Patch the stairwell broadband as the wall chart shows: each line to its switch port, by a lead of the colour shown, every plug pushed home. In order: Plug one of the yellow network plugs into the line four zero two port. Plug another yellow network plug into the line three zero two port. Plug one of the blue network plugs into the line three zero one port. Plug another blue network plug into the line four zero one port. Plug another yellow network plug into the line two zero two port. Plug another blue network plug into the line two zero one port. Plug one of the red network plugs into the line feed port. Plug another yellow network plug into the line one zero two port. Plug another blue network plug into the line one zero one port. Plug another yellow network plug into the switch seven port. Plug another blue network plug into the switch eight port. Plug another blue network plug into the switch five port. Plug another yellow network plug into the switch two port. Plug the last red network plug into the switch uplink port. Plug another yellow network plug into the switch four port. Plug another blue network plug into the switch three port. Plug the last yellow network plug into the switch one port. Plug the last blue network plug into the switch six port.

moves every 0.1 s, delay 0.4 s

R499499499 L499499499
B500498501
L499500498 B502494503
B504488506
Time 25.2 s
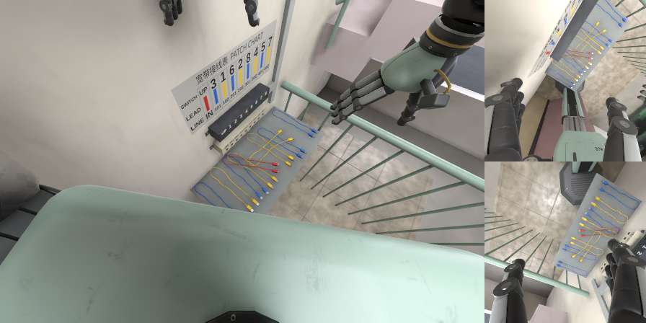C563 R575571317499600500401499515126t500425645i523574647m500574647r477574647e618487256 L487533342500600500599500484126t500576645i523426647m500426647r477426647e436468284 E510563

B506481510
B507475513
B509469516
B511464518
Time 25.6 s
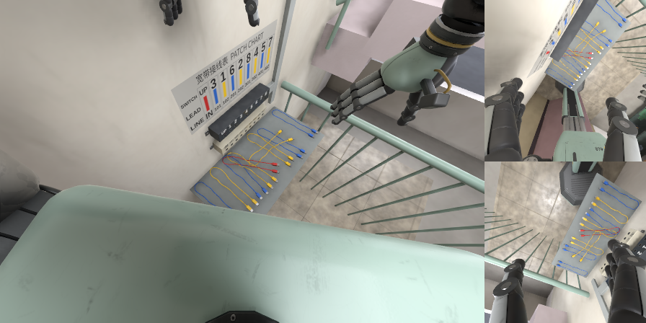C563 R575570317500600500401500515126t500425645i523574647m500574647r477574647e618487256 L487533342501600500599499484126t500576645i523426647m500426647r477426647e436468284 E510563

B513459521
L501499499 B514454523
B515449526
B517447528
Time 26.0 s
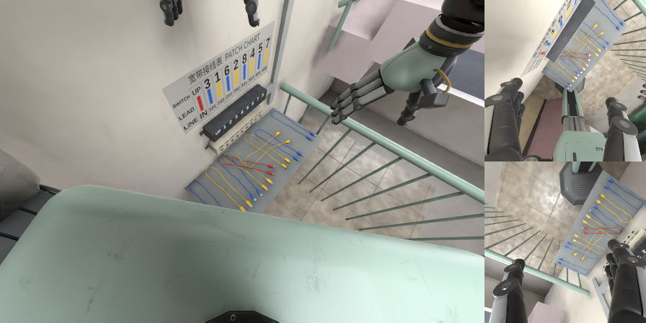C563 R575570317500600500401500515126t500425645i523574647m500574647r477574647e616487255 L487533342501600500599499483126t500576645i523426647m500426647r477426647e435468284 E510563

B518444529
B519441530
B519438532
B520437533
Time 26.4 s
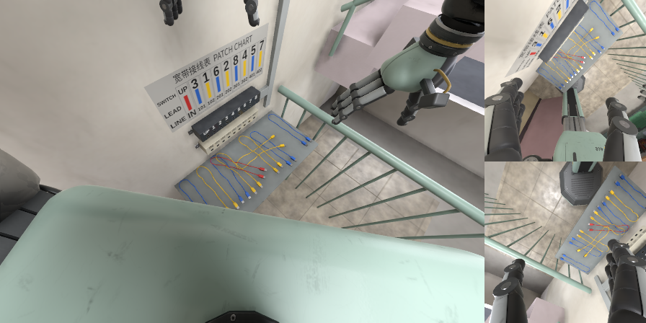C563 R575571317500600500401500515126t500425645i523574647m500574647r477574647e615487255 L487533342500600500599500484126t500576645i523426647m500426647r477426647e434468284 E510563

B521435534
B520436533
B520435533
B520435533
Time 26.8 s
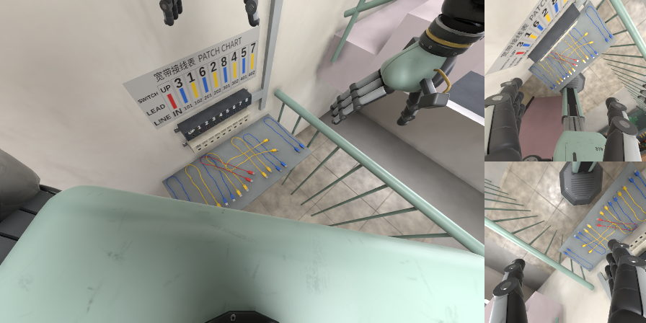C563 R575571317499600500401499515126t500425645i523574647m500574647r477574647e614487254 L487533342500600500599500484126t500576645i523426647m500426647r477426647e433468284 E510563

B520437532
B520439531
B518443530
B517446529
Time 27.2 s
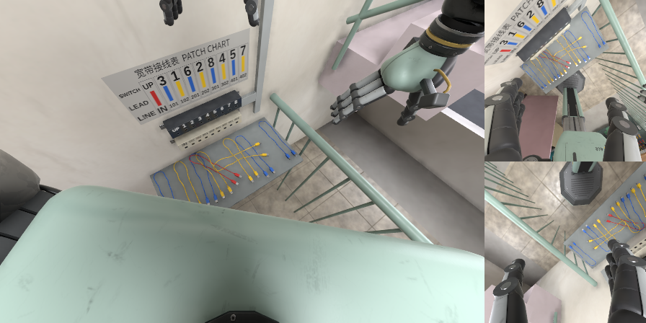C563 R575571317499600500401499515126t500425645i523574647m500574647r477574647e614487254 L487533342500600500599500484126t500576645i523426647m500426647r477426647e433468284 E510563

B516449526
B515453524
B513457522
B511462520
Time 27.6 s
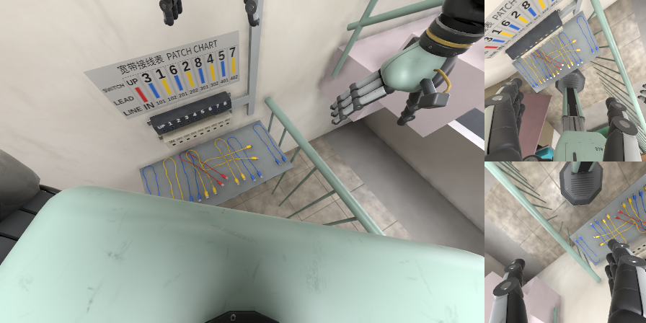C563 R575571317499600500401499515126t500425645i523574647m500574647r477574647e614487254 L487533342500600500599500484126t500576645i523426647m500426647r477426647e432468284 E510563

B510467517
B508473514
B506479511
B504485508
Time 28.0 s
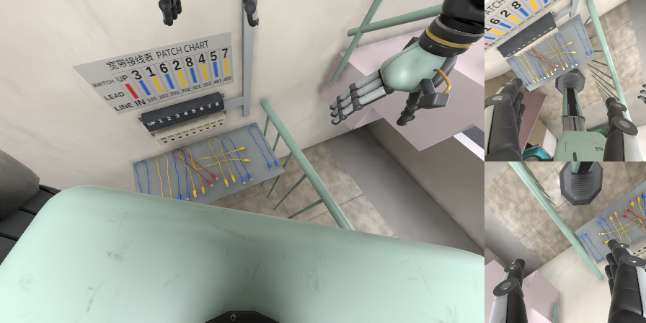C563 R575571317499600500401499515126t500425645i523574647m500574647r477574647e615487255 L487533342500600500599500484126t500576645i523426647m500426647r477426647e433468284 E510563

B503491504
hold
hold
hold
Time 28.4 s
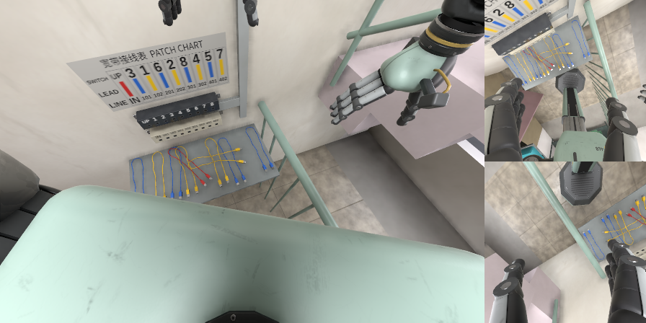C563 R575571317499600500401499515126t500425645i523574647m500574647r477574647e615487255 L487533342500600500599500484126t500576645i523426647m500426647r477426647e434468283 E510563

R499502499 L499502499
R500509499e499509502 L500509499e503510502
R500516499e499518501 L500517499e503518501
R500522499e500522502 L500522499e501523502
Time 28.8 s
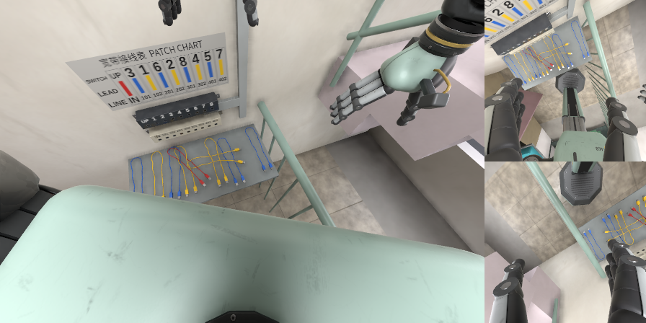C563 R575571317499600500401499515126t500425645i523574647m500574647r477574647e617487256 L487533342500600500599500484126t500576645i523426647m500426647r477426647e435468283 E510563

R499524499e500522503 L499524499e498522504
R498524498e500522503 L498524498e498522504
R498520498e499521502 L498520498e501521501
R499518499e499520501 L498518498e502520500
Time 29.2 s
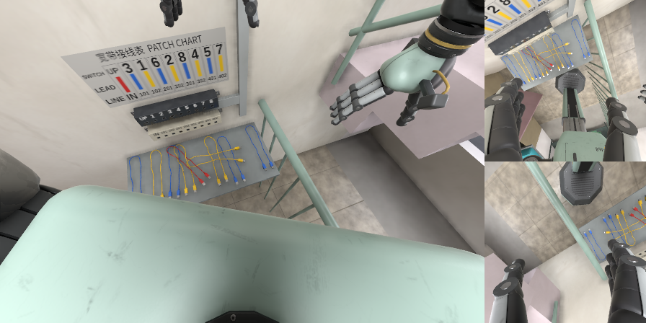C563 R575571317499600500401499515126t500425645i523574647m500574647r477574647e617486256 L487533342500600500599500483126t500576645i523426647m500426647r477426647e435467284 E510563

R500519499e499520502 L499520498e502521501
R500520499e499520502 L499520499e502521502
R499518499e499520501 L499518499e503520501
R499512499e498518500 L499512499e507518497
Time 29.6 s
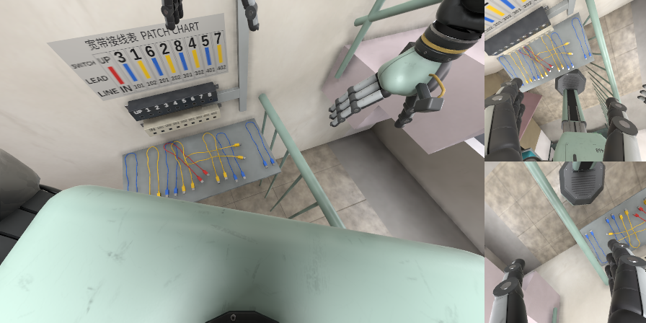C563 R575572317499600500401499515126t500425645i523574647m500574647r477574647e618487256 L487535342500600500599500484126t500576645i523426647m500426647r477426647e435467284 E510563

R499505499 L499505499
hold
hold
hold
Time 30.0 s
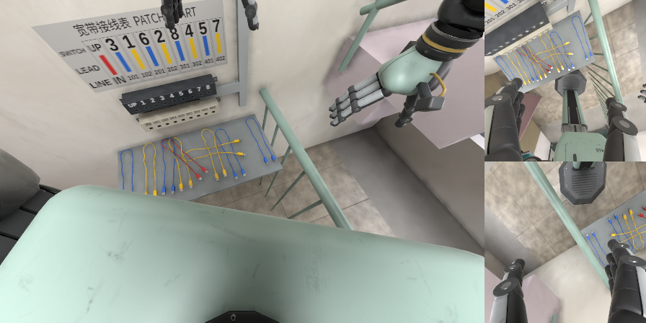C563 R575572317499600500401499515126t500425645i523574647m500574647r477574647e618487256 L487534342500600500599500483126t500576645i523426647m500426647r477426647e435467284 E510563

hold
E499498
E490482
L499500498 E476458
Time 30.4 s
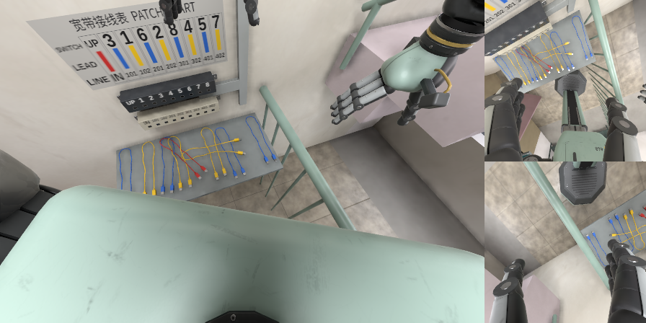C563 R575571317499600500401499515126t500425645i523574647m500574647r477574647e618487256 L487533342500600500599500484126t500576645i523426647m500426647r477426647e436468284 E510563

E465437
E464436
E475455
hold
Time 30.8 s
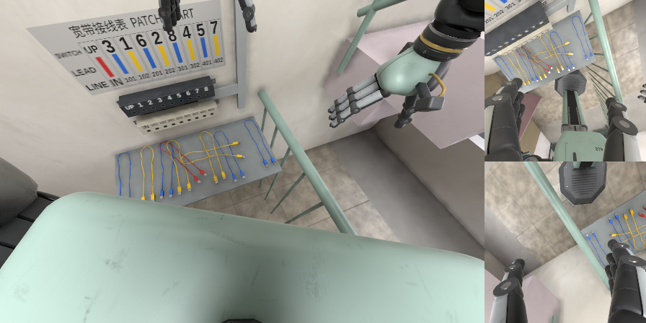C561 R573571318499600500401499513126t500425645i523574647m500574647r477574647e617488258 L485534341500600500599500486126t500576645i523426647m500426647r477426647e435468281 E508561

hold
hold
R499499498
hold
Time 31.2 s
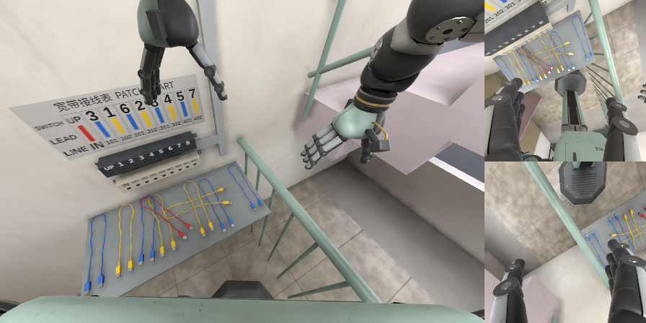C547 R561575324499600500400499500126t500425645i523574647m500574647r477574647e613492270 L471538334500600500600500499126t500576645i523426647m500426647r477426647e429473268 E501547

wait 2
Li500495498r500495498
Li500487494r500487494
Li500477487r500477487
hold
Li500484489r500484489
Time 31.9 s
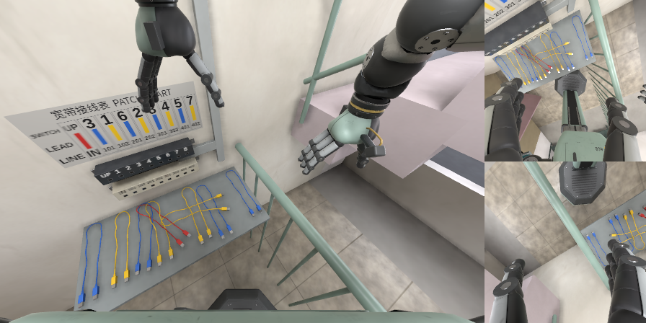C546 R560576324499600500400499499126t500425645i523574647m500574647r477574647e613492271 L470538334500600500600500500126t500576645i523426647m500426647r477426647e429473267 E500546

Li500490492r500490492
Li500494495r500494495
hold
L499501499500499500500t500498500m500502500
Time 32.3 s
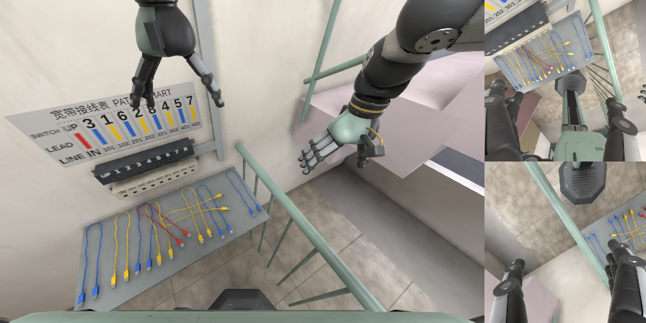C546 R560576324499600500400499499126t500425645i523574647m500574647r477574647e613492271 L470538334500600500600500500126t500576645i523405635m500426647r477405635e429473267 E500546

L499509501499495500500t500495500m500505500
L499520503497490500500t500492500m500508500
L498536508496483499500t500490500m500510500e488516527
L497551511494477499500t500489500m500511500e484522532
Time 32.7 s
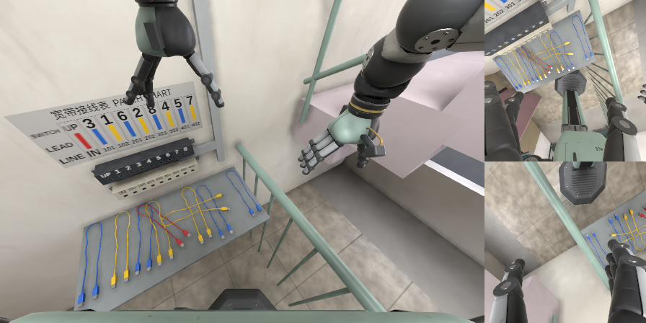C546 R560576324499600500400499499126t500425645i523574647m500574647r477574647e613492271 L470538334500600500600500500126t500576645i523398630m500426647r477398630e429473267 E500546

L497558512493473498500t500491500m500511500e482528537
L498559512493472497500t500493500m500511500
L498559512494472497500t500494500m500511500
L497560512494471496500t500494500m500511500
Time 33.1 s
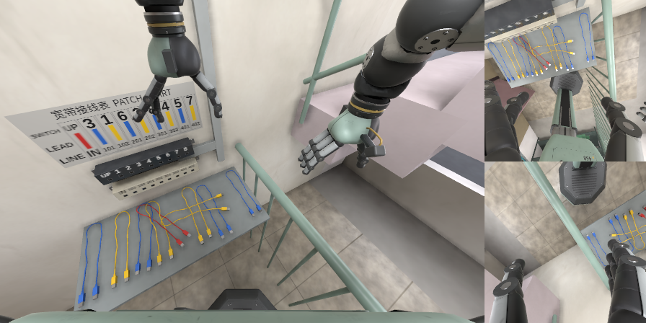C546 R560576324499600500400499499126t500425645i523574647m500574647r477574647e612492271 L469550337501600495598500521113t500567645i523397629m500436647r477397629e425477275 E500546

L497560512495471495500t500493499m500511500
L497559511495471495500t500492499m500511500
L497560511496471494500t500492499m500512500
L497559512497471494500t500492500m500512500
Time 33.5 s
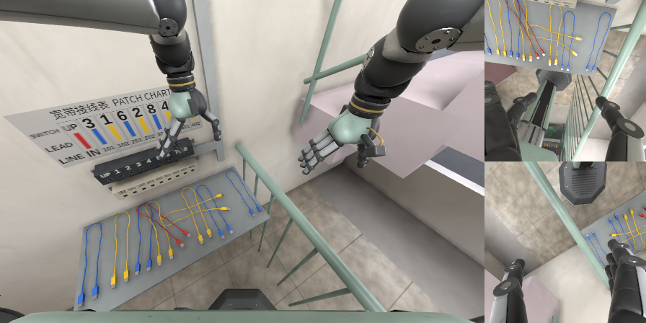C546 R560576324499600500400499499126t500425645i523574647m500574647r477574647e613492270 L469577342509599486580501560092t500558646i523397629m500449647r477397629e416491290 E500546

L497559511497471493500t500491500m500512500
L498559511498472493500t500491500m500512500
L498560511499472493500t500491500m500512500
L498560511500471492500t500491500m500507500
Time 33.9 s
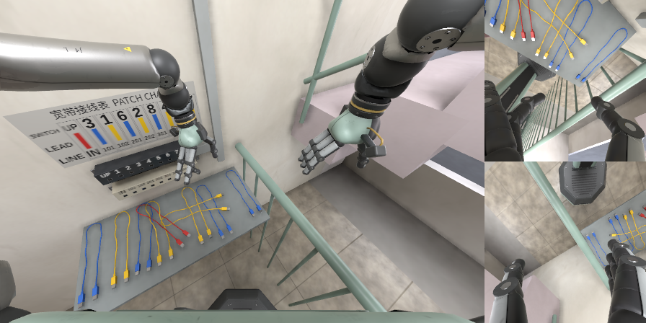C546 R560576323499600500400499499126t500425645i523574647m500574647r477574647e613492270 L469604348524596485547502588071t500550645i523397629m500462647r477397629e404512301 E500546

L498561511501471492500t500490500m500506500
L498559511502472492500t500488500m500504500e486543495
L497554510502476493500t500488500
L496551510502482495500t500488500
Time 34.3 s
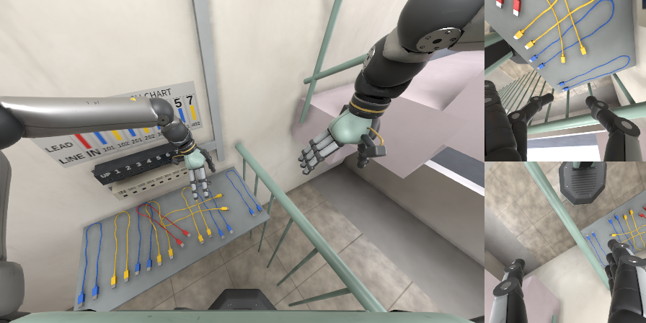C546 R560576323499600500400499499126t500425645i523574647m500574647r477574647e613492270 L468630354539592495505503600048t500541645i523397629m500476647r477397629e394534304 E500546

L496543511502490497500t500497499m500506498
L496536510501496499500t500488496i500502502m500520492r500502502
L496524508t500498500i500500499m500499500r500500499
L498514504t500496501m500495502
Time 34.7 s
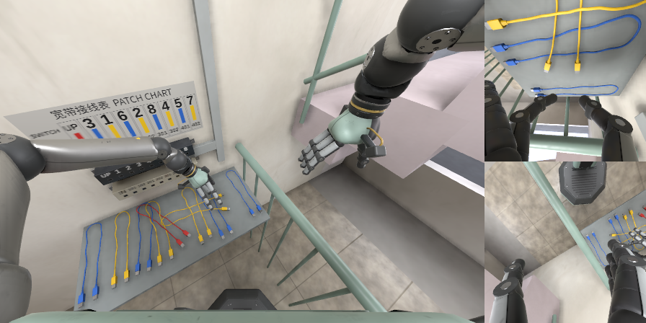C546 R561576324499600500400499499126t500425645i523574647m500574647r477574647e613492270 L467656359547587512467504594032t500529645i523397629m500480647r477397629e388553302 E500546

L499506501
Li500496496r500496496
L500499500t500499500i500496496r500496496
L500499500i500496496r500496496
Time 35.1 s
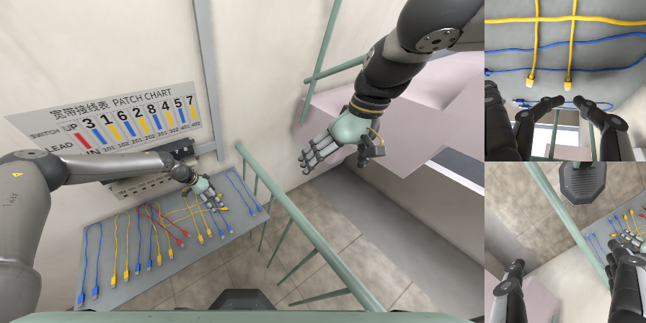C546 R560576324499600500400499499126t500425645i523574647m500574647r477574647e613492270 L465670364547587516461504592015t500522644i523399631m500489644r477399631e391564303 E500546

Li500496496r500496496
Li500496496r500496496
Li500496496r500496496
hold
hold
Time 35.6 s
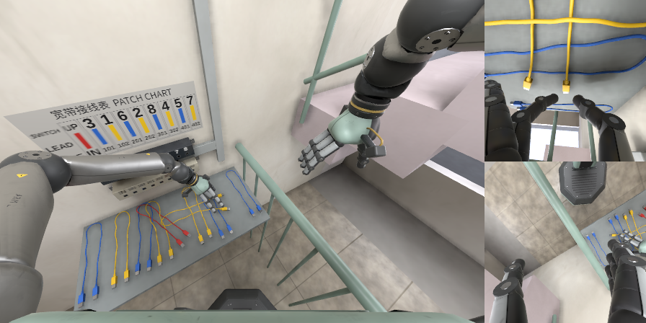C546 R560576324499600500400499499126t500425645i523574647m500574647r477574647e613492270 L465672364547586516462504592022t500521645i523401632m500481647r477401632e392565303 E500546

L500498498
Li500496496
Lr500496496
hold
Li500496496
L502503500500499501500r500496496
L504510501499499502500
L505515501499500503500i500496496
L505517500499500503500r500496496
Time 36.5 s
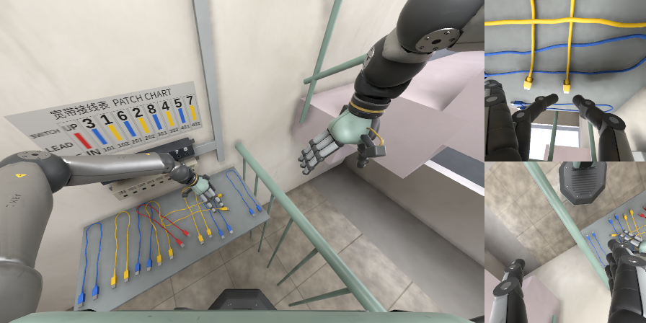C546 R560576324499600500400499499126t500425645i523574647m500574647r477574647e613492270 L465671364547586516462504592022t500521645i523401633m500481647r477401633e391565303 E500546

L504515500500499502500
L501511500i500496496
L500507498500500501500r500496496
hold
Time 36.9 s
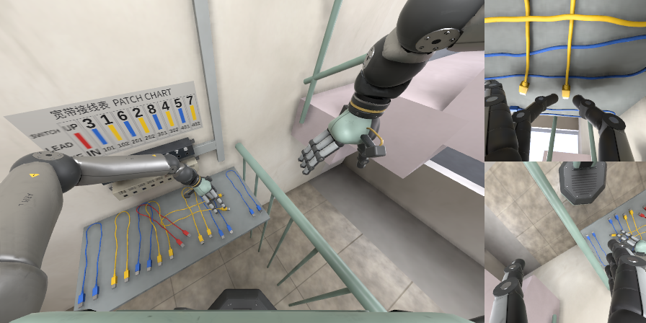C546 R560576324499600500400499499126t500425645i523574647m500574647r477574647e613492270 L467676365545588515461504592022t500521645i523402633m500481647r477402633e395567305 E500546

hold
Li500496496
Lr500496496
L499502498t500497501i500495496m500504500
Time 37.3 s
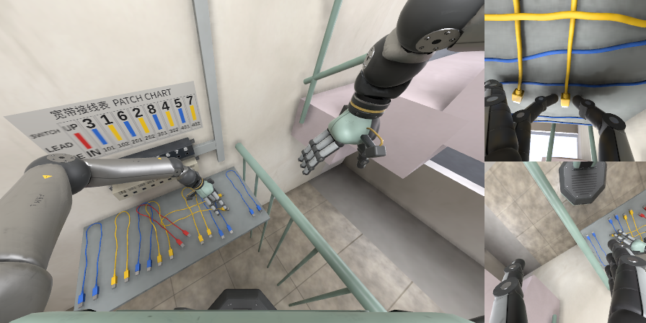C546 R560576324499600500400499499126t500425645i523574647m500574647r477574647e613492270 L468680365543589516460503592022t500521645i523402633m500481647r477402633e398570307 E500546

Lt500496501m500506500r500495496
hold
Lt500495500m500506500
Lt500494500m500505500
Lt500493499
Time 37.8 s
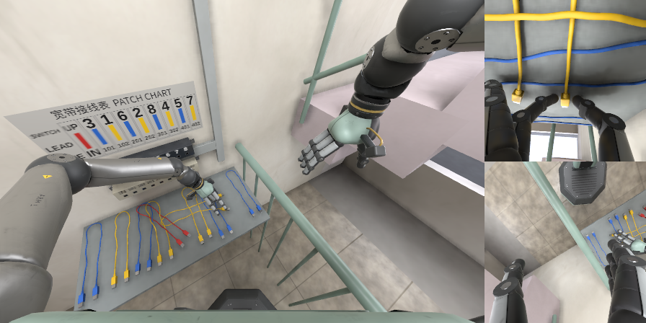C546 R560576324499600500400499499126t500425645i523574647m500574647r477574647e613492270 L467680365543589516460502592020t500520645i523401633m500483647r477402633e398570307 E500546

Lt500493497i500499499m500510496r500499499
Lt500483492i500502502m500526486r500502502
Lt500475486i500506505m500538475r500505505
Lt500476488i500508506m500535478r500508506
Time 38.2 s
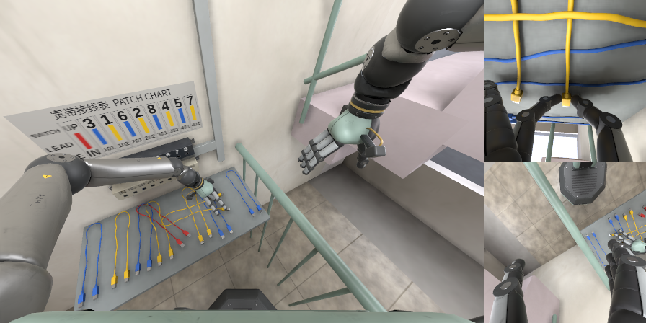C546 R560576324499600500400499499126t500425645i523574647m500574647r477574647e613492270 L467680366543589517460502592013t500518646i523398630m500488648r477399630e398570307 E500546

Lt500475487i500508506m500537476r500507506
Lt500474486i500506505m500539472r500507505
Li500507504m500540472r500507504
Li500492493r500492493
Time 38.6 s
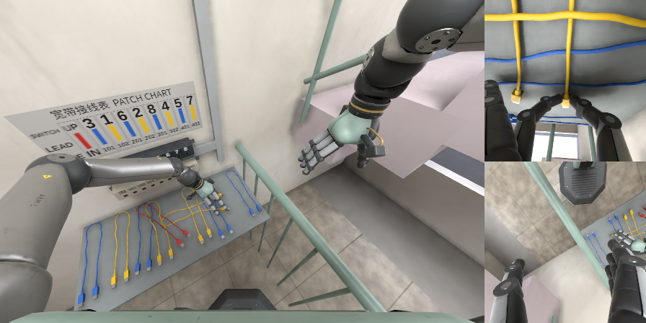C546 R560576324499600500400499499126t500425645i523574647m500574647r477574647e613492270 L467680365543589516460502592008t500515644i523402633m500489647r477402633e398570307 E500546

Li500489491r500488490
Li500486489r500486489
hold
hold
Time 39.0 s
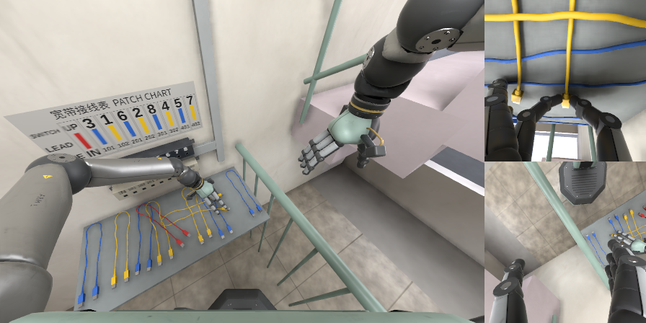C546 R560576324499600500400499499126t500425645i523574647m500574647r477574647e613492270 L467680365543589516460503592008t500515644i523411639m500489646r477411639e398570307 E500546

hold
hold
hold
hold
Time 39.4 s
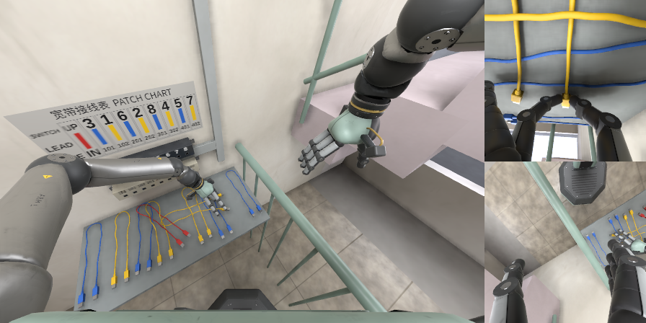C546 R560576324499600500400499499126t500425645i523574647m500574647r477574647e613492270 L467680365543589516460503592008t500515644i523396628m500489646r477396628e398570307 E500546

hold
L500496497
L500489496
L501478497e495485500
L501471496500499500500e492481498
L501467495500494500500e489483496
L499468494500486499500e485486492
L496470493500477499500
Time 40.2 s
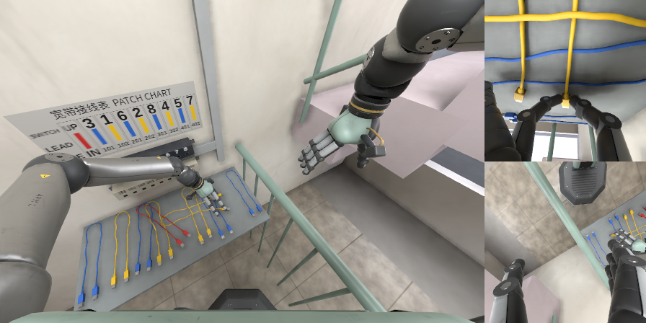C546 R560576323499600500400499499126t500425645i523574647m500574647r477574647e613492270 L468678365543589516460503592008t500515644i523396628m500489646r477396628e397569306 E500546

L494472492500468499500
L494473492500464500500
L494473493500463500500
L493474493500462499500e503490503
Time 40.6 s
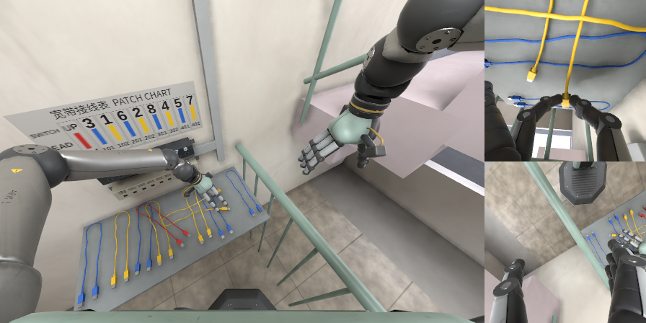C546 R560576323499600500400499499126t500425645i523574647m500574647r477574647e613492270 L468665363541589520451503587008t500515644i523396628m500489646r477396628e391561304 E500546

L492476491500462499500
L490477490501462500500
L488478490501462500500
L488479490501463500500e528487520
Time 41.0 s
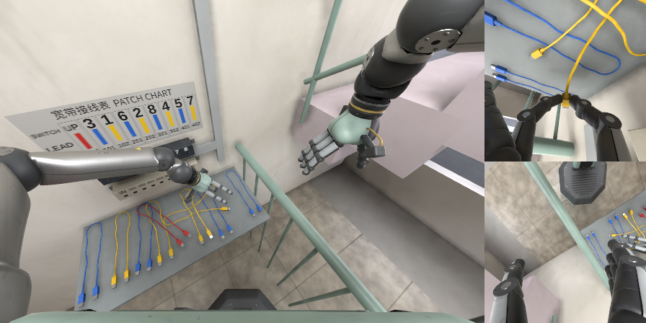C546 R561576324499600500400499499126t500425645i523574647m500574647r477574647e613492270 L465654360527588538414504550008t500515644i523396628m500489646r477396628e385559299 E500546

L488483493500466500500e533477522
L488494500500474500500e528475516
L488503507500484501500e518483509
L488508511500492501500e508496504
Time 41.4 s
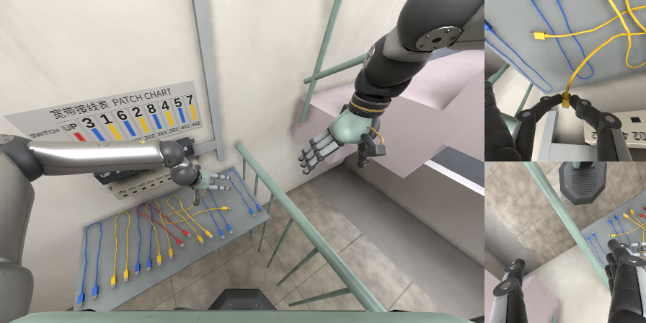C546 R560575324499600500400499499126t500425645i523574647m500574647r477574647e613492270 L459643356503588548400506495008t500515644i523396628m500489646r477396628e390554304 E500546

L490509513
L492507511
L494501509
L496499505
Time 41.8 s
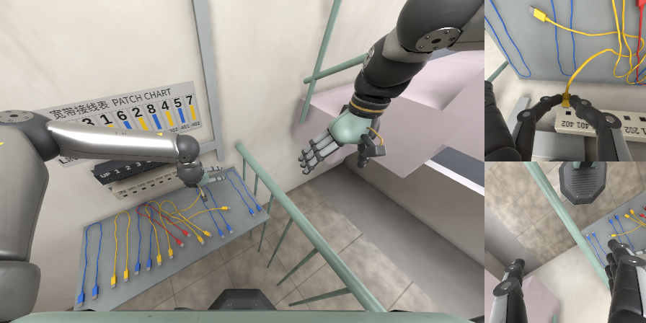C546 R560576324499600500400499499126t500425645i523574647m500574647r477574647e612492270 L453640356485588546410507458008t500515644i523396628m500489646r477396628e400545310 E500546

L497499503
hold
L500499500
hold
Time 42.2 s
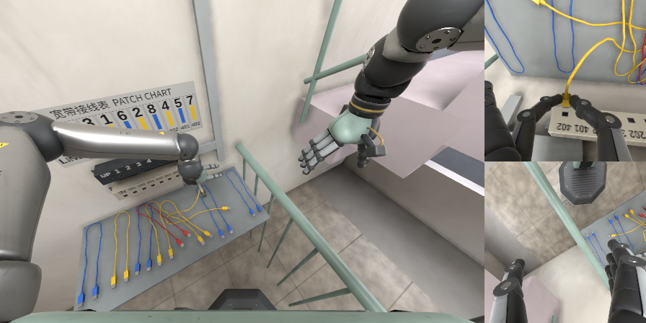C546 R560575324499600500400499499126t500425645i523574647m500574647r477574647e613492270 L450643362484588545411506455008t500515644i523396628m500489646r477396628e400546310 E500546

hold
hold
L498499503
L496498507
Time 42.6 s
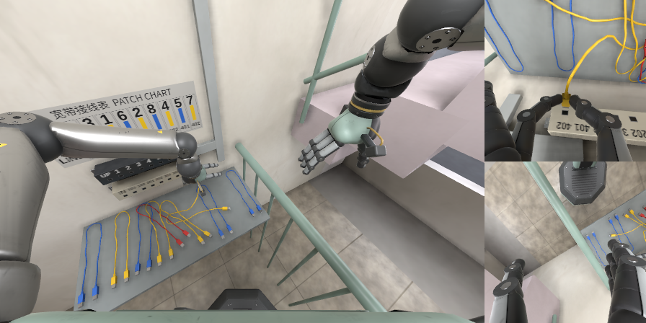C546 R560575324499600500400499499126t500425645i523574647m500574647r477574647e613492270 L449643363484588545411506456008t500515644i523396628m500489646r477396628e399547309 E500546

L494498509500500499500
L494498510501500499500
L494499509
L495499508
L496499506
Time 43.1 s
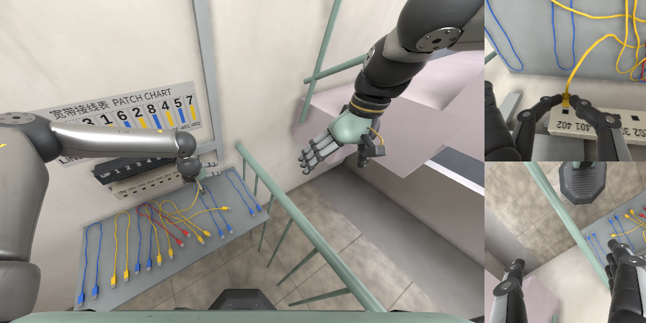C546 R560576324499600500400499499126t500425645i523574647m500574647r477574647e613492270 L449643365484588545411506456008t500515644i523396628m500489646r477396628e399547309 E500546

L497499504
L498499503
hold
hold
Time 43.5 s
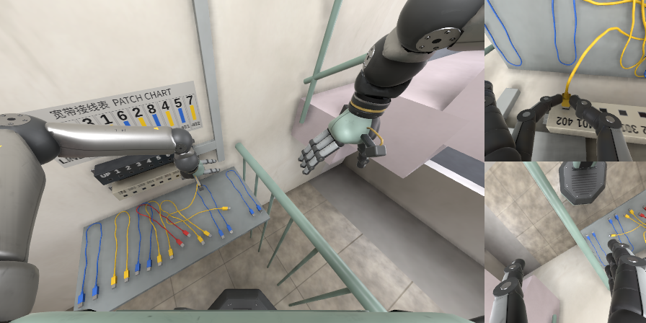C546 R560575324499600500400499499126t500425645i523574647m500574647r477574647e613492270 L446643369484587546411507456008t500515644i523396628m500489646r477396628e397547308 E500546

L498500503
L497500505
L496499506
L495499507
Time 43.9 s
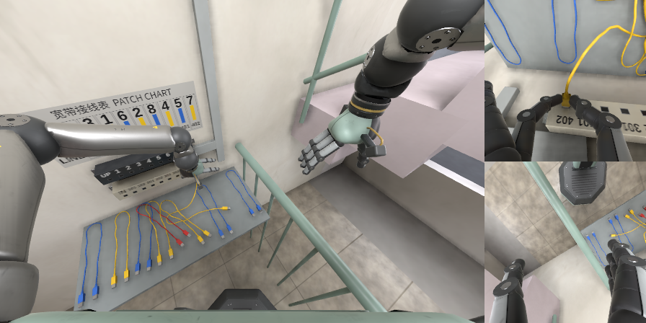C546 R560575324499600500400499499126t500425645i523574647m500574647r477574647e613492271 L446643371485588546411507456008t500515644i523396628m500489646r477396628e397547309 E500546

L495499508
L494500509
hold
hold
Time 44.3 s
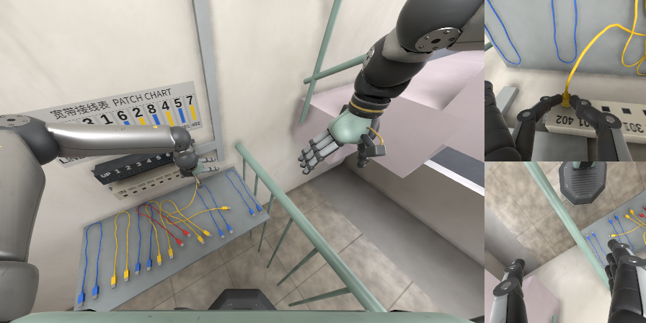C546 R560576324499600500400499499126t500425645i523574647m500574647r477574647e613492271 L445643372485588546411507456008t500515644i523396628m500489646r477396628e397547309 E500546

hold
Lt500480490m500532481
Lt500493497m500512495
Lt500501500m500500501
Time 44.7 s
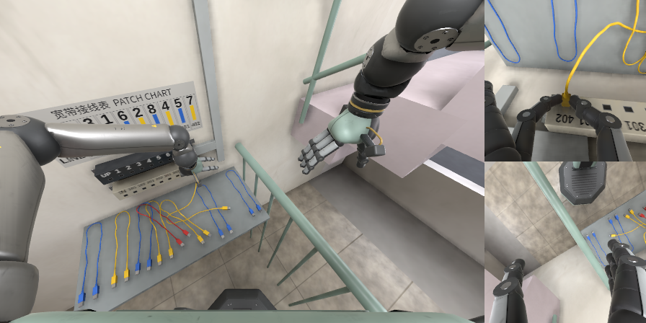C546 R560576324499600500400499499126t500425645i523574647m500574647r477574647e612492271 L444643373485588545410507456008t500515644i523396628m500489646r477396628e397548309 E500546

Lm500499500
L498500502
Lt500500499m500500499
Lt500502500m500498499
Lt500502500
Lt500502500
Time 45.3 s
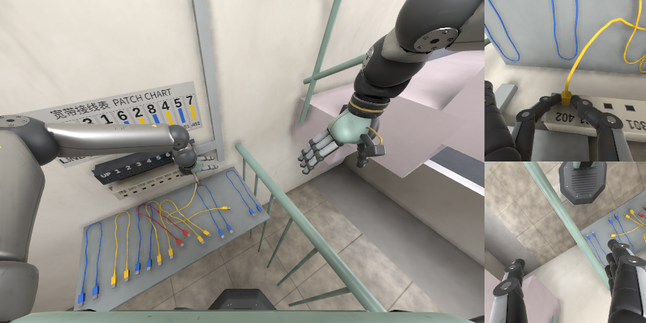C546 R560576324499600500400499499126t500425645i523574647m500574647r477574647e612492271 L444643374484587546411507456012t500517644i523396628m500487647r477396628e397548308 E500546

Lt500501500
Lm500498500
L500499498i500501501r500501501
L501499497t500500501
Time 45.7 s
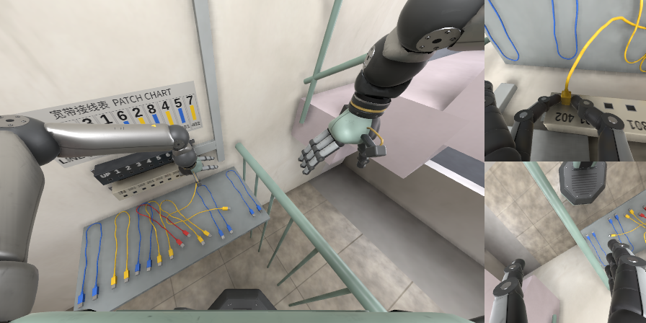C546 R560575323499600500400499499126t500425645i523574647m500574647r477574647e613492270 L444643374485587546411508456015t500518644i523396628m500486646r477396628e397547308 E500546

L501496496
L502493495
L505486491m500499500e503489501
L508480486
L512476477500502500500
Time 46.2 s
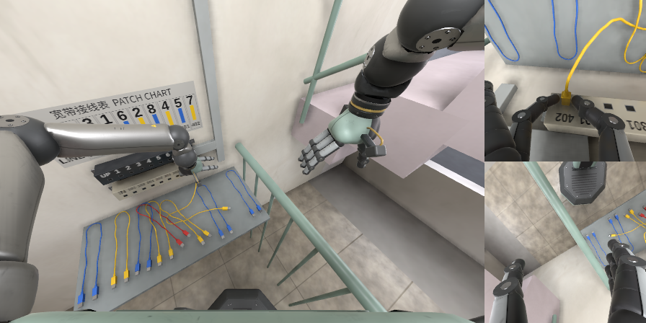C546 R560576324499600500400499499126t500425645i523574647m500574647r477574647e613492270 L444643373485587546411508456018t500519644i523397628m500484646r477397628e397547308 E500546

L514477470500507500500
L511487469500517500500
L507499471499527501500
L504508473499534501500
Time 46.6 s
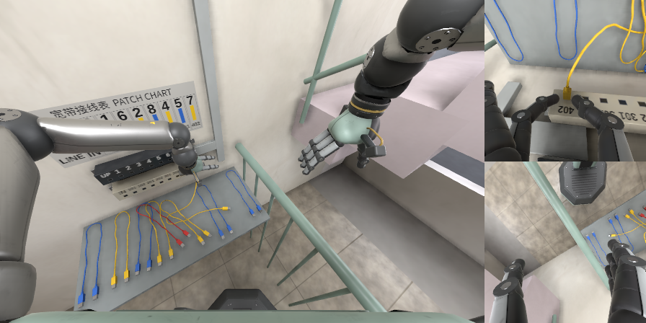C546 R560576323499600500400499499126t500425645i523574647m500574647r477574647e613492270 L446637370485587546411508456019t500519645i523397629m500483646r477397629e397543308 E500546

L502513476500539500500e458513464
L501515477500541500500
L502514477500541500500
L503515476500541499500
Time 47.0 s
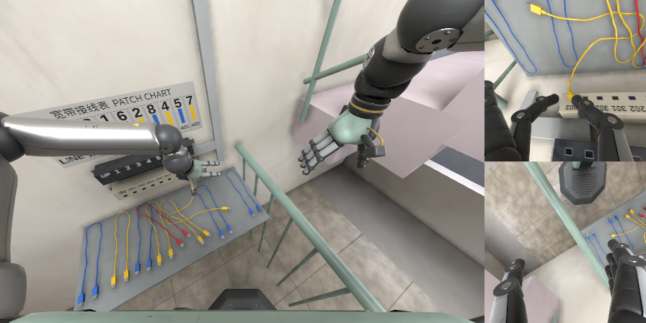C546 R560576324499600500400499499126t500425645i523574647m500574647r477574647e612492270 L451632357496587549402507479019t500519645i523397629m500483646r477397629e389541302 E500546

L503515477500541499500e483508477
L503514478500541499500
L503514479500541499500
L503515478500541499500
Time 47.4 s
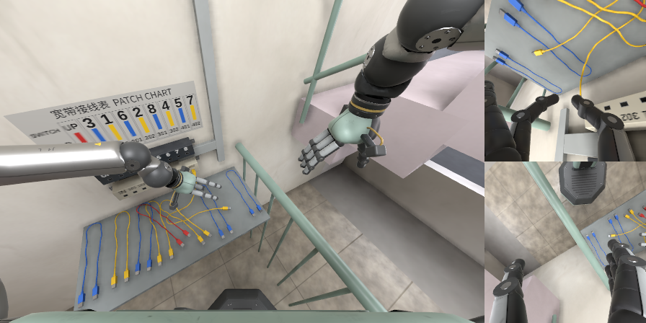C546 R561575324499600500400499499126t500425645i523574647m500574647r477574647e613492270 L453638347523587543408505539019t500519645i523397629m500482646r477397629e374547287 E500546

L503514478501540500500e508499512
L504513479501540500500e513496520
L505513479500541499500e519496526
L505514478500541499500e523500528
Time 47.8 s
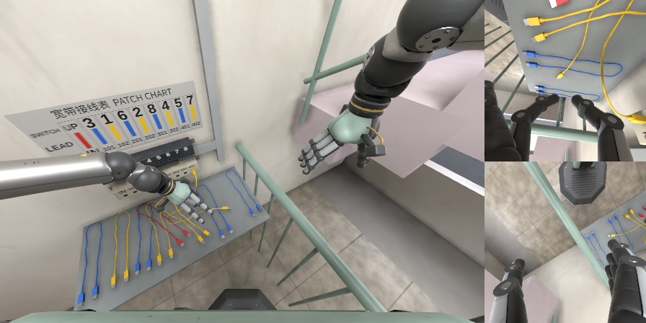C546 R561575324499600500400499499126t500425645i523574647m500574647r477574647e613492271 L455644337544587522448505585019t500519645i523397629m500482646r477397629e369550280 E500546

L504515480500538500500e524506528
L504520483500530500500
L503525488500520500500
L501532493500511500500
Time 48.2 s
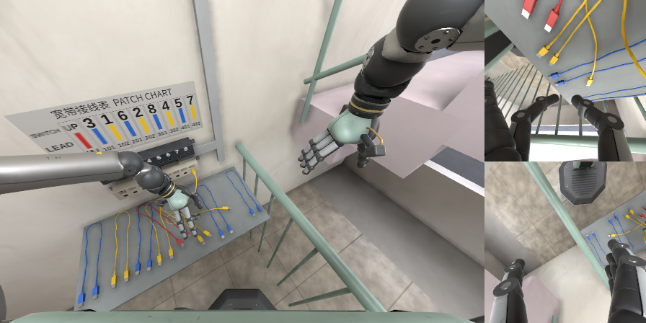C546 R561575324500600500400500499126t500425645i523574647m500574647r477574647e613492271 L457651327550586493507504600019t500519645i523397629m500482646r477397629e374549288 E500546

L500534497501504500500
L500526499
L500516499
L500507499e501511500
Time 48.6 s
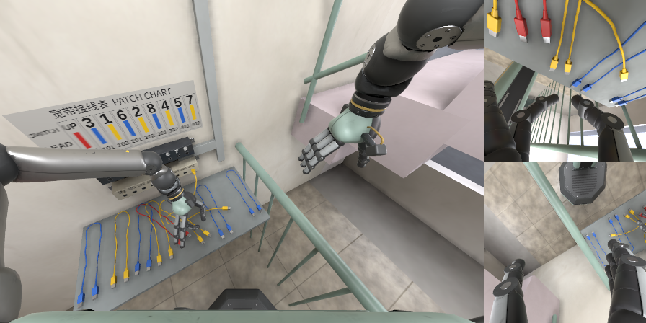C546 R560575324499600500400499499126t500425645i523574647m500574647r477574647e613492270 L458660320542586471551504586019t500519645i523397629m500482646r477397629e383552298 E500546

L500503499e499511498
hold
hold
hold
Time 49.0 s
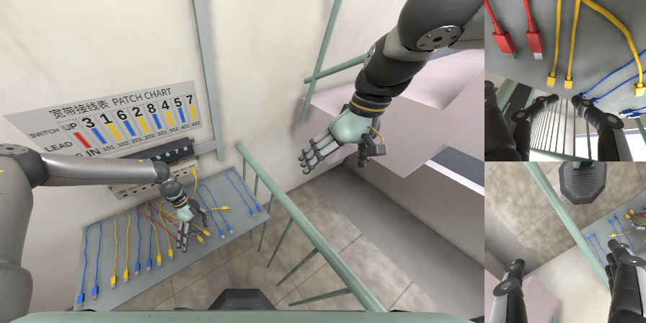C546 R561575324499600500400499499126t500425645i523574647m500574647r477574647e613492270 L459671319541586470554503584019t500519645i523397629m500482646r477397629e387559301 E500546

hold
L501505501t500502500m500498500
L501512502501500500500
L501516502
L502515501
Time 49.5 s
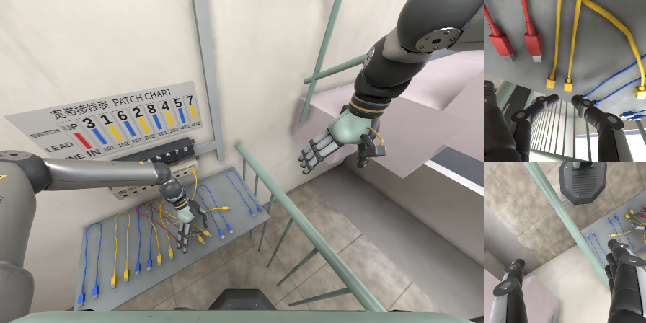C546 R560576324499600500400499499126t500425645i523574647m500574647r477574647e613492270 L458673319541587471554503584019t500519645i523397629m500482646r477397629e386562300 E500546

L501512500
L500508500
L500504499
hold
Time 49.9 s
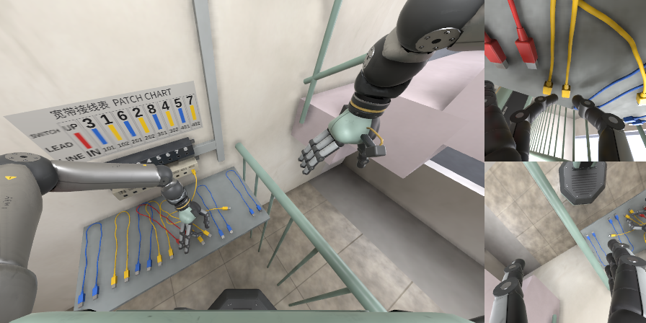C546 R560576324499600500400499499126t500425645i523574647m500574647r477574647e613492270 L459677320541587471554503584022t500520645i523397629m500481646r477397629e388565301 E500546

hold
Lt500502501
Lt500500501m500501500
Lt500497501m500504500
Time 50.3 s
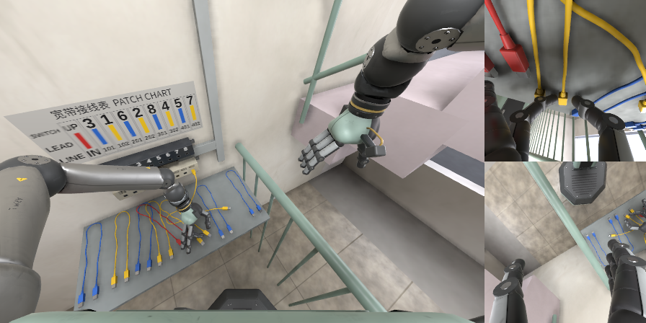C546 R560576324499600500400499499126t500425645i523574647m500574647r477574647e613492271 L459681321541587472554502584021t500519644i523397629m500481646r477397629e389567302 E500546

hold
Lt500497501m500504501
Lt500496500m500504500
Lt500495500m500505500
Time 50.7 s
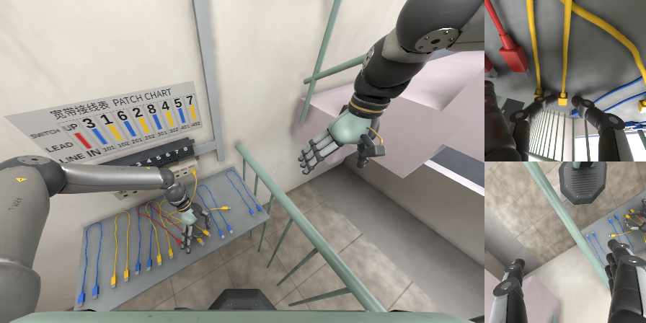C546 R560576324499600500400499499126t500425645i523574647m500574647r477574647e613492271 L459681321541587472554502584021t500519644i523397629m500481646r477397629e389567302 E500546

Lm500506500
Lt500495498i500501501m500508497r500501501
Lt500484493i500505504m500524488r500505504
Lt500474485i500506505m500537475r500506505
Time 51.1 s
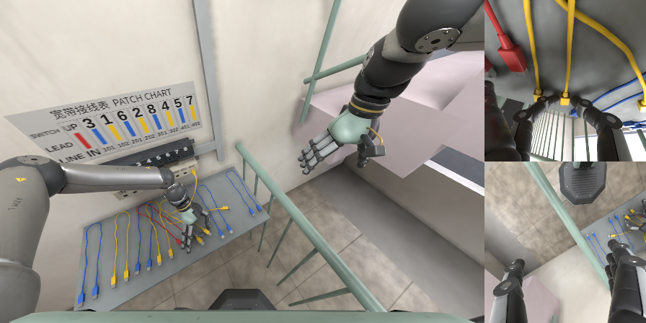C546 R560576324499600500400499499126t500425645i523574647m500574647r477574647e613492271 L459681322541587472554501584015t500517645i523397629m500485647r477397629e389567302 E500546

Lt500471483i500506505m500539472r500506505
Lt500471483i500506505m500540472r500506505
Lt500472485i500506505r500506505
Li500507505r500507505
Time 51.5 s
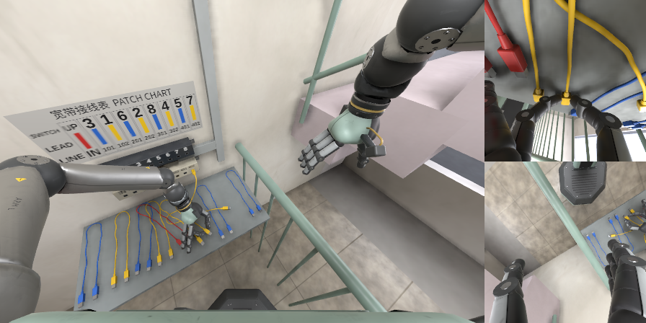C546 R560576324499600500400499499126t500425645i523574647m500574647r477574647e613492271 L459681322541587472554501584010t500516645i523398630m500488646r477398630e389567302 E500546

Li500507504r500507504
Li500493494r500493494
L499502497500500501500i500487490r500487489
Li500484487
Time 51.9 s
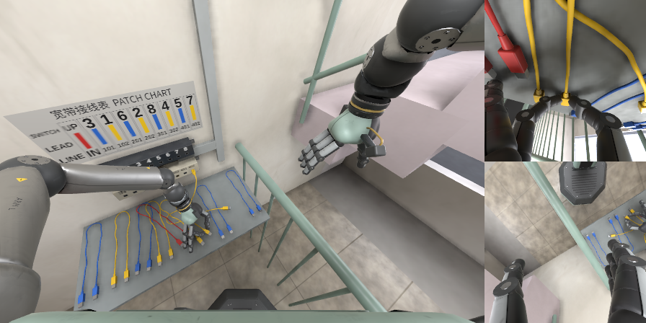C546 R560576324499600500400499499126t500425645i523574647m500574647r477574647e613492270 L459681321541587472554502584008t500514643i523405636m500488646r477405636e389567302 E500546

Li500491492r500492494
Li500498498
Li500498498
hold
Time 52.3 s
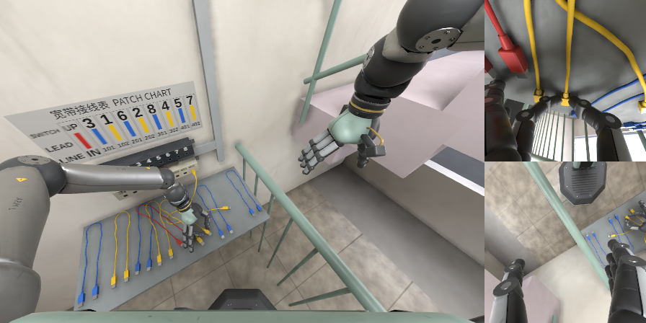C546 R560576324499600500400499499126t500425645i523574647m500574647r477574647e613492270 L459681321541587472554501584008t500514643i523404634m500488646r477404634e389567302 E500546

hold
hold
hold
L498497497
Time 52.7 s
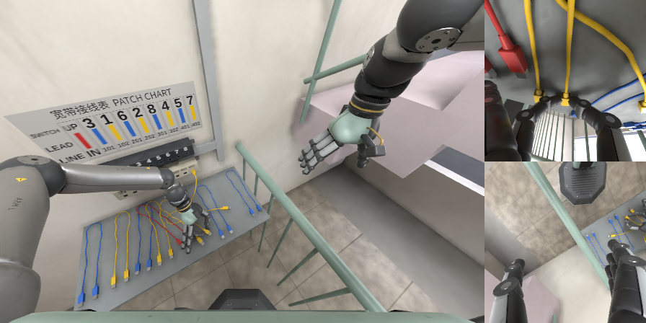C546 R560576324499600500400499499126t500425645i523574647m500574647r477574647e613492270 L459681321541587473554501584008t500514643i523397629m500488646r477396628e389567302 E500546

L498490497
L500479499
L500471500500498500500
L499469500500493500500
L497470502499486500500
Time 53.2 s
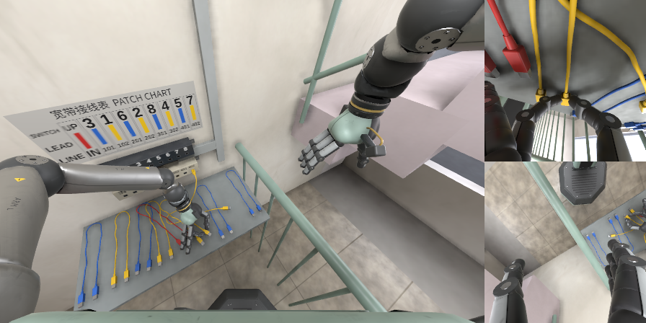C546 R560576324499600500400499499126t500425645i523574647m500574647r477574647e613492270 L459680321541587472554502584008t500514643i523396628m500488646r477396628e389566301 E500546

L494475505499476500500e476492478
L491479507500466501500e471493469
L491481507500462500500
L492481508500461500500
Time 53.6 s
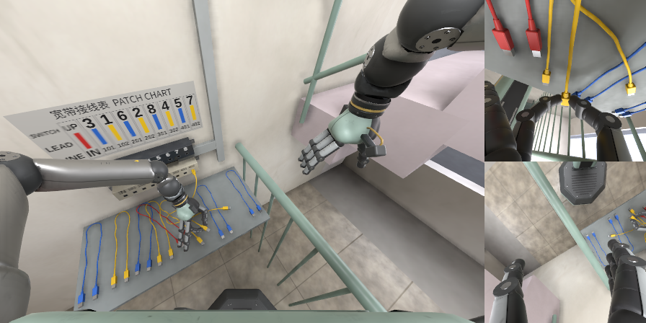C546 R560576324499600500400499499126t500425645i523574647m500574647r477574647e613492270 L459668321542587475547502588008t500514643i523396628m500488646r477396628e384561298 E500546

L492481508500460500500
L492482508500460500500
L492483509499462500500
L492484509499463500500
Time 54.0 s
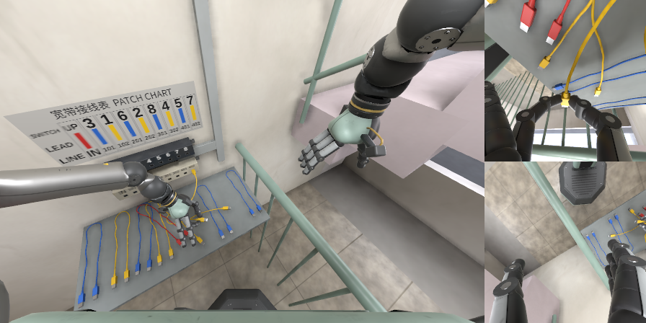C546 R561576324499600500400499499126t500425645i523574647m500574647r477574647e613492270 L455659325549587498498503600008t500514643i523396628m500488646r477396628e372558285 E500546

L492485510500462500500e498496497
L491487511500462500500e504495506
L491487513500461500500e508497515
L491487514500461500500e515494525
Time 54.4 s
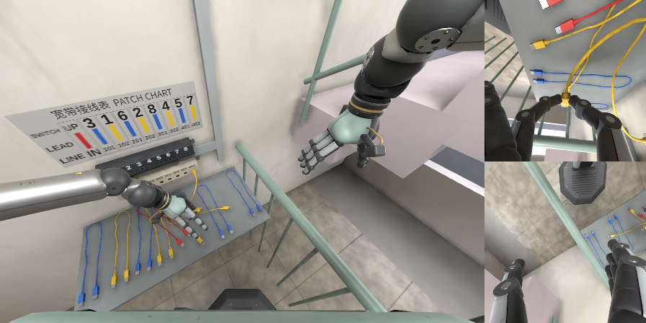C546 R561576324499600500400499499126t500425645i523574647m500574647r477574647e613492271 L451651330542587525442504581008t500514643i523396628m500488646r477396628e365558273 E500546

L490488514500461500500
L490488514500461500500
L491488515500462500500
L491489516500463501500e540485546
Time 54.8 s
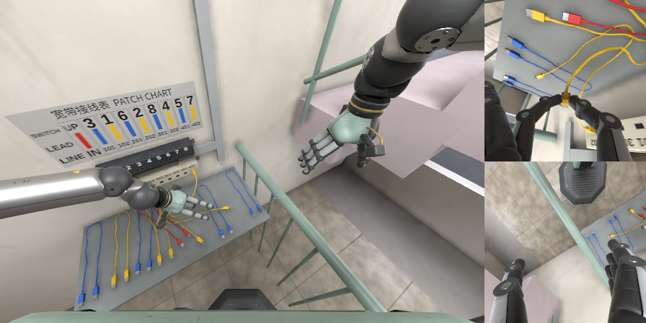C546 R561576324500600500400500499126t500425645i523574647m500574647r477574647e613492271 L446646336521587544406505535008t500514643i523396628m500488646r477396628e365557274 E500546

L489496517500471501500e534480534
L488502518500480501500e525483523
L488506516500489501500e515489513
L490507515e505496504
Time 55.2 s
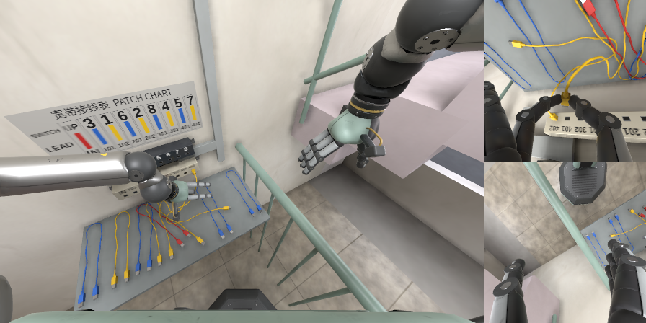C546 R561576324500600500400500499126t500425645i523574647m500574647r477574647e613492271 L441641343496588548403507478008t500514643i523396628m500488646r477396628e375553289 E500546

L492506512500499500500e500501500
L493502509
L496499506
L498500503
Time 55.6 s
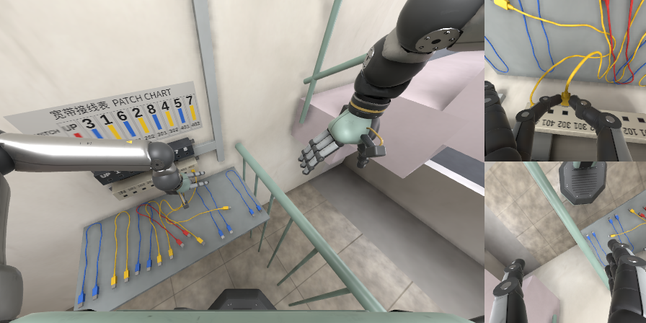C546 R560576324499600500400499499126t500425645i523574647m500574647r477574647e613493270 L436642350482587545411506454008t500514643i523396628m500488646r477396628e385547299 E500546

hold
hold
L500499499
hold
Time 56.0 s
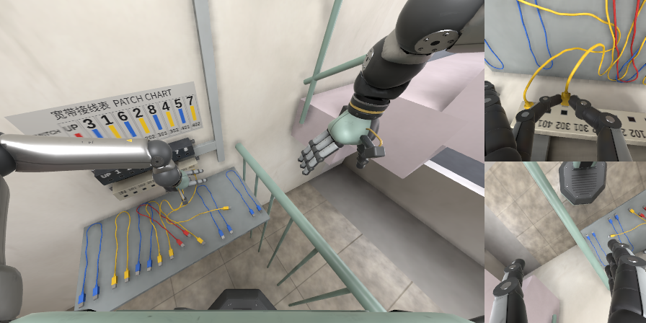C546 R560576324499600500400499499126t500425645i523574647m500574647r477574647e613493270 L434644354482587545412506454008t500514643i523396628m500488646r477396628e385547299 E500546

hold
L498498503
L496498506501500500500
L495498508502500501500
L494498509502500501500
L494498509
L495499507
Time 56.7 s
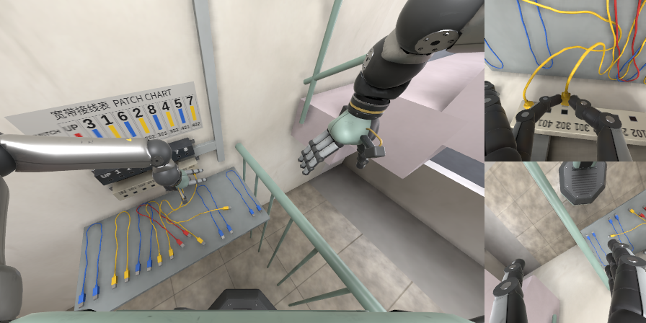C546 R560576324499600500400499499126t500425645i523574647m500574647r477574647e613493271 L433644356482587545412506454008t500514643i523396628m500488646r477396628e385547299 E500546

L496499506
L496499506
L496499507
L495499508
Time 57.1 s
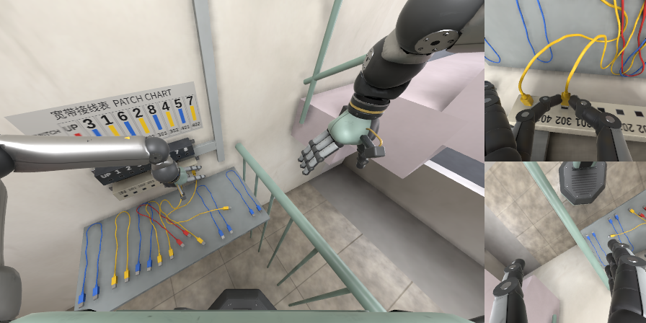C546 R560576324499600500400499499126t500425645i523574647m500574647r477574647e613493270 L431643360482586547412506454008t500514643i523396628m500488646r477396628e384547298 E500546

L495499508
L494499509
L495500509
hold
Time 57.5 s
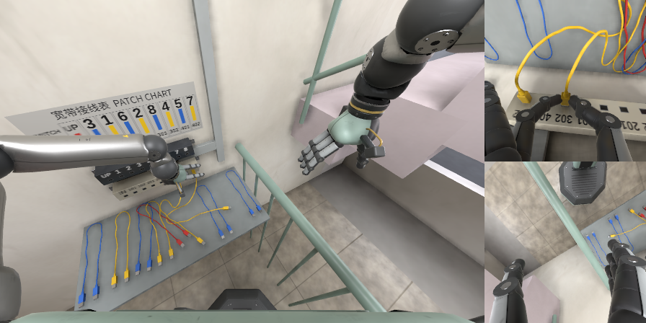C546 R560576324499600500400499499126t500425645i523574647m500574647r477574647e613493271 L429643363482586547411506454008t500514643i523396628m500488646r477396628e383548298 E500546

hold
L496499505
Lt500479490i500500499m500532481
Lt500493497m500512495
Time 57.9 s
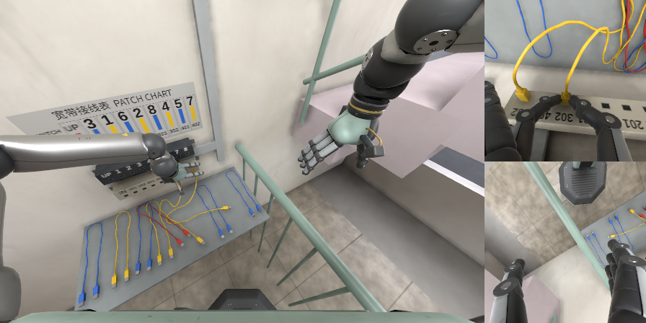C546 R560576324499600500400499499126t500425645i523574647m500574647r477574647e612493272 L428643365482587547411506454008t500514643i523396628m500488646r477396628e383548299 E500546

L497499505t500501500m500500501
Li500498498m500500501
L498500503t500501500m500500499
Lm500500499
Lt500501500m500500499
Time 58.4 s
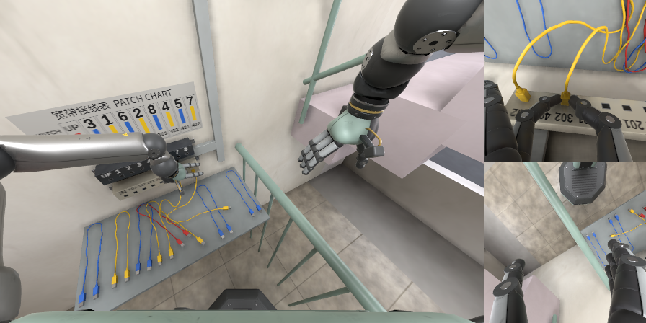C546 R560576324499600500400499499126t500425645i523574647m500574647r477574647e612493272 L428643365482587547411506454009t500514643i523399630m500487646r477396628e383548299 E500546

Lm500500499
Lt500501500
L500499499
L501498498r500502502
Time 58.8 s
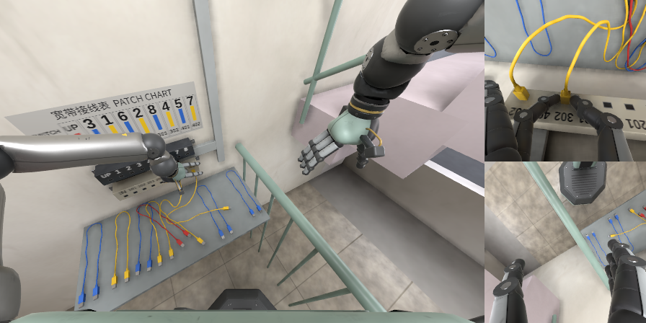C546 R561576324499600500400499499126t500425645i523574647m500574647r477574647e613493271 L428643365482586547411506455013t500516644i523399631m500485646r477395627e383548298 E500546

L501496497
L502494495t500499500
L504488491
L507481486e501487499
L512476479500502500500t500501501i500498498m500498501
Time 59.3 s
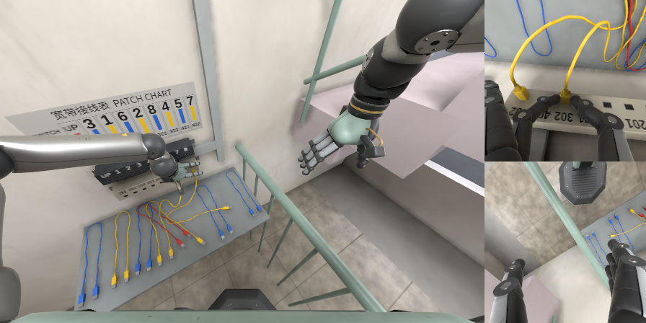C546 R560576324499600500400499499126t500425645i523574647m500574647r477574647e613493271 L428643365482586547411506454014t500517644i523399631m500485646r477396628e383548298 E500546

L516476473500505500500
L517484473500513500500t500502501
L517495476500523500500
L517505480499532500500i500497497m500499500
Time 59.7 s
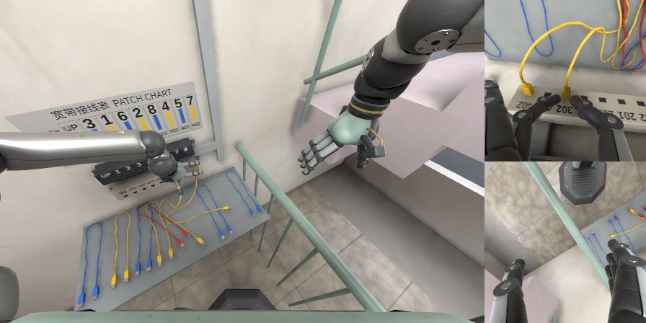C546 R561576323499600500400499499126t500425645i523574647m500574647r477574647e613492270 L430638361482586547411507454014t500516644i523399631m500485646r477397629e383544297 E500546

L516510483499537500500t500501500e472513468
L516512484500540500500e474514467
L517512484500541500500e479515471
L517512485500541500500e486511479
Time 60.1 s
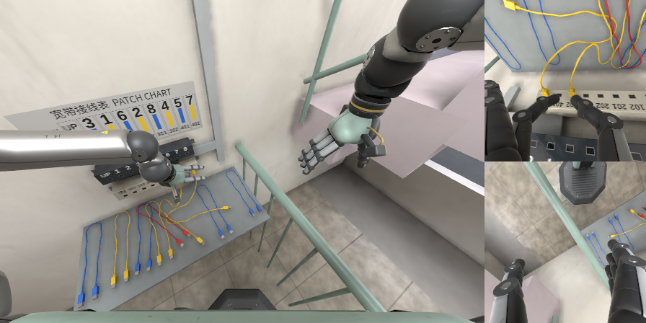C546 R560575324499600500400499499126t500425645i523574647m500574647r477574647e612492270 L437631351492586550404507473017t500518645i523399631m500484647r477397629e378542292 E500546

L517512486500541499500
L517512486500540499500
L517512487500539499500
L517511487500539500500
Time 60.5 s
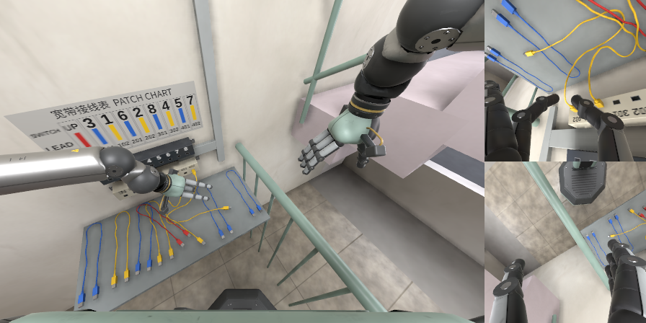C546 R561576324499600500400499499126t500425645i523574647m500574647r477574647e613492271 L445636344520587546405505530018t500519645i523399631m500483647r477397629e368548279 E500546

L518511486500539500500e515497523
L518511487500539500500e519494529
L518511487500540500500e524497533
L519511486500540500500e530497536
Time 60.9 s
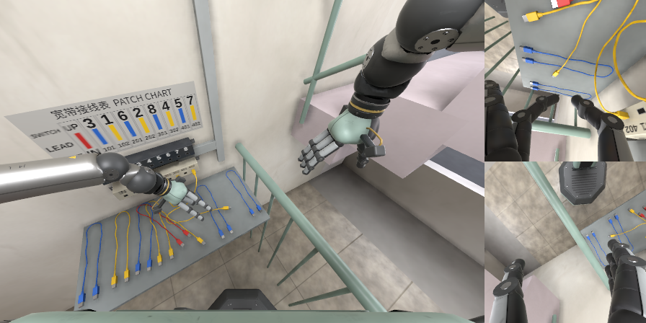C546 R561576324499600500400499499126t500425645i523574647m500574647r477574647e613492271 L453641338543586527439505579018t500519645i523399631m500483647r477397629e367550277 E500546

L520511486500540500500e536495539
L520511486500541500500e542495540
L519511487500539500500e547494538
L519512487501538500500e550499534
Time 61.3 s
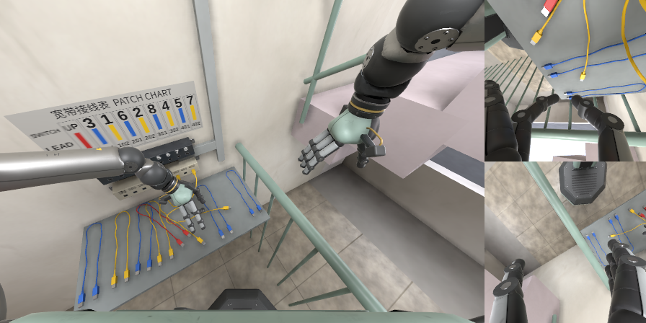C546 R561576324500600500400500499126t500425645i523574647m500574647r477574647e613492271 L461647332550586498495505600018t500519645i523399631m500483647r477397629e374549288 E500546

L518513487501535500500e547504529
L514519489500528500500e543510523
L509524493500519500500
L504530495500509500500
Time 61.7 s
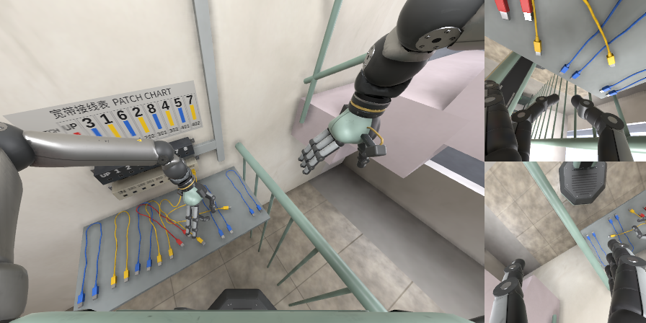C546 R561575324500600500400500499126t500425645i523574647m500574647r477574647e613492270 L470652325540586470554504584018t500519645i523399631m500483647r477397629e392547305 E500546

L501533498e511529503
L499526499e504527500
L499515499
L500507499501500500500
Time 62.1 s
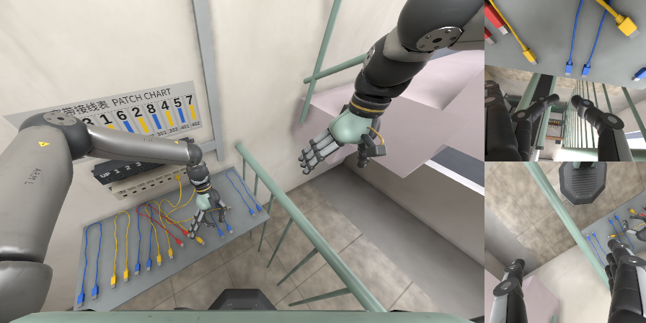C546 R560575323499600500400499499126t500425645i523574647m500574647r477574647e612492270 L475660321524586456584504554018t500519645i523399631m500483647r477397629e410550315 E500546

L500503498
hold
hold
hold
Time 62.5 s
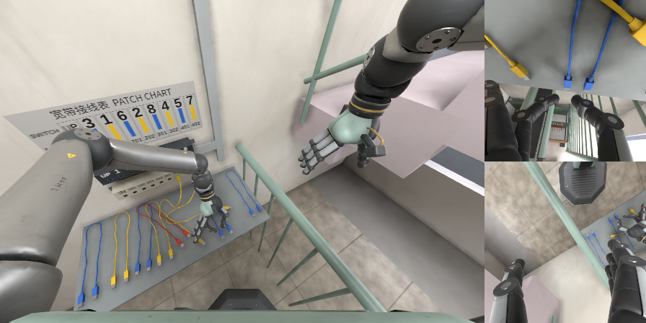C546 R560576323499600500400499499126t500425645i523574647m500574647r477574647e613492270 L476672320524586455585504553018t500519645i523399631m500483647r477397629e413560315 E500546

hold
L500506500t500502500m500498500
L500512500501500500500
L500515500
L500515500501500500500
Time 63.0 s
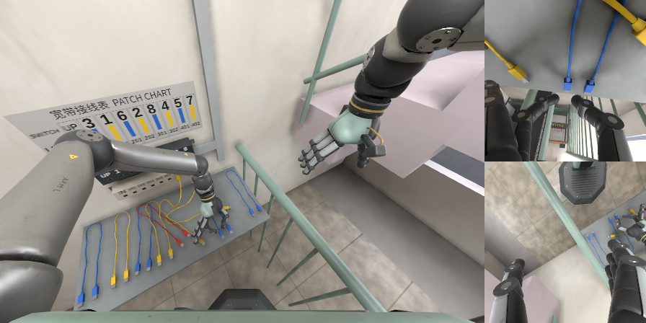C546 R560576324499600500400499499126t500425645i523574647m500574647r477574647e613492270 L476673320523587456585504552018t500519645i523399631m500483647r477397629e413560316 E500546

L500512499
L500509499
hold
Li500498498
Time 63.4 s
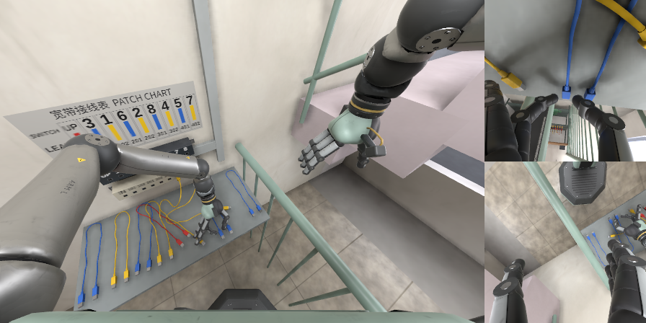C546 R560576324499600500400499499126t500425645i523574647m500574647r477574647e613492270 L476678321523587456585503552022t500520645i523399631m500481647r477397629e415563316 E500546

L498503499t500502501
Li500498498
Lt500501501m500502500
Lt500497501m500505500
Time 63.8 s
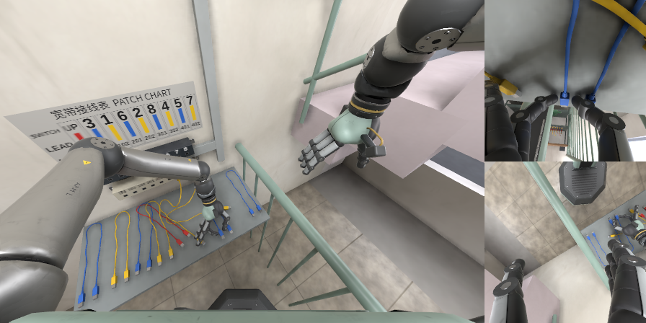C546 R560576324499600500400499499126t500425645i523574647m500574647r477574647e613492271 L476681321524587457585503552021t500519644i523399630m500481647r477397629e416566316 E500546

Li500499499
Lm500505500
Lt500496501m500505500
Lm500505500
Lt500499500m500501499
Lt500489495i500501500m500518491r500502501
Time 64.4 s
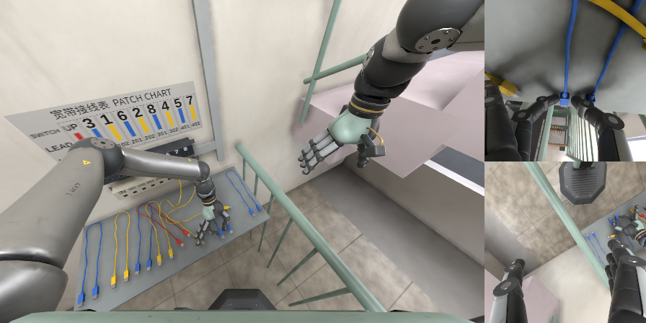C546 R560576324499600500400499499126t500425645i523574647m500574647r477574647e612492271 L476681321524587457585502552016t500518644i523399630m500484647r477397629e416566316 E500546

Lt500478489i500503502m500533480r500505504
Lt500470483i500506505m500541471r500506505
L497503498500500501500i500508506m500539473r500506505
L498503498i500509507m500539473r500506505
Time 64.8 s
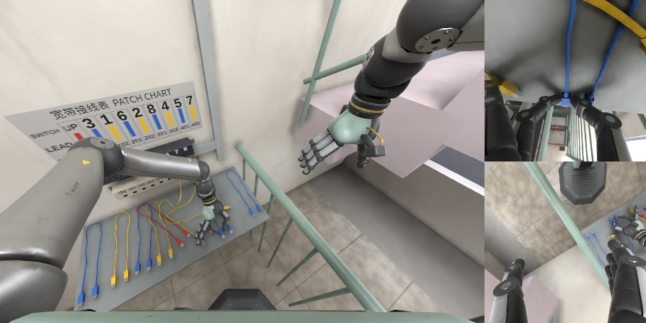C546 R560576324499600500400499499126t500425645i523574647m500574647r477574647e612492271 L476681321524587457585502552013t500517645i523399631m500487647r477397629e415566316 E500546

Lm500540472r500506505
Lt500473485i500508506r500507505
hold
Li500504503r500501500
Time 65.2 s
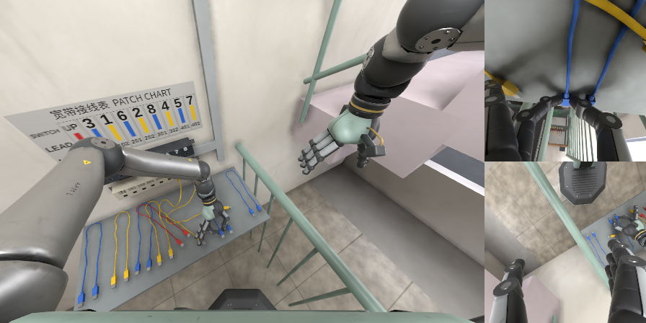C546 R560576324499600500400499499126t500425645i523574647m500574647r477574647e612492270 L476681321523587457585503552008t500515644i523401633m500489645r477403634e416565316 E500546

Li500495495r500490492
Li500492493r500488491
Li500490490r500487490
Li500489490
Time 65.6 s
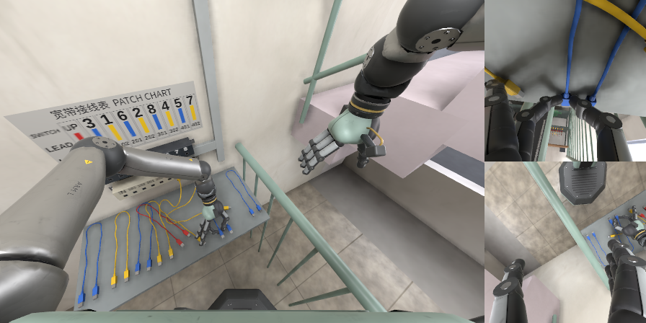C546 R560576324499600500400499499126t500425645i523574647m500574647r477574647e613492271 L476681321522587457585504552008t500515644i523403634m500489645r477410639e417565316 E500546

Li500496496
Li500502501
hold
hold
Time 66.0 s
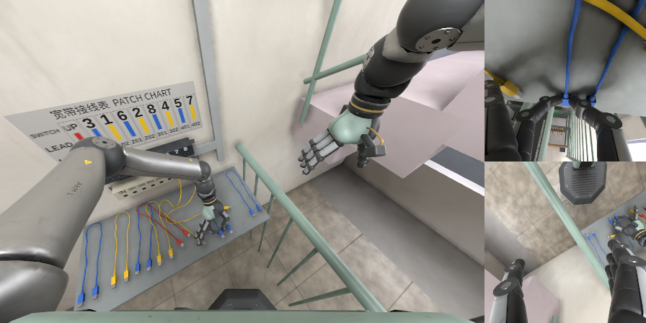C546 R560576324499600500400499499126t500425645i523574647m500574647r477574647e613492270 L476681321523587457585504552008t500514643i523399630m500489646r477400631e416565316 E500546

hold
L499497498
L499491498
L497481498
L492475496
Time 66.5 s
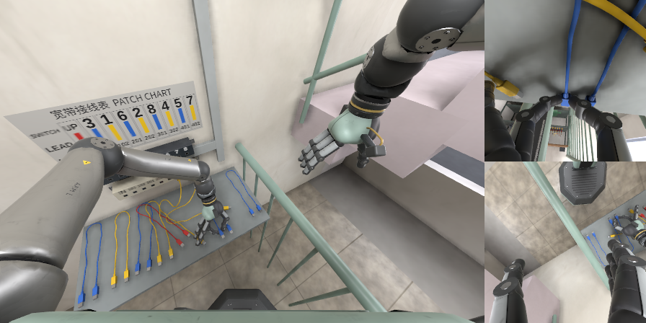C546 R560576324499600500400499499126t500425645i523574647m500574647r477574647e613492270 L476681321524587457585503552008t500514643i523398629m500489646r477397629e416566316 E500546

L481477492
L471482489
L464486487500499500500e465493483
L461488487500496500500e461496480
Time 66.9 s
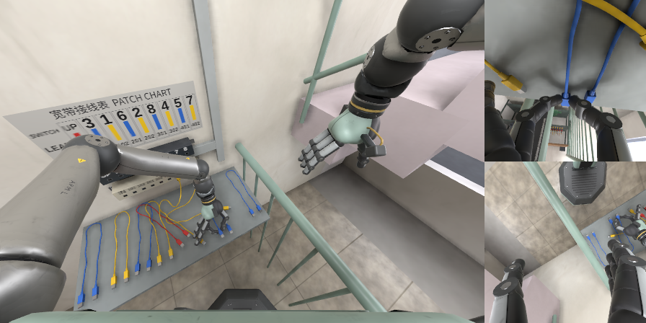C546 R560576323499600500400499499126t500425645i523574647m500574647r477574647e613492270 L475677320523587457585503552008t500514643i523398629m500489646r477397629e414563315 E500546

L466487492499488500500
L475486498499479500500
L482485502500469501500
L488484506500463501500
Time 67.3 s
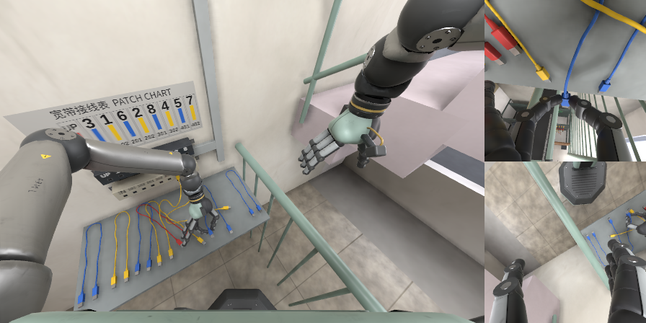C546 R560576323499600500400499499126t500425645i523574647m500574647r477574647e613492270 L464669317523588458585503553008t500514643i523398629m500489646r477397629e401557311 E500546

L490484508500460500500
L490484508499460500500
L491484507499461500500
L492484508500460500500e477498462
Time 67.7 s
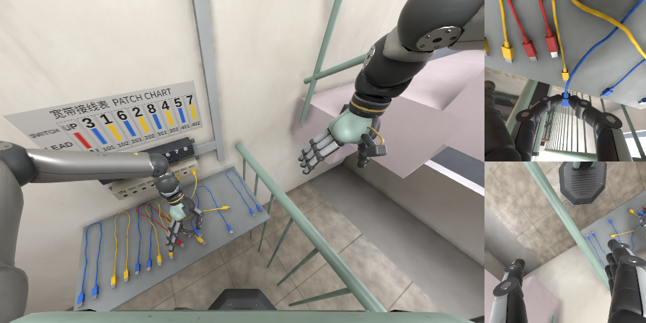C546 R560575324499600500400499499126t500425645i523574647m500574647r477574647e613492270 L453663316535588467564503576008t500514643i523398629m500489646r477397629e383555297 E500546

L492484508500460500500e482498467
L492484508500461501500e486498471
L491486509500461501500e490499477
L491488510500462500500e493500483
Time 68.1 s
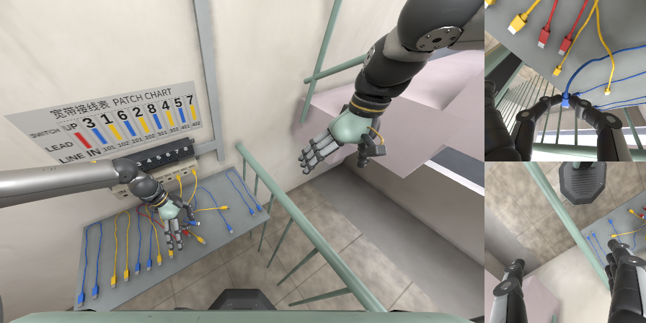C546 R561575324499600500400499499126t500425645i523574647m500574647r477574647e613492270 L448656320548587492509505599008t500514643i523398629m500489646r477397629e368556279 E500546

L490489511500461500500e497500491
L490489512500460500500e501499500
L490489512500460500500e504497510
L491490513500460500500
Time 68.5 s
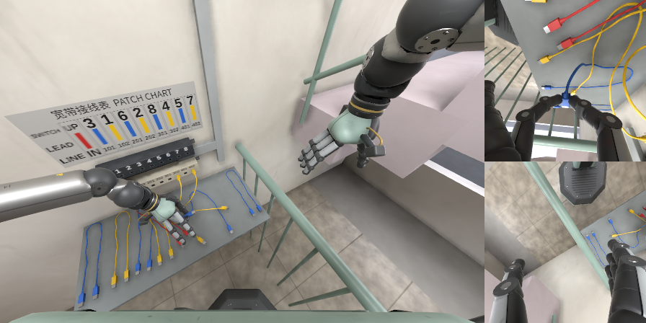C546 R561576324499600500400499499126t500425645i523574647m500574647r477574647e613492271 L444650325544588520451505587008t500514643i523398629m500489646r477397629e361556265 E500546

L491490513500461500500
L491489513501462500500
L491490513500463501500
L491491514500464501500e533484553
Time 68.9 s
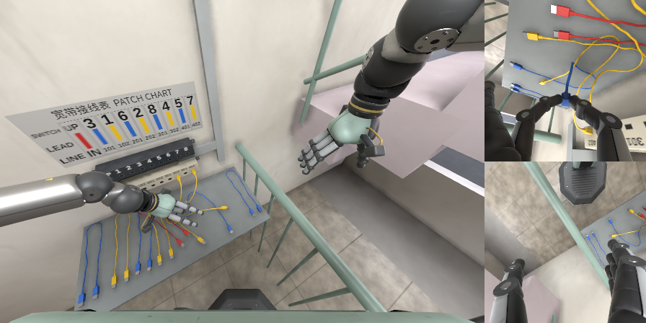C546 R561576324500600500400500499126t500425645i523574647m500574647r477574647e613492271 L439645331526588541410506543008t500514643i523398629m500489646r477397629e361555264 E500546

L490496516500470501500e531485541
L489502518500479501500e521495527
L489507516500489500500e509501512
L490508514500496500500e502503504
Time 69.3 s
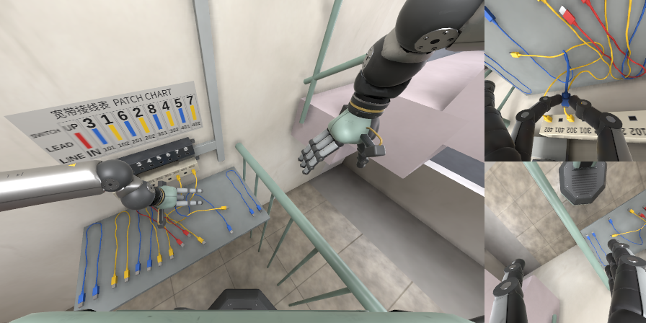C546 R561576324500600500400500499126t500425645i523574647m500574647r477574647e613492271 L434641337500588548401507487008t500514643i523398629m500489646r477397629e368553279 E500546

L491505512
L493502509
L496500506
L499499504
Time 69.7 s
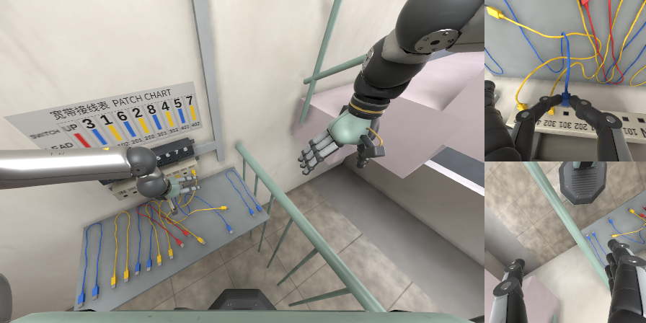C546 R560576324499600500400499499126t500425645i523574647m500574647r477574647e612492270 L429641344484588545411507455008t500514643i523398629m500489646r477397629e376549290 E500546

hold
L500499500
hold
hold
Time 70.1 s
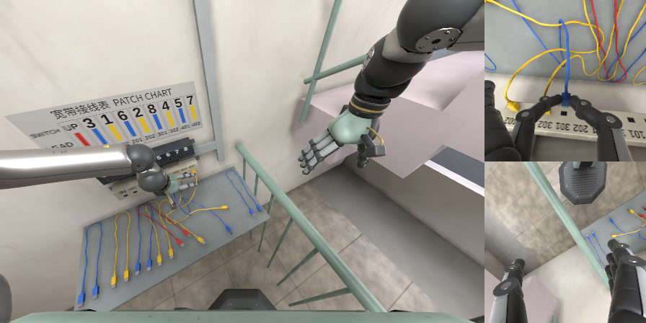C546 R561576324500600500400500499126t500425645i523574647m500574647r477574647e613492270 L426643349484588545411507455008t500514643i523398629m500489646r477397629e376550290 E500546

hold
hold
L498498503
L496498507501500500500
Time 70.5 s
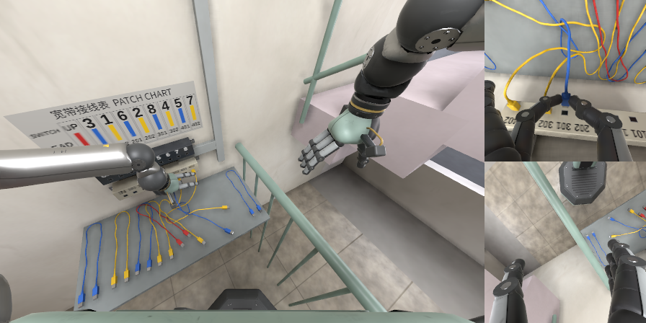C546 R560576324499600500400499499126t500425645i523574647m500574647r477574647e613492270 L426643350484588545411507455008t500514643i523398629m500489646r477397629e376550290 E500546

L495498509502500500500
L495498509502500500500
L495498508
L495499507
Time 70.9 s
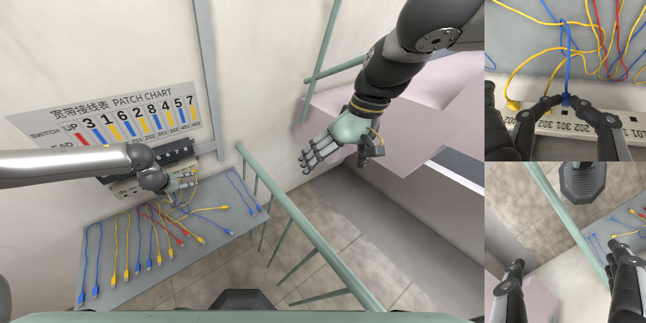C546 R560576324499600500400499499126t500425645i523574647m500574647r477574647e613492270 L425643351484588545411507455008t500514643i523398629m500489646r477397629e376550290 E500546

L496499507
L496499507
L496499506
L495499508501500500500
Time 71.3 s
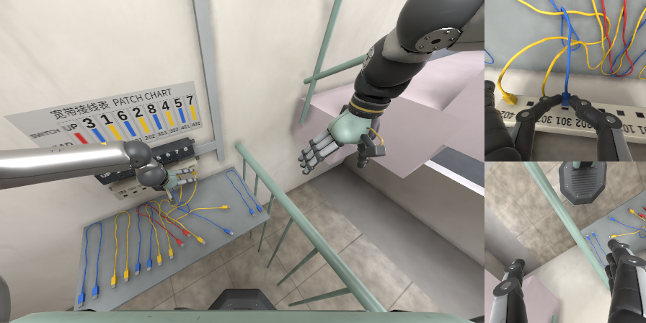C546 R561576324499600500400499499126t500425645i523574647m500574647r477574647e613492270 L423643355484587547411507455008t500514643i523398629m500489646r477397629e375551289 E500546

L495500508
L494500509
hold
L496500506
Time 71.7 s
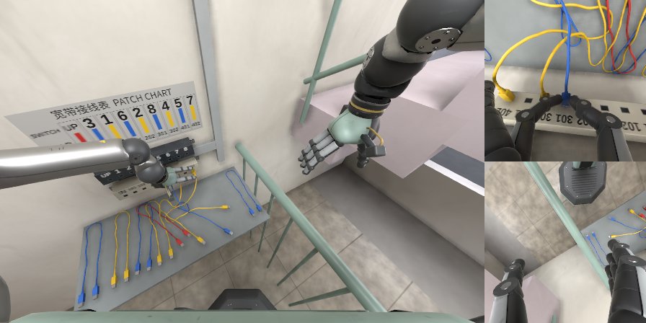C546 R560576324499600500400499499126t500425645i523574647m500574647r477574647e613492271 L421642358484587547411507455008t500514643i523398629m500489646r477397629e375551289 E500546

hold
hold
Lt500486494i500503503m500523489
Lt500500499i500499500m500501500
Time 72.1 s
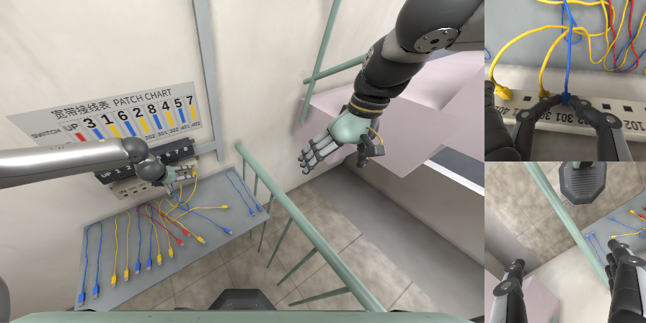C546 R560576324499600500400499499126t500425645i523574647m500574647r477574647e612492271 L420643360484587547411508456008t500514643i523398629m500489646r477397629e374551289 E500546

Lt500501500i500500499m500500501
L497499504i500499499m500500499
L499500500t500501500m500500499
hold
L501499498r500501501
L501499497
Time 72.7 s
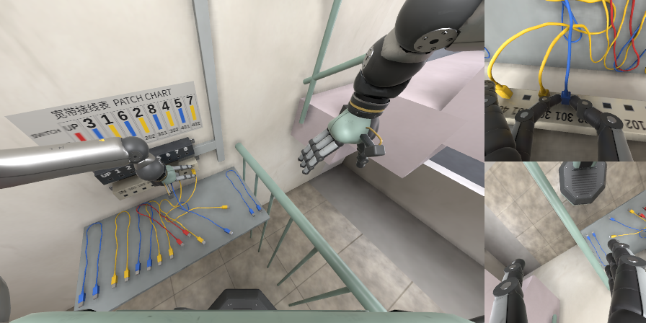C546 R560576324499600500400499499126t500425645i523574647m500574647r477574647e612492271 L420642361484587547411508455011t500516643i523398630m500487647r477397629e374551289 E500546

L502498496
L502495495
L504489492m500502499
L506482488
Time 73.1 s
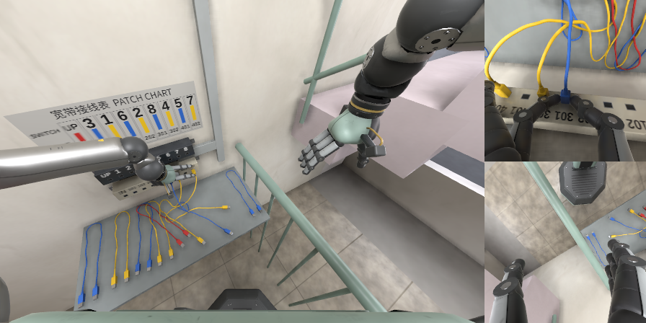C546 R561576324499600500400499499126t500425645i523574647m500574647r477574647e613492270 L420643361484586548411508456014t500517643i523398629m500485646r477396628e374551288 E500546

L511477482500502500500m500499500e500488500
L517475476500504500500t500501501m500497501e501485500
L522481476500511501500m500496501
L528493482499522501500t500502501
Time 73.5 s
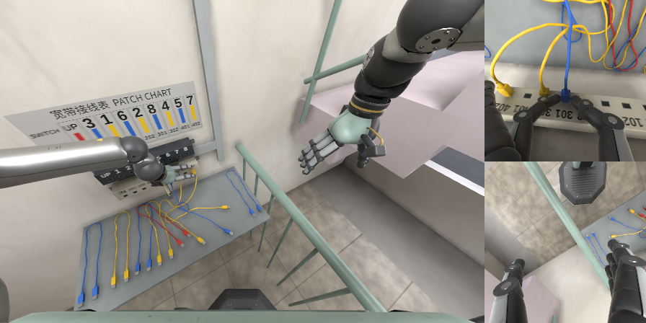C546 R561576324499600500400499499126t500425645i523574647m500574647r477574647e613492270 L421640359484587547411508455013t500517643i523398629m500486646r477397629e374550288 E500546

L531503489499531501500t500501501i500499500
L533509494499536501500t500501501
L533511497500539501500
L534511498500540500500e495508495
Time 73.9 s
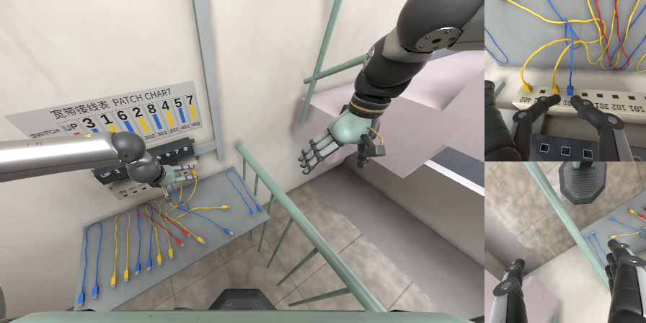C546 R560575324499600500400499499126t500425645i523574647m500574647r477574647e613492270 L428631350488586549407508464015t500517644i523398629m500485646r477397629e373545287 E500546

L534512498500540500500e500505501
L535512499501541500500
L535512499501540500500
L535511499501540500500
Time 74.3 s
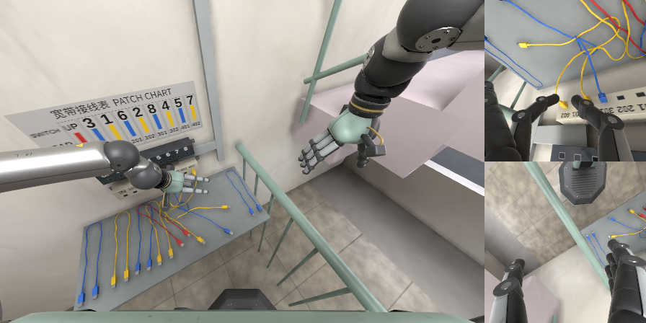C546 R561575324499600500400499499126t500425645i523574647m500574647r477574647e613492270 L443634347511587548401505514018t500519645i523397629m500483646r477397629e370549282 E500546

L535511499501540500500e520501527
L535511499501540500500e527499532
L535511499501540500500e533500535
L535511499501540500500e540500536
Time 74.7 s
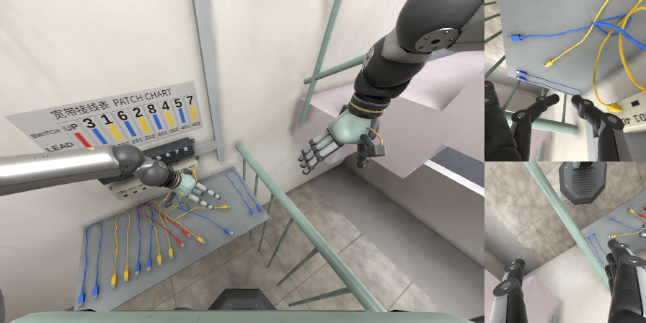C546 R561576324500600500400500499126t500425645i523574647m500574647r477574647e613492271 L458640347536587534427503568018t500519645i523397629m500483646r477397629e372552285 E500546

L536511499501540499500e547499537
L536511499501539499500e554498536
L536510500501539499500e563498533
L536511499502539500500e571495530
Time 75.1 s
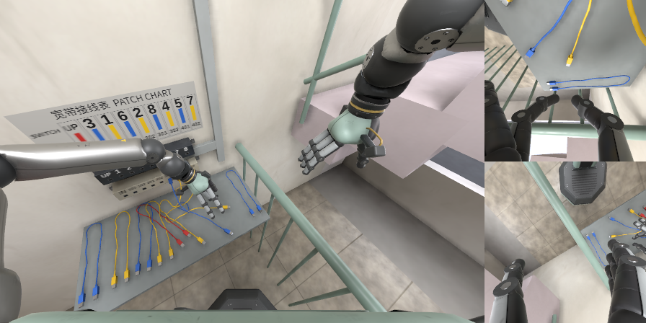C546 R560576324500600500400500499126t500425645i523574647m500574647r477574647e613492270 L474645346549587509480502598018t500519645i523397629m500483646r477397629e383552298 E500546

L536511499502538500500
L537511499501538499500
L532515499501533499500
L525522499501524499500
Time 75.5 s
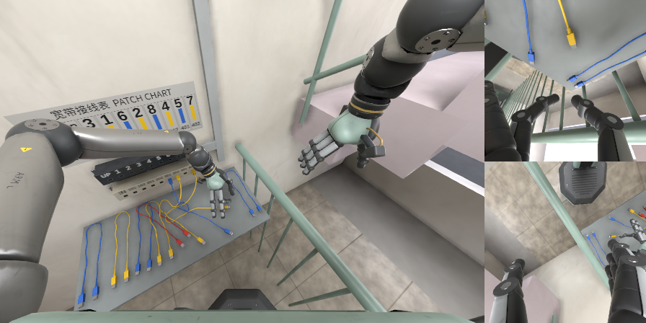C546 R560576324500600500400500499126t500425645i523574647m500574647r477574647e613492270 L490650345546586480540500592018t500519645i523397629m500483646r477397629e407551313 E500546

L516528500501514499500
L510532501501506500500
L504529501e523532494
L502521500e514526494
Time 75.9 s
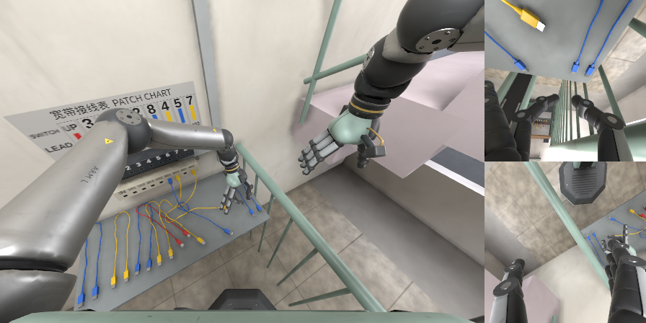C546 R560576323499600500400499499126t500425645i523574647m500574647r477574647e612492270 L505656345530586460582498557018t500519645i523397629m500483646r477397629e441551321 E500546

L501511500e509514497
L500505499e505506498
hold
hold
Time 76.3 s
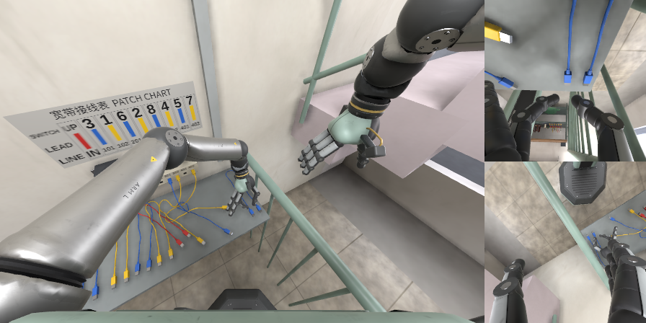C546 R560576323499600500400499499126t500425645i523574647m500574647r477574647e612492270 L510670346524587456589498545018t500519645i523397629m500483646r477397629e456563319 E500546

hold
L499499499
L499500499t500502500m500498500
L499506499
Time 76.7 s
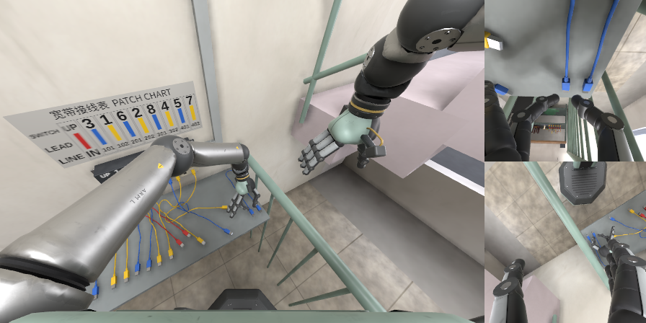C546 R560576323499600500400499499126t500425645i523574647m500574647r477574647e612492270 L510673346524587457589498545018t500519645i523397629m500483646r477397629e458566318 E500546

L499512499501499500500
L499515500
L499514500501499500500
L499511499
L499508498
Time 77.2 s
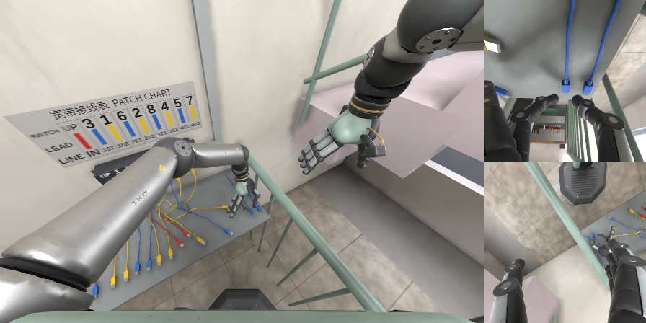C546 R560576323499600500400499499126t500425645i523574647m500574647r477574647e612492270 L511675346525587457589498546021t500520645i523397629m500482646r477397629e459567318 E500546

hold
hold
hold
Lt500499500
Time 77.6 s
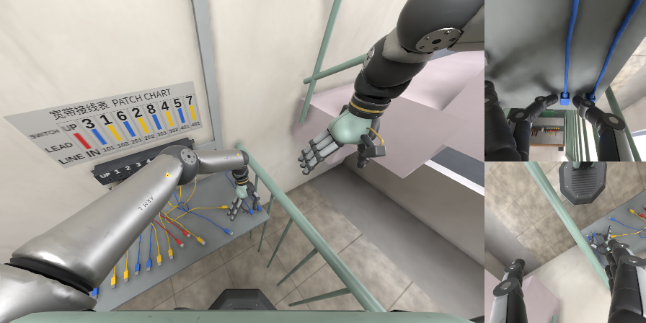C546 R560576323499600500400499499126t500425645i523574647m500574647r477574647e612492270 L511681346525587458588497547022t500520645i523397629m500481646r477397629e461572317 E500546

Lt500496500m500504500
hold
Lt500495500
L498502498t500495500m500504500
Lt500495500m500504501
Lt500495500
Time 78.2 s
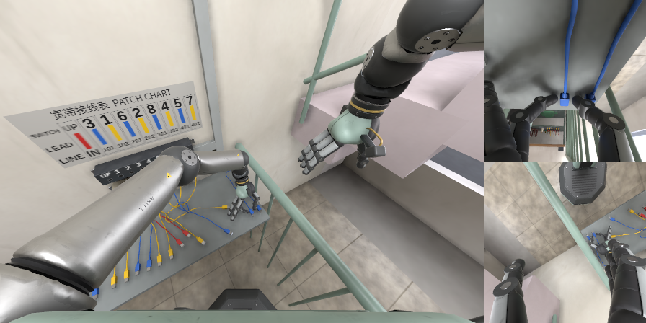C546 R560576324499600500400499499126t500425645i523574647m500574647r477574647e612492270 L511681347525587458588497547022t500520645i523397629m500481646r477397629e461573317 E500546

Lt500494500m500504500
Lt500494498i500501501m500508497
Lt500483492i500503503m500525487r500503503
Lt500473485i500506505m500538475r500506505
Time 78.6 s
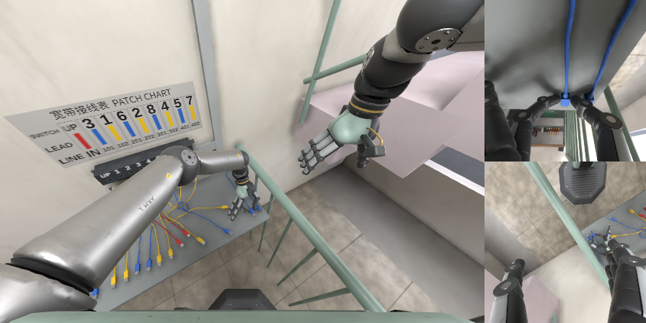C546 R560576324499600500400499499126t500425645i523574647m500574647r477574647e612492270 L511681347526587458588496547014t500517645i523397629m500485646r477397629e461573317 E500546

Lt500471483i500507506m500539473r500508507
Lt500471483i500507506m500540472
Li500506505r500506505
Li500507505m500541472r500507505
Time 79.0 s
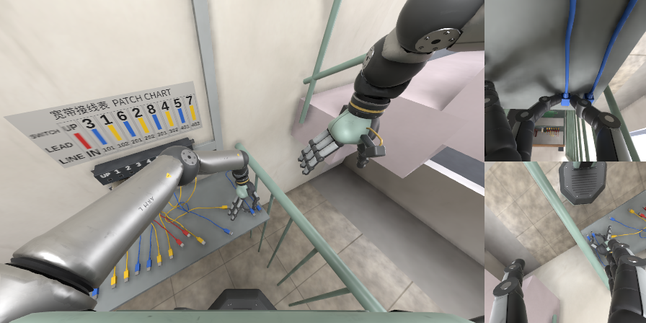C546 R560576324499600500400499499126t500425645i523574647m500574647r477574647e612492270 L511681347526587458588496547010t500516645i523398630m500488646r477397629e461573317 E500546

Lt500472484i500507505
hold
Li500502502r500501500
Li500492493r500490492
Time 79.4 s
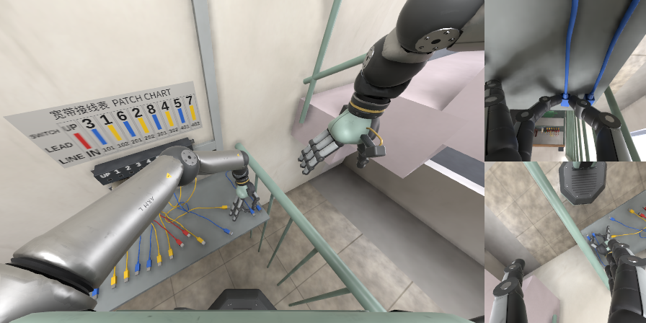C546 R560576324499600500400499499126t500425645i523574647m500574647r477574647e612492270 L511681347525587458588497547008t500514644i523403635m500488646r477405636e461573317 E500546

Li500488490r500489491
Li500486487m500541471r500487490
Li500496497
Li500503502
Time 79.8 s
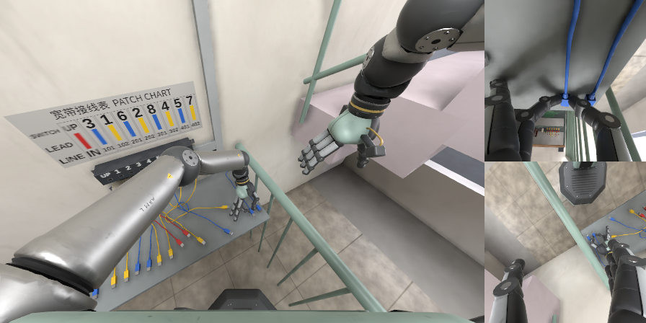C546 R560576324499600500400499499126t500425645i523574647m500574647r477574647e612492270 L511681347524587458588498547008t500514644i523407637m500488646r477411640e462573317 E500546

Li500506505
Li500505505
hold
hold
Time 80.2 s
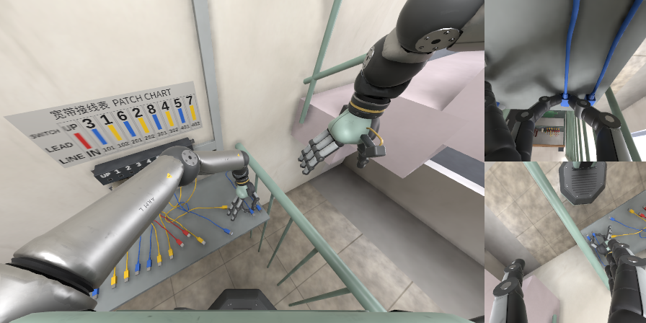C546 R560576324499600500400499499126t500425645i523574647m500574647r477574647e612492270 L511681347525587458588497547008t500513644i523395626m500488646r477397629e461573317 E500546

L498497498
L497490497
L496479497
L495470497500499500500
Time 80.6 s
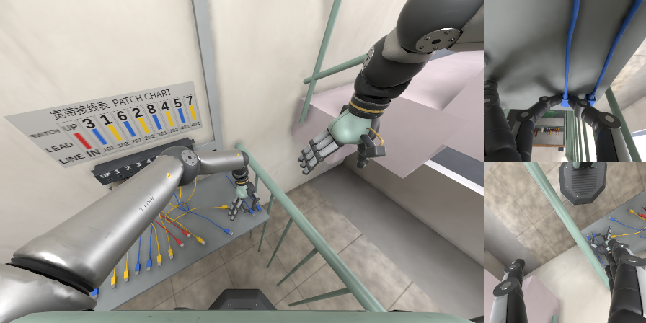C546 R560576324499600500400499499126t500425645i523574647m500574647r477574647e612492270 L511681347525587458588497547008t500513644i523400632m500488646r477396628e461573317 E500546

L491468497500494500500
L487472497500487500500
L481477498499477500500
L476480499499468500500
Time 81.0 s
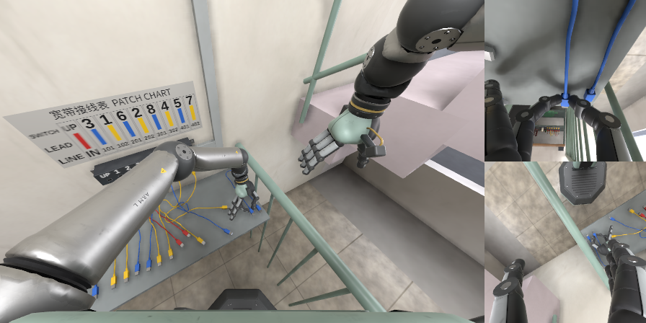C546 R560576323499600500400499499126t500425645i523574647m500574647r477574647e612492270 L510677346525587458588497547008t500513644i523401633m500488646r477396628e457568318 E500546

L474482499499464500500
L474482499499463501500
L474482499499462501500
L475483498499462500500
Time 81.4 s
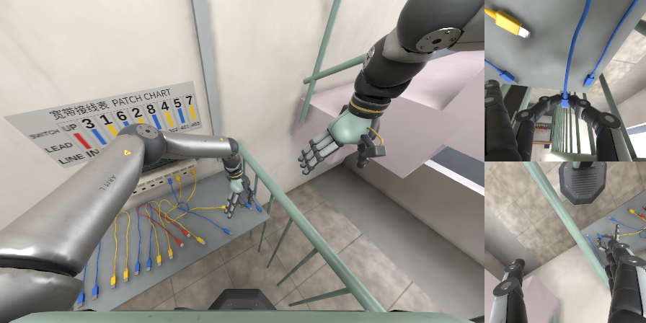C546 R560576323499600500400499499126t500425645i523574647m500574647r477574647e612492270 L505665346533588464577497564008t500513644i523401633m500488646r477396628e438559321 E500546

L475483498499461500500e452502475
L475484499500461500500e462499477
L474486499499461500500
L475488499499462500500
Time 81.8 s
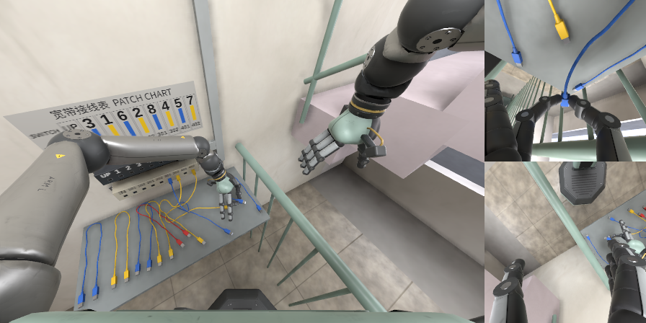C546 R561576323499600500400499499126t500425645i523574647m500574647r477574647e613492270 L495657346546588486530499595008t500513644i523401633m500488646r477396628e408560313 E500546

L474489499499462500500
L474490500499462500500
L473491500500462500500e490496492
L473491500500462500500
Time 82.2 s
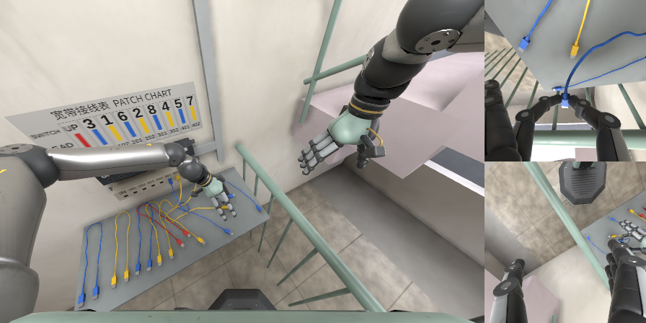C546 R560576324499600500400499499126t500425645i523574647m500574647r477574647e613493270 L483651347546588514471500596008t500513644i523401633m500488646r477396628e389561302 E500546

L474490500499462500500
L474491501499462500500
L474491501500461500500
L475490502500461500500e521489519
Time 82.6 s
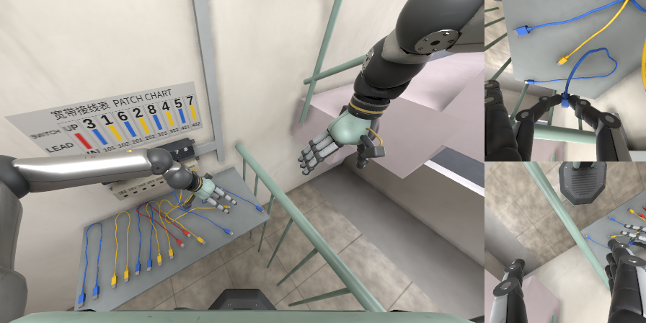C546 R561576324499600500400499499126t500425645i523574647m500574647r477574647e613492271 L471646347532588536423502564008t500513644i523401633m500488646r477396628e381560296 E500546

L475491502500463500500e524477522
L475493504500465500500e527469522
L478499508500473500500e522475516
L482505512499482500500e514485509
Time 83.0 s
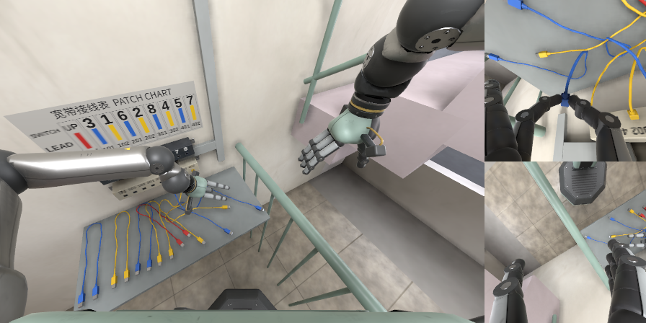C546 R560575324499600500400499499126t500425645i523574647m500574647r477574647e613492270 L459642348508588547401503511008t500513644i523401633m500488646r477396628e384558298 E500546

L485508514499491500500e506496504
L489507514
L492504511
L494500508
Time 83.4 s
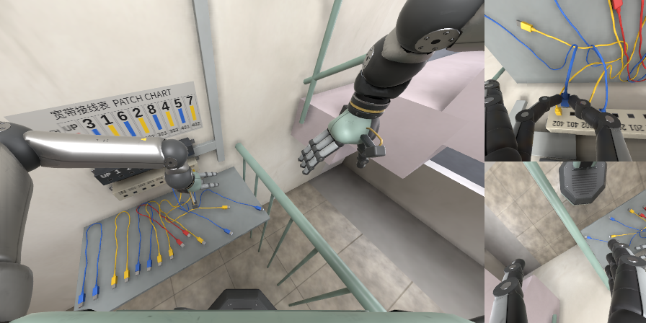C546 R560576324499600500400499499126t500425645i523574647m500574647r477574647e613492270 L447640350486588545408505462008t500513644i523401633m500488646r477396628e392548305 E500546

L497499505
L499499503
L499499501
L499499500
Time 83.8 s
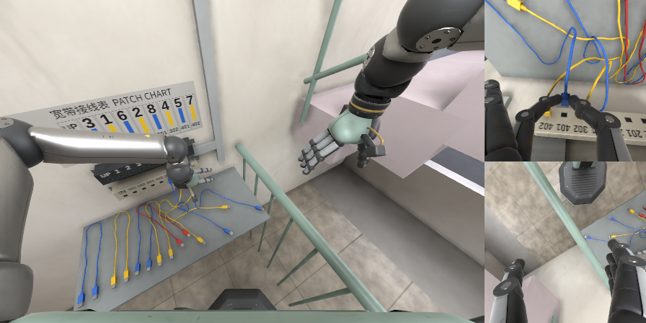C546 R560575324499600500400499499126t500425645i523574647m500574647r477574647e613492270 L442643356482588543411504455008t500513644i523401633m500488646r477396628e393547305 E500546

hold
hold
hold
L499499503501500501500
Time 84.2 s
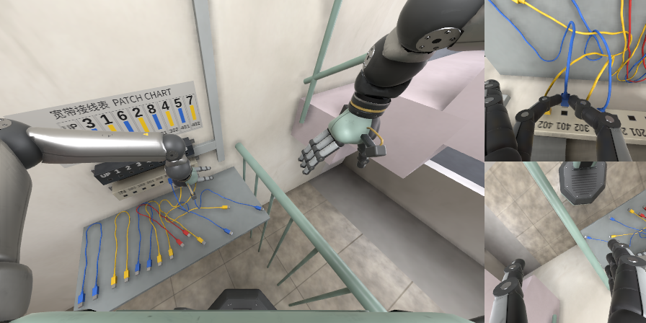C546 R560575324499600500400499499126t500425645i523574647m500574647r477574647e613492270 L441643359482588543411504455008t500513644i523401633m500488646r477396628e392547305 E500546

L497499507502500501500
L495498508
L494498509502500500500
L495498509
L495499507
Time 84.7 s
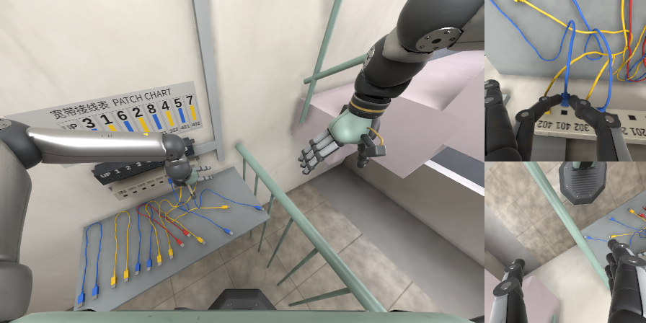C546 R560575324499600500400499499126t500425645i523574647m500574647r477574647e613492270 L441643359482588544411504455008t500513644i523401633m500488646r477396628e392547305 E500546

L496499506
L496499506
L496499507
L495499508
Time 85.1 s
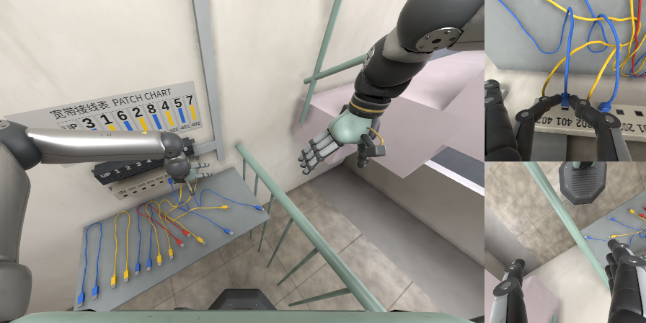C546 R560576324499600500400499499126t500425645i523574647m500574647r477574647e613492270 L439643364482587546411505455008t500513644i523401633m500488646r477396628e391547304 E500546

L495500508
L494500509
hold
hold
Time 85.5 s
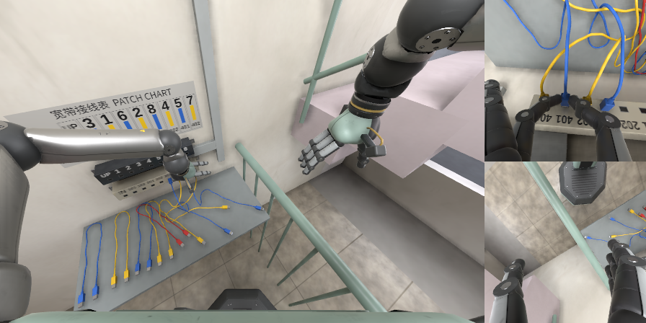C546 R560575324499600500400499499126t500425645i523574647m500574647r477574647e613492271 L437643367482587546411505455008t500513644i523401633m500488646r477396628e391548304 E500546

hold
hold
Lt500479489i500499499m500533480
Lt500492497i500499500m500513495
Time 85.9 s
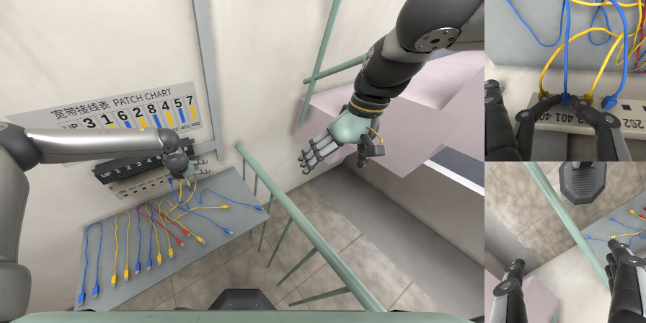C546 R560576324499600500400499499126t500425645i523574647m500574647r477574647e612492271 L436643369482587545411505455008t500513644i523401633m500488646r477396628e390548305 E500546

Lt500501500m500500501
Lm500499500
Lt500501500i500501501
Lm500500499
Lt500501500m500499500
Lm500498500
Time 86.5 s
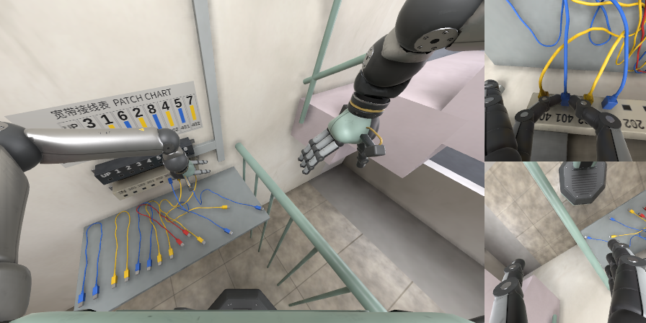C546 R560576324499600500400499499126t500425645i523574647m500574647r477574647e612492271 L436643369482587546411505455010t500514644i523400632m500487646r477396628e390548305 E500546

Lt500502500
L500500498
L501499497
L502497496t500502500
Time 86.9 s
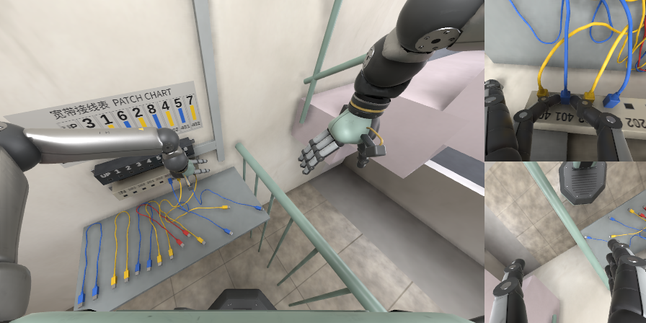C546 R560576324499600500400499499126t500425645i523574647m500574647r477574647e613492270 L436643369482587546411505455012t500516644i523402633m500486646r477396628e391548304 E500546

L503494494
L504487491e502491501
L506480487i500498499m500499500
L510476478500502500500i500497497
L512476471500506500500t500501501r500501501e495483494
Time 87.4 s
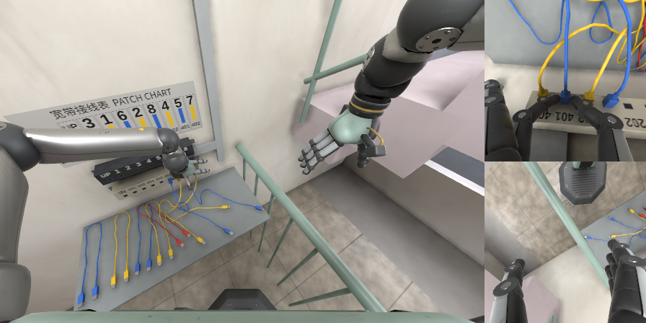C546 R560576324499600500400499499126t500425645i523574647m500574647r477574647e613492270 L436642369482587546411505455015t500517644i523402633m500485646r477396628e391548304 E500546

L506485468500516500500i500496497m500499501e482486483
L498496467499526500500
L492505470499532500500
L488509473500535500500
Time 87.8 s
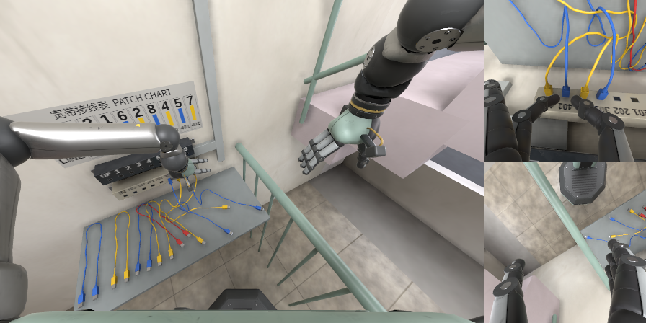C546 R560576323499600500400499499126t500425645i523574647m500574647r477574647e613492270 L439635363483587546410505456016t500518644i523401633m500484646r477396628e390543303 E500546

L486512474500537499500
L487512474499539499500
L487511474500540499500
L488511475500540499500
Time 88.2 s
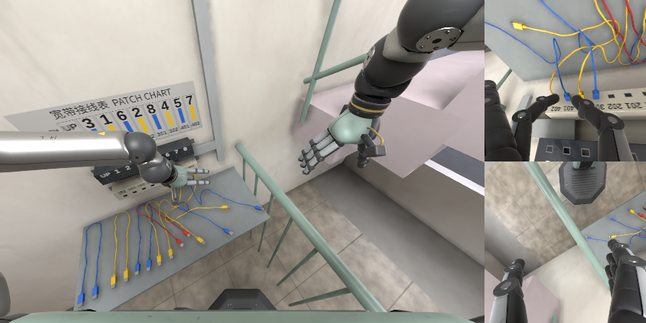C546 R560575324499600500400499499126t500425645i523574647m500574647r477574647e613492270 L440632349499587549401505490018t500519645i523398630m500483647r477397629e376542290 E500546

L487512474500540500500
L487512474500541500500e495501483
L488512474500541499500e499498495
L489511475500541499500
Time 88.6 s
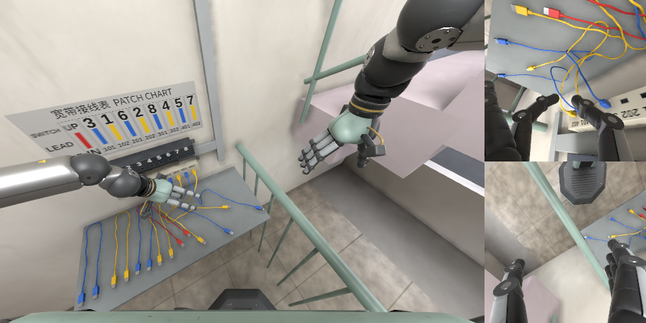C546 R561575324499600500400499499126t500425645i523574647m500574647r477574647e613492271 L435637338527587542412505547018t500519645i523398629m500483647r477397629e361550263 E500546

L489511474500541500500
L489510474500540500500
L489511474500541500500
L489511474500541500500
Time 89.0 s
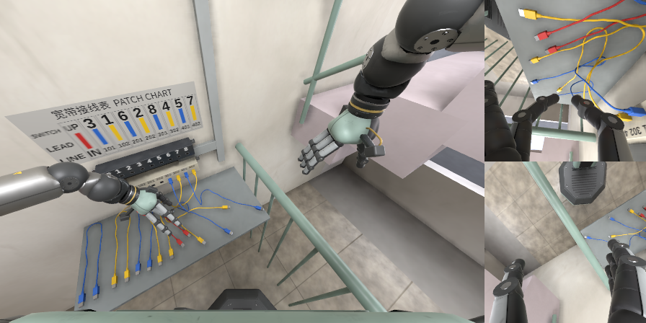C546 R561576324499600500400499499126t500425645i523574647m500574647r477574647e613493271 L430643327546587519454504589018t500519645i523398629m500483647r477397629e358552255 E500546

L490511474500541500500e512502530
L491511473499541500500e514502532
L491512474499541500500e516499534
L491511475500540500500e516497531
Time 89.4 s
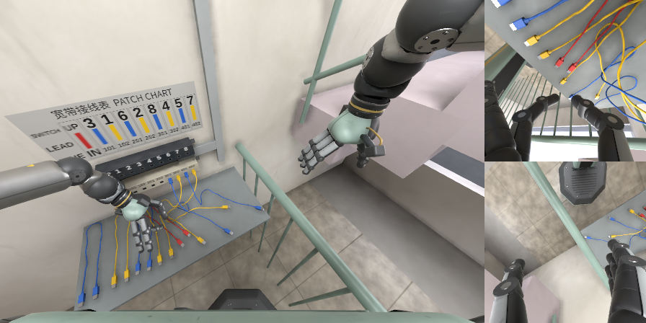C546 R561576324500600500400500499126t500425645i523574647m500574647r477574647e613492271 L425648315549587490515504599018t500519645i523398629m500483647r477397629e360551261 E500546

L493516479500532500500e515499527
L495523484500523500500e513506523
L497529490500513500500
L500533496500505500500e510520513
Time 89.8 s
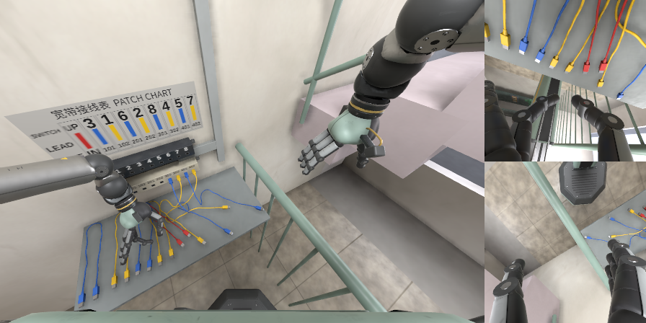C546 R561576324500600500400500499126t500425645i523574647m500574647r477574647e613492271 L420654303534586463570503571018t500519645i523398629m500483647r477397629e365551274 E500546

L500528499e507520508
L500519499
L501509500
L501503499
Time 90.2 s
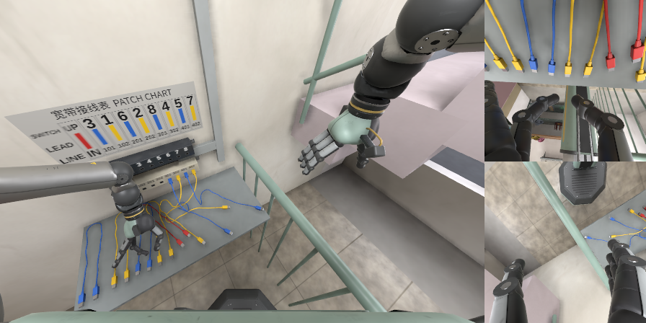C546 R560576324499600500400499499126t500425645i523574647m500574647r477574647e613492271 L417664296519586453591503542018t500519645i523398629m500483647r477397629e370554283 E500546

hold
hold
L501506500501500500500
L501513500502500500500t500502500m500498500e502510501
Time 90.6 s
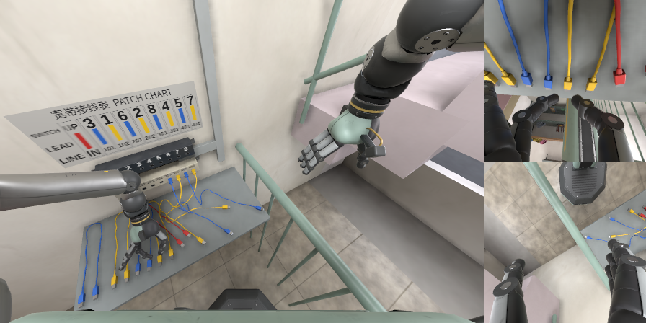C546 R561576324500600500400500499126t500425645i523574647m500574647r477574647e613492270 L417673296518586452591503541018t500519645i523398629m500483647r477397629e373560286 E500546

L501517499e502514499
L500516499e504514502
L500513499
L501508499
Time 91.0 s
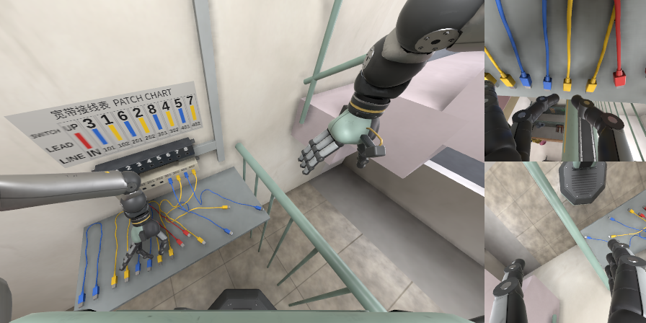C546 R561576324499600500400499499126t500425645i523574647m500574647r477574647e613492271 L417675296518586453591503541018t500519645i523398629m500483647r477397629e373561286 E500546

L500506499501499501500
hold
L498505499500500501500t500503502
Lt500504502
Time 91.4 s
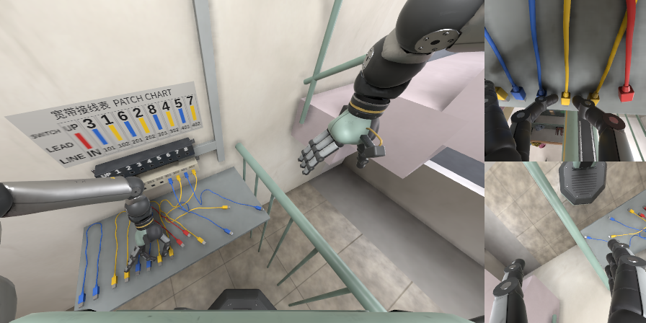C546 R561576324500600500400500499126t500425645i523574647m500574647r477574647e613493271 L418681296518587454591503541021t500520644i523398629m500481647r477397629e374566286 E500546

Lt500503502m500503500
L498503499t500499502m500506500
L498502499
Lt500498501m500506499
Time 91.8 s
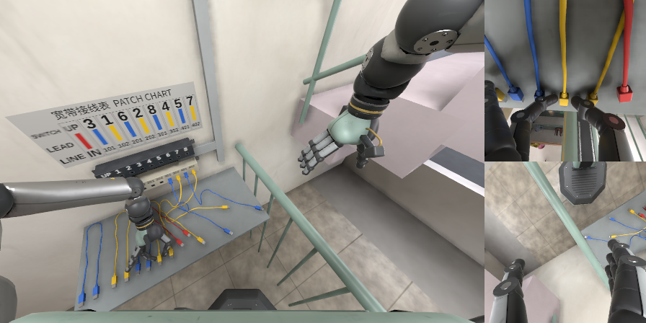C546 R560576324499600500400499499126t500425645i523574647m500574647r477574647e612493271 L417682296519587454591502541019t500518643i523398629m500481647r477397629e374566287 E500546

Lt500496501m500505500
Lt500496500m500501499
Lt500490496i500502502m500516493r500501501
Lt500480490i500506505m500532481r500504503
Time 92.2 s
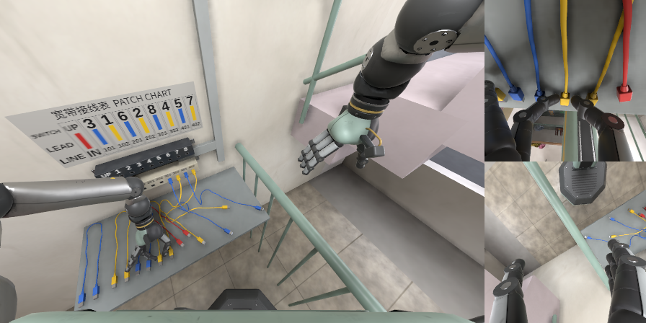C546 R560576324499600500400499499126t500425645i523574647m500574647r477574647e613493271 L418681296519587454591502541015t500518644i523398629m500485647r477397629e374566286 E500546

Lt500471483m500542470r500507506
Li500506505m500540471r500507505
Li500506505m500540472r500506505
Lt500473485i500506505r500506505
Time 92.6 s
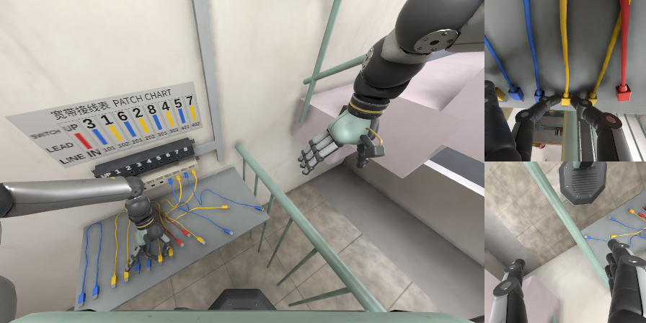C546 R560576324499600500400499499126t500425645i523574647m500574647r477574647e612493271 L418681296519587454591502541012t500517645i523398629m500487647r477398629e374566286 E500546

Li500507505r500507504
hold
Lm500541471r500505503
Li500500499
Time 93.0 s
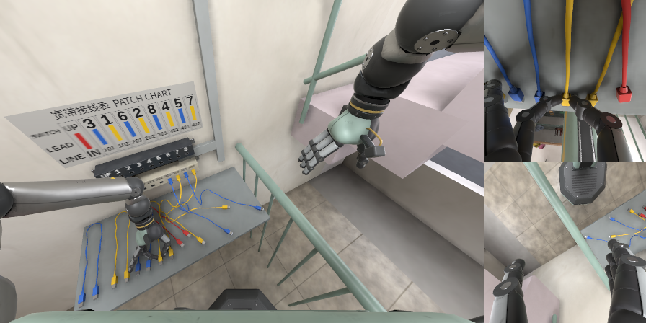C546 R560576324499600500400499499126t500425645i523574647m500574647r477574647e613493271 L418682296519587454591502541008t500514643i523404635m500489646r477405635e374566286 E500546

Li500490492r500486490
Lr500485489
Li500486489
Li500491492r500493494
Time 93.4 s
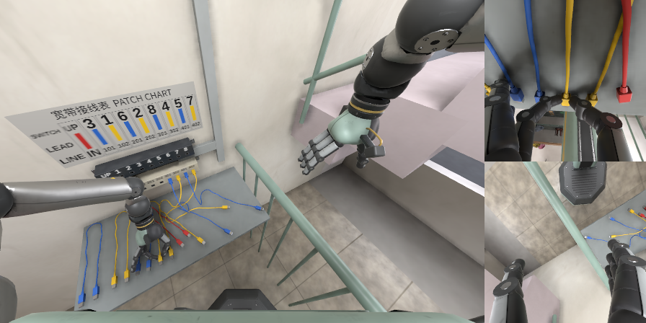C546 R560576324499600500400499499126t500425645i523574647m500574647r477574647e613493271 L418682296518587454591502541008t500514643i523410640m500489646r477412640e374566286 E500546

Li500495496
hold
hold
hold
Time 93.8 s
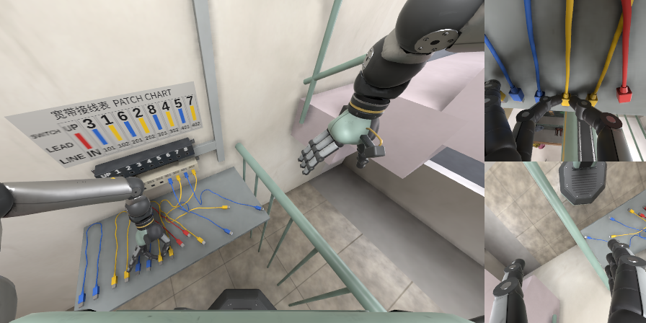C546 R560576324499600500400499499126t500425645i523574647m500574647r477574647e613493271 L418682296518587454591502541008t500514643i523401632m500489646r477399631e374566286 E500546

hold
L499496498
L499490498
L500479499
L500471499500499500500
L501470501500493500500
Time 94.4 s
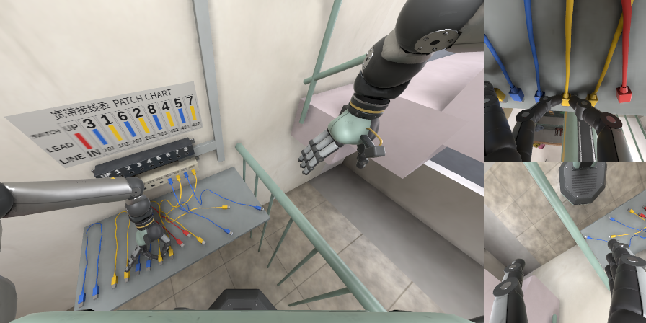C546 R560576324499600500400499499126t500425645i523574647m500574647r477574647e613493271 L418682296518587454591502541008t500514643i523396628m500489646r477397628e374566286 E500546

L501471504500486500500
L501476508500476500500
L501481511500467500500
L501484512499463500500
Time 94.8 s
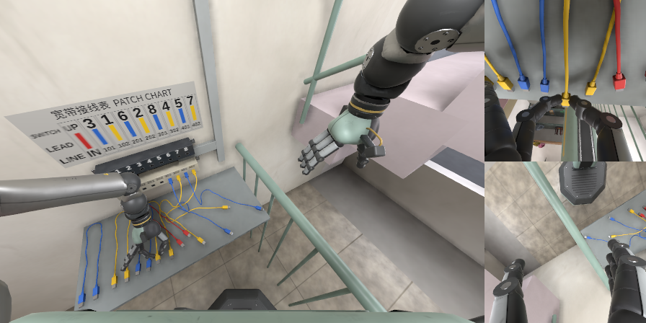C546 R561576324500600500400500499126t500425645i523574647m500574647r477574647e613492270 L417674296518587455591503542008t500514643i523396628m500489646r477397628e371562283 E500546

L501484512499461500500
L502484512500460500500
L502484512500460500500
L503484512500461500500
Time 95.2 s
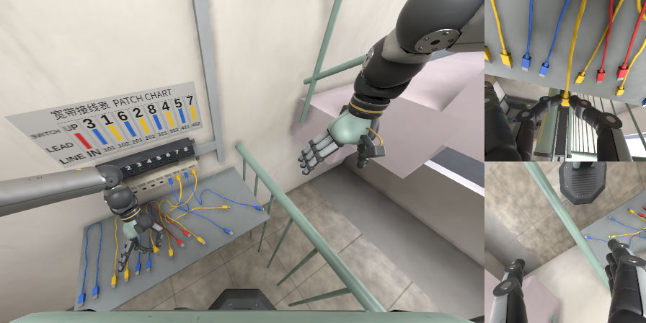C546 R561576324499600500400499499126t500425645i523574647m500574647r477574647e613493271 L418663300532587464571503570008t500514643i523396628m500489646r477396628e364559272 E500546

L503484512500462500500
L503486512500462500500
L504487513500462500500
L504488515500462500500
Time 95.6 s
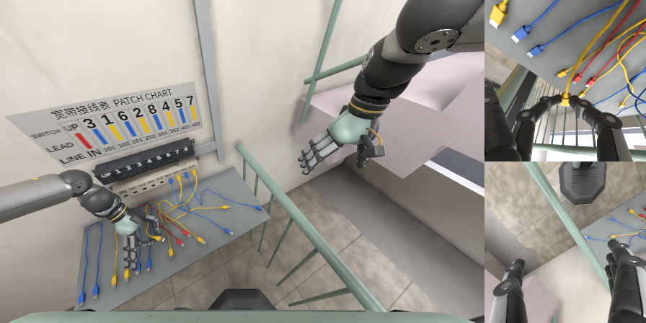C546 R561576324499600500400499499126t500425645i523574647m500574647r477574647e613493271 L419656306548587487519504598008t500514643i523396628m500489646r477396628e358557255 E500546

L504489516500461500500
L505490517501460501500
L506490517501460501500
L506490518500461500500
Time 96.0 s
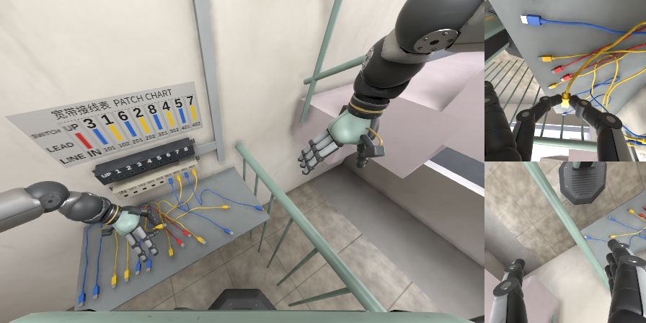C546 R561576324500600500400500499126t500425645i523574647m500574647r477574647e613493271 L420650313547587515462504592008t500514643i523396628m500489646r477396628e356555241 E500546

L506490518500461500500
L505491517501463500500e505501541
L505491516501466500500
L504490516500467501500
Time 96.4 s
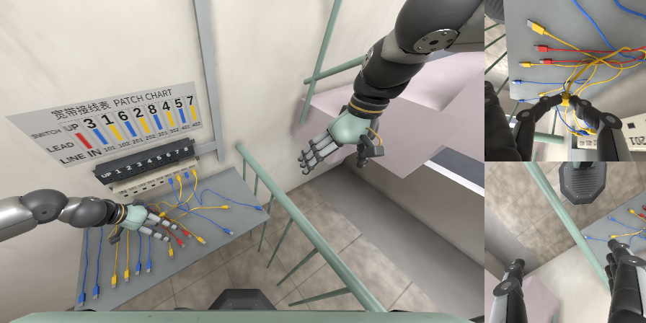C546 R561576324500600500400500499126t500425645i523574647m500574647r477574647e613493271 L421646321530587539416504555008t500514643i523396628m500489646r477396628e356555239 E500546

L504493515500467501500
L503495519501470501500
L499500520500478500500e525495547
Re499500501 L495505519500485500500e518497529
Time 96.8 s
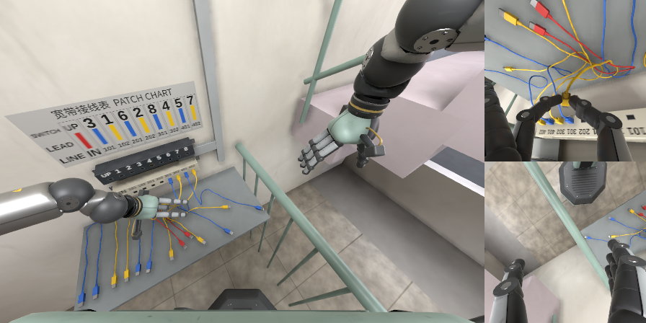C546 R561576324500600500400500499126t500425645i523574647m500574647r477574647e613492271 L422642330505587550400505502008t500514643i523396628m500489646r477396628e358555255 E500546

L492507515
L492507512
L492505510
L495500509500500500500
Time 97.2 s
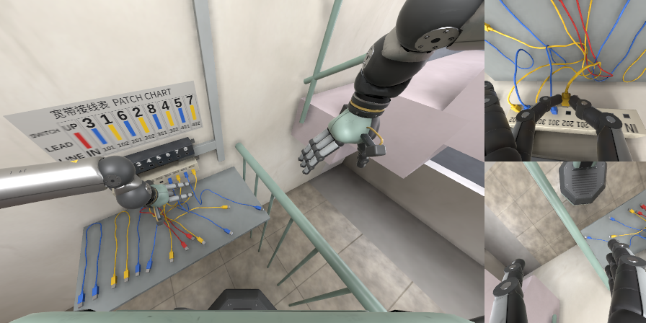C546 R560575324500600500400499499126t500425645i523574647m500574647r477574647e612492270 L422639337485587548408506461008t500514643i523396628m500489646r477396628e368552279 E500546

L498499505
L499499503
hold
hold
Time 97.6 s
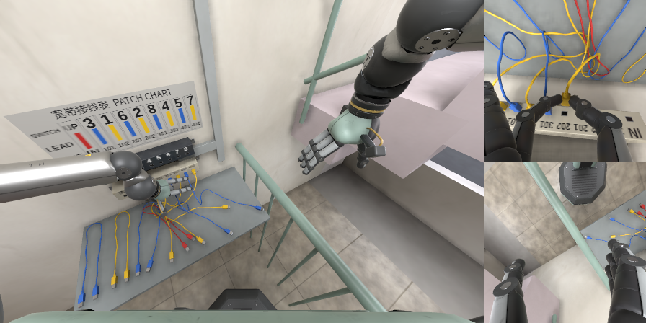C546 R561576324500600500400500499126t500425645i523574647m500574647r477574647e613492270 L419643344482587546411505455008t500514643i523396628m500489646r477396628e370554282 E500546

hold
hold
L499499503
L497498507501499500500
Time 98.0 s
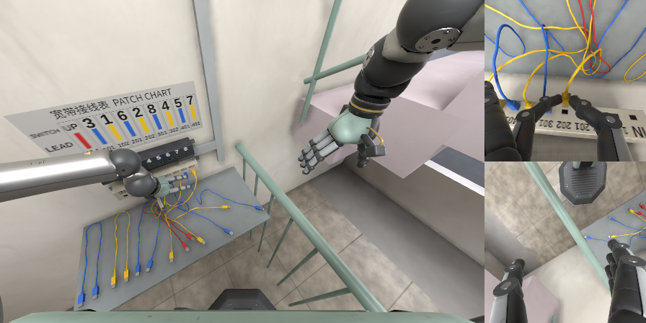C546 R560576324499600500400499499126t500425645i523574647m500574647r477574647e613492270 L418643346482587546411505455008t500514643i523396628m500489646r477396628e370554282 E500546

L495498509
L494498509501500500500
L495499508
L496499507
L497499506
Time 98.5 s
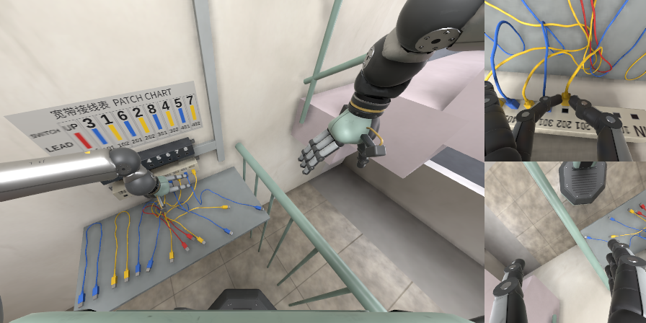C546 R561576324499600500400499499126t500425645i523574647m500574647r477574647e613492270 L417643348482587547411506454008t500514643i523396628m500489646r477396628e370554282 E500546

L497499506
L496499507
L495499508
L495499508
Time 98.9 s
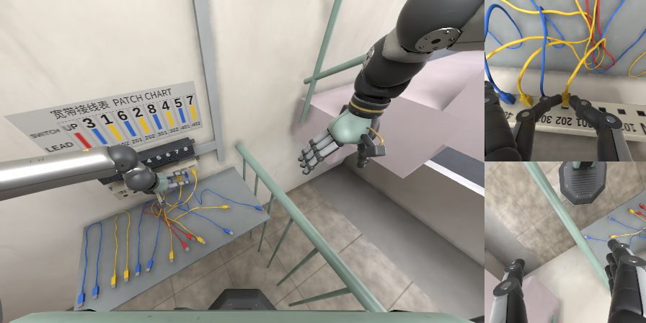C546 R561576324500600500400500499126t500425645i523574647m500574647r477574647e613492270 L415643352482586547411506454008t500514643i523396628m500489646r477396628e369554281 E500546

L495499509
hold
L497500505
hold
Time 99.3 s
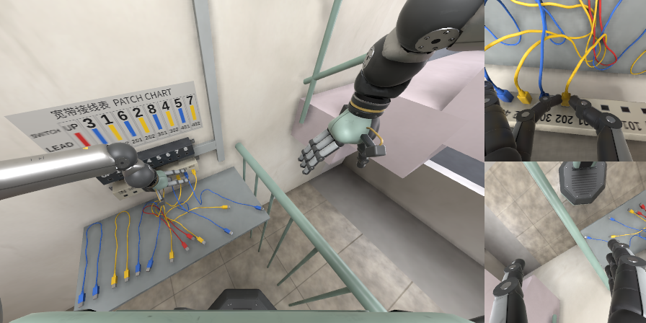C546 R560576324499600500400499499126t500425645i523574647m500574647r477574647e613492271 L413643354482586547411506455008t500514643i523396628m500489646r477396628e369554282 E500546

hold
Lt500486494m500523488
Lt500499500m500501500
Lt500501500m500500501
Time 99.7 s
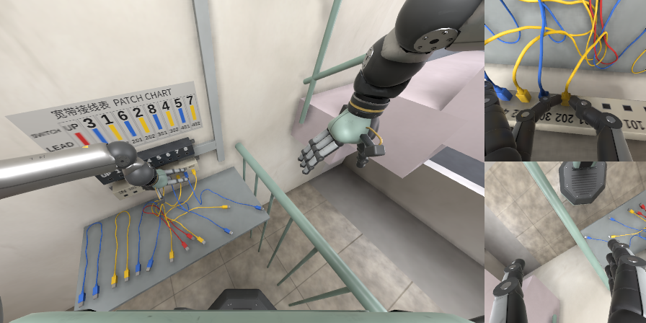C546 R560576324499600500400499499126t500425645i523574647m500574647r477574647e612492271 L413643356482587547411506455008t500514643i523396628m500489646r477396628e369554282 E500546

Lm500500499
L499500501t500501499m500500499
hold
Lm500499500
hold
L501499499
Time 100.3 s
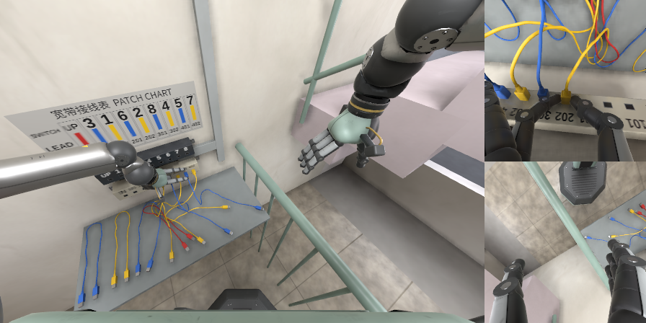C546 R561576324500600500400500499126t500425645i523574647m500574647r477574647e613492271 L412643356482586547411506455012t500516644i523396628m500487646r477396628e369554281 E500546

L501499498
L502498497
L503495495
L504488492
L507481487m500501500
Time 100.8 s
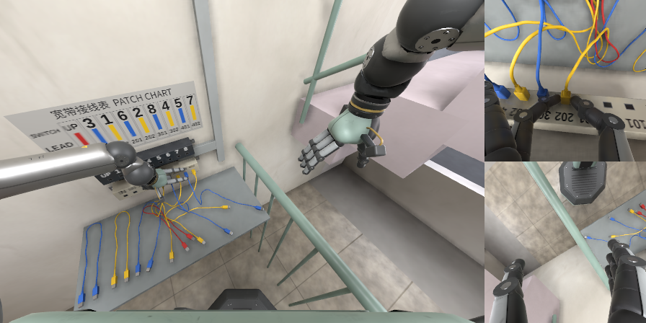C546 R561576324499600500400499499126t500425645i523574647m500574647r477574647e613492271 L412643356482586547411506455013t500517643i523396628m500486646r477396628e369554281 E500546

L510477480500501500500t500501501m500498500
L512475473500504500500i500501501r500501501e496487493
L511481470500513500500t500501502m500497501
L505493471499524500500t500501501
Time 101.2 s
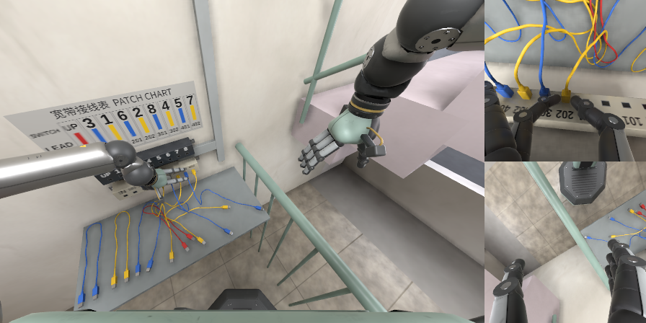C546 R561576324500600500400500499126t500425645i523574647m500574647r477574647e613492270 L413640354482586547411506455014t500517643i523396628m500486646r477396628e369554280 E500546

L499503474499532500500t500501501
L496507478500535500500
L495509481500536500500
L495510481500539499500
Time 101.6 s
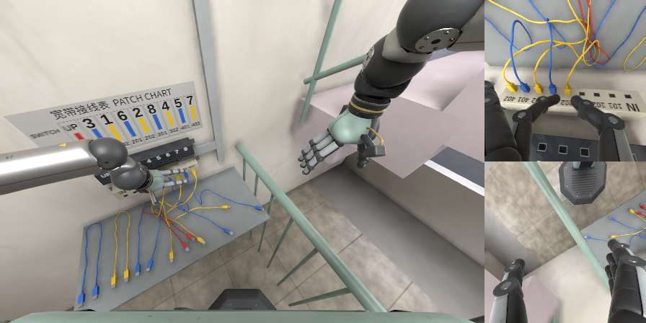C546 R560576324499600500400499499126t500425645i523574647m500574647r477574647e613492270 L418631344486586549407506463016t500518644i523397628m500484646r477397628e365550275 E500546

L495510480500542499500
L495510480500542499500
L495510480500542499500
L495510480500541500500
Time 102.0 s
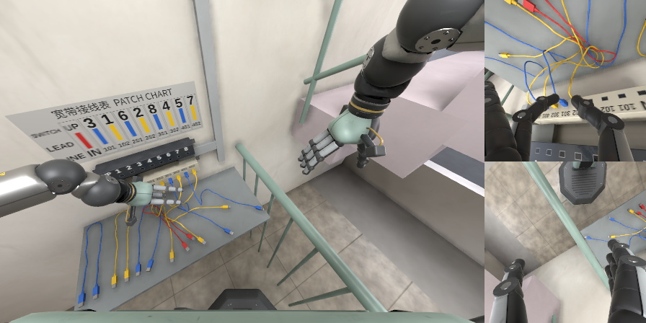C546 R561575324499600500400499499126t500425645i523574647m500574647r477574647e613492271 L418634335511586549401505513018t500519645i523397629m500483647r477397629e357554250 E500546

L496510480500541500500
L497510481500541499500
L497510480500542500500
L497509480500541500500
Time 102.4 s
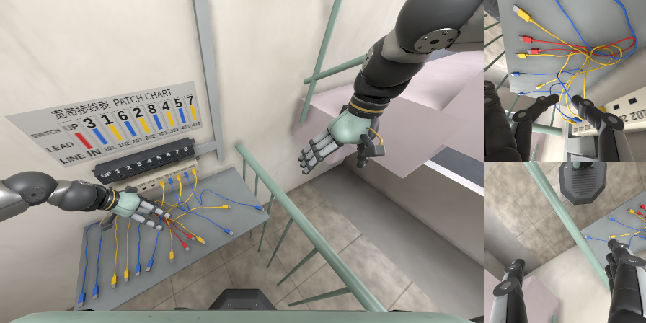C546 R561576324499600500400499499126t500425645i523574647m500574647r477574647e613492271 L416638326538586533428505569018t500519645i523397629m500483647r477397629e356554238 E500546

L497509481500541500500e508498536
L498510480500541500500e510496540
L498509481500541500500
L498510480500541500500
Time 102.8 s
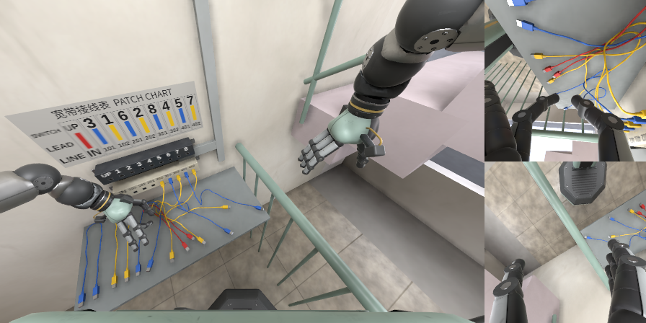C546 R561576324500600500400500499126t500425645i523574647m500574647r477574647e613492271 L415643316551586505483505598018t500519645i523397629m500483647r477397629e357555246 E500546

L499510480500541500500
L499509480501541500500e516493536
Re499500502 L499509479501542500500e518491534
L499510479500541501500e518492534
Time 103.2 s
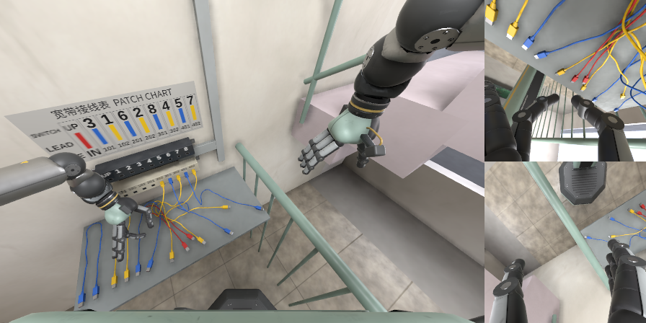C546 R561576324500600500400500499126t500425645i523574647m500574647r477574647e613492271 L413648307544586475544504590018t500519645i523397629m500483647r477397629e360554261 E500546

L499512481500536501500e520494529
L499517486500528500500
L499525489500518500500
L500532494500509500500
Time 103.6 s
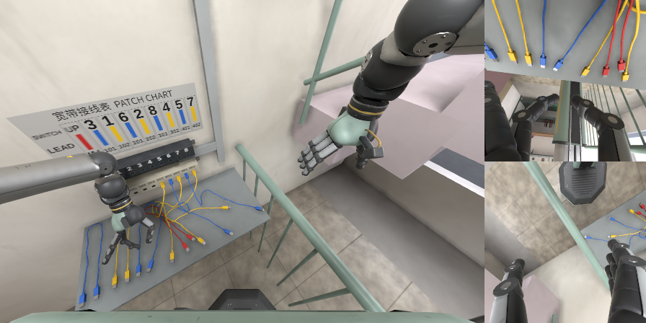C546 R561576324500600500400500499126t500425645i523574647m500574647r477574647e613493271 L412654298521586454589503546018t500519645i523397629m500483647r477397629e366553276 E500546

L500533498
L500524499
L501514499
L501506499
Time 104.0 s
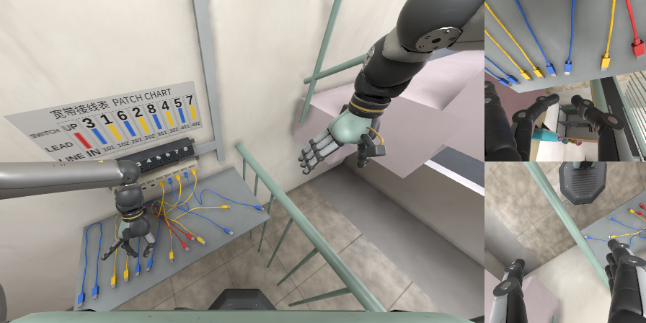C546 R560575324499600500400499499126t500425645i523574647m500574647r477574647e613492270 L410661292499586450600504504018t500519645i523397629m500483647r477397629e373552286 E500546

hold
hold
hold
L500507500502500500500
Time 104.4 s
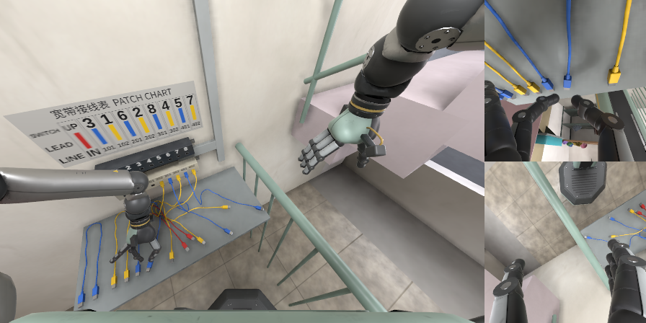C546 R561575324500600500400500499126t500425645i523574647m500574647r477574647e613492270 L411672291498586449600503502018t500519645i523397629m500483647r477397629e376558290 E500546

L501514500503500500500t500502500m500498499
L501516499502500500500
L500515499502500499500m500498500
L500512499
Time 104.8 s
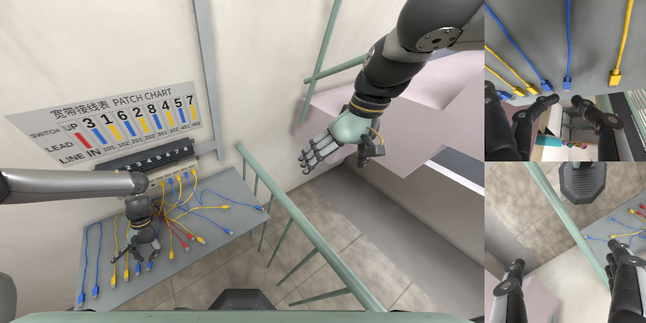C546 R561575324499600500400499499126t500425645i523574647m500574647r477574647e613492270 L411673291498587450600503502018t500519645i523397629m500483647r477397629e376559290 E500546

L501508499501500500500
L500504499
Lt500502501
hold
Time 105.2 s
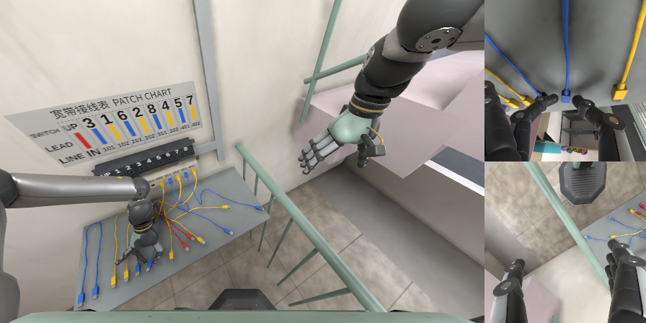C546 R561575324499600500400499499126t500425645i523574647m500574647r477574647e613492270 L411680291499588453600503502022t500520645i523397629m500481646r477397629e377562290 E500546

Lt500503502
Lt500502502m500502500
Lt500498502m500505500
Lt500498501m500505500
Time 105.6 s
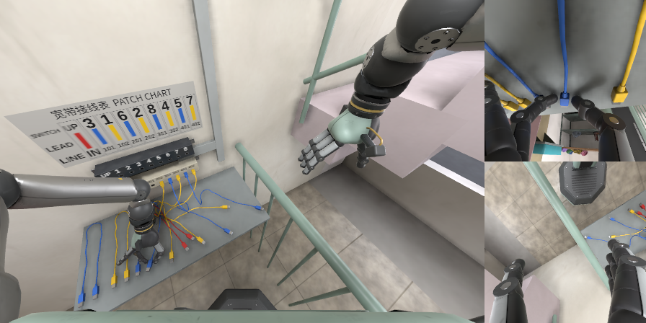C546 R560576324499600500400499499126t500425645i523574647m500574647r477574647e612492271 L411681292499588453600502502021t500519644i523397629m500481647r477397629e377563291 E500546

L499504499t500497501m500506500
Lt500496501m500506500
Lm500505500
Lt500496499i500501501m500509497
Lt500485493i500503503m500525486r500503503
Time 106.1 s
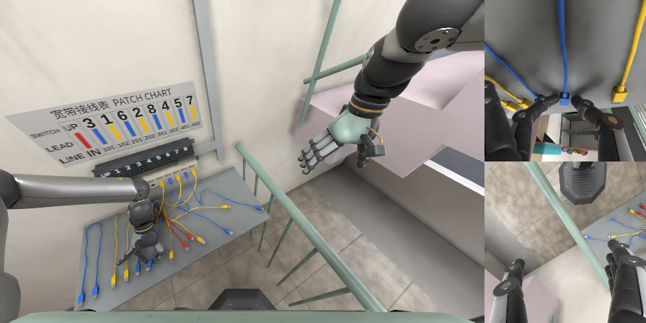C546 R560576324499600500400499499126t500425645i523574647m500574647r477574647e612492271 L411681292499588453600502502016t500518644i523397629m500484647r477397629e377563291 E500546

Lt500475486i500506505m500538474r500506505
Lt500472484i500508506m500540471r500508507
Lt500472484i500507505r500507505
Lt500472485i500506505r500506505
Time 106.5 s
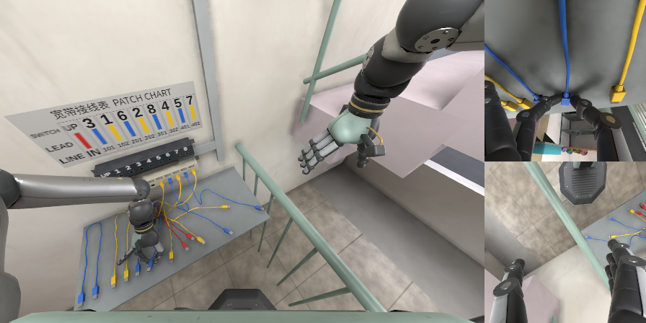C546 R560576324499600500400499499126t500425645i523574647m500574647r477574647e612492271 L411681292499588453600502502011t500517645i523397629m500488647r477397629e376563291 E500546

Li500507504m500540472r500507505
Li500507504r500507504
Li500507504r500504503
Li500493495r500493495
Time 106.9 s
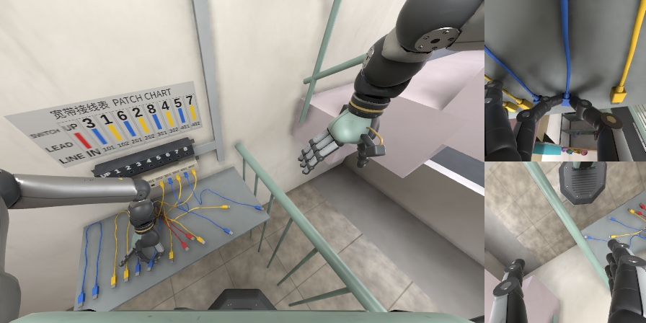C546 R560576324499600500400499499126t500425645i523574647m500574647r477574647e612492271 L411681292499588453600502502008t500515643i523406636m500489646r477405636e377563291 E500546

Li500484488r500493495
Lr500494495
Li500486488r500493494
Li500495496r500490491
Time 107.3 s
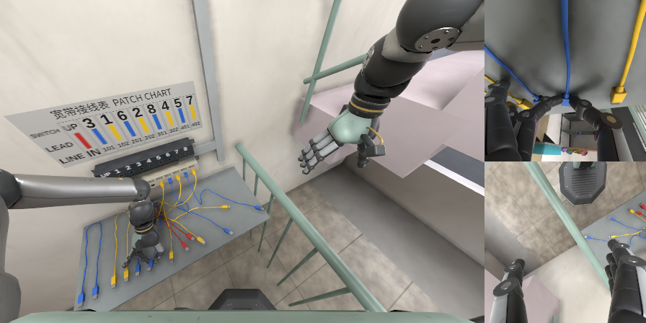C546 R560576324499600500400499499126t500425645i523574647m500574647r477574647e612492271 L411681292499588453600502502008t500515643i523412640m500489646r477414642e377563291 E500546

Li500499499r500490492
Li500502502
hold
hold
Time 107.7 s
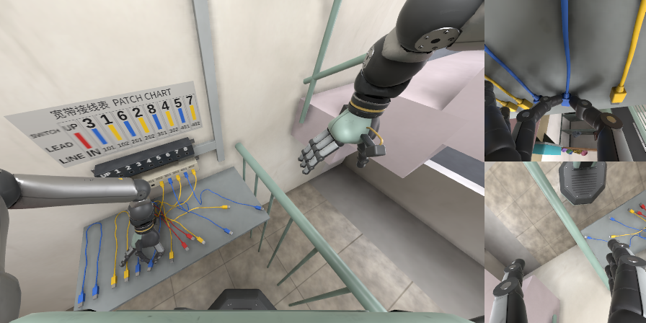C546 R560576324499600500400499499126t500425645i523574647m500574647r477574647e612492271 L411681292499588453600502502008t500515643i523395627m500489646r477405635e377563291 E500546

hold
L497498499
L497491499
L499479499
L501470499500499501500
L501469501500493500500
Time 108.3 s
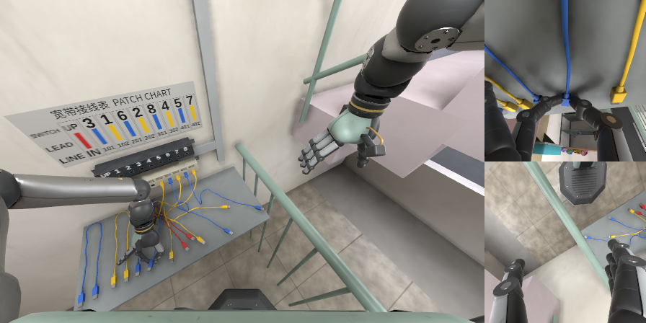C546 R560576324499600500400499499126t500425645i523574647m500574647r477574647e612492271 L411681292499588453600502502008t500515643i523396628m500489646r477396628e377563291 E500546

L501472504500485500500
L500477508500474500500
L500483510499466501500
L500485511499462500500
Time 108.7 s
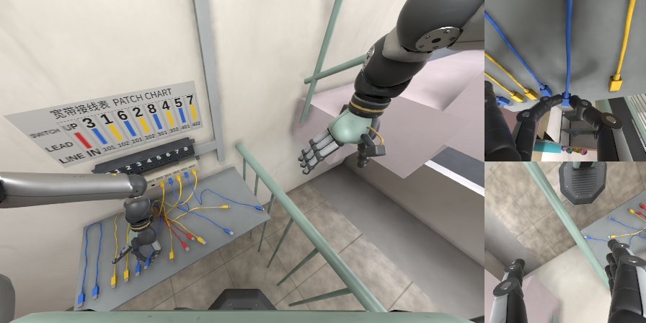C546 R561575324500600500400500499126t500425645i523574647m500574647r477574647e613492270 L411673292499588453600503503008t500515643i523396628m500489646r477396628e375559288 E500546

L500486511500460500500
L501486511500460500500
L502485511500460500500
L502485511500460501500
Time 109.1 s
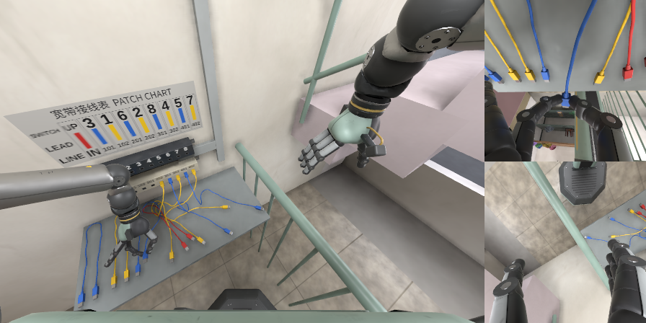C546 R561575324499600500400499499126t500425645i523574647m500574647r477574647e613492270 L411663295515588456592504539008t500514643i523396628m500489646r477396628e367555278 E500546

L501485511500460501500
L502486511500461500500
L502487511500460500500
L503488511500461500500
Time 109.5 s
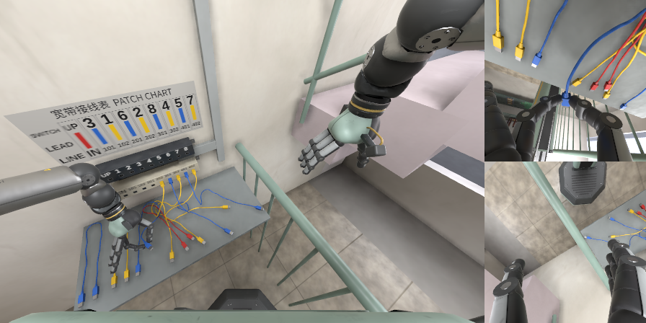C546 R561575324499600500400499499126t500425645i523574647m500574647r477574647e613492271 L412657301538588472553504585008t500514643i523396628m500489646r477396628e360555262 E500546

L503489512501461500500
L504490514501460500500
L504491515500460500500
L504491516500460500500e501502489
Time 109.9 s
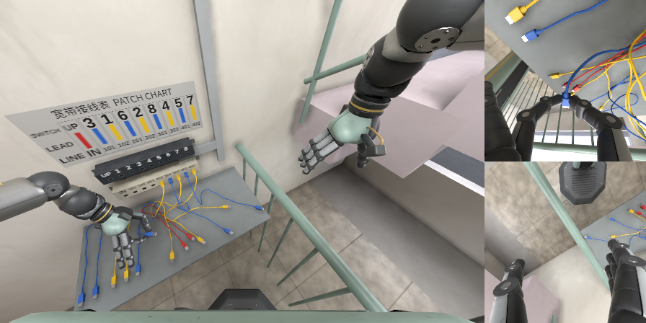C546 R561575324500600500400500499126t500425645i523574647m500574647r477574647e613492271 L412651307547588498495505600008t500514643i523396628m500489646r477396628e356555244 E500546

L505491516500459500500e500502496
L505490516500459500500e500501509
L504491516500460501500
L505491515500461501500
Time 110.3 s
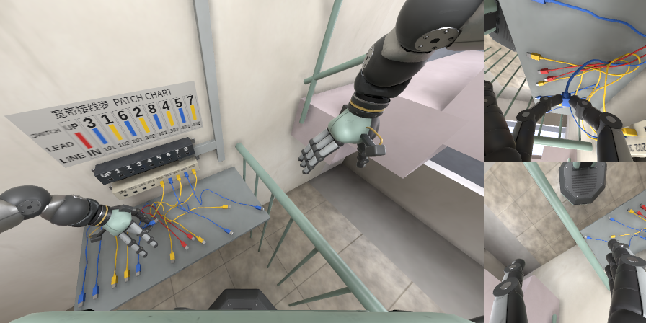C546 R561575324500600500400500499126t500425645i523574647m500574647r477574647e613492271 L413647314540588525440505580008t500514643i523396628m500489646r477396628e356555233 E500546

L505491515501462500500
L504492515501465500500
L504493515500467500500e516489565
L502495517500470501500e522487567
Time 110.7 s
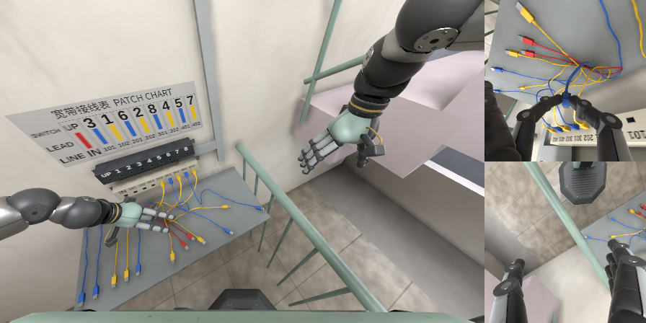C546 R561575324500600500400500499126t500425645i523574647m500574647r477574647e613492271 L414643322518588543405505529008t500514643i523396628m500489646r477396628e356555236 E500546

L498500519501477501500e519491552
L495506518500485500500
L492507516500493500500
L491506513
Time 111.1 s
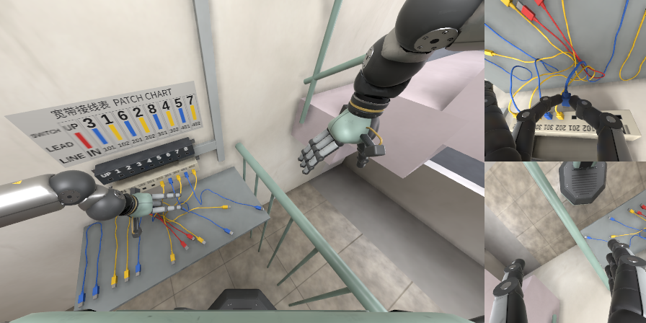C546 R561576324500600500400500499126t500425645i523574647m500574647r477574647e613492271 L416640329494588547403506476008t500515643i523396628m500489646r477396628e359553259 E500546

L492503511
L495500508
L498499505
L499499502
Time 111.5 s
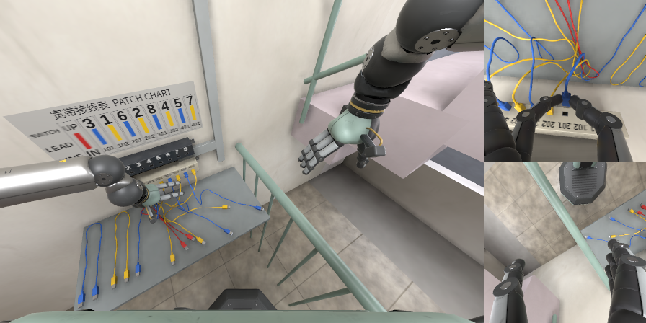C546 R560576324499600500400499499126t500425645i523574647m500574647r477574647e613492270 L413642337483588544412506454008t500515643i523396628m500489646r477396628e364551273 E500546

L500499500
hold
hold
hold
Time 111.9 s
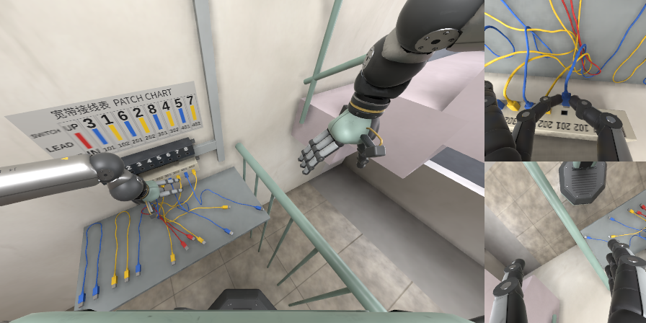C546 R561576324500600500400500499126t500425645i523574647m500574647r477574647e613492271 L411643341483588544412506454008t500515643i523396628m500489646r477396628e365551273 E500546

L500500500
L498499503500501499500
L496499506501503498500
L495498508501504497500
L494498509501504497500
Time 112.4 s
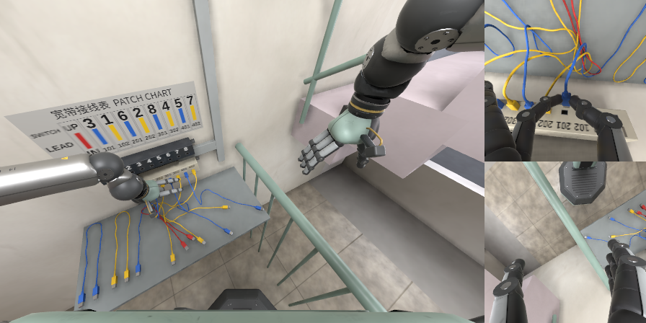C546 R561576324500600500400500499126t500425645i523574647m500574647r477574647e613492271 L410643342483588544412506454008t500515643i523396628m500489646r477396628e365551273 E500546

L494498509502503498500
L495499508
L496499507
L497499507
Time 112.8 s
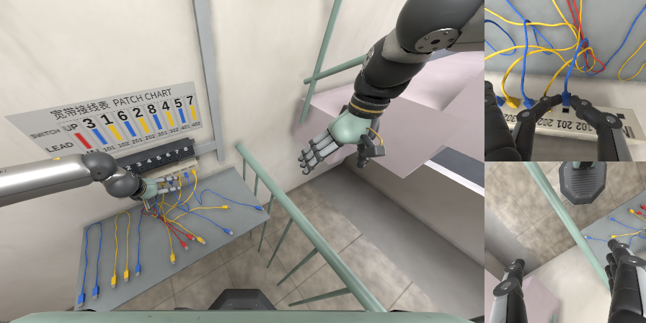C546 R561576324499600500400499499126t500425645i523574647m500574647r477574647e613492271 L409643345487588545410509458008t500515643i523396628m500489646r477396628e363552270 E500546

L496498508500500500500
L494498511
L492499513
L491500514
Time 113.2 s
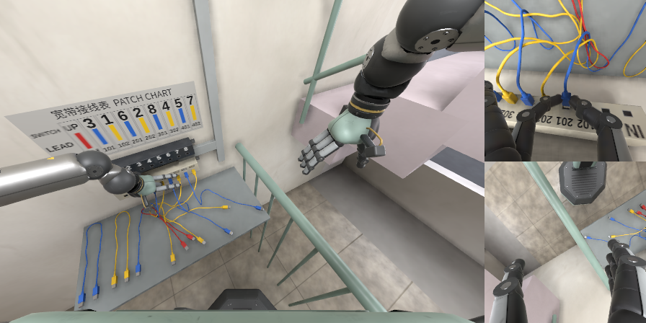C546 R561576324499600500400499499126t500425645i523574647m500574647r477574647e613492271 L406643348490588547409511460008t500515643i523396628m500489646r477396628e362552268 E500546

hold
hold
hold
hold
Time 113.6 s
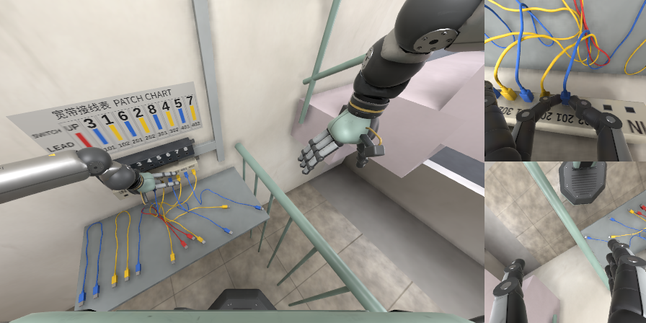C546 R560576324499600500400499499126t500425645i523574647m500574647r477574647e612493272 L405643352490588546409511460008t500514643i523396628m500488646r477396628e362552270 E500546

Lt500480490m500533480
Lt500493497m500512495
Lt500501500m500501500
Lm500499500
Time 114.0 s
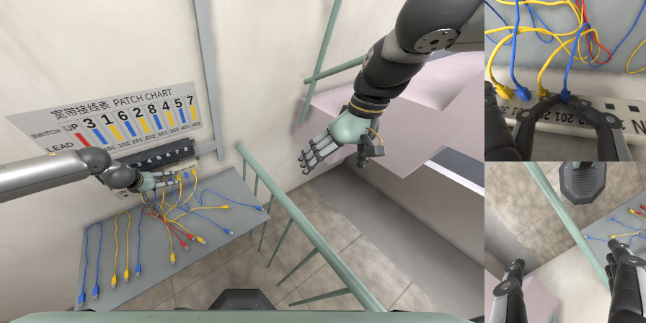C546 R561576324500600500400500499126t500425645i523574647m500574647r477574647e613492271 L404643352490588546409511460008t500513643i523396628m500488646r477396628e363552269 E500546

L500499500t500501500
hold
Lt500501500m500500499
hold
L501499498
L502496497
L503493495
L504486492
L507480487
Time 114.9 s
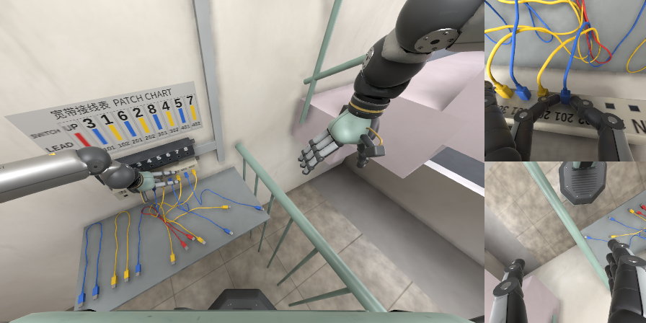C546 R561576324500600500400500499126t500425645i523574647m500574647r477574647e613492271 L404643352490588547409511460013t500516643i523396628m500485646r477396628e363552269 E500546

L512477478500502500500t500501501m500497501
L516476472500506500500i500501501r500501501
L516486472500515501500
L515497476500525501500t500501501m500499500
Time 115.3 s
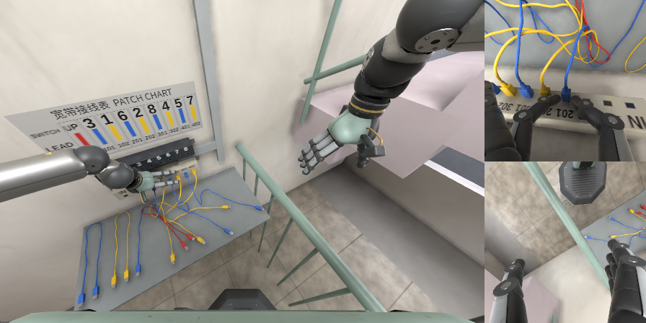C546 R561576324500600500400500499126t500425645i523574647m500574647r477574647e613492270 L405640351490588547409511460014t500517643i523396628m500485646r477396628e362552267 E500546

L513507479500533500500t500501501
L512511483500536500500
L512513483500538500500
L512513484500539500500
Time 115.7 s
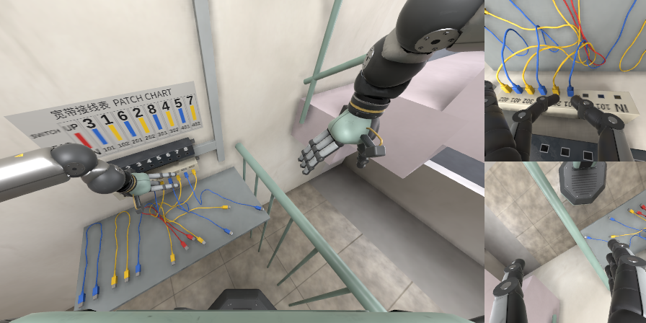C546 R560576324499600500400499499126t500425645i523574647m500574647r477574647e613492271 L411631340495588548405510471017t500518644i523397628m500483647r477397629e359551260 E500546

L512513485501539500500
L512513485501539500500
L512513484501539500500
L512512485501538500500
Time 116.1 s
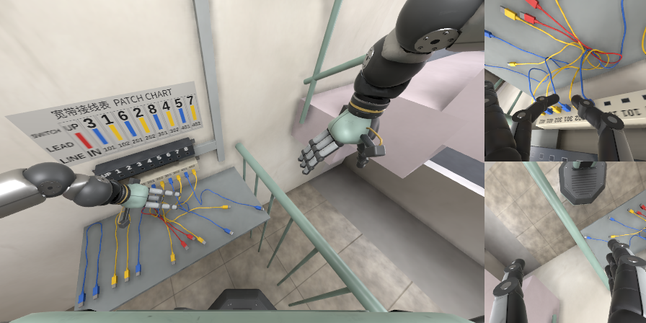C546 R561576324500600500400500499126t500425645i523574647m500574647r477574647e613492271 L418636332519588544403509523018t500519645i523397629m500483647r477397629e357554246 E500546

Re499500501 L512512485501538500500e504497525
L513512485501538499500
L513511485501539499500
L514513484501539500500
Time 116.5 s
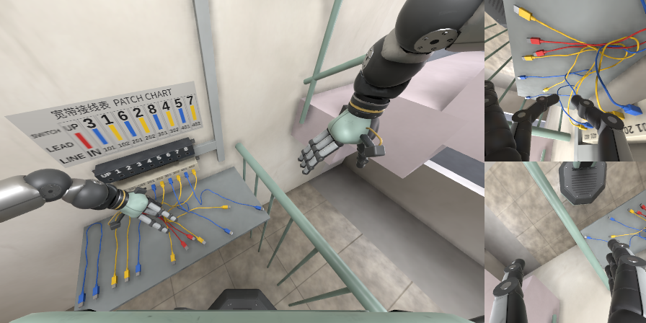C546 R561576324500600500400500499126t500425645i523574647m500574647r477574647e613492271 L423642326540587528433507574018t500519645i523397629m500483647r477397629e356555245 E500546

L514512485501539500500
L514512485500538499500e519497545
L514513486500537499500e523497546
L513514487501535499500e524497544
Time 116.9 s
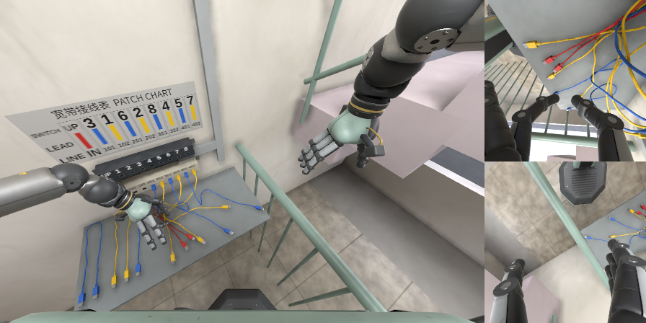C546 R561576324500600500400500499126t500425645i523574647m500574647r477574647e613492271 L429648319550587502485506599018t500519645i523397629m500483647r477397629e359554257 E500546

L511520488501528500500
L507525492501518500500
L503531495500509500500
L500532498
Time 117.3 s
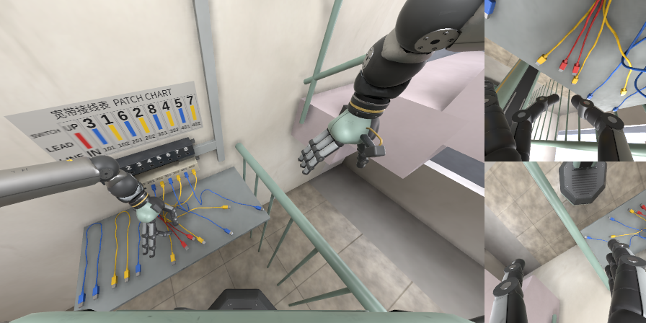C546 R561576324500600500400500499126t500425645i523574647m500574647r477574647e613492271 L434654312544586475542504591018t500519645i523397629m500483647r477397629e366553276 E500546

L500526499
L500515499501500500500
L500507499
hold
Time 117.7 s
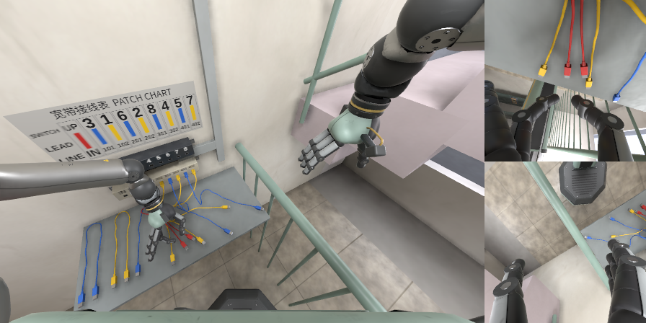C546 R560576324499600500400499499126t500425645i523574647m500574647r477574647e613492270 L437665308535586464567504574018t500519645i523397629m500483647r477397629e374556288 E500546

L501500499
hold
hold
hold
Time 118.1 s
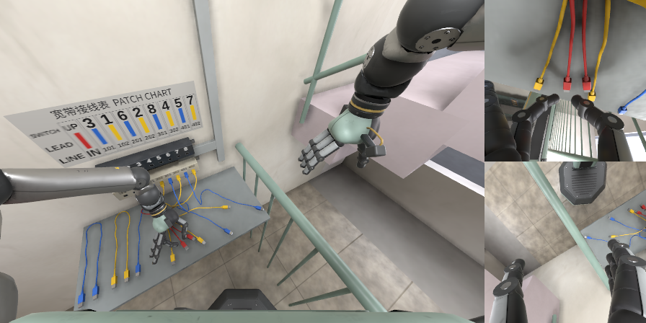C546 R561575324500600500400500499126t500425645i523574647m500574647r477574647e613492270 L437673308535586464568504574018t500519645i523397629m500483647r477397629e376560290 E500546

L500505499t500502500m500498500
L499512499
L499515499
L499515499501500500500
L500512499e503512502
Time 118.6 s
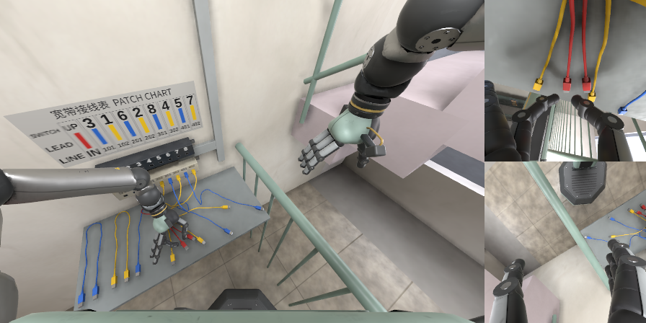C546 R561576324499600500400499499126t500425645i523574647m500574647r477574647e613492270 L437673308535586464567503574018t500519645i523397629m500483647r477397629e376560290 E500546

L500508499e502511500
Le501506500
L499503498500500501500
Lt500502501
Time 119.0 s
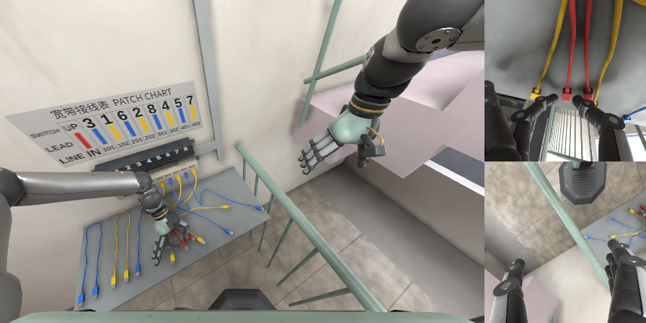C546 R561576324499600500400499499126t500425645i523574647m500574647r477574647e613492270 L437679308535587464568503574022t500521645i523397629m500481647r477397629e378564291 E500546

hold
Lt500501501m500502500
Lt500497501m500505500
Lm500505500
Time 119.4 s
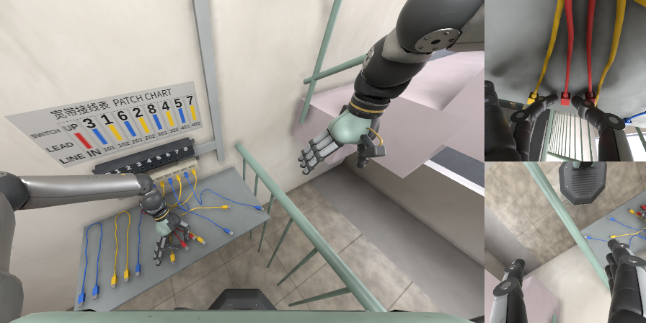C546 R560576324499600500400499499126t500425645i523574647m500574647r477574647e613492271 L437681309535587465568502574020t500519644i523397629m500481647r477397629e377566291 E500546

L499503498t500497501m500505500
Lt500496501m500505500
Lm500505500
Lt500495498i500501501m500509496
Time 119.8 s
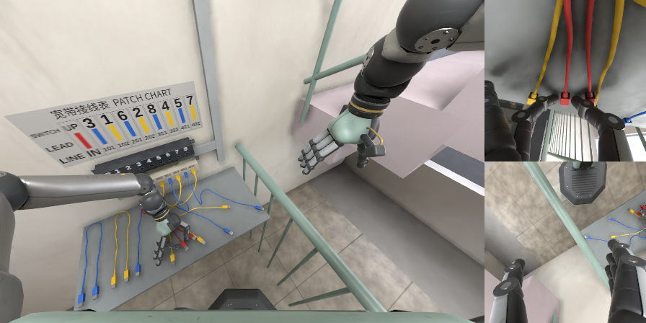C546 R560576324499600500400499499126t500425645i523574647m500574647r477574647e613492271 L437681309535587465568502574017t500518644i523397629m500484647r477397629e378566291 E500546

Lt500484493i500504503m500526486r500503503
Lt500474486i500506505m500539474r500506505
Lt500471483i500506505m500539472r500508506
Lt500471483i500506505m500540472r500507505
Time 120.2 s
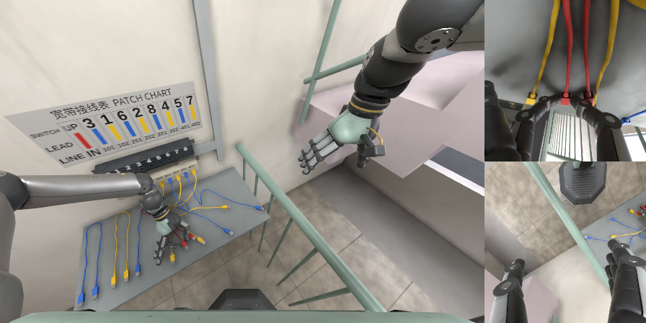C546 R560576324499600500400499499126t500425645i523574647m500574647r477574647e613492271 L437681309536587465568502574012t500516645i523397629m500486648r477397629e377566291 E500546

Lt500472484i500506505r500506505
Li500507505r500507504
Lt500473485i500507505r500507504
Lr500507504
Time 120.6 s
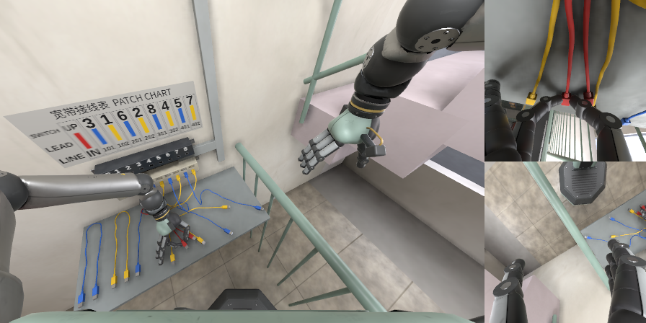C546 R560576324499600500400499499126t500425645i523574647m500574647r477574647e613492270 L437681309535587465568502574008t500515644i523403634m500489646r477404635e378566291 E500546

Li500492494r500492495
Lr500485489
Lr500485488
Li500492493r500492493
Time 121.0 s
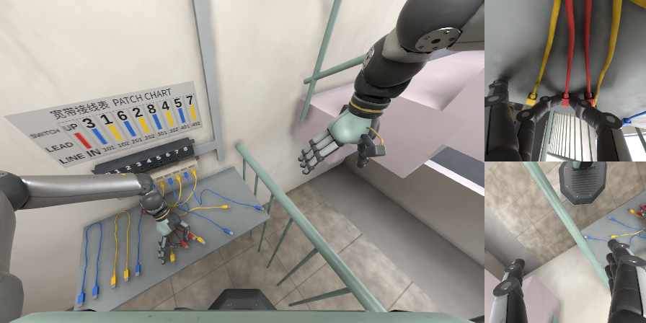C546 R560576324499600500400499499126t500425645i523574647m500574647r477574647e613492270 L437681309535587465568502574008t500514643i523410639m500489646r477412640e378566291 E500546

Li500493493r500494494
Li500495495
hold
hold
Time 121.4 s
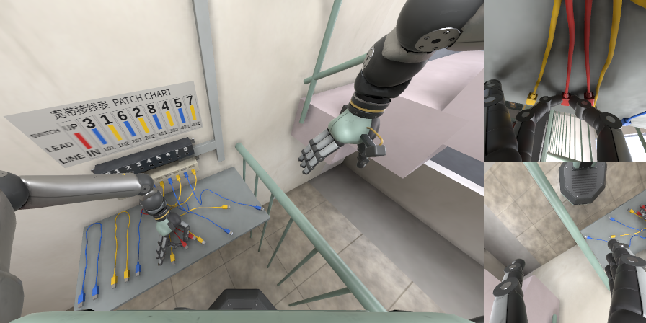C546 R560576324499600500400499499126t500425645i523574647m500574647r477574647e613492271 L437681309535587465568502574008t500514643i523402634m500489646r477401632e378566291 E500546

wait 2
L498497497
L498491497
L500480499
L500472499500499500500
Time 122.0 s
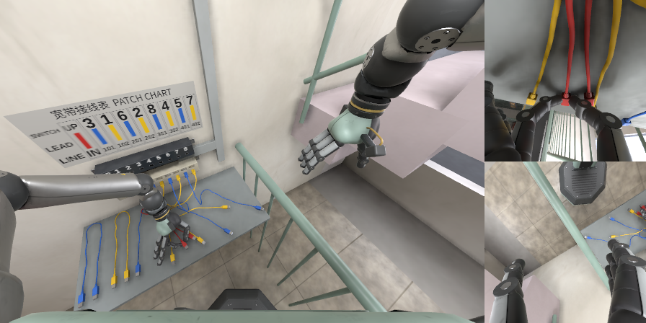C546 R560576324499600500400499499126t500425645i523574647m500574647r477574647e613492271 L437681309535587465568502574008t500514643i523397628m500489646r477400631e378566291 E500546

L497469500500494500500
L494471500500488500500
L489475500500478500500
L484479502500469500500
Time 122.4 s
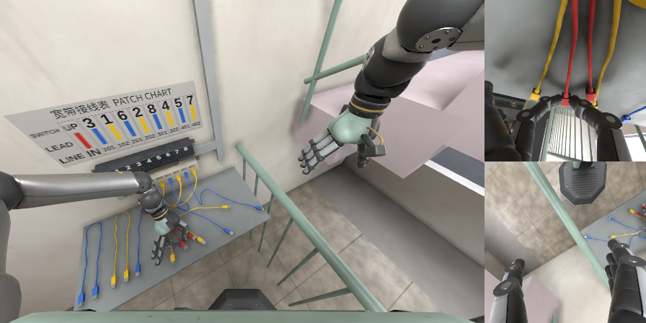C546 R561575324500600500400500499126t500425645i523574647m500574647r477574647e613492270 L437677308535587465568503574008t500514643i523397628m500489646r477400631e377564289 E500546

L481481501499464500500
L481482501499462500500
L481482502500462501500
L482482502500462501500
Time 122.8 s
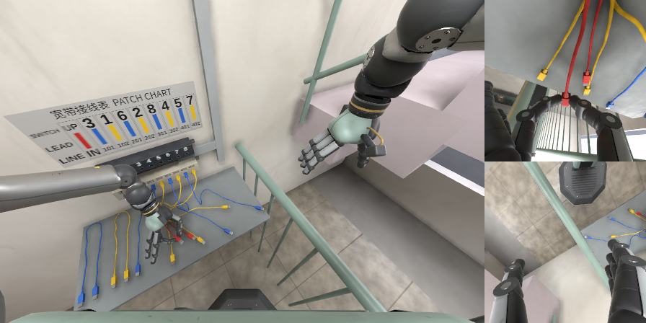C546 R560576324499600500400499499126t500425645i523574647m500574647r477574647e613492270 L434664309541587473552503585008t500514643i523397628m500489646r477400631e368559278 E500546

L483482502500462500500
L482483502500462500500
L481485503500461500500
L480487503500461500500
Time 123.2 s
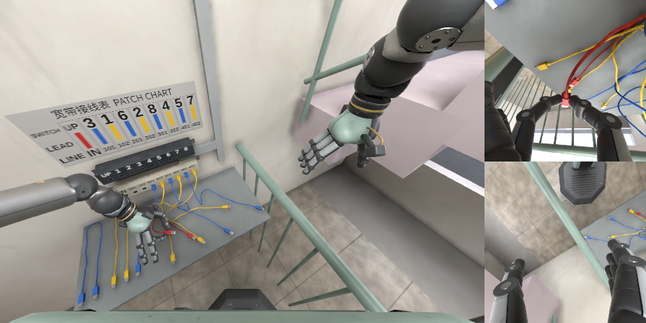C546 R561575324499600500400499499126t500425645i523574647m500574647r477574647e613492271 L426656311549587498498504600008t500514643i523397628m500489646r477400631e358557255 E500546

Re499500502 L479488503500462500500e501501469
L479489504500462500500e502502475
L479489505500462500500e502502484
L479490504500462501500e501501493
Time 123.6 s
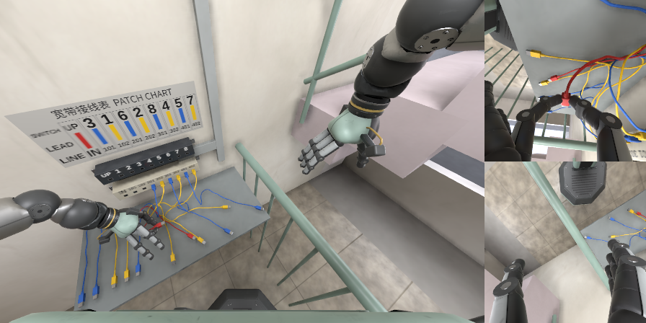C546 R561575324499600500400499499126t500425645i523574647m500574647r477574647e613492271 L417649313542587525442504581008t500514643i523397628m500489646r477400631e356555234 E500546

L479489504500462501500e500501501
L480489505500462500500
L480490506500463500500
L480492507500466501500
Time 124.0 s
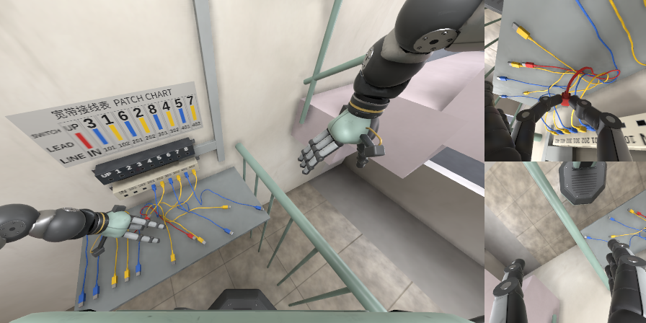C546 R561576324500600500400500499126t500425645i523574647m500574647r477574647e613493271 L407645315522587544407505536008t500514643i523397628m500489646r477400631e357555223 E500546

L482498511500475501500
L485505515500484500500
L488507515500492500500
L492507513
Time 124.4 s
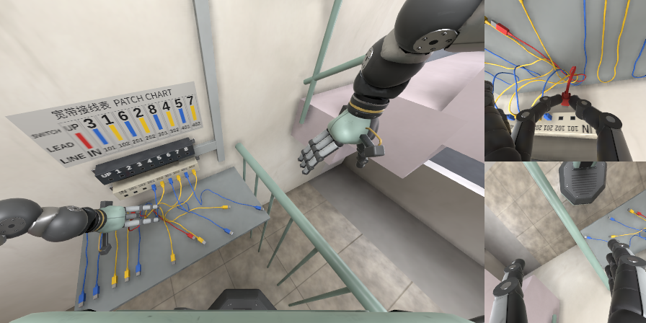C546 R561576324500600500400500499126t500425645i523574647m500574647r477574647e613493271 L397641318495587548402506479008t500514643i523397628m500489646r477400631e356555226 E500546

L494504510
L496500508
L497499506
L499499503
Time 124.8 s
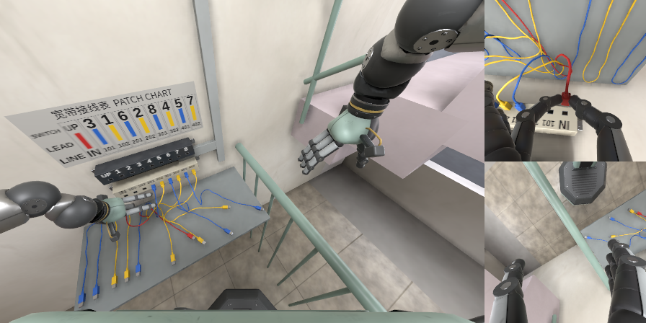C546 R561576324500600500400500499126t500425645i523574647m500574647r477574647e613493271 L389642324482587545411506454008t500514643i523397628m500489646r477400631e356555237 E500546

L500499501
hold
hold
hold
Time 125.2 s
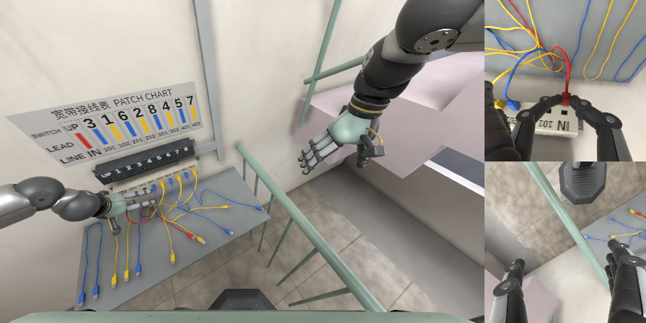C546 R561576324500600500400500499126t500425645i523574647m500574647r477574647e613493271 L387643328482587545411506454008t500514643i523397628m500489646r477400631e356555240 E500546

hold
hold
L498499503
L496498506501500501500
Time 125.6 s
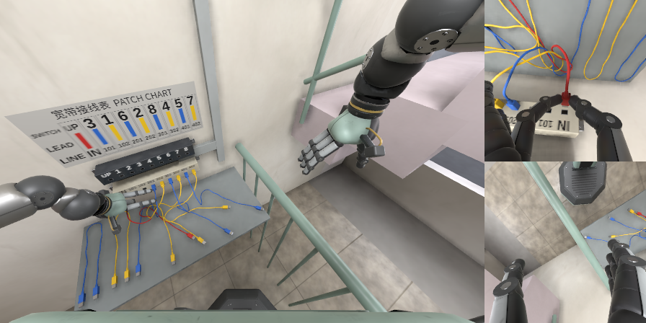C546 R561576324500600500400500499126t500425645i523574647m500574647r477574647e613493271 L387643328482587545411506454008t500514643i523397628m500489646r477400631e356555240 E500546

L496498509502500501500
L496498510
L496498509501500500500
L496498507
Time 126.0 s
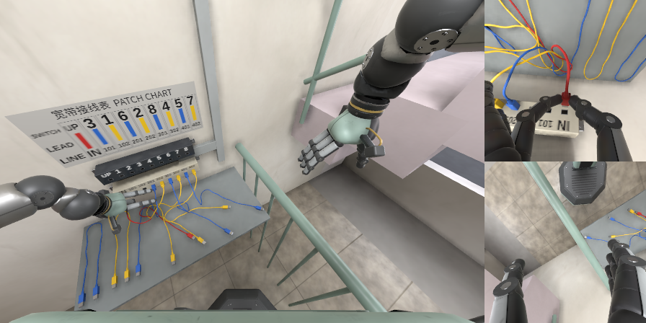C546 R561576324500600500400500499126t500425645i523574647m500574647r477574647e613493271 L386643329482587545411506454008t500514643i523397628m500489646r477400631e356555240 E500546

L496499506
L496499506
L497499507
L496498508
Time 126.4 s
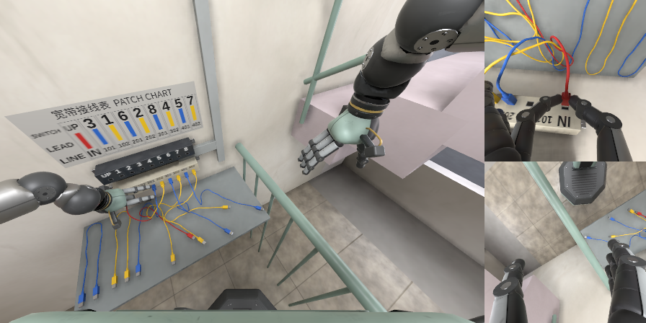C546 R561576324500600500400500499126t500425645i523574647m500574647r477574647e613493271 L384643333482586547411506454008t500514643i523397628m500489646r477400631e356555242 E500546

L496499508
L495499509
L495499509
hold
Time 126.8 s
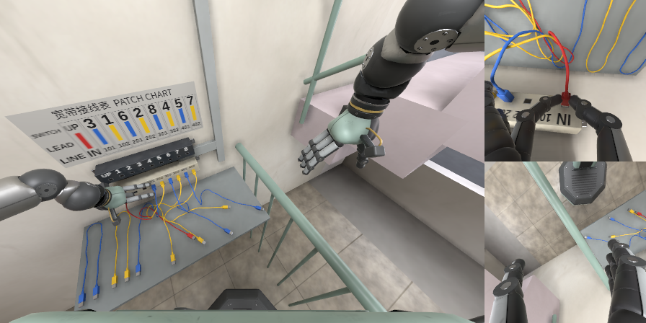C546 R560576324499600500400499499126t500425645i523574647m500574647r477574647e613493271 L382643336482586547411506454008t500514643i523397628m500489646r477400631e356555244 E500546

hold
hold
Lt500479490m500532481r500496496
L497499504t500493497m500512495r500498499
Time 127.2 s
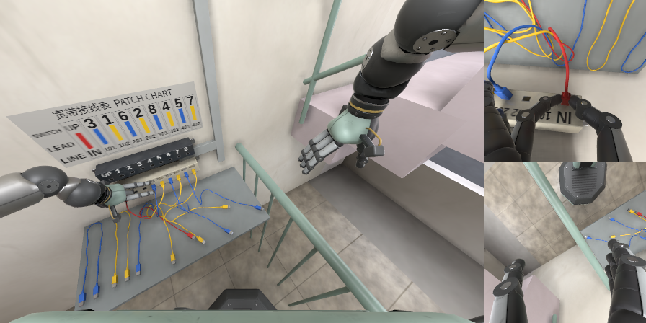C546 R560576324499600500400499499126t500425645i523574647m500574647r477574647e612493272 L381643338482587546411506454008t500514643i523397628m500489646r477400631e356555246 E500546

Lt500501500m500500501r500499500
L498499504m500501500
Lt500501500m500500499
Lt500501500m500500499r500501501
Lt500501500
hold
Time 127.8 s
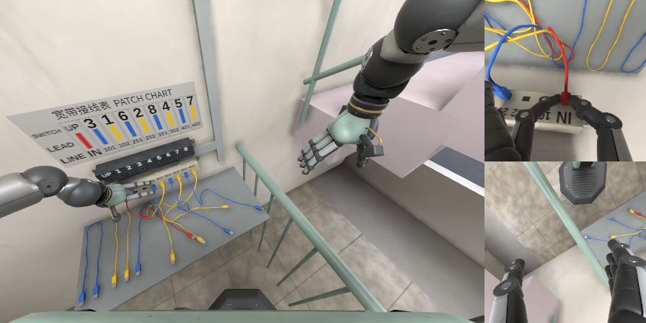C546 R560576324499600500400499499126t500425645i523574647m500574647r477574647e613493272 L381643339482587547411506454010t500515643i523397628m500487646r477399630e356555246 E500546

Lr500502502
L500499499
L501498498
L502496496
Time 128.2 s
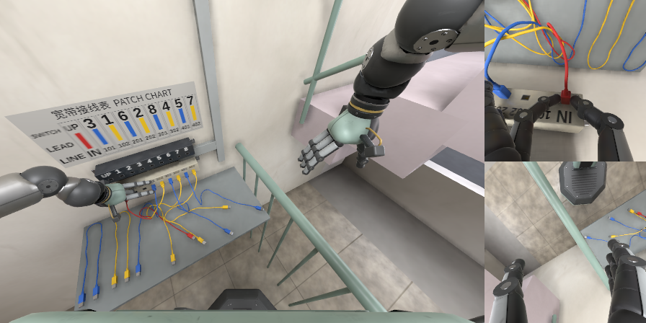C546 R561576324500600500400500499126t500425645i523574647m500574647r477574647e613493271 L381643339482586547411506455014t500517644i523397628m500486646r477399630e356555245 E500546

L503493495m500501499r500502502
L505486491500499500500r500501500
L508479485t500499500m500500499r500499499
L512476477500503500500t500500501i500500501m500497501r500497498
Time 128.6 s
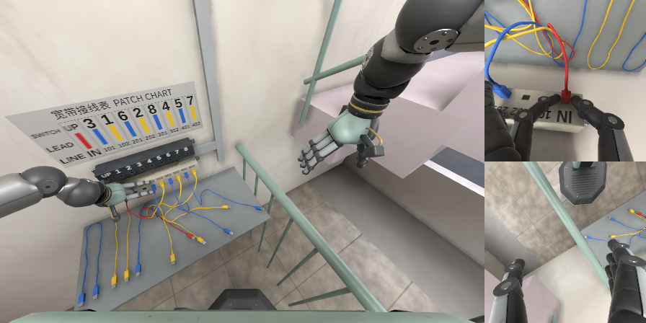C546 R561576324500600500400500499126t500425645i523574647m500574647r477574647e613493271 L381642338482586547411506455014t500517644i523397628m500486646r477399631e356555245 E500546

L514477471500507500500t500501501m500496501
L511486471500517500500r500498498e501505458
L507498473499527500500i500501501e504509450
L503506476499534500500t500501500r500498498
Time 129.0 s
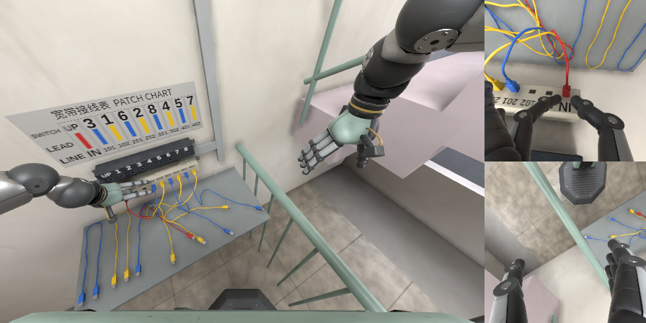C546 R561576324500600500400500499126t500425645i523574647m500574647r477574647e613493271 L384636334482586547411506454013t500517644i523397628m500487645r477401632e356554241 E500546

L501510479499539499500r500496497
L500512481499541499500
L500511482500541500500r500497497
L500512481500541500500r500499499e500498500
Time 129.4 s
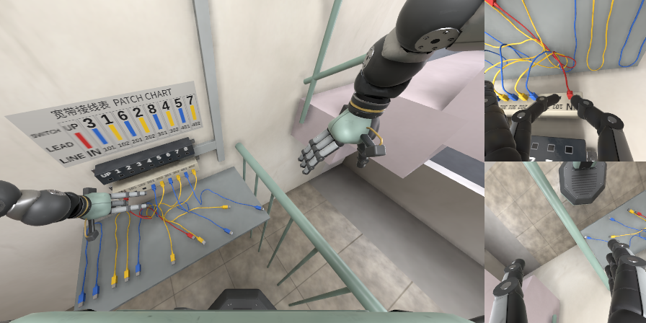C546 R561576324499600500400499499126t500425645i523574647m500574647r477574647e613493271 L388632322497586550401505484017t500518644i523397629m500483646r477400632e356556224 E500546

L500512480500541500500e498498509
L500511481500541500500e495499519
L501510482500540500500
L502510482500540500500
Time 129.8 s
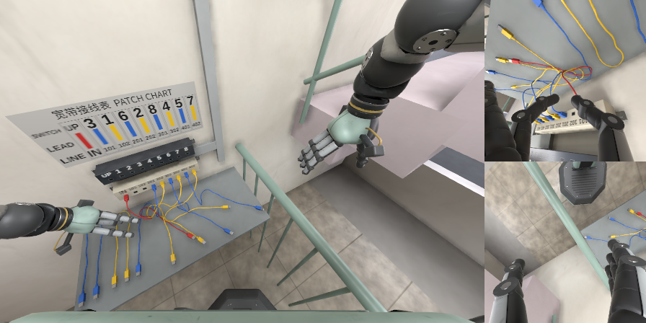C546 R561576324500600500400500499126t500425645i523574647m500574647r477574647e613493271 L389637313526587542410505544018t500518644i523397629m500483646r477397629e359556212 E500546

L502511482500541501500
L502511482500541501500
L502511481500541501500
L502510482500540500500
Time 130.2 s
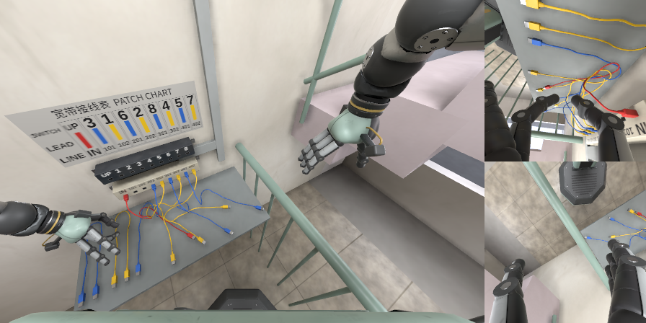C546 R561575324500600500400500499126t500425645i523574647m500574647r477574647e613492271 L389642305545587520452505588018t500519644i523397629m500483646r477397629e357555218 E500546

L503511482500541500500
L503511482500541501500
L503511482500540501500
L503511482501540500500e504502528
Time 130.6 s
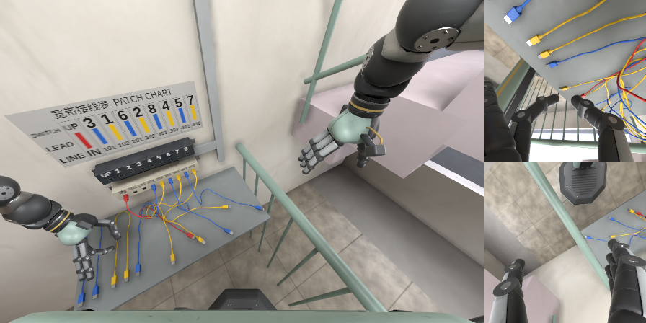C546 R561575324500600500400500499126t500425645i523574647m500574647r477574647e613492271 L390648296548587491512504599018t500519644i523397629m500483646r477397629e356554233 E500546

L503513482501538500500e504498528
L503518486500530500500
L502524490500519501500
L502530493500510501500
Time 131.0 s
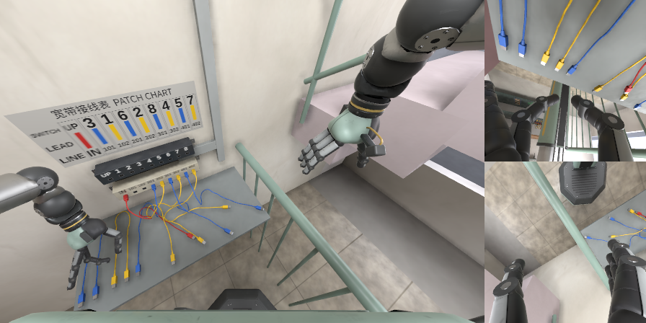C546 R561575324500600500400500499126t500425645i523574647m500574647r477574647e613492271 L390653288533588466567503574018t500519644i523397629m500483646r477397629e357556247 E500546

L501532497
L500526499
L500516499501500500500
L501507499
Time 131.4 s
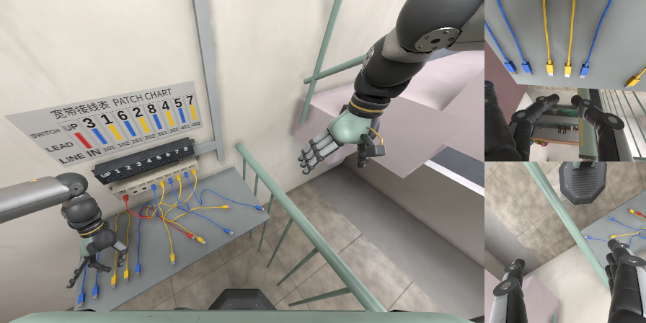C546 R561575324500600500400500499126t500425645i523574647m500574647r477574647e613492271 L391663283517588456591504542018t500519644i523397629m500483646r477397629e359557257 E500546

hold
L501499500
hold
hold
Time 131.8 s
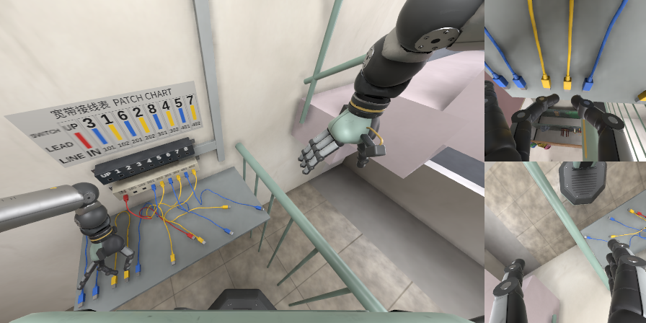C546 R561575324500600500400500499126t500425645i523574647m500574647r477574647e613492271 L391673282516588455591503541018t500519644i523397629m500483646r477397629e361561262 E500546

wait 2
L501505499t500502500m500498500
L500512500501499500500
L500515500
L500515499
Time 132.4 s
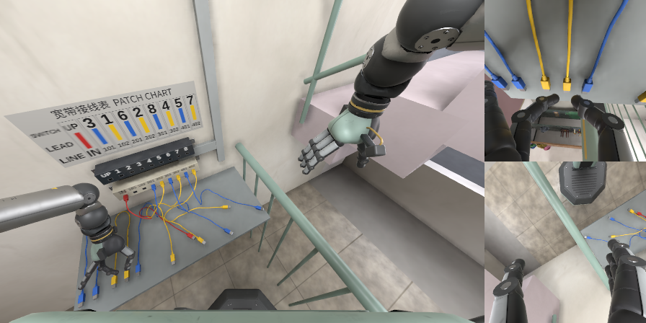C546 R561575324500600500400500499126t500425645i523574647m500574647r477574647e613492271 L391673283516588456591503541018t500519644i523397629m500483646r477397629e361561263 E500546

L501513499
L501508499
L501503499
Lt500501501
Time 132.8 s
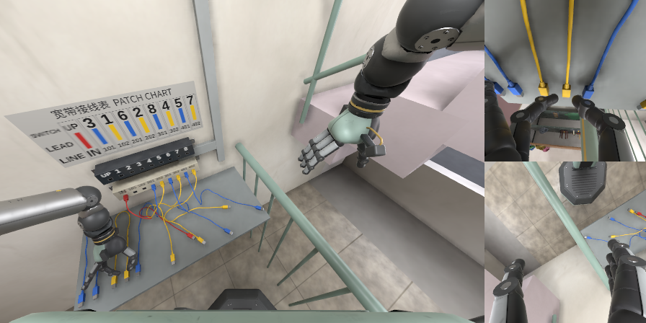C546 R561575324500600500400500499126t500425645i523574647m500574647r477574647e613492271 L391678283517588457591503542021t500520644i523397629m500481646r477397629e362563264 E500546

Lt500502501
Lt500503502
Lt500502502m500501500
Lt500498501m500504500
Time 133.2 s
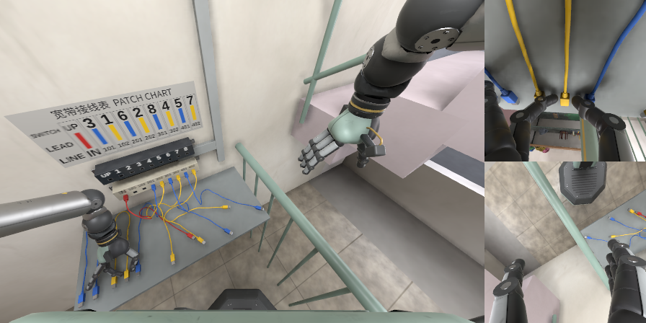C546 R560576324499600500400499499126t500425645i523574647m500574647r477574647e613492271 L391681283517588457591503542021t500519644i523397629m500481646r477397629e362564266 E500546

Lt500497501
Lt500497501m500504500
L499503498t500497501m500505500
Lt500496500
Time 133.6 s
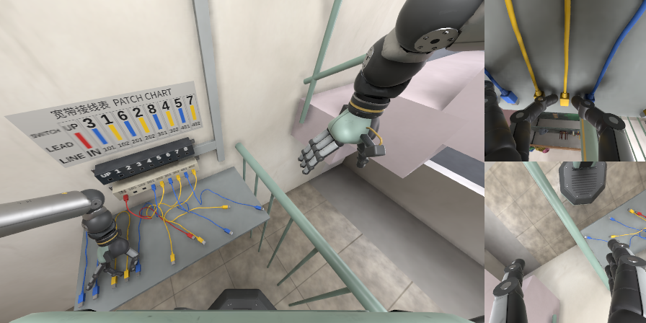C546 R560576324499600500400499499126t500425645i523574647m500574647r477574647e613492271 L391681283517588457591502542020t500519644i523397629m500481646r477397629e362564266 E500546

Lt500496500m500505500
Lt500495498i500501501m500509496r500501501
Lt500483493i500505504m500525487r500505504
Lt500473485i500506505m500538474r500506505
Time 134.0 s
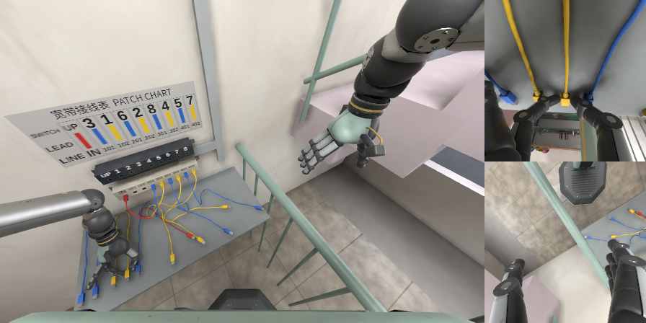C546 R560576324499600500400499499126t500425645i523574647m500574647r477574647e612492271 L391681284518589457591502541013t500517645i523397629m500486647r477397629e362564266 E500546

Lt500471483i500506505m500539472r500506505
Lt500471483i500506505m500539473r500506505
Lt500472485i500506505r500506505
Li500507505r500507505
Li500507505r500507505
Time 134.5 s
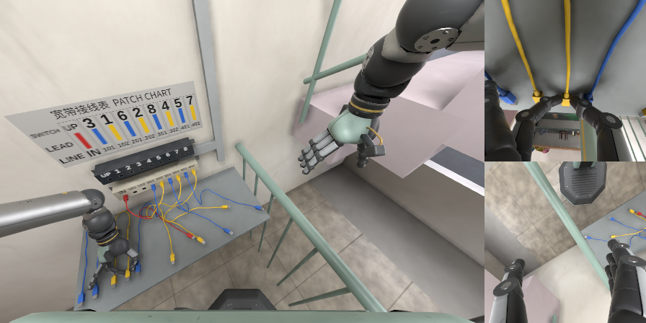C546 R560576324499600500400499499126t500425645i523574647m500574647r477574647e613492271 L391681284518589457591502541009t500516644i523401632m500489645r477401632e362564266 E500546

Li500493494r500493494
Li500489492r500489491
hold
Li500492493r500492493
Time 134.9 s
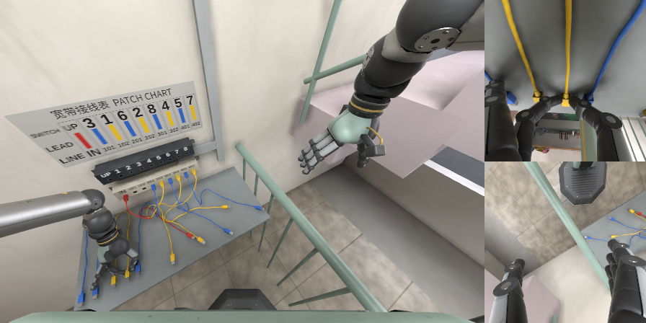C546 R560576324499600500400499499126t500425645i523574647m500574647r477574647e613492271 L391681283518589457591502542008t500514643i523407637m500489645r477407637e362564266 E500546

hold
hold
Li500496496
hold
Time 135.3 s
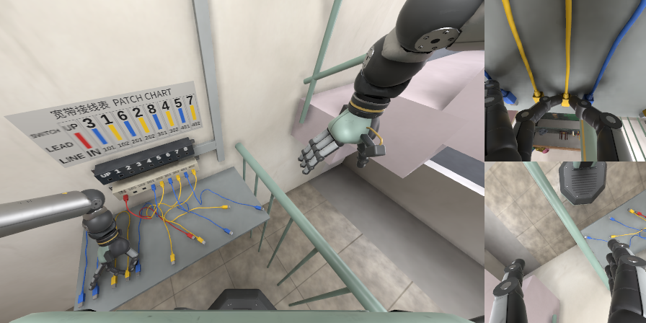C546 R560576324499600500400499499126t500425645i523574647m500574647r477574647e613492271 L391681283518589457591502542008t500514643i523400632m500489645r477401632e362564266 E500546

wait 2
L498497498
L498490498
L500479498
L501471499500498500500
L502469502500493500500
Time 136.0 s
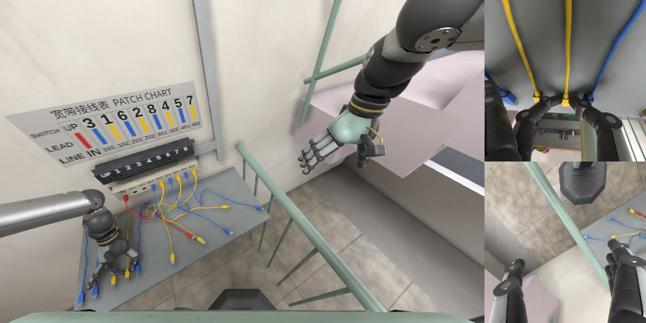C546 R560576324499600500400499499126t500425645i523574647m500574647r477574647e613492271 L391681283517589457591502542008t500514643i523398630m500489645r477397628e362564266 E500546

L503471505500487500500
L504476509500476501500
L505481512499467501500
L505483514500463500500
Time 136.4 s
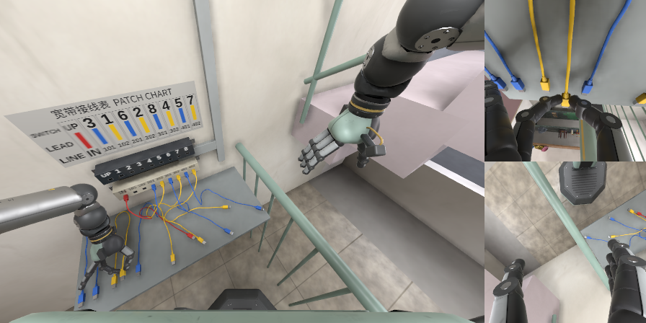C546 R561575324500600500400500499126t500425645i523574647m500574647r477574647e613492271 L391672283518589458590503544008t500514643i523398630m500489645r477396628e361561261 E500546

L506483515500461500500
L507483514500461500500
L507484514500461500500
L507484514500461500500
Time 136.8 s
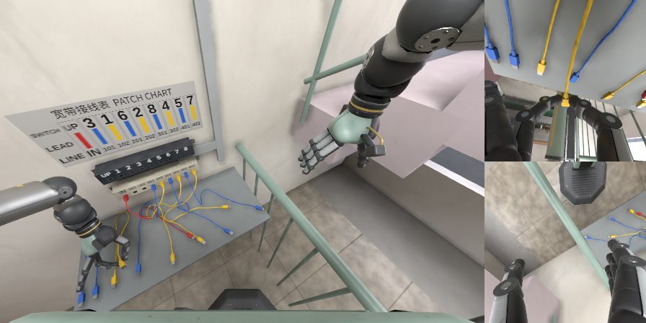C546 R561575324500600500400500499126t500425645i523574647m500574647r477574647e613492271 L393662288533589467565504576008t500514643i523398630m500489645r477396628e358558253 E500546

L507484514500462500500e501498466
L508485514500462500500e501502467
L508487515500462500500
L509488516500462500500
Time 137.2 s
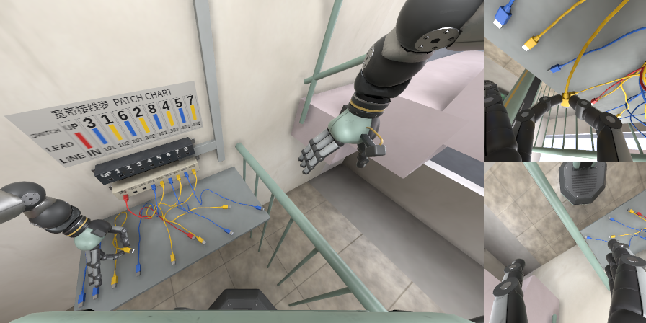C546 R561575324500600500400500499126t500425645i523574647m500574647r477574647e613492271 L395655296545589491511504599008t500514643i523398630m500489645r477396628e356555239 E500546

L509490518500462501500
L510490519501461501500
L511490519501460500500
L510490519500460500500e499503506
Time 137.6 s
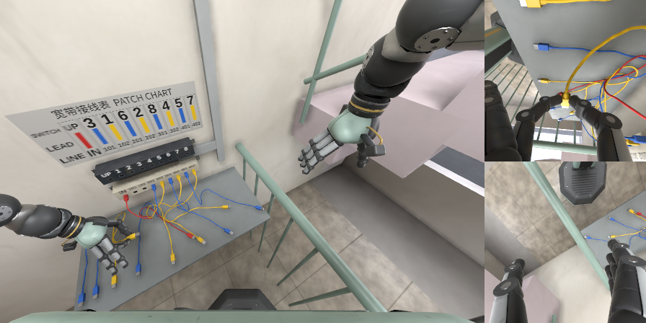C546 R561575324500600500400500499126t500425645i523574647m500574647r477574647e613492271 L398649303543589517455505589008t500514643i523398630m500489645r477396628e356555224 E500546

L510490519500461500500e498504519
L510490519501461500500
L511491519501462500500
L510492519500464500500
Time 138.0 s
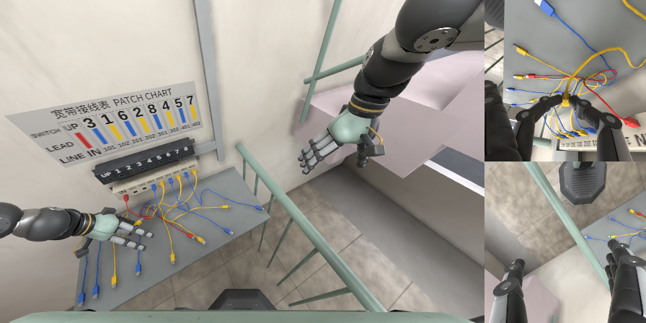C546 R561575324500600500400500499126t500425645i523574647m500574647r477574647e613492271 L402645312526589538413505548008t500514643i523398630m500489645r477396628e357555219 E500546

L508492518500467501500
L505496519501472501500
L500501521501479500500
L496506519500488500500
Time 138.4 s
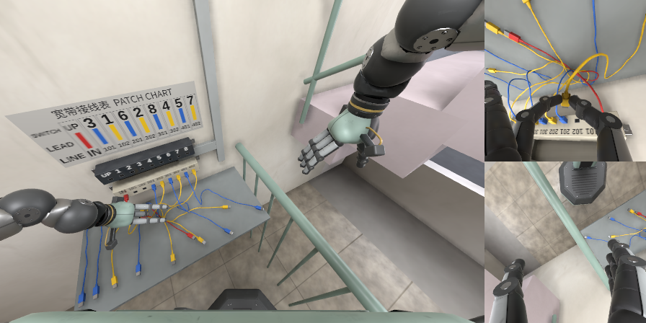C546 R561576324500600500400500499126t500425645i523574647m500574647r477574647e613492271 L406641321501589546400506493008t500514643i523398629m500489645r477396628e356555232 E500546

L493508516
L492506512500499500500
L494502509e503497504
L496499507
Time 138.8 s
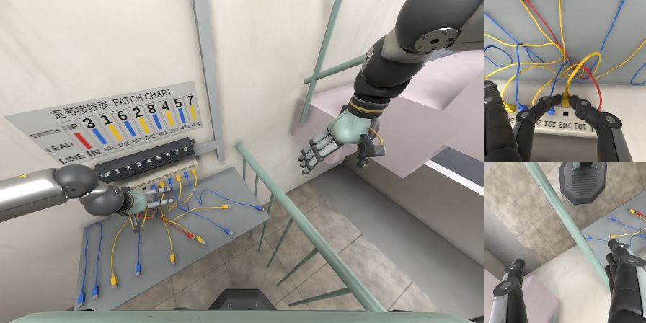C546 R560576324500600500400500499126t500425645i523574647m500574647r477574647e613492271 L406641330485588544410506457008t500514643i523398629m500489645r477396628e358554257 E500546

L498499505
hold
L500499500
hold
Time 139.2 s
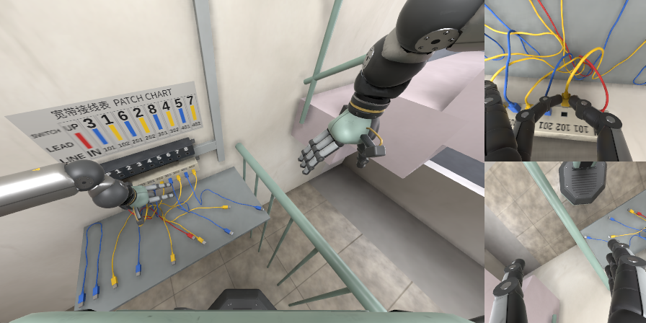C546 R561576324500600500400500499126t500425645i523574647m500574647r477574647e613493271 L403643336484589544411506455008t500514643i523398629m500489645r477396628e360554261 E500546

hold
hold
L499498503
L497498507
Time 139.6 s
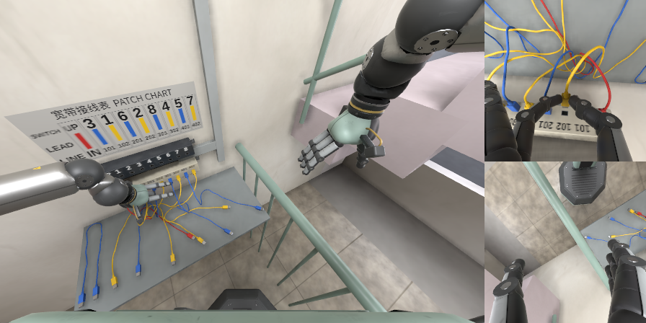C546 R561576324500600500400500499126t500425645i523574647m500574647r477574647e613493271 L402643337484589544411506455008t500514643i523398629m500489645r477396628e360553262 E500546

L496498509501500501500
L495498509
L495498509501499500500
L496498507
L497498506501500500500
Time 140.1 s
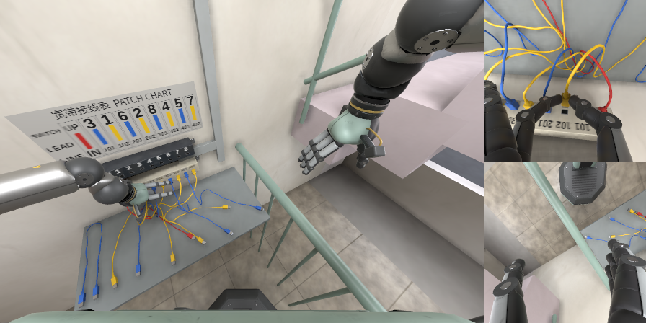C546 R561576324500600500400500499126t500425645i523574647m500574647r477574647e613493271 L401643339484588544411506455008t500514643i523397629m500489645r477396628e360553262 E500546

L497499507
L496499507
L495499508
L495499508
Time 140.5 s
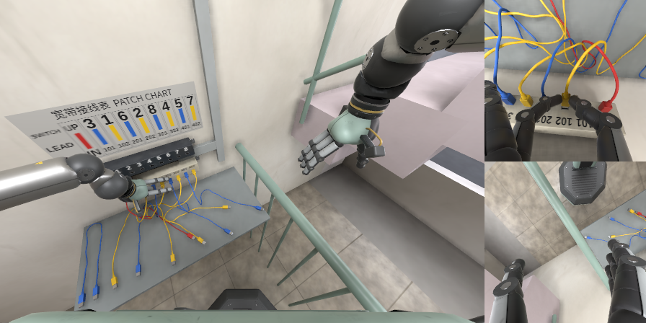C546 R561576324500600500400500499126t500425645i523574647m500574647r477574647e613493271 L399643343483588544411506454008t500514643i523397629m500489645r477396628e360553263 E500546

L495499509
L495499509
hold
hold
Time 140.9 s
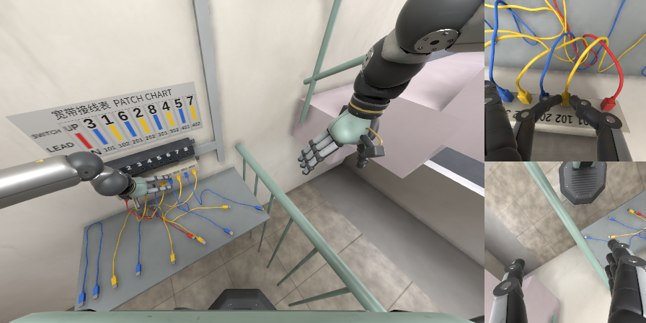C546 R560576324499600500400499499126t500425645i523574647m500574647r477574647e613493271 L398643346483588545411506455008t500514643i523397629m500489645r477396628e360553264 E500546

hold
L497499505t500486494i500499499m500522489
Lt500500499i500499500m500501500
Lt500501500m500500501
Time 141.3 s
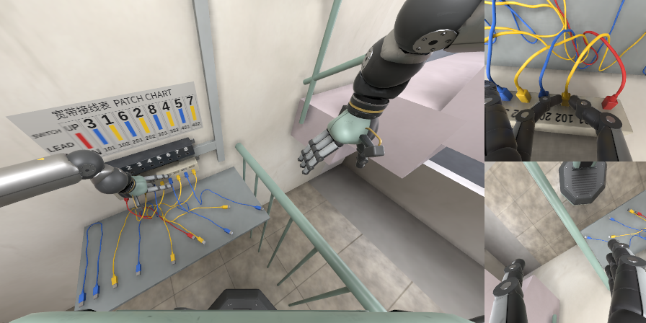C546 R560576324499600500400499499126t500425645i523574647m500574647r477574647e612493272 L397643347483588544411506455008t500514643i523397629m500489645r477396628e360553265 E500546

Lm500500499
Lt500501500i500501501m500500499
Li500499500m500500499
L501499498r500501501
L501499497
L502498496
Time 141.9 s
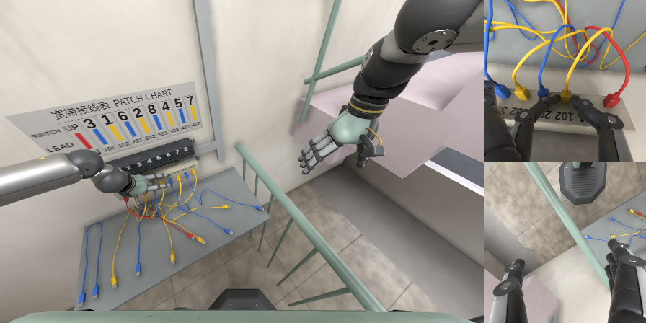C546 R561576324500600500400500499126t500425645i523574647m500574647r477574647e613493271 L397643348483588545411506455012t500516644i523397629m500487646r477396627e361553264 E500546

L502496496
L504490493i500499499
L506483489
L509477482500501500500m500499500
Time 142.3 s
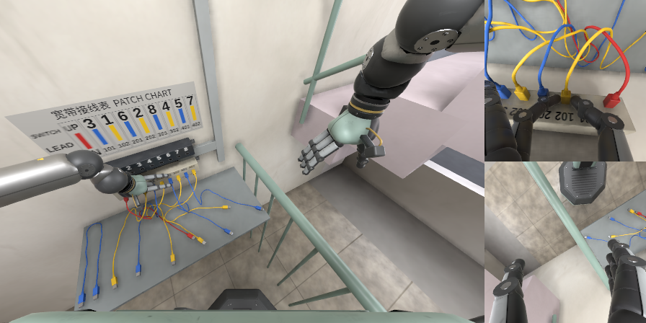C546 R561576324500600500400500499126t500425645i523574647m500574647r477574647e613493271 L397643347483588545411506455014t500517644i523398630m500486646r477396628e361553264 E500546

L512475473499503500500t500500501m500498501
L508480468499511500500t500501501m500497501r500501501
L499491466499521500500t500502501
L490500466498529500500
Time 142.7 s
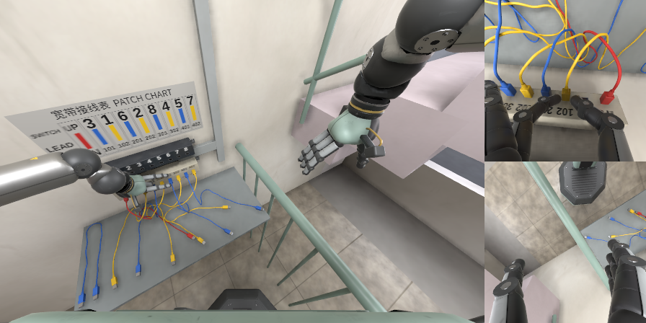C546 R561576324500600500400500499126t500425645i523574647m500574647r477574647e613493271 L398639345483588545411506455013t500517644i523399630m500486646r477397628e360553262 E500546

L484506469498533500500m500499500e497512431
L481510471499535500500
L481511472499538500500i500498498
L481511470498540501500
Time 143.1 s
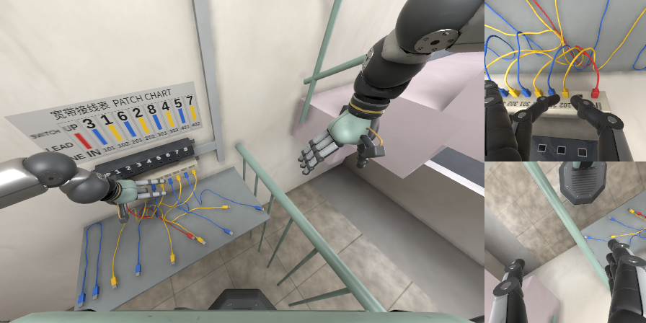C546 R560576324499600500400499499126t500425645i523574647m500574647r477574647e613493271 L401631332491588547404506471016t500518644i523399631m500484646r477397629e356553247 E500546

L480511469499542501500e504502479
L480511469499541502500e502500491
L480511469499541502500e499497503
L481511470499541502500e497494511
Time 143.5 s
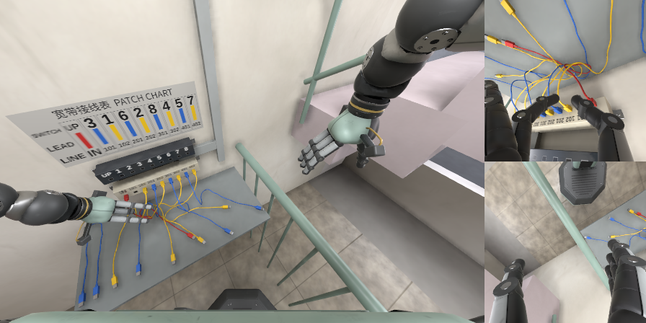C546 R561576324500600500400500499126t500425645i523574647m500574647r477574647e613493271 L394635319514589543403504523018t500519644i523399631m500483646r477397629e357557220 E500546

L481511470500541501500e497493515
L481511470500541501500e496495519
L481510470501542502500
L481510469501541502500
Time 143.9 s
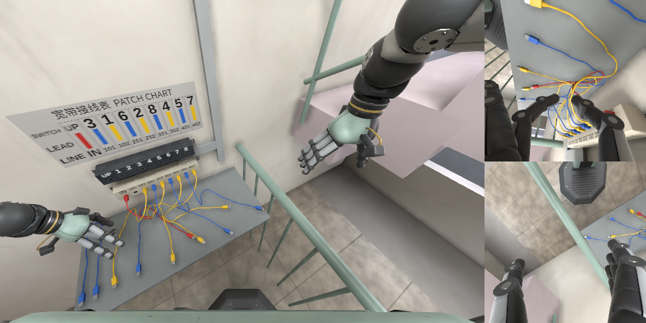C546 R561576324500600500400500499126t500425645i523574647m500574647r477574647e613493271 L385641305534590526435503576018t500519645i523399631m500483646r477398629e358557215 E500546

Re499500502 L482510469501541502500e498492520
L482511470501542502500e497491519
L483512470501541502500e499494515
L483511469501541501500e499496510
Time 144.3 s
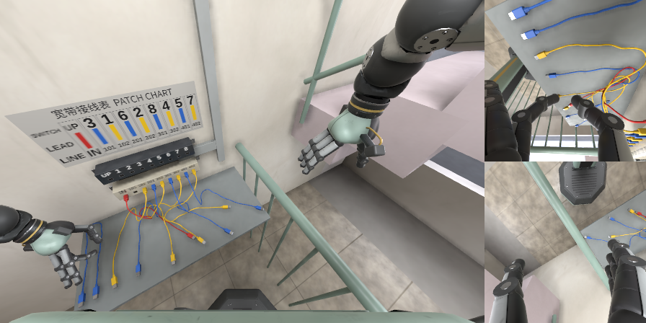C546 R561576324500600500400500499126t500425645i523574647m500574647r477574647e613492271 L377645292541591503491501600018t500519645i523399631m500483646r477398629e357554221 E500546

L483511470502540501500e501495505
L484513472502537501500e501493504
L488519478501528500500
L493526486501518500500
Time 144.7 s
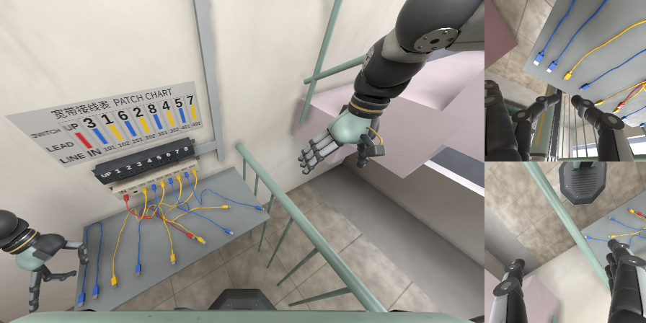C546 R561576324500600500400500499126t500425645i523574647m500574647r477574647e613493271 L368651278533592481551499586018t500519645i523399631m500483646r477398629e356551228 E500546

L497531493501509501500
L499531497500503501500
L501524499
L501514499
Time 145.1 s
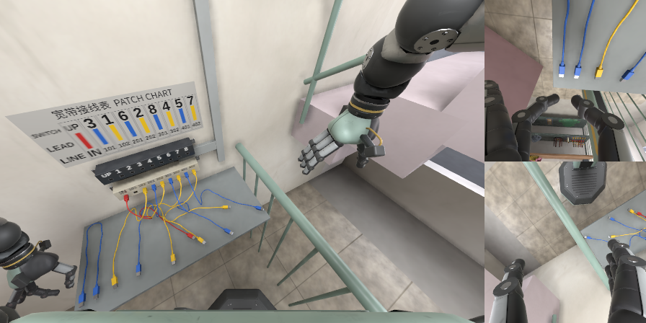C546 R561576324500600500400500499126t500425645i523574647m500574647r477574647e613493271 L361658266519593469588498548018t500519645i523399631m500483646r477398629e356549230 E500546

L501505499
L501501499
hold
hold
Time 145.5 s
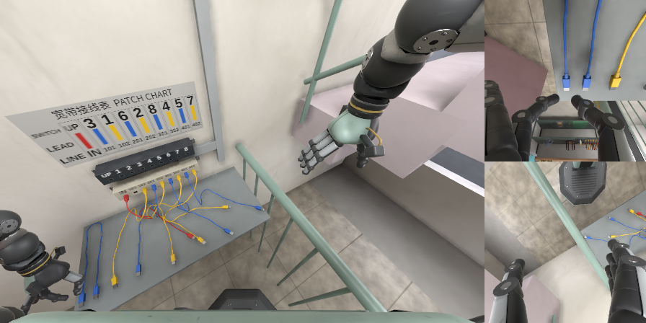C546 R561576324500600500400500499126t500425645i523574647m500574647r477574647e613493271 L360671265516593467591498541018t500519645i523399631m500483646r477398629e356554235 E500546

hold
hold
hold
L502498499
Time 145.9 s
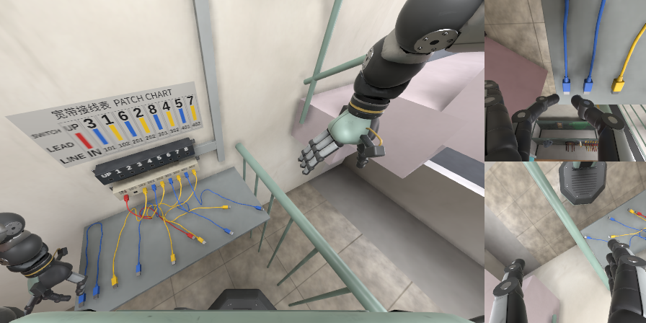C546 R561576324500600500400500499126t500425645i523574647m500574647r477574647e613493271 L360673265516593468591498541018t500519645i523399631m500483646r477398629e356554236 E500546

hold
L501499500
hold
hold
L501506500502499500500t500502500m500498500
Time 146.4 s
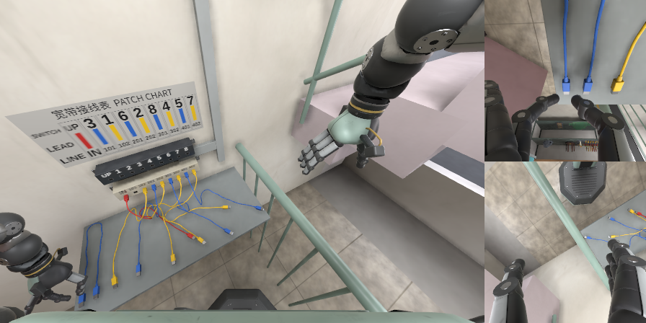C546 R561576324500600500400500499126t500425645i523574647m500574647r477574647e613493271 L360673265516593468591498541018t500519645i523399631m500483646r477398629e356554236 E500546

L501513500503499500500
L500516500502499501500
L500515500502499501500
L501512500
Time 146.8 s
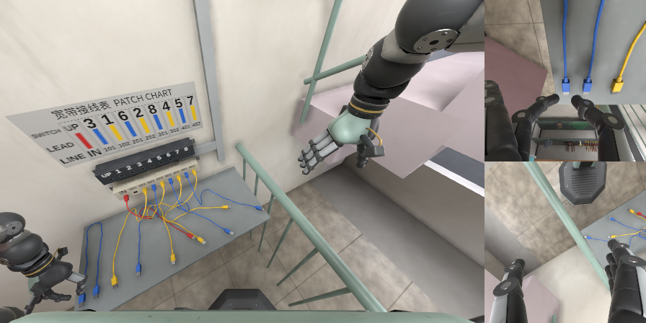C546 R561576324500600500400500499126t500425645i523574647m500574647r477574647e613493271 L360673265516593468591498541018t500519645i523399631m500483646r477398629e356554236 E500546

L501508499
L501504499
L501502499
Lt500500501
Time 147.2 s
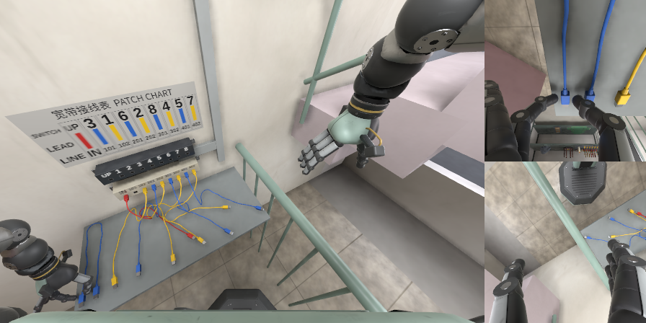C546 R561576324500600500400500499126t500425645i523574647m500574647r477574647e613493271 L360681266516594471591497542022t500520645i523399631m500481647r477398629e356556237 E500546

hold
Li500498498m500500501
Lt500496501m500504501
hold
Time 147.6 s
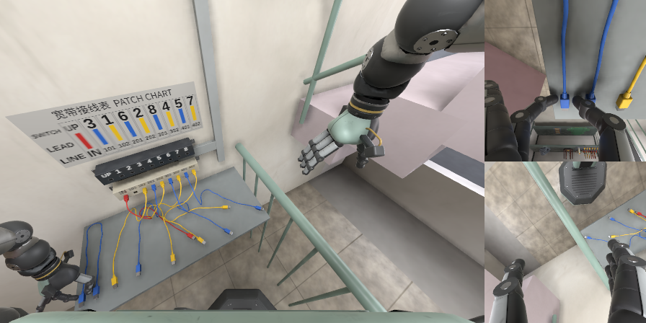C546 R560576324499600500400499499126t500425645i523574647m500574647r477574647e613493271 L360682266516595472590497542021t500520645i523399631m500481646r477398629e356557238 E500546

Lt500495500
Lt500494500m500506500
Lt500493499m500506499
hold
Lt500493497i500498498m500509496
Lt500482492i500501500m500525488r500505504
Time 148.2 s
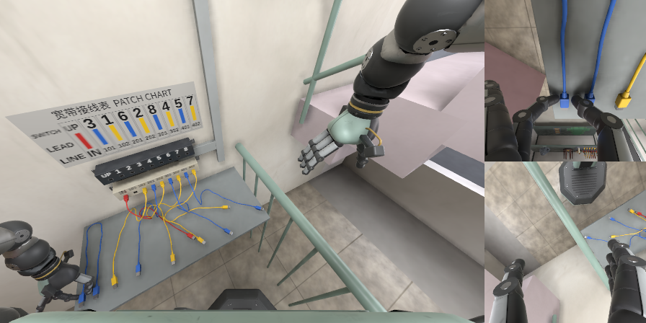C546 R560576324499600500400499499126t500425645i523574647m500574647r477574647e613493271 L360681266516595472590497542017t500519646i523400631m500484647r477398629e355557238 E500546

Lt500472484i500503503m500538475r500506505
Lt500470483i500506504m500540472r500506505
Li500506504r500506505
Li500506504r500506505
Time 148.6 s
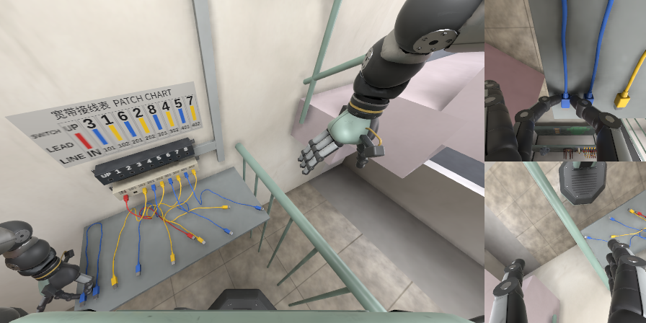C546 R560576324499600500400499499126t500425645i523574647m500574647r477574647e613493271 L360682266517595472591497542011t500516645i523400632m500487646r477398629e355557238 E500546

Li500507504r500507505
Li500507504r500507504
Li500493495r500493494
Li500485488r500487489
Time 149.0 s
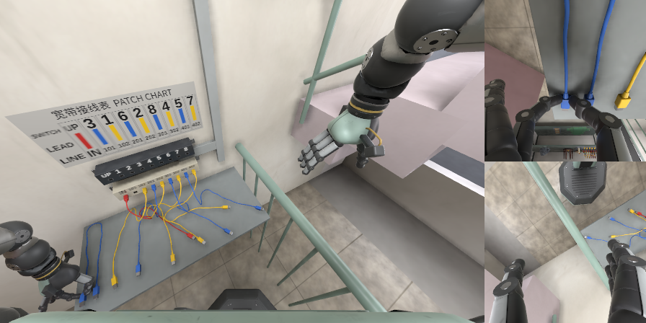C546 R561576324499600500400499499126t500425645i523574647m500574647r477574647e613493271 L360682266517595472591497542008t500514644i523407637m500488646r477405635e356557238 E500546

hold
Li500490492r500492494
Lm500540472
Li500498499
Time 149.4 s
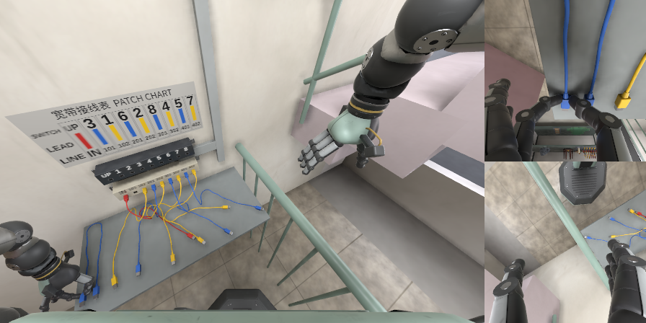C546 R560576324499600500400499499126t500425645i523574647m500574647r477574647e613493271 L360682266517595472591497542008t500514644i523409638m500488646r477407637e356557238 E500546

hold
hold
hold
hold
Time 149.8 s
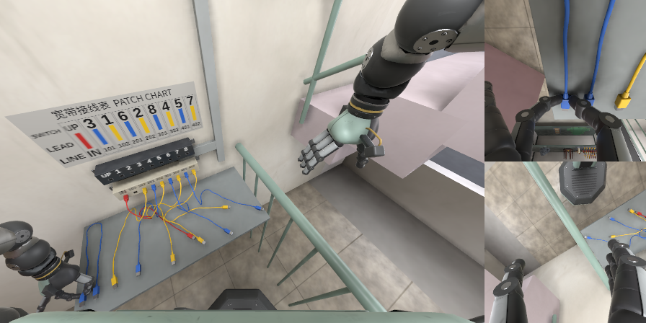C546 R560576324499600500400499499126t500425645i523574647m500574647r477574647e613493271 L360682266517595472591497542008t500514644i523396628m500488646r477396628e356557238 E500546

L499496498
L499490498
L500479499
L502470500500499500500
L504468503500493500500
L506471507500486500500
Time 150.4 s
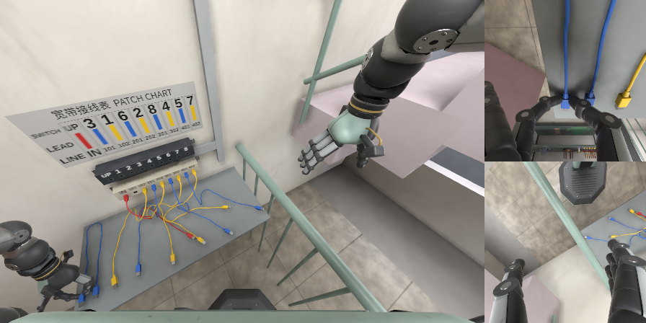C546 R561576324500600500400500499126t500425645i523574647m500574647r477574647e613493271 L360681266516595472591497542008t500514644i523396628m500488646r477396628e356557238 E500546

L510476513499477500500
L513480517499468501500
L515482520499463501500
L516482521499462500500
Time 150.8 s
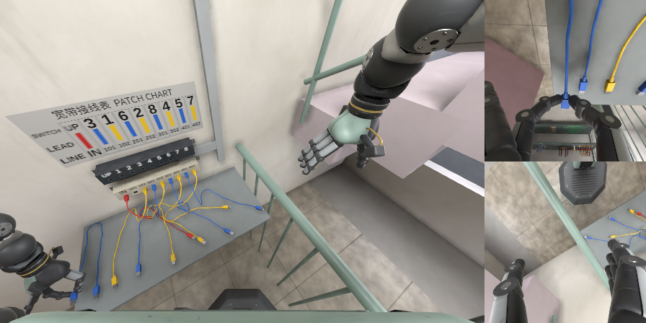C546 R561576324500600500400500499126t500425645i523574647m500574647r477574647e613493271 L361669267518595473587497549008t500514644i523396628m500488646r477396628e356551233 E500546

L517482521500462500500e502496488
L516483520500462501500e502495484
L517483521499461500500e502497485
L517483521499461500500
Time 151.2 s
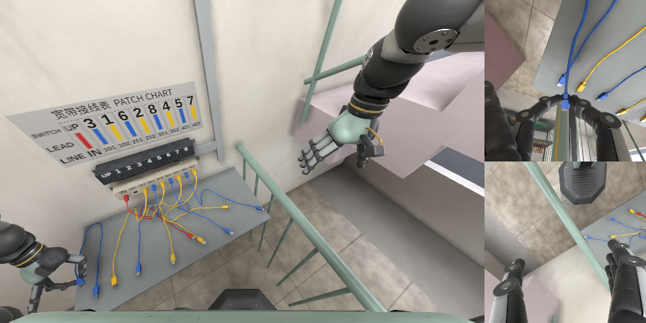C546 R561576324500600500400500499126t500425645i523574647m500574647r477574647e613493271 L367660275528594483553499584008t500514644i523396628m500488646r477396628e356548229 E500546

L517485522500461500500
L518488522500461500500
L519489524500461500500
L520490524500461500500
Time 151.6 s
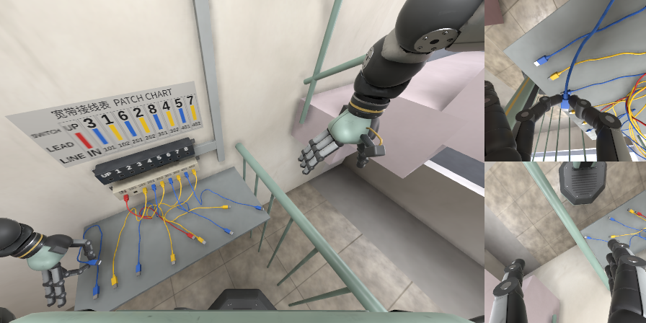C546 R561576324500600500400500499126t500425645i523574647m500574647r477574647e613493271 L373652285533594500498500600008t500514644i523396628m500488646r477396628e357546222 E500546

L520491524500460499500
L520491524500460499500e499508506
L520491525500461499500e497511511
L520491524500462500500
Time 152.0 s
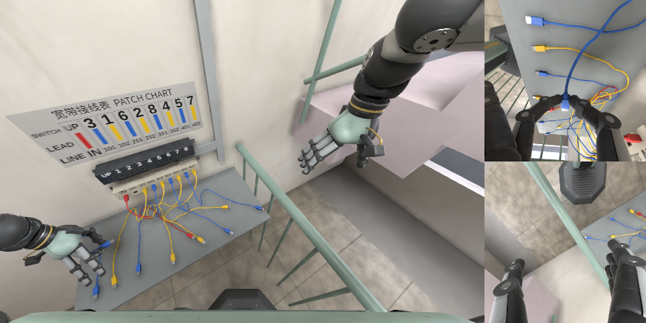C546 R561576324500600500400500499126t500425645i523574647m500574647r477574647e613493271 L381647296528594518443501582008t500514644i523396628m500488646r477396628e358544217 E500546

L520491524500461500500
L520491525501461499500
L519491525501463499500
L517493525501465500500
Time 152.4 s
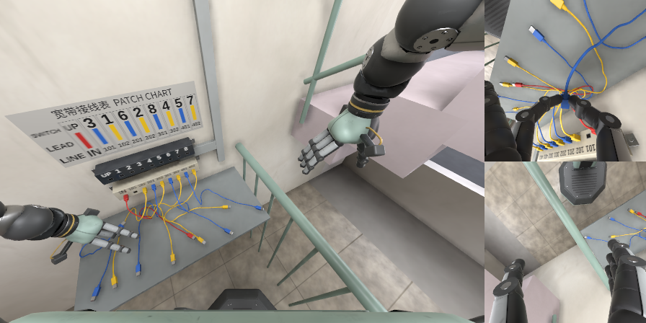C546 R561576324500600500400500499126t500425645i523574647m500574647r477574647e613493271 L389644308514594530406503535008t500514644i523396628m500488646r477396628e357547219 E500546

L510499525500473500500
L502505522500483500500
L497507518500491500500
L494507514
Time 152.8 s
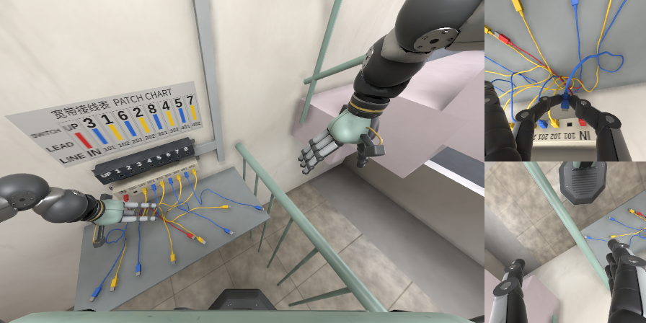C546 R561576324500600500400500499126t500425645i523574647m500574647r477574647e613493271 L397640319497594534402505479008t500514644i523396628m500488646r477396628e356552235 E500546

L493504511
L495501508
L497499506
L499499504
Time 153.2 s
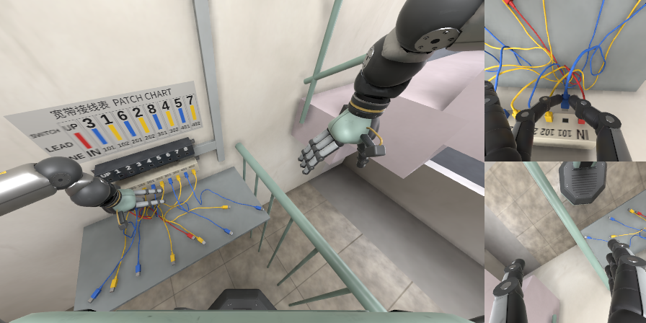C546 R561576324500600500400500499126t500425645i523574647m500574647r477574647e613493271 L397642328490594532410505457008t500514644i523396628m500488646r477396628e357557251 E500546

L500499501
hold
hold
hold
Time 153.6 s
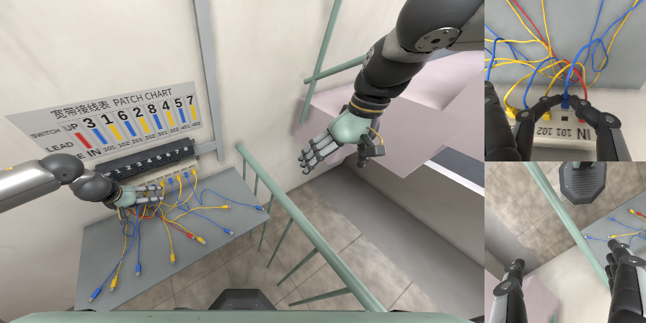C546 R561575324500600500400500499126t500425645i523574647m500574647r477574647e613493271 L395643332490594532410505457008t500514644i523396628m500488646r477396628e358558253 E500546

hold
L499498503
L497497507501499501500
L496497509501498501500
L496497509
L496498509
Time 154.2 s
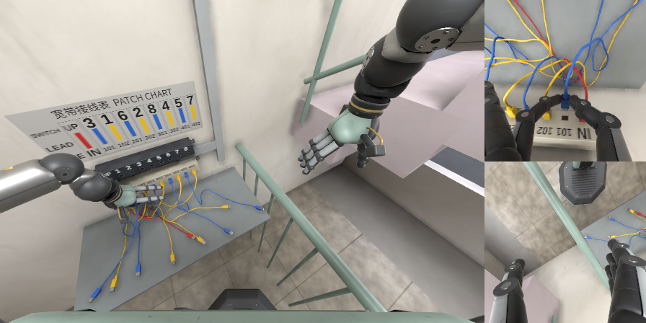C546 R561576324500600500400500499126t500425645i523574647m500574647r477574647e613493271 L394643333490594532410505457008t500514644i523396628m500488646r477396628e358558253 E500546

L496499508
L496499507
L496498506
L497498506501499501500
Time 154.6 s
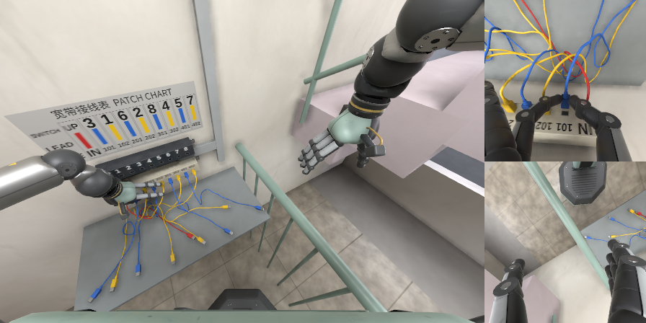C546 R561576324500600500400500499126t500425645i523574647m500574647r477574647e613493271 L393643336489594533410505456008t500514644i523396628m500488646r477396628e358559255 E500546

L496499508
L496499508
L495499509
hold
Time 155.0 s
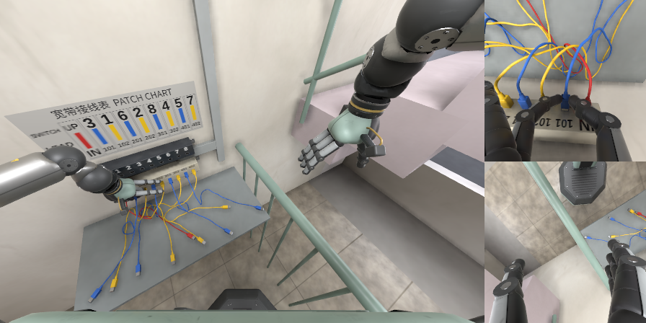C546 R561576324500600500400500499126t500425645i523574647m500574647r477574647e613493271 L391643340489594533410504456008t500514644i523396628m500488646r477396628e359559257 E500546

hold
L497499505
hold
L497499505501500500500t500478489m500532481
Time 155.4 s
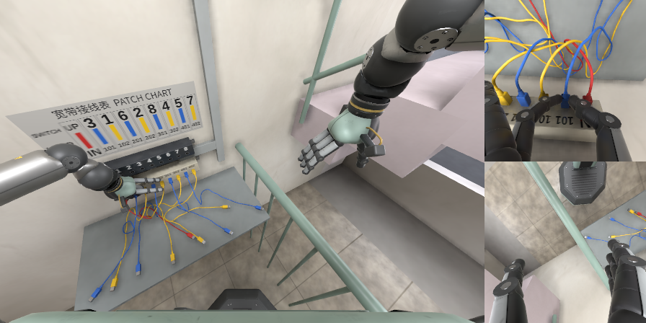C546 R560576324499600500400499499126t500425645i523574647m500574647r477574647e613493272 L389642342488594533411504455008t500514644i523396628m500488646r477396628e359559259 E500546

Lt500492497m500512495
L497499504t500501500m500500501
Lm500500501
Lt500501500m500500499
L501499500t500501500m500500499
Lt500502500m500499499
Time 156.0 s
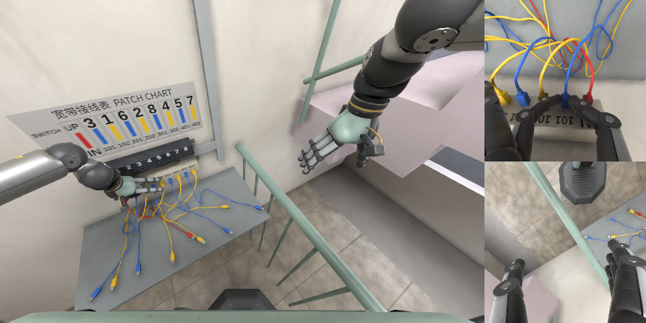C546 R560576324499600500400499499126t500425645i523574647m500574647r477574647e612493272 L389643343488594532410504456009t500514644i523396628m500488646r477396628e359560259 E500546

hold
hold
L501499499
L501499498
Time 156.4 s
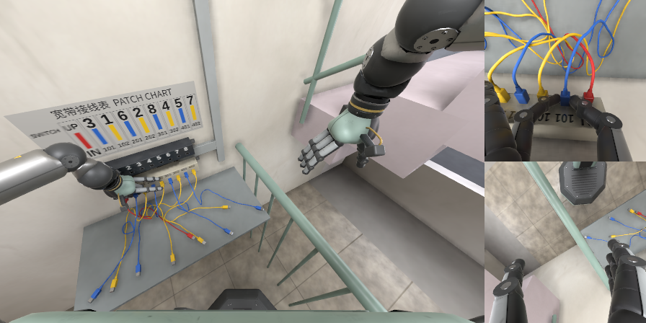C546 R561576324500600500400500499126t500425645i523574647m500574647r477574647e613493271 L389643343488594533410504456012t500516644i523396628m500486646r477396628e359559258 E500546

L502497496t500501500
L503494494
L505487491
L508480486m500499500
L514475479500502500500
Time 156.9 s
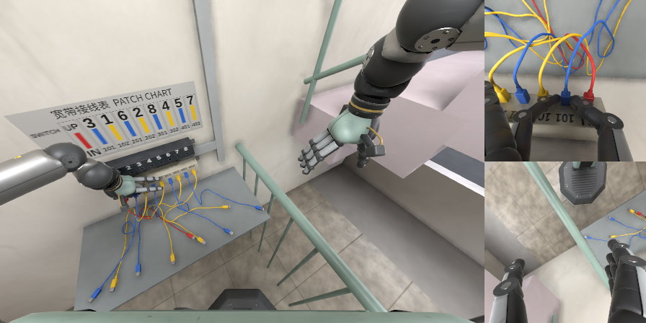C546 R561576324500600500400500499126t500425645i523574647m500574647r477574647e613493271 L389642343488593533410504456014t500517644i523396628m500485646r477396628e359559258 E500546

L522475475500505500500t500501501i500501501m500498501r500501501
L534482478500514500500
L545492485499524500500e501497507
L552500491499531500500
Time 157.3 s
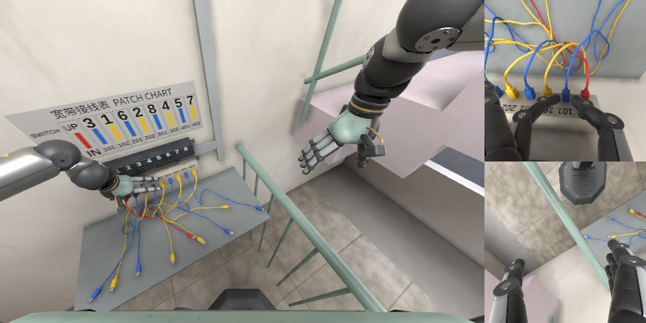C546 R561576324500600500400500499126t500425645i523574647m500574647r477574647e613493271 L392636338488593534410504456015t500517644i523396628m500485646r477396628e359558256 E500546

L555504497499536500500
L557506498499538500500
L557505498500537499500
L555507501500536499500
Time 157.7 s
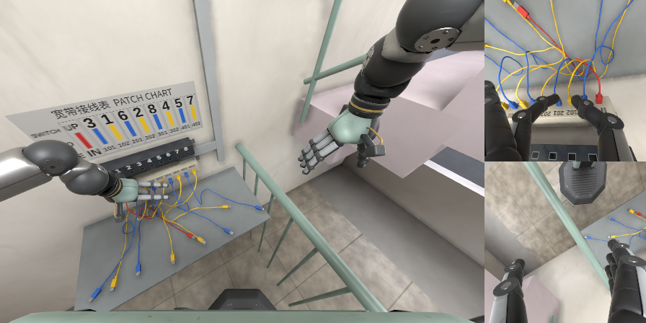C546 R561575324500600500400500499126t500425645i523574647m500574647r477574647e613493271 L408630330497593535402504481018t500518645i523397629m500483647r477397629e358556255 E500546

L552511506500537499500e518509536
L548517513500537500500t500501500
L546523521500538500500
L544527524499538500500
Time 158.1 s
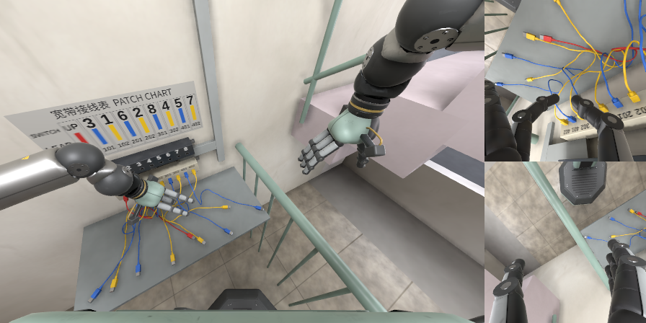C546 R561576324500600500400500499126t500425645i523574647m500574647r477574647e613493271 L434633330516594531407504537018t500519645i523397629m500483647r477397629e361558265 E500546

L544527526500537499500
L543527526501537499500
L540528524501535500500e550509542
L532530518501527500500e545508533
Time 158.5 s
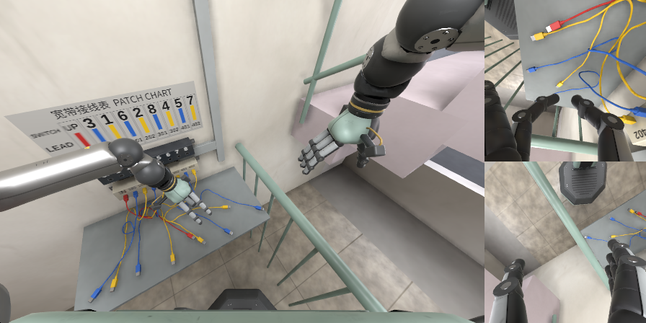C546 R561576324500600500400500499126t500425645i523574647m500574647r477574647e613493271 L455642337530594517443504582018t500519645i523397629m500483647r477397629e371564282 E500546

L522532512501518500500
L510535505501510500500
L502533501
L499526499
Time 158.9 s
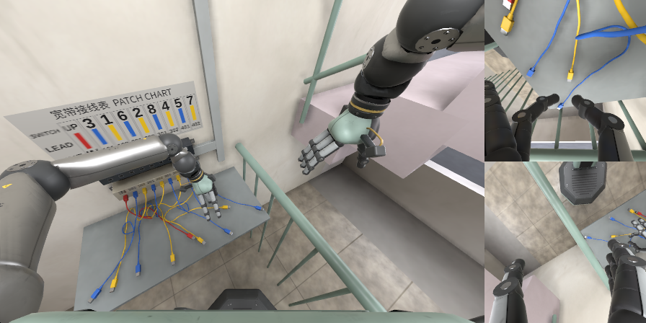C546 R560576324500600500400500499126t500425645i523574647m500574647r477574647e613493270 L473655348535594499492504600019t500519645i523397629m500483647r477397629e390570301 E500546

L499516499
L499508498
hold
hold
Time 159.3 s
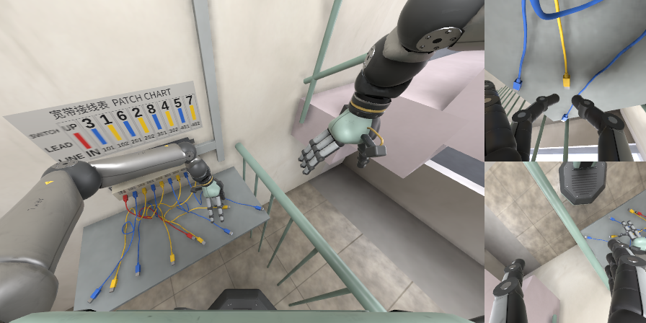C546 R560575323499600500400499499126t500425645i523574647m500574647r477574647e613493270 L477669350534594495505504600019t500519645i523397629m500483647r477397629e401576307 E500546

L500499499
hold
hold
hold
hold
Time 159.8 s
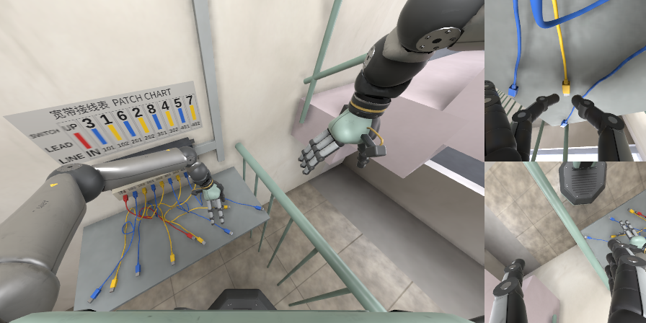C546 R560575324499600500400499499126t500425645i523574647m500574647r477574647e613493270 L477673350534594495505503600019t500519645i523397629m500483647r477397629e401578306 E500546

L499499499
hold
L499500499
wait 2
L500505499500500503500t500501500m500498500
L500511498500499505500
L500514498501499505500
L499514499501500504500t500501500
L500511499
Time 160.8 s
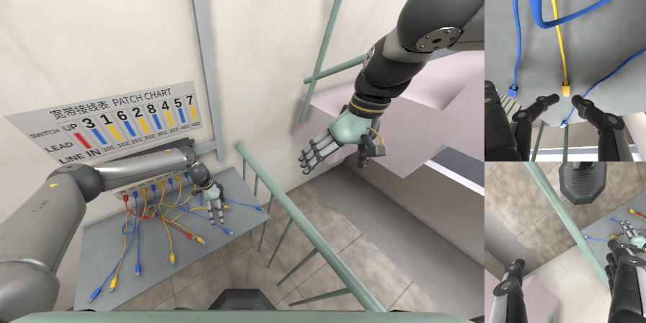C546 R560575324499600500400499499126t500425645i523574647m500574647r477574647e613493270 L477673350534594495505503600019t500519645i523397629m500483647r477397629e401578306 E500546

L500507499
L499504499
hold
hold
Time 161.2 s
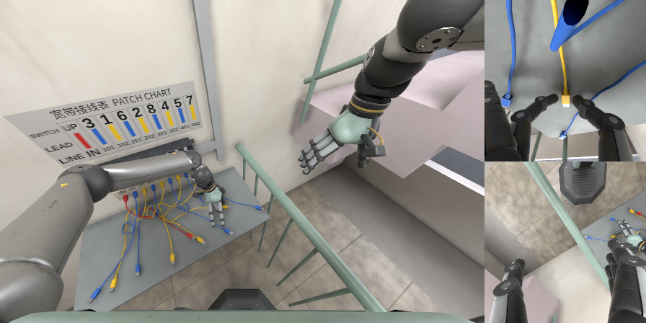C546 R560576324499600500400499499126t500425645i523574647m500574647r477574647e613493270 L476679350528596496504503600021t500520645i523397629m500481647r477397629e405580308 E500546

Lt500502501
Lt500500501m500502500
Lt500497501m500505500
Lm500505500
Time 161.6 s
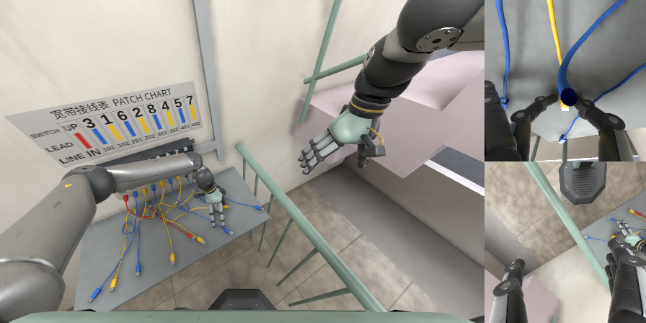C546 R560576324499600500400499499126t500425645i523574647m500574647r477574647e613493271 L477680351528596497504502600021t500519644i523397629m500481647r477397629e406581308 E500546

Lt500496501m500506500
Lt500495500m500506500
Lt500495500
Lt500494498m500509497
Lt500483492i500503503m500525486r500503503
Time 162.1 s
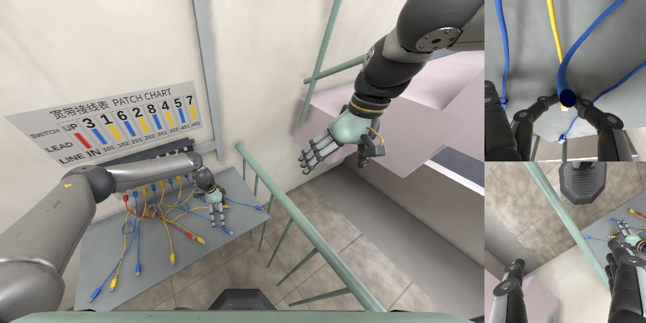C546 R560576324499600500400499499126t500425645i523574647m500574647r477574647e613493271 L477680351528596497504502600015t500518645i523397629m500485647r477397629e406581308 E500546

Lt500473486i500506505m500537475r500506505
Lt500474486i500508506r500508507
Lt500473485i500507505m500538474
Lt500472484i500506505m500540471r500506505
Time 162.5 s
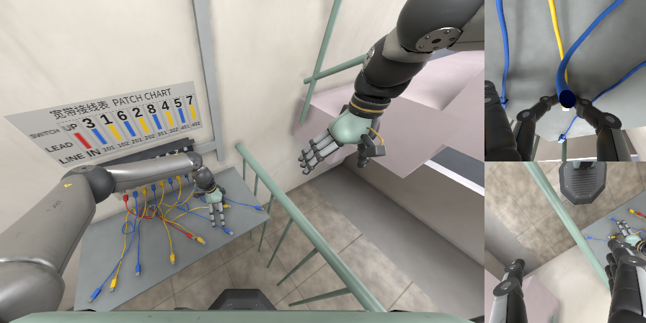C546 R560576324499600500400499499126t500425645i523574647m500574647r477574647e613493271 L477680351528596497504502600011t500517645i523397629m500488647r477397629e406581308 E500546

Lt500471484i500507504m500541470r500507505
Li500502501r500503502
Lt500472484i500490491r500493494
Li500486489
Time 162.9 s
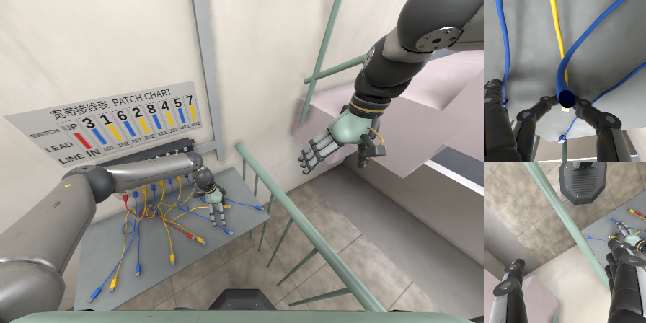C546 R560576324499600500400499499126t500425645i523574647m500574647r477574647e613493270 L477680351528596497504502600008t500515644i523406636m500489646r477404635e406581308 E500546

Lr500489491
Lr500493494
hold
hold
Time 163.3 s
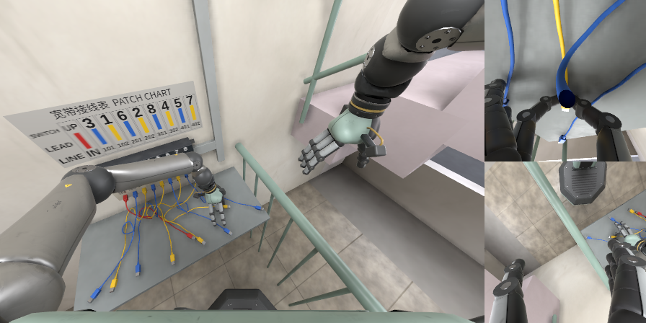C546 R560575324499600500400499499126t500425645i523574647m500574647r477574647e613493270 L477680351528596497504502600008t500515644i523404634m500489646r477406636e406581308 E500546

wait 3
L499496497
L499489497
L500478500
L499469500500498500500
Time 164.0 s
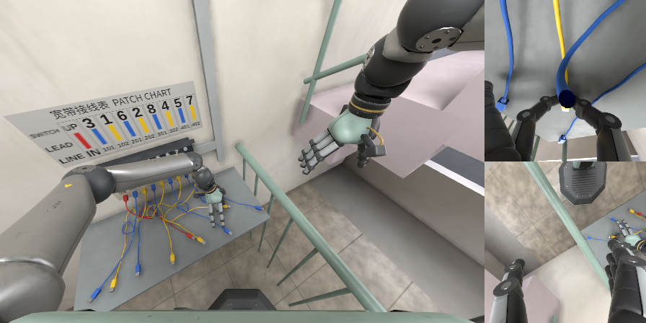C546 R560576324499600500400499499126t500425645i523574647m500574647r477574647e613493270 L477680351528596497504502600008t500514644i523397628m500489646r477397628e406581308 E500546

L497464499500493500500
L496461498500486500500
L492459498500475499500
L489458498500467498500e476485489
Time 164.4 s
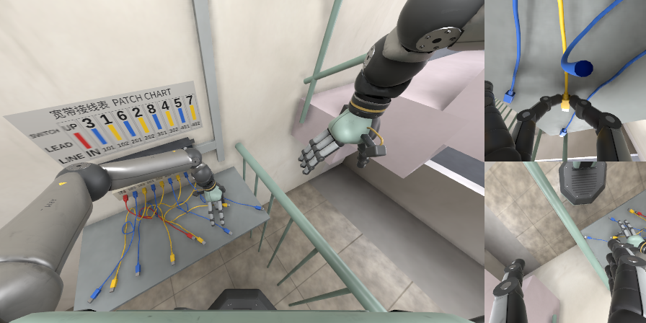C546 R560575323499600500400499499126t500425645i523574647m500574647r477574647e613493270 L476674350528596497504503600008t500514644i523397628m500489646r477397628e405579308 E500546

L488457498500463498500
L489456498500461498500
L489456498501461499500e488476496
L490456498501461499500e493460501
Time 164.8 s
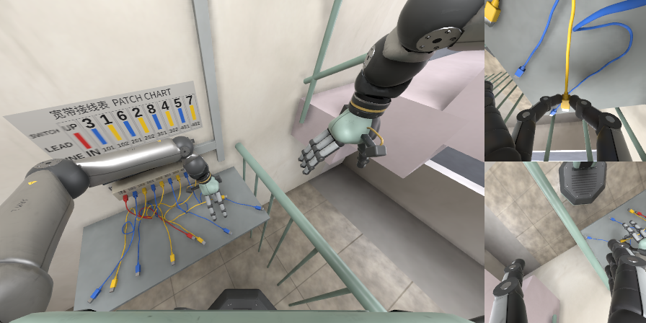C546 R560576323499600500400499499126t500425645i523574647m500574647r477574647e613493270 L474657350528596505474503597008t500514644i523397628m500489646r477397628e397573305 E500546

L489457499501461499500e498450504
L486459499501461499500e504444503
L480463498501461499500e507444500
L474467497501460500500e507445496
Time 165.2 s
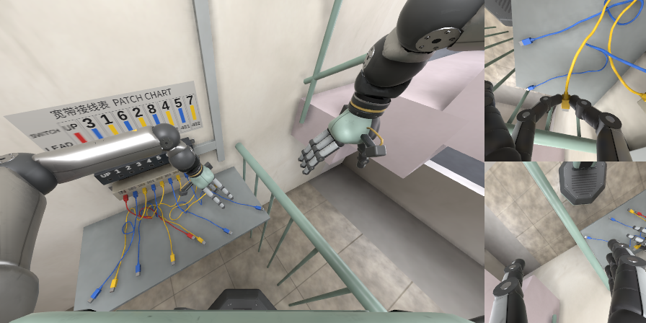C546 R561575324499600500400499499126t500425645i523574647m500574647r477574647e613493270 L469637350523595522425503566008t500514644i523397628m500489646r477397628e388564301 E500546

L469471498502461500500e509447493
L466476500502463500500e509451490
L470487505501472500500e508468493
L476497511500481500500e505488498
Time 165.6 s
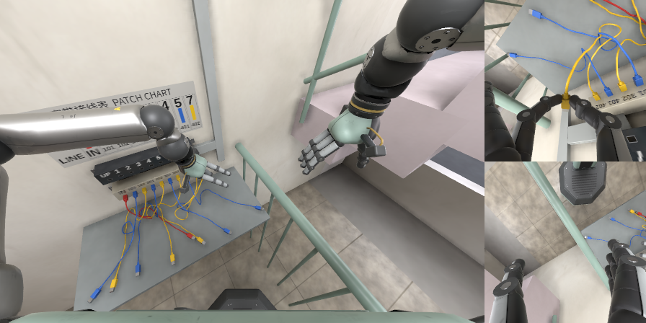C546 R560576324499600500400499499126t500425645i523574647m500574647r477574647e613493270 L461620349508594533401504513008t500514644i523397628m500489646r477397628e388541301 E500546

L483504514500490500500
L489507514
L492505512
L494501509
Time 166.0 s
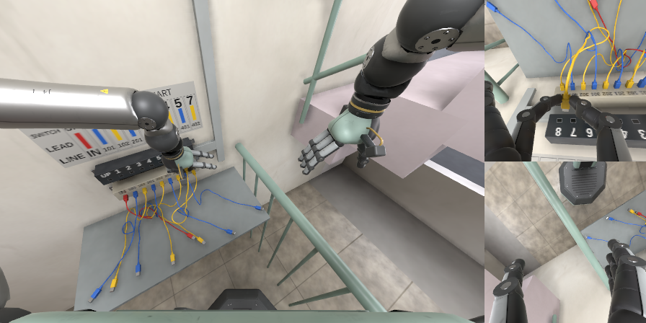C546 R560576324499600500400499499126t500425645i523574647m500574647r477574647e613493271 L447613351492593535406505465008t500514644i523397628m500489646r477397628e391521297 E500546

L496499505
L498499503
hold
L500499500
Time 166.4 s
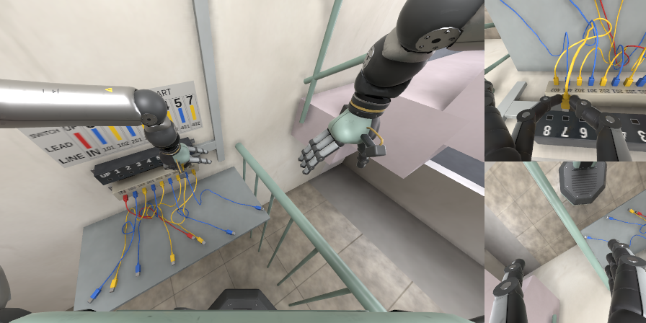C546 R561576324499600500400499499126t500425645i523574647m500574647r477574647e613493270 L442615357490593534408505460008t500514644i523397628m500489646r477397628e391523297 E500546

hold
hold
hold
L498499502500499499500
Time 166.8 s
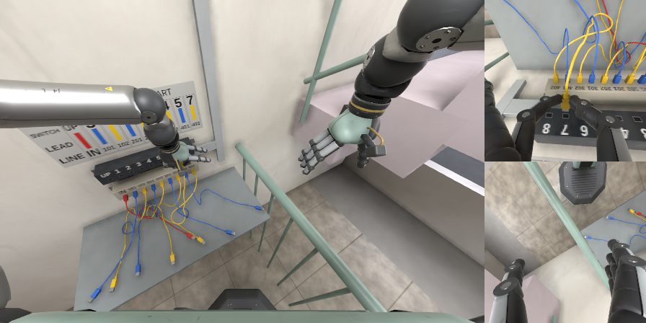C546 R560575324499600500400499499126t500425645i523574647m500574647r477574647e613493270 L441615359490593534408505460008t500514644i523397628m500489646r477397628e390523297 E500546

L496500507500498499500
L495501509500497498500
L495501510501497498500
L495500509
L496499508500500499500
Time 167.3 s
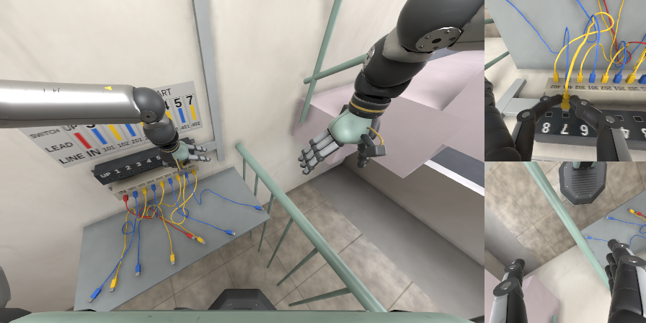C546 R560575324499600500400499499126t500425645i523574647m500574647r477574647e613493271 L441615360490593534409505459008t500514644i523397628m500489646r477397628e390523297 E500546

L496499507500500499500
L496499506
L496499507
L495499508
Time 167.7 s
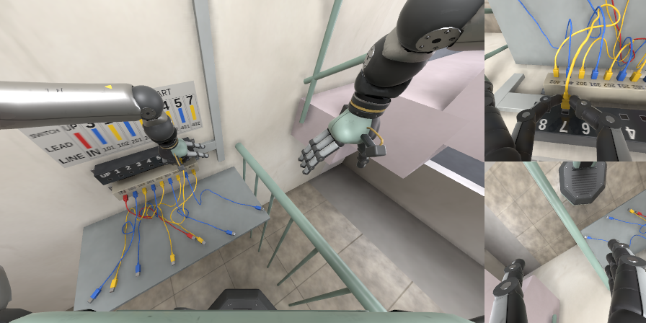C546 R560575324499600500400499499126t500425645i523574647m500574647r477574647e613493270 L439616364491593534410507457008t500514644i523397628m500489646r477397628e390525297 E500546

L495500509e503498502
L494500510
hold
hold
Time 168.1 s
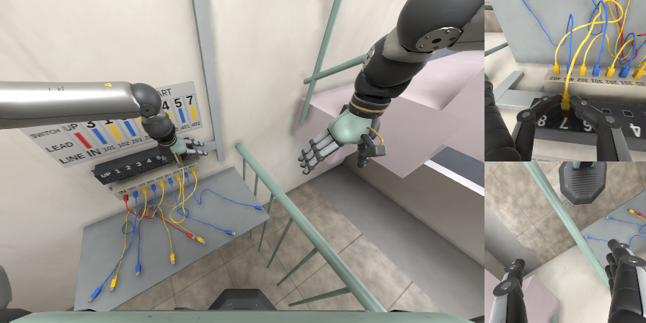C546 R560575324499600500400499499126t500425645i523574647m500574647r477574647e613493271 L437615367492594534410508457008t500514644i523397628m500489646r477397628e389525298 E500546

hold
Lt500485493m500524488
Lt500501500m500501500
Lm500500501
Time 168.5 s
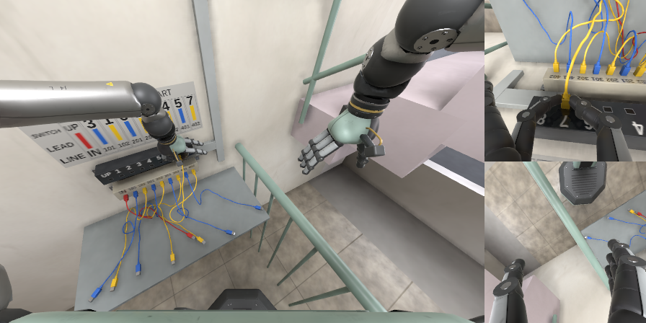C546 R560576324499600500400499499126t500425645i523574647m500574647r477574647e612493272 L436616369492594534410508457008t500514644i523397628m500489646r477397628e390525299 E500546

L497500504m500499500
Lt500500499
Lm500500499
Lt500502500m500499499
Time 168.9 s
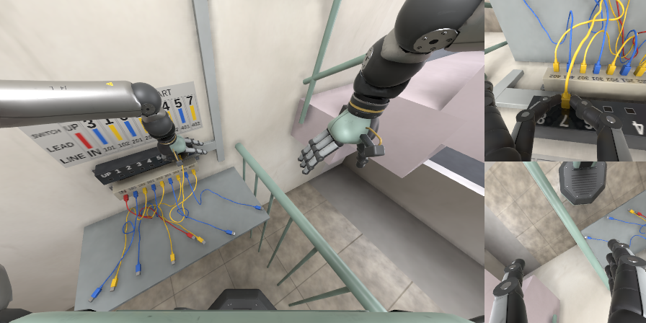C546 R560576324499600500400499499126t500425645i523574647m500574647r477574647e612493272 L436616370492594534410508457011t500516644i523397628m500488647r477397628e390525299 E500546

Lm500499499
hold
L501500498
L501499497m500498500
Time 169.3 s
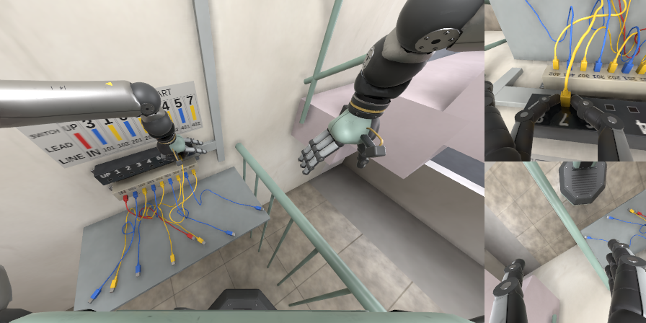C546 R561576323500600500400500499126t500425645i523574647m500574647r477574647e613493270 L436616370492594534410508457013t500517644i523397628m500486647r477397628e390525298 E500546

L501496496i500500501
L503491493t500500501
L505485490i500501501m500498501r500501501
L509479484t500500501
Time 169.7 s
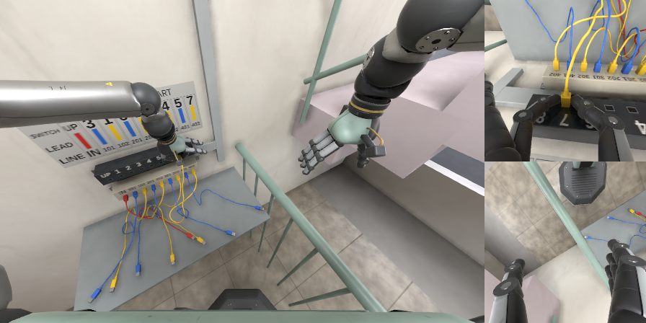C546 R560576324499600500400499499126t500425645i523574647m500574647r477574647e613493270 L436616369492594534410508457015t500518644i523397628m500485646r477397628e390525298 E500546

L513477476500502500500i500499499m500499500
L517483472500508501500
L520496471501516501500t500501500
L521511472501525501500e490504493
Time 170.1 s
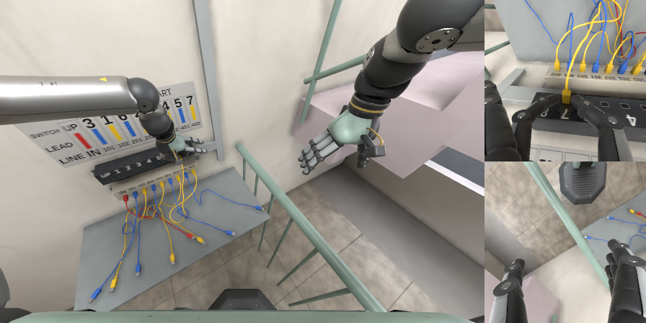C546 R560576323499600500400499499126t500425645i523574647m500574647r477574647e613493270 L438611366492593535410508457018t500518645i523398630m500483647r477397629e389523297 E500546

L522523475502533501500e486512493
L521528478502536500500e484520494
L521531478502538500500e483523494
L522530479502538499500e486522495
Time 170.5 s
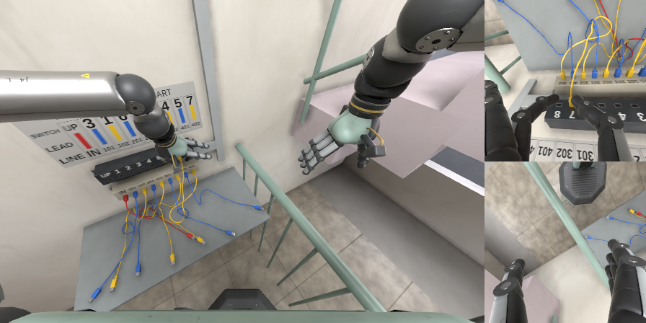C546 R560576324499600500400499499126t500425645i523574647m500574647r477574647e613493271 L446607355497593537404508474018t500519645i523398630m500483646r477397629e387520294 E500546

L522530479502537499500
L521529479503537498500
L522530479503538498500
L522530479502538498500e501518506
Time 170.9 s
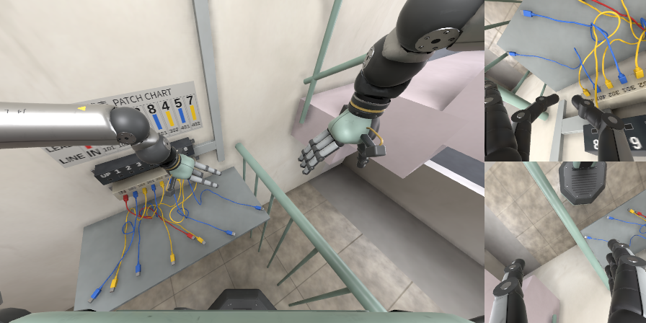C546 R561576324499600500400499499126t500425645i523574647m500574647r477574647e613493271 L456620345517592536404506529019t500519645i523398630m500483646r477398629e381527291 E500546

L522530479502538498500e507515511
L522530479502538497500e512514515
L523530480501538497500
L522530481501537497500e519521521
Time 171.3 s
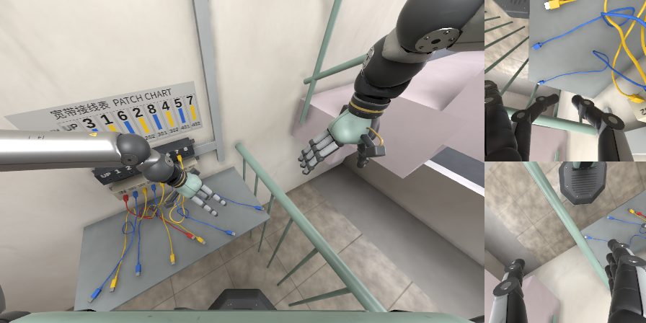C546 R561576324499600500400499499126t500425645i523574647m500574647r477574647e613493271 L466633336536590524435505576019t500519645i523398630m500483646r477398629e377537290 E500546

L522530480501537497500e523526522
L519530483500531497500e525521523
L513533488500522498500e526519520
L507535492500513499500e520521513
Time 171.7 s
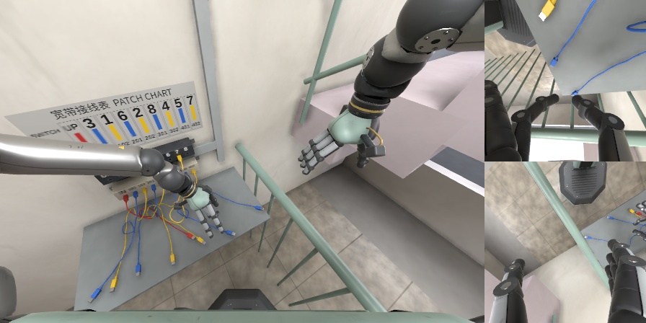C546 R561576324500600500400500499126t500425645i523574647m500574647r477574647e613493271 L476646327547588502487505599019t500519645i523398630m500483646r477398629e383543297 E500546

L503534496e514521508
L500529498e510518505
L499520499
L499511499
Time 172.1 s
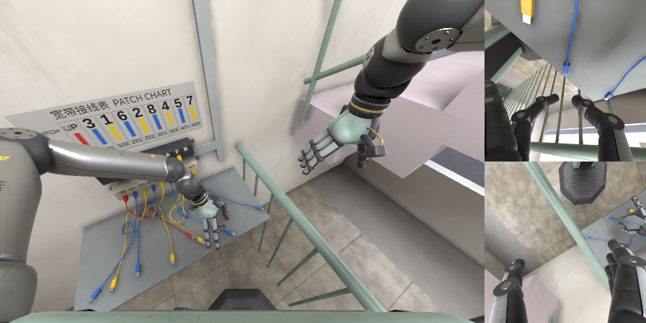C546 R560576324499600500400499499126t500425645i523574647m500574647r477574647e613493270 L483661321547587483528504596019t500519645i523398630m500483646r477398629e393553306 E500546

L500504499
Le498506498
hold
hold
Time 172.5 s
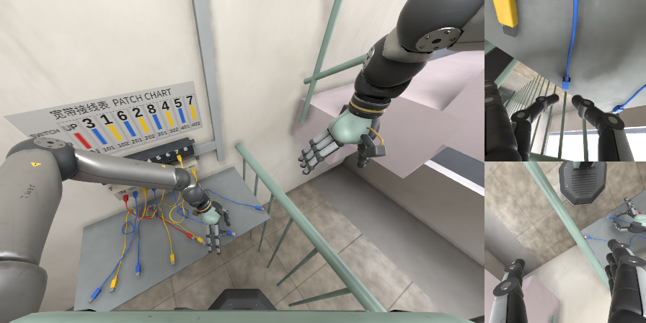C546 R560576324499600500400499499126t500425645i523574647m500574647r477574647e613493270 L484672320547586482530504595019t500519645i523398630m500483646r477398629e398560308 E500546

hold
hold
L500506499t500501500m500498500
L500513499501501500500
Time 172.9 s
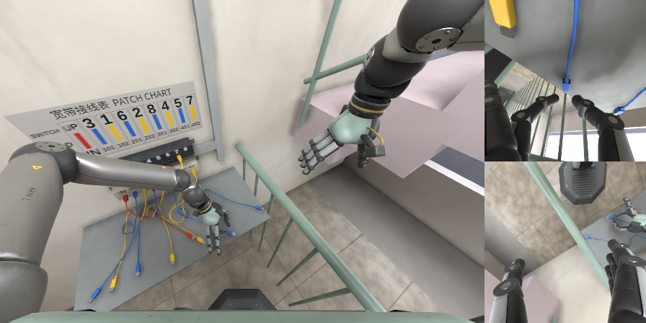C546 R560576324499600500400499499126t500425645i523574647m500574647r477574647e613493270 L484673320547586482530504595019t500519645i523398630m500483646r477398629e397562308 E500546

L499515498
L499515498
L500512499
L500508498
L499504499
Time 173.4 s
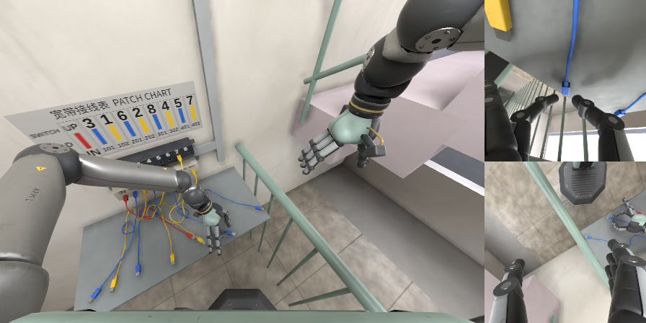C546 R560576324499600500400499499126t500425645i523574647m500574647r477574647e613493271 L484676320547587482530503595021t500520645i523398630m500482646r477398629e398564308 E500546

Lt500502501
Lt500503501
hold
Lt500501501i500499499m500501500
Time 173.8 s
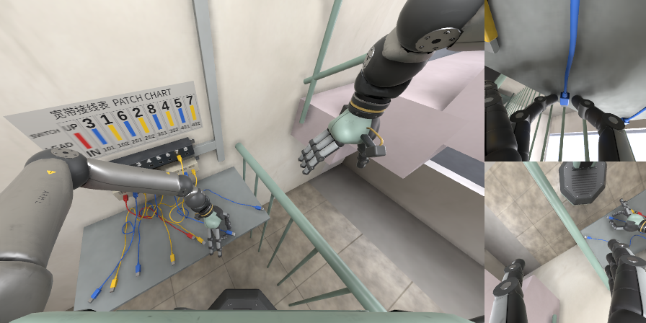C546 R560576324499600500400499499126t500425645i523574647m500574647r477574647e613493271 L484681320547586482531503595021t500519644i523398630m500481646r477398629e399567308 E500546

Lt500498501m500504500
hold
L499503497t500497501m500504500
Lt500497501m500504500
Lt500497500m500504500
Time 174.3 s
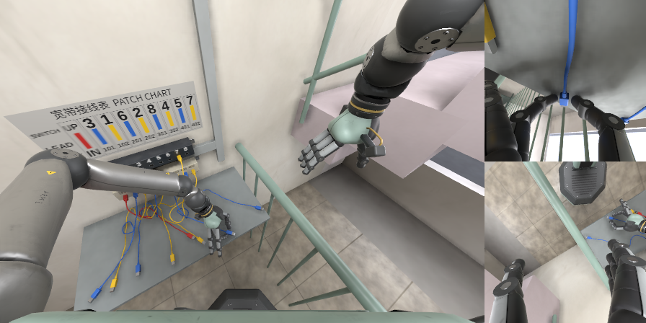C546 R560576324499600500400499499126t500425645i523574647m500574647r477574647e613493271 L484681321547586483531502595020t500518644i523398630m500481646r477398629e399568308 E500546

Lt500496500m500500501
Lt500490496i500500499m500516493r500502502
Lt500479490i500503502m500531482r500505504
Lt500471483i500506505m500542470r500506505
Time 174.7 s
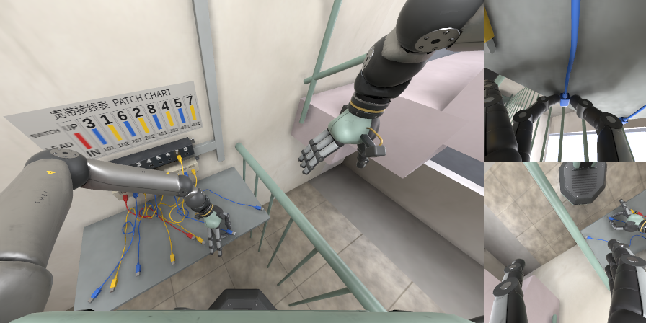C546 R560576324499600500400499499126t500425645i523574647m500574647r477574647e613493271 L484681321547587483530502595014t500516645i523399631m500485647r477398629e399567308 E500546

Lt500472484i500506505m500540472r500506505
Li500505503r500506505
Li500504503r500506505
Lr500507505
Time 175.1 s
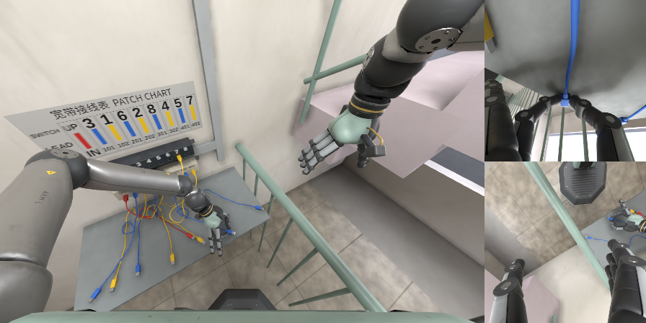C546 R560576324499600500400499499126t500425645i523574647m500574647r477574647e613493271 L484681321547587483530502595009t500514644i523403634m500488646r477400632e399567308 E500546

Lt500474486i500505503
Li500494495r500494495
Li500492494r500491493
Li500488491r500490492
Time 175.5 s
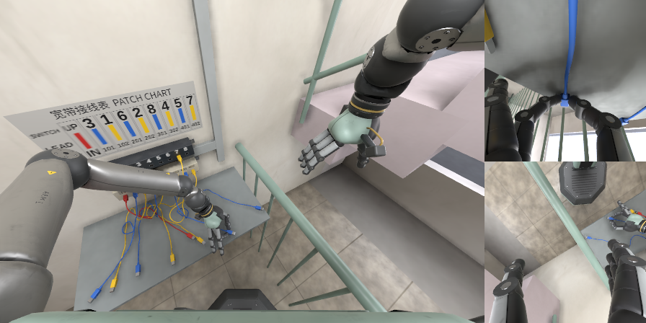C546 R560576324499600500400499499126t500425645i523574647m500574647r477574647e613493271 L484681321547587483531502595008t500513643i523409639m500488645r477407637e399568308 E500546

Li500490491r500491492
Li500493494
hold
hold
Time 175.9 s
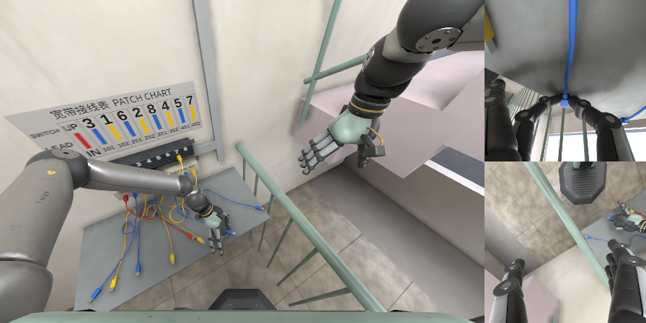C546 R560576324499600500400499499126t500425645i523574647m500574647r477574647e613493271 L484681321547587483531502595008t500513643i523405635m500488645r477404635e399568308 E500546

hold
hold
hold
L498497497
L498490497
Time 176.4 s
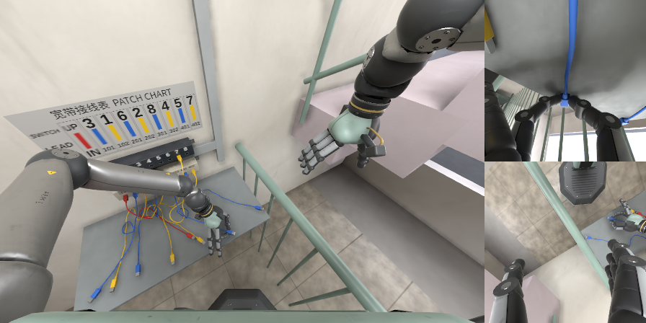C546 R560576324499600500400499499126t500425645i523574647m500574647r477574647e613493271 L484681321547587483531502595008t500513643i523396628m500488645r477397628e399568308 E500546

L500478499
L500469500500499500500
L498463501500493500500e486479494
L495462503500485500500e480479489
L492460506500474500500
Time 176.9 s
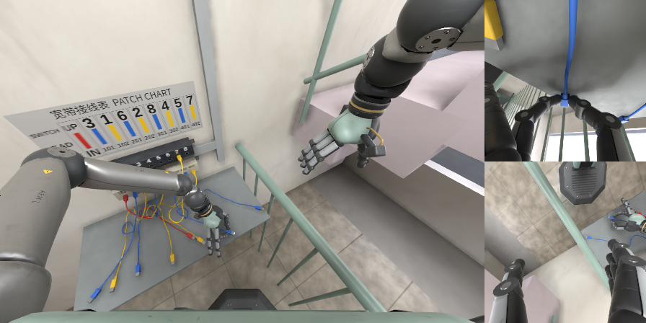C546 R560576324499600500400499499126t500425645i523574647m500574647r477574647e613493270 L484678320547587482530503595008t500513643i523396628m500488645r477396628e398566308 E500546

L490460508500466500500
L489458510501462500500
L490458510501461500500e481484482
L491458510500461500500
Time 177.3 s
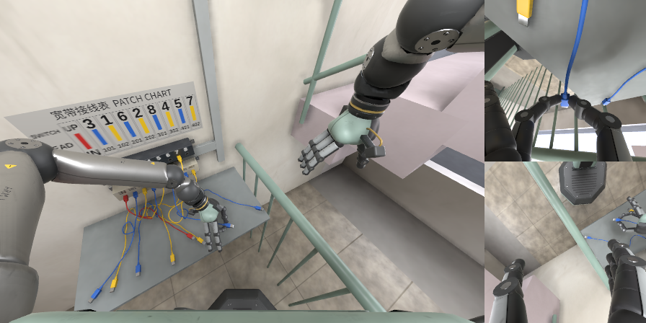C546 R560576324499600500400499499126t500425645i523574647m500574647r477574647e613493271 L482662321549587490514503599008t500513643i523396628m500488645r477396628e391558304 E500546

L491458511500460500500
L491459511500460501500
L491461511500462501500e521467516
L488464515500461501500e527463519
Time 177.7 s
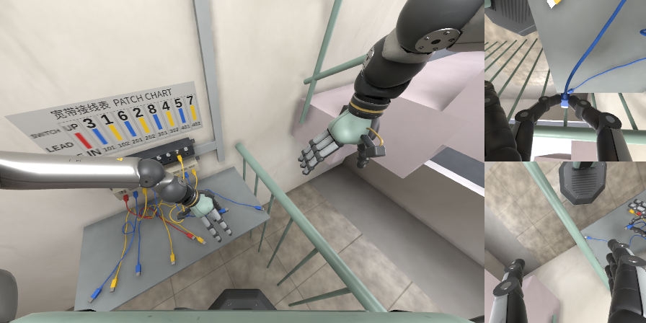C546 R561576324500600500400499499126t500425645i523574647m500574647r477574647e613492271 L478644327546587519458503591008t500513643i523396628m500488645r477396628e380551294 E500546

L484469520500460501500e534464520
L481476524500461501500e534469518
L478480528500461501500e536467515
L476482530500460501500e540457510
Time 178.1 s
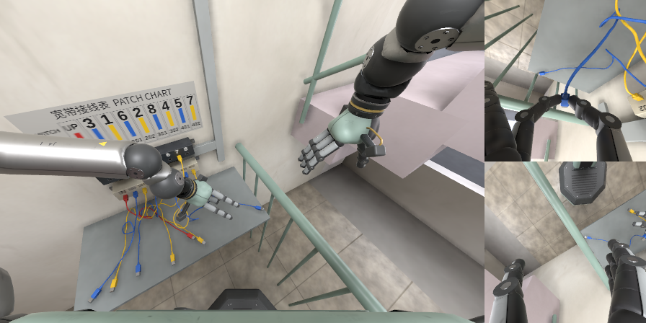C546 R561576324500600500400500499126t500425645i523574647m500574647r477574647e613493271 L473626332528587541414503551008t500513643i523396628m500488645r477396628e382541295 E500546

L476484529500462501500e542459506
L478490528500469501500e533471503
L481498526500479501500e521490505
L484504522500488500500e508503505
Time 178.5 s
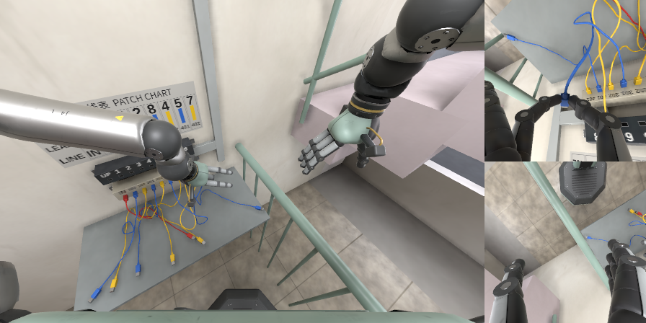C546 R560576324500600500400500499126t500425645i523574647m500574647r477574647e613493271 L463616344500587549400503495008t500513643i523396628m500488645r477396628e395526302 E500546

L488508517
L490506513
L493501510
L496499506
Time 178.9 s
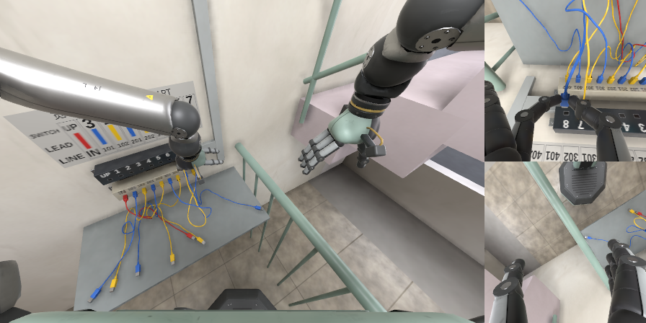C546 R560576324499600500400499499126t500425645i523574647m500574647r477574647e612493271 L453613356479587545411502455008t500513643i523396628m500488645r477396628e408513304 E500546

L498499503
hold
L499499500
hold
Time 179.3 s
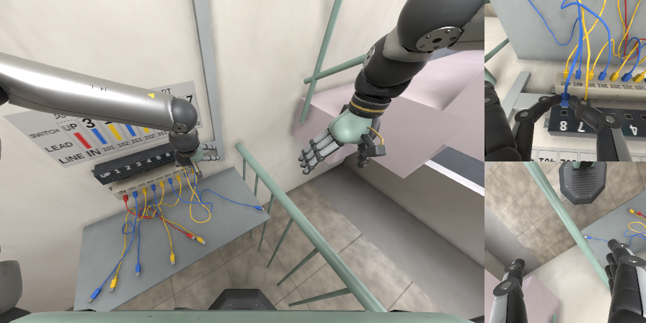C546 R561575323499600500400499499126t500425645i523574647m500574647r477574647e613492270 L450615362479587544411502454008t500513643i523396628m500488645r477396628e408516305 E500546

hold
hold
hold
L498499502
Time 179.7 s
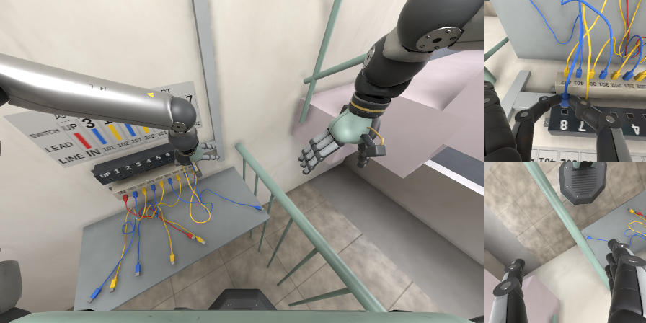C546 R560575324499600500400499499126t500425645i523574647m500574647r477574647e613493270 L449615363479587544411502454008t500513643i523396628m500488645r477396628e407516305 E500546

L495499506
L493499509
L493499509
L494499508
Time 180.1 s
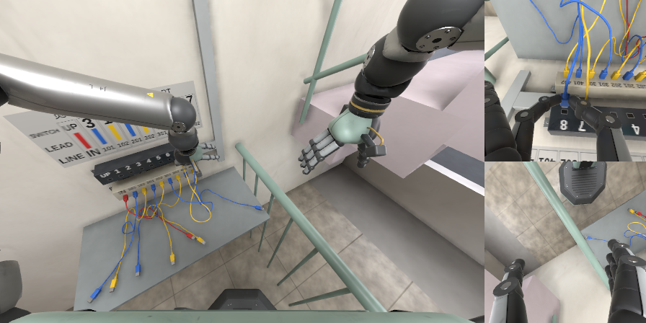C546 R560575324499600500400499499126t500425645i523574647m500574647r477574647e613493270 L449615363479587544411502454008t500513643i523396628m500488645r477396628e407516305 E500546

L495499507
L496499506
L496500506
L496500506
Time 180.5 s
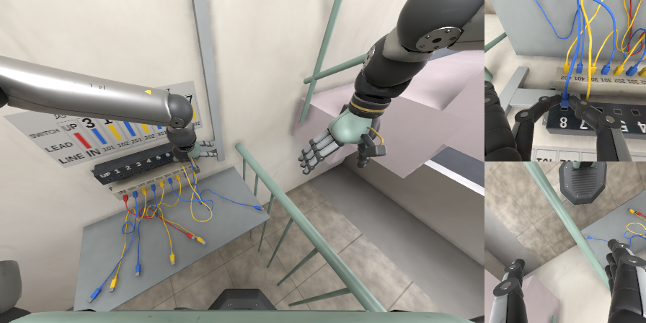C546 R560575324499600500400499499126t500425645i523574647m500574647r477574647e613492270 L447615367479587544411502454008t500513643i523396628m500488645r477396628e406517304 E500546

L495499507
L494500508
L494500508
L494500508
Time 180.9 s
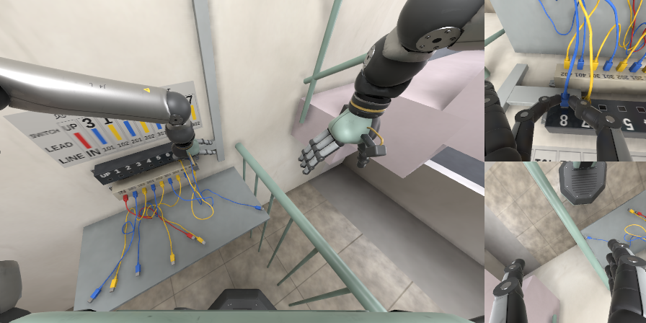C546 R560575324499600500400499499126t500425645i523574647m500574647r477574647e613493271 L445615370479587544411502454008t500513643i523396628m500488645r477396628e405518305 E500546

hold
L495500507501500501500
hold
hold
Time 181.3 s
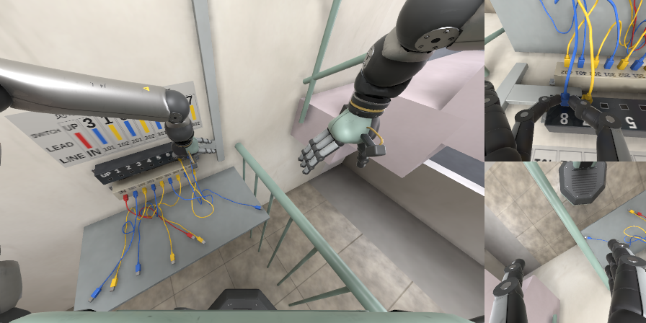C546 R560575324499600500400499499126t500425645i523574647m500574647r477574647e612493272 L444615373480588544411502454008t500513643i523396628m500488645r477396628e404518306 E500546

L496499504
Lt500478489m500535478
Lt500490496m500516493
L496500503t500501500m500501500
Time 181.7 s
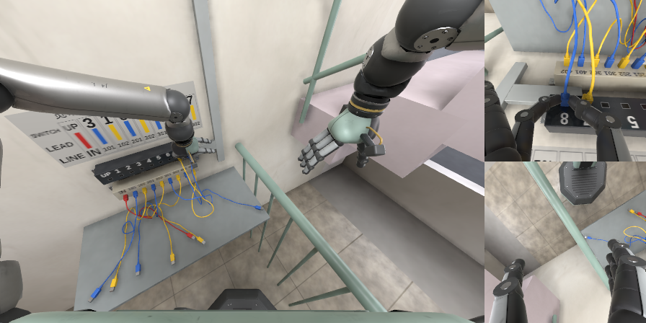C546 R560575324499600500400499499126t500425645i523574647m500574647r477574647e612493271 L444615373479587544411501455008t500513643i523396628m500488645r477396628e405518306 E500546

Lm500499500e502497500
L497500503t500501500
L499499500t500501500
L501499497
L501497495
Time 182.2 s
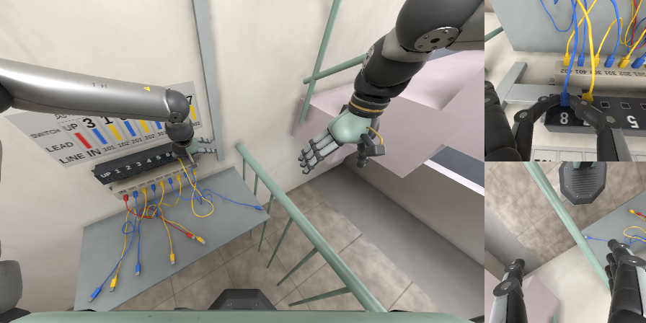C546 R560575324499600500400499499126t500425645i523574647m500574647r477574647e612493271 L443615373479587544411502455011t500514643i523396628m500486646r477396628e405519306 E500546

L502495494
L503490493
L505484490m500502499
L509478483500501500500m500501500
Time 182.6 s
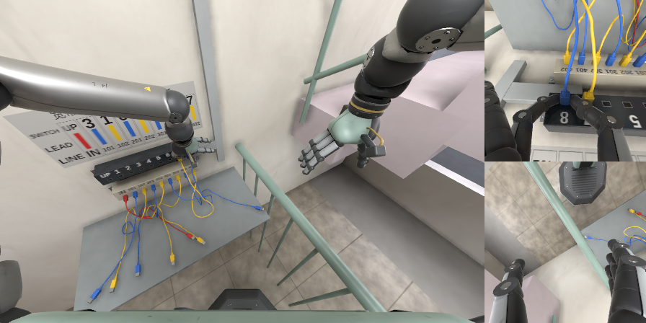C546 R560576323499600500400499499126t500425645i523574647m500574647r477574647e613493270 L444615373479587544411502454013t500515643i523396628m500485646r477396628e405518305 E500546

L514476475500502500500t500501501m500498501r500500501
L519482473500509500500t500502501i500501501m500497501
L523492475500518500500t500503501r500501501
L526504480499527499500e487501493
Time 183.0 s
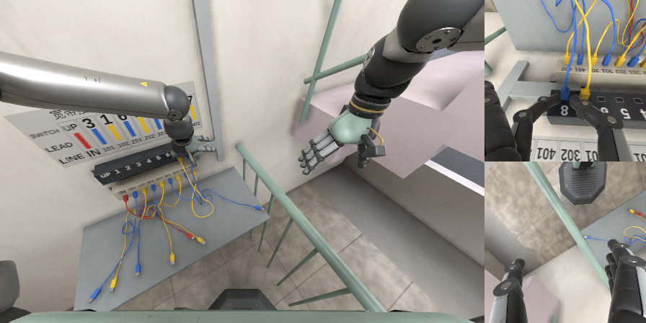C546 R560576323499600500400499499126t500425645i523574647m500574647r477574647e613493270 L446610370479587545411502455012t500516643i523396628m500486646r477396628e405515303 E500546

L527513485499534499500t500502501m500499500
L527516487500537499500
L527517487500537499500
L528517487500538499500e482519497
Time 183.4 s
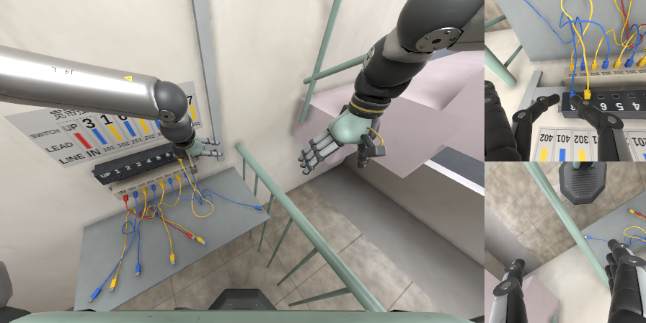C546 R560576324499600500400499499126t500425645i523574647m500574647r477574647e613493271 L455605359488587548404502474016t500517644i523397629m500484647r477397629e403511300 E500546

L529517488500538499500e487518499
L529517489500538499500e492519503
L529518490499538499500e498518507
L529518491499538499500e506515511
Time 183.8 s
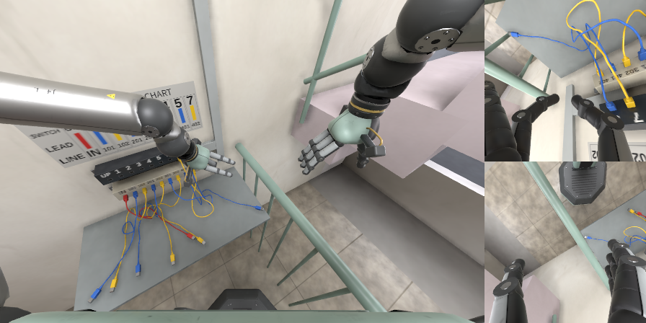C546 R561576324499600500400499499126t500425645i523574647m500574647r477574647e613493271 L468612354516587547404502528018t500519645i523397629m500483647r477397629e395516297 E500546

L530519492500538499500e513514515
L530518493500538499500e521512519
L530518493500538499500e530510522
L530518493500538499500e536509523
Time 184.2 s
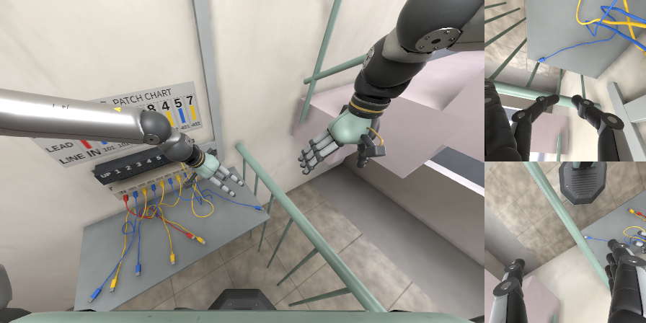C546 R560576324499600500400499499126t500425645i523574647m500574647r477574647e613493271 L482620349539587530435503576018t500519645i523397629m500483647r477397629e391523299 E500546

L530519493499536499500e542510523
L526521495499530500500e540517521
L521525497500522500500e532523517
L516530499500513499500
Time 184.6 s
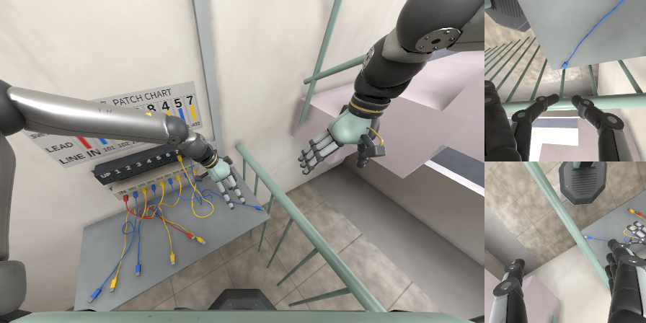C546 R560576324500600500400500499126t500425645i523574647m500574647r477574647e613493270 L495628346550587504488503599018t500519645i523397629m500483647r477397629e400528306 E500546

L511534502
L508536503501501500500
L507536503
L508535504
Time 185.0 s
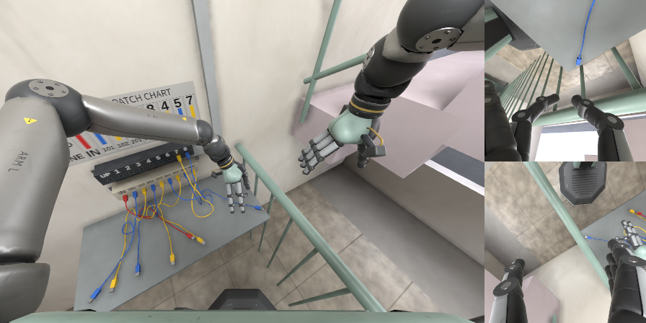C546 R560576323499600500400499499126t500425645i523574647m500574647r477574647e612493270 L506639344547586482529504596018t500519645i523397629m500483647r477397629e416535315 E500546

L508535504e514535504
L507535503e514535502
L506534503e517529501
L505525502
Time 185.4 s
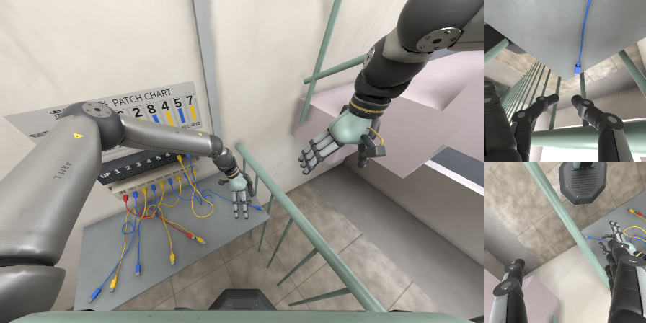C546 R560576323499600500400499499126t500425645i523574647m500574647r477574647e613493270 L510655346547586481531504595018t500519645i523397629m500483647r477397629e425546319 E500546

L504515501
L502507501
L500503499
hold
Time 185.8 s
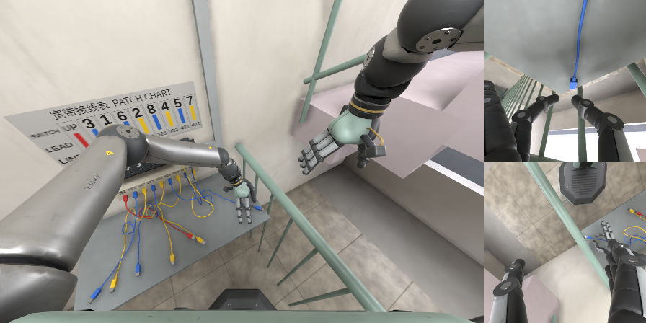C546 R560576323499600500400499499126t500425645i523574647m500574647r477574647e613492270 L513670348547586481531504595018t500519645i523397629m500483647r477397629e432560320 E500546

hold
hold
L503504501t500502500m500498500
L507510503501500499500
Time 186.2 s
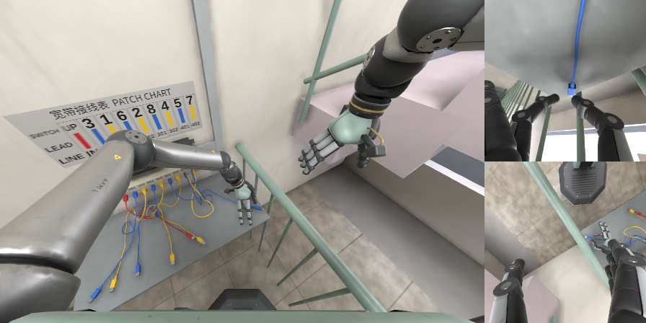C546 R560576323499600500400499499126t500425645i523574647m500574647r477574647e613493270 L514673348547586482531503595018t500519645i523397629m500483647r477397629e434563320 E500546

L508514503
L505514502500500499500
L502511501
L499508500
L499504499
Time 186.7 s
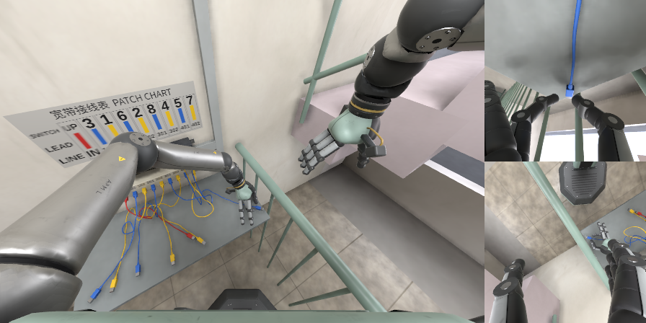C546 R560576323499600500400499499126t500425645i523574647m500574647r477574647e613493270 L516676349547586482531503595021t500520645i523397629m500482647r477397629e436565320 E500546

hold
hold
Lt500502501
Lt500500501m500502500
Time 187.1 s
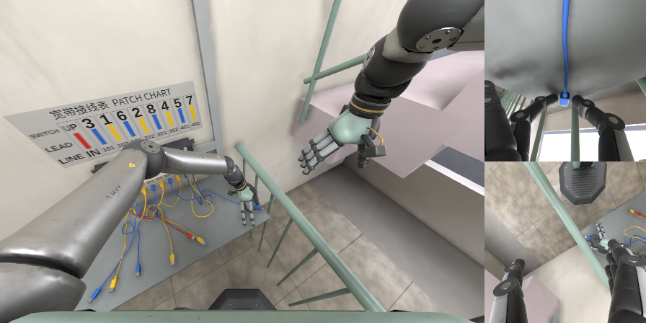C546 R560576323499600500400499499126t500425645i523574647m500574647r477574647e613493270 L518680351548586482531502595021t500519644i523397629m500481647r477397629e439570319 E500546

Lt500497501m500505500
hold
Lt500496501m500505500
Lt500496500m500505500
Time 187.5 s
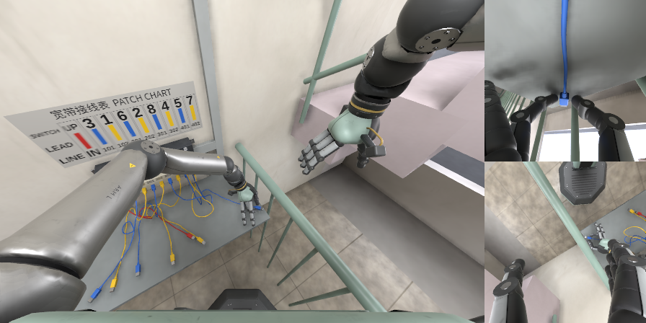C546 R560576324499600500400499499126t500425645i523574647m500574647r477574647e613493271 L518681351548586483531502595020t500519644i523397629m500481647r477397629e439570319 E500546

Lt500495500m500505500
Lt500495498m500508497r500501501
Lt500483492i500503503m500524487r500504504
Lt500473486i500506505m500538475r500506505
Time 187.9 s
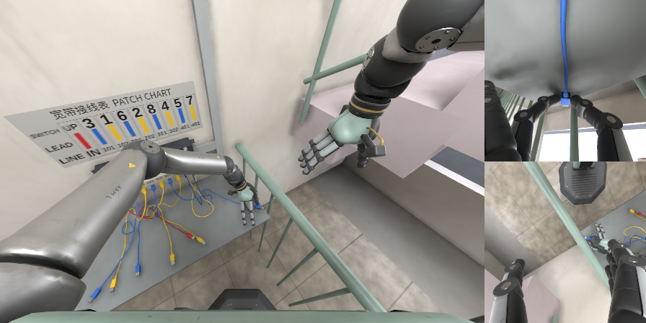C546 R560576324499600500400499499126t500425645i523574647m500574647r477574647e613493271 L518680351549586483531501595014t500517645i523397629m500486647r477397629e439570319 E500546

Lt500470483i500508506m500540472r500506505
Li500507505m500540472r500506505
Li500506505r500506505
Li500507504r500507505
Li500507504r500507505
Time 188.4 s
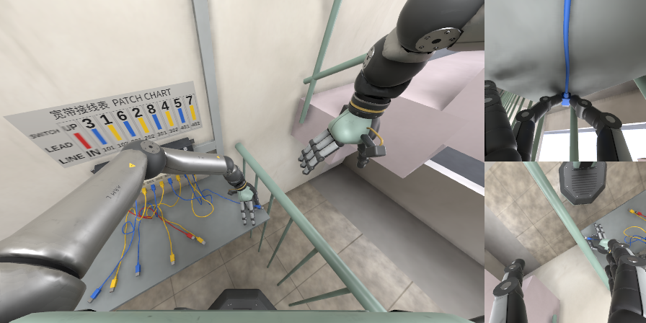C546 R560576324499600500400499499126t500425645i523574647m500574647r477574647e613493270 L518680351549586483531501595009t500515644i523400631m500489646r477400631e439570319 E500546

Li500504503r500504503
Li500493495r500492494
Li500488491r500491493
Li500487489r500493495
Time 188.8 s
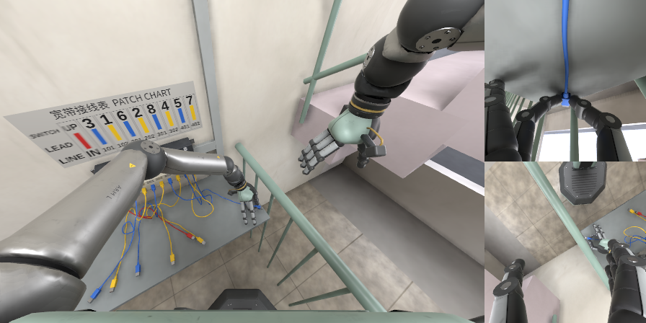C546 R560576324499600500400499499126t500425645i523574647m500574647r477574647e613493270 L518681351548586483531502595008t500514644i523407637m500489646r477407637e439570319 E500546

Li500491492r500494495
Lt500473485i500497497r500494495
Li500499499r500493494
hold
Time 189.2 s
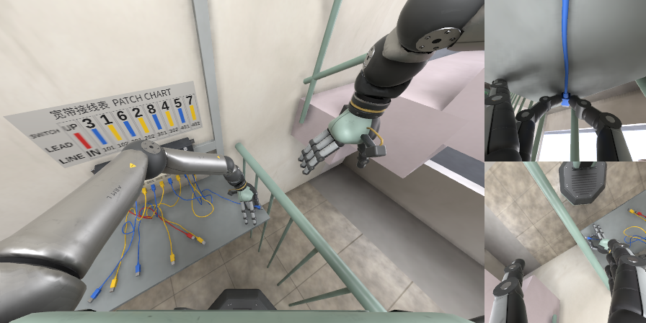C546 R560576324499600500400499499126t500425645i523574647m500574647r477574647e613493270 L518681351548586482531502595008t500514644i523406637m500489646r477406636e440570319 E500546

hold
hold
hold
Li500494495
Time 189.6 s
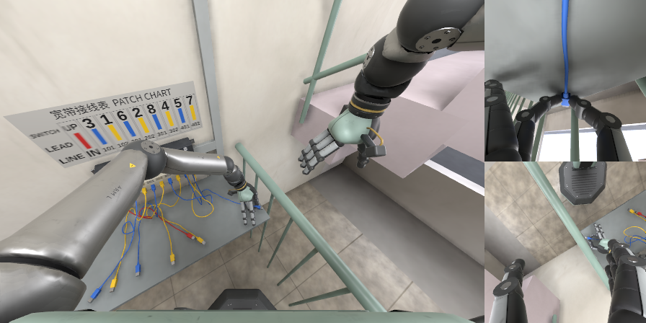C546 R560576324499600500400499499126t500425645i523574647m500574647r477574647e613493271 L518681351548586483531502595008t500514644i523403634m500489646r477399631e439570319 E500546

hold
hold
Li500496496
hold
hold
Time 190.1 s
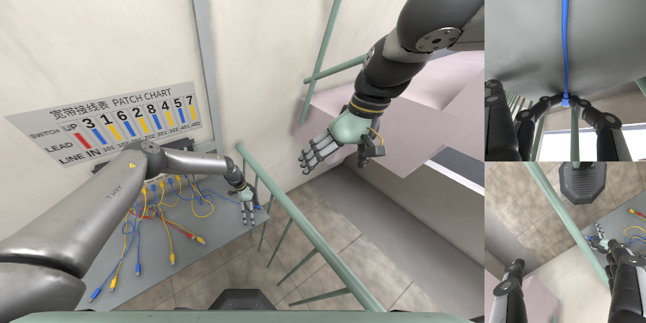C546 R560576324499600500400499499126t500425645i523574647m500574647r477574647e613493271 L518681351548586483531502595008t500514644i523401633m500489646r477397628e439570319 E500546

hold
hold
hold
L496497496
L494491494
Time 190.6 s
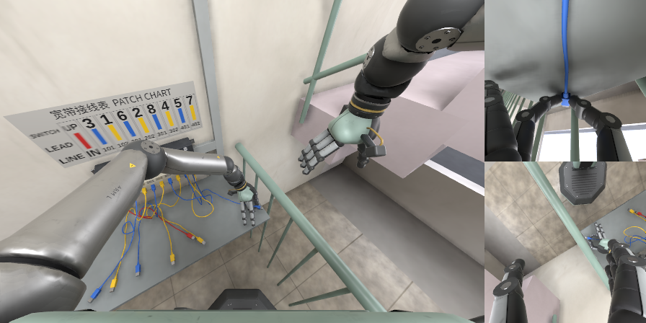C546 R560576324499600500400499499126t500425645i523574647m500574647r477574647e613493271 L518681351548586483531502595008t500514643i523399631m500489646r477397628e439570319 E500546

L491481494
L487473493
L487467492500497500500
L489462492500492500500
L492454494500482500500
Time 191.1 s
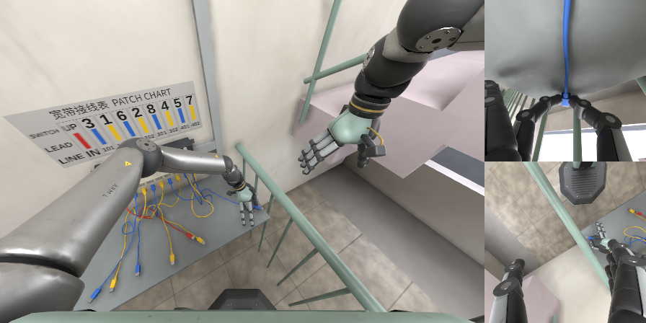C546 R560576323499600500400499499126t500425645i523574647m500574647r477574647e612493270 L516678349548586482531502595008t500514644i523399631m500489646r477397628e437569319 E500546

L494447496500473500500
L489446496499468500500
L481448496499465500500
L470454496499465500500
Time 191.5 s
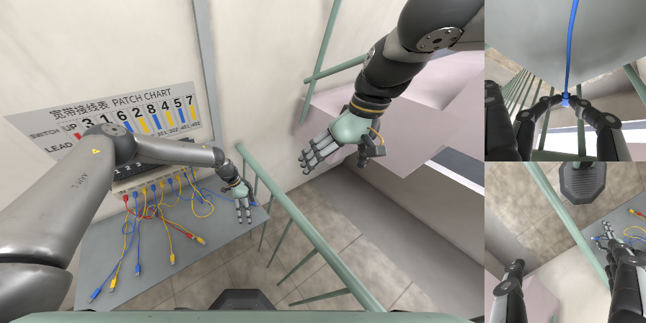C546 R560576323499600500400499499126t500425645i523574647m500574647r477574647e613493270 L511663346549586487521502598008t500514644i523399631m500489646r477396628e426558319 E500546

L460459495499464500500e463477479
L454461495500463500500
L454462495500464500500
L454464495499464500500
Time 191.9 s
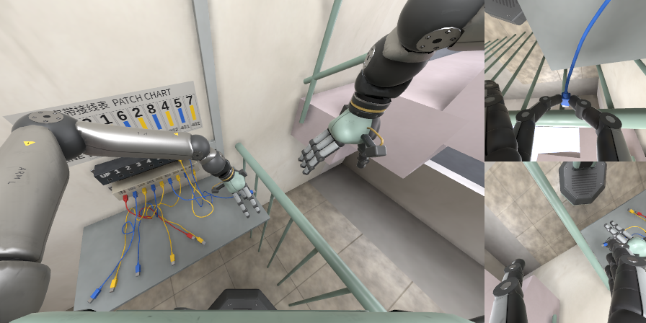C546 R560576323499600500400499499126t500425645i523574647m500574647r477574647e613493270 L505640346549586512472503596008t500514644i523399631m500489646r477396628e407548313 E500546

L452468495499464501500
L449476495499464501500e488477484
L446484495499463500500e490481485
L444491495499463500500e492487488
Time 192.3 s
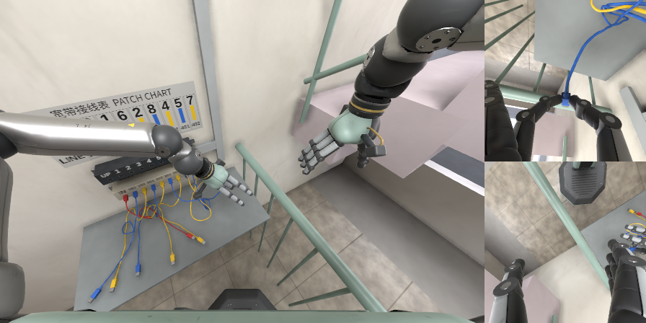C546 R561575324499600500400499499126t500425645i523574647m500574647r477574647e613493271 L485623344537586536425504566008t500514644i523399631m500489646r477396628e391539303 E500546

L442494495499463501500e493489490
L442495496499464501500e497481489
L445496498499466500500e501474488
L454501503499473500500e500483491
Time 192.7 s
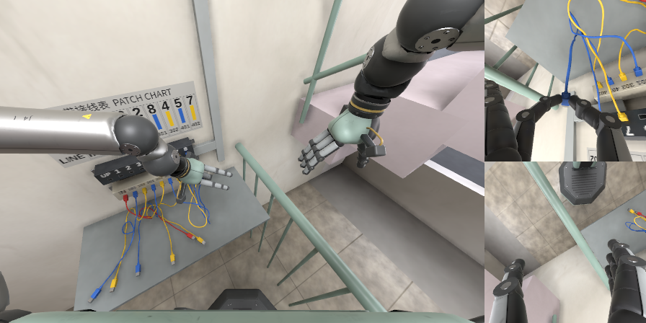C546 R560576324499600500400499499126t500425645i523574647m500574647r477574647e613493271 L462614342513586549402506517008t500514644i523399631m500489646r477396628e384530295 E500546

L465506508499482501500
L476509512499490501500
L485509514
L492505513
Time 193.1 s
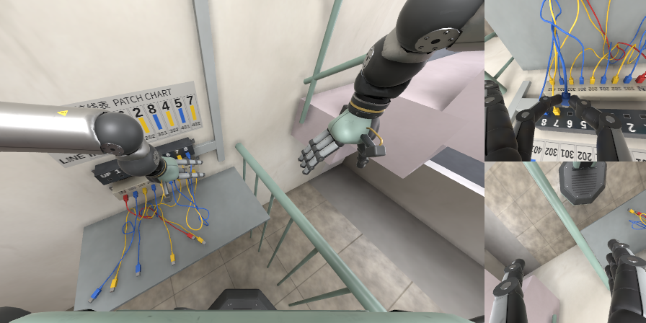C546 R561576324499600500400499499126t500425645i523574647m500574647r477574647e613493271 L437612341489587549406507466008t500514644i523399631m500489646r477396628e381522288 E500546

L495501509
L497499506
L498499503
L499499501
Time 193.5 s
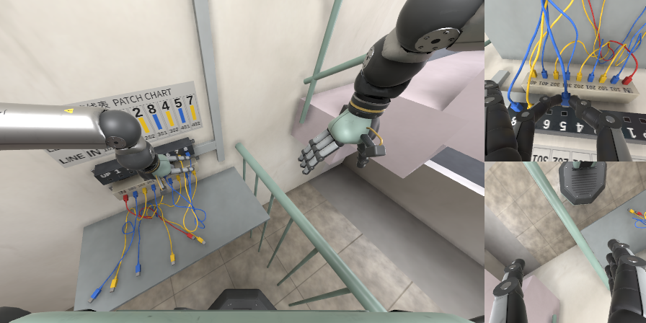C546 R561576324499600500400499499126t500425645i523574647m500574647r477574647e613493271 L427616347482587546411506454008t500514644i523399631m500489646r477396628e380523287 E500546

hold
hold
hold
hold
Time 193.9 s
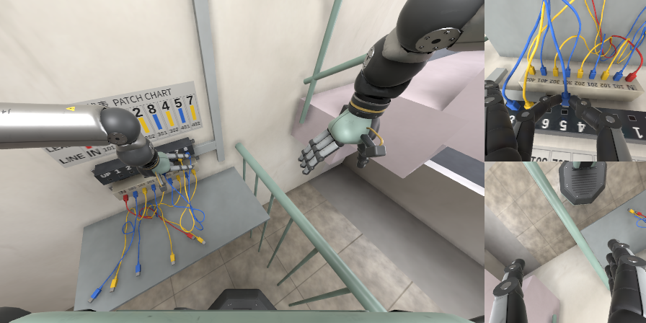C546 R560576324499600500400499499126t500425645i523574647m500574647r477574647e613493271 L426616350482587546411506455008t500514644i523399631m500489646r477396628e379525287 E500546

L498498503
L496498507
L495498509501501500500
L495498509
L495499508
L496499507
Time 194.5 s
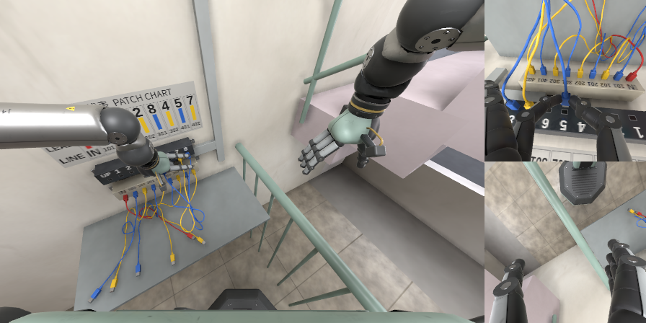C546 R560576324499600500400499499126t500425645i523574647m500574647r477574647e613493271 L425616351482587546411506455008t500514644i523399631m500489646r477396628e379525287 E500546

L496499506
L496499506
L496499507
L495499508
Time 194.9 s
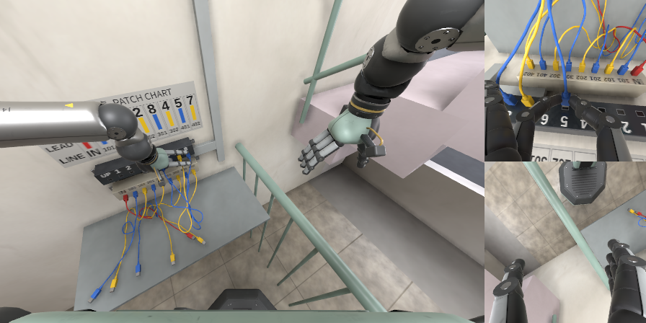C546 R561576324499600500400499499126t500425645i523574647m500574647r477574647e613493271 L423615355483587547411506455008t500514644i523399631m500489646r477396628e378526286 E500546

L495500508
L495500509
L495500508
hold
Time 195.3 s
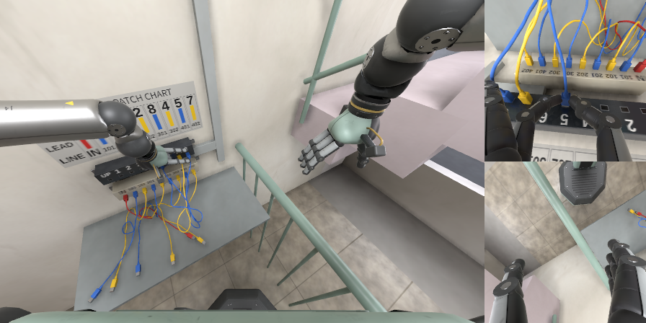C546 R560576324499600500400499499126t500425645i523574647m500574647r477574647e613493271 L421615358483587547411506456008t500514643i523399631m500489646r477396628e377526286 E500546

hold
hold
hold
hold
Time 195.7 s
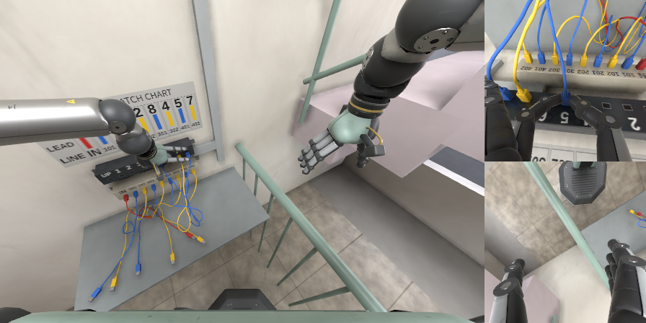C546 R560576324499600500400499499126t500425645i523574647m500574647r477574647e612493272 L420615360483587546411506456008t500514643i523399630m500488646r477396628e377527287 E500546

hold
Lt500478489i500497497m500534479
Lt500491496i500499499m500514494
Lt500501500i500499500m500501500
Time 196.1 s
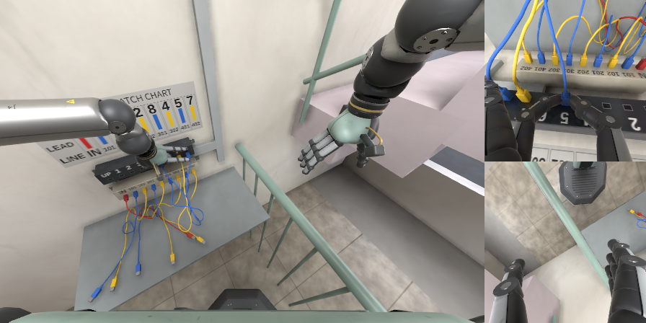C546 R560576324499600500400499499126t500425645i523574647m500574647r477574647e612493272 L420615360483587546411506456008t500514643i523399630m500488646r477396628e377527287 E500546

Lm500500501
Lt500501500i500499499m500500499
Li500500501m500500499
Lt500501500i500499500m500500499
Li500501501r500501501
hold
L501499498
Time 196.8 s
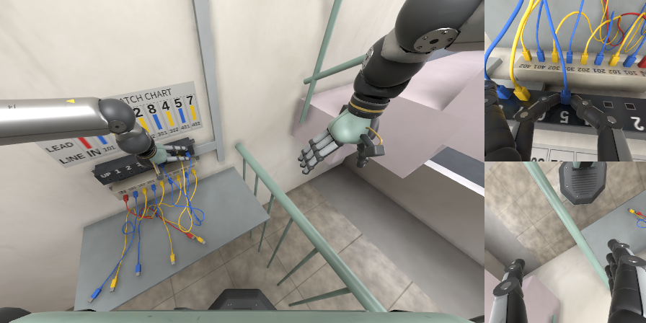C546 R561576324500600500400499499126t500425645i523574647m500574647r477574647e613493271 L420615361483587547411506456012t500516644i523399630m500486647r477396628e378527286 E500546

Lr500501501
L501498497e502496501
L502496495
L503491494
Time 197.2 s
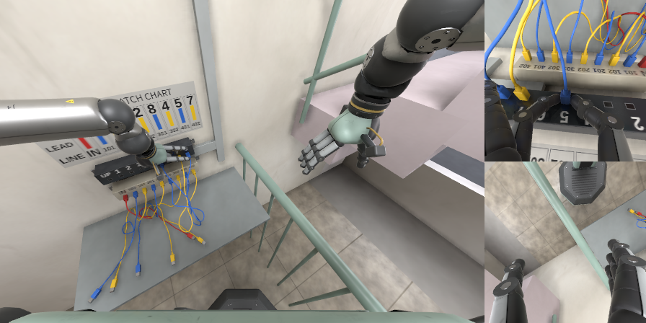C546 R560576324499600500400499499126t500425645i523574647m500574647r477574647e613493271 L420615361483587547411506456014t500517644i523399631m500485646r477396628e377527286 E500546

L504486491t500499500
L508480485i500499499m500499500
L511476480t500500501m500498500
L514473476t500501501e504482494
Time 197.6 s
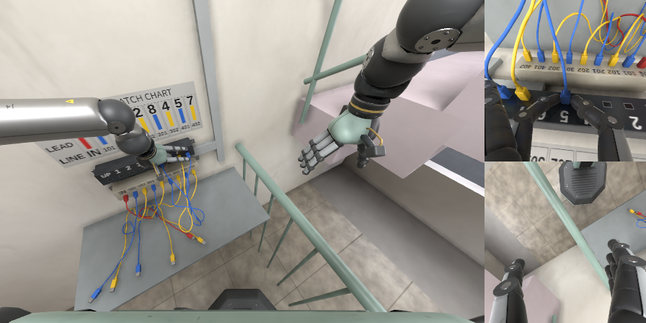C546 R561576324500600500400500499126t500425645i523574647m500574647r477574647e613493271 L421615360483587547411506456014t500517644i523399631m500485646r477397629e378526286 E500546

L515471474t500502501i500499499m500498501e508472491
L511477479e508475492
L507483487
L503492494t500501500
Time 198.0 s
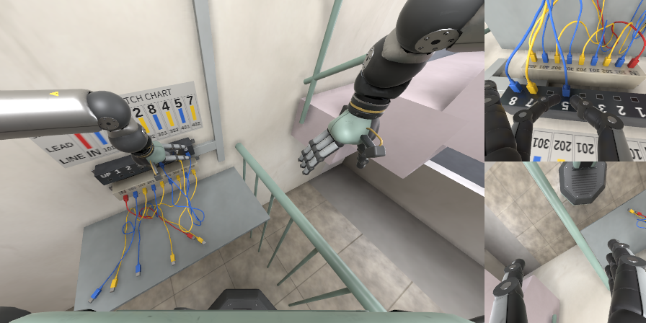C546 R561576324500600500400500499126t500425645i523574647m500574647r477574647e613493271 L424607354483587547411506456014t500517644i523399630m500485646r477397629e378522284 E500546

hold
hold
L500499499
hold
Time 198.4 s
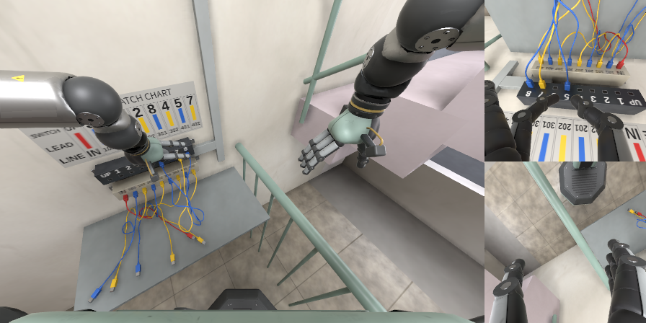C546 R560576324499600500400499499126t500425645i523574647m500574647r477574647e613493271 L428597346482586547411506456017t500518645i523398630m500483647r477397629e380513280 E500546

hold
hold
L501499499
hold
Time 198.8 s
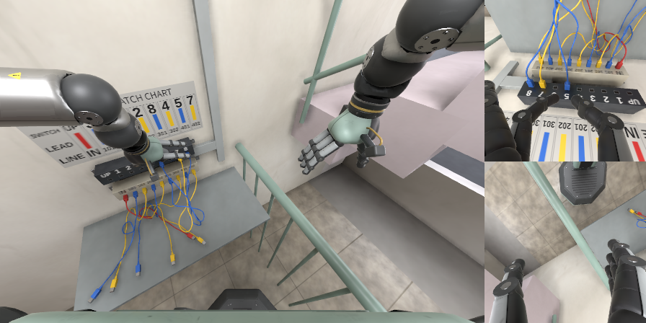C546 R561576324500600500400500499126t500425645i523574647m500574647r477574647e613493271 L429597345482587547411506456018t500518645i523398630m500483647r477397629e380512280 E500546

hold
hold
B497501503
B488508511
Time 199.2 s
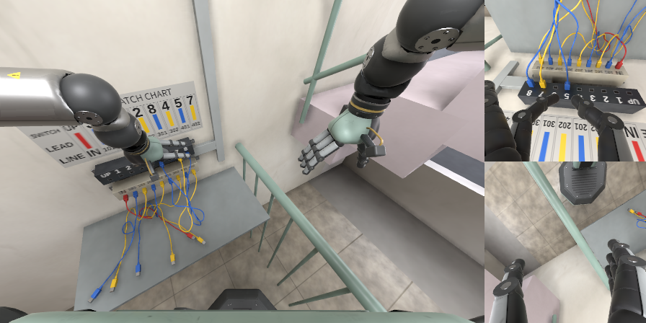C546 R560576324499600500400499499126t500425645i523574647m500574647r477574647e613493271 L429596345482587547411506456018t500519645i523398629m500483647r477397629e380512280 E500546

B476518522
B465526531
B459529536
B458529536
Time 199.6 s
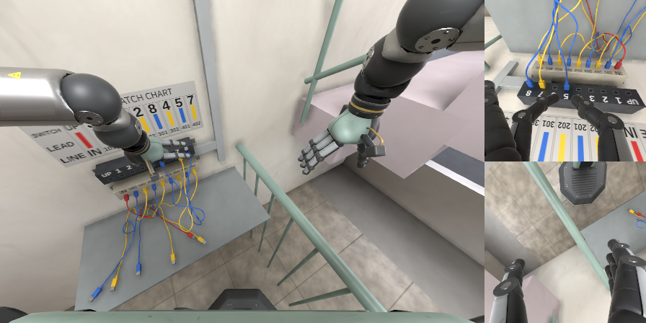C546 R560576323499600500400499499126t500425645i523574647m500574647r477574647e613493270 L429597345482587546411506456018t500519645i523398629m500483647r477397629e380512280 E500546

B465525530
B476517522
B490507510
hold
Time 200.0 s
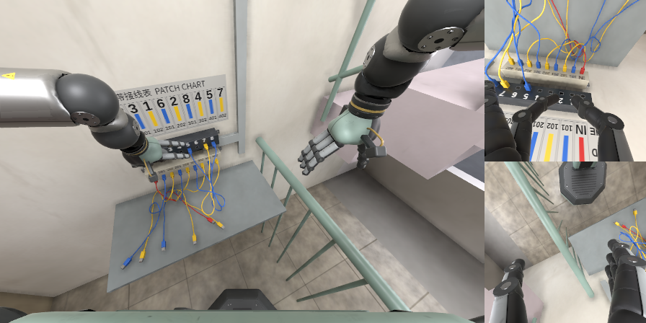C546 R560575323500600500400500498126t500425645i523574647m500574647r477574647e616492271 L429596344483587547411506455018t500519645i523398629m500483647r477397629e383512283 E500546

hold
hold
hold
hold
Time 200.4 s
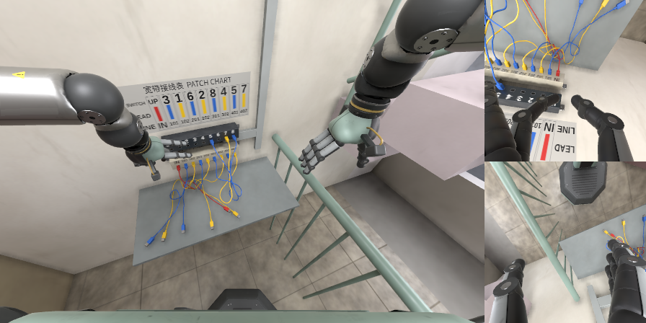C546 R561575325500600500400500499126t500425645i523574647m500574647r477574647e614493273 L430596346483587547411506456018t500519645i523398629m500483647r477397629e382512283 E500546

hold
hold
L502500501
hold
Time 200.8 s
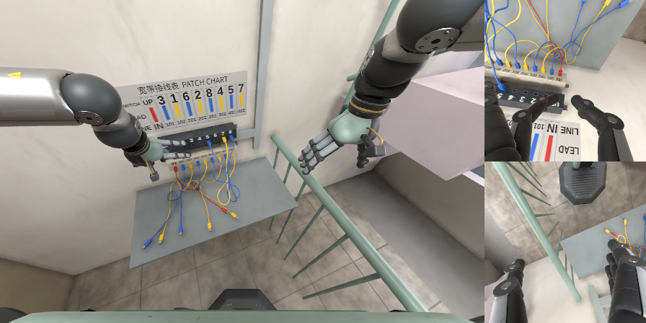C546 R560576323499600500400499499126t500425645i523574647m500574647r477574647e613493270 L429596345482587547411506456018t500519645i523398629m500483647r477397629e380512280 E500546

L500499498500501500500t500501500m500499499
L501502496500506500500t500502500m500498499
L504507496500513500500m500498500
L507515495499523500500
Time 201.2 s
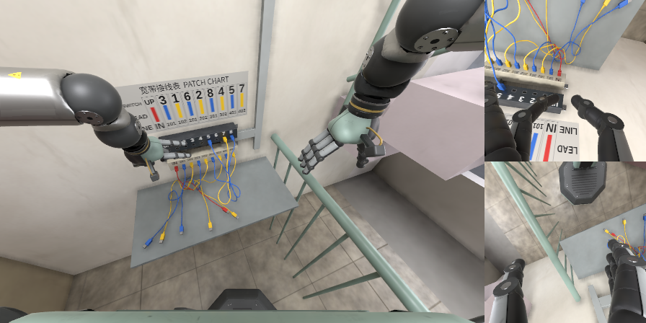C546 R560576324499600500400499499126t500425645i523574647m500574647r477574647e613493271 L429597345482587547411506456018t500519645i523398629m500483647r477397629e380512280 E500546

L510521494498533500500
L512525493499539500500
L512525492499541499500
L513525492499542500500
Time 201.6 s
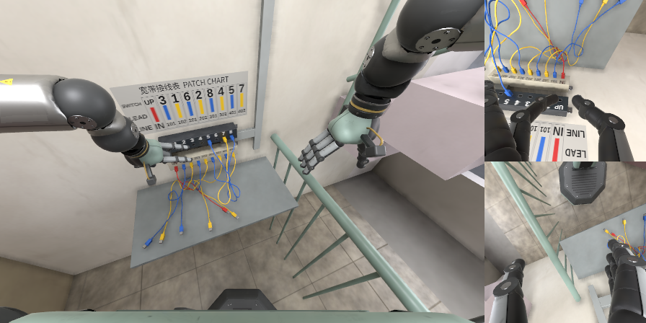C546 R560576324499600500400499499126t500425645i523574647m500574647r477574647e613493271 L430599345489587548405505469021t500520645i523398629m500481646r477397629e377515279 E500546

L513525493499542500500
L514525494499541500500
L514525494499541501500e502514510
L514525494499542501500
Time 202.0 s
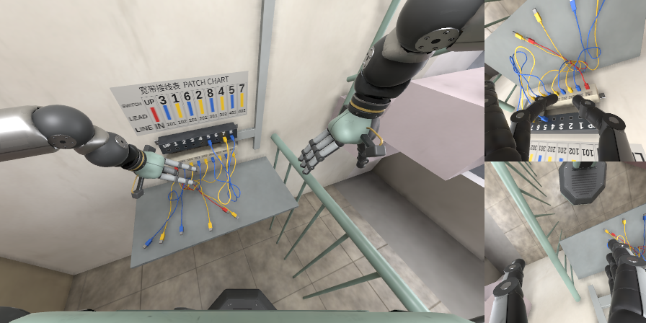C546 R561576324499600500400499499126t500425645i523574647m500574647r477574647e613493271 L436610342517588545404505527022t500520645i523398629m500481647r477397629e366530269 E500546

L515525494499542500500
L515525494500542501500
L515524494500541501500
L515523495500541501500e527502540
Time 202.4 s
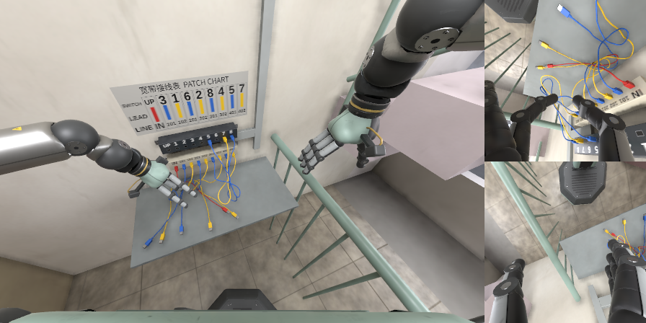C546 R561575324499600500400499499126t500425645i523574647m500574647r477574647e613493271 L443621339538589525438505578022t500520645i523398629m500481647r477397629e364538268 E500546

L516525494501542501500
L516525494501541501500
L516524494501541501500
L516523494501541501500e547507539
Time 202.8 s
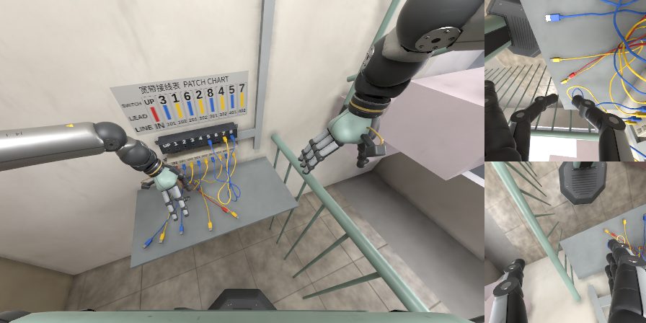C546 R561575324500600500400500499126t500425645i523574647m500574647r477574647e613493271 L449632337544590497496505600022t500520645i523398629m500481647r477397629e371539282 E500546

L516524493501541501500e550511536
L516525493501540500500e551513531
L515525494501539500500e552515526
L513528494501532501500e544519521
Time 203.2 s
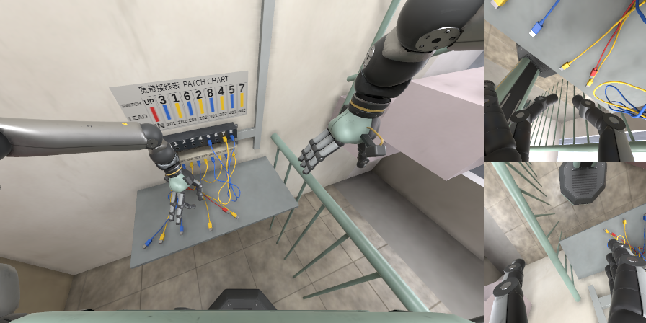C546 R561575324500600500400500499126t500425645i523574647m500574647r477574647e613493270 L456644334533590473556504582022t500520645i523398629m500481647r477397629e387539300 E500546

L509530495501522500500e534520513
L504534497501512500500e524523508
L500535498e512531503
L499527499e505527500
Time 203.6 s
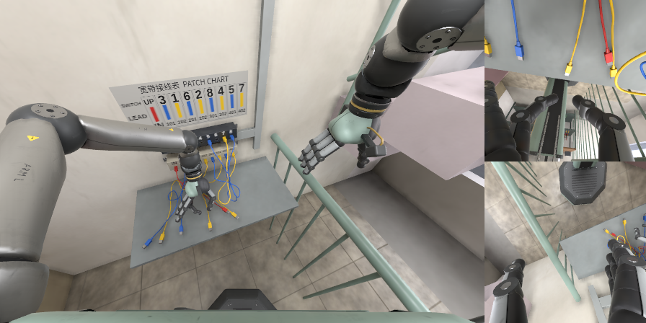C546 R560575323499600500400499499126t500425645i523574647m500574647r477574647e613492270 L462655331512591460593504536022t500520645i523398629m500481647r477397629e408544314 E500546

L499517499
L500508499
L500503499
hold
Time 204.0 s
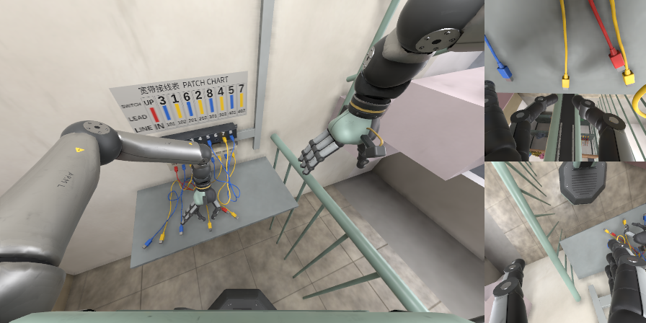C546 R560576323499600500400499499126t500425645i523574647m500574647r477574647e613493270 L463671330505591459598504522022t500520645i523398629m500481647r477397629e418556318 E500546

L499499499
hold
hold
hold
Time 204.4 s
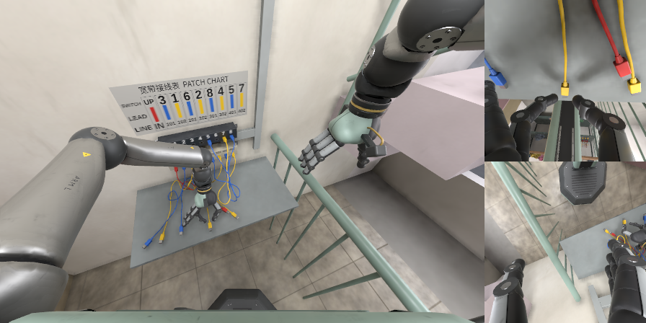C546 R560575323499600500400499499126t500425645i523574647m500574647r477574647e613493270 L464674331506591459598504522022t500520645i523398629m500481647r477397629e419560318 E500546

hold
L499499499
L498500499
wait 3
L499504498
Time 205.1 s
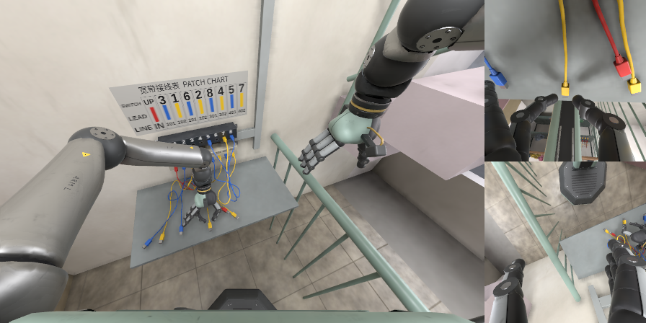C546 R560575323499600500400499499126t500425645i523574647m500574647r477574647e613493270 L464674331506591459597504522022t500520645i523398629m500481647r477397629e419560318 E500546

L499510496501501499500
L499513496
L499513498501500500500
L500510499
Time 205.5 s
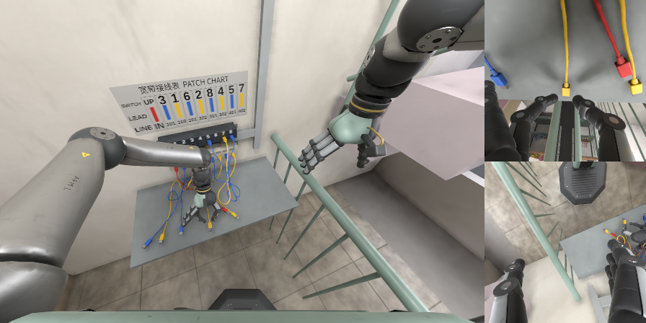C546 R560575323499600500400499499126t500425645i523574647m500574647r477574647e613493270 L463674331506591459597504522022t500520645i523398629m500481647r477397629e419560317 E500546

L500506499
L499504498
hold
hold
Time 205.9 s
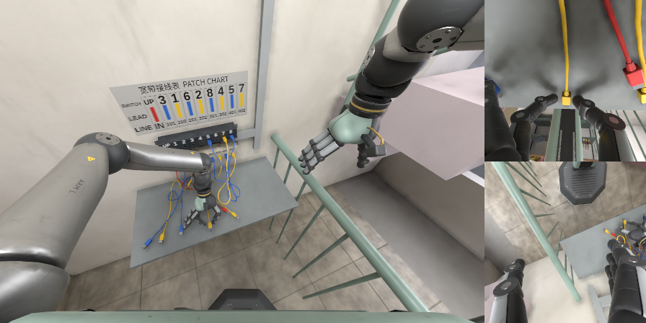C546 R560575323499600500400499499126t500425645i523574647m500574647r477574647e613493270 L463680330506592460598503521022t500520645i523398629m500481647r477397629e420563317 E500546

Lt500502502
Lt500501502m500502500
Lt500498501m500506500
L498503498t500497501
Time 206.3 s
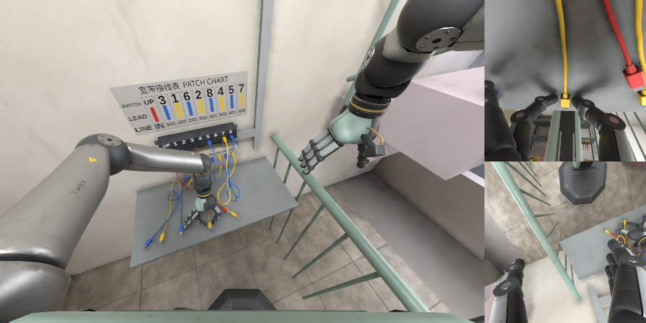C546 R560575324499600500400499499126t500425645i523574647m500574647r477574647e613493271 L463681330506592461598502521021t500519644i523398629m500481647r477397629e420564318 E500546

Lt500496501m500506500
Lm500506500
Lt500495500
Lt500494498m500510496r500501501
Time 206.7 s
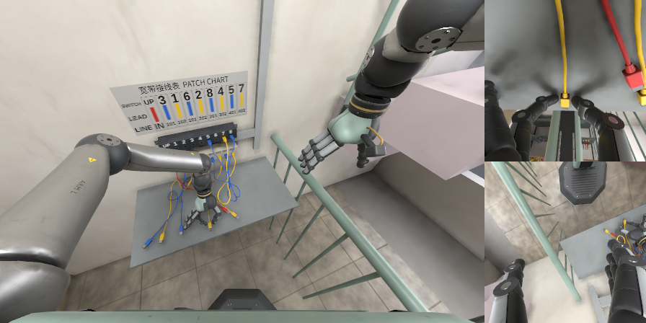C546 R560576324499600500400499499126t500425645i523574647m500574647r477574647e613493271 L463681330507592461598502521017t500518644i523398629m500484647r477397629e419564317 E500546

Lt500483492i500504504m500526486r500503503
Lt500473485i500506505m500538474r500507506
Li500506505r500508507
L497503498t500473484i500506505m500539472r500507506
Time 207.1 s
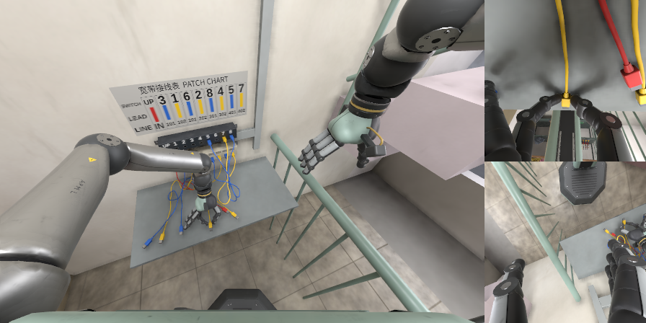C546 R560575324499600500400499499126t500425645i523574647m500574647r477574647e612493271 L463680330507592461598502521012t500517645i523398629m500487648r477397629e419564317 E500546

Lt500473485i500506505m500540471r500506505
Li500507505r500506504
Li500493494m500541471r500494495
Li500493494
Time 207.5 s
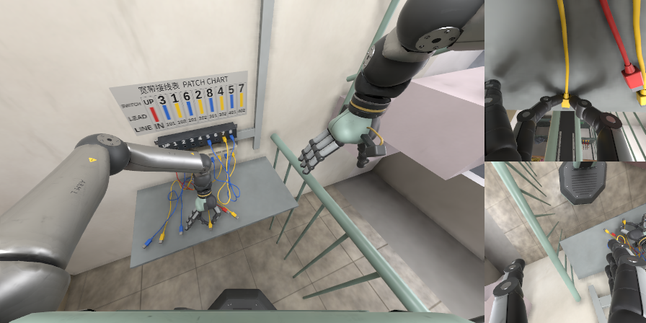C546 R560575324499600500400499499126t500425645i523574647m500574647r477574647e612493271 L463681330507592461598502521008t500515644i523403634m500489646r477403634e419564317 E500546

Li500490492r500490492
Li500494494r500493494
hold
hold
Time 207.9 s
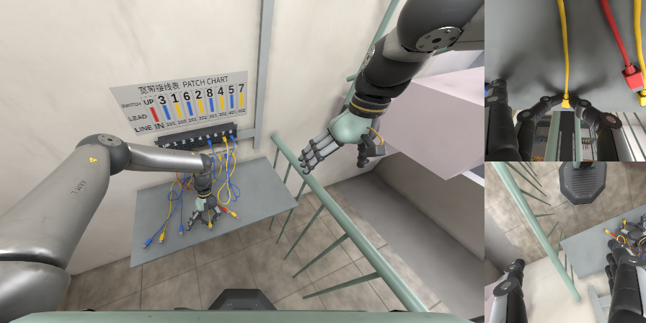C546 R560575324499600500400499499126t500425645i523574647m500574647r477574647e613493271 L463681330507592461598502521008t500514643i523405636m500489646r477406636e420564317 E500546

Li500496496
hold
hold
hold
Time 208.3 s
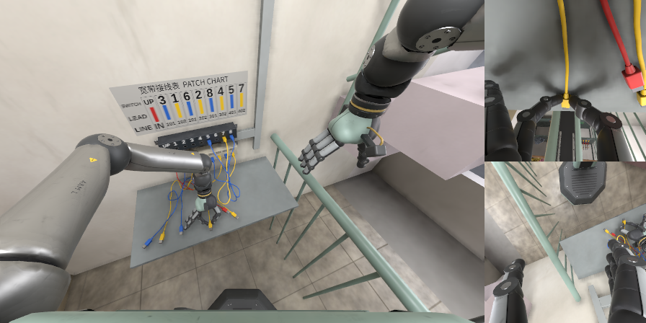C546 R560575324499600500400499499126t500425645i523574647m500574647r477574647e613493271 L463681330507592461598502521008t500515643i523400631m500489646r477397629e420564317 E500546

L497497498
L497490498
L499479499
L500471499500499500500
L500467500500493500500
L497467502500486500500
L496468505500476500500
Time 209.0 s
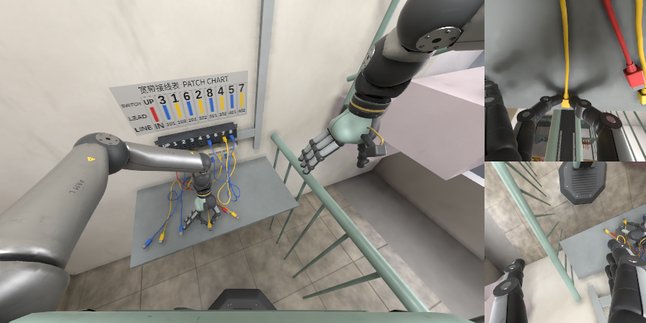C546 R560575324499600500400499499126t500425645i523574647m500574647r477574647e613492270 L463679330506592460598503521008t500514643i523398630m500489646r477397629e419563317 E500546

L494470506499467500500
L493471507499462500500
L494471507500461501500
L495470507500460501500
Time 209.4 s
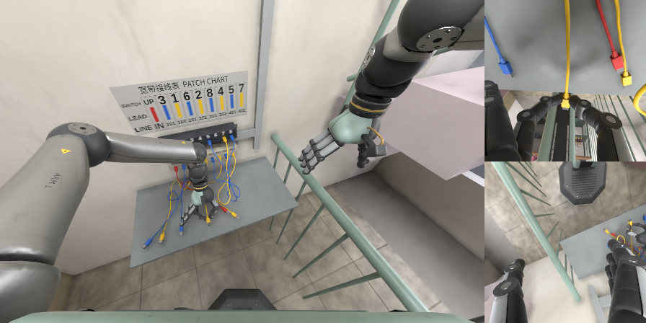C546 R560575323499600500400499499126t500425645i523574647m500574647r477574647e613493270 L462666331510592462595503532008t500514643i523398630m500489646r477397629e411555315 E500546

L495471507500460500500e465495474
L495471507500460500500
L495471507499460500500
L495471507499460500500
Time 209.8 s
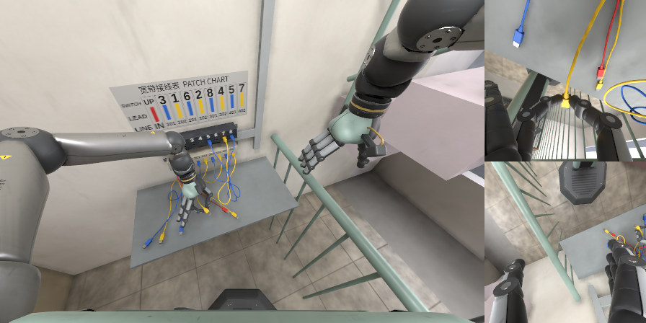C546 R561575323499600500400499499126t500425645i523574647m500574647r477574647e613493270 L461653334528592472564504577008t500514643i523398630m500489646r477397629e393553306 E500546

L496471507500460500500
L497471507500461500500
L496472507499462500500
L495475510500462500500e496491495
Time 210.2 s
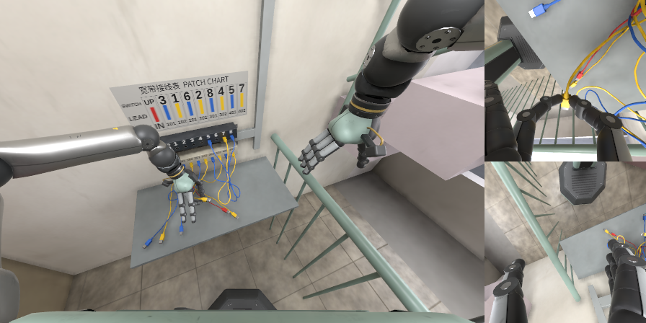C546 R561575324499600500400499499126t500425645i523574647m500574647r477574647e613493270 L459640338539592493508504600008t500514643i523398630m500489646r477397629e379552294 E500546

L494478514500461500500e501489501
L492482518500461500500e507490508
L491485520500461500500e511493513
L490485523500460499500e514490516
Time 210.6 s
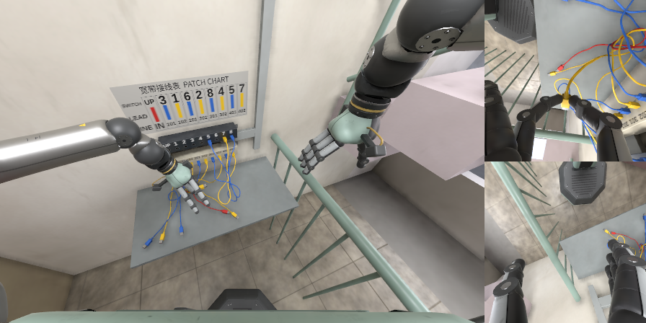C546 R561575324499600500400499499126t500425645i523574647m500574647r477574647e613493271 L457627342537592515451505587008t500514643i523398630m500489646r477397629e373550286 E500546

L490486523500460499500e520483520
L491486523500461500500e528469523
L491488523500464500500e531462521
L490494523501472500500e527475517
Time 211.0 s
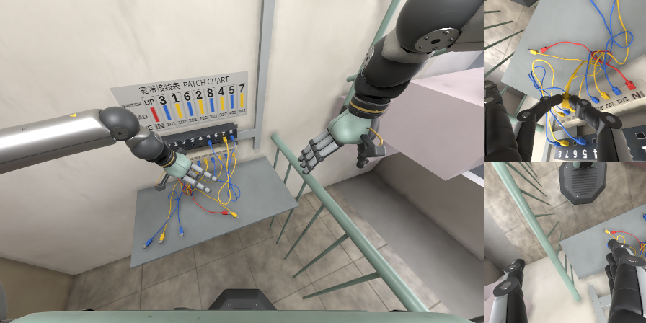C546 R561576324500600500400500499126t500425645i523574647m500574647r477574647e613493271 L453620351523592533411506544008t500514643i523398630m500489646r477397629e375546288 E500546

L490501522501481500500
L491506520500491500500
L493507517
L494505513
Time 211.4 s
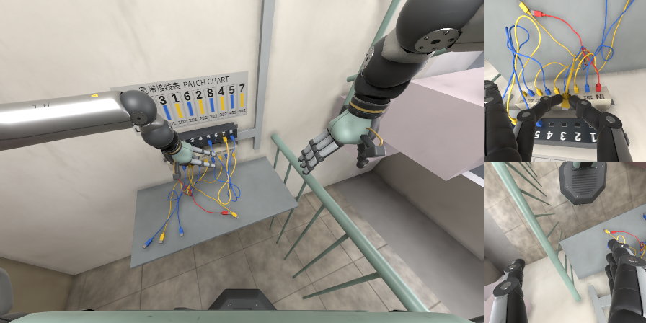C546 R561576324500600500400500499126t500425645i523574647m500574647r477574647e613493271 L448614361502592540401508488008t500514643i523398630m500489646r477397629e385534296 E500546

L496501509
L498499505
L499499502
L500499501
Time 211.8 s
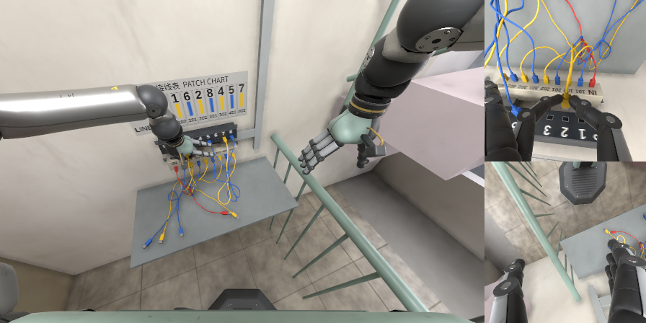C546 R560576324499600500400499499126t500425645i523574647m500574647r477574647e613493270 L444616371495592540405508471008t500514643i523398630m500489646r477397629e390533300 E500546

L500499500
hold
hold
hold
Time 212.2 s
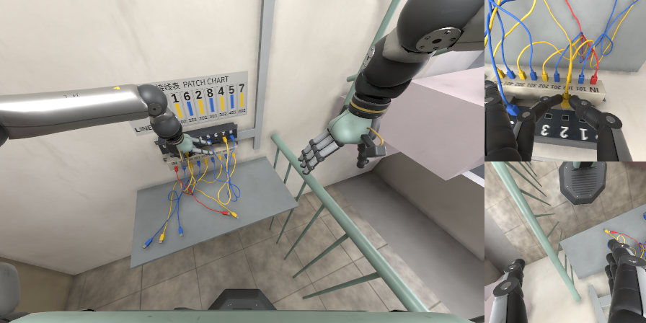C546 R560576323499600500400499499126t500425645i523574647m500574647r477574647e613493270 L442617374495592540405508471008t500514643i523398630m500489646r477397629e390534301 E500546

L498497502500499500500
L497496506501498499500
L496495508501499498500
L495496509501499497500
L496497508
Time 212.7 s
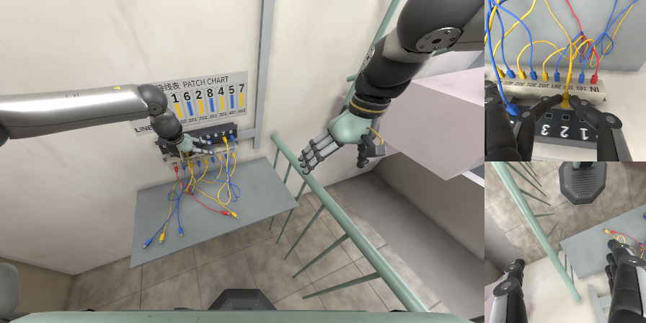C546 R560576324499600500400499499126t500425645i523574647m500574647r477574647e613493270 L442617374495592540405508471008t500514643i523398630m500489646r477397629e390534301 E500546

L497498507
L498498507
L498499507
L497499507
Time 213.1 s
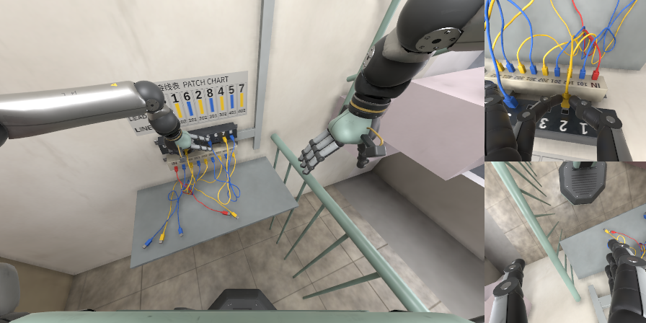C546 R560576324499600500400499499126t500425645i523574647m500574647r477574647e613493270 L441615378497591541405511469008t500514643i523398630m500489646r477397629e389534301 E500546

L496500508
L496500509
L496500510
L496500509
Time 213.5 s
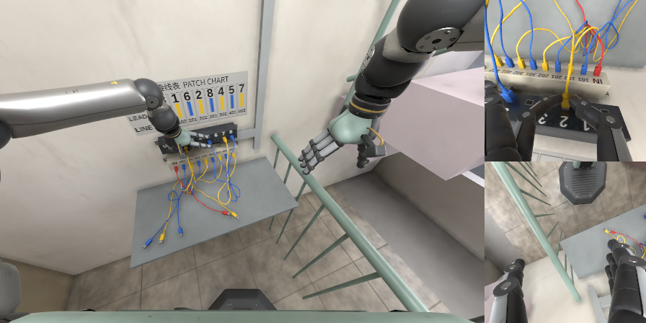C546 R560576324499600500400499499126t500425645i523574647m500574647r477574647e613493271 L440615382497591541406511469008t500514643i523398629m500489646r477397629e390534302 E500546

hold
hold
Lt500480490i500498498m500533480
Lt500493497i500499499m500512495
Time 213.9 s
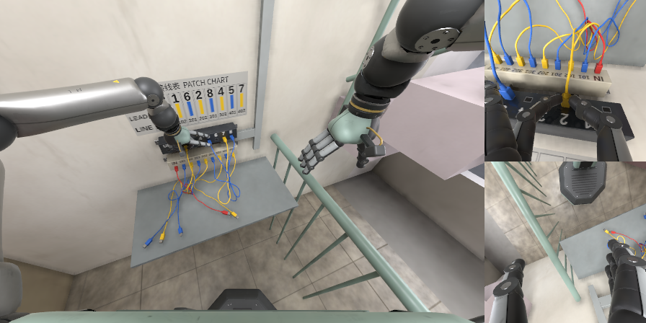C546 R560576324499600500400499499126t500425645i523574647m500574647r477574647e613493272 L439615384497591540405511469008t500514643i523398629m500489646r477397629e391535303 E500546

L497500505t500501500i500499500m500500501
Lm500499500
Lt500501500
Li500501501m500500499
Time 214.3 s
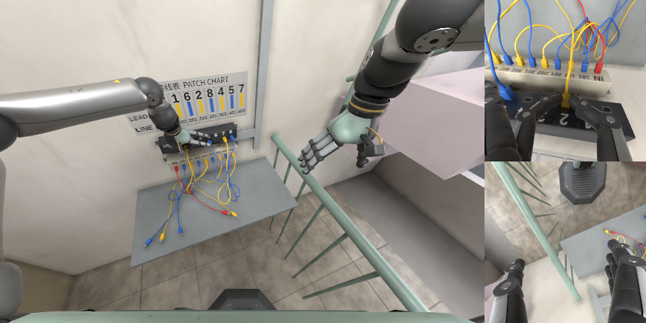C546 R560576324499600500400499499126t500425645i523574647m500574647r477574647e612493272 L439615385497592540405511469008t500514643i523398629m500489646r477397629e391535304 E500546

Lt500502500i500502502m500499499
hold
Li500501501r500502501
L500499498r500502502
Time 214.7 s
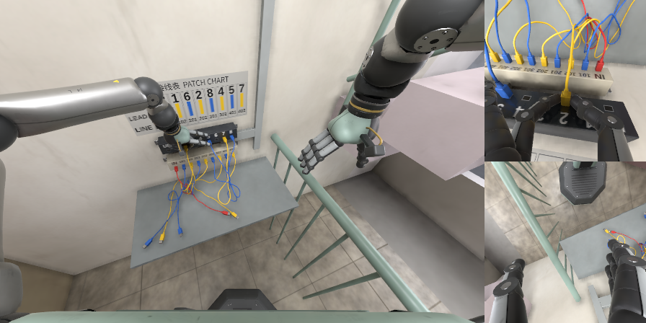C546 R561576324499600500400499499126t500425645i523574647m500574647r477574647e613493271 L438615385498591541405511470012t500516644i523398629m500486647r477396628e391535302 E500546

L501498497t500499500i500499499
L501497496t500498500i500499499r500502502
L501494494
L502487490t500498499i500499499r500499500e500492498
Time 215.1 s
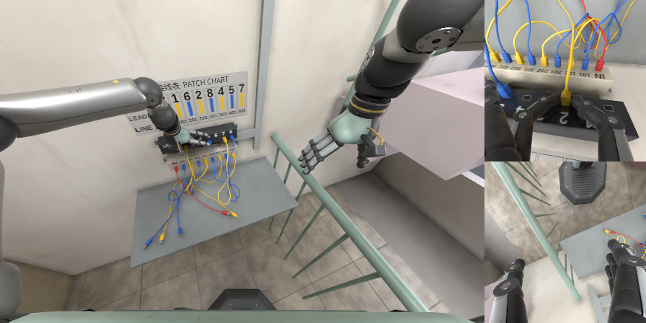C546 R560576324499600500400499499126t500425645i523574647m500574647r477574647e613493271 L438615385498591541405511470015t500518644i523400631m500485646r477396628e391535302 E500546

L505481486i500499499e499488496
L508478478500501500500t500500501m500497500r500499499e496488493
L511479470500505500500t500502501e492490490
L513491466500513501500
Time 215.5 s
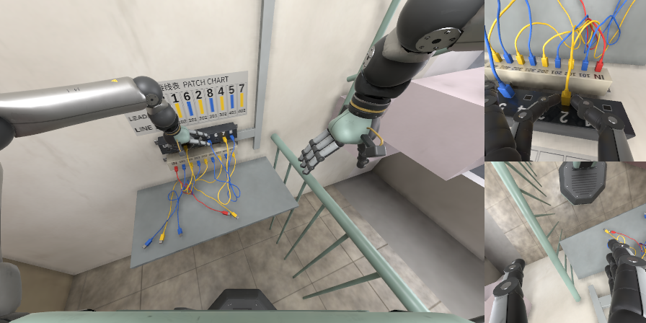C546 R560576323499600500400499499126t500425645i523574647m500574647r477574647e613493270 L439614383497591541406511469014t500517644i523399630m500485646r477398630e391534302 E500546

L513506468500523501500t500502501
L512520471500531501500
L512529472501536501500
L512532474501537500500e481519485
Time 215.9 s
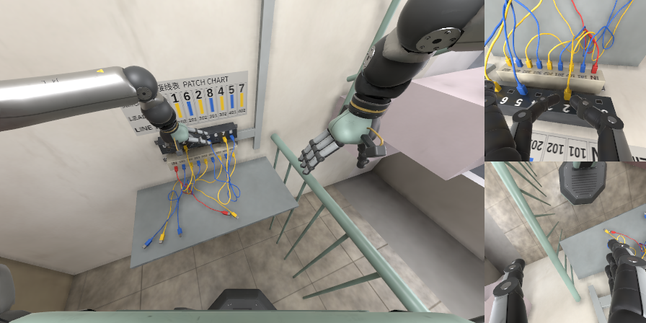C546 R560576323499600500400499499126t500425645i523574647m500574647r477574647e613493270 L442605375499591541405511472015t500517644i523398629m500484646r477398630e388529298 E500546

L513532474501538500500e485516487
L514531473501539500500
L514531473502539500500
L513531474502539499500
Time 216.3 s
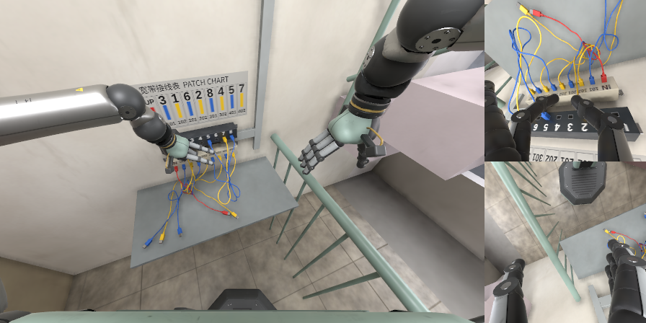C546 R560576324499600500400499499126t500425645i523574647m500574647r477574647e613493271 L448613362514591540402509516018t500518645i523398629m500483646r477399631e379535291 E500546

L513531475501538499500
L513531475501538499500e507510510
L513531475502538499500e511508514
L514530475502538498500e516508518
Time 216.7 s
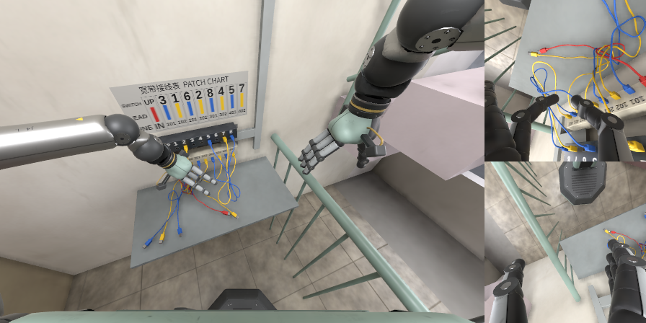C546 R561575324499600500400499499126t500425645i523574647m500574647r477574647e613493271 L455627350534590528427507568018t500518645i523398629m500482646r477399631e374542286 E500546

L514532475501538498500e520508523
L512534478501532499500
L510536483501525499500
L506539490500515499500
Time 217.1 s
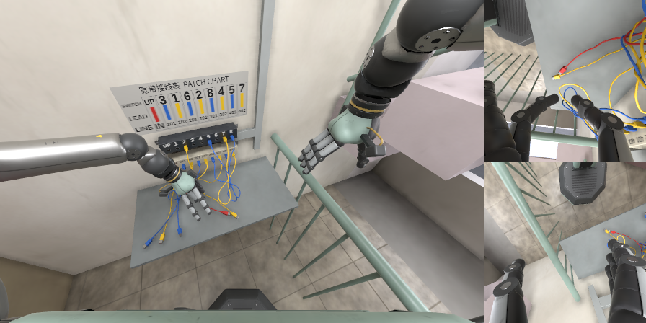C546 R561576324500600500400500499126t500425645i523574647m500574647r477574647e613493271 L461641339545589506476505597018t500518645i523398629m500482646r477399631e376547290 E500546

L504539497500506500500
L505533503
L508524510501500500500
L512512516
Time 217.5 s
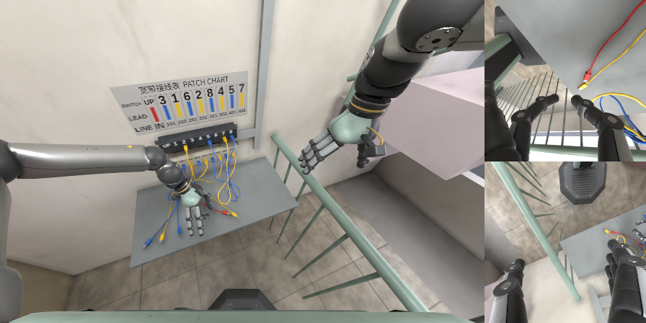C546 R560575324499600500400499499126t500425645i523574647m500574647r477574647e613493270 L466656330545588485525504597018t500518645i523398629m500482646r477399631e384552299 E500546

L516505520
L517502521
L515502519
L510501514
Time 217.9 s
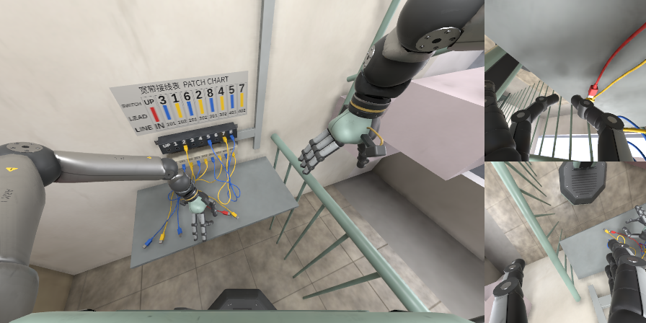C546 R561575324500600500400500499126t500425645i523574647m500574647r477574647e613493270 L469671331544588483530504595018t500518645i523398629m500482646r477399631e392560304 E500546

L506500509
L503500504
hold
L500499499
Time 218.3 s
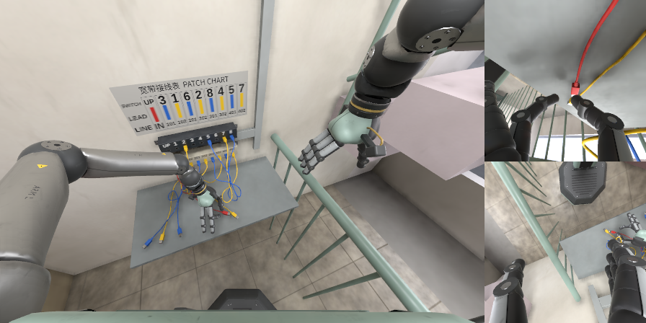C546 R560576324499600500400499499126t500425645i523574647m500574647r477574647e613493270 L475673340544588483530504595018t500518645i523398629m500482646r477399631e400563309 E500546

hold
hold
hold
L500505499t500502500m500498500
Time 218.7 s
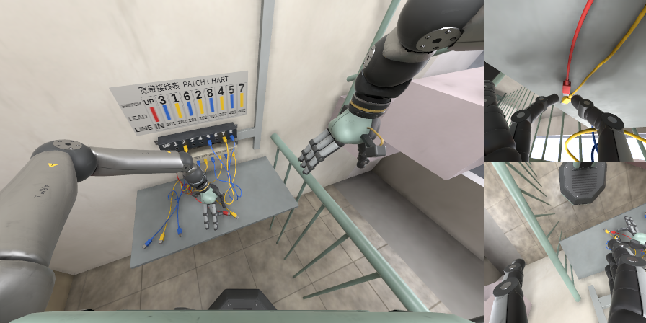C546 R560575323499600500400499499126t500425645i523574647m500574647r477574647e613493270 L477674343544588483530504595018t500518645i523398629m500482646r477399631e403564311 E500546

L500511498501501500500e506505502
L500513498e507506502
L499512499e506508502
L499510499e505507501
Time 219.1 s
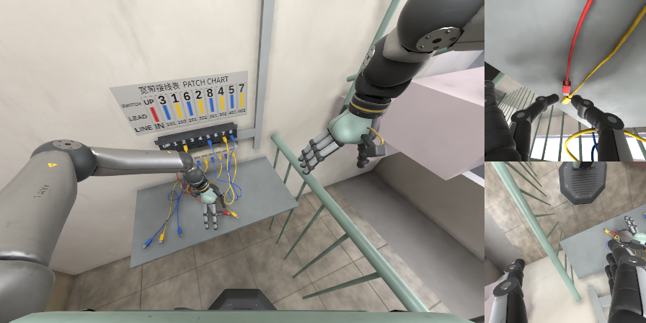C546 R560575323499600500400499499126t500425645i523574647m500574647r477574647e613493270 L477673343544588483530503595018t500518645i523398629m500482646r477399631e403564311 E500546

L500507498
hold
hold
Lt500502501
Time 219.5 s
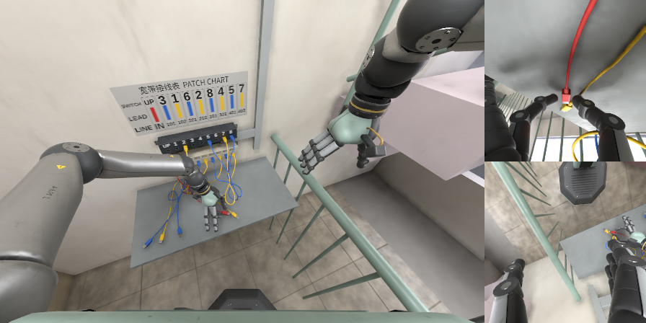C546 R560576324499600500400499499126t500425645i523574647m500574647r477574647e613493270 L477679343544588483531503595022t500520645i523398629m500481646r477399631e405566311 E500546

hold
Lt500500501m500501500
L500502498t500497500m500504500
Lt500496500
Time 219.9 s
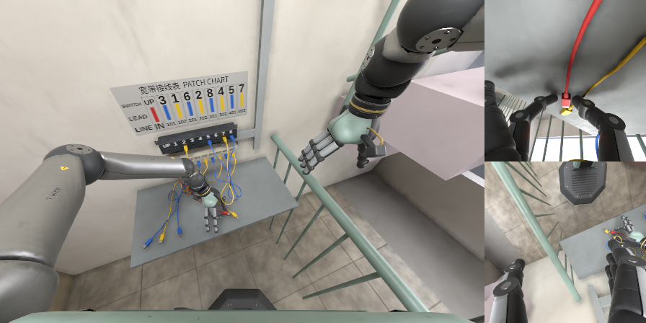C546 R560576324499600500400499499126t500425645i523574647m500574647r477574647e613493271 L477680343544588484531502595021t500520644i523398629m500481646r477399631e405567312 E500546

L500503498m500504500
Lt500496500m500504500
Lm500504500
Lm500504500
Lt500501501m500501500
Lt500489496i500503502m500517492r500501500
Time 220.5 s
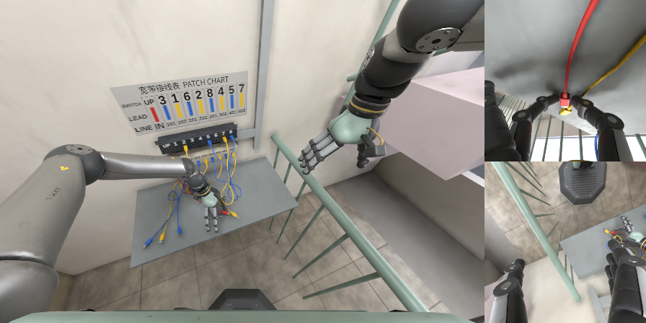C546 R560576324499600500400499499126t500425645i523574647m500574647r477574647e613493271 L477681344544588484531502595016t500517644i523398629m500484646r477399631e405567311 E500546

L500503496t500478490i500506505m500533481r500503502
Lt500470484i500506505m500541471r500506505
Lt500471484i500506505r500506504
Li500506505r500504503
Li500507505m500539473r500503502
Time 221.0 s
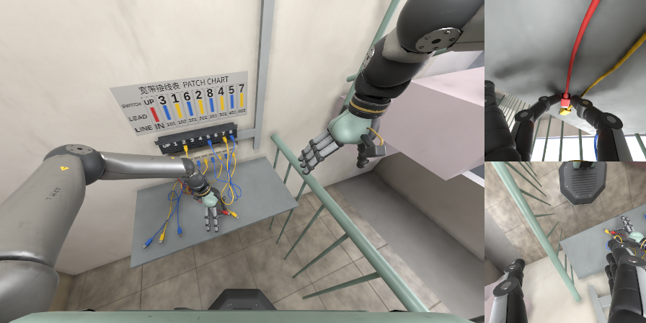C546 R560576324499600500400499499126t500425645i523574647m500574647r477574647e613493271 L477680344544588484530502595012t500517645i523398630m500487646r477399631e405567311 E500546

Li500507504r500501501
Li500499499r500493495
Li500487489r500493495
Li500486489r500494495
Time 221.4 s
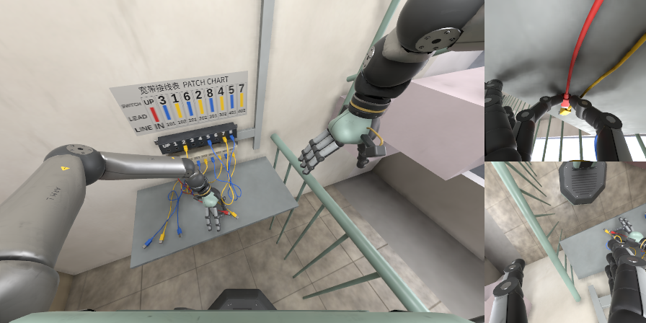C546 R560576324499600500400499499126t500425645i523574647m500574647r477574647e613493270 L478681344544588484531502595008t500515644i523405635m500489645r477410639e405567311 E500546

Lr500494495
Lr500493494
Lr500491493
hold
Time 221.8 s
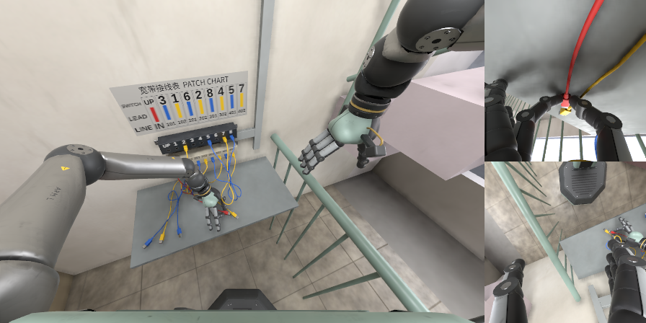C546 R560576324499600500400499499126t500425645i523574647m500574647r477574647e613493270 L478681344544588484531502595008t500515644i523407636m500489645r477407637e406567311 E500546

hold
hold
hold
hold
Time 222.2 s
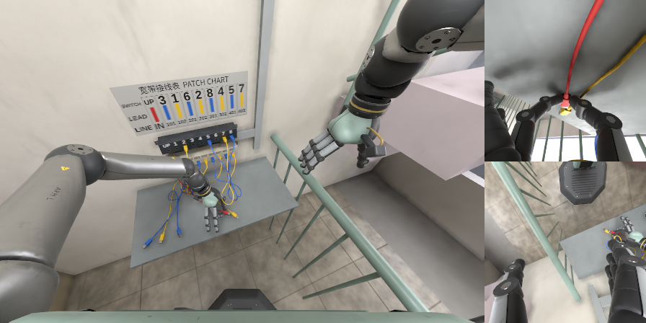C546 R560576324499600500400499499126t500425645i523574647m500574647r477574647e613493270 L478681344544588484531502595008t500515644i523397628m500489645r477400631e406567311 E500546

hold
hold
hold
hold
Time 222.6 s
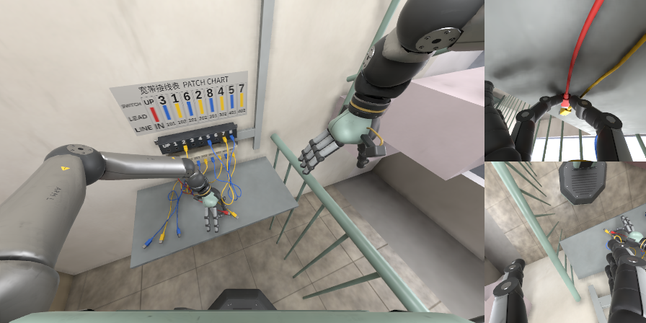C546 R560576324499600500400499499126t500425645i523574647m500574647r477574647e613493270 L478681344544588484531502595008t500515644i523397628m500489645r477398630e406567311 E500546

hold
hold
L499497497
L499490496
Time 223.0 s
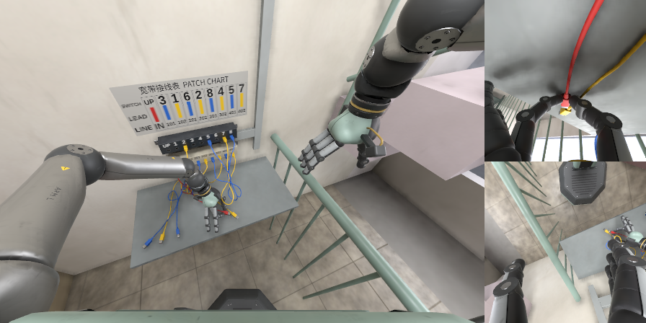C546 R560576324499600500400499499126t500425645i523574647m500574647r477574647e613493270 L478681344544588484531502595008t500515644i523397628m500489645r477398630e406567311 E500546

L498480497
L495473495
L487472488
L480473482500499500500
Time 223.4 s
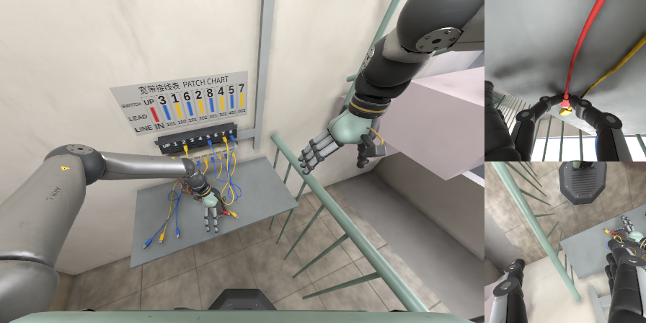C546 R560576324499600500400499499126t500425645i523574647m500574647r477574647e613493270 L478680343544588484531502595008t500515644i523397628m500489645r477398630e405567311 E500546

L477473482500494500500
L476471485499487500500
L479466493499477500500
L482462501500469500500e464486468
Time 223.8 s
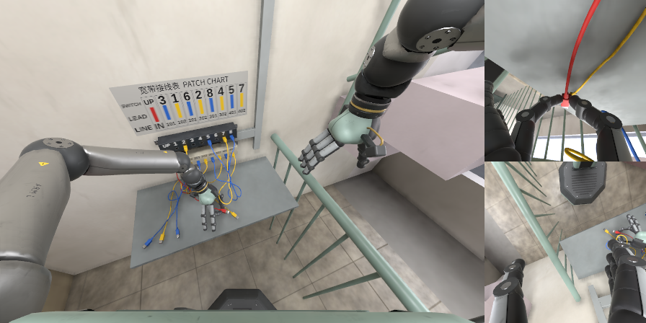C546 R560576323499600500400499499126t500425645i523574647m500574647r477574647e613493270 L475670340544589484531502595008t500515644i523397628m500489645r477398630e399561309 E500546

L484459506500464500500e470485468
L485459507500462500500
L486459507500462500500
L487460507500462500500
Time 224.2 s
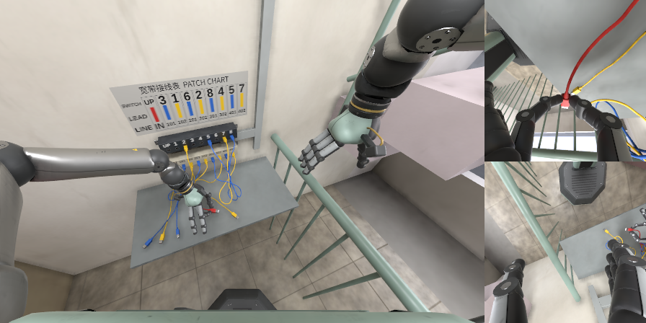C546 R561576323499600500400499499126t500425645i523574647m500574647r477574647e613493270 L465657335546589493510503599008t500515644i523397628m500489645r477398630e383554297 E500546

L487460508500462500500
L485461509500462500500e500482496
L481467512500463500500
L477472515500463500500
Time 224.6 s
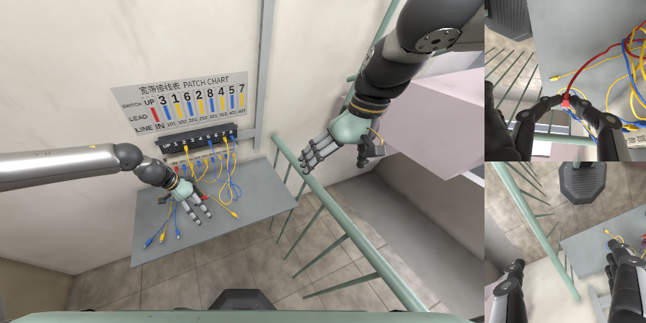C546 R561576324499600500400499499126t500425645i523574647m500574647r477574647e613493271 L458639339543588519455503589008t500515644i523397628m500489645r477398630e371549283 E500546

L473477518500462500500
L470481521500461500500
L469483522500463500500e516483517
L470485522500465501500e518478518
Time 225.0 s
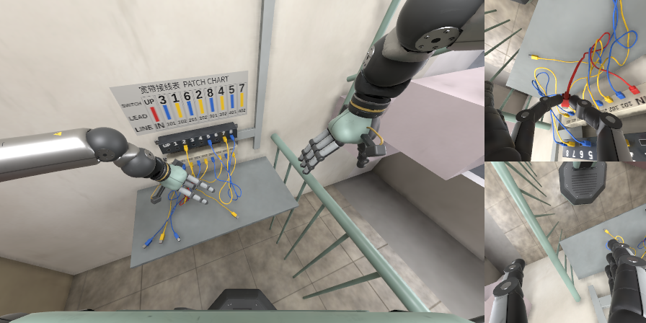C546 R561575324499600500400499499126t500425645i523574647m500574647r477574647e613492271 L450623344526588539414503551008t500515644i523397628m500489645r477398630e369542279 E500546

L476493522500473501500e518480517
L482501521500483501500e514491514
L487506519500492501500e509500510
L492507516e505504507
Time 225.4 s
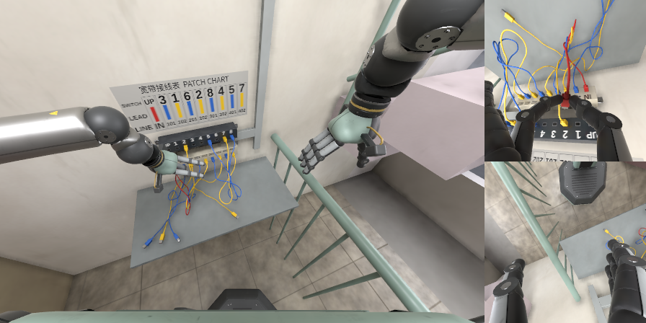C546 R561575324500600500400500499126t500425645i523574647m500574647r477574647e613492271 L437614353502588547400505496008t500515644i523397628m500489645r477398630e373536284 E500546

L495504512e503503505
L496501509501500500500
L498499506
L499499503
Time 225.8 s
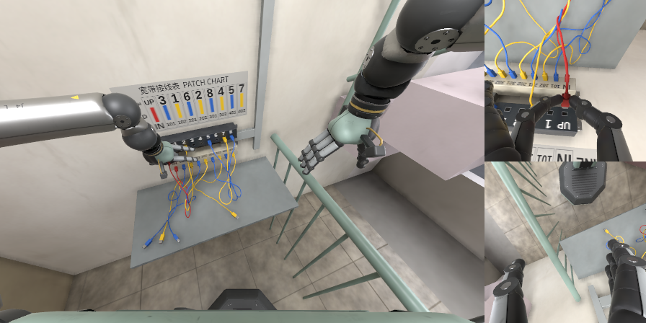C546 R560576324499600500400499499126t500425645i523574647m500574647r477574647e613493270 L427614362488588545405504468008t500515644i523397628m500489645r477398630e378531289 E500546

L500499501
L500499500
hold
hold
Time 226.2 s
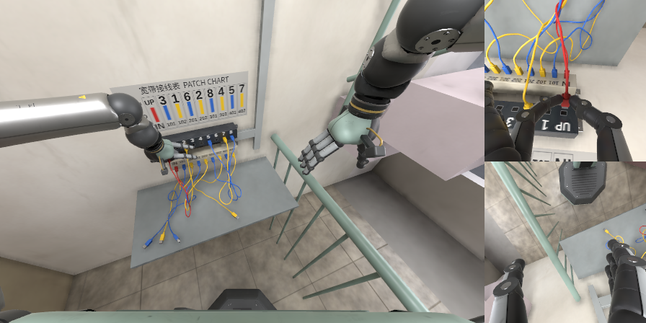C546 R561576324500600500400500499126t500425645i523574647m500574647r477574647e613493271 L426616367488588546406504467008t500515644i523397628m500489645r477398630e379532291 E500546

hold
L500499499
L499499503
L498498507499500500500
L497498508
L497498509
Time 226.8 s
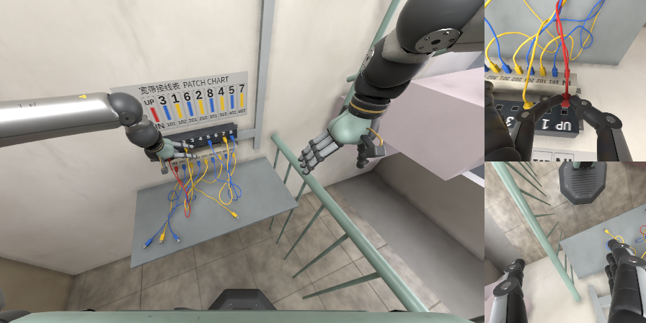C546 R561576324499600500400499499126t500425645i523574647m500574647r477574647e613493271 L426616368488588546406504467008t500515644i523397628m500489645r477398630e379533291 E500546

L497498509
L497498508
L497499506
L497499506
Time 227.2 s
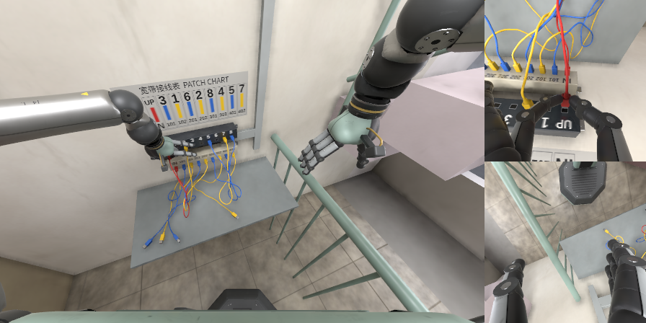C546 R561576324499600500400499499126t500425645i523574647m500574647r477574647e613493271 L425615371488589545406504467008t500515644i523397628m500489645r477398630e380533292 E500546

L497498507
L497499509
L497500509
L496500510
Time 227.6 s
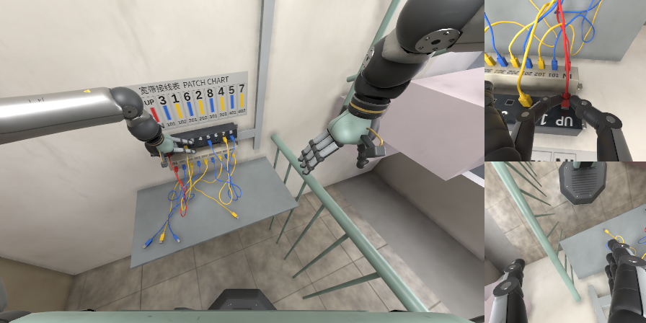C546 R560576324499600500400499499126t500425645i523574647m500574647r477574647e613493271 L423615374488589545406504467008t500515644i523397628m500489645r477398630e381533293 E500546

hold
hold
hold
hold
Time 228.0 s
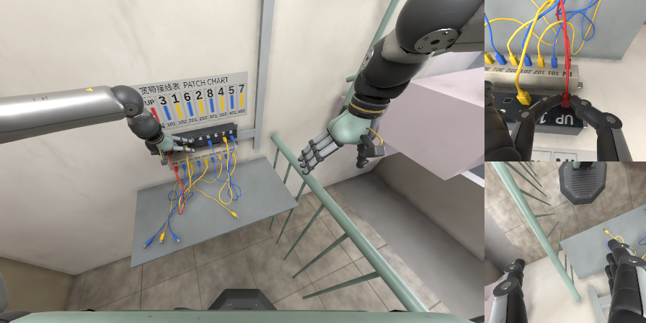C546 R560576324499600500400499499126t500425645i523574647m500574647r477574647e613493272 L422615377488589544405503468008t500514643i523397628m500489645r477398630e382533294 E500546

hold
hold
Lt500483492m500526486
Lt500497499m500505499r500499500
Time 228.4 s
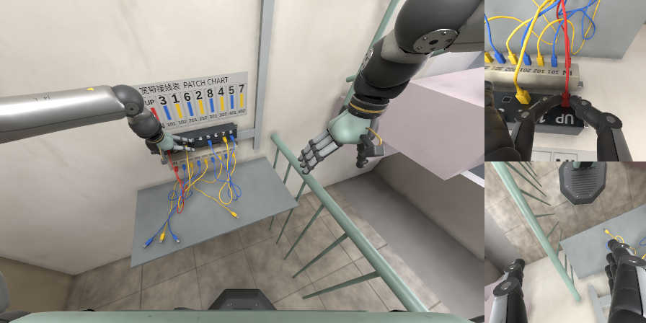C546 R560576324499600500400499499126t500425645i523574647m500574647r477574647e613493272 L422615378488589544405503468008t500514643i523397628m500489645r477398630e382533295 E500546

Lt500501500m500500501
Lm500499500
Lt500501500r500498498
Lm500500499r500497497
L500498499r500497497
L501498498m500501499
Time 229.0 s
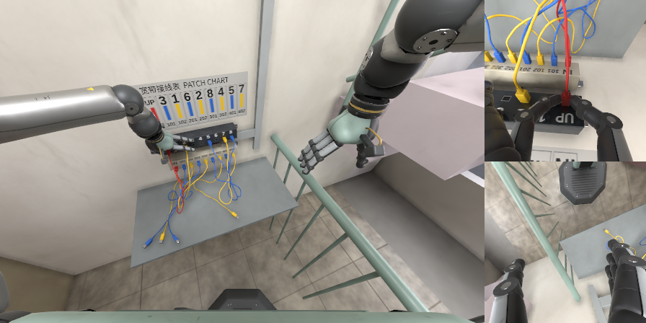C546 R560576324499600500400499499126t500425645i523574647m500574647r477574647e613493272 L422615379488589545406503467011t500516644i523397628m500487646r477398630e382533295 E500546

L501498497r500504504
L502496495t500500499m500502499
L502492493r500502502
L504485489r500502502
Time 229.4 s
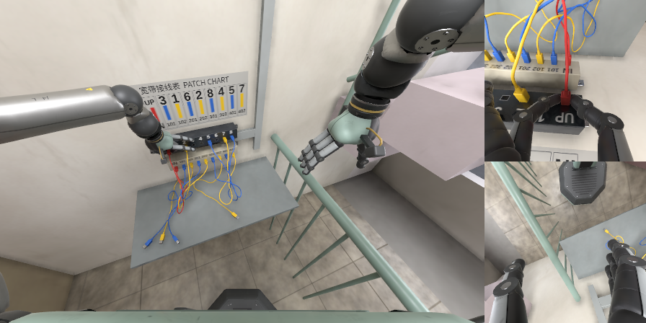C546 R561576324499600500400499499126t500425645i523574647m500574647r477574647e613493271 L422615379488588545405504468014t500517644i523397628m500486646r477395627e382533294 E500546

L506479482m500501500e498487493
L510476474500502499500t500501501m500497501r500500501
L514481468499508500500i500500501m500496501
L518496468499519500500t500502502m500496501r500499499
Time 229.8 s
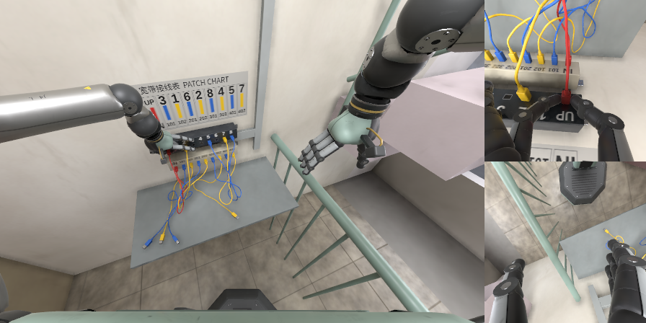C546 R561576323499600500400499499126t500425645i523574647m500574647r477574647e613493270 L422614377488588545405504468013t500517643i523397628m500487645r477398630e382533293 E500546

L520510471500528500500
L520521474500536500500
L521527476499540500500e481519480
L522529477499541499500e486518484
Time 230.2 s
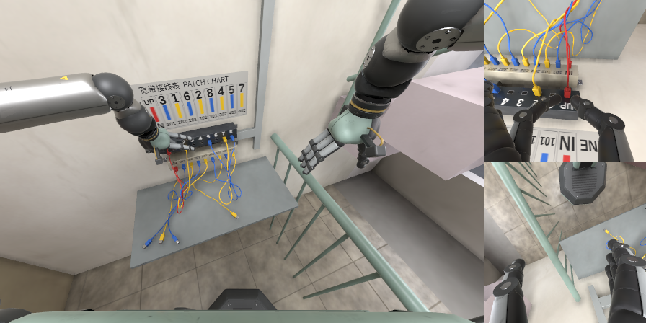C546 R560576323499600500400499499126t500425645i523574647m500574647r477574647e613493270 L427605367491589546404504473014t500518643i523397628m500486646r477398630e378528288 E500546

L523527478500541499500e490516489
L523527477500541499500
L524527477500541499500m500499500
L523527478500541499500
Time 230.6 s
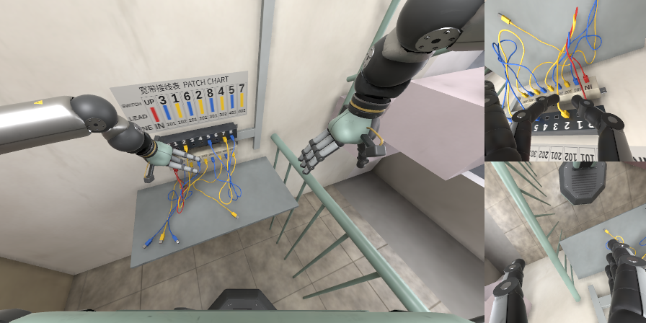C546 R561575324499600500400499499126t500425645i523574647m500574647r477574647e613493271 L436613355513589544403503523018t500519645i523397629m500483646r477399631e370535279 E500546

L523527479500541499500
L524528479500541500500e519502528
L524527478500541500500e525499533
L524527478500541499500
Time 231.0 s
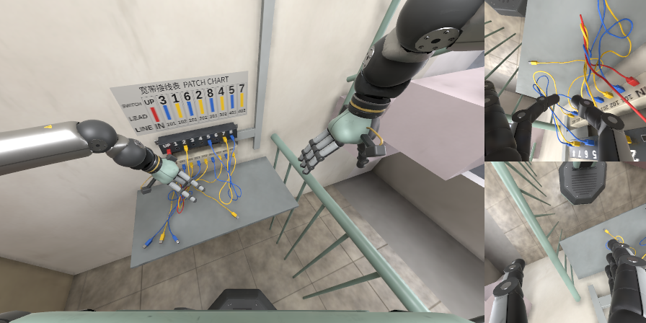C546 R561575324499600500400499499126t500425645i523574647m500574647r477574647e613493271 L447625346537589528435503576018t500519645i523397629m500483646r477399631e367541277 E500546

L524527478499540499500
L525527478500541500500
L523528480500538500500
L520531483500531500500
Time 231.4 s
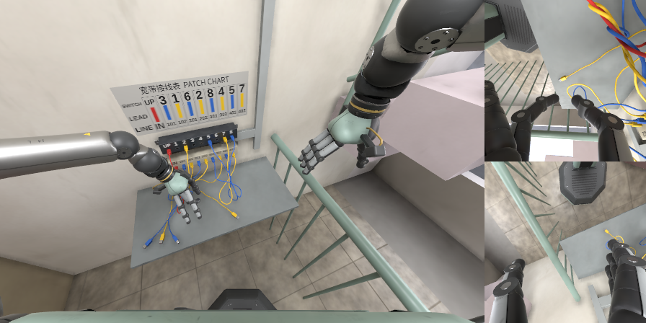C546 R561576324500600500400500499126t500425645i523574647m500574647r477574647e613493271 L458638336547589501492503600019t500519645i523397629m500483646r477399631e374543287 E500546

L514536487500523500500
L508539494500512500500e523528514
Re499501502 L505538500e517530509
L507528507
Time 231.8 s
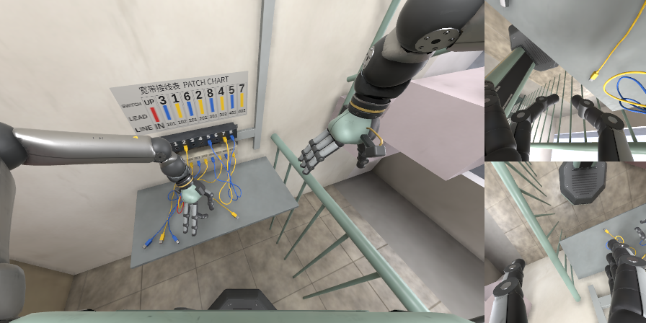C546 R560576324500600500400500499126t500425645i523574647m500574647r477574647e613493270 L468650326539588474550504586019t500519645i523397629m500483646r477399631e391545304 E500546

L512516514
L516510517501500500500
L519503521
L519501520
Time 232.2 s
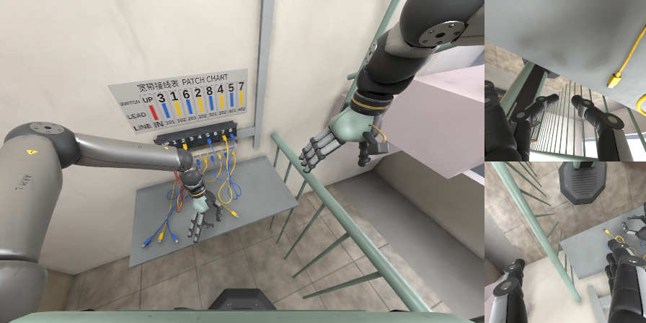C546 R560574323499600500400499499126t500425645i523574647m500574647r477574647e613492270 L472666323532588465568504573019t500519645i523397629m500483646r477399631e402555311 E500546

L518501520
L518501520
L516501517
L511500512
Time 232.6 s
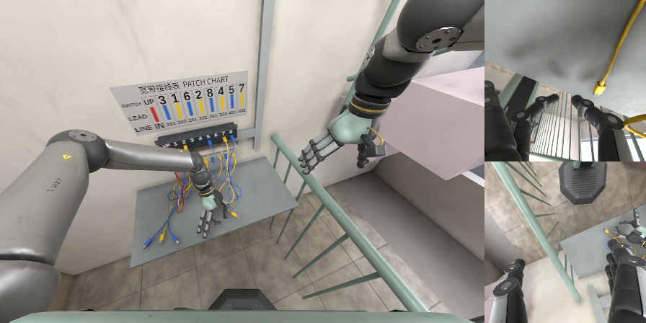C546 R560576324499600500400499499126t500425645i523574647m500574647r477574647e613493270 L479672331532588465568504573019t500519645i523397629m500483646r477399631e412560315 E500546

L505500507
L502500503
hold
hold
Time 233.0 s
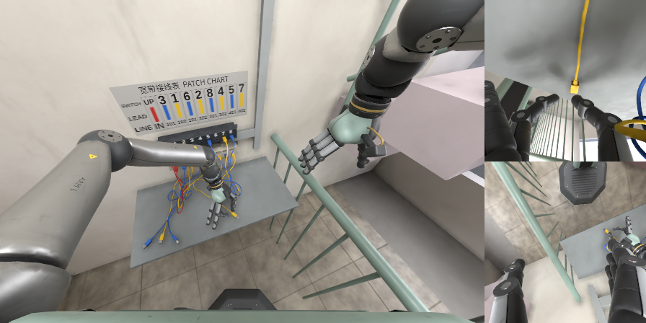C546 R560575323499600500400499499126t500425645i523574647m500574647r477574647e613493270 L487673340532588465568504573019t500519645i523397629m500483646r477399631e423562318 E500546

hold
hold
hold
L499505499501500501500t500501500m500499500
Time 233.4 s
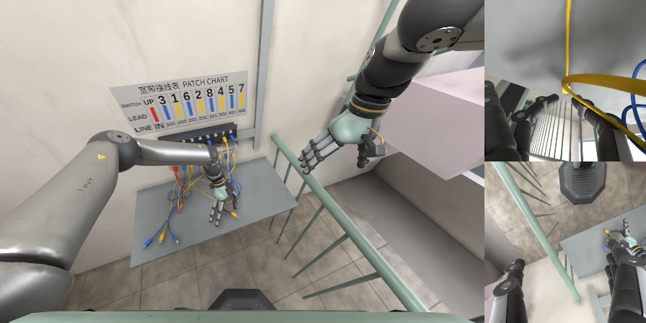C546 R560575323499600500400499499126t500425645i523574647m500574647r477574647e613493270 L489674342532588466568504573019t500519645i523397629m500483646r477399631e426563319 E500546

L499510499502500502500t500502500
L500513499502500502500
L500513499502500501500t500501500m500499500
L499510498
L499506499
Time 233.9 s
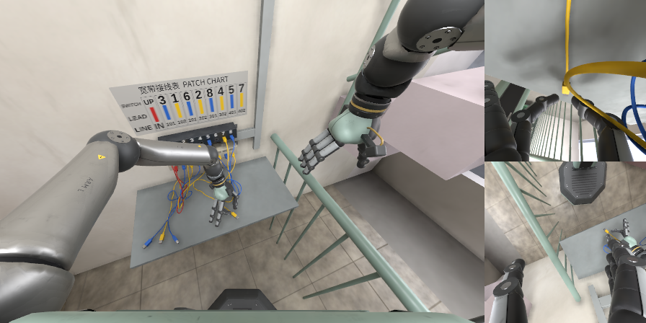C546 R560575323499600500400499499126t500425645i523574647m500574647r477574647e613493270 L489674342532589466568504573019t500519645i523397629m500482646r477399631e426563319 E500546

L499503499
hold
hold
hold
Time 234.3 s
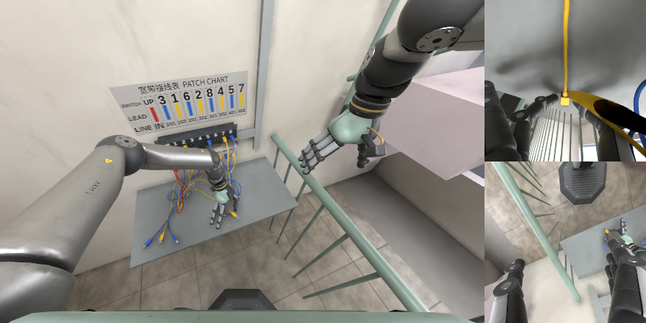C546 R560575323499600500400499499126t500425645i523574647m500574647r477574647e613493270 L489680342530590468568503573022t500521645i523397629m500481646r477399631e428566319 E500546

L499503498t500498500m500503500
L499503497t500496500m500504500
L499503497m500504500
Lm500505500
Lt500496500m500505500
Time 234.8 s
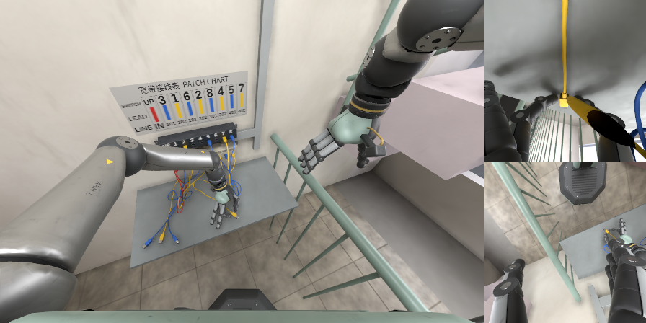C546 R560576324499600500400499499126t500425645i523574647m500574647r477574647e613493271 L489680343530590469568502573021t500520644i523397629m500481646r477399631e428567319 E500546

hold
Lt500500501m500501499
Lt500489496i500502502m500518492r500500499
Lt500478489i500505504m500534480r500503502
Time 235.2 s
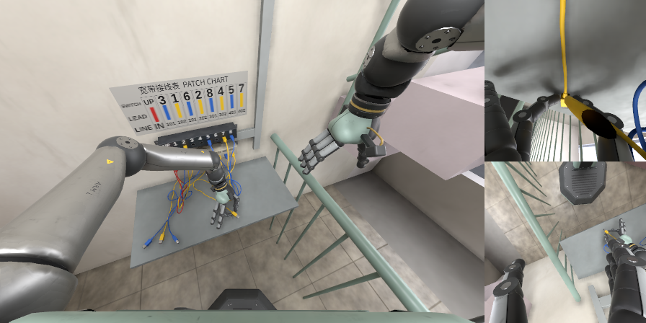C546 R560576324499600500400499499126t500425645i523574647m500574647r477574647e613493271 L489680343531590469568502573015t500517644i523397629m500485646r477399631e428567319 E500546

Lt500470483i500507506m500542471r500506505
Li500507505r500506505
Li500506505m500539472r500504503
Lt500472485i500506505r500504503
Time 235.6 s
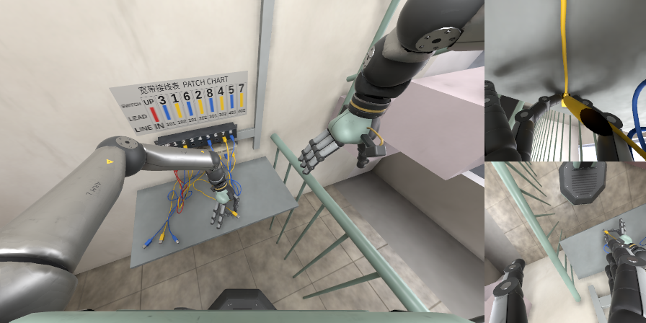C546 R560576324499600500400499499126t500425645i523574647m500574647r477574647e613493271 L489680343531590469568502573012t500517645i523397629m500488646r477399631e428567319 E500546

Li500507504
Li500493494r500494495
hold
Li500487490
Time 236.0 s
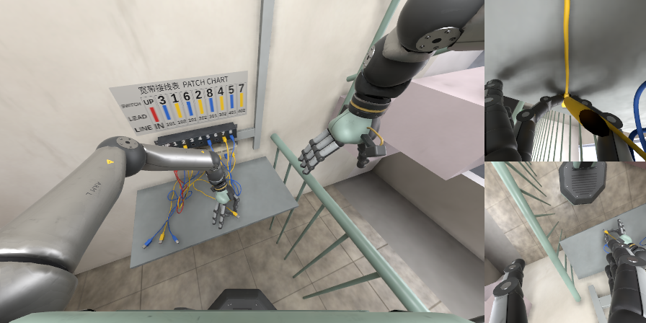C546 R560575324499600500400499499126t500425645i523574647m500574647r477574647e613493270 L489681343531590469568502573008t500515643i523405635m500490645r477407637e428567319 E500546

Lr500494495
Lr500494495
Lr500494495
Lr500494495
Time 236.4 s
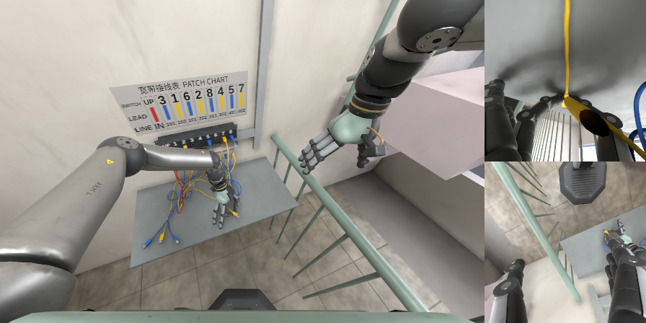C546 R560575324499600500400499499126t500425645i523574647m500574647r477574647e613493270 L489681343531590469568502573008t500515643i523403634m500490645r477407638e428567319 E500546

hold
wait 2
Lr500494495
hold
Lr500494495
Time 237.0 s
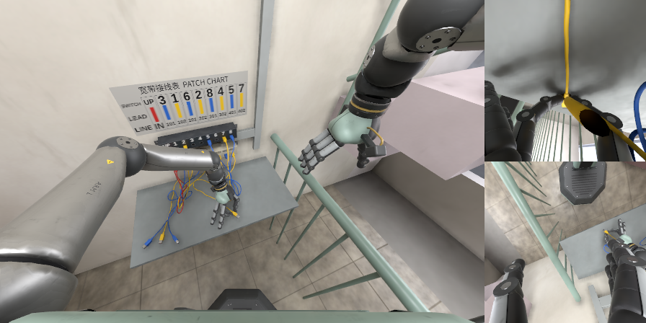C546 R560575324499600500400499499126t500425645i523574647m500574647r477574647e613493270 L489681343531590469568502573008t500515643i523396628m500490645r477404635e428567319 E500546

Lr500496496
hold
hold
hold
hold
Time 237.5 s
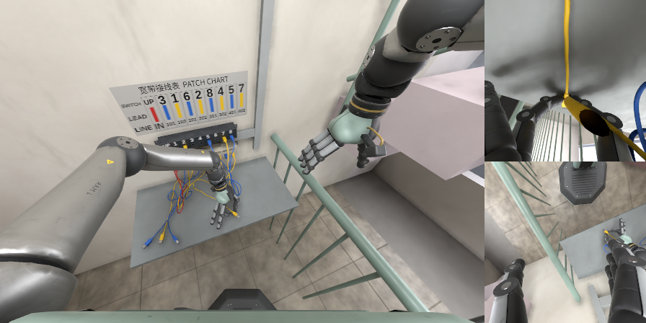C546 R560575324499600500400499499126t500425645i523574647m500574647r477574647e613493270 L489681343531590469568502573008t500515643i523396628m500490645r477398630e428567319 E500546

hold
L498497497
L497491496
L497480496
L493473494
L485473488
L475477482
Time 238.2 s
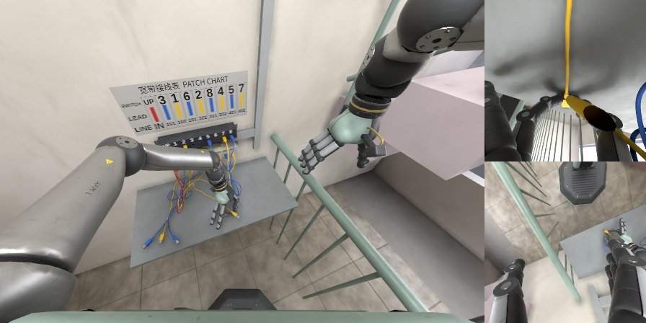C546 R560575323499600500400499499126t500425645i523574647m500574647r477574647e613493270 L489680342530590469568503573008t500515643i523396628m500490645r477399631e428567319 E500546

L470479479
L469477480499498500500
L475469490499493500500e468478487
L482459502500486500500
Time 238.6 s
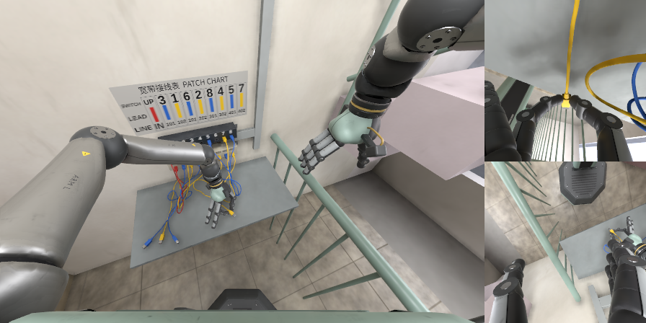C546 R560575323499600500400499499126t500425645i523574647m500574647r477574647e613493270 L484670338530590469568503573008t500515643i523396628m500490645r477399631e420560318 E500546

L489453511500477500500
L493451515499469499500
L495453516499465499500
L496458513499463499500
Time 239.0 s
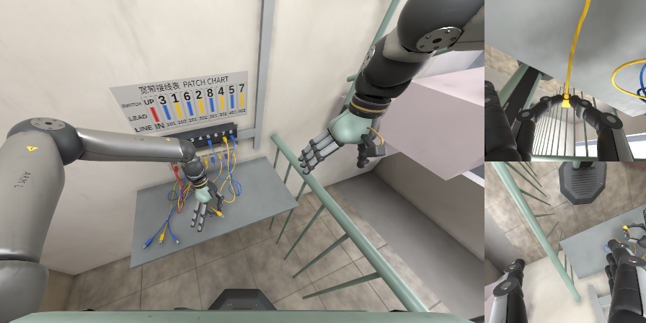C546 R561575323499600500400499499126t500425645i523574647m500574647r477574647e613493270 L473657333533590471562503579008t500515643i523396628m500490645r477399631e404551312 E500546

L497463512500461499500e477493478
L497467511500461500500
L497471512500462499500
L497476515500462499500
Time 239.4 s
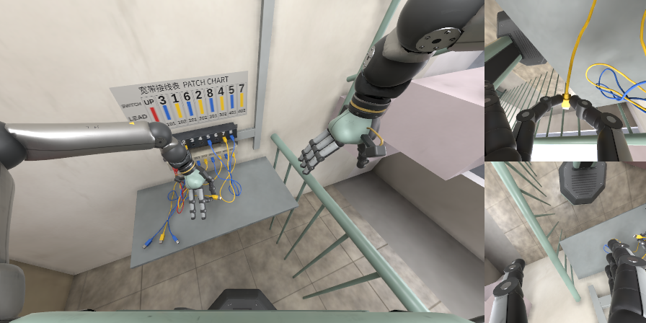C546 R561576324499600500400499499126t500425645i523574647m500574647r477574647e613493270 L470637340543590489518503598008t500515643i523396628m500490645r477399631e388544302 E500546

L497482518500461499500
L496486520501460500500e507492506
L496487522501459500500e513490512
L496487522501459500500e521488518
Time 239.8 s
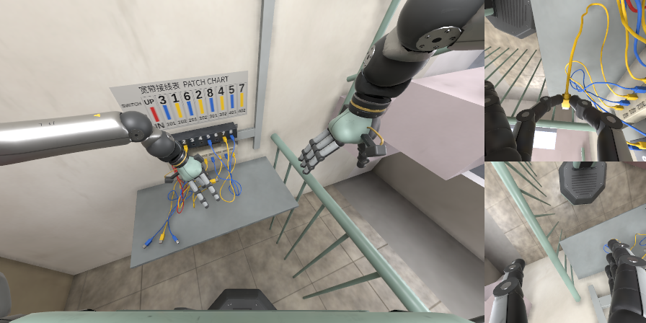C546 R560575324499600500400499499126t500425645i523574647m500574647r477574647e613493271 L468623346543589515460504592008t500515643i523396628m500490645r477399631e379541293 E500546

L497488521501459500500e529487523
L498488520502459500500e534487525
L498489519501461500500e541482525
L497491520501463500500e547470521
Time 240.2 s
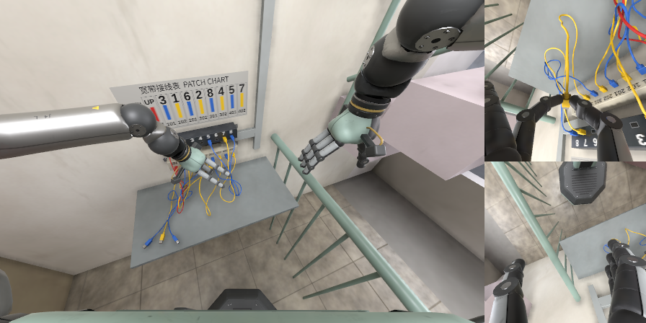C546 R561575324500600500400500499126t500425645i523574647m500574647r477574647e613493271 L466617356527589538415504552008t500515643i523396628m500490645r477399631e381539294 E500546

L495497520501472500500e541474515
L494503521501481500500e528490511
L493507519501490500500
L492508516
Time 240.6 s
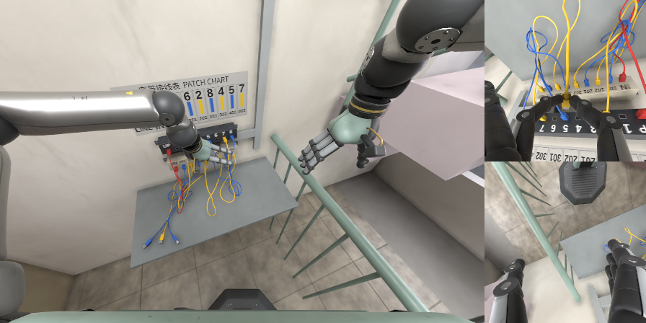C546 R560576324500600500400500499126t500425645i523574647m500574647r477574647e613493271 L464613366502588547400505495008t500515643i523396628m500490645r477399631e395532304 E500546

L493504513
L495501510
L497499505
L498499503
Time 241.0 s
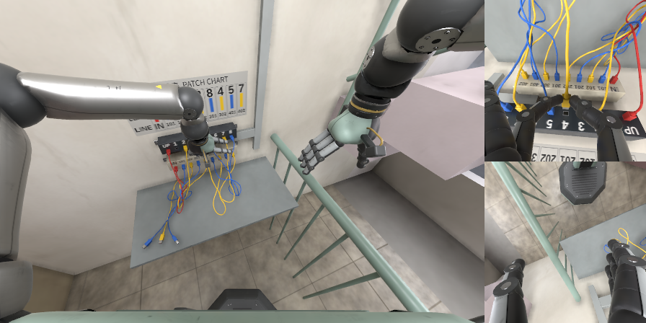C546 R560576324499600500400499499126t500425645i523574647m500574647r477574647e613493270 L461614375489588547405504470008t500515643i523396628m500490645r477399631e407526309 E500546

hold
hold
hold
hold
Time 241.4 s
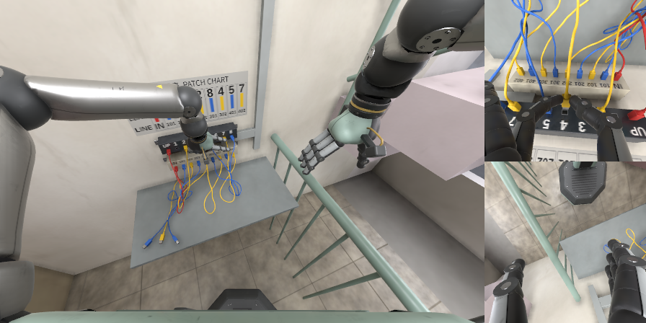C546 R560576323499600500400499499126t500425645i523574647m500574647r477574647e613493270 L459615379490588547405505470008t500515643i523396628m500490645r477399631e407528310 E500546

L499499503499500500500
L497499508498499499500
L497499510497499499500
L496499511497500499500
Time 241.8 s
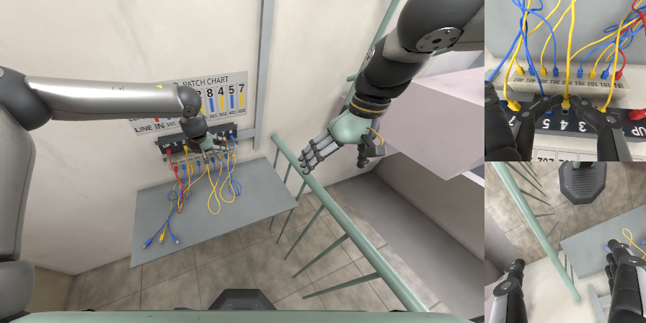C546 R560576323499600500400499499126t500425645i523574647m500574647r477574647e613493270 L459615380490588547405505471008t500515643i523396628m500490645r477399631e407528310 E500546

L496499510
L497499508
L497499506500500500500
L497499506
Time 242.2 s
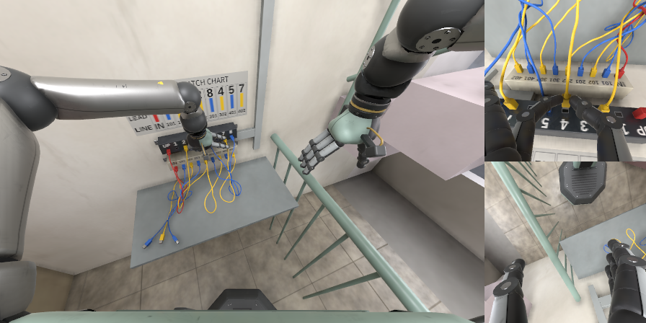C546 R560576324499600500400499499126t500425645i523574647m500574647r477574647e613493270 L458615384490589544405504470008t500515643i523396628m500490645r477399631e408528311 E500546

L496499508
L496500510
L496500510
L495500511
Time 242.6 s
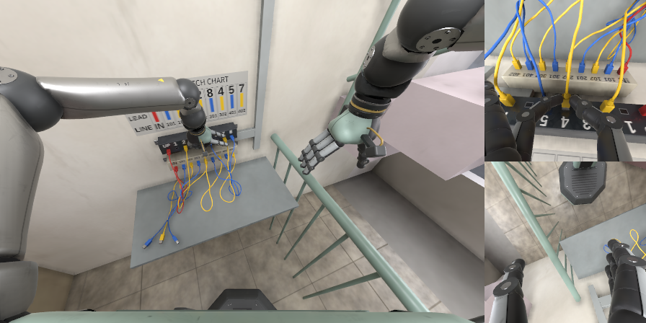C546 R560576323499600500400499499126t500425645i523574647m500574647r477574647e613493270 L457615387491590543405504470008t500515643i523396628m500490645r477399631e409529311 E500546

hold
hold
hold
hold
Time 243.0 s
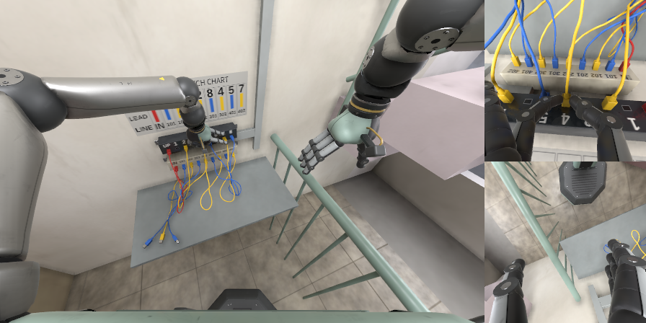C546 R560576324499600500400499499126t500425645i523574647m500574647r477574647e613493272 L456615391491590543405504470008t500515643i523396628m500490645r477399631e410530313 E500546

hold
hold
hold
hold
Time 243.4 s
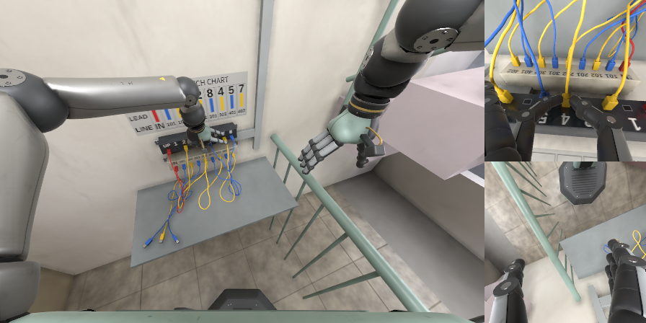C546 R560576324499600500400499499126t500425645i523574647m500574647r477574647e612493272 L456615391491590542405504470008t500515643i523396628m500490645r477399631e410530313 E500546

hold
hold
Lt500481491m500528484
Lt500495498m500507497r500499499
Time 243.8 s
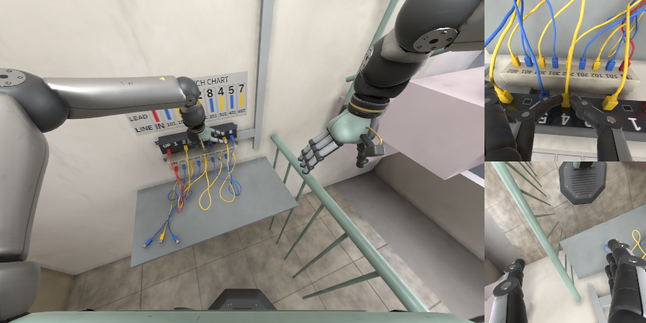C546 R560576324499600500400499499126t500425645i523574647m500574647r477574647e612493272 L456615391491590542405504470008t500515643i523396628m500490645r477399631e410530313 E500546

Lt500501500m500500501r500499500
Lm500499500
L499500501t500501500r500499499
L499500498r500498498
L500499497r500497497
L501497496
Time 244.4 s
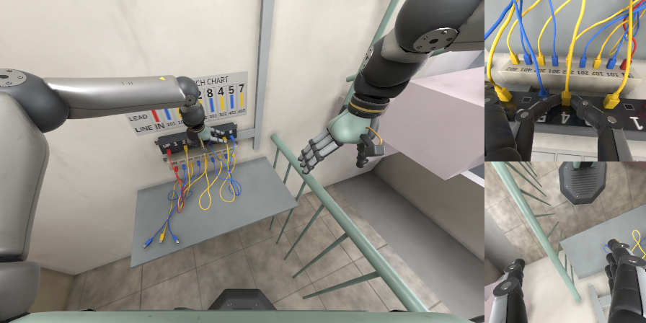C546 R560576324499600500400499499126t500425645i523574647m500574647r477574647e613493271 L455615392491590543405504470011t500517644i523396628m500488646r477399631e411530313 E500546

L502493494r500502502
L503487490r500501501e502490498
L504480484
L506475475500501500500t500501500m500497500r500501501
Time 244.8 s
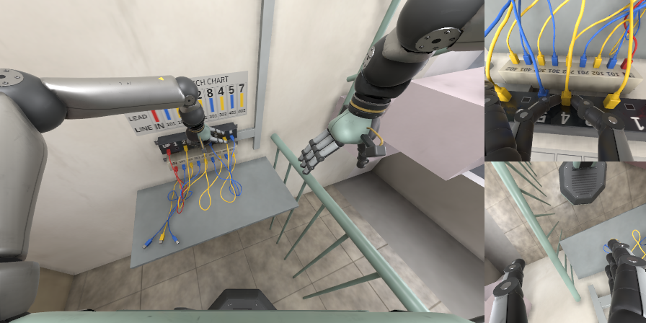C546 R560576324499600500400499499126t500425645i523574647m500574647r477574647e613493270 L455615391491590543405505470013t500518644i523396628m500487646r477397628e410530312 E500546

L504476468500506500500m500496501
L496483465499515500500t500501501i500501501m500496501
L487491465499525500500m500497501r500499500
L478499466499533500500e446506465
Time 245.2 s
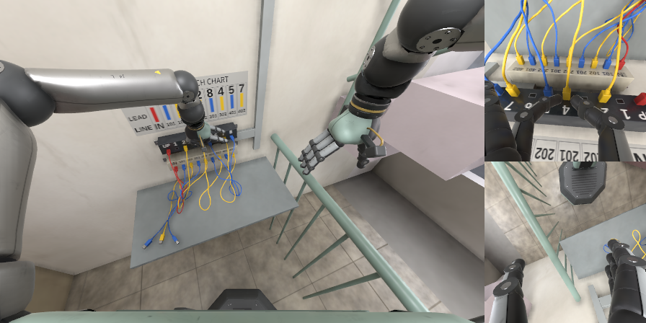C546 R560576323499600500400499499126t500425645i523574647m500574647r477574647e613493270 L457609386491590543405505470013t500518644i523396628m500488646r477398629e409526310 E500546

L473504466499539500500e442513457
L472505466499541499500e447519455
L472505467499541499500e457519457
L473504468500541500500
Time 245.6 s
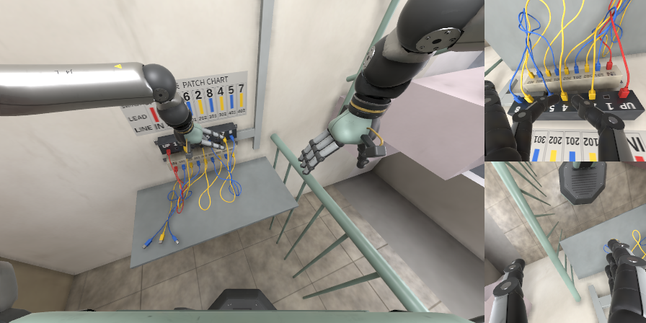C546 R560576323499600500400499499126t500425645i523574647m500574647r477574647e613493270 L455603371503590544400504498018t500519644i523397629m500484647r477397629e396522302 E500546

L474505469500540500500
L474506469499540500500
L474508470499540500500
L473511472499541500500
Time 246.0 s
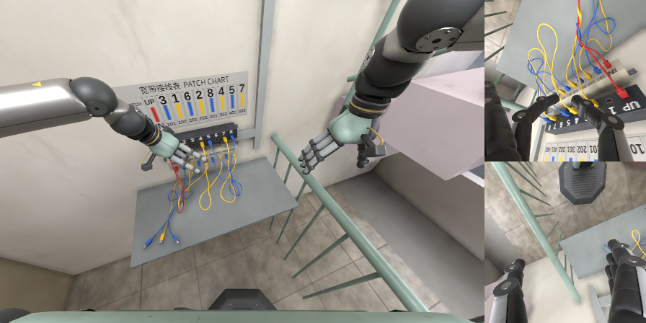C546 R561575324499600500400499499126t500425645i523574647m500574647r477574647e613493271 L444605356527590534417504556018t500519645i523397629m500483647r477398630e374529282 E500546

L473515474499541500500e502498503
L474518476499540500500e506493510
L475519476499540500500e510491516
L475519476500540500500
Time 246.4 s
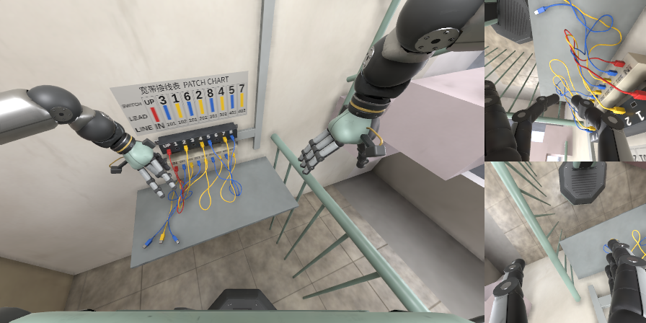C546 R561576324499600500400499499126t500425645i523574647m500574647r477574647e613493271 L432608343542590513465503594018t500519645i523397629m500483647r477398630e365535269 E500546

L475518476500541500500
L475518475500541501500
L476518476500540501500
L478519477500539500500e516491520
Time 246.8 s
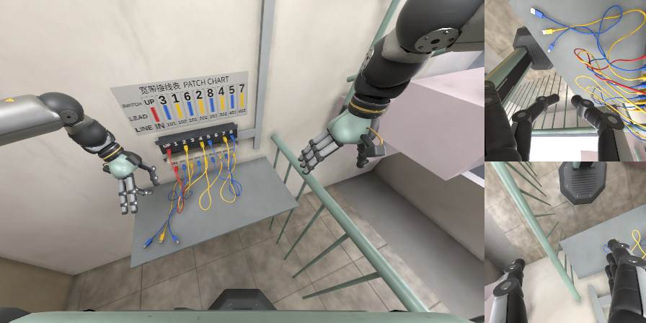C546 R561576324500600500400500499126t500425645i523574647m500574647r477574647e613493271 L421617332542590486525504597018t500519645i523397629m500483647r477398630e366534271 E500546

L480521478500539500500
L485525482500539500500
L490531485500540500500
L494536488500540501500
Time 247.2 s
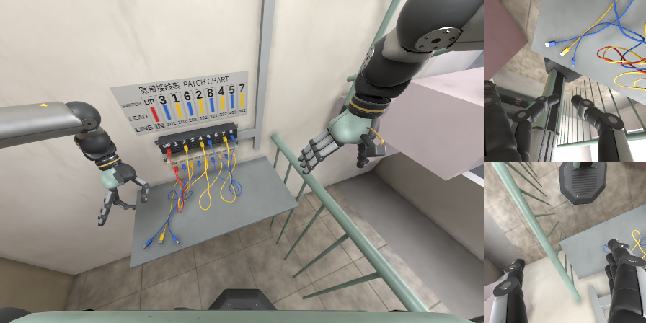C546 R561575324500600500400500499126t500425645i523574647m500574647r477574647e613493271 L409625321526590465576503565018t500519645i523397629m500483647r477398630e371531279 E500546

L496538490500539501500
L498538490500538500500
L498538491500535500500e514519519
L499538494500526500500e509528515
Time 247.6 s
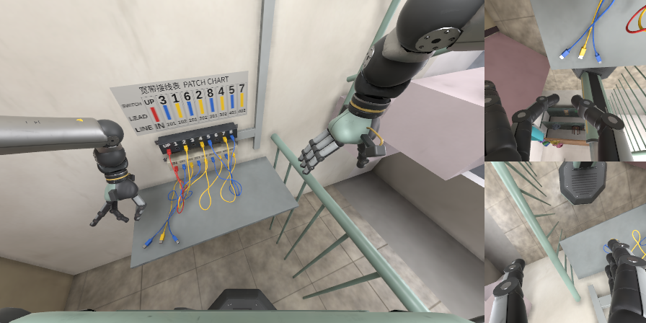C546 R561575324500600500400500499126t500425645i523574647m500574647r477574647e613493271 L402638314502590456599503510018t500519645i523397629m500483647r477398630e378530288 E500546

L501538497501516500500e506532511
L502536500501508500500e504532508
L502532502e504529507
L502523502e505519507
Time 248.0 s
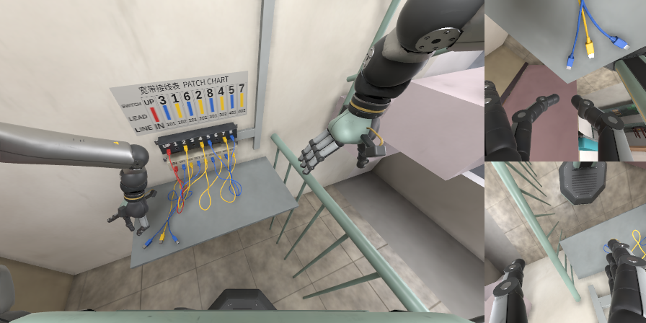C546 R560576324499600500400499499126t500425645i523574647m500574647r477574647e613493271 L401656310478589461590503456018t500519645i523397629m500483647r477398630e385536297 E500546

L502514501
L501505500
L500501499
hold
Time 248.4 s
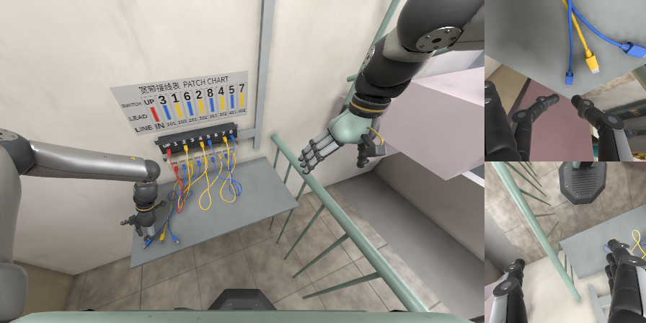C546 R561575324500600500400500499126t500425645i523574647m500574647r477574647e613493270 L401671310474589464585503447018t500519645i523397629m500483647r477398630e388549301 E500546

hold
hold
L502505499501500499500t500502500m500498500e498508499
L503512499502500499500e496515496
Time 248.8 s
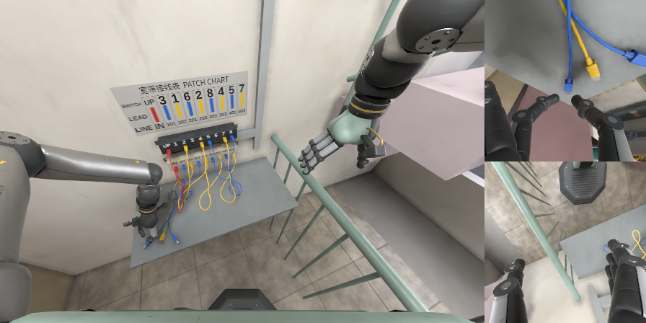C546 R560576324499600500400499499126t500425645i523574647m500574647r477574647e613493271 L401674311474590464585504447018t500519645i523397629m500483647r477398630e389552303 E500546

L502515498502500499500
L501514499
L501512499
L501509499
hold
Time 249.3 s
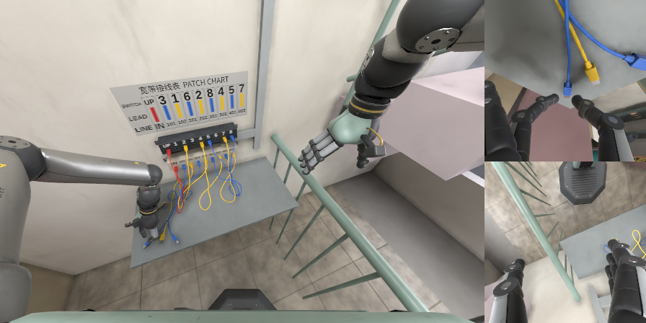C546 R560576324499600500400499499126t500425645i523574647m500574647r477574647e613493271 L402676311475590465585504447020t500520645i523397629m500482647r477398630e388555302 E500546

Lt500501501
hold
L499503500501500500500t500502502
Lt500501502m500502500
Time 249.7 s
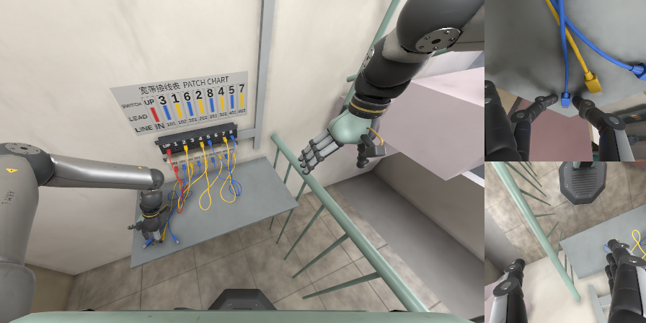C546 R560576324499600500400499499126t500425645i523574647m500574647r477574647e613493271 L402681311475591466585503447021t500520644i523397629m500481647r477398630e388559302 E500546

Lt500497501m500505500
L500504500m500505500
Lt500496501m500505500
Lt500496501m500505500
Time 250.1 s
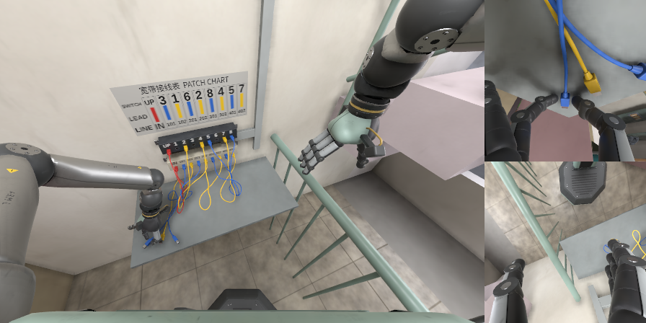C546 R560576324499600500400499499126t500425645i523574647m500574647r477574647e613493271 L402681311476591466585503447021t500519644i523397629m500481647r477398630e388559302 E500546

Lm500505500
Lt500495498m500508496
Lt500484493i500503502m500525487r500502501
Lt500474486i500506505m500538475r500505504
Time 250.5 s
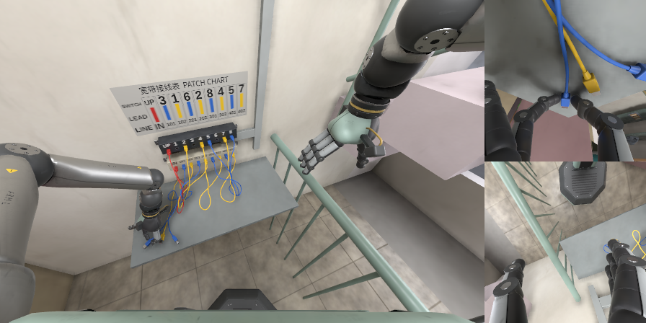C546 R560576324499600500400499499126t500425645i523574647m500574647r477574647e613493271 L402681311476591466585503447014t500518645i523397629m500486647r477398630e388559302 E500546

L498504501t500470483i500507505m500539472r500507506
Lt500471484i500506505m500539472r500506505
Li500506505r500504503
Li500507504r500504503
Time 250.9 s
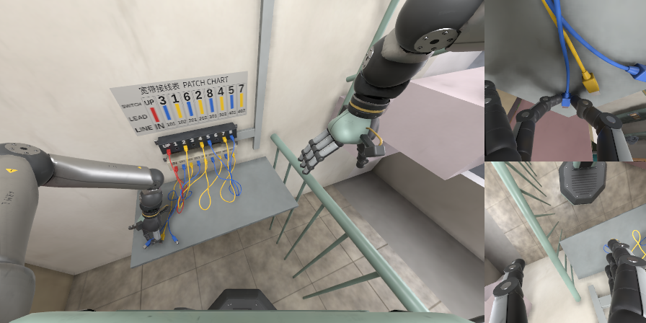C546 R560576324499600500400499499126t500425645i523574647m500574647r477574647e612493271 L403681311476591466585502447010t500517645i523398630m500489646r477399631e388559303 E500546

Li500507505
Li500506504
Li500492494r500494495
Li500488490
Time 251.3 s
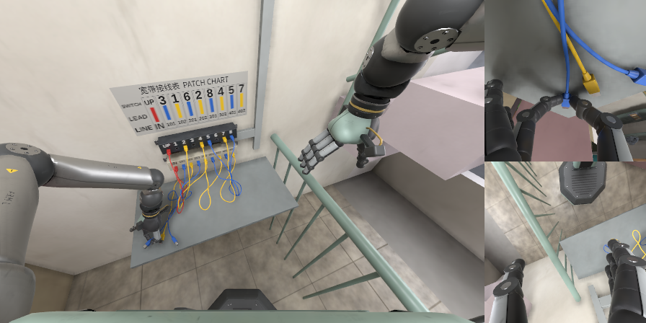C546 R560576324499600500400499499126t500425645i523574647m500574647r477574647e613493271 L403681311476591466585503447008t500515644i523405636m500489646r477407638e388559302 E500546

Li500488491
Li500490492r500494495
hold
Lr500493495
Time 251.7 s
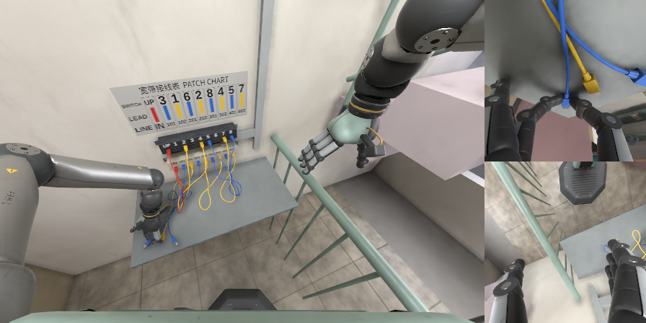C546 R560576324499600500400499499126t500425645i523574647m500574647r477574647e613493271 L403681311476591466585503447008t500515644i523411640m500489646r477410639e388559302 E500546

hold
hold
hold
hold
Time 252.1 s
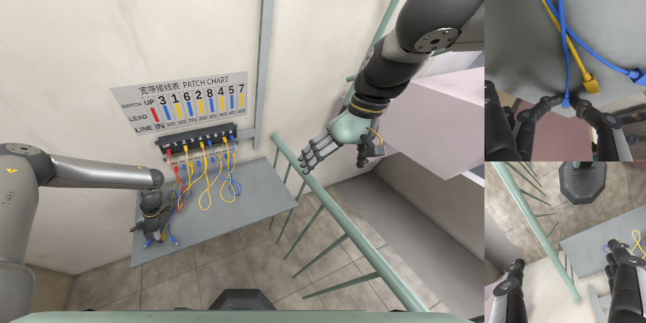C546 R560576324499600500400499499126t500425645i523574647m500574647r477574647e613493271 L403681311476591466585503447008t500515644i523397629m500489646r477408638e388559302 E500546

Lr500494495
hold
Lr500494495
Lr500496496
Lr500498498
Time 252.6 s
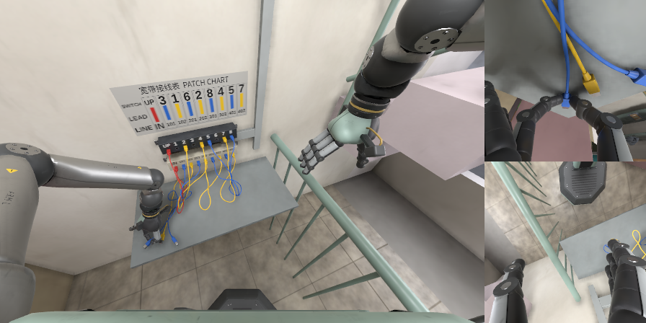C546 R560576324499600500400499499126t500425645i523574647m500574647r477574647e613493271 L403681311476591466585503447008t500515644i523396628m500489646r477403634e388559302 E500546

hold
hold
hold
hold
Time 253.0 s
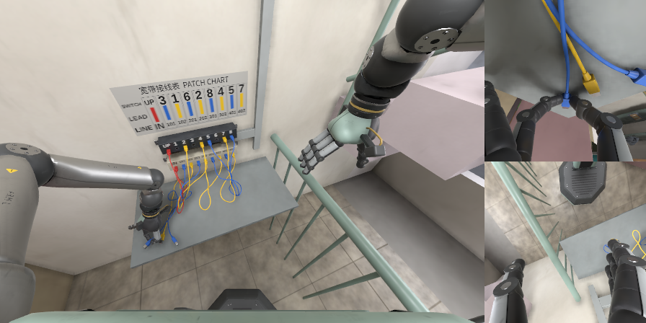C546 R560576324499600500400499499126t500425645i523574647m500574647r477574647e613493271 L403681311476591466585503447008t500515644i523396628m500489646r477397629e388559302 E500546

L498498500
L498491500
L499480499
L500471499
L502470500500494500500
L503473501500486500500
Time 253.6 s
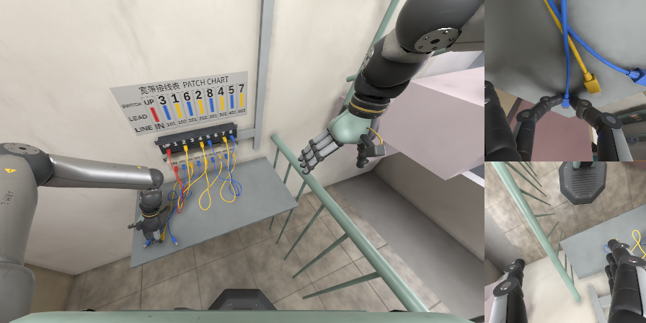C546 R560576324499600500400499499126t500425645i523574647m500574647r477574647e613493271 L402681311476591466585503447008t500515644i523396628m500489646r477396628e388559302 E500546

L503478503500476500500
L503483505499467500500
L504486506499462500500
L505487506500460501500
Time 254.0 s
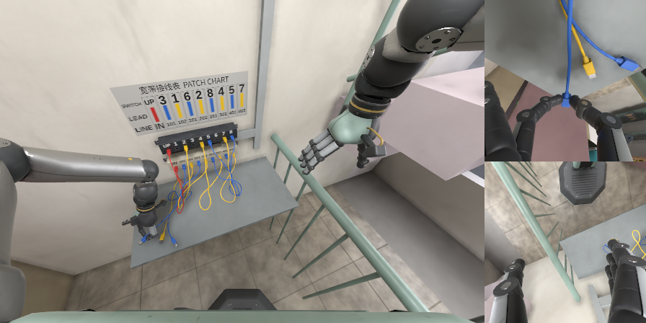C546 R560576324499600500400499499126t500425645i523574647m500574647r477574647e613493271 L403669311478591465588504453008t500515644i523396628m500489646r477396628e384552299 E500546

L505487505500460501500
L505487504500461500500
L505487504500460500500
L505486505500460500500e480500475
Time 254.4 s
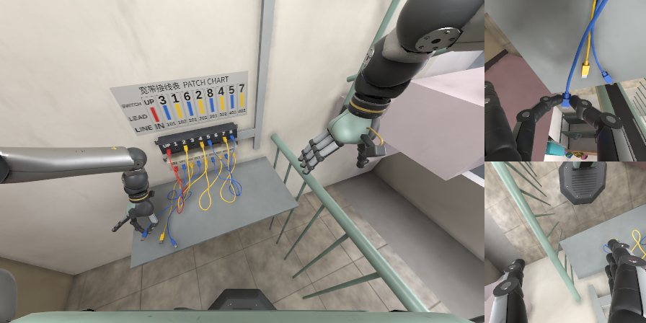C546 R561576324499600500400499499126t500425645i523574647m500574647r477574647e613493270 L405662314498591458600504502008t500515644i523396628m500489646r477396628e380550294 E500546

L506484506500460500500e482500471
L508481507500460500500e481500469
L510477509500460500500
L512474511500461500500
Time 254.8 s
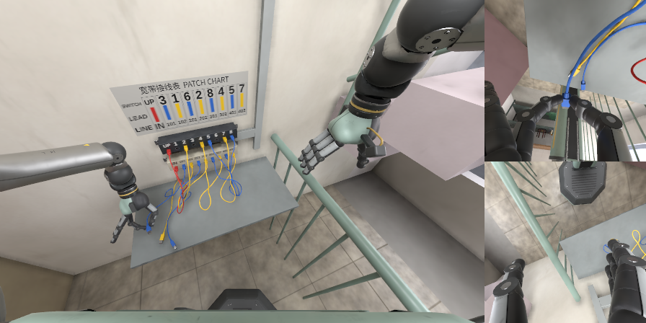C546 R561576324499600500400499499126t500425645i523574647m500574647r477574647e613493271 L407656317522591464581504559008t500515644i523396628m500489646r477396628e372552285 E500546

L514472511500460500500
L515471512500460500500
L515468513500461500500
L516467514500461500500
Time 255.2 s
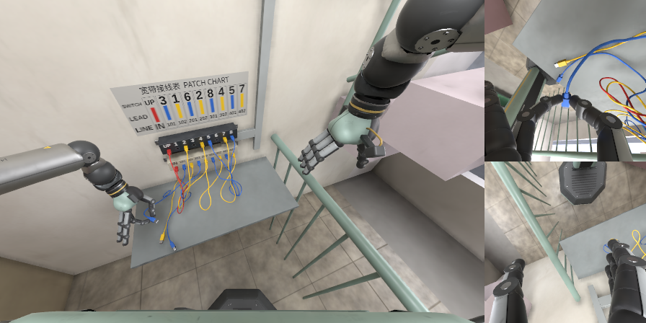C546 R561576324500600500400500499126t500425645i523574647m500574647r477574647e613493271 L411647321539591483533504594008t500515644i523396628m500489646r477396628e364552270 E500546

L518468515500462500500
L519470516500463500500
L523474521501463500500
L528479526501463500500e510488529
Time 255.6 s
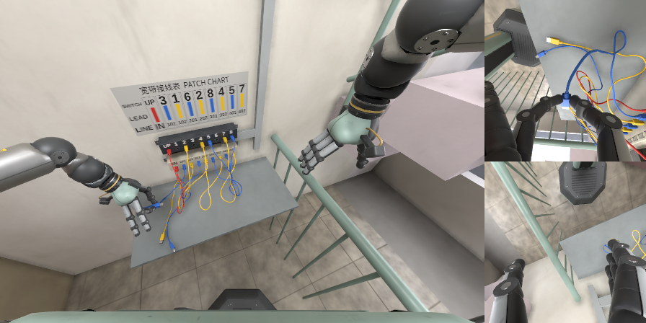C546 R561576324500600500400500499126t500425645i523574647m500574647r477574647e613493271 L417634328542591507473505596008t500515644i523396628m500489646r477396628e359552257 E500546

L532484530500462500500
L535485534501462500500
L537487535501462500500
L538487536501462500500e551476570
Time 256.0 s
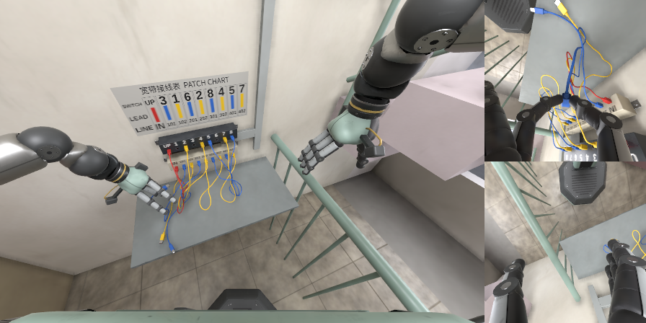C546 R561576324500600500400500499126t500425645i523574647m500574647r477574647e613493271 L426622337531590529426504567008t500515644i523396628m500489646r477396628e359550256 E500546

L538487536500464500500e561467565
L535488536501467500500e568461554
L524495533501474500500e559467537
L512502528501483500500e541483522
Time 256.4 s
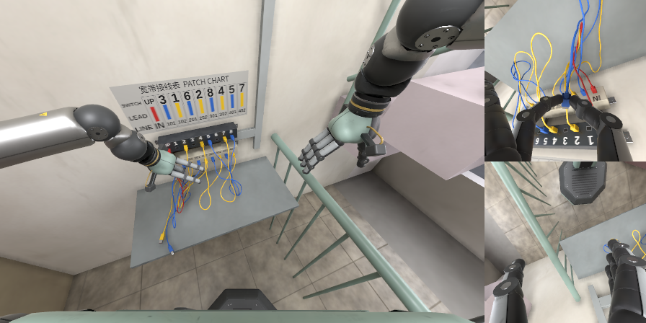C546 R561575324500600500400500499126t500425645i523574647m500574647r477574647e613493271 L441616352511590542401505516008t500515644i523396628m500489646r477396628e369542280 E500546

L500505521501492500500e521498512
L494507516
L493505512
L495501509
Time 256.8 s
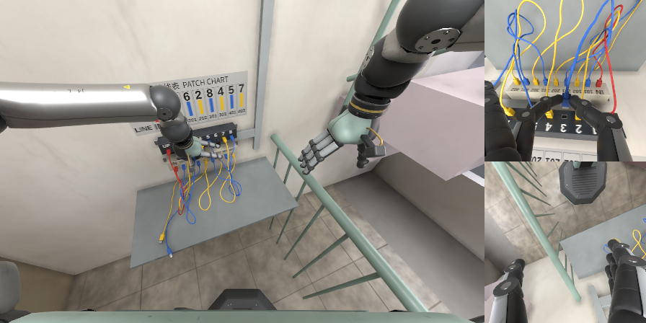C546 R560576323499600500400499499126t500425645i523574647m500574647r477574647e612493270 L452613368492590542404505472008t500515644i523396628m500489646r477396628e394528303 E500546

L498498506
L499499503
L500499501
hold
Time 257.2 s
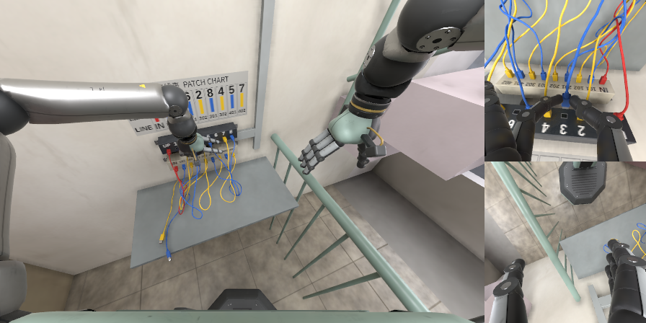C546 R561575323500600500400500499126t500425645i523574647m500574647r477574647e613493270 L451616376490590542405505468008t500515644i523396628m500489646r477396628e401528306 E500546

hold
hold
hold
L498499503
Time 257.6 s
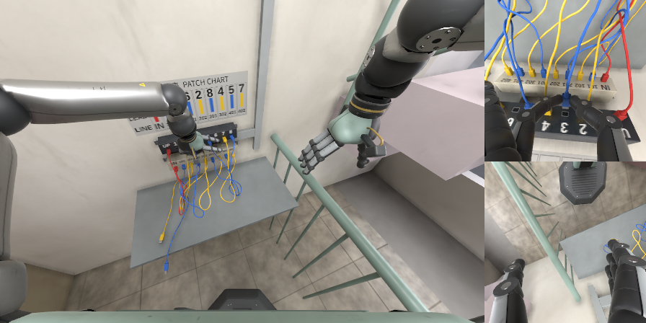C546 R560576323499600500400499499126t500425645i523574647m500574647r477574647e613493270 L451616377491590543405505468008t500515644i523396628m500489646r477396628e400528306 E500546

L496498507
L496498509
L496498509500500499500
L496498508
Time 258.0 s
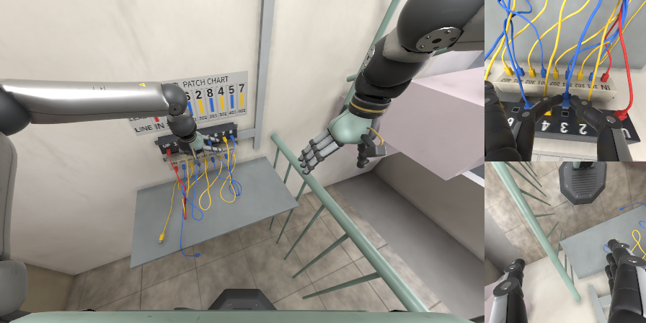C546 R560576323499600500400499499126t500425645i523574647m500574647r477574647e613493270 L451616377491590543405505468008t500515644i523396628m500489646r477396628e401528306 E500546

L496499507
L497499507
L497499507
L497499507
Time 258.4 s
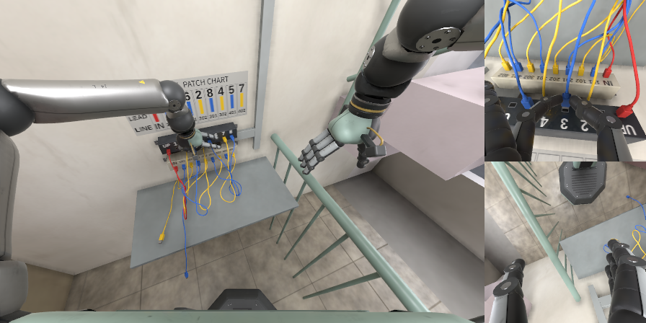C546 R560576323499600500400499499126t500425645i523574647m500574647r477574647e613493270 L449615382491590542405506468008t500515644i523396628m500489646r477396628e401529307 E500546

L496499509
L496500509
L495500510
hold
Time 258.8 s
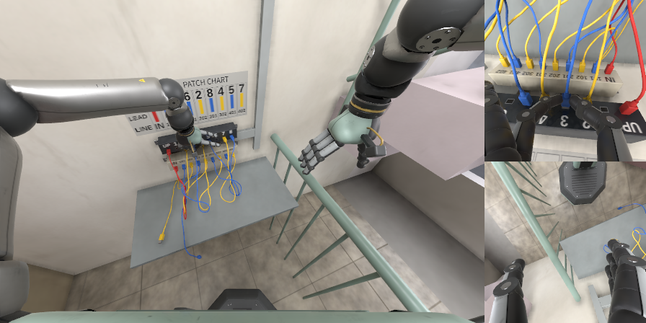C546 R560575324499600500400499499126t500425645i523574647m500574647r477574647e613493271 L448615385492590542405506469008t500515643i523396628m500489646r477396628e401529308 E500546

hold
hold
hold
hold
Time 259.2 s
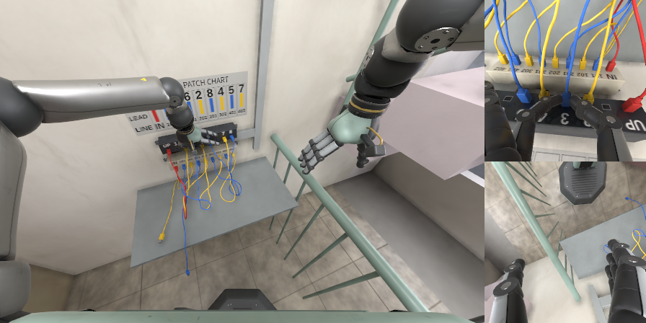C546 R560575324499600500400499499126t500425645i523574647m500574647r477574647e613493272 L447615388492590542405506469008t500515643i523396628m500489646r477396628e402530309 E500546

hold
hold
hold
hold
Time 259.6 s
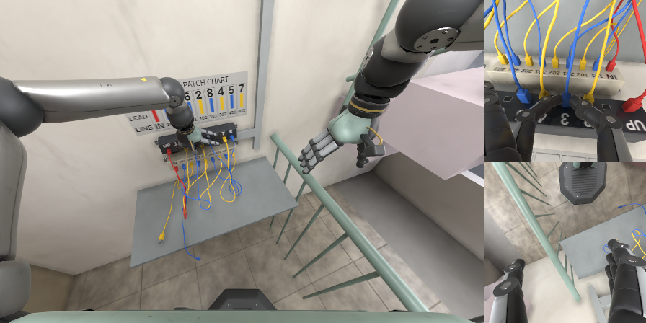C546 R560576324499600500400499499126t500425645i523574647m500574647r477574647e612493272 L447615388492590542405506469008t500515643i523396628m500489646r477396628e402530309 E500546

hold
hold
hold
hold
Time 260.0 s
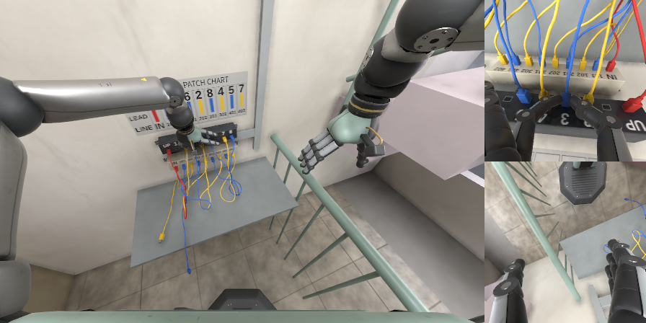C546 R560576324499600500400499499126t500425645i523574647m500574647r477574647e612493272 L447615388492590542405506469008t500515643i523396628m500489646r477396628e402530309 E500546

hold
hold
hold
hold
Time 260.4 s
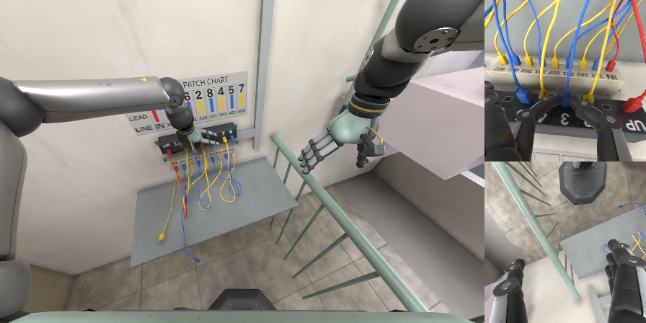C546 R560576324499600500400499499126t500425645i523574647m500574647r477574647e612493272 L447615388492590542405506469008t500515643i523396628m500489646r477396628e402530309 E500546

hold
hold
hold
hold
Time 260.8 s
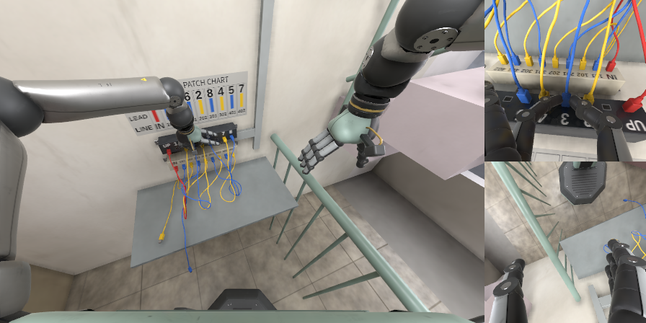C546 R560576324499600500400499499126t500425645i523574647m500574647r477574647e612493272 L447615388492590542405506469008t500515643i523396628m500489646r477396628e402530309 E500546

hold
hold
hold
hold
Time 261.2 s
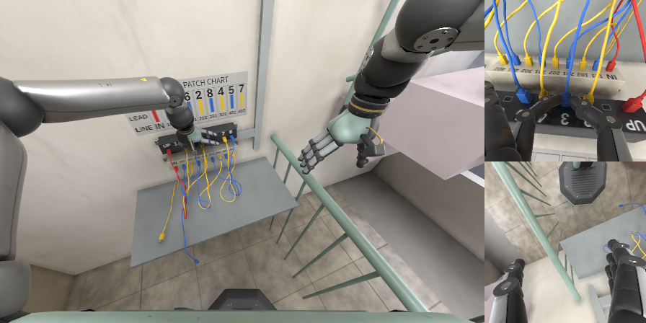C546 R560576324499600500400499499126t500425645i523574647m500574647r477574647e612493272 L447615388492590542405506469008t500515643i523396628m500489646r477396628e402530309 E500546

hold
hold
hold
hold
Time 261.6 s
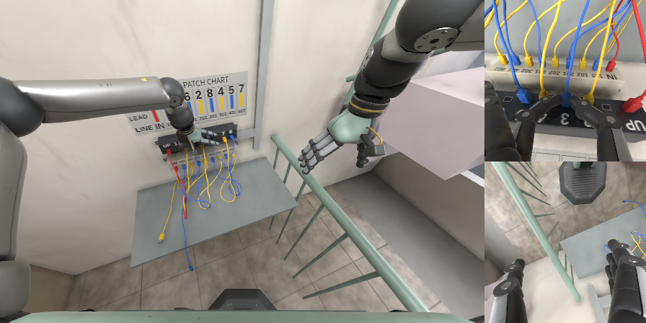C546 R560576324499600500400499499126t500425645i523574647m500574647r477574647e612493272 L447615388492590542405506469008t500515643i523396628m500489646r477396628e402530309 E500546

hold
hold
hold
hold
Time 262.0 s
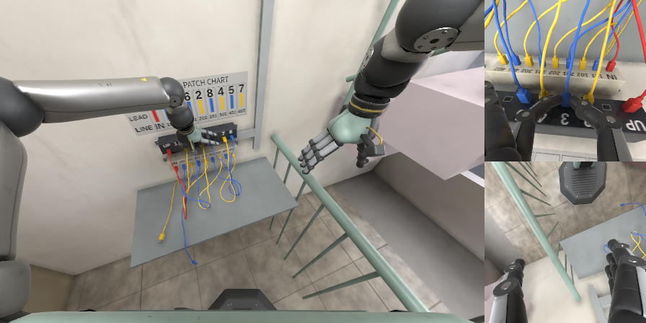C546 R560576324499600500400499499126t500425645i523574647m500574647r477574647e612493272 L447615388492590542405506469008t500515643i523396628m500489646r477396628e402530309 E500546

hold
hold
hold
hold
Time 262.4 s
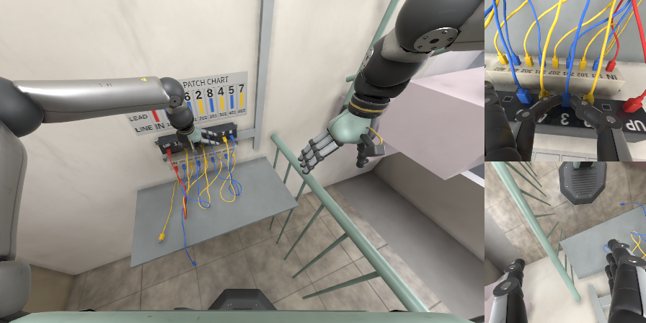C546 R560576324499600500400499499126t500425645i523574647m500574647r477574647e612493272 L447615388492590542405506469008t500515643i523396628m500489646r477396628e402530309 E500546

hold
hold
hold
Lt500477489m500533479
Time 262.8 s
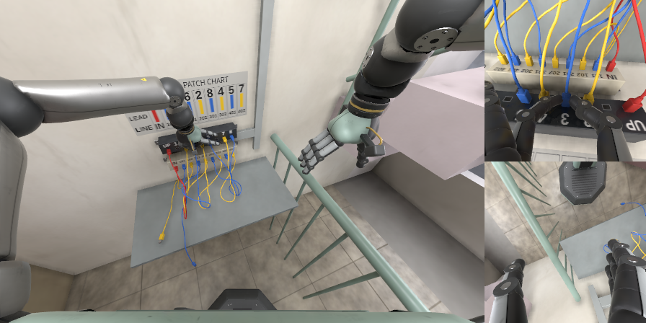C546 R560576324499600500400499499126t500425645i523574647m500574647r477574647e612493272 L447615388492590542405506469008t500515643i523396628m500489646r477396628e402530309 E500546

Lt500491497m500514494
Lt500501500m500501500
L497500505m500500501
L498500503t500501500m500500499
Lm500500499
Lt500501499m500499499
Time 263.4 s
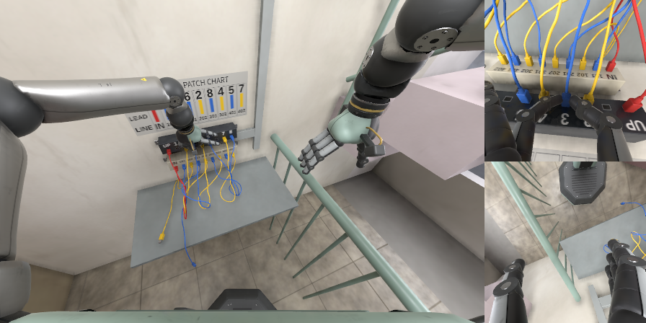C546 R560576324499600500400499499126t500425645i523574647m500574647r477574647e612493272 L447615388491590542405506469008t500515643i523396628m500489646r477396628e402530309 E500546

hold
Lr500501501
L499499499t500501500
L500499497
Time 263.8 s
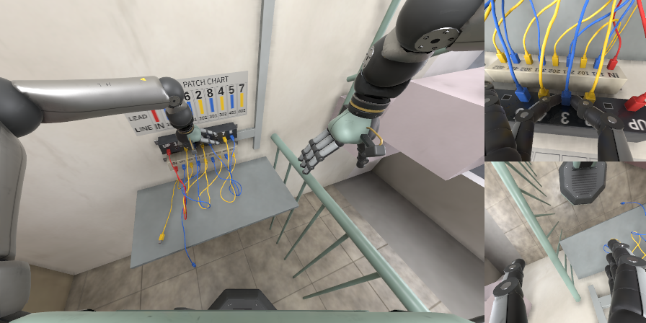C546 R560576324499600500400499499126t500425645i523574647m500574647r477574647e613493271 L447615388492590542405506469012t500517644i523396628m500487646r477396628e402530308 E500546

L500496496
L501493494r500501501
L503486489e501489497
L505479483t500499500
L507475474500503500500t500500501m500497501
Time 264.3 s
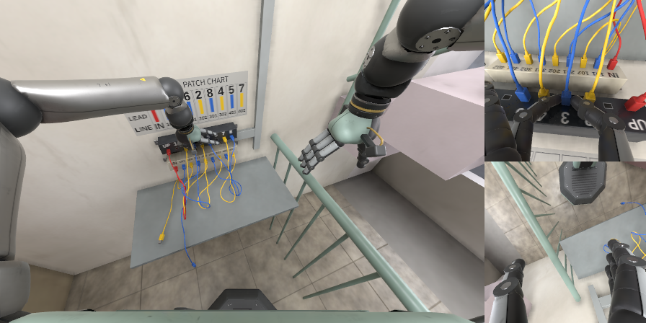C546 R560576324499600500400499499126t500425645i523574647m500574647r477574647e613493270 L447615388492590543405506469013t500517643i523396628m500487646r477396628e402530308 E500546

L505477466500507500500i500501501
L497485463500516500500t500501502
L487496464500527500500t500501501
L479504466500535500500m500499500
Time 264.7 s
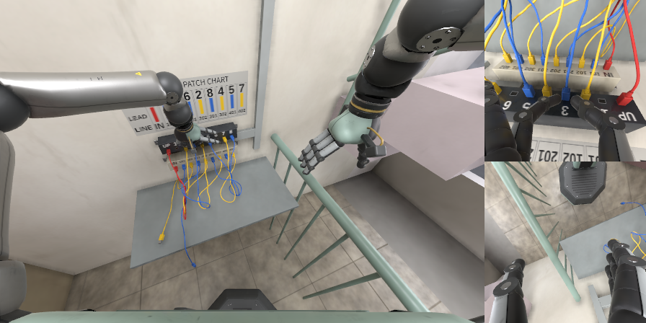C546 R560576323499600500400499499126t500425645i523574647m500574647r477574647e613493270 L448609384491590543405506469014t500518643i523396628m500486646r477397629e401525306 E500546

L476508466500539500500e450518455
L475510466499540500500
L477509467499540499500
L478509468500540499500
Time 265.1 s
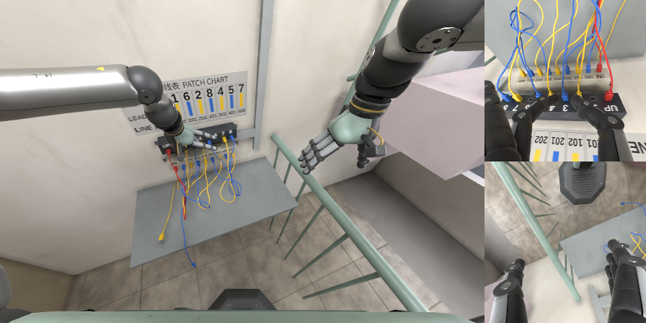C546 R560576323499600500400499499126t500425645i523574647m500574647r477574647e613493270 L447603369502590544400506493017t500518645i523397629m500484646r477397629e387524295 E500546

L479510470500539500500
L478514471500540500500
L479518472500540500500e494507489
L480520473500540499500e499502498
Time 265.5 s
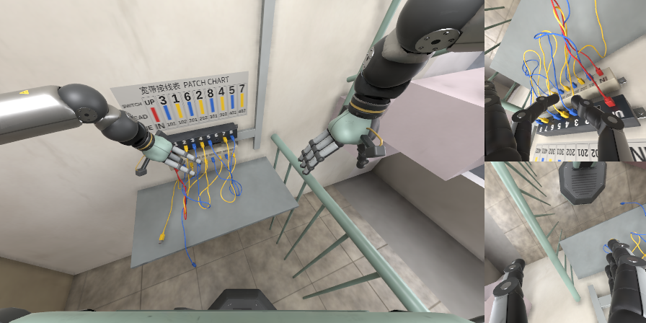C546 R561576324499600500400499499126t500425645i523574647m500574647r477574647e613493271 L438607354526590536414505550018t500519645i523397629m500483646r477397629e368533275 E500546

L481521473500541499500e503500507
L481521474500540500500e507495514
L481521474500540500500
L482520474500540500500
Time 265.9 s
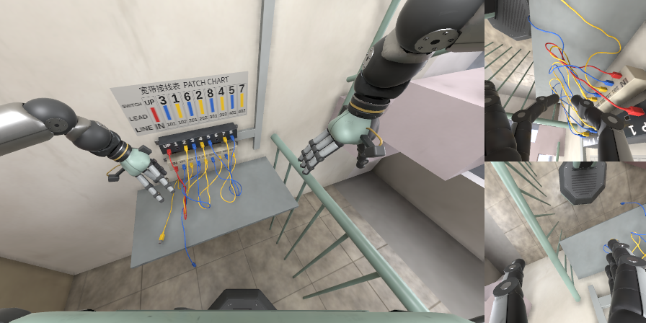C546 R561576324499600500400499499126t500425645i523574647m500574647r477574647e613493271 L429614341542589516457505590018t500519645i523397629m500483646r477397629e362539265 E500546

L484521474500539500500
L486525477500540500500
L489528481500540500500
L494532487499540500500e528495540
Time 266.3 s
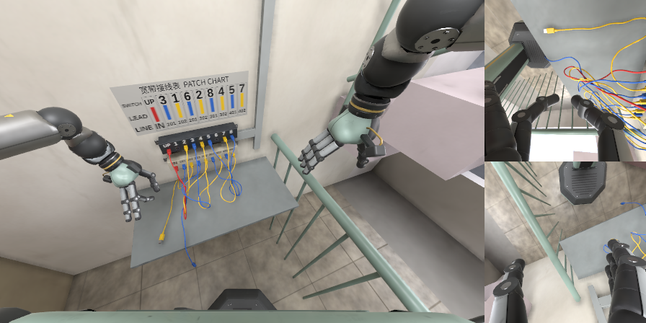C546 R561575324500600500400500499126t500425645i523574647m500574647r477574647e613493271 L420623329544589488518504598018t500519645i523397629m500483646r477397629e364538269 E500546

L498536491499540500500e532503543
L501538493500540500500e531514539
L502539493500538499500
L501538495500531499500e526523527
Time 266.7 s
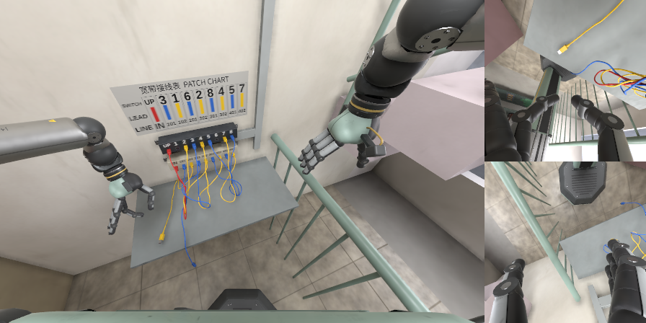C546 R561575324500600500400500499126t500425645i523574647m500574647r477574647e613493271 L413635319530589465570504571018t500519645i523397629m500483646r477397629e371536280 E500546

L501538498500521500500e520525521
L501537501501511500500e515528514
L502535504501504500500e511531510
L501527503e507527506
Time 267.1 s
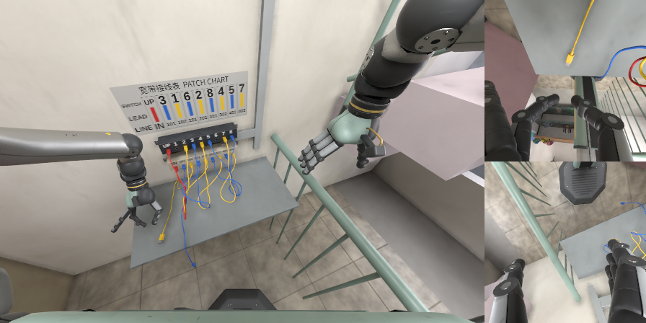C546 R561576324500600500400500499126t500425645i523574647m500574647r477574647e613493270 L412652315506588453598503519018t500519645i523397629m500483646r477397629e383540297 E500546

L500517501e505516504
L500508500e504506503
L501502500
hold
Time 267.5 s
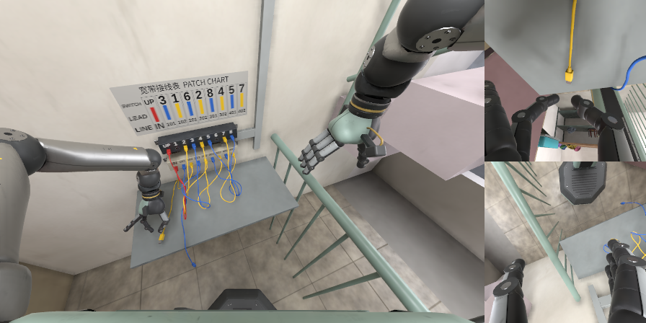C546 R560576324499600500400499499126t500425645i523574647m500574647r477574647e613493271 L413668316496588453600503498018t500519645i523397629m500483646r477397629e390553304 E500546

hold
hold
L501505499501499499500t500502500m500498500
L501511498502498498500
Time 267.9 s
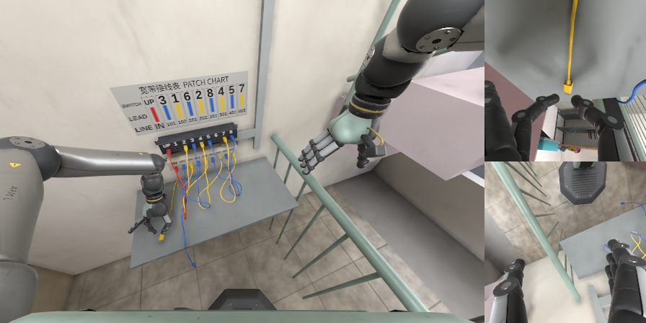C546 R561576323500600500400500499126t500425645i523574647m500574647r477574647e613493270 L413674317496588453600503498018t500519645i523397629m500483646r477397629e392557304 E500546

L501514498501497498500e498514497
L501514499501498498500e499517498
L501511499e501513499
L500507499
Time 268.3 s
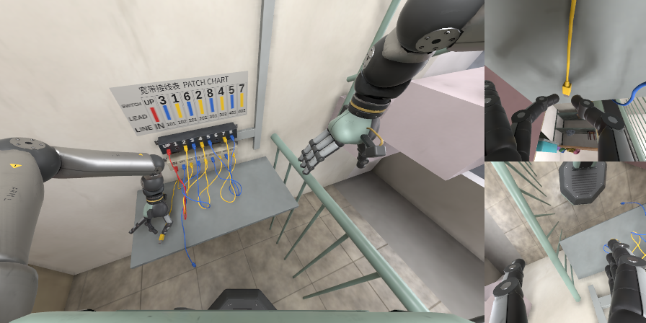C546 R560576324499600500400499499126t500425645i523574647m500574647r477574647e613493270 L413675317498589454600502499019t500519645i523397629m500482646r477397629e391557304 E500546

L501503499
L500501499
hold
Lt500501501
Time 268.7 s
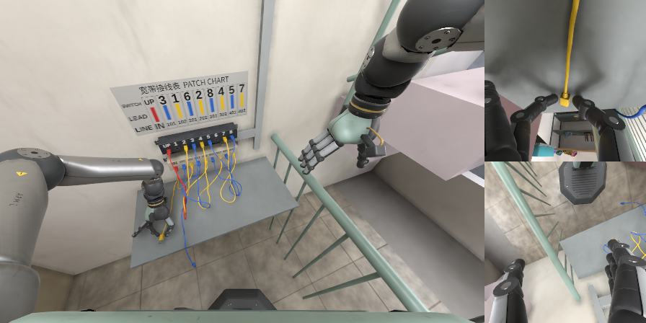C546 R561576324500600500400500499126t500425645i523574647m500574647r477574647e613493271 L414681317501589455600500502022t500520645i523397629m500481647r477397629e390563303 E500546

Lt500500501m500502500
L500501498t500497501m500505500
L500502498t500496500
Lt500496500m500505500
Lt500495500m500505500
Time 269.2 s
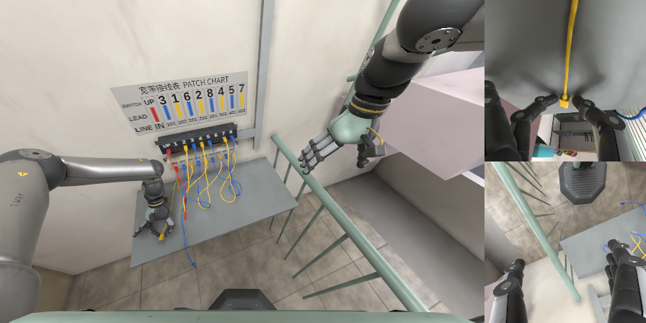C546 R560576324499600500400499499126t500425645i523574647m500574647r477574647e613493271 L413681317501589455600500502021t500520644i523397629m500481647r477397629e390563303 E500546

Lm500505500
Lt500499500m500501500
Lt500489496i500502501m500517492r500502502
Lt500478489i500505504m500532480r500505504
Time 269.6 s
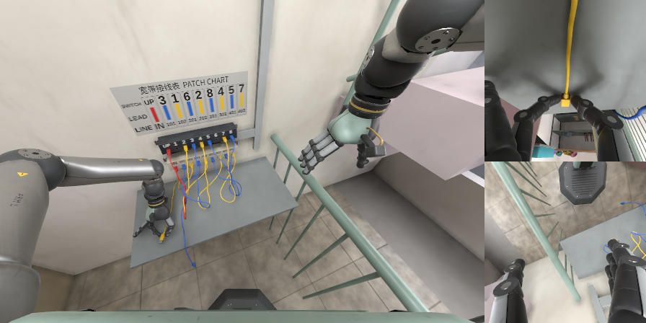C546 R560576324499600500400499499126t500425645i523574647m500574647r477574647e613493271 L414681317501589455600499502014t500518645i523397629m500486647r477397629e390563303 E500546

Lt500470483i500506505m500541470r500506505
Li500506505m500539472r500506505
Li500506505r500506505
Li500506505r500506505
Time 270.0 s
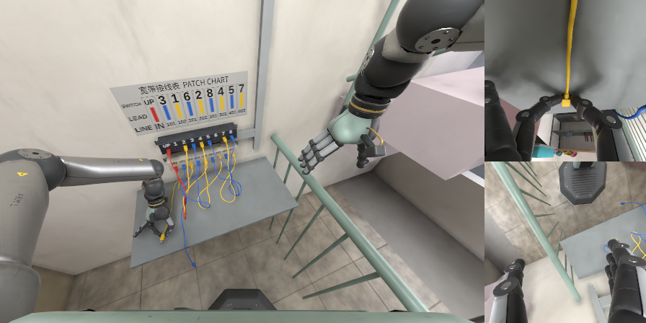C546 R560576324499600500400499499126t500425645i523574647m500574647r477574647e613493271 L414681317501589455600499502010t500517645i523399630m500489646r477398629e390563303 E500546

Li500507505r500507505
hold
Li500493494r500494495
Lr500490492
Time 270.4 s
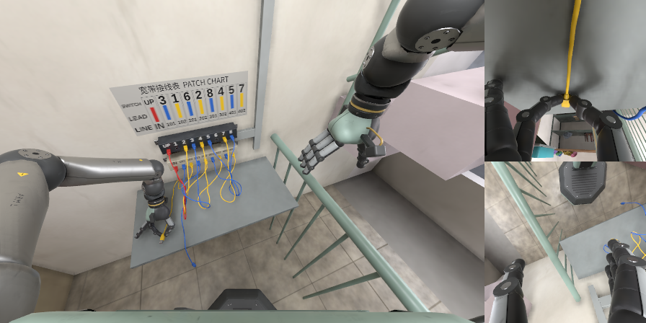C546 R560576324499600500400499499126t500425645i523574647m500574647r477574647e613493271 L414681317501589455600499502008t500515644i523405636m500489645r477405635e390563303 E500546

Li500490492r500489491
Li500489490r500492493
Li500494494
Li500497497
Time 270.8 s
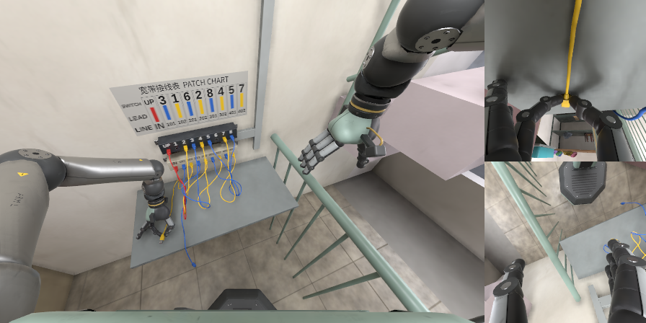C546 R560576324499600500400499499126t500425645i523574647m500574647r477574647e613493271 L414681317501589455600500502008t500515644i523407637m500489645r477407637e390563303 E500546

hold
hold
hold
hold
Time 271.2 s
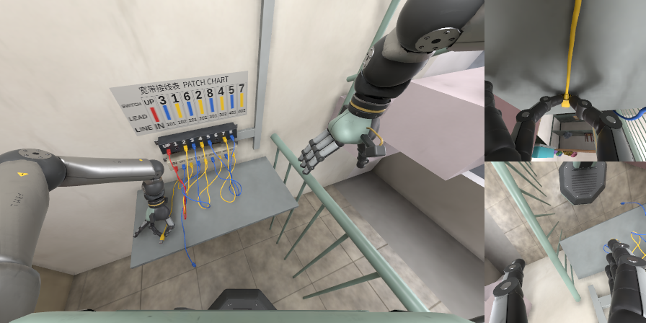C546 R560576324499600500400499499126t500425645i523574647m500574647r477574647e613493271 L414681317501589455600500502008t500515644i523396628m500489645r477398629e390563303 E500546

L499496497
L499489497
L499477499
L500469500500498500500
L502465501500492500500
L503465503500483500500
L503467507500472500500
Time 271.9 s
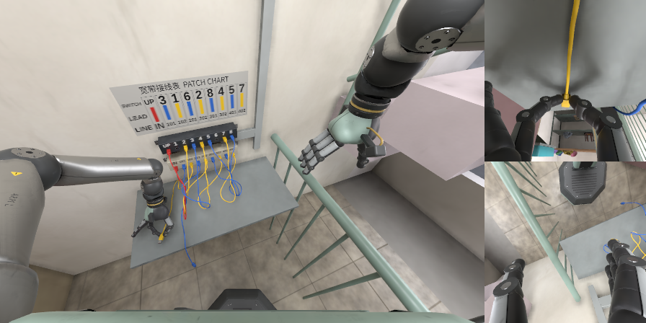C546 R561576324499600500400499499126t500425645i523574647m500574647r477574647e613493270 L413678316501589455600500502008t500515644i523396628m500489645r477397629e389562302 E500546

L504468510499464500500
L505469510499460500500
L506469510500459501500
L506469509500459501500
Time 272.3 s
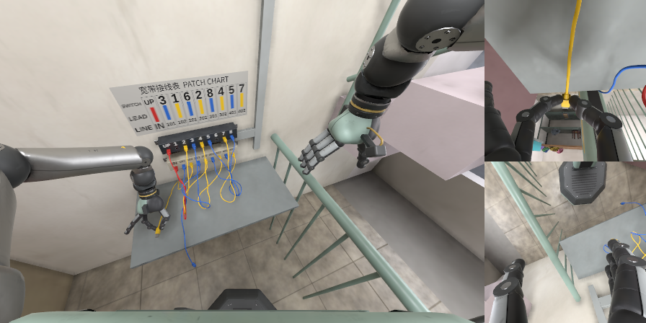C546 R560576324499600500400499499126t500425645i523574647m500574647r477574647e613493271 L414663318509589456598500521008t500515644i523396628m500489645r477397629e383555298 E500546

L506469509499458500500
L507469510500458499500
L507469510500458500500e481495463
L507469509499459500500e486497466
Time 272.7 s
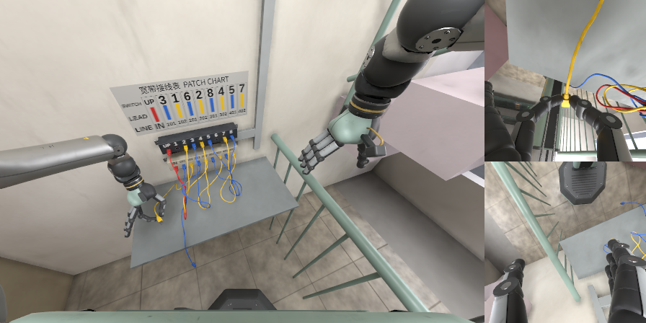C546 R561576324499600500400499499126t500425645i523574647m500574647r477574647e613493270 L417649323532589469568501573008t500515644i523396628m500489645r477397629e372552285 E500546

L508469510500459500500e487499468
L508471510500459500500
L509472511500460500500
L512477515500460500500
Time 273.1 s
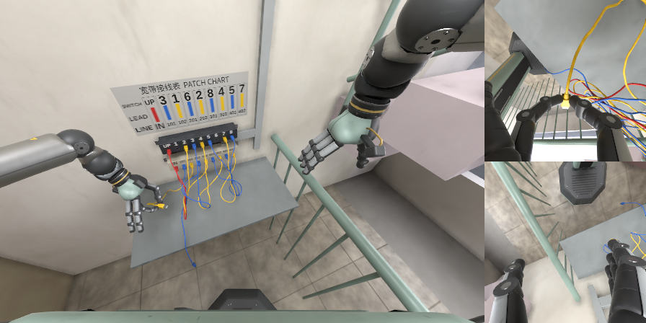C546 R561576324500600500400500499126t500425645i523574647m500574647r477574647e613493271 L420636329545589494511501599008t500515644i523396628m500489645r477397629e363551268 E500546

L514481520500459499500
L517485524500458499500
L518487525500458500500e512490534
L518487526501458500500e519485545
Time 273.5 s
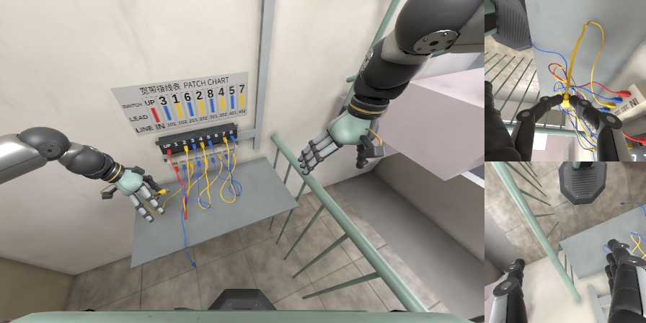C546 R561576324500600500400500499126t500425645i523574647m500574647r477574647e613493271 L423624335540589521452502588008t500515644i523396628m500489645r477397628e358551256 E500546

L518487526501458500500
L518487526501458500500e537478560
L518488527501461500500e545467558
L512494526500468500500e544467546
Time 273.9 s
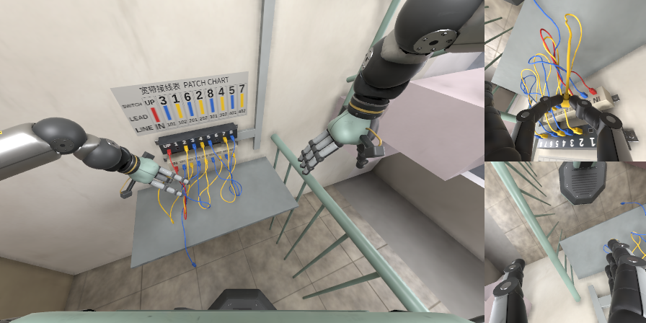C546 R561576324500600500400500499126t500425645i523574647m500574647r477574647e613493271 L430617346521589541409503541008t500515644i523396628m500489645r477397628e361548264 E500546

L505501525500478500500e535474530
L498506521501488500500e523488518
L494507517
L493505513
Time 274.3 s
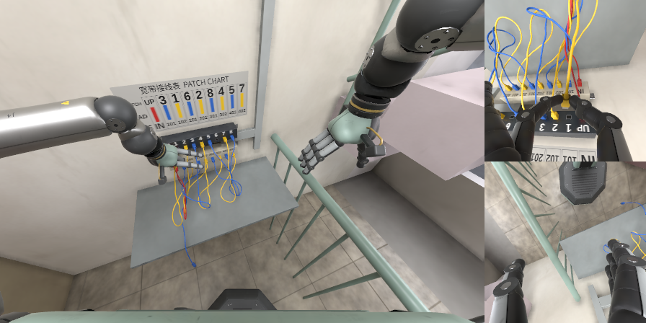C546 R560576324500600500400500499126t500425645i523574647m500574647r477574647e613493271 L437613358495589546401504483008t500515644i523396628m500489645r477397628e375538287 E500546

L495501510
L497500506
L499500504500500500500
hold
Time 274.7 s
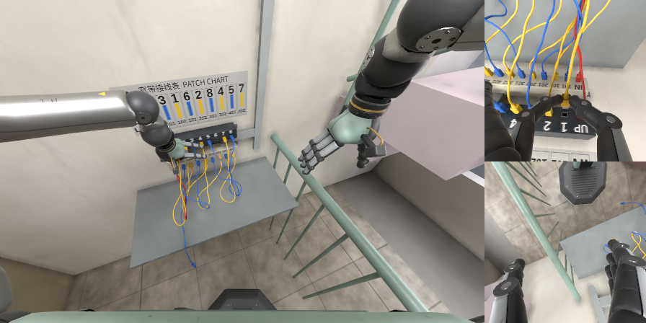C546 R560576323499600500400499499126t500425645i523574647m500574647r477574647e613493270 L435615368488589545405504468008t500515644i523396628m500489645r477397628e385531296 E500546

hold
hold
hold
L499498503
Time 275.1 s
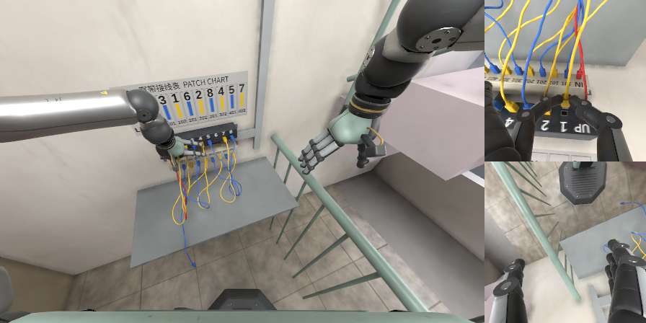C546 R560576324499600500400499499126t500425645i523574647m500574647r477574647e613493270 L434616371488589545405504468008t500515644i523396628m500489645r477397628e386532297 E500546

L498498507
L497498509
L496498510
L496498509
L497499507
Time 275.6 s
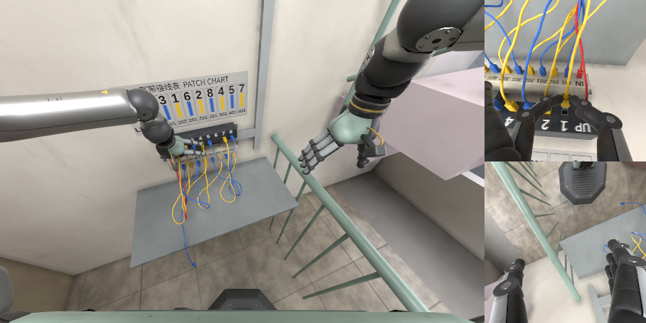C546 R561575324499600500400499499126t500425645i523574647m500574647r477574647e613493271 L434615372488589545405504468008t500515644i523396628m500489645r477397628e386532297 E500546

L498499506
L497499507
L497498508
L497499508
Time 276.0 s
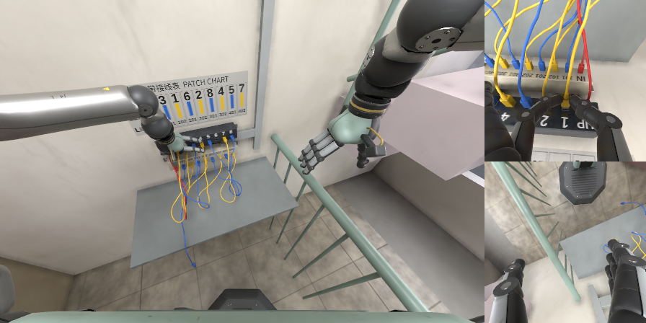C546 R560576324499600500400499499126t500425645i523574647m500574647r477574647e613493270 L432615376488589545405504468008t500515644i523396628m500489645r477397628e387533298 E500546

L497500509
L496500510
L496500510
hold
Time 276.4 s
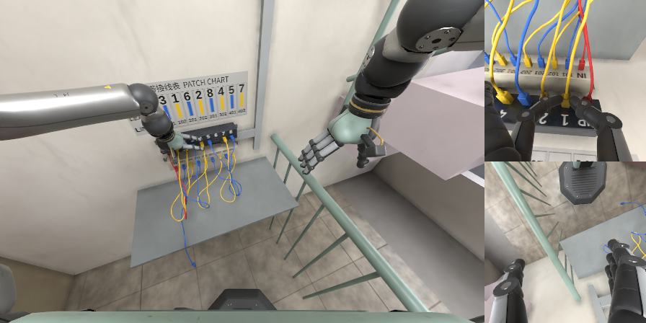C546 R560575324499600500400499499126t500425645i523574647m500574647r477574647e613493271 L431615379488589545405503468008t500515643i523396628m500489645r477397628e387533299 E500546

hold
Lt500485494m500522489
L498500505t500499500m500501500
L498500504t500501500m500500501
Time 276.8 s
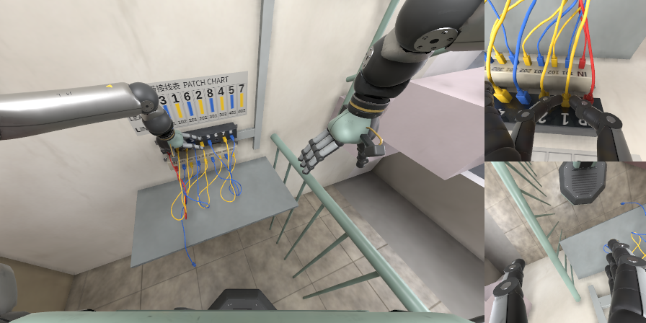C546 R560576324499600500400499499126t500425645i523574647m500574647r477574647e613493272 L430615381488589544405503468008t500515643i523396628m500489645r477397628e388533300 E500546

L499499503m500500499
L501498497t500500499m500500499
L502493493t500500499m500499499
L504486489e500490497
L506479483
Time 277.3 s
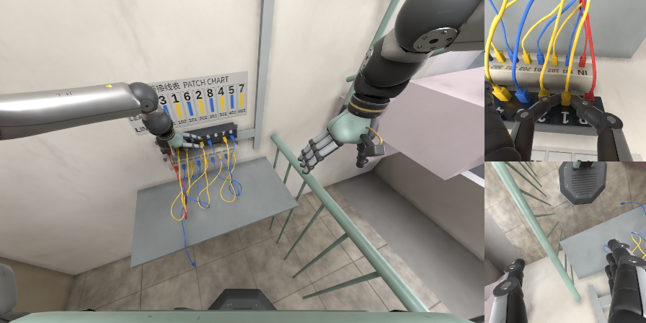C546 R560576324499600500400499499126t500425645i523574647m500574647r477574647e613493271 L430615382488589545405504468012t500517644i523396628m500488646r477397628e388533300 E500546

L508476474499500500500t500501501m500497501e499483493
L509478466496499499500i500501501e500476490
L507488457491497497500m500496501r500500501e501475489
L506499450485495495500t500501501e501478490
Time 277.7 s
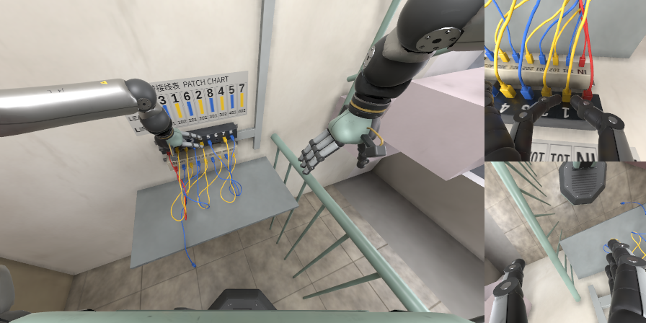C546 R561576323499600500400499499126t500425645i523574647m500574647r477574647e613493270 L432611378488588545405504468012t500517643i523396628m500487645r477397628e387531298 E500546

L503509447480493493500e499487492
L501516446477492492500e497493493
L500521446477492491500r500499499e494500493
L500523446478492490500e488510493
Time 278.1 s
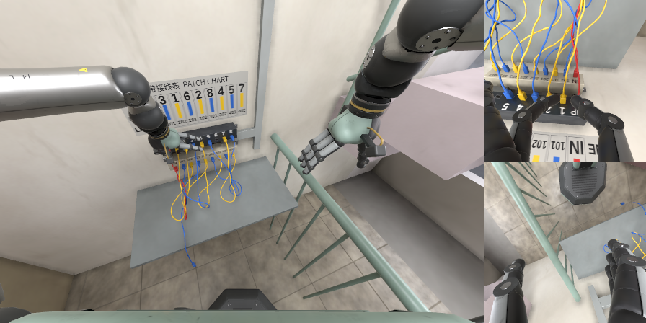C546 R560575324499600500400499499126t500425645i523574647m500574647r477574647e613493271 L435604362490593537406504465017t500518644i523397628m500484646r477396628e386522293 E500546

L499527446479490488500e478522489
L498532448481489486500e472534485
L498535450483488485500
L498535451484488484500
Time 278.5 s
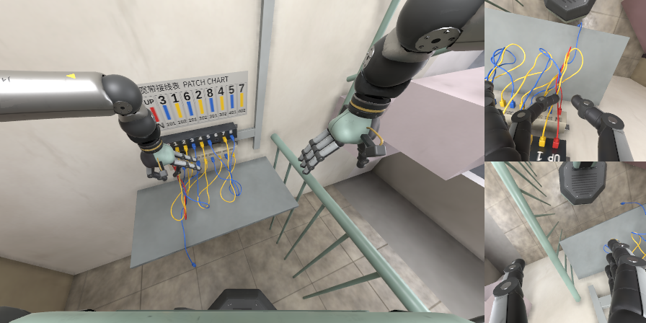C546 R560575324499600500400499499126t500425645i523574647m500574647r477574647e613493271 L436612338500600505411502454018t500519645i523397628m500483646r477399630e384518289 E500546

L498535450484488484500
L498536449484488484500e477541467
L498536450485488485500e478542464
L498535451485488485500
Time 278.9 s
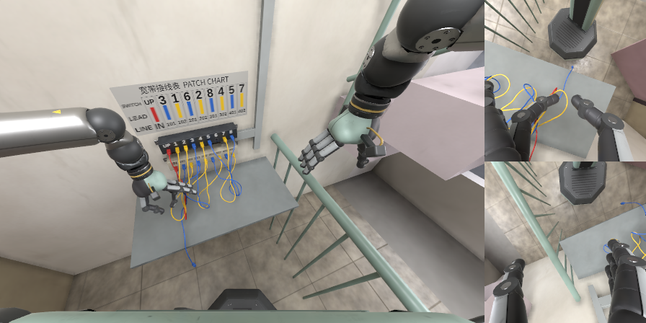C546 R561576324499600500400499499126t500425645i523574647m500574647r477574647e613493271 L437626316522595480421506439018t500519645i523397628m500483646r477399630e373531281 E500546

L498535450485488485500
L498536450485488485500
L497538453487487487500
L494540459490486491500
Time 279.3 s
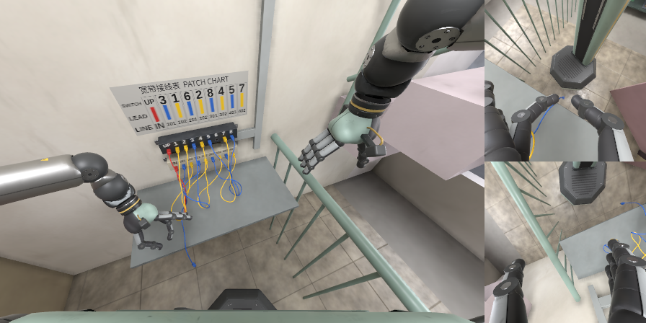C546 R561575324499600500400499499126t500425645i523574647m500574647r477574647e613493271 L436642294549580466435507424018t500519645i523397628m500483646r477399630e362548266 E500546

L489545468494486497500
L485549477499485503500
L484551482502484507500
L482553484502483509500
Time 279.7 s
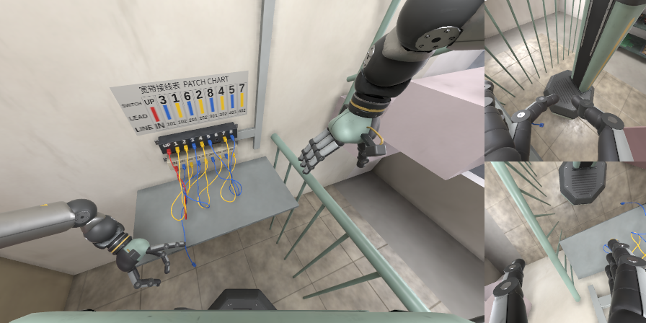C546 R561575324499600500400499499126t500425645i523574647m500574647r477574647e613493271 L436658273571560462452502412018t500519645i523397628m500483646r477399630e358558255 E500546

L481554485503483510500
L481554485503482510500
L485550490503482508500
L489545495504481506500
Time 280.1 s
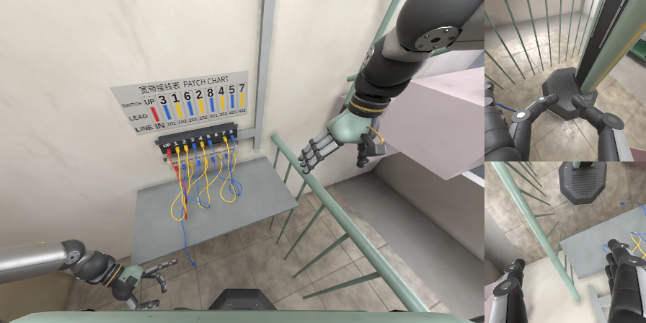C546 R561575324499600500400499499126t500425645i523574647m500574647r477574647e613493271 L429680264575562478473498404018t500519645i523397629m500483646r477399630e358564251 E500546

L496537506504478502500
L503526518505476497500e511535490
L508521524505475494500e513536485
L510518526505475493500e515537485
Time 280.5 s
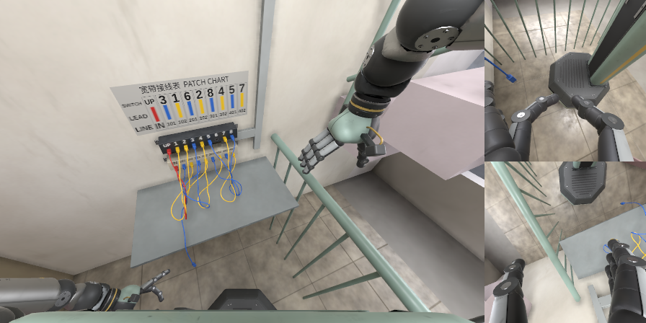C546 R561575324499600500400499499126t500425645i523574647m500574647r477574647e613493271 L421704260570571499500499400018t500519645i523397629m500483646r477399630e360573251 E500546

L511517528506474493500e519540485
L511517529506474493500
L512516528506475492500
L512515526506476493500
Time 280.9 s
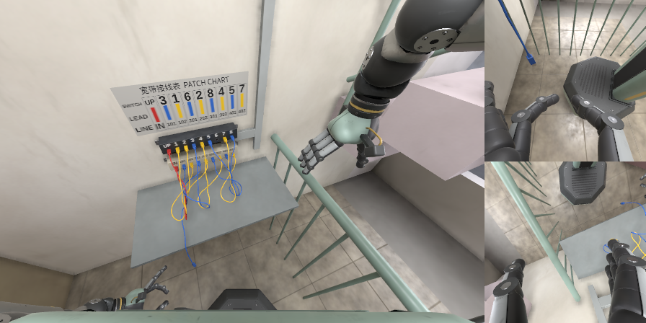C546 R561576324500600500400500499126t500425645i523574647m500574647r477574647e613493271 L422716268570566528534503406018t500519645i523397629m500483646r477399630e365589248 E500546

L509511520504481495500
L506507514503487496500
L503503508502493498500
L502501503
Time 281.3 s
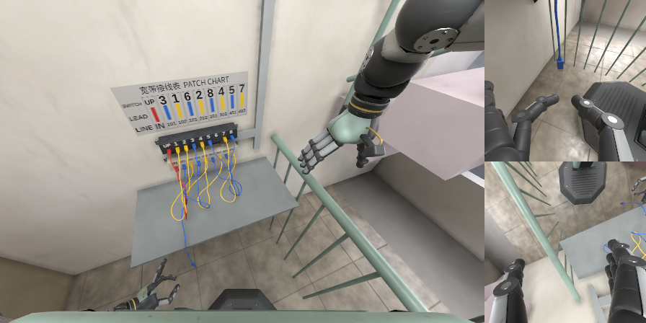C546 R561576324499600500400499499126t500425645i523574647m500574647r477574647e613493271 L426724280561555557566504425018t500519645i523397629m500483646r477399630e375606241 E500546

hold
hold
hold
hold
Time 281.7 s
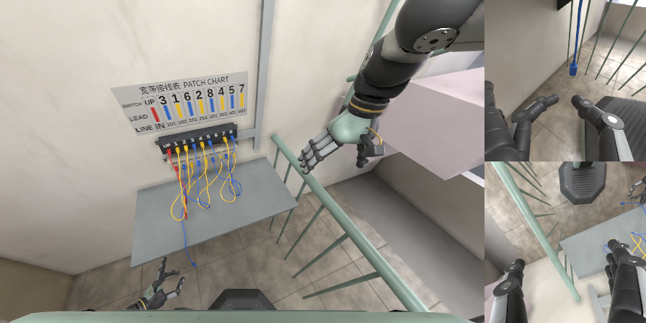C546 R561576324499600500400499499126t500425645i523574647m500574647r477574647e613493272 L427726285553550568578503437018t500519645i523397629m500483646r477399630e382615236 E500546

hold
L502499500
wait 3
L506498503t500503500m500497500
L512496507500501499500
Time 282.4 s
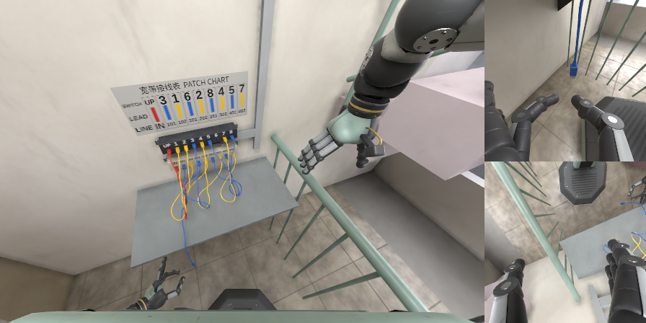C546 R561576324500600500400500499126t500425645i523574647m500574647r477574647e613493271 L428726286553550568578503437018t500519645i523397629m500483646r477399630e382615236 E500546

L516494511501501498500t500503500
L518494512501501498500
L517496511500501498500
L515496510e502502510
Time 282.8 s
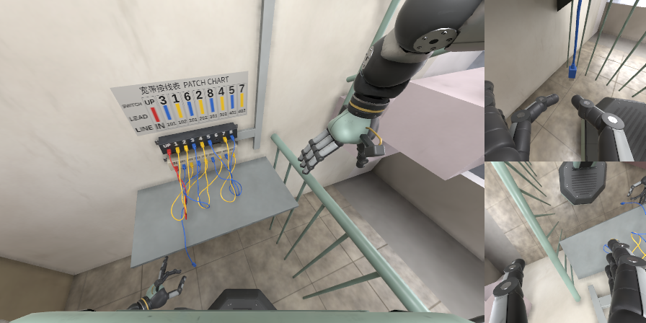C546 R561576324500600500400500499126t500425645i523574647m500574647r477574647e613493272 L430726287554550568578502437020t500520645i523397629m500482646r477399630e382615236 E500546

L512498509
L509500508
L506501507
L504501505
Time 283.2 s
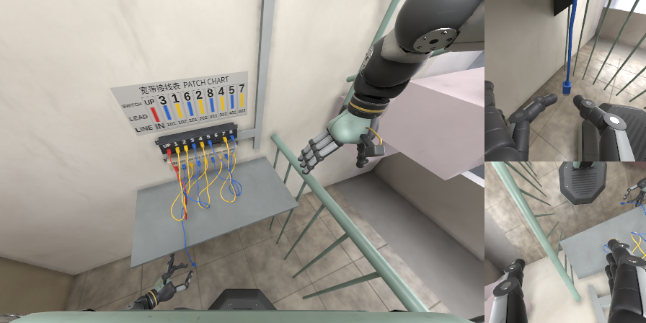C546 R561576324500600500400500499126t500425645i523574647m500574647r477574647e613493271 L437724292556548568577500436024t500522645i523397629m500480646r477399630e383615239 E500546

L503500503
hold
hold
hold
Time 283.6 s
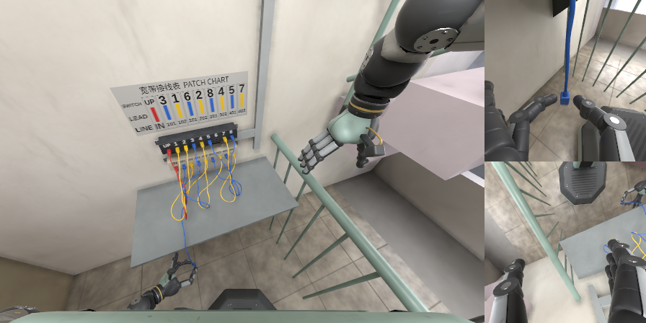C546 R561576324500600500400500499126t500425645i523574647m500574647r477574647e613493271 L441724295556548568577500436024t500522645i523397629m500480646r477399630e384616242 E500546

Lt500497500m500503500r500499499
L500498499t500495500m500505500
hold
Lt500495500m500505500
Lt500495500m500505500
Lt500495500m500505500r500498498
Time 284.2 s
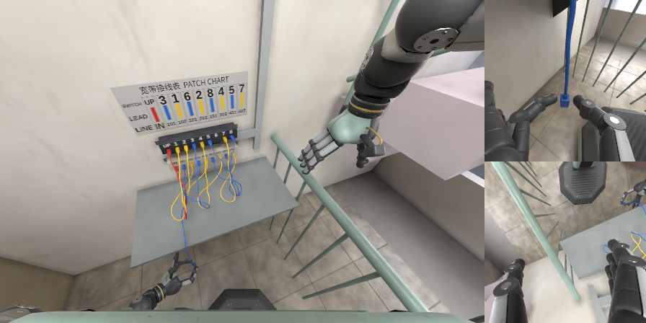C546 R561576324499600500400499499126t500425645i523574647m500574647r477574647e613493271 L441724296556548568577500436023t500521645i523397629m500481646r477399631e384616242 E500546

Lt500499500i500499500m500501500r500497497
Lt500501499r500496496
Lt500501500
hold
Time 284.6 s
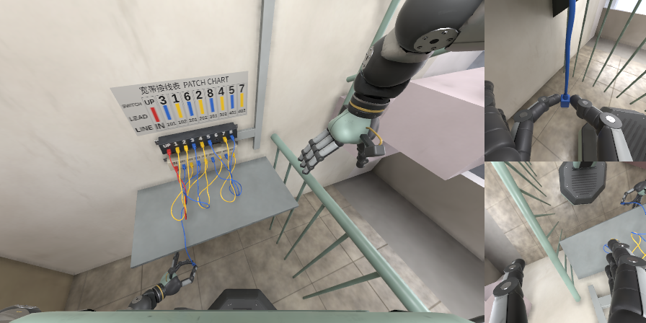C546 R561576324499600500400499499126t500425645i523574647m500574647r477574647e613493271 L441724296556548568577500436013t500516645i523397629m500486647r477399631e384616242 E500546

Lr500496496
hold
hold
hold
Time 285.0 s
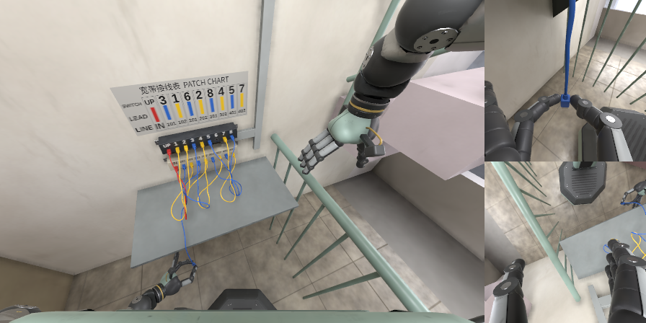C546 R561576324500600500400499499126t500425645i523574647m500574647r477574647e613493271 L441724296556548568577500436014t500517645i523396628m500485647r477399630e384616242 E500546

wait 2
Lr500498498
Lr500499499
Lt500501500m500499500r500499500
hold
Lt500502500m500498500r500499499
Lt500502500m500498500r500499500
Lt500504500m500496500
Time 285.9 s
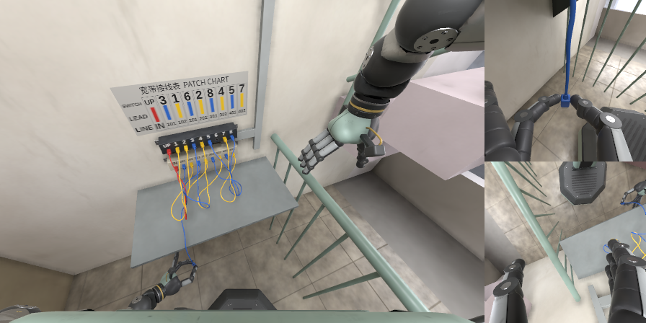C546 R561576324500600500400500499126t500425645i523574647m500574647r477574647e613493271 L441724296556548568577500436014t500517645i523396628m500486647r477398630e384616242 E500546

Lt500503500i500501501
hold
Lr500499499
hold
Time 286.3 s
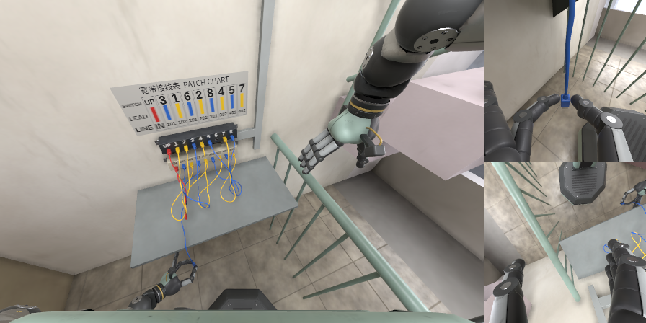C546 R561576324500600500400500499126t500425645i523574647m500574647r477574647e613493271 L441724296556548568577500436017t500518645i523396628m500484647r477397629e384616242 E500546

L500499499r500498498
L499499498
hold
Lr500497497
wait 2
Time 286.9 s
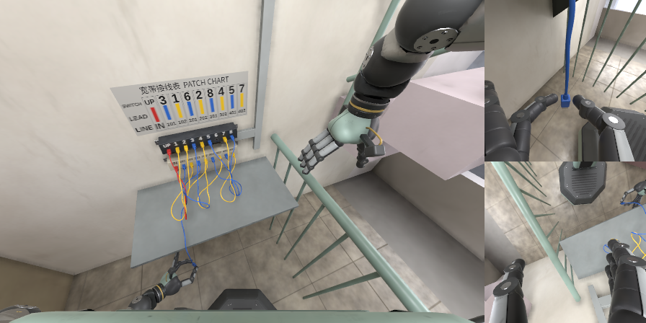C546 R561576324499600500400499499126t500425645i523574647m500574647r477574647e613493271 L441724296556548568577500436023t500521646i523397629m500481647r477399631e384616242 E500546

Lt500496499m500503499r500498498
Lt500494499m500506499
Lm500506500
Lt500495500m500505500
Lt500495500m500505500
Lt500495498m500510496r500498498
Lt500484492i500503503m500526486r500501500
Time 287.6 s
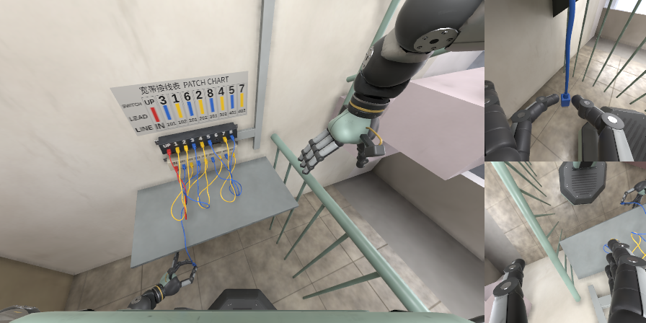C546 R561576324499600500400499499126t500425645i523574647m500574647r477574647e613493271 L441724296556548568577500436017t500518645i523397629m500484646r477400631e384616242 E500546

Lt500474485i500506505m500539473r500503503
Lt500472484i500506505m500541472r500506504
Li500506505m500541471r500505504
Li500506505m500541472r500506504
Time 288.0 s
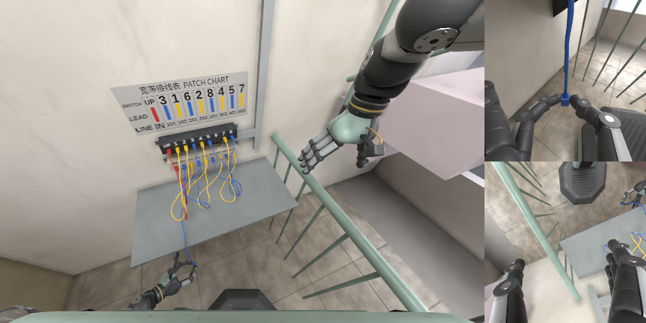C546 R561576324500600500400499499126t500425645i523574647m500574647r477574647e613493271 L441724296556548568577500436011t500515645i523397629m500487647r477400632e384616242 E500546

Li500506505r500507504
Li500506505r500505503
Lr500506503
Li500503502r500507504
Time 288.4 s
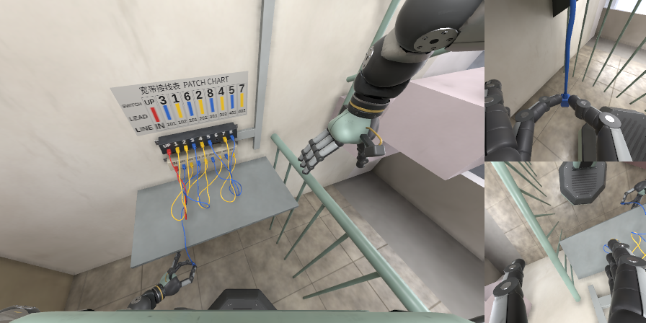C546 R561576324500600500400500499126t500425645i523574647m500574647r477574647e613493271 L441724296556548568577500436008t500513644i523404635m500488646r477407637e384616242 E500546

hold
Lr500506503
hold
hold
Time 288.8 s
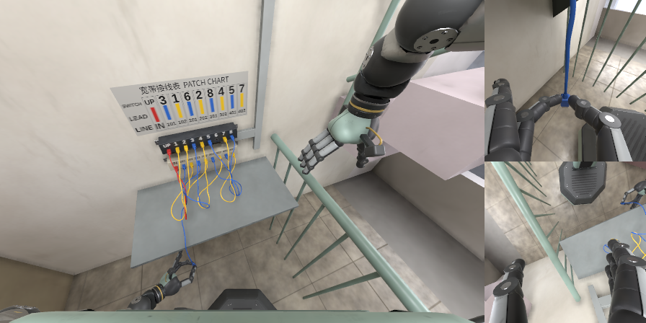C546 R561576324500600500400500499126t500425645i523574647m500574647r477574647e613493271 L441724296556548568577500436008t500513644i523411640m500488646r477414641e384616242 E500546

Li500493495r500491495
Lr500483490
Lr500483489
Li500494495r500484489
Li500494495r500489491
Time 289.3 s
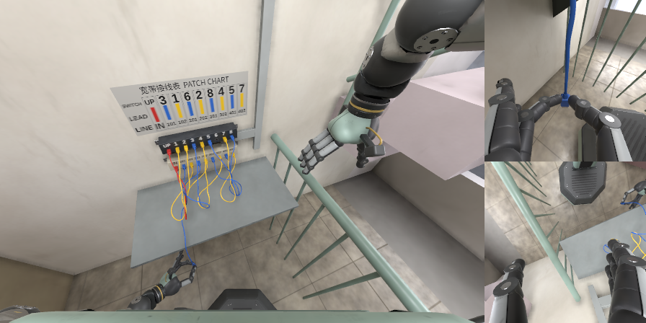C546 R561576324500600500400500499126t500425645i523574647m500574647r477574647e613493271 L441724296556548568577500436008t500513644i523413641m500488646r477421645e384616242 E500546

Li500494495
Li500493495
hold
hold
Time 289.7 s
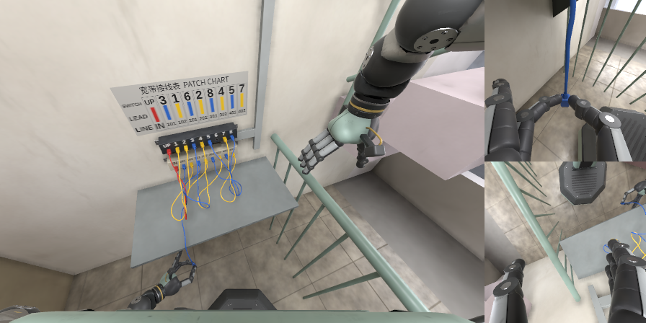C546 R561576324500600500400500499126t500425645i523574647m500574647r477574647e613493271 L441724296556548568577500436008t500513644i523409639m500488646r477402633e384616242 E500546

Li500494495
Li500494495
Li500494495
Li500494495
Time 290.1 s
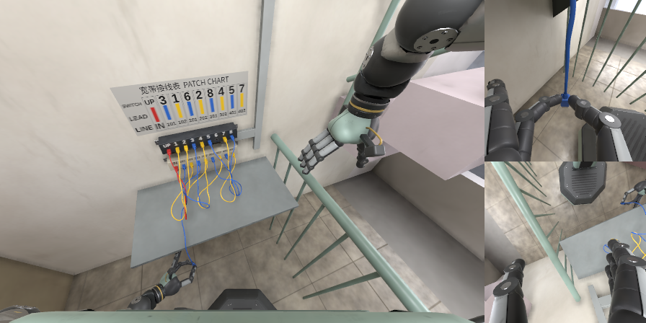C546 R561576324500600500400500499126t500425645i523574647m500574647r477574647e613493271 L441724296556548568577500436008t500513644i523405635m500488646r477397628e384616242 E500546

hold
Li500498498
hold
hold
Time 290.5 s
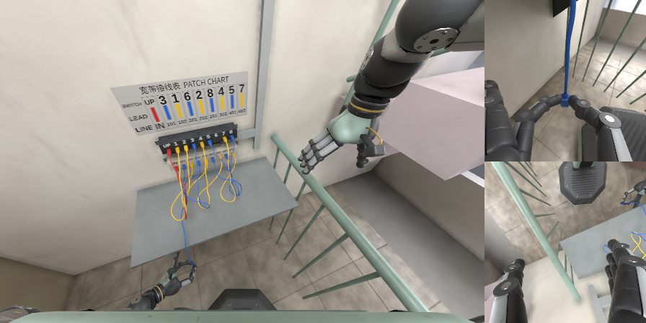C546 R561576324500600500400500499126t500425645i523574647m500574647r477574647e613493271 L441724296556548568577500436008t500513644i523399631m500488646r477396628e384616242 E500546

hold
L499496495499506503500
L497492489497512506500
L495485482495520511500
L493480475493529515500
L492476471491533518500
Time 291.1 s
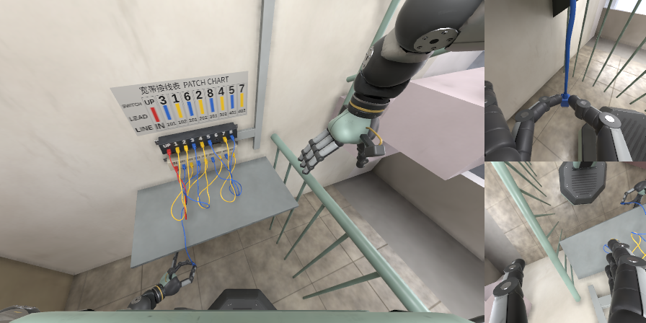C546 R561576324500600500400500499126t500425645i523574647m500574647r477574647e613493271 L441724296556548568577500436008t500513644i523396628m500488646r477396628e384616242 E500546

L494474469490534519500e475445524
L499473470490533521500
L504471473492530523500
L514467478495526528500
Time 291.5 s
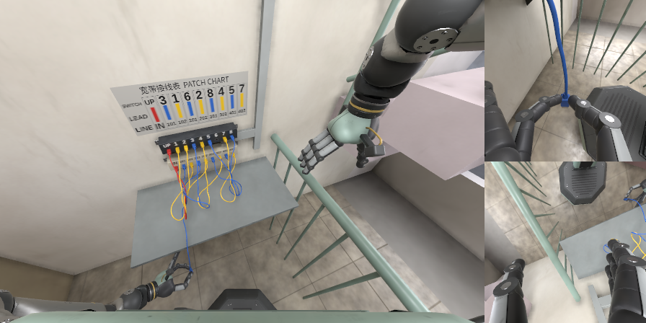C546 R561576324500600500400500499126t500425645i523574647m500574647r477574647e613493271 L439719288564561546555506417008t500513644i523396628m500488646r477396628e372601249 E500546

L522466484498521531500
L525466492501518529500
L523470499502516524500e533516556
L523471506503516519500e545516566
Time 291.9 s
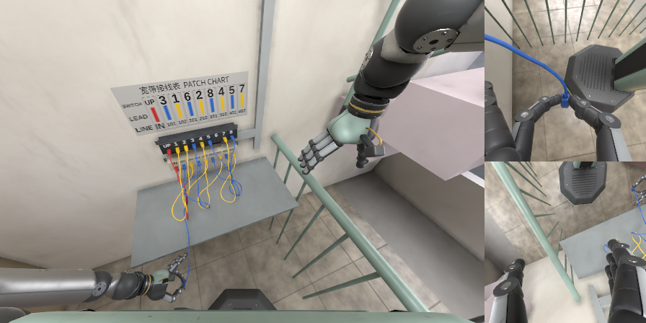C546 R561576324500600500400500499126t500425645i523574647m500574647r477574647e613493271 L439708275553584508510504401008t500513644i523396628m500488646r477396628e364581256 E500546

L523470517503519513500
L523468525502523508500
L522469529501524505500
L522469530501524502500
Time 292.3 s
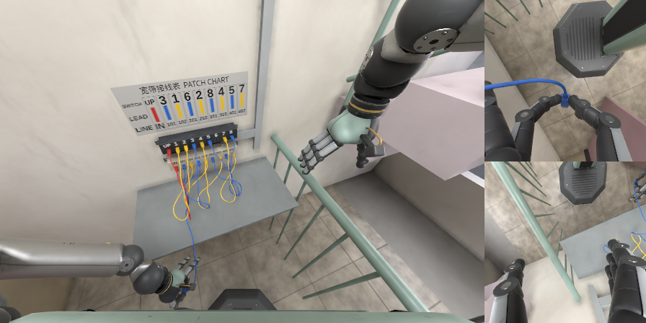C546 R561576324500600500400500499126t500425645i523574647m500574647r477574647e613493271 L447694270516599498482501402008t500513644i523396628m500488646r477396628e370583272 E500546

L523469531501524501500e529477532
L523470531500524501500e531467533
L522470530500524501500e530462529
L523470530500524501500e529457526
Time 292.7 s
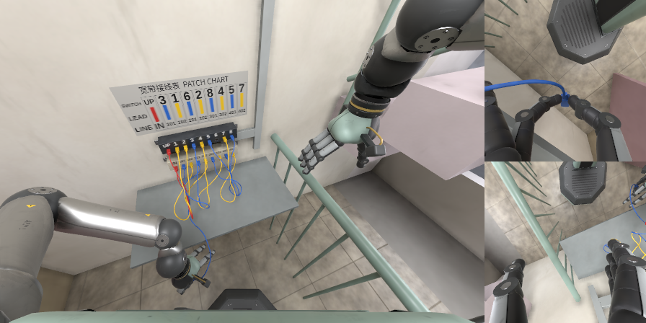C546 R560575324500600500400500499126t500425645i523574647m500574647r477574647e613493271 L456681279502600499451500413008t500513644i523396628m500488646r477396628e387582295 E500546

L522470530500523501500e526459520
L521469530501523500500e521467512
Re500500502 L520468530501522500500e521462510
L517467531502517501500e520461507
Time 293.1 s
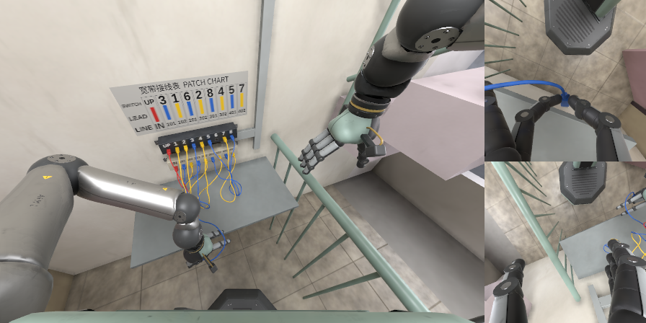C546 R560575324500600500400500499126t500425645i523574647m500574647r477574647e613493271 L466668293501600500423501436008t500513644i523396628m500488646r477396628e400569308 E500546

L512464534505511502500e514464503
L507460535508505502500e510460499
L503458536510500502500e509455496
L501458537511498502500e507461494
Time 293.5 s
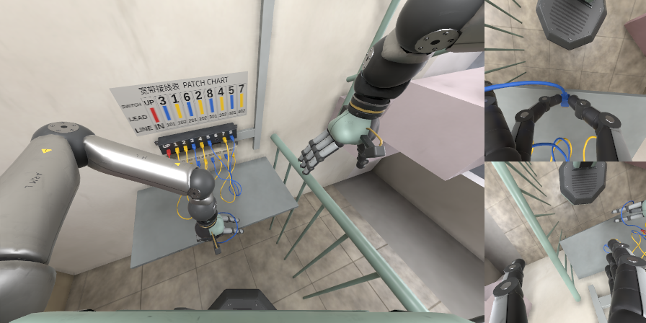C546 R560576324499600500400499499126t500425645i523574647m500574647r477574647e613493271 L475655307500600500406500467008t500513644i523396628m500488646r477396628e410552315 E500546

L501459539511498502500e509462492
L501463541511498502500e512464491
L501470545511498502500e512476494
L502475549511498502500e513487498
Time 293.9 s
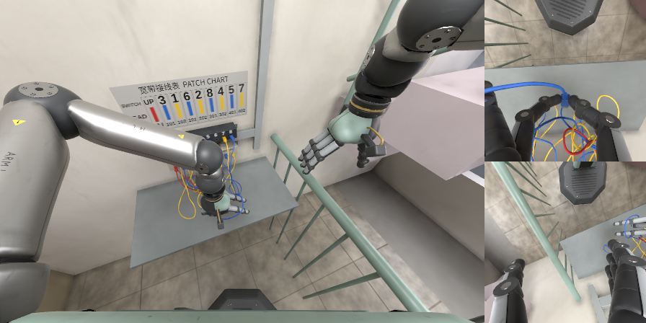C546 R560576324499600500400499499126t500425645i523574647m500574647r477574647e613493271 L479637323497599511403500476008t500513644i523396628m500488646r477396628e416534315 E500546

L501481551511498503500e514494501
L501484552511498503500e516498503
L501485552511498502500e517499503
L500489549510498502500
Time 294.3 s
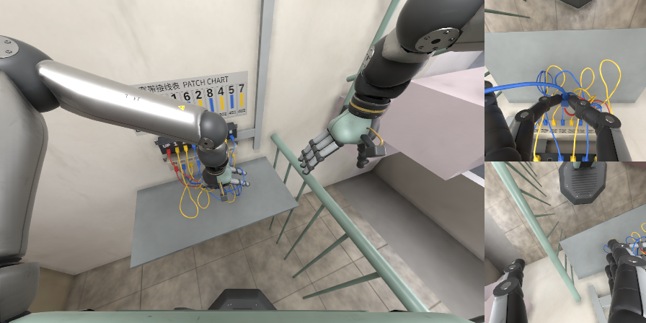C546 R560576324499600500400499499126t500425645i523574647m500574647r477574647e613493271 L479622342494596527404501474008t500513644i523396628m500488646r477396628e420519312 E500546

L498496541507499501500
L495503532505499501500e504515507
L493507523e502514506
L493507516
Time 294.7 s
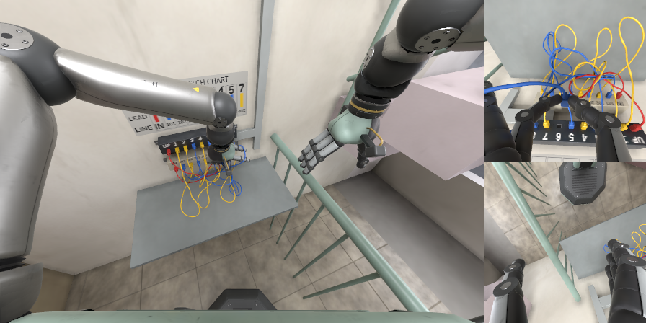C546 R560576324499600500400499499126t500425645i523574647m500574647r477574647e613493271 L480614366489590541404502471008t500513644i523396628m500488646r477396628e427517312 E500546

L494503511
L496500508
L497499505
L498499502
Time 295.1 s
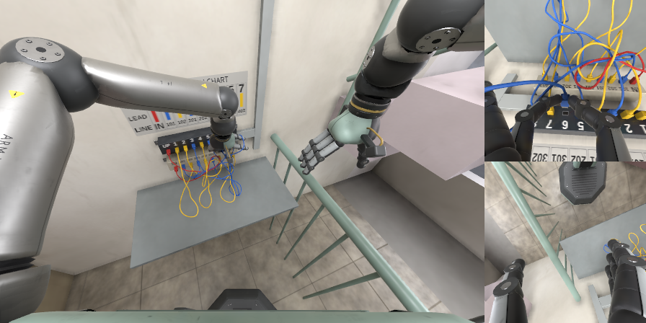C546 R560576323499600500400499499126t500425645i523574647m500574647r477574647e613493270 L478615381486587547405502469008t500513644i523396628m500488646r477396628e430521314 E500546

hold
hold
hold
hold
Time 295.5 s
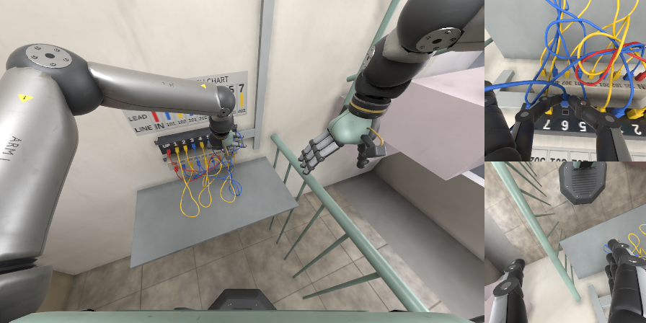C546 R560576323499600500400499499126t500425645i523574647m500574647r477574647e613493270 L477616386486587548405502469008t500513644i523396628m500488646r477396628e430523315 E500546

hold
L498499498
hold
hold
hold
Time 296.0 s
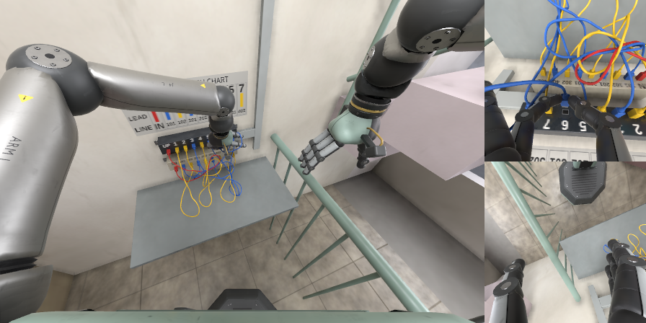C546 R560576323499600500400499499126t500425645i523574647m500574647r477574647e613493270 L476616386486587548405502469008t500513644i523396628m500488646r477396628e430523315 E500546

L498499503501501500500
L495499506502501500500
L493499508503500499500
L493499509503500499500
L495499509502501500500
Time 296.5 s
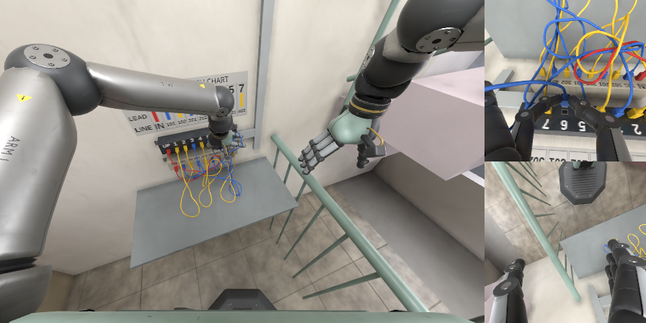C546 R560576323499600500400499499126t500425645i523574647m500574647r477574647e613493270 L476616386486587548405502469008t500513644i523396628m500488646r477396628e429523315 E500546

L496499508
L496499507501500500500
L497499506
L496499507
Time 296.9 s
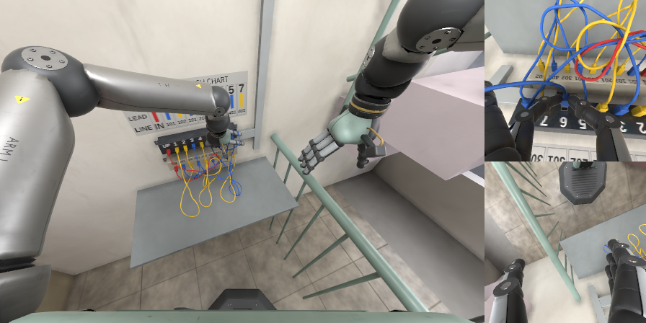C546 R560576323499600500400499499126t500425645i523574647m500574647r477574647e613493270 L474615390487585551405504470008t500513644i523396628m500488646r477396628e427524315 E500546

L495499508
L495499509
L495499509
L495499508
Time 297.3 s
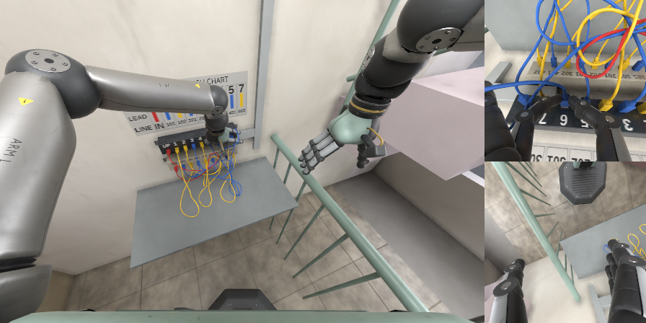C546 R560576323499600500400499499126t500425645i523574647m500574647r477574647e613493271 L473615393488585552404504471008t500513644i523396628m500488646r477396628e427525315 E500546

hold
L495500506
hold
Lt500494498i500501501m500523489r500501501
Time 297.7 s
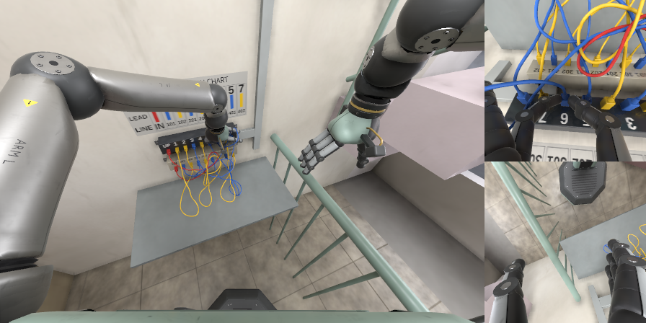C546 R560576324499600500400499499126t500425645i523574647m500574647r477574647e612493272 L472615396488585551404504471008t500513643i523396628m500488646r477396628e428526317 E500546

L496499504t500508502m500494501
Lt500509502m500493501r500501501
Lt500508502m500492501
Lt500507502m500493501
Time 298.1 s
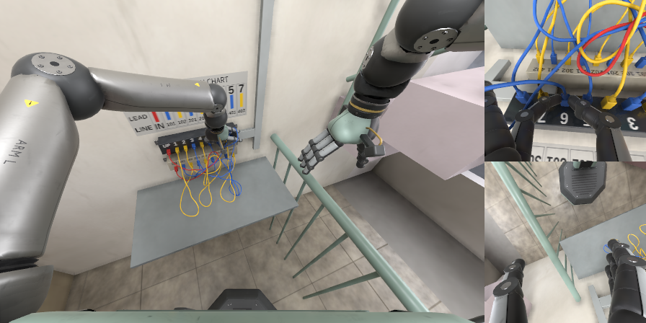C546 R560576324499600500400499499126t500425645i523574647m500574647r477574647e612493272 L472615396488585552404504471008t500513643i523396628m500487646r477396628e428526316 E500546

L498500497t500507502
L499500496t500507502
L500498494t500507502m500494502
L500496493499500501500t500507502
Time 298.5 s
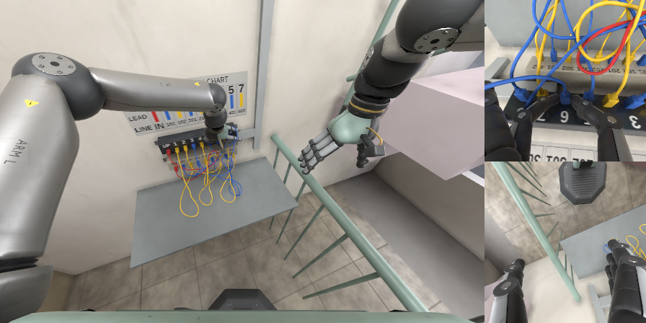C546 R560576324499600500400499499126t500425645i523574647m500574647r477574647e613493271 L472615397488584552404504471015t500517644i523397629m500485646r477398629e428526316 E500546

L500490491498501504500
L501484489498502506500m500498500r500500499
L501480488497504509500m500503500e517484496
L500479486495507513500t500498499m500504499
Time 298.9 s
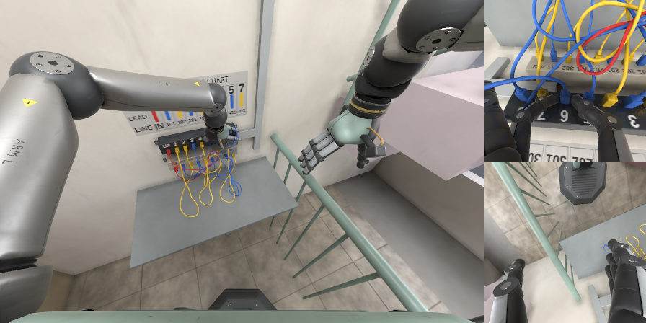C546 R560576323499600500400499499126t500425645i523574647m500574647r477574647e613493270 L472615396488584552404504471020t500519645i523397629m500482646r477398630e428525315 E500546

L499478485493509516500t500496499m500504499
L498479484492510517500r500499500
L494479483491511517500t500497499r500499499e524483493
L491480482491511517500i500496496m500501500e524479489
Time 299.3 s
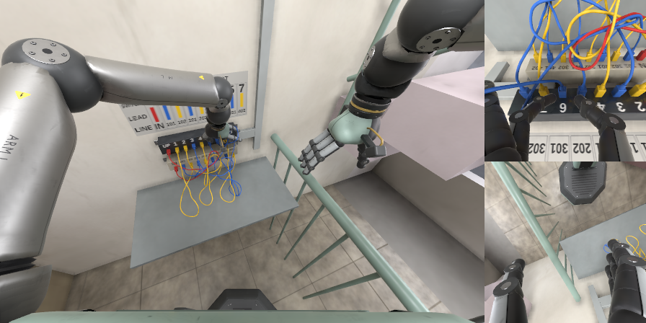C546 R560576323499600500400499499126t500425645i523574647m500574647r477574647e613493270 L472609392482585550404494474028t500524646i523398630m500478647r477399630e432520314 E500546

L489481482491511516500e521481489
L490482483491511514500t500499500i500493493r500499500e518483489
L493485485492509510500i500490491r500500501e514486490
L497488487494506506500i500488489r500500501e509490492
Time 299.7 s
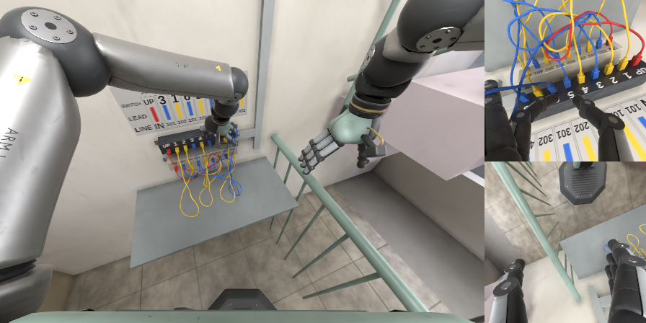C546 R560576323499600500400499499126t500425645i523574647m500574647r477574647e613493270 L470601386467583544406467491021t500521645i523401633m500482647r477397629e441512311 E500546

L500491489496504502500i500488489e504494496
Li500497497
Li500502502
Li500503503
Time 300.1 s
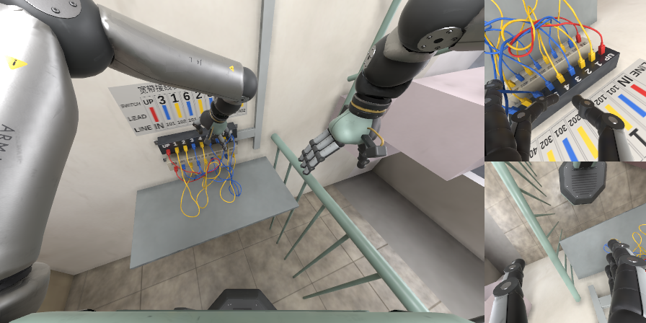C546 R560576323499600500400499499126t500425645i523574647m500574647r477574647e613493269 L464595380454579540416446508020t500520645i523404634m500482647r477396628e450505305 E500546

Li500503503
hold
hold
Li500501501
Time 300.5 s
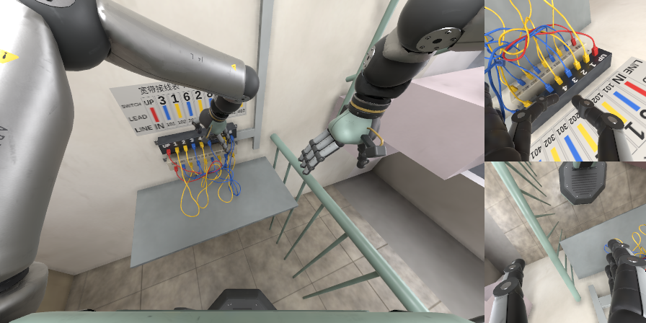C546 R560576324499600500400499499126t500425645i523574647m500574647r477574647e613493271 L464593379453579539417445512019t500519645i523394626m500482647r477397629e450503306 E500546

L499499498
L498499498r500500499
Lr500500499
hold
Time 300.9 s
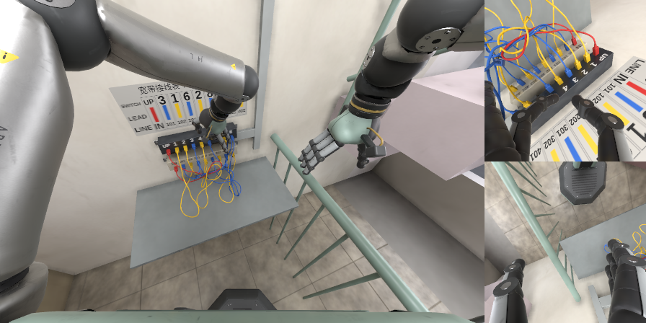C546 R560576323499600500400499499126t500425645i523574647m500574647r477574647e613493270 L464593379453579539417445513019t500519645i523397628m500482647r477397629e450503305 E500546

Lr500497496
Lr500496495
Lr500495494
L500499498r500495493
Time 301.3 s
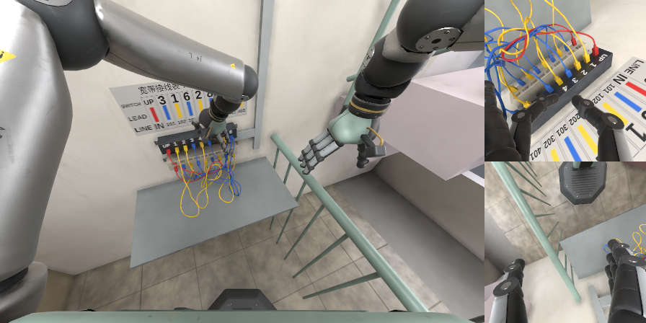C546 R560576324499600500400499499126t500425645i523574647m500574647r477574647e613493270 L464593379453579539417445513019t500519645i523398629m500482647r477399631e450503305 E500546

L501498496r500493492
L503496492501500499500r500492490
L505494489501500498500r500491489
L508492485501500497500r500491488
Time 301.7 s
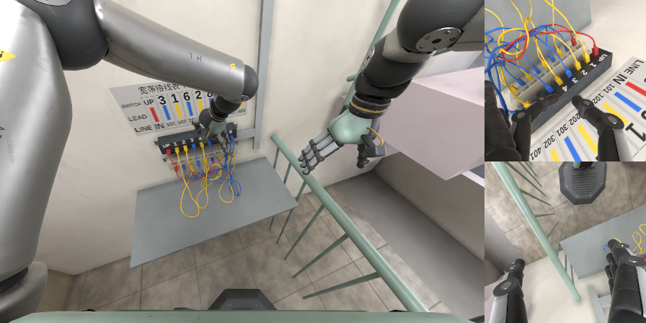C546 R560576323499600500400499499126t500425645i523574647m500574647r477574647e613493271 L464593379453579539417445513019t500519645i523398629m500482647r477401632e450503305 E500546

L510492482501500496500r500492489
L511495481501500496500r500495493e499491493
L513500480501500496500r500497495e505489491
L515506480501500496500r500498496e506493493
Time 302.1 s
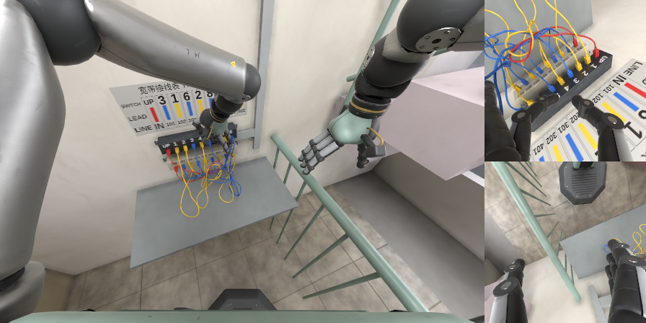C546 R560576323499600500400499499126t500425645i523574647m500574647r477574647e613493270 L466591375455580540416447512019t500519645i523398629m500482647r477396628e449501304 E500546

L515510481502500495500r500498496e502499499
L516514481502500495500r500497495
L515516481501500495500r500496494
L515518483501500495500r500496493
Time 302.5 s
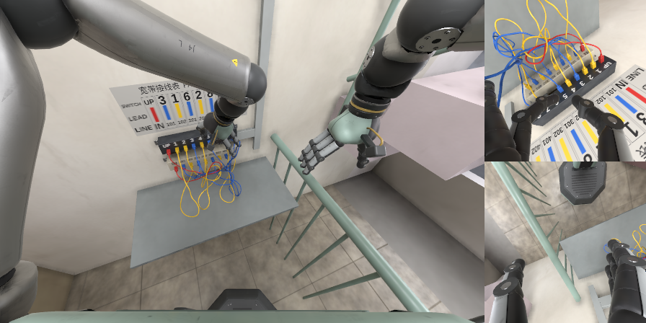C546 R560576324499600500400499499126t500425645i523574647m500574647r477574647e613493271 L472591367459581542413451511019t500519645i523398629m500483647r477393625e449496301 E500546

L515518484502500495500r500495493
L514520486502500495500r500495492
L514522489501500496500r500495492
L512523494501500496500r500495492
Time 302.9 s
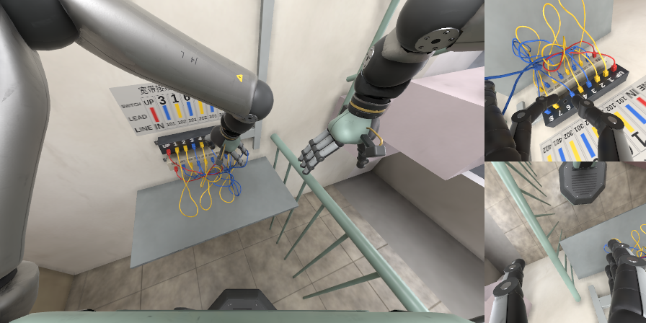C546 R560576324499600500400499499126t500425645i523574647m500574647r477574647e613493271 L480597360465583544410457510019t500519645i523398629m500483647r477394626e450497301 E500546

L511525497501500496500r500495492e509515509
L511527499501501497500r500495492e508520512
L511527499501501497500r500495493e506523513
L510527499501500496500r500496493
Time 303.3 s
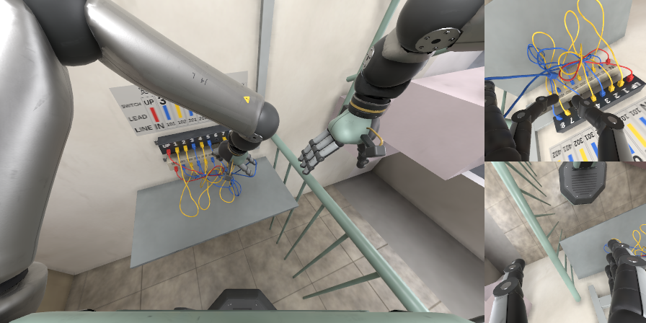C546 R560576324499600500400499499126t500425645i523574647m500574647r477574647e613493271 L486607355470584546408462509019t500519645i523398629m500483647r477393625e452501304 E500546

L510527500502500496500r500496493
L510526500502500497500r500496493
L510526499501500497500r500496493
L509523499501501497500r500496494e503523509
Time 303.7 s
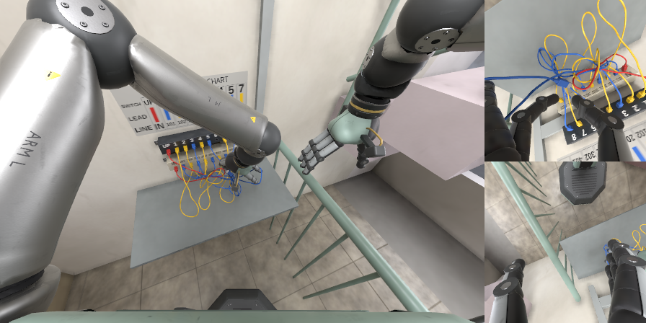C546 R560576324499600500400499499126t500425645i523574647m500574647r477574647e613493271 L492619355474585547406467509019t500519645i523398629m500483647r477392623e456509309 E500546

L507519500501501497500r500497494e499523509
L505514499501500498500r500497494e497520508
L503508499r500497494e497516506
L501504499500500499500r500497494
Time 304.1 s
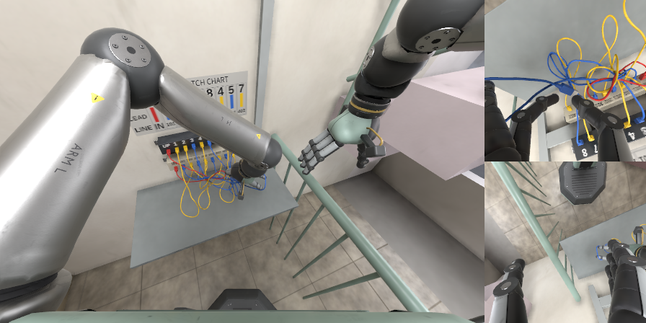C546 R560576324499600500400499499126t500425645i523574647m500574647r477574647e612493271 L497631355478585548405471508019t500519645i523398629m500483647r477392623e460518312 E500546

Lr500497494
Lr500497494
Lr500497494
Lr500497495
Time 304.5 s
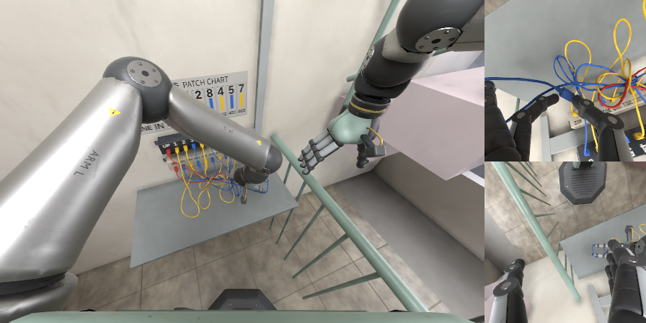C546 R560576324499600500400499499126t500425645i523574647m500574647r477574647e613493271 L499637356480585549404473508019t500519645i523398629m500483647r477392623e459527315 E500546

Lr500497495
Lr500497494
Lr500497494
Lr500497494
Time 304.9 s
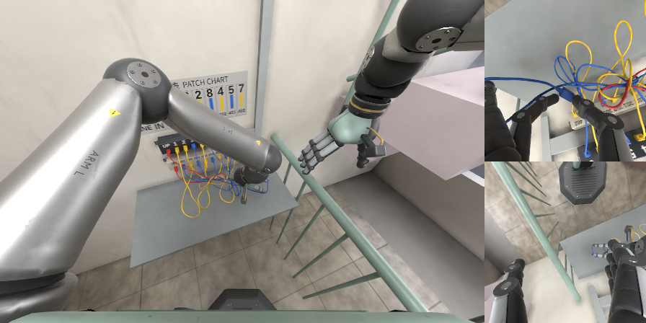C546 R560576324499600500400499499126t500425645i523574647m500574647r477574647e613493271 L499637356480585549404473508019t500519645i523398629m500483647r477392623e459527316 E500546

L499500500r500497494
Lr500497494
Lr500496494
Lr500496494
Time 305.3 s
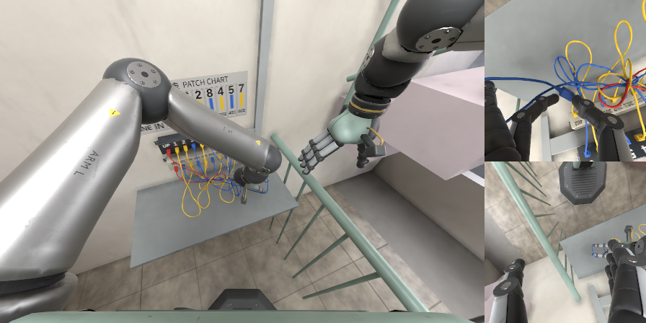C546 R560576324499600500400499499126t500425645i523574647m500574647r477574647e613493271 L499637356480585549404473508019t500519645i523398629m500483647r477392624e459527316 E500546

Lr500496494
Lr500496494
L499502497501500499500r500496494
L499505496501499498500r500496494
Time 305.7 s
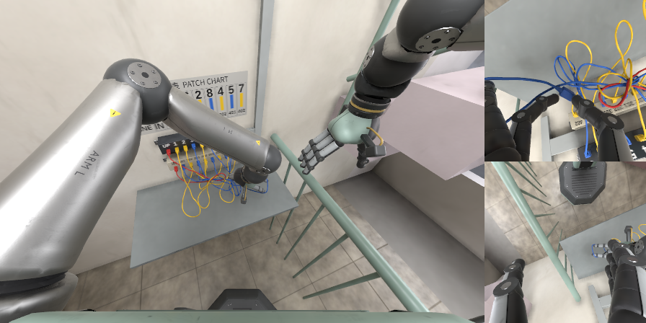C546 R560576324499600500400499499126t500425645i523574647m500574647r477574647e613493271 L499637356480585549404473508019t500519645i523398629m500483647r477392624e459528316 E500546

L499509493501498496500r500496494
L499513491502497494500r500496493
L499517489502496493500r500496493
L499519488502496492500r500496493
L499519488503496492500r500496494
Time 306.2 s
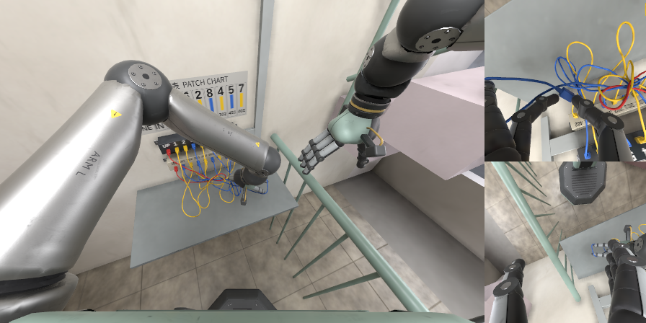C546 R560576324499600500400499499126t500425645i523574647m500574647r477574647e612493271 L499639355481585550404474507019t500519645i523398629m500483647r477392624e458528316 E500546

L500519488503496492500r500496494
L500519488502496493500r500496494
L499519489502497493500i500499499r500496494
L499519491502497494500r500497494e492523504
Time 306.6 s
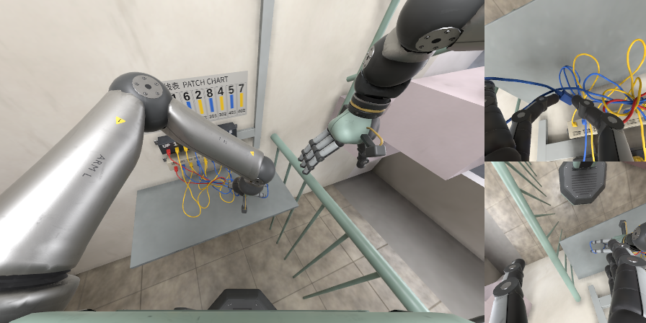C546 R560576324499600500400499499126t500425645i523574647m500574647r477574647e613493271 L499646351487585551401484501019t500519645i523398629m500482647r477392624e456534318 E500546

L499519492502497495500r500497494e492527504
L499519494501497495500r500497494
L499518494501497496500r500497494
L500518494501497497500i500498499r500496494e495524501
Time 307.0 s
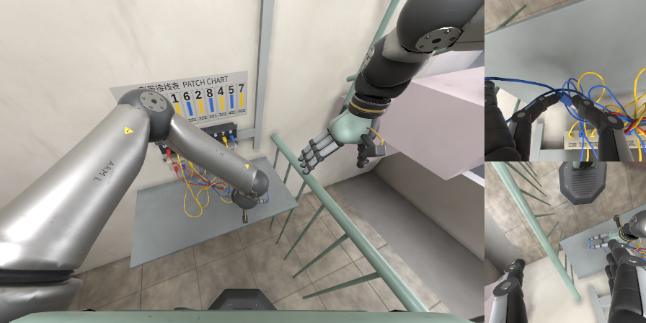C546 R560576324499600500400499499126t500425645i523574647m500574647r477574647e613493271 L499654347493584554400495495019t500519645i523398630m500482647r477392624e454541320 E500546

L500518495500497496500r500496494e488527501
Re498499501 L499518495500497496500r500497495e491523500
L499517495501497497500r500502502
L499515496501497497500i500501501r500503503
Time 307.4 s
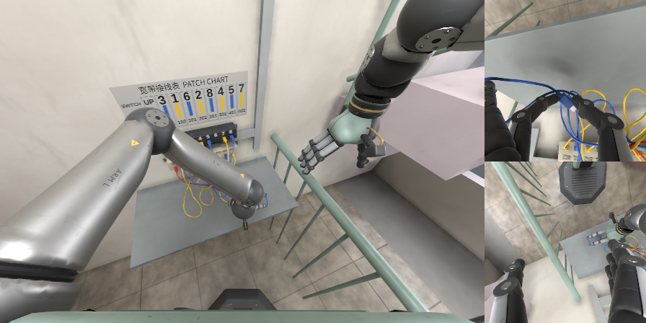C546 R560576324499600500400499499126t500425645i523574647m500574647r477574647e613493271 L499663344496583555401502489019t500519645i523398630m500482647r477392624e452551320 E500546

L499514495501498497500r500503503e493517499
L499508497r500501501e489516499
L499504498500499499500e491512499
L499501499
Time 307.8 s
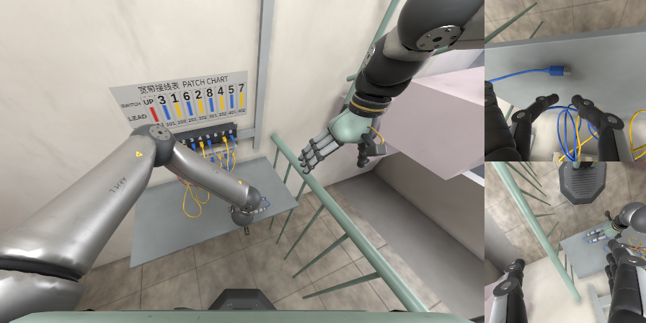C546 R560575324499600500400499499126t500425645i523574647m500574647r477574647e612492270 L500671343497583555401507484019t500519645i523396628m500482647r477393624e449561320 E500546

Lr500499499
L499500499
hold
hold
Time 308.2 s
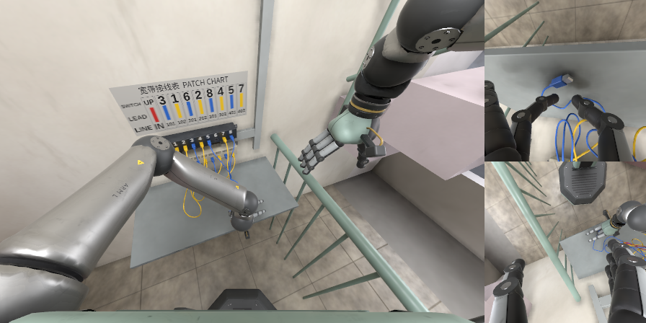C546 R560576324499600500400499499126t500425645i523574647m500574647r477574647e612492270 L500676342498583556402510482019t500519645i523397629m500482647r477398630e446567320 E500546

hold
hold
L499497499500501500500
L498491497499504501500t500501500m500499500
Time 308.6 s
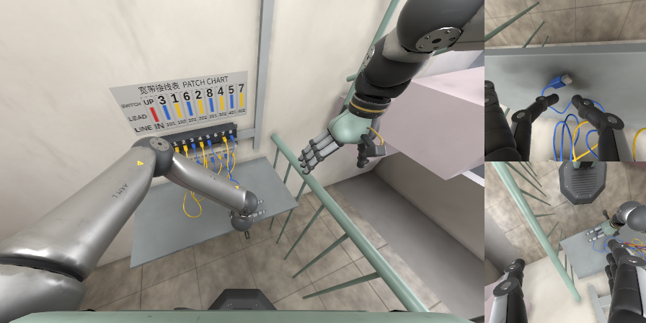C546 R560576324499600500400499499126t500425645i523574647m500574647r477574647e612492270 L500676342498583556402510482019t500519645i523397629m500482647r477398630e446568320 E500546

L497483494497509503500
L494472491495516505500
L491463488493523506500t500501500m500499500
L485461485493529506500e461454500
L478465483494533506500e450456493
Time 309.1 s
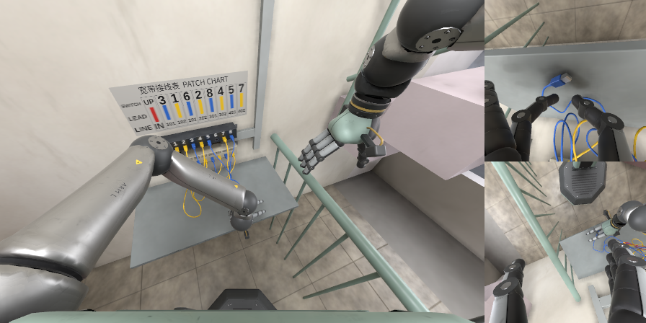C546 R560576324499600500400499499126t500425645i523574647m500574647r477574647e612492270 L499675341499583555402509484019t500519645i523397629m500482647r477399630e445566320 E500546

L471470482495537504500e436463485
L467473482496540503500e424469475
L467474482497541501500e421485466
L467473482497542501500e417504457
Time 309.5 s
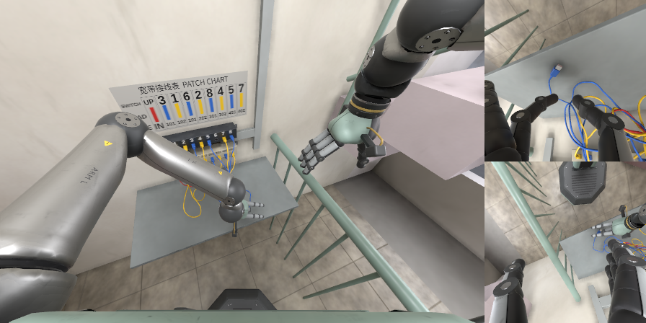C546 R560576324499600500400499499126t500425645i523574647m500574647r477574647e612492270 L496660336509588546402501517022t500520645i523397629m500481647r477399630e433550321 E500546

L468475482497540501500e431512456
L469477484497537502500e453502463
L478482488498528502500
L487488493498519501500
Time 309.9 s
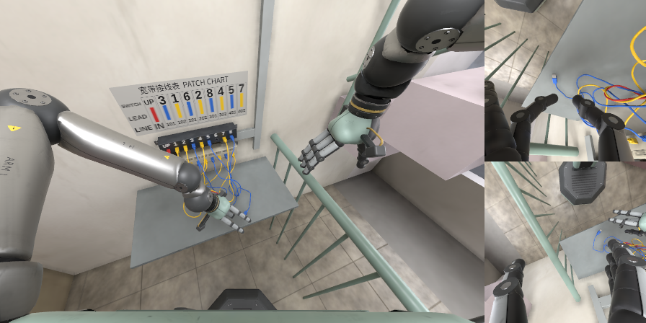C546 R560576324499600500400499499126t500425645i523574647m500574647r477574647e613493270 L483648328527591531428498569022t500521645i523397629m500481647r477399630e403537310 E500546

L493494496
L497498499499503500500
hold
hold
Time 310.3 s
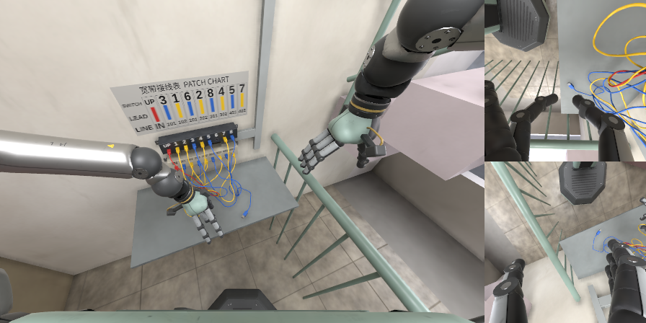C546 R561575324500600500400500499126t500425645i523574647m500574647r477574647e613493271 L472638322536592511474499596022t500521645i523397629m500481647r477399630e382538295 E500546

hold
hold
L501500499
hold
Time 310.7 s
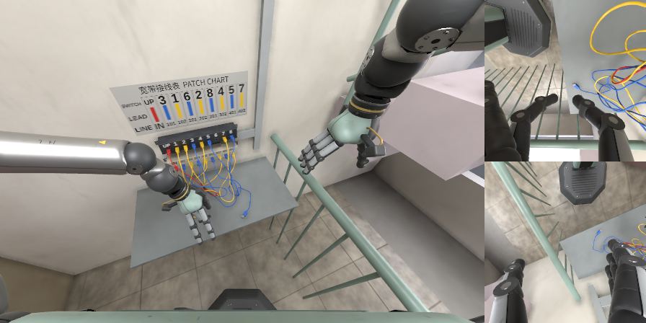C546 R560576324499600500400499499126t500425645i523574647m500574647r477574647e613492271 L470637321537593506482500598022t500521645i523397629m500481647r477399630e380537292 E500546

hold
hold
B502497496
B510487484
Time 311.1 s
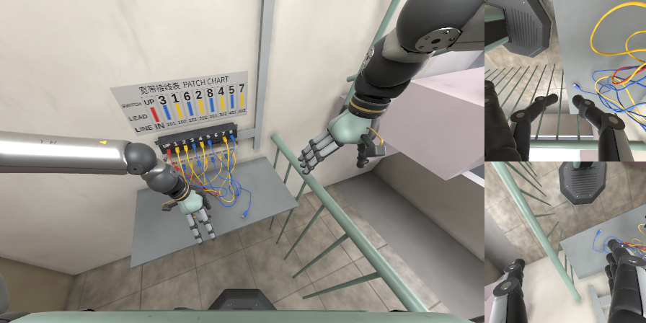C546 R560576324499600500400499499126t500425645i523574647m500574647r477574647e613492271 L470637321537593506482500598022t500521645i523397629m500481647r477399630e380537293 E500546

B519474469
L506500502 B526464458
B528461454
B525465458
B518475470
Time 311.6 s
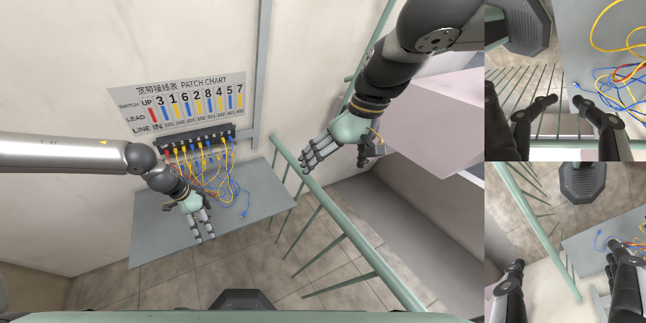C546 R561575324500600500400500499126t500425645i523574647m500574647r477574647e615493272 L471637321538592507482500598022t500521645i523397629m500481647r477399630e382538294 E500546

B508489486
hold
hold
hold
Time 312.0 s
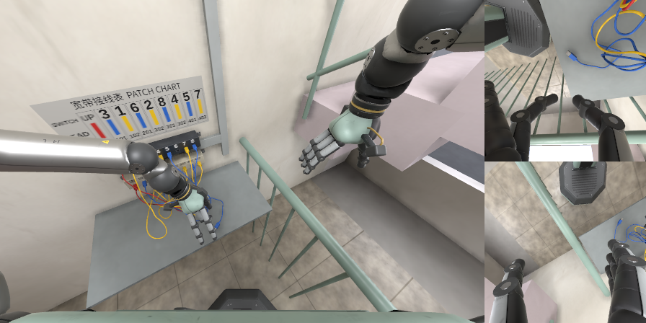C546 R560577323499600499400499499126t500425645i523574647m500574647r477574647e611493268 L469637320536593506482501598022t500521645i523397629m500481647r477399630e378537291 E500546

hold
L506500503500500501500
hold
hold
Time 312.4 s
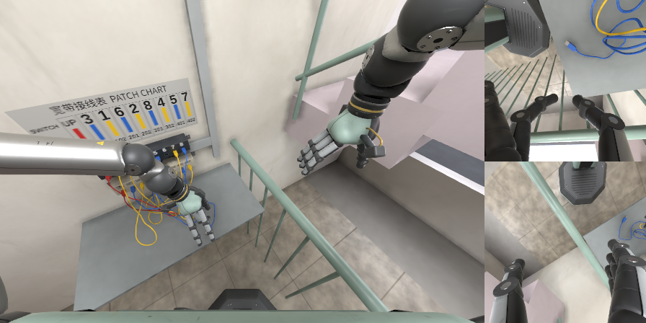C546 R560575323500600500400500498126t500425645i523574647m500574647r477574647e613492271 L469637320537593507482500598022t500521645i523397629m500481647r477399630e380538293 E500546

hold
hold
L499500500500506500500
L500500501500514500500
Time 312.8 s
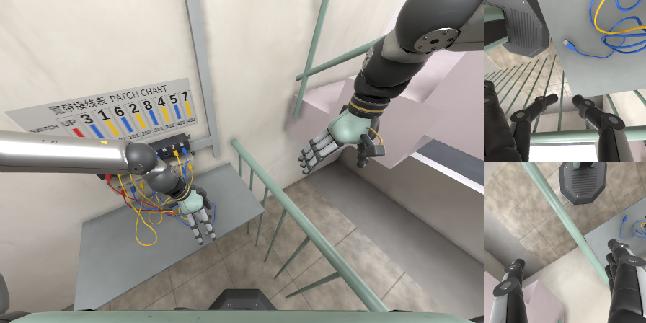C546 R560576324499600500400499499126t500425645i523574647m500574647r477574647e612492270 L470637320537593507482500598022t500521645i523397629m500481647r477399630e379537292 E500546

L500500501500525500500
L500500501500534500500
L499501502500539500500e521489517
L499501502500541500500e525493520
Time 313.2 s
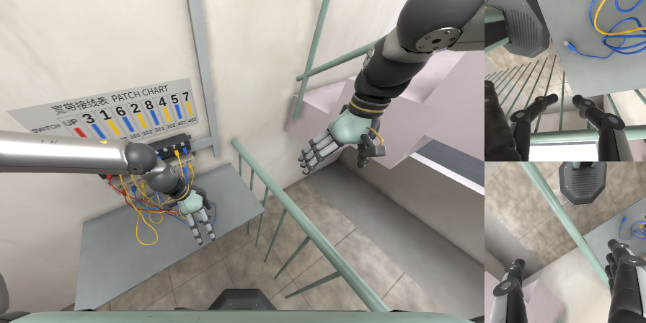C546 R561575324500600500400500499126t500425645i523574647m500574647r477574647e613493271 L470637321537593505486500599022t500521645i523397629m500481647r477399630e380537293 E500546

L500500502499541500500
L500501501499541500500
L500502502499541500500
L499505502498541500500e540501523
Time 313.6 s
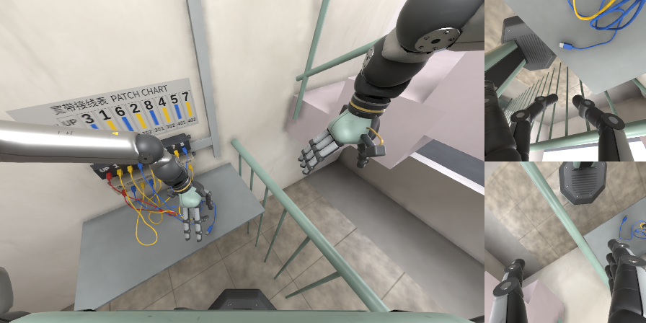C546 R561576324500600500400500499126t500425645i523574647m500574647r477574647e613492271 L469638321535593488532500595022t500521645i523397629m500481647r477399630e386535298 E500546

L498509502497542500500e545505523
L497512503496541500500e550509522
L496513504495541501500e554506519
L496514503495541501500
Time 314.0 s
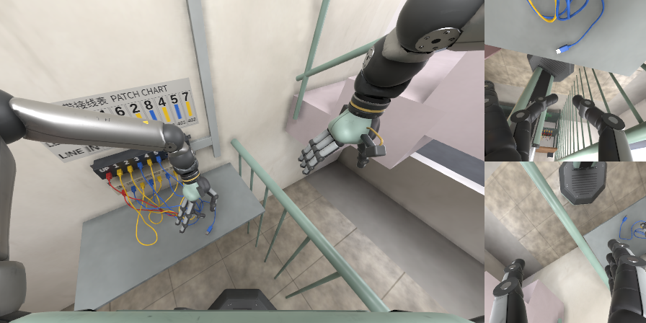C546 R560576324500600500400500499126t500425645i523574647m500574647r477574647e613492270 L469639322522592469582501558022t500521645i523397629m500481647r477399630e400531307 E500546

L497516502496535500500e546508510
L498519501497528500500e535514507
L498524500499516500500e524518505
L498527499500507501500e517521504
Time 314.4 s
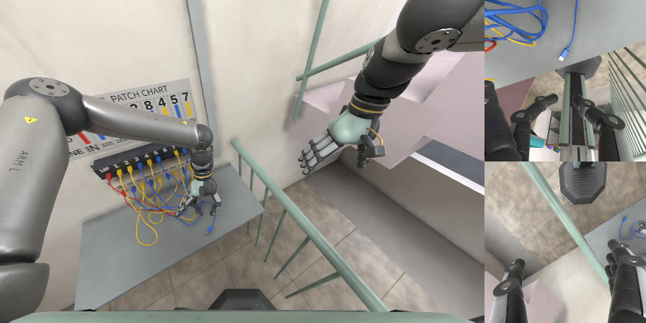C546 R560576324500600500400500499126t500425645i523574647m500574647r477574647e613493270 L467644323497590457600502498022t500521645i523397629m500481647r477399630e420534316 E500546

L498530499e510526504
L499531499e503531504
L499530499e503530503
L499528498
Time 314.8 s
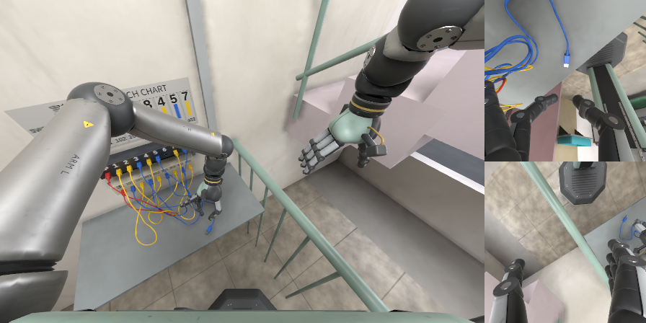C546 R560575323499600500400499499126t500425645i523574647m500574647r477574647e612492270 L465652324479588457591501458022t500521645i523397629m500481647r477399630e435538320 E500546

L499520499
L499513499
L499506499
hold
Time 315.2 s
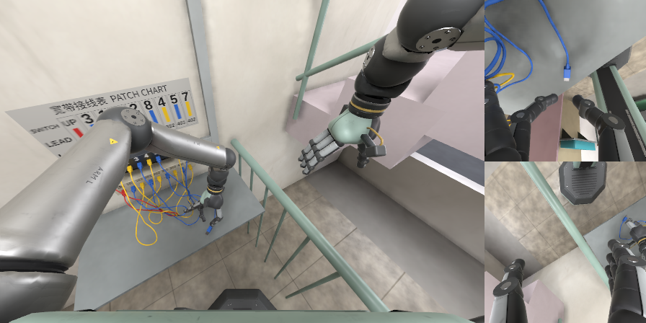C546 R560576323499600500400499499126t500425645i523574647m500574647r477574647e613492270 L465666324477588458590502456022t500521645i523397629m500481647r477399630e439551321 E500546

hold
hold
hold
L500506500501501500500
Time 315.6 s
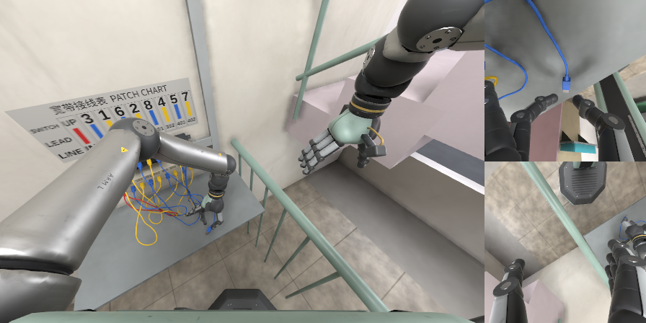C546 R560575323499600500400499499126t500425645i523574647m500574647r477574647e613492270 L465673324477588458590502456022t500521645i523397629m500481647r477399630e440556321 E500546

L500513501502502500500e504514499
L500516500e502519498
L500515500501501500500e502517497
L500512500
L500508499
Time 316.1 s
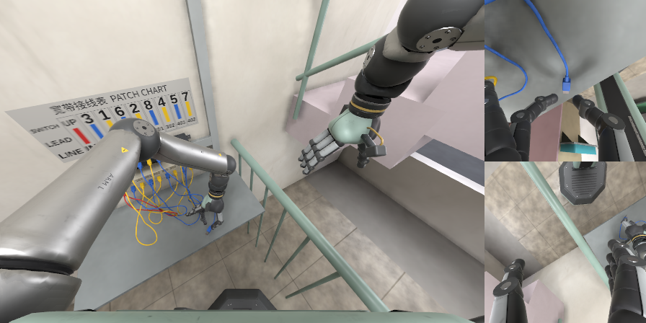C546 R560575323499600500400499499126t500425645i523574647m500574647r477574647e613492270 L465674325477588459590502456022t500521645i523397629m500481647r477399630e441557321 E500546

L499504498
hold
L498503499
Lt500502501
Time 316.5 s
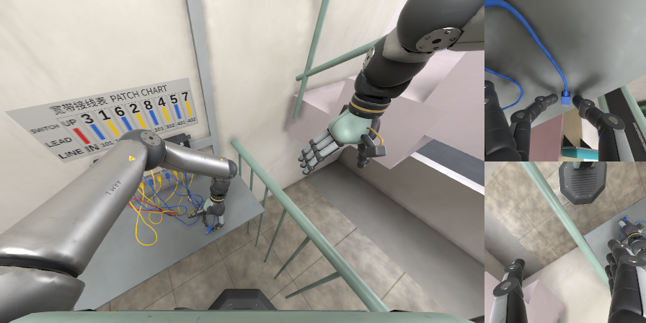C546 R560576323499600500400499499126t500425645i523574647m500574647r477574647e613492270 L465681325476589460589503454022t500521645i523397629m500481647r477399630e442564320 E500546

Lt500500501m500502500
Lt500496501m500506500
hold
Lm500506500
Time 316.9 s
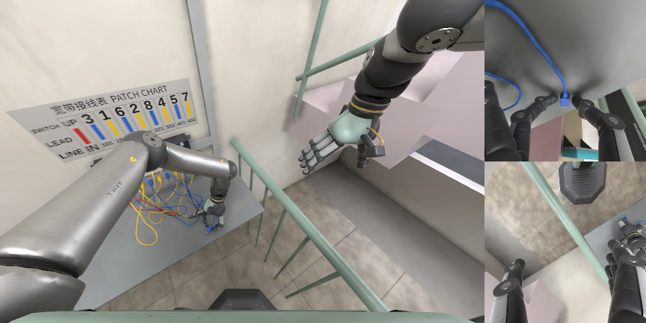C546 R560576324499600500400499499126t500425645i523574647m500574647r477574647e612493271 L465681325477589460589503454021t500519644i523397629m500481647r477399630e441564321 E500546

Lt500495500m500506500
Lt500495500
Lt500493498i500501501m500511496r500499499
Lt500480492i500504503m500528485r500502502
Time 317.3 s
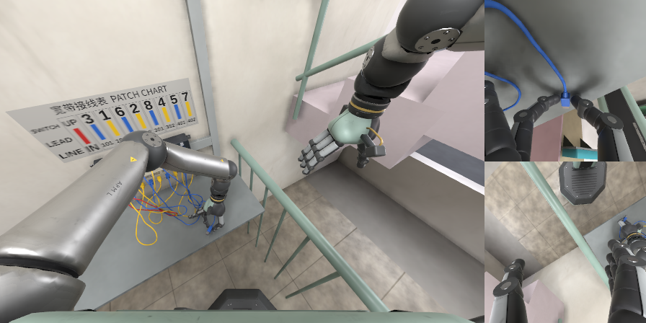C546 R560576324499600500400499499126t500425645i523574647m500574647r477574647e612493271 L466681325477589460589502454015t500518645i523397629m500485647r477399630e441564321 E500546

Lt500471485i500506505m500540473r500505504
Li500506505m500537475r500507506
Lt500473486i500506505m500536476r500508506
Lt500474487i500506505m500535477r500506505
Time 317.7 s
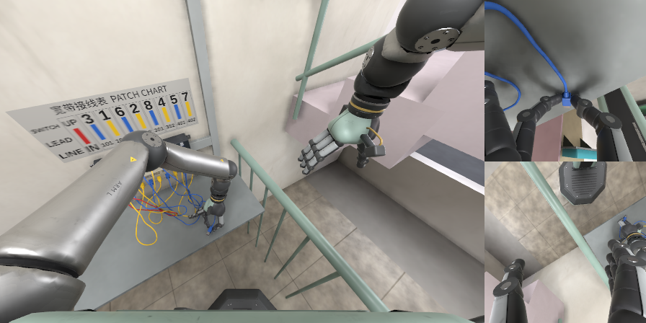C546 R560576324499600500400499499126t500425645i523574647m500574647r477574647e612492271 L466681325477589460589502454011t500517646i523397629m500489647r477399631e441564321 E500546

Li500507505r500506504
Li500500499m500536476r500499499
Li500492493r500490492
Li500489491
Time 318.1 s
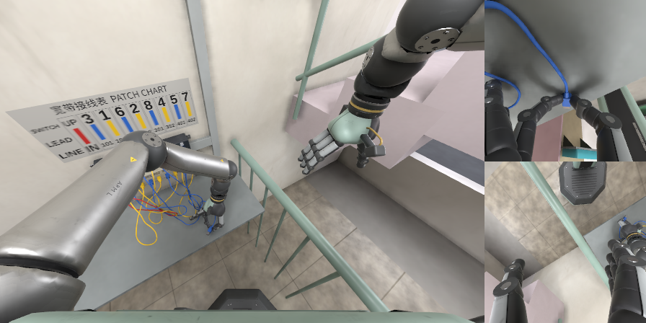C546 R560576324499600500400499499126t500425645i523574647m500574647r477574647e612492271 L466681325477589460589502454008t500516645i523404635m500490646r477406637e441564321 E500546

Li500490492r500490491
hold
hold
hold
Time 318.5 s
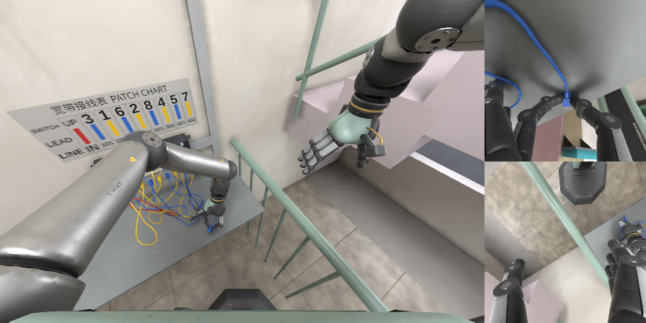C546 R560576324499600500400499499126t500425645i523574647m500574647r477574647e612492271 L466681325477589460589502454008t500516645i523404634m500490646r477404635e441564321 E500546

hold
hold
hold
L497498500
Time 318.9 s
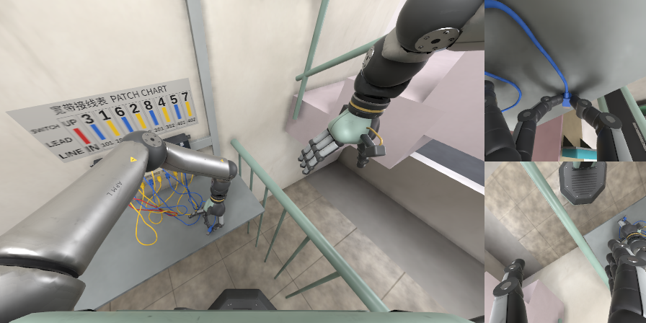C546 R560576324499600500400499499126t500425645i523574647m500574647r477574647e612492271 L466681325477589460589502454008t500516645i523397629m500490646r477397628e441564321 E500546

L497491500
L499479499
L500469498
L501462495
L503457493
L503453491
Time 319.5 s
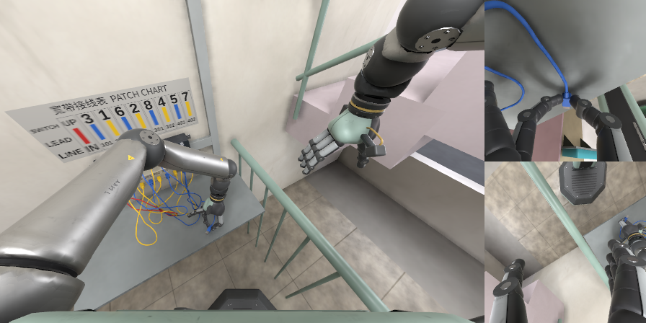C546 R560576324499600500400499499126t500425645i523574647m500574647r477574647e613492270 L465678325477589460589503454008t500516645i523397629m500490646r477397628e441563320 E500546

L504452490500499500500e493464497
L503455492500494500500e492462495
L500461495499487500500
L495471501499477500500
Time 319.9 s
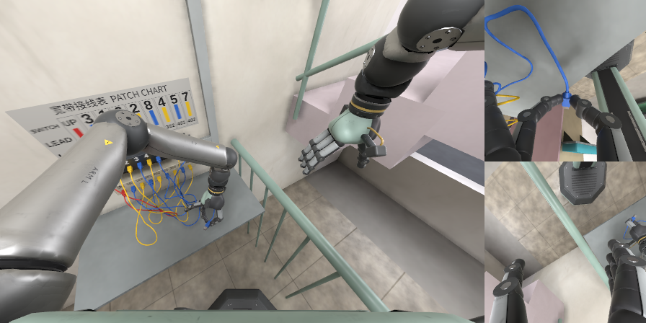C546 R560576323499600500400499499126t500425645i523574647m500574647r477574647e613492270 L467661323476589461589503454008t500516645i523397629m500490646r477397628e436551321 E500546

L490479506500468500500
L487484508500463500500
L487485508500461500500
L488486507500461500500
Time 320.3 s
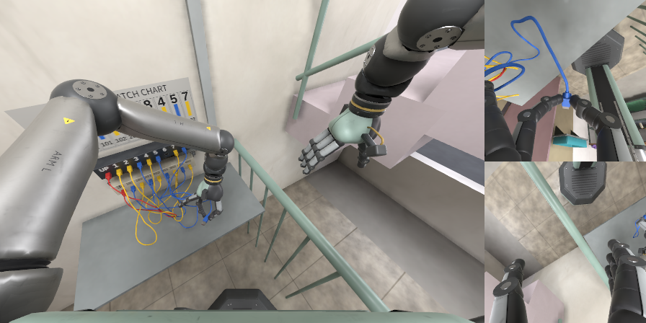C546 R560575324499600500400499499126t500425645i523574647m500574647r477574647e612492270 L467642321482589458594503467008t500515645i523397629m500490646r477397628e430536319 E500546

L488486507501461500500
L488485507501461500500
L488485507500461500500
L489486507500461500500e462505471
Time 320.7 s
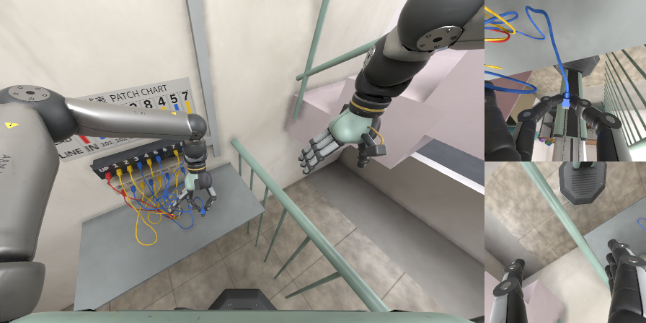C546 R560575323499600500400499499126t500425645i523574647m500574647r477574647e613492270 L464635324507589455597504523008t500515645i523397629m500490646r477397628e410537313 E500546

L489486507500461501500
L490485507500461501500
L490486506500461500500
L489487508500461500500
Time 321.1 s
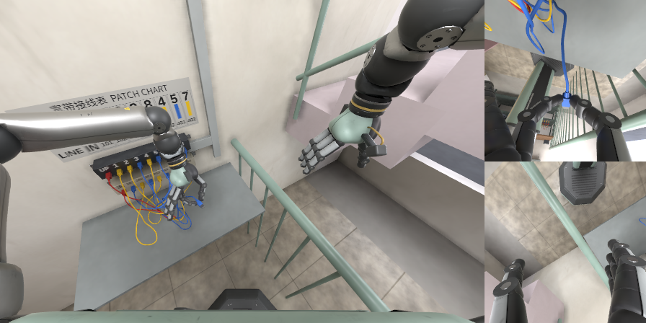C546 R561575323499600500400499499126t500425645i523574647m500574647r477574647e613492270 L459629328531589467568503574008t500515645i523397629m500490646r477397628e389541302 E500546

L488489508500461500500
L488491509500461500500
L488492510500461501500
L488492511500461501500
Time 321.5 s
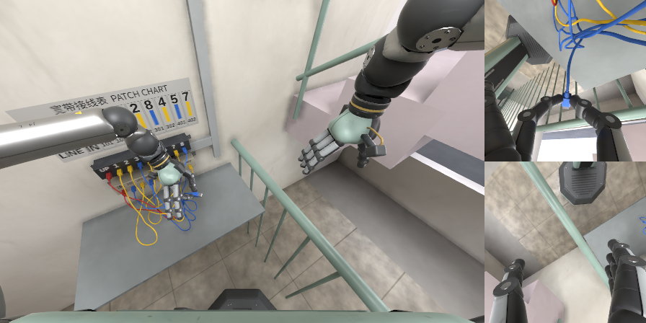C546 R561575324499600500400499499126t500425645i523574647m500574647r477574647e613492270 L454623333544590490514504599008t500515645i523397629m500490646r477397628e374543287 E500546

L488492510500461501500
L488492510500461500500
L489492511500461500500
L489492511500461501500e508488513
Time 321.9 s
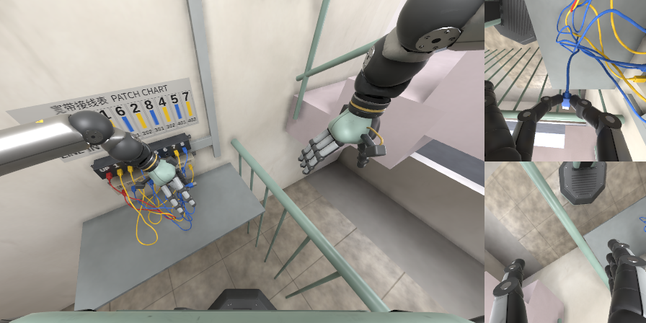C546 R561575324499600500400499499126t500425645i523574647m500574647r477574647e613492271 L449619338541590516456504590008t500515645i523397629m500490646r477397628e367546276 E500546

L489491511500460501500e512484519
L489491511500460500500e517485524
L490492511500461500500e522477527
L490492512500462500500e530465529
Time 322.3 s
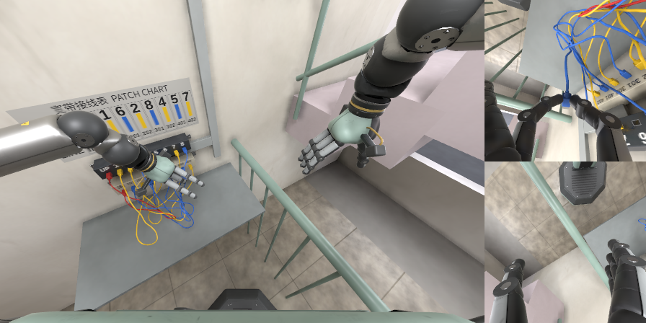C546 R561575324500600500400500499126t500425645i523574647m500574647r477574647e613492271 L443616344525590536413505549008t500515645i523397629m500490646r477397628e365546274 E500546

L489493513500464501500e532463527
L488499514500472501500e526473520
L488505516500482500500e519483513
L488507516500491500500
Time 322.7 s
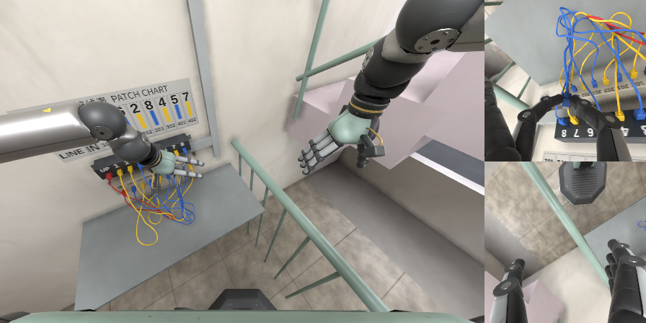C546 R561576324500600500400500499126t500425645i523574647m500574647r477574647e613492271 L437613349501590543400505492008t500515645i523397629m500490646r477397628e372538283 E500546

L490507514
L492505511
L494501509
L497499506
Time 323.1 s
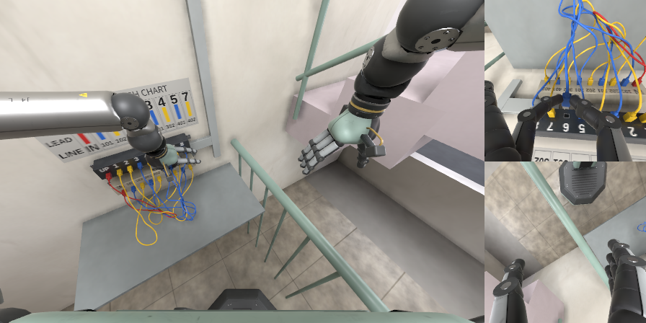C546 R560576324499600500400499499126t500425645i523574647m500574647r477574647e612492270 L431614356485590540410505457008t500515645i523397629m500490646r477397628e382526291 E500546

L499499503
hold
L500499499
hold
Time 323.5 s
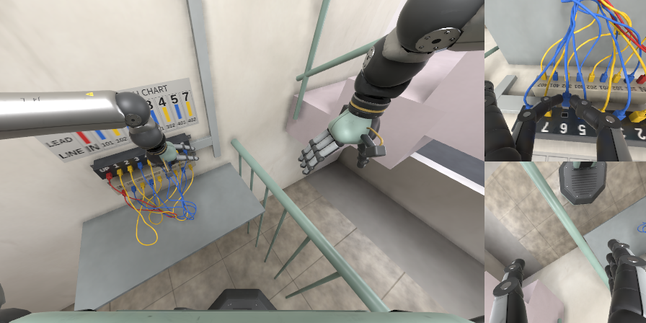C546 R561576324500600500400500499126t500425645i523574647m500574647r477574647e613492270 L428616361485590540410505456008t500515645i523397629m500490646r477397628e383527292 E500546

hold
hold
L500499499
hold
L501499499
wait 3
L498498503500499499500
L496498507501498498500
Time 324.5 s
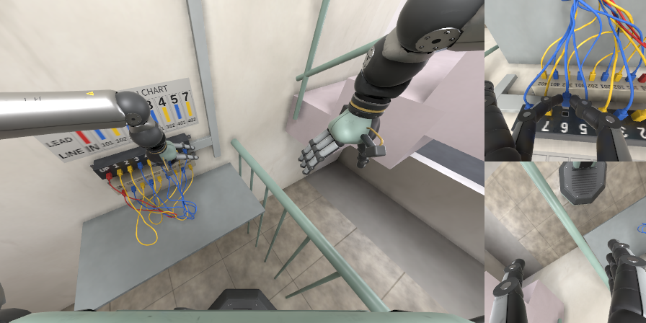C546 R560576324499600500400499499126t500425645i523574647m500574647r477574647e613492270 L428615362485590540410505456008t500515645i523397629m500490646r477397628e383527293 E500546

L495498509501497497500
L495498509501498497500
L496498508501499498500
L496499507
L496499507
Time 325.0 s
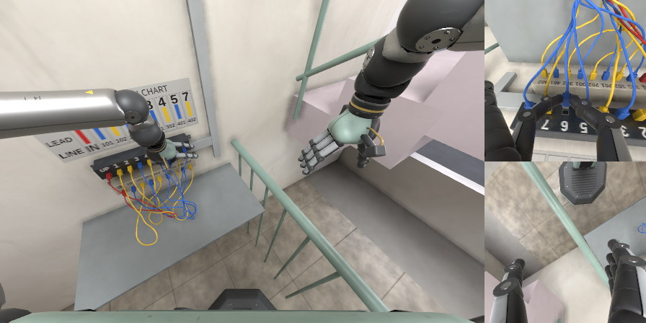C546 R560576324499600500400499499126t500425645i523574647m500574647r477574647e613492270 L427615364486590540411506455008t500515645i523397629m500490646r477397628e383528292 E500546

L496499506
L496498507
L495499508
L495500508
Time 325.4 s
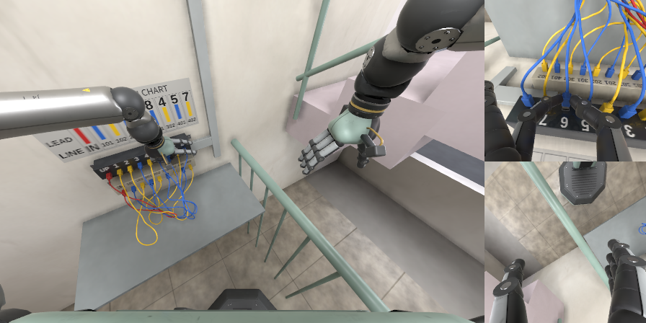C546 R561576324499600500400499499126t500425645i523574647m500574647r477574647e613493270 L425615368488590541412509453008t500515645i523397629m500490646r477397628e382529292 E500546

L495499509
L495500508
hold
hold
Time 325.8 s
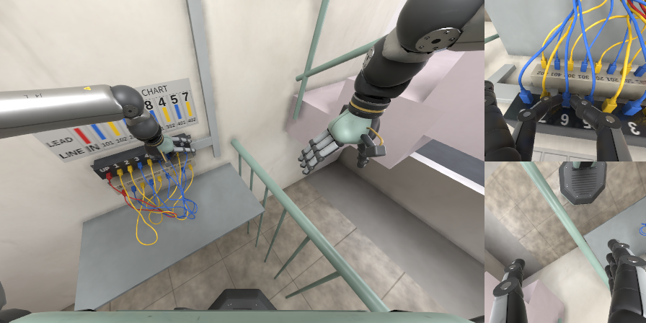C546 R560576324499600500400499499126t500425645i523574647m500574647r477574647e613493271 L424615371488591541412509453008t500515645i523397629m500490646r477397628e382529293 E500546

hold
hold
hold
hold
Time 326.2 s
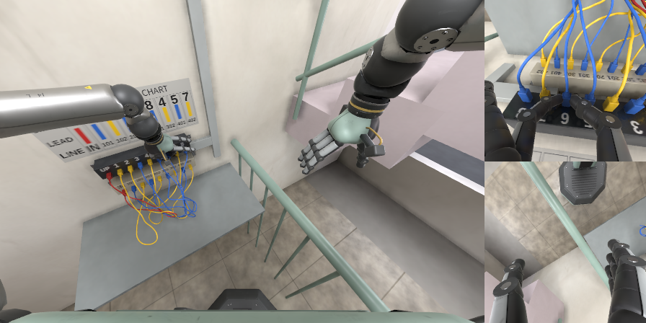C546 R560576324499600500400499499126t500425645i523574647m500574647r477574647e612493272 L423615372488591540412509453008t500515645i523397629m500490646r477397628e382530294 E500546

hold
Lt500480491m500529483
Lt500493498m500511496
Lt500501500m500500501
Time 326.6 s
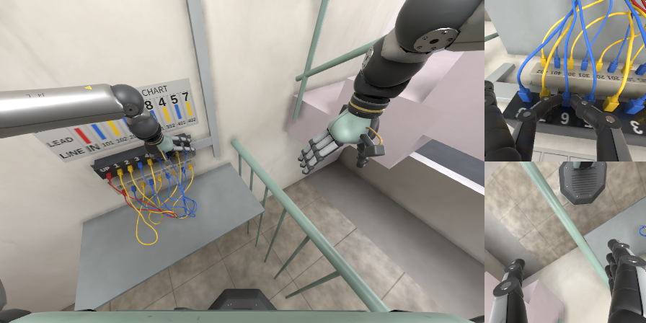C546 R560576324499600500400499499126t500425645i523574647m500574647r477574647e612493272 L423615372488591540412509453008t500515645i523397629m500490646r477397628e382530294 E500546

Lm500499500
hold
Lt500500499m500500499
L500499499t500502499m500498499
Lt500503499m500497499
Lt500503500
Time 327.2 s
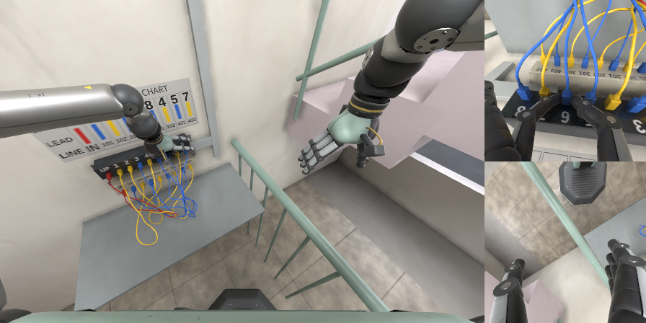C546 R560576324499600500400499499126t500425645i523574647m500574647r477574647e613493271 L423615373488590541412509453012t500518645i523397629m500488647r477397628e383530293 E500546

Lt500503500
Lr500501501
L500499498m500499501
L500499497m500498501
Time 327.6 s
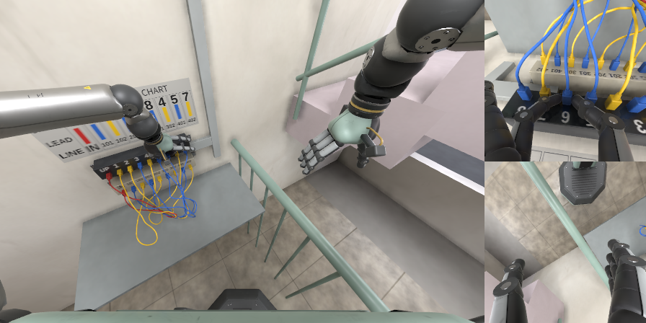C546 R560576324499600500400499499126t500425645i523574647m500574647r477574647e613493271 L423615373488590541412509454015t500519644i523397629m500486646r477397628e382530293 E500546

L501497496t500502501
L502493494m500499501
L505485489e501490497
L509477484t500499500m500499500
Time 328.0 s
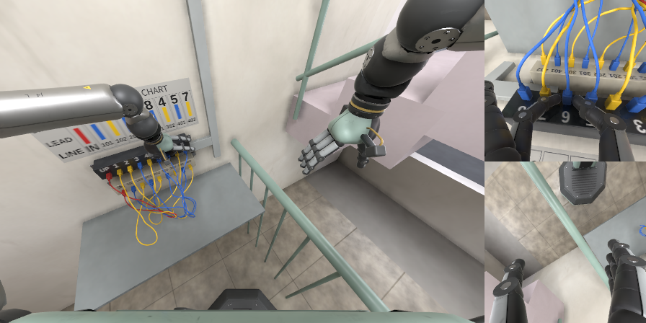C546 R560576324499600500400499499126t500425645i523574647m500574647r477574647e613493270 L423615373488590541412509453017t500520644i523397629m500485646r477397628e382530293 E500546

L513470476t500498500m500499500
L516464470t500497500e502473488
L515455468m500499500e506458482
L511448469e509451475
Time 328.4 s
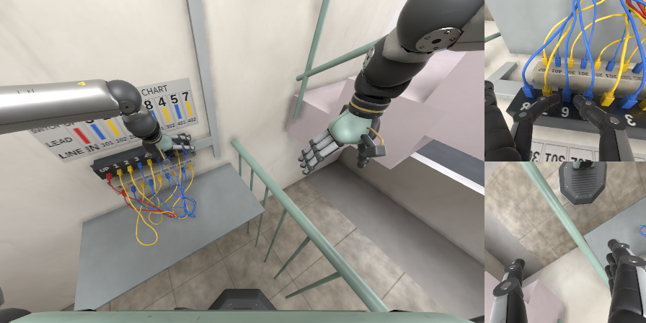C546 R561576323500600500400500499126t500425645i523574647m500574647r477574647e613492270 L425610369488590541412509453020t500522645i523397629m500484647r477397628e382528291 E500546

L508444471i500500501e508455471
L507442472e508461469
L506444474499499499500e506469471
L505447476e507473472
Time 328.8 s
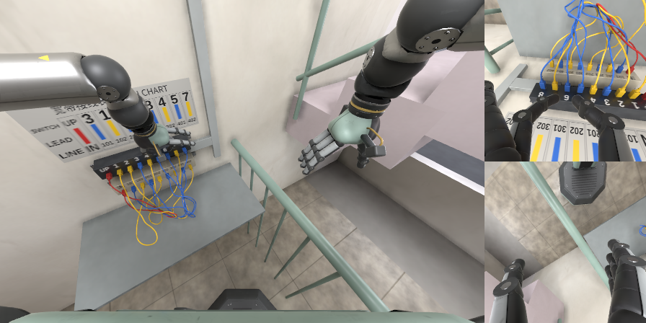C546 R560576324499600500400499499126t500425645i523574647m500574647r477574647e613493270 L431593357488590542412510453018t500519645i523397629m500483647r477397628e383516285 E500546

L504459481e509476476
L503473487r500500501e508484484
L502487494
hold
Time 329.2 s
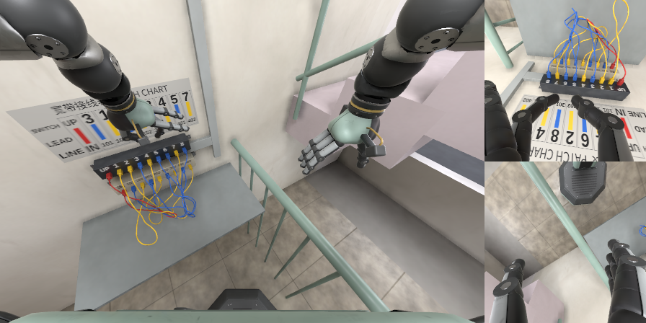C546 R560576324499600500400499499126t500425645i523574647m500574647r477574647e613493271 L433569345488590541412510453018t500519645i523398630m500483647r477397628e385499272 E500546

hold
hold
hold
hold
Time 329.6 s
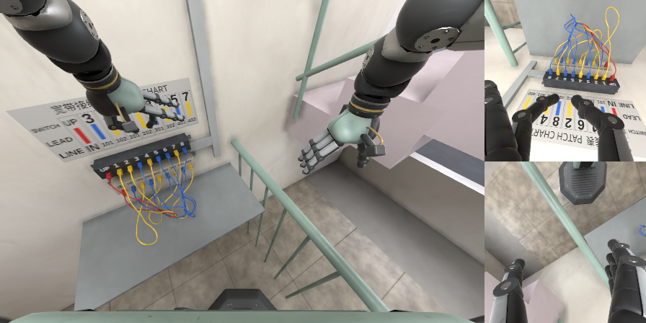C546 R560575324499600500400499499126t500425645i523574647m500574647r477574647e613492271 L434559341488590541412510453018t500519645i523398630m500483647r477397629e387492264 E500546

hold
hold
hold
hold
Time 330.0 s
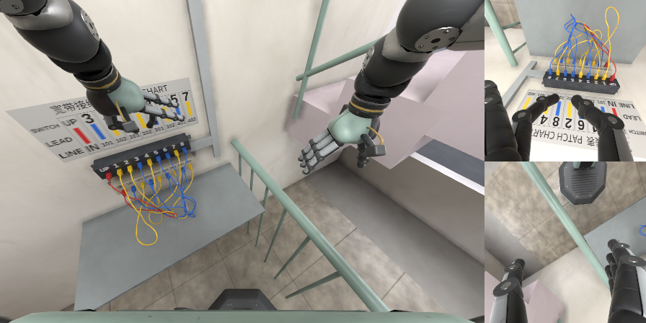C546 R560575324499600500400499499126t500425645i523574647m500574647r477574647e613492271 L435559341488591541412510453018t500519645i523398630m500483647r477397629e388492264 E500546

hold
hold
hold
hold
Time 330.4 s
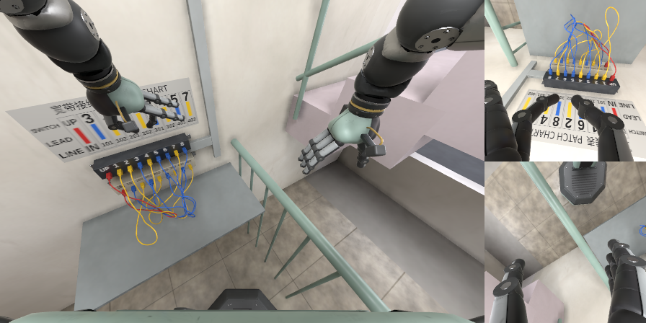C546 R560575324499600500400499499126t500425645i523574647m500574647r477574647e613492271 L435559341488591541412510453018t500519645i523398630m500483647r477397629e388492264 E500546

hold
hold
hold
hold
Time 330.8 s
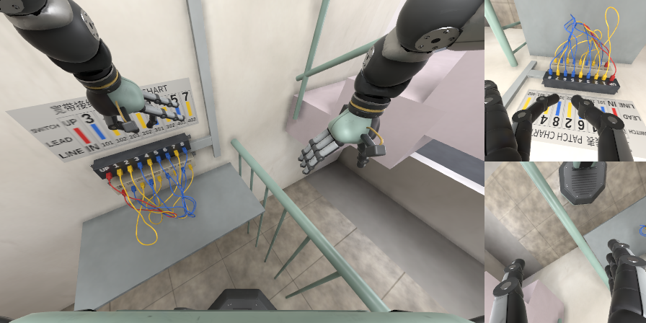C546 R560575324499600500400499499126t500425645i523574647m500574647r477574647e613492271 L435559341488591541412510453018t500519645i523398630m500483647r477397629e388492264 E500546

done
